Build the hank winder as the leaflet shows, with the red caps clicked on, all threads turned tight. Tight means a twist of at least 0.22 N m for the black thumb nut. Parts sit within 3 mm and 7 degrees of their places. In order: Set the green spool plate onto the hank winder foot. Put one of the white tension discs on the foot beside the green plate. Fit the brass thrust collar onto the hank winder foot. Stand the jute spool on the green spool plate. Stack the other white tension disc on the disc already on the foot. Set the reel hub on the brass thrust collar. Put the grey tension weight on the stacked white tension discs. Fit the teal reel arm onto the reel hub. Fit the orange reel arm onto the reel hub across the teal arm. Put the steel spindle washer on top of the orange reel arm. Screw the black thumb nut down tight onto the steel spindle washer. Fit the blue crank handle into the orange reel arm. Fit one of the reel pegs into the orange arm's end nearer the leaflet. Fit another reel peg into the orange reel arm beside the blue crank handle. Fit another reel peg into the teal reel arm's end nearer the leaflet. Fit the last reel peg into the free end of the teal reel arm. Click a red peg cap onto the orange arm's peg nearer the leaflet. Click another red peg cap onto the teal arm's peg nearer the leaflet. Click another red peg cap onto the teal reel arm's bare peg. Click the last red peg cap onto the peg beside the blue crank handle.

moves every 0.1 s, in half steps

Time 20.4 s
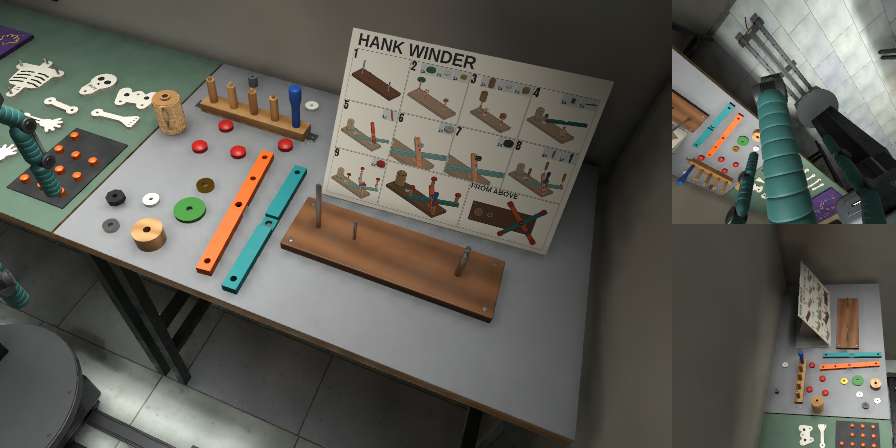C551 R429593316499600500462500408128e376500332

hold
B501500502
B504500507
B507500513
B511500520
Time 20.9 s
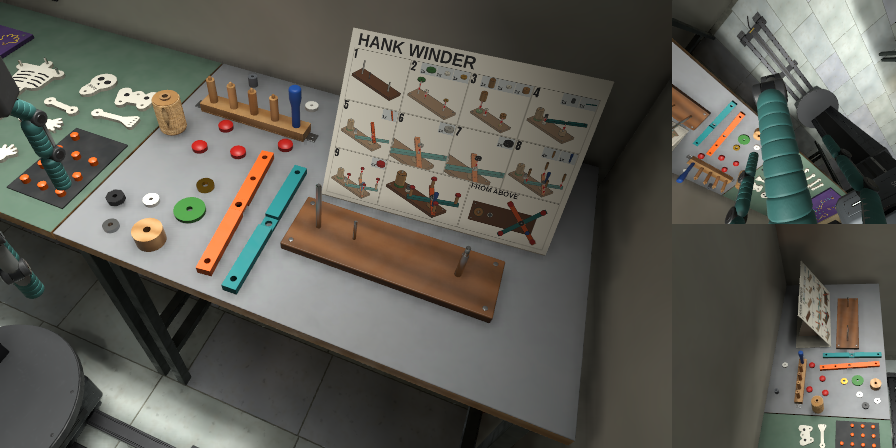C551 R432593319500600500464500407128e377500333

B515500528
B520499534
B524498540
B527498546
B531496551
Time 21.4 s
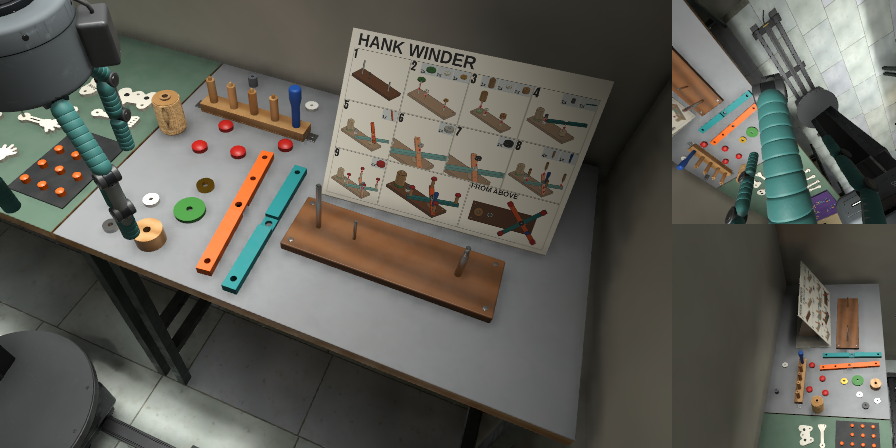C551 R447593335499600500479500402128e390500340

B535494557
B539493562
B543490566
B546486569
B548482573
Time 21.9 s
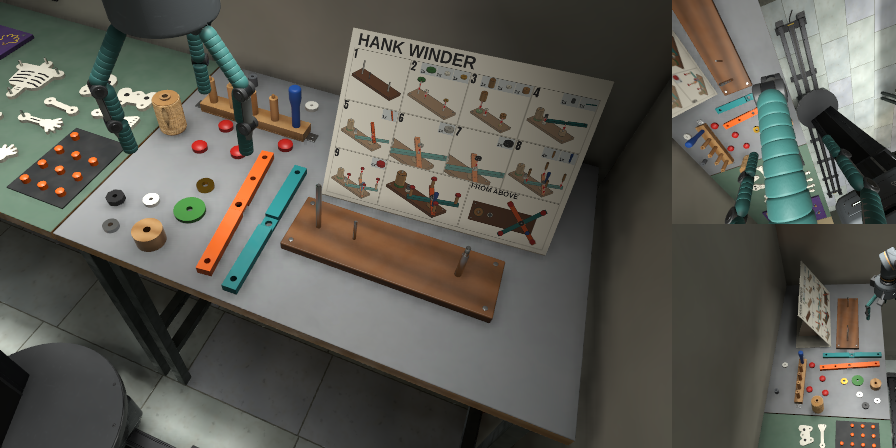C551 R468593361499600500504500400128e411500352

B550478576
B552475580
B552471581
B551466582
B550462583
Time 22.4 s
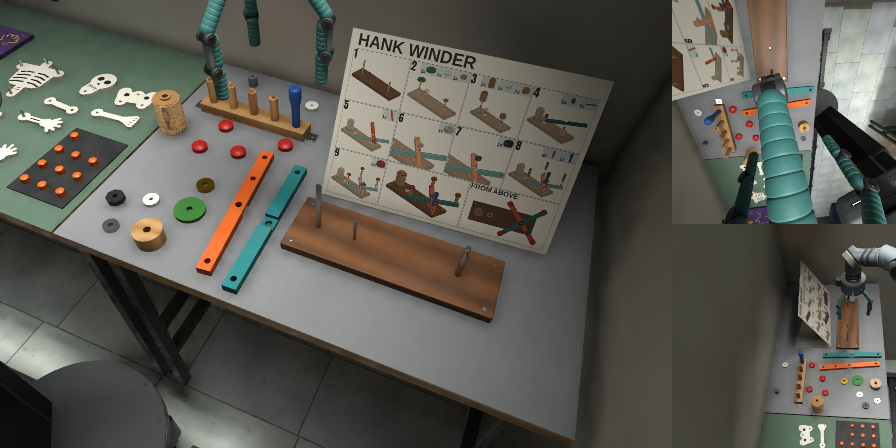C551 R485593390499600499534500406128e433500364

B548459584
B545457584
B542455583
B537453581
B532452579
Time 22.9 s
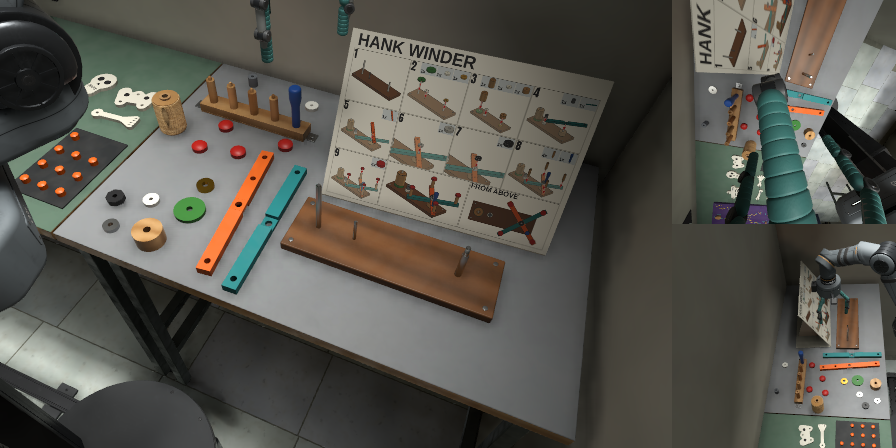C551 R491593413499600499562500421128e450500373

B529453576
B525455574
B520457570
B515459566
B512461562
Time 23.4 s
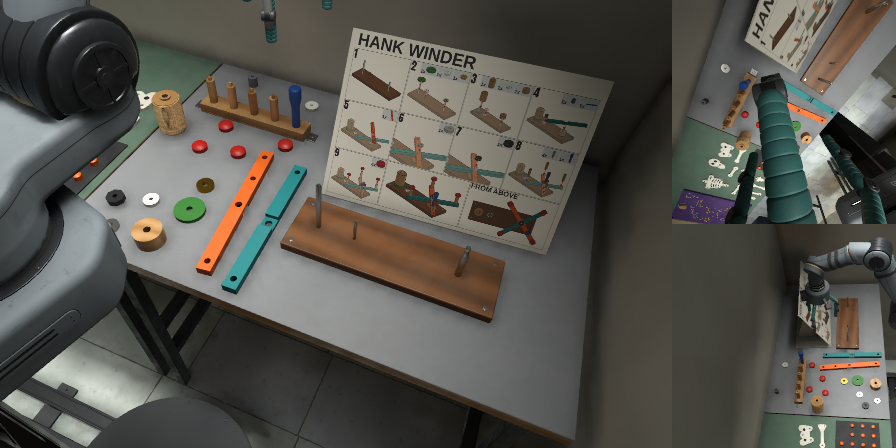C551 R486593425500600499581500441128e457500377

B510465557
B507469552
B505473546
B504477540
B502481534
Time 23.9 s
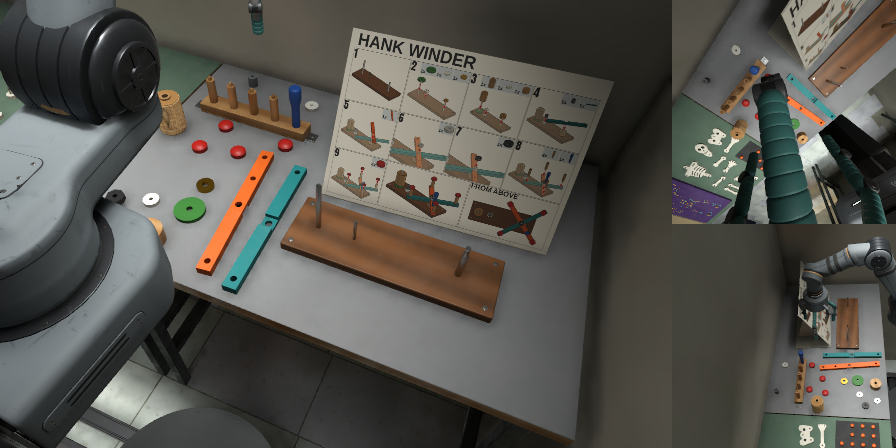C551 R477593430500600499590500456128e459500378

B500485528
B500488521
B501492514
B501496507
hold
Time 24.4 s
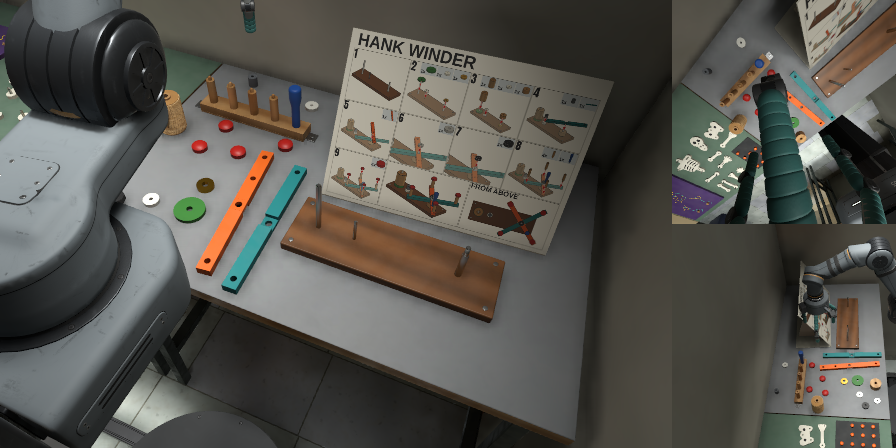C551 R474593431500600499592500462128e458500377

hold
hold
hold
hold
R500504500
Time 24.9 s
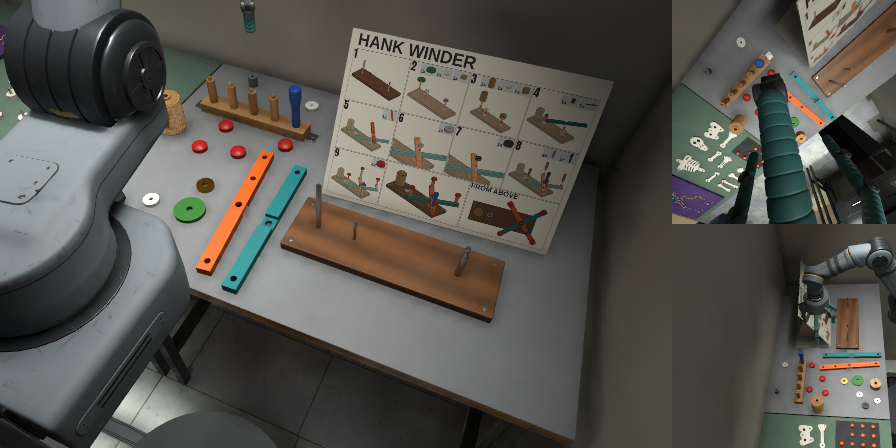C551 R474593431500600499592500461128e458500377

R500514500e500514500
R500530500e500532500
R500542500e500542500
R500552500e501544502
R500550500e501544502
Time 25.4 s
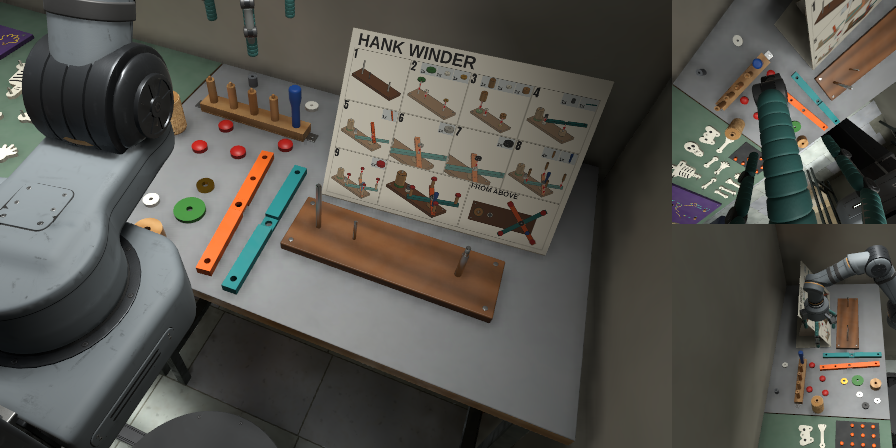C551 R474604430500600499592500462128e458508378

R500544500e500542500
R500540500e500540500
R500540500e500540500
R498540501e500540500
R498538501e500540500
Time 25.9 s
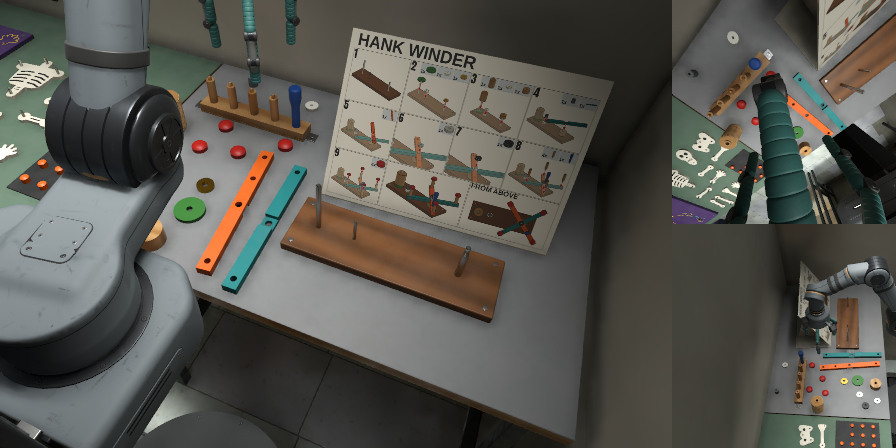C551 R474615431500600499592500462128e458520378

R500536500e499540498
R502530499e499540496
R500516500e499528496
hold
hold
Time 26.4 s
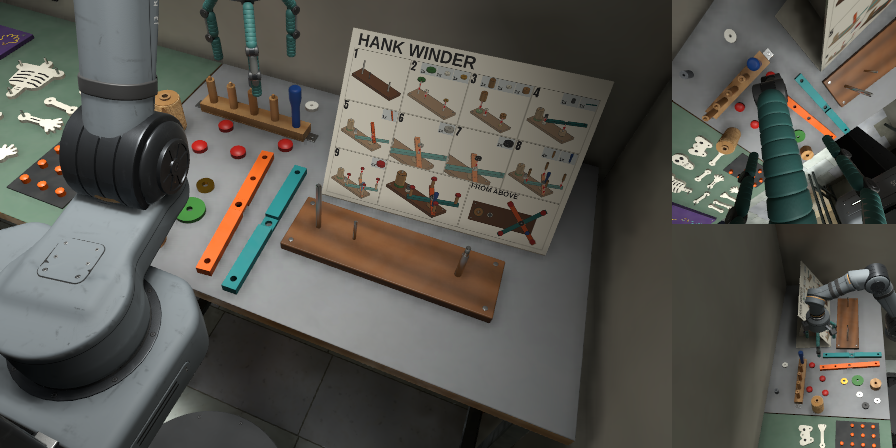C551 R474620431500600500592500462128e458528377

hold
hold
R499504498
R495508493
R489514487
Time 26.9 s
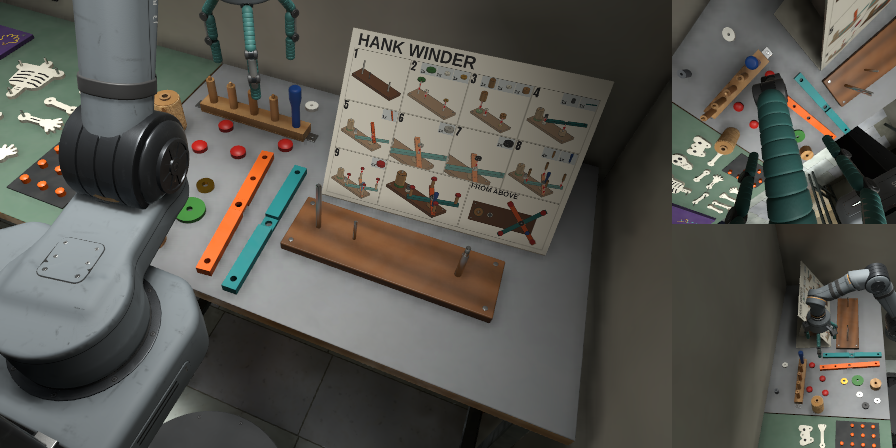C551 R473621430500600499592500462128e458527377

R476528475
R463542462
R455552453
R450558446500500500460
R447562443500500500460
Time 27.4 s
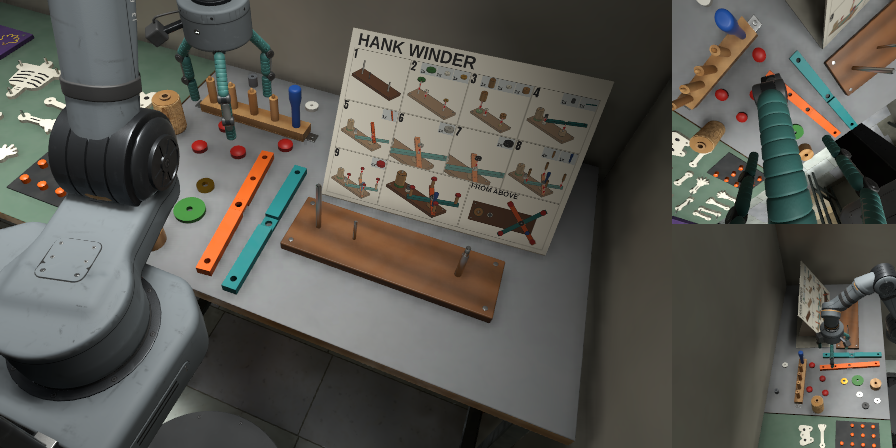C551 R462635417500600500592500462126e452525372

R447562443500498500460
R447562443500498500460
R453558447500500500460
R467540463500500500465
R482520481
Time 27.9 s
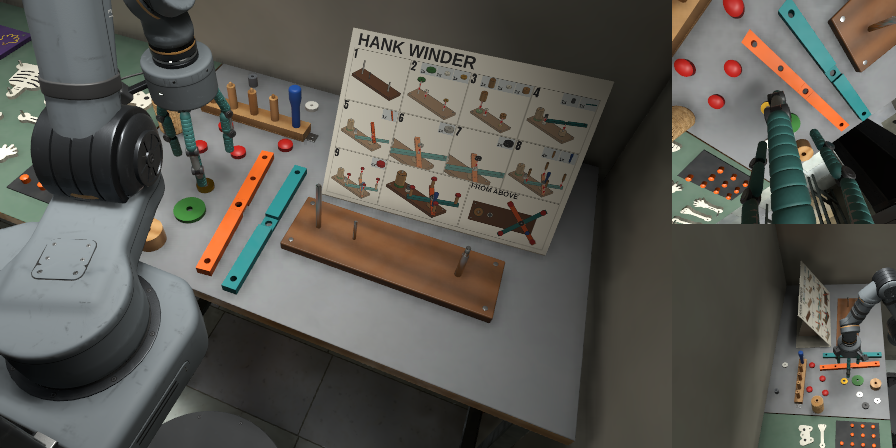C551 R450649404501600500593500462084e446525372

R490510491
R493510492
R490512491
R489512493e484504510
R491510493e469506509
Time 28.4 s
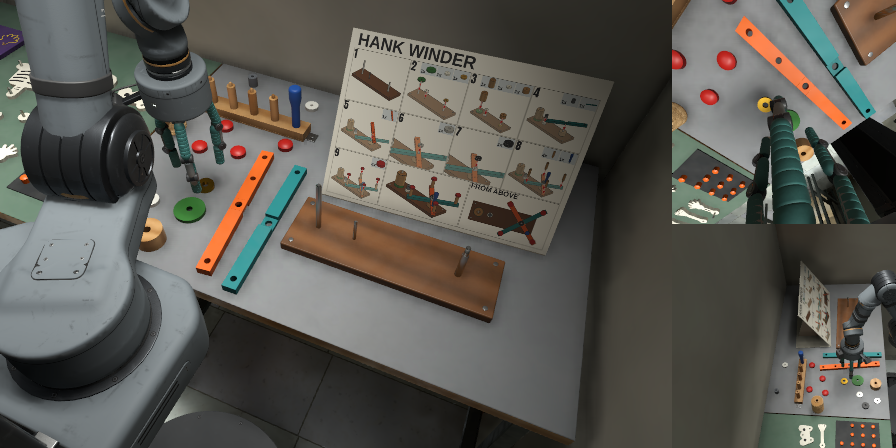C551 R448652402500600500593500462072e443526374

R491510488e465508502
R491510486e474506499
R491510486e486504503
R488516485e485506505
R482526479e477514506
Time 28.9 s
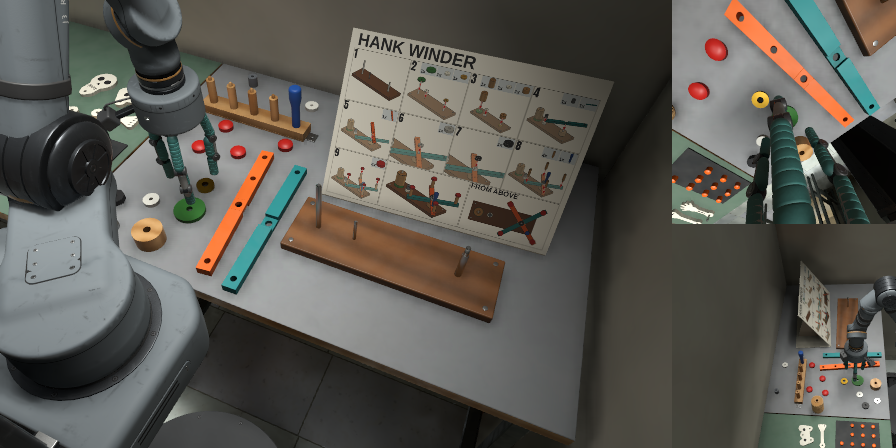C551 R445656398500600500593500462072e437527375

R478526476e475516503
R485516482
R495506493
R499502498
hold
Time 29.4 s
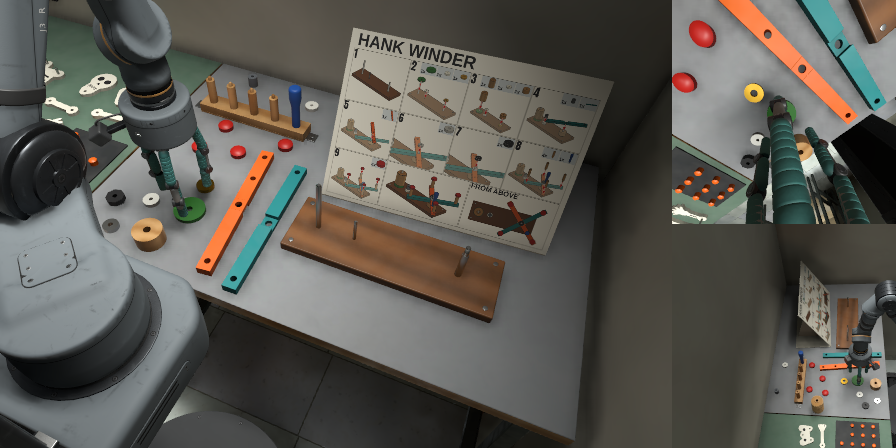C551 R442659395500600500593500462072e434529376

hold
hold
hold
R501508502
R499518503
R499532504e505522526
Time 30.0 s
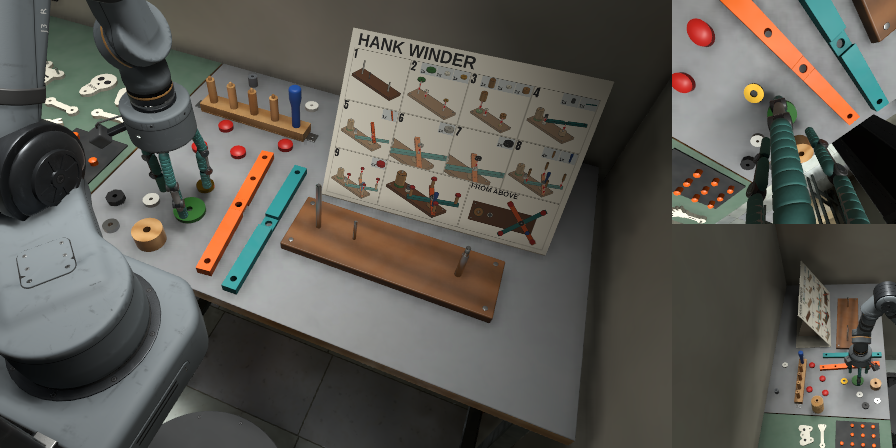C551 R441661395500600500593500462072e434531378

R499540504e503534526
R498538501e504532524
R500530500e504526516
R503518501e499518504
R500508500500500500478e497506499
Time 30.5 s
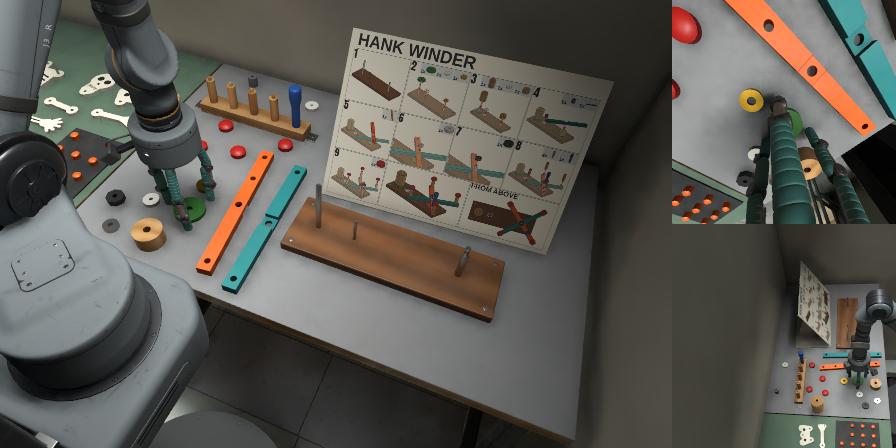C551 R442670396500600500593500462072e436538383

Re497502497
R500502500
hold
hold
hold
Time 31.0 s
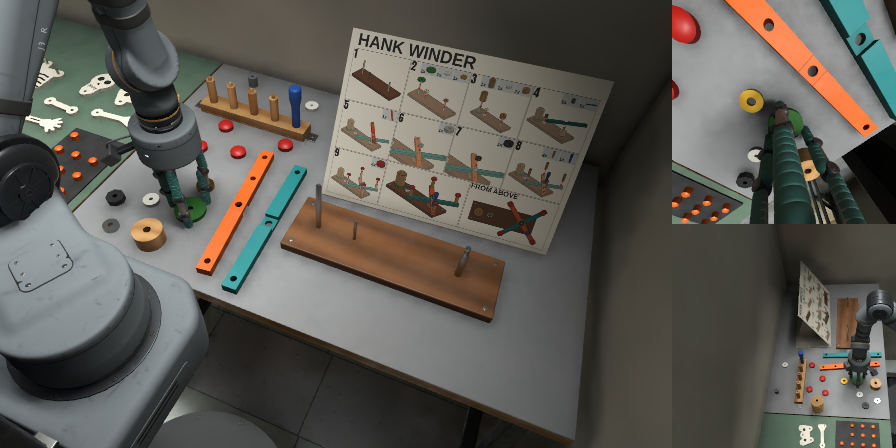C551 R441670396500600500593500462055e435539383

hold
hold
R501494497e493498486
R504486499500498500500e492490479
R516470496500496500500e494484466
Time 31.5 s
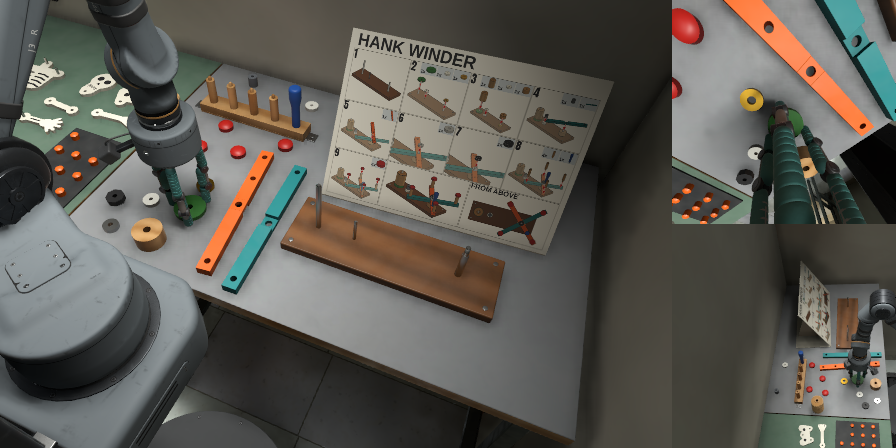C551 R442668396500600500593500463054e434538381

R531458493500492500500e497476452
R553446489500488500500
R574442486499482498500
R590442484497478499500
R596444482497476499500
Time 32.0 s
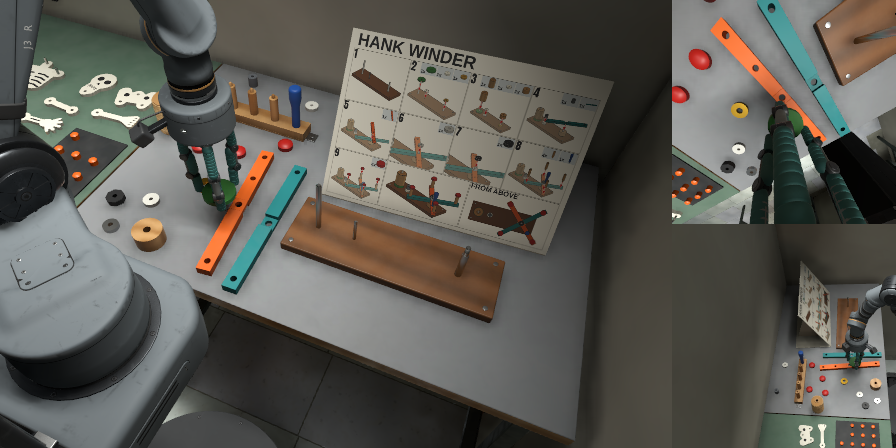C551 R460653392500600500598500478054e439530368

R596444482498476501500
R597444480498476501500
R599446481499476498500
R598450481499476498500
R596460482499476498500
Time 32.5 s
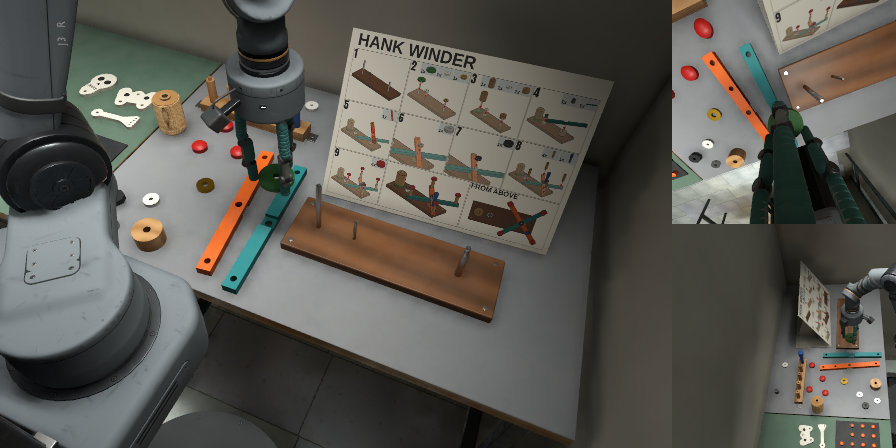C551 R486638387500600500600500501054e448525362

R592472483499478498500
R574484488500482500500
R552494490500488500500
R530498493499494498500
R512500498499496498500
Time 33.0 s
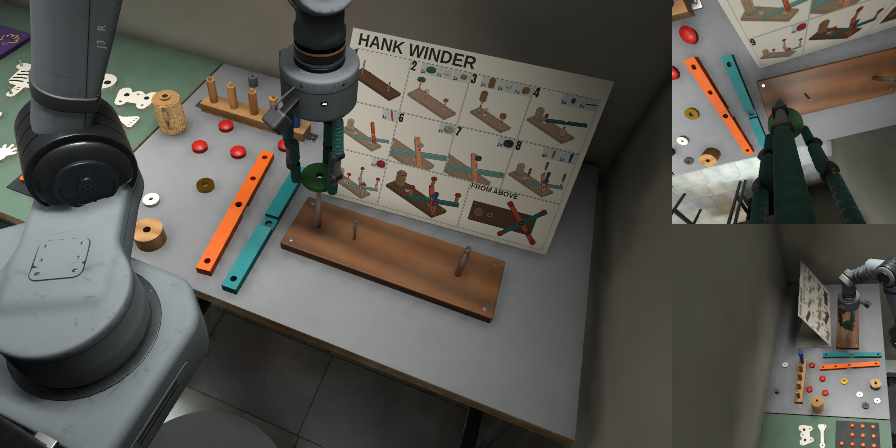C551 R501635385500600500599500513054e459526362

R504500501
hold
hold
hold
R498508501
R497518503
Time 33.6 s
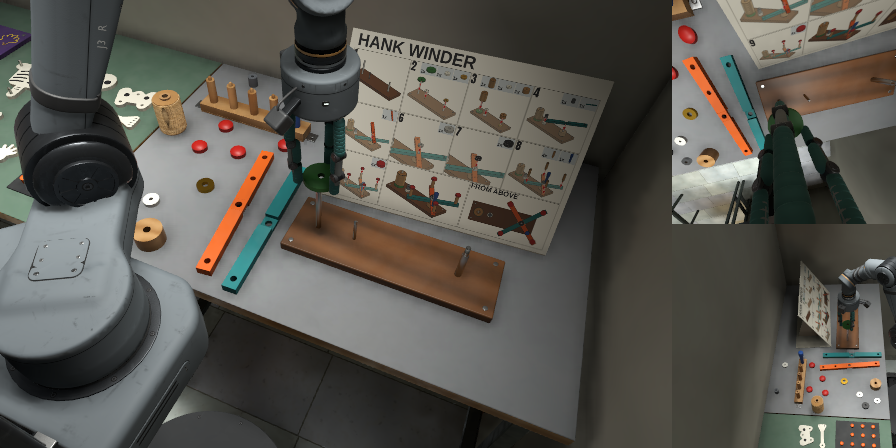C551 R501636385500600500599500514054e460526362

R497528503
R499536503
R498552501
R503566501
R503572501e534536522
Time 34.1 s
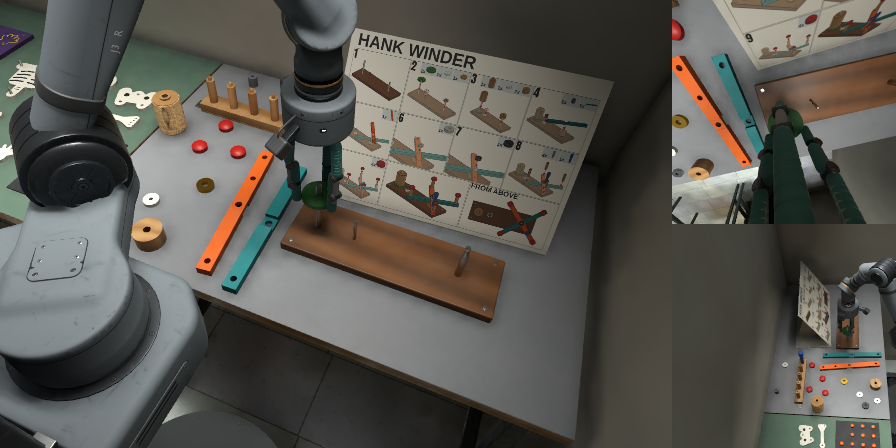C551 R501648385500600500599500514054e466530366

R503570501500500500500
R502566499
R503560501
R503540501
R503520501
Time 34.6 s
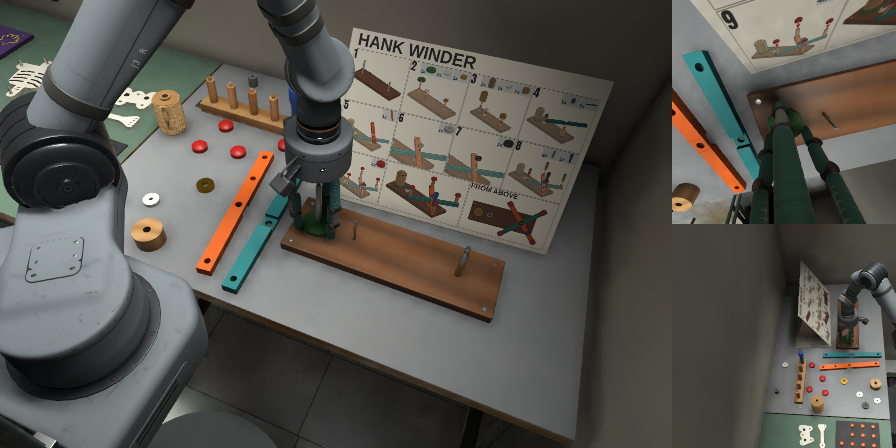C551 R501665385500600499599500514054e474540371

hold
hold
R503500501
hold
R503500501500500500518
hold
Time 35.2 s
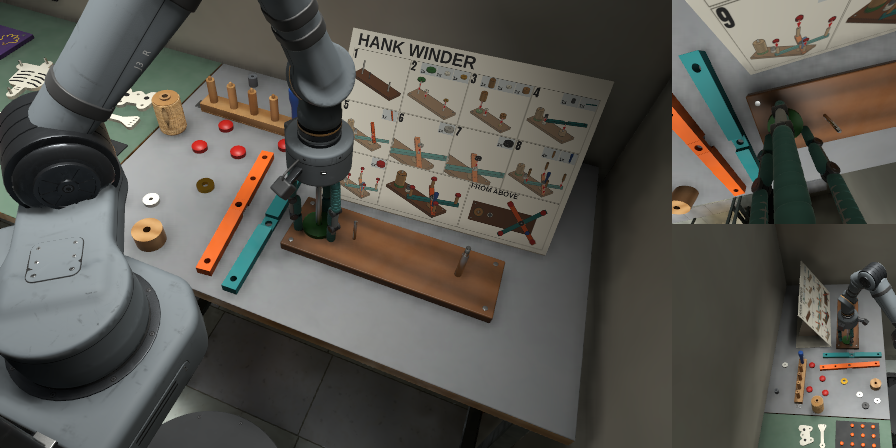C551 R501666385499600500599501514058e475540372

hold
hold
hold
hold
R500498500
R497490499
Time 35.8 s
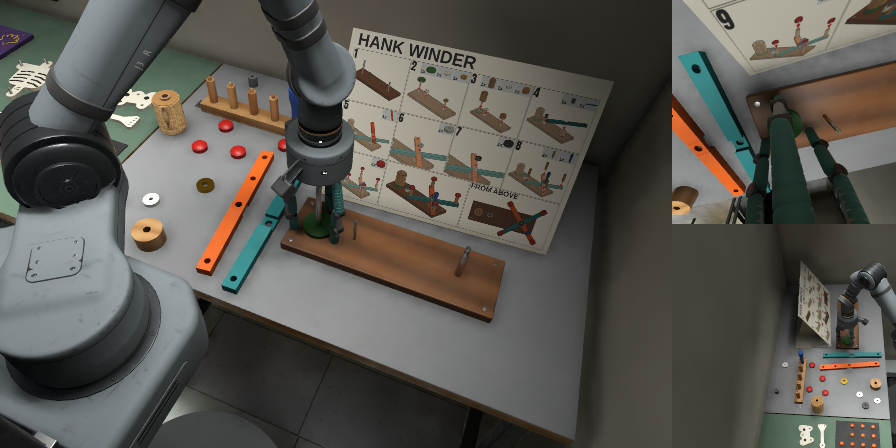C551 R501666385499600500599501514072e475540372

R494480500
R478472504
R458472509
R435478515
R415486518500500500472
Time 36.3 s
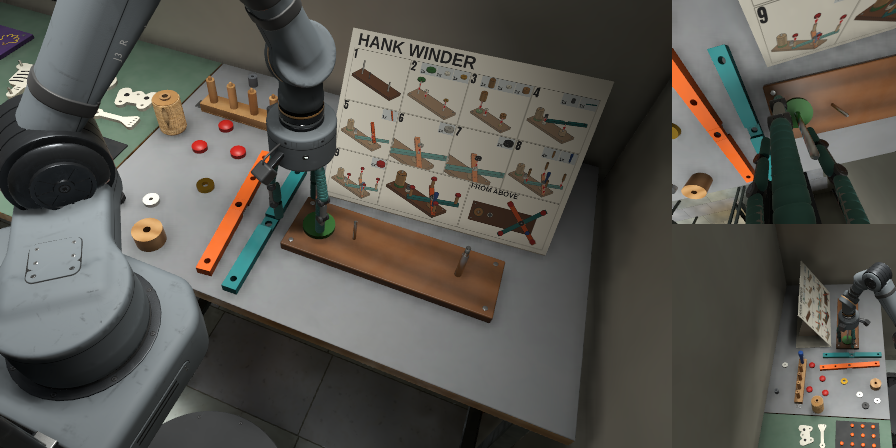C551 R492659387500600500599500514072e466535371

R403494520
R399500520
R397502521
R397500521
R397500521
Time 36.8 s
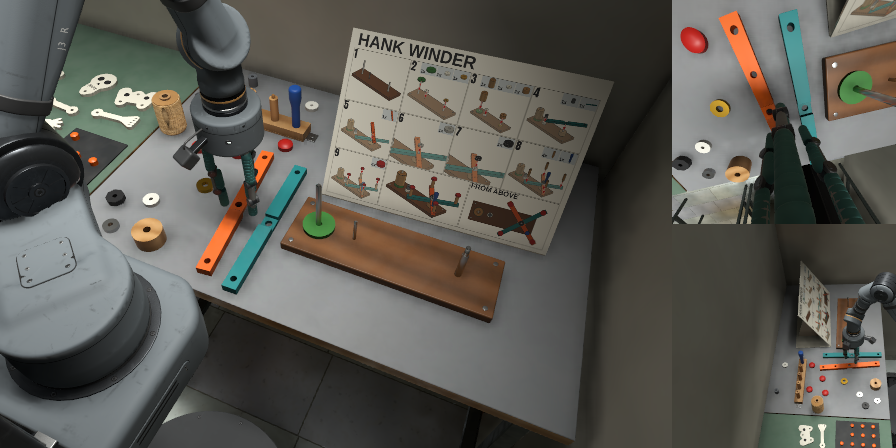C551 R465658393500600499599500514044e446532372

R398502522
R398502522
R397500521
R399500520
R403500520
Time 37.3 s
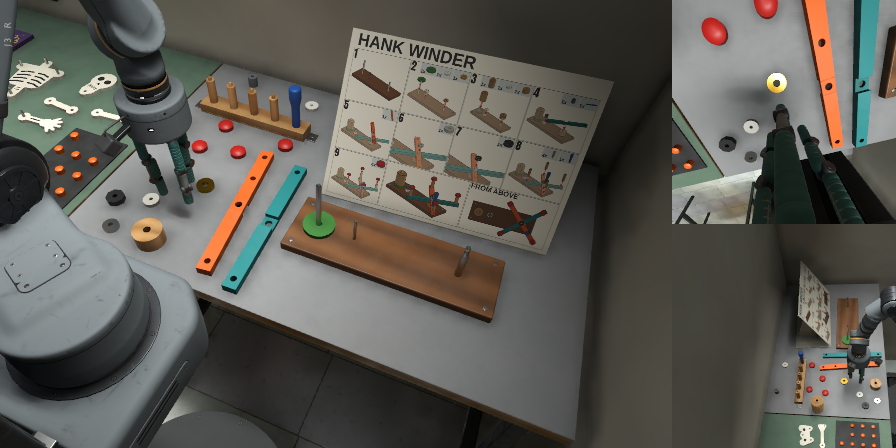C551 R437659398501600499599499514044e427532374

R420502519
R439502514
R462500507
R482500504
R494500502
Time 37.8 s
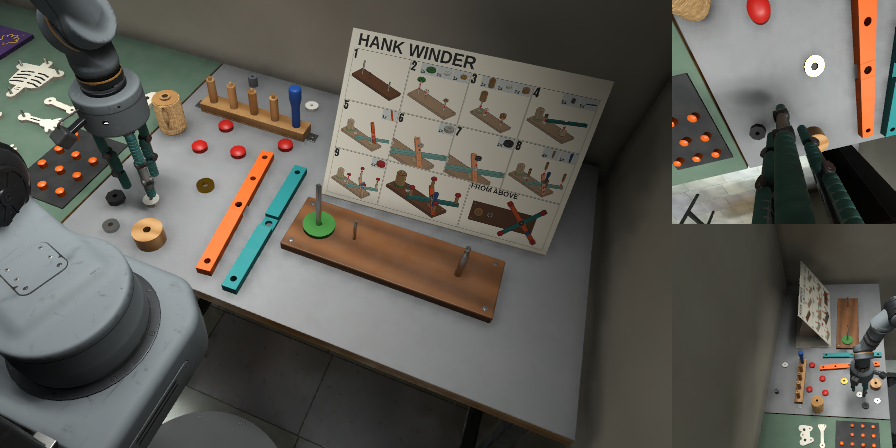C551 R422659401500600499599500514044e417533374

R500500500501500502500
hold
hold
hold
R500508500
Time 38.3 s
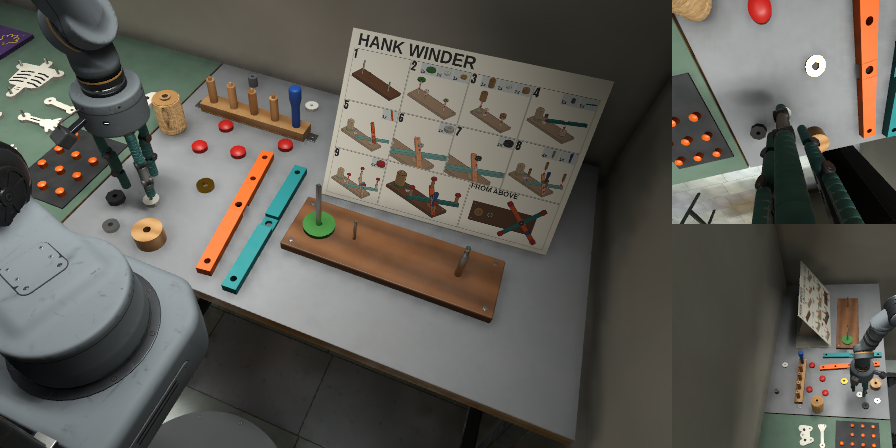C551 R422659401500600500599500514044e418533374

R500518500
R503530501e502522516
R503540501
R503538501
R502530499
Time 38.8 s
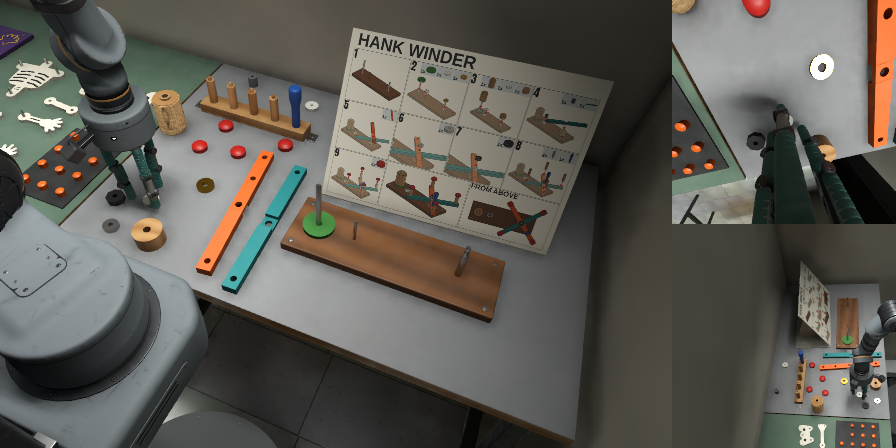C551 R423667401500600499599500514044e419539379

R500518500
R499506498500500500478
R500502500
hold
hold
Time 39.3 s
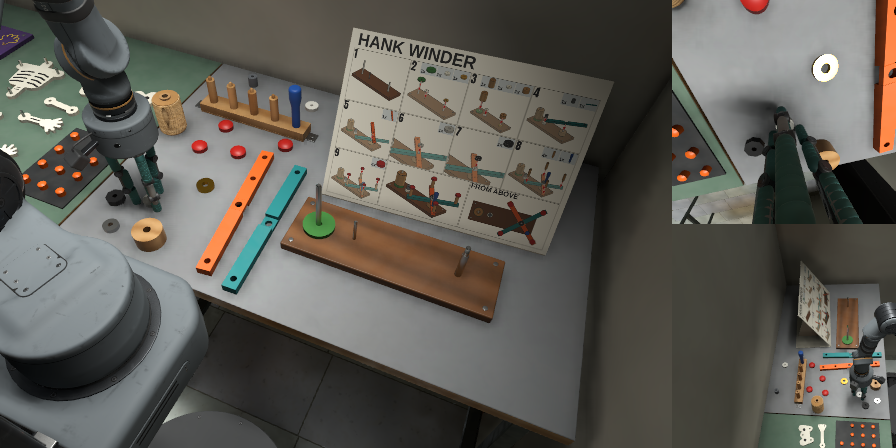C551 R423670401500600499599500514032e419540381

hold
R500500500
hold
R500500500500500500494
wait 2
R500494500
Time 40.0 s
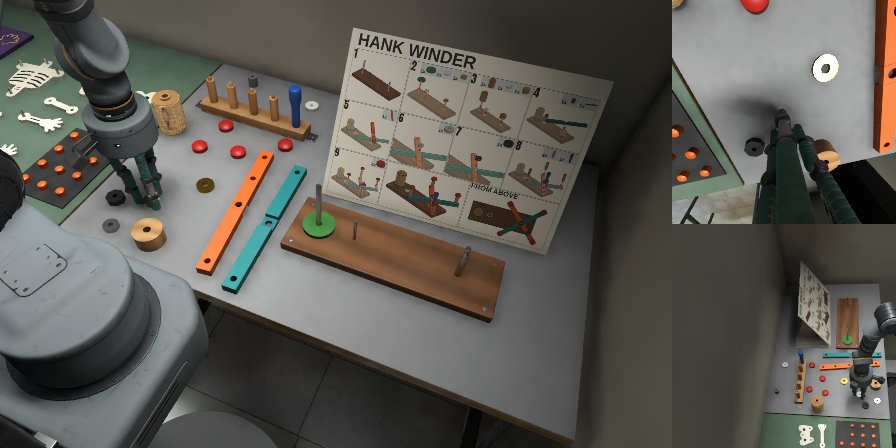C551 R423670401500600499599500514028e419540381

R504486499
R518474496
R533464492
R557458488
R576456481
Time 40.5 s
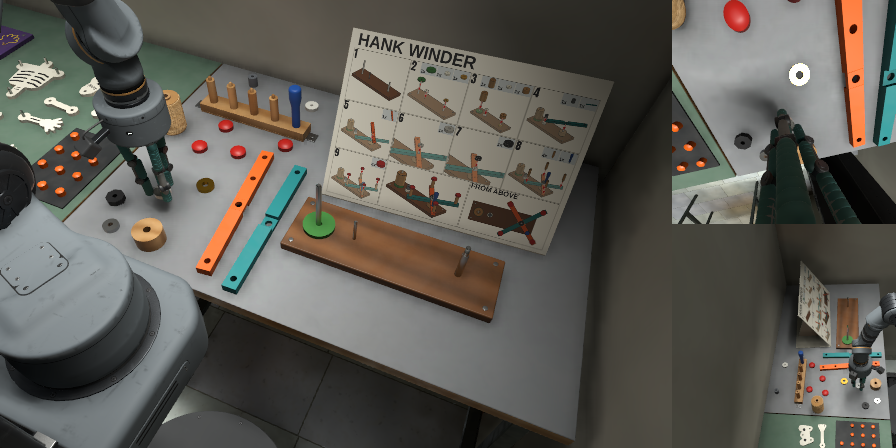C551 R432661399499600500599501514028e423534375

R590458478
R597462475
R600462476
R600462476
R600462476
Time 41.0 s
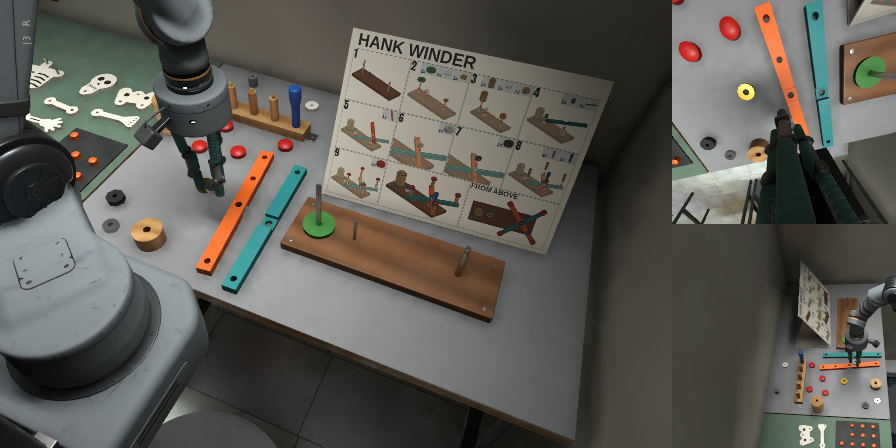C551 R459650393499600500599501514028e437528367

R599462474
R597462475
R598462477
R600462476
R600466476499500498500
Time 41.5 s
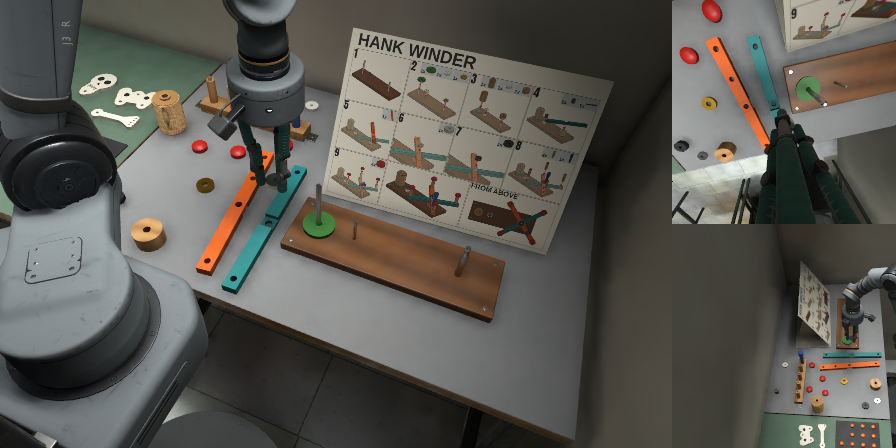C551 R486639386499600500599501514028e449525362

R600474476
R600484476
R598500477
R592518479e569526507
R572538482e565530508
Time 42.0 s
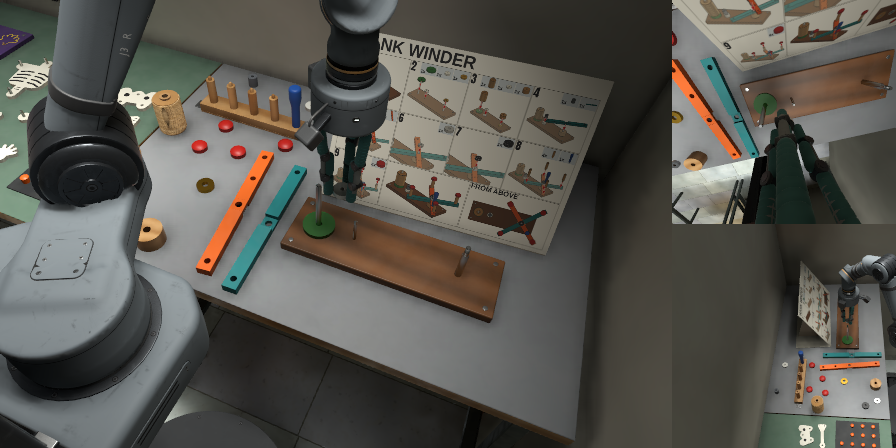C551 R512639380498600500599502514028e467528362

R549552488
R526552495
R508544499
R500526500
R498510501
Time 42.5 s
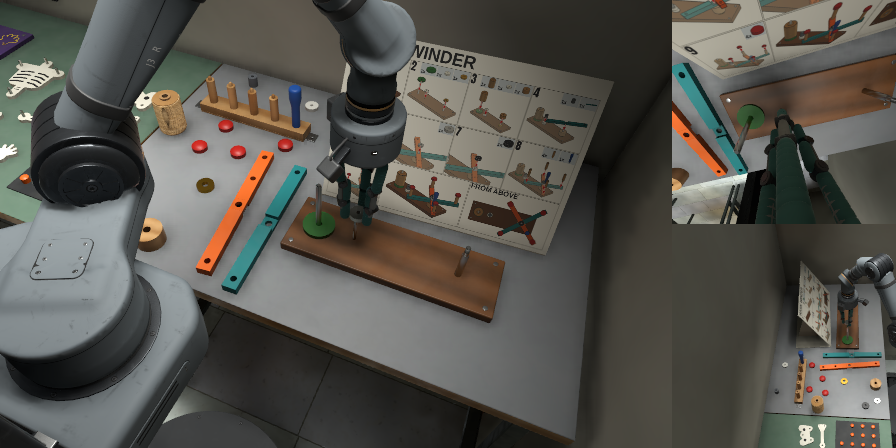C551 R517650379499600500599501514028e478534364

hold
R500500500
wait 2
R498506501
R498514501
R498520501
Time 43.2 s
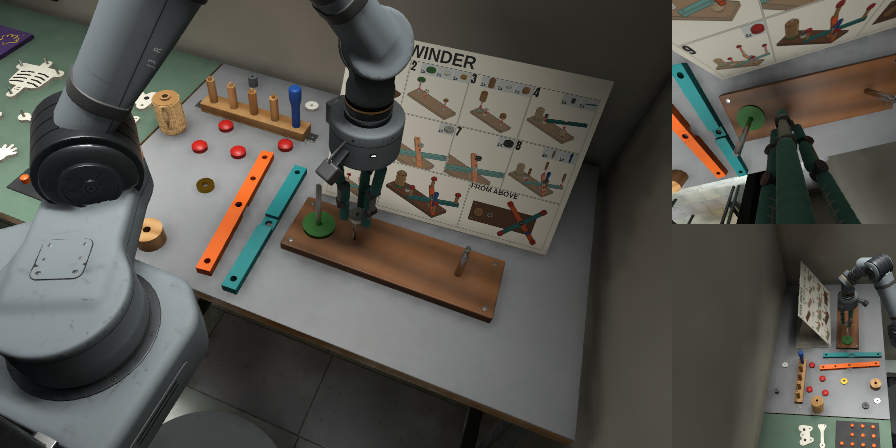C551 R517651379499600500599501514028e479535365

R498526501
R497536499
R500544500
R501546502
R500544500
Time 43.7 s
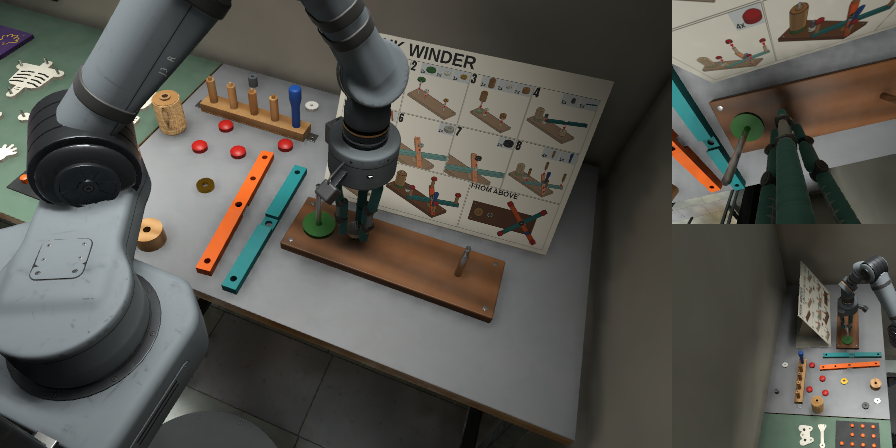C551 R517662379499600500599501514028e484540367

R500528500
R500514500
hold
hold
R500502500500500500516
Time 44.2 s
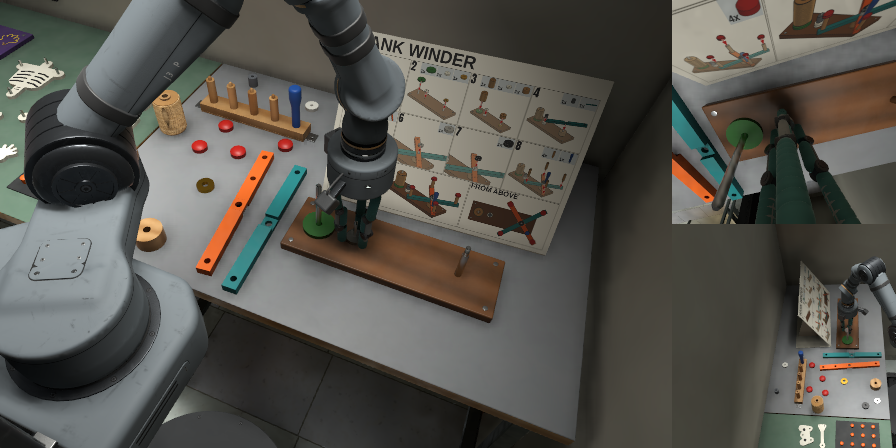C551 R517665379500600500599500514028e486542368

hold
hold
hold
hold
hold
R500498500
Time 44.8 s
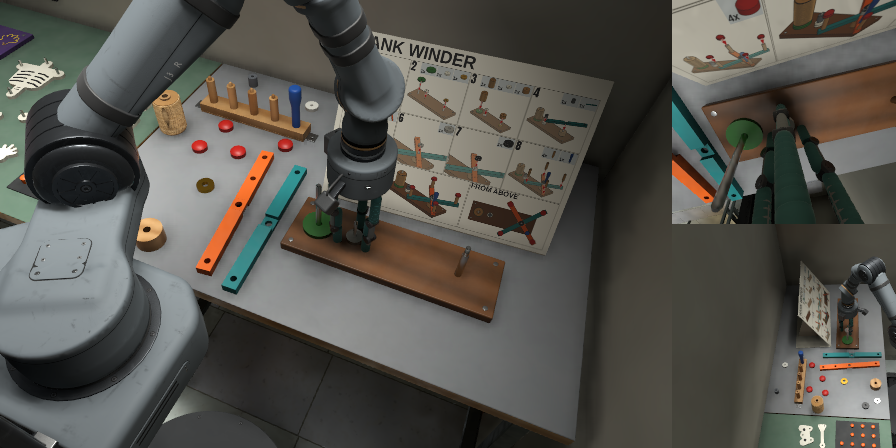C551 R517666379500600500599500514044e486542368

R500488500
R500474500
R498452501
R496432501500500500504
R489414504
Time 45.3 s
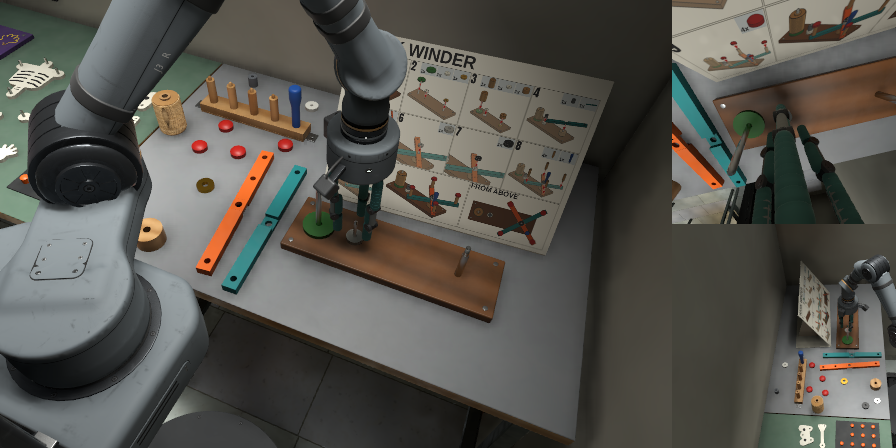C551 R516655379500600500599500514044e480536365

R478406510
R463412516
R451426522499498503500
R434448530499496503500
R422470537
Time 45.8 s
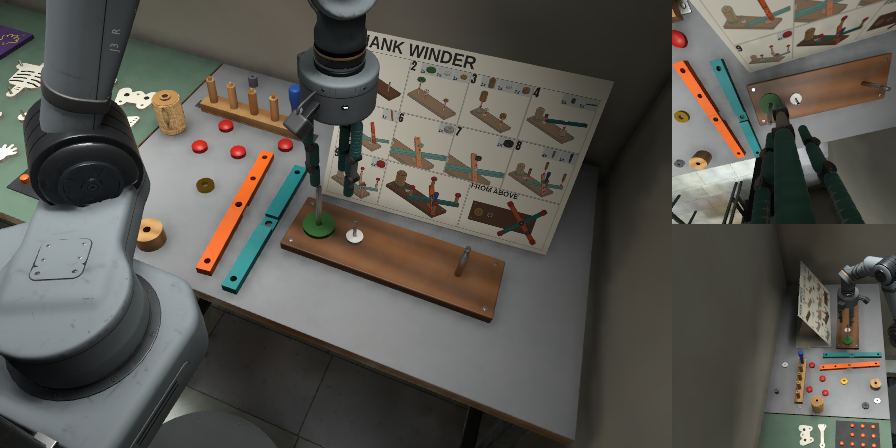C551 R505634384500600500599500515048e462527362

R411496541
R409514544501496502500
R411530543
R413540540500496500500
R414546540500496500500
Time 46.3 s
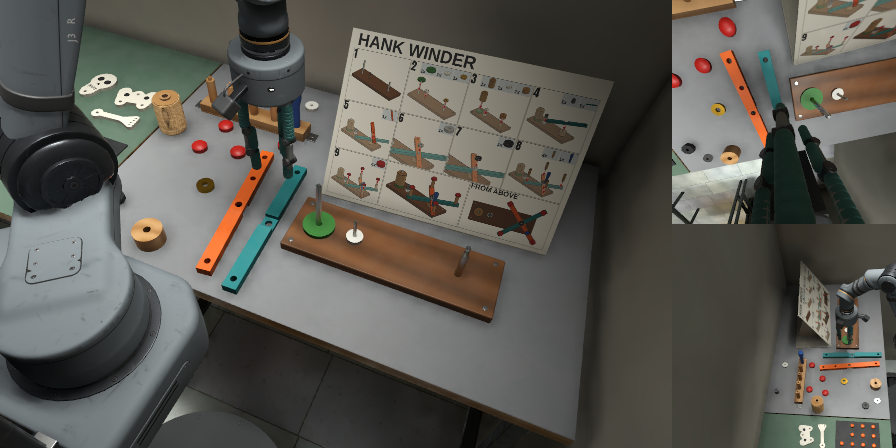C551 R481639395500600500598500518048e448526365

R414548540
R414548540501498502500e465520532
R416548539501496502500
R416546539
R420544538503496501500
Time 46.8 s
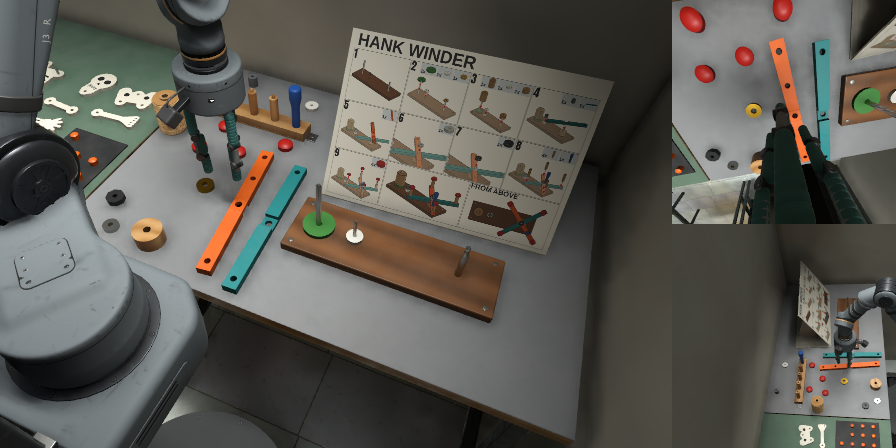C551 R458652406500600499598500520048e439532375

R434536530
R451528522
R469518515
R486508507500498500500
hold
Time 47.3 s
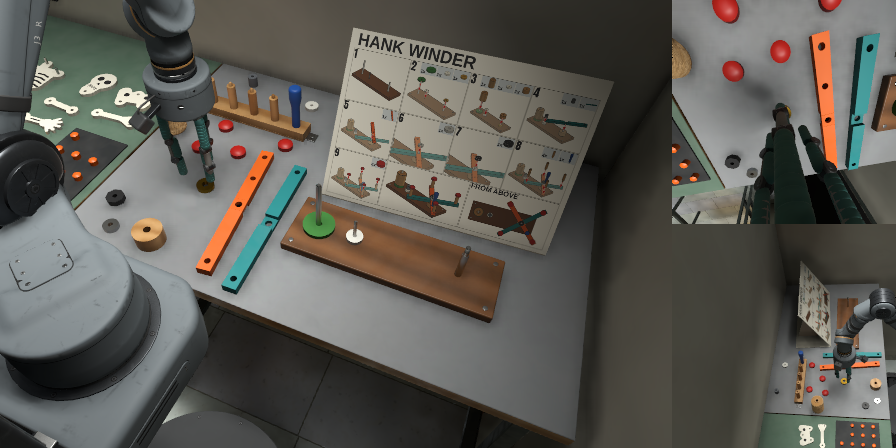C551 R446659411500600499598500522048e433536381

hold
hold
hold
R501508502
R501518502
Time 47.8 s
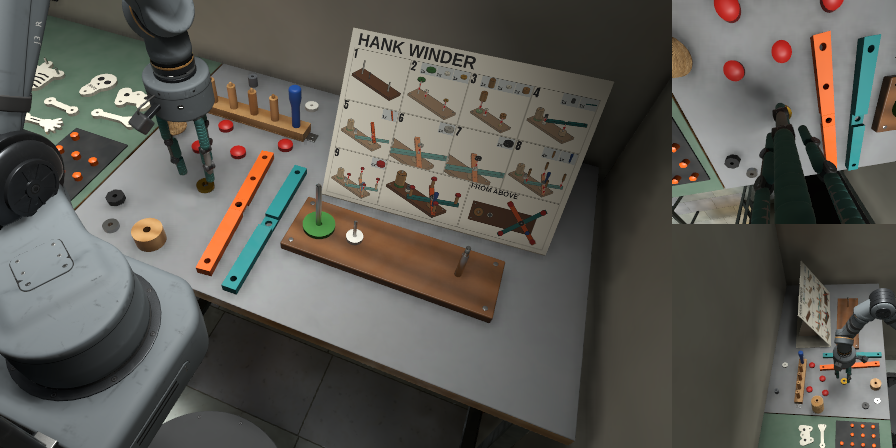C551 R446660412500600499597500522048e434536382

R501530502
R500540500
R502538499
R502530499
R500518500
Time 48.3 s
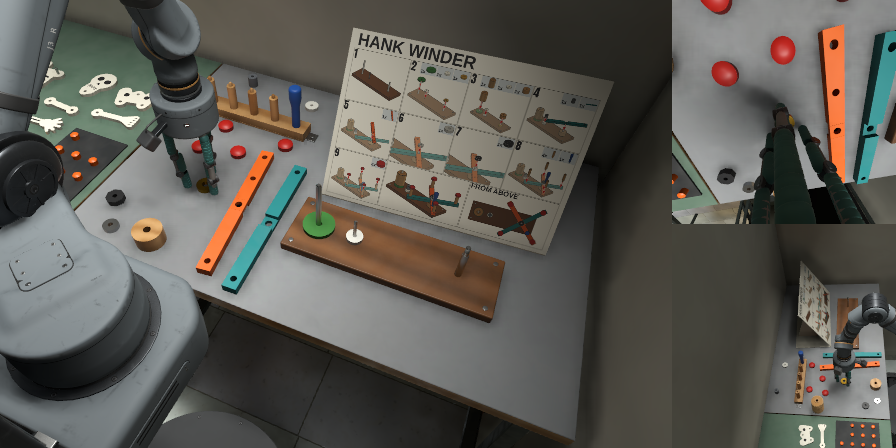C551 R446669412500600499597501522048e436542387

R500506500502500499478
R500502500
R500502500
hold
hold
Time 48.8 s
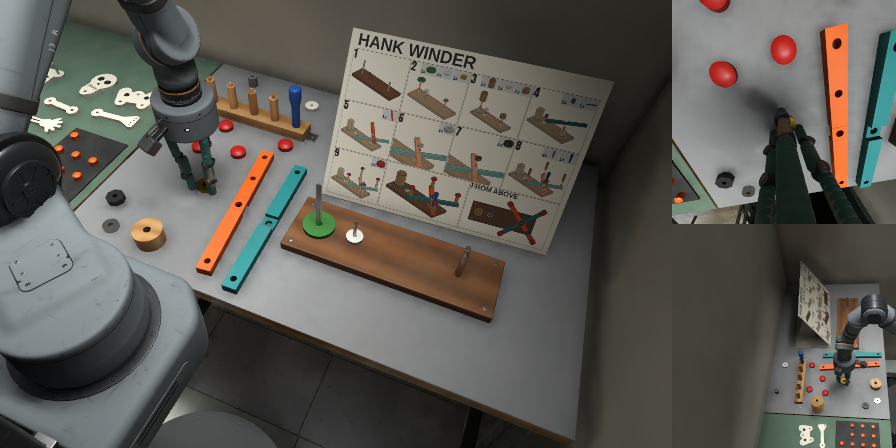C551 R446670412500600500597500522032e436543388

R500494500
R502486499
R511472494
R522456490
R542446480498498501500
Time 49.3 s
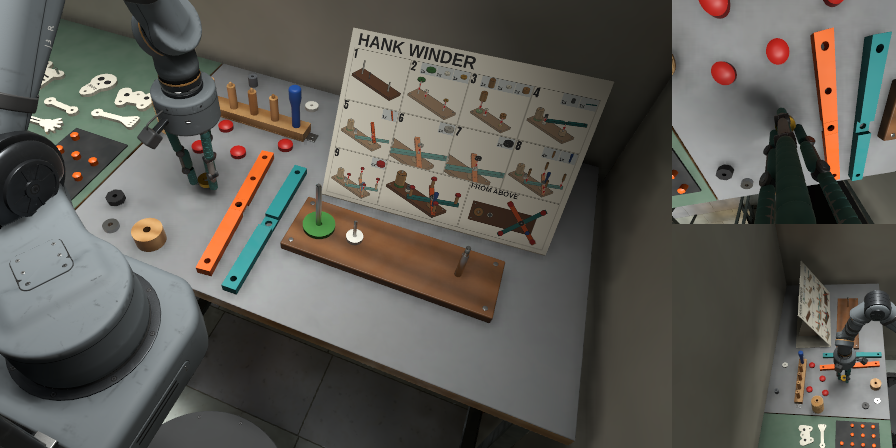C551 R448664411500600500597500522031e436538384

R560444472
R575446466498498501500
R582448464500496500500
R586450462
R586452460497496499500
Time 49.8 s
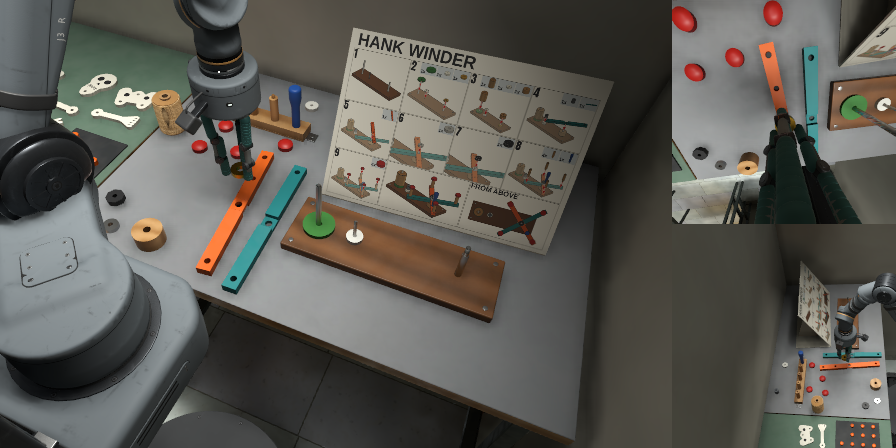C551 R468649402499600501597500525031e445529372

R586450462497496499500
R584450463497496499500
R586454462
R588462461500496500500e534498481
R592474460500496500500
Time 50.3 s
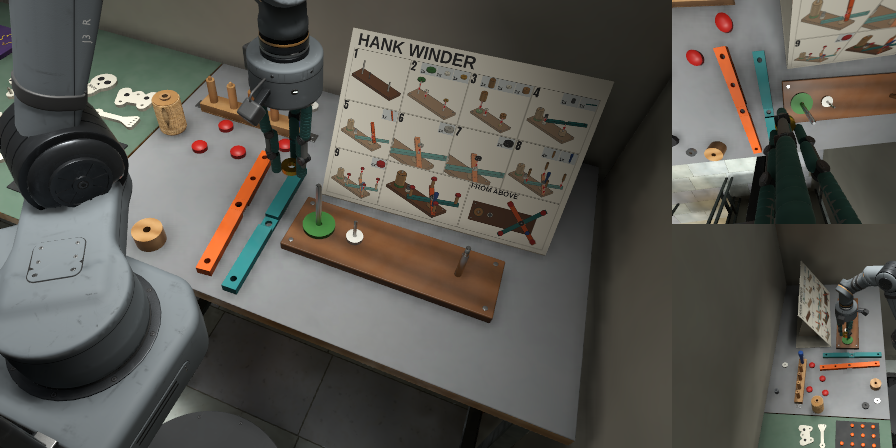C551 R492636391499600500596501529031e454526364

R593484458499496498500
R595496457499496498500
R595506457499496498500
R595512457499496498500
R596512459499496498500
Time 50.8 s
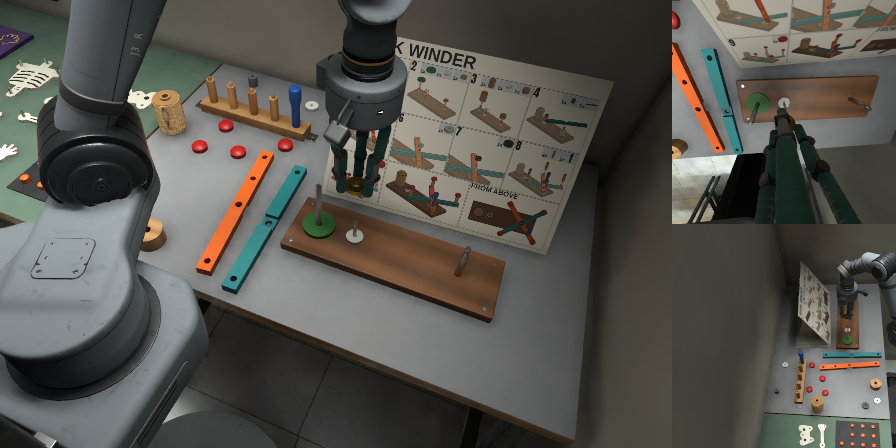C551 R518636380499600500595501533031e473529362

R598514458499496498500
R597514456499496498500
R595514457501496497500
R594514459501496497500
R590514461499496498500
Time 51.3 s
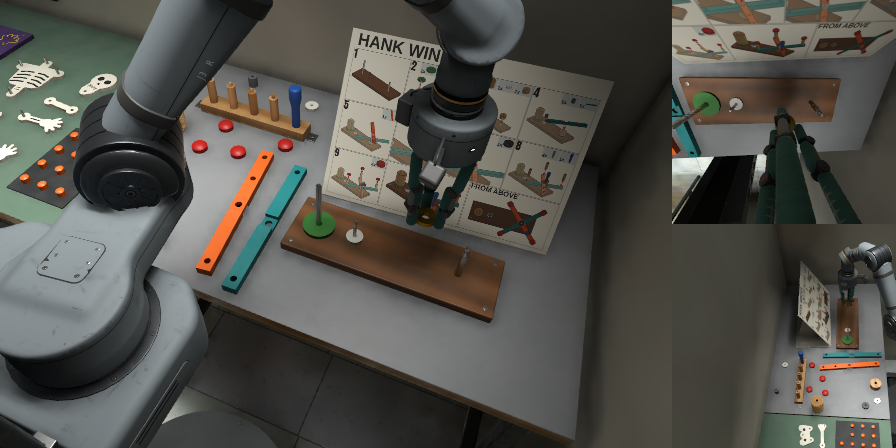C551 R544639368499600500593501536031e495536358

R581514464499496498500
R562512471
R542508480501498497500
R521506492
hold
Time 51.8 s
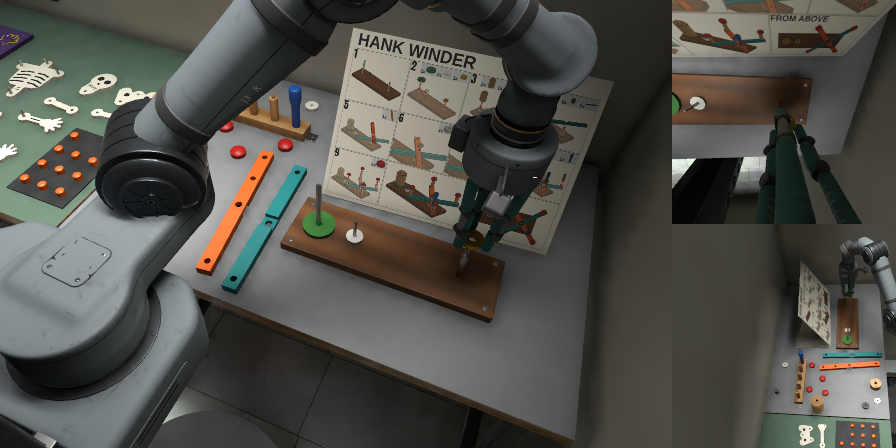C551 R559643361500600500592500539031e508541354

R500502500500500500500
R500500500
hold
hold
hold
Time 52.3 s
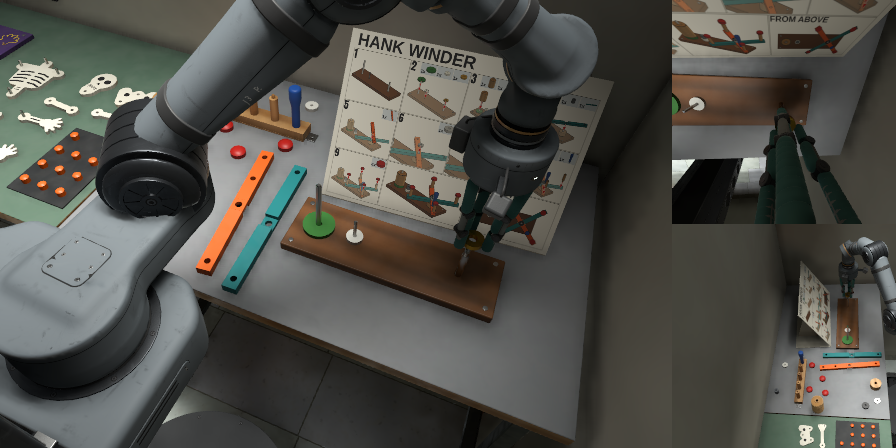C551 R559643361500600500592500539031e508541354

R500508500
R500518500
R500530500
R500536500
R500534500e508520504
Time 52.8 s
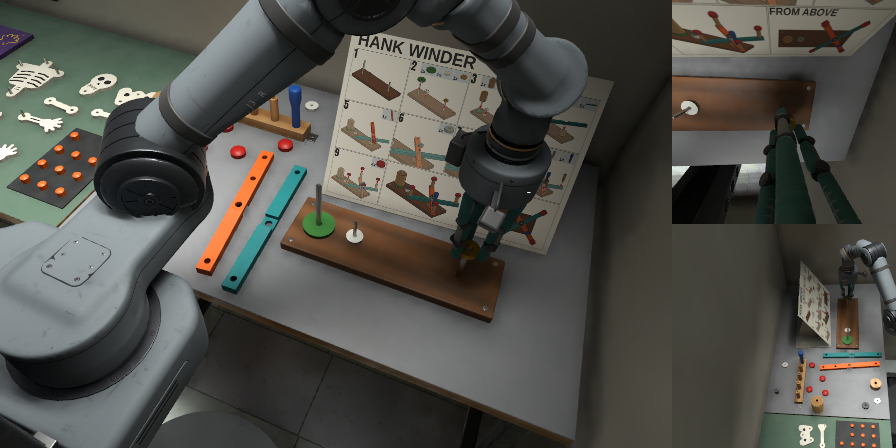C551 R559650361499600500592501539031e510544354

R500524500e501518504
R500516500
R500510500
hold
hold
hold
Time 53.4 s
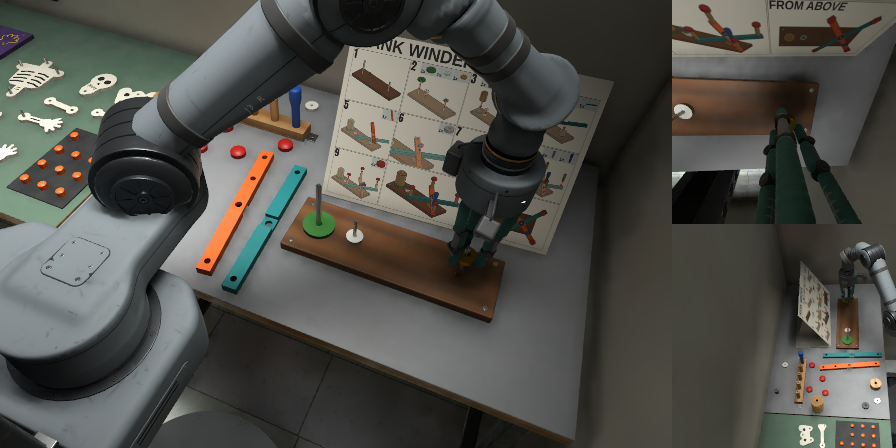C551 R559653361500600500592501539031e511547355

R500516500
R500534500
R500550500
R502556499
R503540501
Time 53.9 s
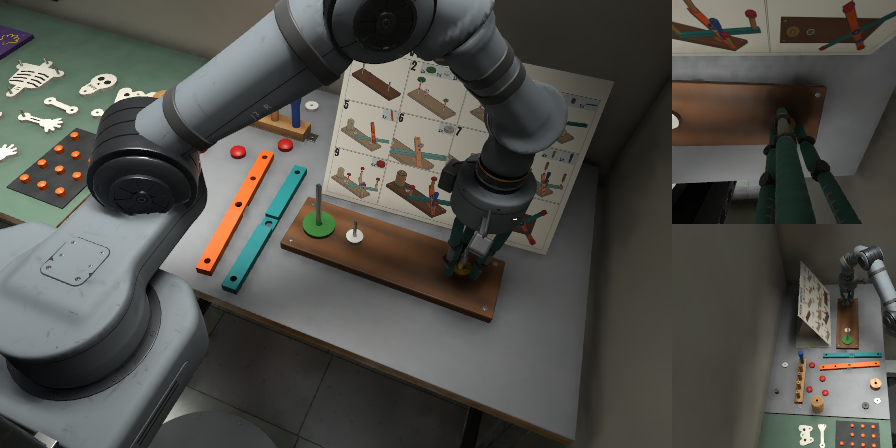C551 R559663361499600499592501539031e514552355

R502518499
R502506499
hold
hold
R501500502500500500516
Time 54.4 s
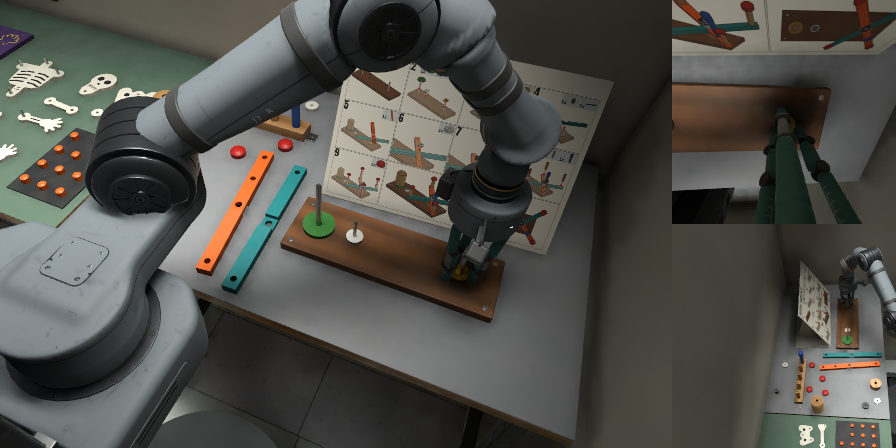C551 R559666361499600500592501539032e515553355

hold
R500500500
hold
hold
hold
R500494500
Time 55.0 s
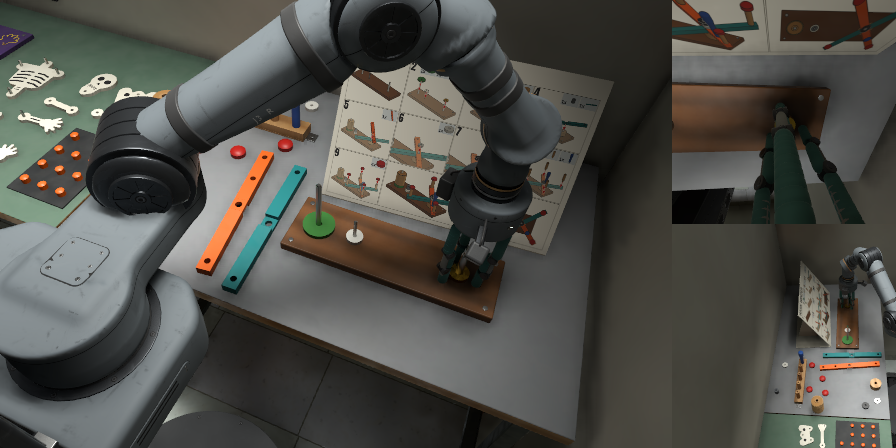C551 R559666361500600500592500539048e515553355

R500482500
R500462500
R498438501
R489424506
R478422515
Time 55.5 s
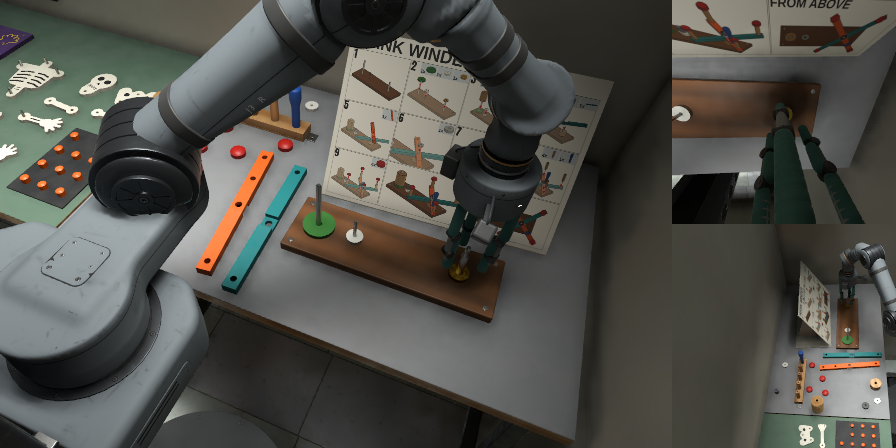C551 R559653362500600500592500539048e510546355

R459432528501500502522
R437450542
R422466554
R415476559498500501500
R411480560
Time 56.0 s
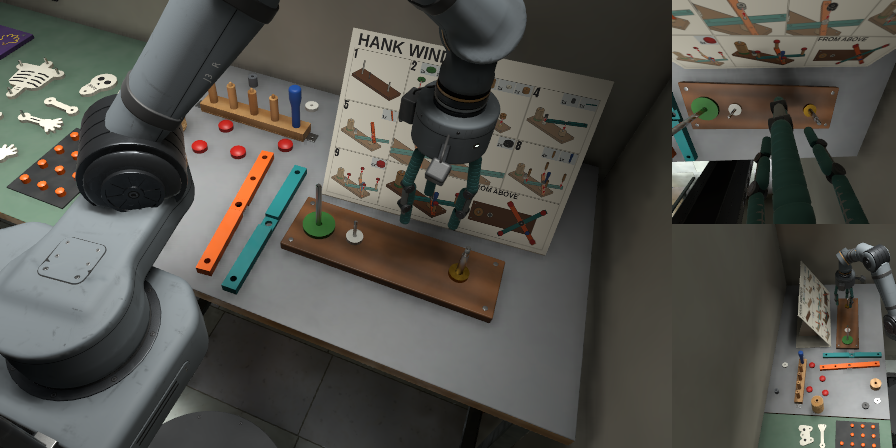C551 R541640374500600500592500539070e492535360

R409480561
R411482560
R411484560
R411488560
R409492561501500502500
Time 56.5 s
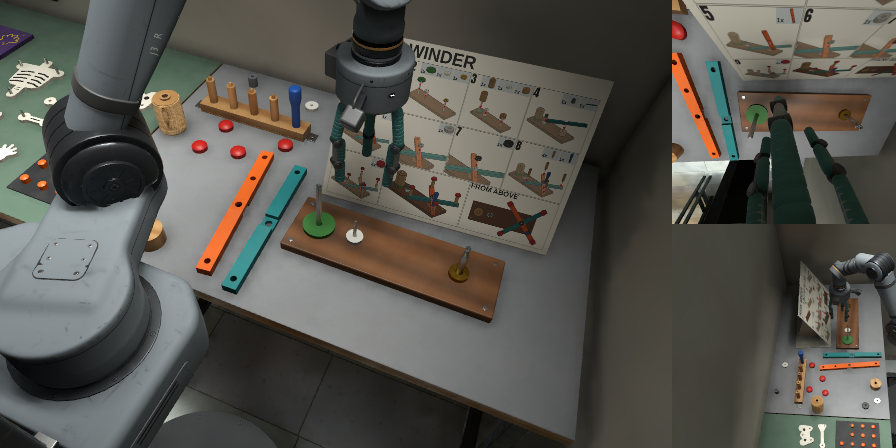C551 R517635390500600499592500539070e472530366

R409500561
R410506563
R409508561e446506526
R409508561
R409510561
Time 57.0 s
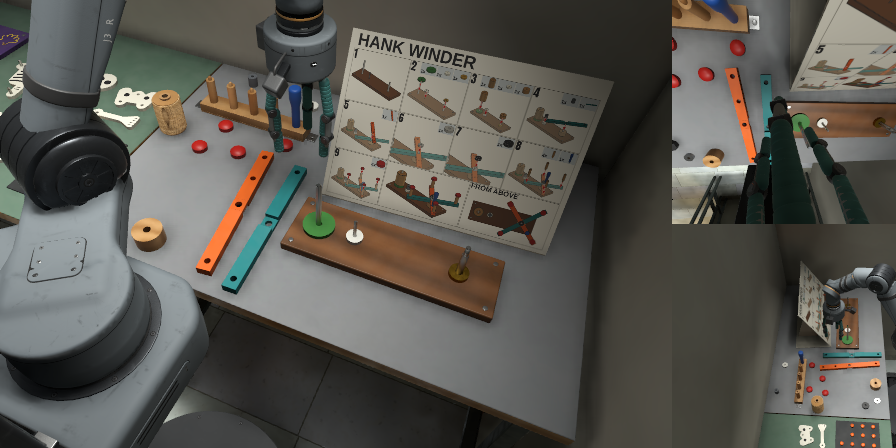C551 R492636407500600499592500538070e456530373

R410510563
R410510563
R409510561
R409510561
R409510561
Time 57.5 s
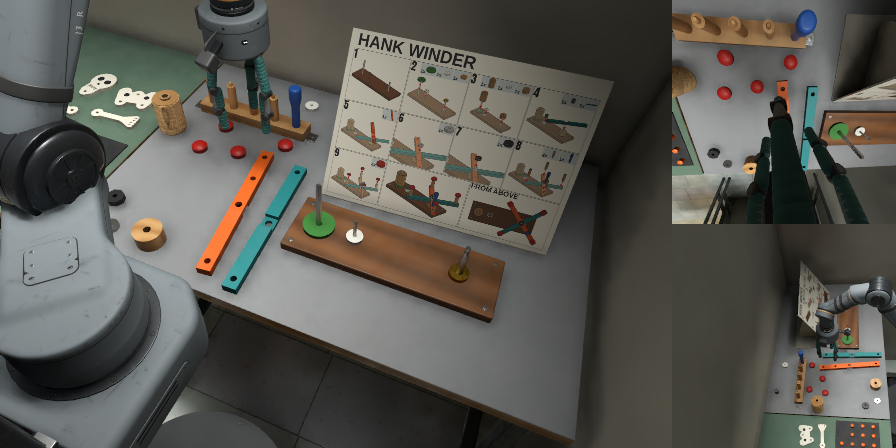C551 R466639424500600499592500539070e444532381

R409510561
R409510561
R409510561
R409510561
R412510562
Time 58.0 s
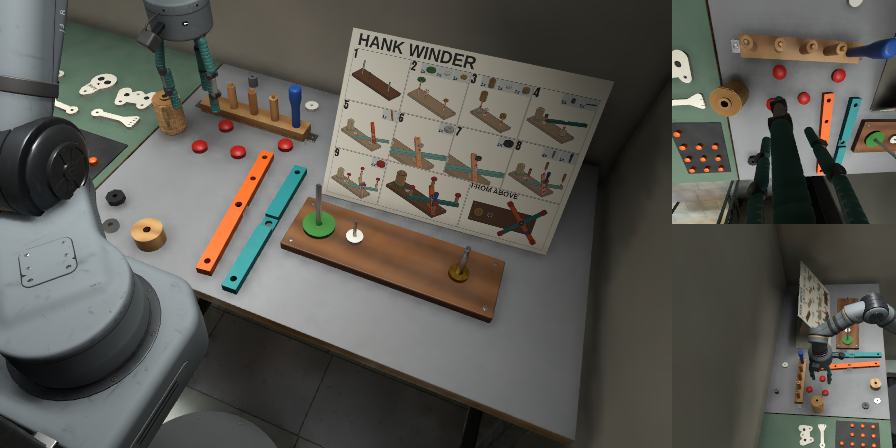C551 R441642441500600499592500538070e431538391

R413510559e453536534
R423510552503500503500
R439510542
R462508529
R482506515
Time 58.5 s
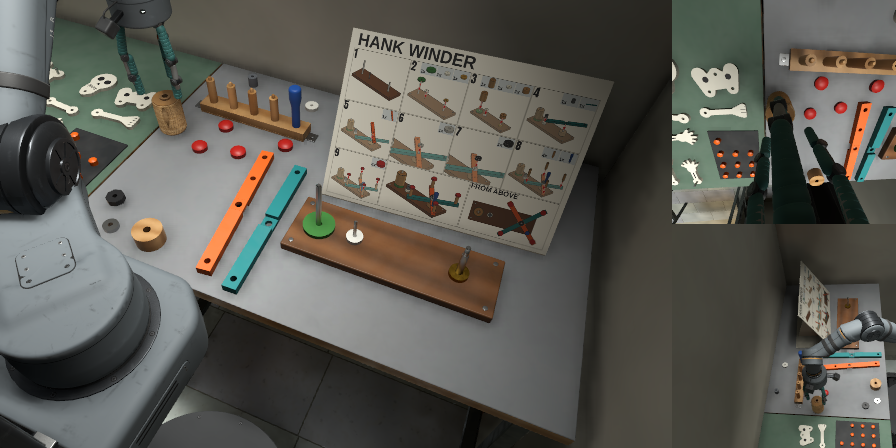C551 R423645453500600499592501538070e422547399

R494502506
hold
hold
hold
hold
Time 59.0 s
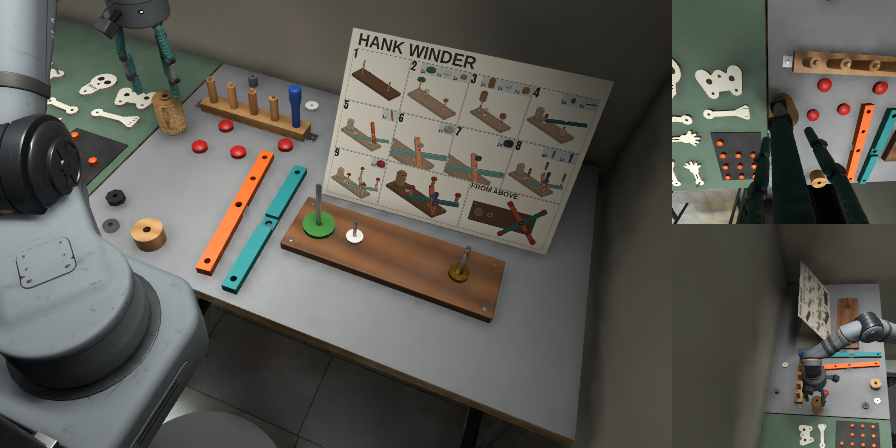C551 R422645454499600500592501539070e422547399

R499510498
R499522498499500498500
R500538500
R501550502
R503550501
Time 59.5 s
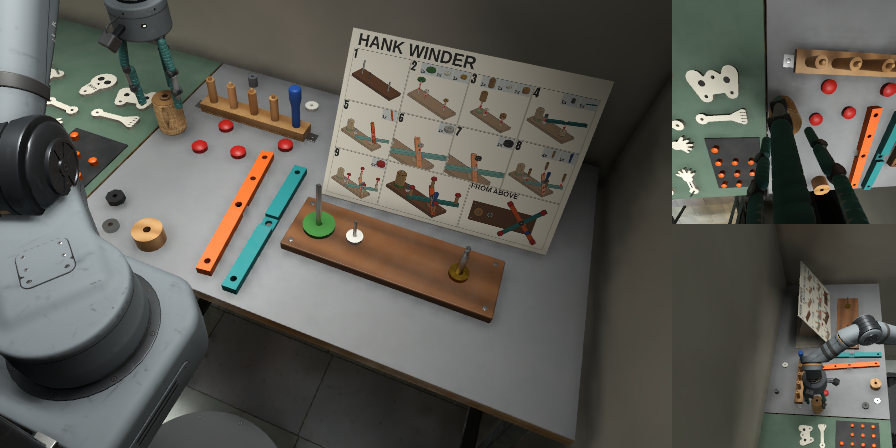C551 R422653454500600499592500539070e421551402

R502540499
R502524499500500500500
R500510500500500500478
R500504500
R500502500
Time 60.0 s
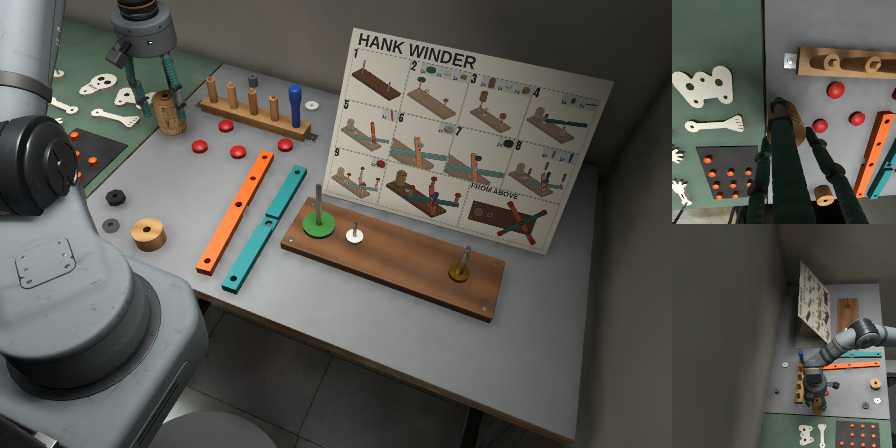C551 R422659454500600499592500539064e421554404

hold
hold
hold
hold
hold
R500494500
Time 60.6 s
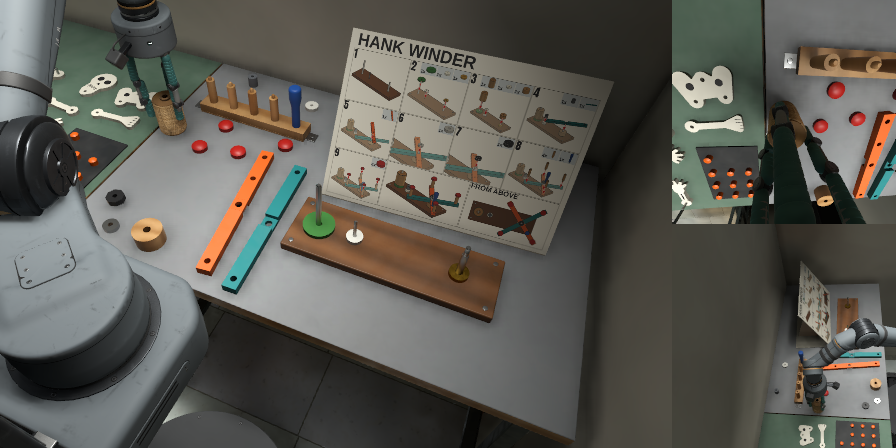C551 R422659454500600499592500539052e421554404

R501486497
R511476490
R524468478
R542460463
R557460452
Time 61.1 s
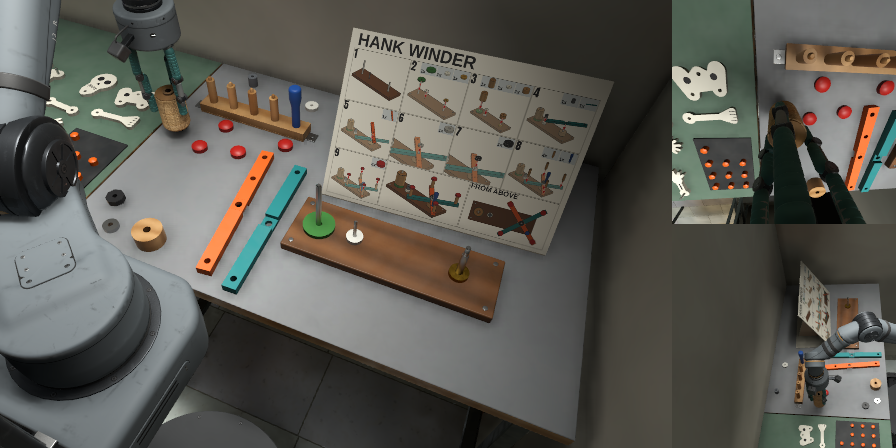C551 R427652449500600500592500539052e424547399

R568464441
R575468437
R576470434497500499500
R576470434e529470451
R576470434
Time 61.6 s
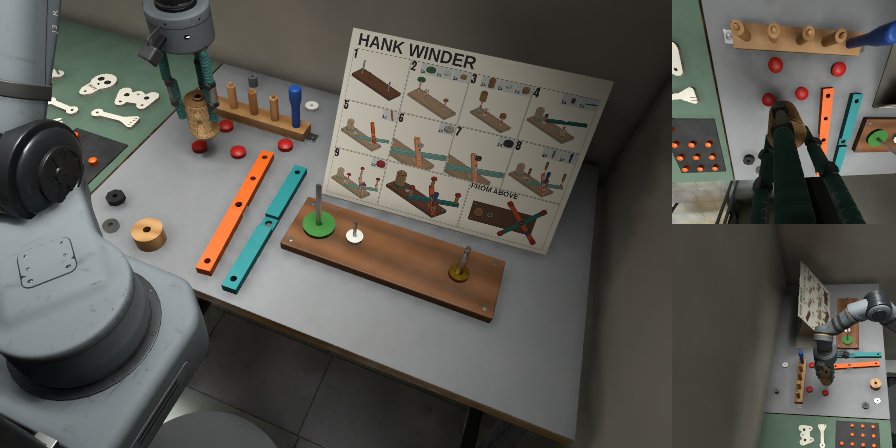C551 R447643432500600500592500539052e433535385

R576470434
R576470434
R578470433
R578470433
R576470434
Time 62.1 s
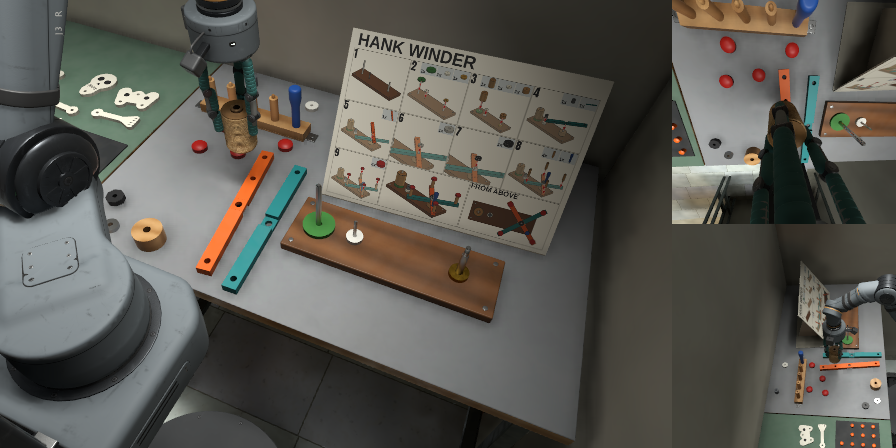C551 R468634414500600500592500539052e442528372

R577470436
R577470436497500499500
R576470434
R576472434
R573478437
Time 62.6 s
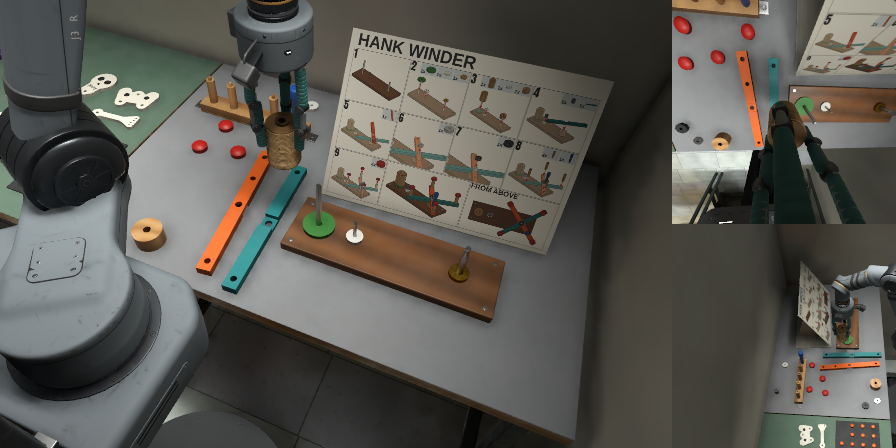C551 R489626396500600500592500539052e449524362

R567484444
R552490456
R535496468
R519498482
R509500495
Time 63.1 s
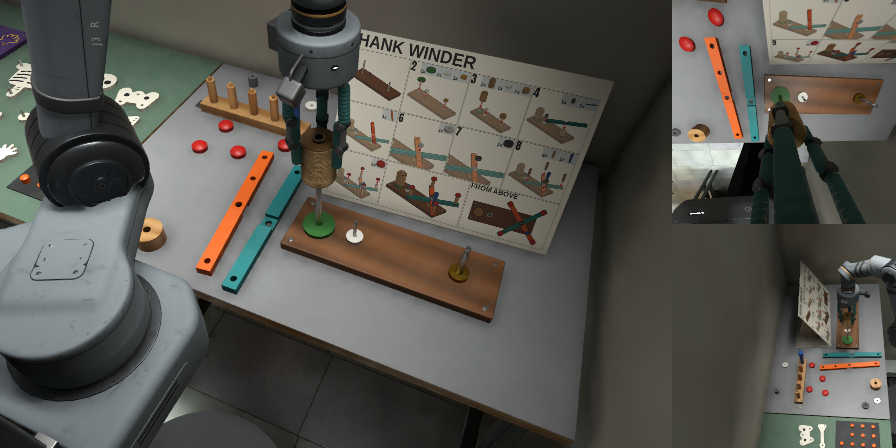C551 R501624385500600499592500539052e455524359

hold
hold
hold
R500506500
R500516500
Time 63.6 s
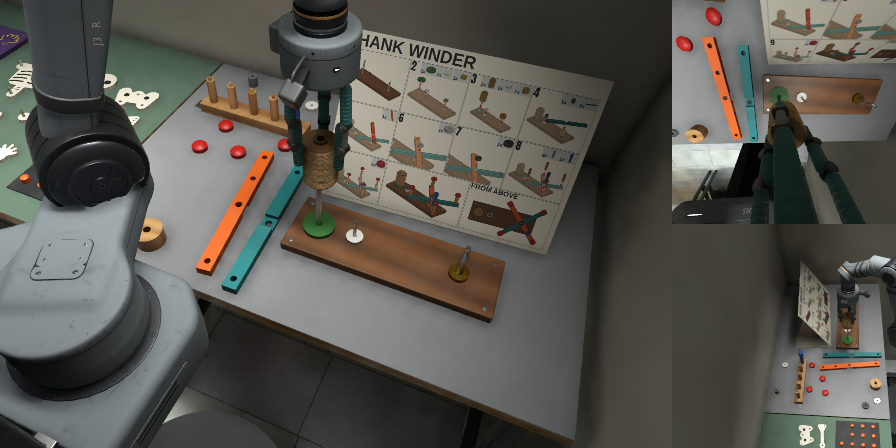C551 R501625385500600499592500539052e456524359

R499526503
R501534502
R500548500
R503560501
R503566501e527522522
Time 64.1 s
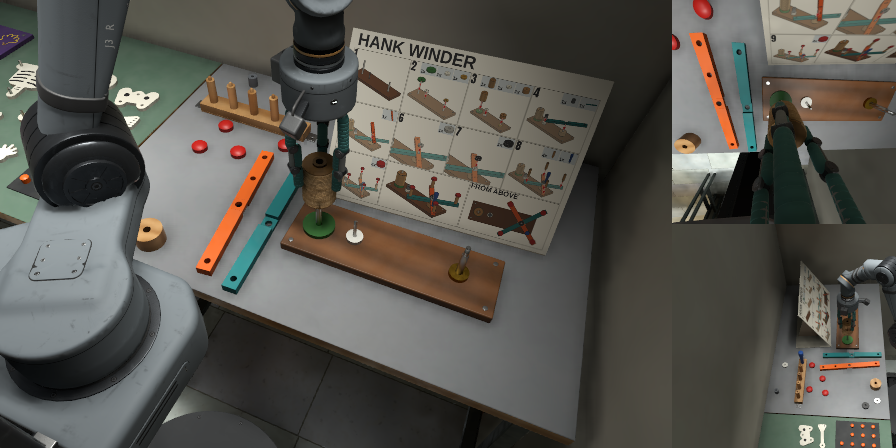C551 R501638386500600499592500539052e461526363

R503566501
R503564501500500500500
R503556501
R503536501
R504518501
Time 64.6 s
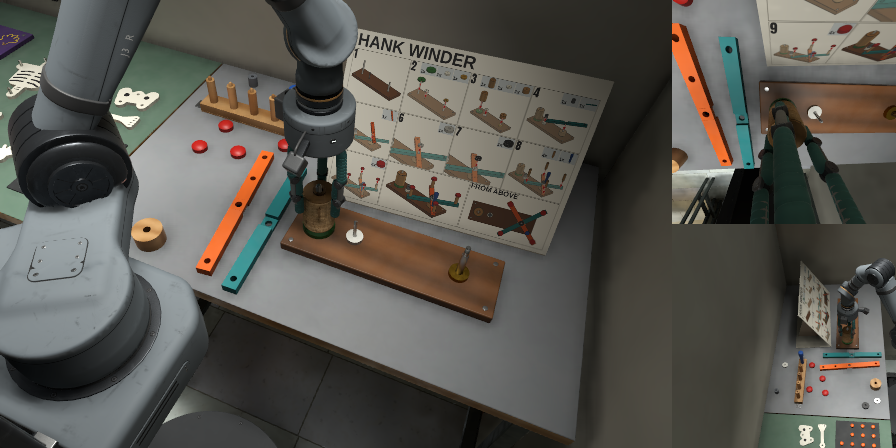C551 R501652386500600499592501538052e468532368

R504506501
hold
hold
R503504501500500500518
hold
hold
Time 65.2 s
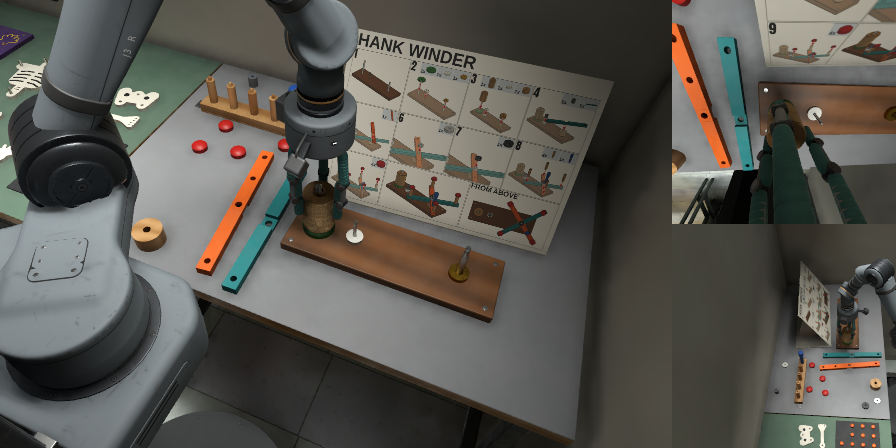C551 R501653386500600499592501538062e469533368

hold
hold
hold
R500492500
R500482500
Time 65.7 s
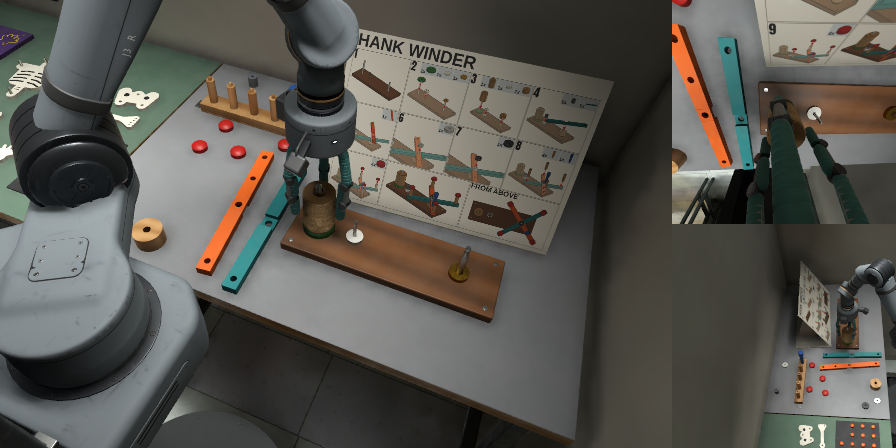C551 R501652386500600499592501538070e469532368

R500462500
R499438503
R494428513
R487432528
R479450552503498501500
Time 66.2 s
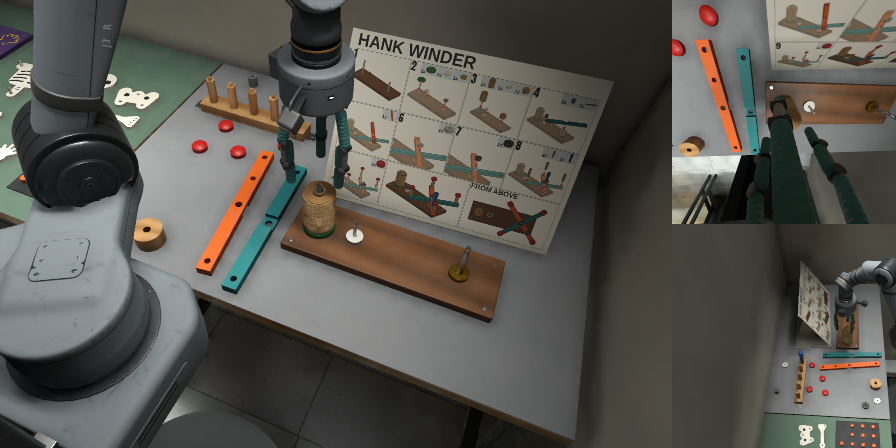C551 R500635390500600500592500539070e460527364

R471474577
R467492595504498499460
R466500604504498499460
R464502607506498500460
R470504609506498500460
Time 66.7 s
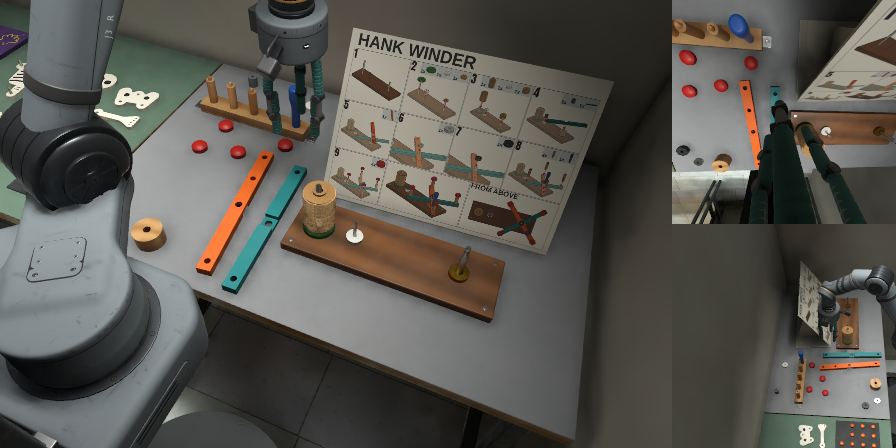C551 R491633417501600503591498540053e456530374

R472506610506498498460
R477506611508498497463
R484504612508498499500
R492504613510496498500
R502514610509496497500
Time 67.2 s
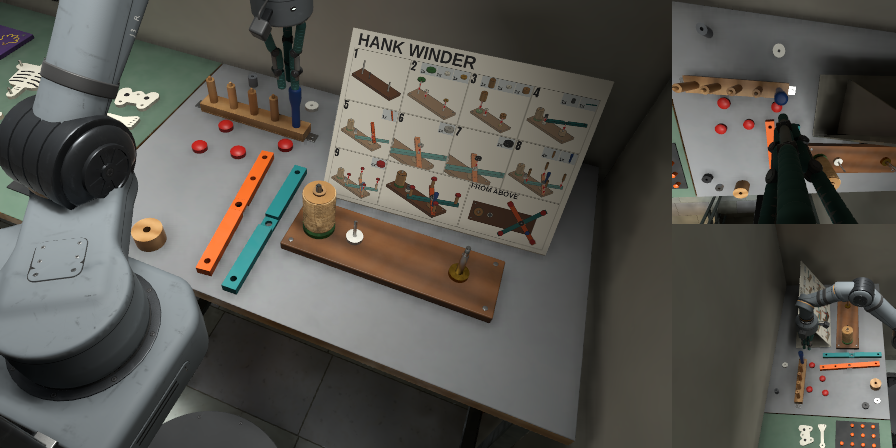C551 R486635447503600507590495543012e457539391

R510524603509498497500e516558560
R519540593510498498500e521568558
R528558581510498498500e528570554
R533570567508496497500
R531574550508498497500
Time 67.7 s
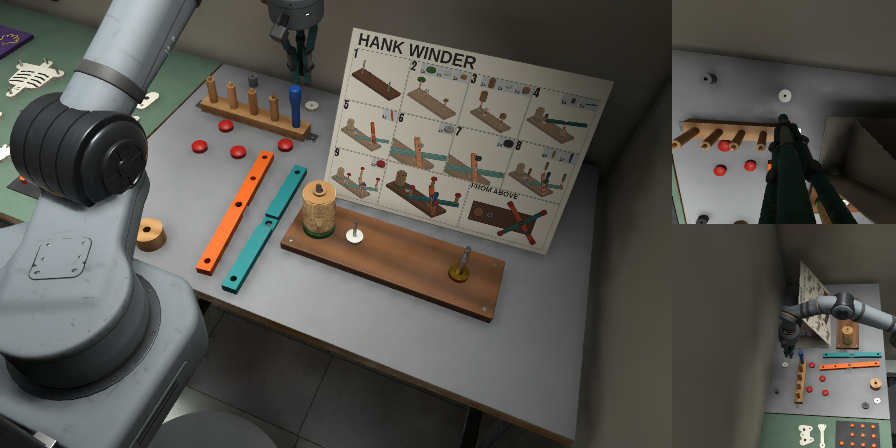C551 R491649468504599512589491544012e464558407

R525564533
R518546519
R512526510504498499500
R506512504
hold
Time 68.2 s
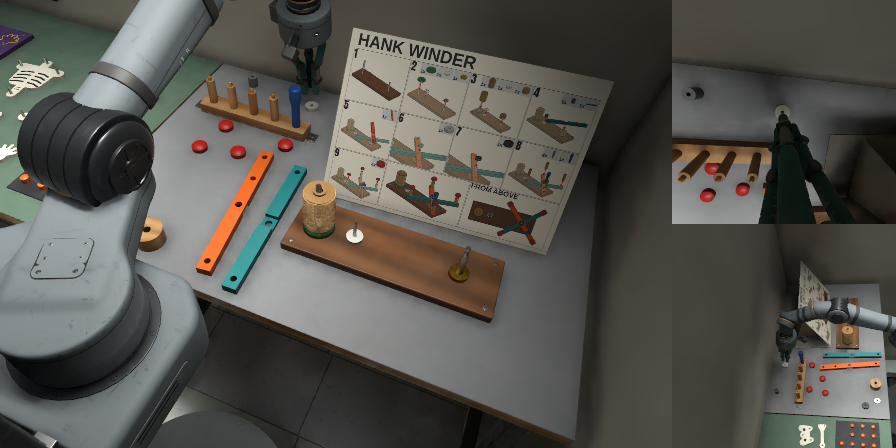C551 R494658472505599515589489545012e467566411

R500502500
hold
hold
hold
R502508510
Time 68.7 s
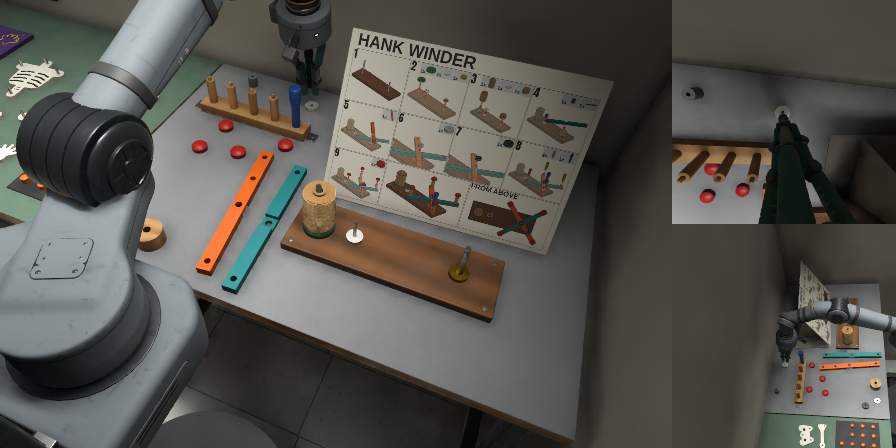C551 R495658473505599515589489544012e467566410

R503518525
R506532538
R508538544
R506538534
R503532520502500499500
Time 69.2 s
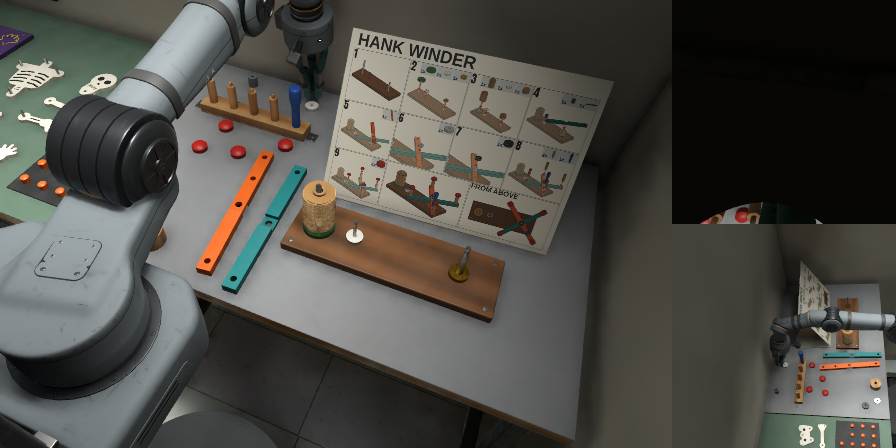C551 R496667481505599514589489544012e472582416

R500522506
R499514498
R499508485
R499502475
R499498475
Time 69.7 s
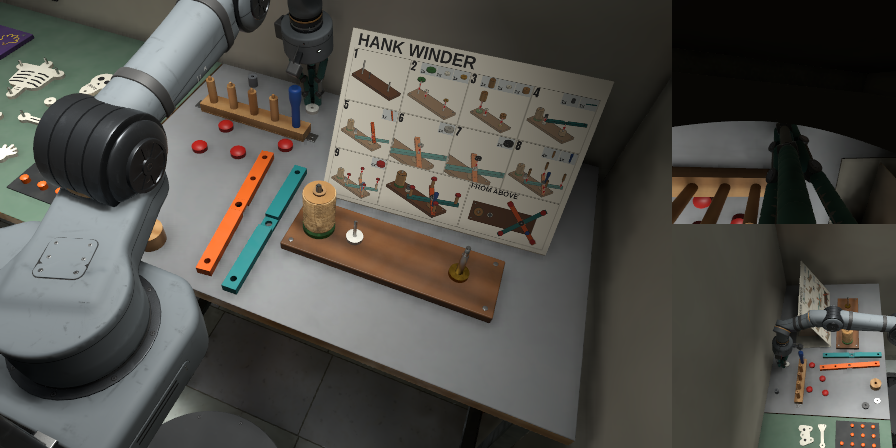C551 R496670478505599515589489544012e470580415

R498498484
hold
hold
hold
hold
R499492498
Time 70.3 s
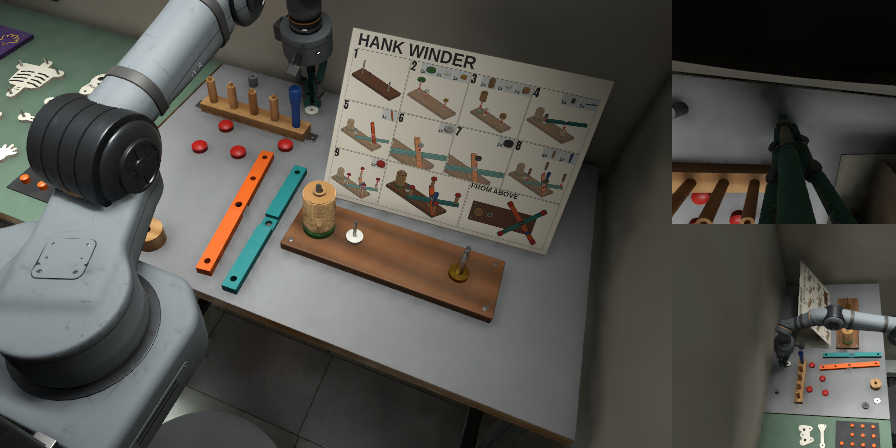C551 R496670477505599515589489544012e470577414

R500482494496502501532
R499470485492504503500
R499462479487506505500
R497464475485508505500
R497470475485508505500
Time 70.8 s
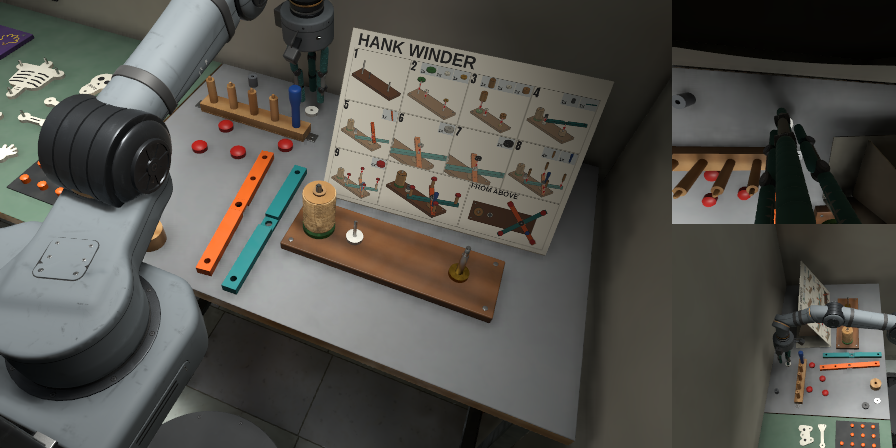C551 R495662473503600507591495541036e471575414

R498482482489506504500
R498492490492502503500
hold
hold
R499500498
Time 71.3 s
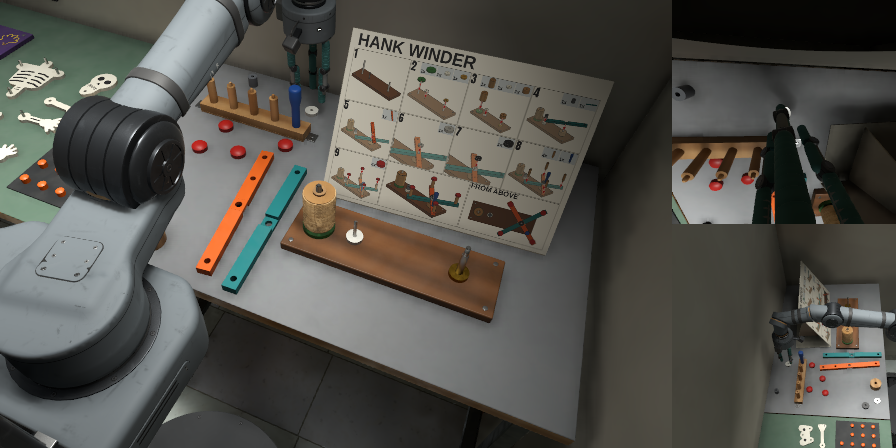C551 R495659470501600501592499539044e473577415

hold
hold
hold
R501508502
R501516502
R503530501502502499500
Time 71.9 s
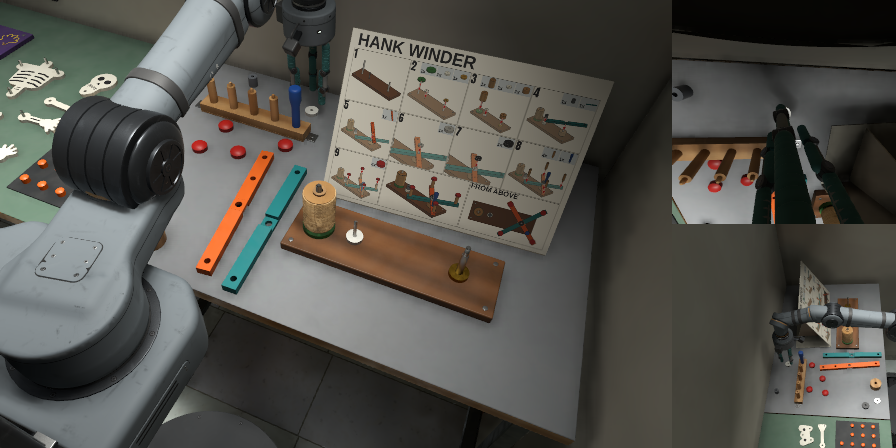C551 R495661470501600501592499539044e474578415

R503540501
R500540500
R503530501
R500518500
R500506500501500502478
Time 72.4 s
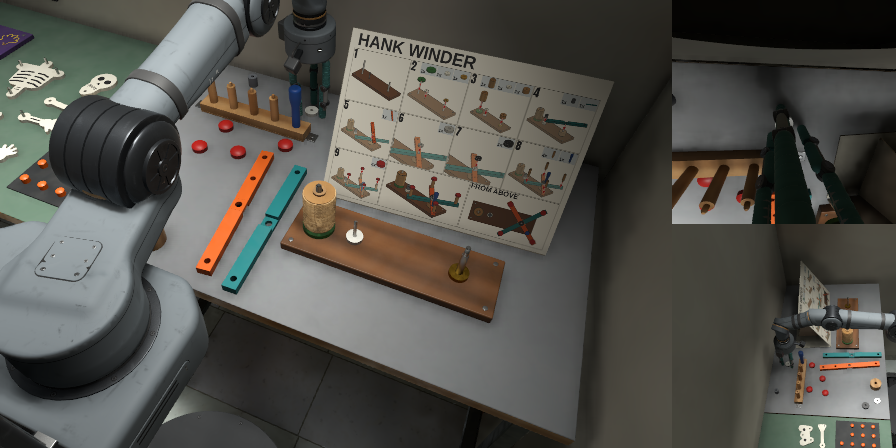C551 R495669470501600501592499538044e473582416

R500502500
hold
hold
hold
R500500500
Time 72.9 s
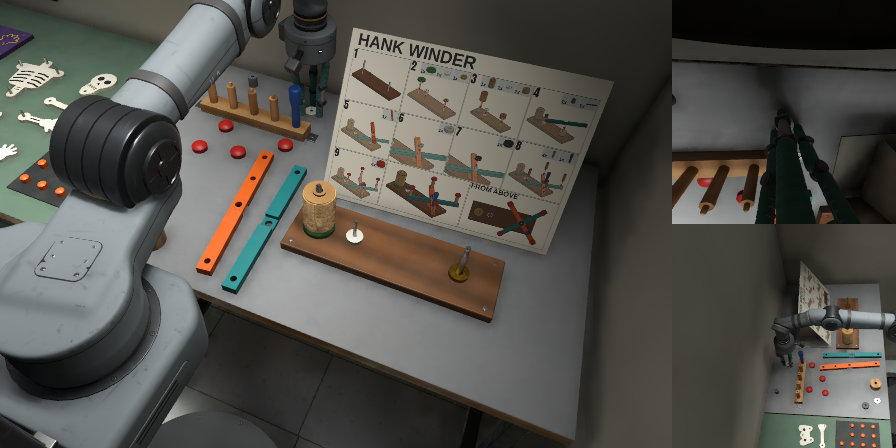C551 R495670470500600502592499538028e474582416

hold
hold
hold
R500494500
R500486500
R500466500
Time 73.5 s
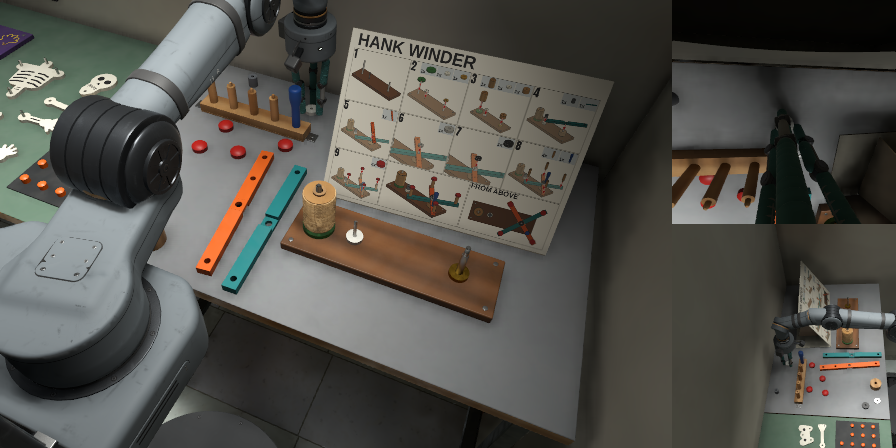C551 R495668470500600502592499538028e474581415

R499444498
R499420496
R498408490
R497408475e487436477
R497420456
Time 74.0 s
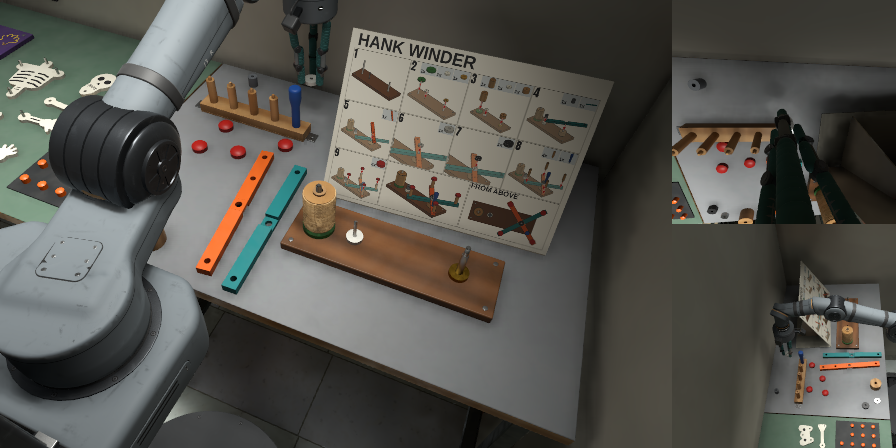C551 R495645467500600503592499538028e473568412

R496434437
R496450418497498499500
R497468405
R497482399
R500494396
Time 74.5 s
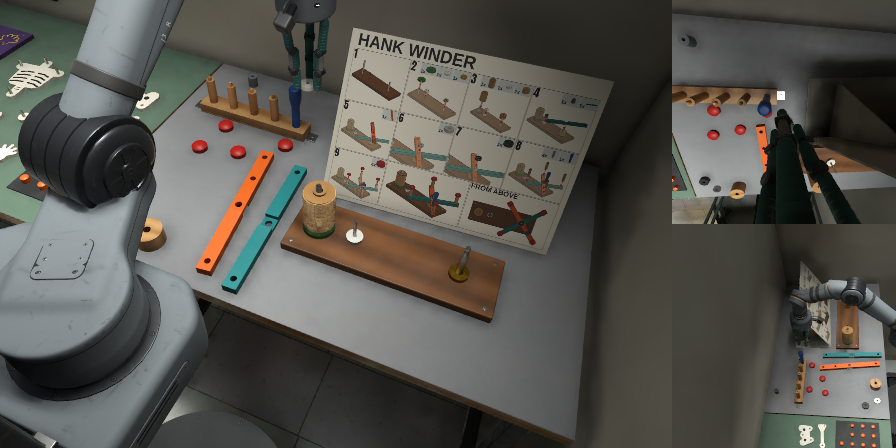C551 R495635443501600503592498539028e466544395

R504498394
R506500394
R508500393496500501500
R515498395
R519498395
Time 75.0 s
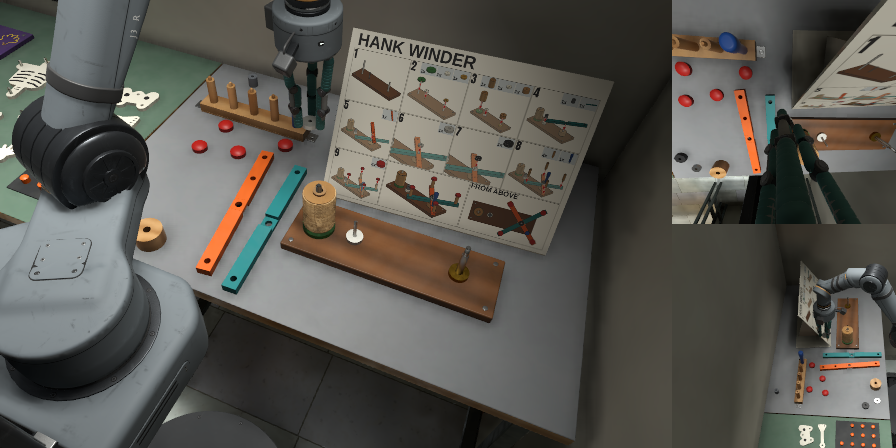C551 R497634415500600502592499539028e462531377

R526500395496500499500
R531500399
R539500403
R547502408496502501500
R555514418
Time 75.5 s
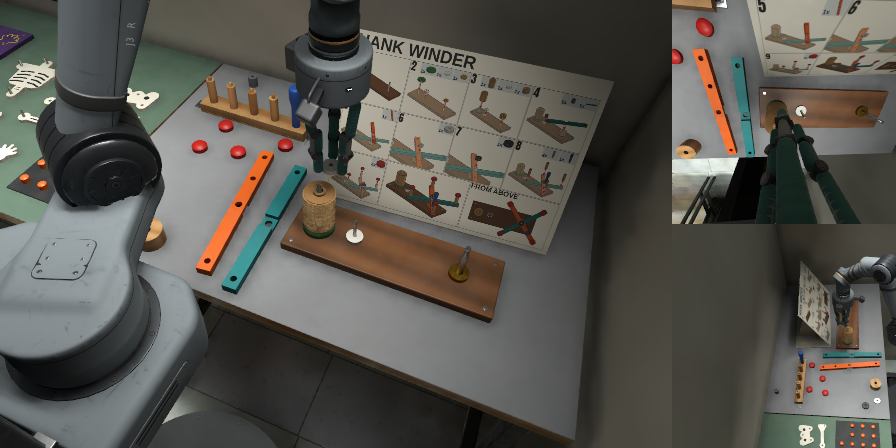C551 R507634388500600501592499538028e465526364

R556528433496500501500
R547546453
R533558473
R517554488e532524512
R507542495
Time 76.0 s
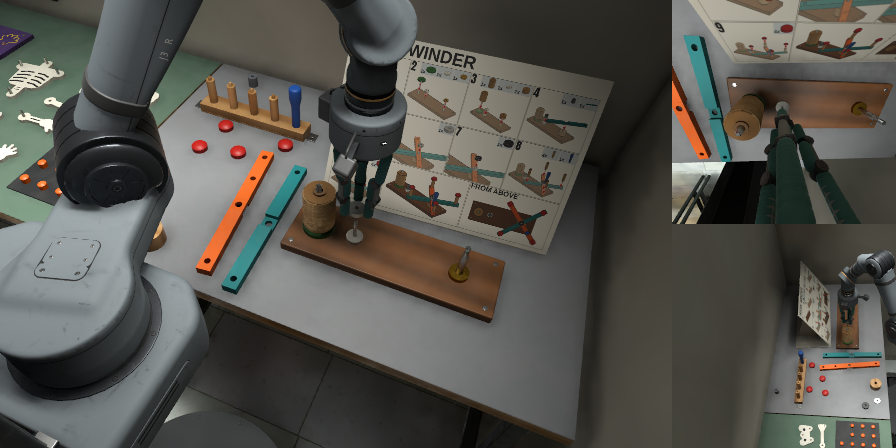C551 R517647379499600500592501539028e478531363

R500524500
R500510500
hold
hold
hold
R501508502
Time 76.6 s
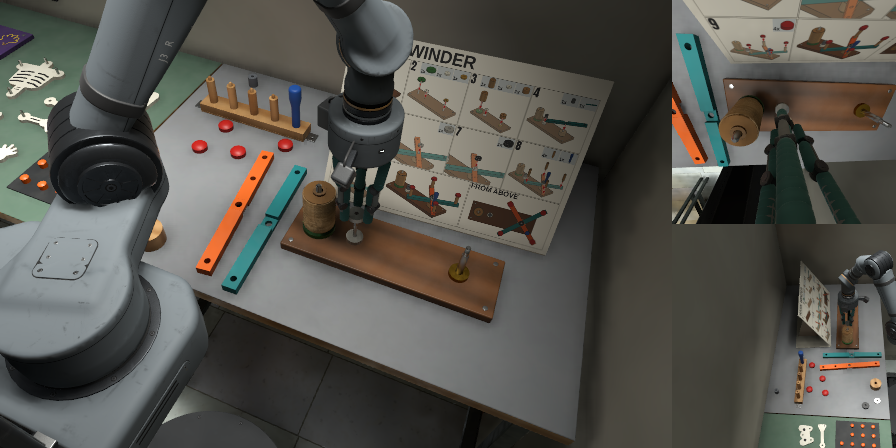C551 R517650379500600500592500539028e479532364

R501518502
R501528502
R503534501
R502544499
R500550500
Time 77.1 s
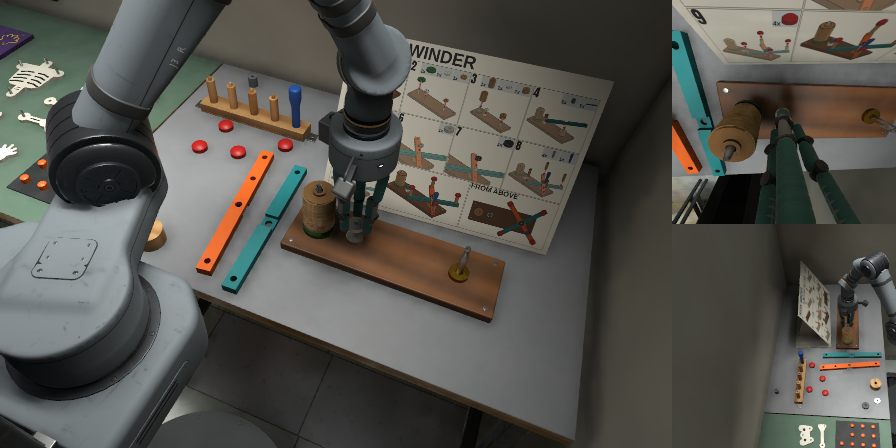C551 R517658379500600499592501539028e485536366

R500538500
R500520500
hold
hold
R500504500500500500516
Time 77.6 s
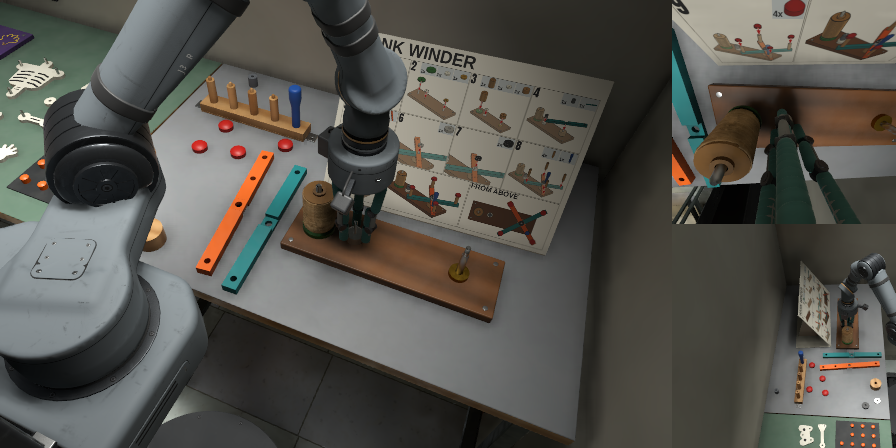C551 R517663379500600500592500539028e487539368

hold
hold
hold
hold
hold
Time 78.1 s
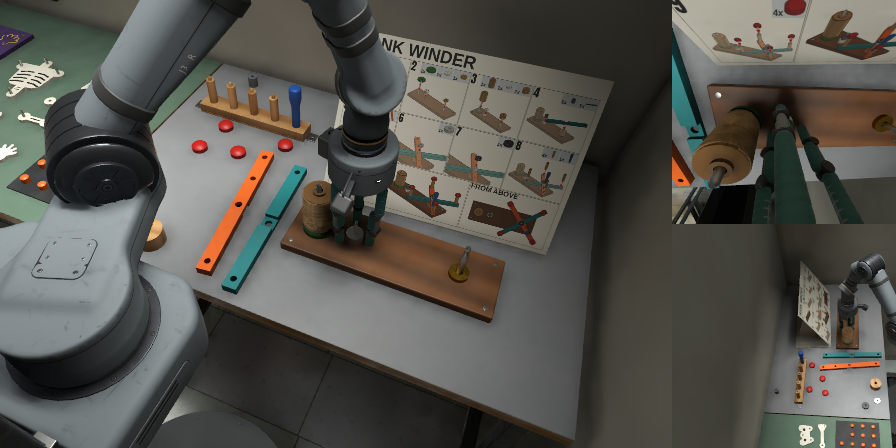C551 R517663379500600500592500539044e488539368

R500498500
R500488500
R500474500
R500452500
R500432500
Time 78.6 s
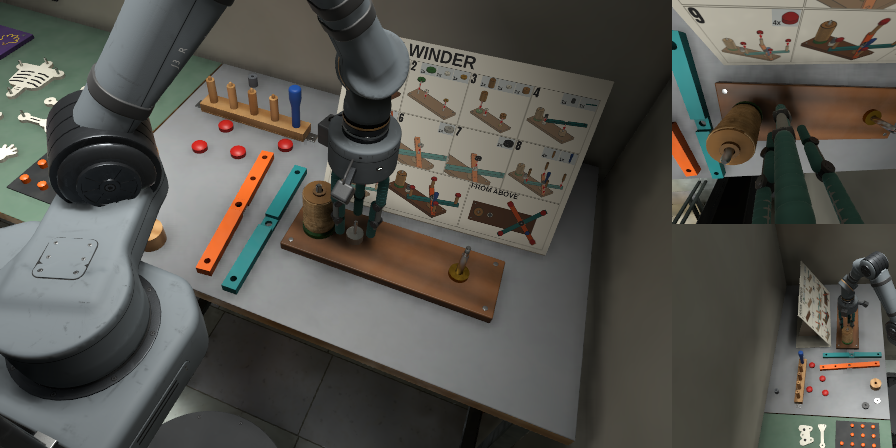C551 R517655379500600500592500539044e484536366

R494420500
R483416500499500503522
R463426499
R442444500
R420466502
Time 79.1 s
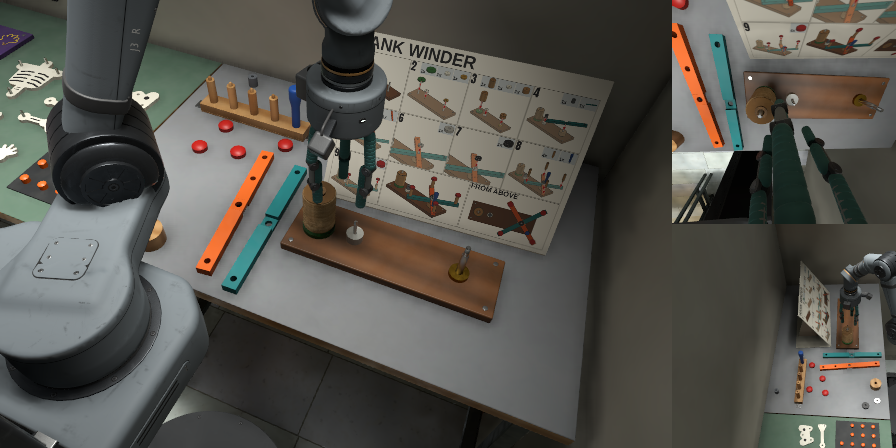C551 R507636379500600500592500539064e468526360

R406486500
R402504500
R402518500
R403528501
R403532501e438504499
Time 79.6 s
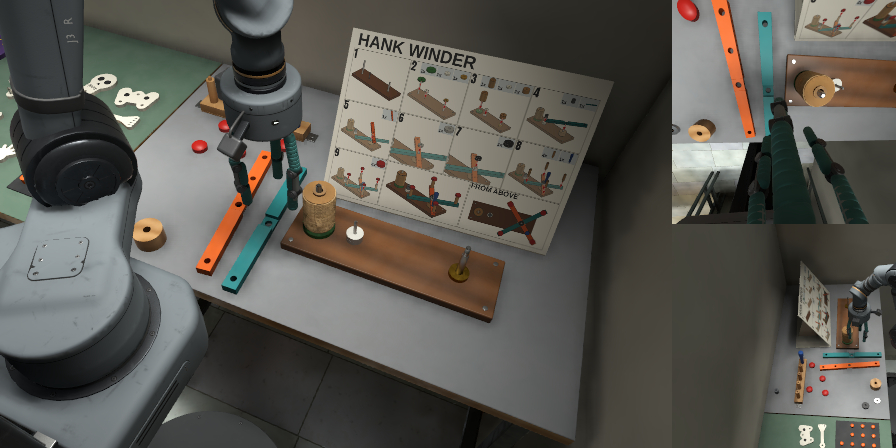C551 R481640379500600500592500539066e449522357

R403532501e435508498
R400532500500500500500e441508496
R402532500e445508495
R404532501e447510494
R403532501
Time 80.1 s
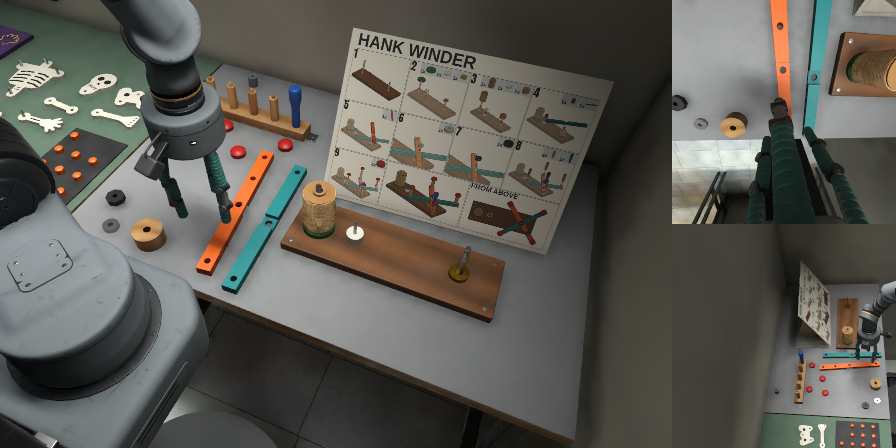C551 R454649379500600500592500538066e433525356

R402532500
R404532501
R411530501501500502500
R425526500
R445522501
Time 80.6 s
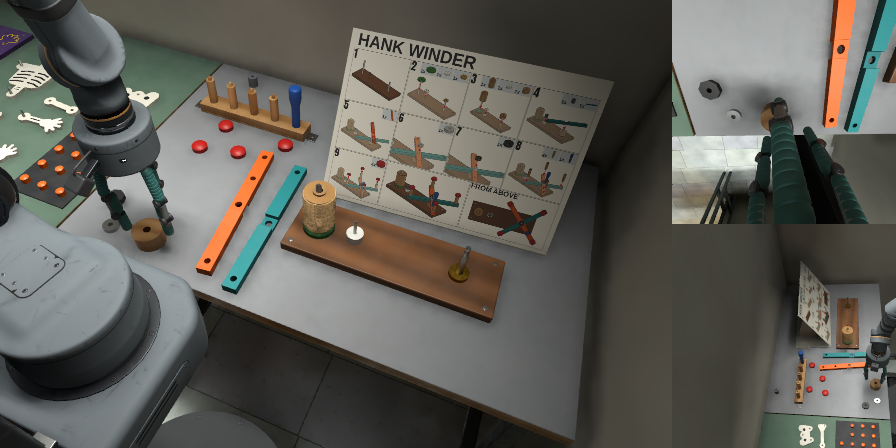C551 R431657379500600499592500539066e422528359

R468514501
R487508500
hold
hold
hold
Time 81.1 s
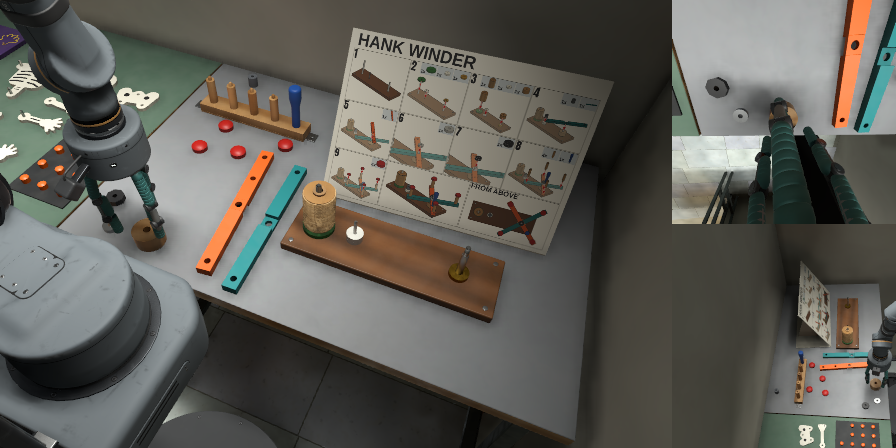C551 R428659379500600500592500539066e420529361

R498512501e499510503
R496526499e500520511
R496538499e504532524
R498544501e508534529
R501532502
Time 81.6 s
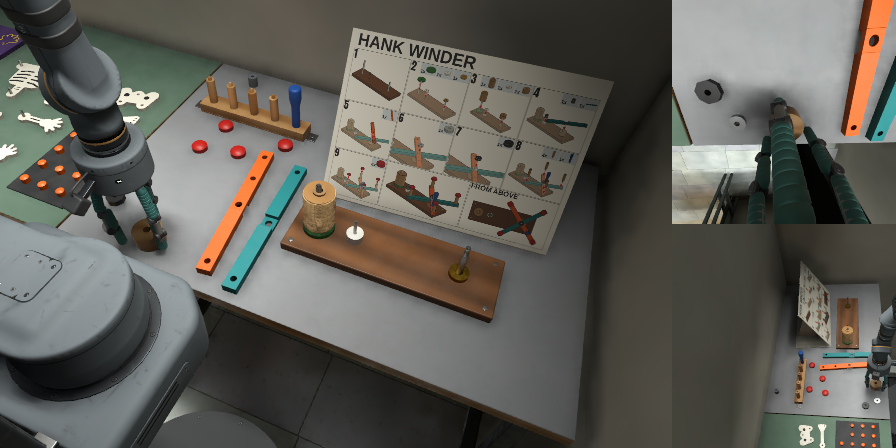C551 R427668379499600499592501538066e422535365

R501514502500500500478
R500504500
hold
R500502500
hold
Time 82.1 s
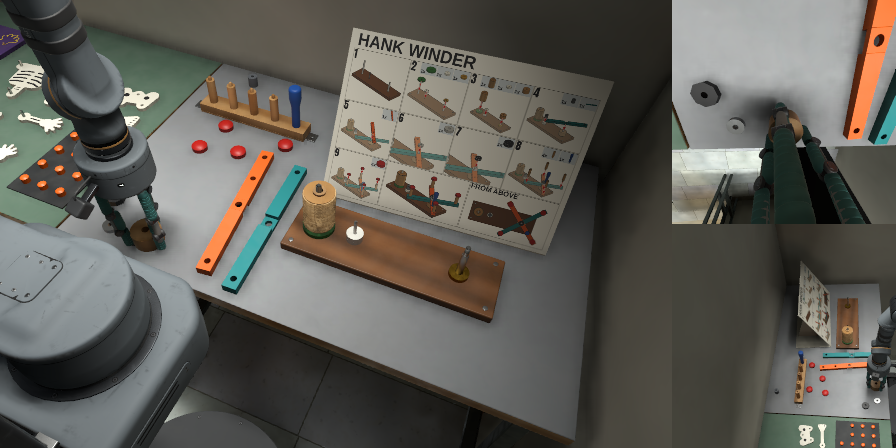C551 R427669379500600499592501538049e422537367

hold
hold
hold
R500494500
R504486499
R516474496
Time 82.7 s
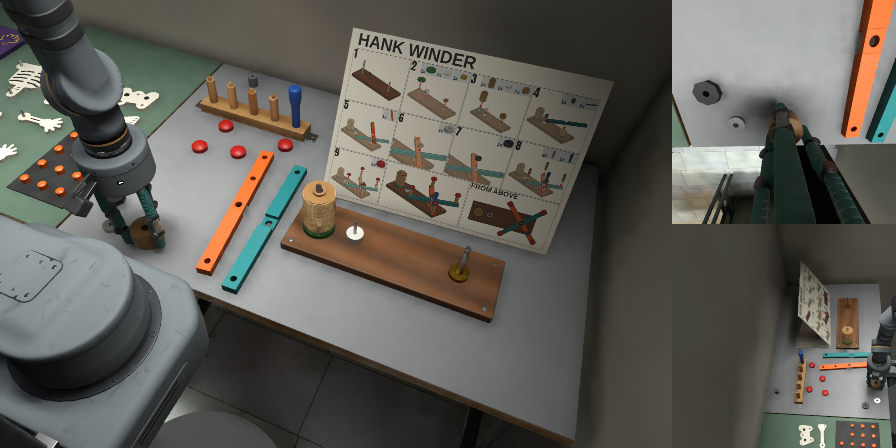C551 R428667379500600499592501539048e422536366

R532464495
R557458492
R577456489e521482446
R593458487e524488449
R600460483499500496500
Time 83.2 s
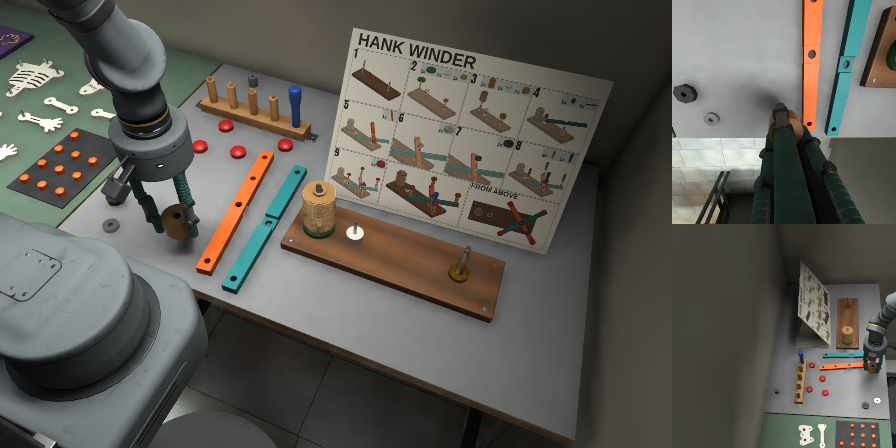C551 R447655376499600500592501539048e428530354

R604464488
R605464489
R601464485
R603462484
R603464486
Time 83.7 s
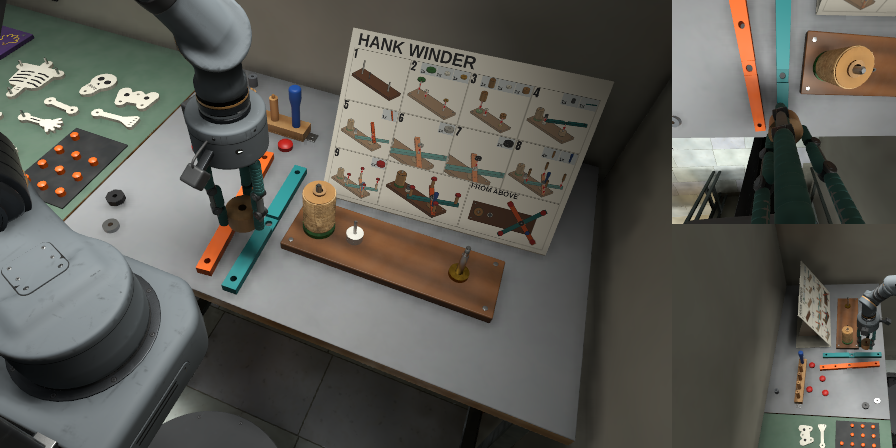C551 R475645373499600500592501539048e438528352

R601466486
R601468486
R601474486
R604484488
R606494487
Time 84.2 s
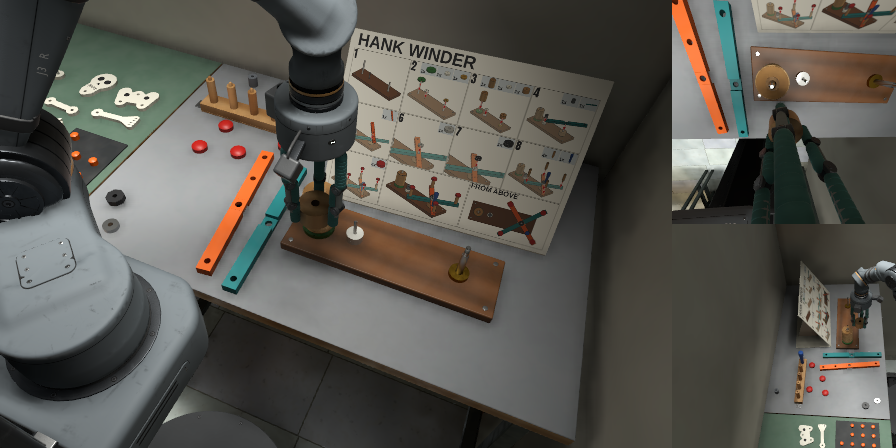C551 R503638369499600499592501539048e455530355

R608502486
R609506484
R607506484
R608506486
R608508486
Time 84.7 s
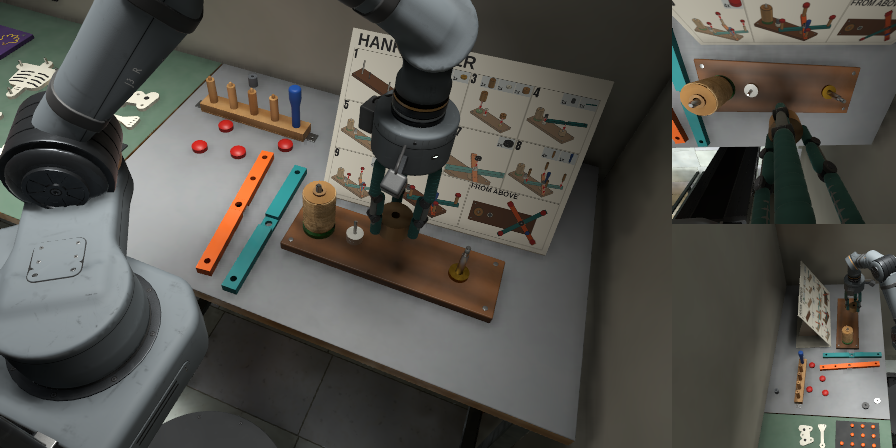C551 R533639365499600499592501539048e479538357

R606508487
R601508486
R593506487e573542495
R574504492e554534495
R551504494
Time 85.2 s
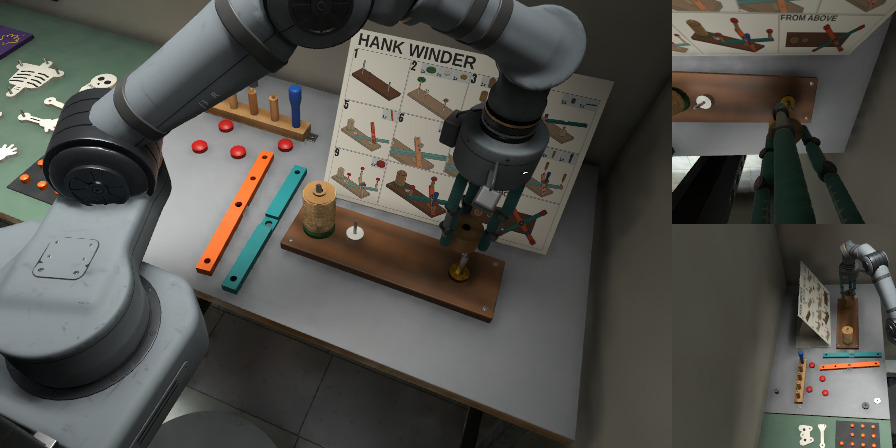C551 R557641362499600499592501539048e501548356

R528502496
R511500500
hold
hold
hold
hold
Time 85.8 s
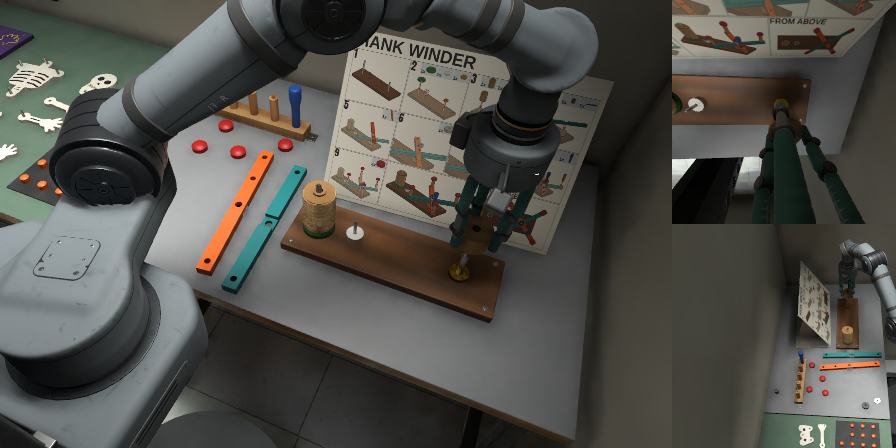C551 R560642362500600500592500539048e503549356

hold
R500506500
R502514499
R502524499
R500530500
R500530500
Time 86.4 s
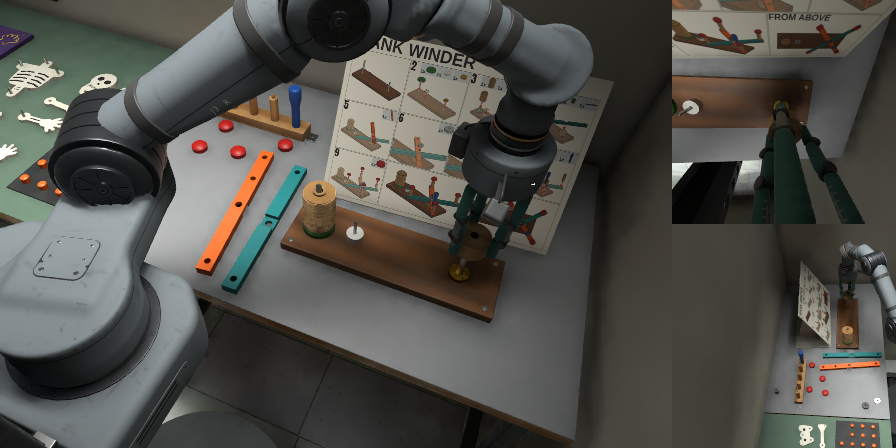C551 R560646362500600500592500539048e505552356

R501526502500500500500
R500522500
R500516500
R500510500
R500506500
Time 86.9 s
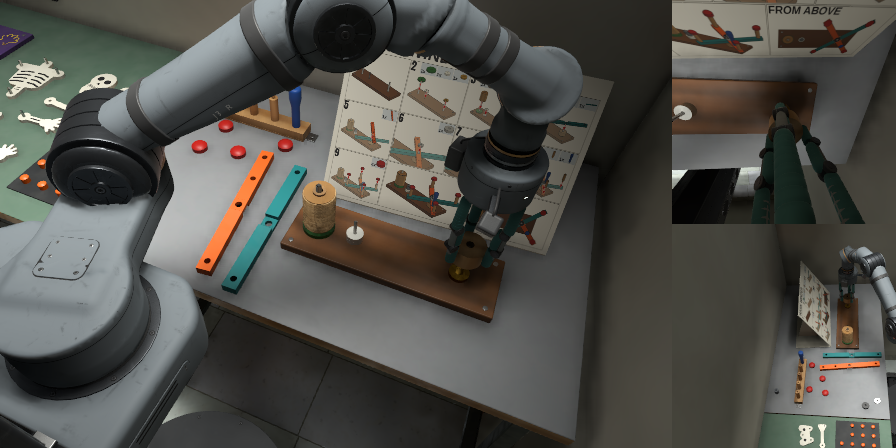C551 R560652362500600500592501539048e506554356

hold
hold
hold
R500514500
R500530500
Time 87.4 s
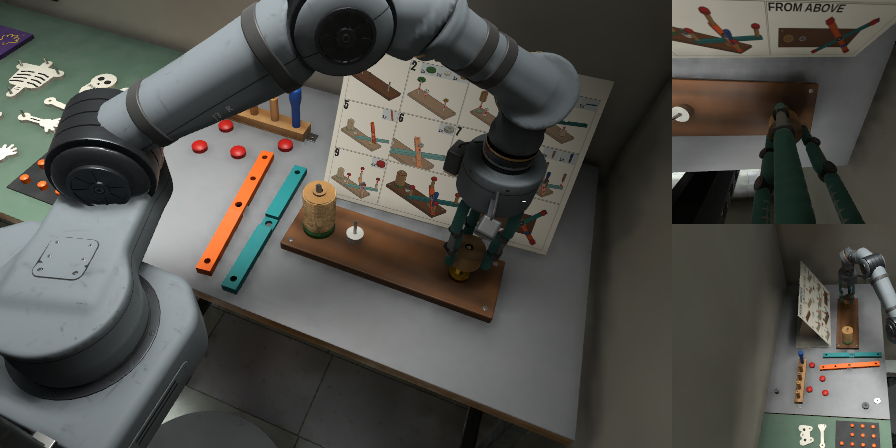C551 R560654362499600500592501539048e506555356

R500544500
R502546499
R500532500
R500514500
R500504500
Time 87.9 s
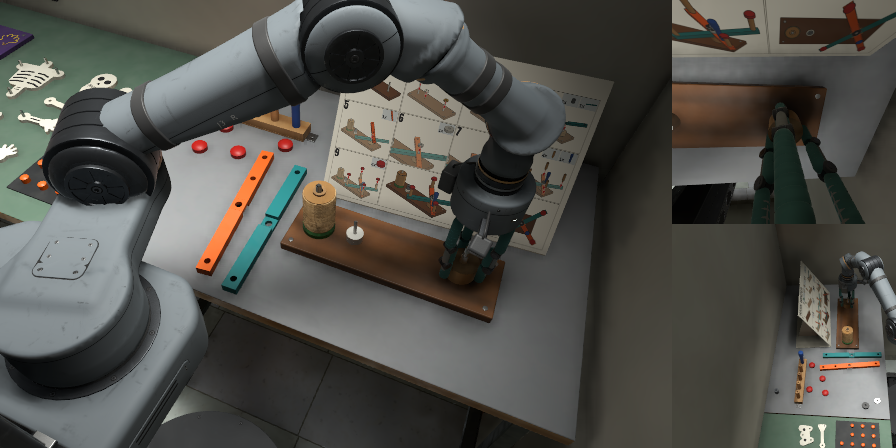C551 R560662362500600500592501539048e508560356

hold
hold
R500500500500500500518
hold
hold
hold
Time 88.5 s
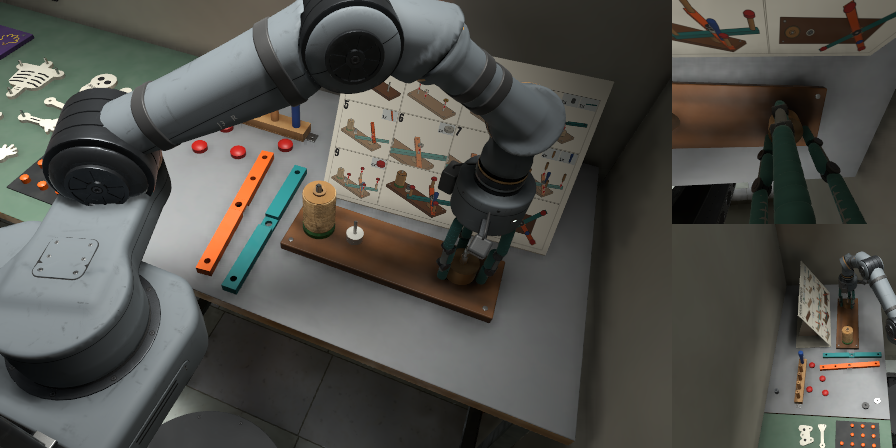C551 R560663362500600500592501539060e508560356

hold
hold
R500498500
R500488500
R500474500
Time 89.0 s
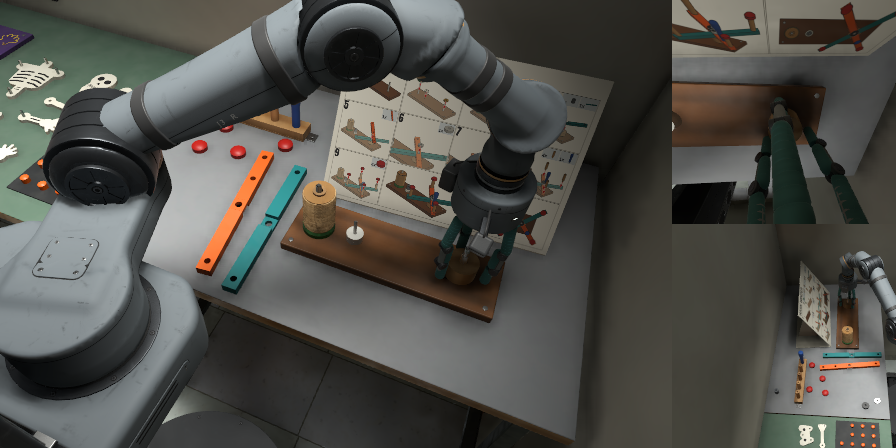C551 R560661362500600500592500539066e508559356

R498452501
R494434502
R480428509
R462434518503500501500
R439450531e440466511
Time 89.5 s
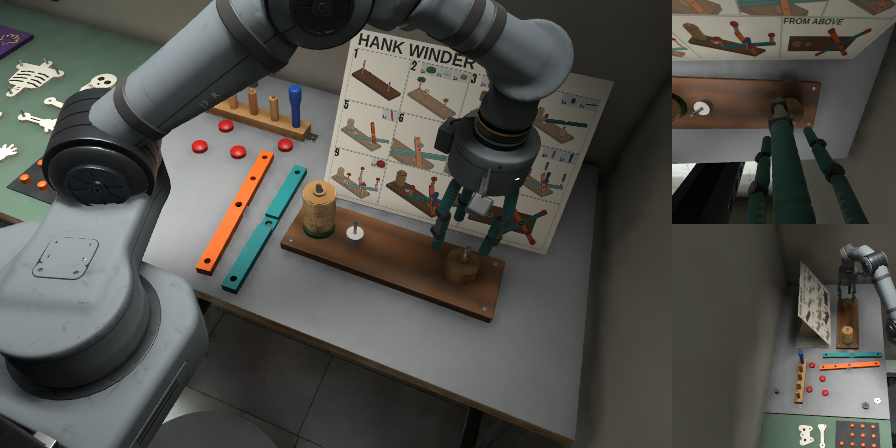C551 R554644364500600501592500539066e501549357

R420468542503500501474
R410480550504500501500
R409482554504500501500
R412484556503500501500
R413484559503500503500
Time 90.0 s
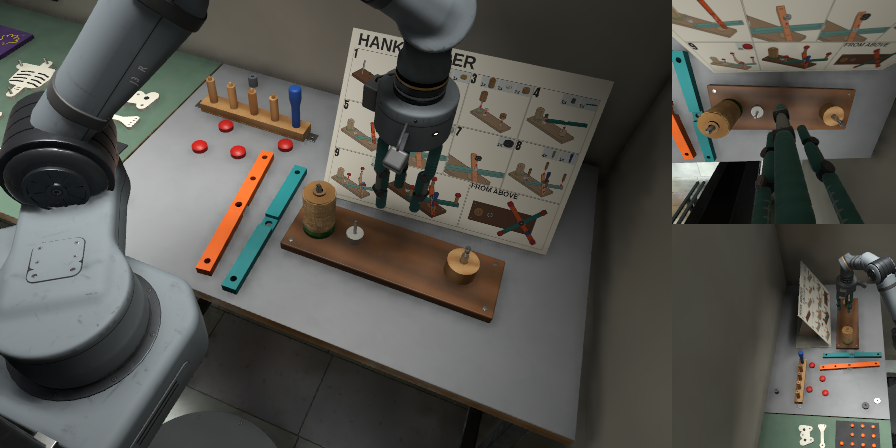C551 R530638379501600505592498539040e479540361

R414486563505500502500
R415488565504500501500
R418492568504500501500
R420498574505500502500
R423504575504498501500
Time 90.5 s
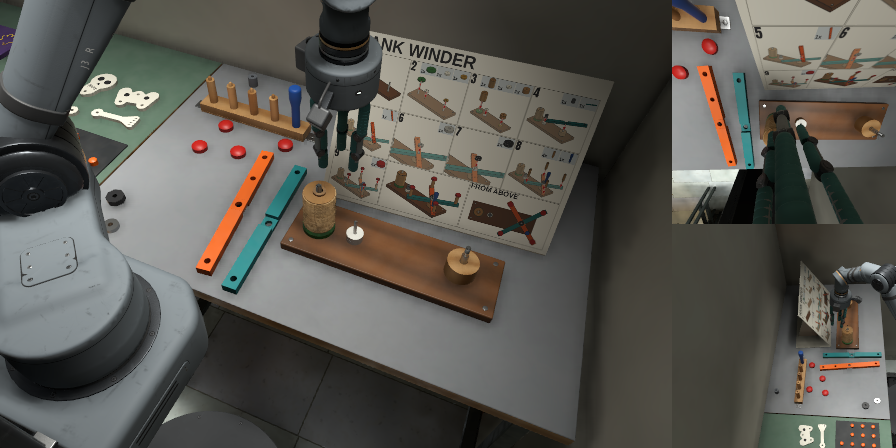C551 R507636398500600509592496538040e462535365

R424508579506498500500
R428508582506500500500e458512526
R432510582506500500500
R435510585506500500500
R440510588506500500500
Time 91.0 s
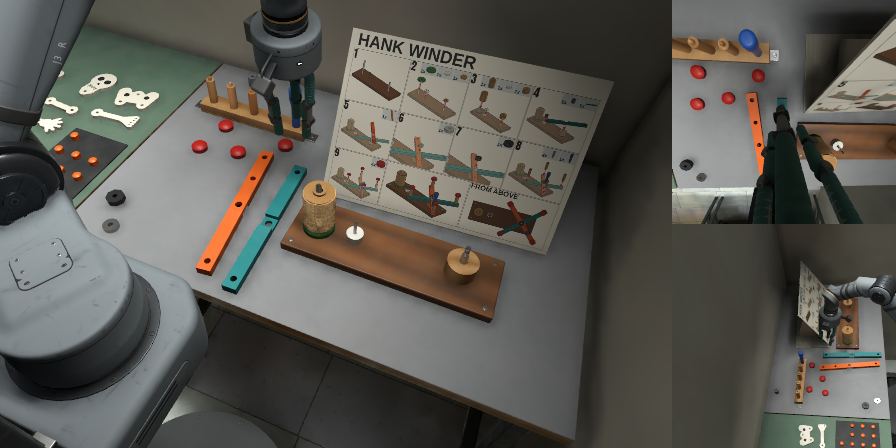C551 R488638420501599513592494538040e451537373

R444510591506500500500
R444510593506500500500
R448510596506500500500
R452510596506500500500
R459510598507500502500
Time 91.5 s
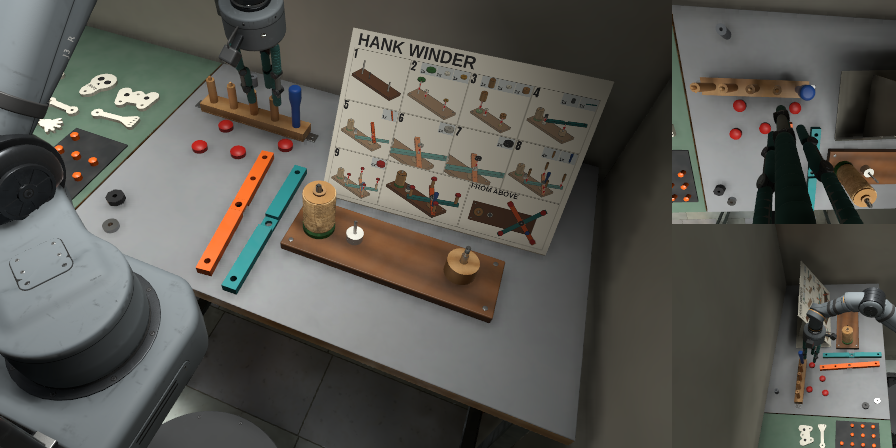C551 R473641446501598517592492538040e445543385

R462510599507498502500
R465510602506498500500
R467512603508500499500
R473520601e498560558
R476528598506500500500
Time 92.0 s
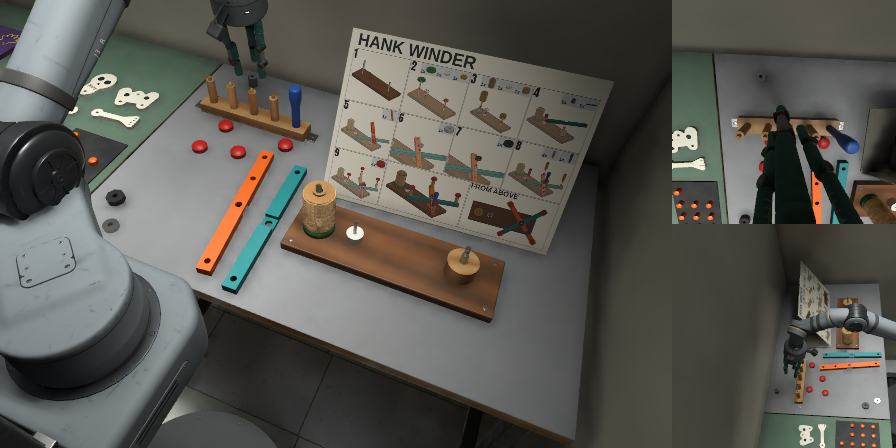C551 R464646474501598521592490538040e443556402

R481540594506500500500
R487548588506500500500
R490546572506500500500
R495536555506498500500
R498520535
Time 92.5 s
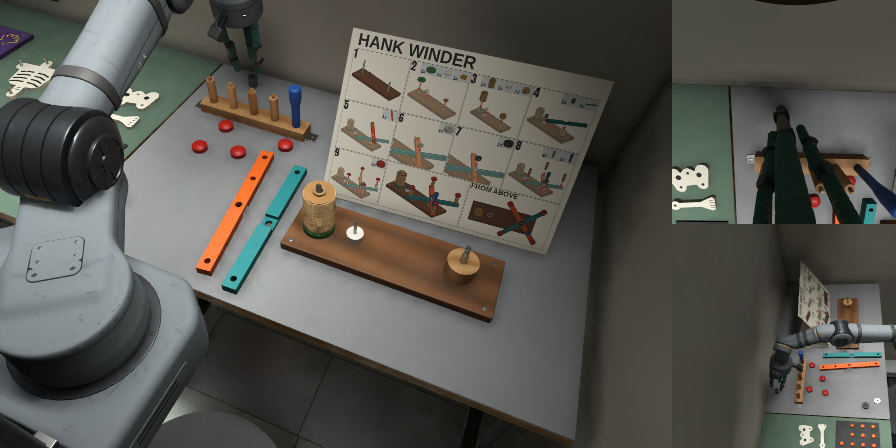C551 R459657493502597524592489538040e446575417

R502508518504500501500
hold
R503500503
hold
hold
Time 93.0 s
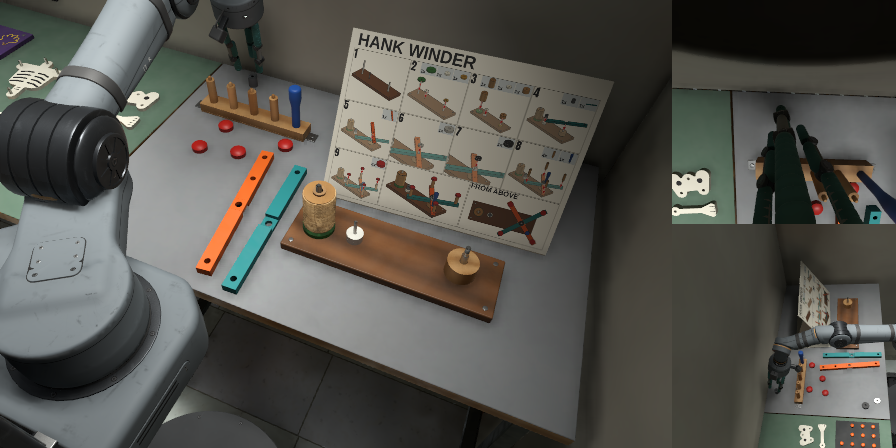C551 R460657494502597526592489537040e447578418

hold
hold
R502508499
R503518501
R501532502499500498500
R501540504
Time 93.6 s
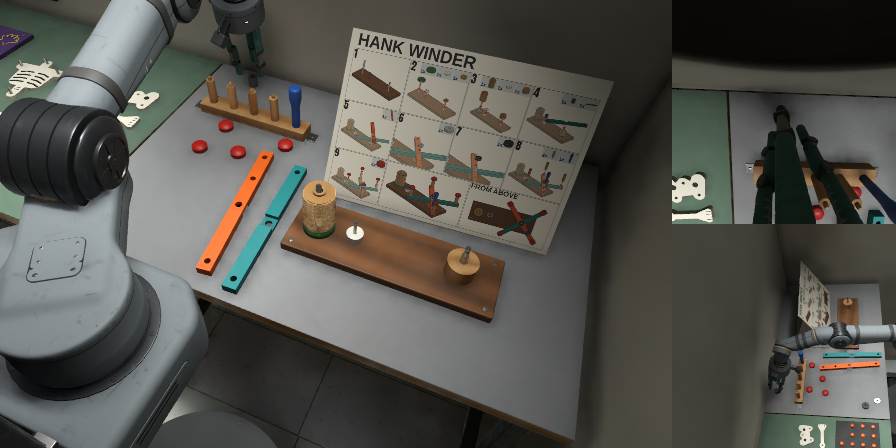C551 R460661494502597525592488537040e447580418

R501538502
R501530502502500499500
R500518500
R498506501500500500474
R500502500
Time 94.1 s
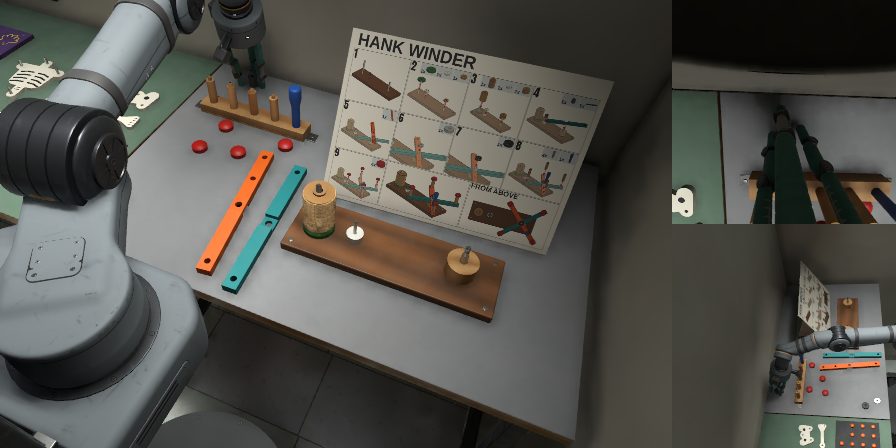C551 R460668495503597526592488537040e447584419

hold
hold
hold
hold
hold
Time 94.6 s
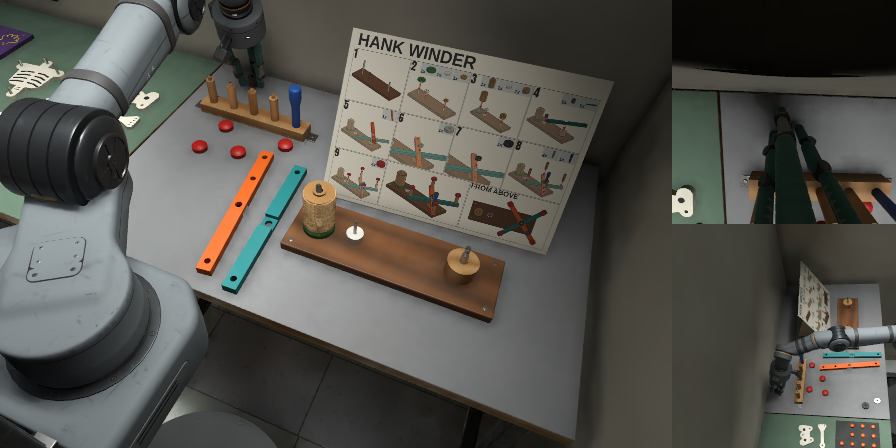C551 R460668495503597526592488537031e447584419

hold
hold
hold
hold
hold
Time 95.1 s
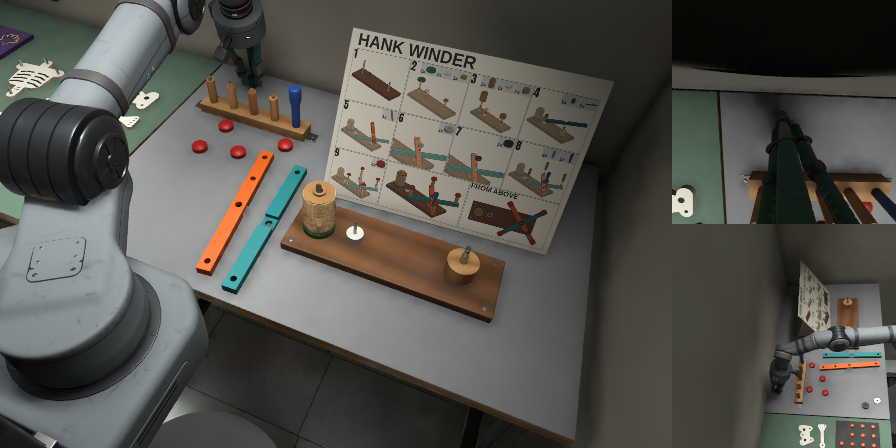C551 R460668495503597526592488537022e447584419

R500496500
R501486497500500500490
R506470487
R512456474e492458477
R520446455e492442467
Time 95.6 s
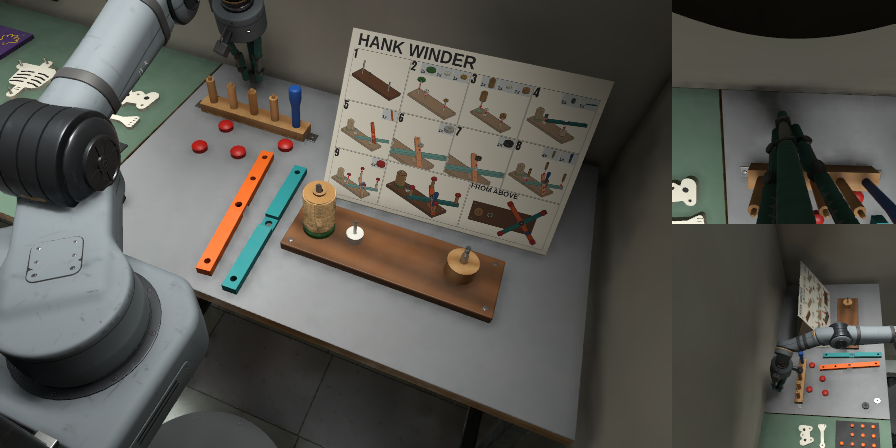C551 R462662492502597526592488537022e446578416

R529442438e496428455
R536442425e502420446
R540444417
R540446417
R540448417
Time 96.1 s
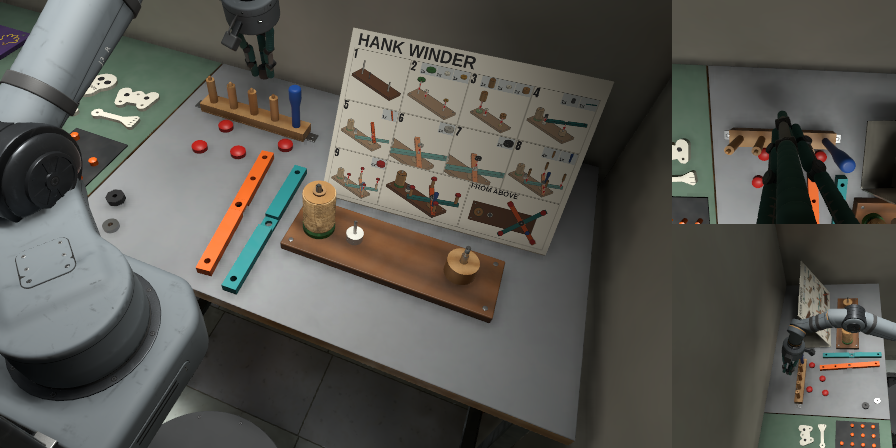C551 R471647472502596527592487537022e446558401

R541448415496500499500
R541452413
R542464412
R544476411
R547488408
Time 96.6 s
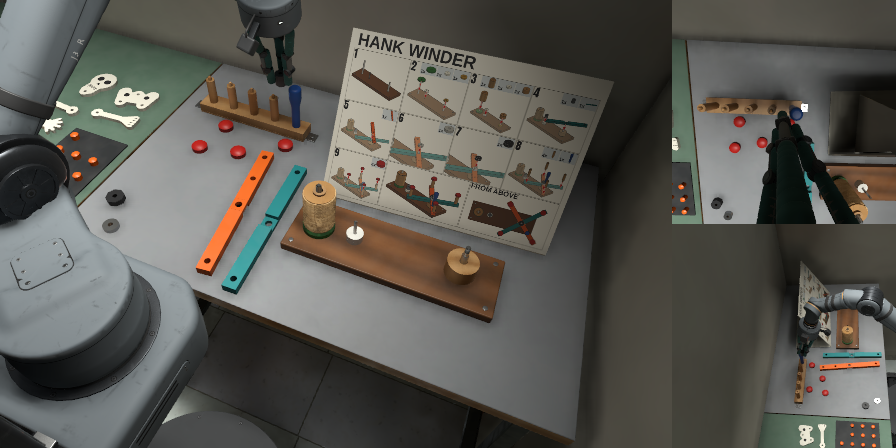C551 R483636449503597526592487537022e448543384

R546498404496500499500
R546502404
R548504404e514490452
R548504404e517492453
R546502404
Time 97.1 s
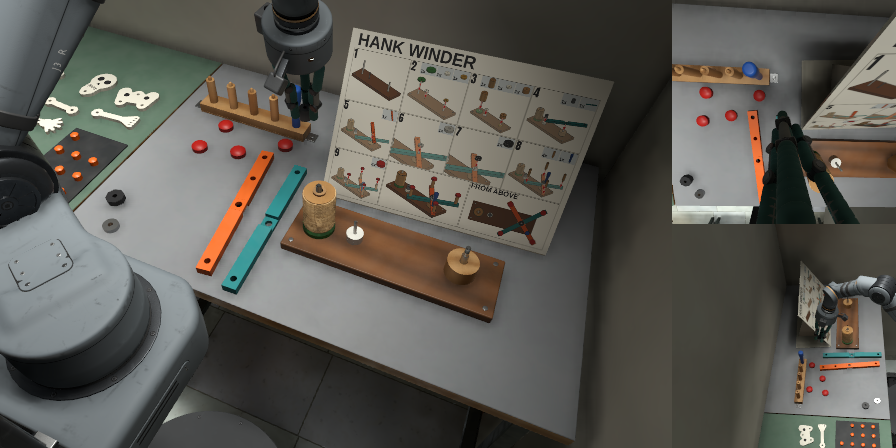C551 R495636423503597525592488538022e452538370

R546502404
R548504404496500501500
R548504404
R548506404
R545508407497500499500
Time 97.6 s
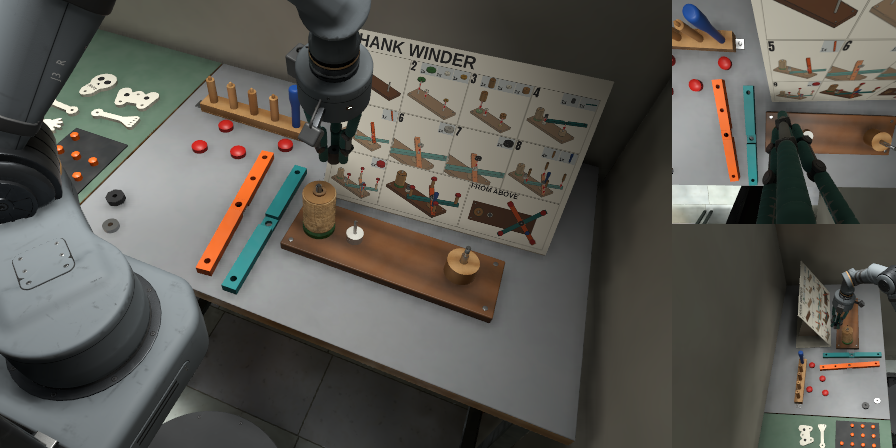C551 R508637396502597524592488538022e459535359

R542514412
R535528428
R526540448
R516542469
R508536486
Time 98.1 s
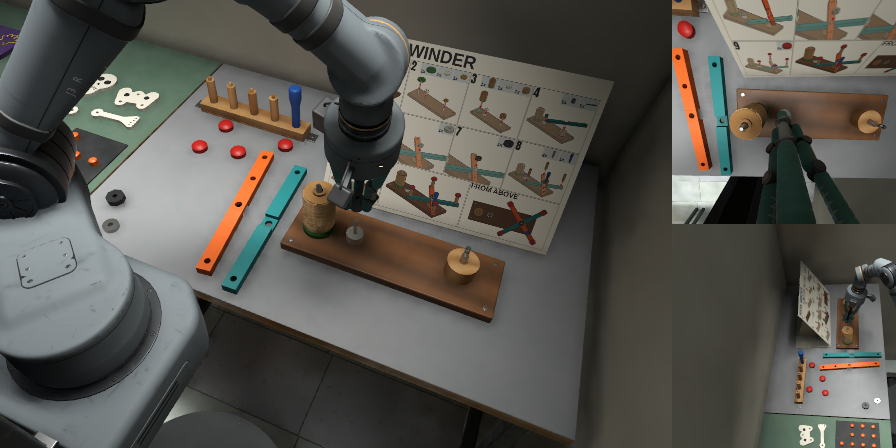C551 R517645379502597524592489538022e467538353

R501522496
R500510500
hold
hold
hold
R500506500498500501500
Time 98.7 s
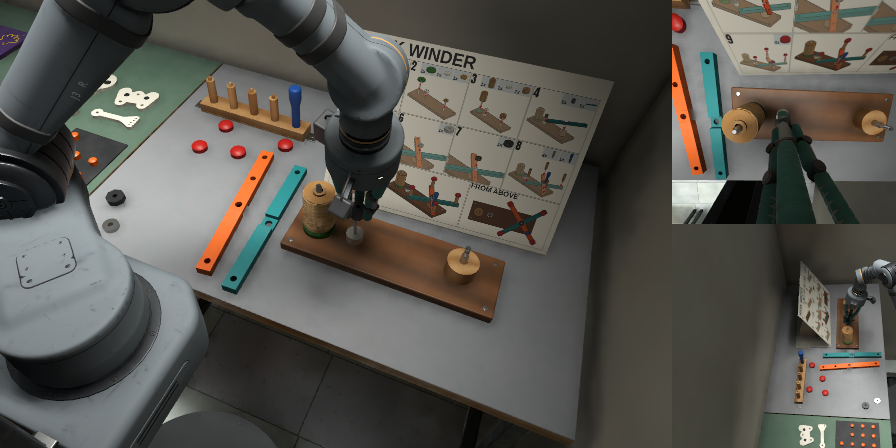C551 R517648379503597523592488538022e469540353

R499514498
R499522498498500501500
R500528500
R498538501
R500542500
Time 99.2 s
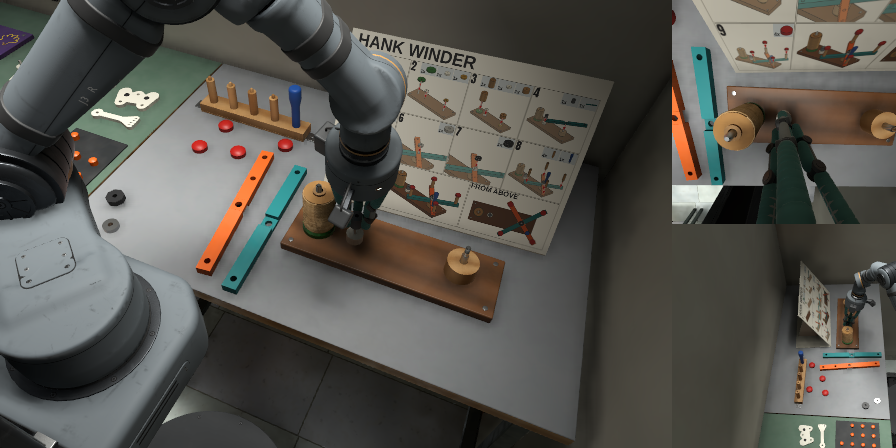C551 R517655378502598522592490538022e472543354

R500530500
R500514500
hold
hold
R502500499
hold
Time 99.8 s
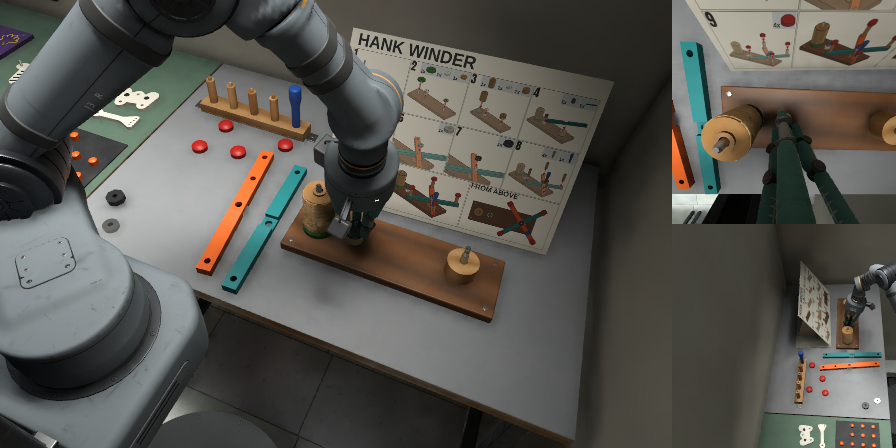C551 R517659379502598522592489538021e474545354

R500500500500500500514
hold
hold
hold
R500498500
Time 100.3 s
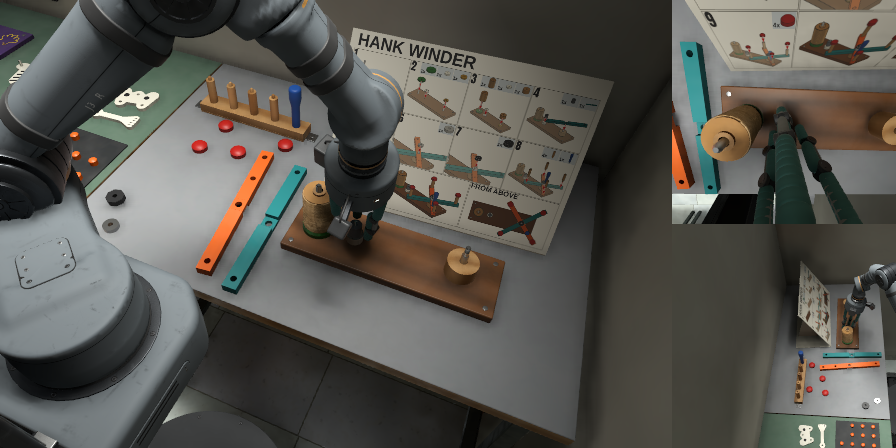C551 R517659378502598522592489538036e474545354

R500490500
R500476500
R499454498
R497434499
R491422505498498501500
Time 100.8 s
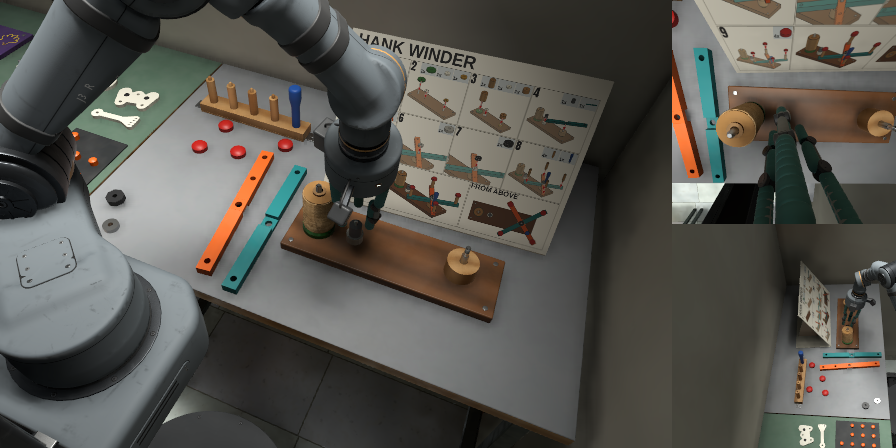C551 R517650378503598522592489538036e469540353

R479424512496496501518
R461440523492492501500
R441458532489486500500e443482512
R424478543487482498500
R415494546485480499500
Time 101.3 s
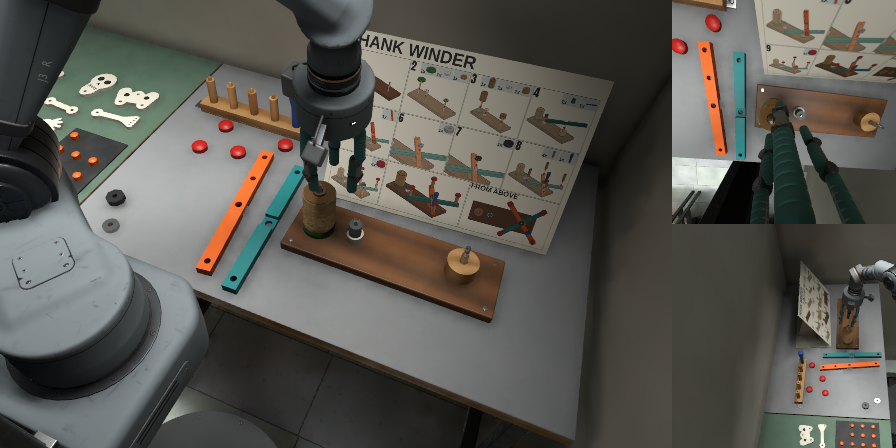C551 R504635385502599514588492547054e455533356

R413506549484480502500
R417514547485480501500
R427530539487482500500
R441546530490486502500
R461564521492492503500
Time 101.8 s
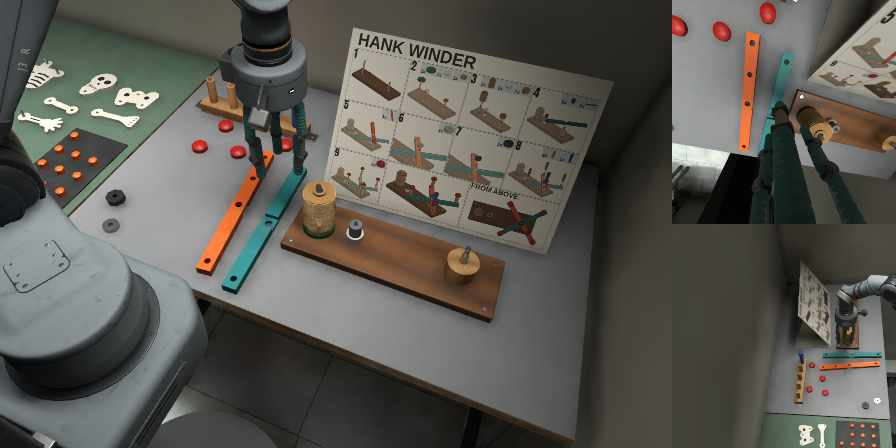C551 R483641396500600501578499562054e446534365

R481576513496496501500
R493572505
R498556501
R500534500
R500516500
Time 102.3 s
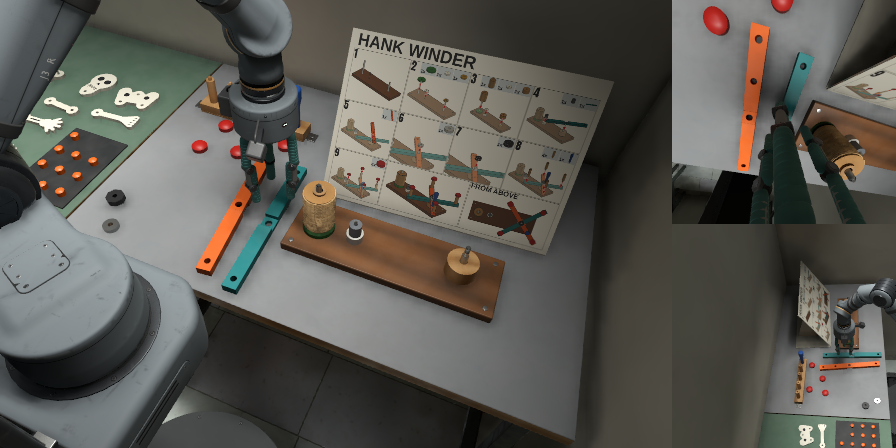C551 R480658398499600499577501564054e450541371

hold
hold
hold
R500508500
R500518500
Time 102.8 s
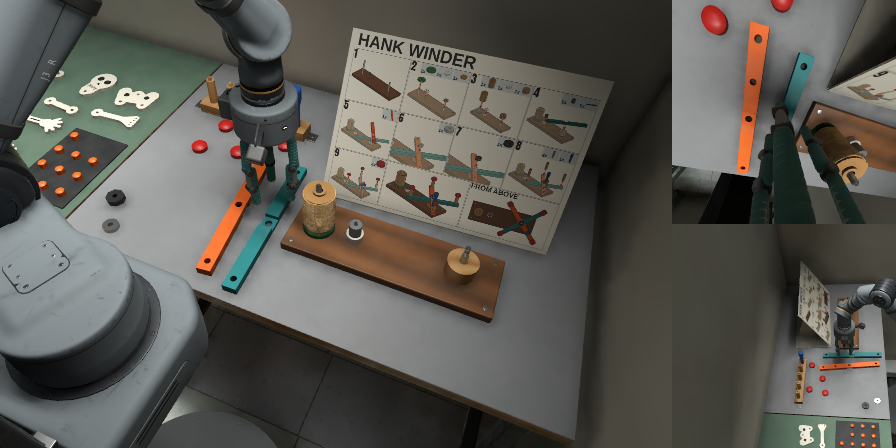C551 R480659398500600499577501564054e450542371

R501532502e506526504
R499542503e510530511
R498540501e514524514
R501532502e510518509
R502518499
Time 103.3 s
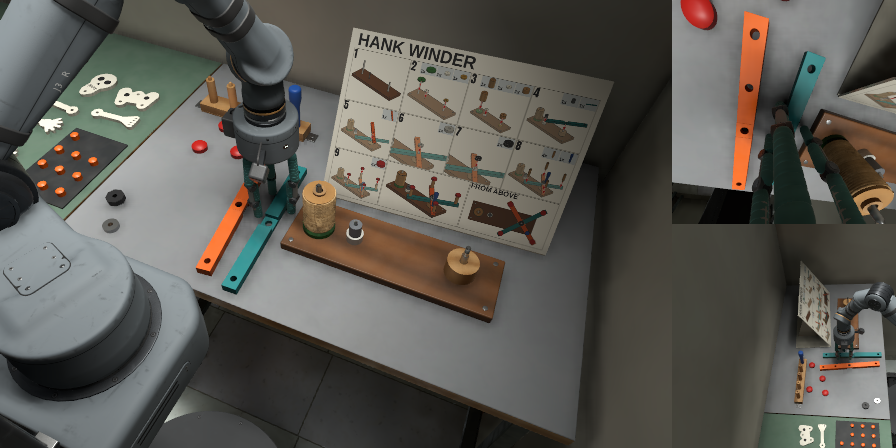C551 R480669398499600499577501564054e453548374

R499506498500500500476
hold
R501502502
hold
hold
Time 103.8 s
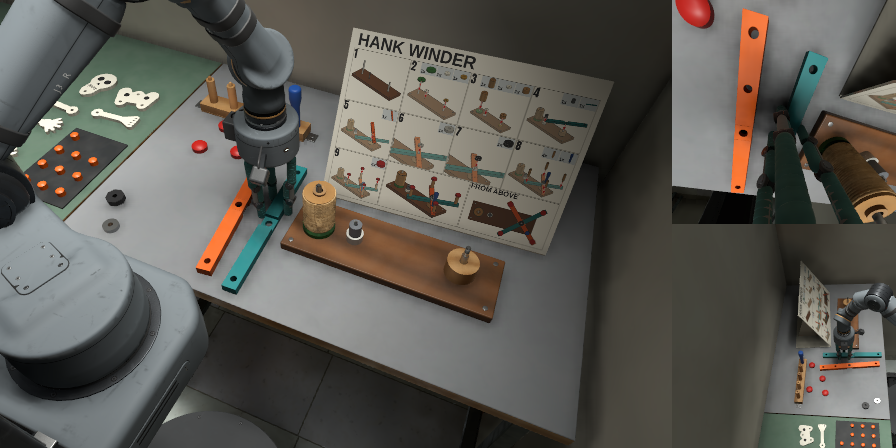C551 R480670398499600499577501564039e454549374

R500494500
R500484500
R504464499
R507442495500502500500
R515420495500504500500
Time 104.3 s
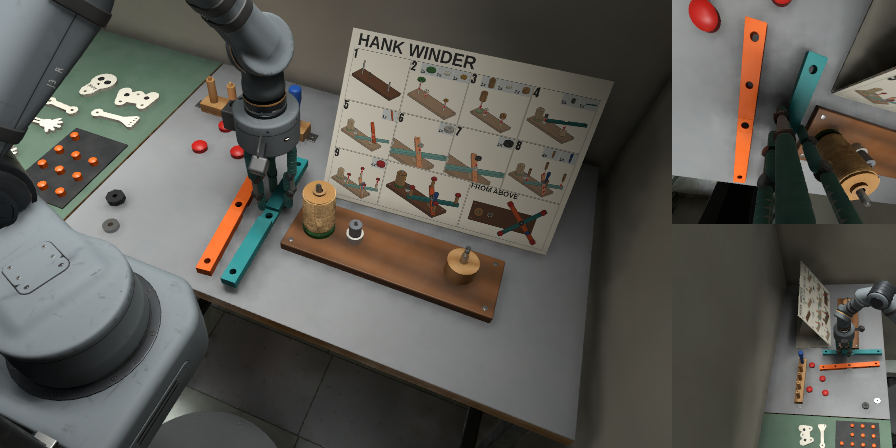C551 R481662398500600500578501563038e452544372

R524406491500506500500
R534406488500510500500
R543414484498512501500
R560432478498516501500
R576452474498520501500
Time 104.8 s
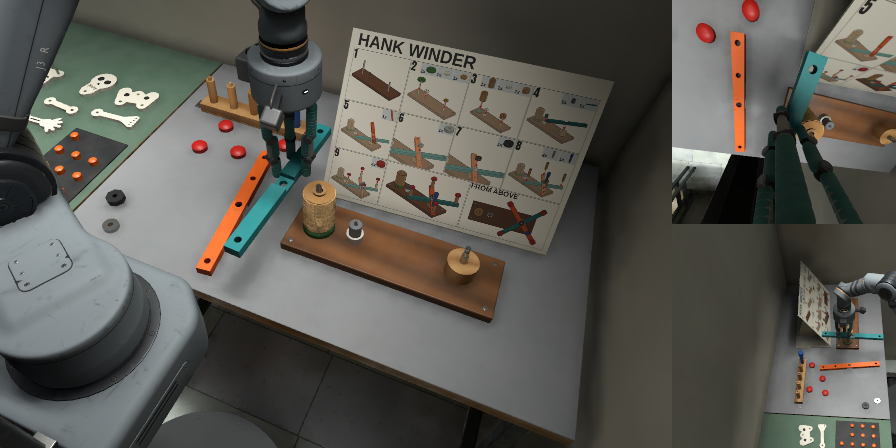C551 R491639394500600499583500555038e450534365

R590476467501524502500
R598492464500526500500e564520496
R601502463500526500500
R601508463499526498500
R602512465501528497500
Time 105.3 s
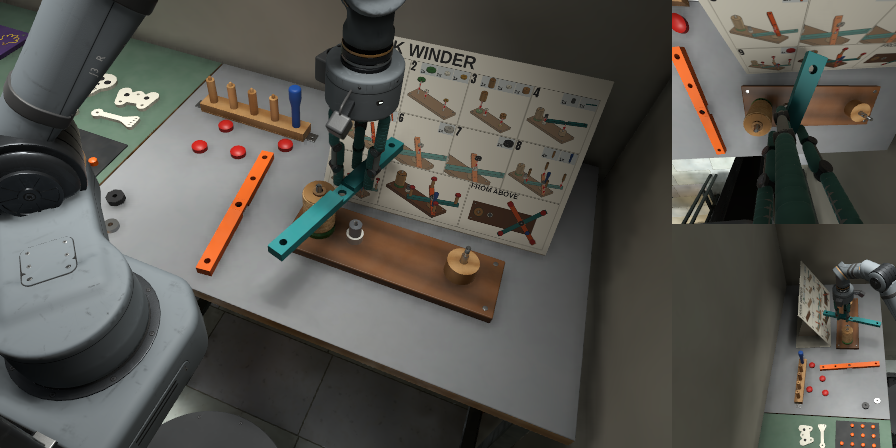C551 R518636385499600499594502533038e469538364

R602512465501528497500
R601512463499528498500
R600512466499526498500
R600514466501526497500
R600512464502526499500
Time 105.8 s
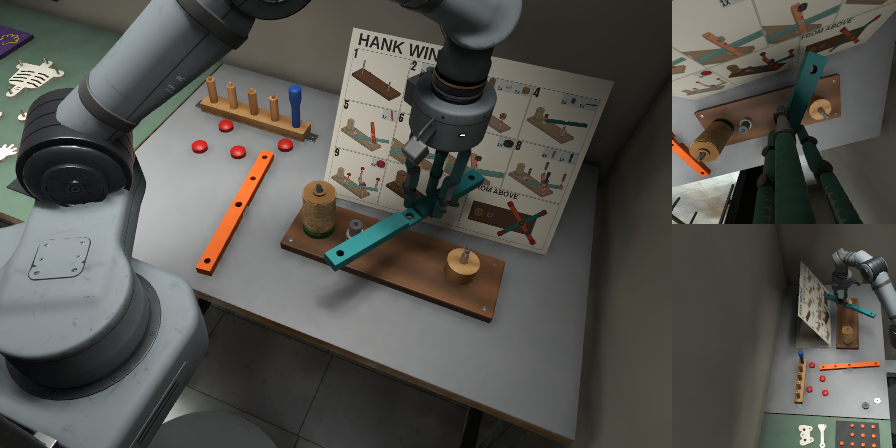C551 R546640375499600499600501508038e492547363

R598512464502526499500e583542482
R589512470501524497500e573540484
R568508475501518497500e554530485
R547504483501512497500
R526502490499508498500
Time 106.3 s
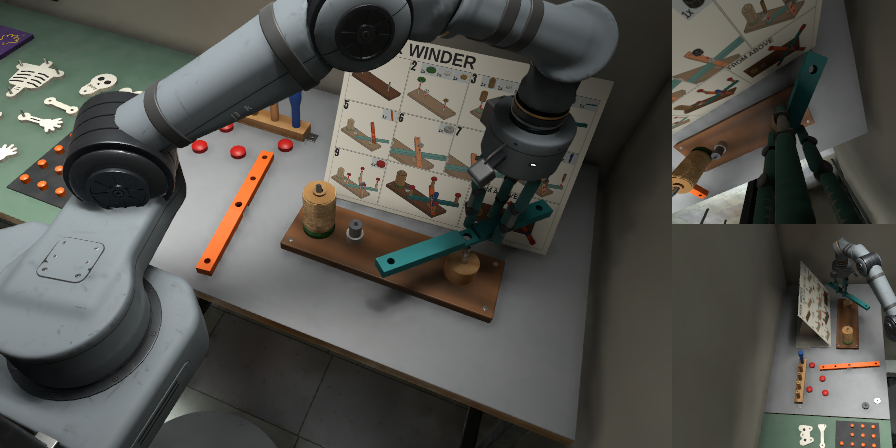C551 R567642367499600500599501488038e510556358

R512500498
hold
hold
hold
hold
hold
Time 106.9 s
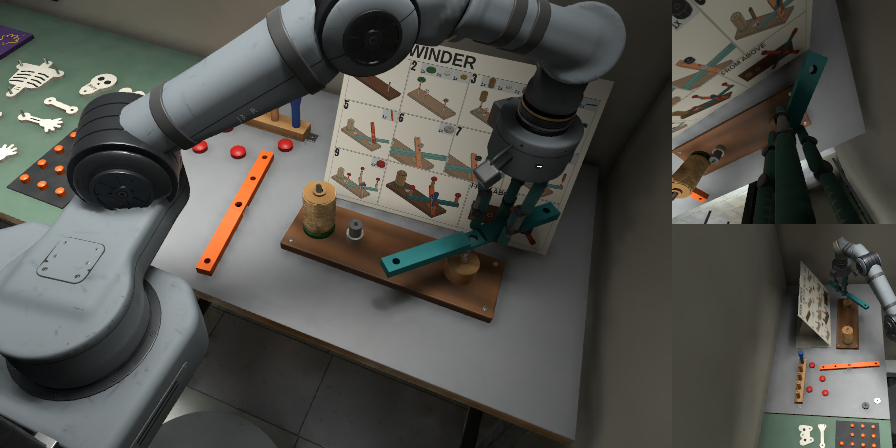C551 R568643367499600500599501487038e511557358

R498508501
R498520501
R499532498
R500538500
R500532500
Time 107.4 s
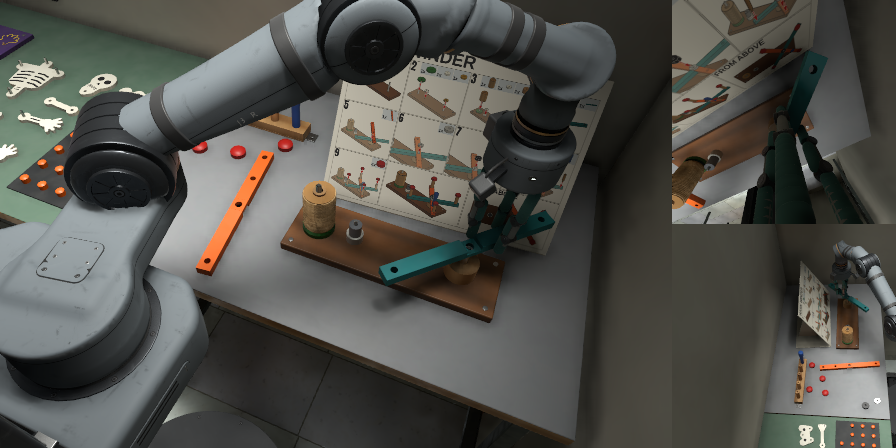C551 R568649367499600500599501487038e512559359

R500524500
R500514500
R500510500
hold
hold
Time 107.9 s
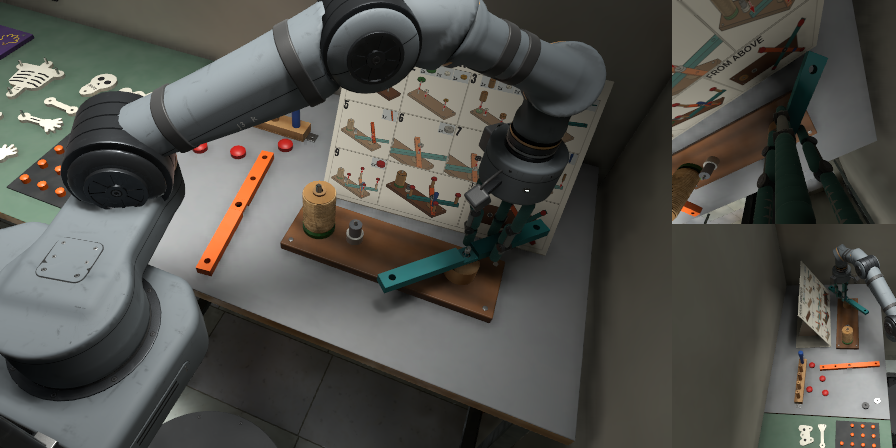C551 R568653367499600499599501487038e513561359

hold
R500506500
R500514500
R500514500
R500508500
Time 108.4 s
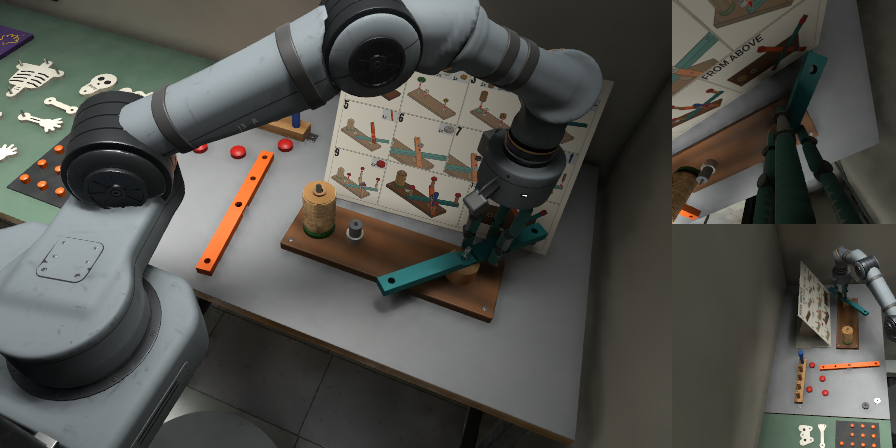C551 R568655367499600499599501487038e513563359

hold
hold
R500500500
hold
R500500500500500500516
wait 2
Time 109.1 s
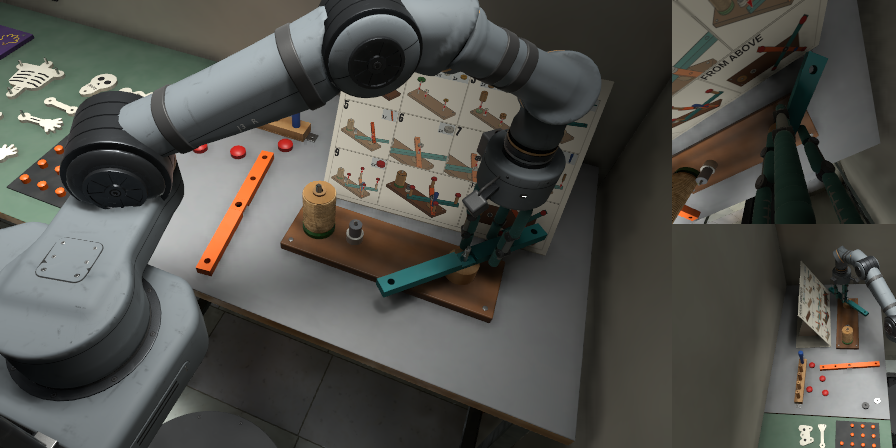C551 R568656367499600500599501487048e513563359

hold
hold
hold
hold
R500490500
R496476501
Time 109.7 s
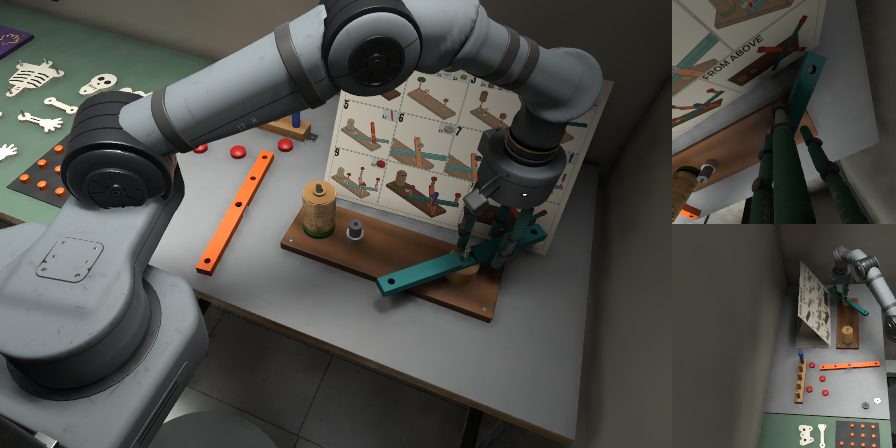C551 R568654367499600499599501487054e513562359

R485458505
R471448513
R449450523501502502500
R429458532501504502500e435462515
R412470539500504500500e420466519
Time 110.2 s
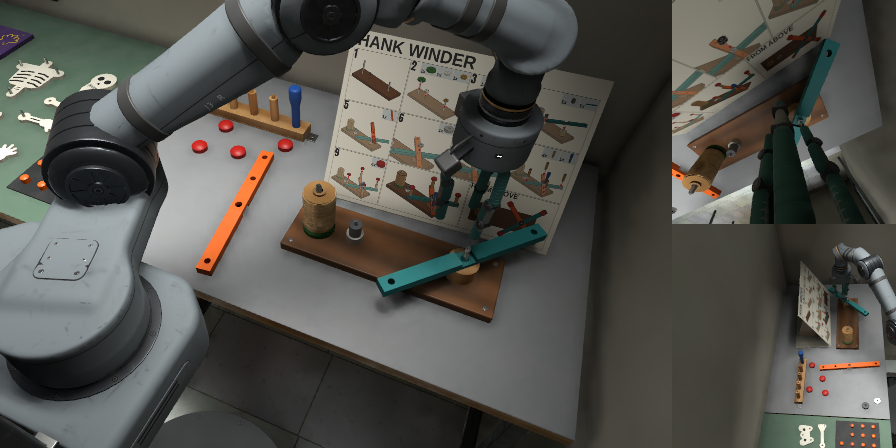C551 R555642373499600500599501485054e502553361

R402478542500504500500e415466518
R401484543498504501500e415470518
R401486543499504503500
R399486543499504503500
R401486545499504503500
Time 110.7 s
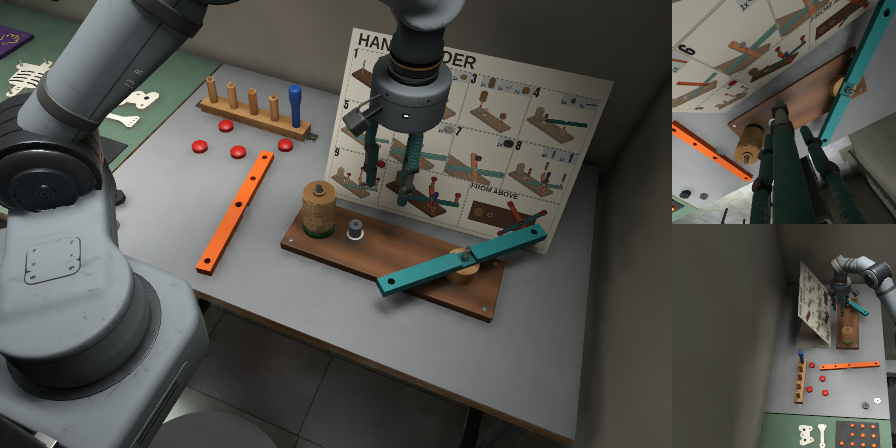C551 R527637385500600500598500481054e478544365

R401486545499504503500
R401486545501504502500
R399490543501504502500
R401498543499504503500
R405512543498504501500
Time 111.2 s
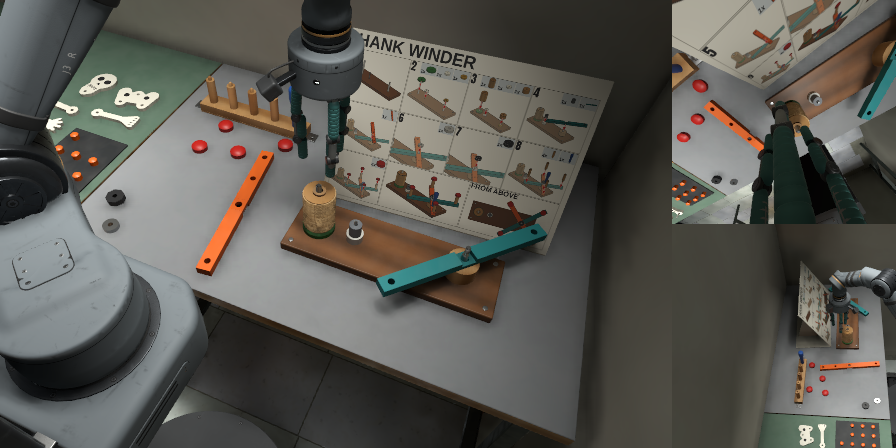C551 R500635397500600500597500477054e457537367

R409528542501504502500
R416546537501504502500
R421560533e468526516
R427568533500502500500
R431568532
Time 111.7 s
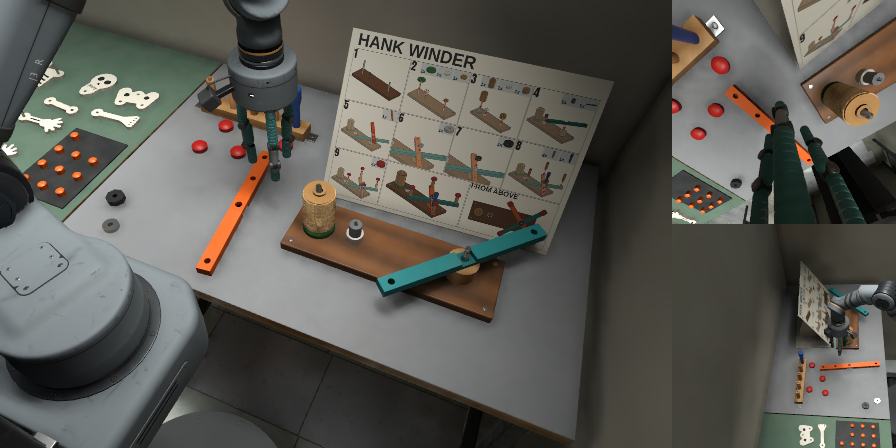C551 R478650406499600499597500474054e446541371

R442558528503502501500
R456544520503502501500
R474526511
R487512505
R496504501
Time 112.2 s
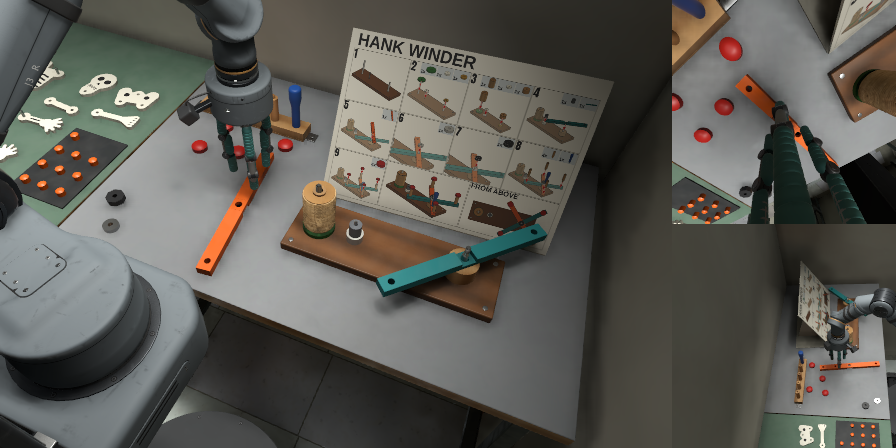C551 R469659410499600500596501473054e443546375

hold
R500500500
hold
hold
R500508500
R500516500
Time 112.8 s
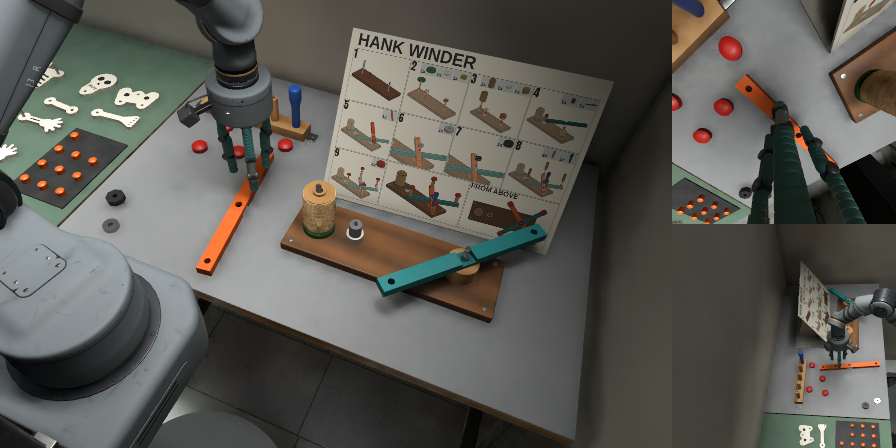C551 R469660410499600500596501473054e443546375

R501530502499502498500
R501538502
R501538502
R500530500500500500500
R500516500
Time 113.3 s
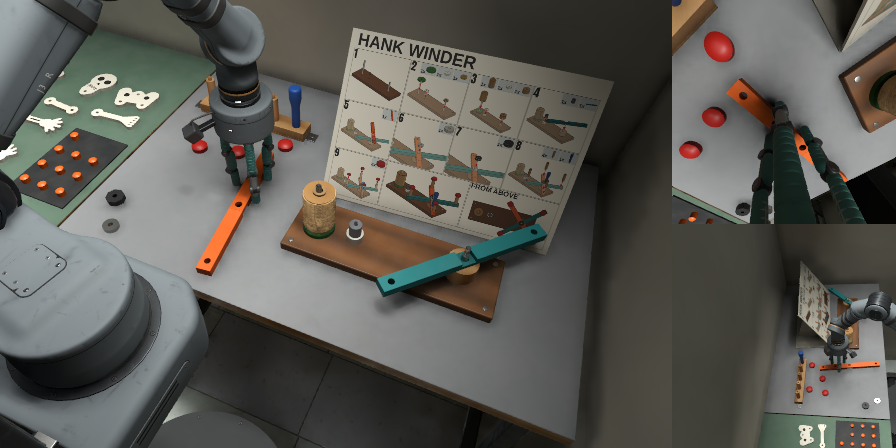C551 R469669410500600500596500472054e445551379

R500506500500500500476
R500502500
R500502500
R500502500
hold
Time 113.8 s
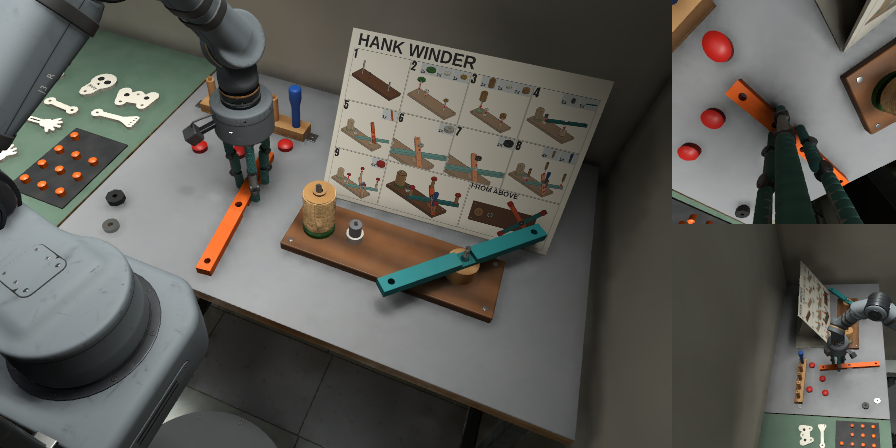C551 R469670410500600500596500472039e445552379

hold
hold
hold
R500494500
R501486497500502500500
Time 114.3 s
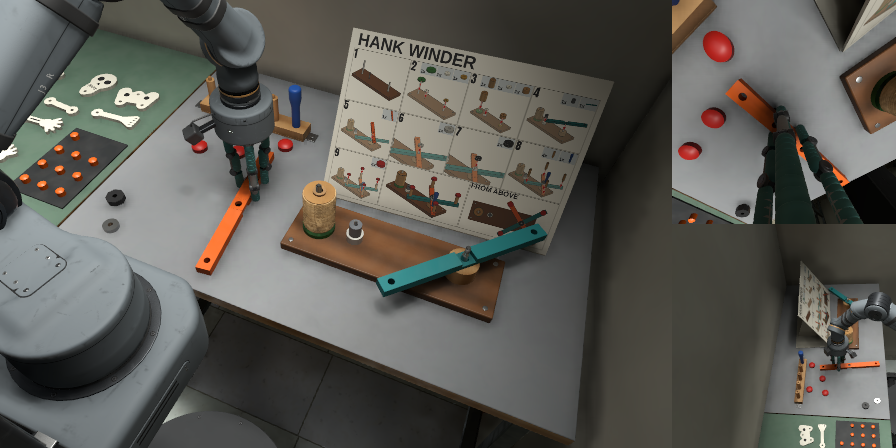C551 R469669410500600500596500472038e445552379

R510472492500506500500
R520458486500514500500
R531446480500524500500
R541442472498530501500
R546442468498534501500
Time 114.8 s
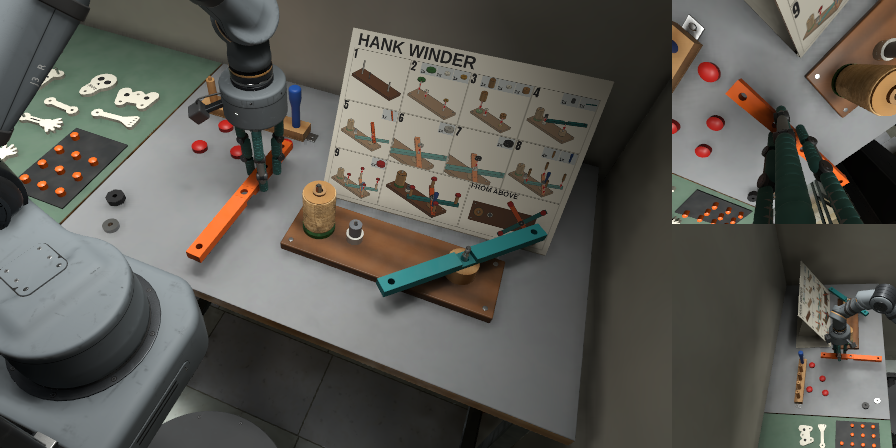C551 R477656405500600500589500454038e446544373

R550442467500538500500
R550444467500538500500
R552444466498538501500e514486476
R552448466498538501500
R550454467500538500500
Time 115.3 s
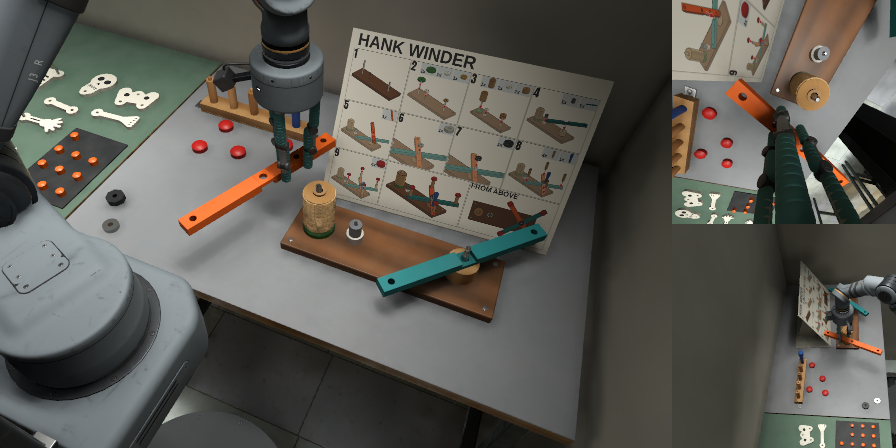C551 R491641396499600500566500425038e450538366

R550466467500538500500
R552474466500538500500
R552484466500538500500
R550490467500536500500
R550496467500536500500
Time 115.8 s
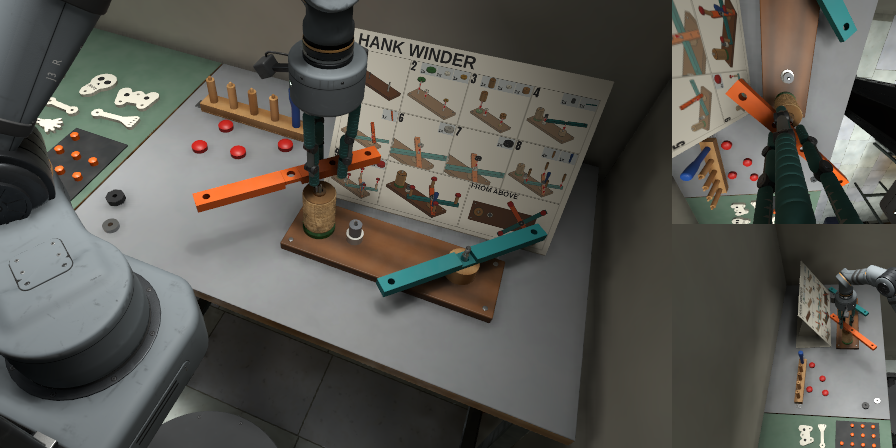C551 R505635387499600501535501406038e456536362

R550498467500538500500
R552500466499538498500
R550500467499538498500
R550500469500538500500
R550500467500538500500
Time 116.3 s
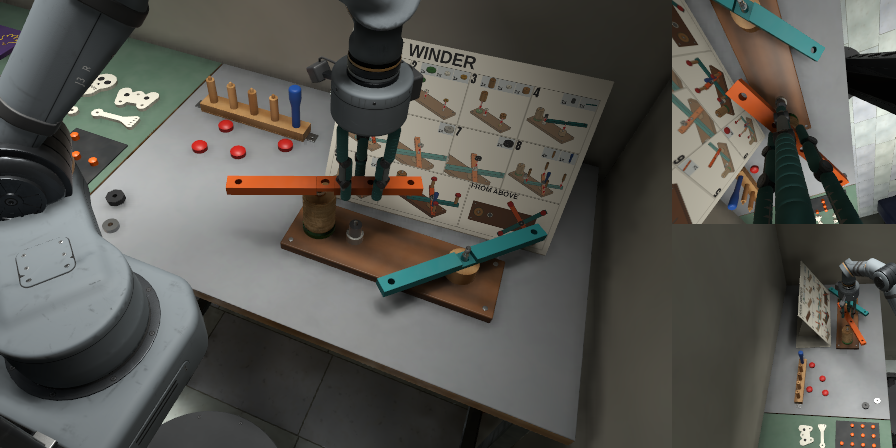C551 R519635378500600501499501400038e466538360

R552500466500536500500
R550500467500536500500
R550500467500538500500
R550500467499538498500e535520490
R550500467499538498500
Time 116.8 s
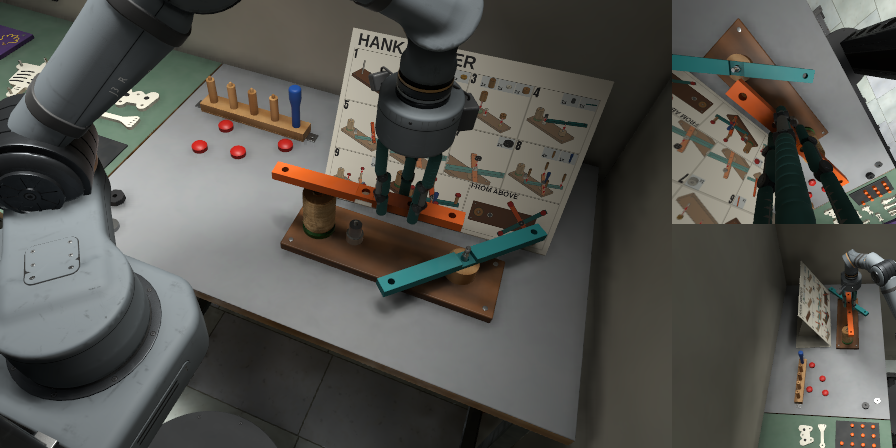C551 R533635369500600500463500407038e477542357

R550500467500538500500
R552504466500538500500
R552510466502536499500
R548514468502536499500
R550516467499538498500
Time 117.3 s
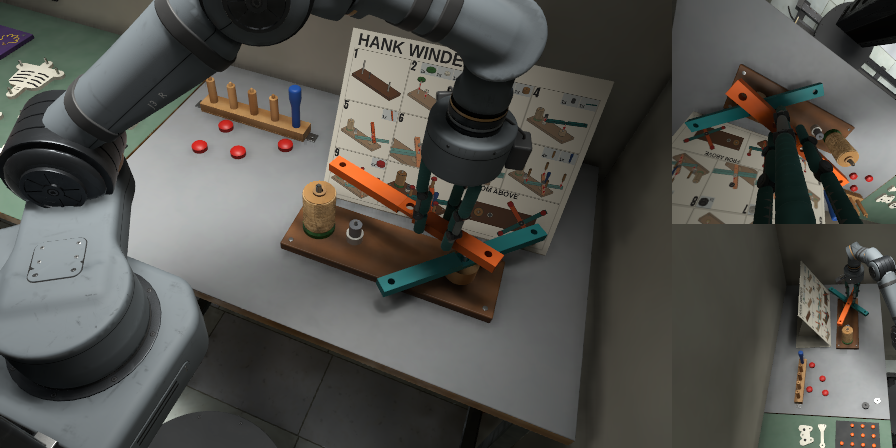C551 R546638359499600501433500426038e489547354

R552520466499538498500
R550520469502536499500
R550520467502536499500
R546518468499536498500
R540516475499530498500
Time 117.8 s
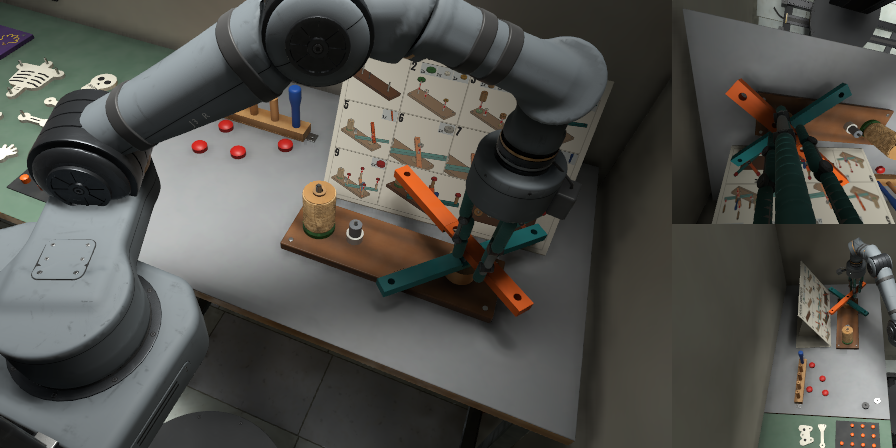C551 R560643351500600500411500454038e501554350

R529512481499522498500
R517506488501514497500
R509502495
R503500497500502500500
hold
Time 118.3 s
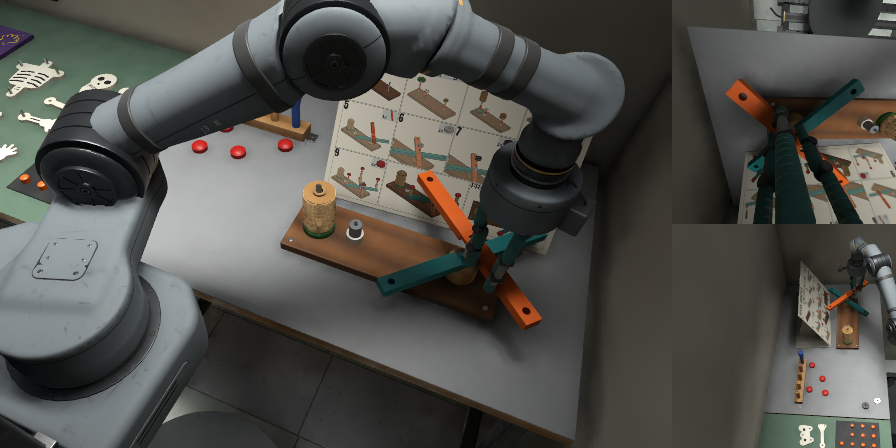C551 R563645348500600500407501462038e505556349

hold
hold
hold
R501506502
R501514502503500501500
R500524500
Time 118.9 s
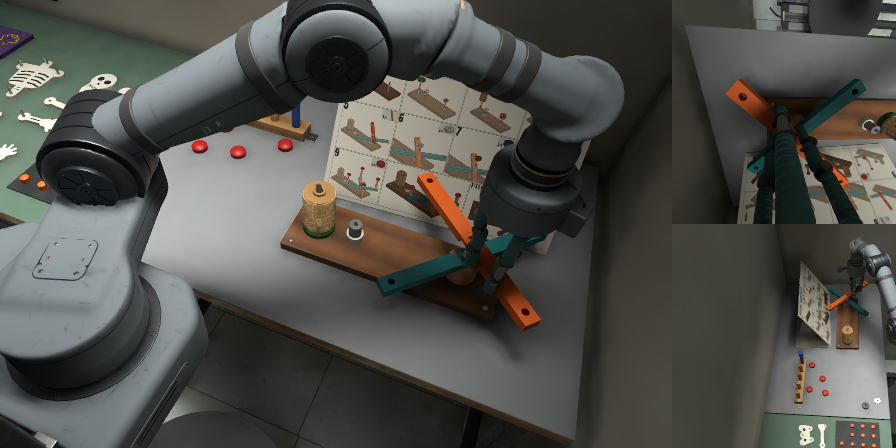C551 R563646349500600501407500462038e506557349

R501530497
R500526500
R501520502
R500512500
R499506498
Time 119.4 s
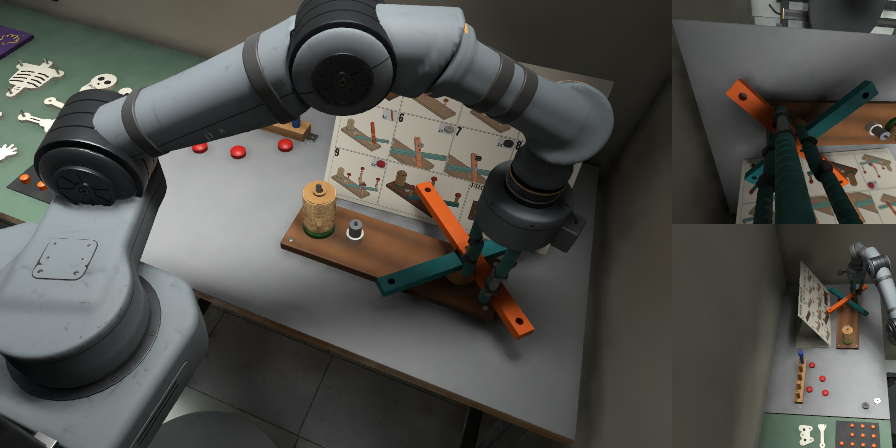C551 R564652349500600502407501462038e507560348

R499506498e499510503
hold
hold
hold
R500502500
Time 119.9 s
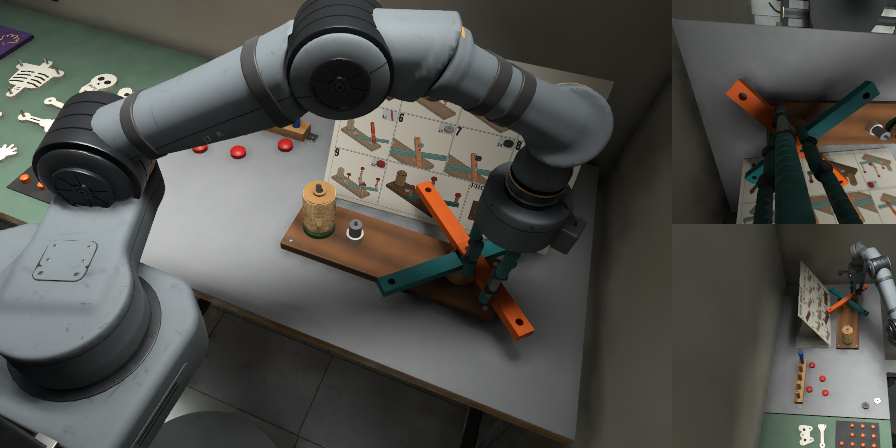C551 R564652348500600502407501462038e507561348

R500500500
R500496500
R497492499
R497492499
hold
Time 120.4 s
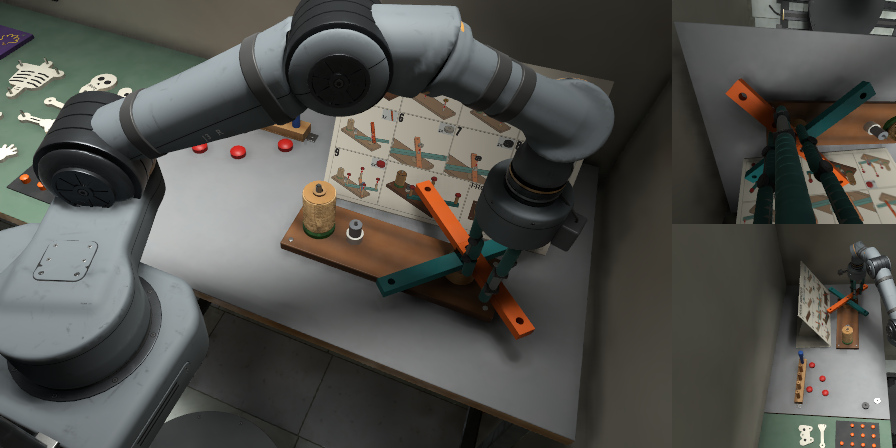C551 R563651348500600501407500462038e506560348

hold
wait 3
R500502500
R500506500
R500508500
R500506500
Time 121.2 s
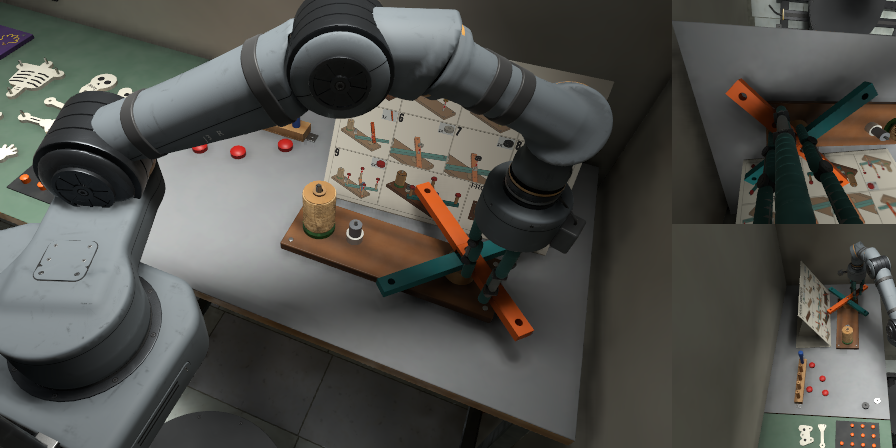C551 R563652348500600501407500462038e507561348

R500506500
hold
hold
hold
R500502500
R500506500
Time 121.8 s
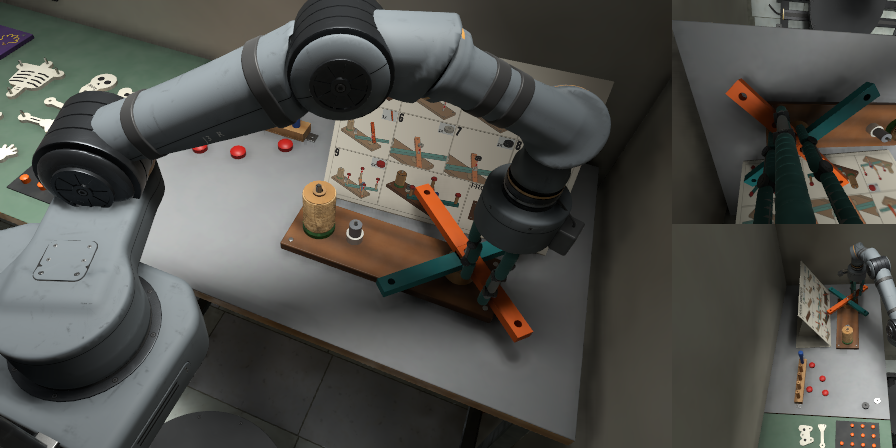C551 R563653348500600501407500462038e507562348

R498508501
R498508501
hold
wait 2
R500502500
R500504500
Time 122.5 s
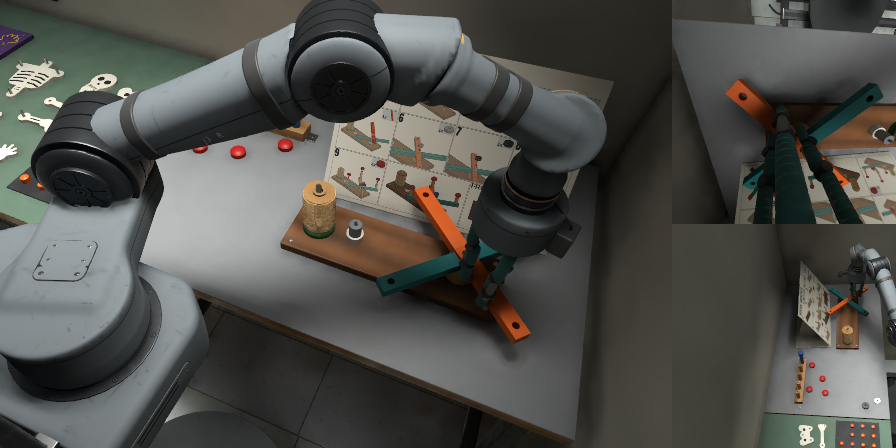C551 R563655348500600501407500462038e507562348

R502504499
R502504499
R500502500
hold
hold
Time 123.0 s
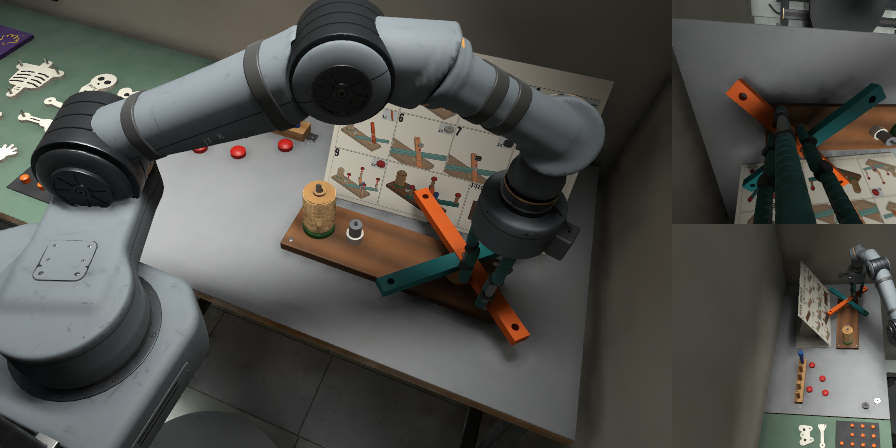C551 R563656348500600501407500462038e507563348

R500500500498500501511
hold
hold
hold
hold
hold
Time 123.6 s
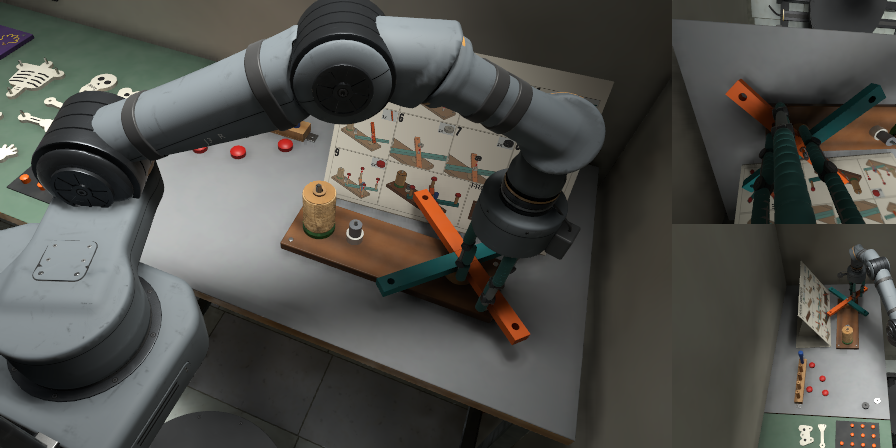C551 R563656348500600501407500462049e507563349

R500494500
R500484500
R492472501500498500500
R479462506
R457464511500496500500
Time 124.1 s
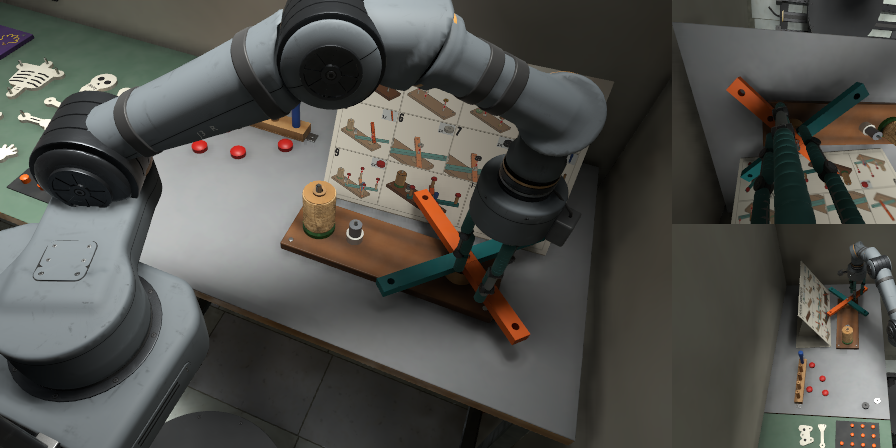C551 R560649349500600501408500461049e504559349

R433474516500492500500
R414488521500490500493
R404500522501488502500
R398506524501488502500
R398508524499488503500
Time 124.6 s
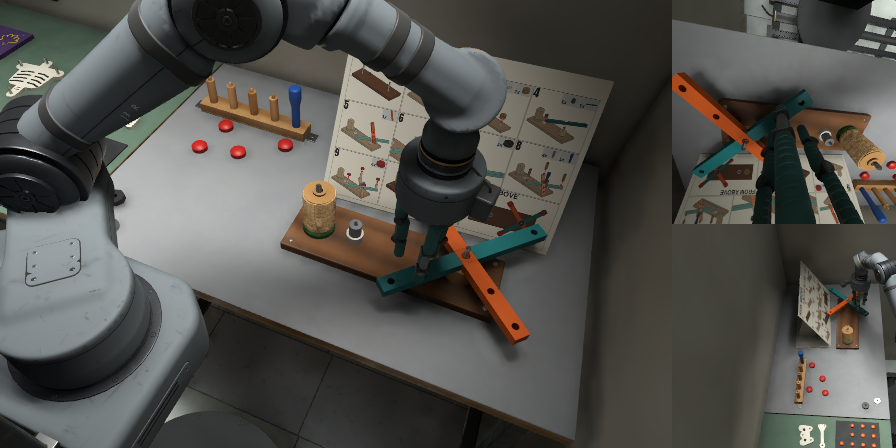C551 R535648355501600502412501452042e484549350

R396508525499488503500e423476500
R397508527499488503500e423476498
R398508524498490501500e428470501
R398508524501490502500e437462504
R399510526501488502500e443460508
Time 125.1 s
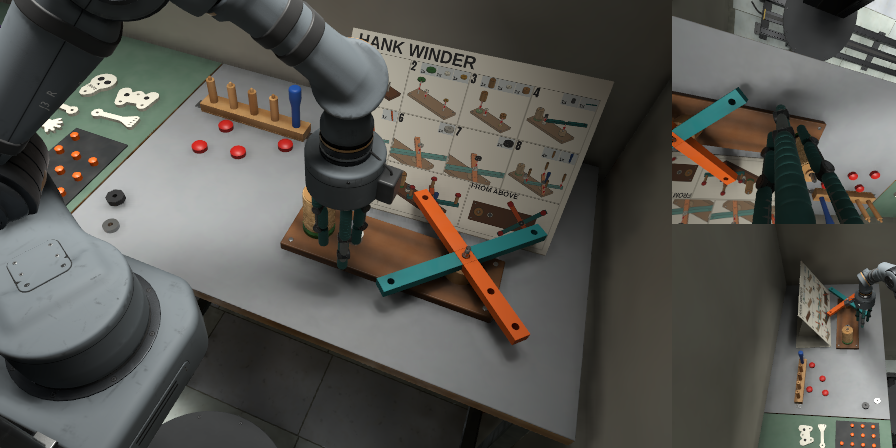C551 R507650361500600501418501443042e463540350

R399510526499488503500e443472506
R395510528499488503500
R396508525501488502500
R396510525501488502500
R398510524499488503500
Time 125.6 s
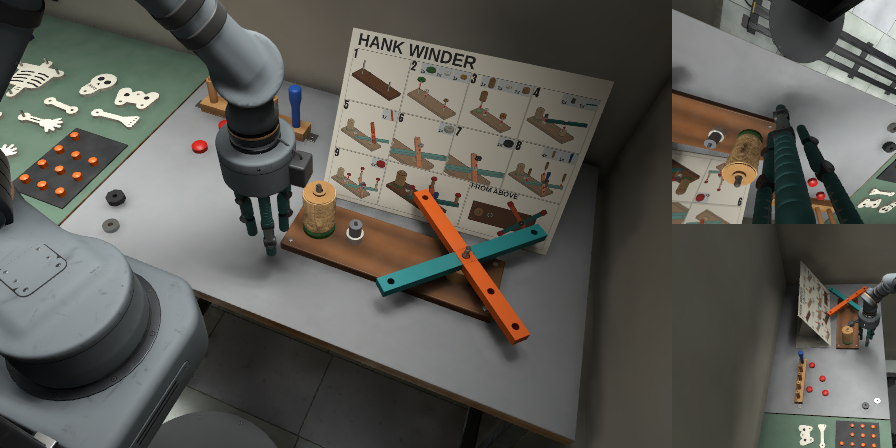C551 R479653369500600501425501434043e446534350

R396510525499488503500
R397510527501488502500
R399510526501488502500
R398508524501488502500
R396510525501488502500e444498497
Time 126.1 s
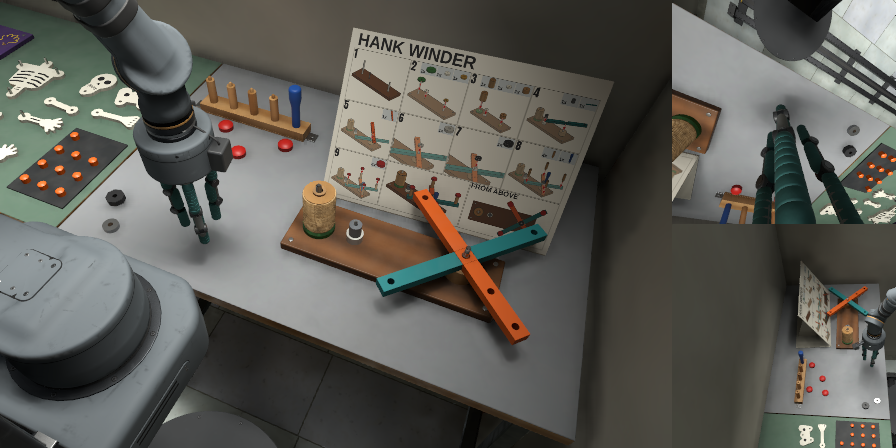C551 R451655375500600501433500426043e431531352

R396510525501488502500
R396508525501488502500
R397510527501488502500
R399510526501490502500
R400508524501490502500e448502521
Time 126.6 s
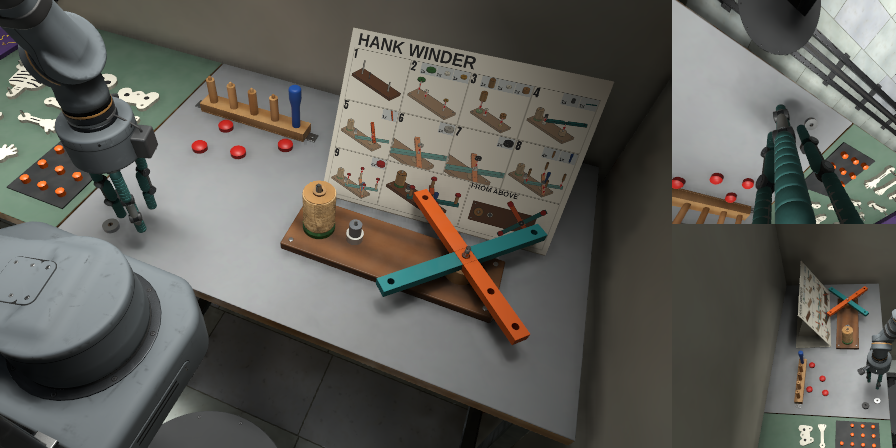C551 R423658382500600500442500419042e415532353

R410508522501490502500e455500523
R428508520501492502500
R452504513501494504500
R475500507501496504500
R489500506
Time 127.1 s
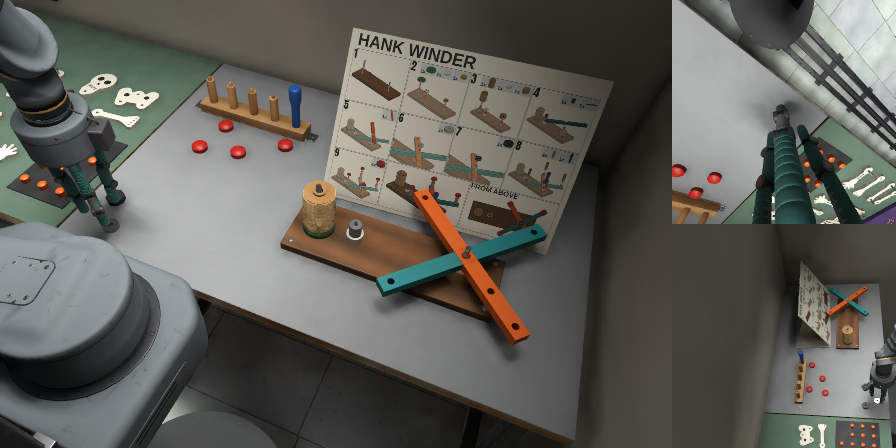C551 R408659385499600501447500415043e406533357

hold
hold
hold
R502508499
R503518501
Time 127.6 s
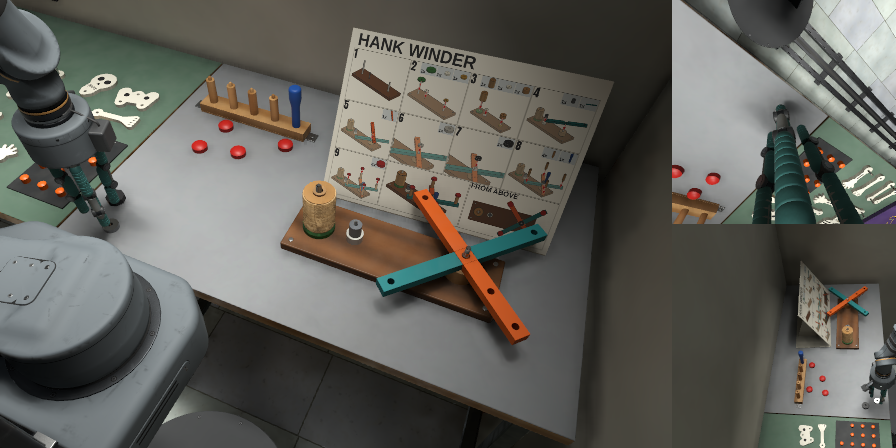C551 R408660386499600501447500415042e406533358

R501530502499500498500
R501540502
R501540502
R501530502500500500500e505516537
R500516500
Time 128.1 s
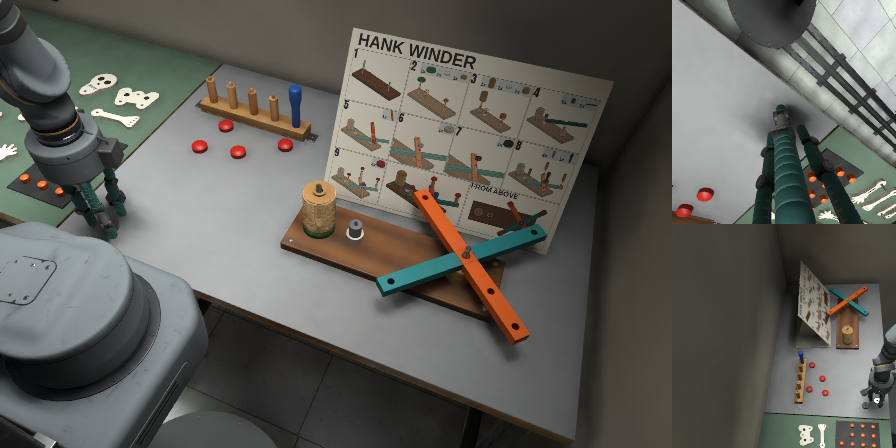C551 R408669386500600500447500415043e407539366

R502508499500500500478
hold
R499502498
hold
hold
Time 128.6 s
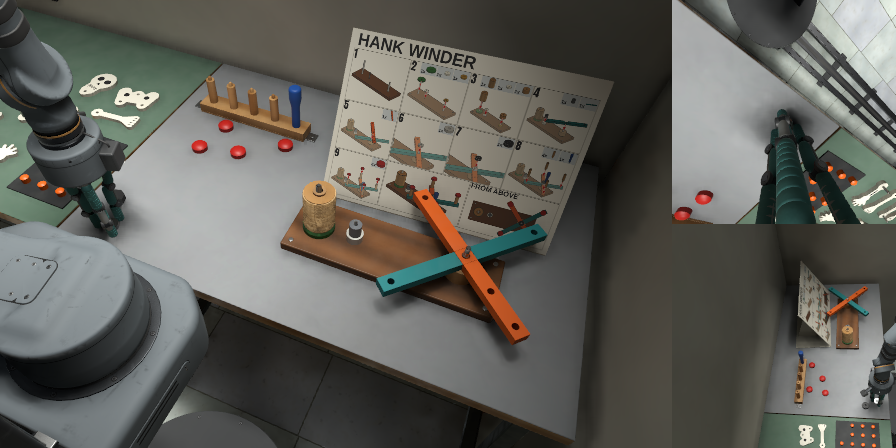C551 R408670386500600500447500415026e407540368

hold
hold
R500500500500500500493
R500500500500500500504
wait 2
R500494500
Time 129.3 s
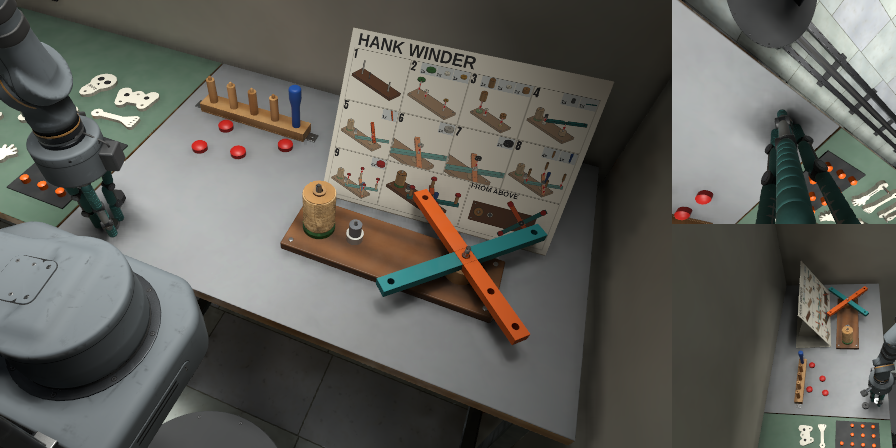C551 R408670386500600500447500415026e407540368

R504486501
R516476498500502500500
R532466495500504500500
R554462491498506501500
R576462487498508501500
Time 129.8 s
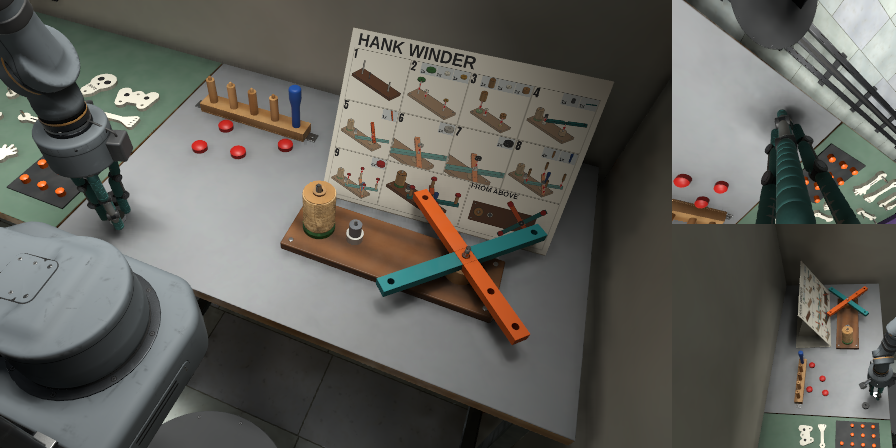C551 R415663385500600500444500417026e411534363

R591466486499510498500e547478472
R598470483499512498500e548486470
R601470480499512498500e543490467
R602470482499512498500e542490474
R603472484497512499500e543494484
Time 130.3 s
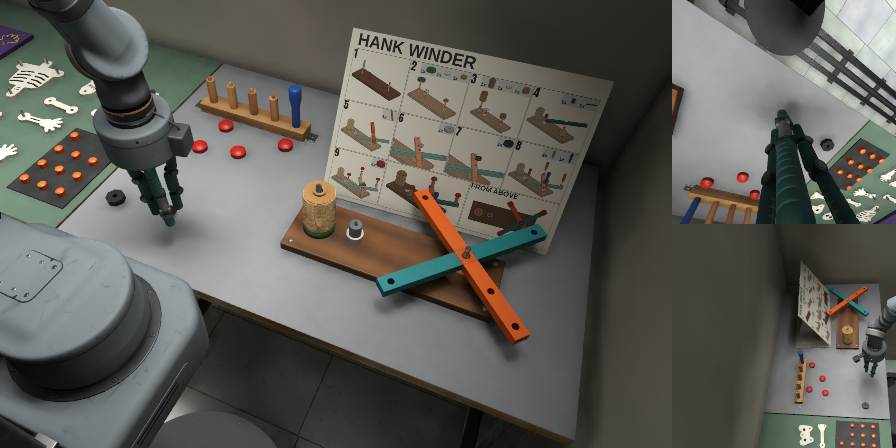C551 R441654381499600501436500423026e425530354

R603472484497512499500
R600472483499512498500
R601470485499512496500
R602470482499512498500
R602470482499510498500
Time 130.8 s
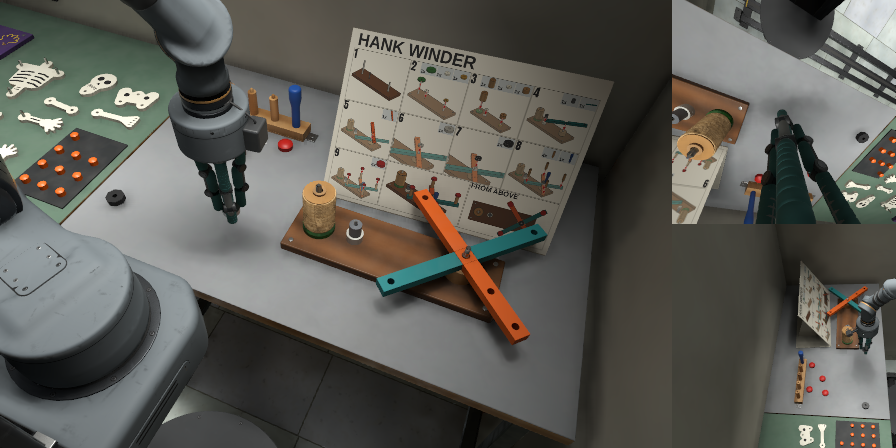C551 R469646376499600500428500431026e437528353

R601472485499512498500
R599474485497512499500
R600480483500512500500
R602488482500512500500
R603496484499512498500
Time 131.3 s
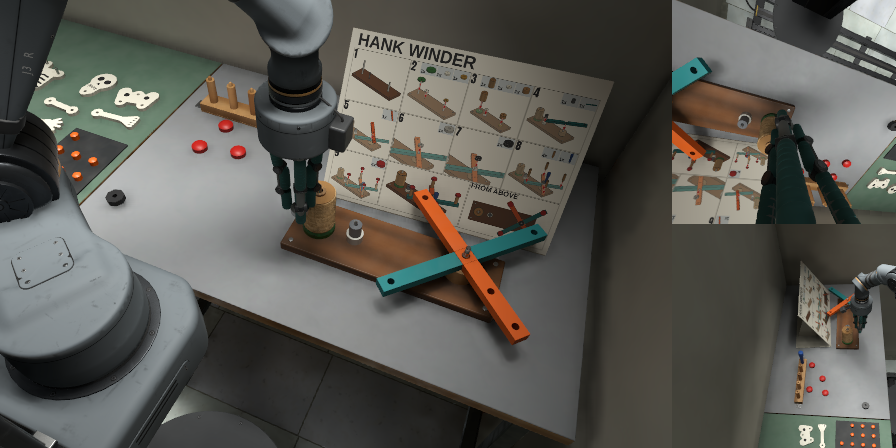C551 R497640372499600500420499440026e453530355

R603502484499512498500
R603504484501512497500
R605506483501512497500
R605506483501512497500
R603506484501512497500
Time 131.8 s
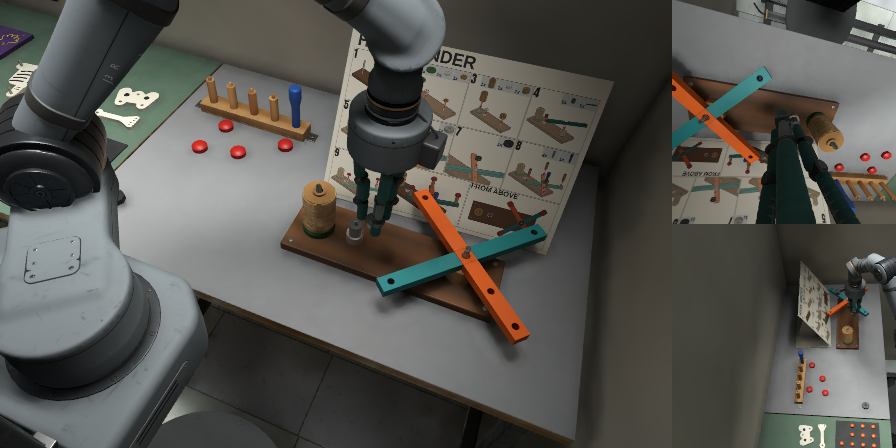C551 R525641367499600500414499449026e476537357

R603506484501512497500
R602506482502512499500
R600506483502510499500
R591506486501510497500
R571506489499508498500
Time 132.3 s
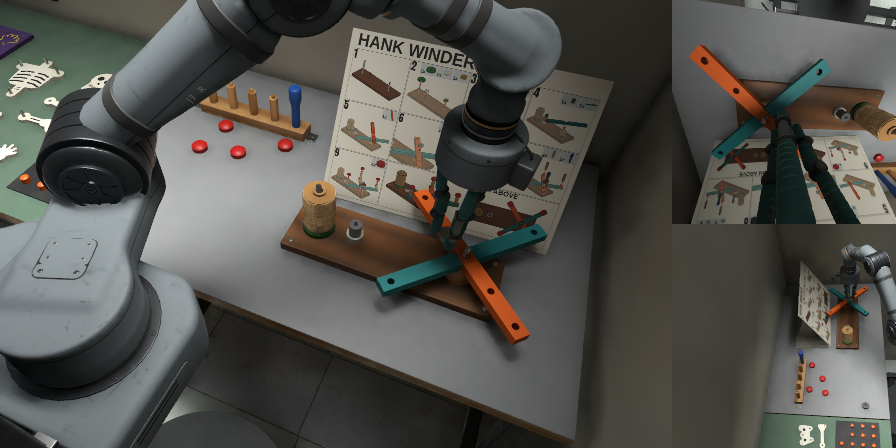C551 R553643363499600500409499459026e499547356

R549504493499506498500
R526500497
R510498498
R500500500501500497500
R500500500
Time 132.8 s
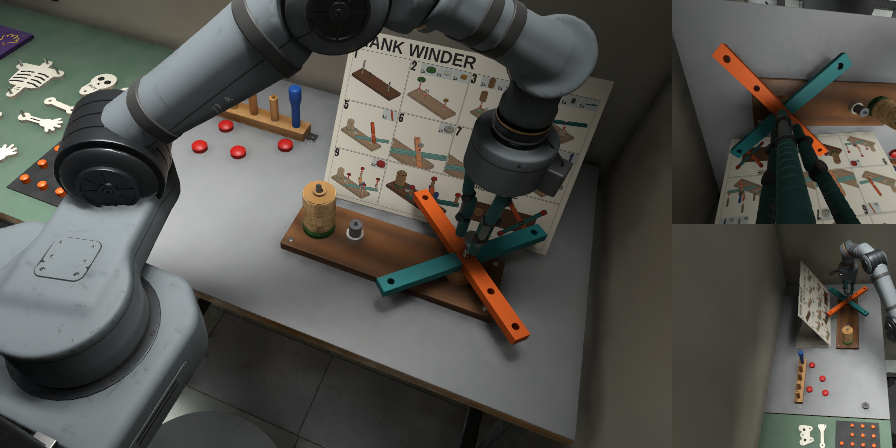C551 R560643361500600500408500461026e504549356

hold
hold
hold
R498506501
R498512501
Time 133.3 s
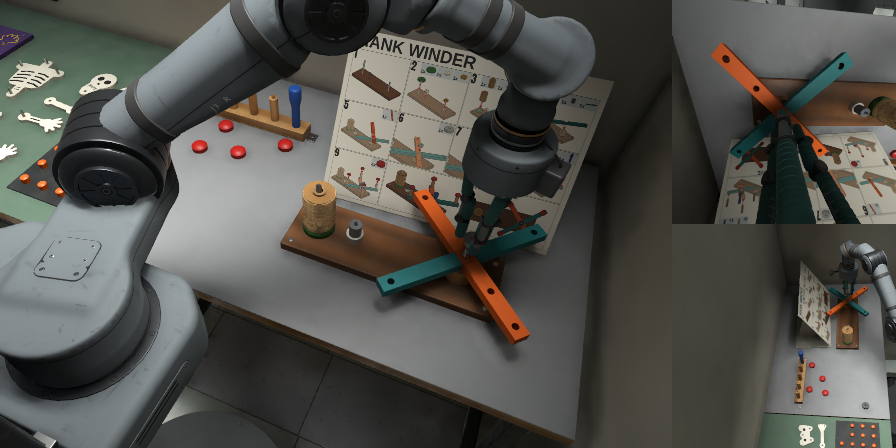C551 R559644362500600500408500461026e504549356

R501516502501500502500
R500518500
R500520500
R498518501e496516501
R500516500e498514501
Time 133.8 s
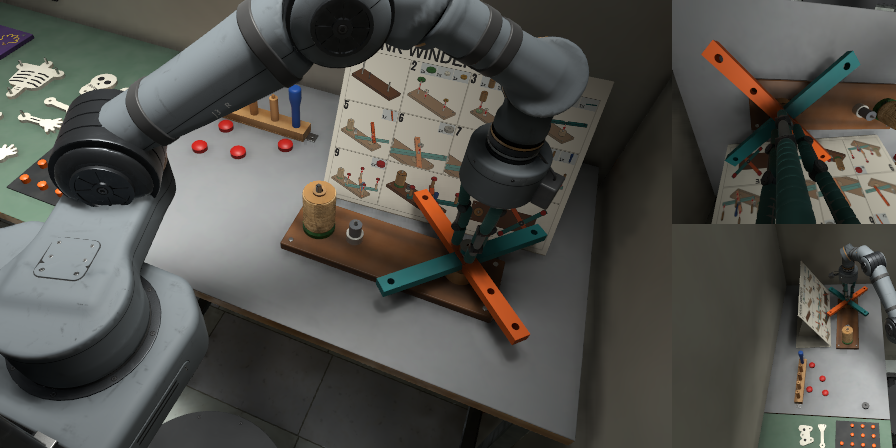C551 R559649362499600501408499461026e505553356

R502516499
R502514499
R500508500
hold
hold
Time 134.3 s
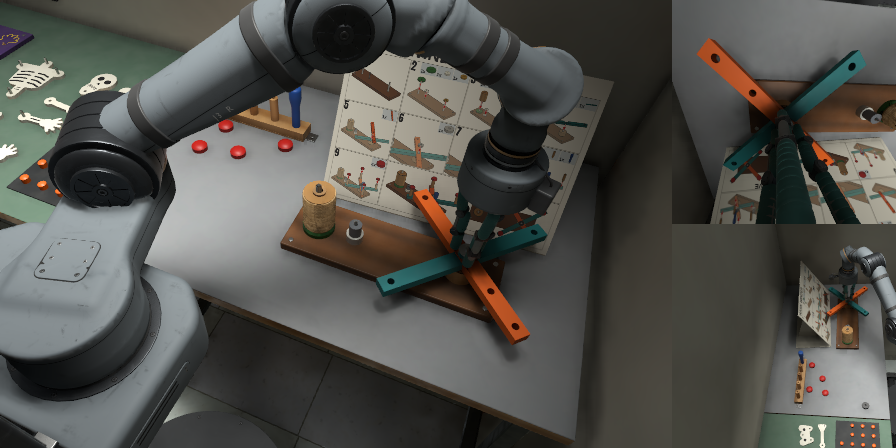C551 R559651362499600500408499461026e506554356

hold
R500502500
hold
R500502500
R500504500
hold
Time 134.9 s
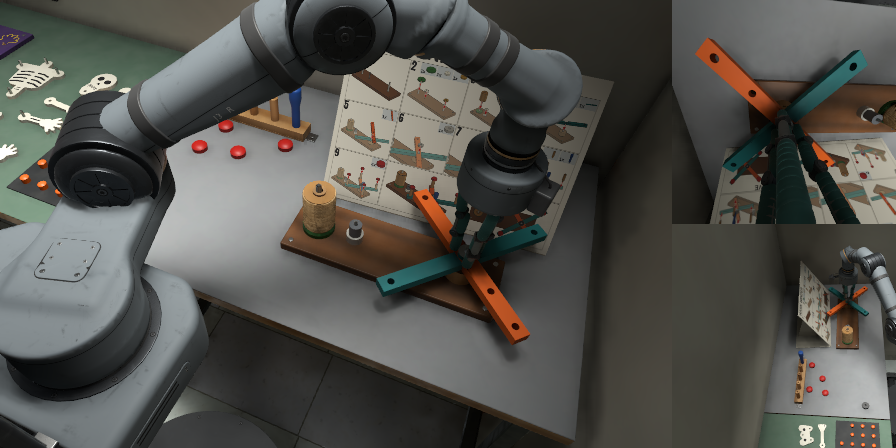C551 R559652362499600500408499461026e506554356

hold
hold
R500500500500500500516
hold
hold
hold
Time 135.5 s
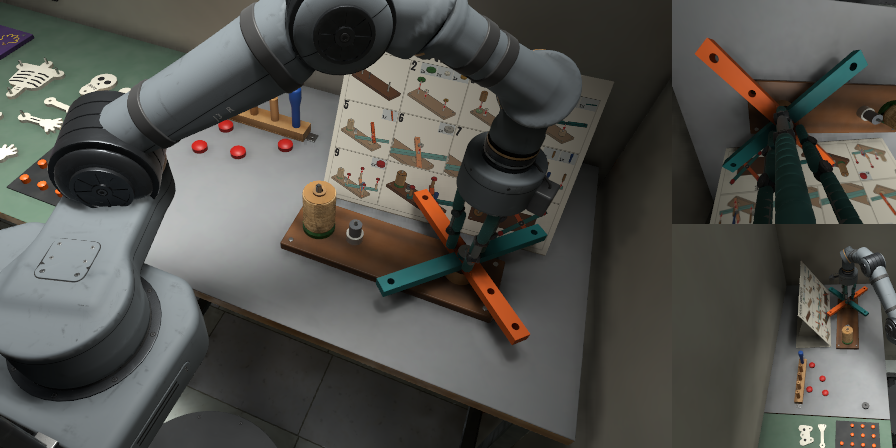C551 R559652362499600500408499461042e506555356

hold
hold
R500494500
R498484501
R488474502500496500505
R471466508500490500500
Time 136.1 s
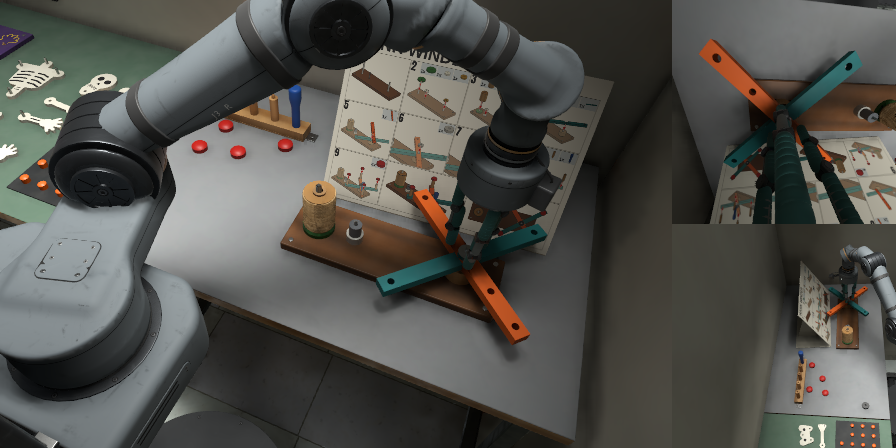C551 R559649362499600501408500460043e504552356

R450464514500482500500
R426468519500474500500
R410476522498470501500
R403482527498468501500
R400484528499466503500
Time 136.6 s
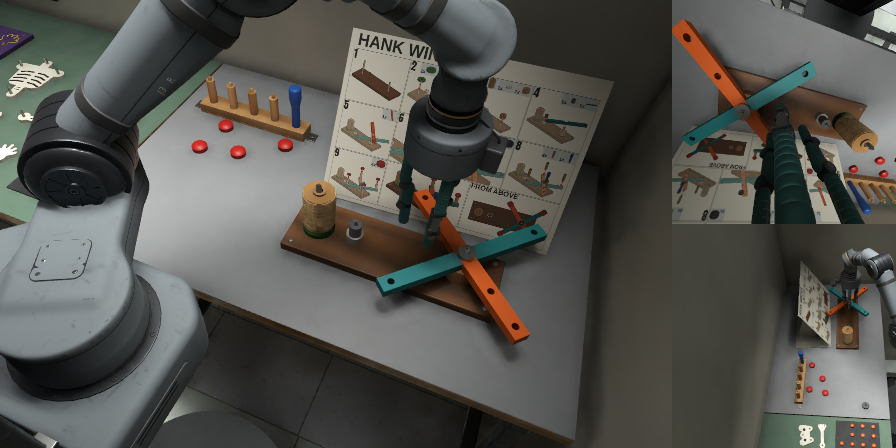C551 R538641367500600500421500439047e486541358

R399484526499466503500
R399486526499466503500
R397486527499464503500
R399486526499464503500
R399488526501466502500
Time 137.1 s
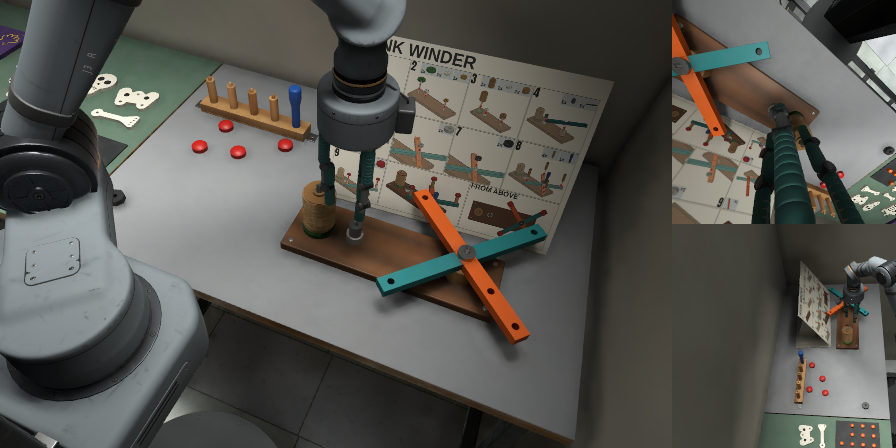C551 R510637374500600500445500416047e462532359

R400494528501466502500
R401504526499466503500
R401512527499466503500
R401520527499466503500
R399524526500466500500
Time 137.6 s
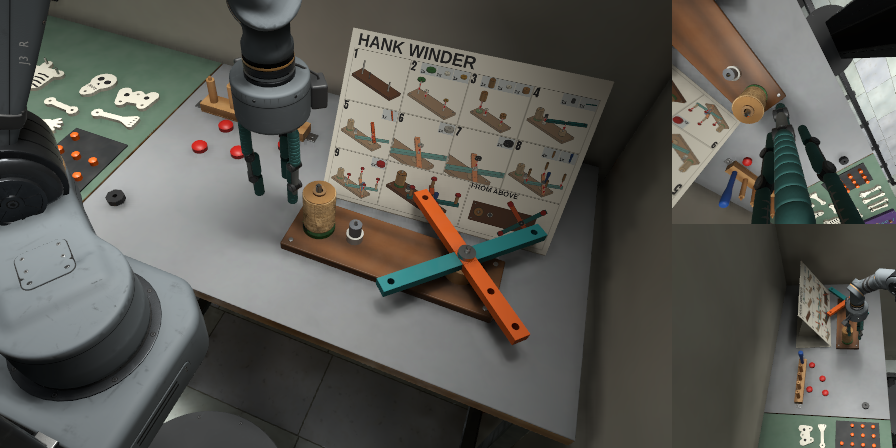C551 R483639382499600500475499403047e444528358

R401526526500466500500e445502495
R401526527501466502500
R403526525501468502500
R403526527501466502500
R401526527501466502500
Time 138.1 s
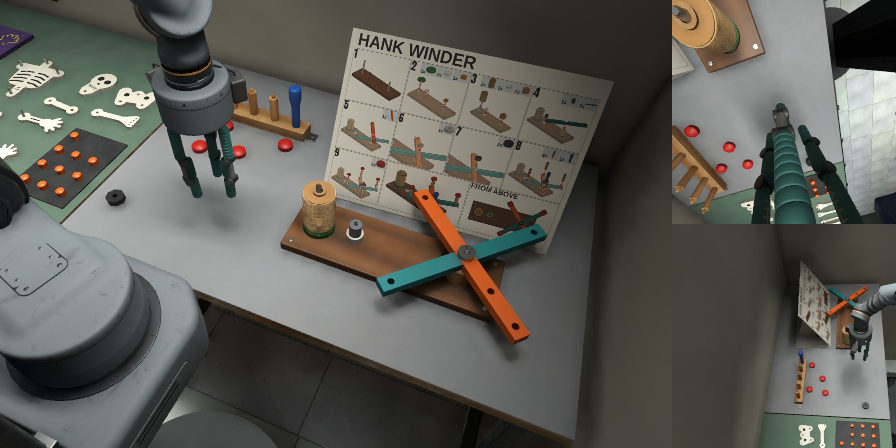C551 R456646389500600499507499400047e430528358

R399526526500466500500
R399526526500466500500
R401526526501466502500
R403526527501466502500
R403526527501466502500
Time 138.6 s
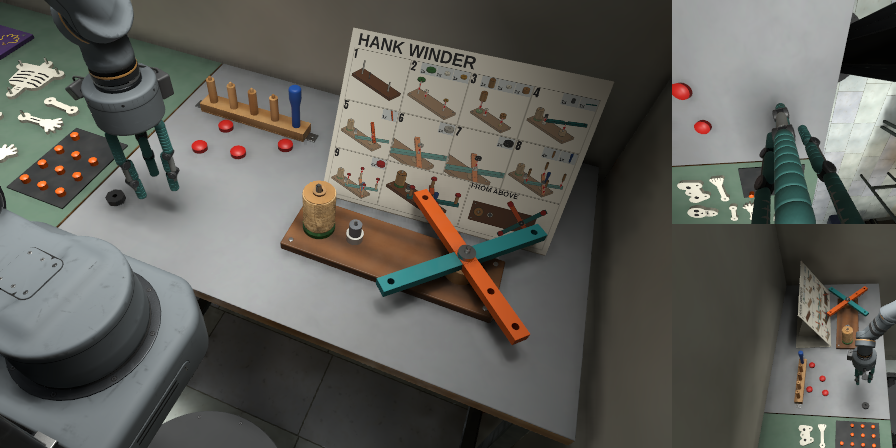C551 R429653396500600499539499408047e418532363

R403524527501468502500
R413522523501472502500e453520511
R430518519503476501500
R454510513503484501500
R477504508501492502500
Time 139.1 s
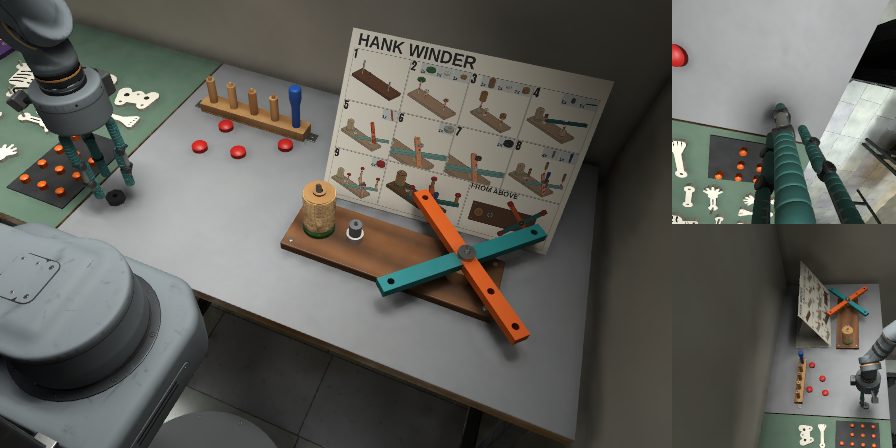C551 R408659401501600499560499420047e406537367

R491502503
R496502501
R498500501501500502500
R500500500
hold
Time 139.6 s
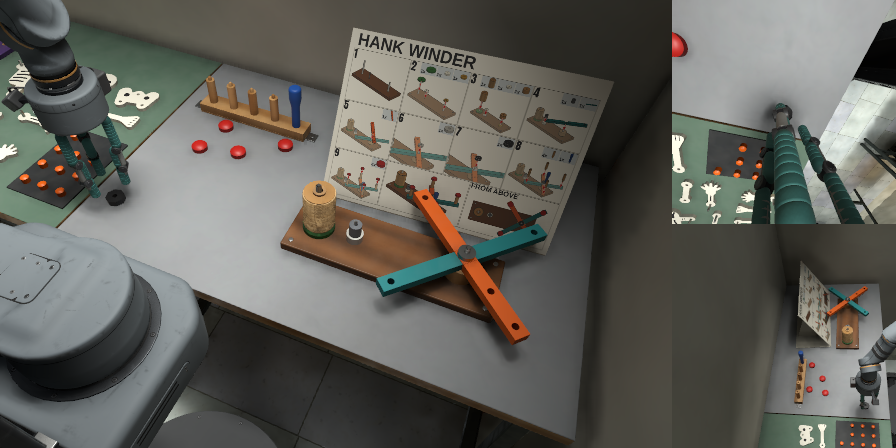C551 R406659401500600499561499421047e406537367

hold
hold
R502512499
R504524499
R504538499
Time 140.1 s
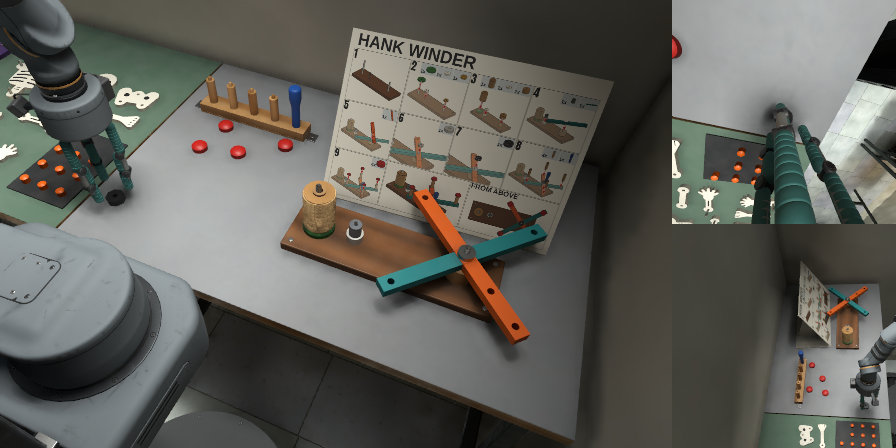C551 R407663401500600499561499421047e406538369

R502544499499500498500
R499534498
R500516500500500500478
R502504499
R502502499
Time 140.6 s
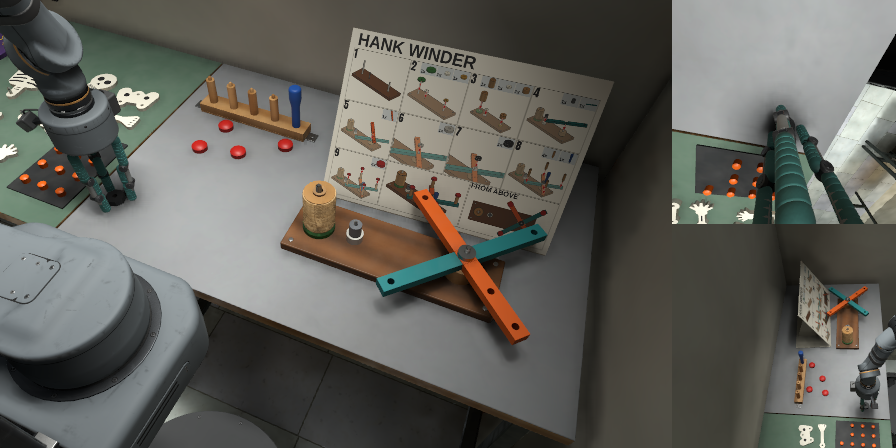C551 R407669401500600498561499421037e406543374

R500502500
hold
hold
R498500501500500500492
R498500501500500500504
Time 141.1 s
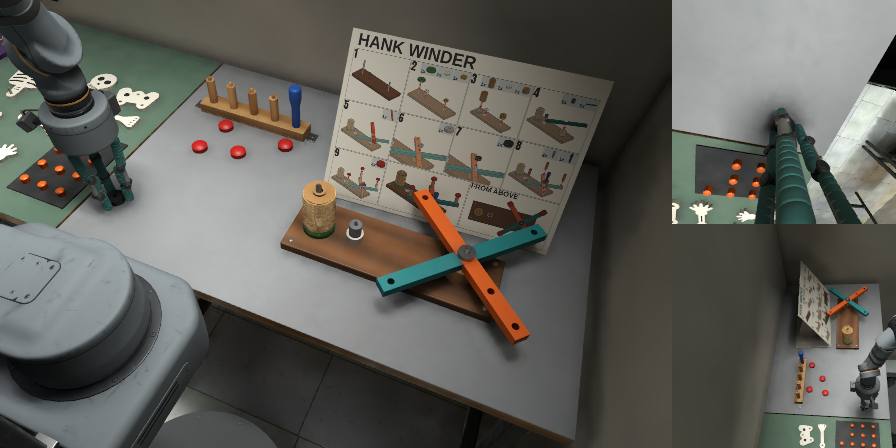C551 R407669401500600498561499421031e406543374

R500500500
hold
hold
R500494500
R504486499500498500500
R516476496500494500500
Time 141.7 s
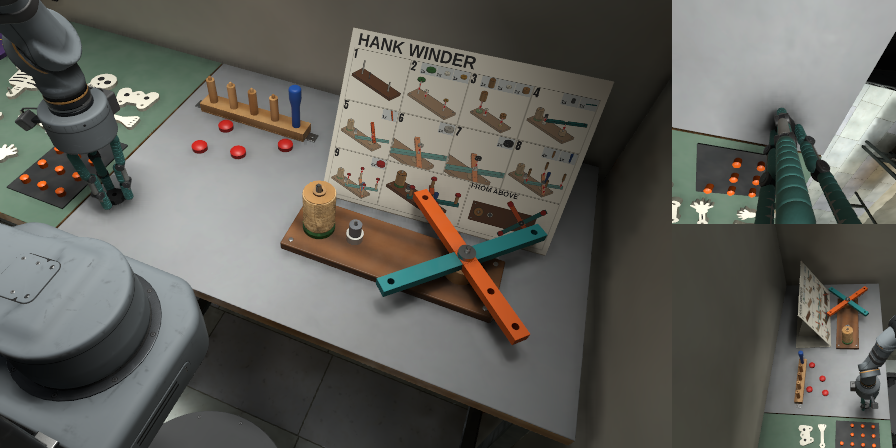C551 R407667401500600499562499421031e406542373

R533466492500490500500
R556462484500482500500
R576462481500474500500
R591464475499468498500
R599468474497466499500
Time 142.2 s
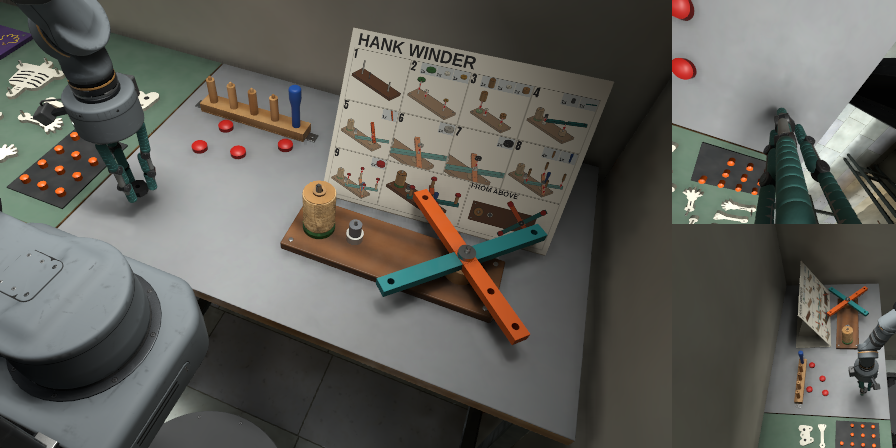C551 R424657397500600500576500435031e416533366

R601470474497466499500
R603470473497466499500
R603470473499464498500
R601470474499464498500e543492482
R601472474497466499500e539494484
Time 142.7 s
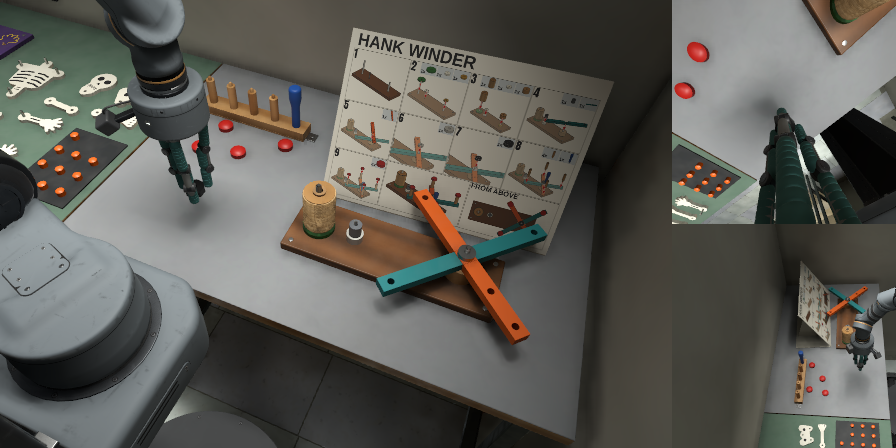C551 R452649390500600500593500463031e430528360

R602470471497466497500
R603470473499464496500
R604470475499464498500
R601470474499464498500
R601472474499464498500
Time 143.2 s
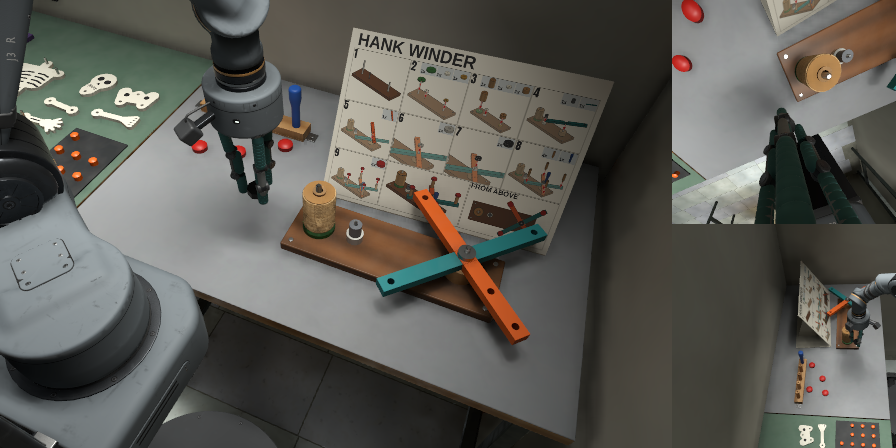C551 R480641382501600500600499496031e442527358

R601476474497466499500
R601480474497466499500
R603488473500464500500
R603498473500464500500
R603506473499464498500
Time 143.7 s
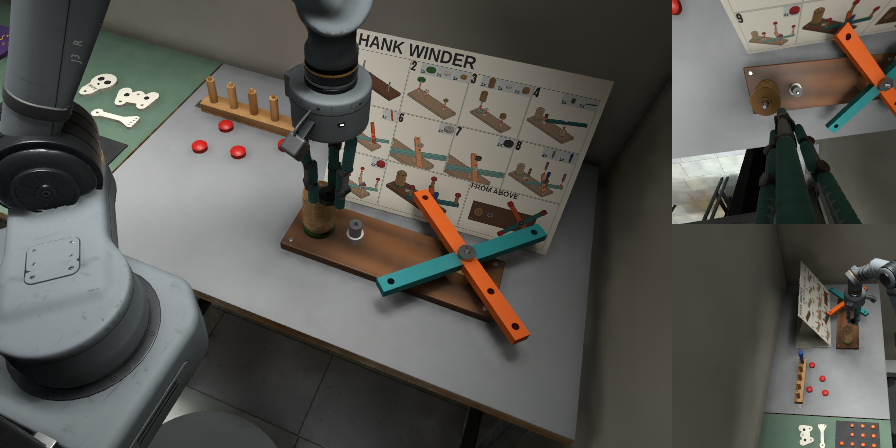C551 R508636375500600499596500529031e461529359

R603510473501462497500
R603510473501464497500
R605510472501464497500
R605512472501464497500e582538491
R601512474499464498500e580540492
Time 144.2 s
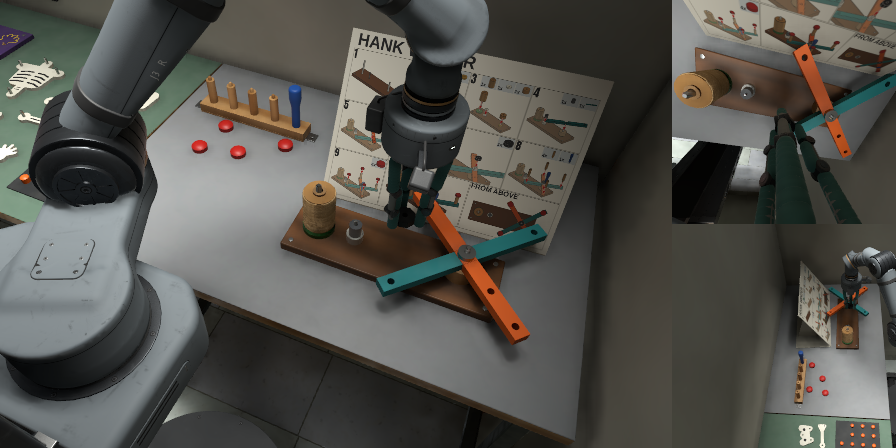C551 R537639368500600500580500560031e485537358

R597510475499466498500
R592510477501468497500
R574508481501474497500
R551506488501482497500
R526502495
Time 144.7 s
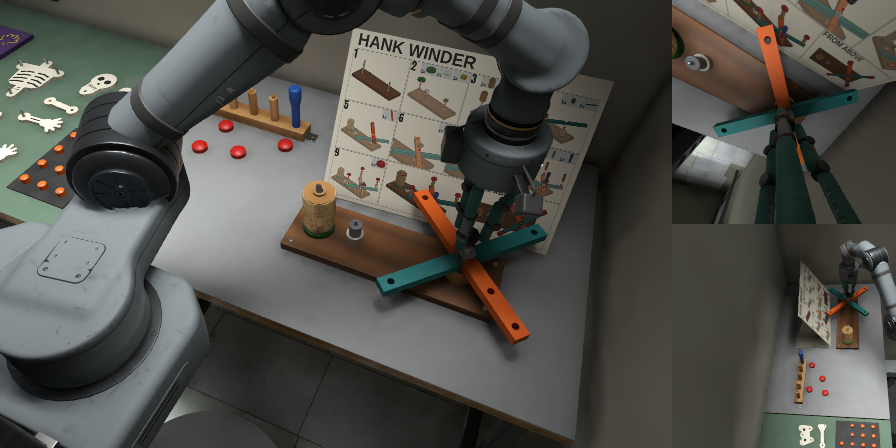C551 R558642362500600500562500579031e504545355

R510500498
R502500499499498498500
hold
R498500501500500500500
hold
hold
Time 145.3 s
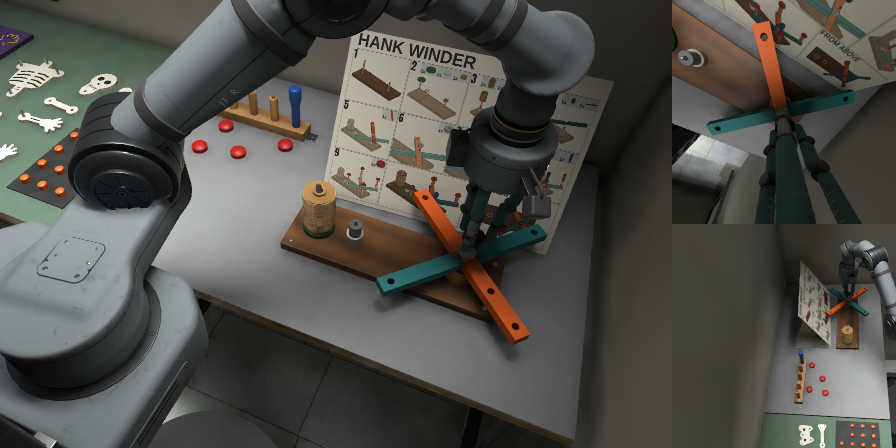C551 R560642362501600500560499580031e504545355

hold
R500506500
R500512500501500502500
R500516500
R502518499
R500518500
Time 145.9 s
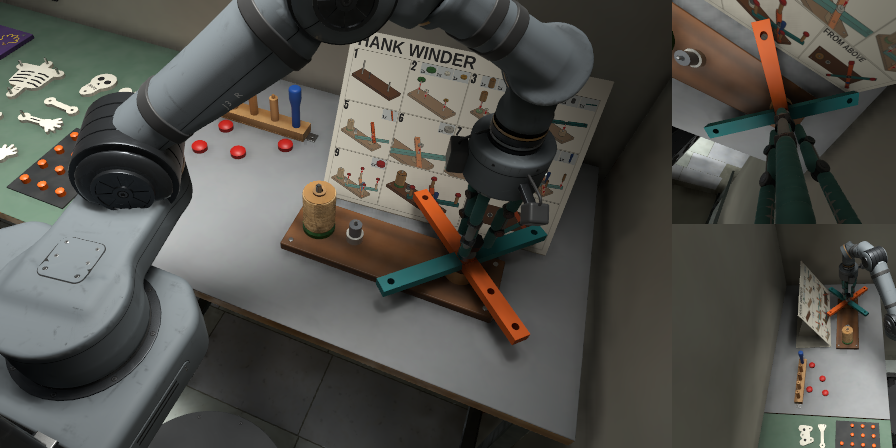C551 R560645362500600501560499580031e506547355

R500514500
R500512500
R501512502
hold
hold
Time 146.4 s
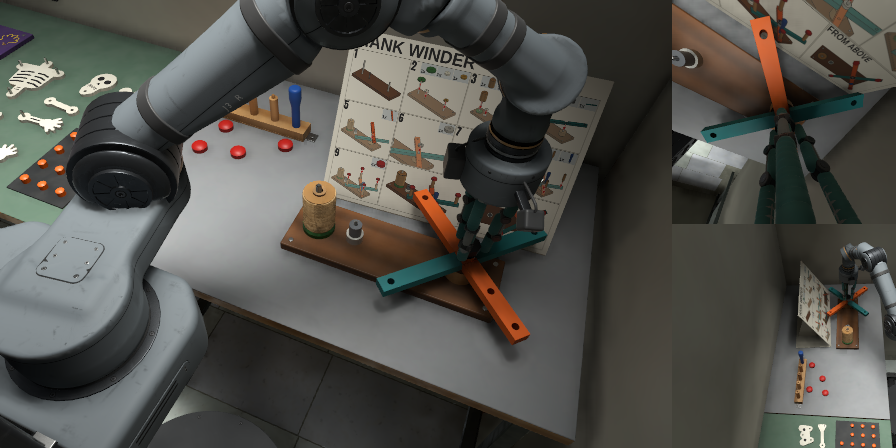C551 R559648362500600501560499580031e506548355

R502504499500524500500
R502504499500550500500
R502504499500574500500
R502504499502594499500
R502504499502602499500
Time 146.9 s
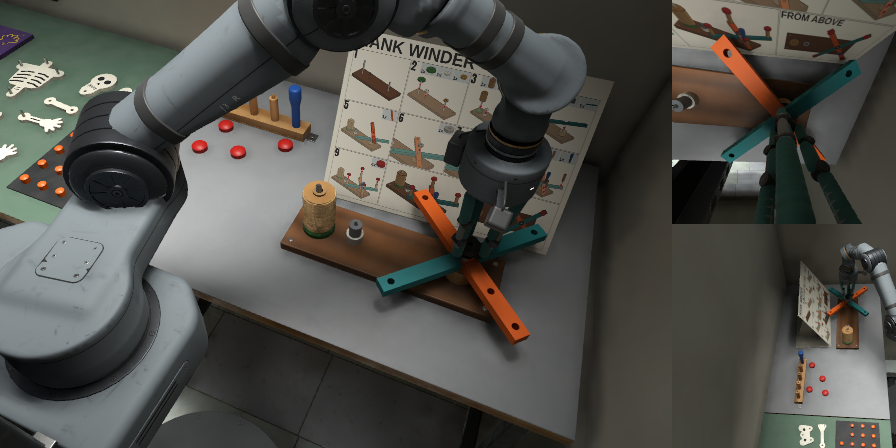C551 R560648362501600501592499538031e506548355

R502504499502602499500e496516501
R500504500502604499500
R500504500502602499500
R500504500502604499500
R500504500502604499500
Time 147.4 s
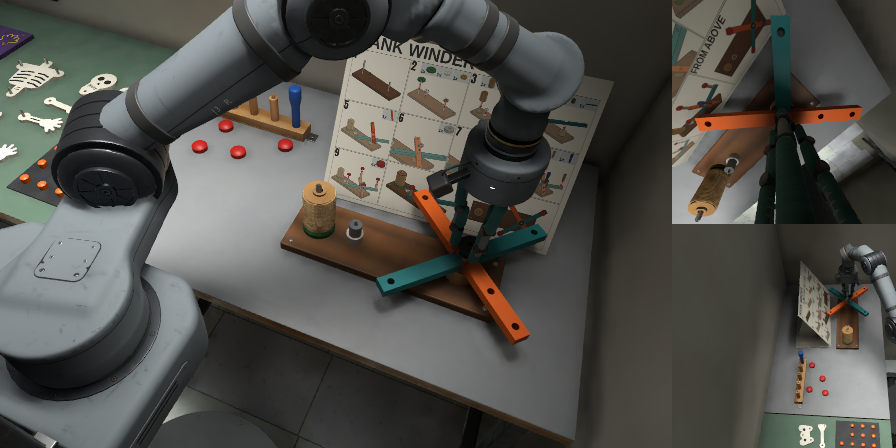C551 R560648362501600499584499446031e504551356

R500504500502602499500
R500504500502602499500
R500504500502604499500e494518500
R500504500502604499500
R501504502502604499500
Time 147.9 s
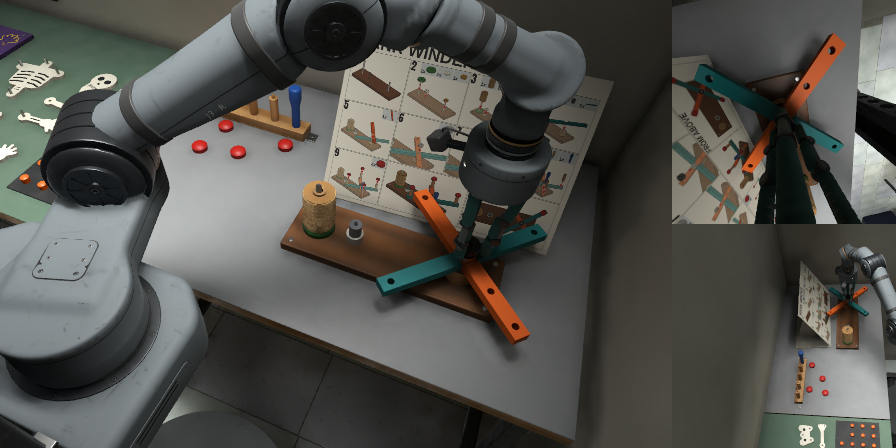C551 R560648361500600499504499400031e504554356

R501504502502604499500
R501504502502602499500
R501502502502602499500
R501502502502604499500
R501502502501604497500
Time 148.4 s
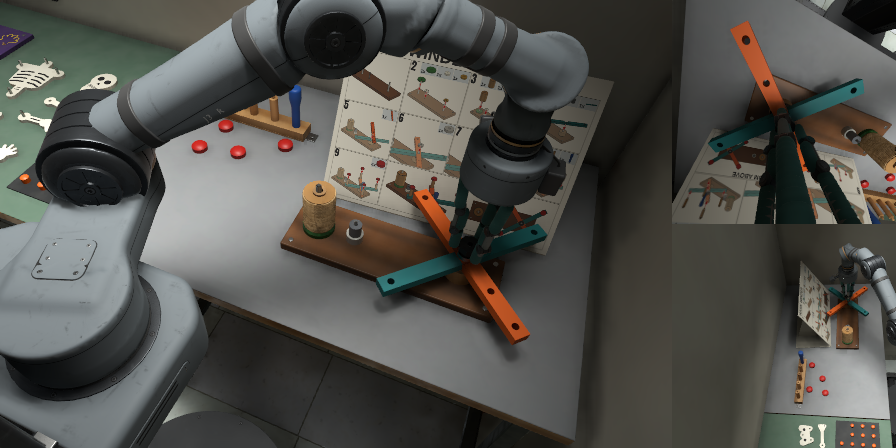C551 R559648361499600499420498440031e504556356

R501502502501602497500e494518500
R501502502502602499500
R501502502500602500500
R503502501502602499500
R503502501502602499500
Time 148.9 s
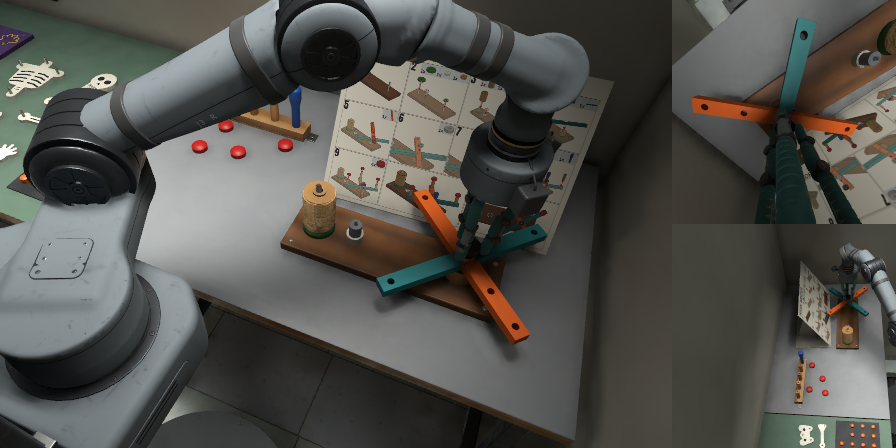C551 R559648362499600500405499532031e503559356

R501502502500602500500
R501502502500602500500
R502500499502600499500
R502500499502588499500
R502500499500574500500
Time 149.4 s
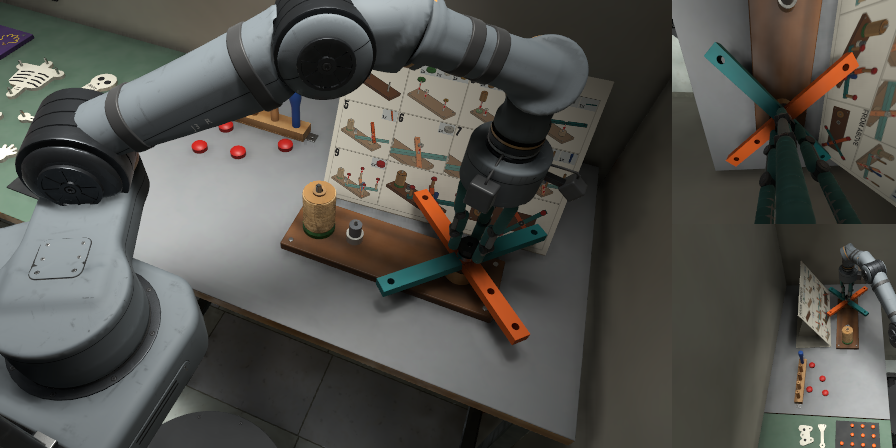C551 R559648362499600501468499595031e502562356

R502500499500554500500e497512497
R500500500502534499513
R500500500500516500500
hold
R500500500500500500500
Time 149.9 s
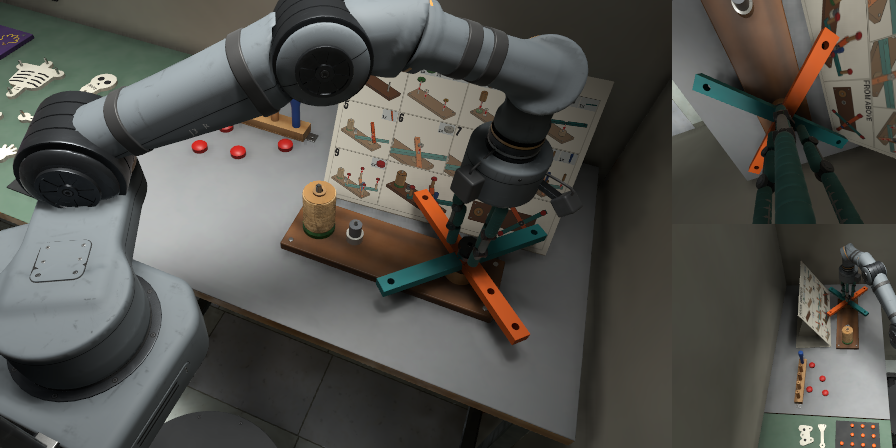C551 R559648362499600501497499600044e502563356

R500500500
hold
hold
R500500500500476500500
R500500500500450500500
R500500500500424500500
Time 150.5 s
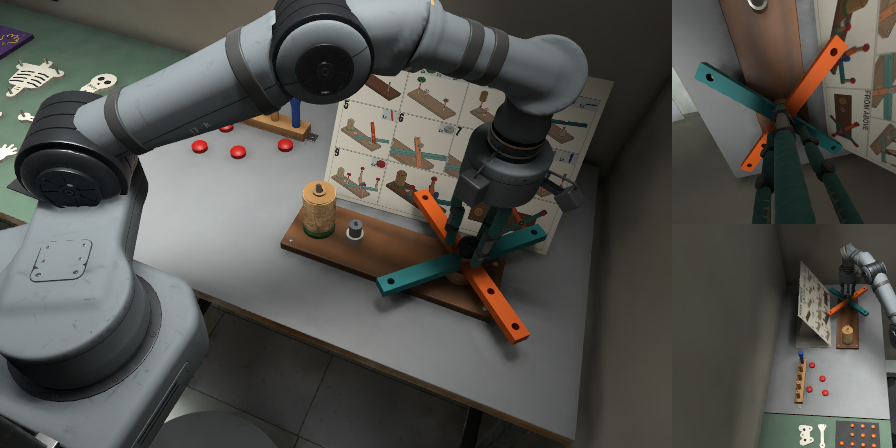C551 R559648362499600501479499598044e502562356

R500500500500406500500
R500500500500400500500
R500500500500398500500
R500500500500398500500e501496502
R500500500500398500500
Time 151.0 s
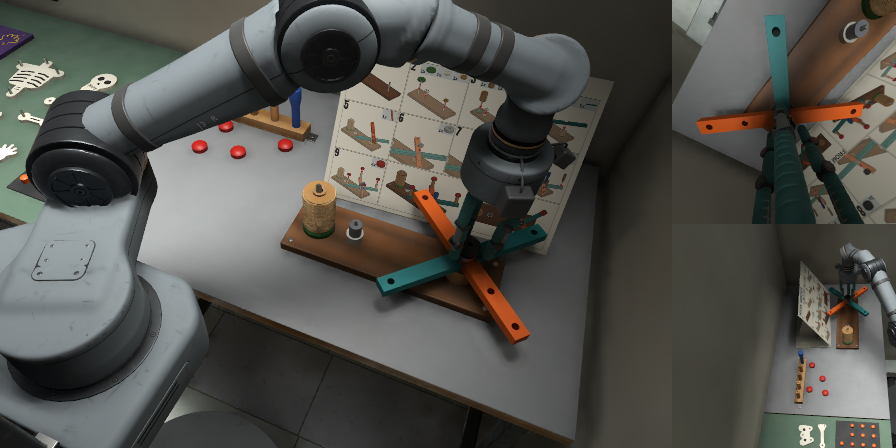C551 R559648362499600500409499541044e503560356

R500500500500396500500
R502500499499398498500
R500500500500398500500
R500500500500398500500
R502500499500398500500
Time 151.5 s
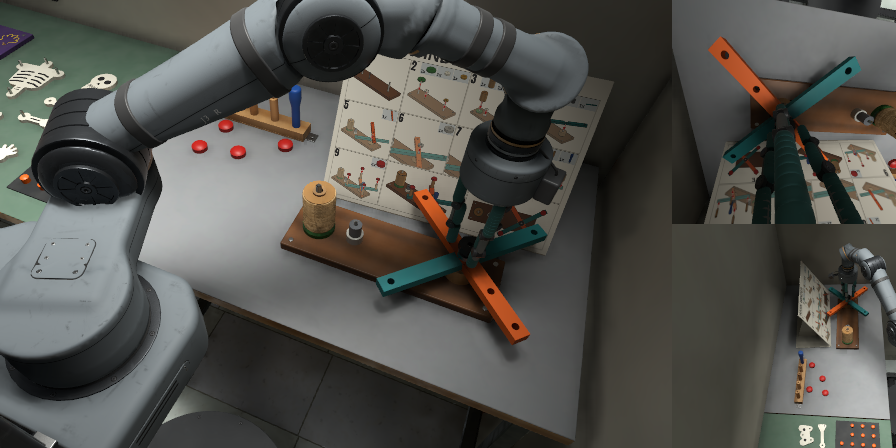C551 R560648362499600499415499447044e504556356

R500500500500398500500
R500500500500396500500e496496499
R500500500500398500500
R500500500498398501500
R500500500498398501500
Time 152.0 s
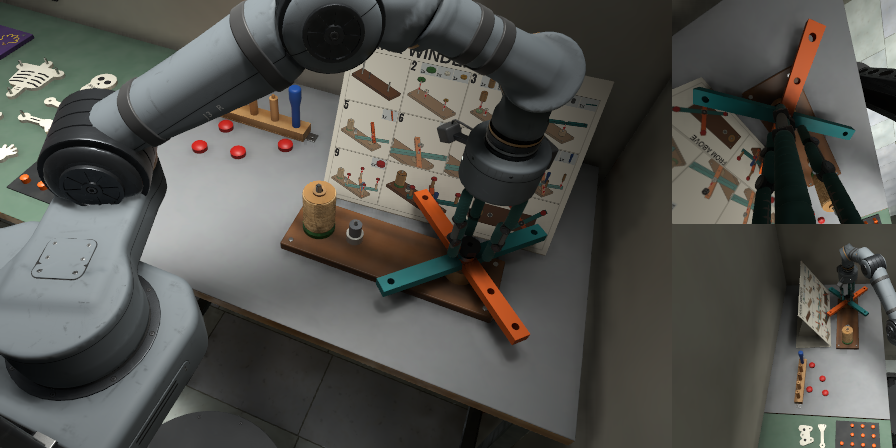C551 R560648362500600499496499400044e504554356

R500500500500398500500
R500500500500398500500
R500500500500398500500
R500500500500398500500
R500500500500398500500e501494497
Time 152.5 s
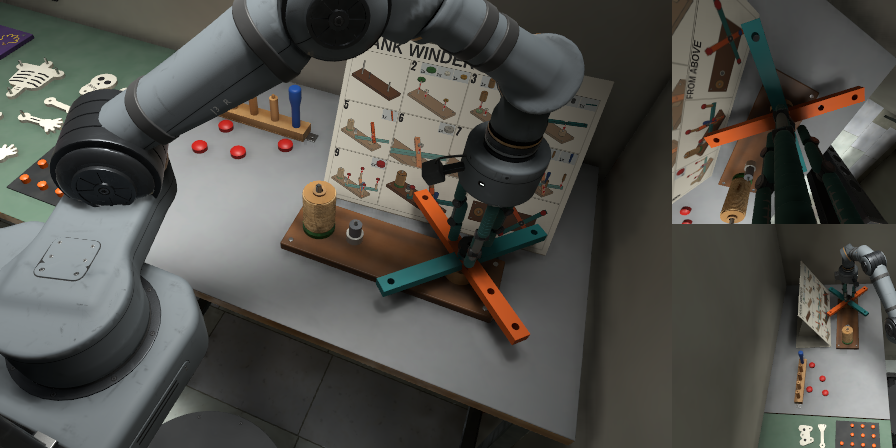C551 R560648362501600500580499440044e505551356

R500500500498396501500
R500500500498398501500
R500500500500398500500
R500500500500398500500
R500500500500400500500e501496497
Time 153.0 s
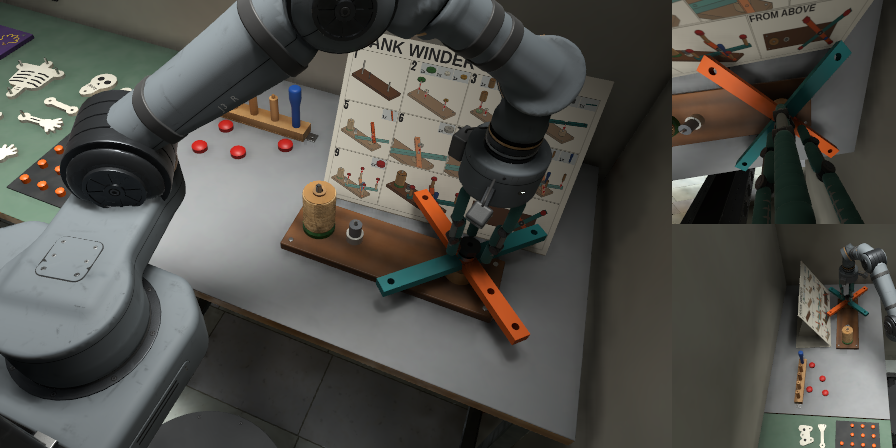C551 R560648362501600501594499533044e506548355

R500500500500410500500
R500500500500426500500
R500500500500448500500
R500500500500466500480
R500500500500480500500
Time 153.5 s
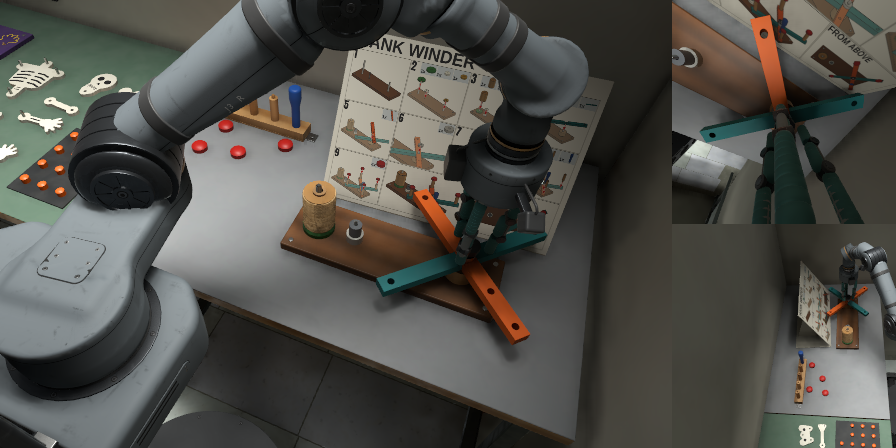C551 R560648362500600501558499582043e507548355

R500500500
R500500500500498500500
hold
hold
R502500499500524500500
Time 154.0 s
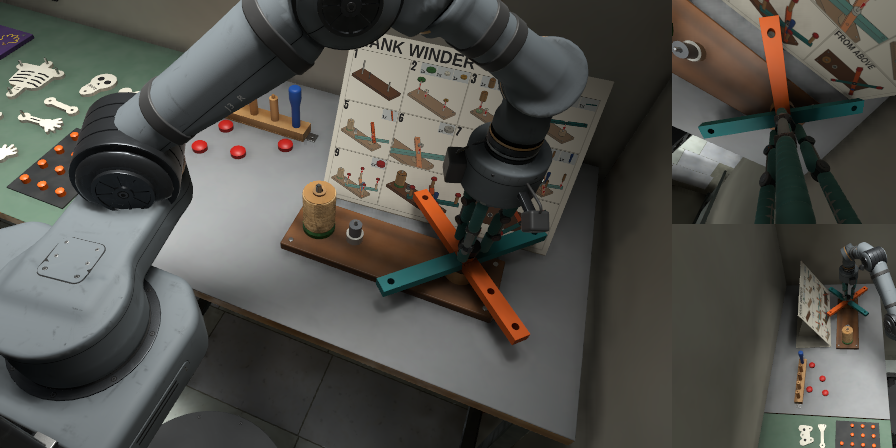C551 R559648362500600501554499584031e507548355

R502500499500552500504
R502500499500578500500
R502500499500594500500
R502500499500600500500e492510503
R502500499500602500500
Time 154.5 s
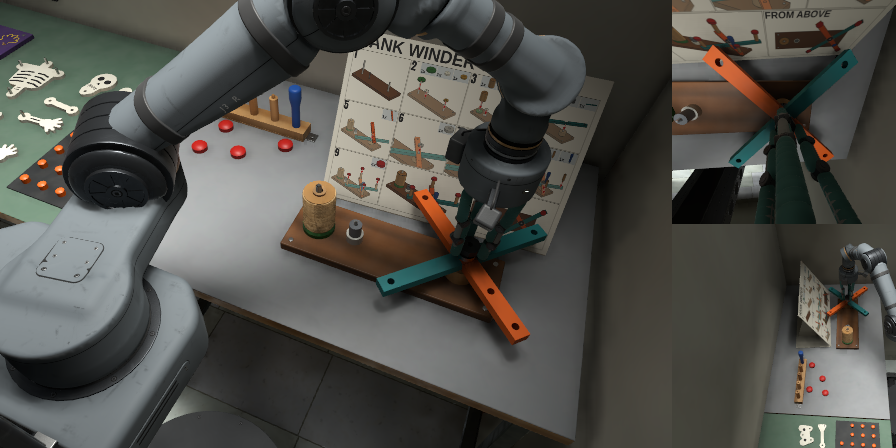C551 R559648362501600501597499526031e506549355

R502500499500604500500
R502500499500604500500
R502500499502602499500
R500500500502604499500e492514501
R500500500500604500500
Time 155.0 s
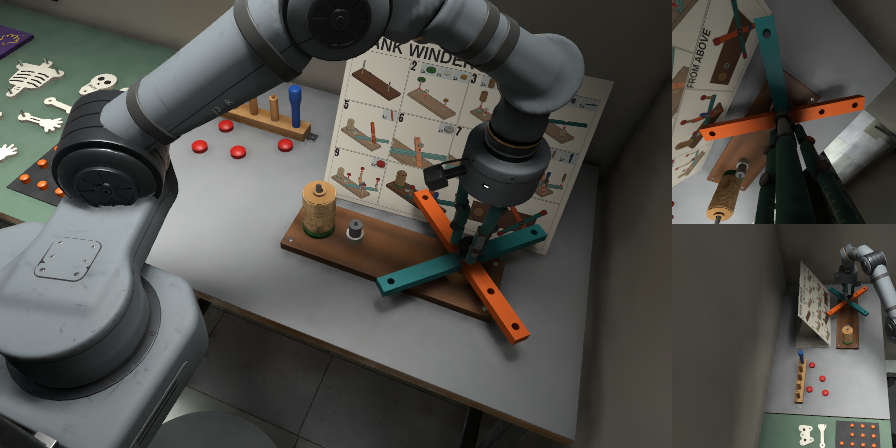C551 R560648362501600499575499434031e504552356

R500500500500602500500
R500500500502604499500
R500500500502604499500
R500500500500602500500
R500500500502602499500
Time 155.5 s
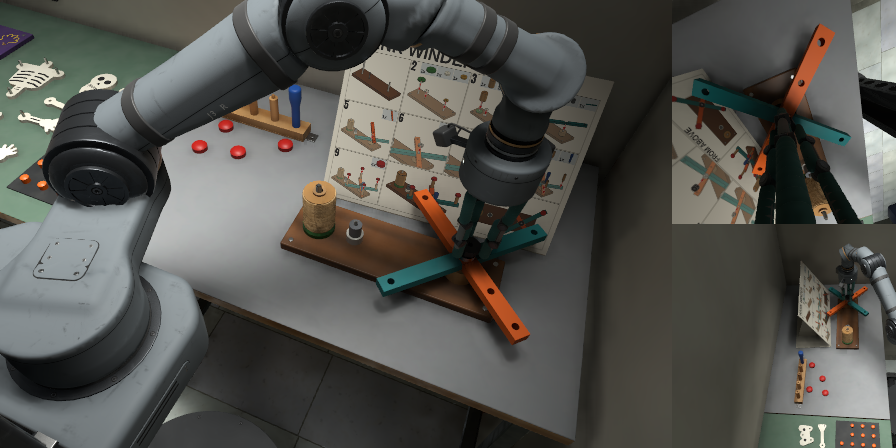C551 R560648362500600499488499401031e504554356

R500500500502604499500e493514498
R500500500500604500500
R500500500500604500500
R500500500500602500500
R501500502502604499500
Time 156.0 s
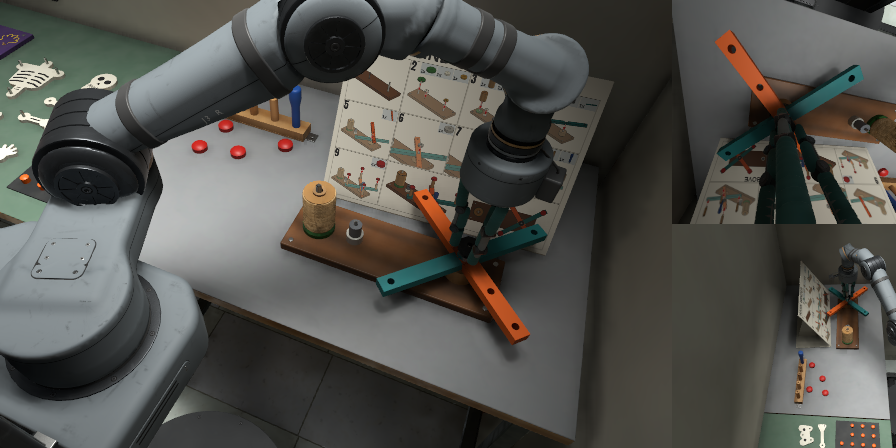C551 R560648361499600499411499455031e504557356

R501500502502604499500
R501500502500604500500
R501500502500602500500e494514500
R501500502502602499500
R501500502502602499500
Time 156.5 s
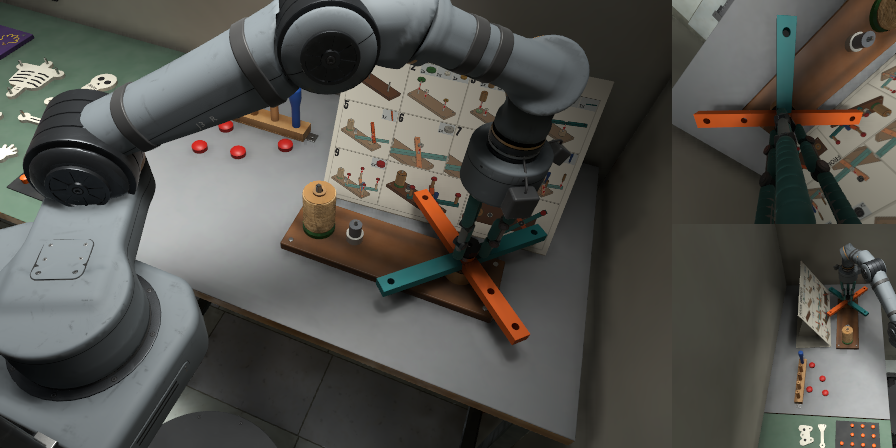C551 R559648361499600500413499549031e503560356

R501500502500604500500
R501500502500602500500
R503500501502590499500
R503500501502574499500
R503498501500552500500
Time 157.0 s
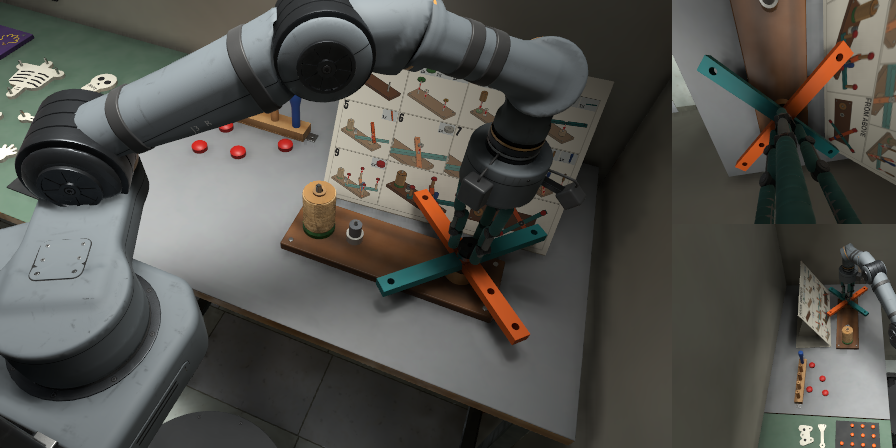C551 R559648362499600501482499598031e502562356

R503498501500534500513
R503498501501518497500
Re495508498
R498500501
hold
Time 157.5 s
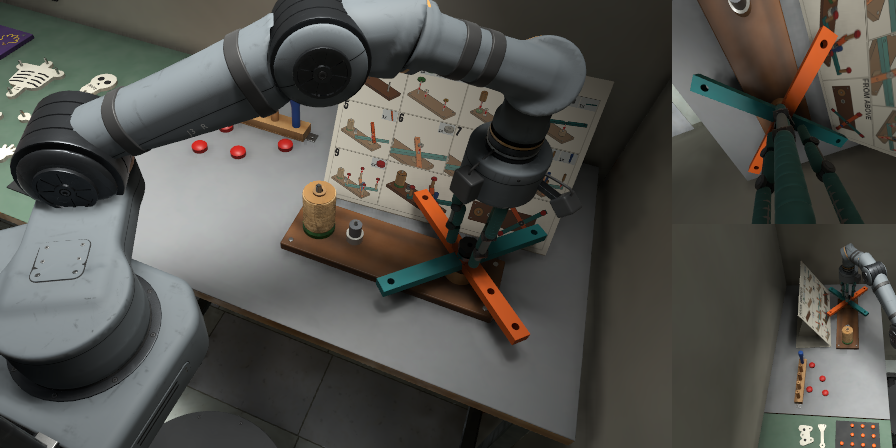C551 R560648362500600501498499600044e502563356

hold
R499502498501476502500
R500502500498448501500
R500500500498424501500
R500498500500406500500
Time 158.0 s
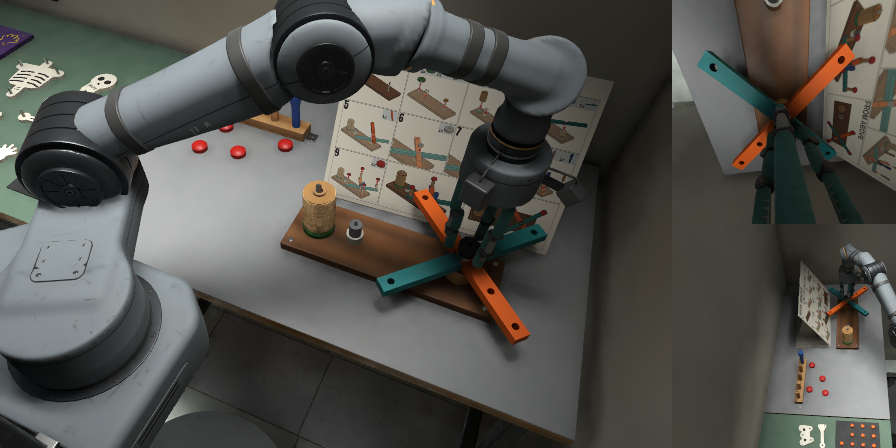C551 R559648362499600500463499593044e502562356

R500500500500400500500
R500500500500398500500
R500500500500396500500
R499500498500398500500e500494500
R500500500500398500500
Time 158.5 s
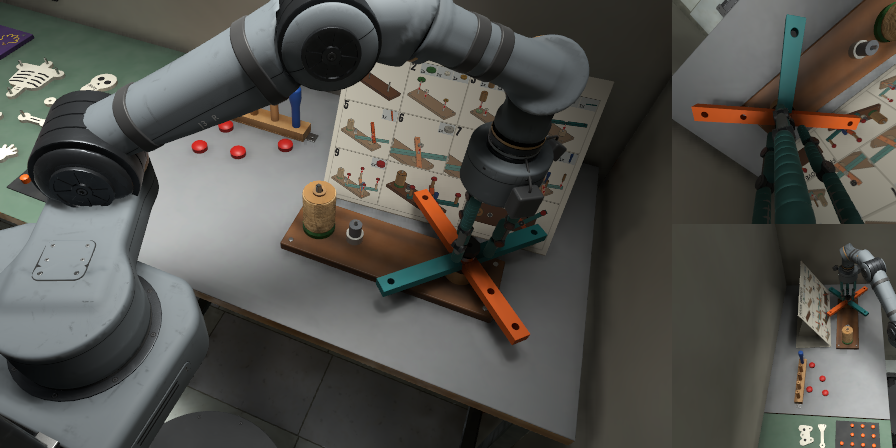C551 R559648362499600500403499523044e503559356

R502500499499396498500
R500500500500396500500
R500500500500398500500
R500500500500398500500
R500500500498398501500
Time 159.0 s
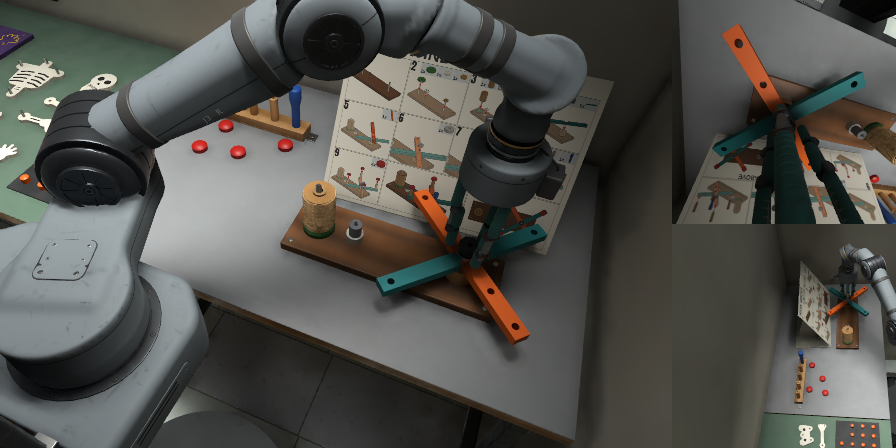C551 R560648361500600499427499432044e504556356

R500500500500398500500e500496500
R500500500500398500500
R500500500500398500500
R500500500500398500500
R502500499500398500500
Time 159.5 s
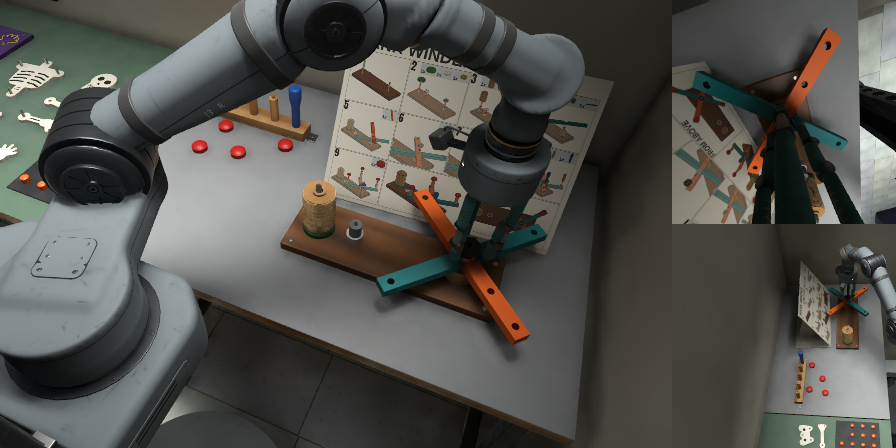C551 R560648362500600499515499401044e504553356

R500500500500396500500
R500500500498398501500
R498500501498398501500e498498501
R500500500500396500500
R500500500500396500500
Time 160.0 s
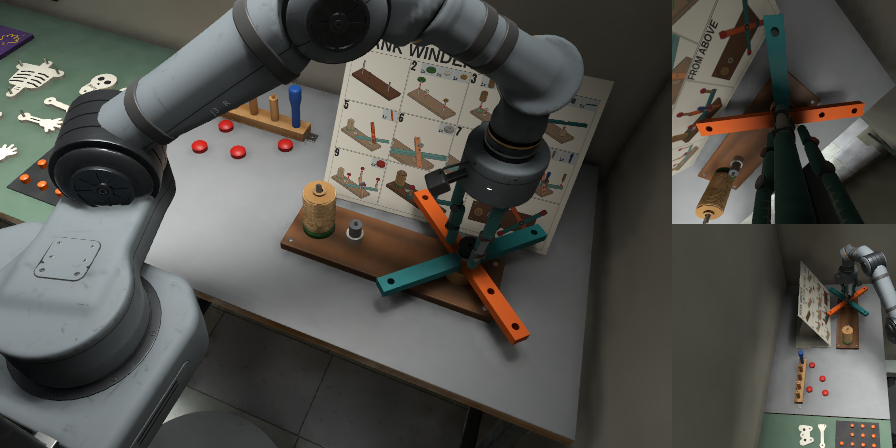C551 R559648362501600500591499458044e505551356

R502498499500398500500
R500500500500398500500
R500500500500398500500
R500500500500400500500
R500500500500412500500
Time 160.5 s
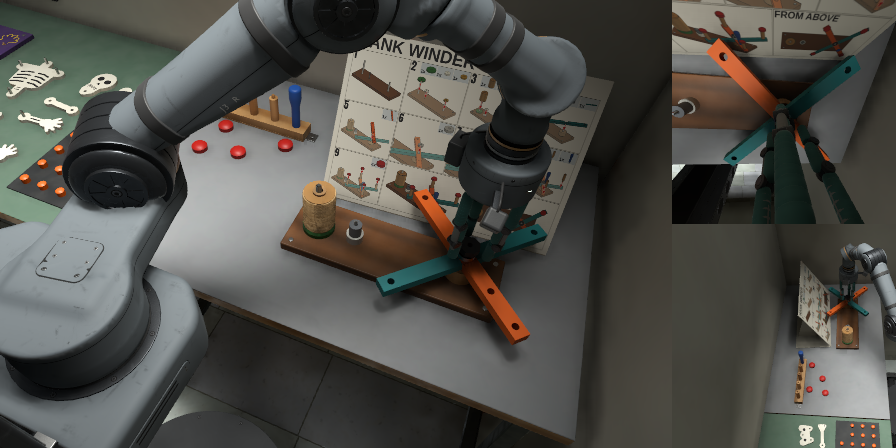C551 R560648362500600501586499551044e506548355

R500500500499428498500
R500500500500446500500
R498500501500466500481
R500500500500482500500
R500500500500492500500
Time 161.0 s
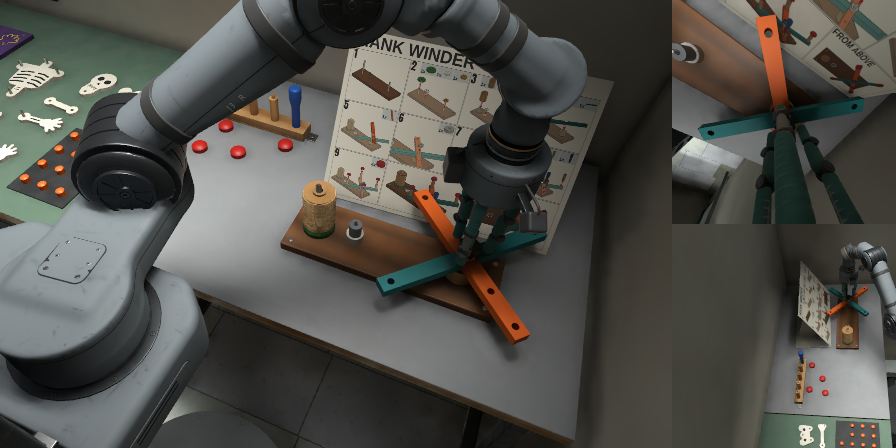C551 R559648362500600501555499583040e507547355

hold
hold
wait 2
R501500502500500500493
hold
hold
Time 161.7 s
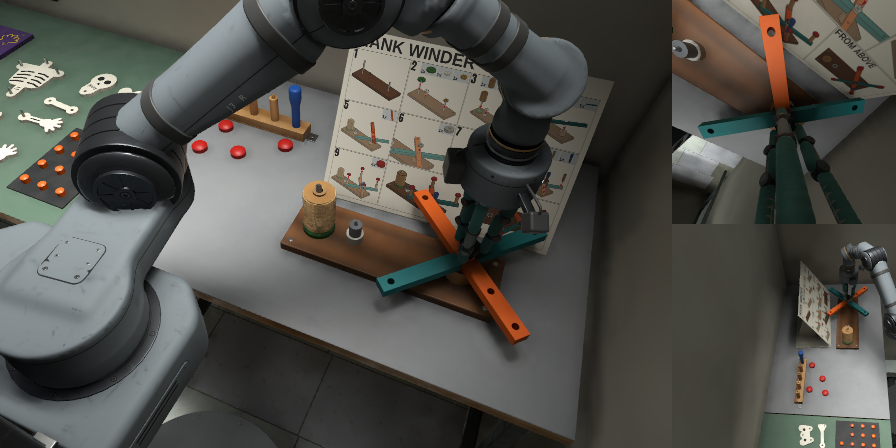C551 R559648361500600501555499584031e507547355

R503500501500524500500e494510502
R503500501500550500504
R503500501500576500500
R503500501500594500500
R503500501500602500500
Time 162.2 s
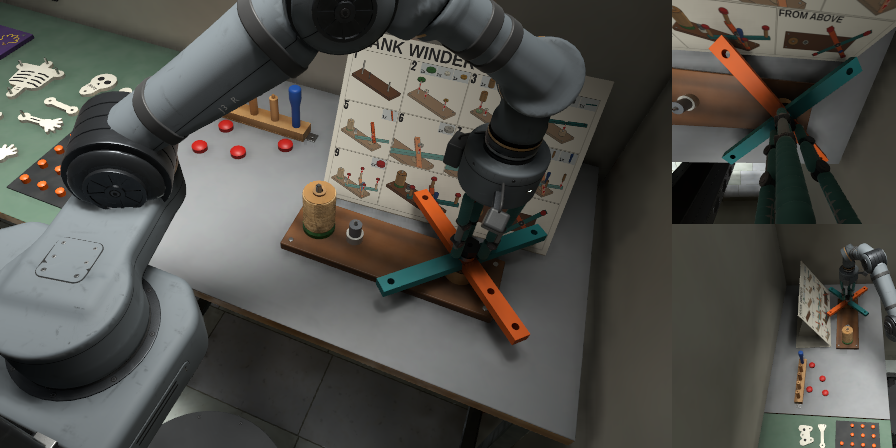C551 R559648361500600501593499536031e506549355

R503500501500604500500
R503500501500606500500
R503500501500606500500
R503500501502604499500
R502500499502604499500e494516500
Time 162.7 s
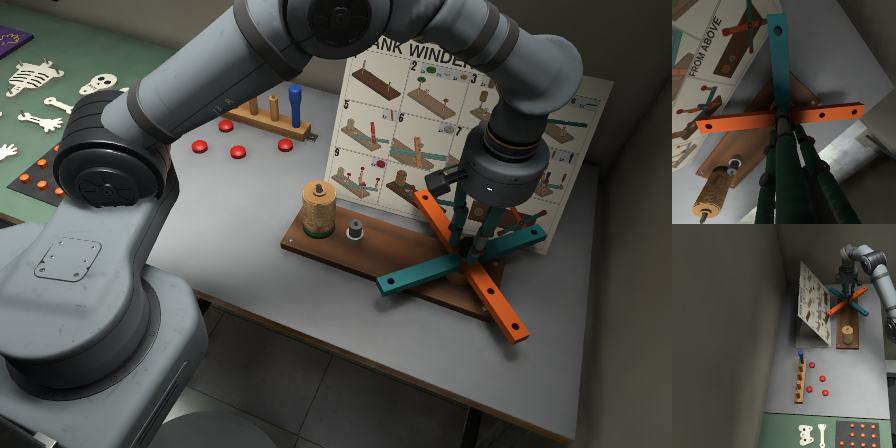C551 R559648362501600500582499443031e505551356

R502500499500606500500
R502500499502604499500
R502500499502604499500
R502500499500604500500
R501500497500604500500
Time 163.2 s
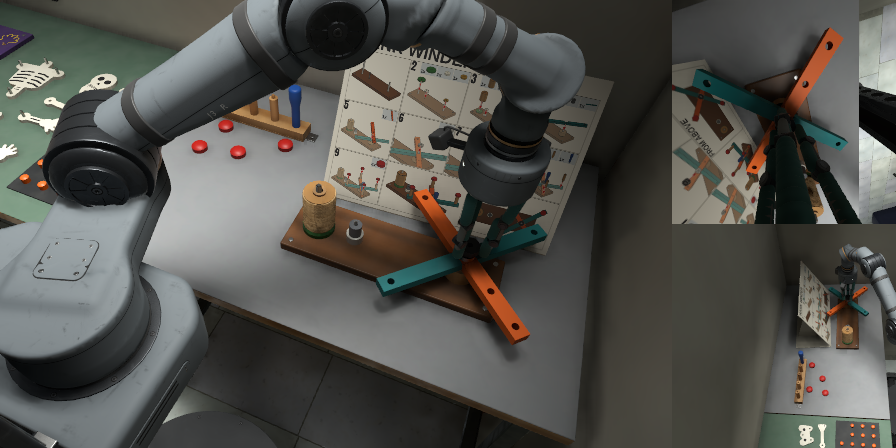C551 R559648362500600499497499400031e504554356

R501500497499602498500
R499500498500602500500
R499500498502602499500e495512498
R499500498500602500500
R499500498500604500500
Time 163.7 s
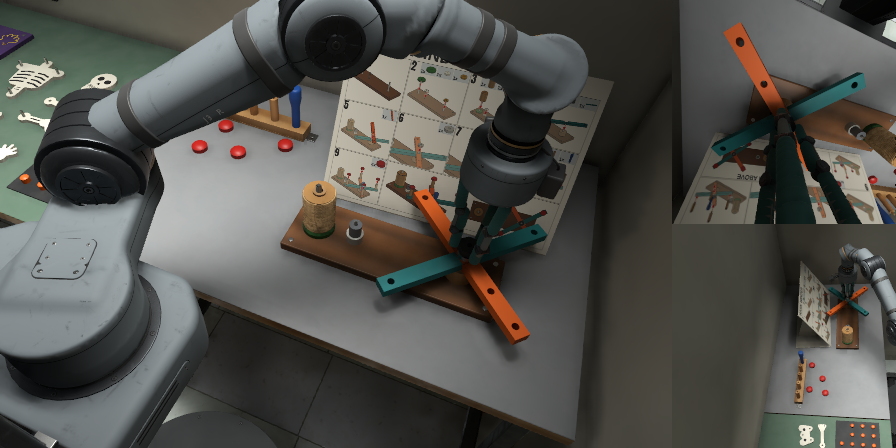C551 R560648362499600499416499446031e504557356

R499500498500602500500
R499500498500602500500
R498500501500604500500e494516500
R498500501500604500500
R498500501502602499500
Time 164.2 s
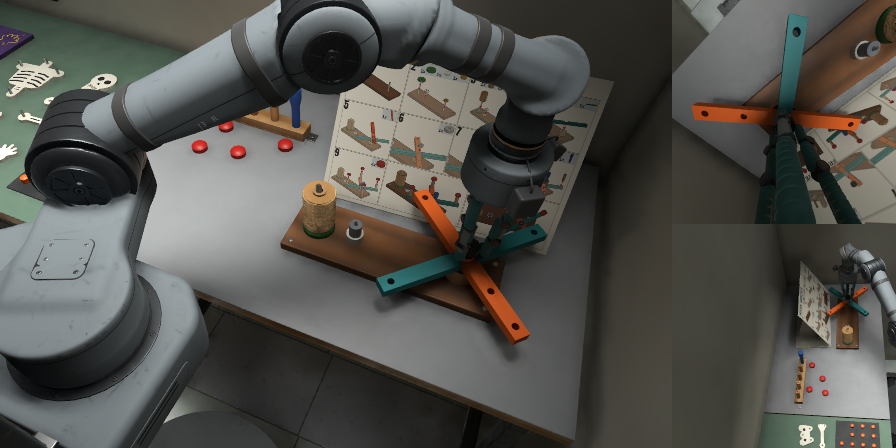C551 R560648361499600500408499540031e504560356

R498500501502602499500
R498500501500604500500
R499500503500600500500
R499500503500588500500
R499500503500574500500
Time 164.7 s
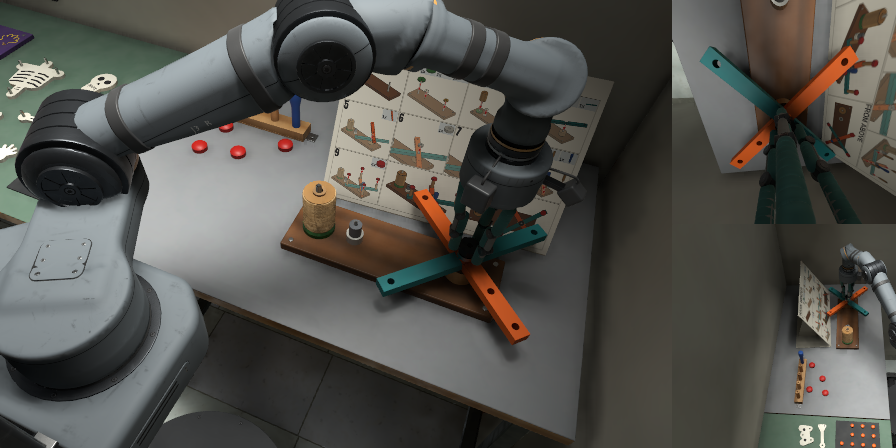C551 R560649361499600501474499597031e502562356

R501500502500554500500e497512497
R501500502502534499513
R501500502502516499500
R501500502500506500500
hold
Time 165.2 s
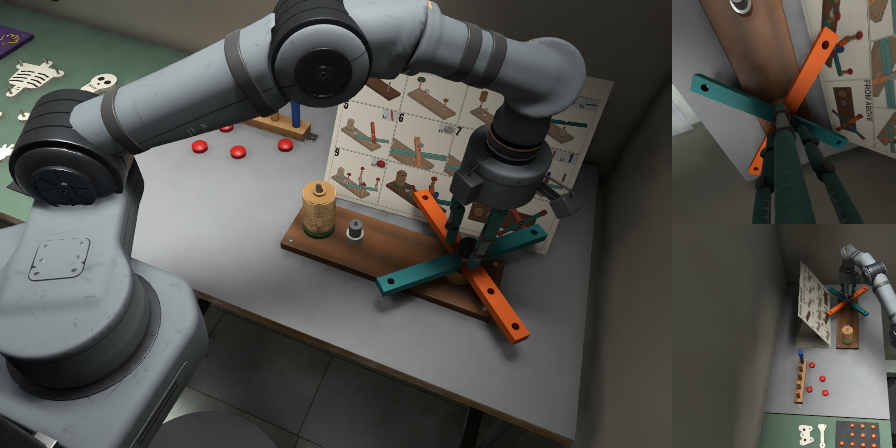C551 R560649362500600501497499600045e502564356

hold
hold
R500500500500476500500
R500500500500448500500
R500500500500424500500
R499500498500406500500
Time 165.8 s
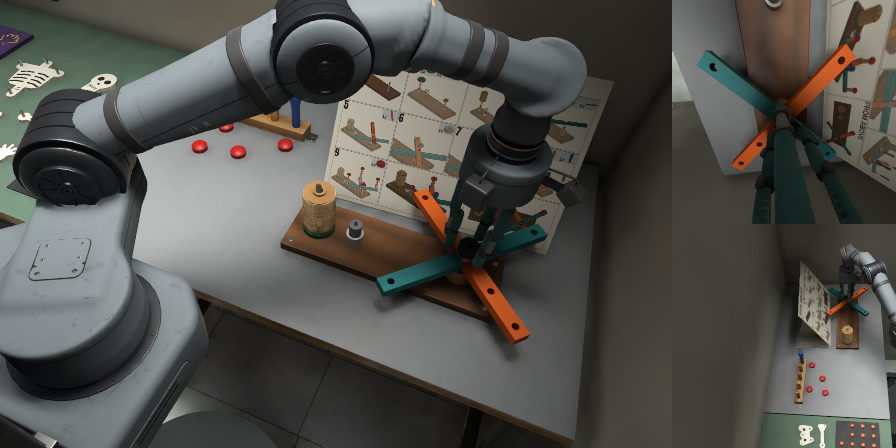C551 R560649362499600501463499593045e502562356

R499500498498398501500
R500500500498398501500
R500500500500398500500
R500500500500398500500e503494501
R500500500500396500500
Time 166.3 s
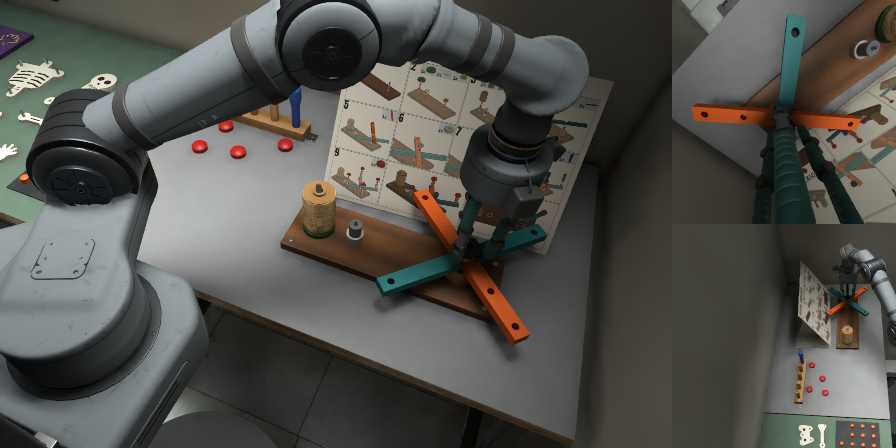C551 R559648362499600500403499522045e504559356

R500500500500396500500
R502500499500398500500
R500500500500398500500
R500500500500398500500e500492500
R500500500500398500500
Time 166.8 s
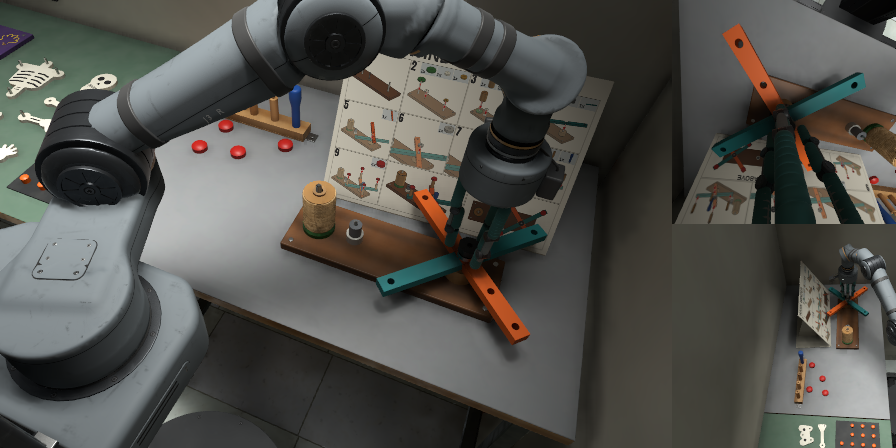C551 R560649362499600499427499431045e504556356

R500498500500398500500
R500498500500398500500
R500500500500398500500
R500500500500398500500e497496499
R500500500498396501500
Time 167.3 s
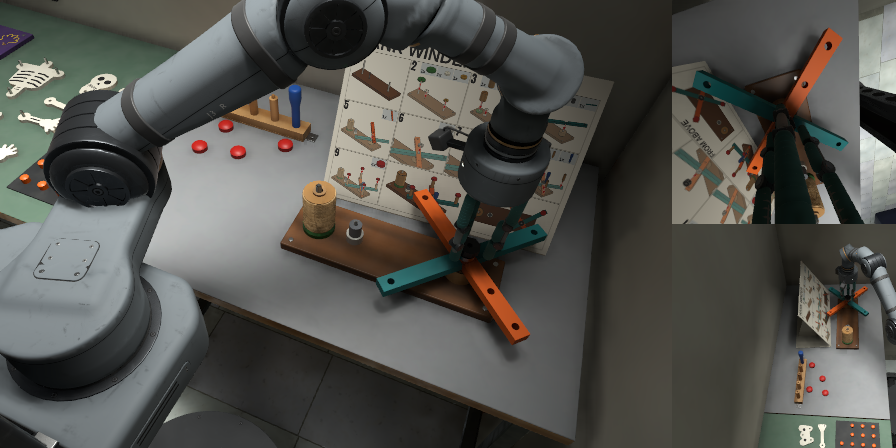C551 R560648362501600499516499401045e504554356

R500500500498396501500
R502502499500398500500
R500502500500398500500
R500500500500398500500
R500498500500396500500
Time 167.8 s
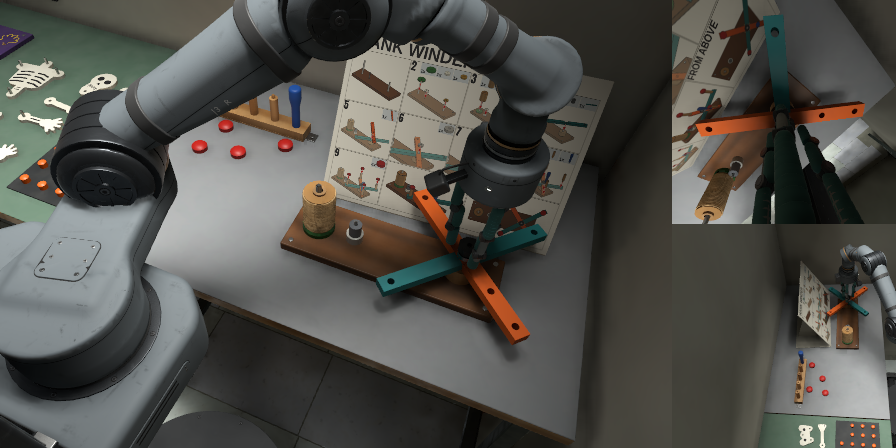C551 R560649362501600500591499458045e505551356

R500500500498398501500e502494499
R500500500498398501500
R500500500500398500500
R500500500500400500500
R500500500500412500500
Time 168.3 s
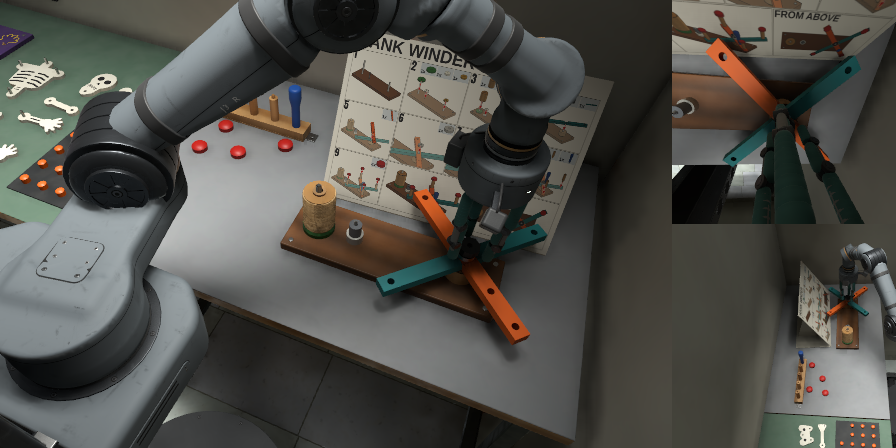C551 R560649362501600501586499551045e506548355

R500500500500426500500
R500500500500446500500e502502499
R500500500500466500480
R500500500500482500500
R500500500500492500500
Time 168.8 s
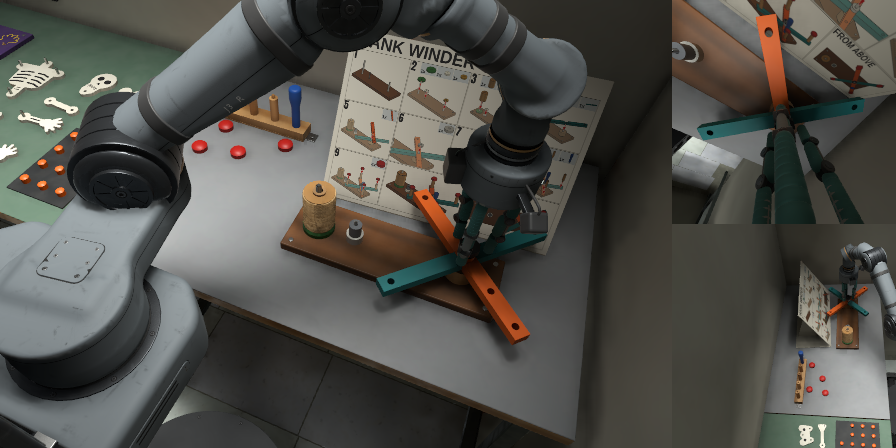C551 R560648362500600501555499584040e507548355

hold
hold
hold
hold
hold
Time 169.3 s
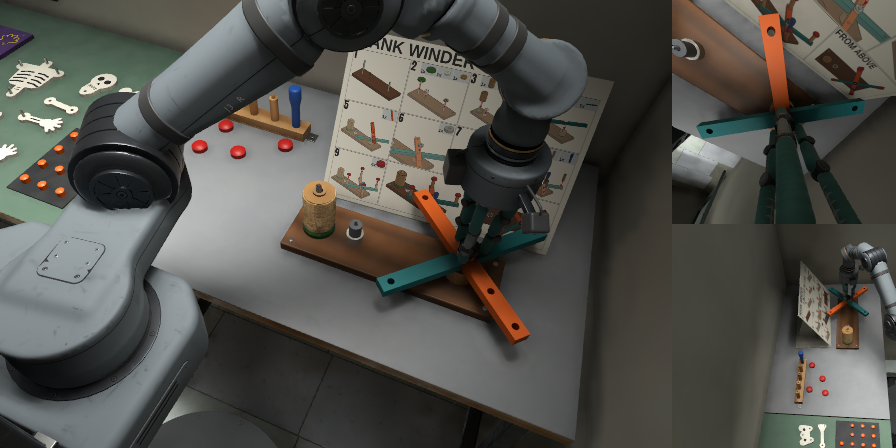C551 R560649361500600501554499584031e507548355

R501500502500524500504
R501500502500552500500
R501500502500576500500
R501500502500594500500
R501500502500602500500
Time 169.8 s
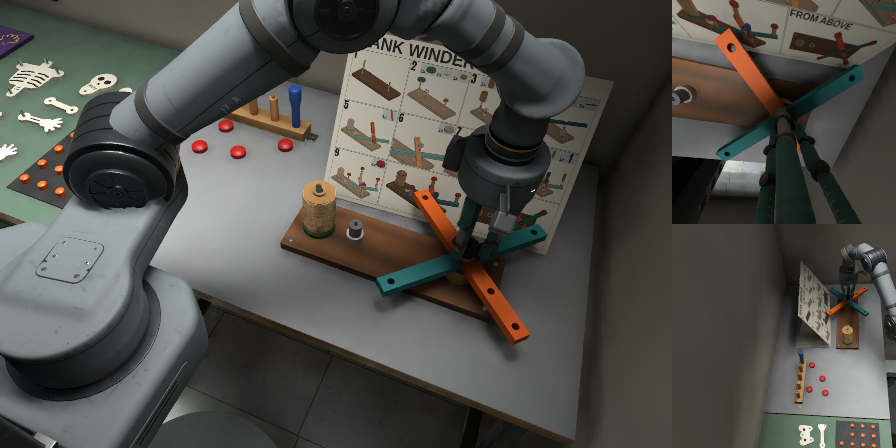C551 R559649361501600501589499545031e506549355

R501500502500604500500
R501500502500604500500e493516505
R501500502502604499500
R503500501502604499500
R503500501502604499500
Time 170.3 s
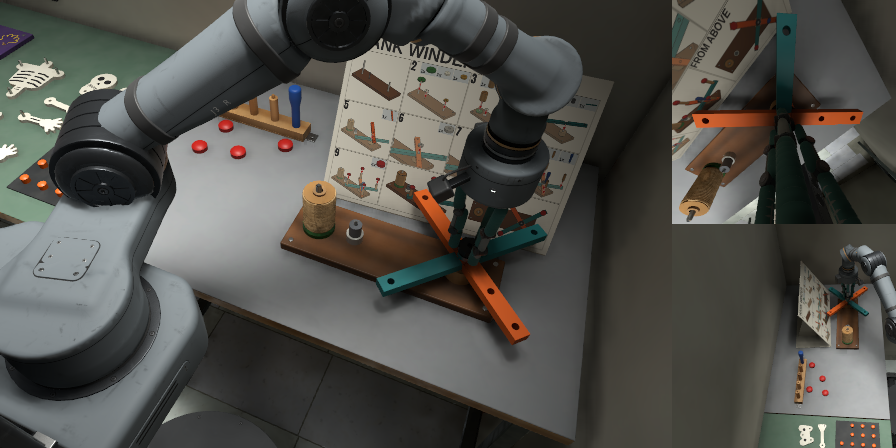C551 R559649361501600499587499451031e505552356

R503500501502604499500
R503500501502604499500
R503500501502604499500
R502500499502604499500
R502500499501604497500e494516500
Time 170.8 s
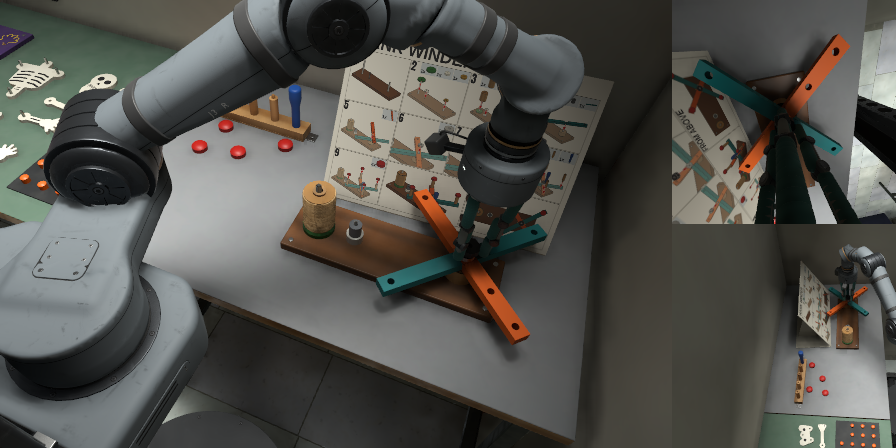C551 R559649362500600499508499400031e505554356

R502500499501604497500
R502500499501602497500
R502498499501604497500
R502498499502604499500
R502498499501602497500
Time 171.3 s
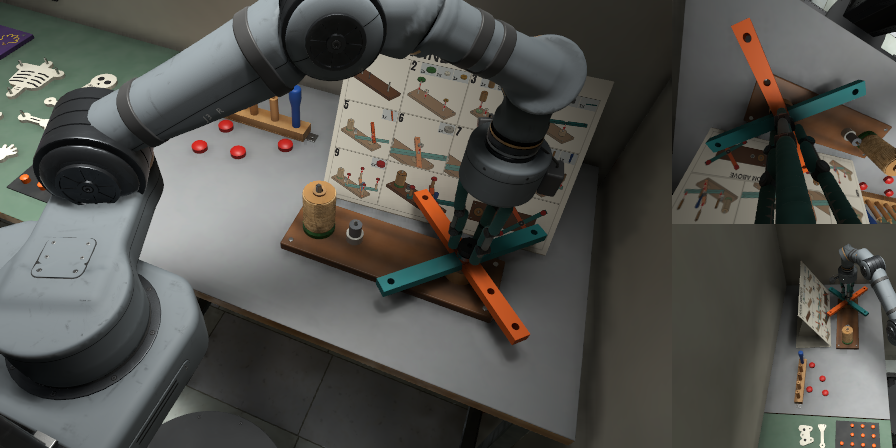C551 R559649362499600499421498438031e504557356

R502498499501604497500
R500498500502604499500e495516498
R500498500500604500500
R500498500500602500500
R500498500500602500500
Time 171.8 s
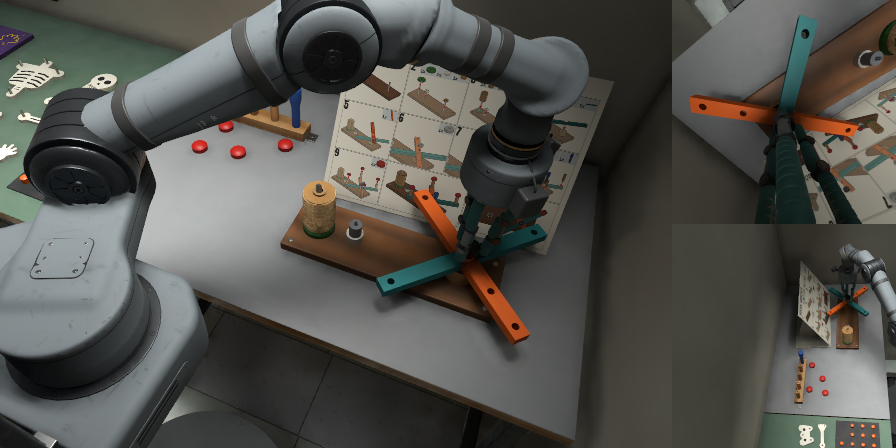C551 R560649362498600500405499531031e504560356

R500498500500604500500
R500498500500604500500
R500498500502602499500
R500498500502590499500
R500498500500574500500
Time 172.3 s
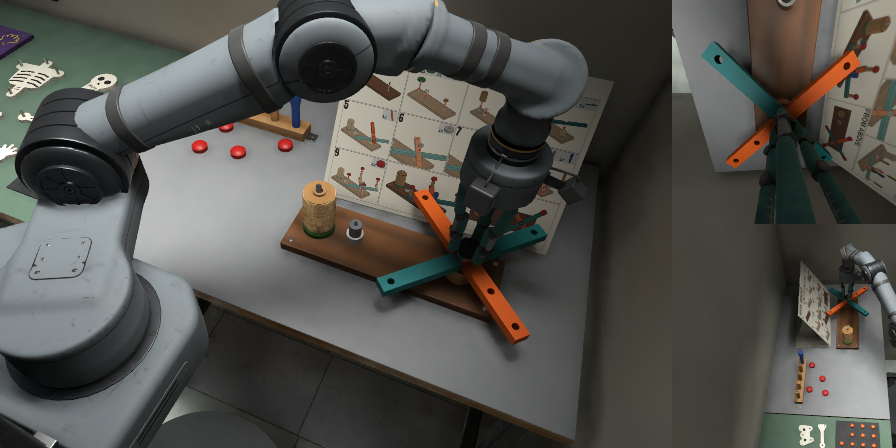C551 R560649362499600501469499595031e503562356

R498498501500552500500
R498498501500534500513
R498498501500518500500
hold
hold
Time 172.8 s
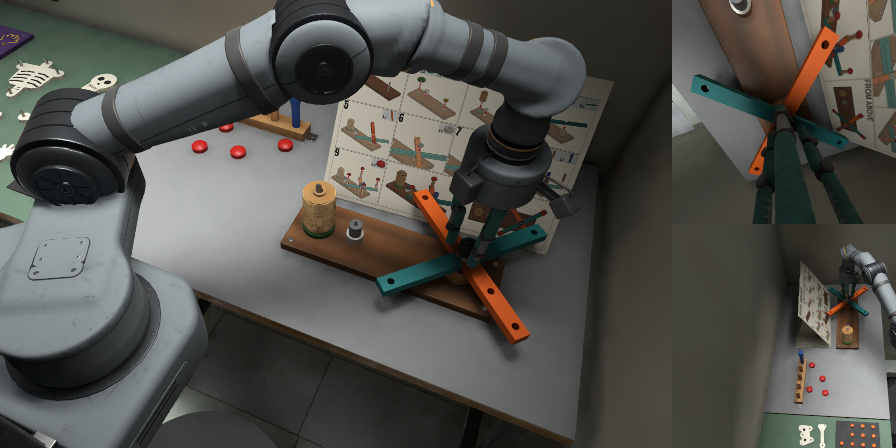C551 R559649362500600501498499600044e502563356

R502502499
hold
hold
hold
R500500500500476500500e500502500
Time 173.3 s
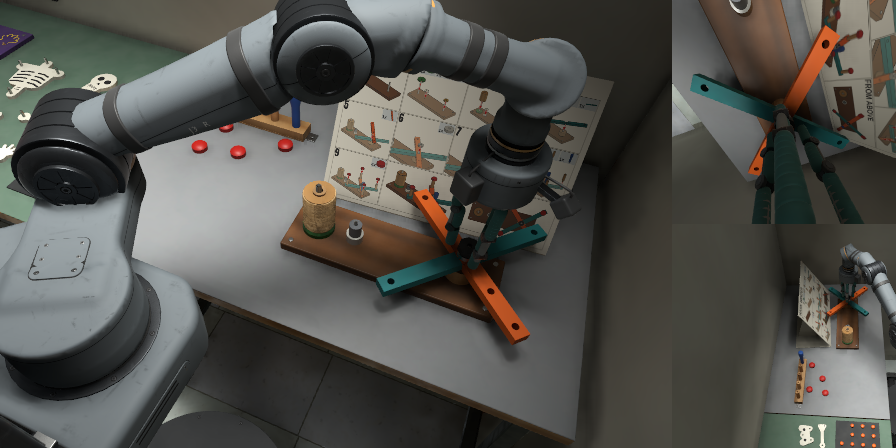C551 R560649362499600501495499600044e502563356

R500500500500450500500
R500500500500426500500
R500500500500410500500
R500500500500402500500
R500500500500400500500e503494501
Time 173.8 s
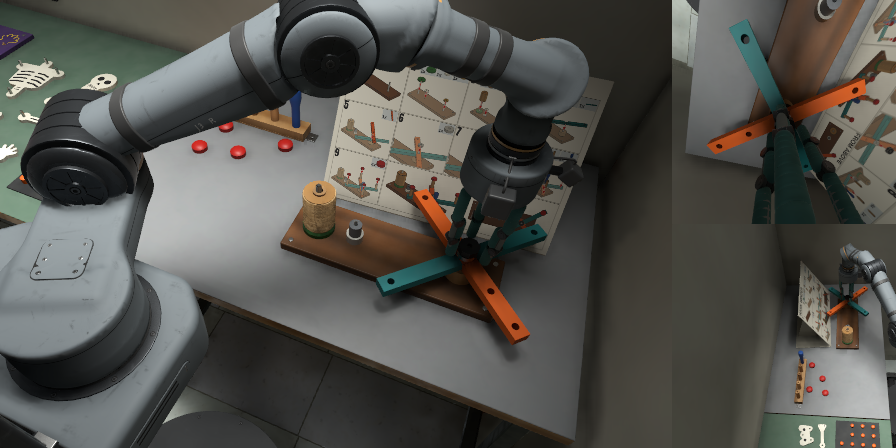C551 R560649362499600501426499567044e503561356

R500500500499400498500
R500500500499400498500
R498500501500400500500
R500500500498400501500
R500500500498402501500
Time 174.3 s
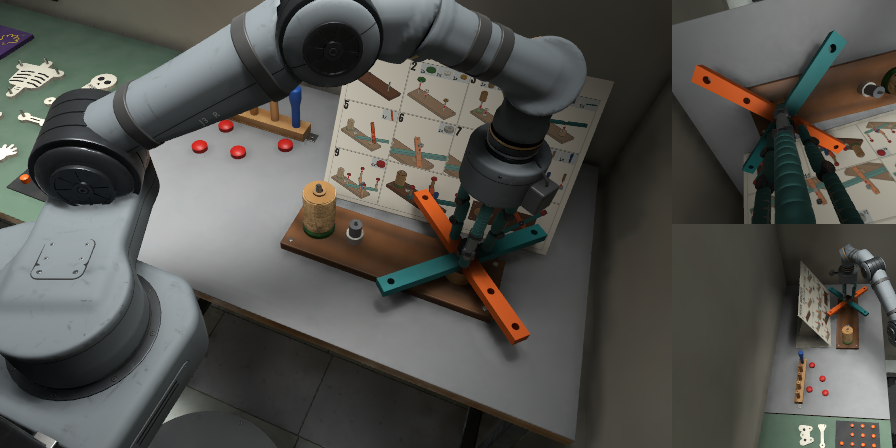C551 R559649362499600499402499479044e504558356

R499500498500400500500
R500498500500400500500e500494500
R502500499500400500500
R500500500500402500500
R500500500500402500500
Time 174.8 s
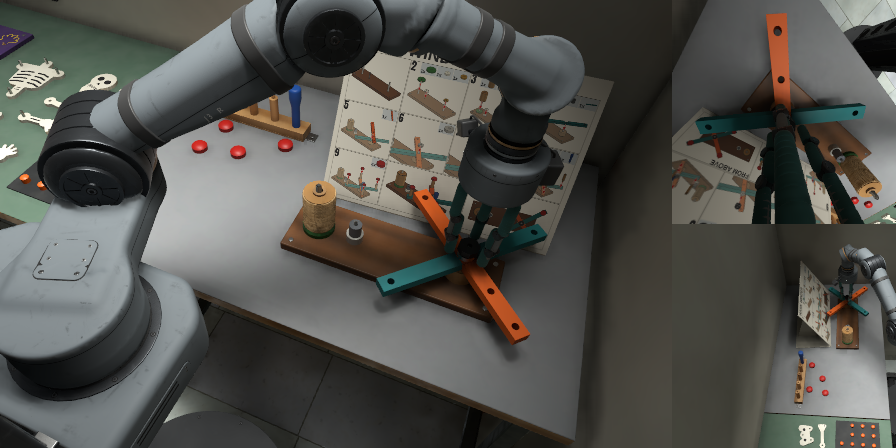C551 R560649362500600499460499408044e504556356

R500500500500400500500
R500500500498400501500
R500500500498400501500e503496501
R500500500500402500500
R500500500500414500500
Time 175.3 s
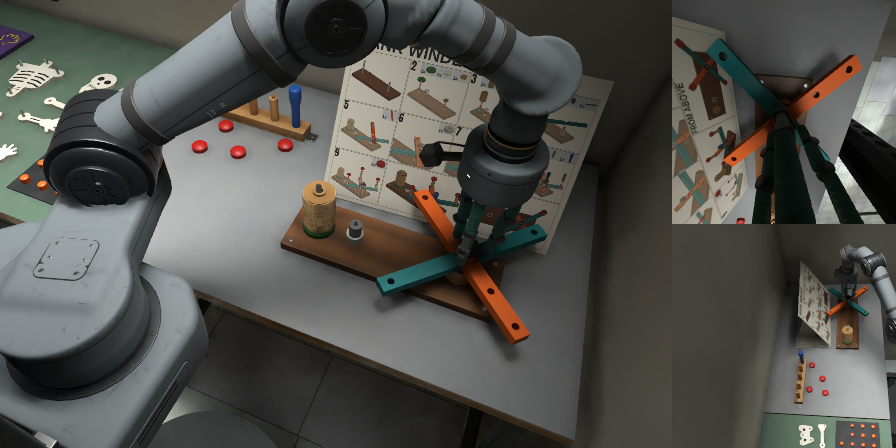C551 R560649362501600499550499413044e504553356

R500500500500428500500
R501500502500448500500
R500500500500468500480
R499500498500482500500
hold
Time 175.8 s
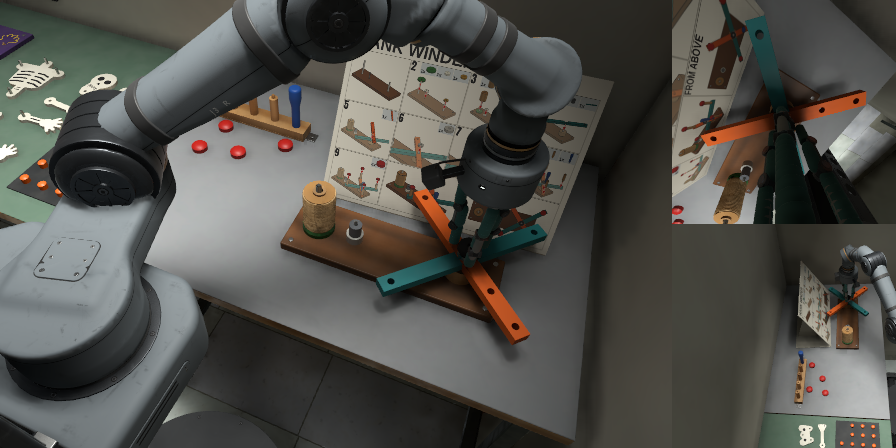C551 R560649361501600500578499437034e504552356

R500500500500498500500
hold
hold
R503500501500522500500
R503500501500548500500
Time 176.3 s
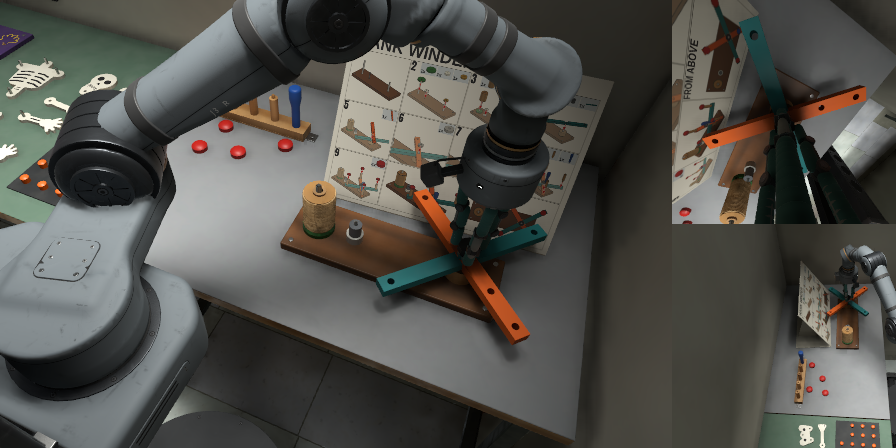C551 R559649361501600500570499429031e505552356

R503500501500574500500
R503500501500590500504e499512503
R503500501500596500500
R503500501500600500500
R503500501502600499500
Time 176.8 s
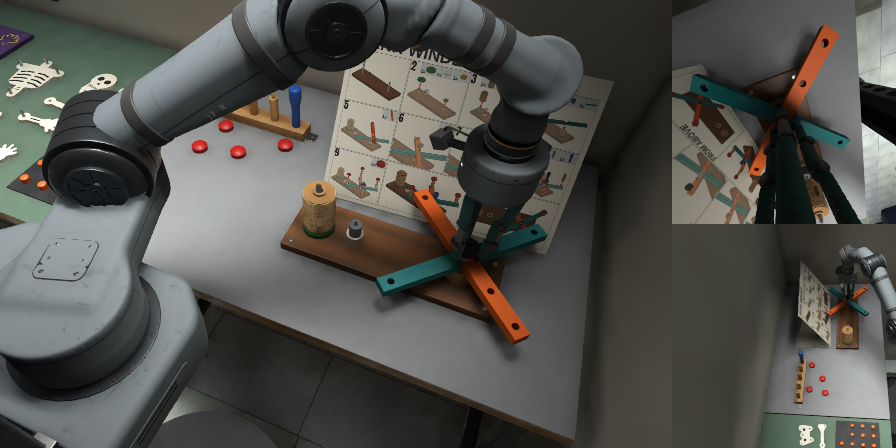C551 R559649362500600499493499400031e504554356

R503500501502598499500
R502500499502600499500e493516498
R502500499502598499500
R502500499502598499500
R502500499500598500500
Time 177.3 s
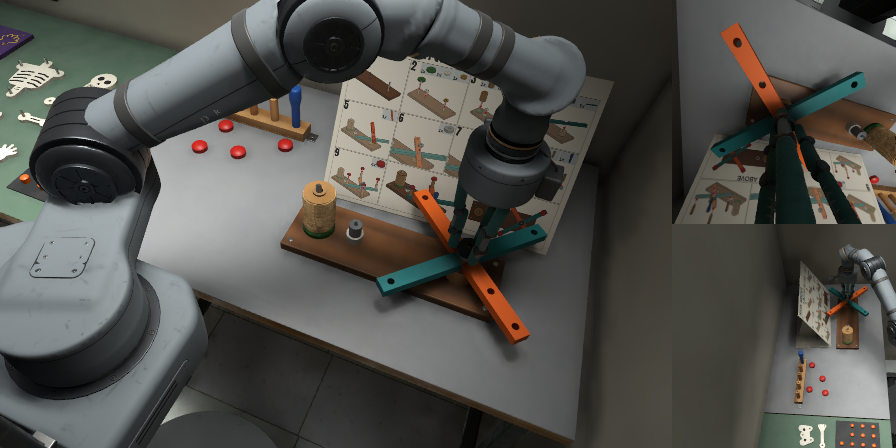C551 R559649362499600499415499447031e504557356

R502500499500598500500
R502500499500596500500
R502500499500584500500
R502500499500572500500
R502500499500554500500
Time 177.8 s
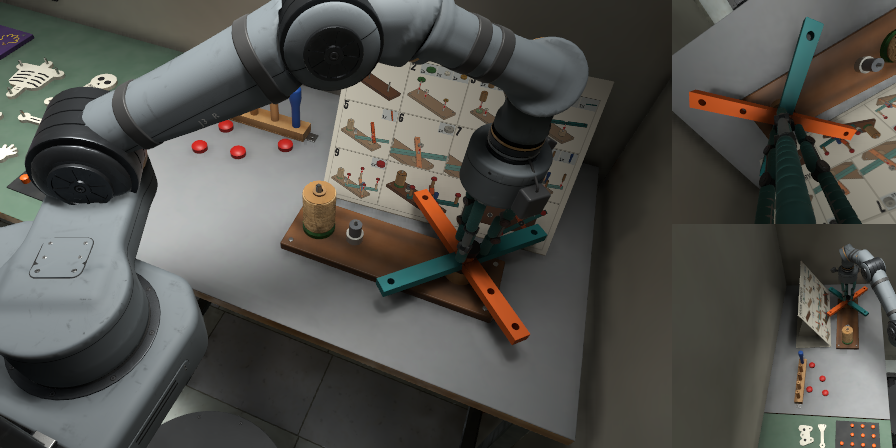C551 R559649362498600500402498520032e504559356

R499500498499536498500
R499500498499520498500
hold
hold
R499500498500502500513
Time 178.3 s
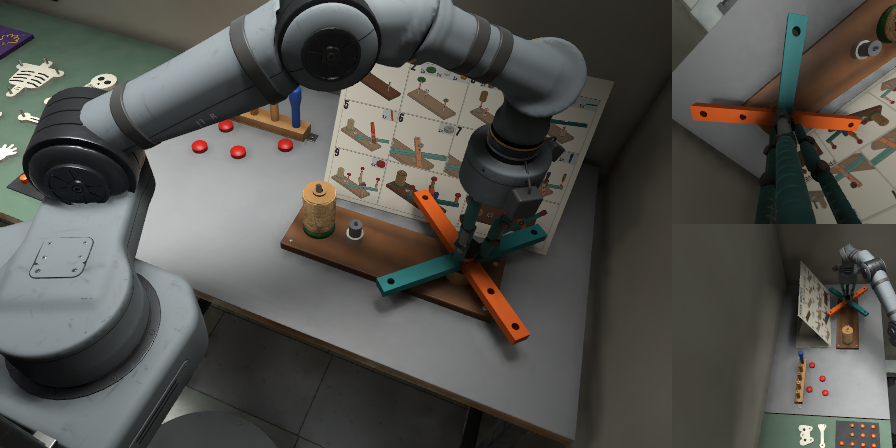C551 R560649362499600500405499531031e503559356

hold
R499500498500502500500
hold
R501498502
R499490503
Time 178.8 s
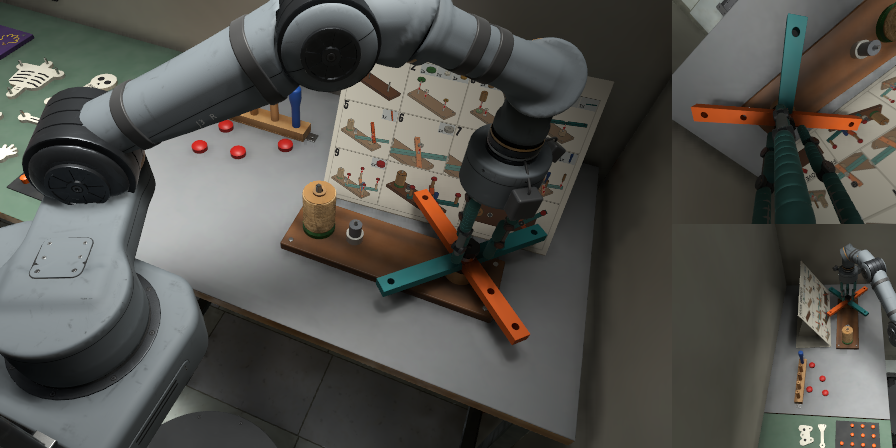C551 R560649362499600500405499532044e503559356

R497478503
R487468511500498500500
R472462523e470480511
R452464539500496500500e456478518
R438470550500492500496
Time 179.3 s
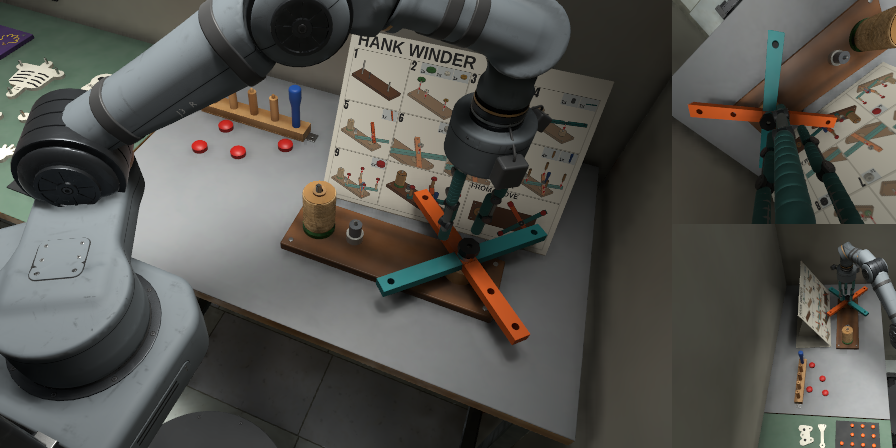C551 R552640368500600500404500529044e496554358

R428478560499490503500
R423484564499490503500
R424488566500492500500
R422486567500492500500
R424484566501490502500
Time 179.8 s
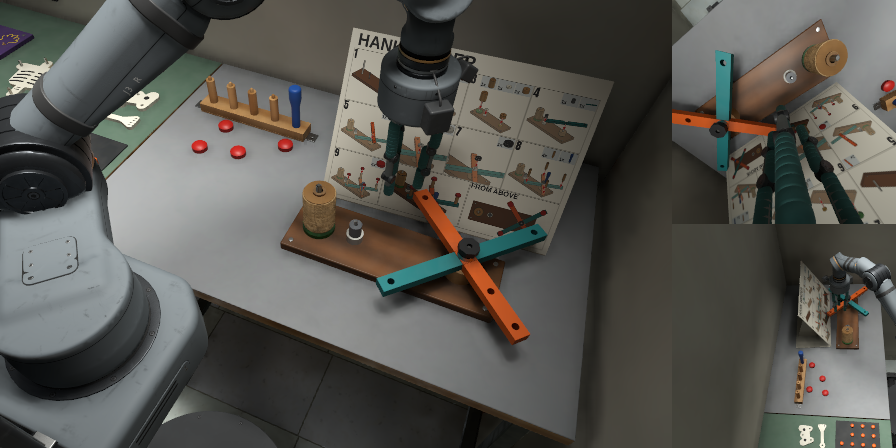C551 R531635386500600500402500521041e479547365

R427484569501488502500
R428484571499488503500
R429484573498488501500
R431482574500488500500e453496528
R431482574501488502500e456502527
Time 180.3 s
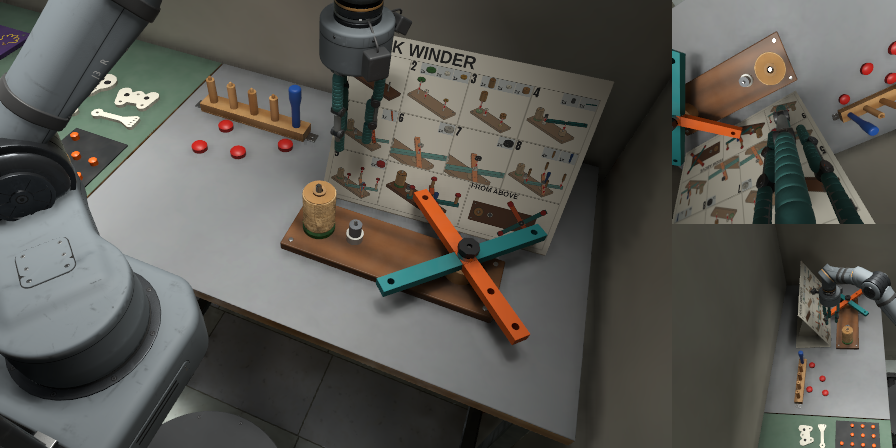C551 R511630405500600499400500509041e465544372

R434480577501488502500
R438482580501486502500
R442488581500486500500
R447494581500486500500
R452506585503484501500
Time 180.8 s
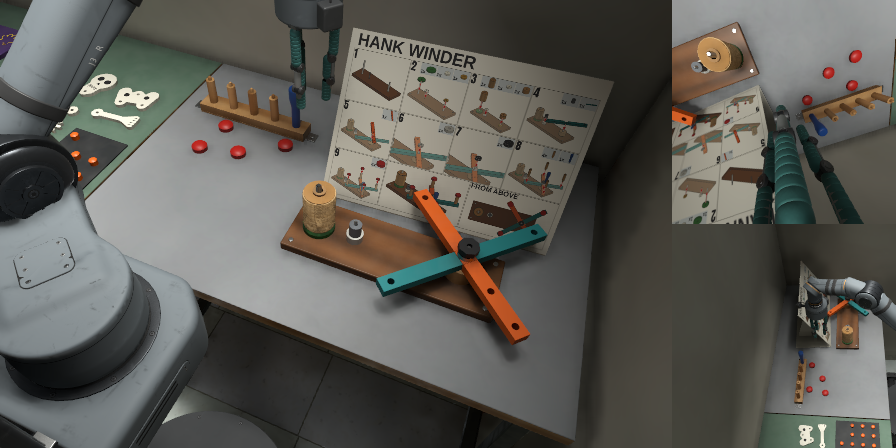C551 R495627427500600499400500496041e457545383

R458520588503482501500
R468532586501482502500
R476536585502482499500
R486534573502484499500
R494526553503488501500
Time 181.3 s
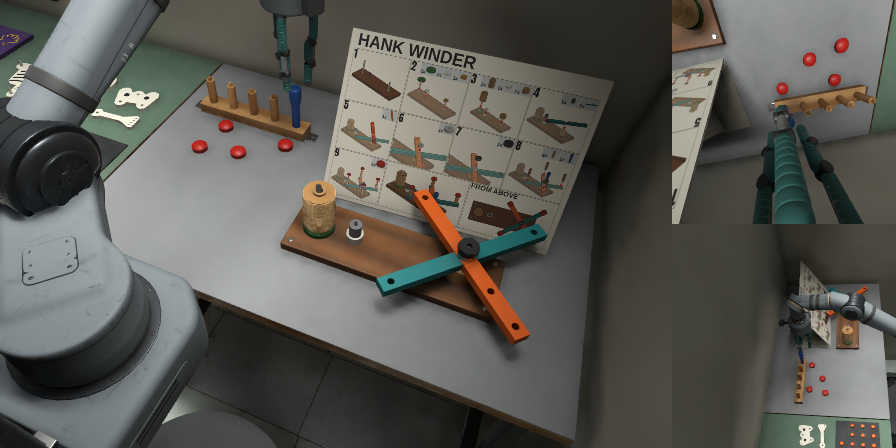C551 R487635449499600498402499480040e457555399

R501516532503492501500
R504508516
R502502506
hold
hold
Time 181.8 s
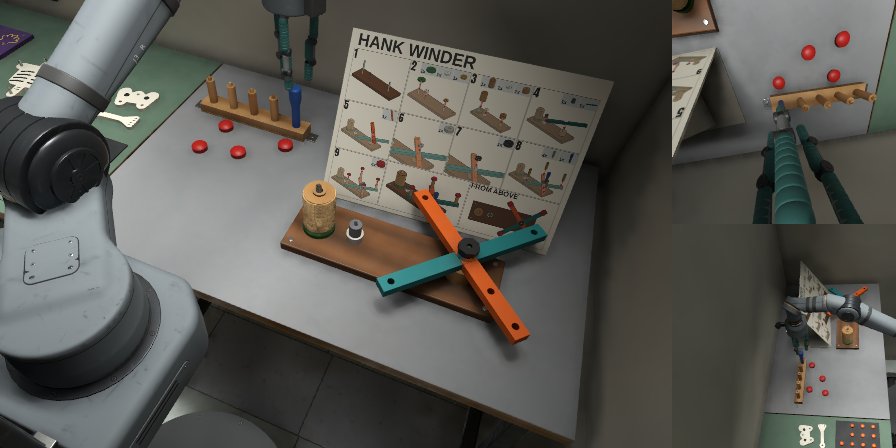C551 R488637452499600499402499478040e459558402

hold
R501508502
R500520506
R500538506
R501552504
R501552502
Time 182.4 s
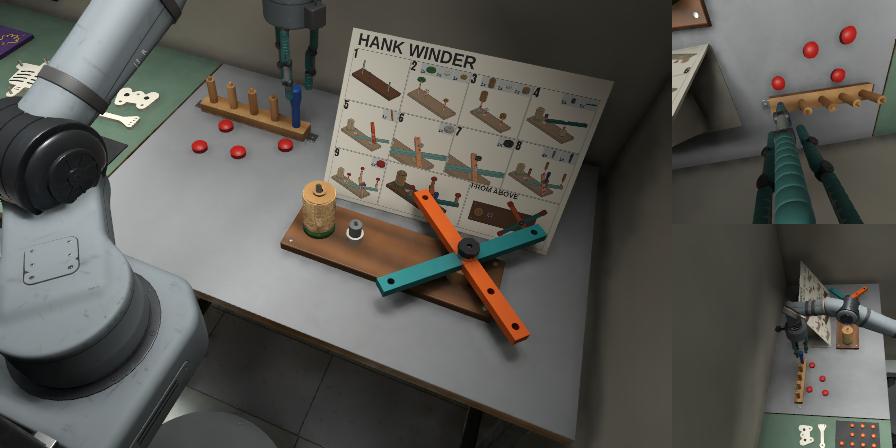C551 R488645453499600499402499478040e459562403

R501542502
R500526500
R500510500499500498478e493512498
R500504500
hold
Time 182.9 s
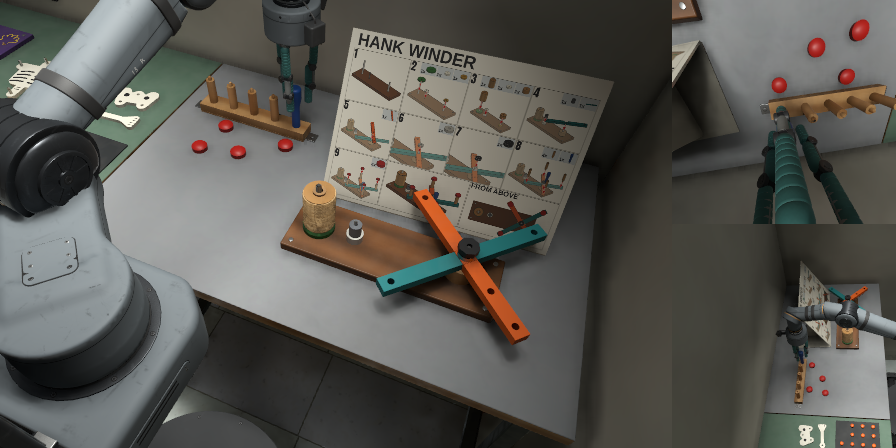C551 R488651453500600499402499478035e459566404

hold
hold
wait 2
R500500500500500500492
hold
hold
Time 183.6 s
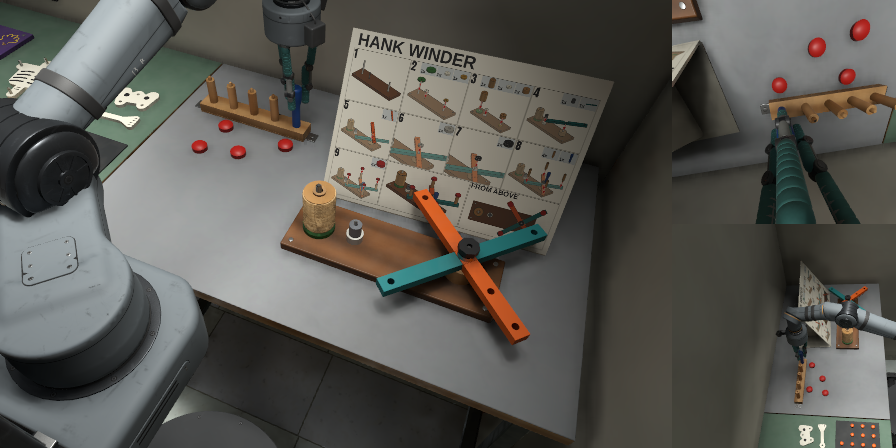C551 R488651453500600499402499478025e459566404

R500494500
R500486500
R501468497
R502450493
R507436478
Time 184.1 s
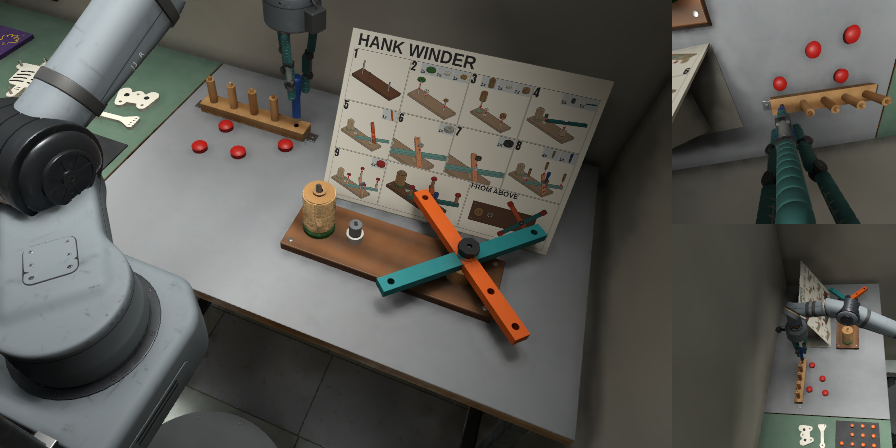C551 R488643452500600499402500478025e459563403

R512434462500502500500
R520442437501506502500
R528452419500506500500
R535460410498506501500
R539464407496508501500
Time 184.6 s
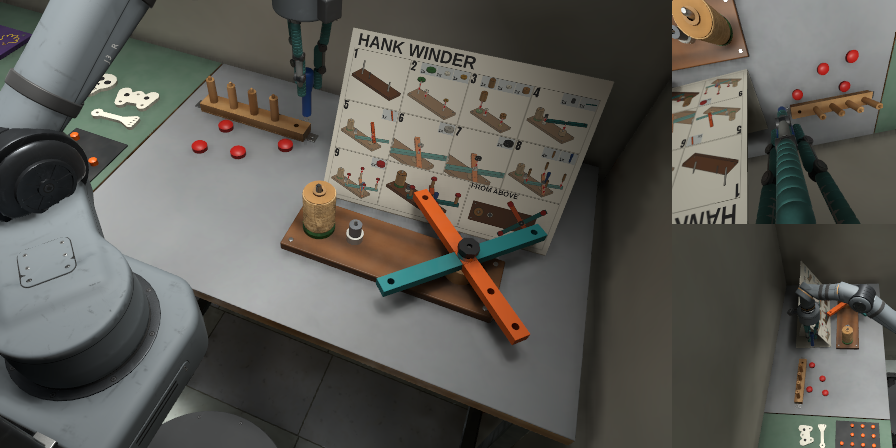C551 R495628433500600500401500483025e458549389

R542472406496508501500
R544482405498508501500
R549492406497508499500
R553498406497508499500
R556504407498508501500e523498458
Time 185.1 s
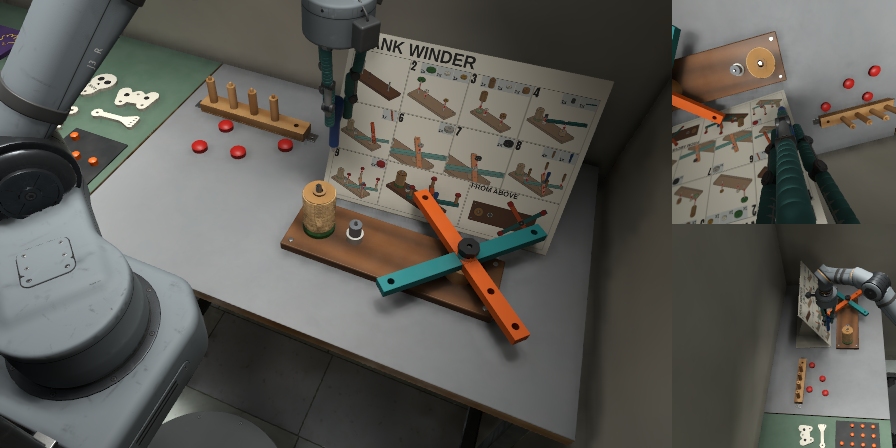C551 R509625407499600500400499491025e461541374

R556506409498508501500e526502461
R559506410497508499500
R564506413497508499500
R567506414500508500500
R568506418500508500500
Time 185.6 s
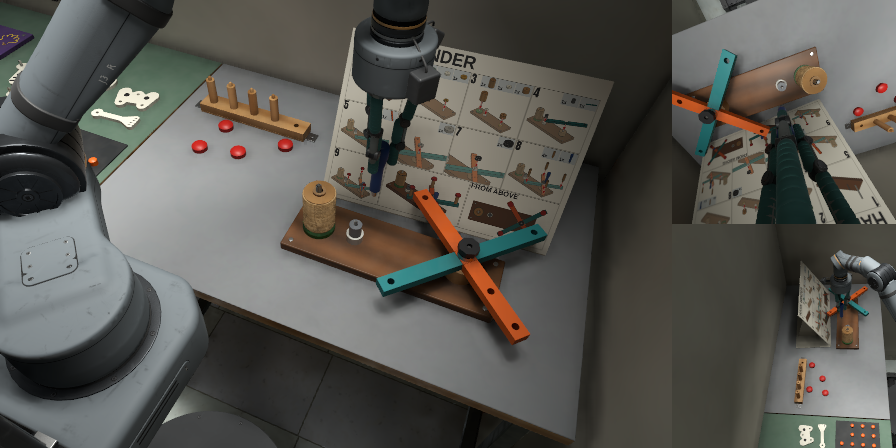C551 R526627383499600500400499498025e470541364

R569506420499508498500
R571506421497508499500
R574506424500508500500
R577506425500508500500
R578508427499508498500
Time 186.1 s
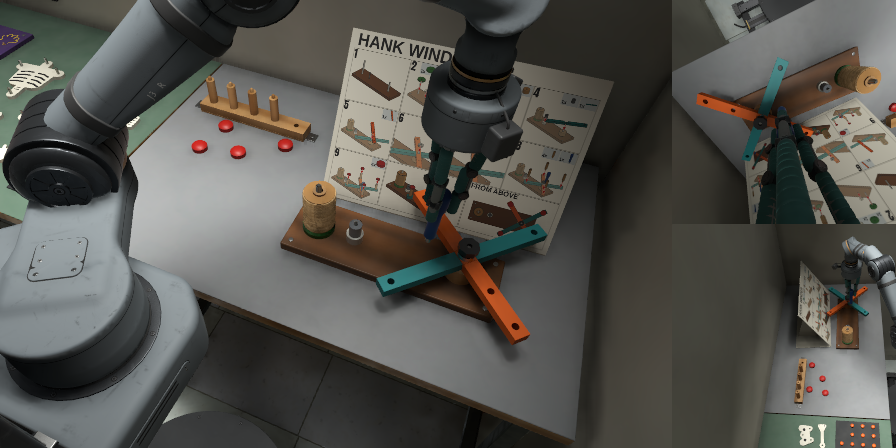C551 R546628362499600499400499506025e487544356

R577508431499508498500
R577508438499508498500
R573508444499506498500
R558508455501504497500e549530476
R540506469501504497500e534520481
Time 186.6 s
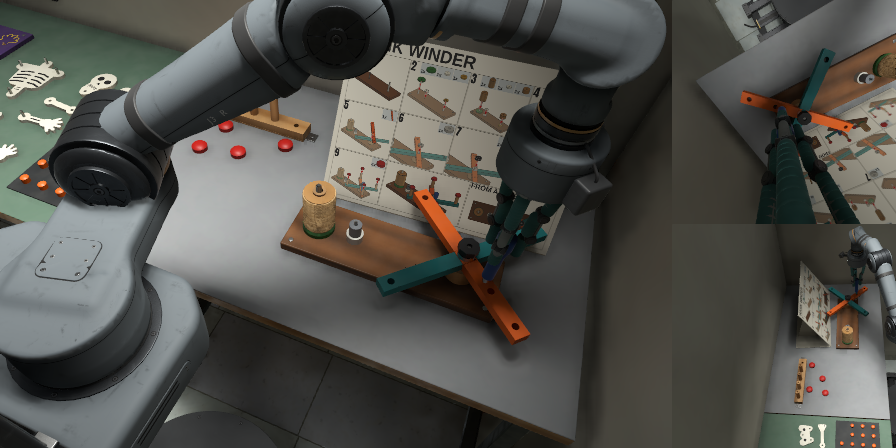C551 R564631347499600500401499512025e505551349

R520502484e518508491
R509500495
hold
hold
hold
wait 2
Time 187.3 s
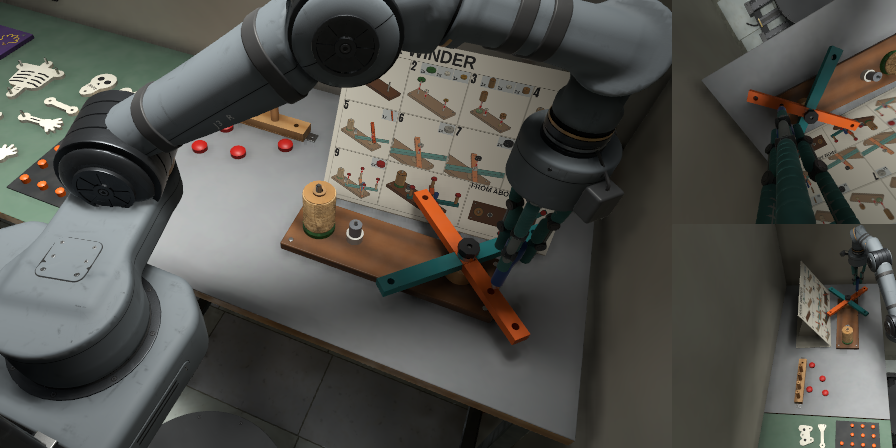C551 R566631345500600499401500512025e507552348

R501506502501500502500
R501512502
R501518502
R499518503
R501516502
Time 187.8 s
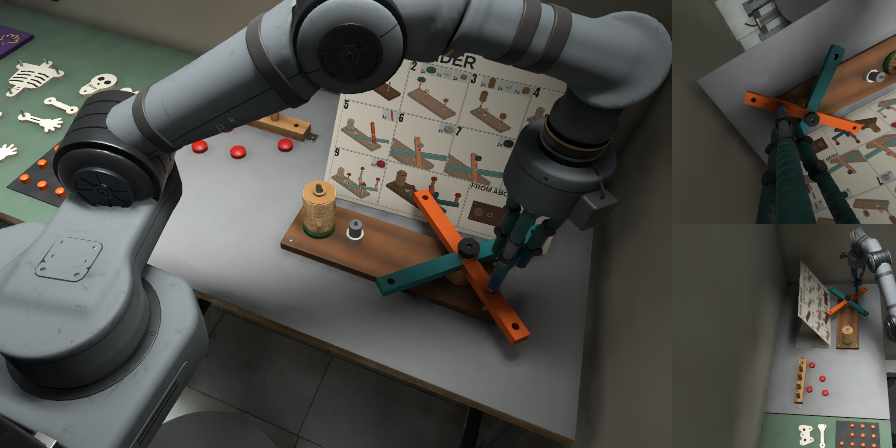C551 R566635346499600500401499512025e508554348

R502514499
R500512500
R500510500
hold
R501502497
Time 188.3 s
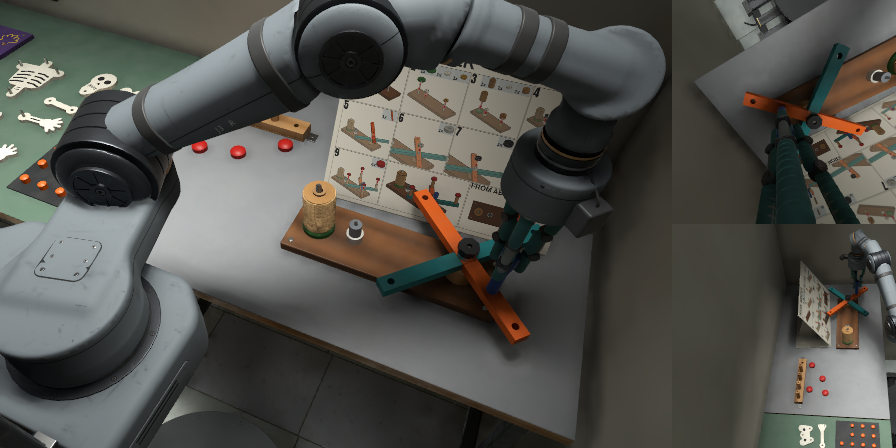C551 R567637346499600500401499512025e509555348

R500502500
R497502503
R499502503
R501502497
R501504497
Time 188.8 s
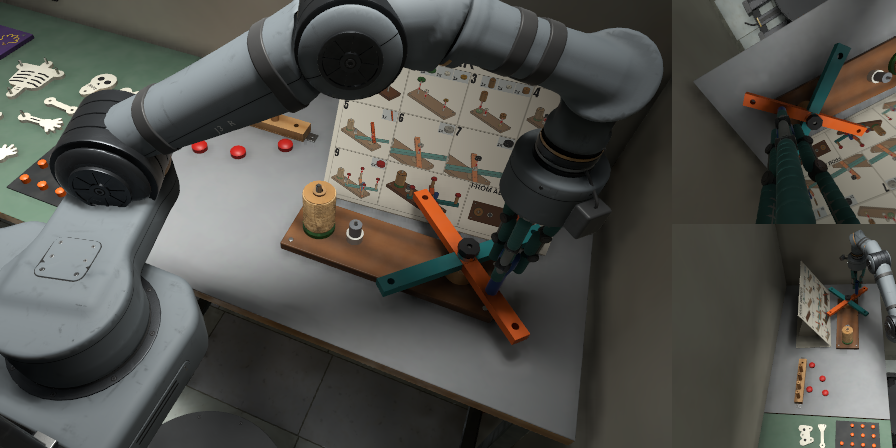C551 R566638346499600500401499512025e509555348

R501502502
R499500503
R500500500
hold
hold
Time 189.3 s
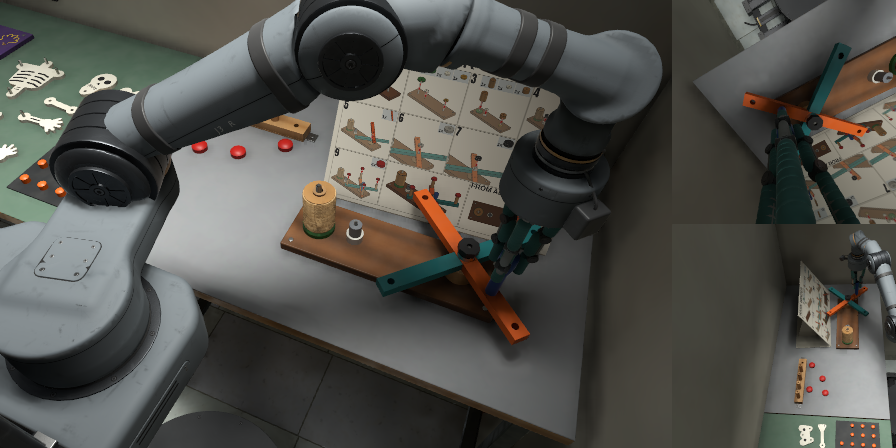C551 R566639346499600500401499512025e509556348

hold
hold
R500500500500500500510
R500500500500500500503
hold
hold
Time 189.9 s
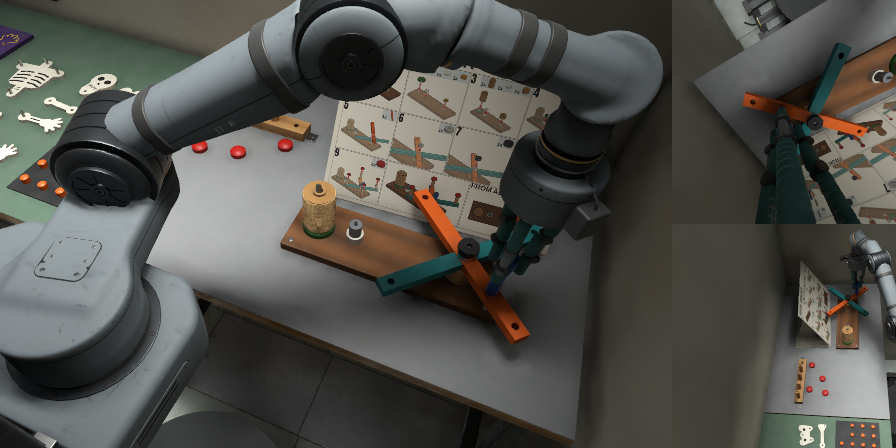C551 R566639346499600500401499512028e509556348

hold
hold
R500500500500500500527
hold
hold
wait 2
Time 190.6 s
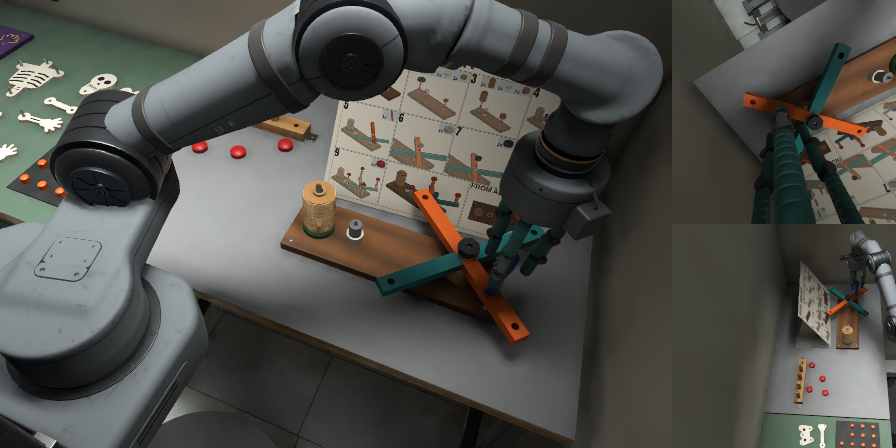C551 R566639346499600500401499512052e509556348

hold
R500494500
R498482501
R498464501
R498444501
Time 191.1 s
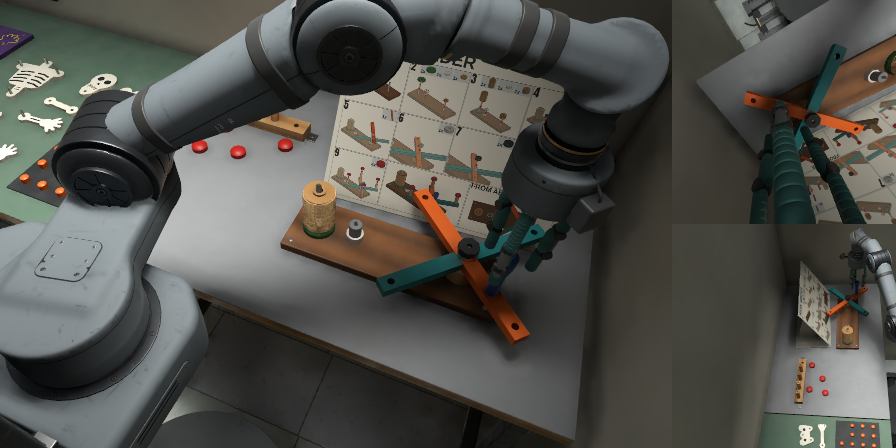C551 R566634346499600500401499512055e508553348

R490434508
R476438517500498500500
R458456530500496500500
R438480546501494502500
R427498556501492502477
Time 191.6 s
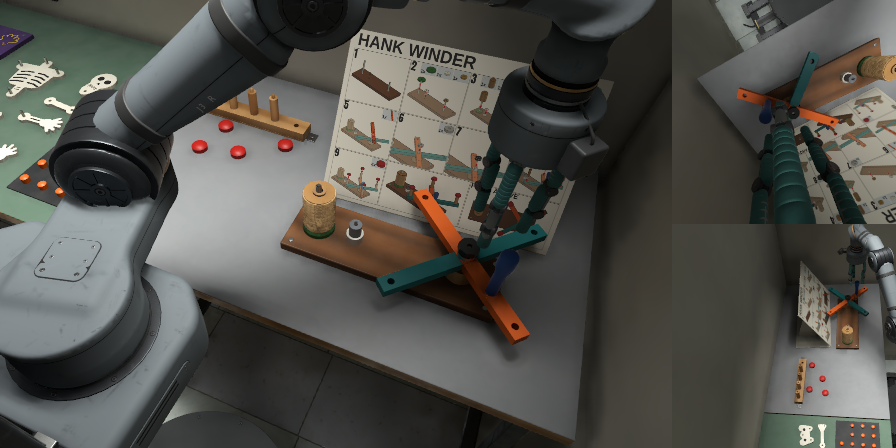C551 R558621352499600500400499509055e499545351

R420508561500492500500
R419512564500490500500
R420512567501490502500
R425512568499492503500
R426514572499492503500e441500526
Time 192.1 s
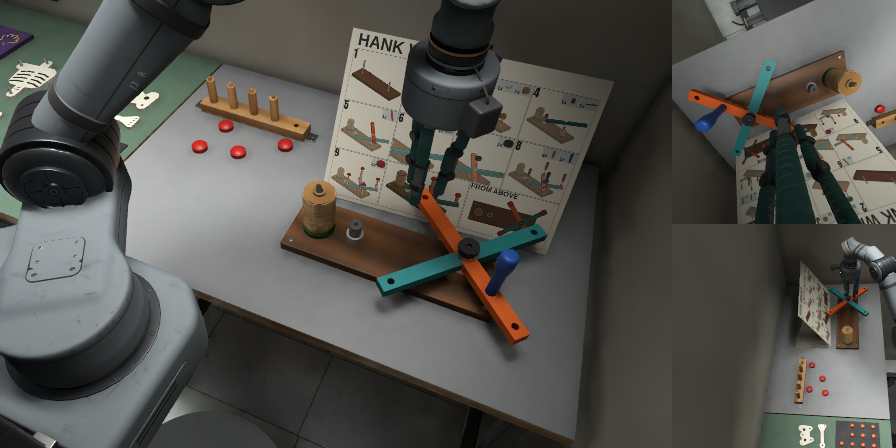C551 R536624370499600500400499501032e479540358

R427512574500490500500
R426512576500490500500
R429512575500492500500
R433514578501492502500
R433512580501490502500
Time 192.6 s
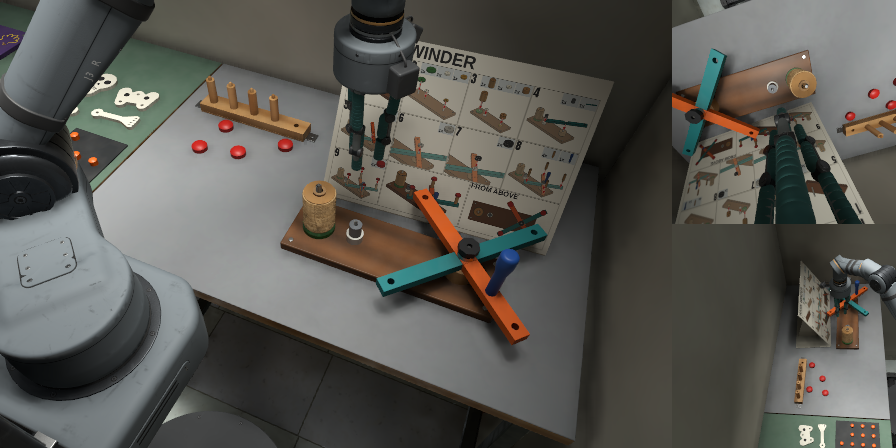C551 R516628391500600500400500493032e465539366

R436512581501490502500
R438514582500492500500
R440514586500492500500
R442512587500490500500
R444514586503490501500
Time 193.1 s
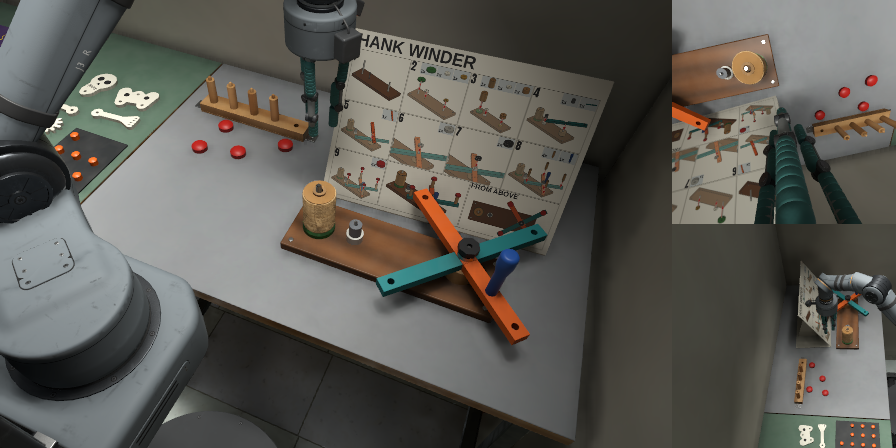C551 R499631414499600499401499484032e457542376

R447518588503490501500e480528544
R449524589502492499500e482536551
R451528588502492499500e486540554
R454530589503492501500e490540555
R458530588503492501500e496540559
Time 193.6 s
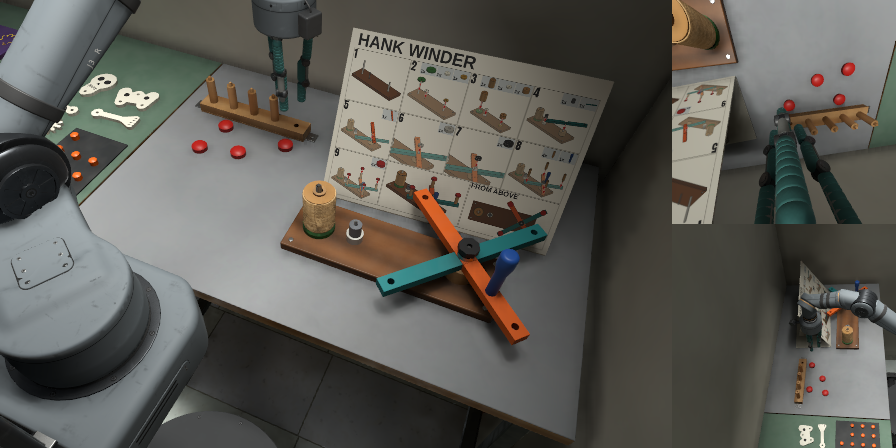C551 R485638438499600499403499476032e453552391

R464530588502492499500
R467528578502492499500
R474522563503494501500
R484514544503496501500
R494508525
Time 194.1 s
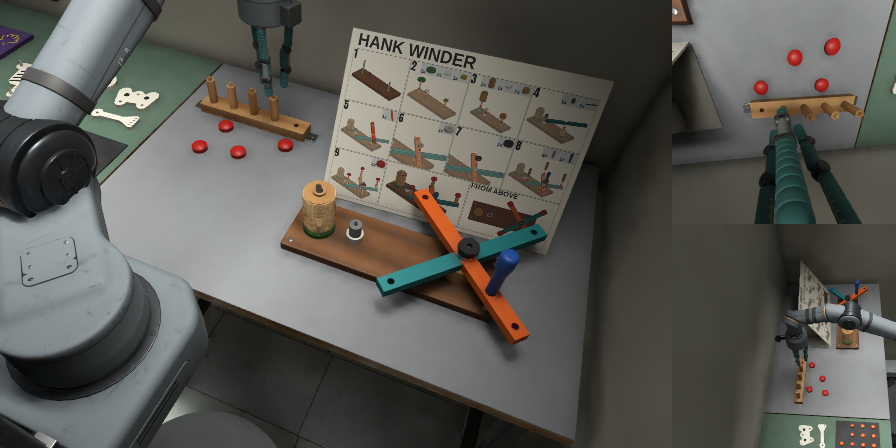C551 R476644457499600498405499470032e452562405

R500504511
hold
hold
hold
R500508500
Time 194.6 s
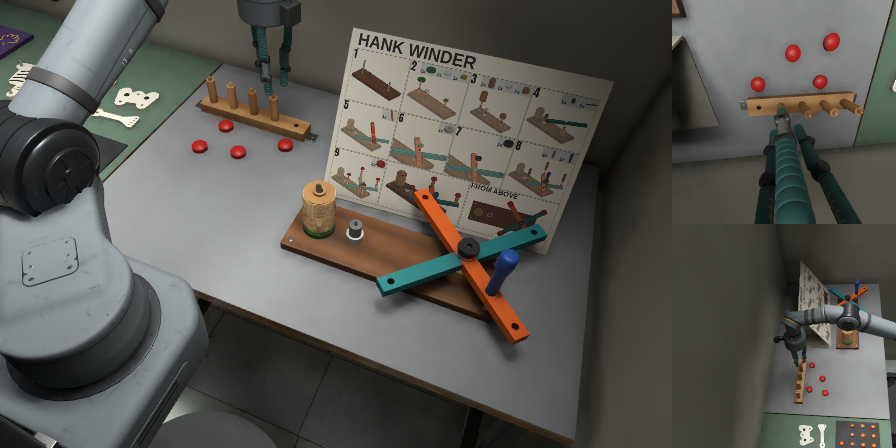C551 R476645458499600499405499469032e452563405

R502518499
R501534497
R502546499499500498500
R500546500
R500536500
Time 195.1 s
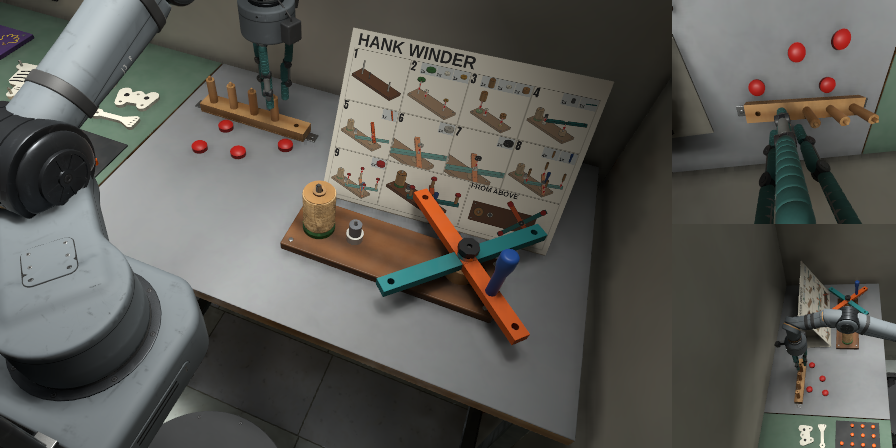C551 R476654458500600499405499469032e452567406

R500520500
R500508500500500500480
R500502500
R500502500
hold
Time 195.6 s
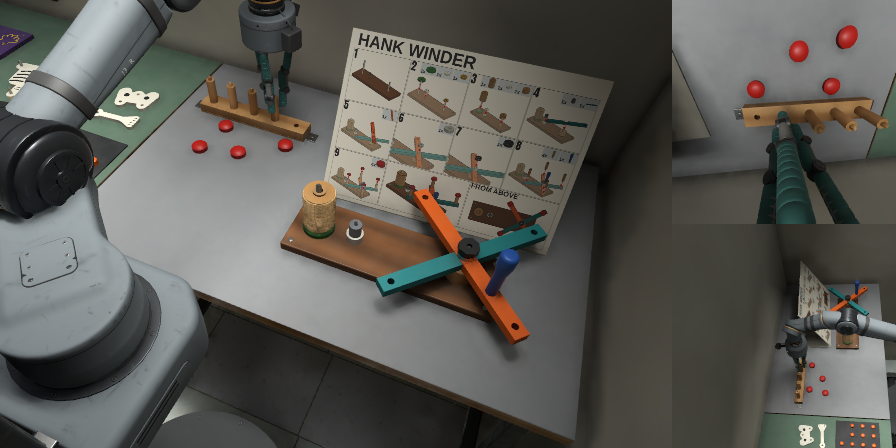C551 R476657458500600499405499470018e452569407

hold
hold
R500496500500500500495
R500486500
R499468498
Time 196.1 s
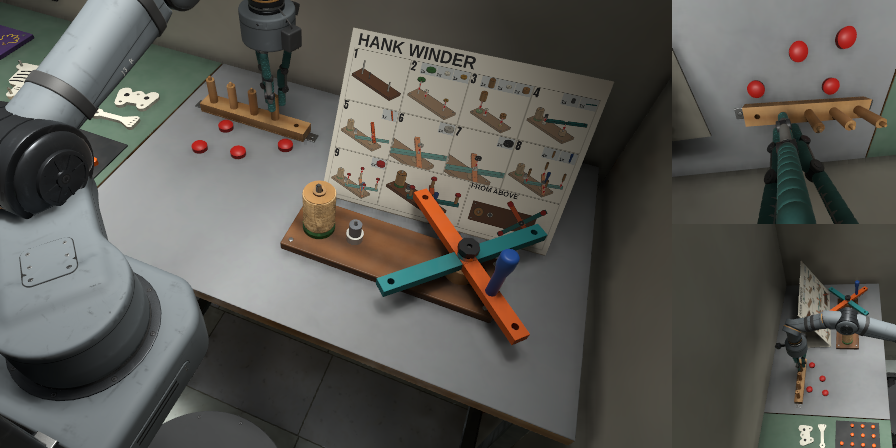C551 R476656458500600499405499470017e452568407

R502450493
R509438478
R520436461500502500500
R529444440
R538456424498504501500
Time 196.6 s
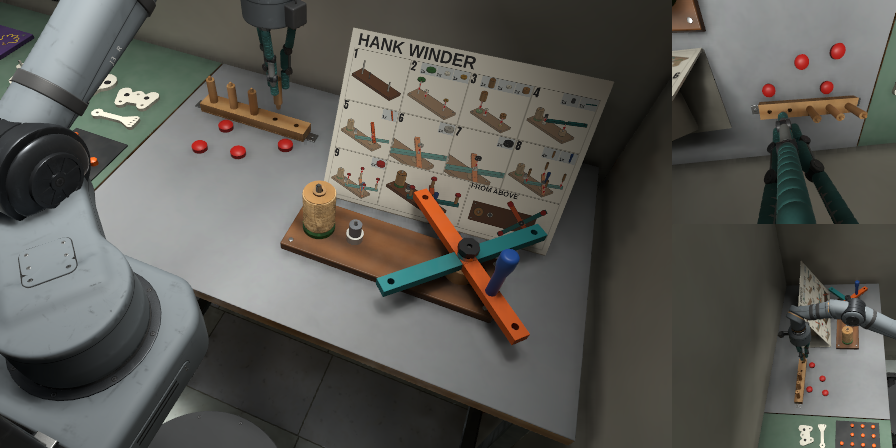C551 R480641450500600500405500470017e452556399

R548464415498506501500
R551466413498506501500
R556466416498504501500e518472449
R562468418496504501500
R567474422497506499500
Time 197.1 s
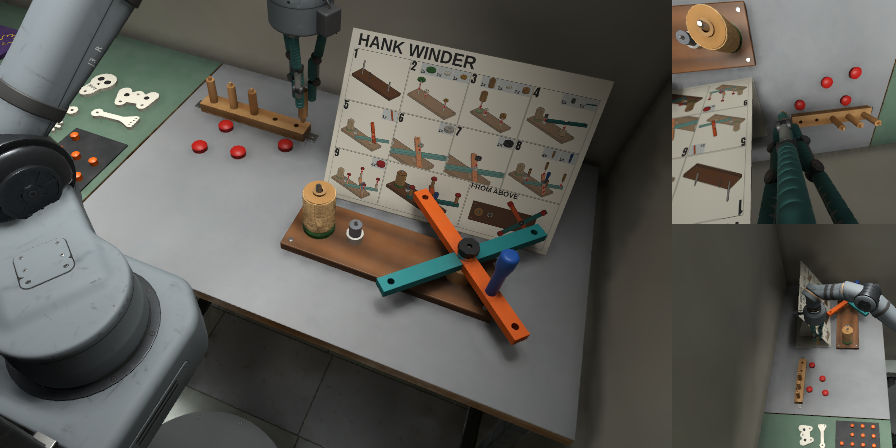C551 R495631427499600500403499475017e456546384

R573484425497506499500
R576496428498506501500
R579506431498506501500
R586514437500506500500
R589520440499506498500
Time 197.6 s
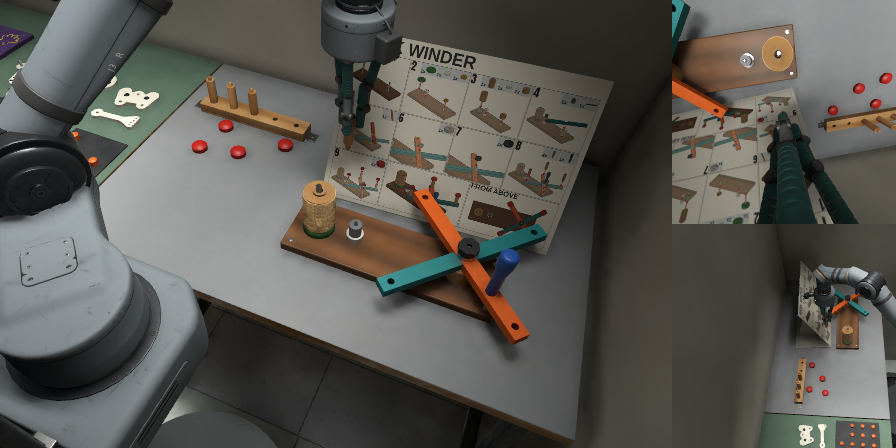C551 R516630408499600499402499480017e469544376

R591522446499506498500
R591522452
R589520457500504500500
R584518463499506498500
R566514472
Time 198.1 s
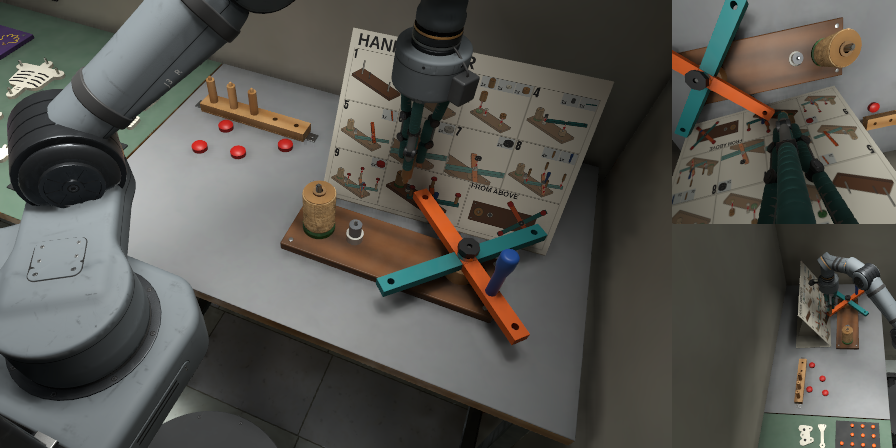C551 R540636395499600499401499485017e488550372

R544508482501502497500e534522494
R525504493
R509502497
R502500499
hold
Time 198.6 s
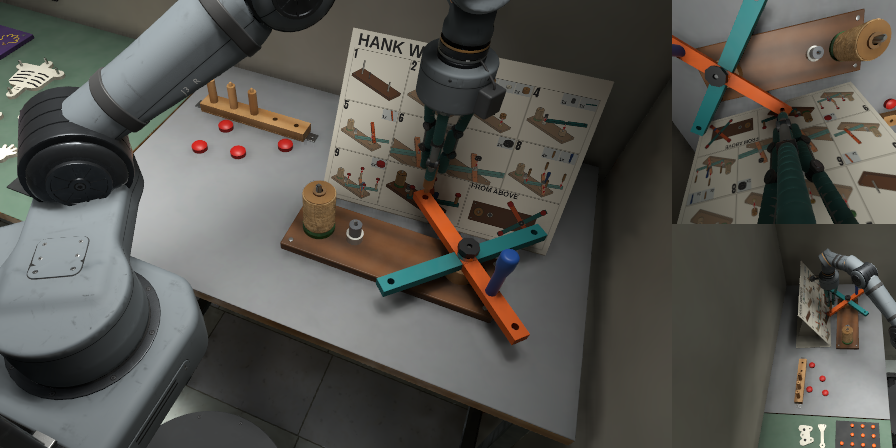C551 R547637392500600499401500486017e493553371

hold
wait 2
R500506500
R500512500
R500518500502500499500
R500518500
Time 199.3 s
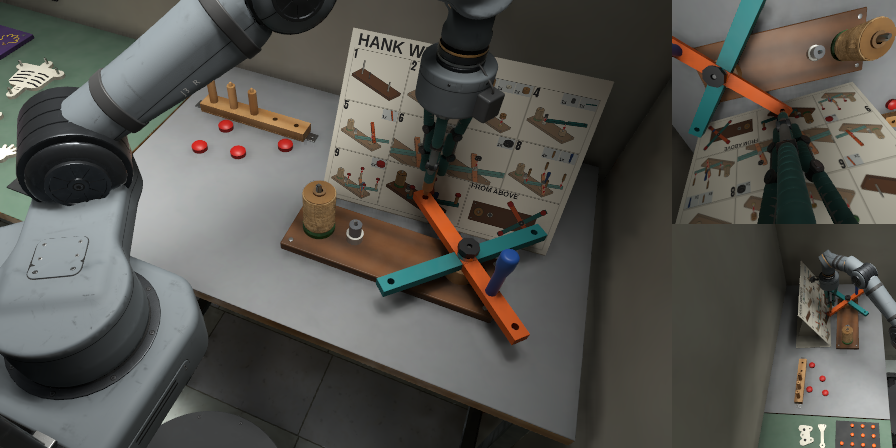C551 R547639392500600500401500486017e493554371

R500512500
R502506499
R502504499
R501502497
R500502500
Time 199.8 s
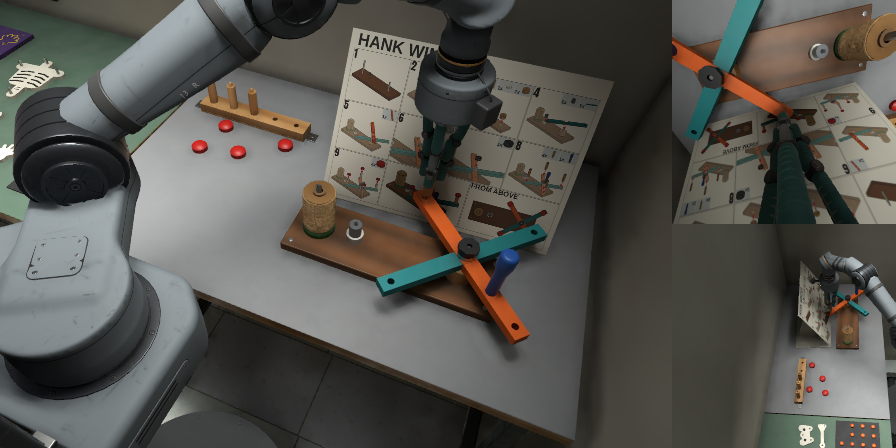C551 R547642392500600500401500486017e493555371

R498502505
R499502503
R501502497
R501502497
R499502503
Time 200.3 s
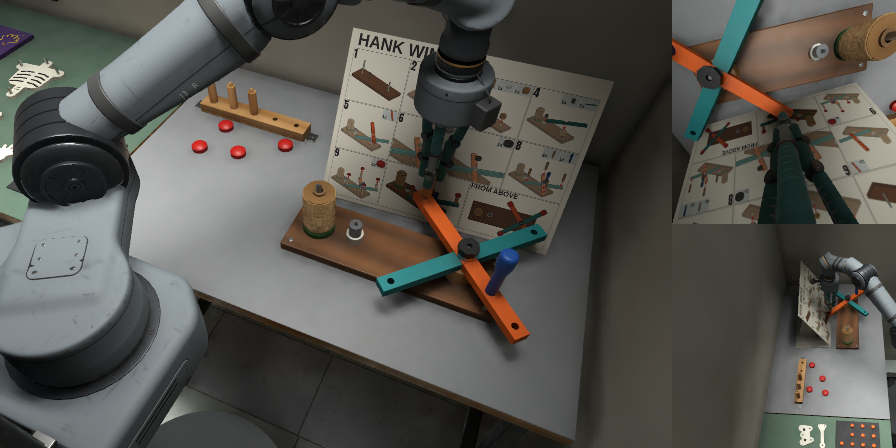C551 R547642392500600500401500486017e493555371

R500502500
R501502497
R500502500
R499504503
R501504502
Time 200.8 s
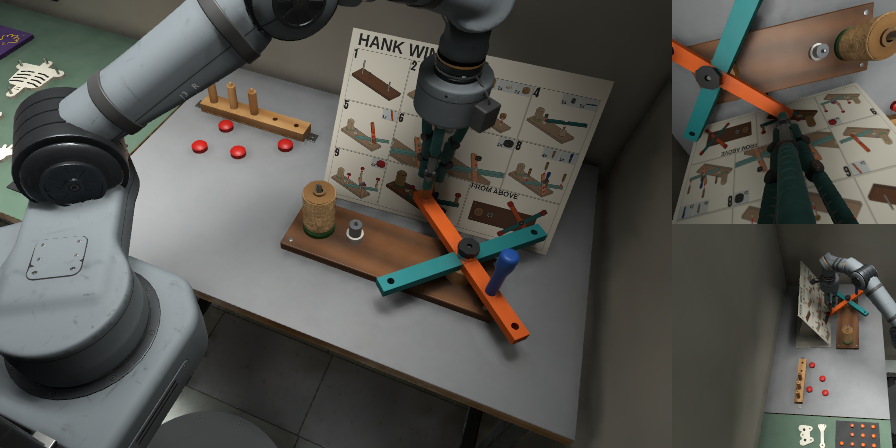C551 R547643392500600500401500486017e493556372

R501502497
R501502497
R499502503
R498502501
R501502497
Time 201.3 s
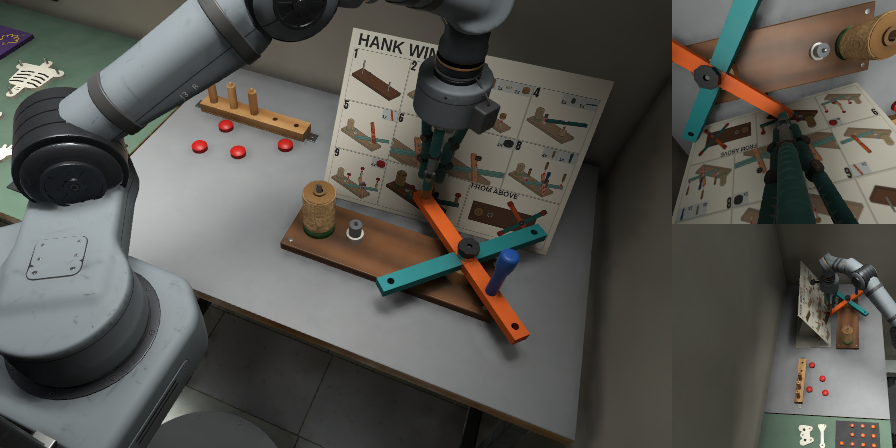C551 R547644392500600500401500486017e493556372

R500502500
R499502503
R500504500
hold
hold
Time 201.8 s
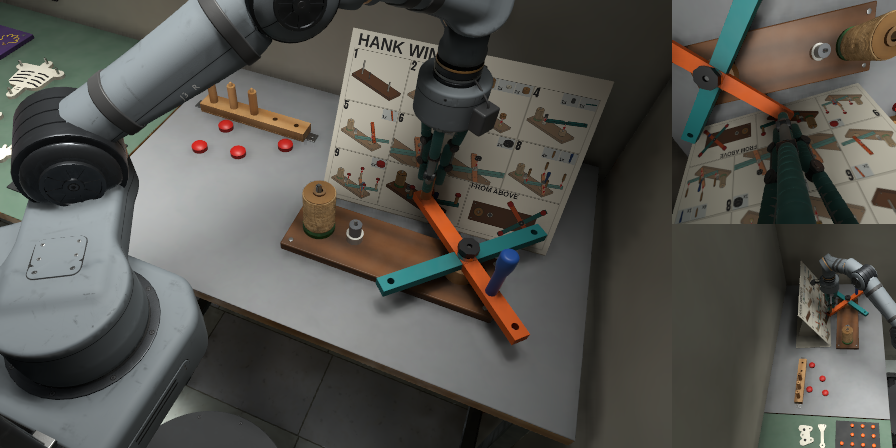C551 R547644392500600500401500486017e493556372

R499502503
R499502503
hold
hold
hold
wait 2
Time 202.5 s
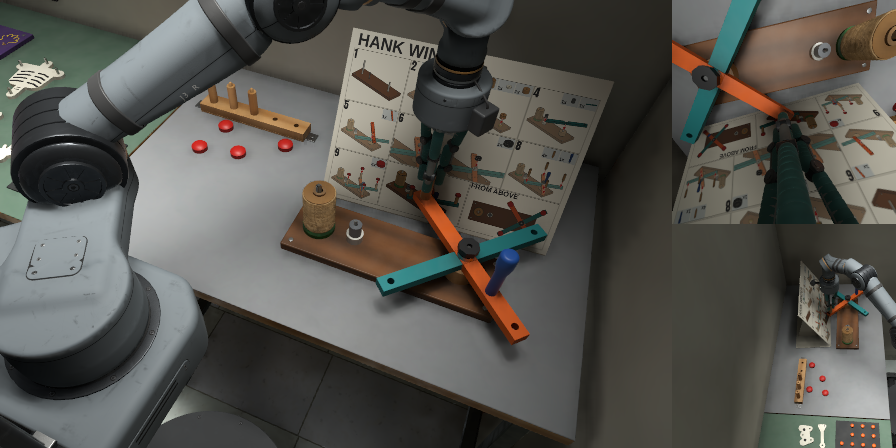C551 R547645392500600500401500486017e493556372

R500500500500500500510
R500500500500500500504
hold
hold
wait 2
R500500500500500500521
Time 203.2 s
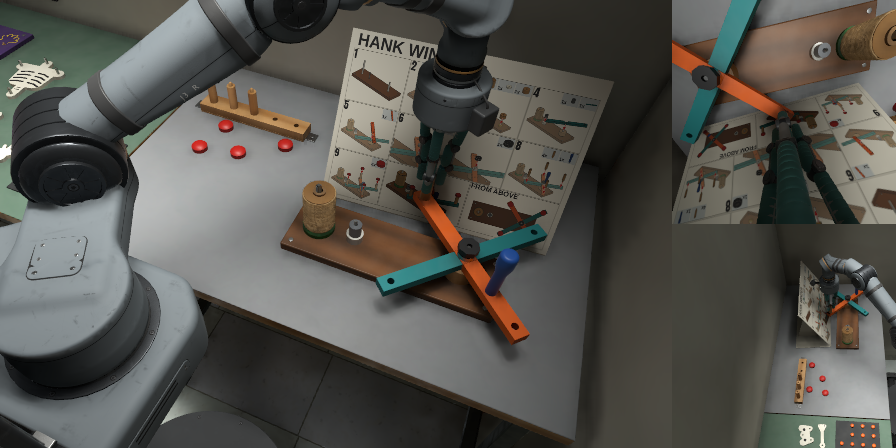C551 R547645392500600500401500486021e493556372

hold
hold
hold
hold
hold
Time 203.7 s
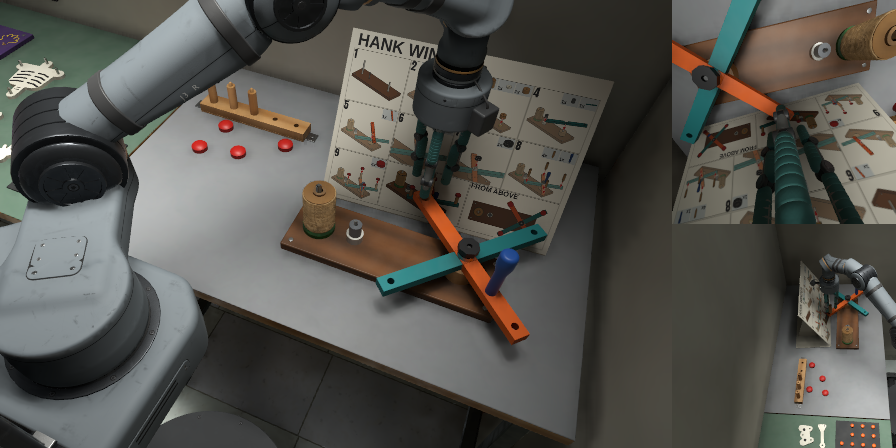C551 R547645392500600500401500486042e493556372

R499494498
R499484498
R500466500
R498444501
R489434504
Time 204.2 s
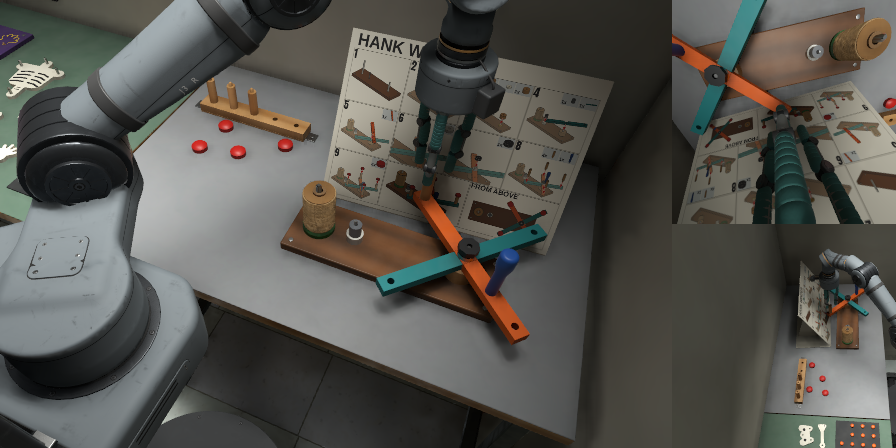C551 R547635392501600500401501486042e492553371

R472438510500498500500
R450456520500496500500
R427482529498496501500
R415498535498494501490
R411506541501494502500
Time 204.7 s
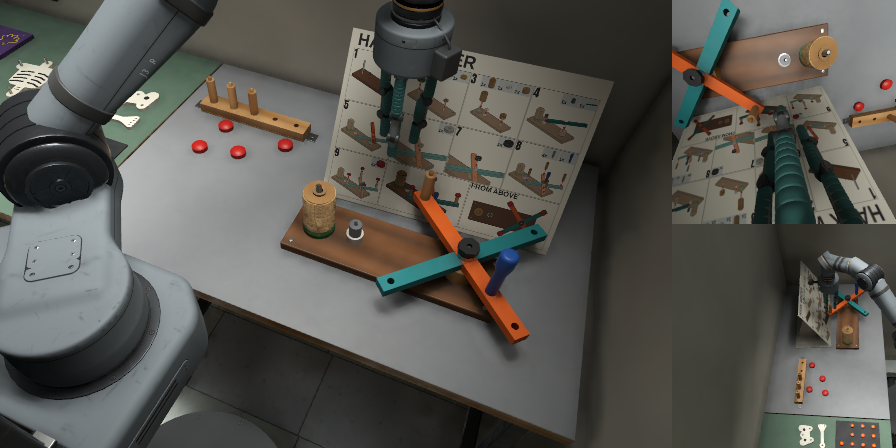C551 R529628399501600500402501482037e479545372

R410510546501494502500
R410512550498492501500e436500517
R411512554498492501500
R414512557499492503500
R420512561501494502500
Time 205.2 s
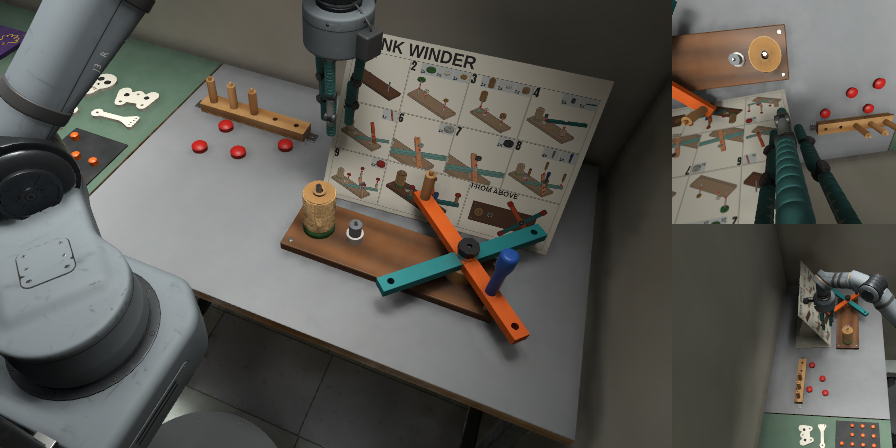C551 R505631414500600499403500475032e462543377

R421514565501494502500
R422516567501492502500
R425520570500492500500
R431522572500494500500
R434524577500494500500
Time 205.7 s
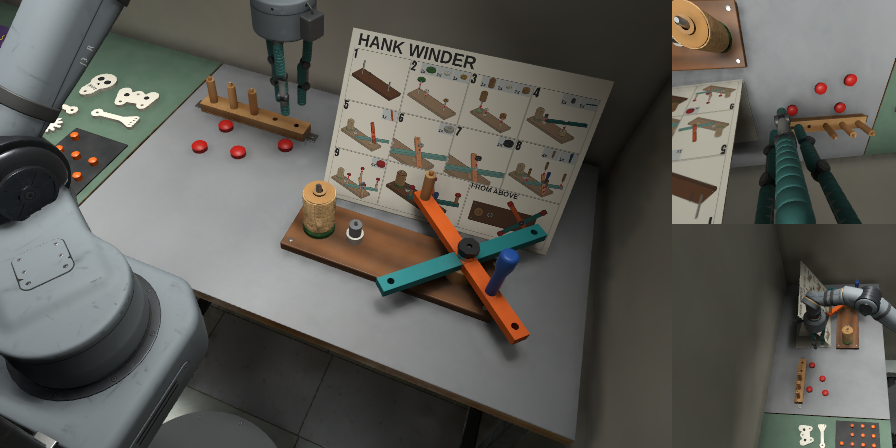C551 R485636433500600499405500469032e452547386

R437524578501492502500
R441524579503492501500
R445524582503494501500
R447522583503494501500
R457520573503494501500
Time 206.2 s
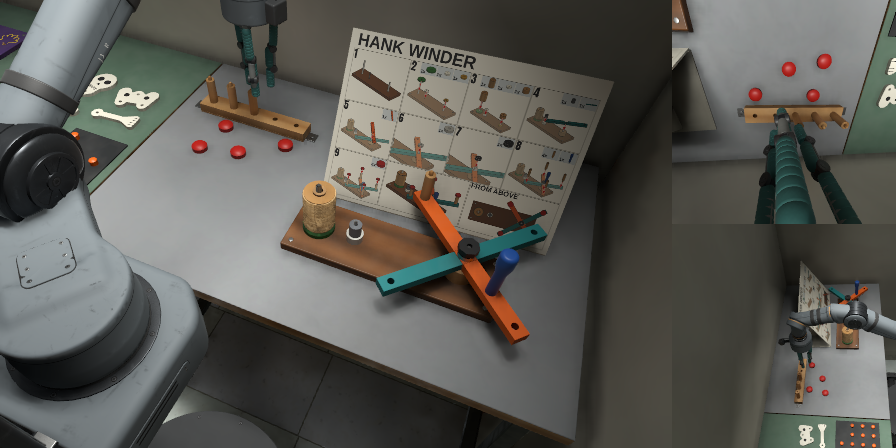C551 R469643455499600499407499463032e447556401

R467516561
R479510542503498501500
R489506523
R497502510
hold
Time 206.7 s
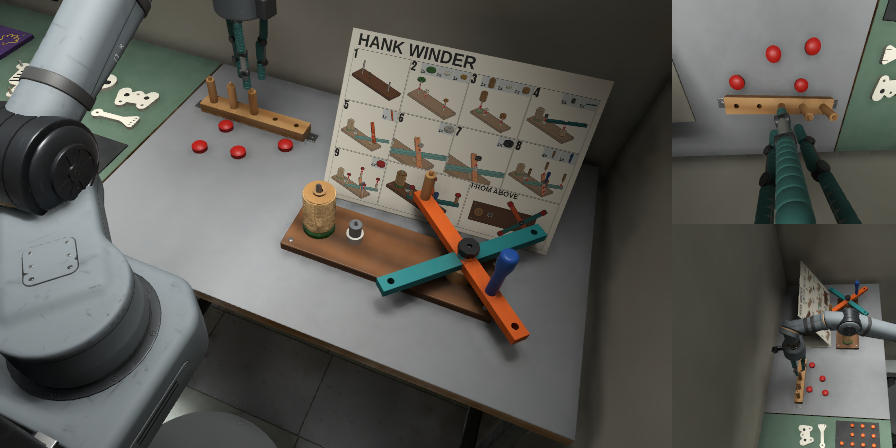C551 R465645462499600499408499462032e446562408

R501500502500498500500
hold
R500500500
hold
hold
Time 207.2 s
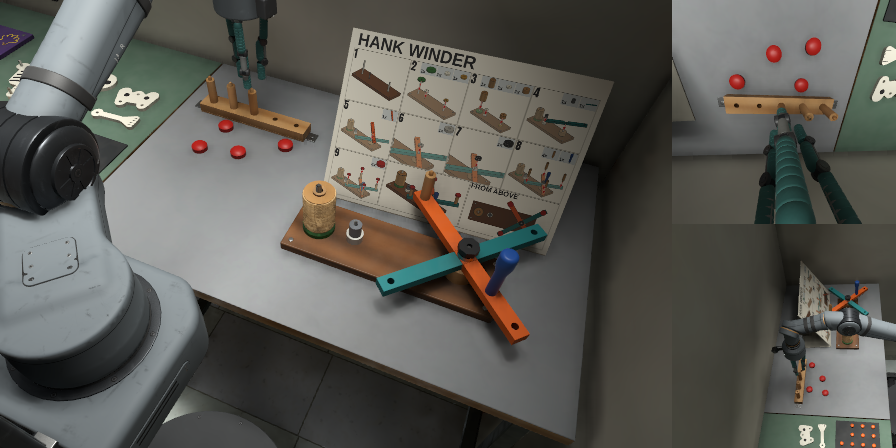C551 R465645462499600499408499461032e446563408

R500510500e497508499
R500520500e496516499
R500534500
R500546500
R502546499
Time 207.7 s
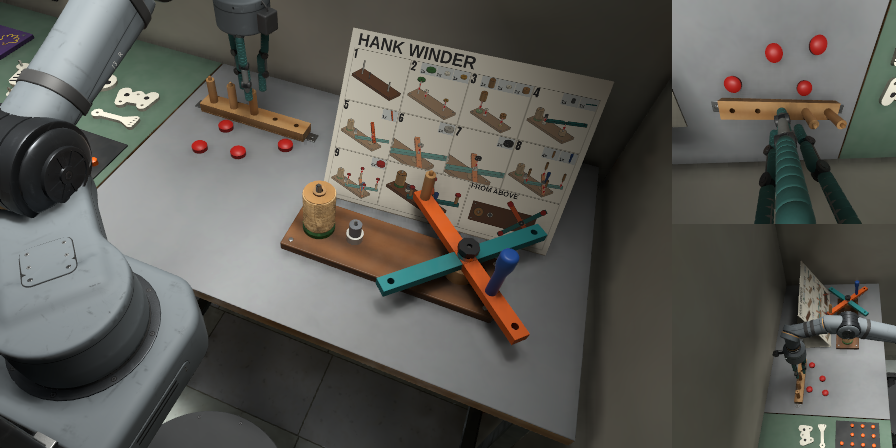C551 R465653462499600499408499461032e446567409

R502536499
R499520498
R500508500502502499480
R500502500
R500502500
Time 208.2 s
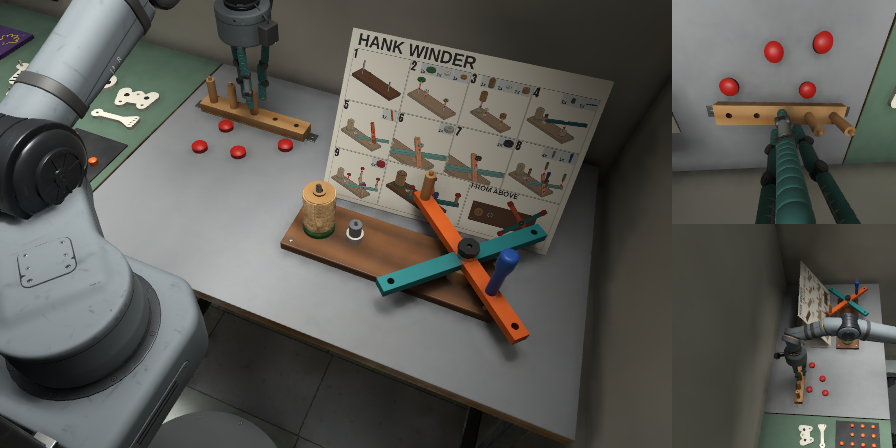C551 R465657462499600500408499462024e446569409

hold
hold
hold
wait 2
R500494500
R500486500
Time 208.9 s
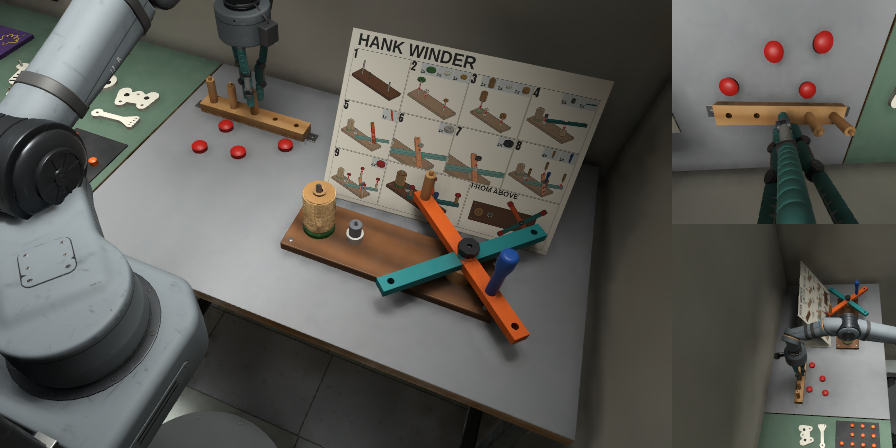C551 R465657462499600500408499462017e445569409

R501466497
R502448495
R510436481
R520438463498504501500
R536450440498506501500
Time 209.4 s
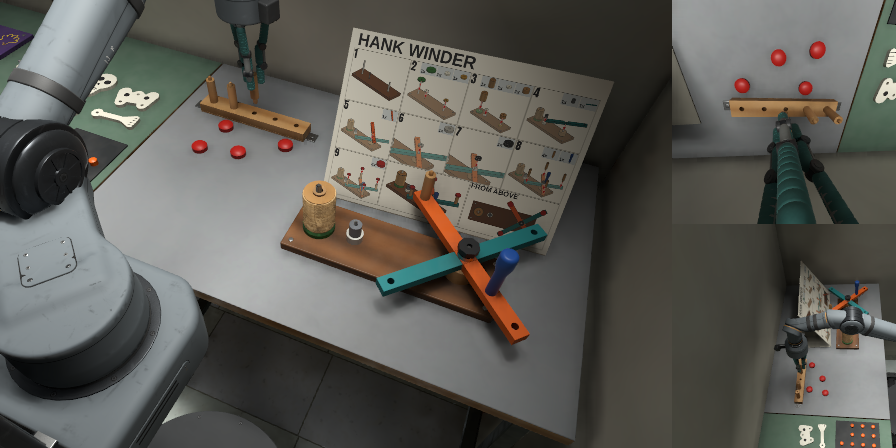C551 R467643458499600500407500463017e446560404

R546466422498508501500
R552478409497508499500
R555482405497510499500
R557484405497510499500
R559484404498510501500e517472441
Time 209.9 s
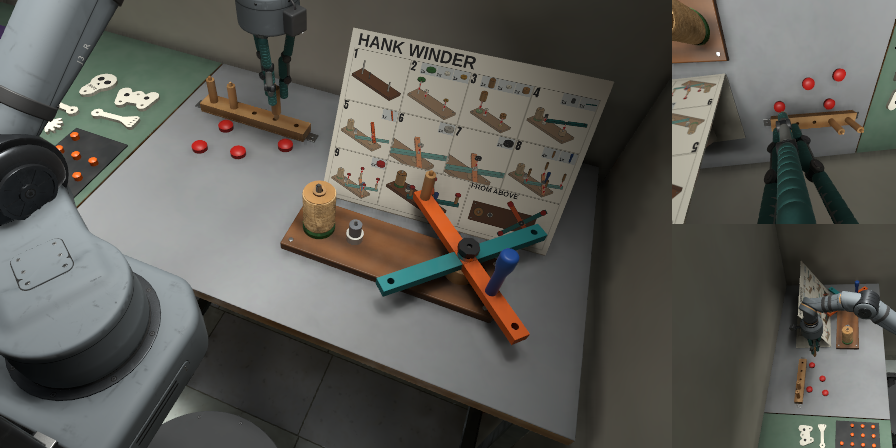C551 R481636435500600500404500470017e449547387

R559482404498510501500e521478448
R557482407498510501500
R558482409497510499500
R562482407497512499500
R562482407498512501500
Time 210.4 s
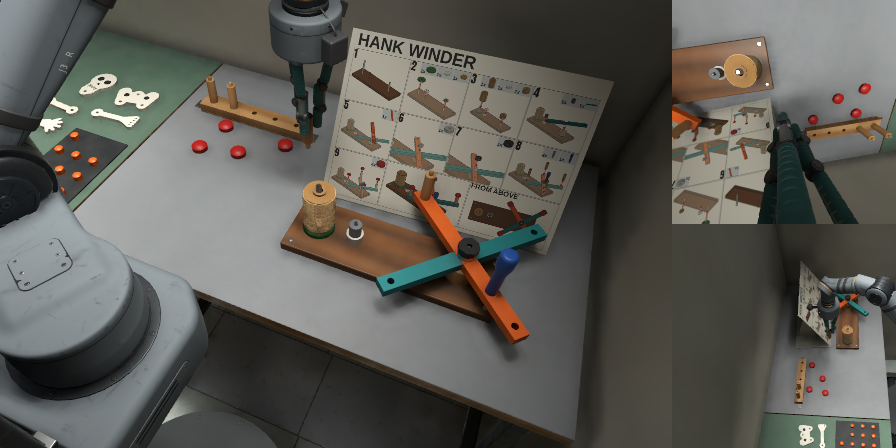C551 R498631409500600500402500480017e454540372

R563482409498512501500
R563486409498512501500
R563490409498512501500
R565494410498512501500
R568496411497514499500
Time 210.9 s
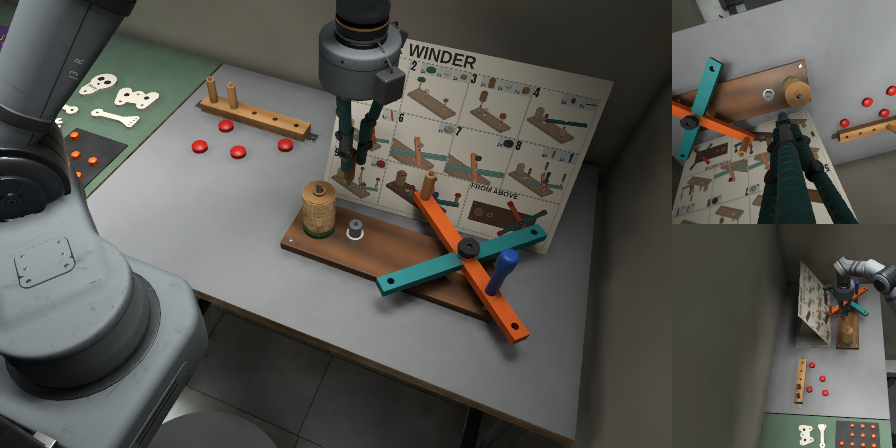C551 R515628384499600500400499491017e463537362

R568496413497514499500e540508470
R570496413499514498500e546514468
R570498413500516500500
R574498416500516500500
R577498419500516500500
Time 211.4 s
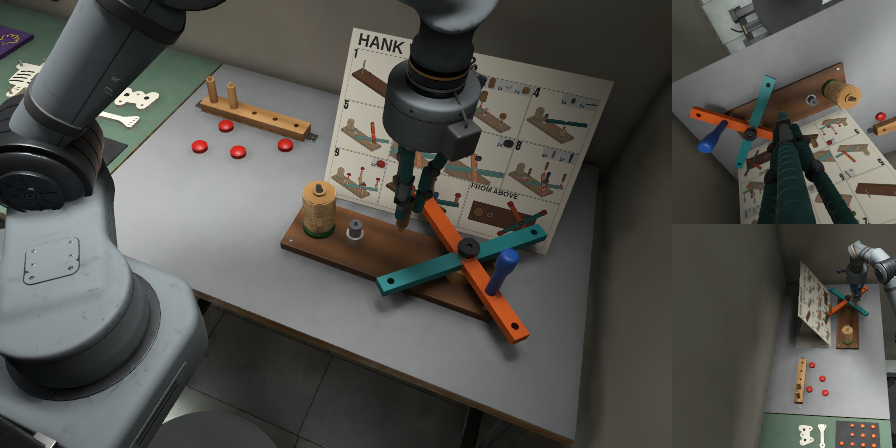C551 R534627360499600500400499506017e478540353

R577496421499518498500
R581496424499520498500
R582496427499520498500
R586502432499520498500
R585512441499522498500
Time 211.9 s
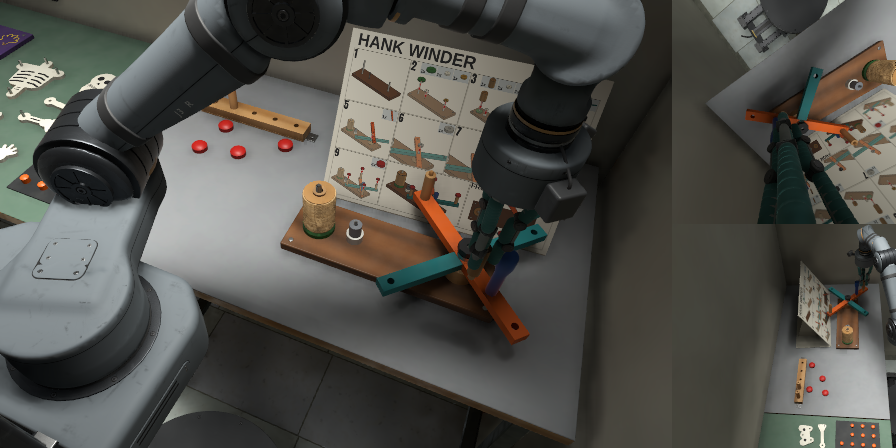C551 R557626340499600500403499524017e499546345

R576528453499520498500
R564540464499516498500
R544544480501512497500
R526540490501508497500
R512524498
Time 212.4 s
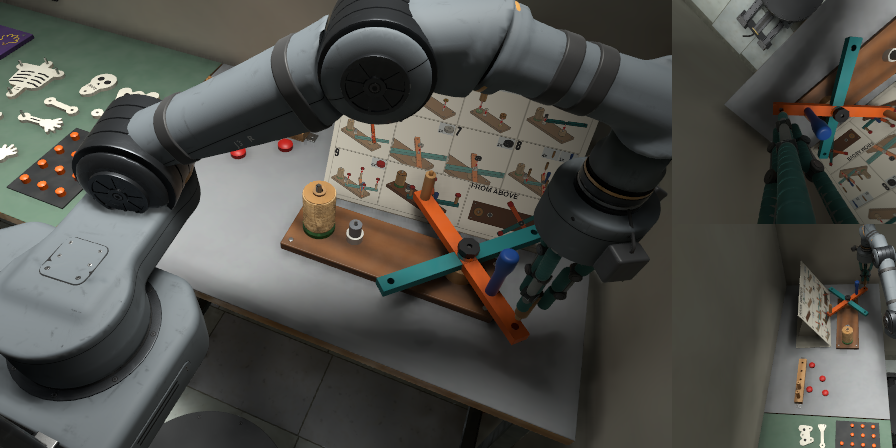C551 R572636331498600500407499537017e515556339

R503510501
hold
hold
hold
hold
hold
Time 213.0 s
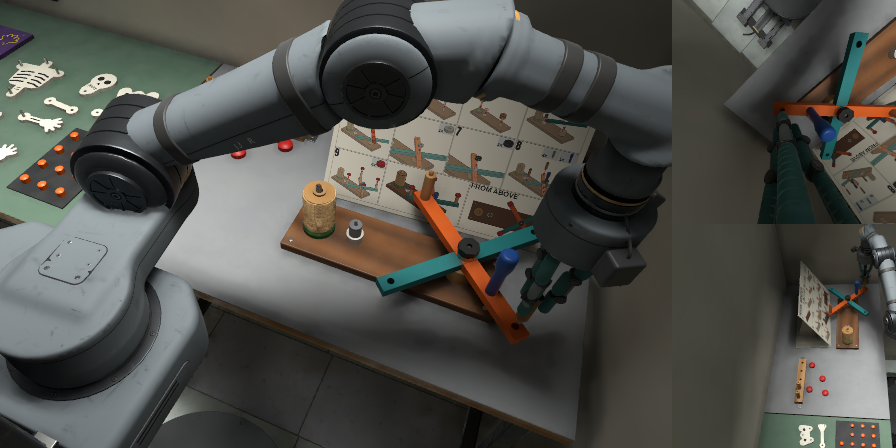C551 R572637331499600500407499538017e515556339

R500506500e498508501
R500512500e498512501
R501516502e503512501
R501516502
R500514500
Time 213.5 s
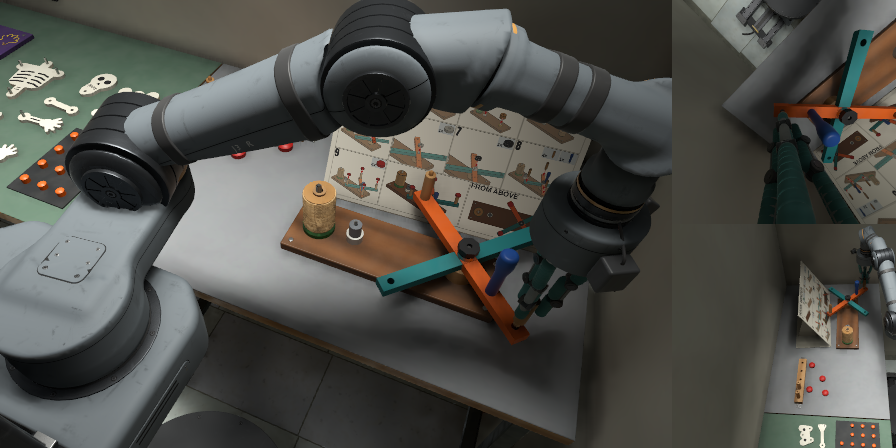C551 R572641331499600500407499538017e515559340

hold
R499504498
R501502497
R500502500
R499502504
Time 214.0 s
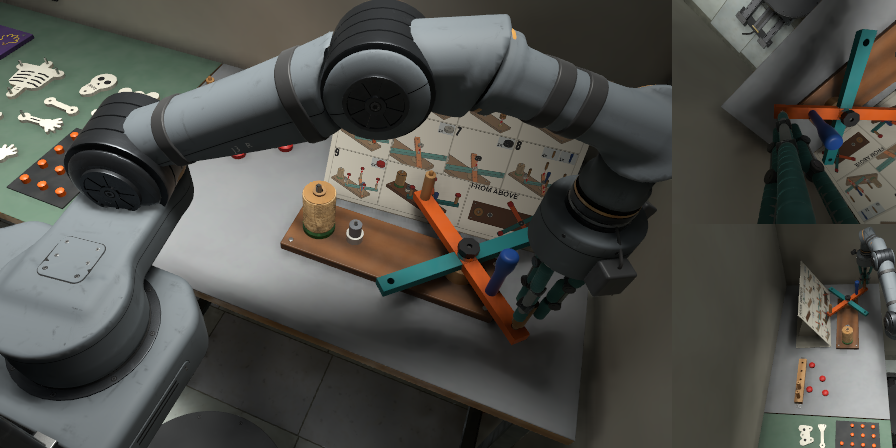C551 R572642331499600500407499538017e515559340

R499502503
R501502497
R499504498
R499504503
R498502501
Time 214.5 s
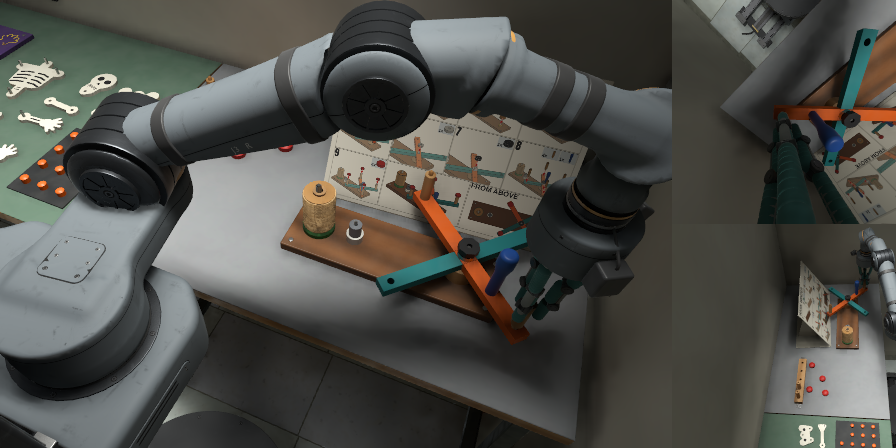C551 R572643331499600500407499538017e515560340

R501502497
R500502500
R499502504
R500502500
R501502497
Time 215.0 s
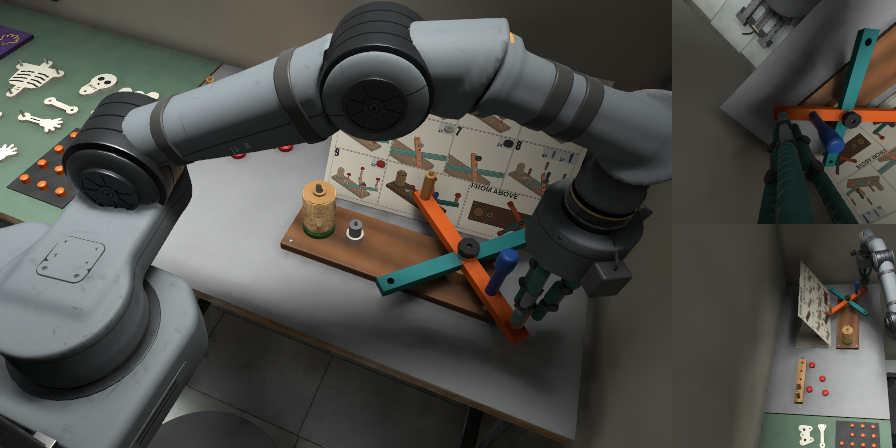C551 R572643331499600500407499538017e515560340

R500502500
R499502503
R500502500
R501502497
R500504500
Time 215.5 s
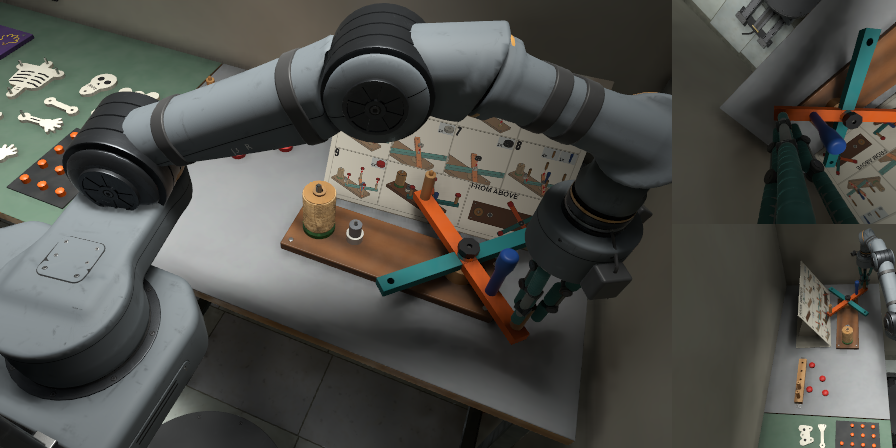C551 R572644331499600500407499538017e515560340

R499504503
R500502500
R501502497
R502502499
R499502503
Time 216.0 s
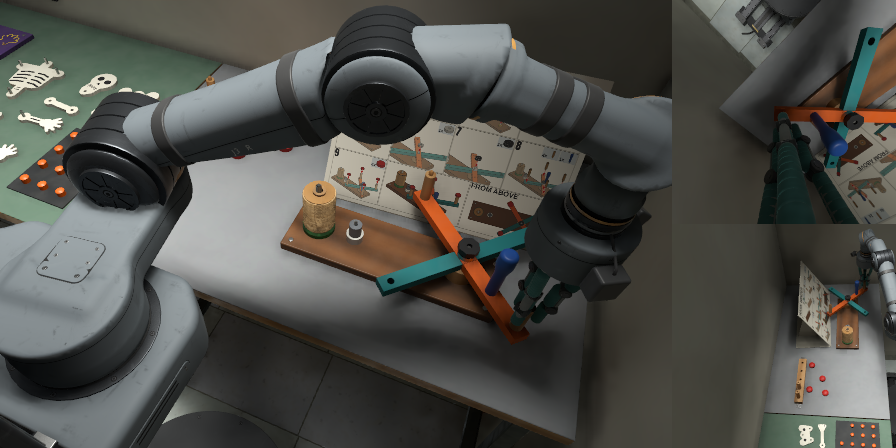C551 R572644331499600500407499538017e515561340

R499502503
hold
R500500500
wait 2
R500500500500500500510
R500500500500500500504
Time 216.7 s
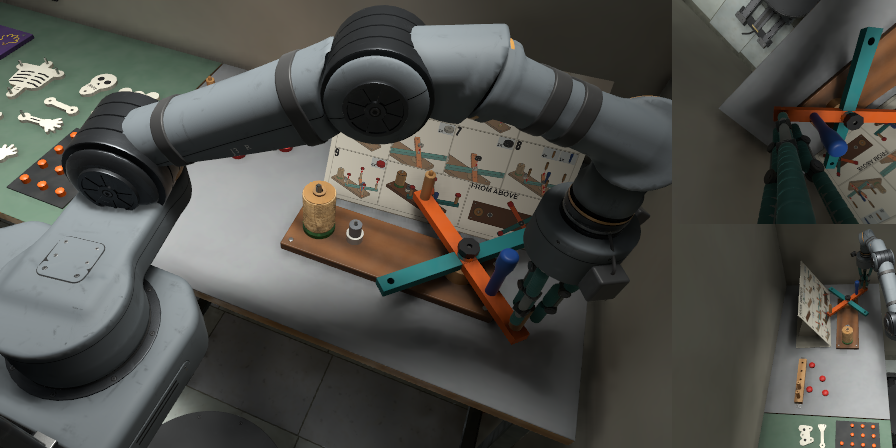C551 R572645331499600500407499538019e515561340

hold
hold
hold
hold
R500500500500500500511
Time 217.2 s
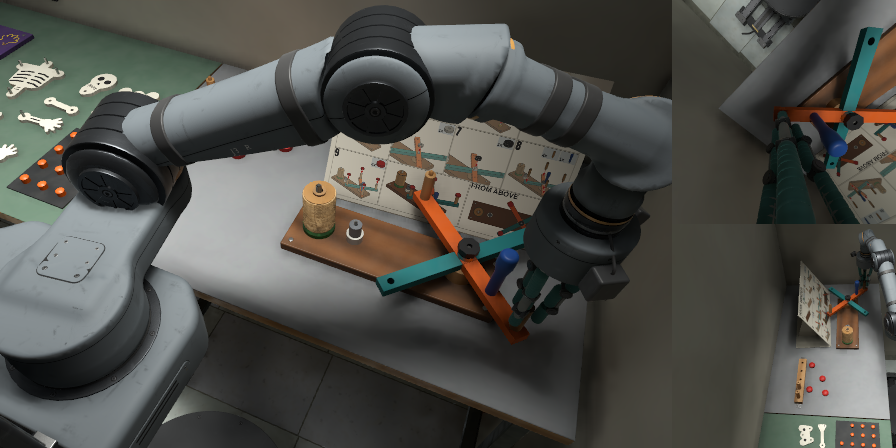C551 R572645331499600500407499538021e515561340

hold
hold
hold
hold
hold
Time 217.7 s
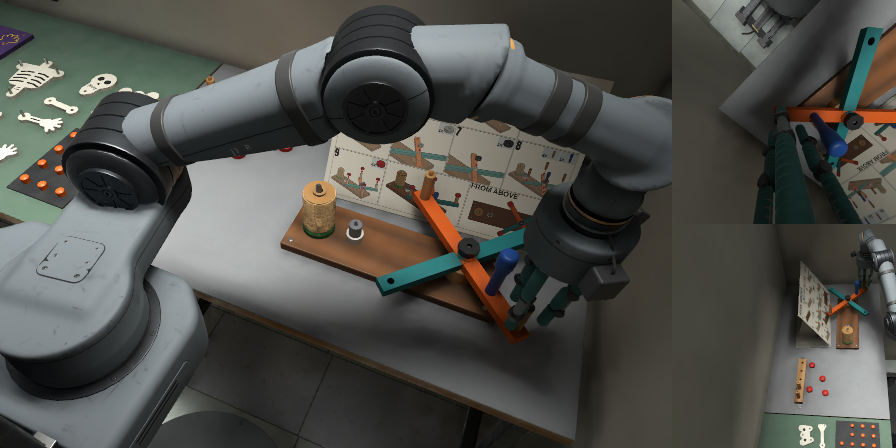C551 R572645331499600500407499538037e515561340

R500494500
R500482500
R500462500
R500438500
R494426506
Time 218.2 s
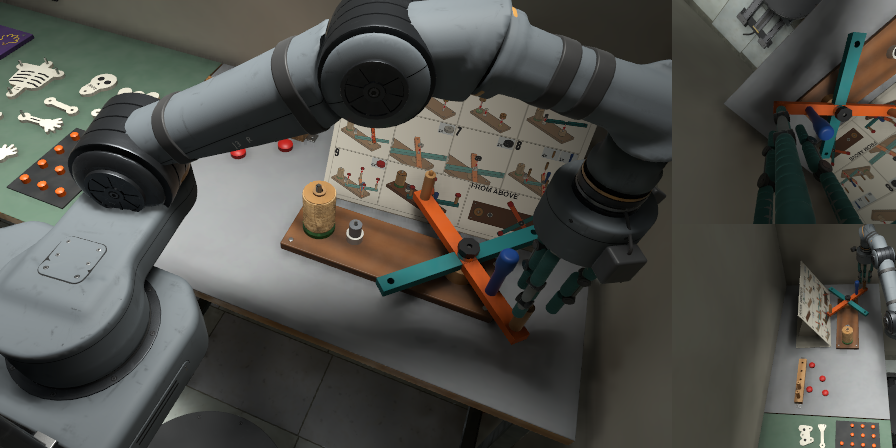C551 R572634332499600500407500538037e514556340

R482428519501496502500
R465446538501492502500
R451470558500490500500
R437490572500488500495
R429504579501486502500
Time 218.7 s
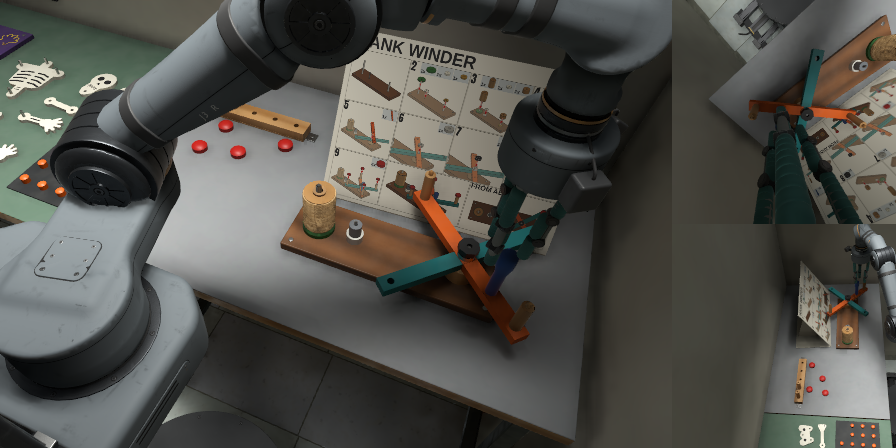C551 R559624346499600500404499529035e503547346

R428510582501484502500e433490544
R428512584500484500500e433492539
R426512584500484500500e435490537
R428510582499484503500
R428512584499486503500
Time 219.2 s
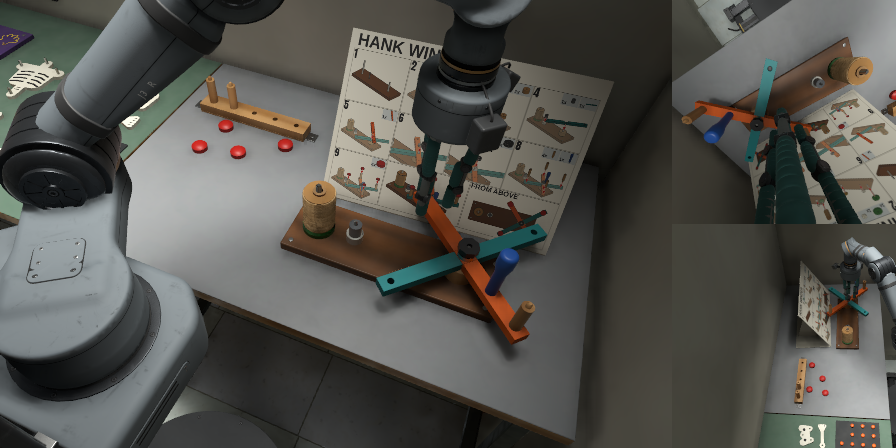C551 R539628368499600500401499514032e484544357

R428514584500486500500
R428512584500484500500
R428510582501484502500
R428512584501484502500
R428514584500484500500
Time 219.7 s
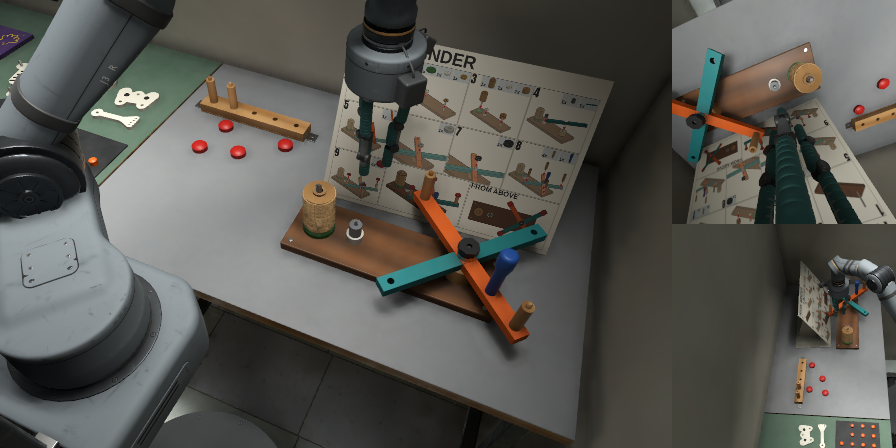C551 R520631391499600499400499500032e470542366

R426512584500486500500
R426512584501486502500e457510535
R428512582503484501500e461514533
R428514582502484499500
R428512584500486500500
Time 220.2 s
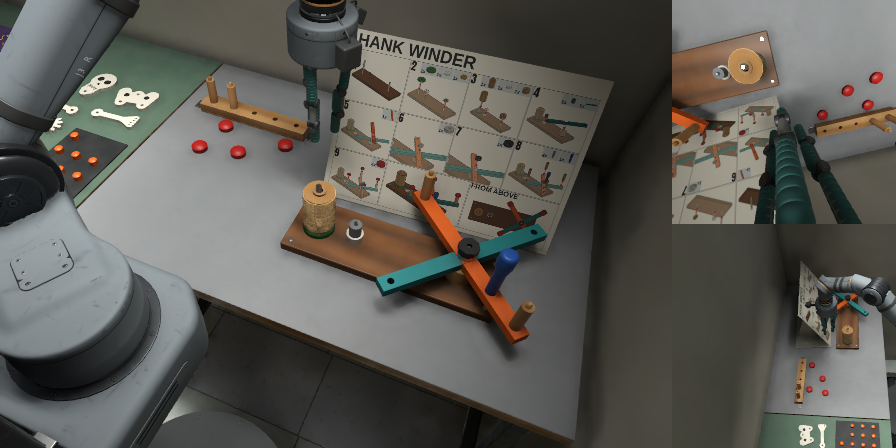C551 R499635414499600499401499486032e458544376

R428514584501484502500
R428516584503484501500
R430516581502486499500
R428514582502486499500
R428516584500484500500
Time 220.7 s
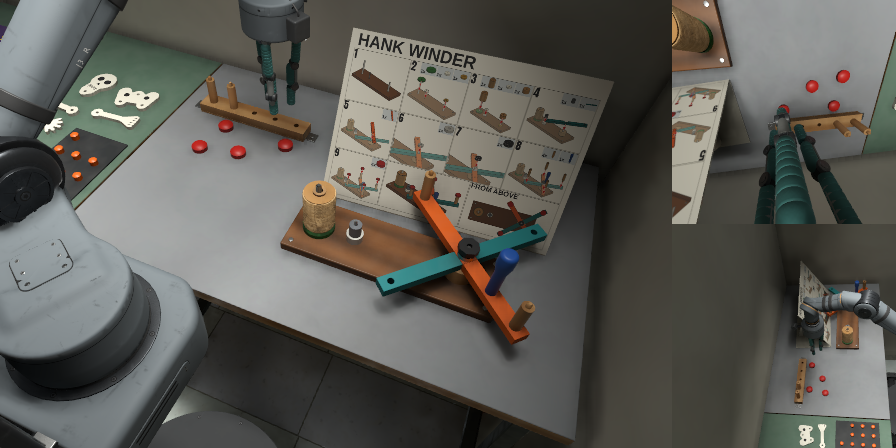C551 R479639437499600499404499471032e449549388

R429516586501484502500
R428516584503484501500
R430516581503484501500e473538548
R430516581503486501500e474548552
R438516574502488499500e477542549
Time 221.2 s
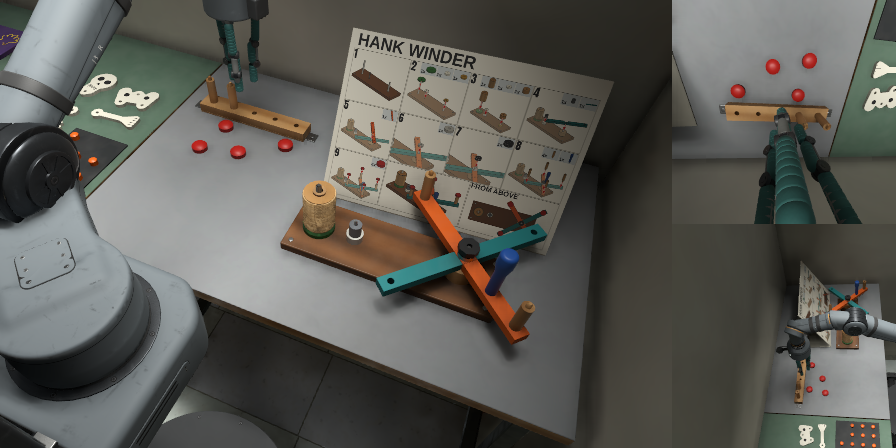C551 R460643459499600498409498458032e442560404

R450512561502490499500
R468508540503492501500
R484504521
R495500510
hold
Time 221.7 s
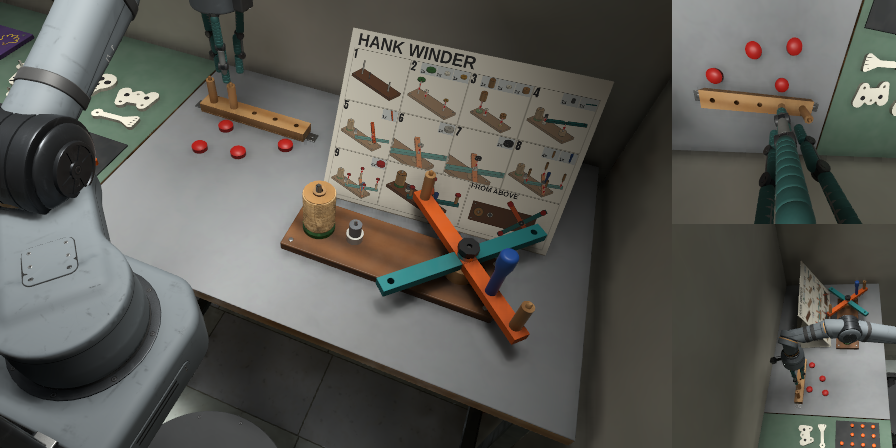C551 R453645467499600499411499454032e440565411

hold
R500500500
hold
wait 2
R500508500
R500520500
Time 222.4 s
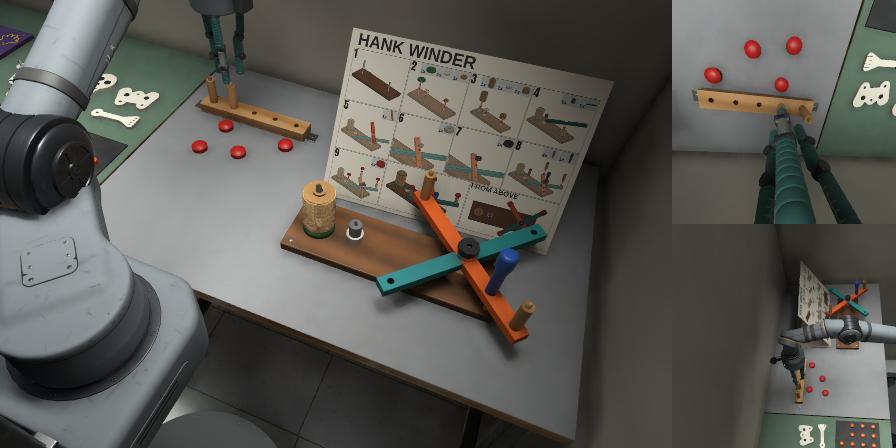C551 R453646467499600499411499454032e440566410

R499536498
R500546500499498498500
R500544500
R499536503500500500500
R500522500
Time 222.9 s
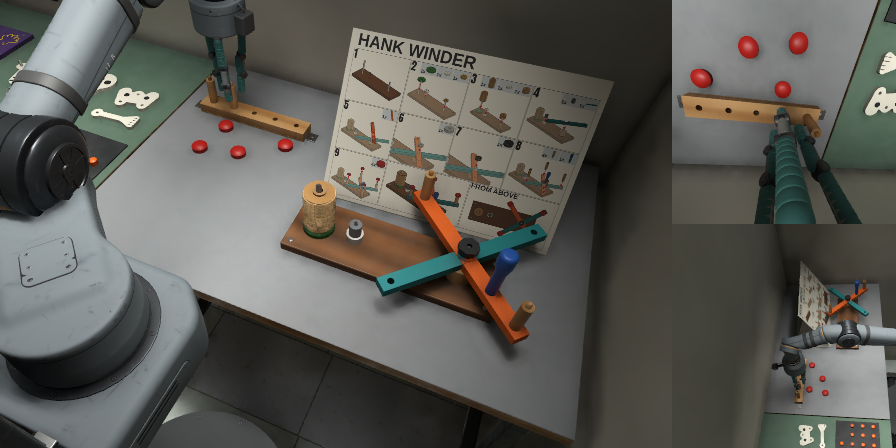C551 R453657467499600499412499453032e439571412

R502508499500500500480
hold
R500502500
hold
hold
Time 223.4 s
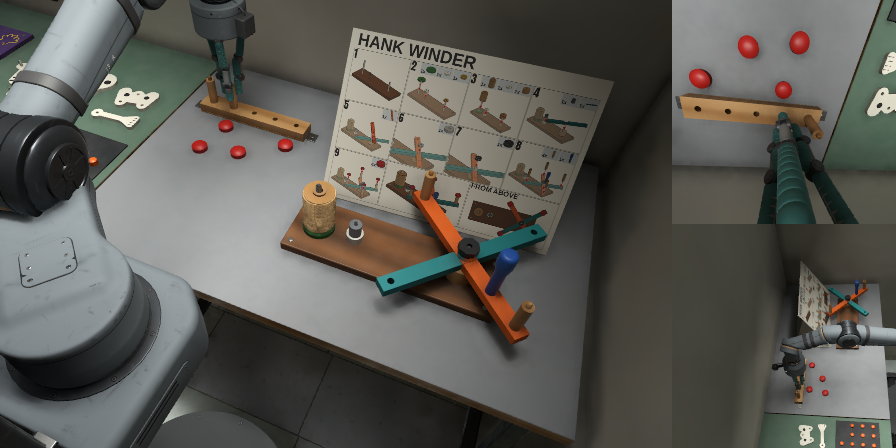C551 R453657467499600499412499453017e439572412

R500496500
R500486500500500500495
R501468497
R504452494
R510444479
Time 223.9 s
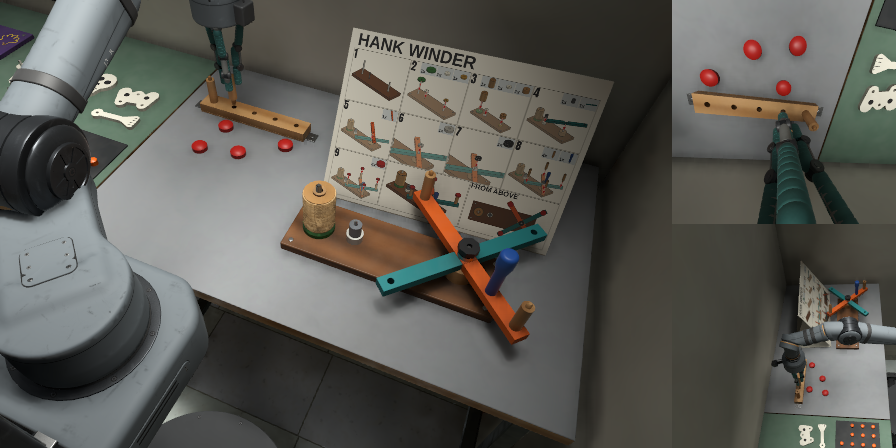C551 R454649466500600499412499453017e440568411

R520446461
R533460439500502500500
R546476422
R554486414e510464439
R558492413e516468445
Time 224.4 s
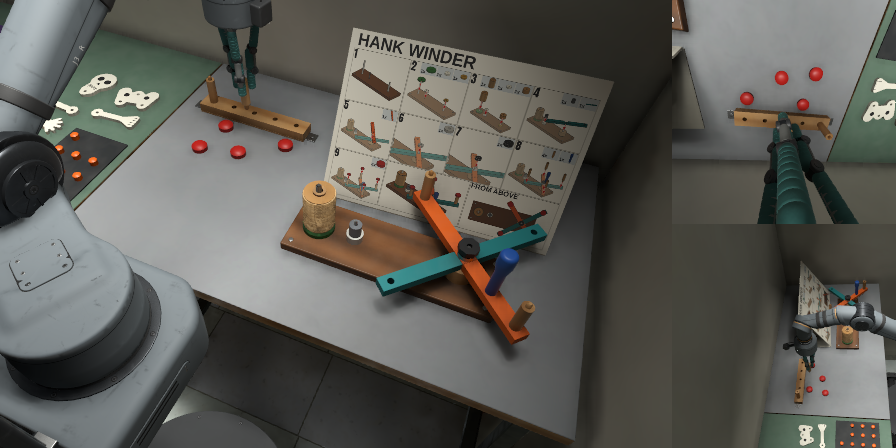C551 R465641447499600500411499454017e441554397

R561494412497502499500e521466448
R564492413e525468451
R567492416497502499500e525474452
R572492418e532478459
R573492420e536486464
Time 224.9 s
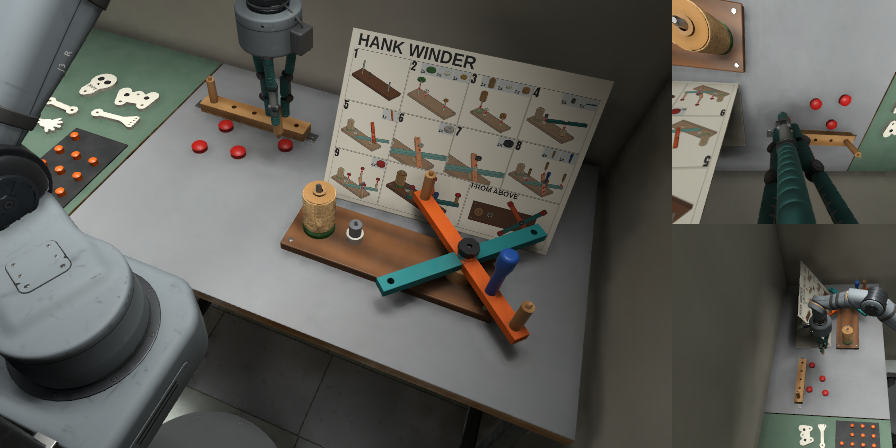C551 R483639424500600500411500455017e447546382

R574492424498502501500
R578492427
R583492429497502499500
R584492433
R586492437500502500500
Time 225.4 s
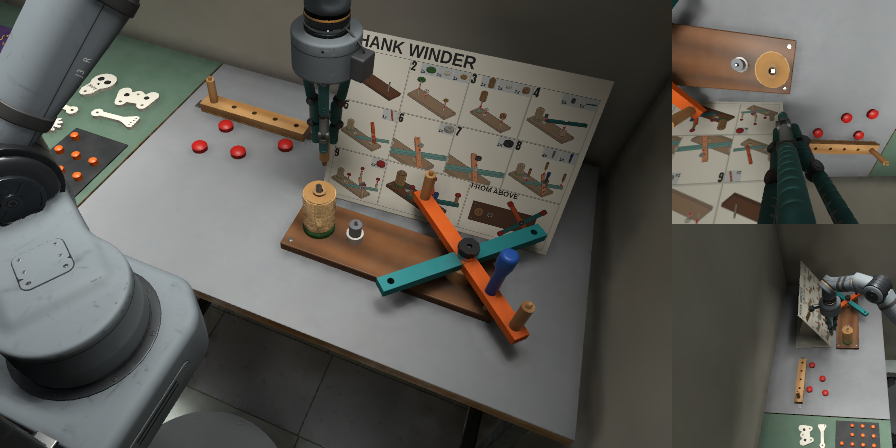C551 R505637405499600499410499457017e459543373

R589492440500502500500
R590492444499502498500
R592492447
R593492451500502500500
R596492454500502500500e572524488
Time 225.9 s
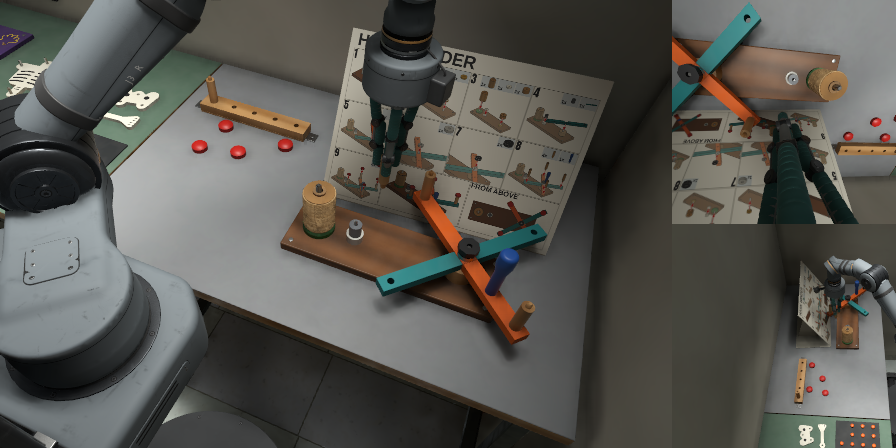C551 R531634390499600499409498458017e476545369

R599496457
R598498460499502498500
R600502464
R604506469502502499500
R604508470502502499500
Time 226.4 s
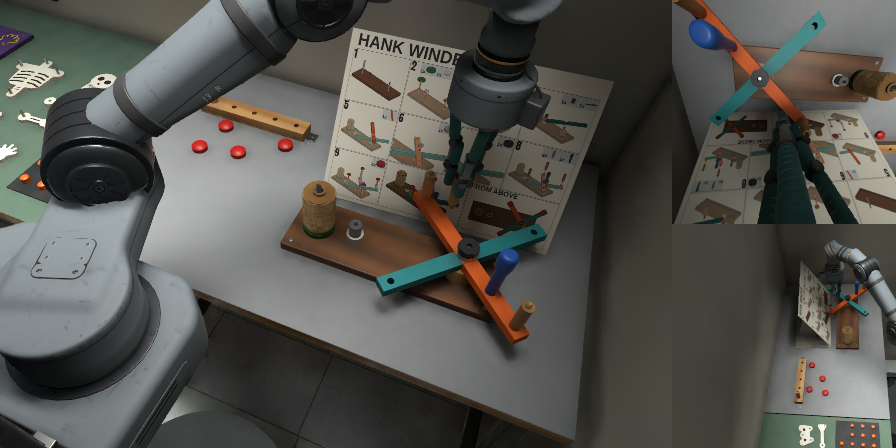C551 R558635380498600498409498460017e500553366

R604508475501502497500
R603508479
R600508483501502497500
R594508485
R575506490
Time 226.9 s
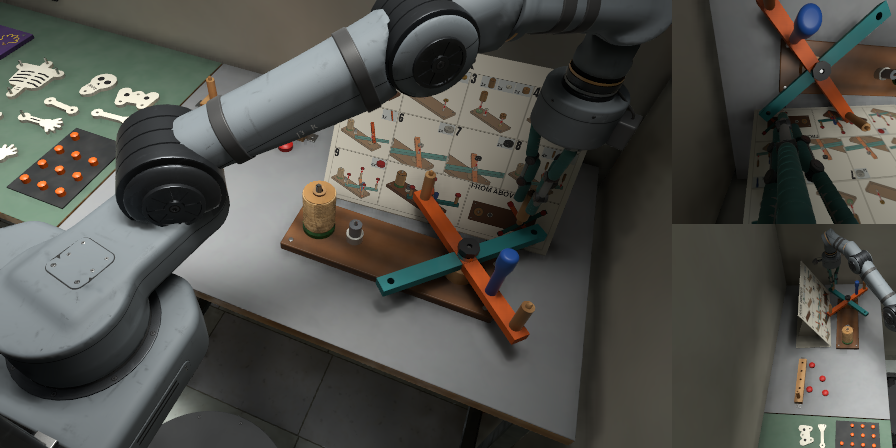C551 R585637374499600498408498461017e526564361

R551504494
R528500500
R511500502
hold
hold
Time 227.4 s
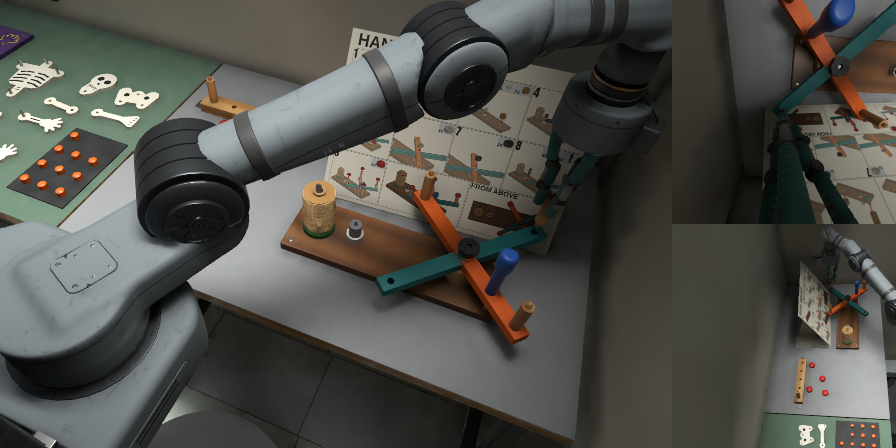C551 R590637374500600499408499461017e534568358

hold
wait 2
R500506500
R500512500
R500516500499500503500
R500516500
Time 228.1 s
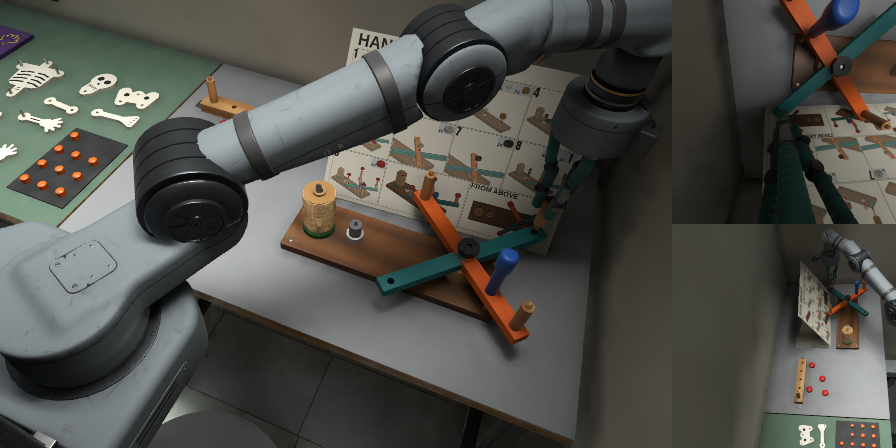C551 R590639374499600498408498461017e534569358

R502514499
hold
R502502499
R502502499
R499504498
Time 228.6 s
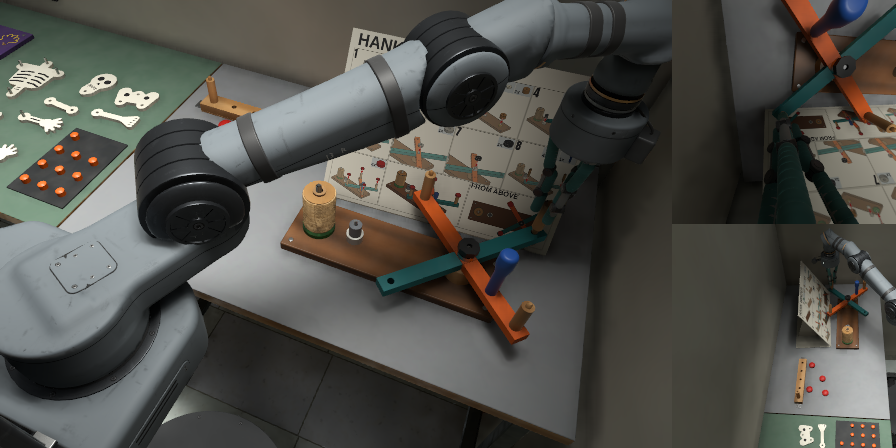C551 R590642374498600498408498461017e535571358

R496502499
R498502501
R503502503
R502504499
R497502497
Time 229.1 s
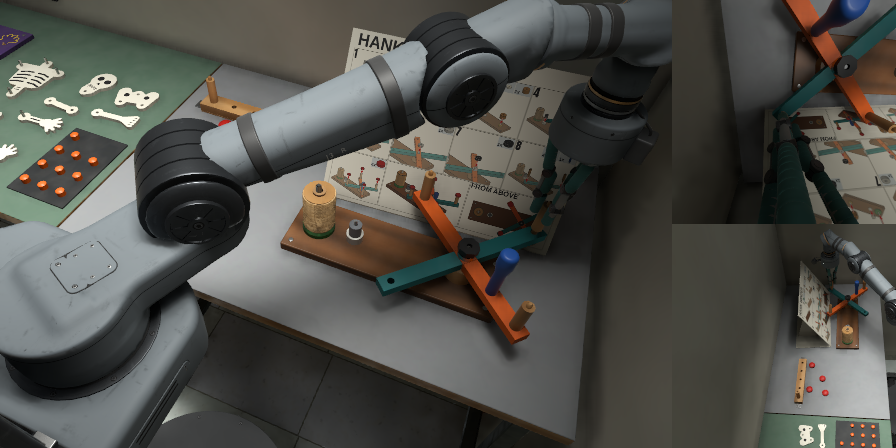C551 R590642374498600498408498461017e535571359

R497502499
R501502504
R500504500
hold
R498502501
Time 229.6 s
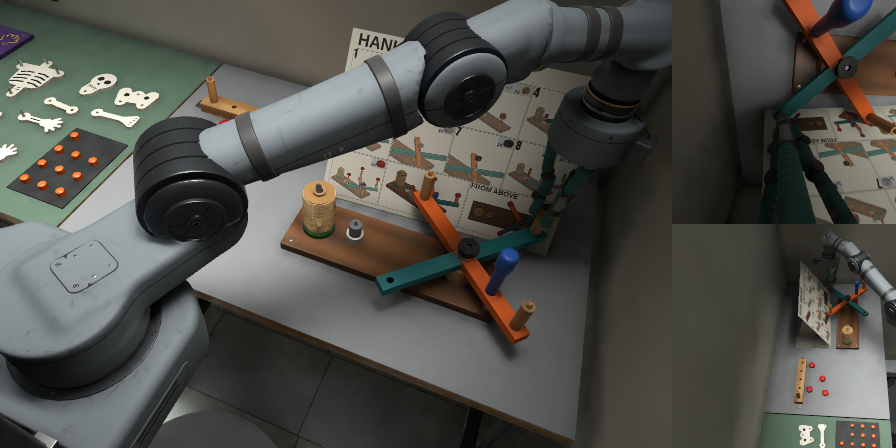C551 R590643374498600498408498461017e534571359

R503502501
R500502500
R497502497
R498502501
R503502503
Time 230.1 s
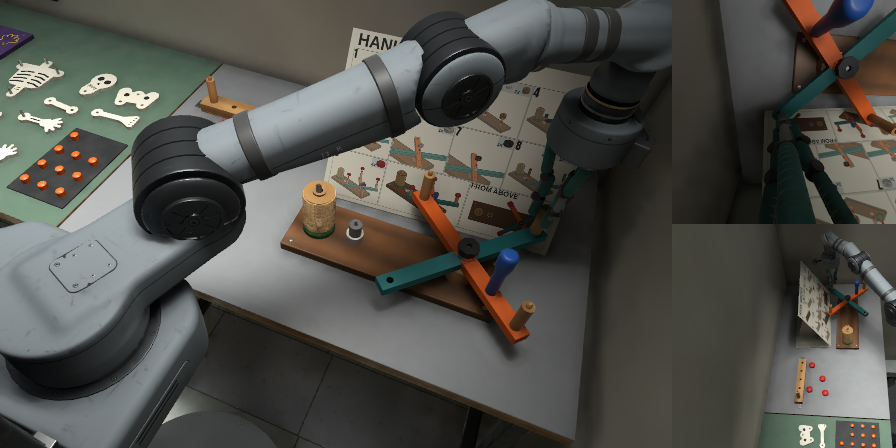C551 R590643374499600498408498461017e534571359

R500504500
R497504497
R498500501
R503502503
R502504499
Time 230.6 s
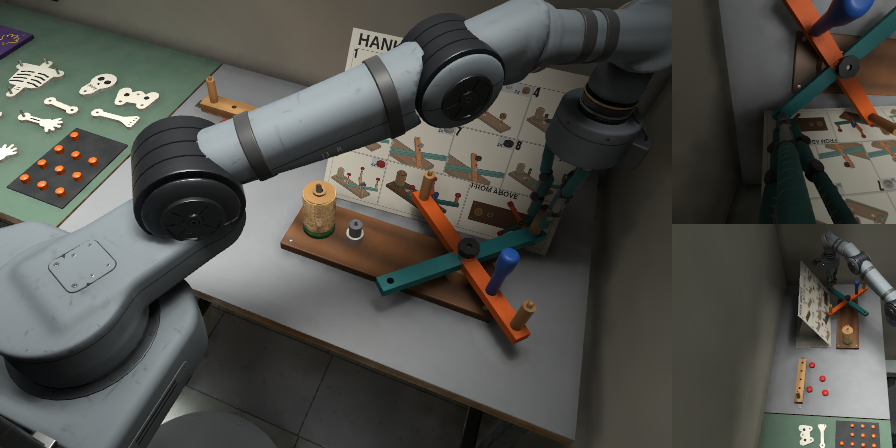C551 R590644374499600498408498461017e535572359

hold
hold
hold
hold
R500502500500500500510
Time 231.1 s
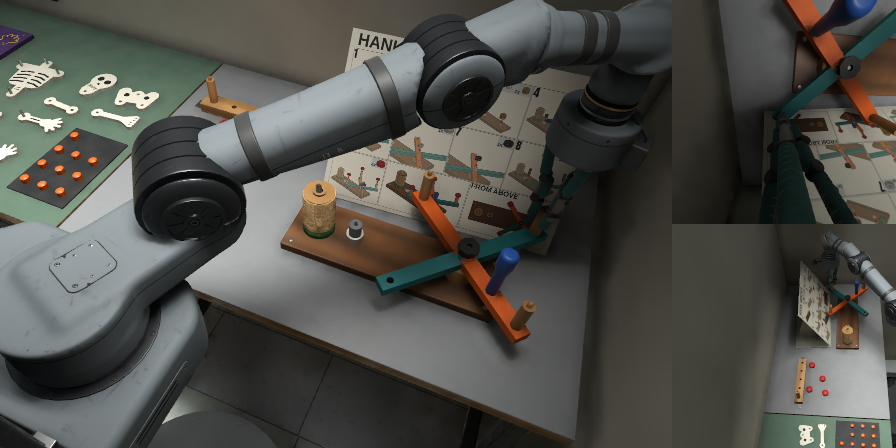C551 R590645374498600498408498461017e535572359

R500500500500500500504
hold
hold
hold
hold
R500500500500500500521
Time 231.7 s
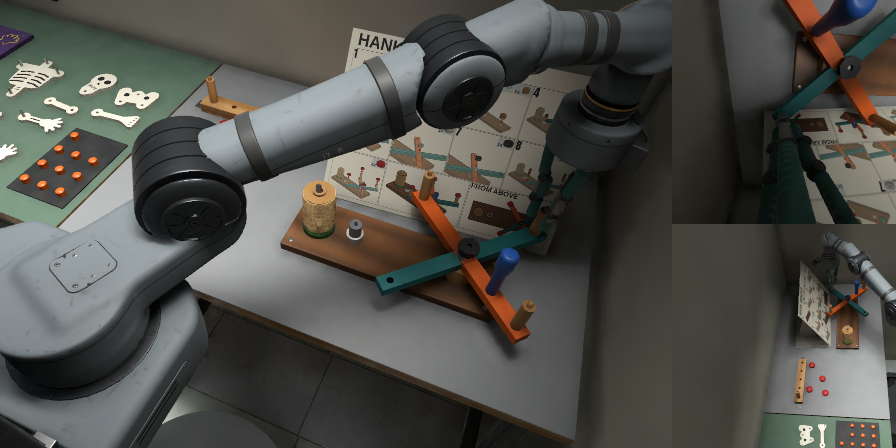C551 R590644374498600498408498461021e535572359

hold
hold
hold
hold
hold
hold
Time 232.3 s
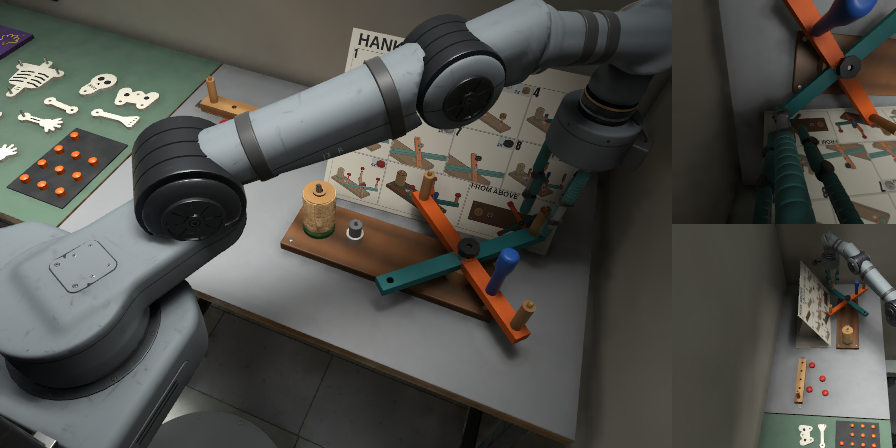C551 R590645374498600498408498461042e535572359

R500488500
R500474500
R498450501
R494432502
R479428506
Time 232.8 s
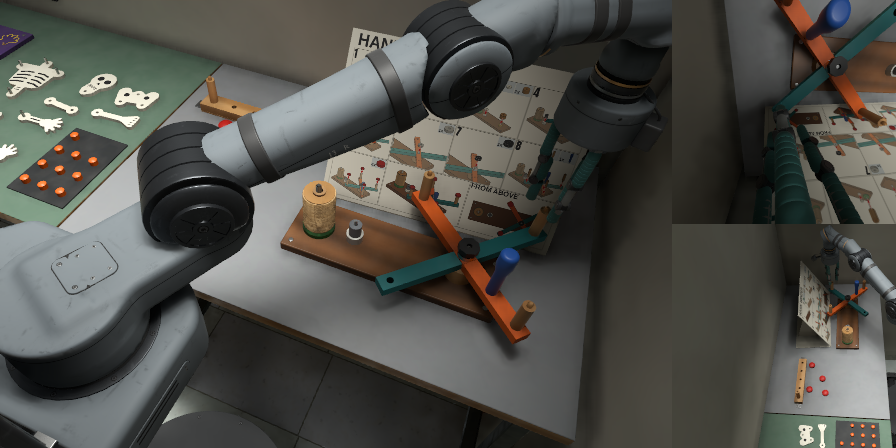C551 R590634374499600498408498461042e535567358

R460436513
R433458527e438452529
R413480536498498501490
R402496540498496501500
R398500541498496501500
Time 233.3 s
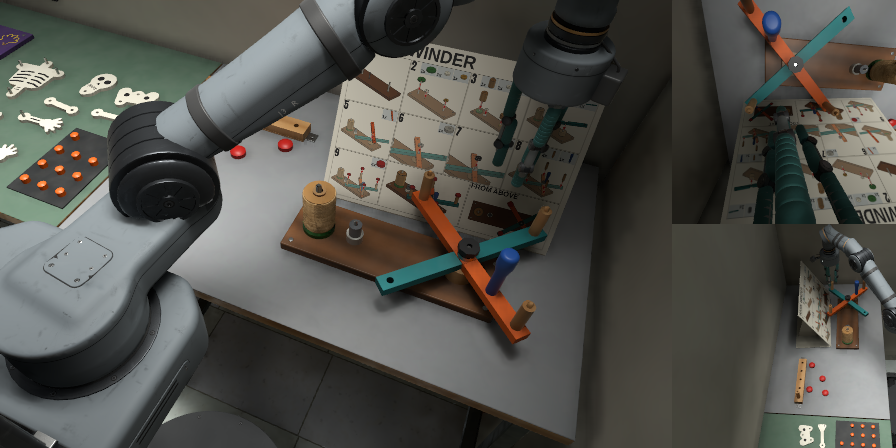C551 R571625382499600499409499459035e516553364

R398502541
R397502544499496503500
R398502548
R401502549500498500500
R401502551500498500500
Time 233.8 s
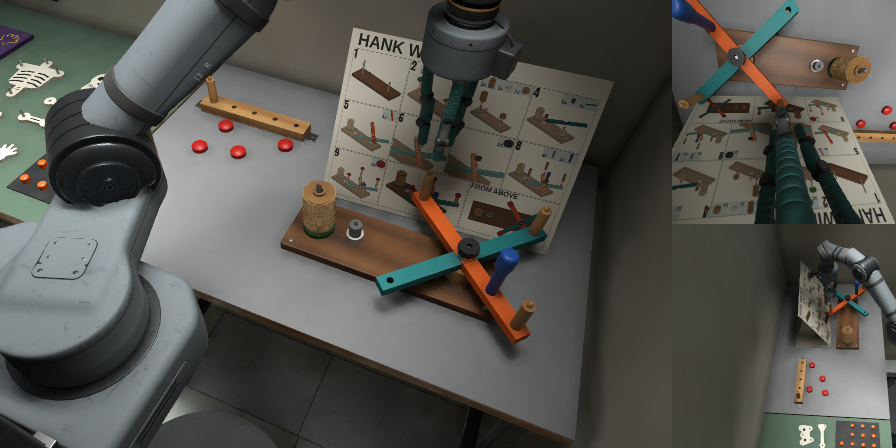C551 R544625394499600499410499457032e490544371

R402502553499496503500
R405502554499496503500
R405502556
R405500556500496500500
R404502558
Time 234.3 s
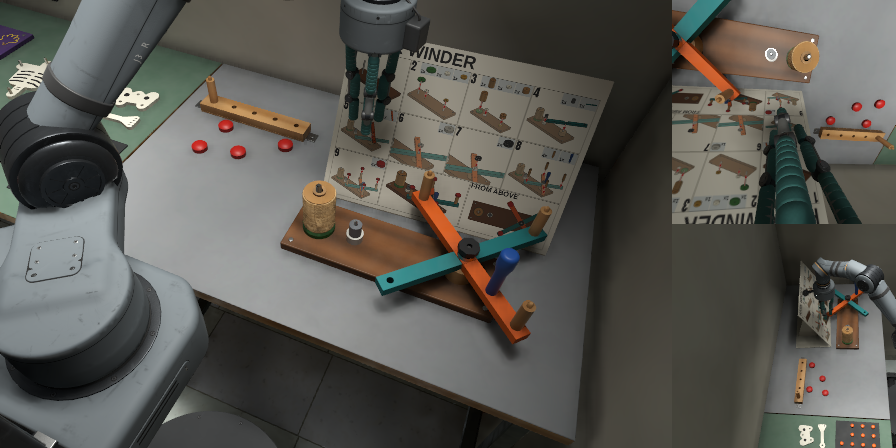C551 R517625409499600498411499454032e470540376

R407502561501496502500e442504521
R408504563
R410508563500498500500
R413514564500496500500
R413520566
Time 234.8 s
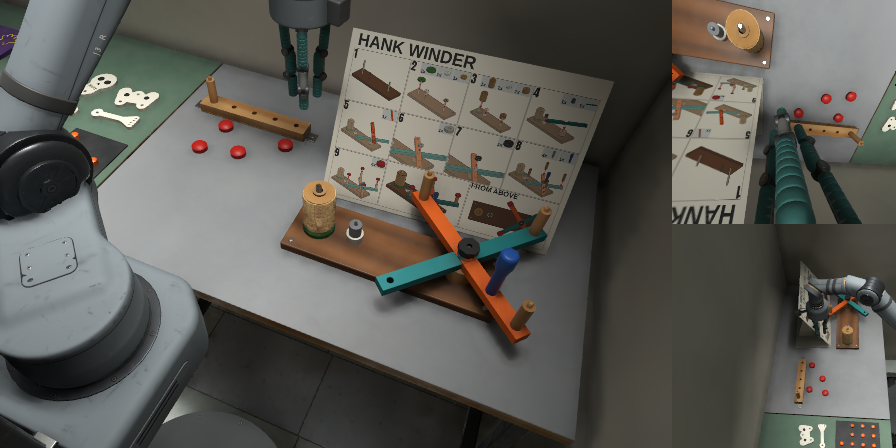C551 R492627426499600498413498451032e455541383

R418526566503498501500
R418528568503496501500
R418528568
R420528572502496499500
R420528572
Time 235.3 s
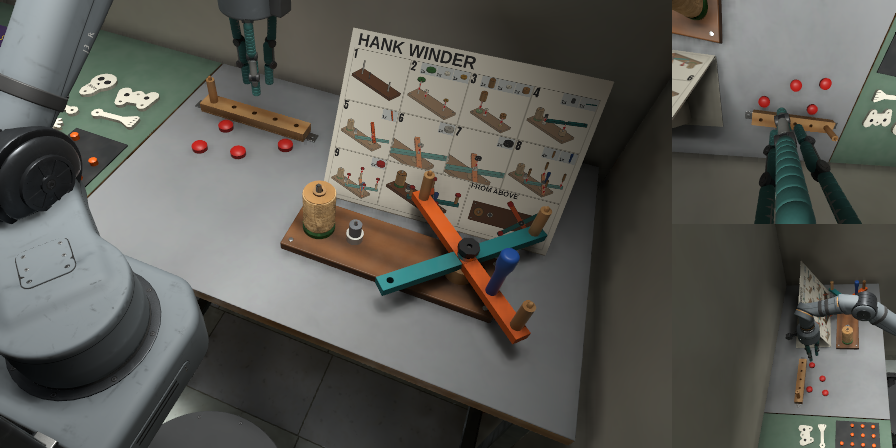C551 R469635445499600498414499449032e445547394

R420526574
R425526574503498501500
R427528575503496501500
R431526572503496501500
R442522562
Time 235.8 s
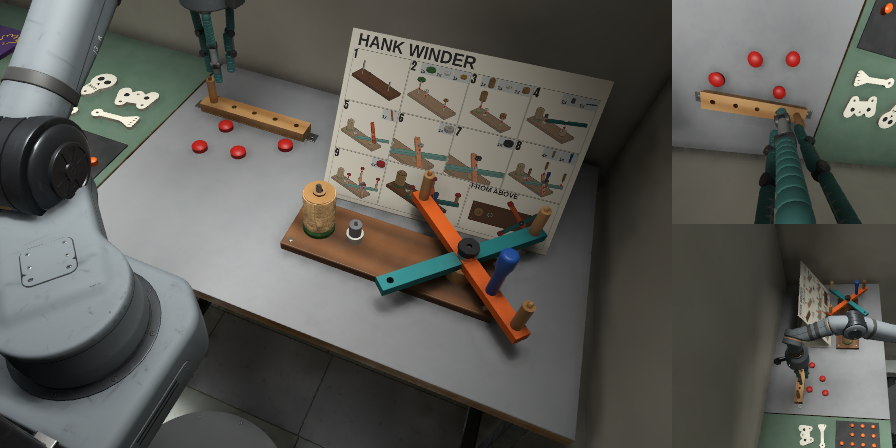C551 R448642464499600499415499447032e437560408

R458516547503498501500
R477510530
R489504517
hold
hold
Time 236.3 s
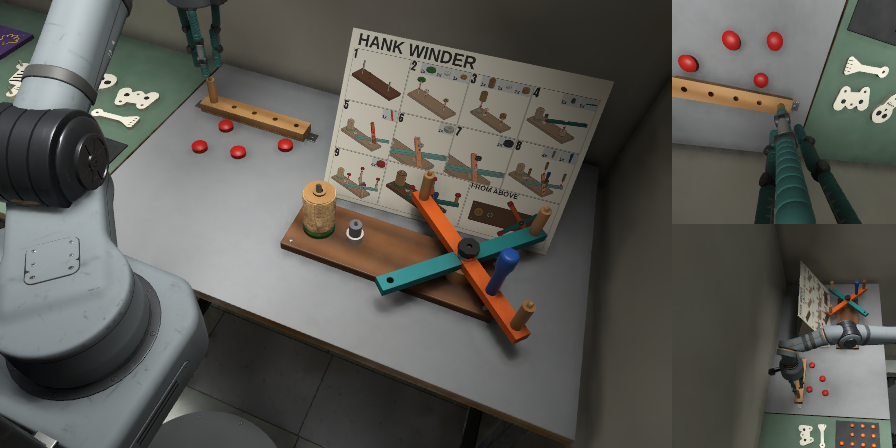C551 R441645472499600499416499446032e435566414

hold
R499508503500500500500
R499520504
R499536504499500498500
R499546504
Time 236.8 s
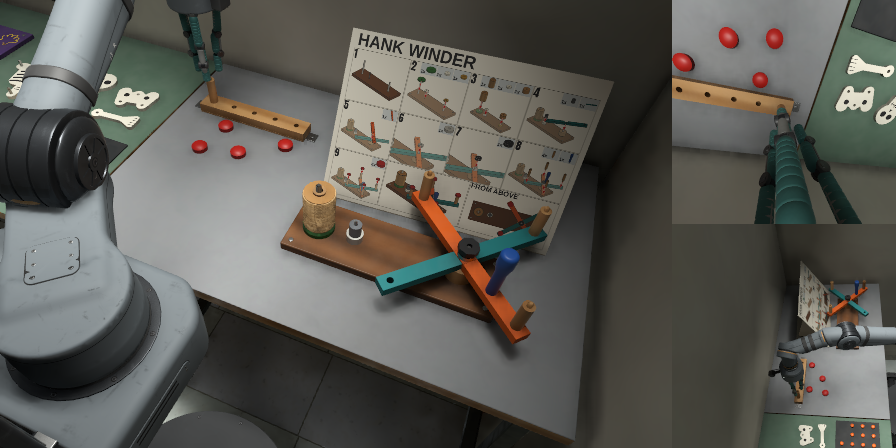C551 R441649472500600499416499446032e435569415

R499544503e493532505
R501536502e494528502
R502522499e498512501
R502508499500500500480
R500502500
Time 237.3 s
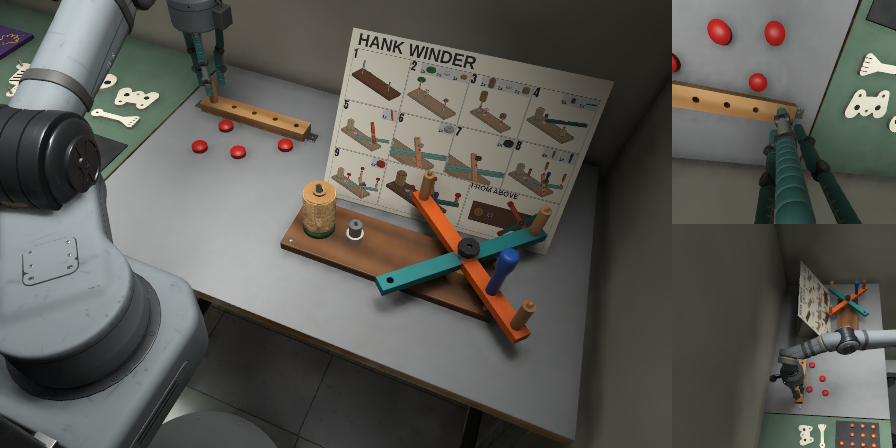C551 R441657473500600499416499446031e434574415

hold
R500502500
hold
hold
hold
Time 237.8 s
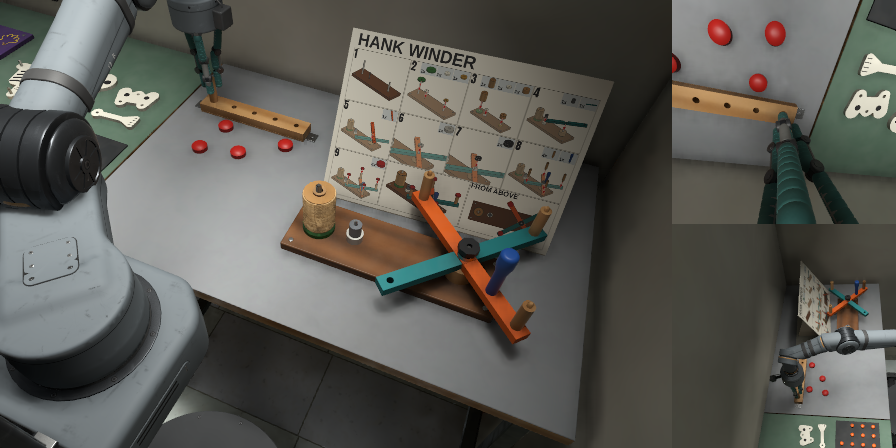C551 R442657472500600499416499446017e434574416

R498494501
R498486501
R500466500
R503446497
R513434483
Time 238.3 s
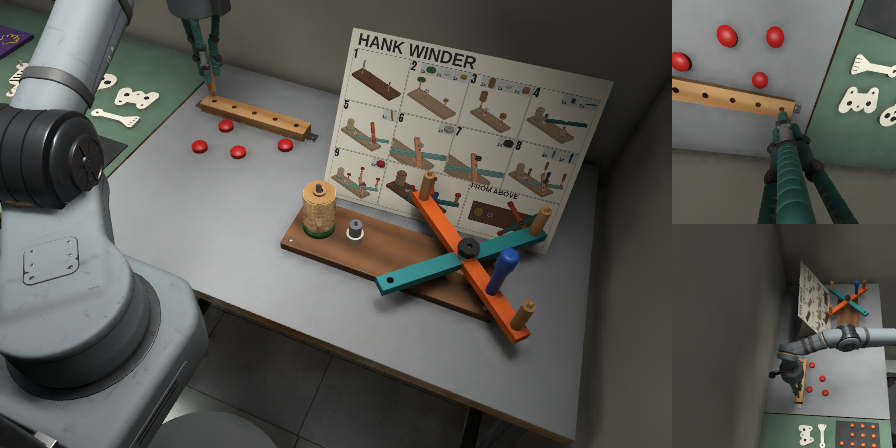C551 R442649472500600499416500446017e435570415

R525436463
R540450441500498500500
R551466424
R560474414497498499500
R563478411
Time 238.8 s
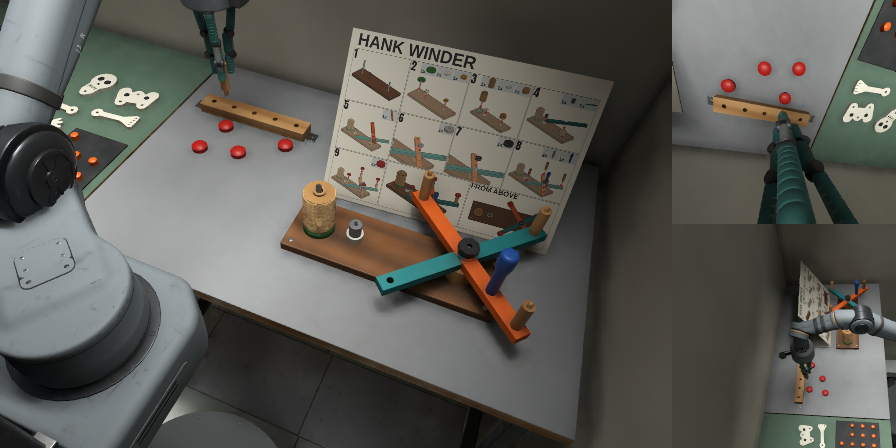C551 R455637454500600500417500445017e437552400

R564482408
R564482408497498499500
R564480408
R565480410496498499500
R565482410
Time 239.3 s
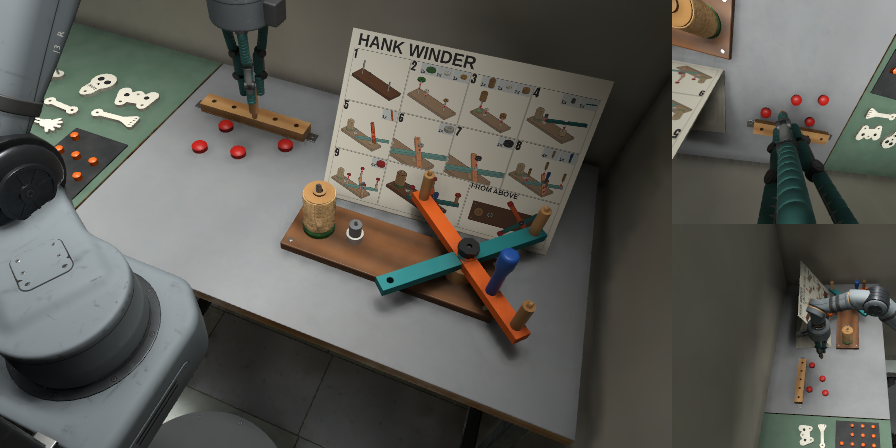C551 R472632429500600500418500443017e442540383

R566482408498498501500
R566482408e519480446
R565480410497498499500
R563480411
R563482411497498499500
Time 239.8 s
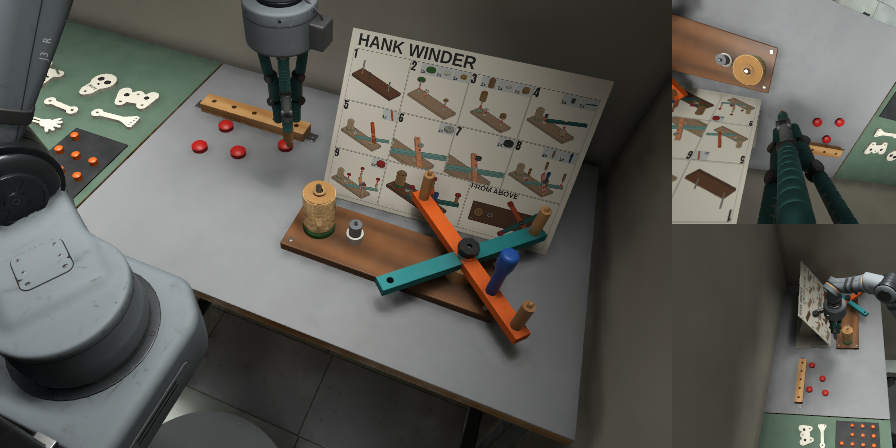C551 R489626404500600500419500442017e447533369

R565484410498498501500
R564486408498498501500
R565496410
R563506411497498499500
R562516413
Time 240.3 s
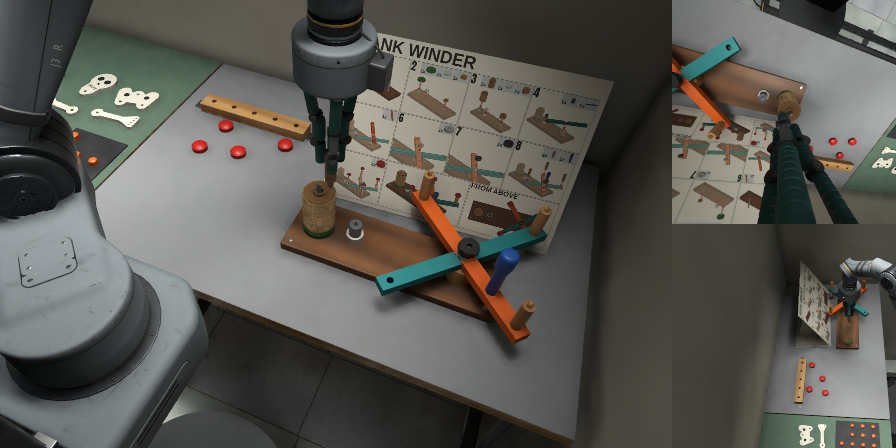C551 R507625380500600500420500440017e455530359

R562524413498498501500
R562530413
R562534413499498498500
R557532417
R552530426e550524473
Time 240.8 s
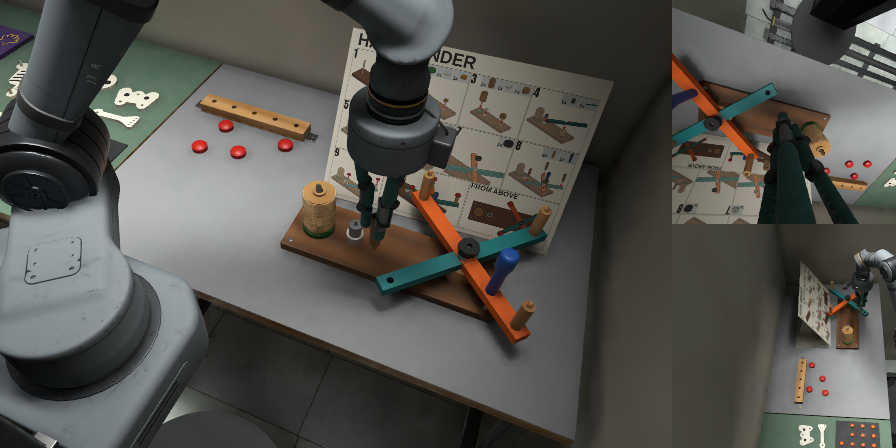C551 R524634356499600500421499439017e469533352

R541524443
R528520460497498499500
R515510482
R505504496
R500502500
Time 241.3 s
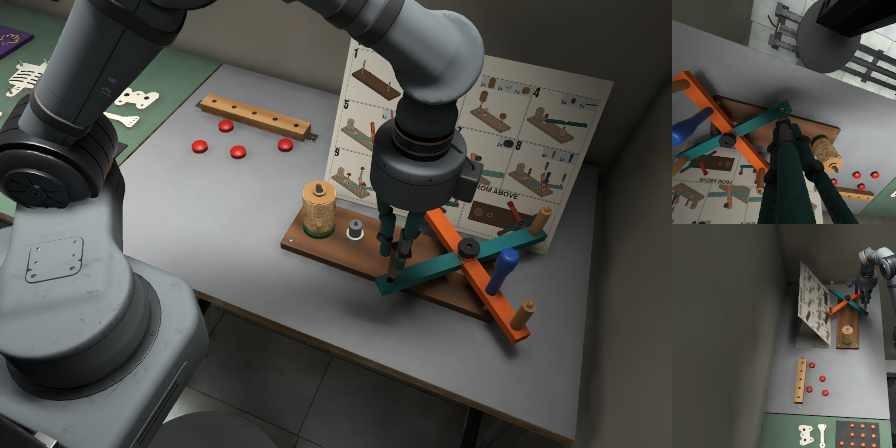C551 R529637349500600499421499438017e476537349

hold
R500500500
hold
hold
R500504500504500501500
R500510500509500501500
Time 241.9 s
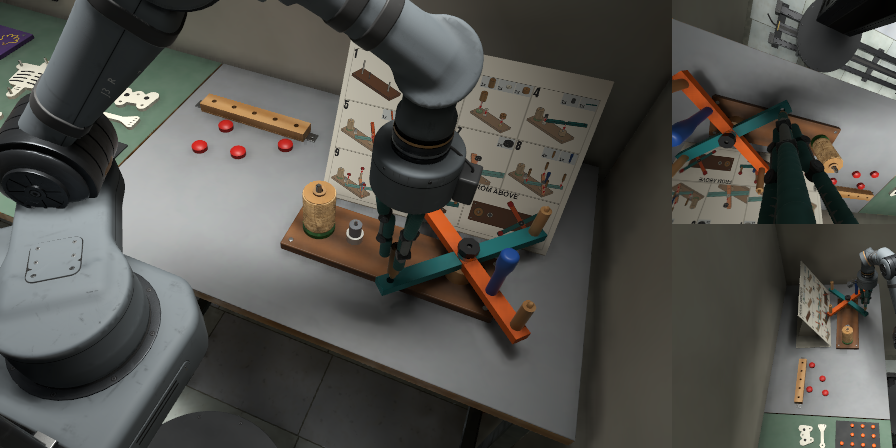C551 R529638349500600501421500438017e476537349

R500516500
R498518501504502501500
R499514503
R501508502500500500500
hold
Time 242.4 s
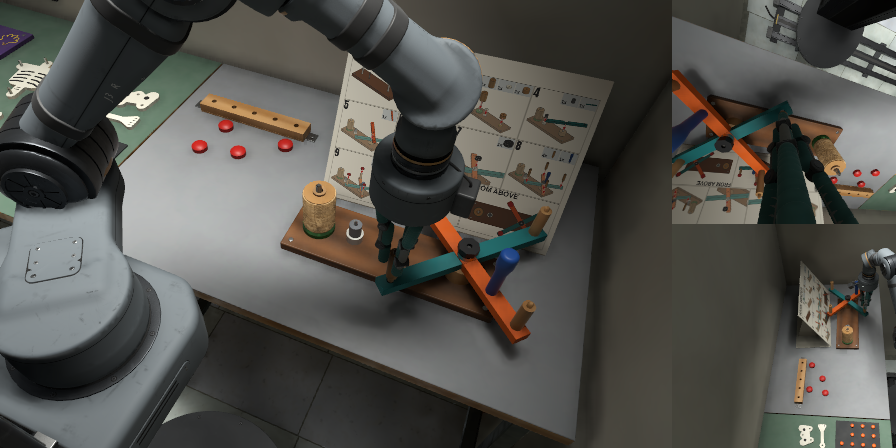C551 R529641349499600503421501439017e478538348

R503502501
R500502500
R495502498
R497502499
R503502501
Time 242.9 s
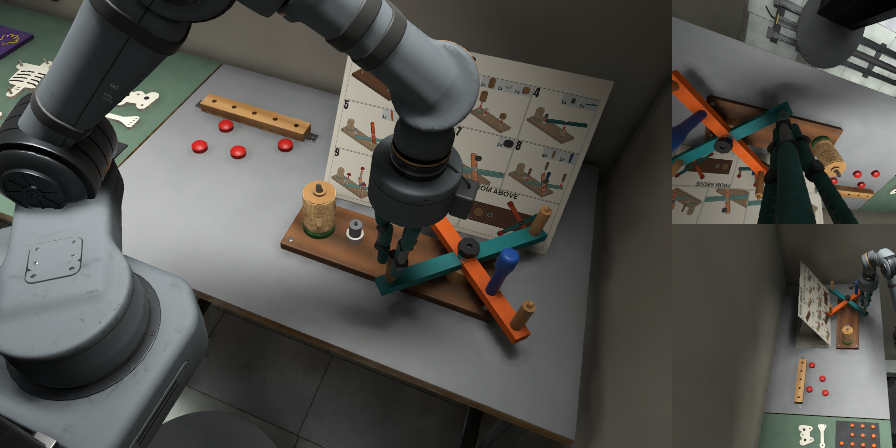C551 R529642349499600503421502439017e478538347

R502504499
R497504499
R498502501
R503500501
R502502499
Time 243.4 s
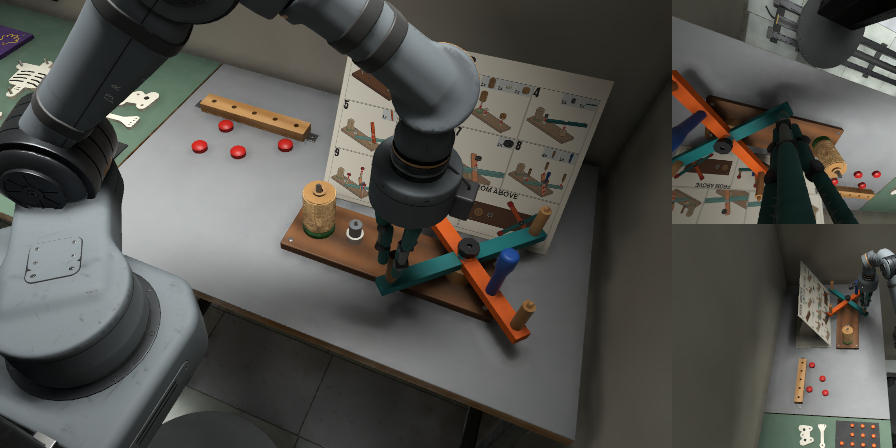C551 R529643349499600503421501439017e478539348

R497504499
R498502501
R503502501
R502502499
R497502499
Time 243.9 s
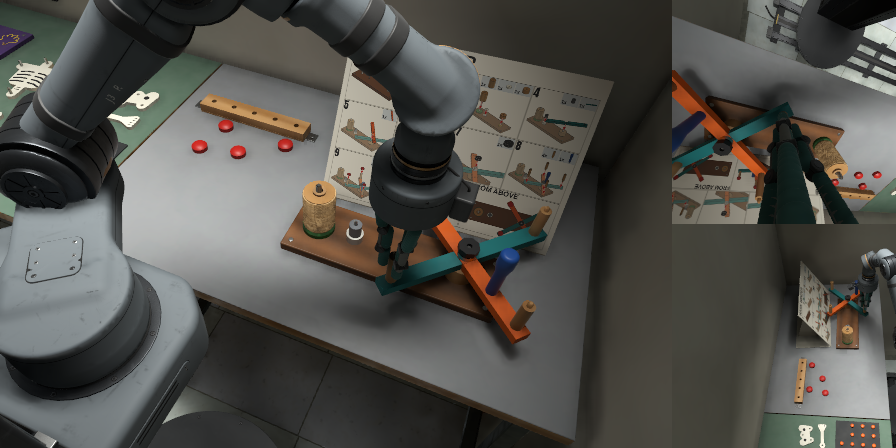C551 R529643349499600503421501439017e478539348

R499502498
R503502501
R501504502
R497504499
R499502498
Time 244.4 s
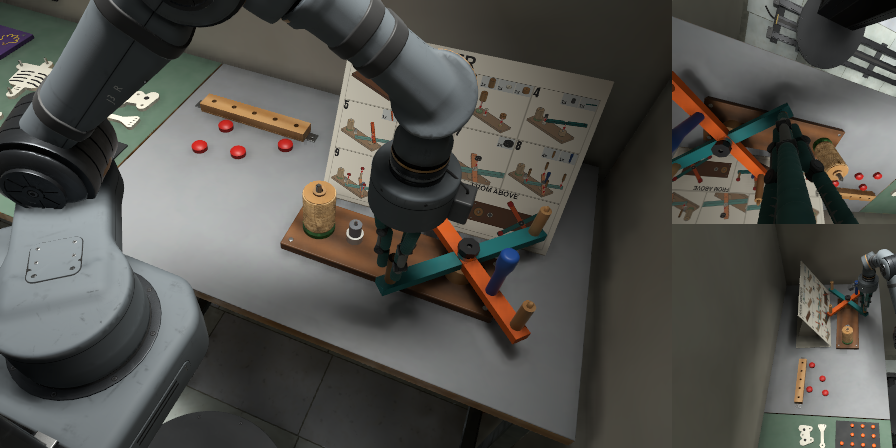C551 R529644349499600503421501439017e479539348

R503502501
hold
R497502499
R497500499
R500500500
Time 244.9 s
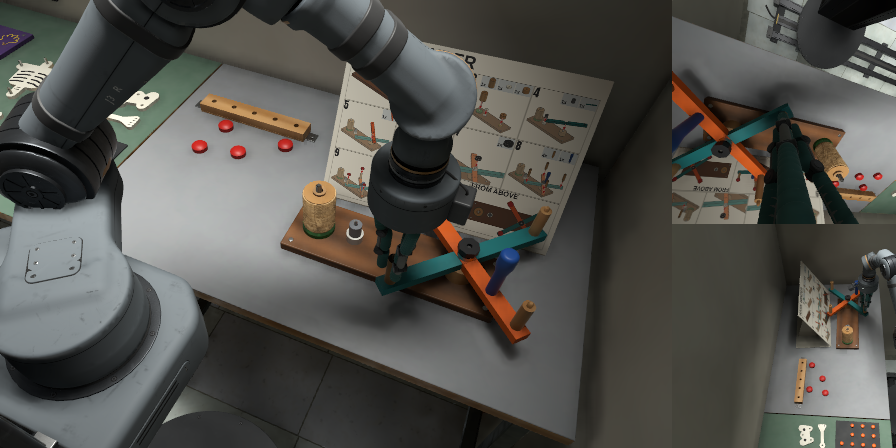C551 R529645349499600503421502439017e479539347

hold
hold
hold
R500500500500500500510
R500500500500500500503
hold
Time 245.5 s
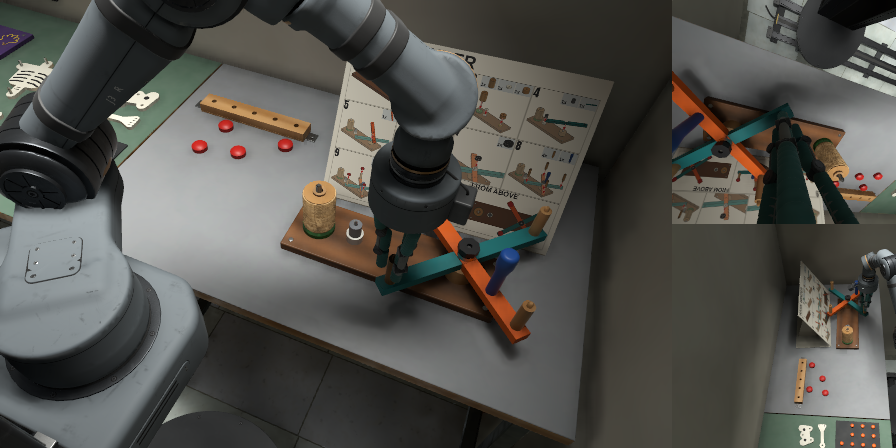C551 R529645349499600503421501439020e479540348

hold
hold
hold
R500500500500500500522
hold
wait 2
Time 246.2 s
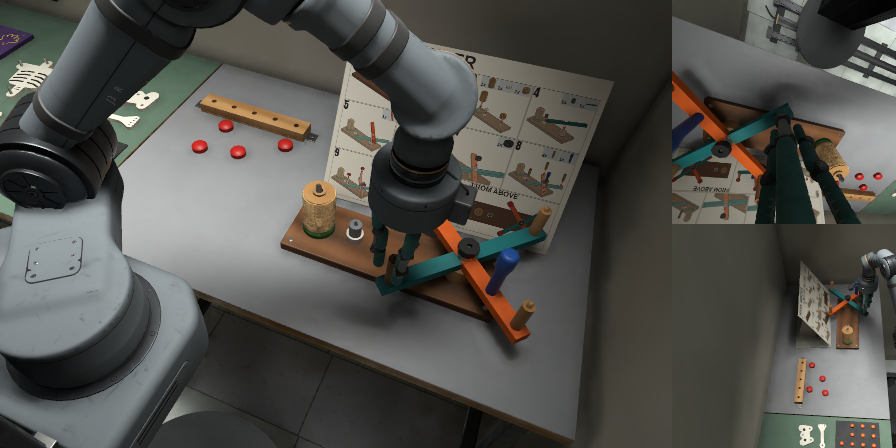C551 R529645349499600503421501439033e479540348

hold
hold
R500498500
R500490500
R500476500
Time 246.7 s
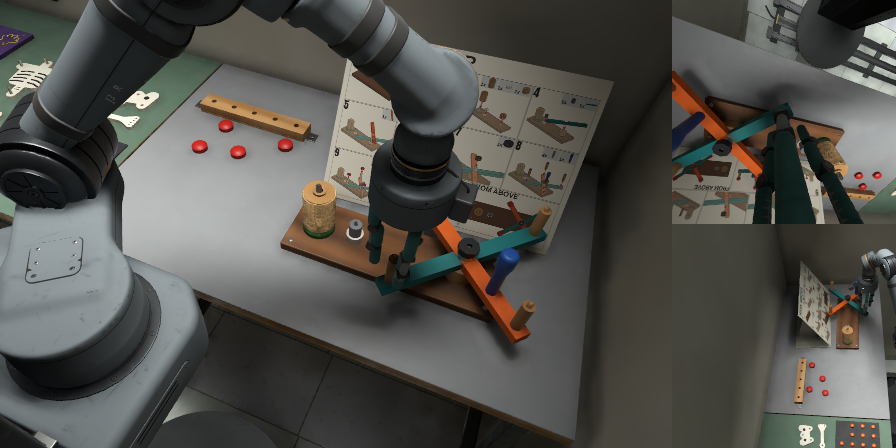C551 R529643349499600503421501439042e479539348

R500452500
R499434503
R491430516
R483440530501504502504
R474464552498508501500
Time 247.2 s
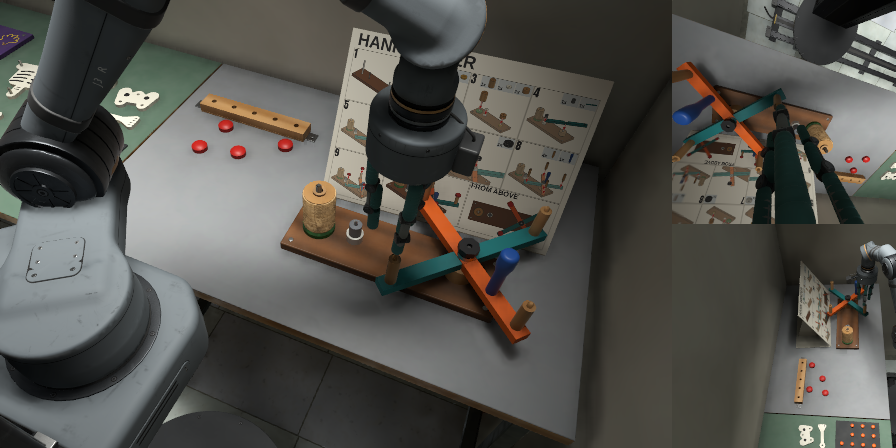C551 R526627354500600503420502441045e472533349

R466488570498510501500
R458506583501510502500
R454514591501512502500
R453516594498512501500
R455516593500512500500
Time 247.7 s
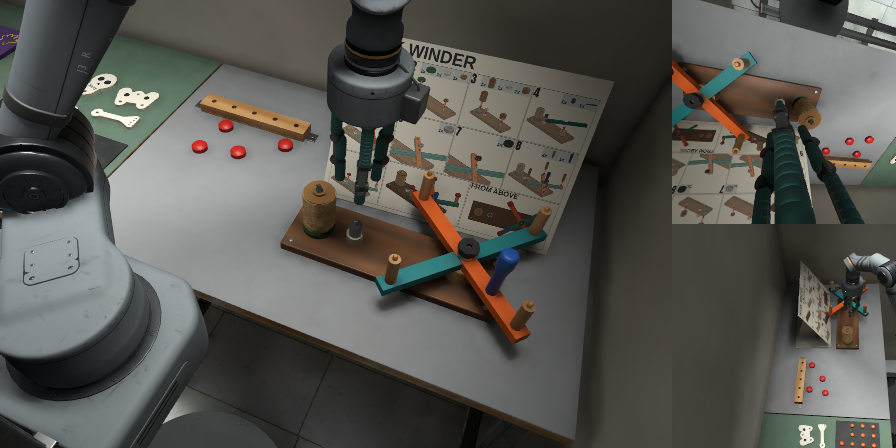C551 R515629378499600502414500449046e464532358

R454516591500512500500e476514534
R454516591500512500500e477516536
R453514592500514500500e479518542
R454516591500514500500
R454518591502512499500
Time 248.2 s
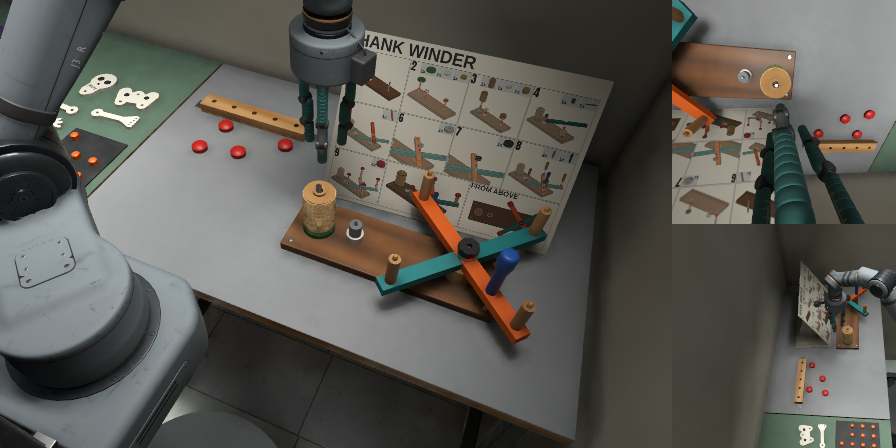C551 R502634403499600500408500461046e458537369

R456520590502512499500
R457526586500512500500
R459536581501510502500
R462550578503510501500
R465560574502510499500
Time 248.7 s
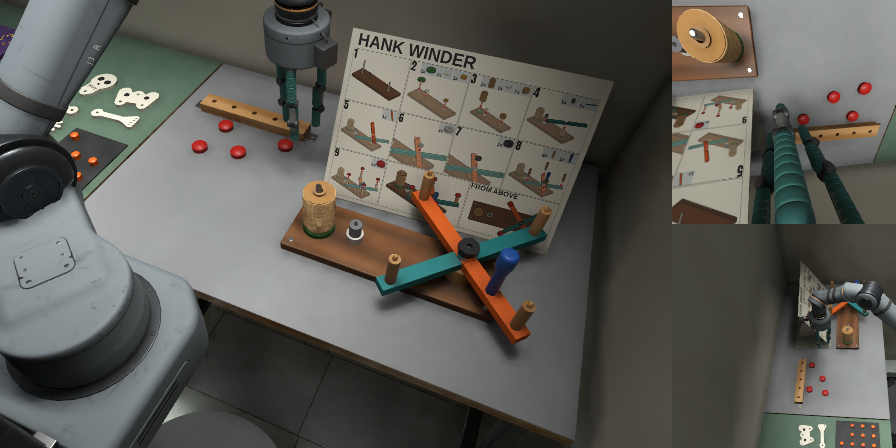C551 R490644425499600500404499471046e456545383

R467562572502510499500
R467562567502508499500
R473552555502508499500
R481540541502506499500
R490524525
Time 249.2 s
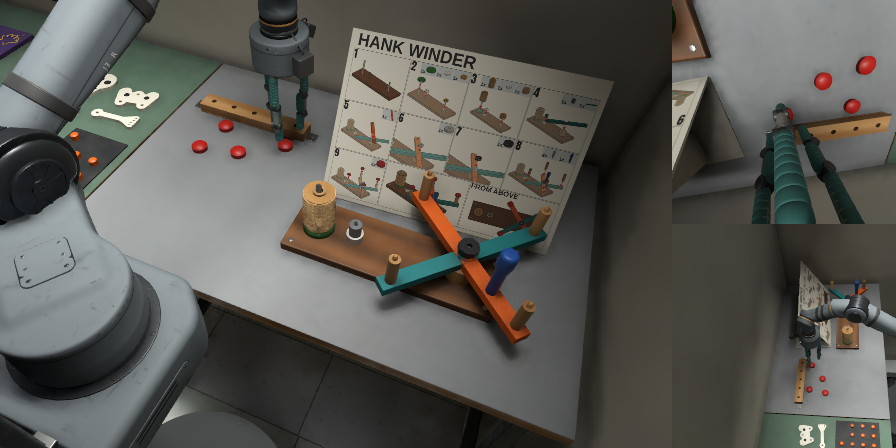C551 R483658440499600499403499477046e454557396

R496512512
hold
R501500502
hold
hold
hold
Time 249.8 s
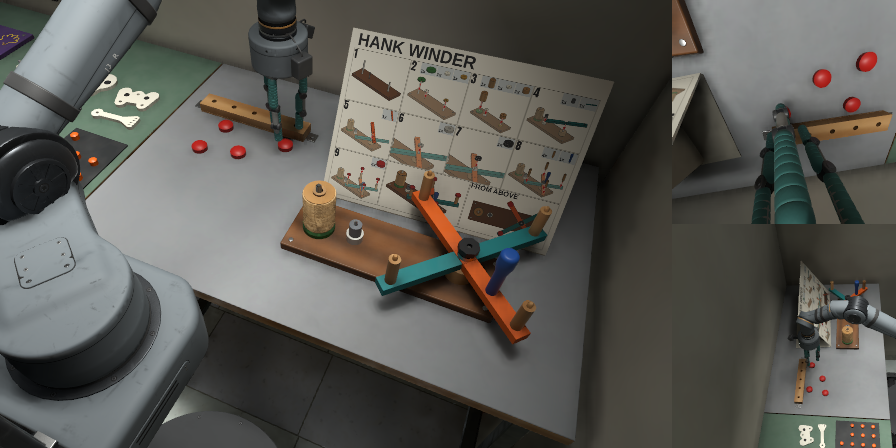C551 R482659441499600500403499477046e454558397

R500508500500504500500
R501518502500508500500
R501532502500512500500
R501542504500512500500
R501540504500508500500
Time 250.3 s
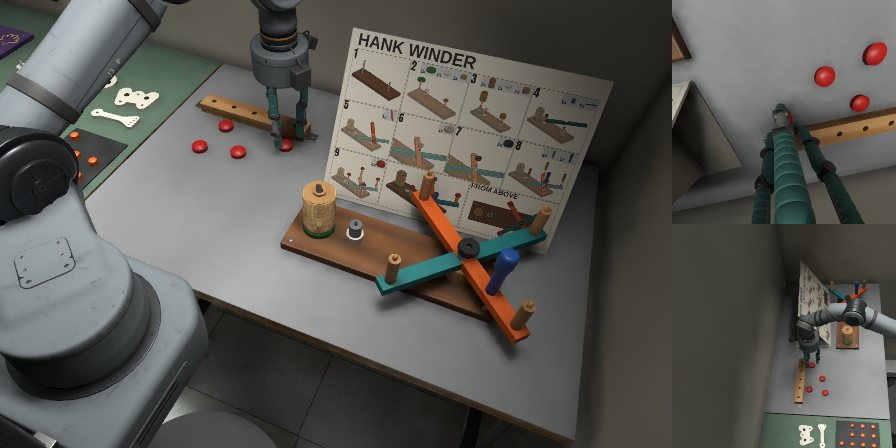C551 R483665442499600500401499485046e455562398

R501532502
R498520501
R497508499500500500472
R500502500
R502502499
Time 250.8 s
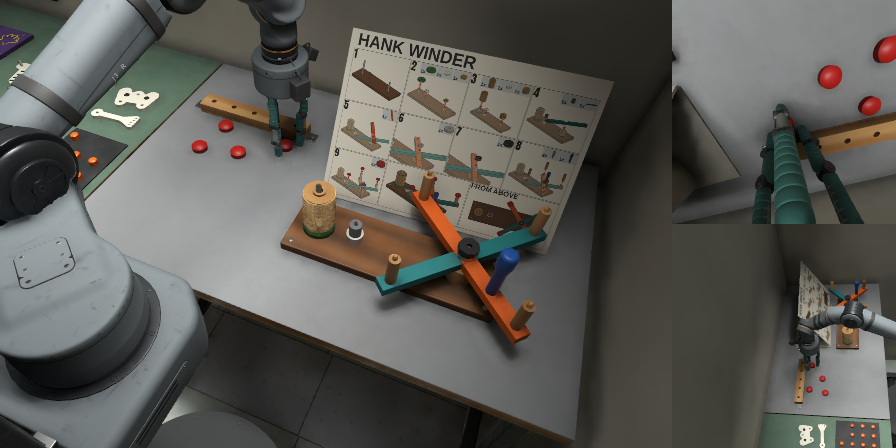C551 R482670442499600500401499486042e456565400

hold
hold
hold
hold
hold
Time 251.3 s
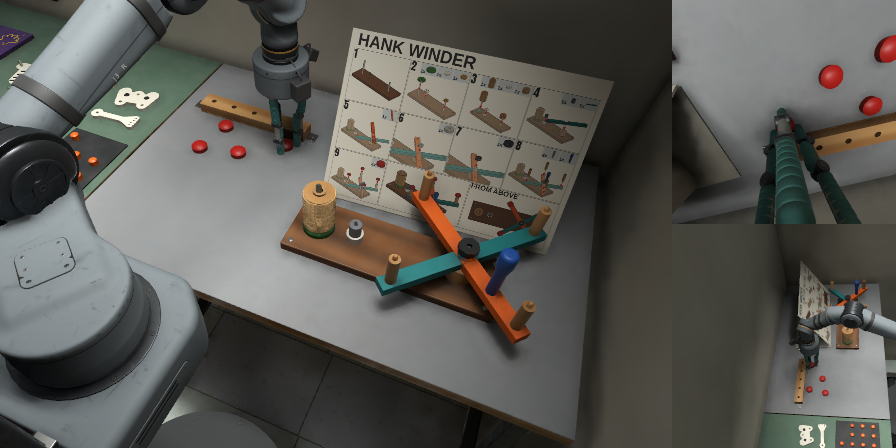C551 R483670442499600500401499486030e456565400

R500494500
R500486500
R506466494
R513446489e497474480
R522426484e501460474
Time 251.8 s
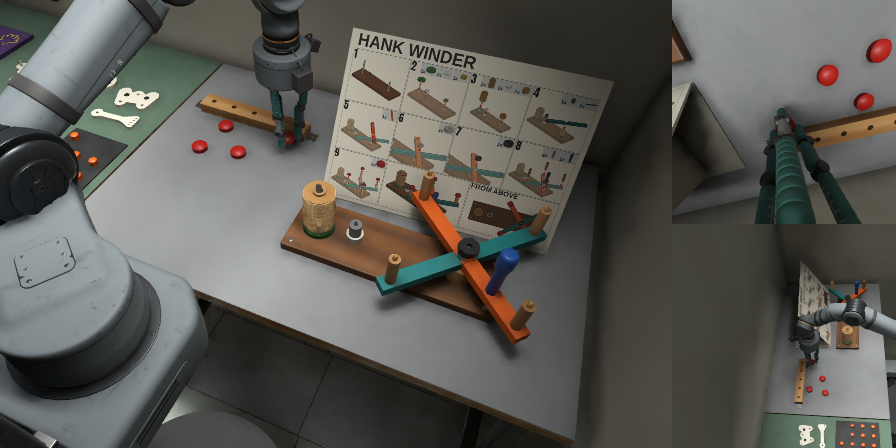C551 R484663441499600500401499486030e455561397

R528414477e507452474
R535408472
R537406472
R537406472
R536408470
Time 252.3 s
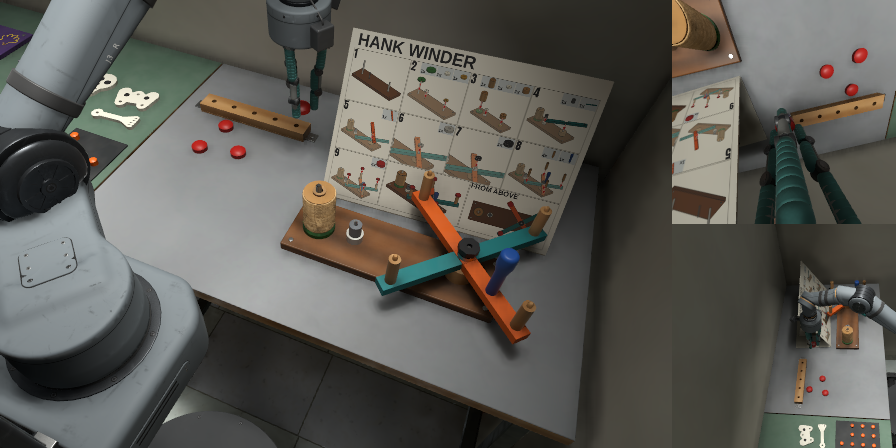C551 R493638434500600500401500486030e458548389

R540412469
R545420466
R553440459
R561464452
R573486444
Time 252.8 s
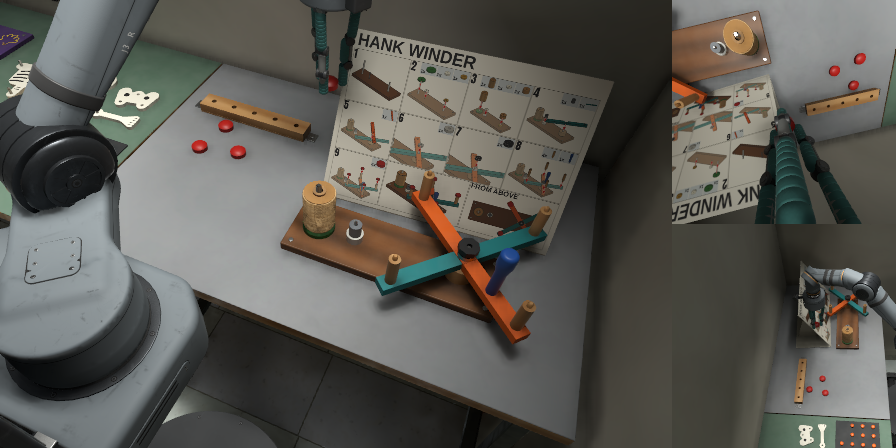C551 R506619423499600500401499486030e465540382

R580502439
R584512438
R583514436499500498500
R583512436
R583510436
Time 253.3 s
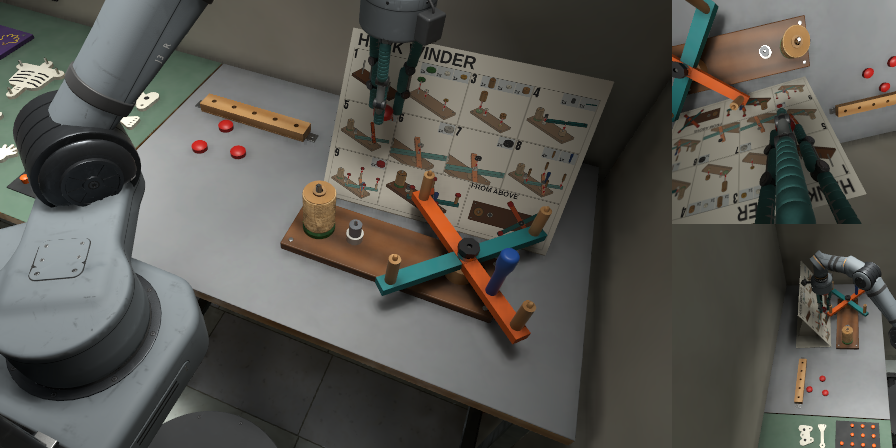C551 R529621406499600500401499486030e479541375

R580510439
R573510444
R556508456
R538506471
R520502486
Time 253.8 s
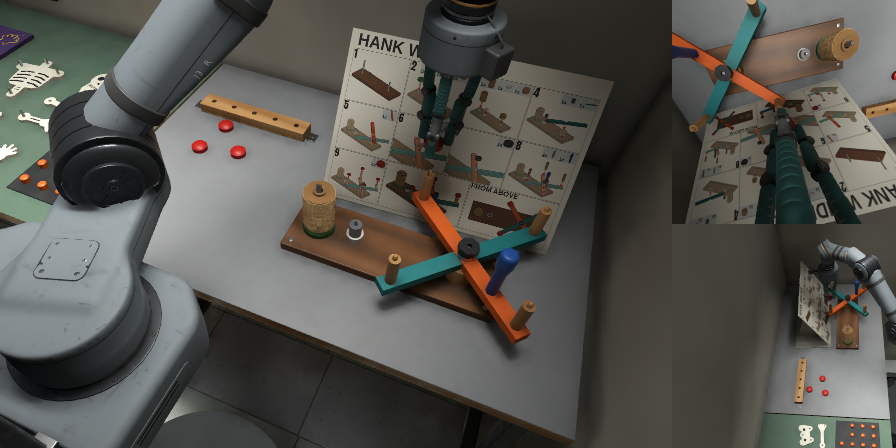C551 R546624393499600500401499486030e492543370

R509500495
hold
hold
hold
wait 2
R498510501e499508503
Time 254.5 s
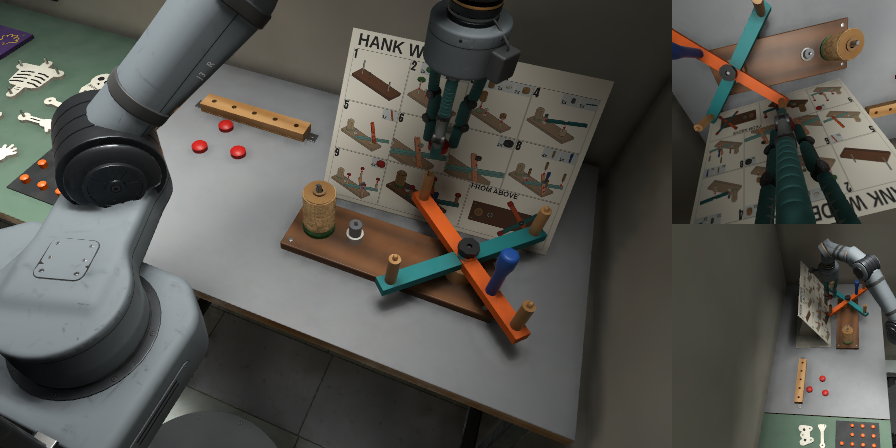C551 R547624392500600500401500486030e493544370

R498520501e497514503
R498532501
R497540499
R499540498
R500536500
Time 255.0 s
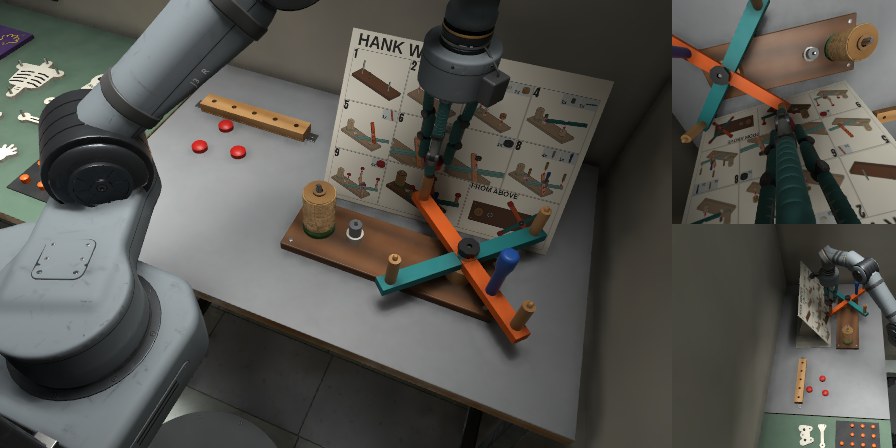C551 R547633392500600500401500486030e493547371

R500528500
R498520501
R500512500
R500510500
R500508500
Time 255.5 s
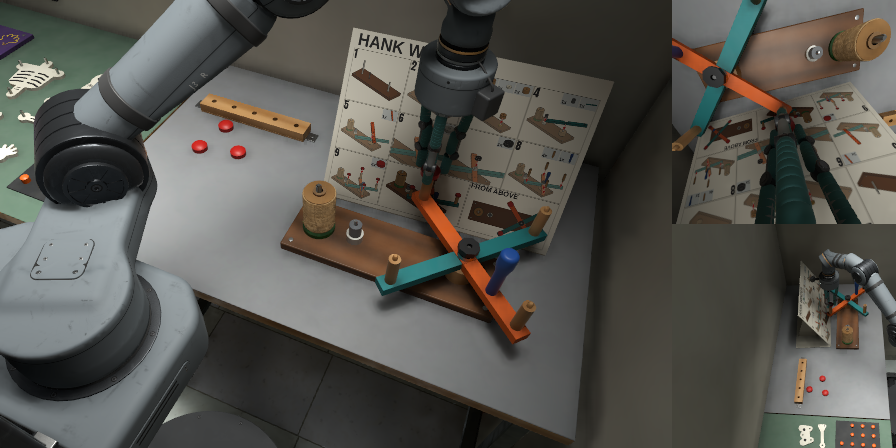C551 R546638392500600500401500486030e493550371

R500508500
R500510500
R500512500
R500516500
R500522500
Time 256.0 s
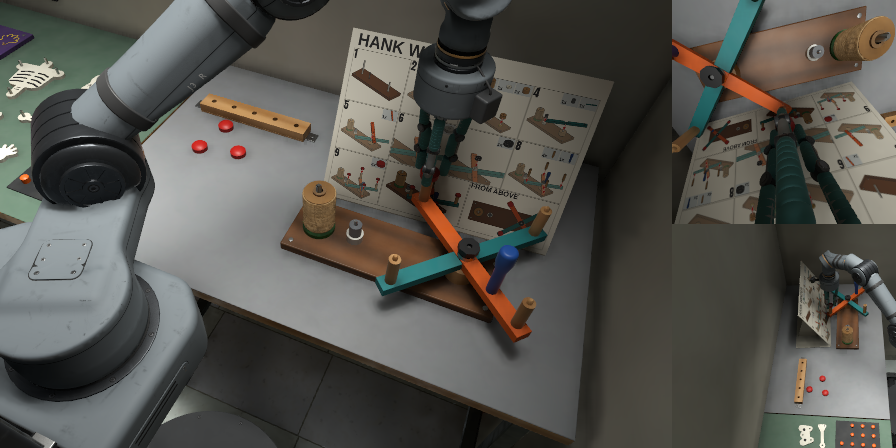C551 R546639392500600500401500486030e493550371

R500526500
R499526498
R500526500
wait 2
R502522499
R502516499
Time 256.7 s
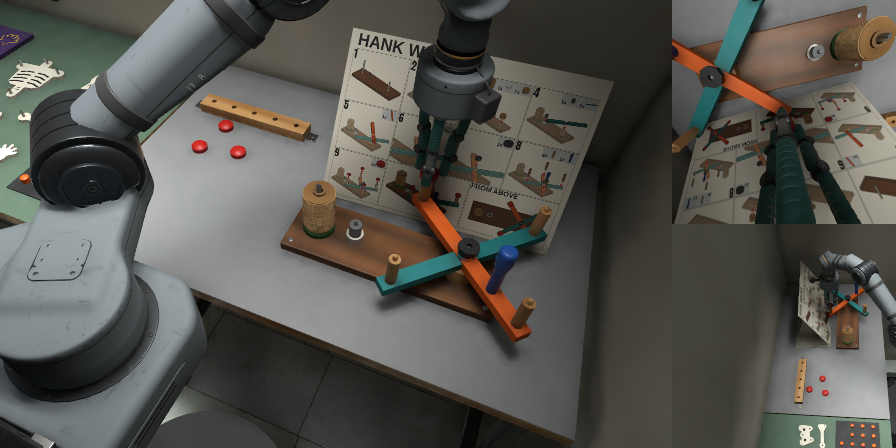C551 R546639392500600500401500486030e493550371

R502510499
R500504500
R500500500
R501498502
R501496502
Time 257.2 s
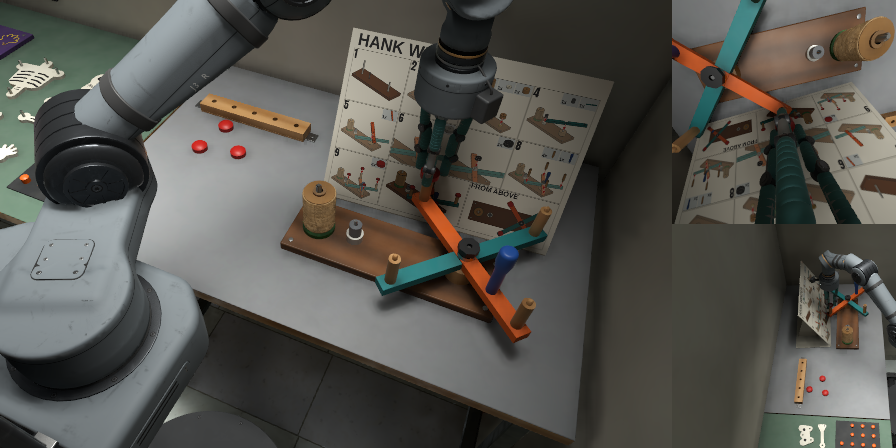C551 R547639392500600499401500486030e494550371

R500496500
R500496500
R500498500501500502510
R501498502501500502504
hold
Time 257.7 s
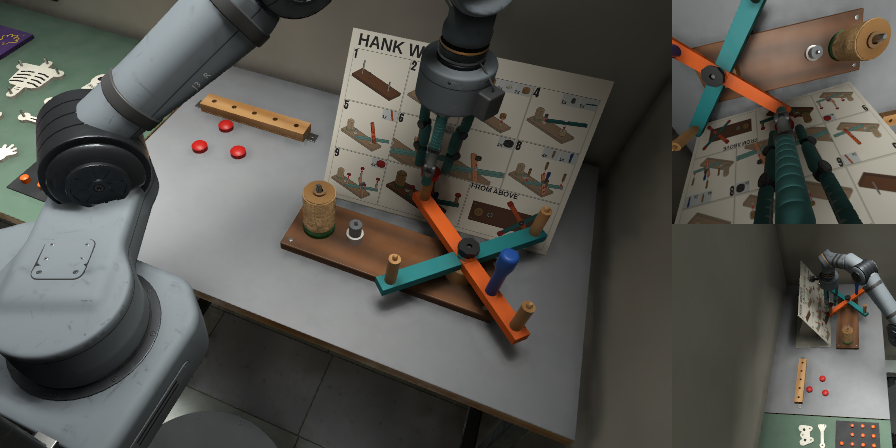C551 R547638392499600500401499486034e494550371

hold
hold
hold
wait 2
R500500500500500500517
hold
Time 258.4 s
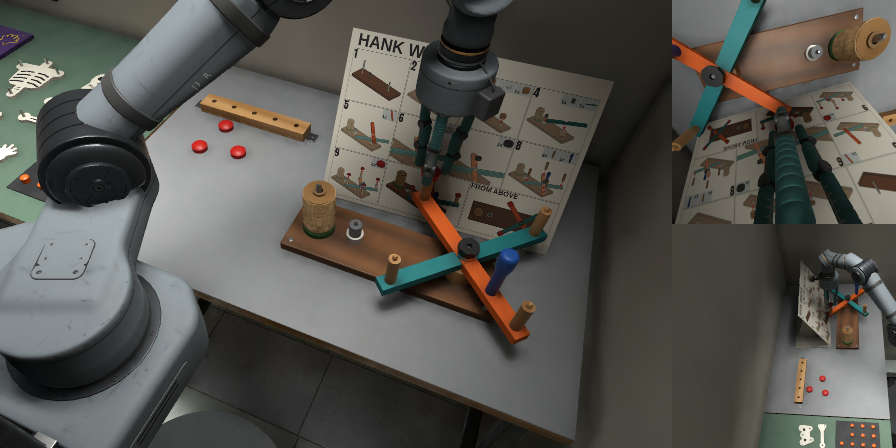C551 R547638392499600500401499486039e494550371

hold
hold
hold
R500490500
R496478501
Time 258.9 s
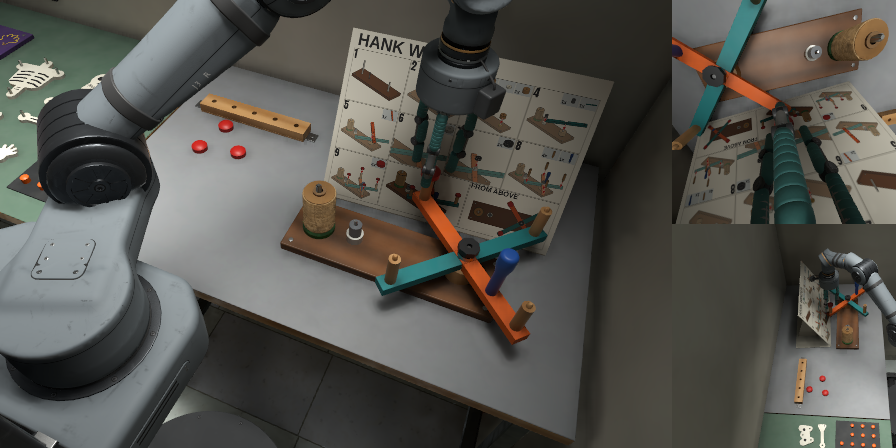C551 R547637392499600500401499486051e494549371

R483468506
R468464516500498500500
R444472529500494500500
R426484536500494500495
R413496542500492500500
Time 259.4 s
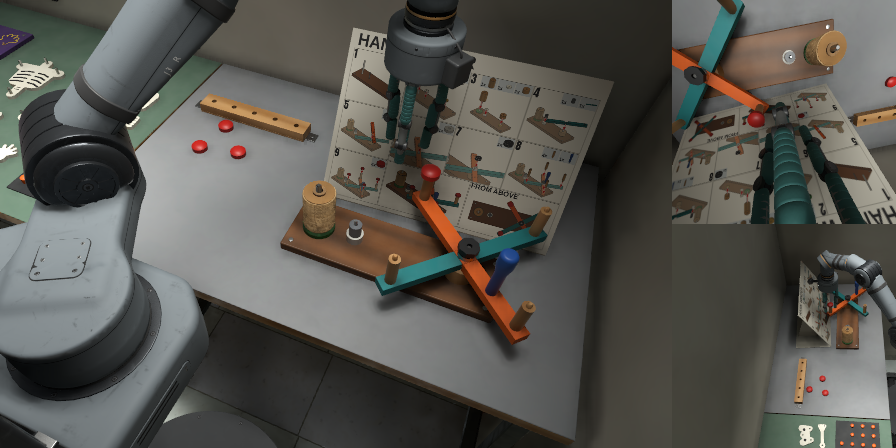C551 R533630399500600500402500483048e484543372

R405504548500492500500
R403508548498492501500
R404508546498492501500
R403508548500492500500
R405510548501492502500e436502513
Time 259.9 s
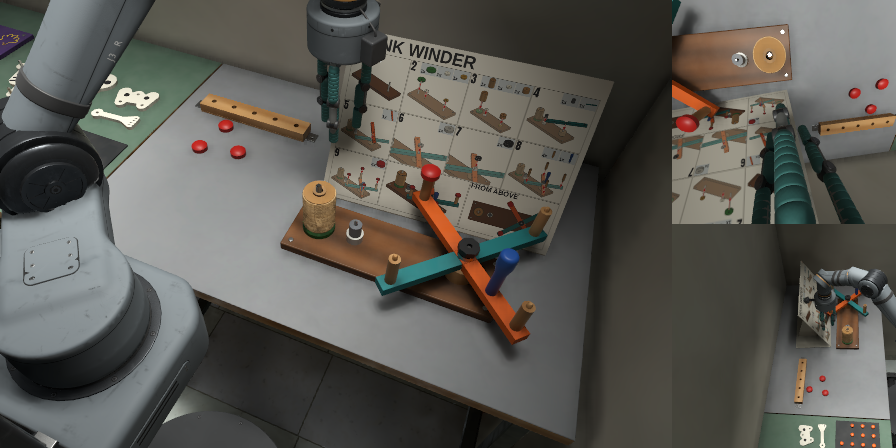C551 R506632412500600500403500475046e464539376

R406520545501492502500e441508513
R409530544500492500500e449508519
R414542544500492500500
R416550543500492500500
R417556541500492500500
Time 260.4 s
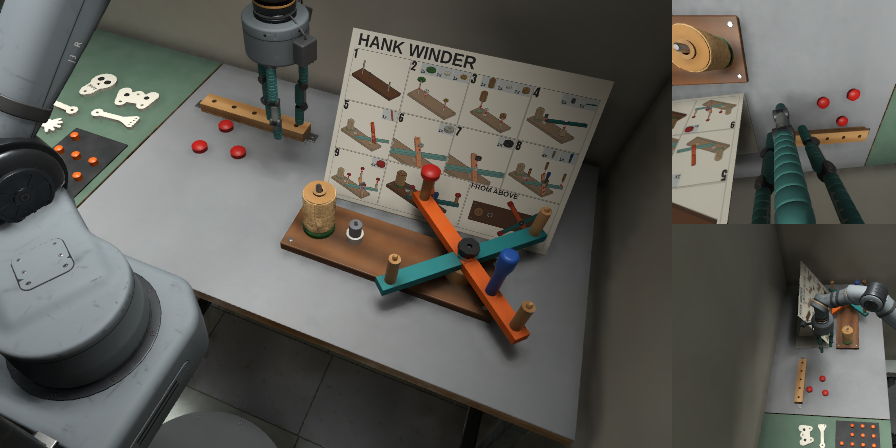C551 R482642424500600500405500468046e450542381

R419556540501492502500
R419556540501494502500
R423554539500494500500
R435544532502494499500
R449534525
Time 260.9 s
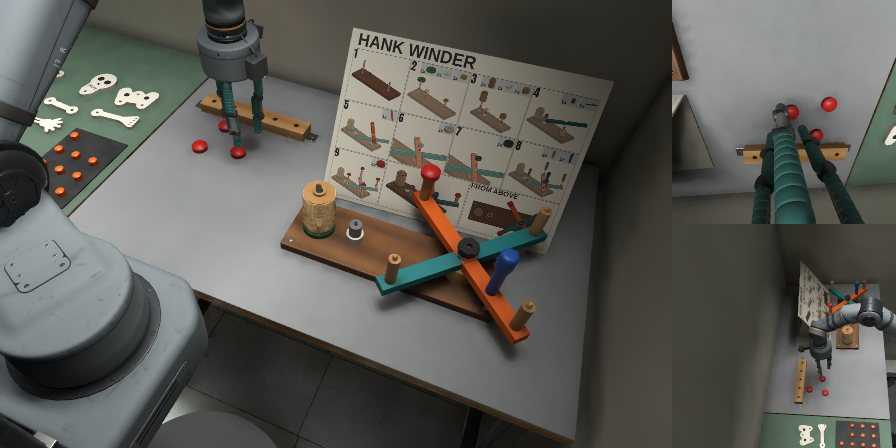C551 R462656434500600499407500462046e440550389

R471520513503498501500
R486510507
R497504503500498500500
hold
hold
hold
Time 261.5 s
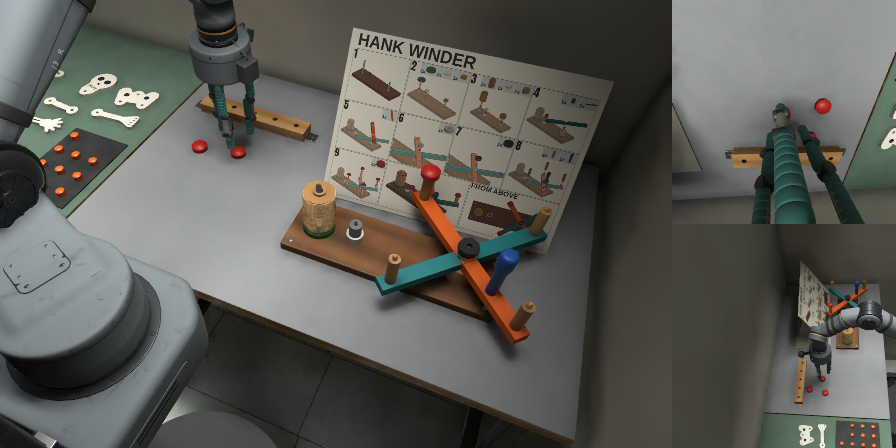C551 R459659435500600500408500461046e438552391

R500508500
R498518501
R499532503
R501540504
R501540502
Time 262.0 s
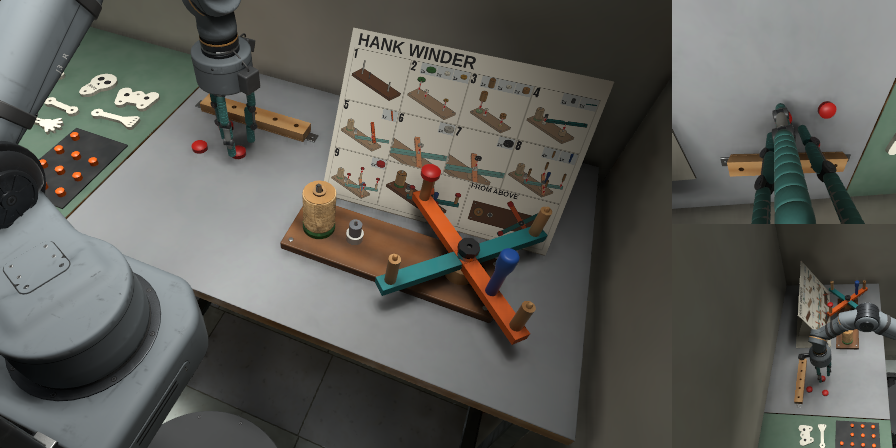C551 R459665436499600499408499461046e439555393

R500532500
R500520500
R500508500500500500472
R500502500
R500502500
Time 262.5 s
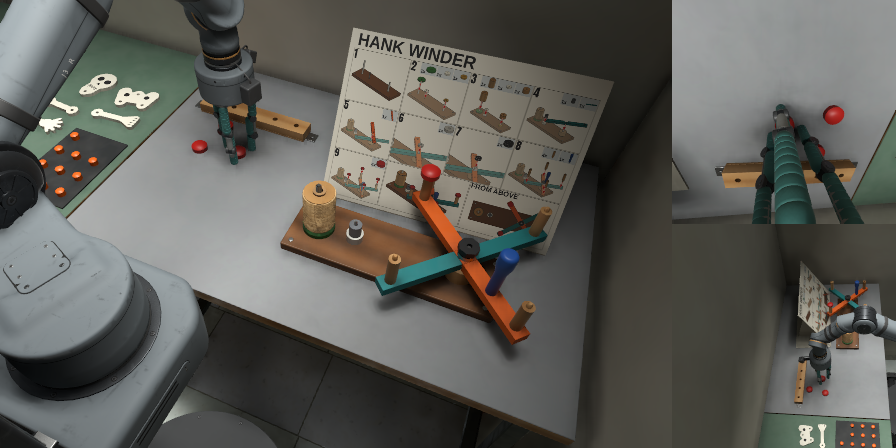C551 R459670436500600499408499461040e440558395

hold
hold
hold
hold
hold
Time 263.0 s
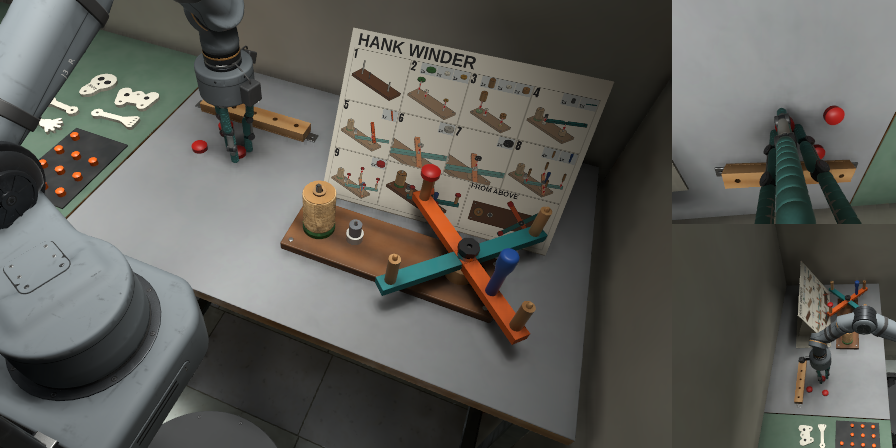C551 R459670436500600499408499461030e440558395

R500494500
R502484499
R512468493
R527456486
R549444476
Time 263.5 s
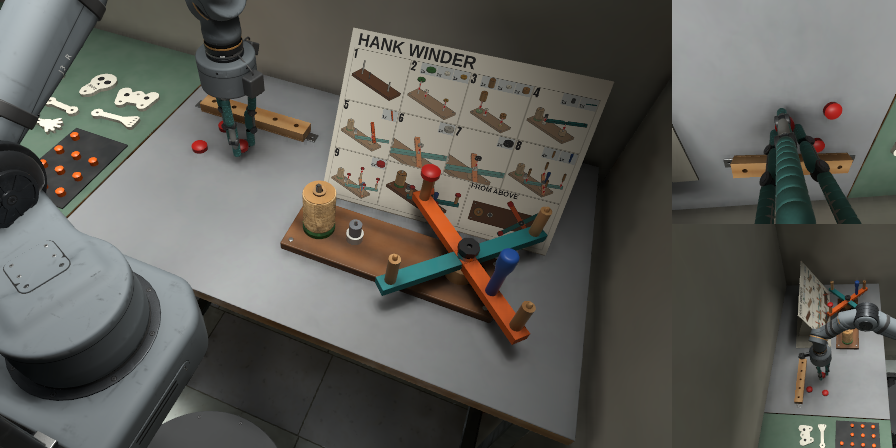C551 R462664434500600500408500461030e440554392

R565438468e529466468
R576436464e535470468
R582438462
R584438461
R585440458
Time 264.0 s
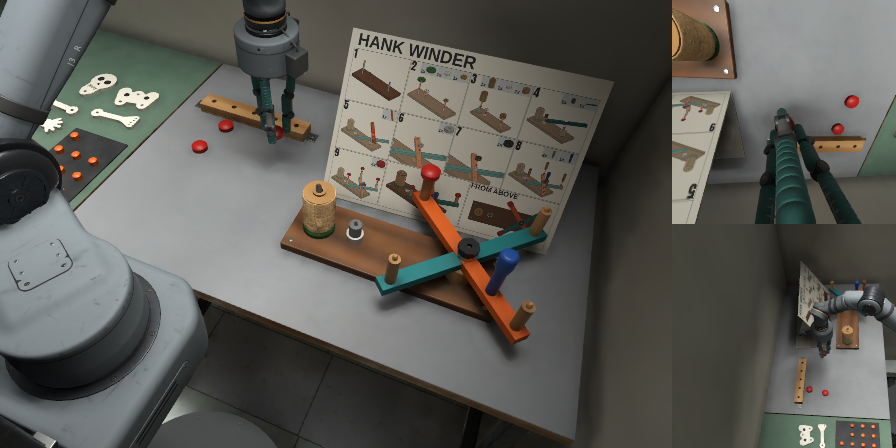C551 R482646425499600500408499461030e450545383

R587446458
R589454457
R591464458
R595474457
R596482454
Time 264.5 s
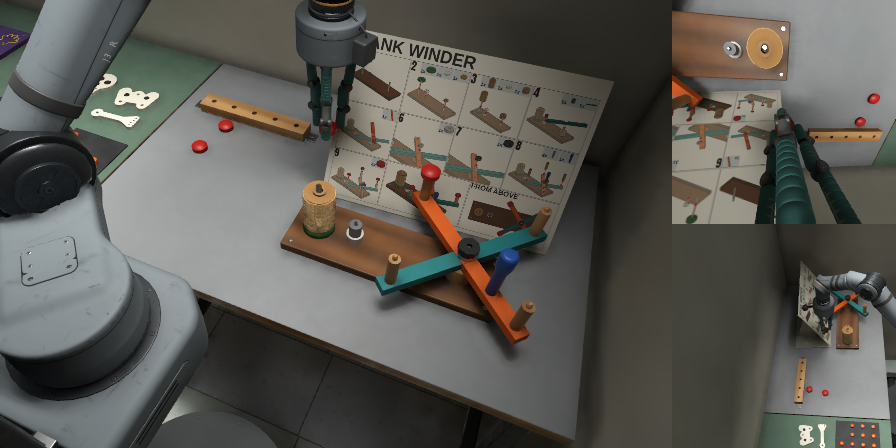C551 R507634413499600500408499461030e464541378

R599486451
R602488452
R602488452
R600488453
R600488453499500498500e570522483
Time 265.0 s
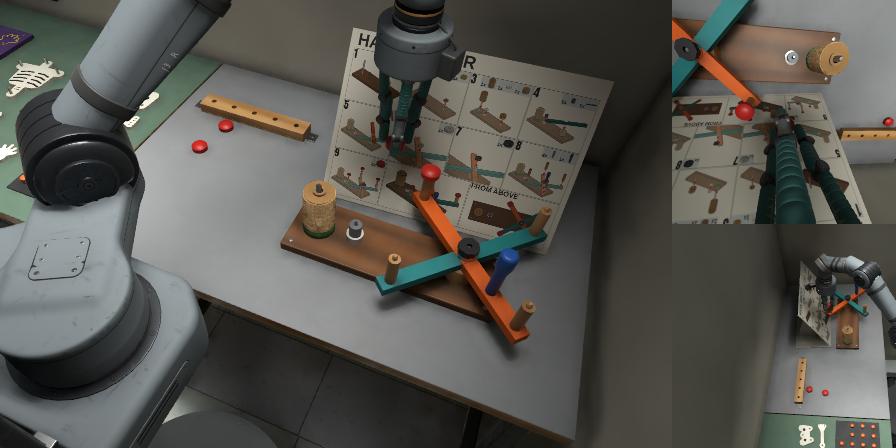C551 R535631400499600499408499461030e484543374

R600488453
R598488454
R600488453
R600488453
R600488453
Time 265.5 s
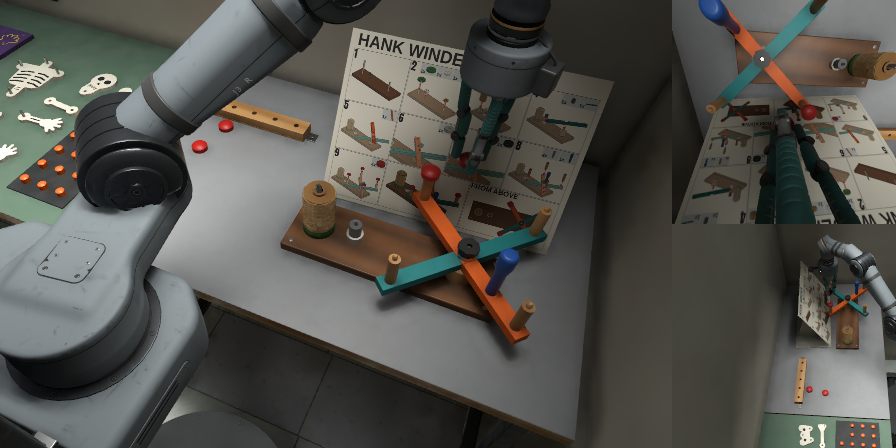C551 R562627387499600499408499461030e507550368

R600488453
R596488454
R591488458
R573492467
R551494477
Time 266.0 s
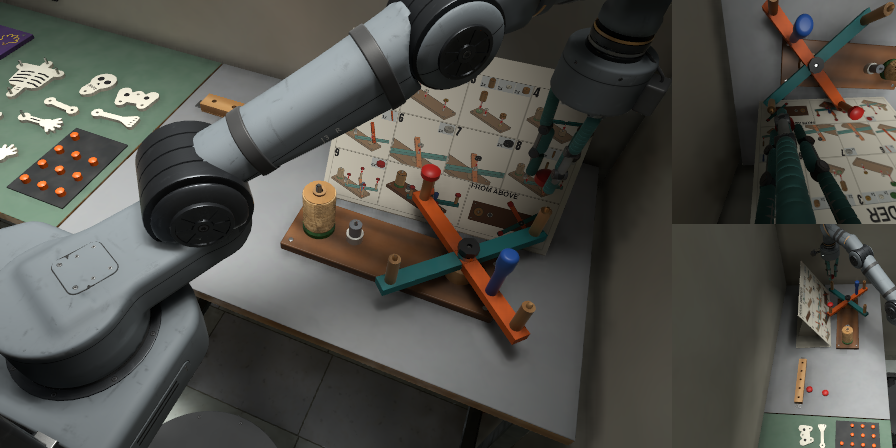C551 R586624375499600499408499461030e532560357

R527496488
R511498496
hold
hold
hold
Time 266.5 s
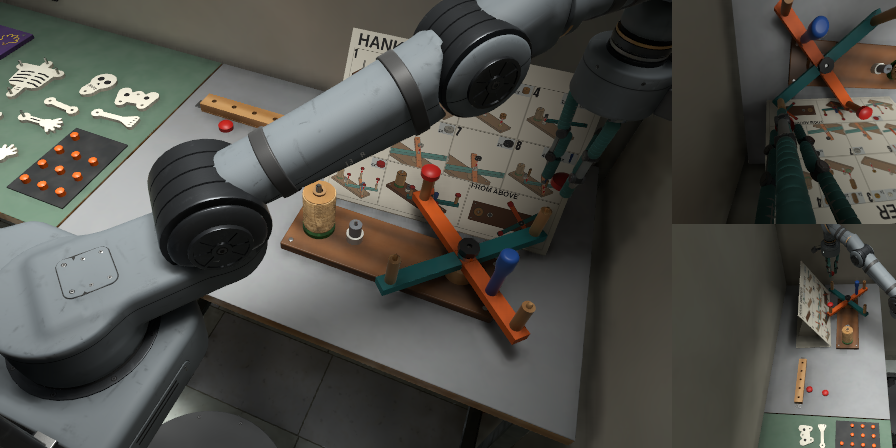C551 R590624374500600499408499461030e537564354

hold
hold
R500510500
R500520500
R501530502
R501538502
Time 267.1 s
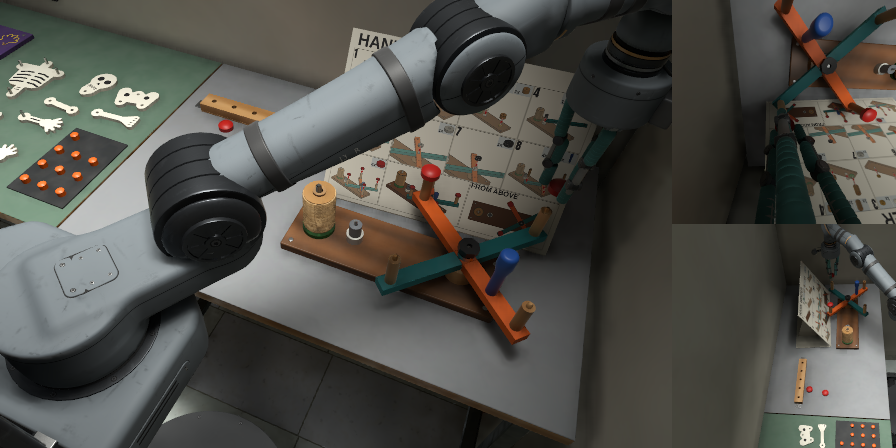C551 R590628374499600499408499461030e536565355

R500542500
R502538499
R502528499
R500518500
R500512500
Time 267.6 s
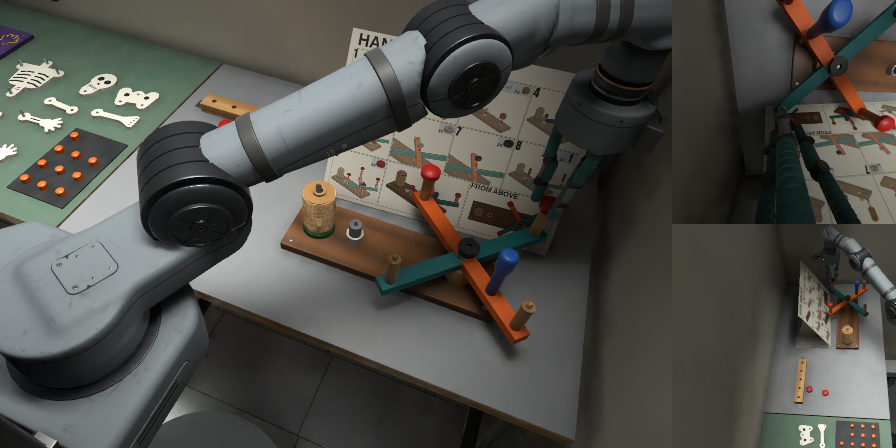C551 R590637374499600499408499461030e534567357

R500510500
R500510500
R500508500
R500508500
R501510502
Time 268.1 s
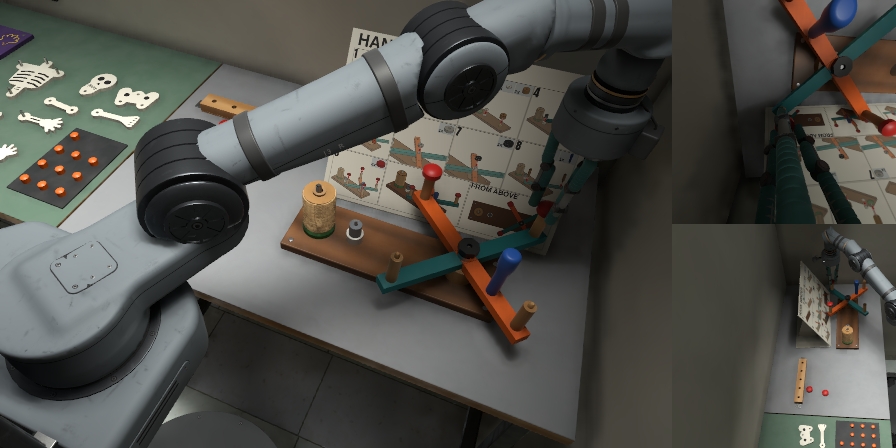C551 R590639374500600499408499461030e534568358

R501514502
R500522500
R500524500501500502500
R500524500
hold
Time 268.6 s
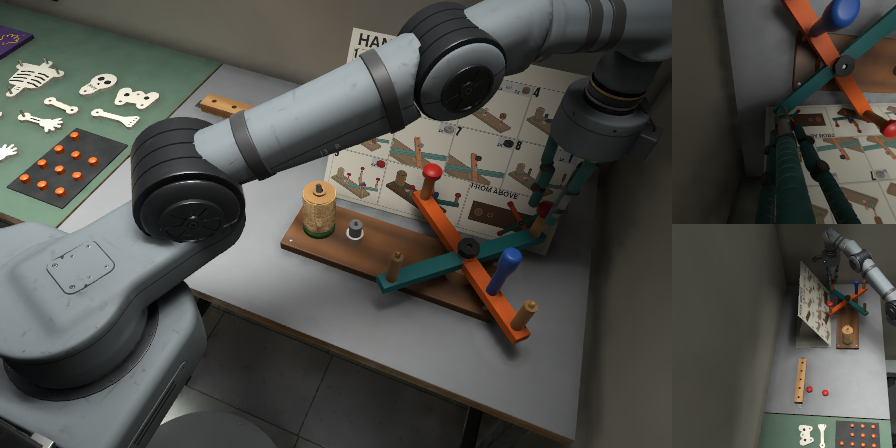C551 R590639374501600500408501461030e534568358

hold
R500520500
R500516500
R500510500
R500504500
R502500499
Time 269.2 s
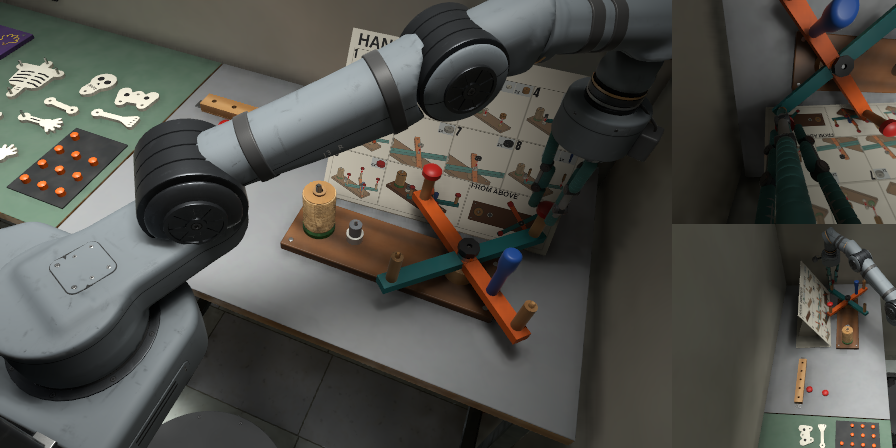C551 R590639374499600500408500461030e534568357

R502498499
R502496499
R501494502
R501494502
R501496502500500500510
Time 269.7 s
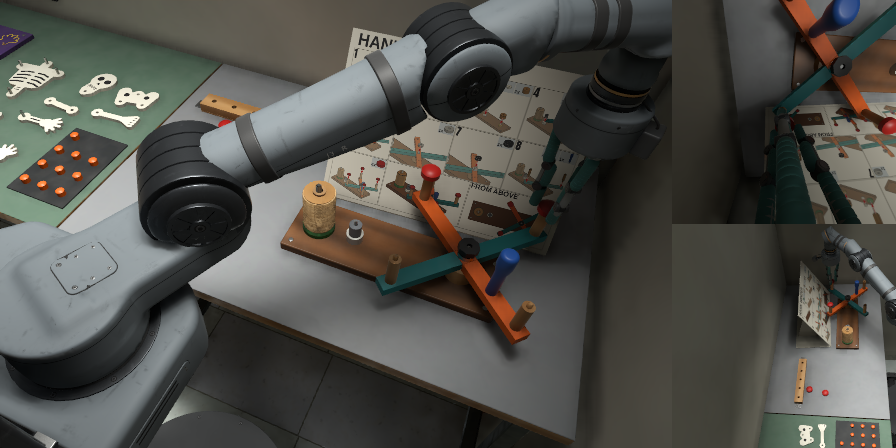C551 R590638374499600500408499461030e535568357

R502498499500500500504
hold
hold
hold
hold
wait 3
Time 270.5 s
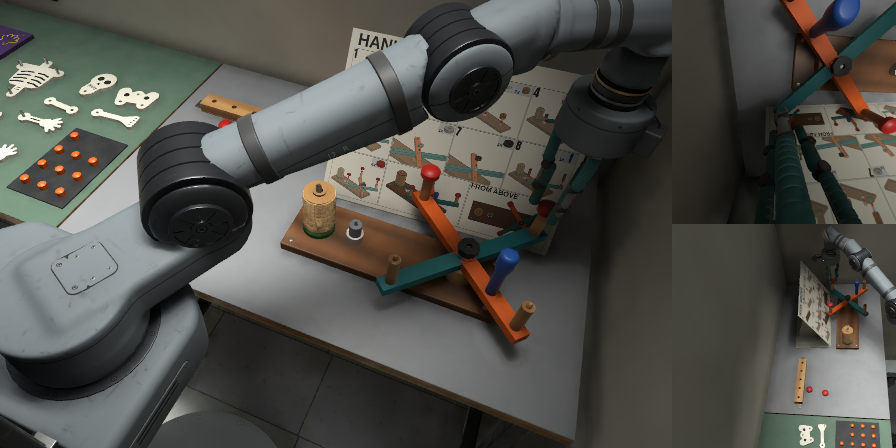C551 R591638374499600500408499461034e535568357

R500500500500500500517
hold
hold
hold
hold
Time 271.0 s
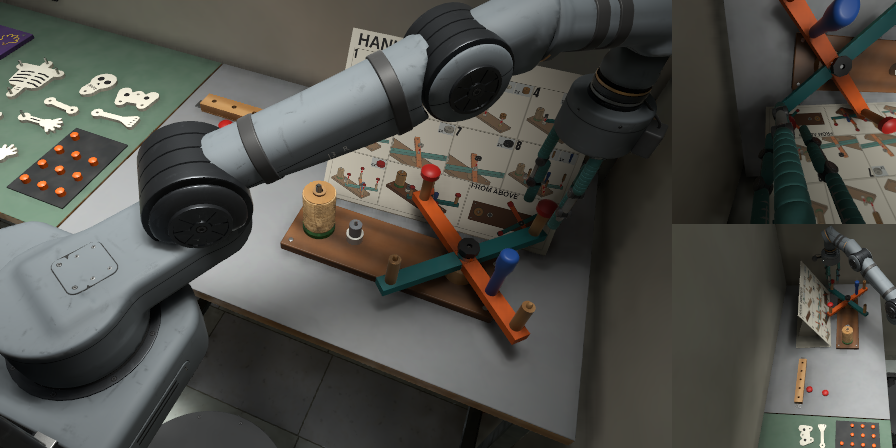C551 R591638374499600500408499461051e535568357

hold
hold
R498490501
R496478501
R484466508e483482506
R467462514
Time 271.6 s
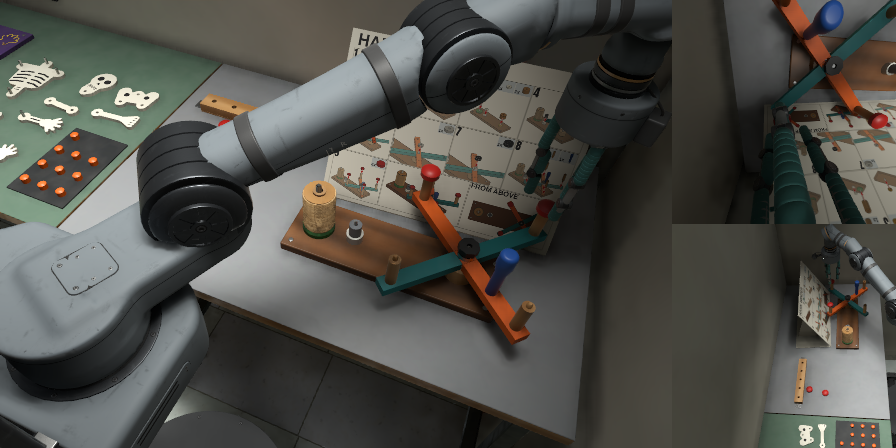C551 R588633375499600500408499461051e534566357

R440470528500498500500
R419484536500498500495
R404496541498496501500
R400502541498496501500
R398504541
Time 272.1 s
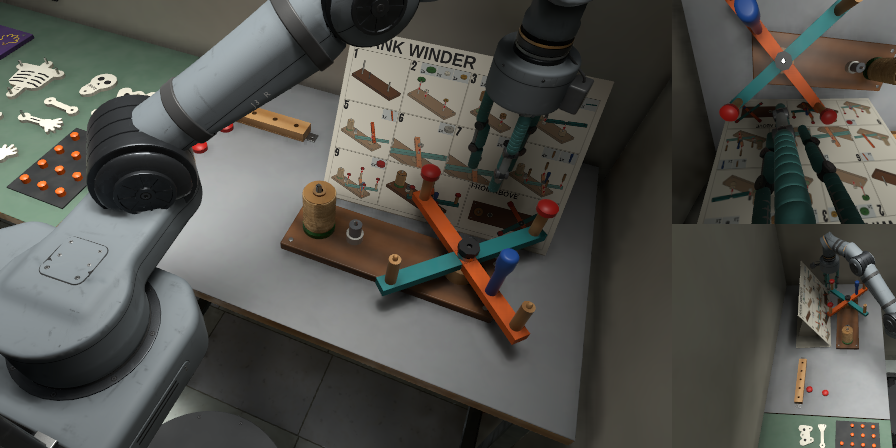C551 R565630385500600501409500459046e512553366

R397506544498496501500
R397506544e410480527
R397506544499496503500
R397508544
R399510543498496501500
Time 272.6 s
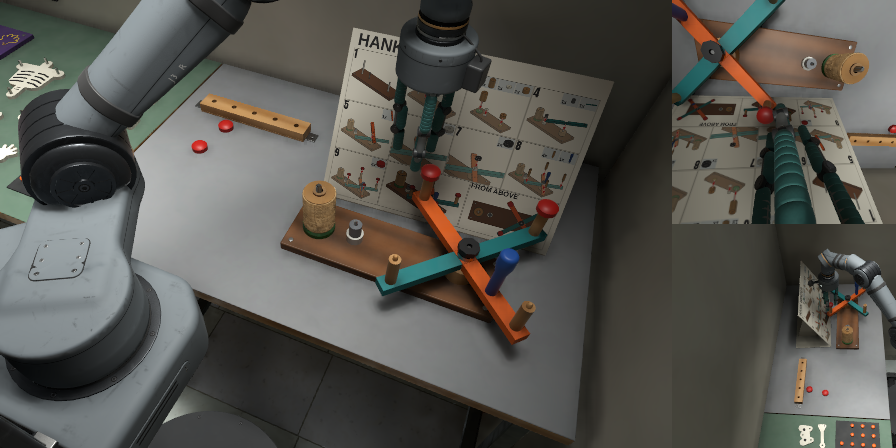C551 R537632397500600500410500456046e487546372

R399510543498496501500
R398510546
R399510545501496502500
R399512543
R399514543500496500500
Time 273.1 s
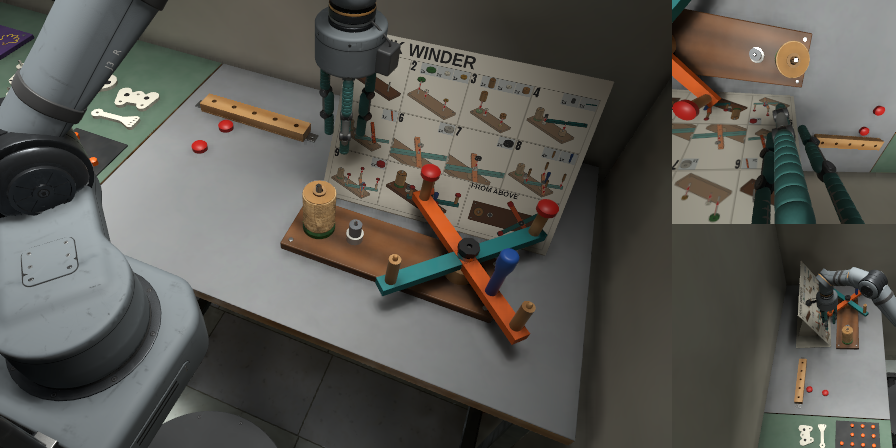C551 R509635409500600500412500453046e466542375

R399518543
R401524543499498503500
R402528542499496503500e447512517
R405532543
R402534542502496499500
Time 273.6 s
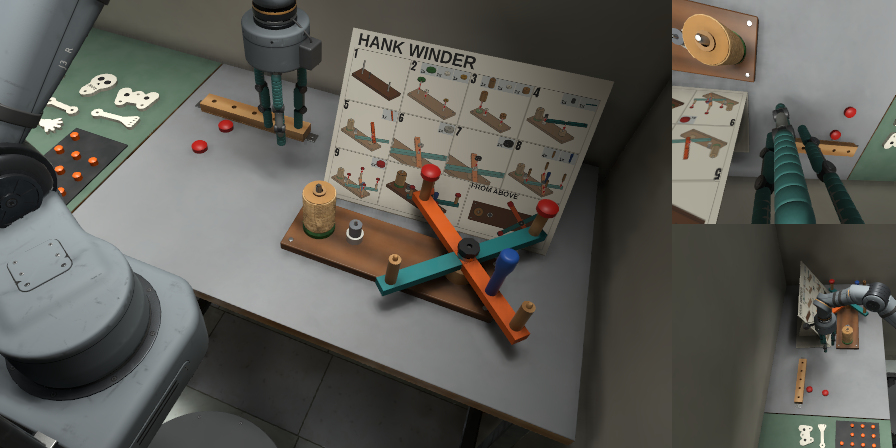C551 R481643421499600499413499451046e449543379

R402538542
R404536541500496500500
R404536541
R404536541501496502500
R404536541
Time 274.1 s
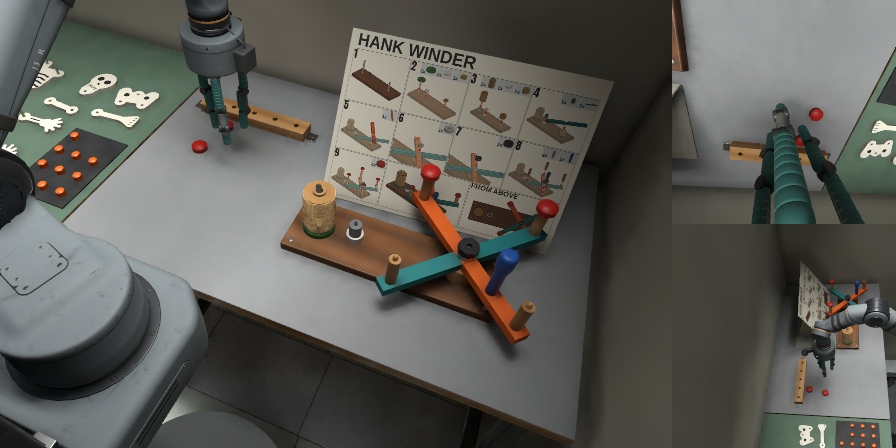C551 R455653432499600499415499448046e435548386

R410534539503498501500
R423528534502498499500
R441522526500498500500e468522516
R465514515501498502500e481518507
R484506508
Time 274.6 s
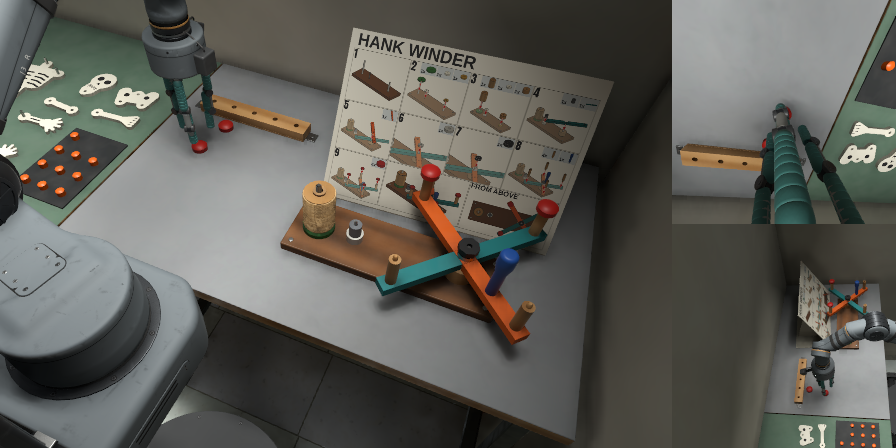C551 R439659439499600499416499446046e425554391

hold
hold
hold
R500508500
R498518501
R499532503499500498500
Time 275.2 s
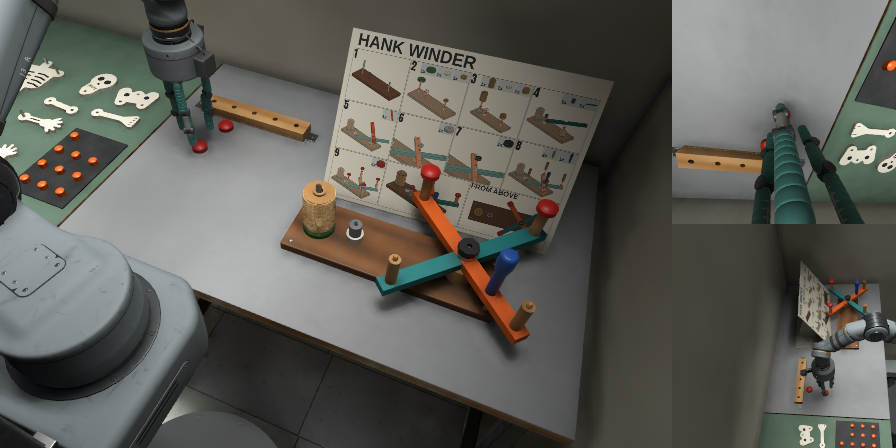C551 R438661439499600500416499446046e425555391

R499540503
R498538501
R500530500
R500518500
R500508500500500500472
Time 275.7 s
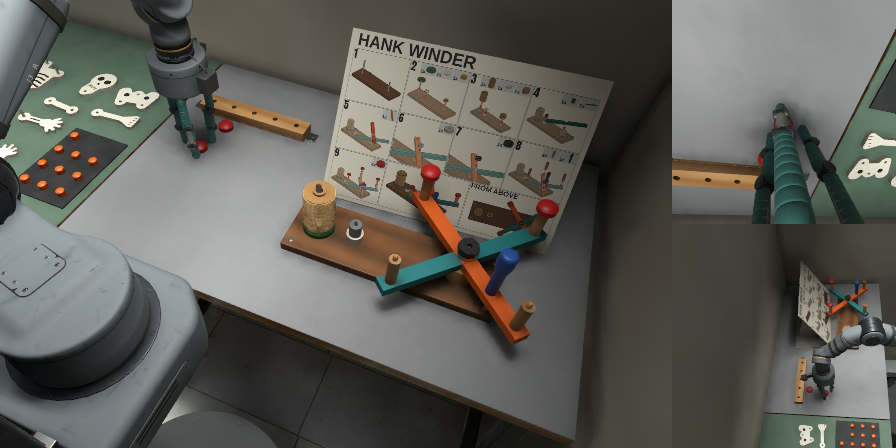C551 R438670439500600499416499446046e426560394

hold
R500502500
hold
hold
hold
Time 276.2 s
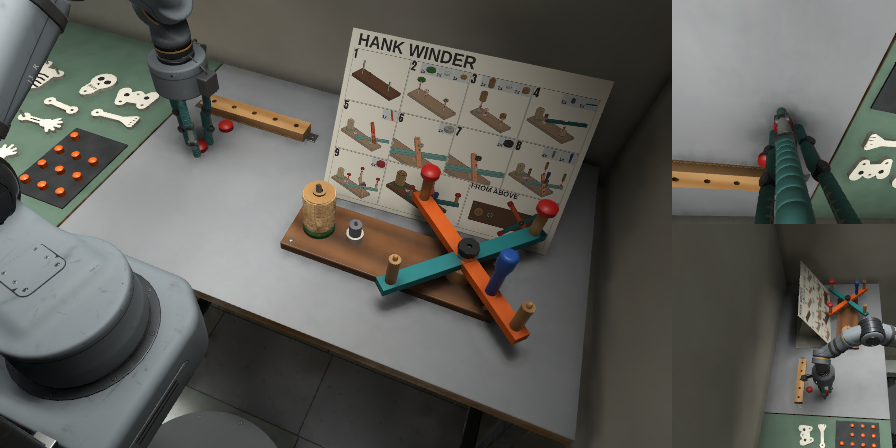C551 R438670439500600499416499446032e426560394

hold
hold
hold
hold
hold
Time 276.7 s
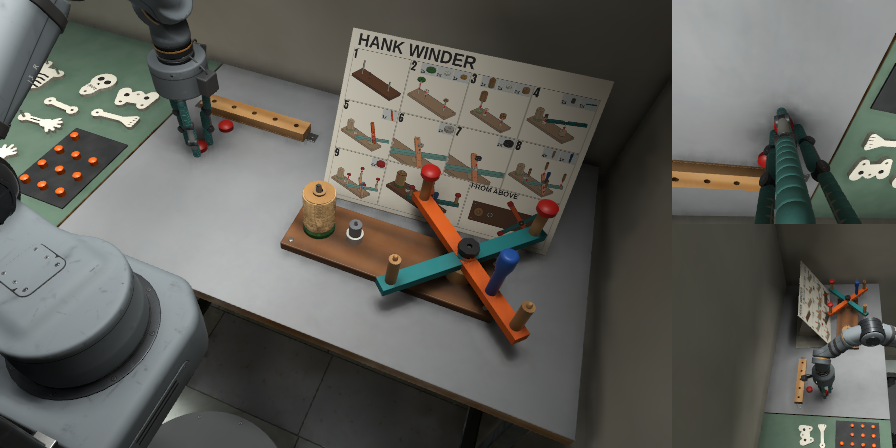C551 R438670439500600499416499446030e426560394

R500494500
R502486499
R511474490
R522464477
R539458460500498500500
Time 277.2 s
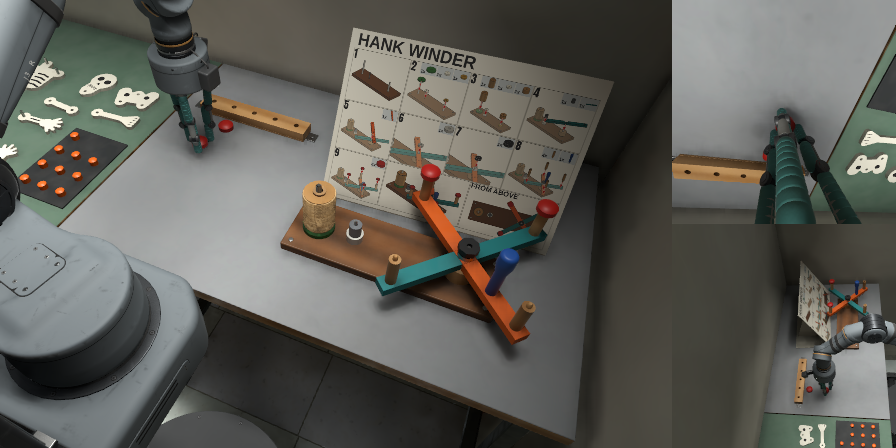C551 R440665437500600500416500446030e426556391

R553458447
R564460436498498501500
R569464432
R572464429498498501500
R574464428497498499500
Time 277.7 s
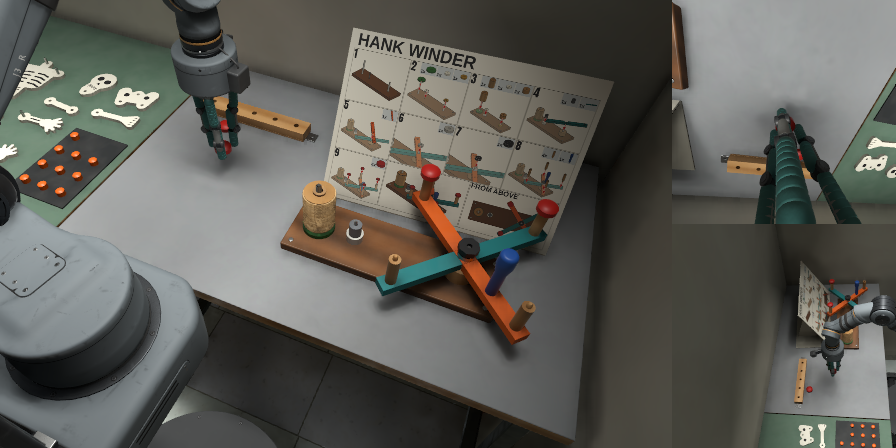C551 R457654420499600500417500444030e435544378

R572466429497498499500e527472452
R572466429e528480456
R571464427497498499500
R572464429497498499500
R572466429498498501500
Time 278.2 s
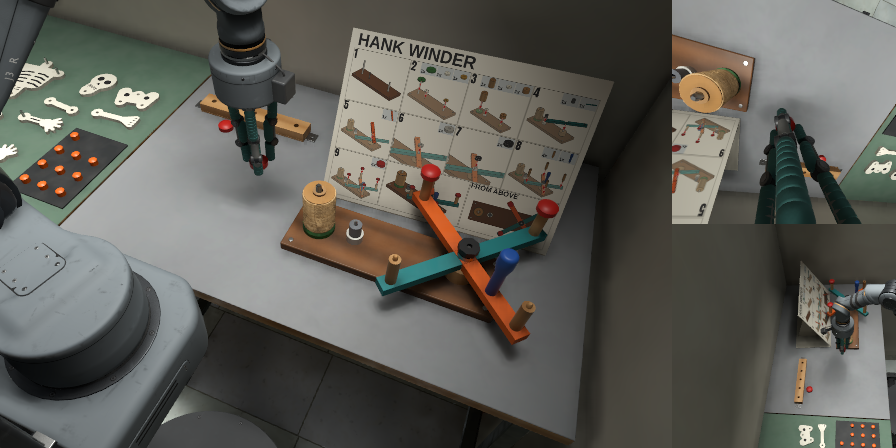C551 R477644401500600500418500443030e442537366

R572466429498498501500
R572466429
R571466427497498499500
R572470429
R572474429498498501500
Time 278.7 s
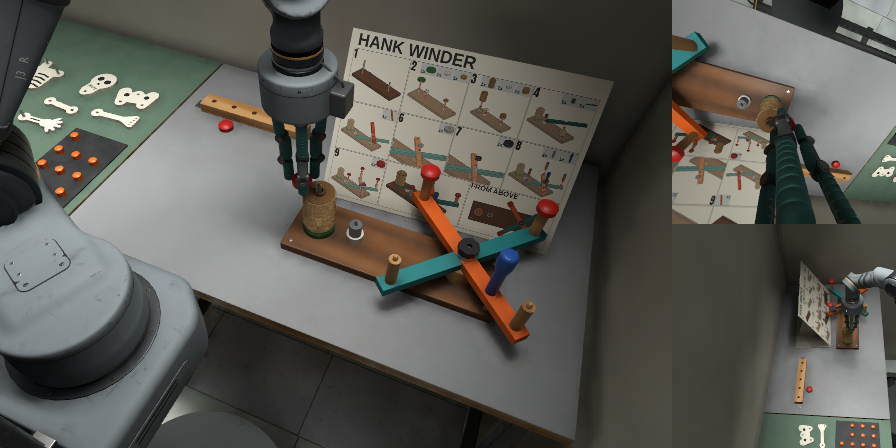C551 R497635381500600500419500441030e450533358

R574474428
R574476428500498500500e539506477
R572476429
R571476427497498499500
R569476432
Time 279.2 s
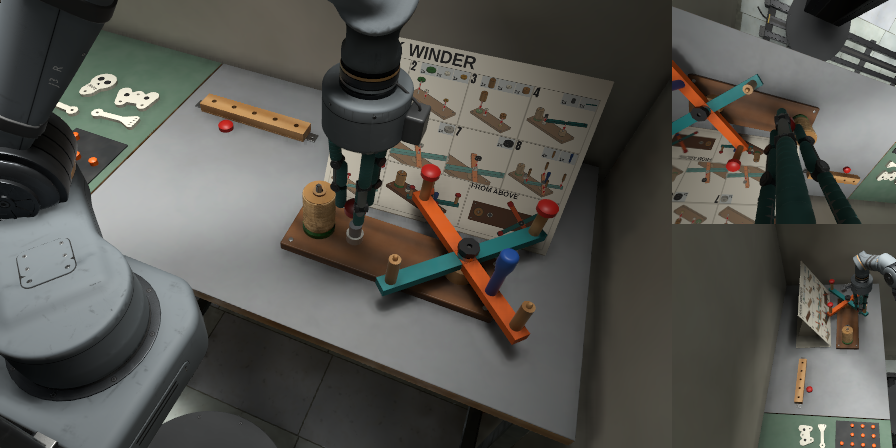C551 R517628361500600500420499440030e462533352

R563480439500498500500
R550484450
R536490464
R518494481
R507498495
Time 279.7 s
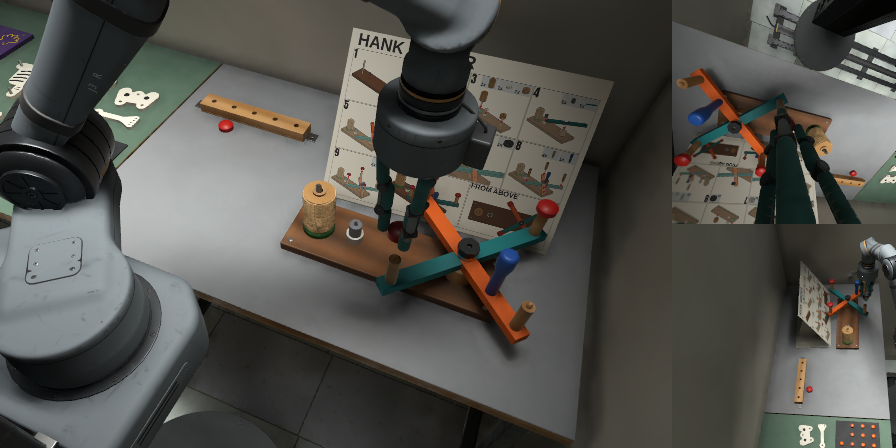C551 R529624349499600500421499439030e472534349

hold
R500500500
hold
hold
hold
R500508500
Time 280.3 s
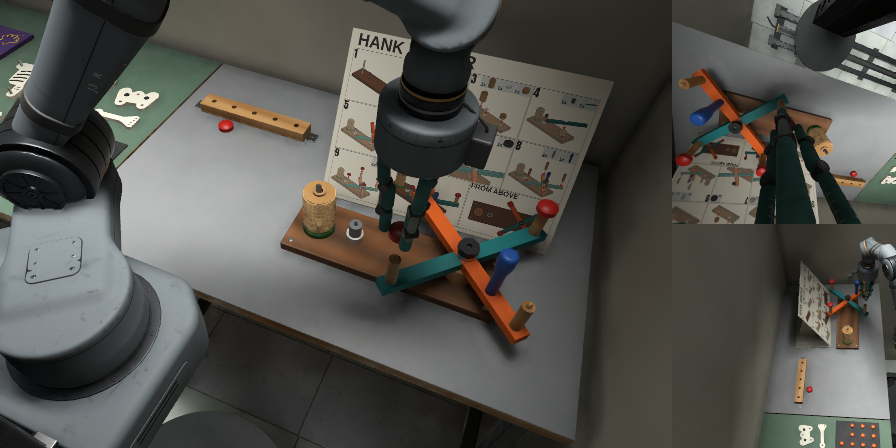C551 R529624349500600500421500439030e472535349

R500520500
R500532500
R500540500
R502540499
R502536499
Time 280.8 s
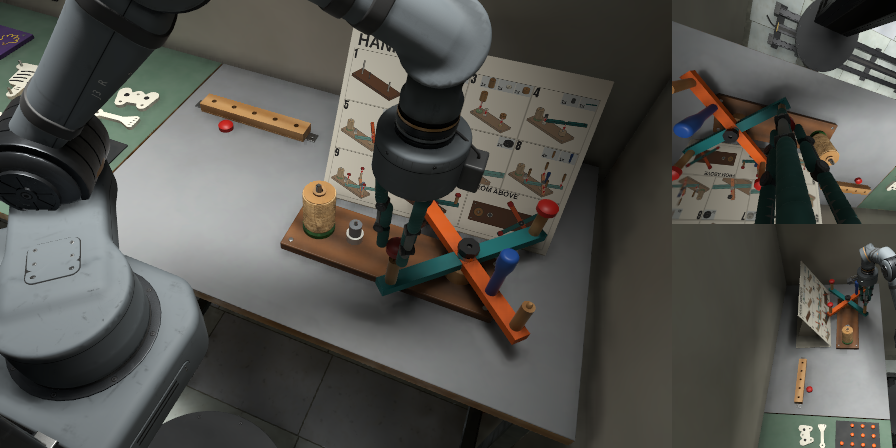C551 R529634349499600500421499439030e474537348

R500528500
R500520500
R500514500
R500510500
R500508500
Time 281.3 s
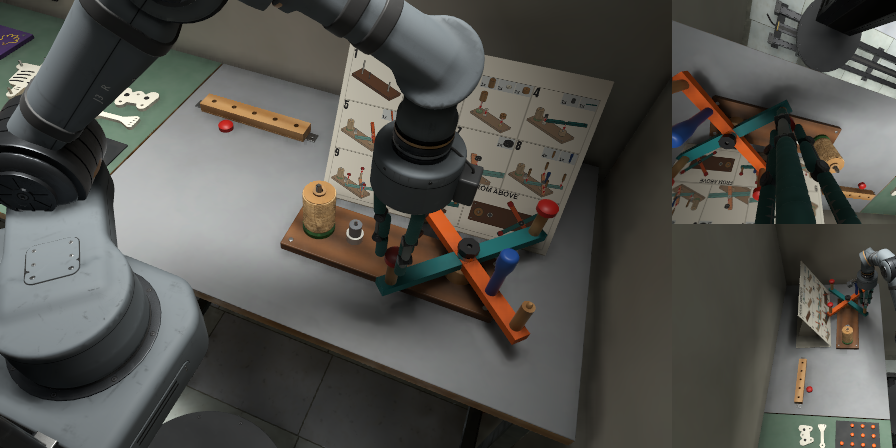C551 R529638349500600500421499439030e476539348

R500508500
R498510501
R498512501
R500516500
R500524500
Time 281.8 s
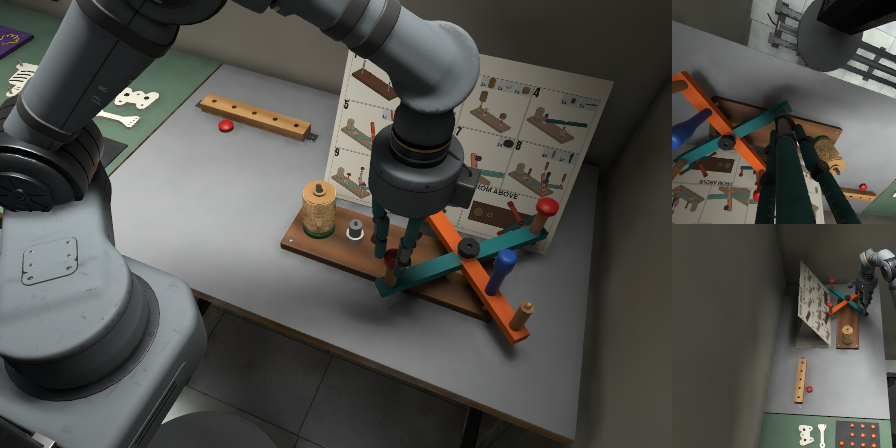C551 R529639349500600500421500439030e476539348

R500526500
R501526502
R503526501
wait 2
R503520501
R503516501
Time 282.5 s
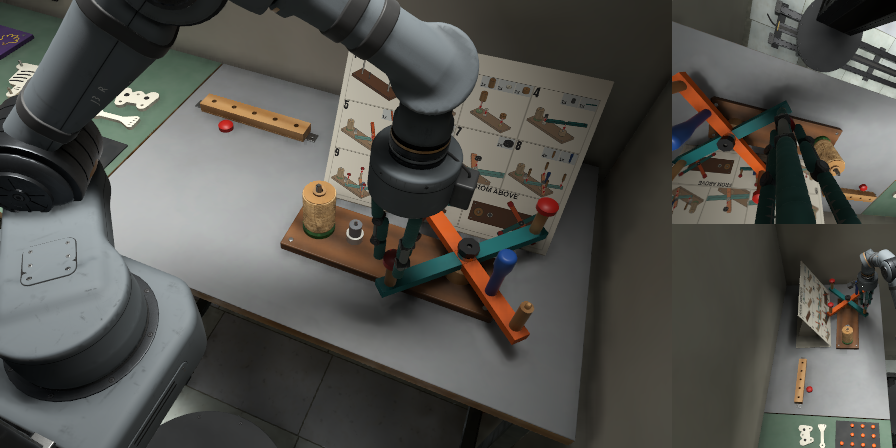C551 R529639349500600500421500439030e476540348

R502508499
R500502500
R500500500
R500496500
R502494499
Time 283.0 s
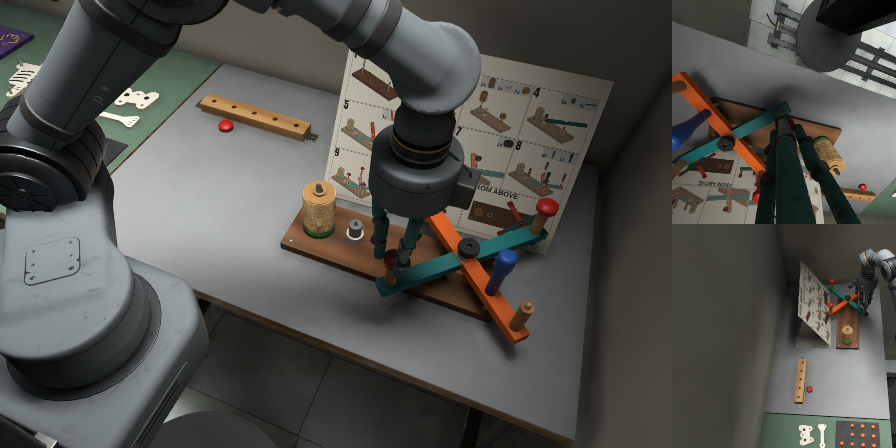C551 R529639349500600500421499439030e476539348

R502494499
R501498497
R501500496500500500510
R501500497500500500504
hold
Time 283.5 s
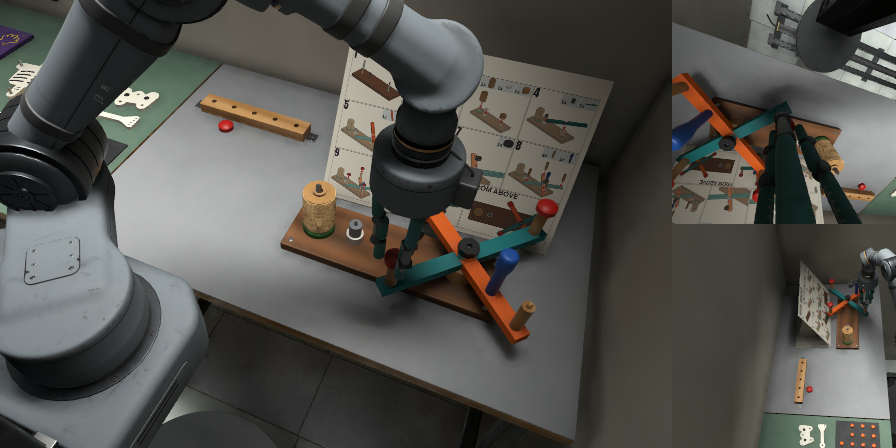C551 R529638348500600500421499439036e476539348

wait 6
R500500500500500500517
hold
hold
hold
hold
hold
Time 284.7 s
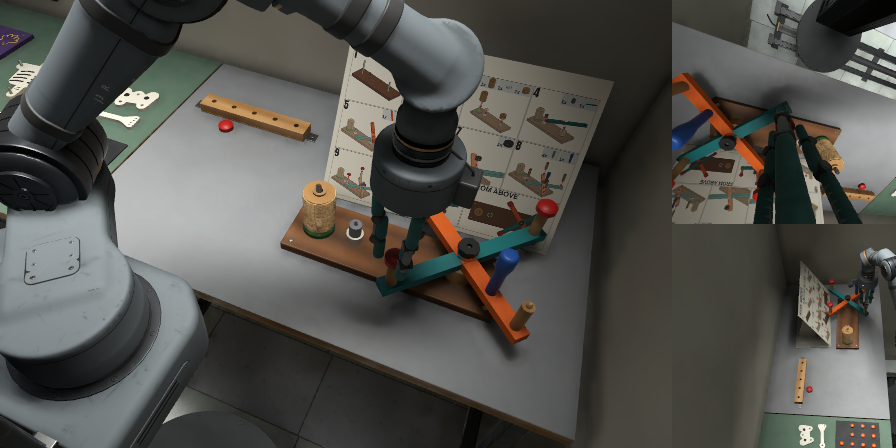C551 R529638348500600500421499439040e476539348

hold
hold
R500498500
R500490500
R498478501500498500500e489500498
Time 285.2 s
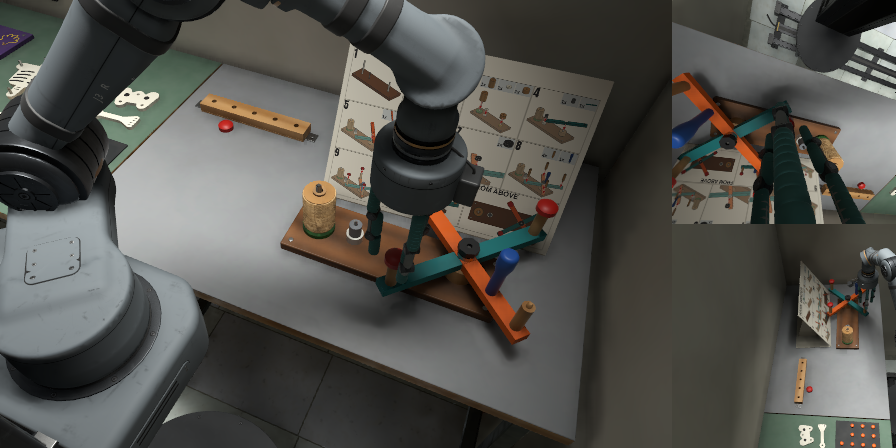C551 R529637349500600500421499439051e475539348

R490468512500494500500e480492503
R478466527500488500500
R466474547500480500500
R454488566500474500495
R443502578500470500500
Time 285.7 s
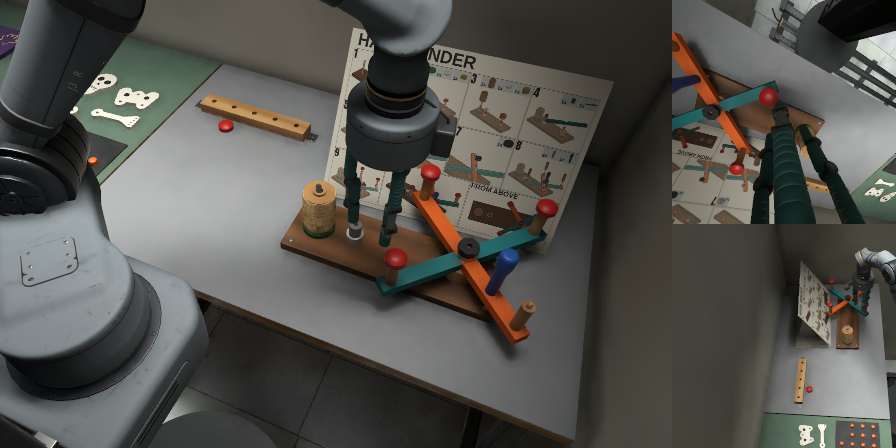C551 R520630360500600500433500426049e467535351

R438510582500466500500
R437512585501464502500
R437512585501464502500
R438514587500464500500
R437514585500466500500
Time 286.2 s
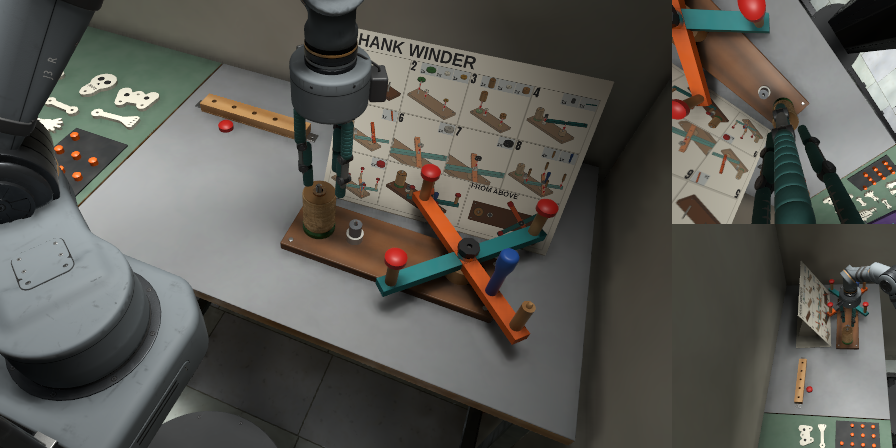C551 R503634384500600499461499408046e456534359

R437516585501466502500
R439518584503464501500e473518531
R439522584502464499500
R438526582502466499500
R439530584501466502500
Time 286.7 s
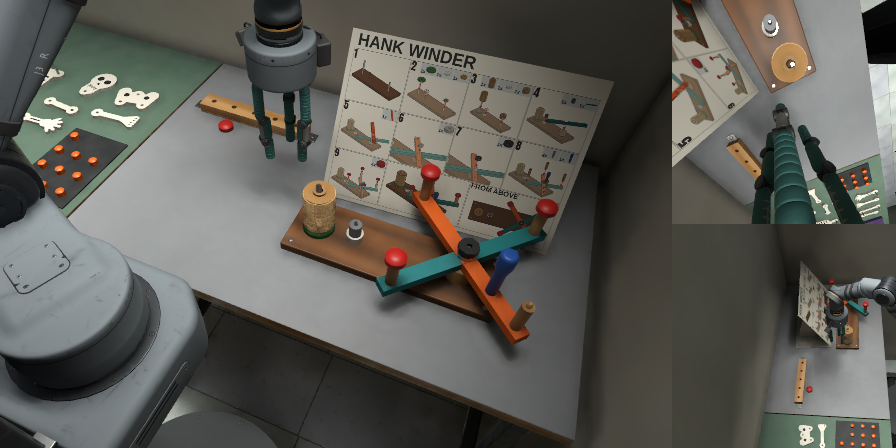C551 R486640406500600499494499400046e448538369

R441532583501466502500
R440530581502466499500
R438530582502466499500
R438530582502466499500
R443532583503466501500
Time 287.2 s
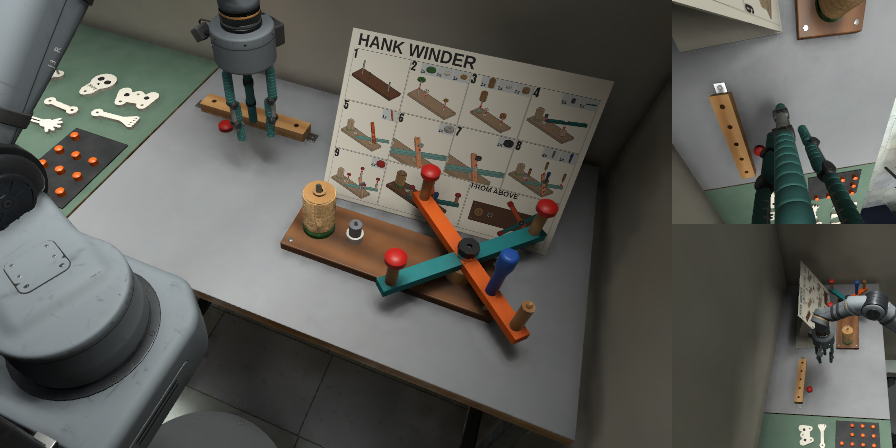C551 R469649429500600498526498404046e442546384

R443532583503466501500
R442530581503466501500
R442530581503468501500
R445528577503470501500
R454524566502474499500e478542540
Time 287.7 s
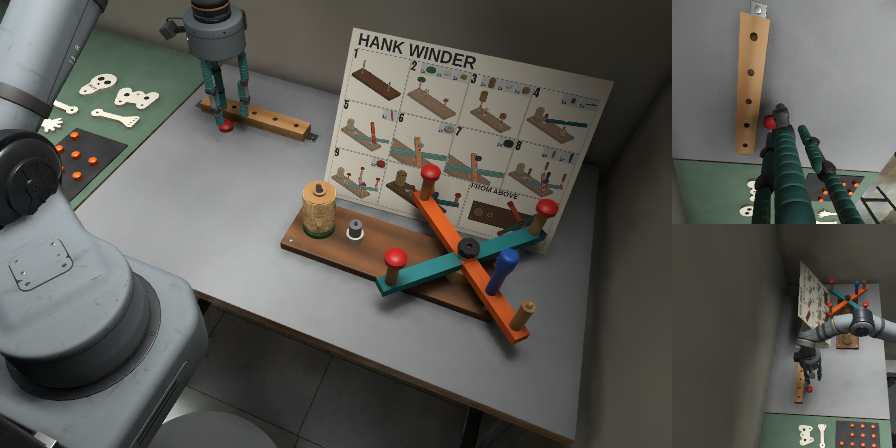C551 R453657450500600498554499416046e437556399

R465518549502478499500
R479510531503486501500
R493504515
R499502504
hold
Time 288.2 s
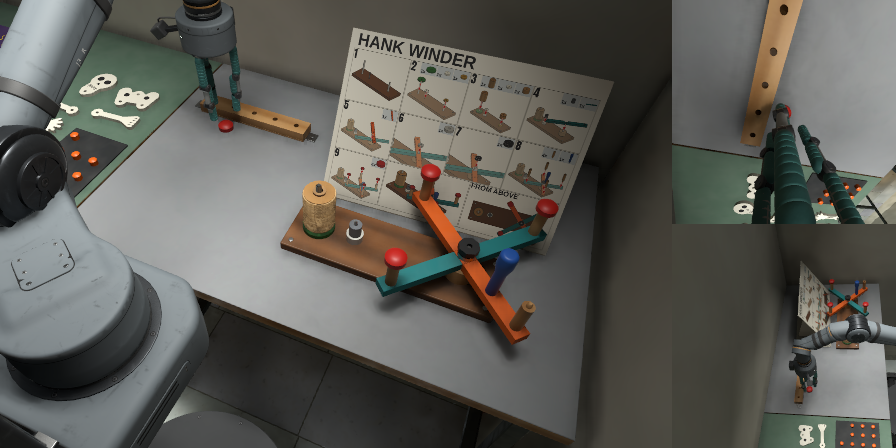C551 R449659456500600499561499421046e435562404

hold
hold
hold
R502508499
R502518499
R502532499
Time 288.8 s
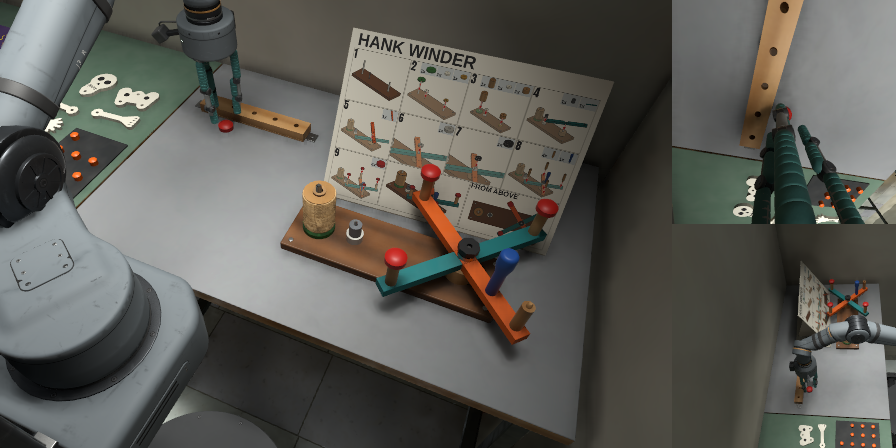C551 R449662456500600499561500421046e435563404

R502540499
R502538499
R500530500
R500518500
R500508500499498498472
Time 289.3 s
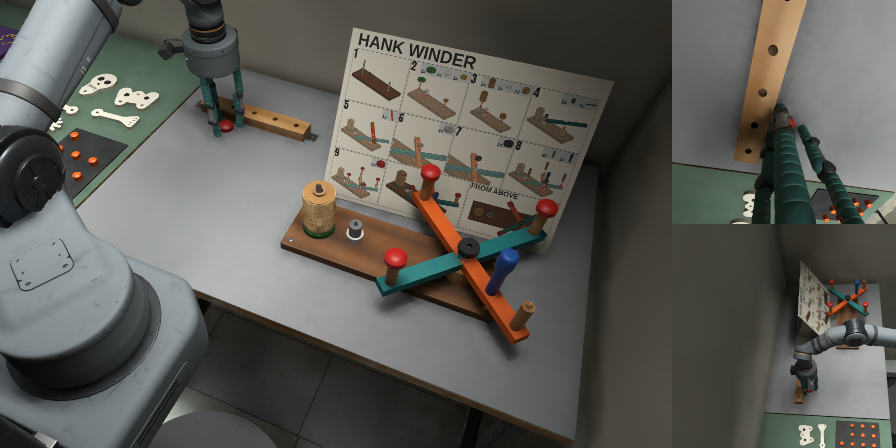C551 R450670456500600499561499421046e435568406

hold
R500502500500500500500
hold
hold
hold
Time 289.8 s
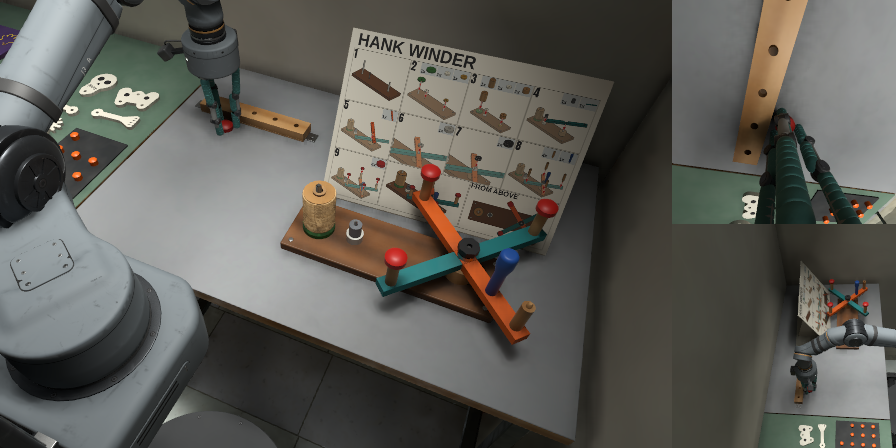C551 R449670456500600499561499421031e435568406

hold
hold
hold
R500494500
R501486497
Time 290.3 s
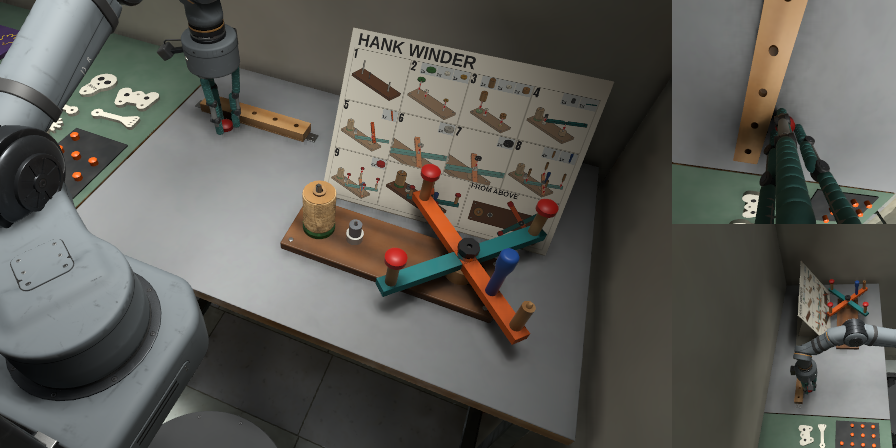C551 R450669456500600499561499421030e435568406

R509474490
R522466477500498500500
R539460460
R553460447500498500500
R564462436498496501500
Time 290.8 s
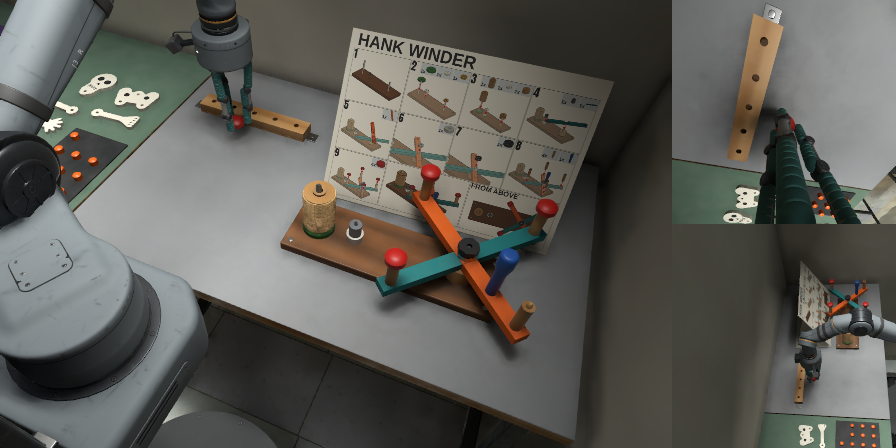C551 R459659446500600500563500422030e439558399

R568466430e530464453
R569468428497496499500
R569468426497494499500
R571468427
R573468426498496501500
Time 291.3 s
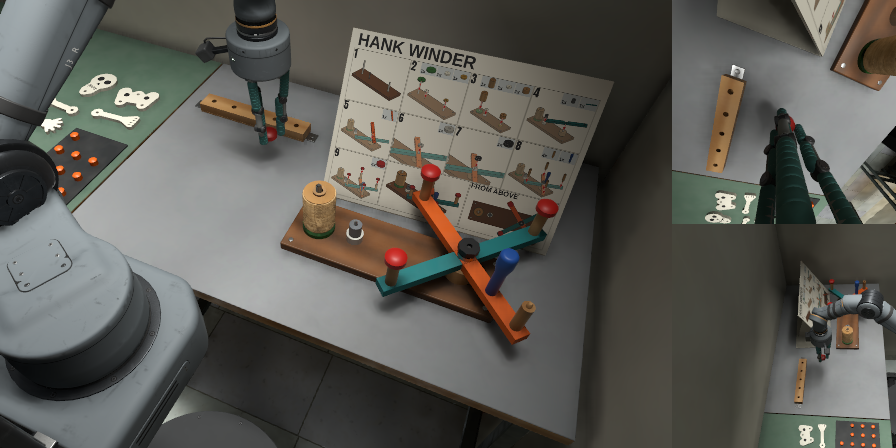C551 R478650426500600500566500425030e447547386

R571468427498496501500
R571468427497496499500
R572468429497496499500
R572470429498496501500
R571472427498496501500
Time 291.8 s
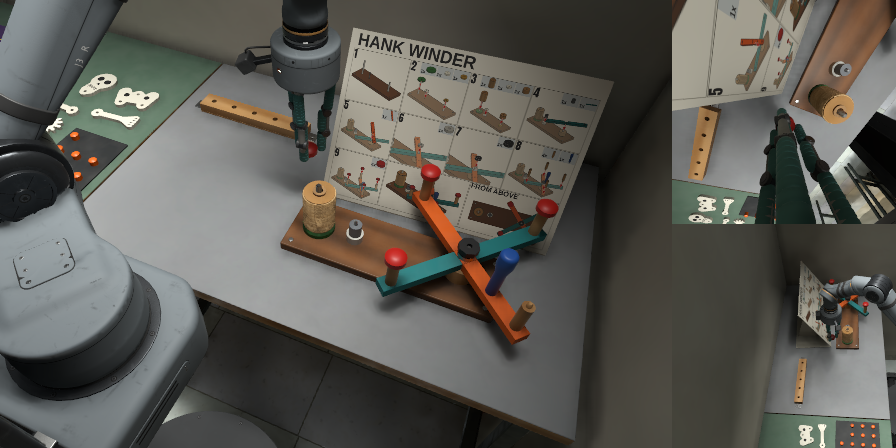C551 R498642407500600500569500428030e456540375

R571472427497496499500
R571476425497496499500e533494469
R573478426500496500500e536498465
R573480426500496500500
R573482426498496501500
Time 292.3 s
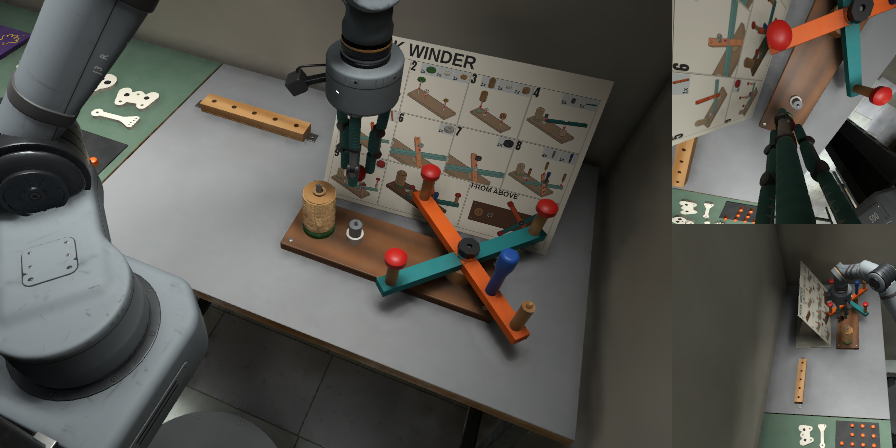C551 R518635386500600500572500431030e467538366

R575482426497496499500
R573480426499496498500
R571480425500496500500
R573480425500496500500
R575482426500494500500
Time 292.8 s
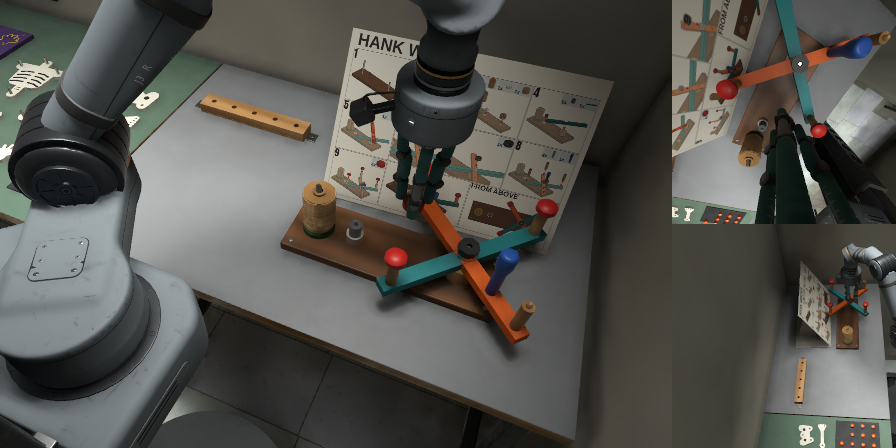C551 R538630366500600500575500434030e481538358

R573482426
R573482426499496498500
R573482426499496498500
R573484426499496498500
R573490426499496498500e561522463
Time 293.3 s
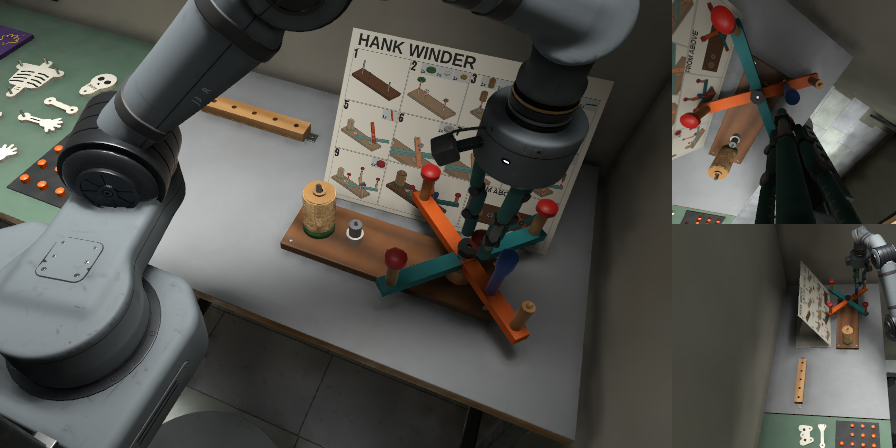C551 R558625346500600499578499437030e498540349

R569492428499496498500e565526461
R562494437500496500500
R550496450
R536498464499498498500
R518498481
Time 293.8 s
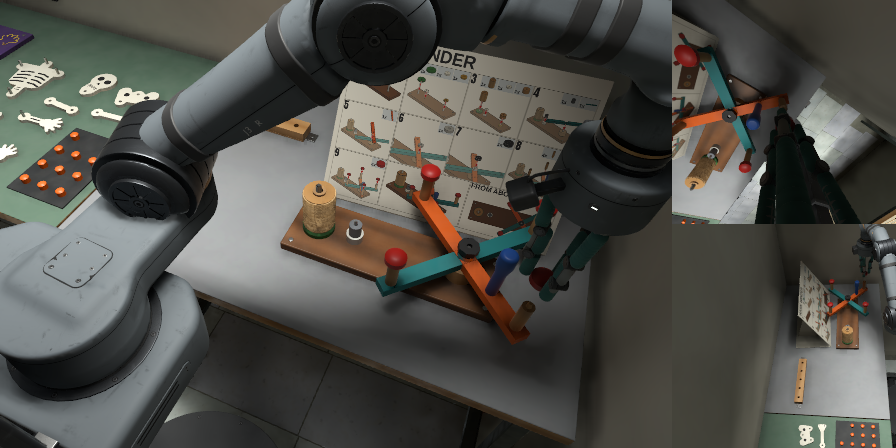C551 R572624331500600499580500439030e513546339

R506498494
R502500499
hold
hold
hold
hold
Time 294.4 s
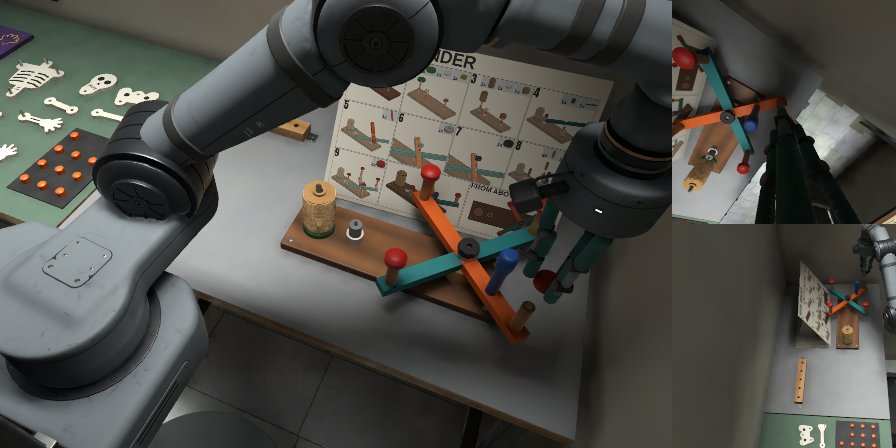C551 R572624331501600499580499439030e513546339

R500510500
R500520500
R500532500
R499538503502500499500
R498540501
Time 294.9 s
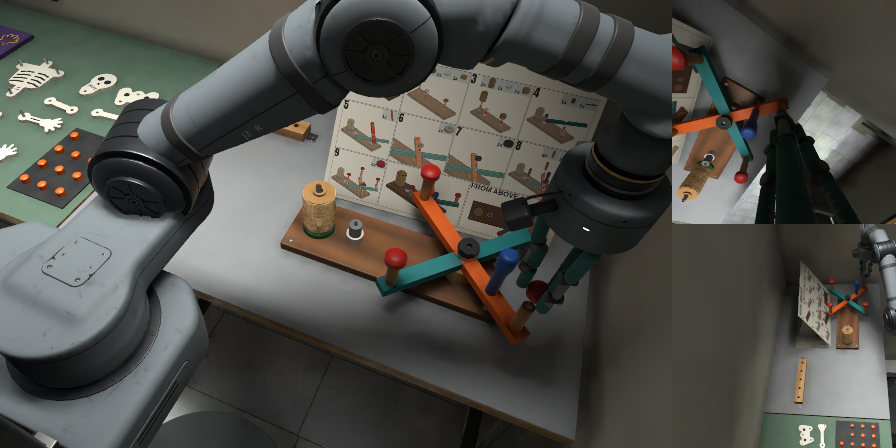C551 R572631331500600500580500439030e514548339

R500538500
R500528500500500500500
R500520500
R500512500
R500508500
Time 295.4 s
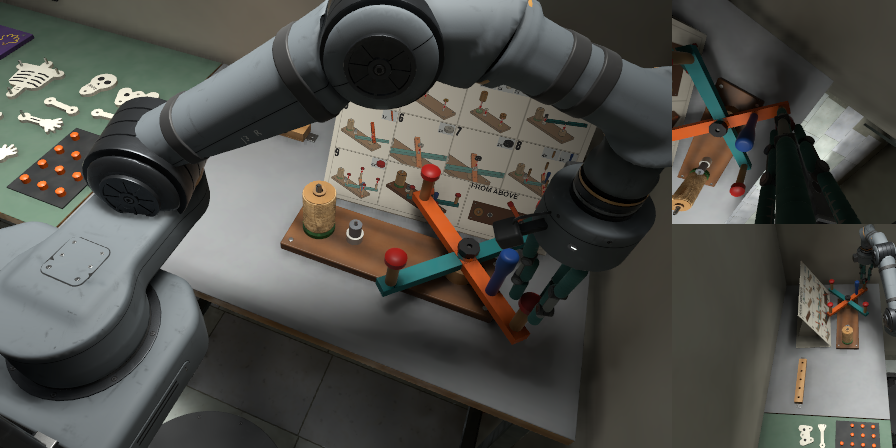C551 R572638331500600500580500439030e515551339

R500508500
R500510500
R500510500
R500510500
R500516500
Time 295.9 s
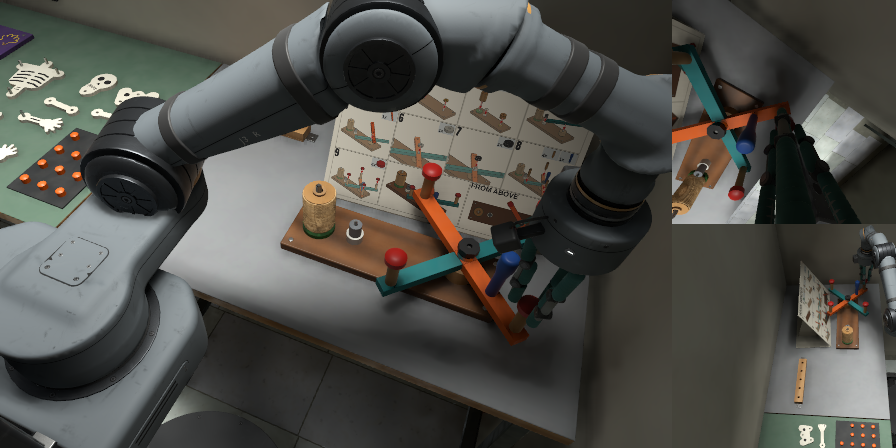C551 R572639331501600500580499439030e515552339

R500522500
R499526503
R499526503
hold
hold
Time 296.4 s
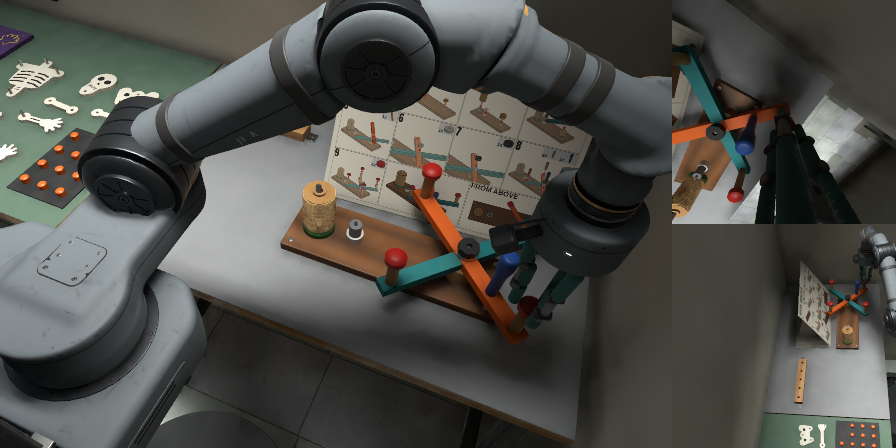C551 R572639331502600500580499439030e515552339

R501520502
R501516502
R502510499
R502504499
R502500499
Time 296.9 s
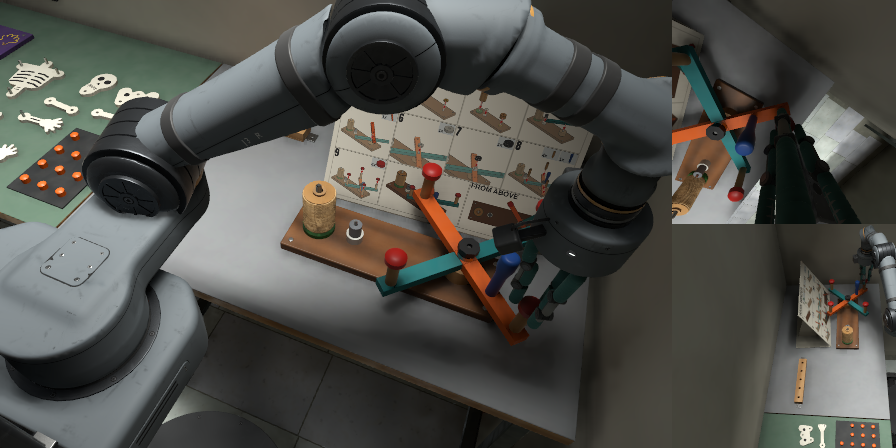C551 R573639331500600500580500439030e515552339

R500498500
R500496500
R500494500
hold
R500498500501500502510
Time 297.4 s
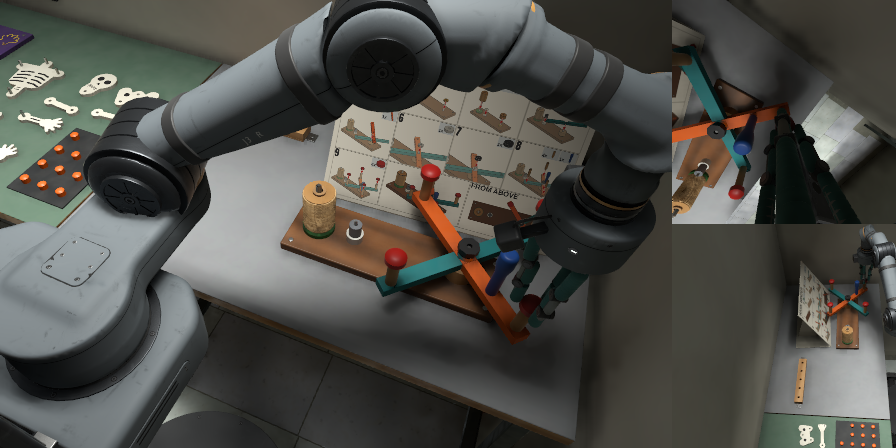C551 R573638331500600500580500439030e515551339

R500498500500500500504
hold
R500500500500500500500
hold
hold
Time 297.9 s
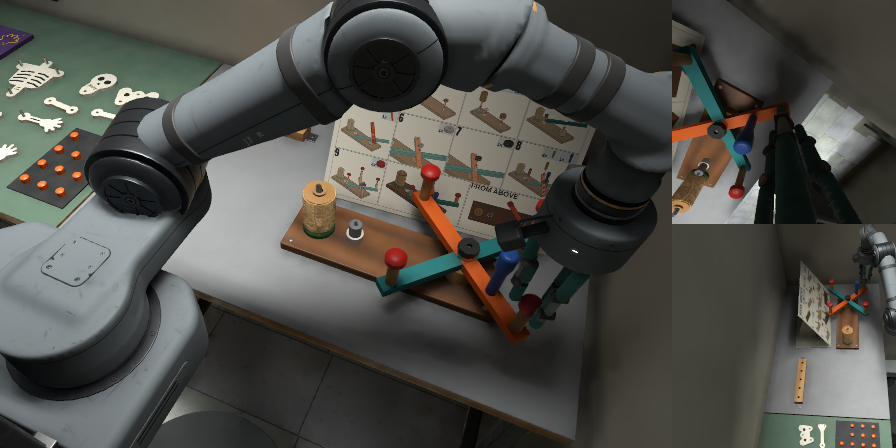C551 R573638331500600500580500439034e515551339

hold
hold
R500500500500500500517
hold
hold
hold
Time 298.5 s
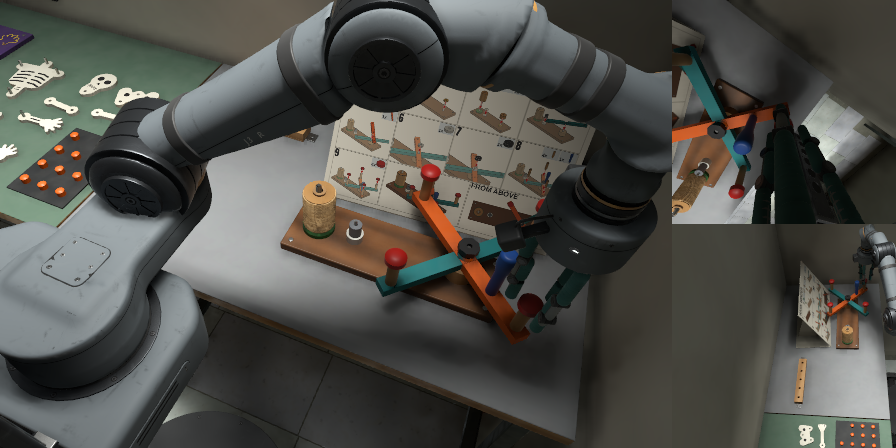C551 R573638331500600500580500439050e515551339

hold
hold
hold
R498490501
R496476499
R484458497
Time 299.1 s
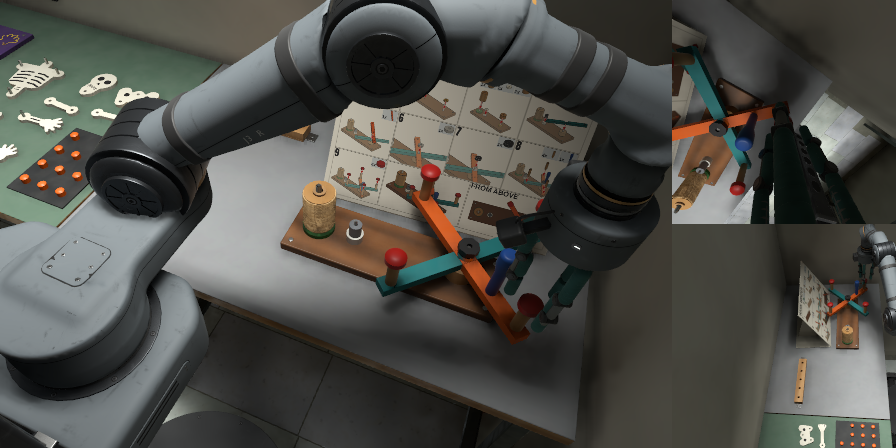C551 R572636331500600500580500439051e515550339

R471444496
R453432494e450462503
R440430492
R440438494
R450450493
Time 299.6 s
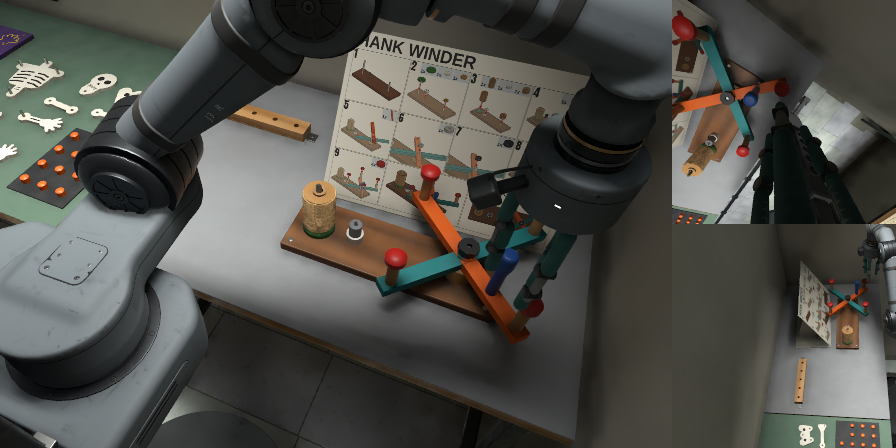C551 R560618329501600500580499439051e501539339

R466468495
R482482496
R491494499
hold
hold
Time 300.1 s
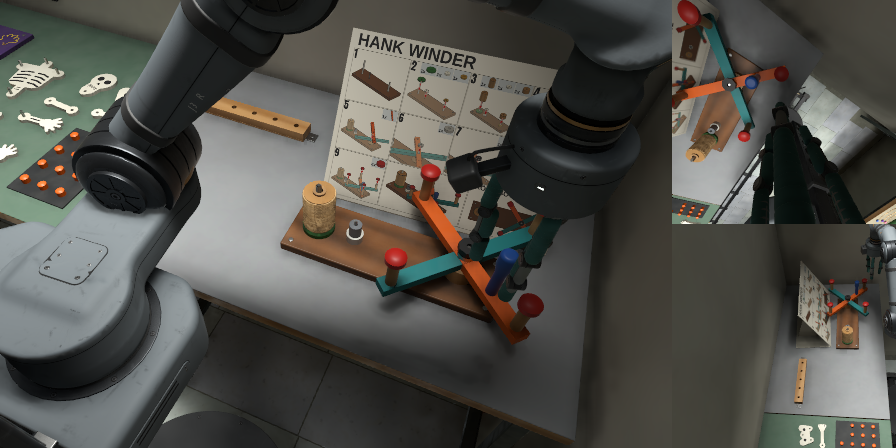C551 R555614328500600500580500439051e497536339

hold
hold
hold
hold
hold
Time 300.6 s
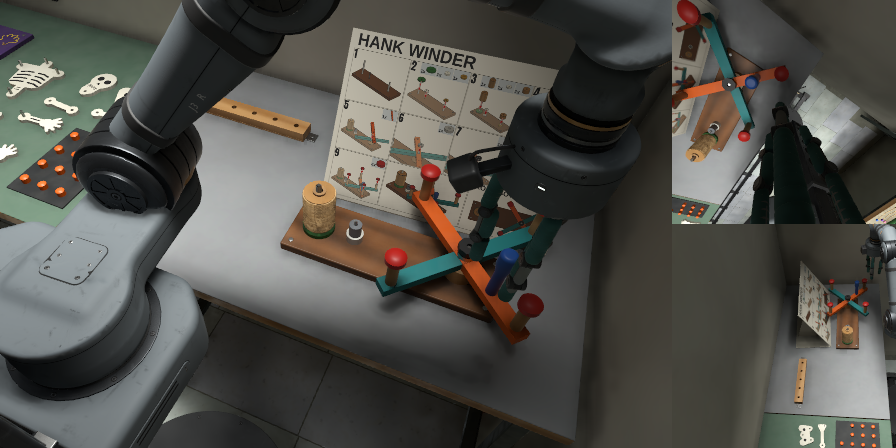C551 R555614328500600500580500439051e497536339

hold
hold
hold
hold
hold
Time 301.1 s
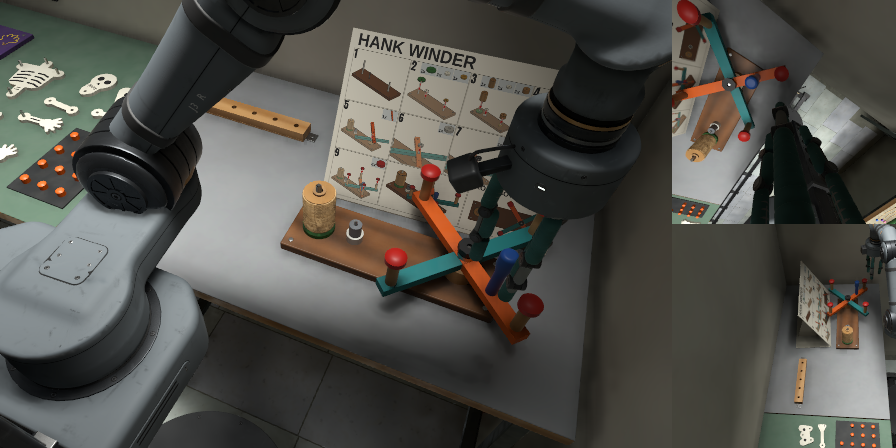C551 R555614328500600500580500439051e497536339

done
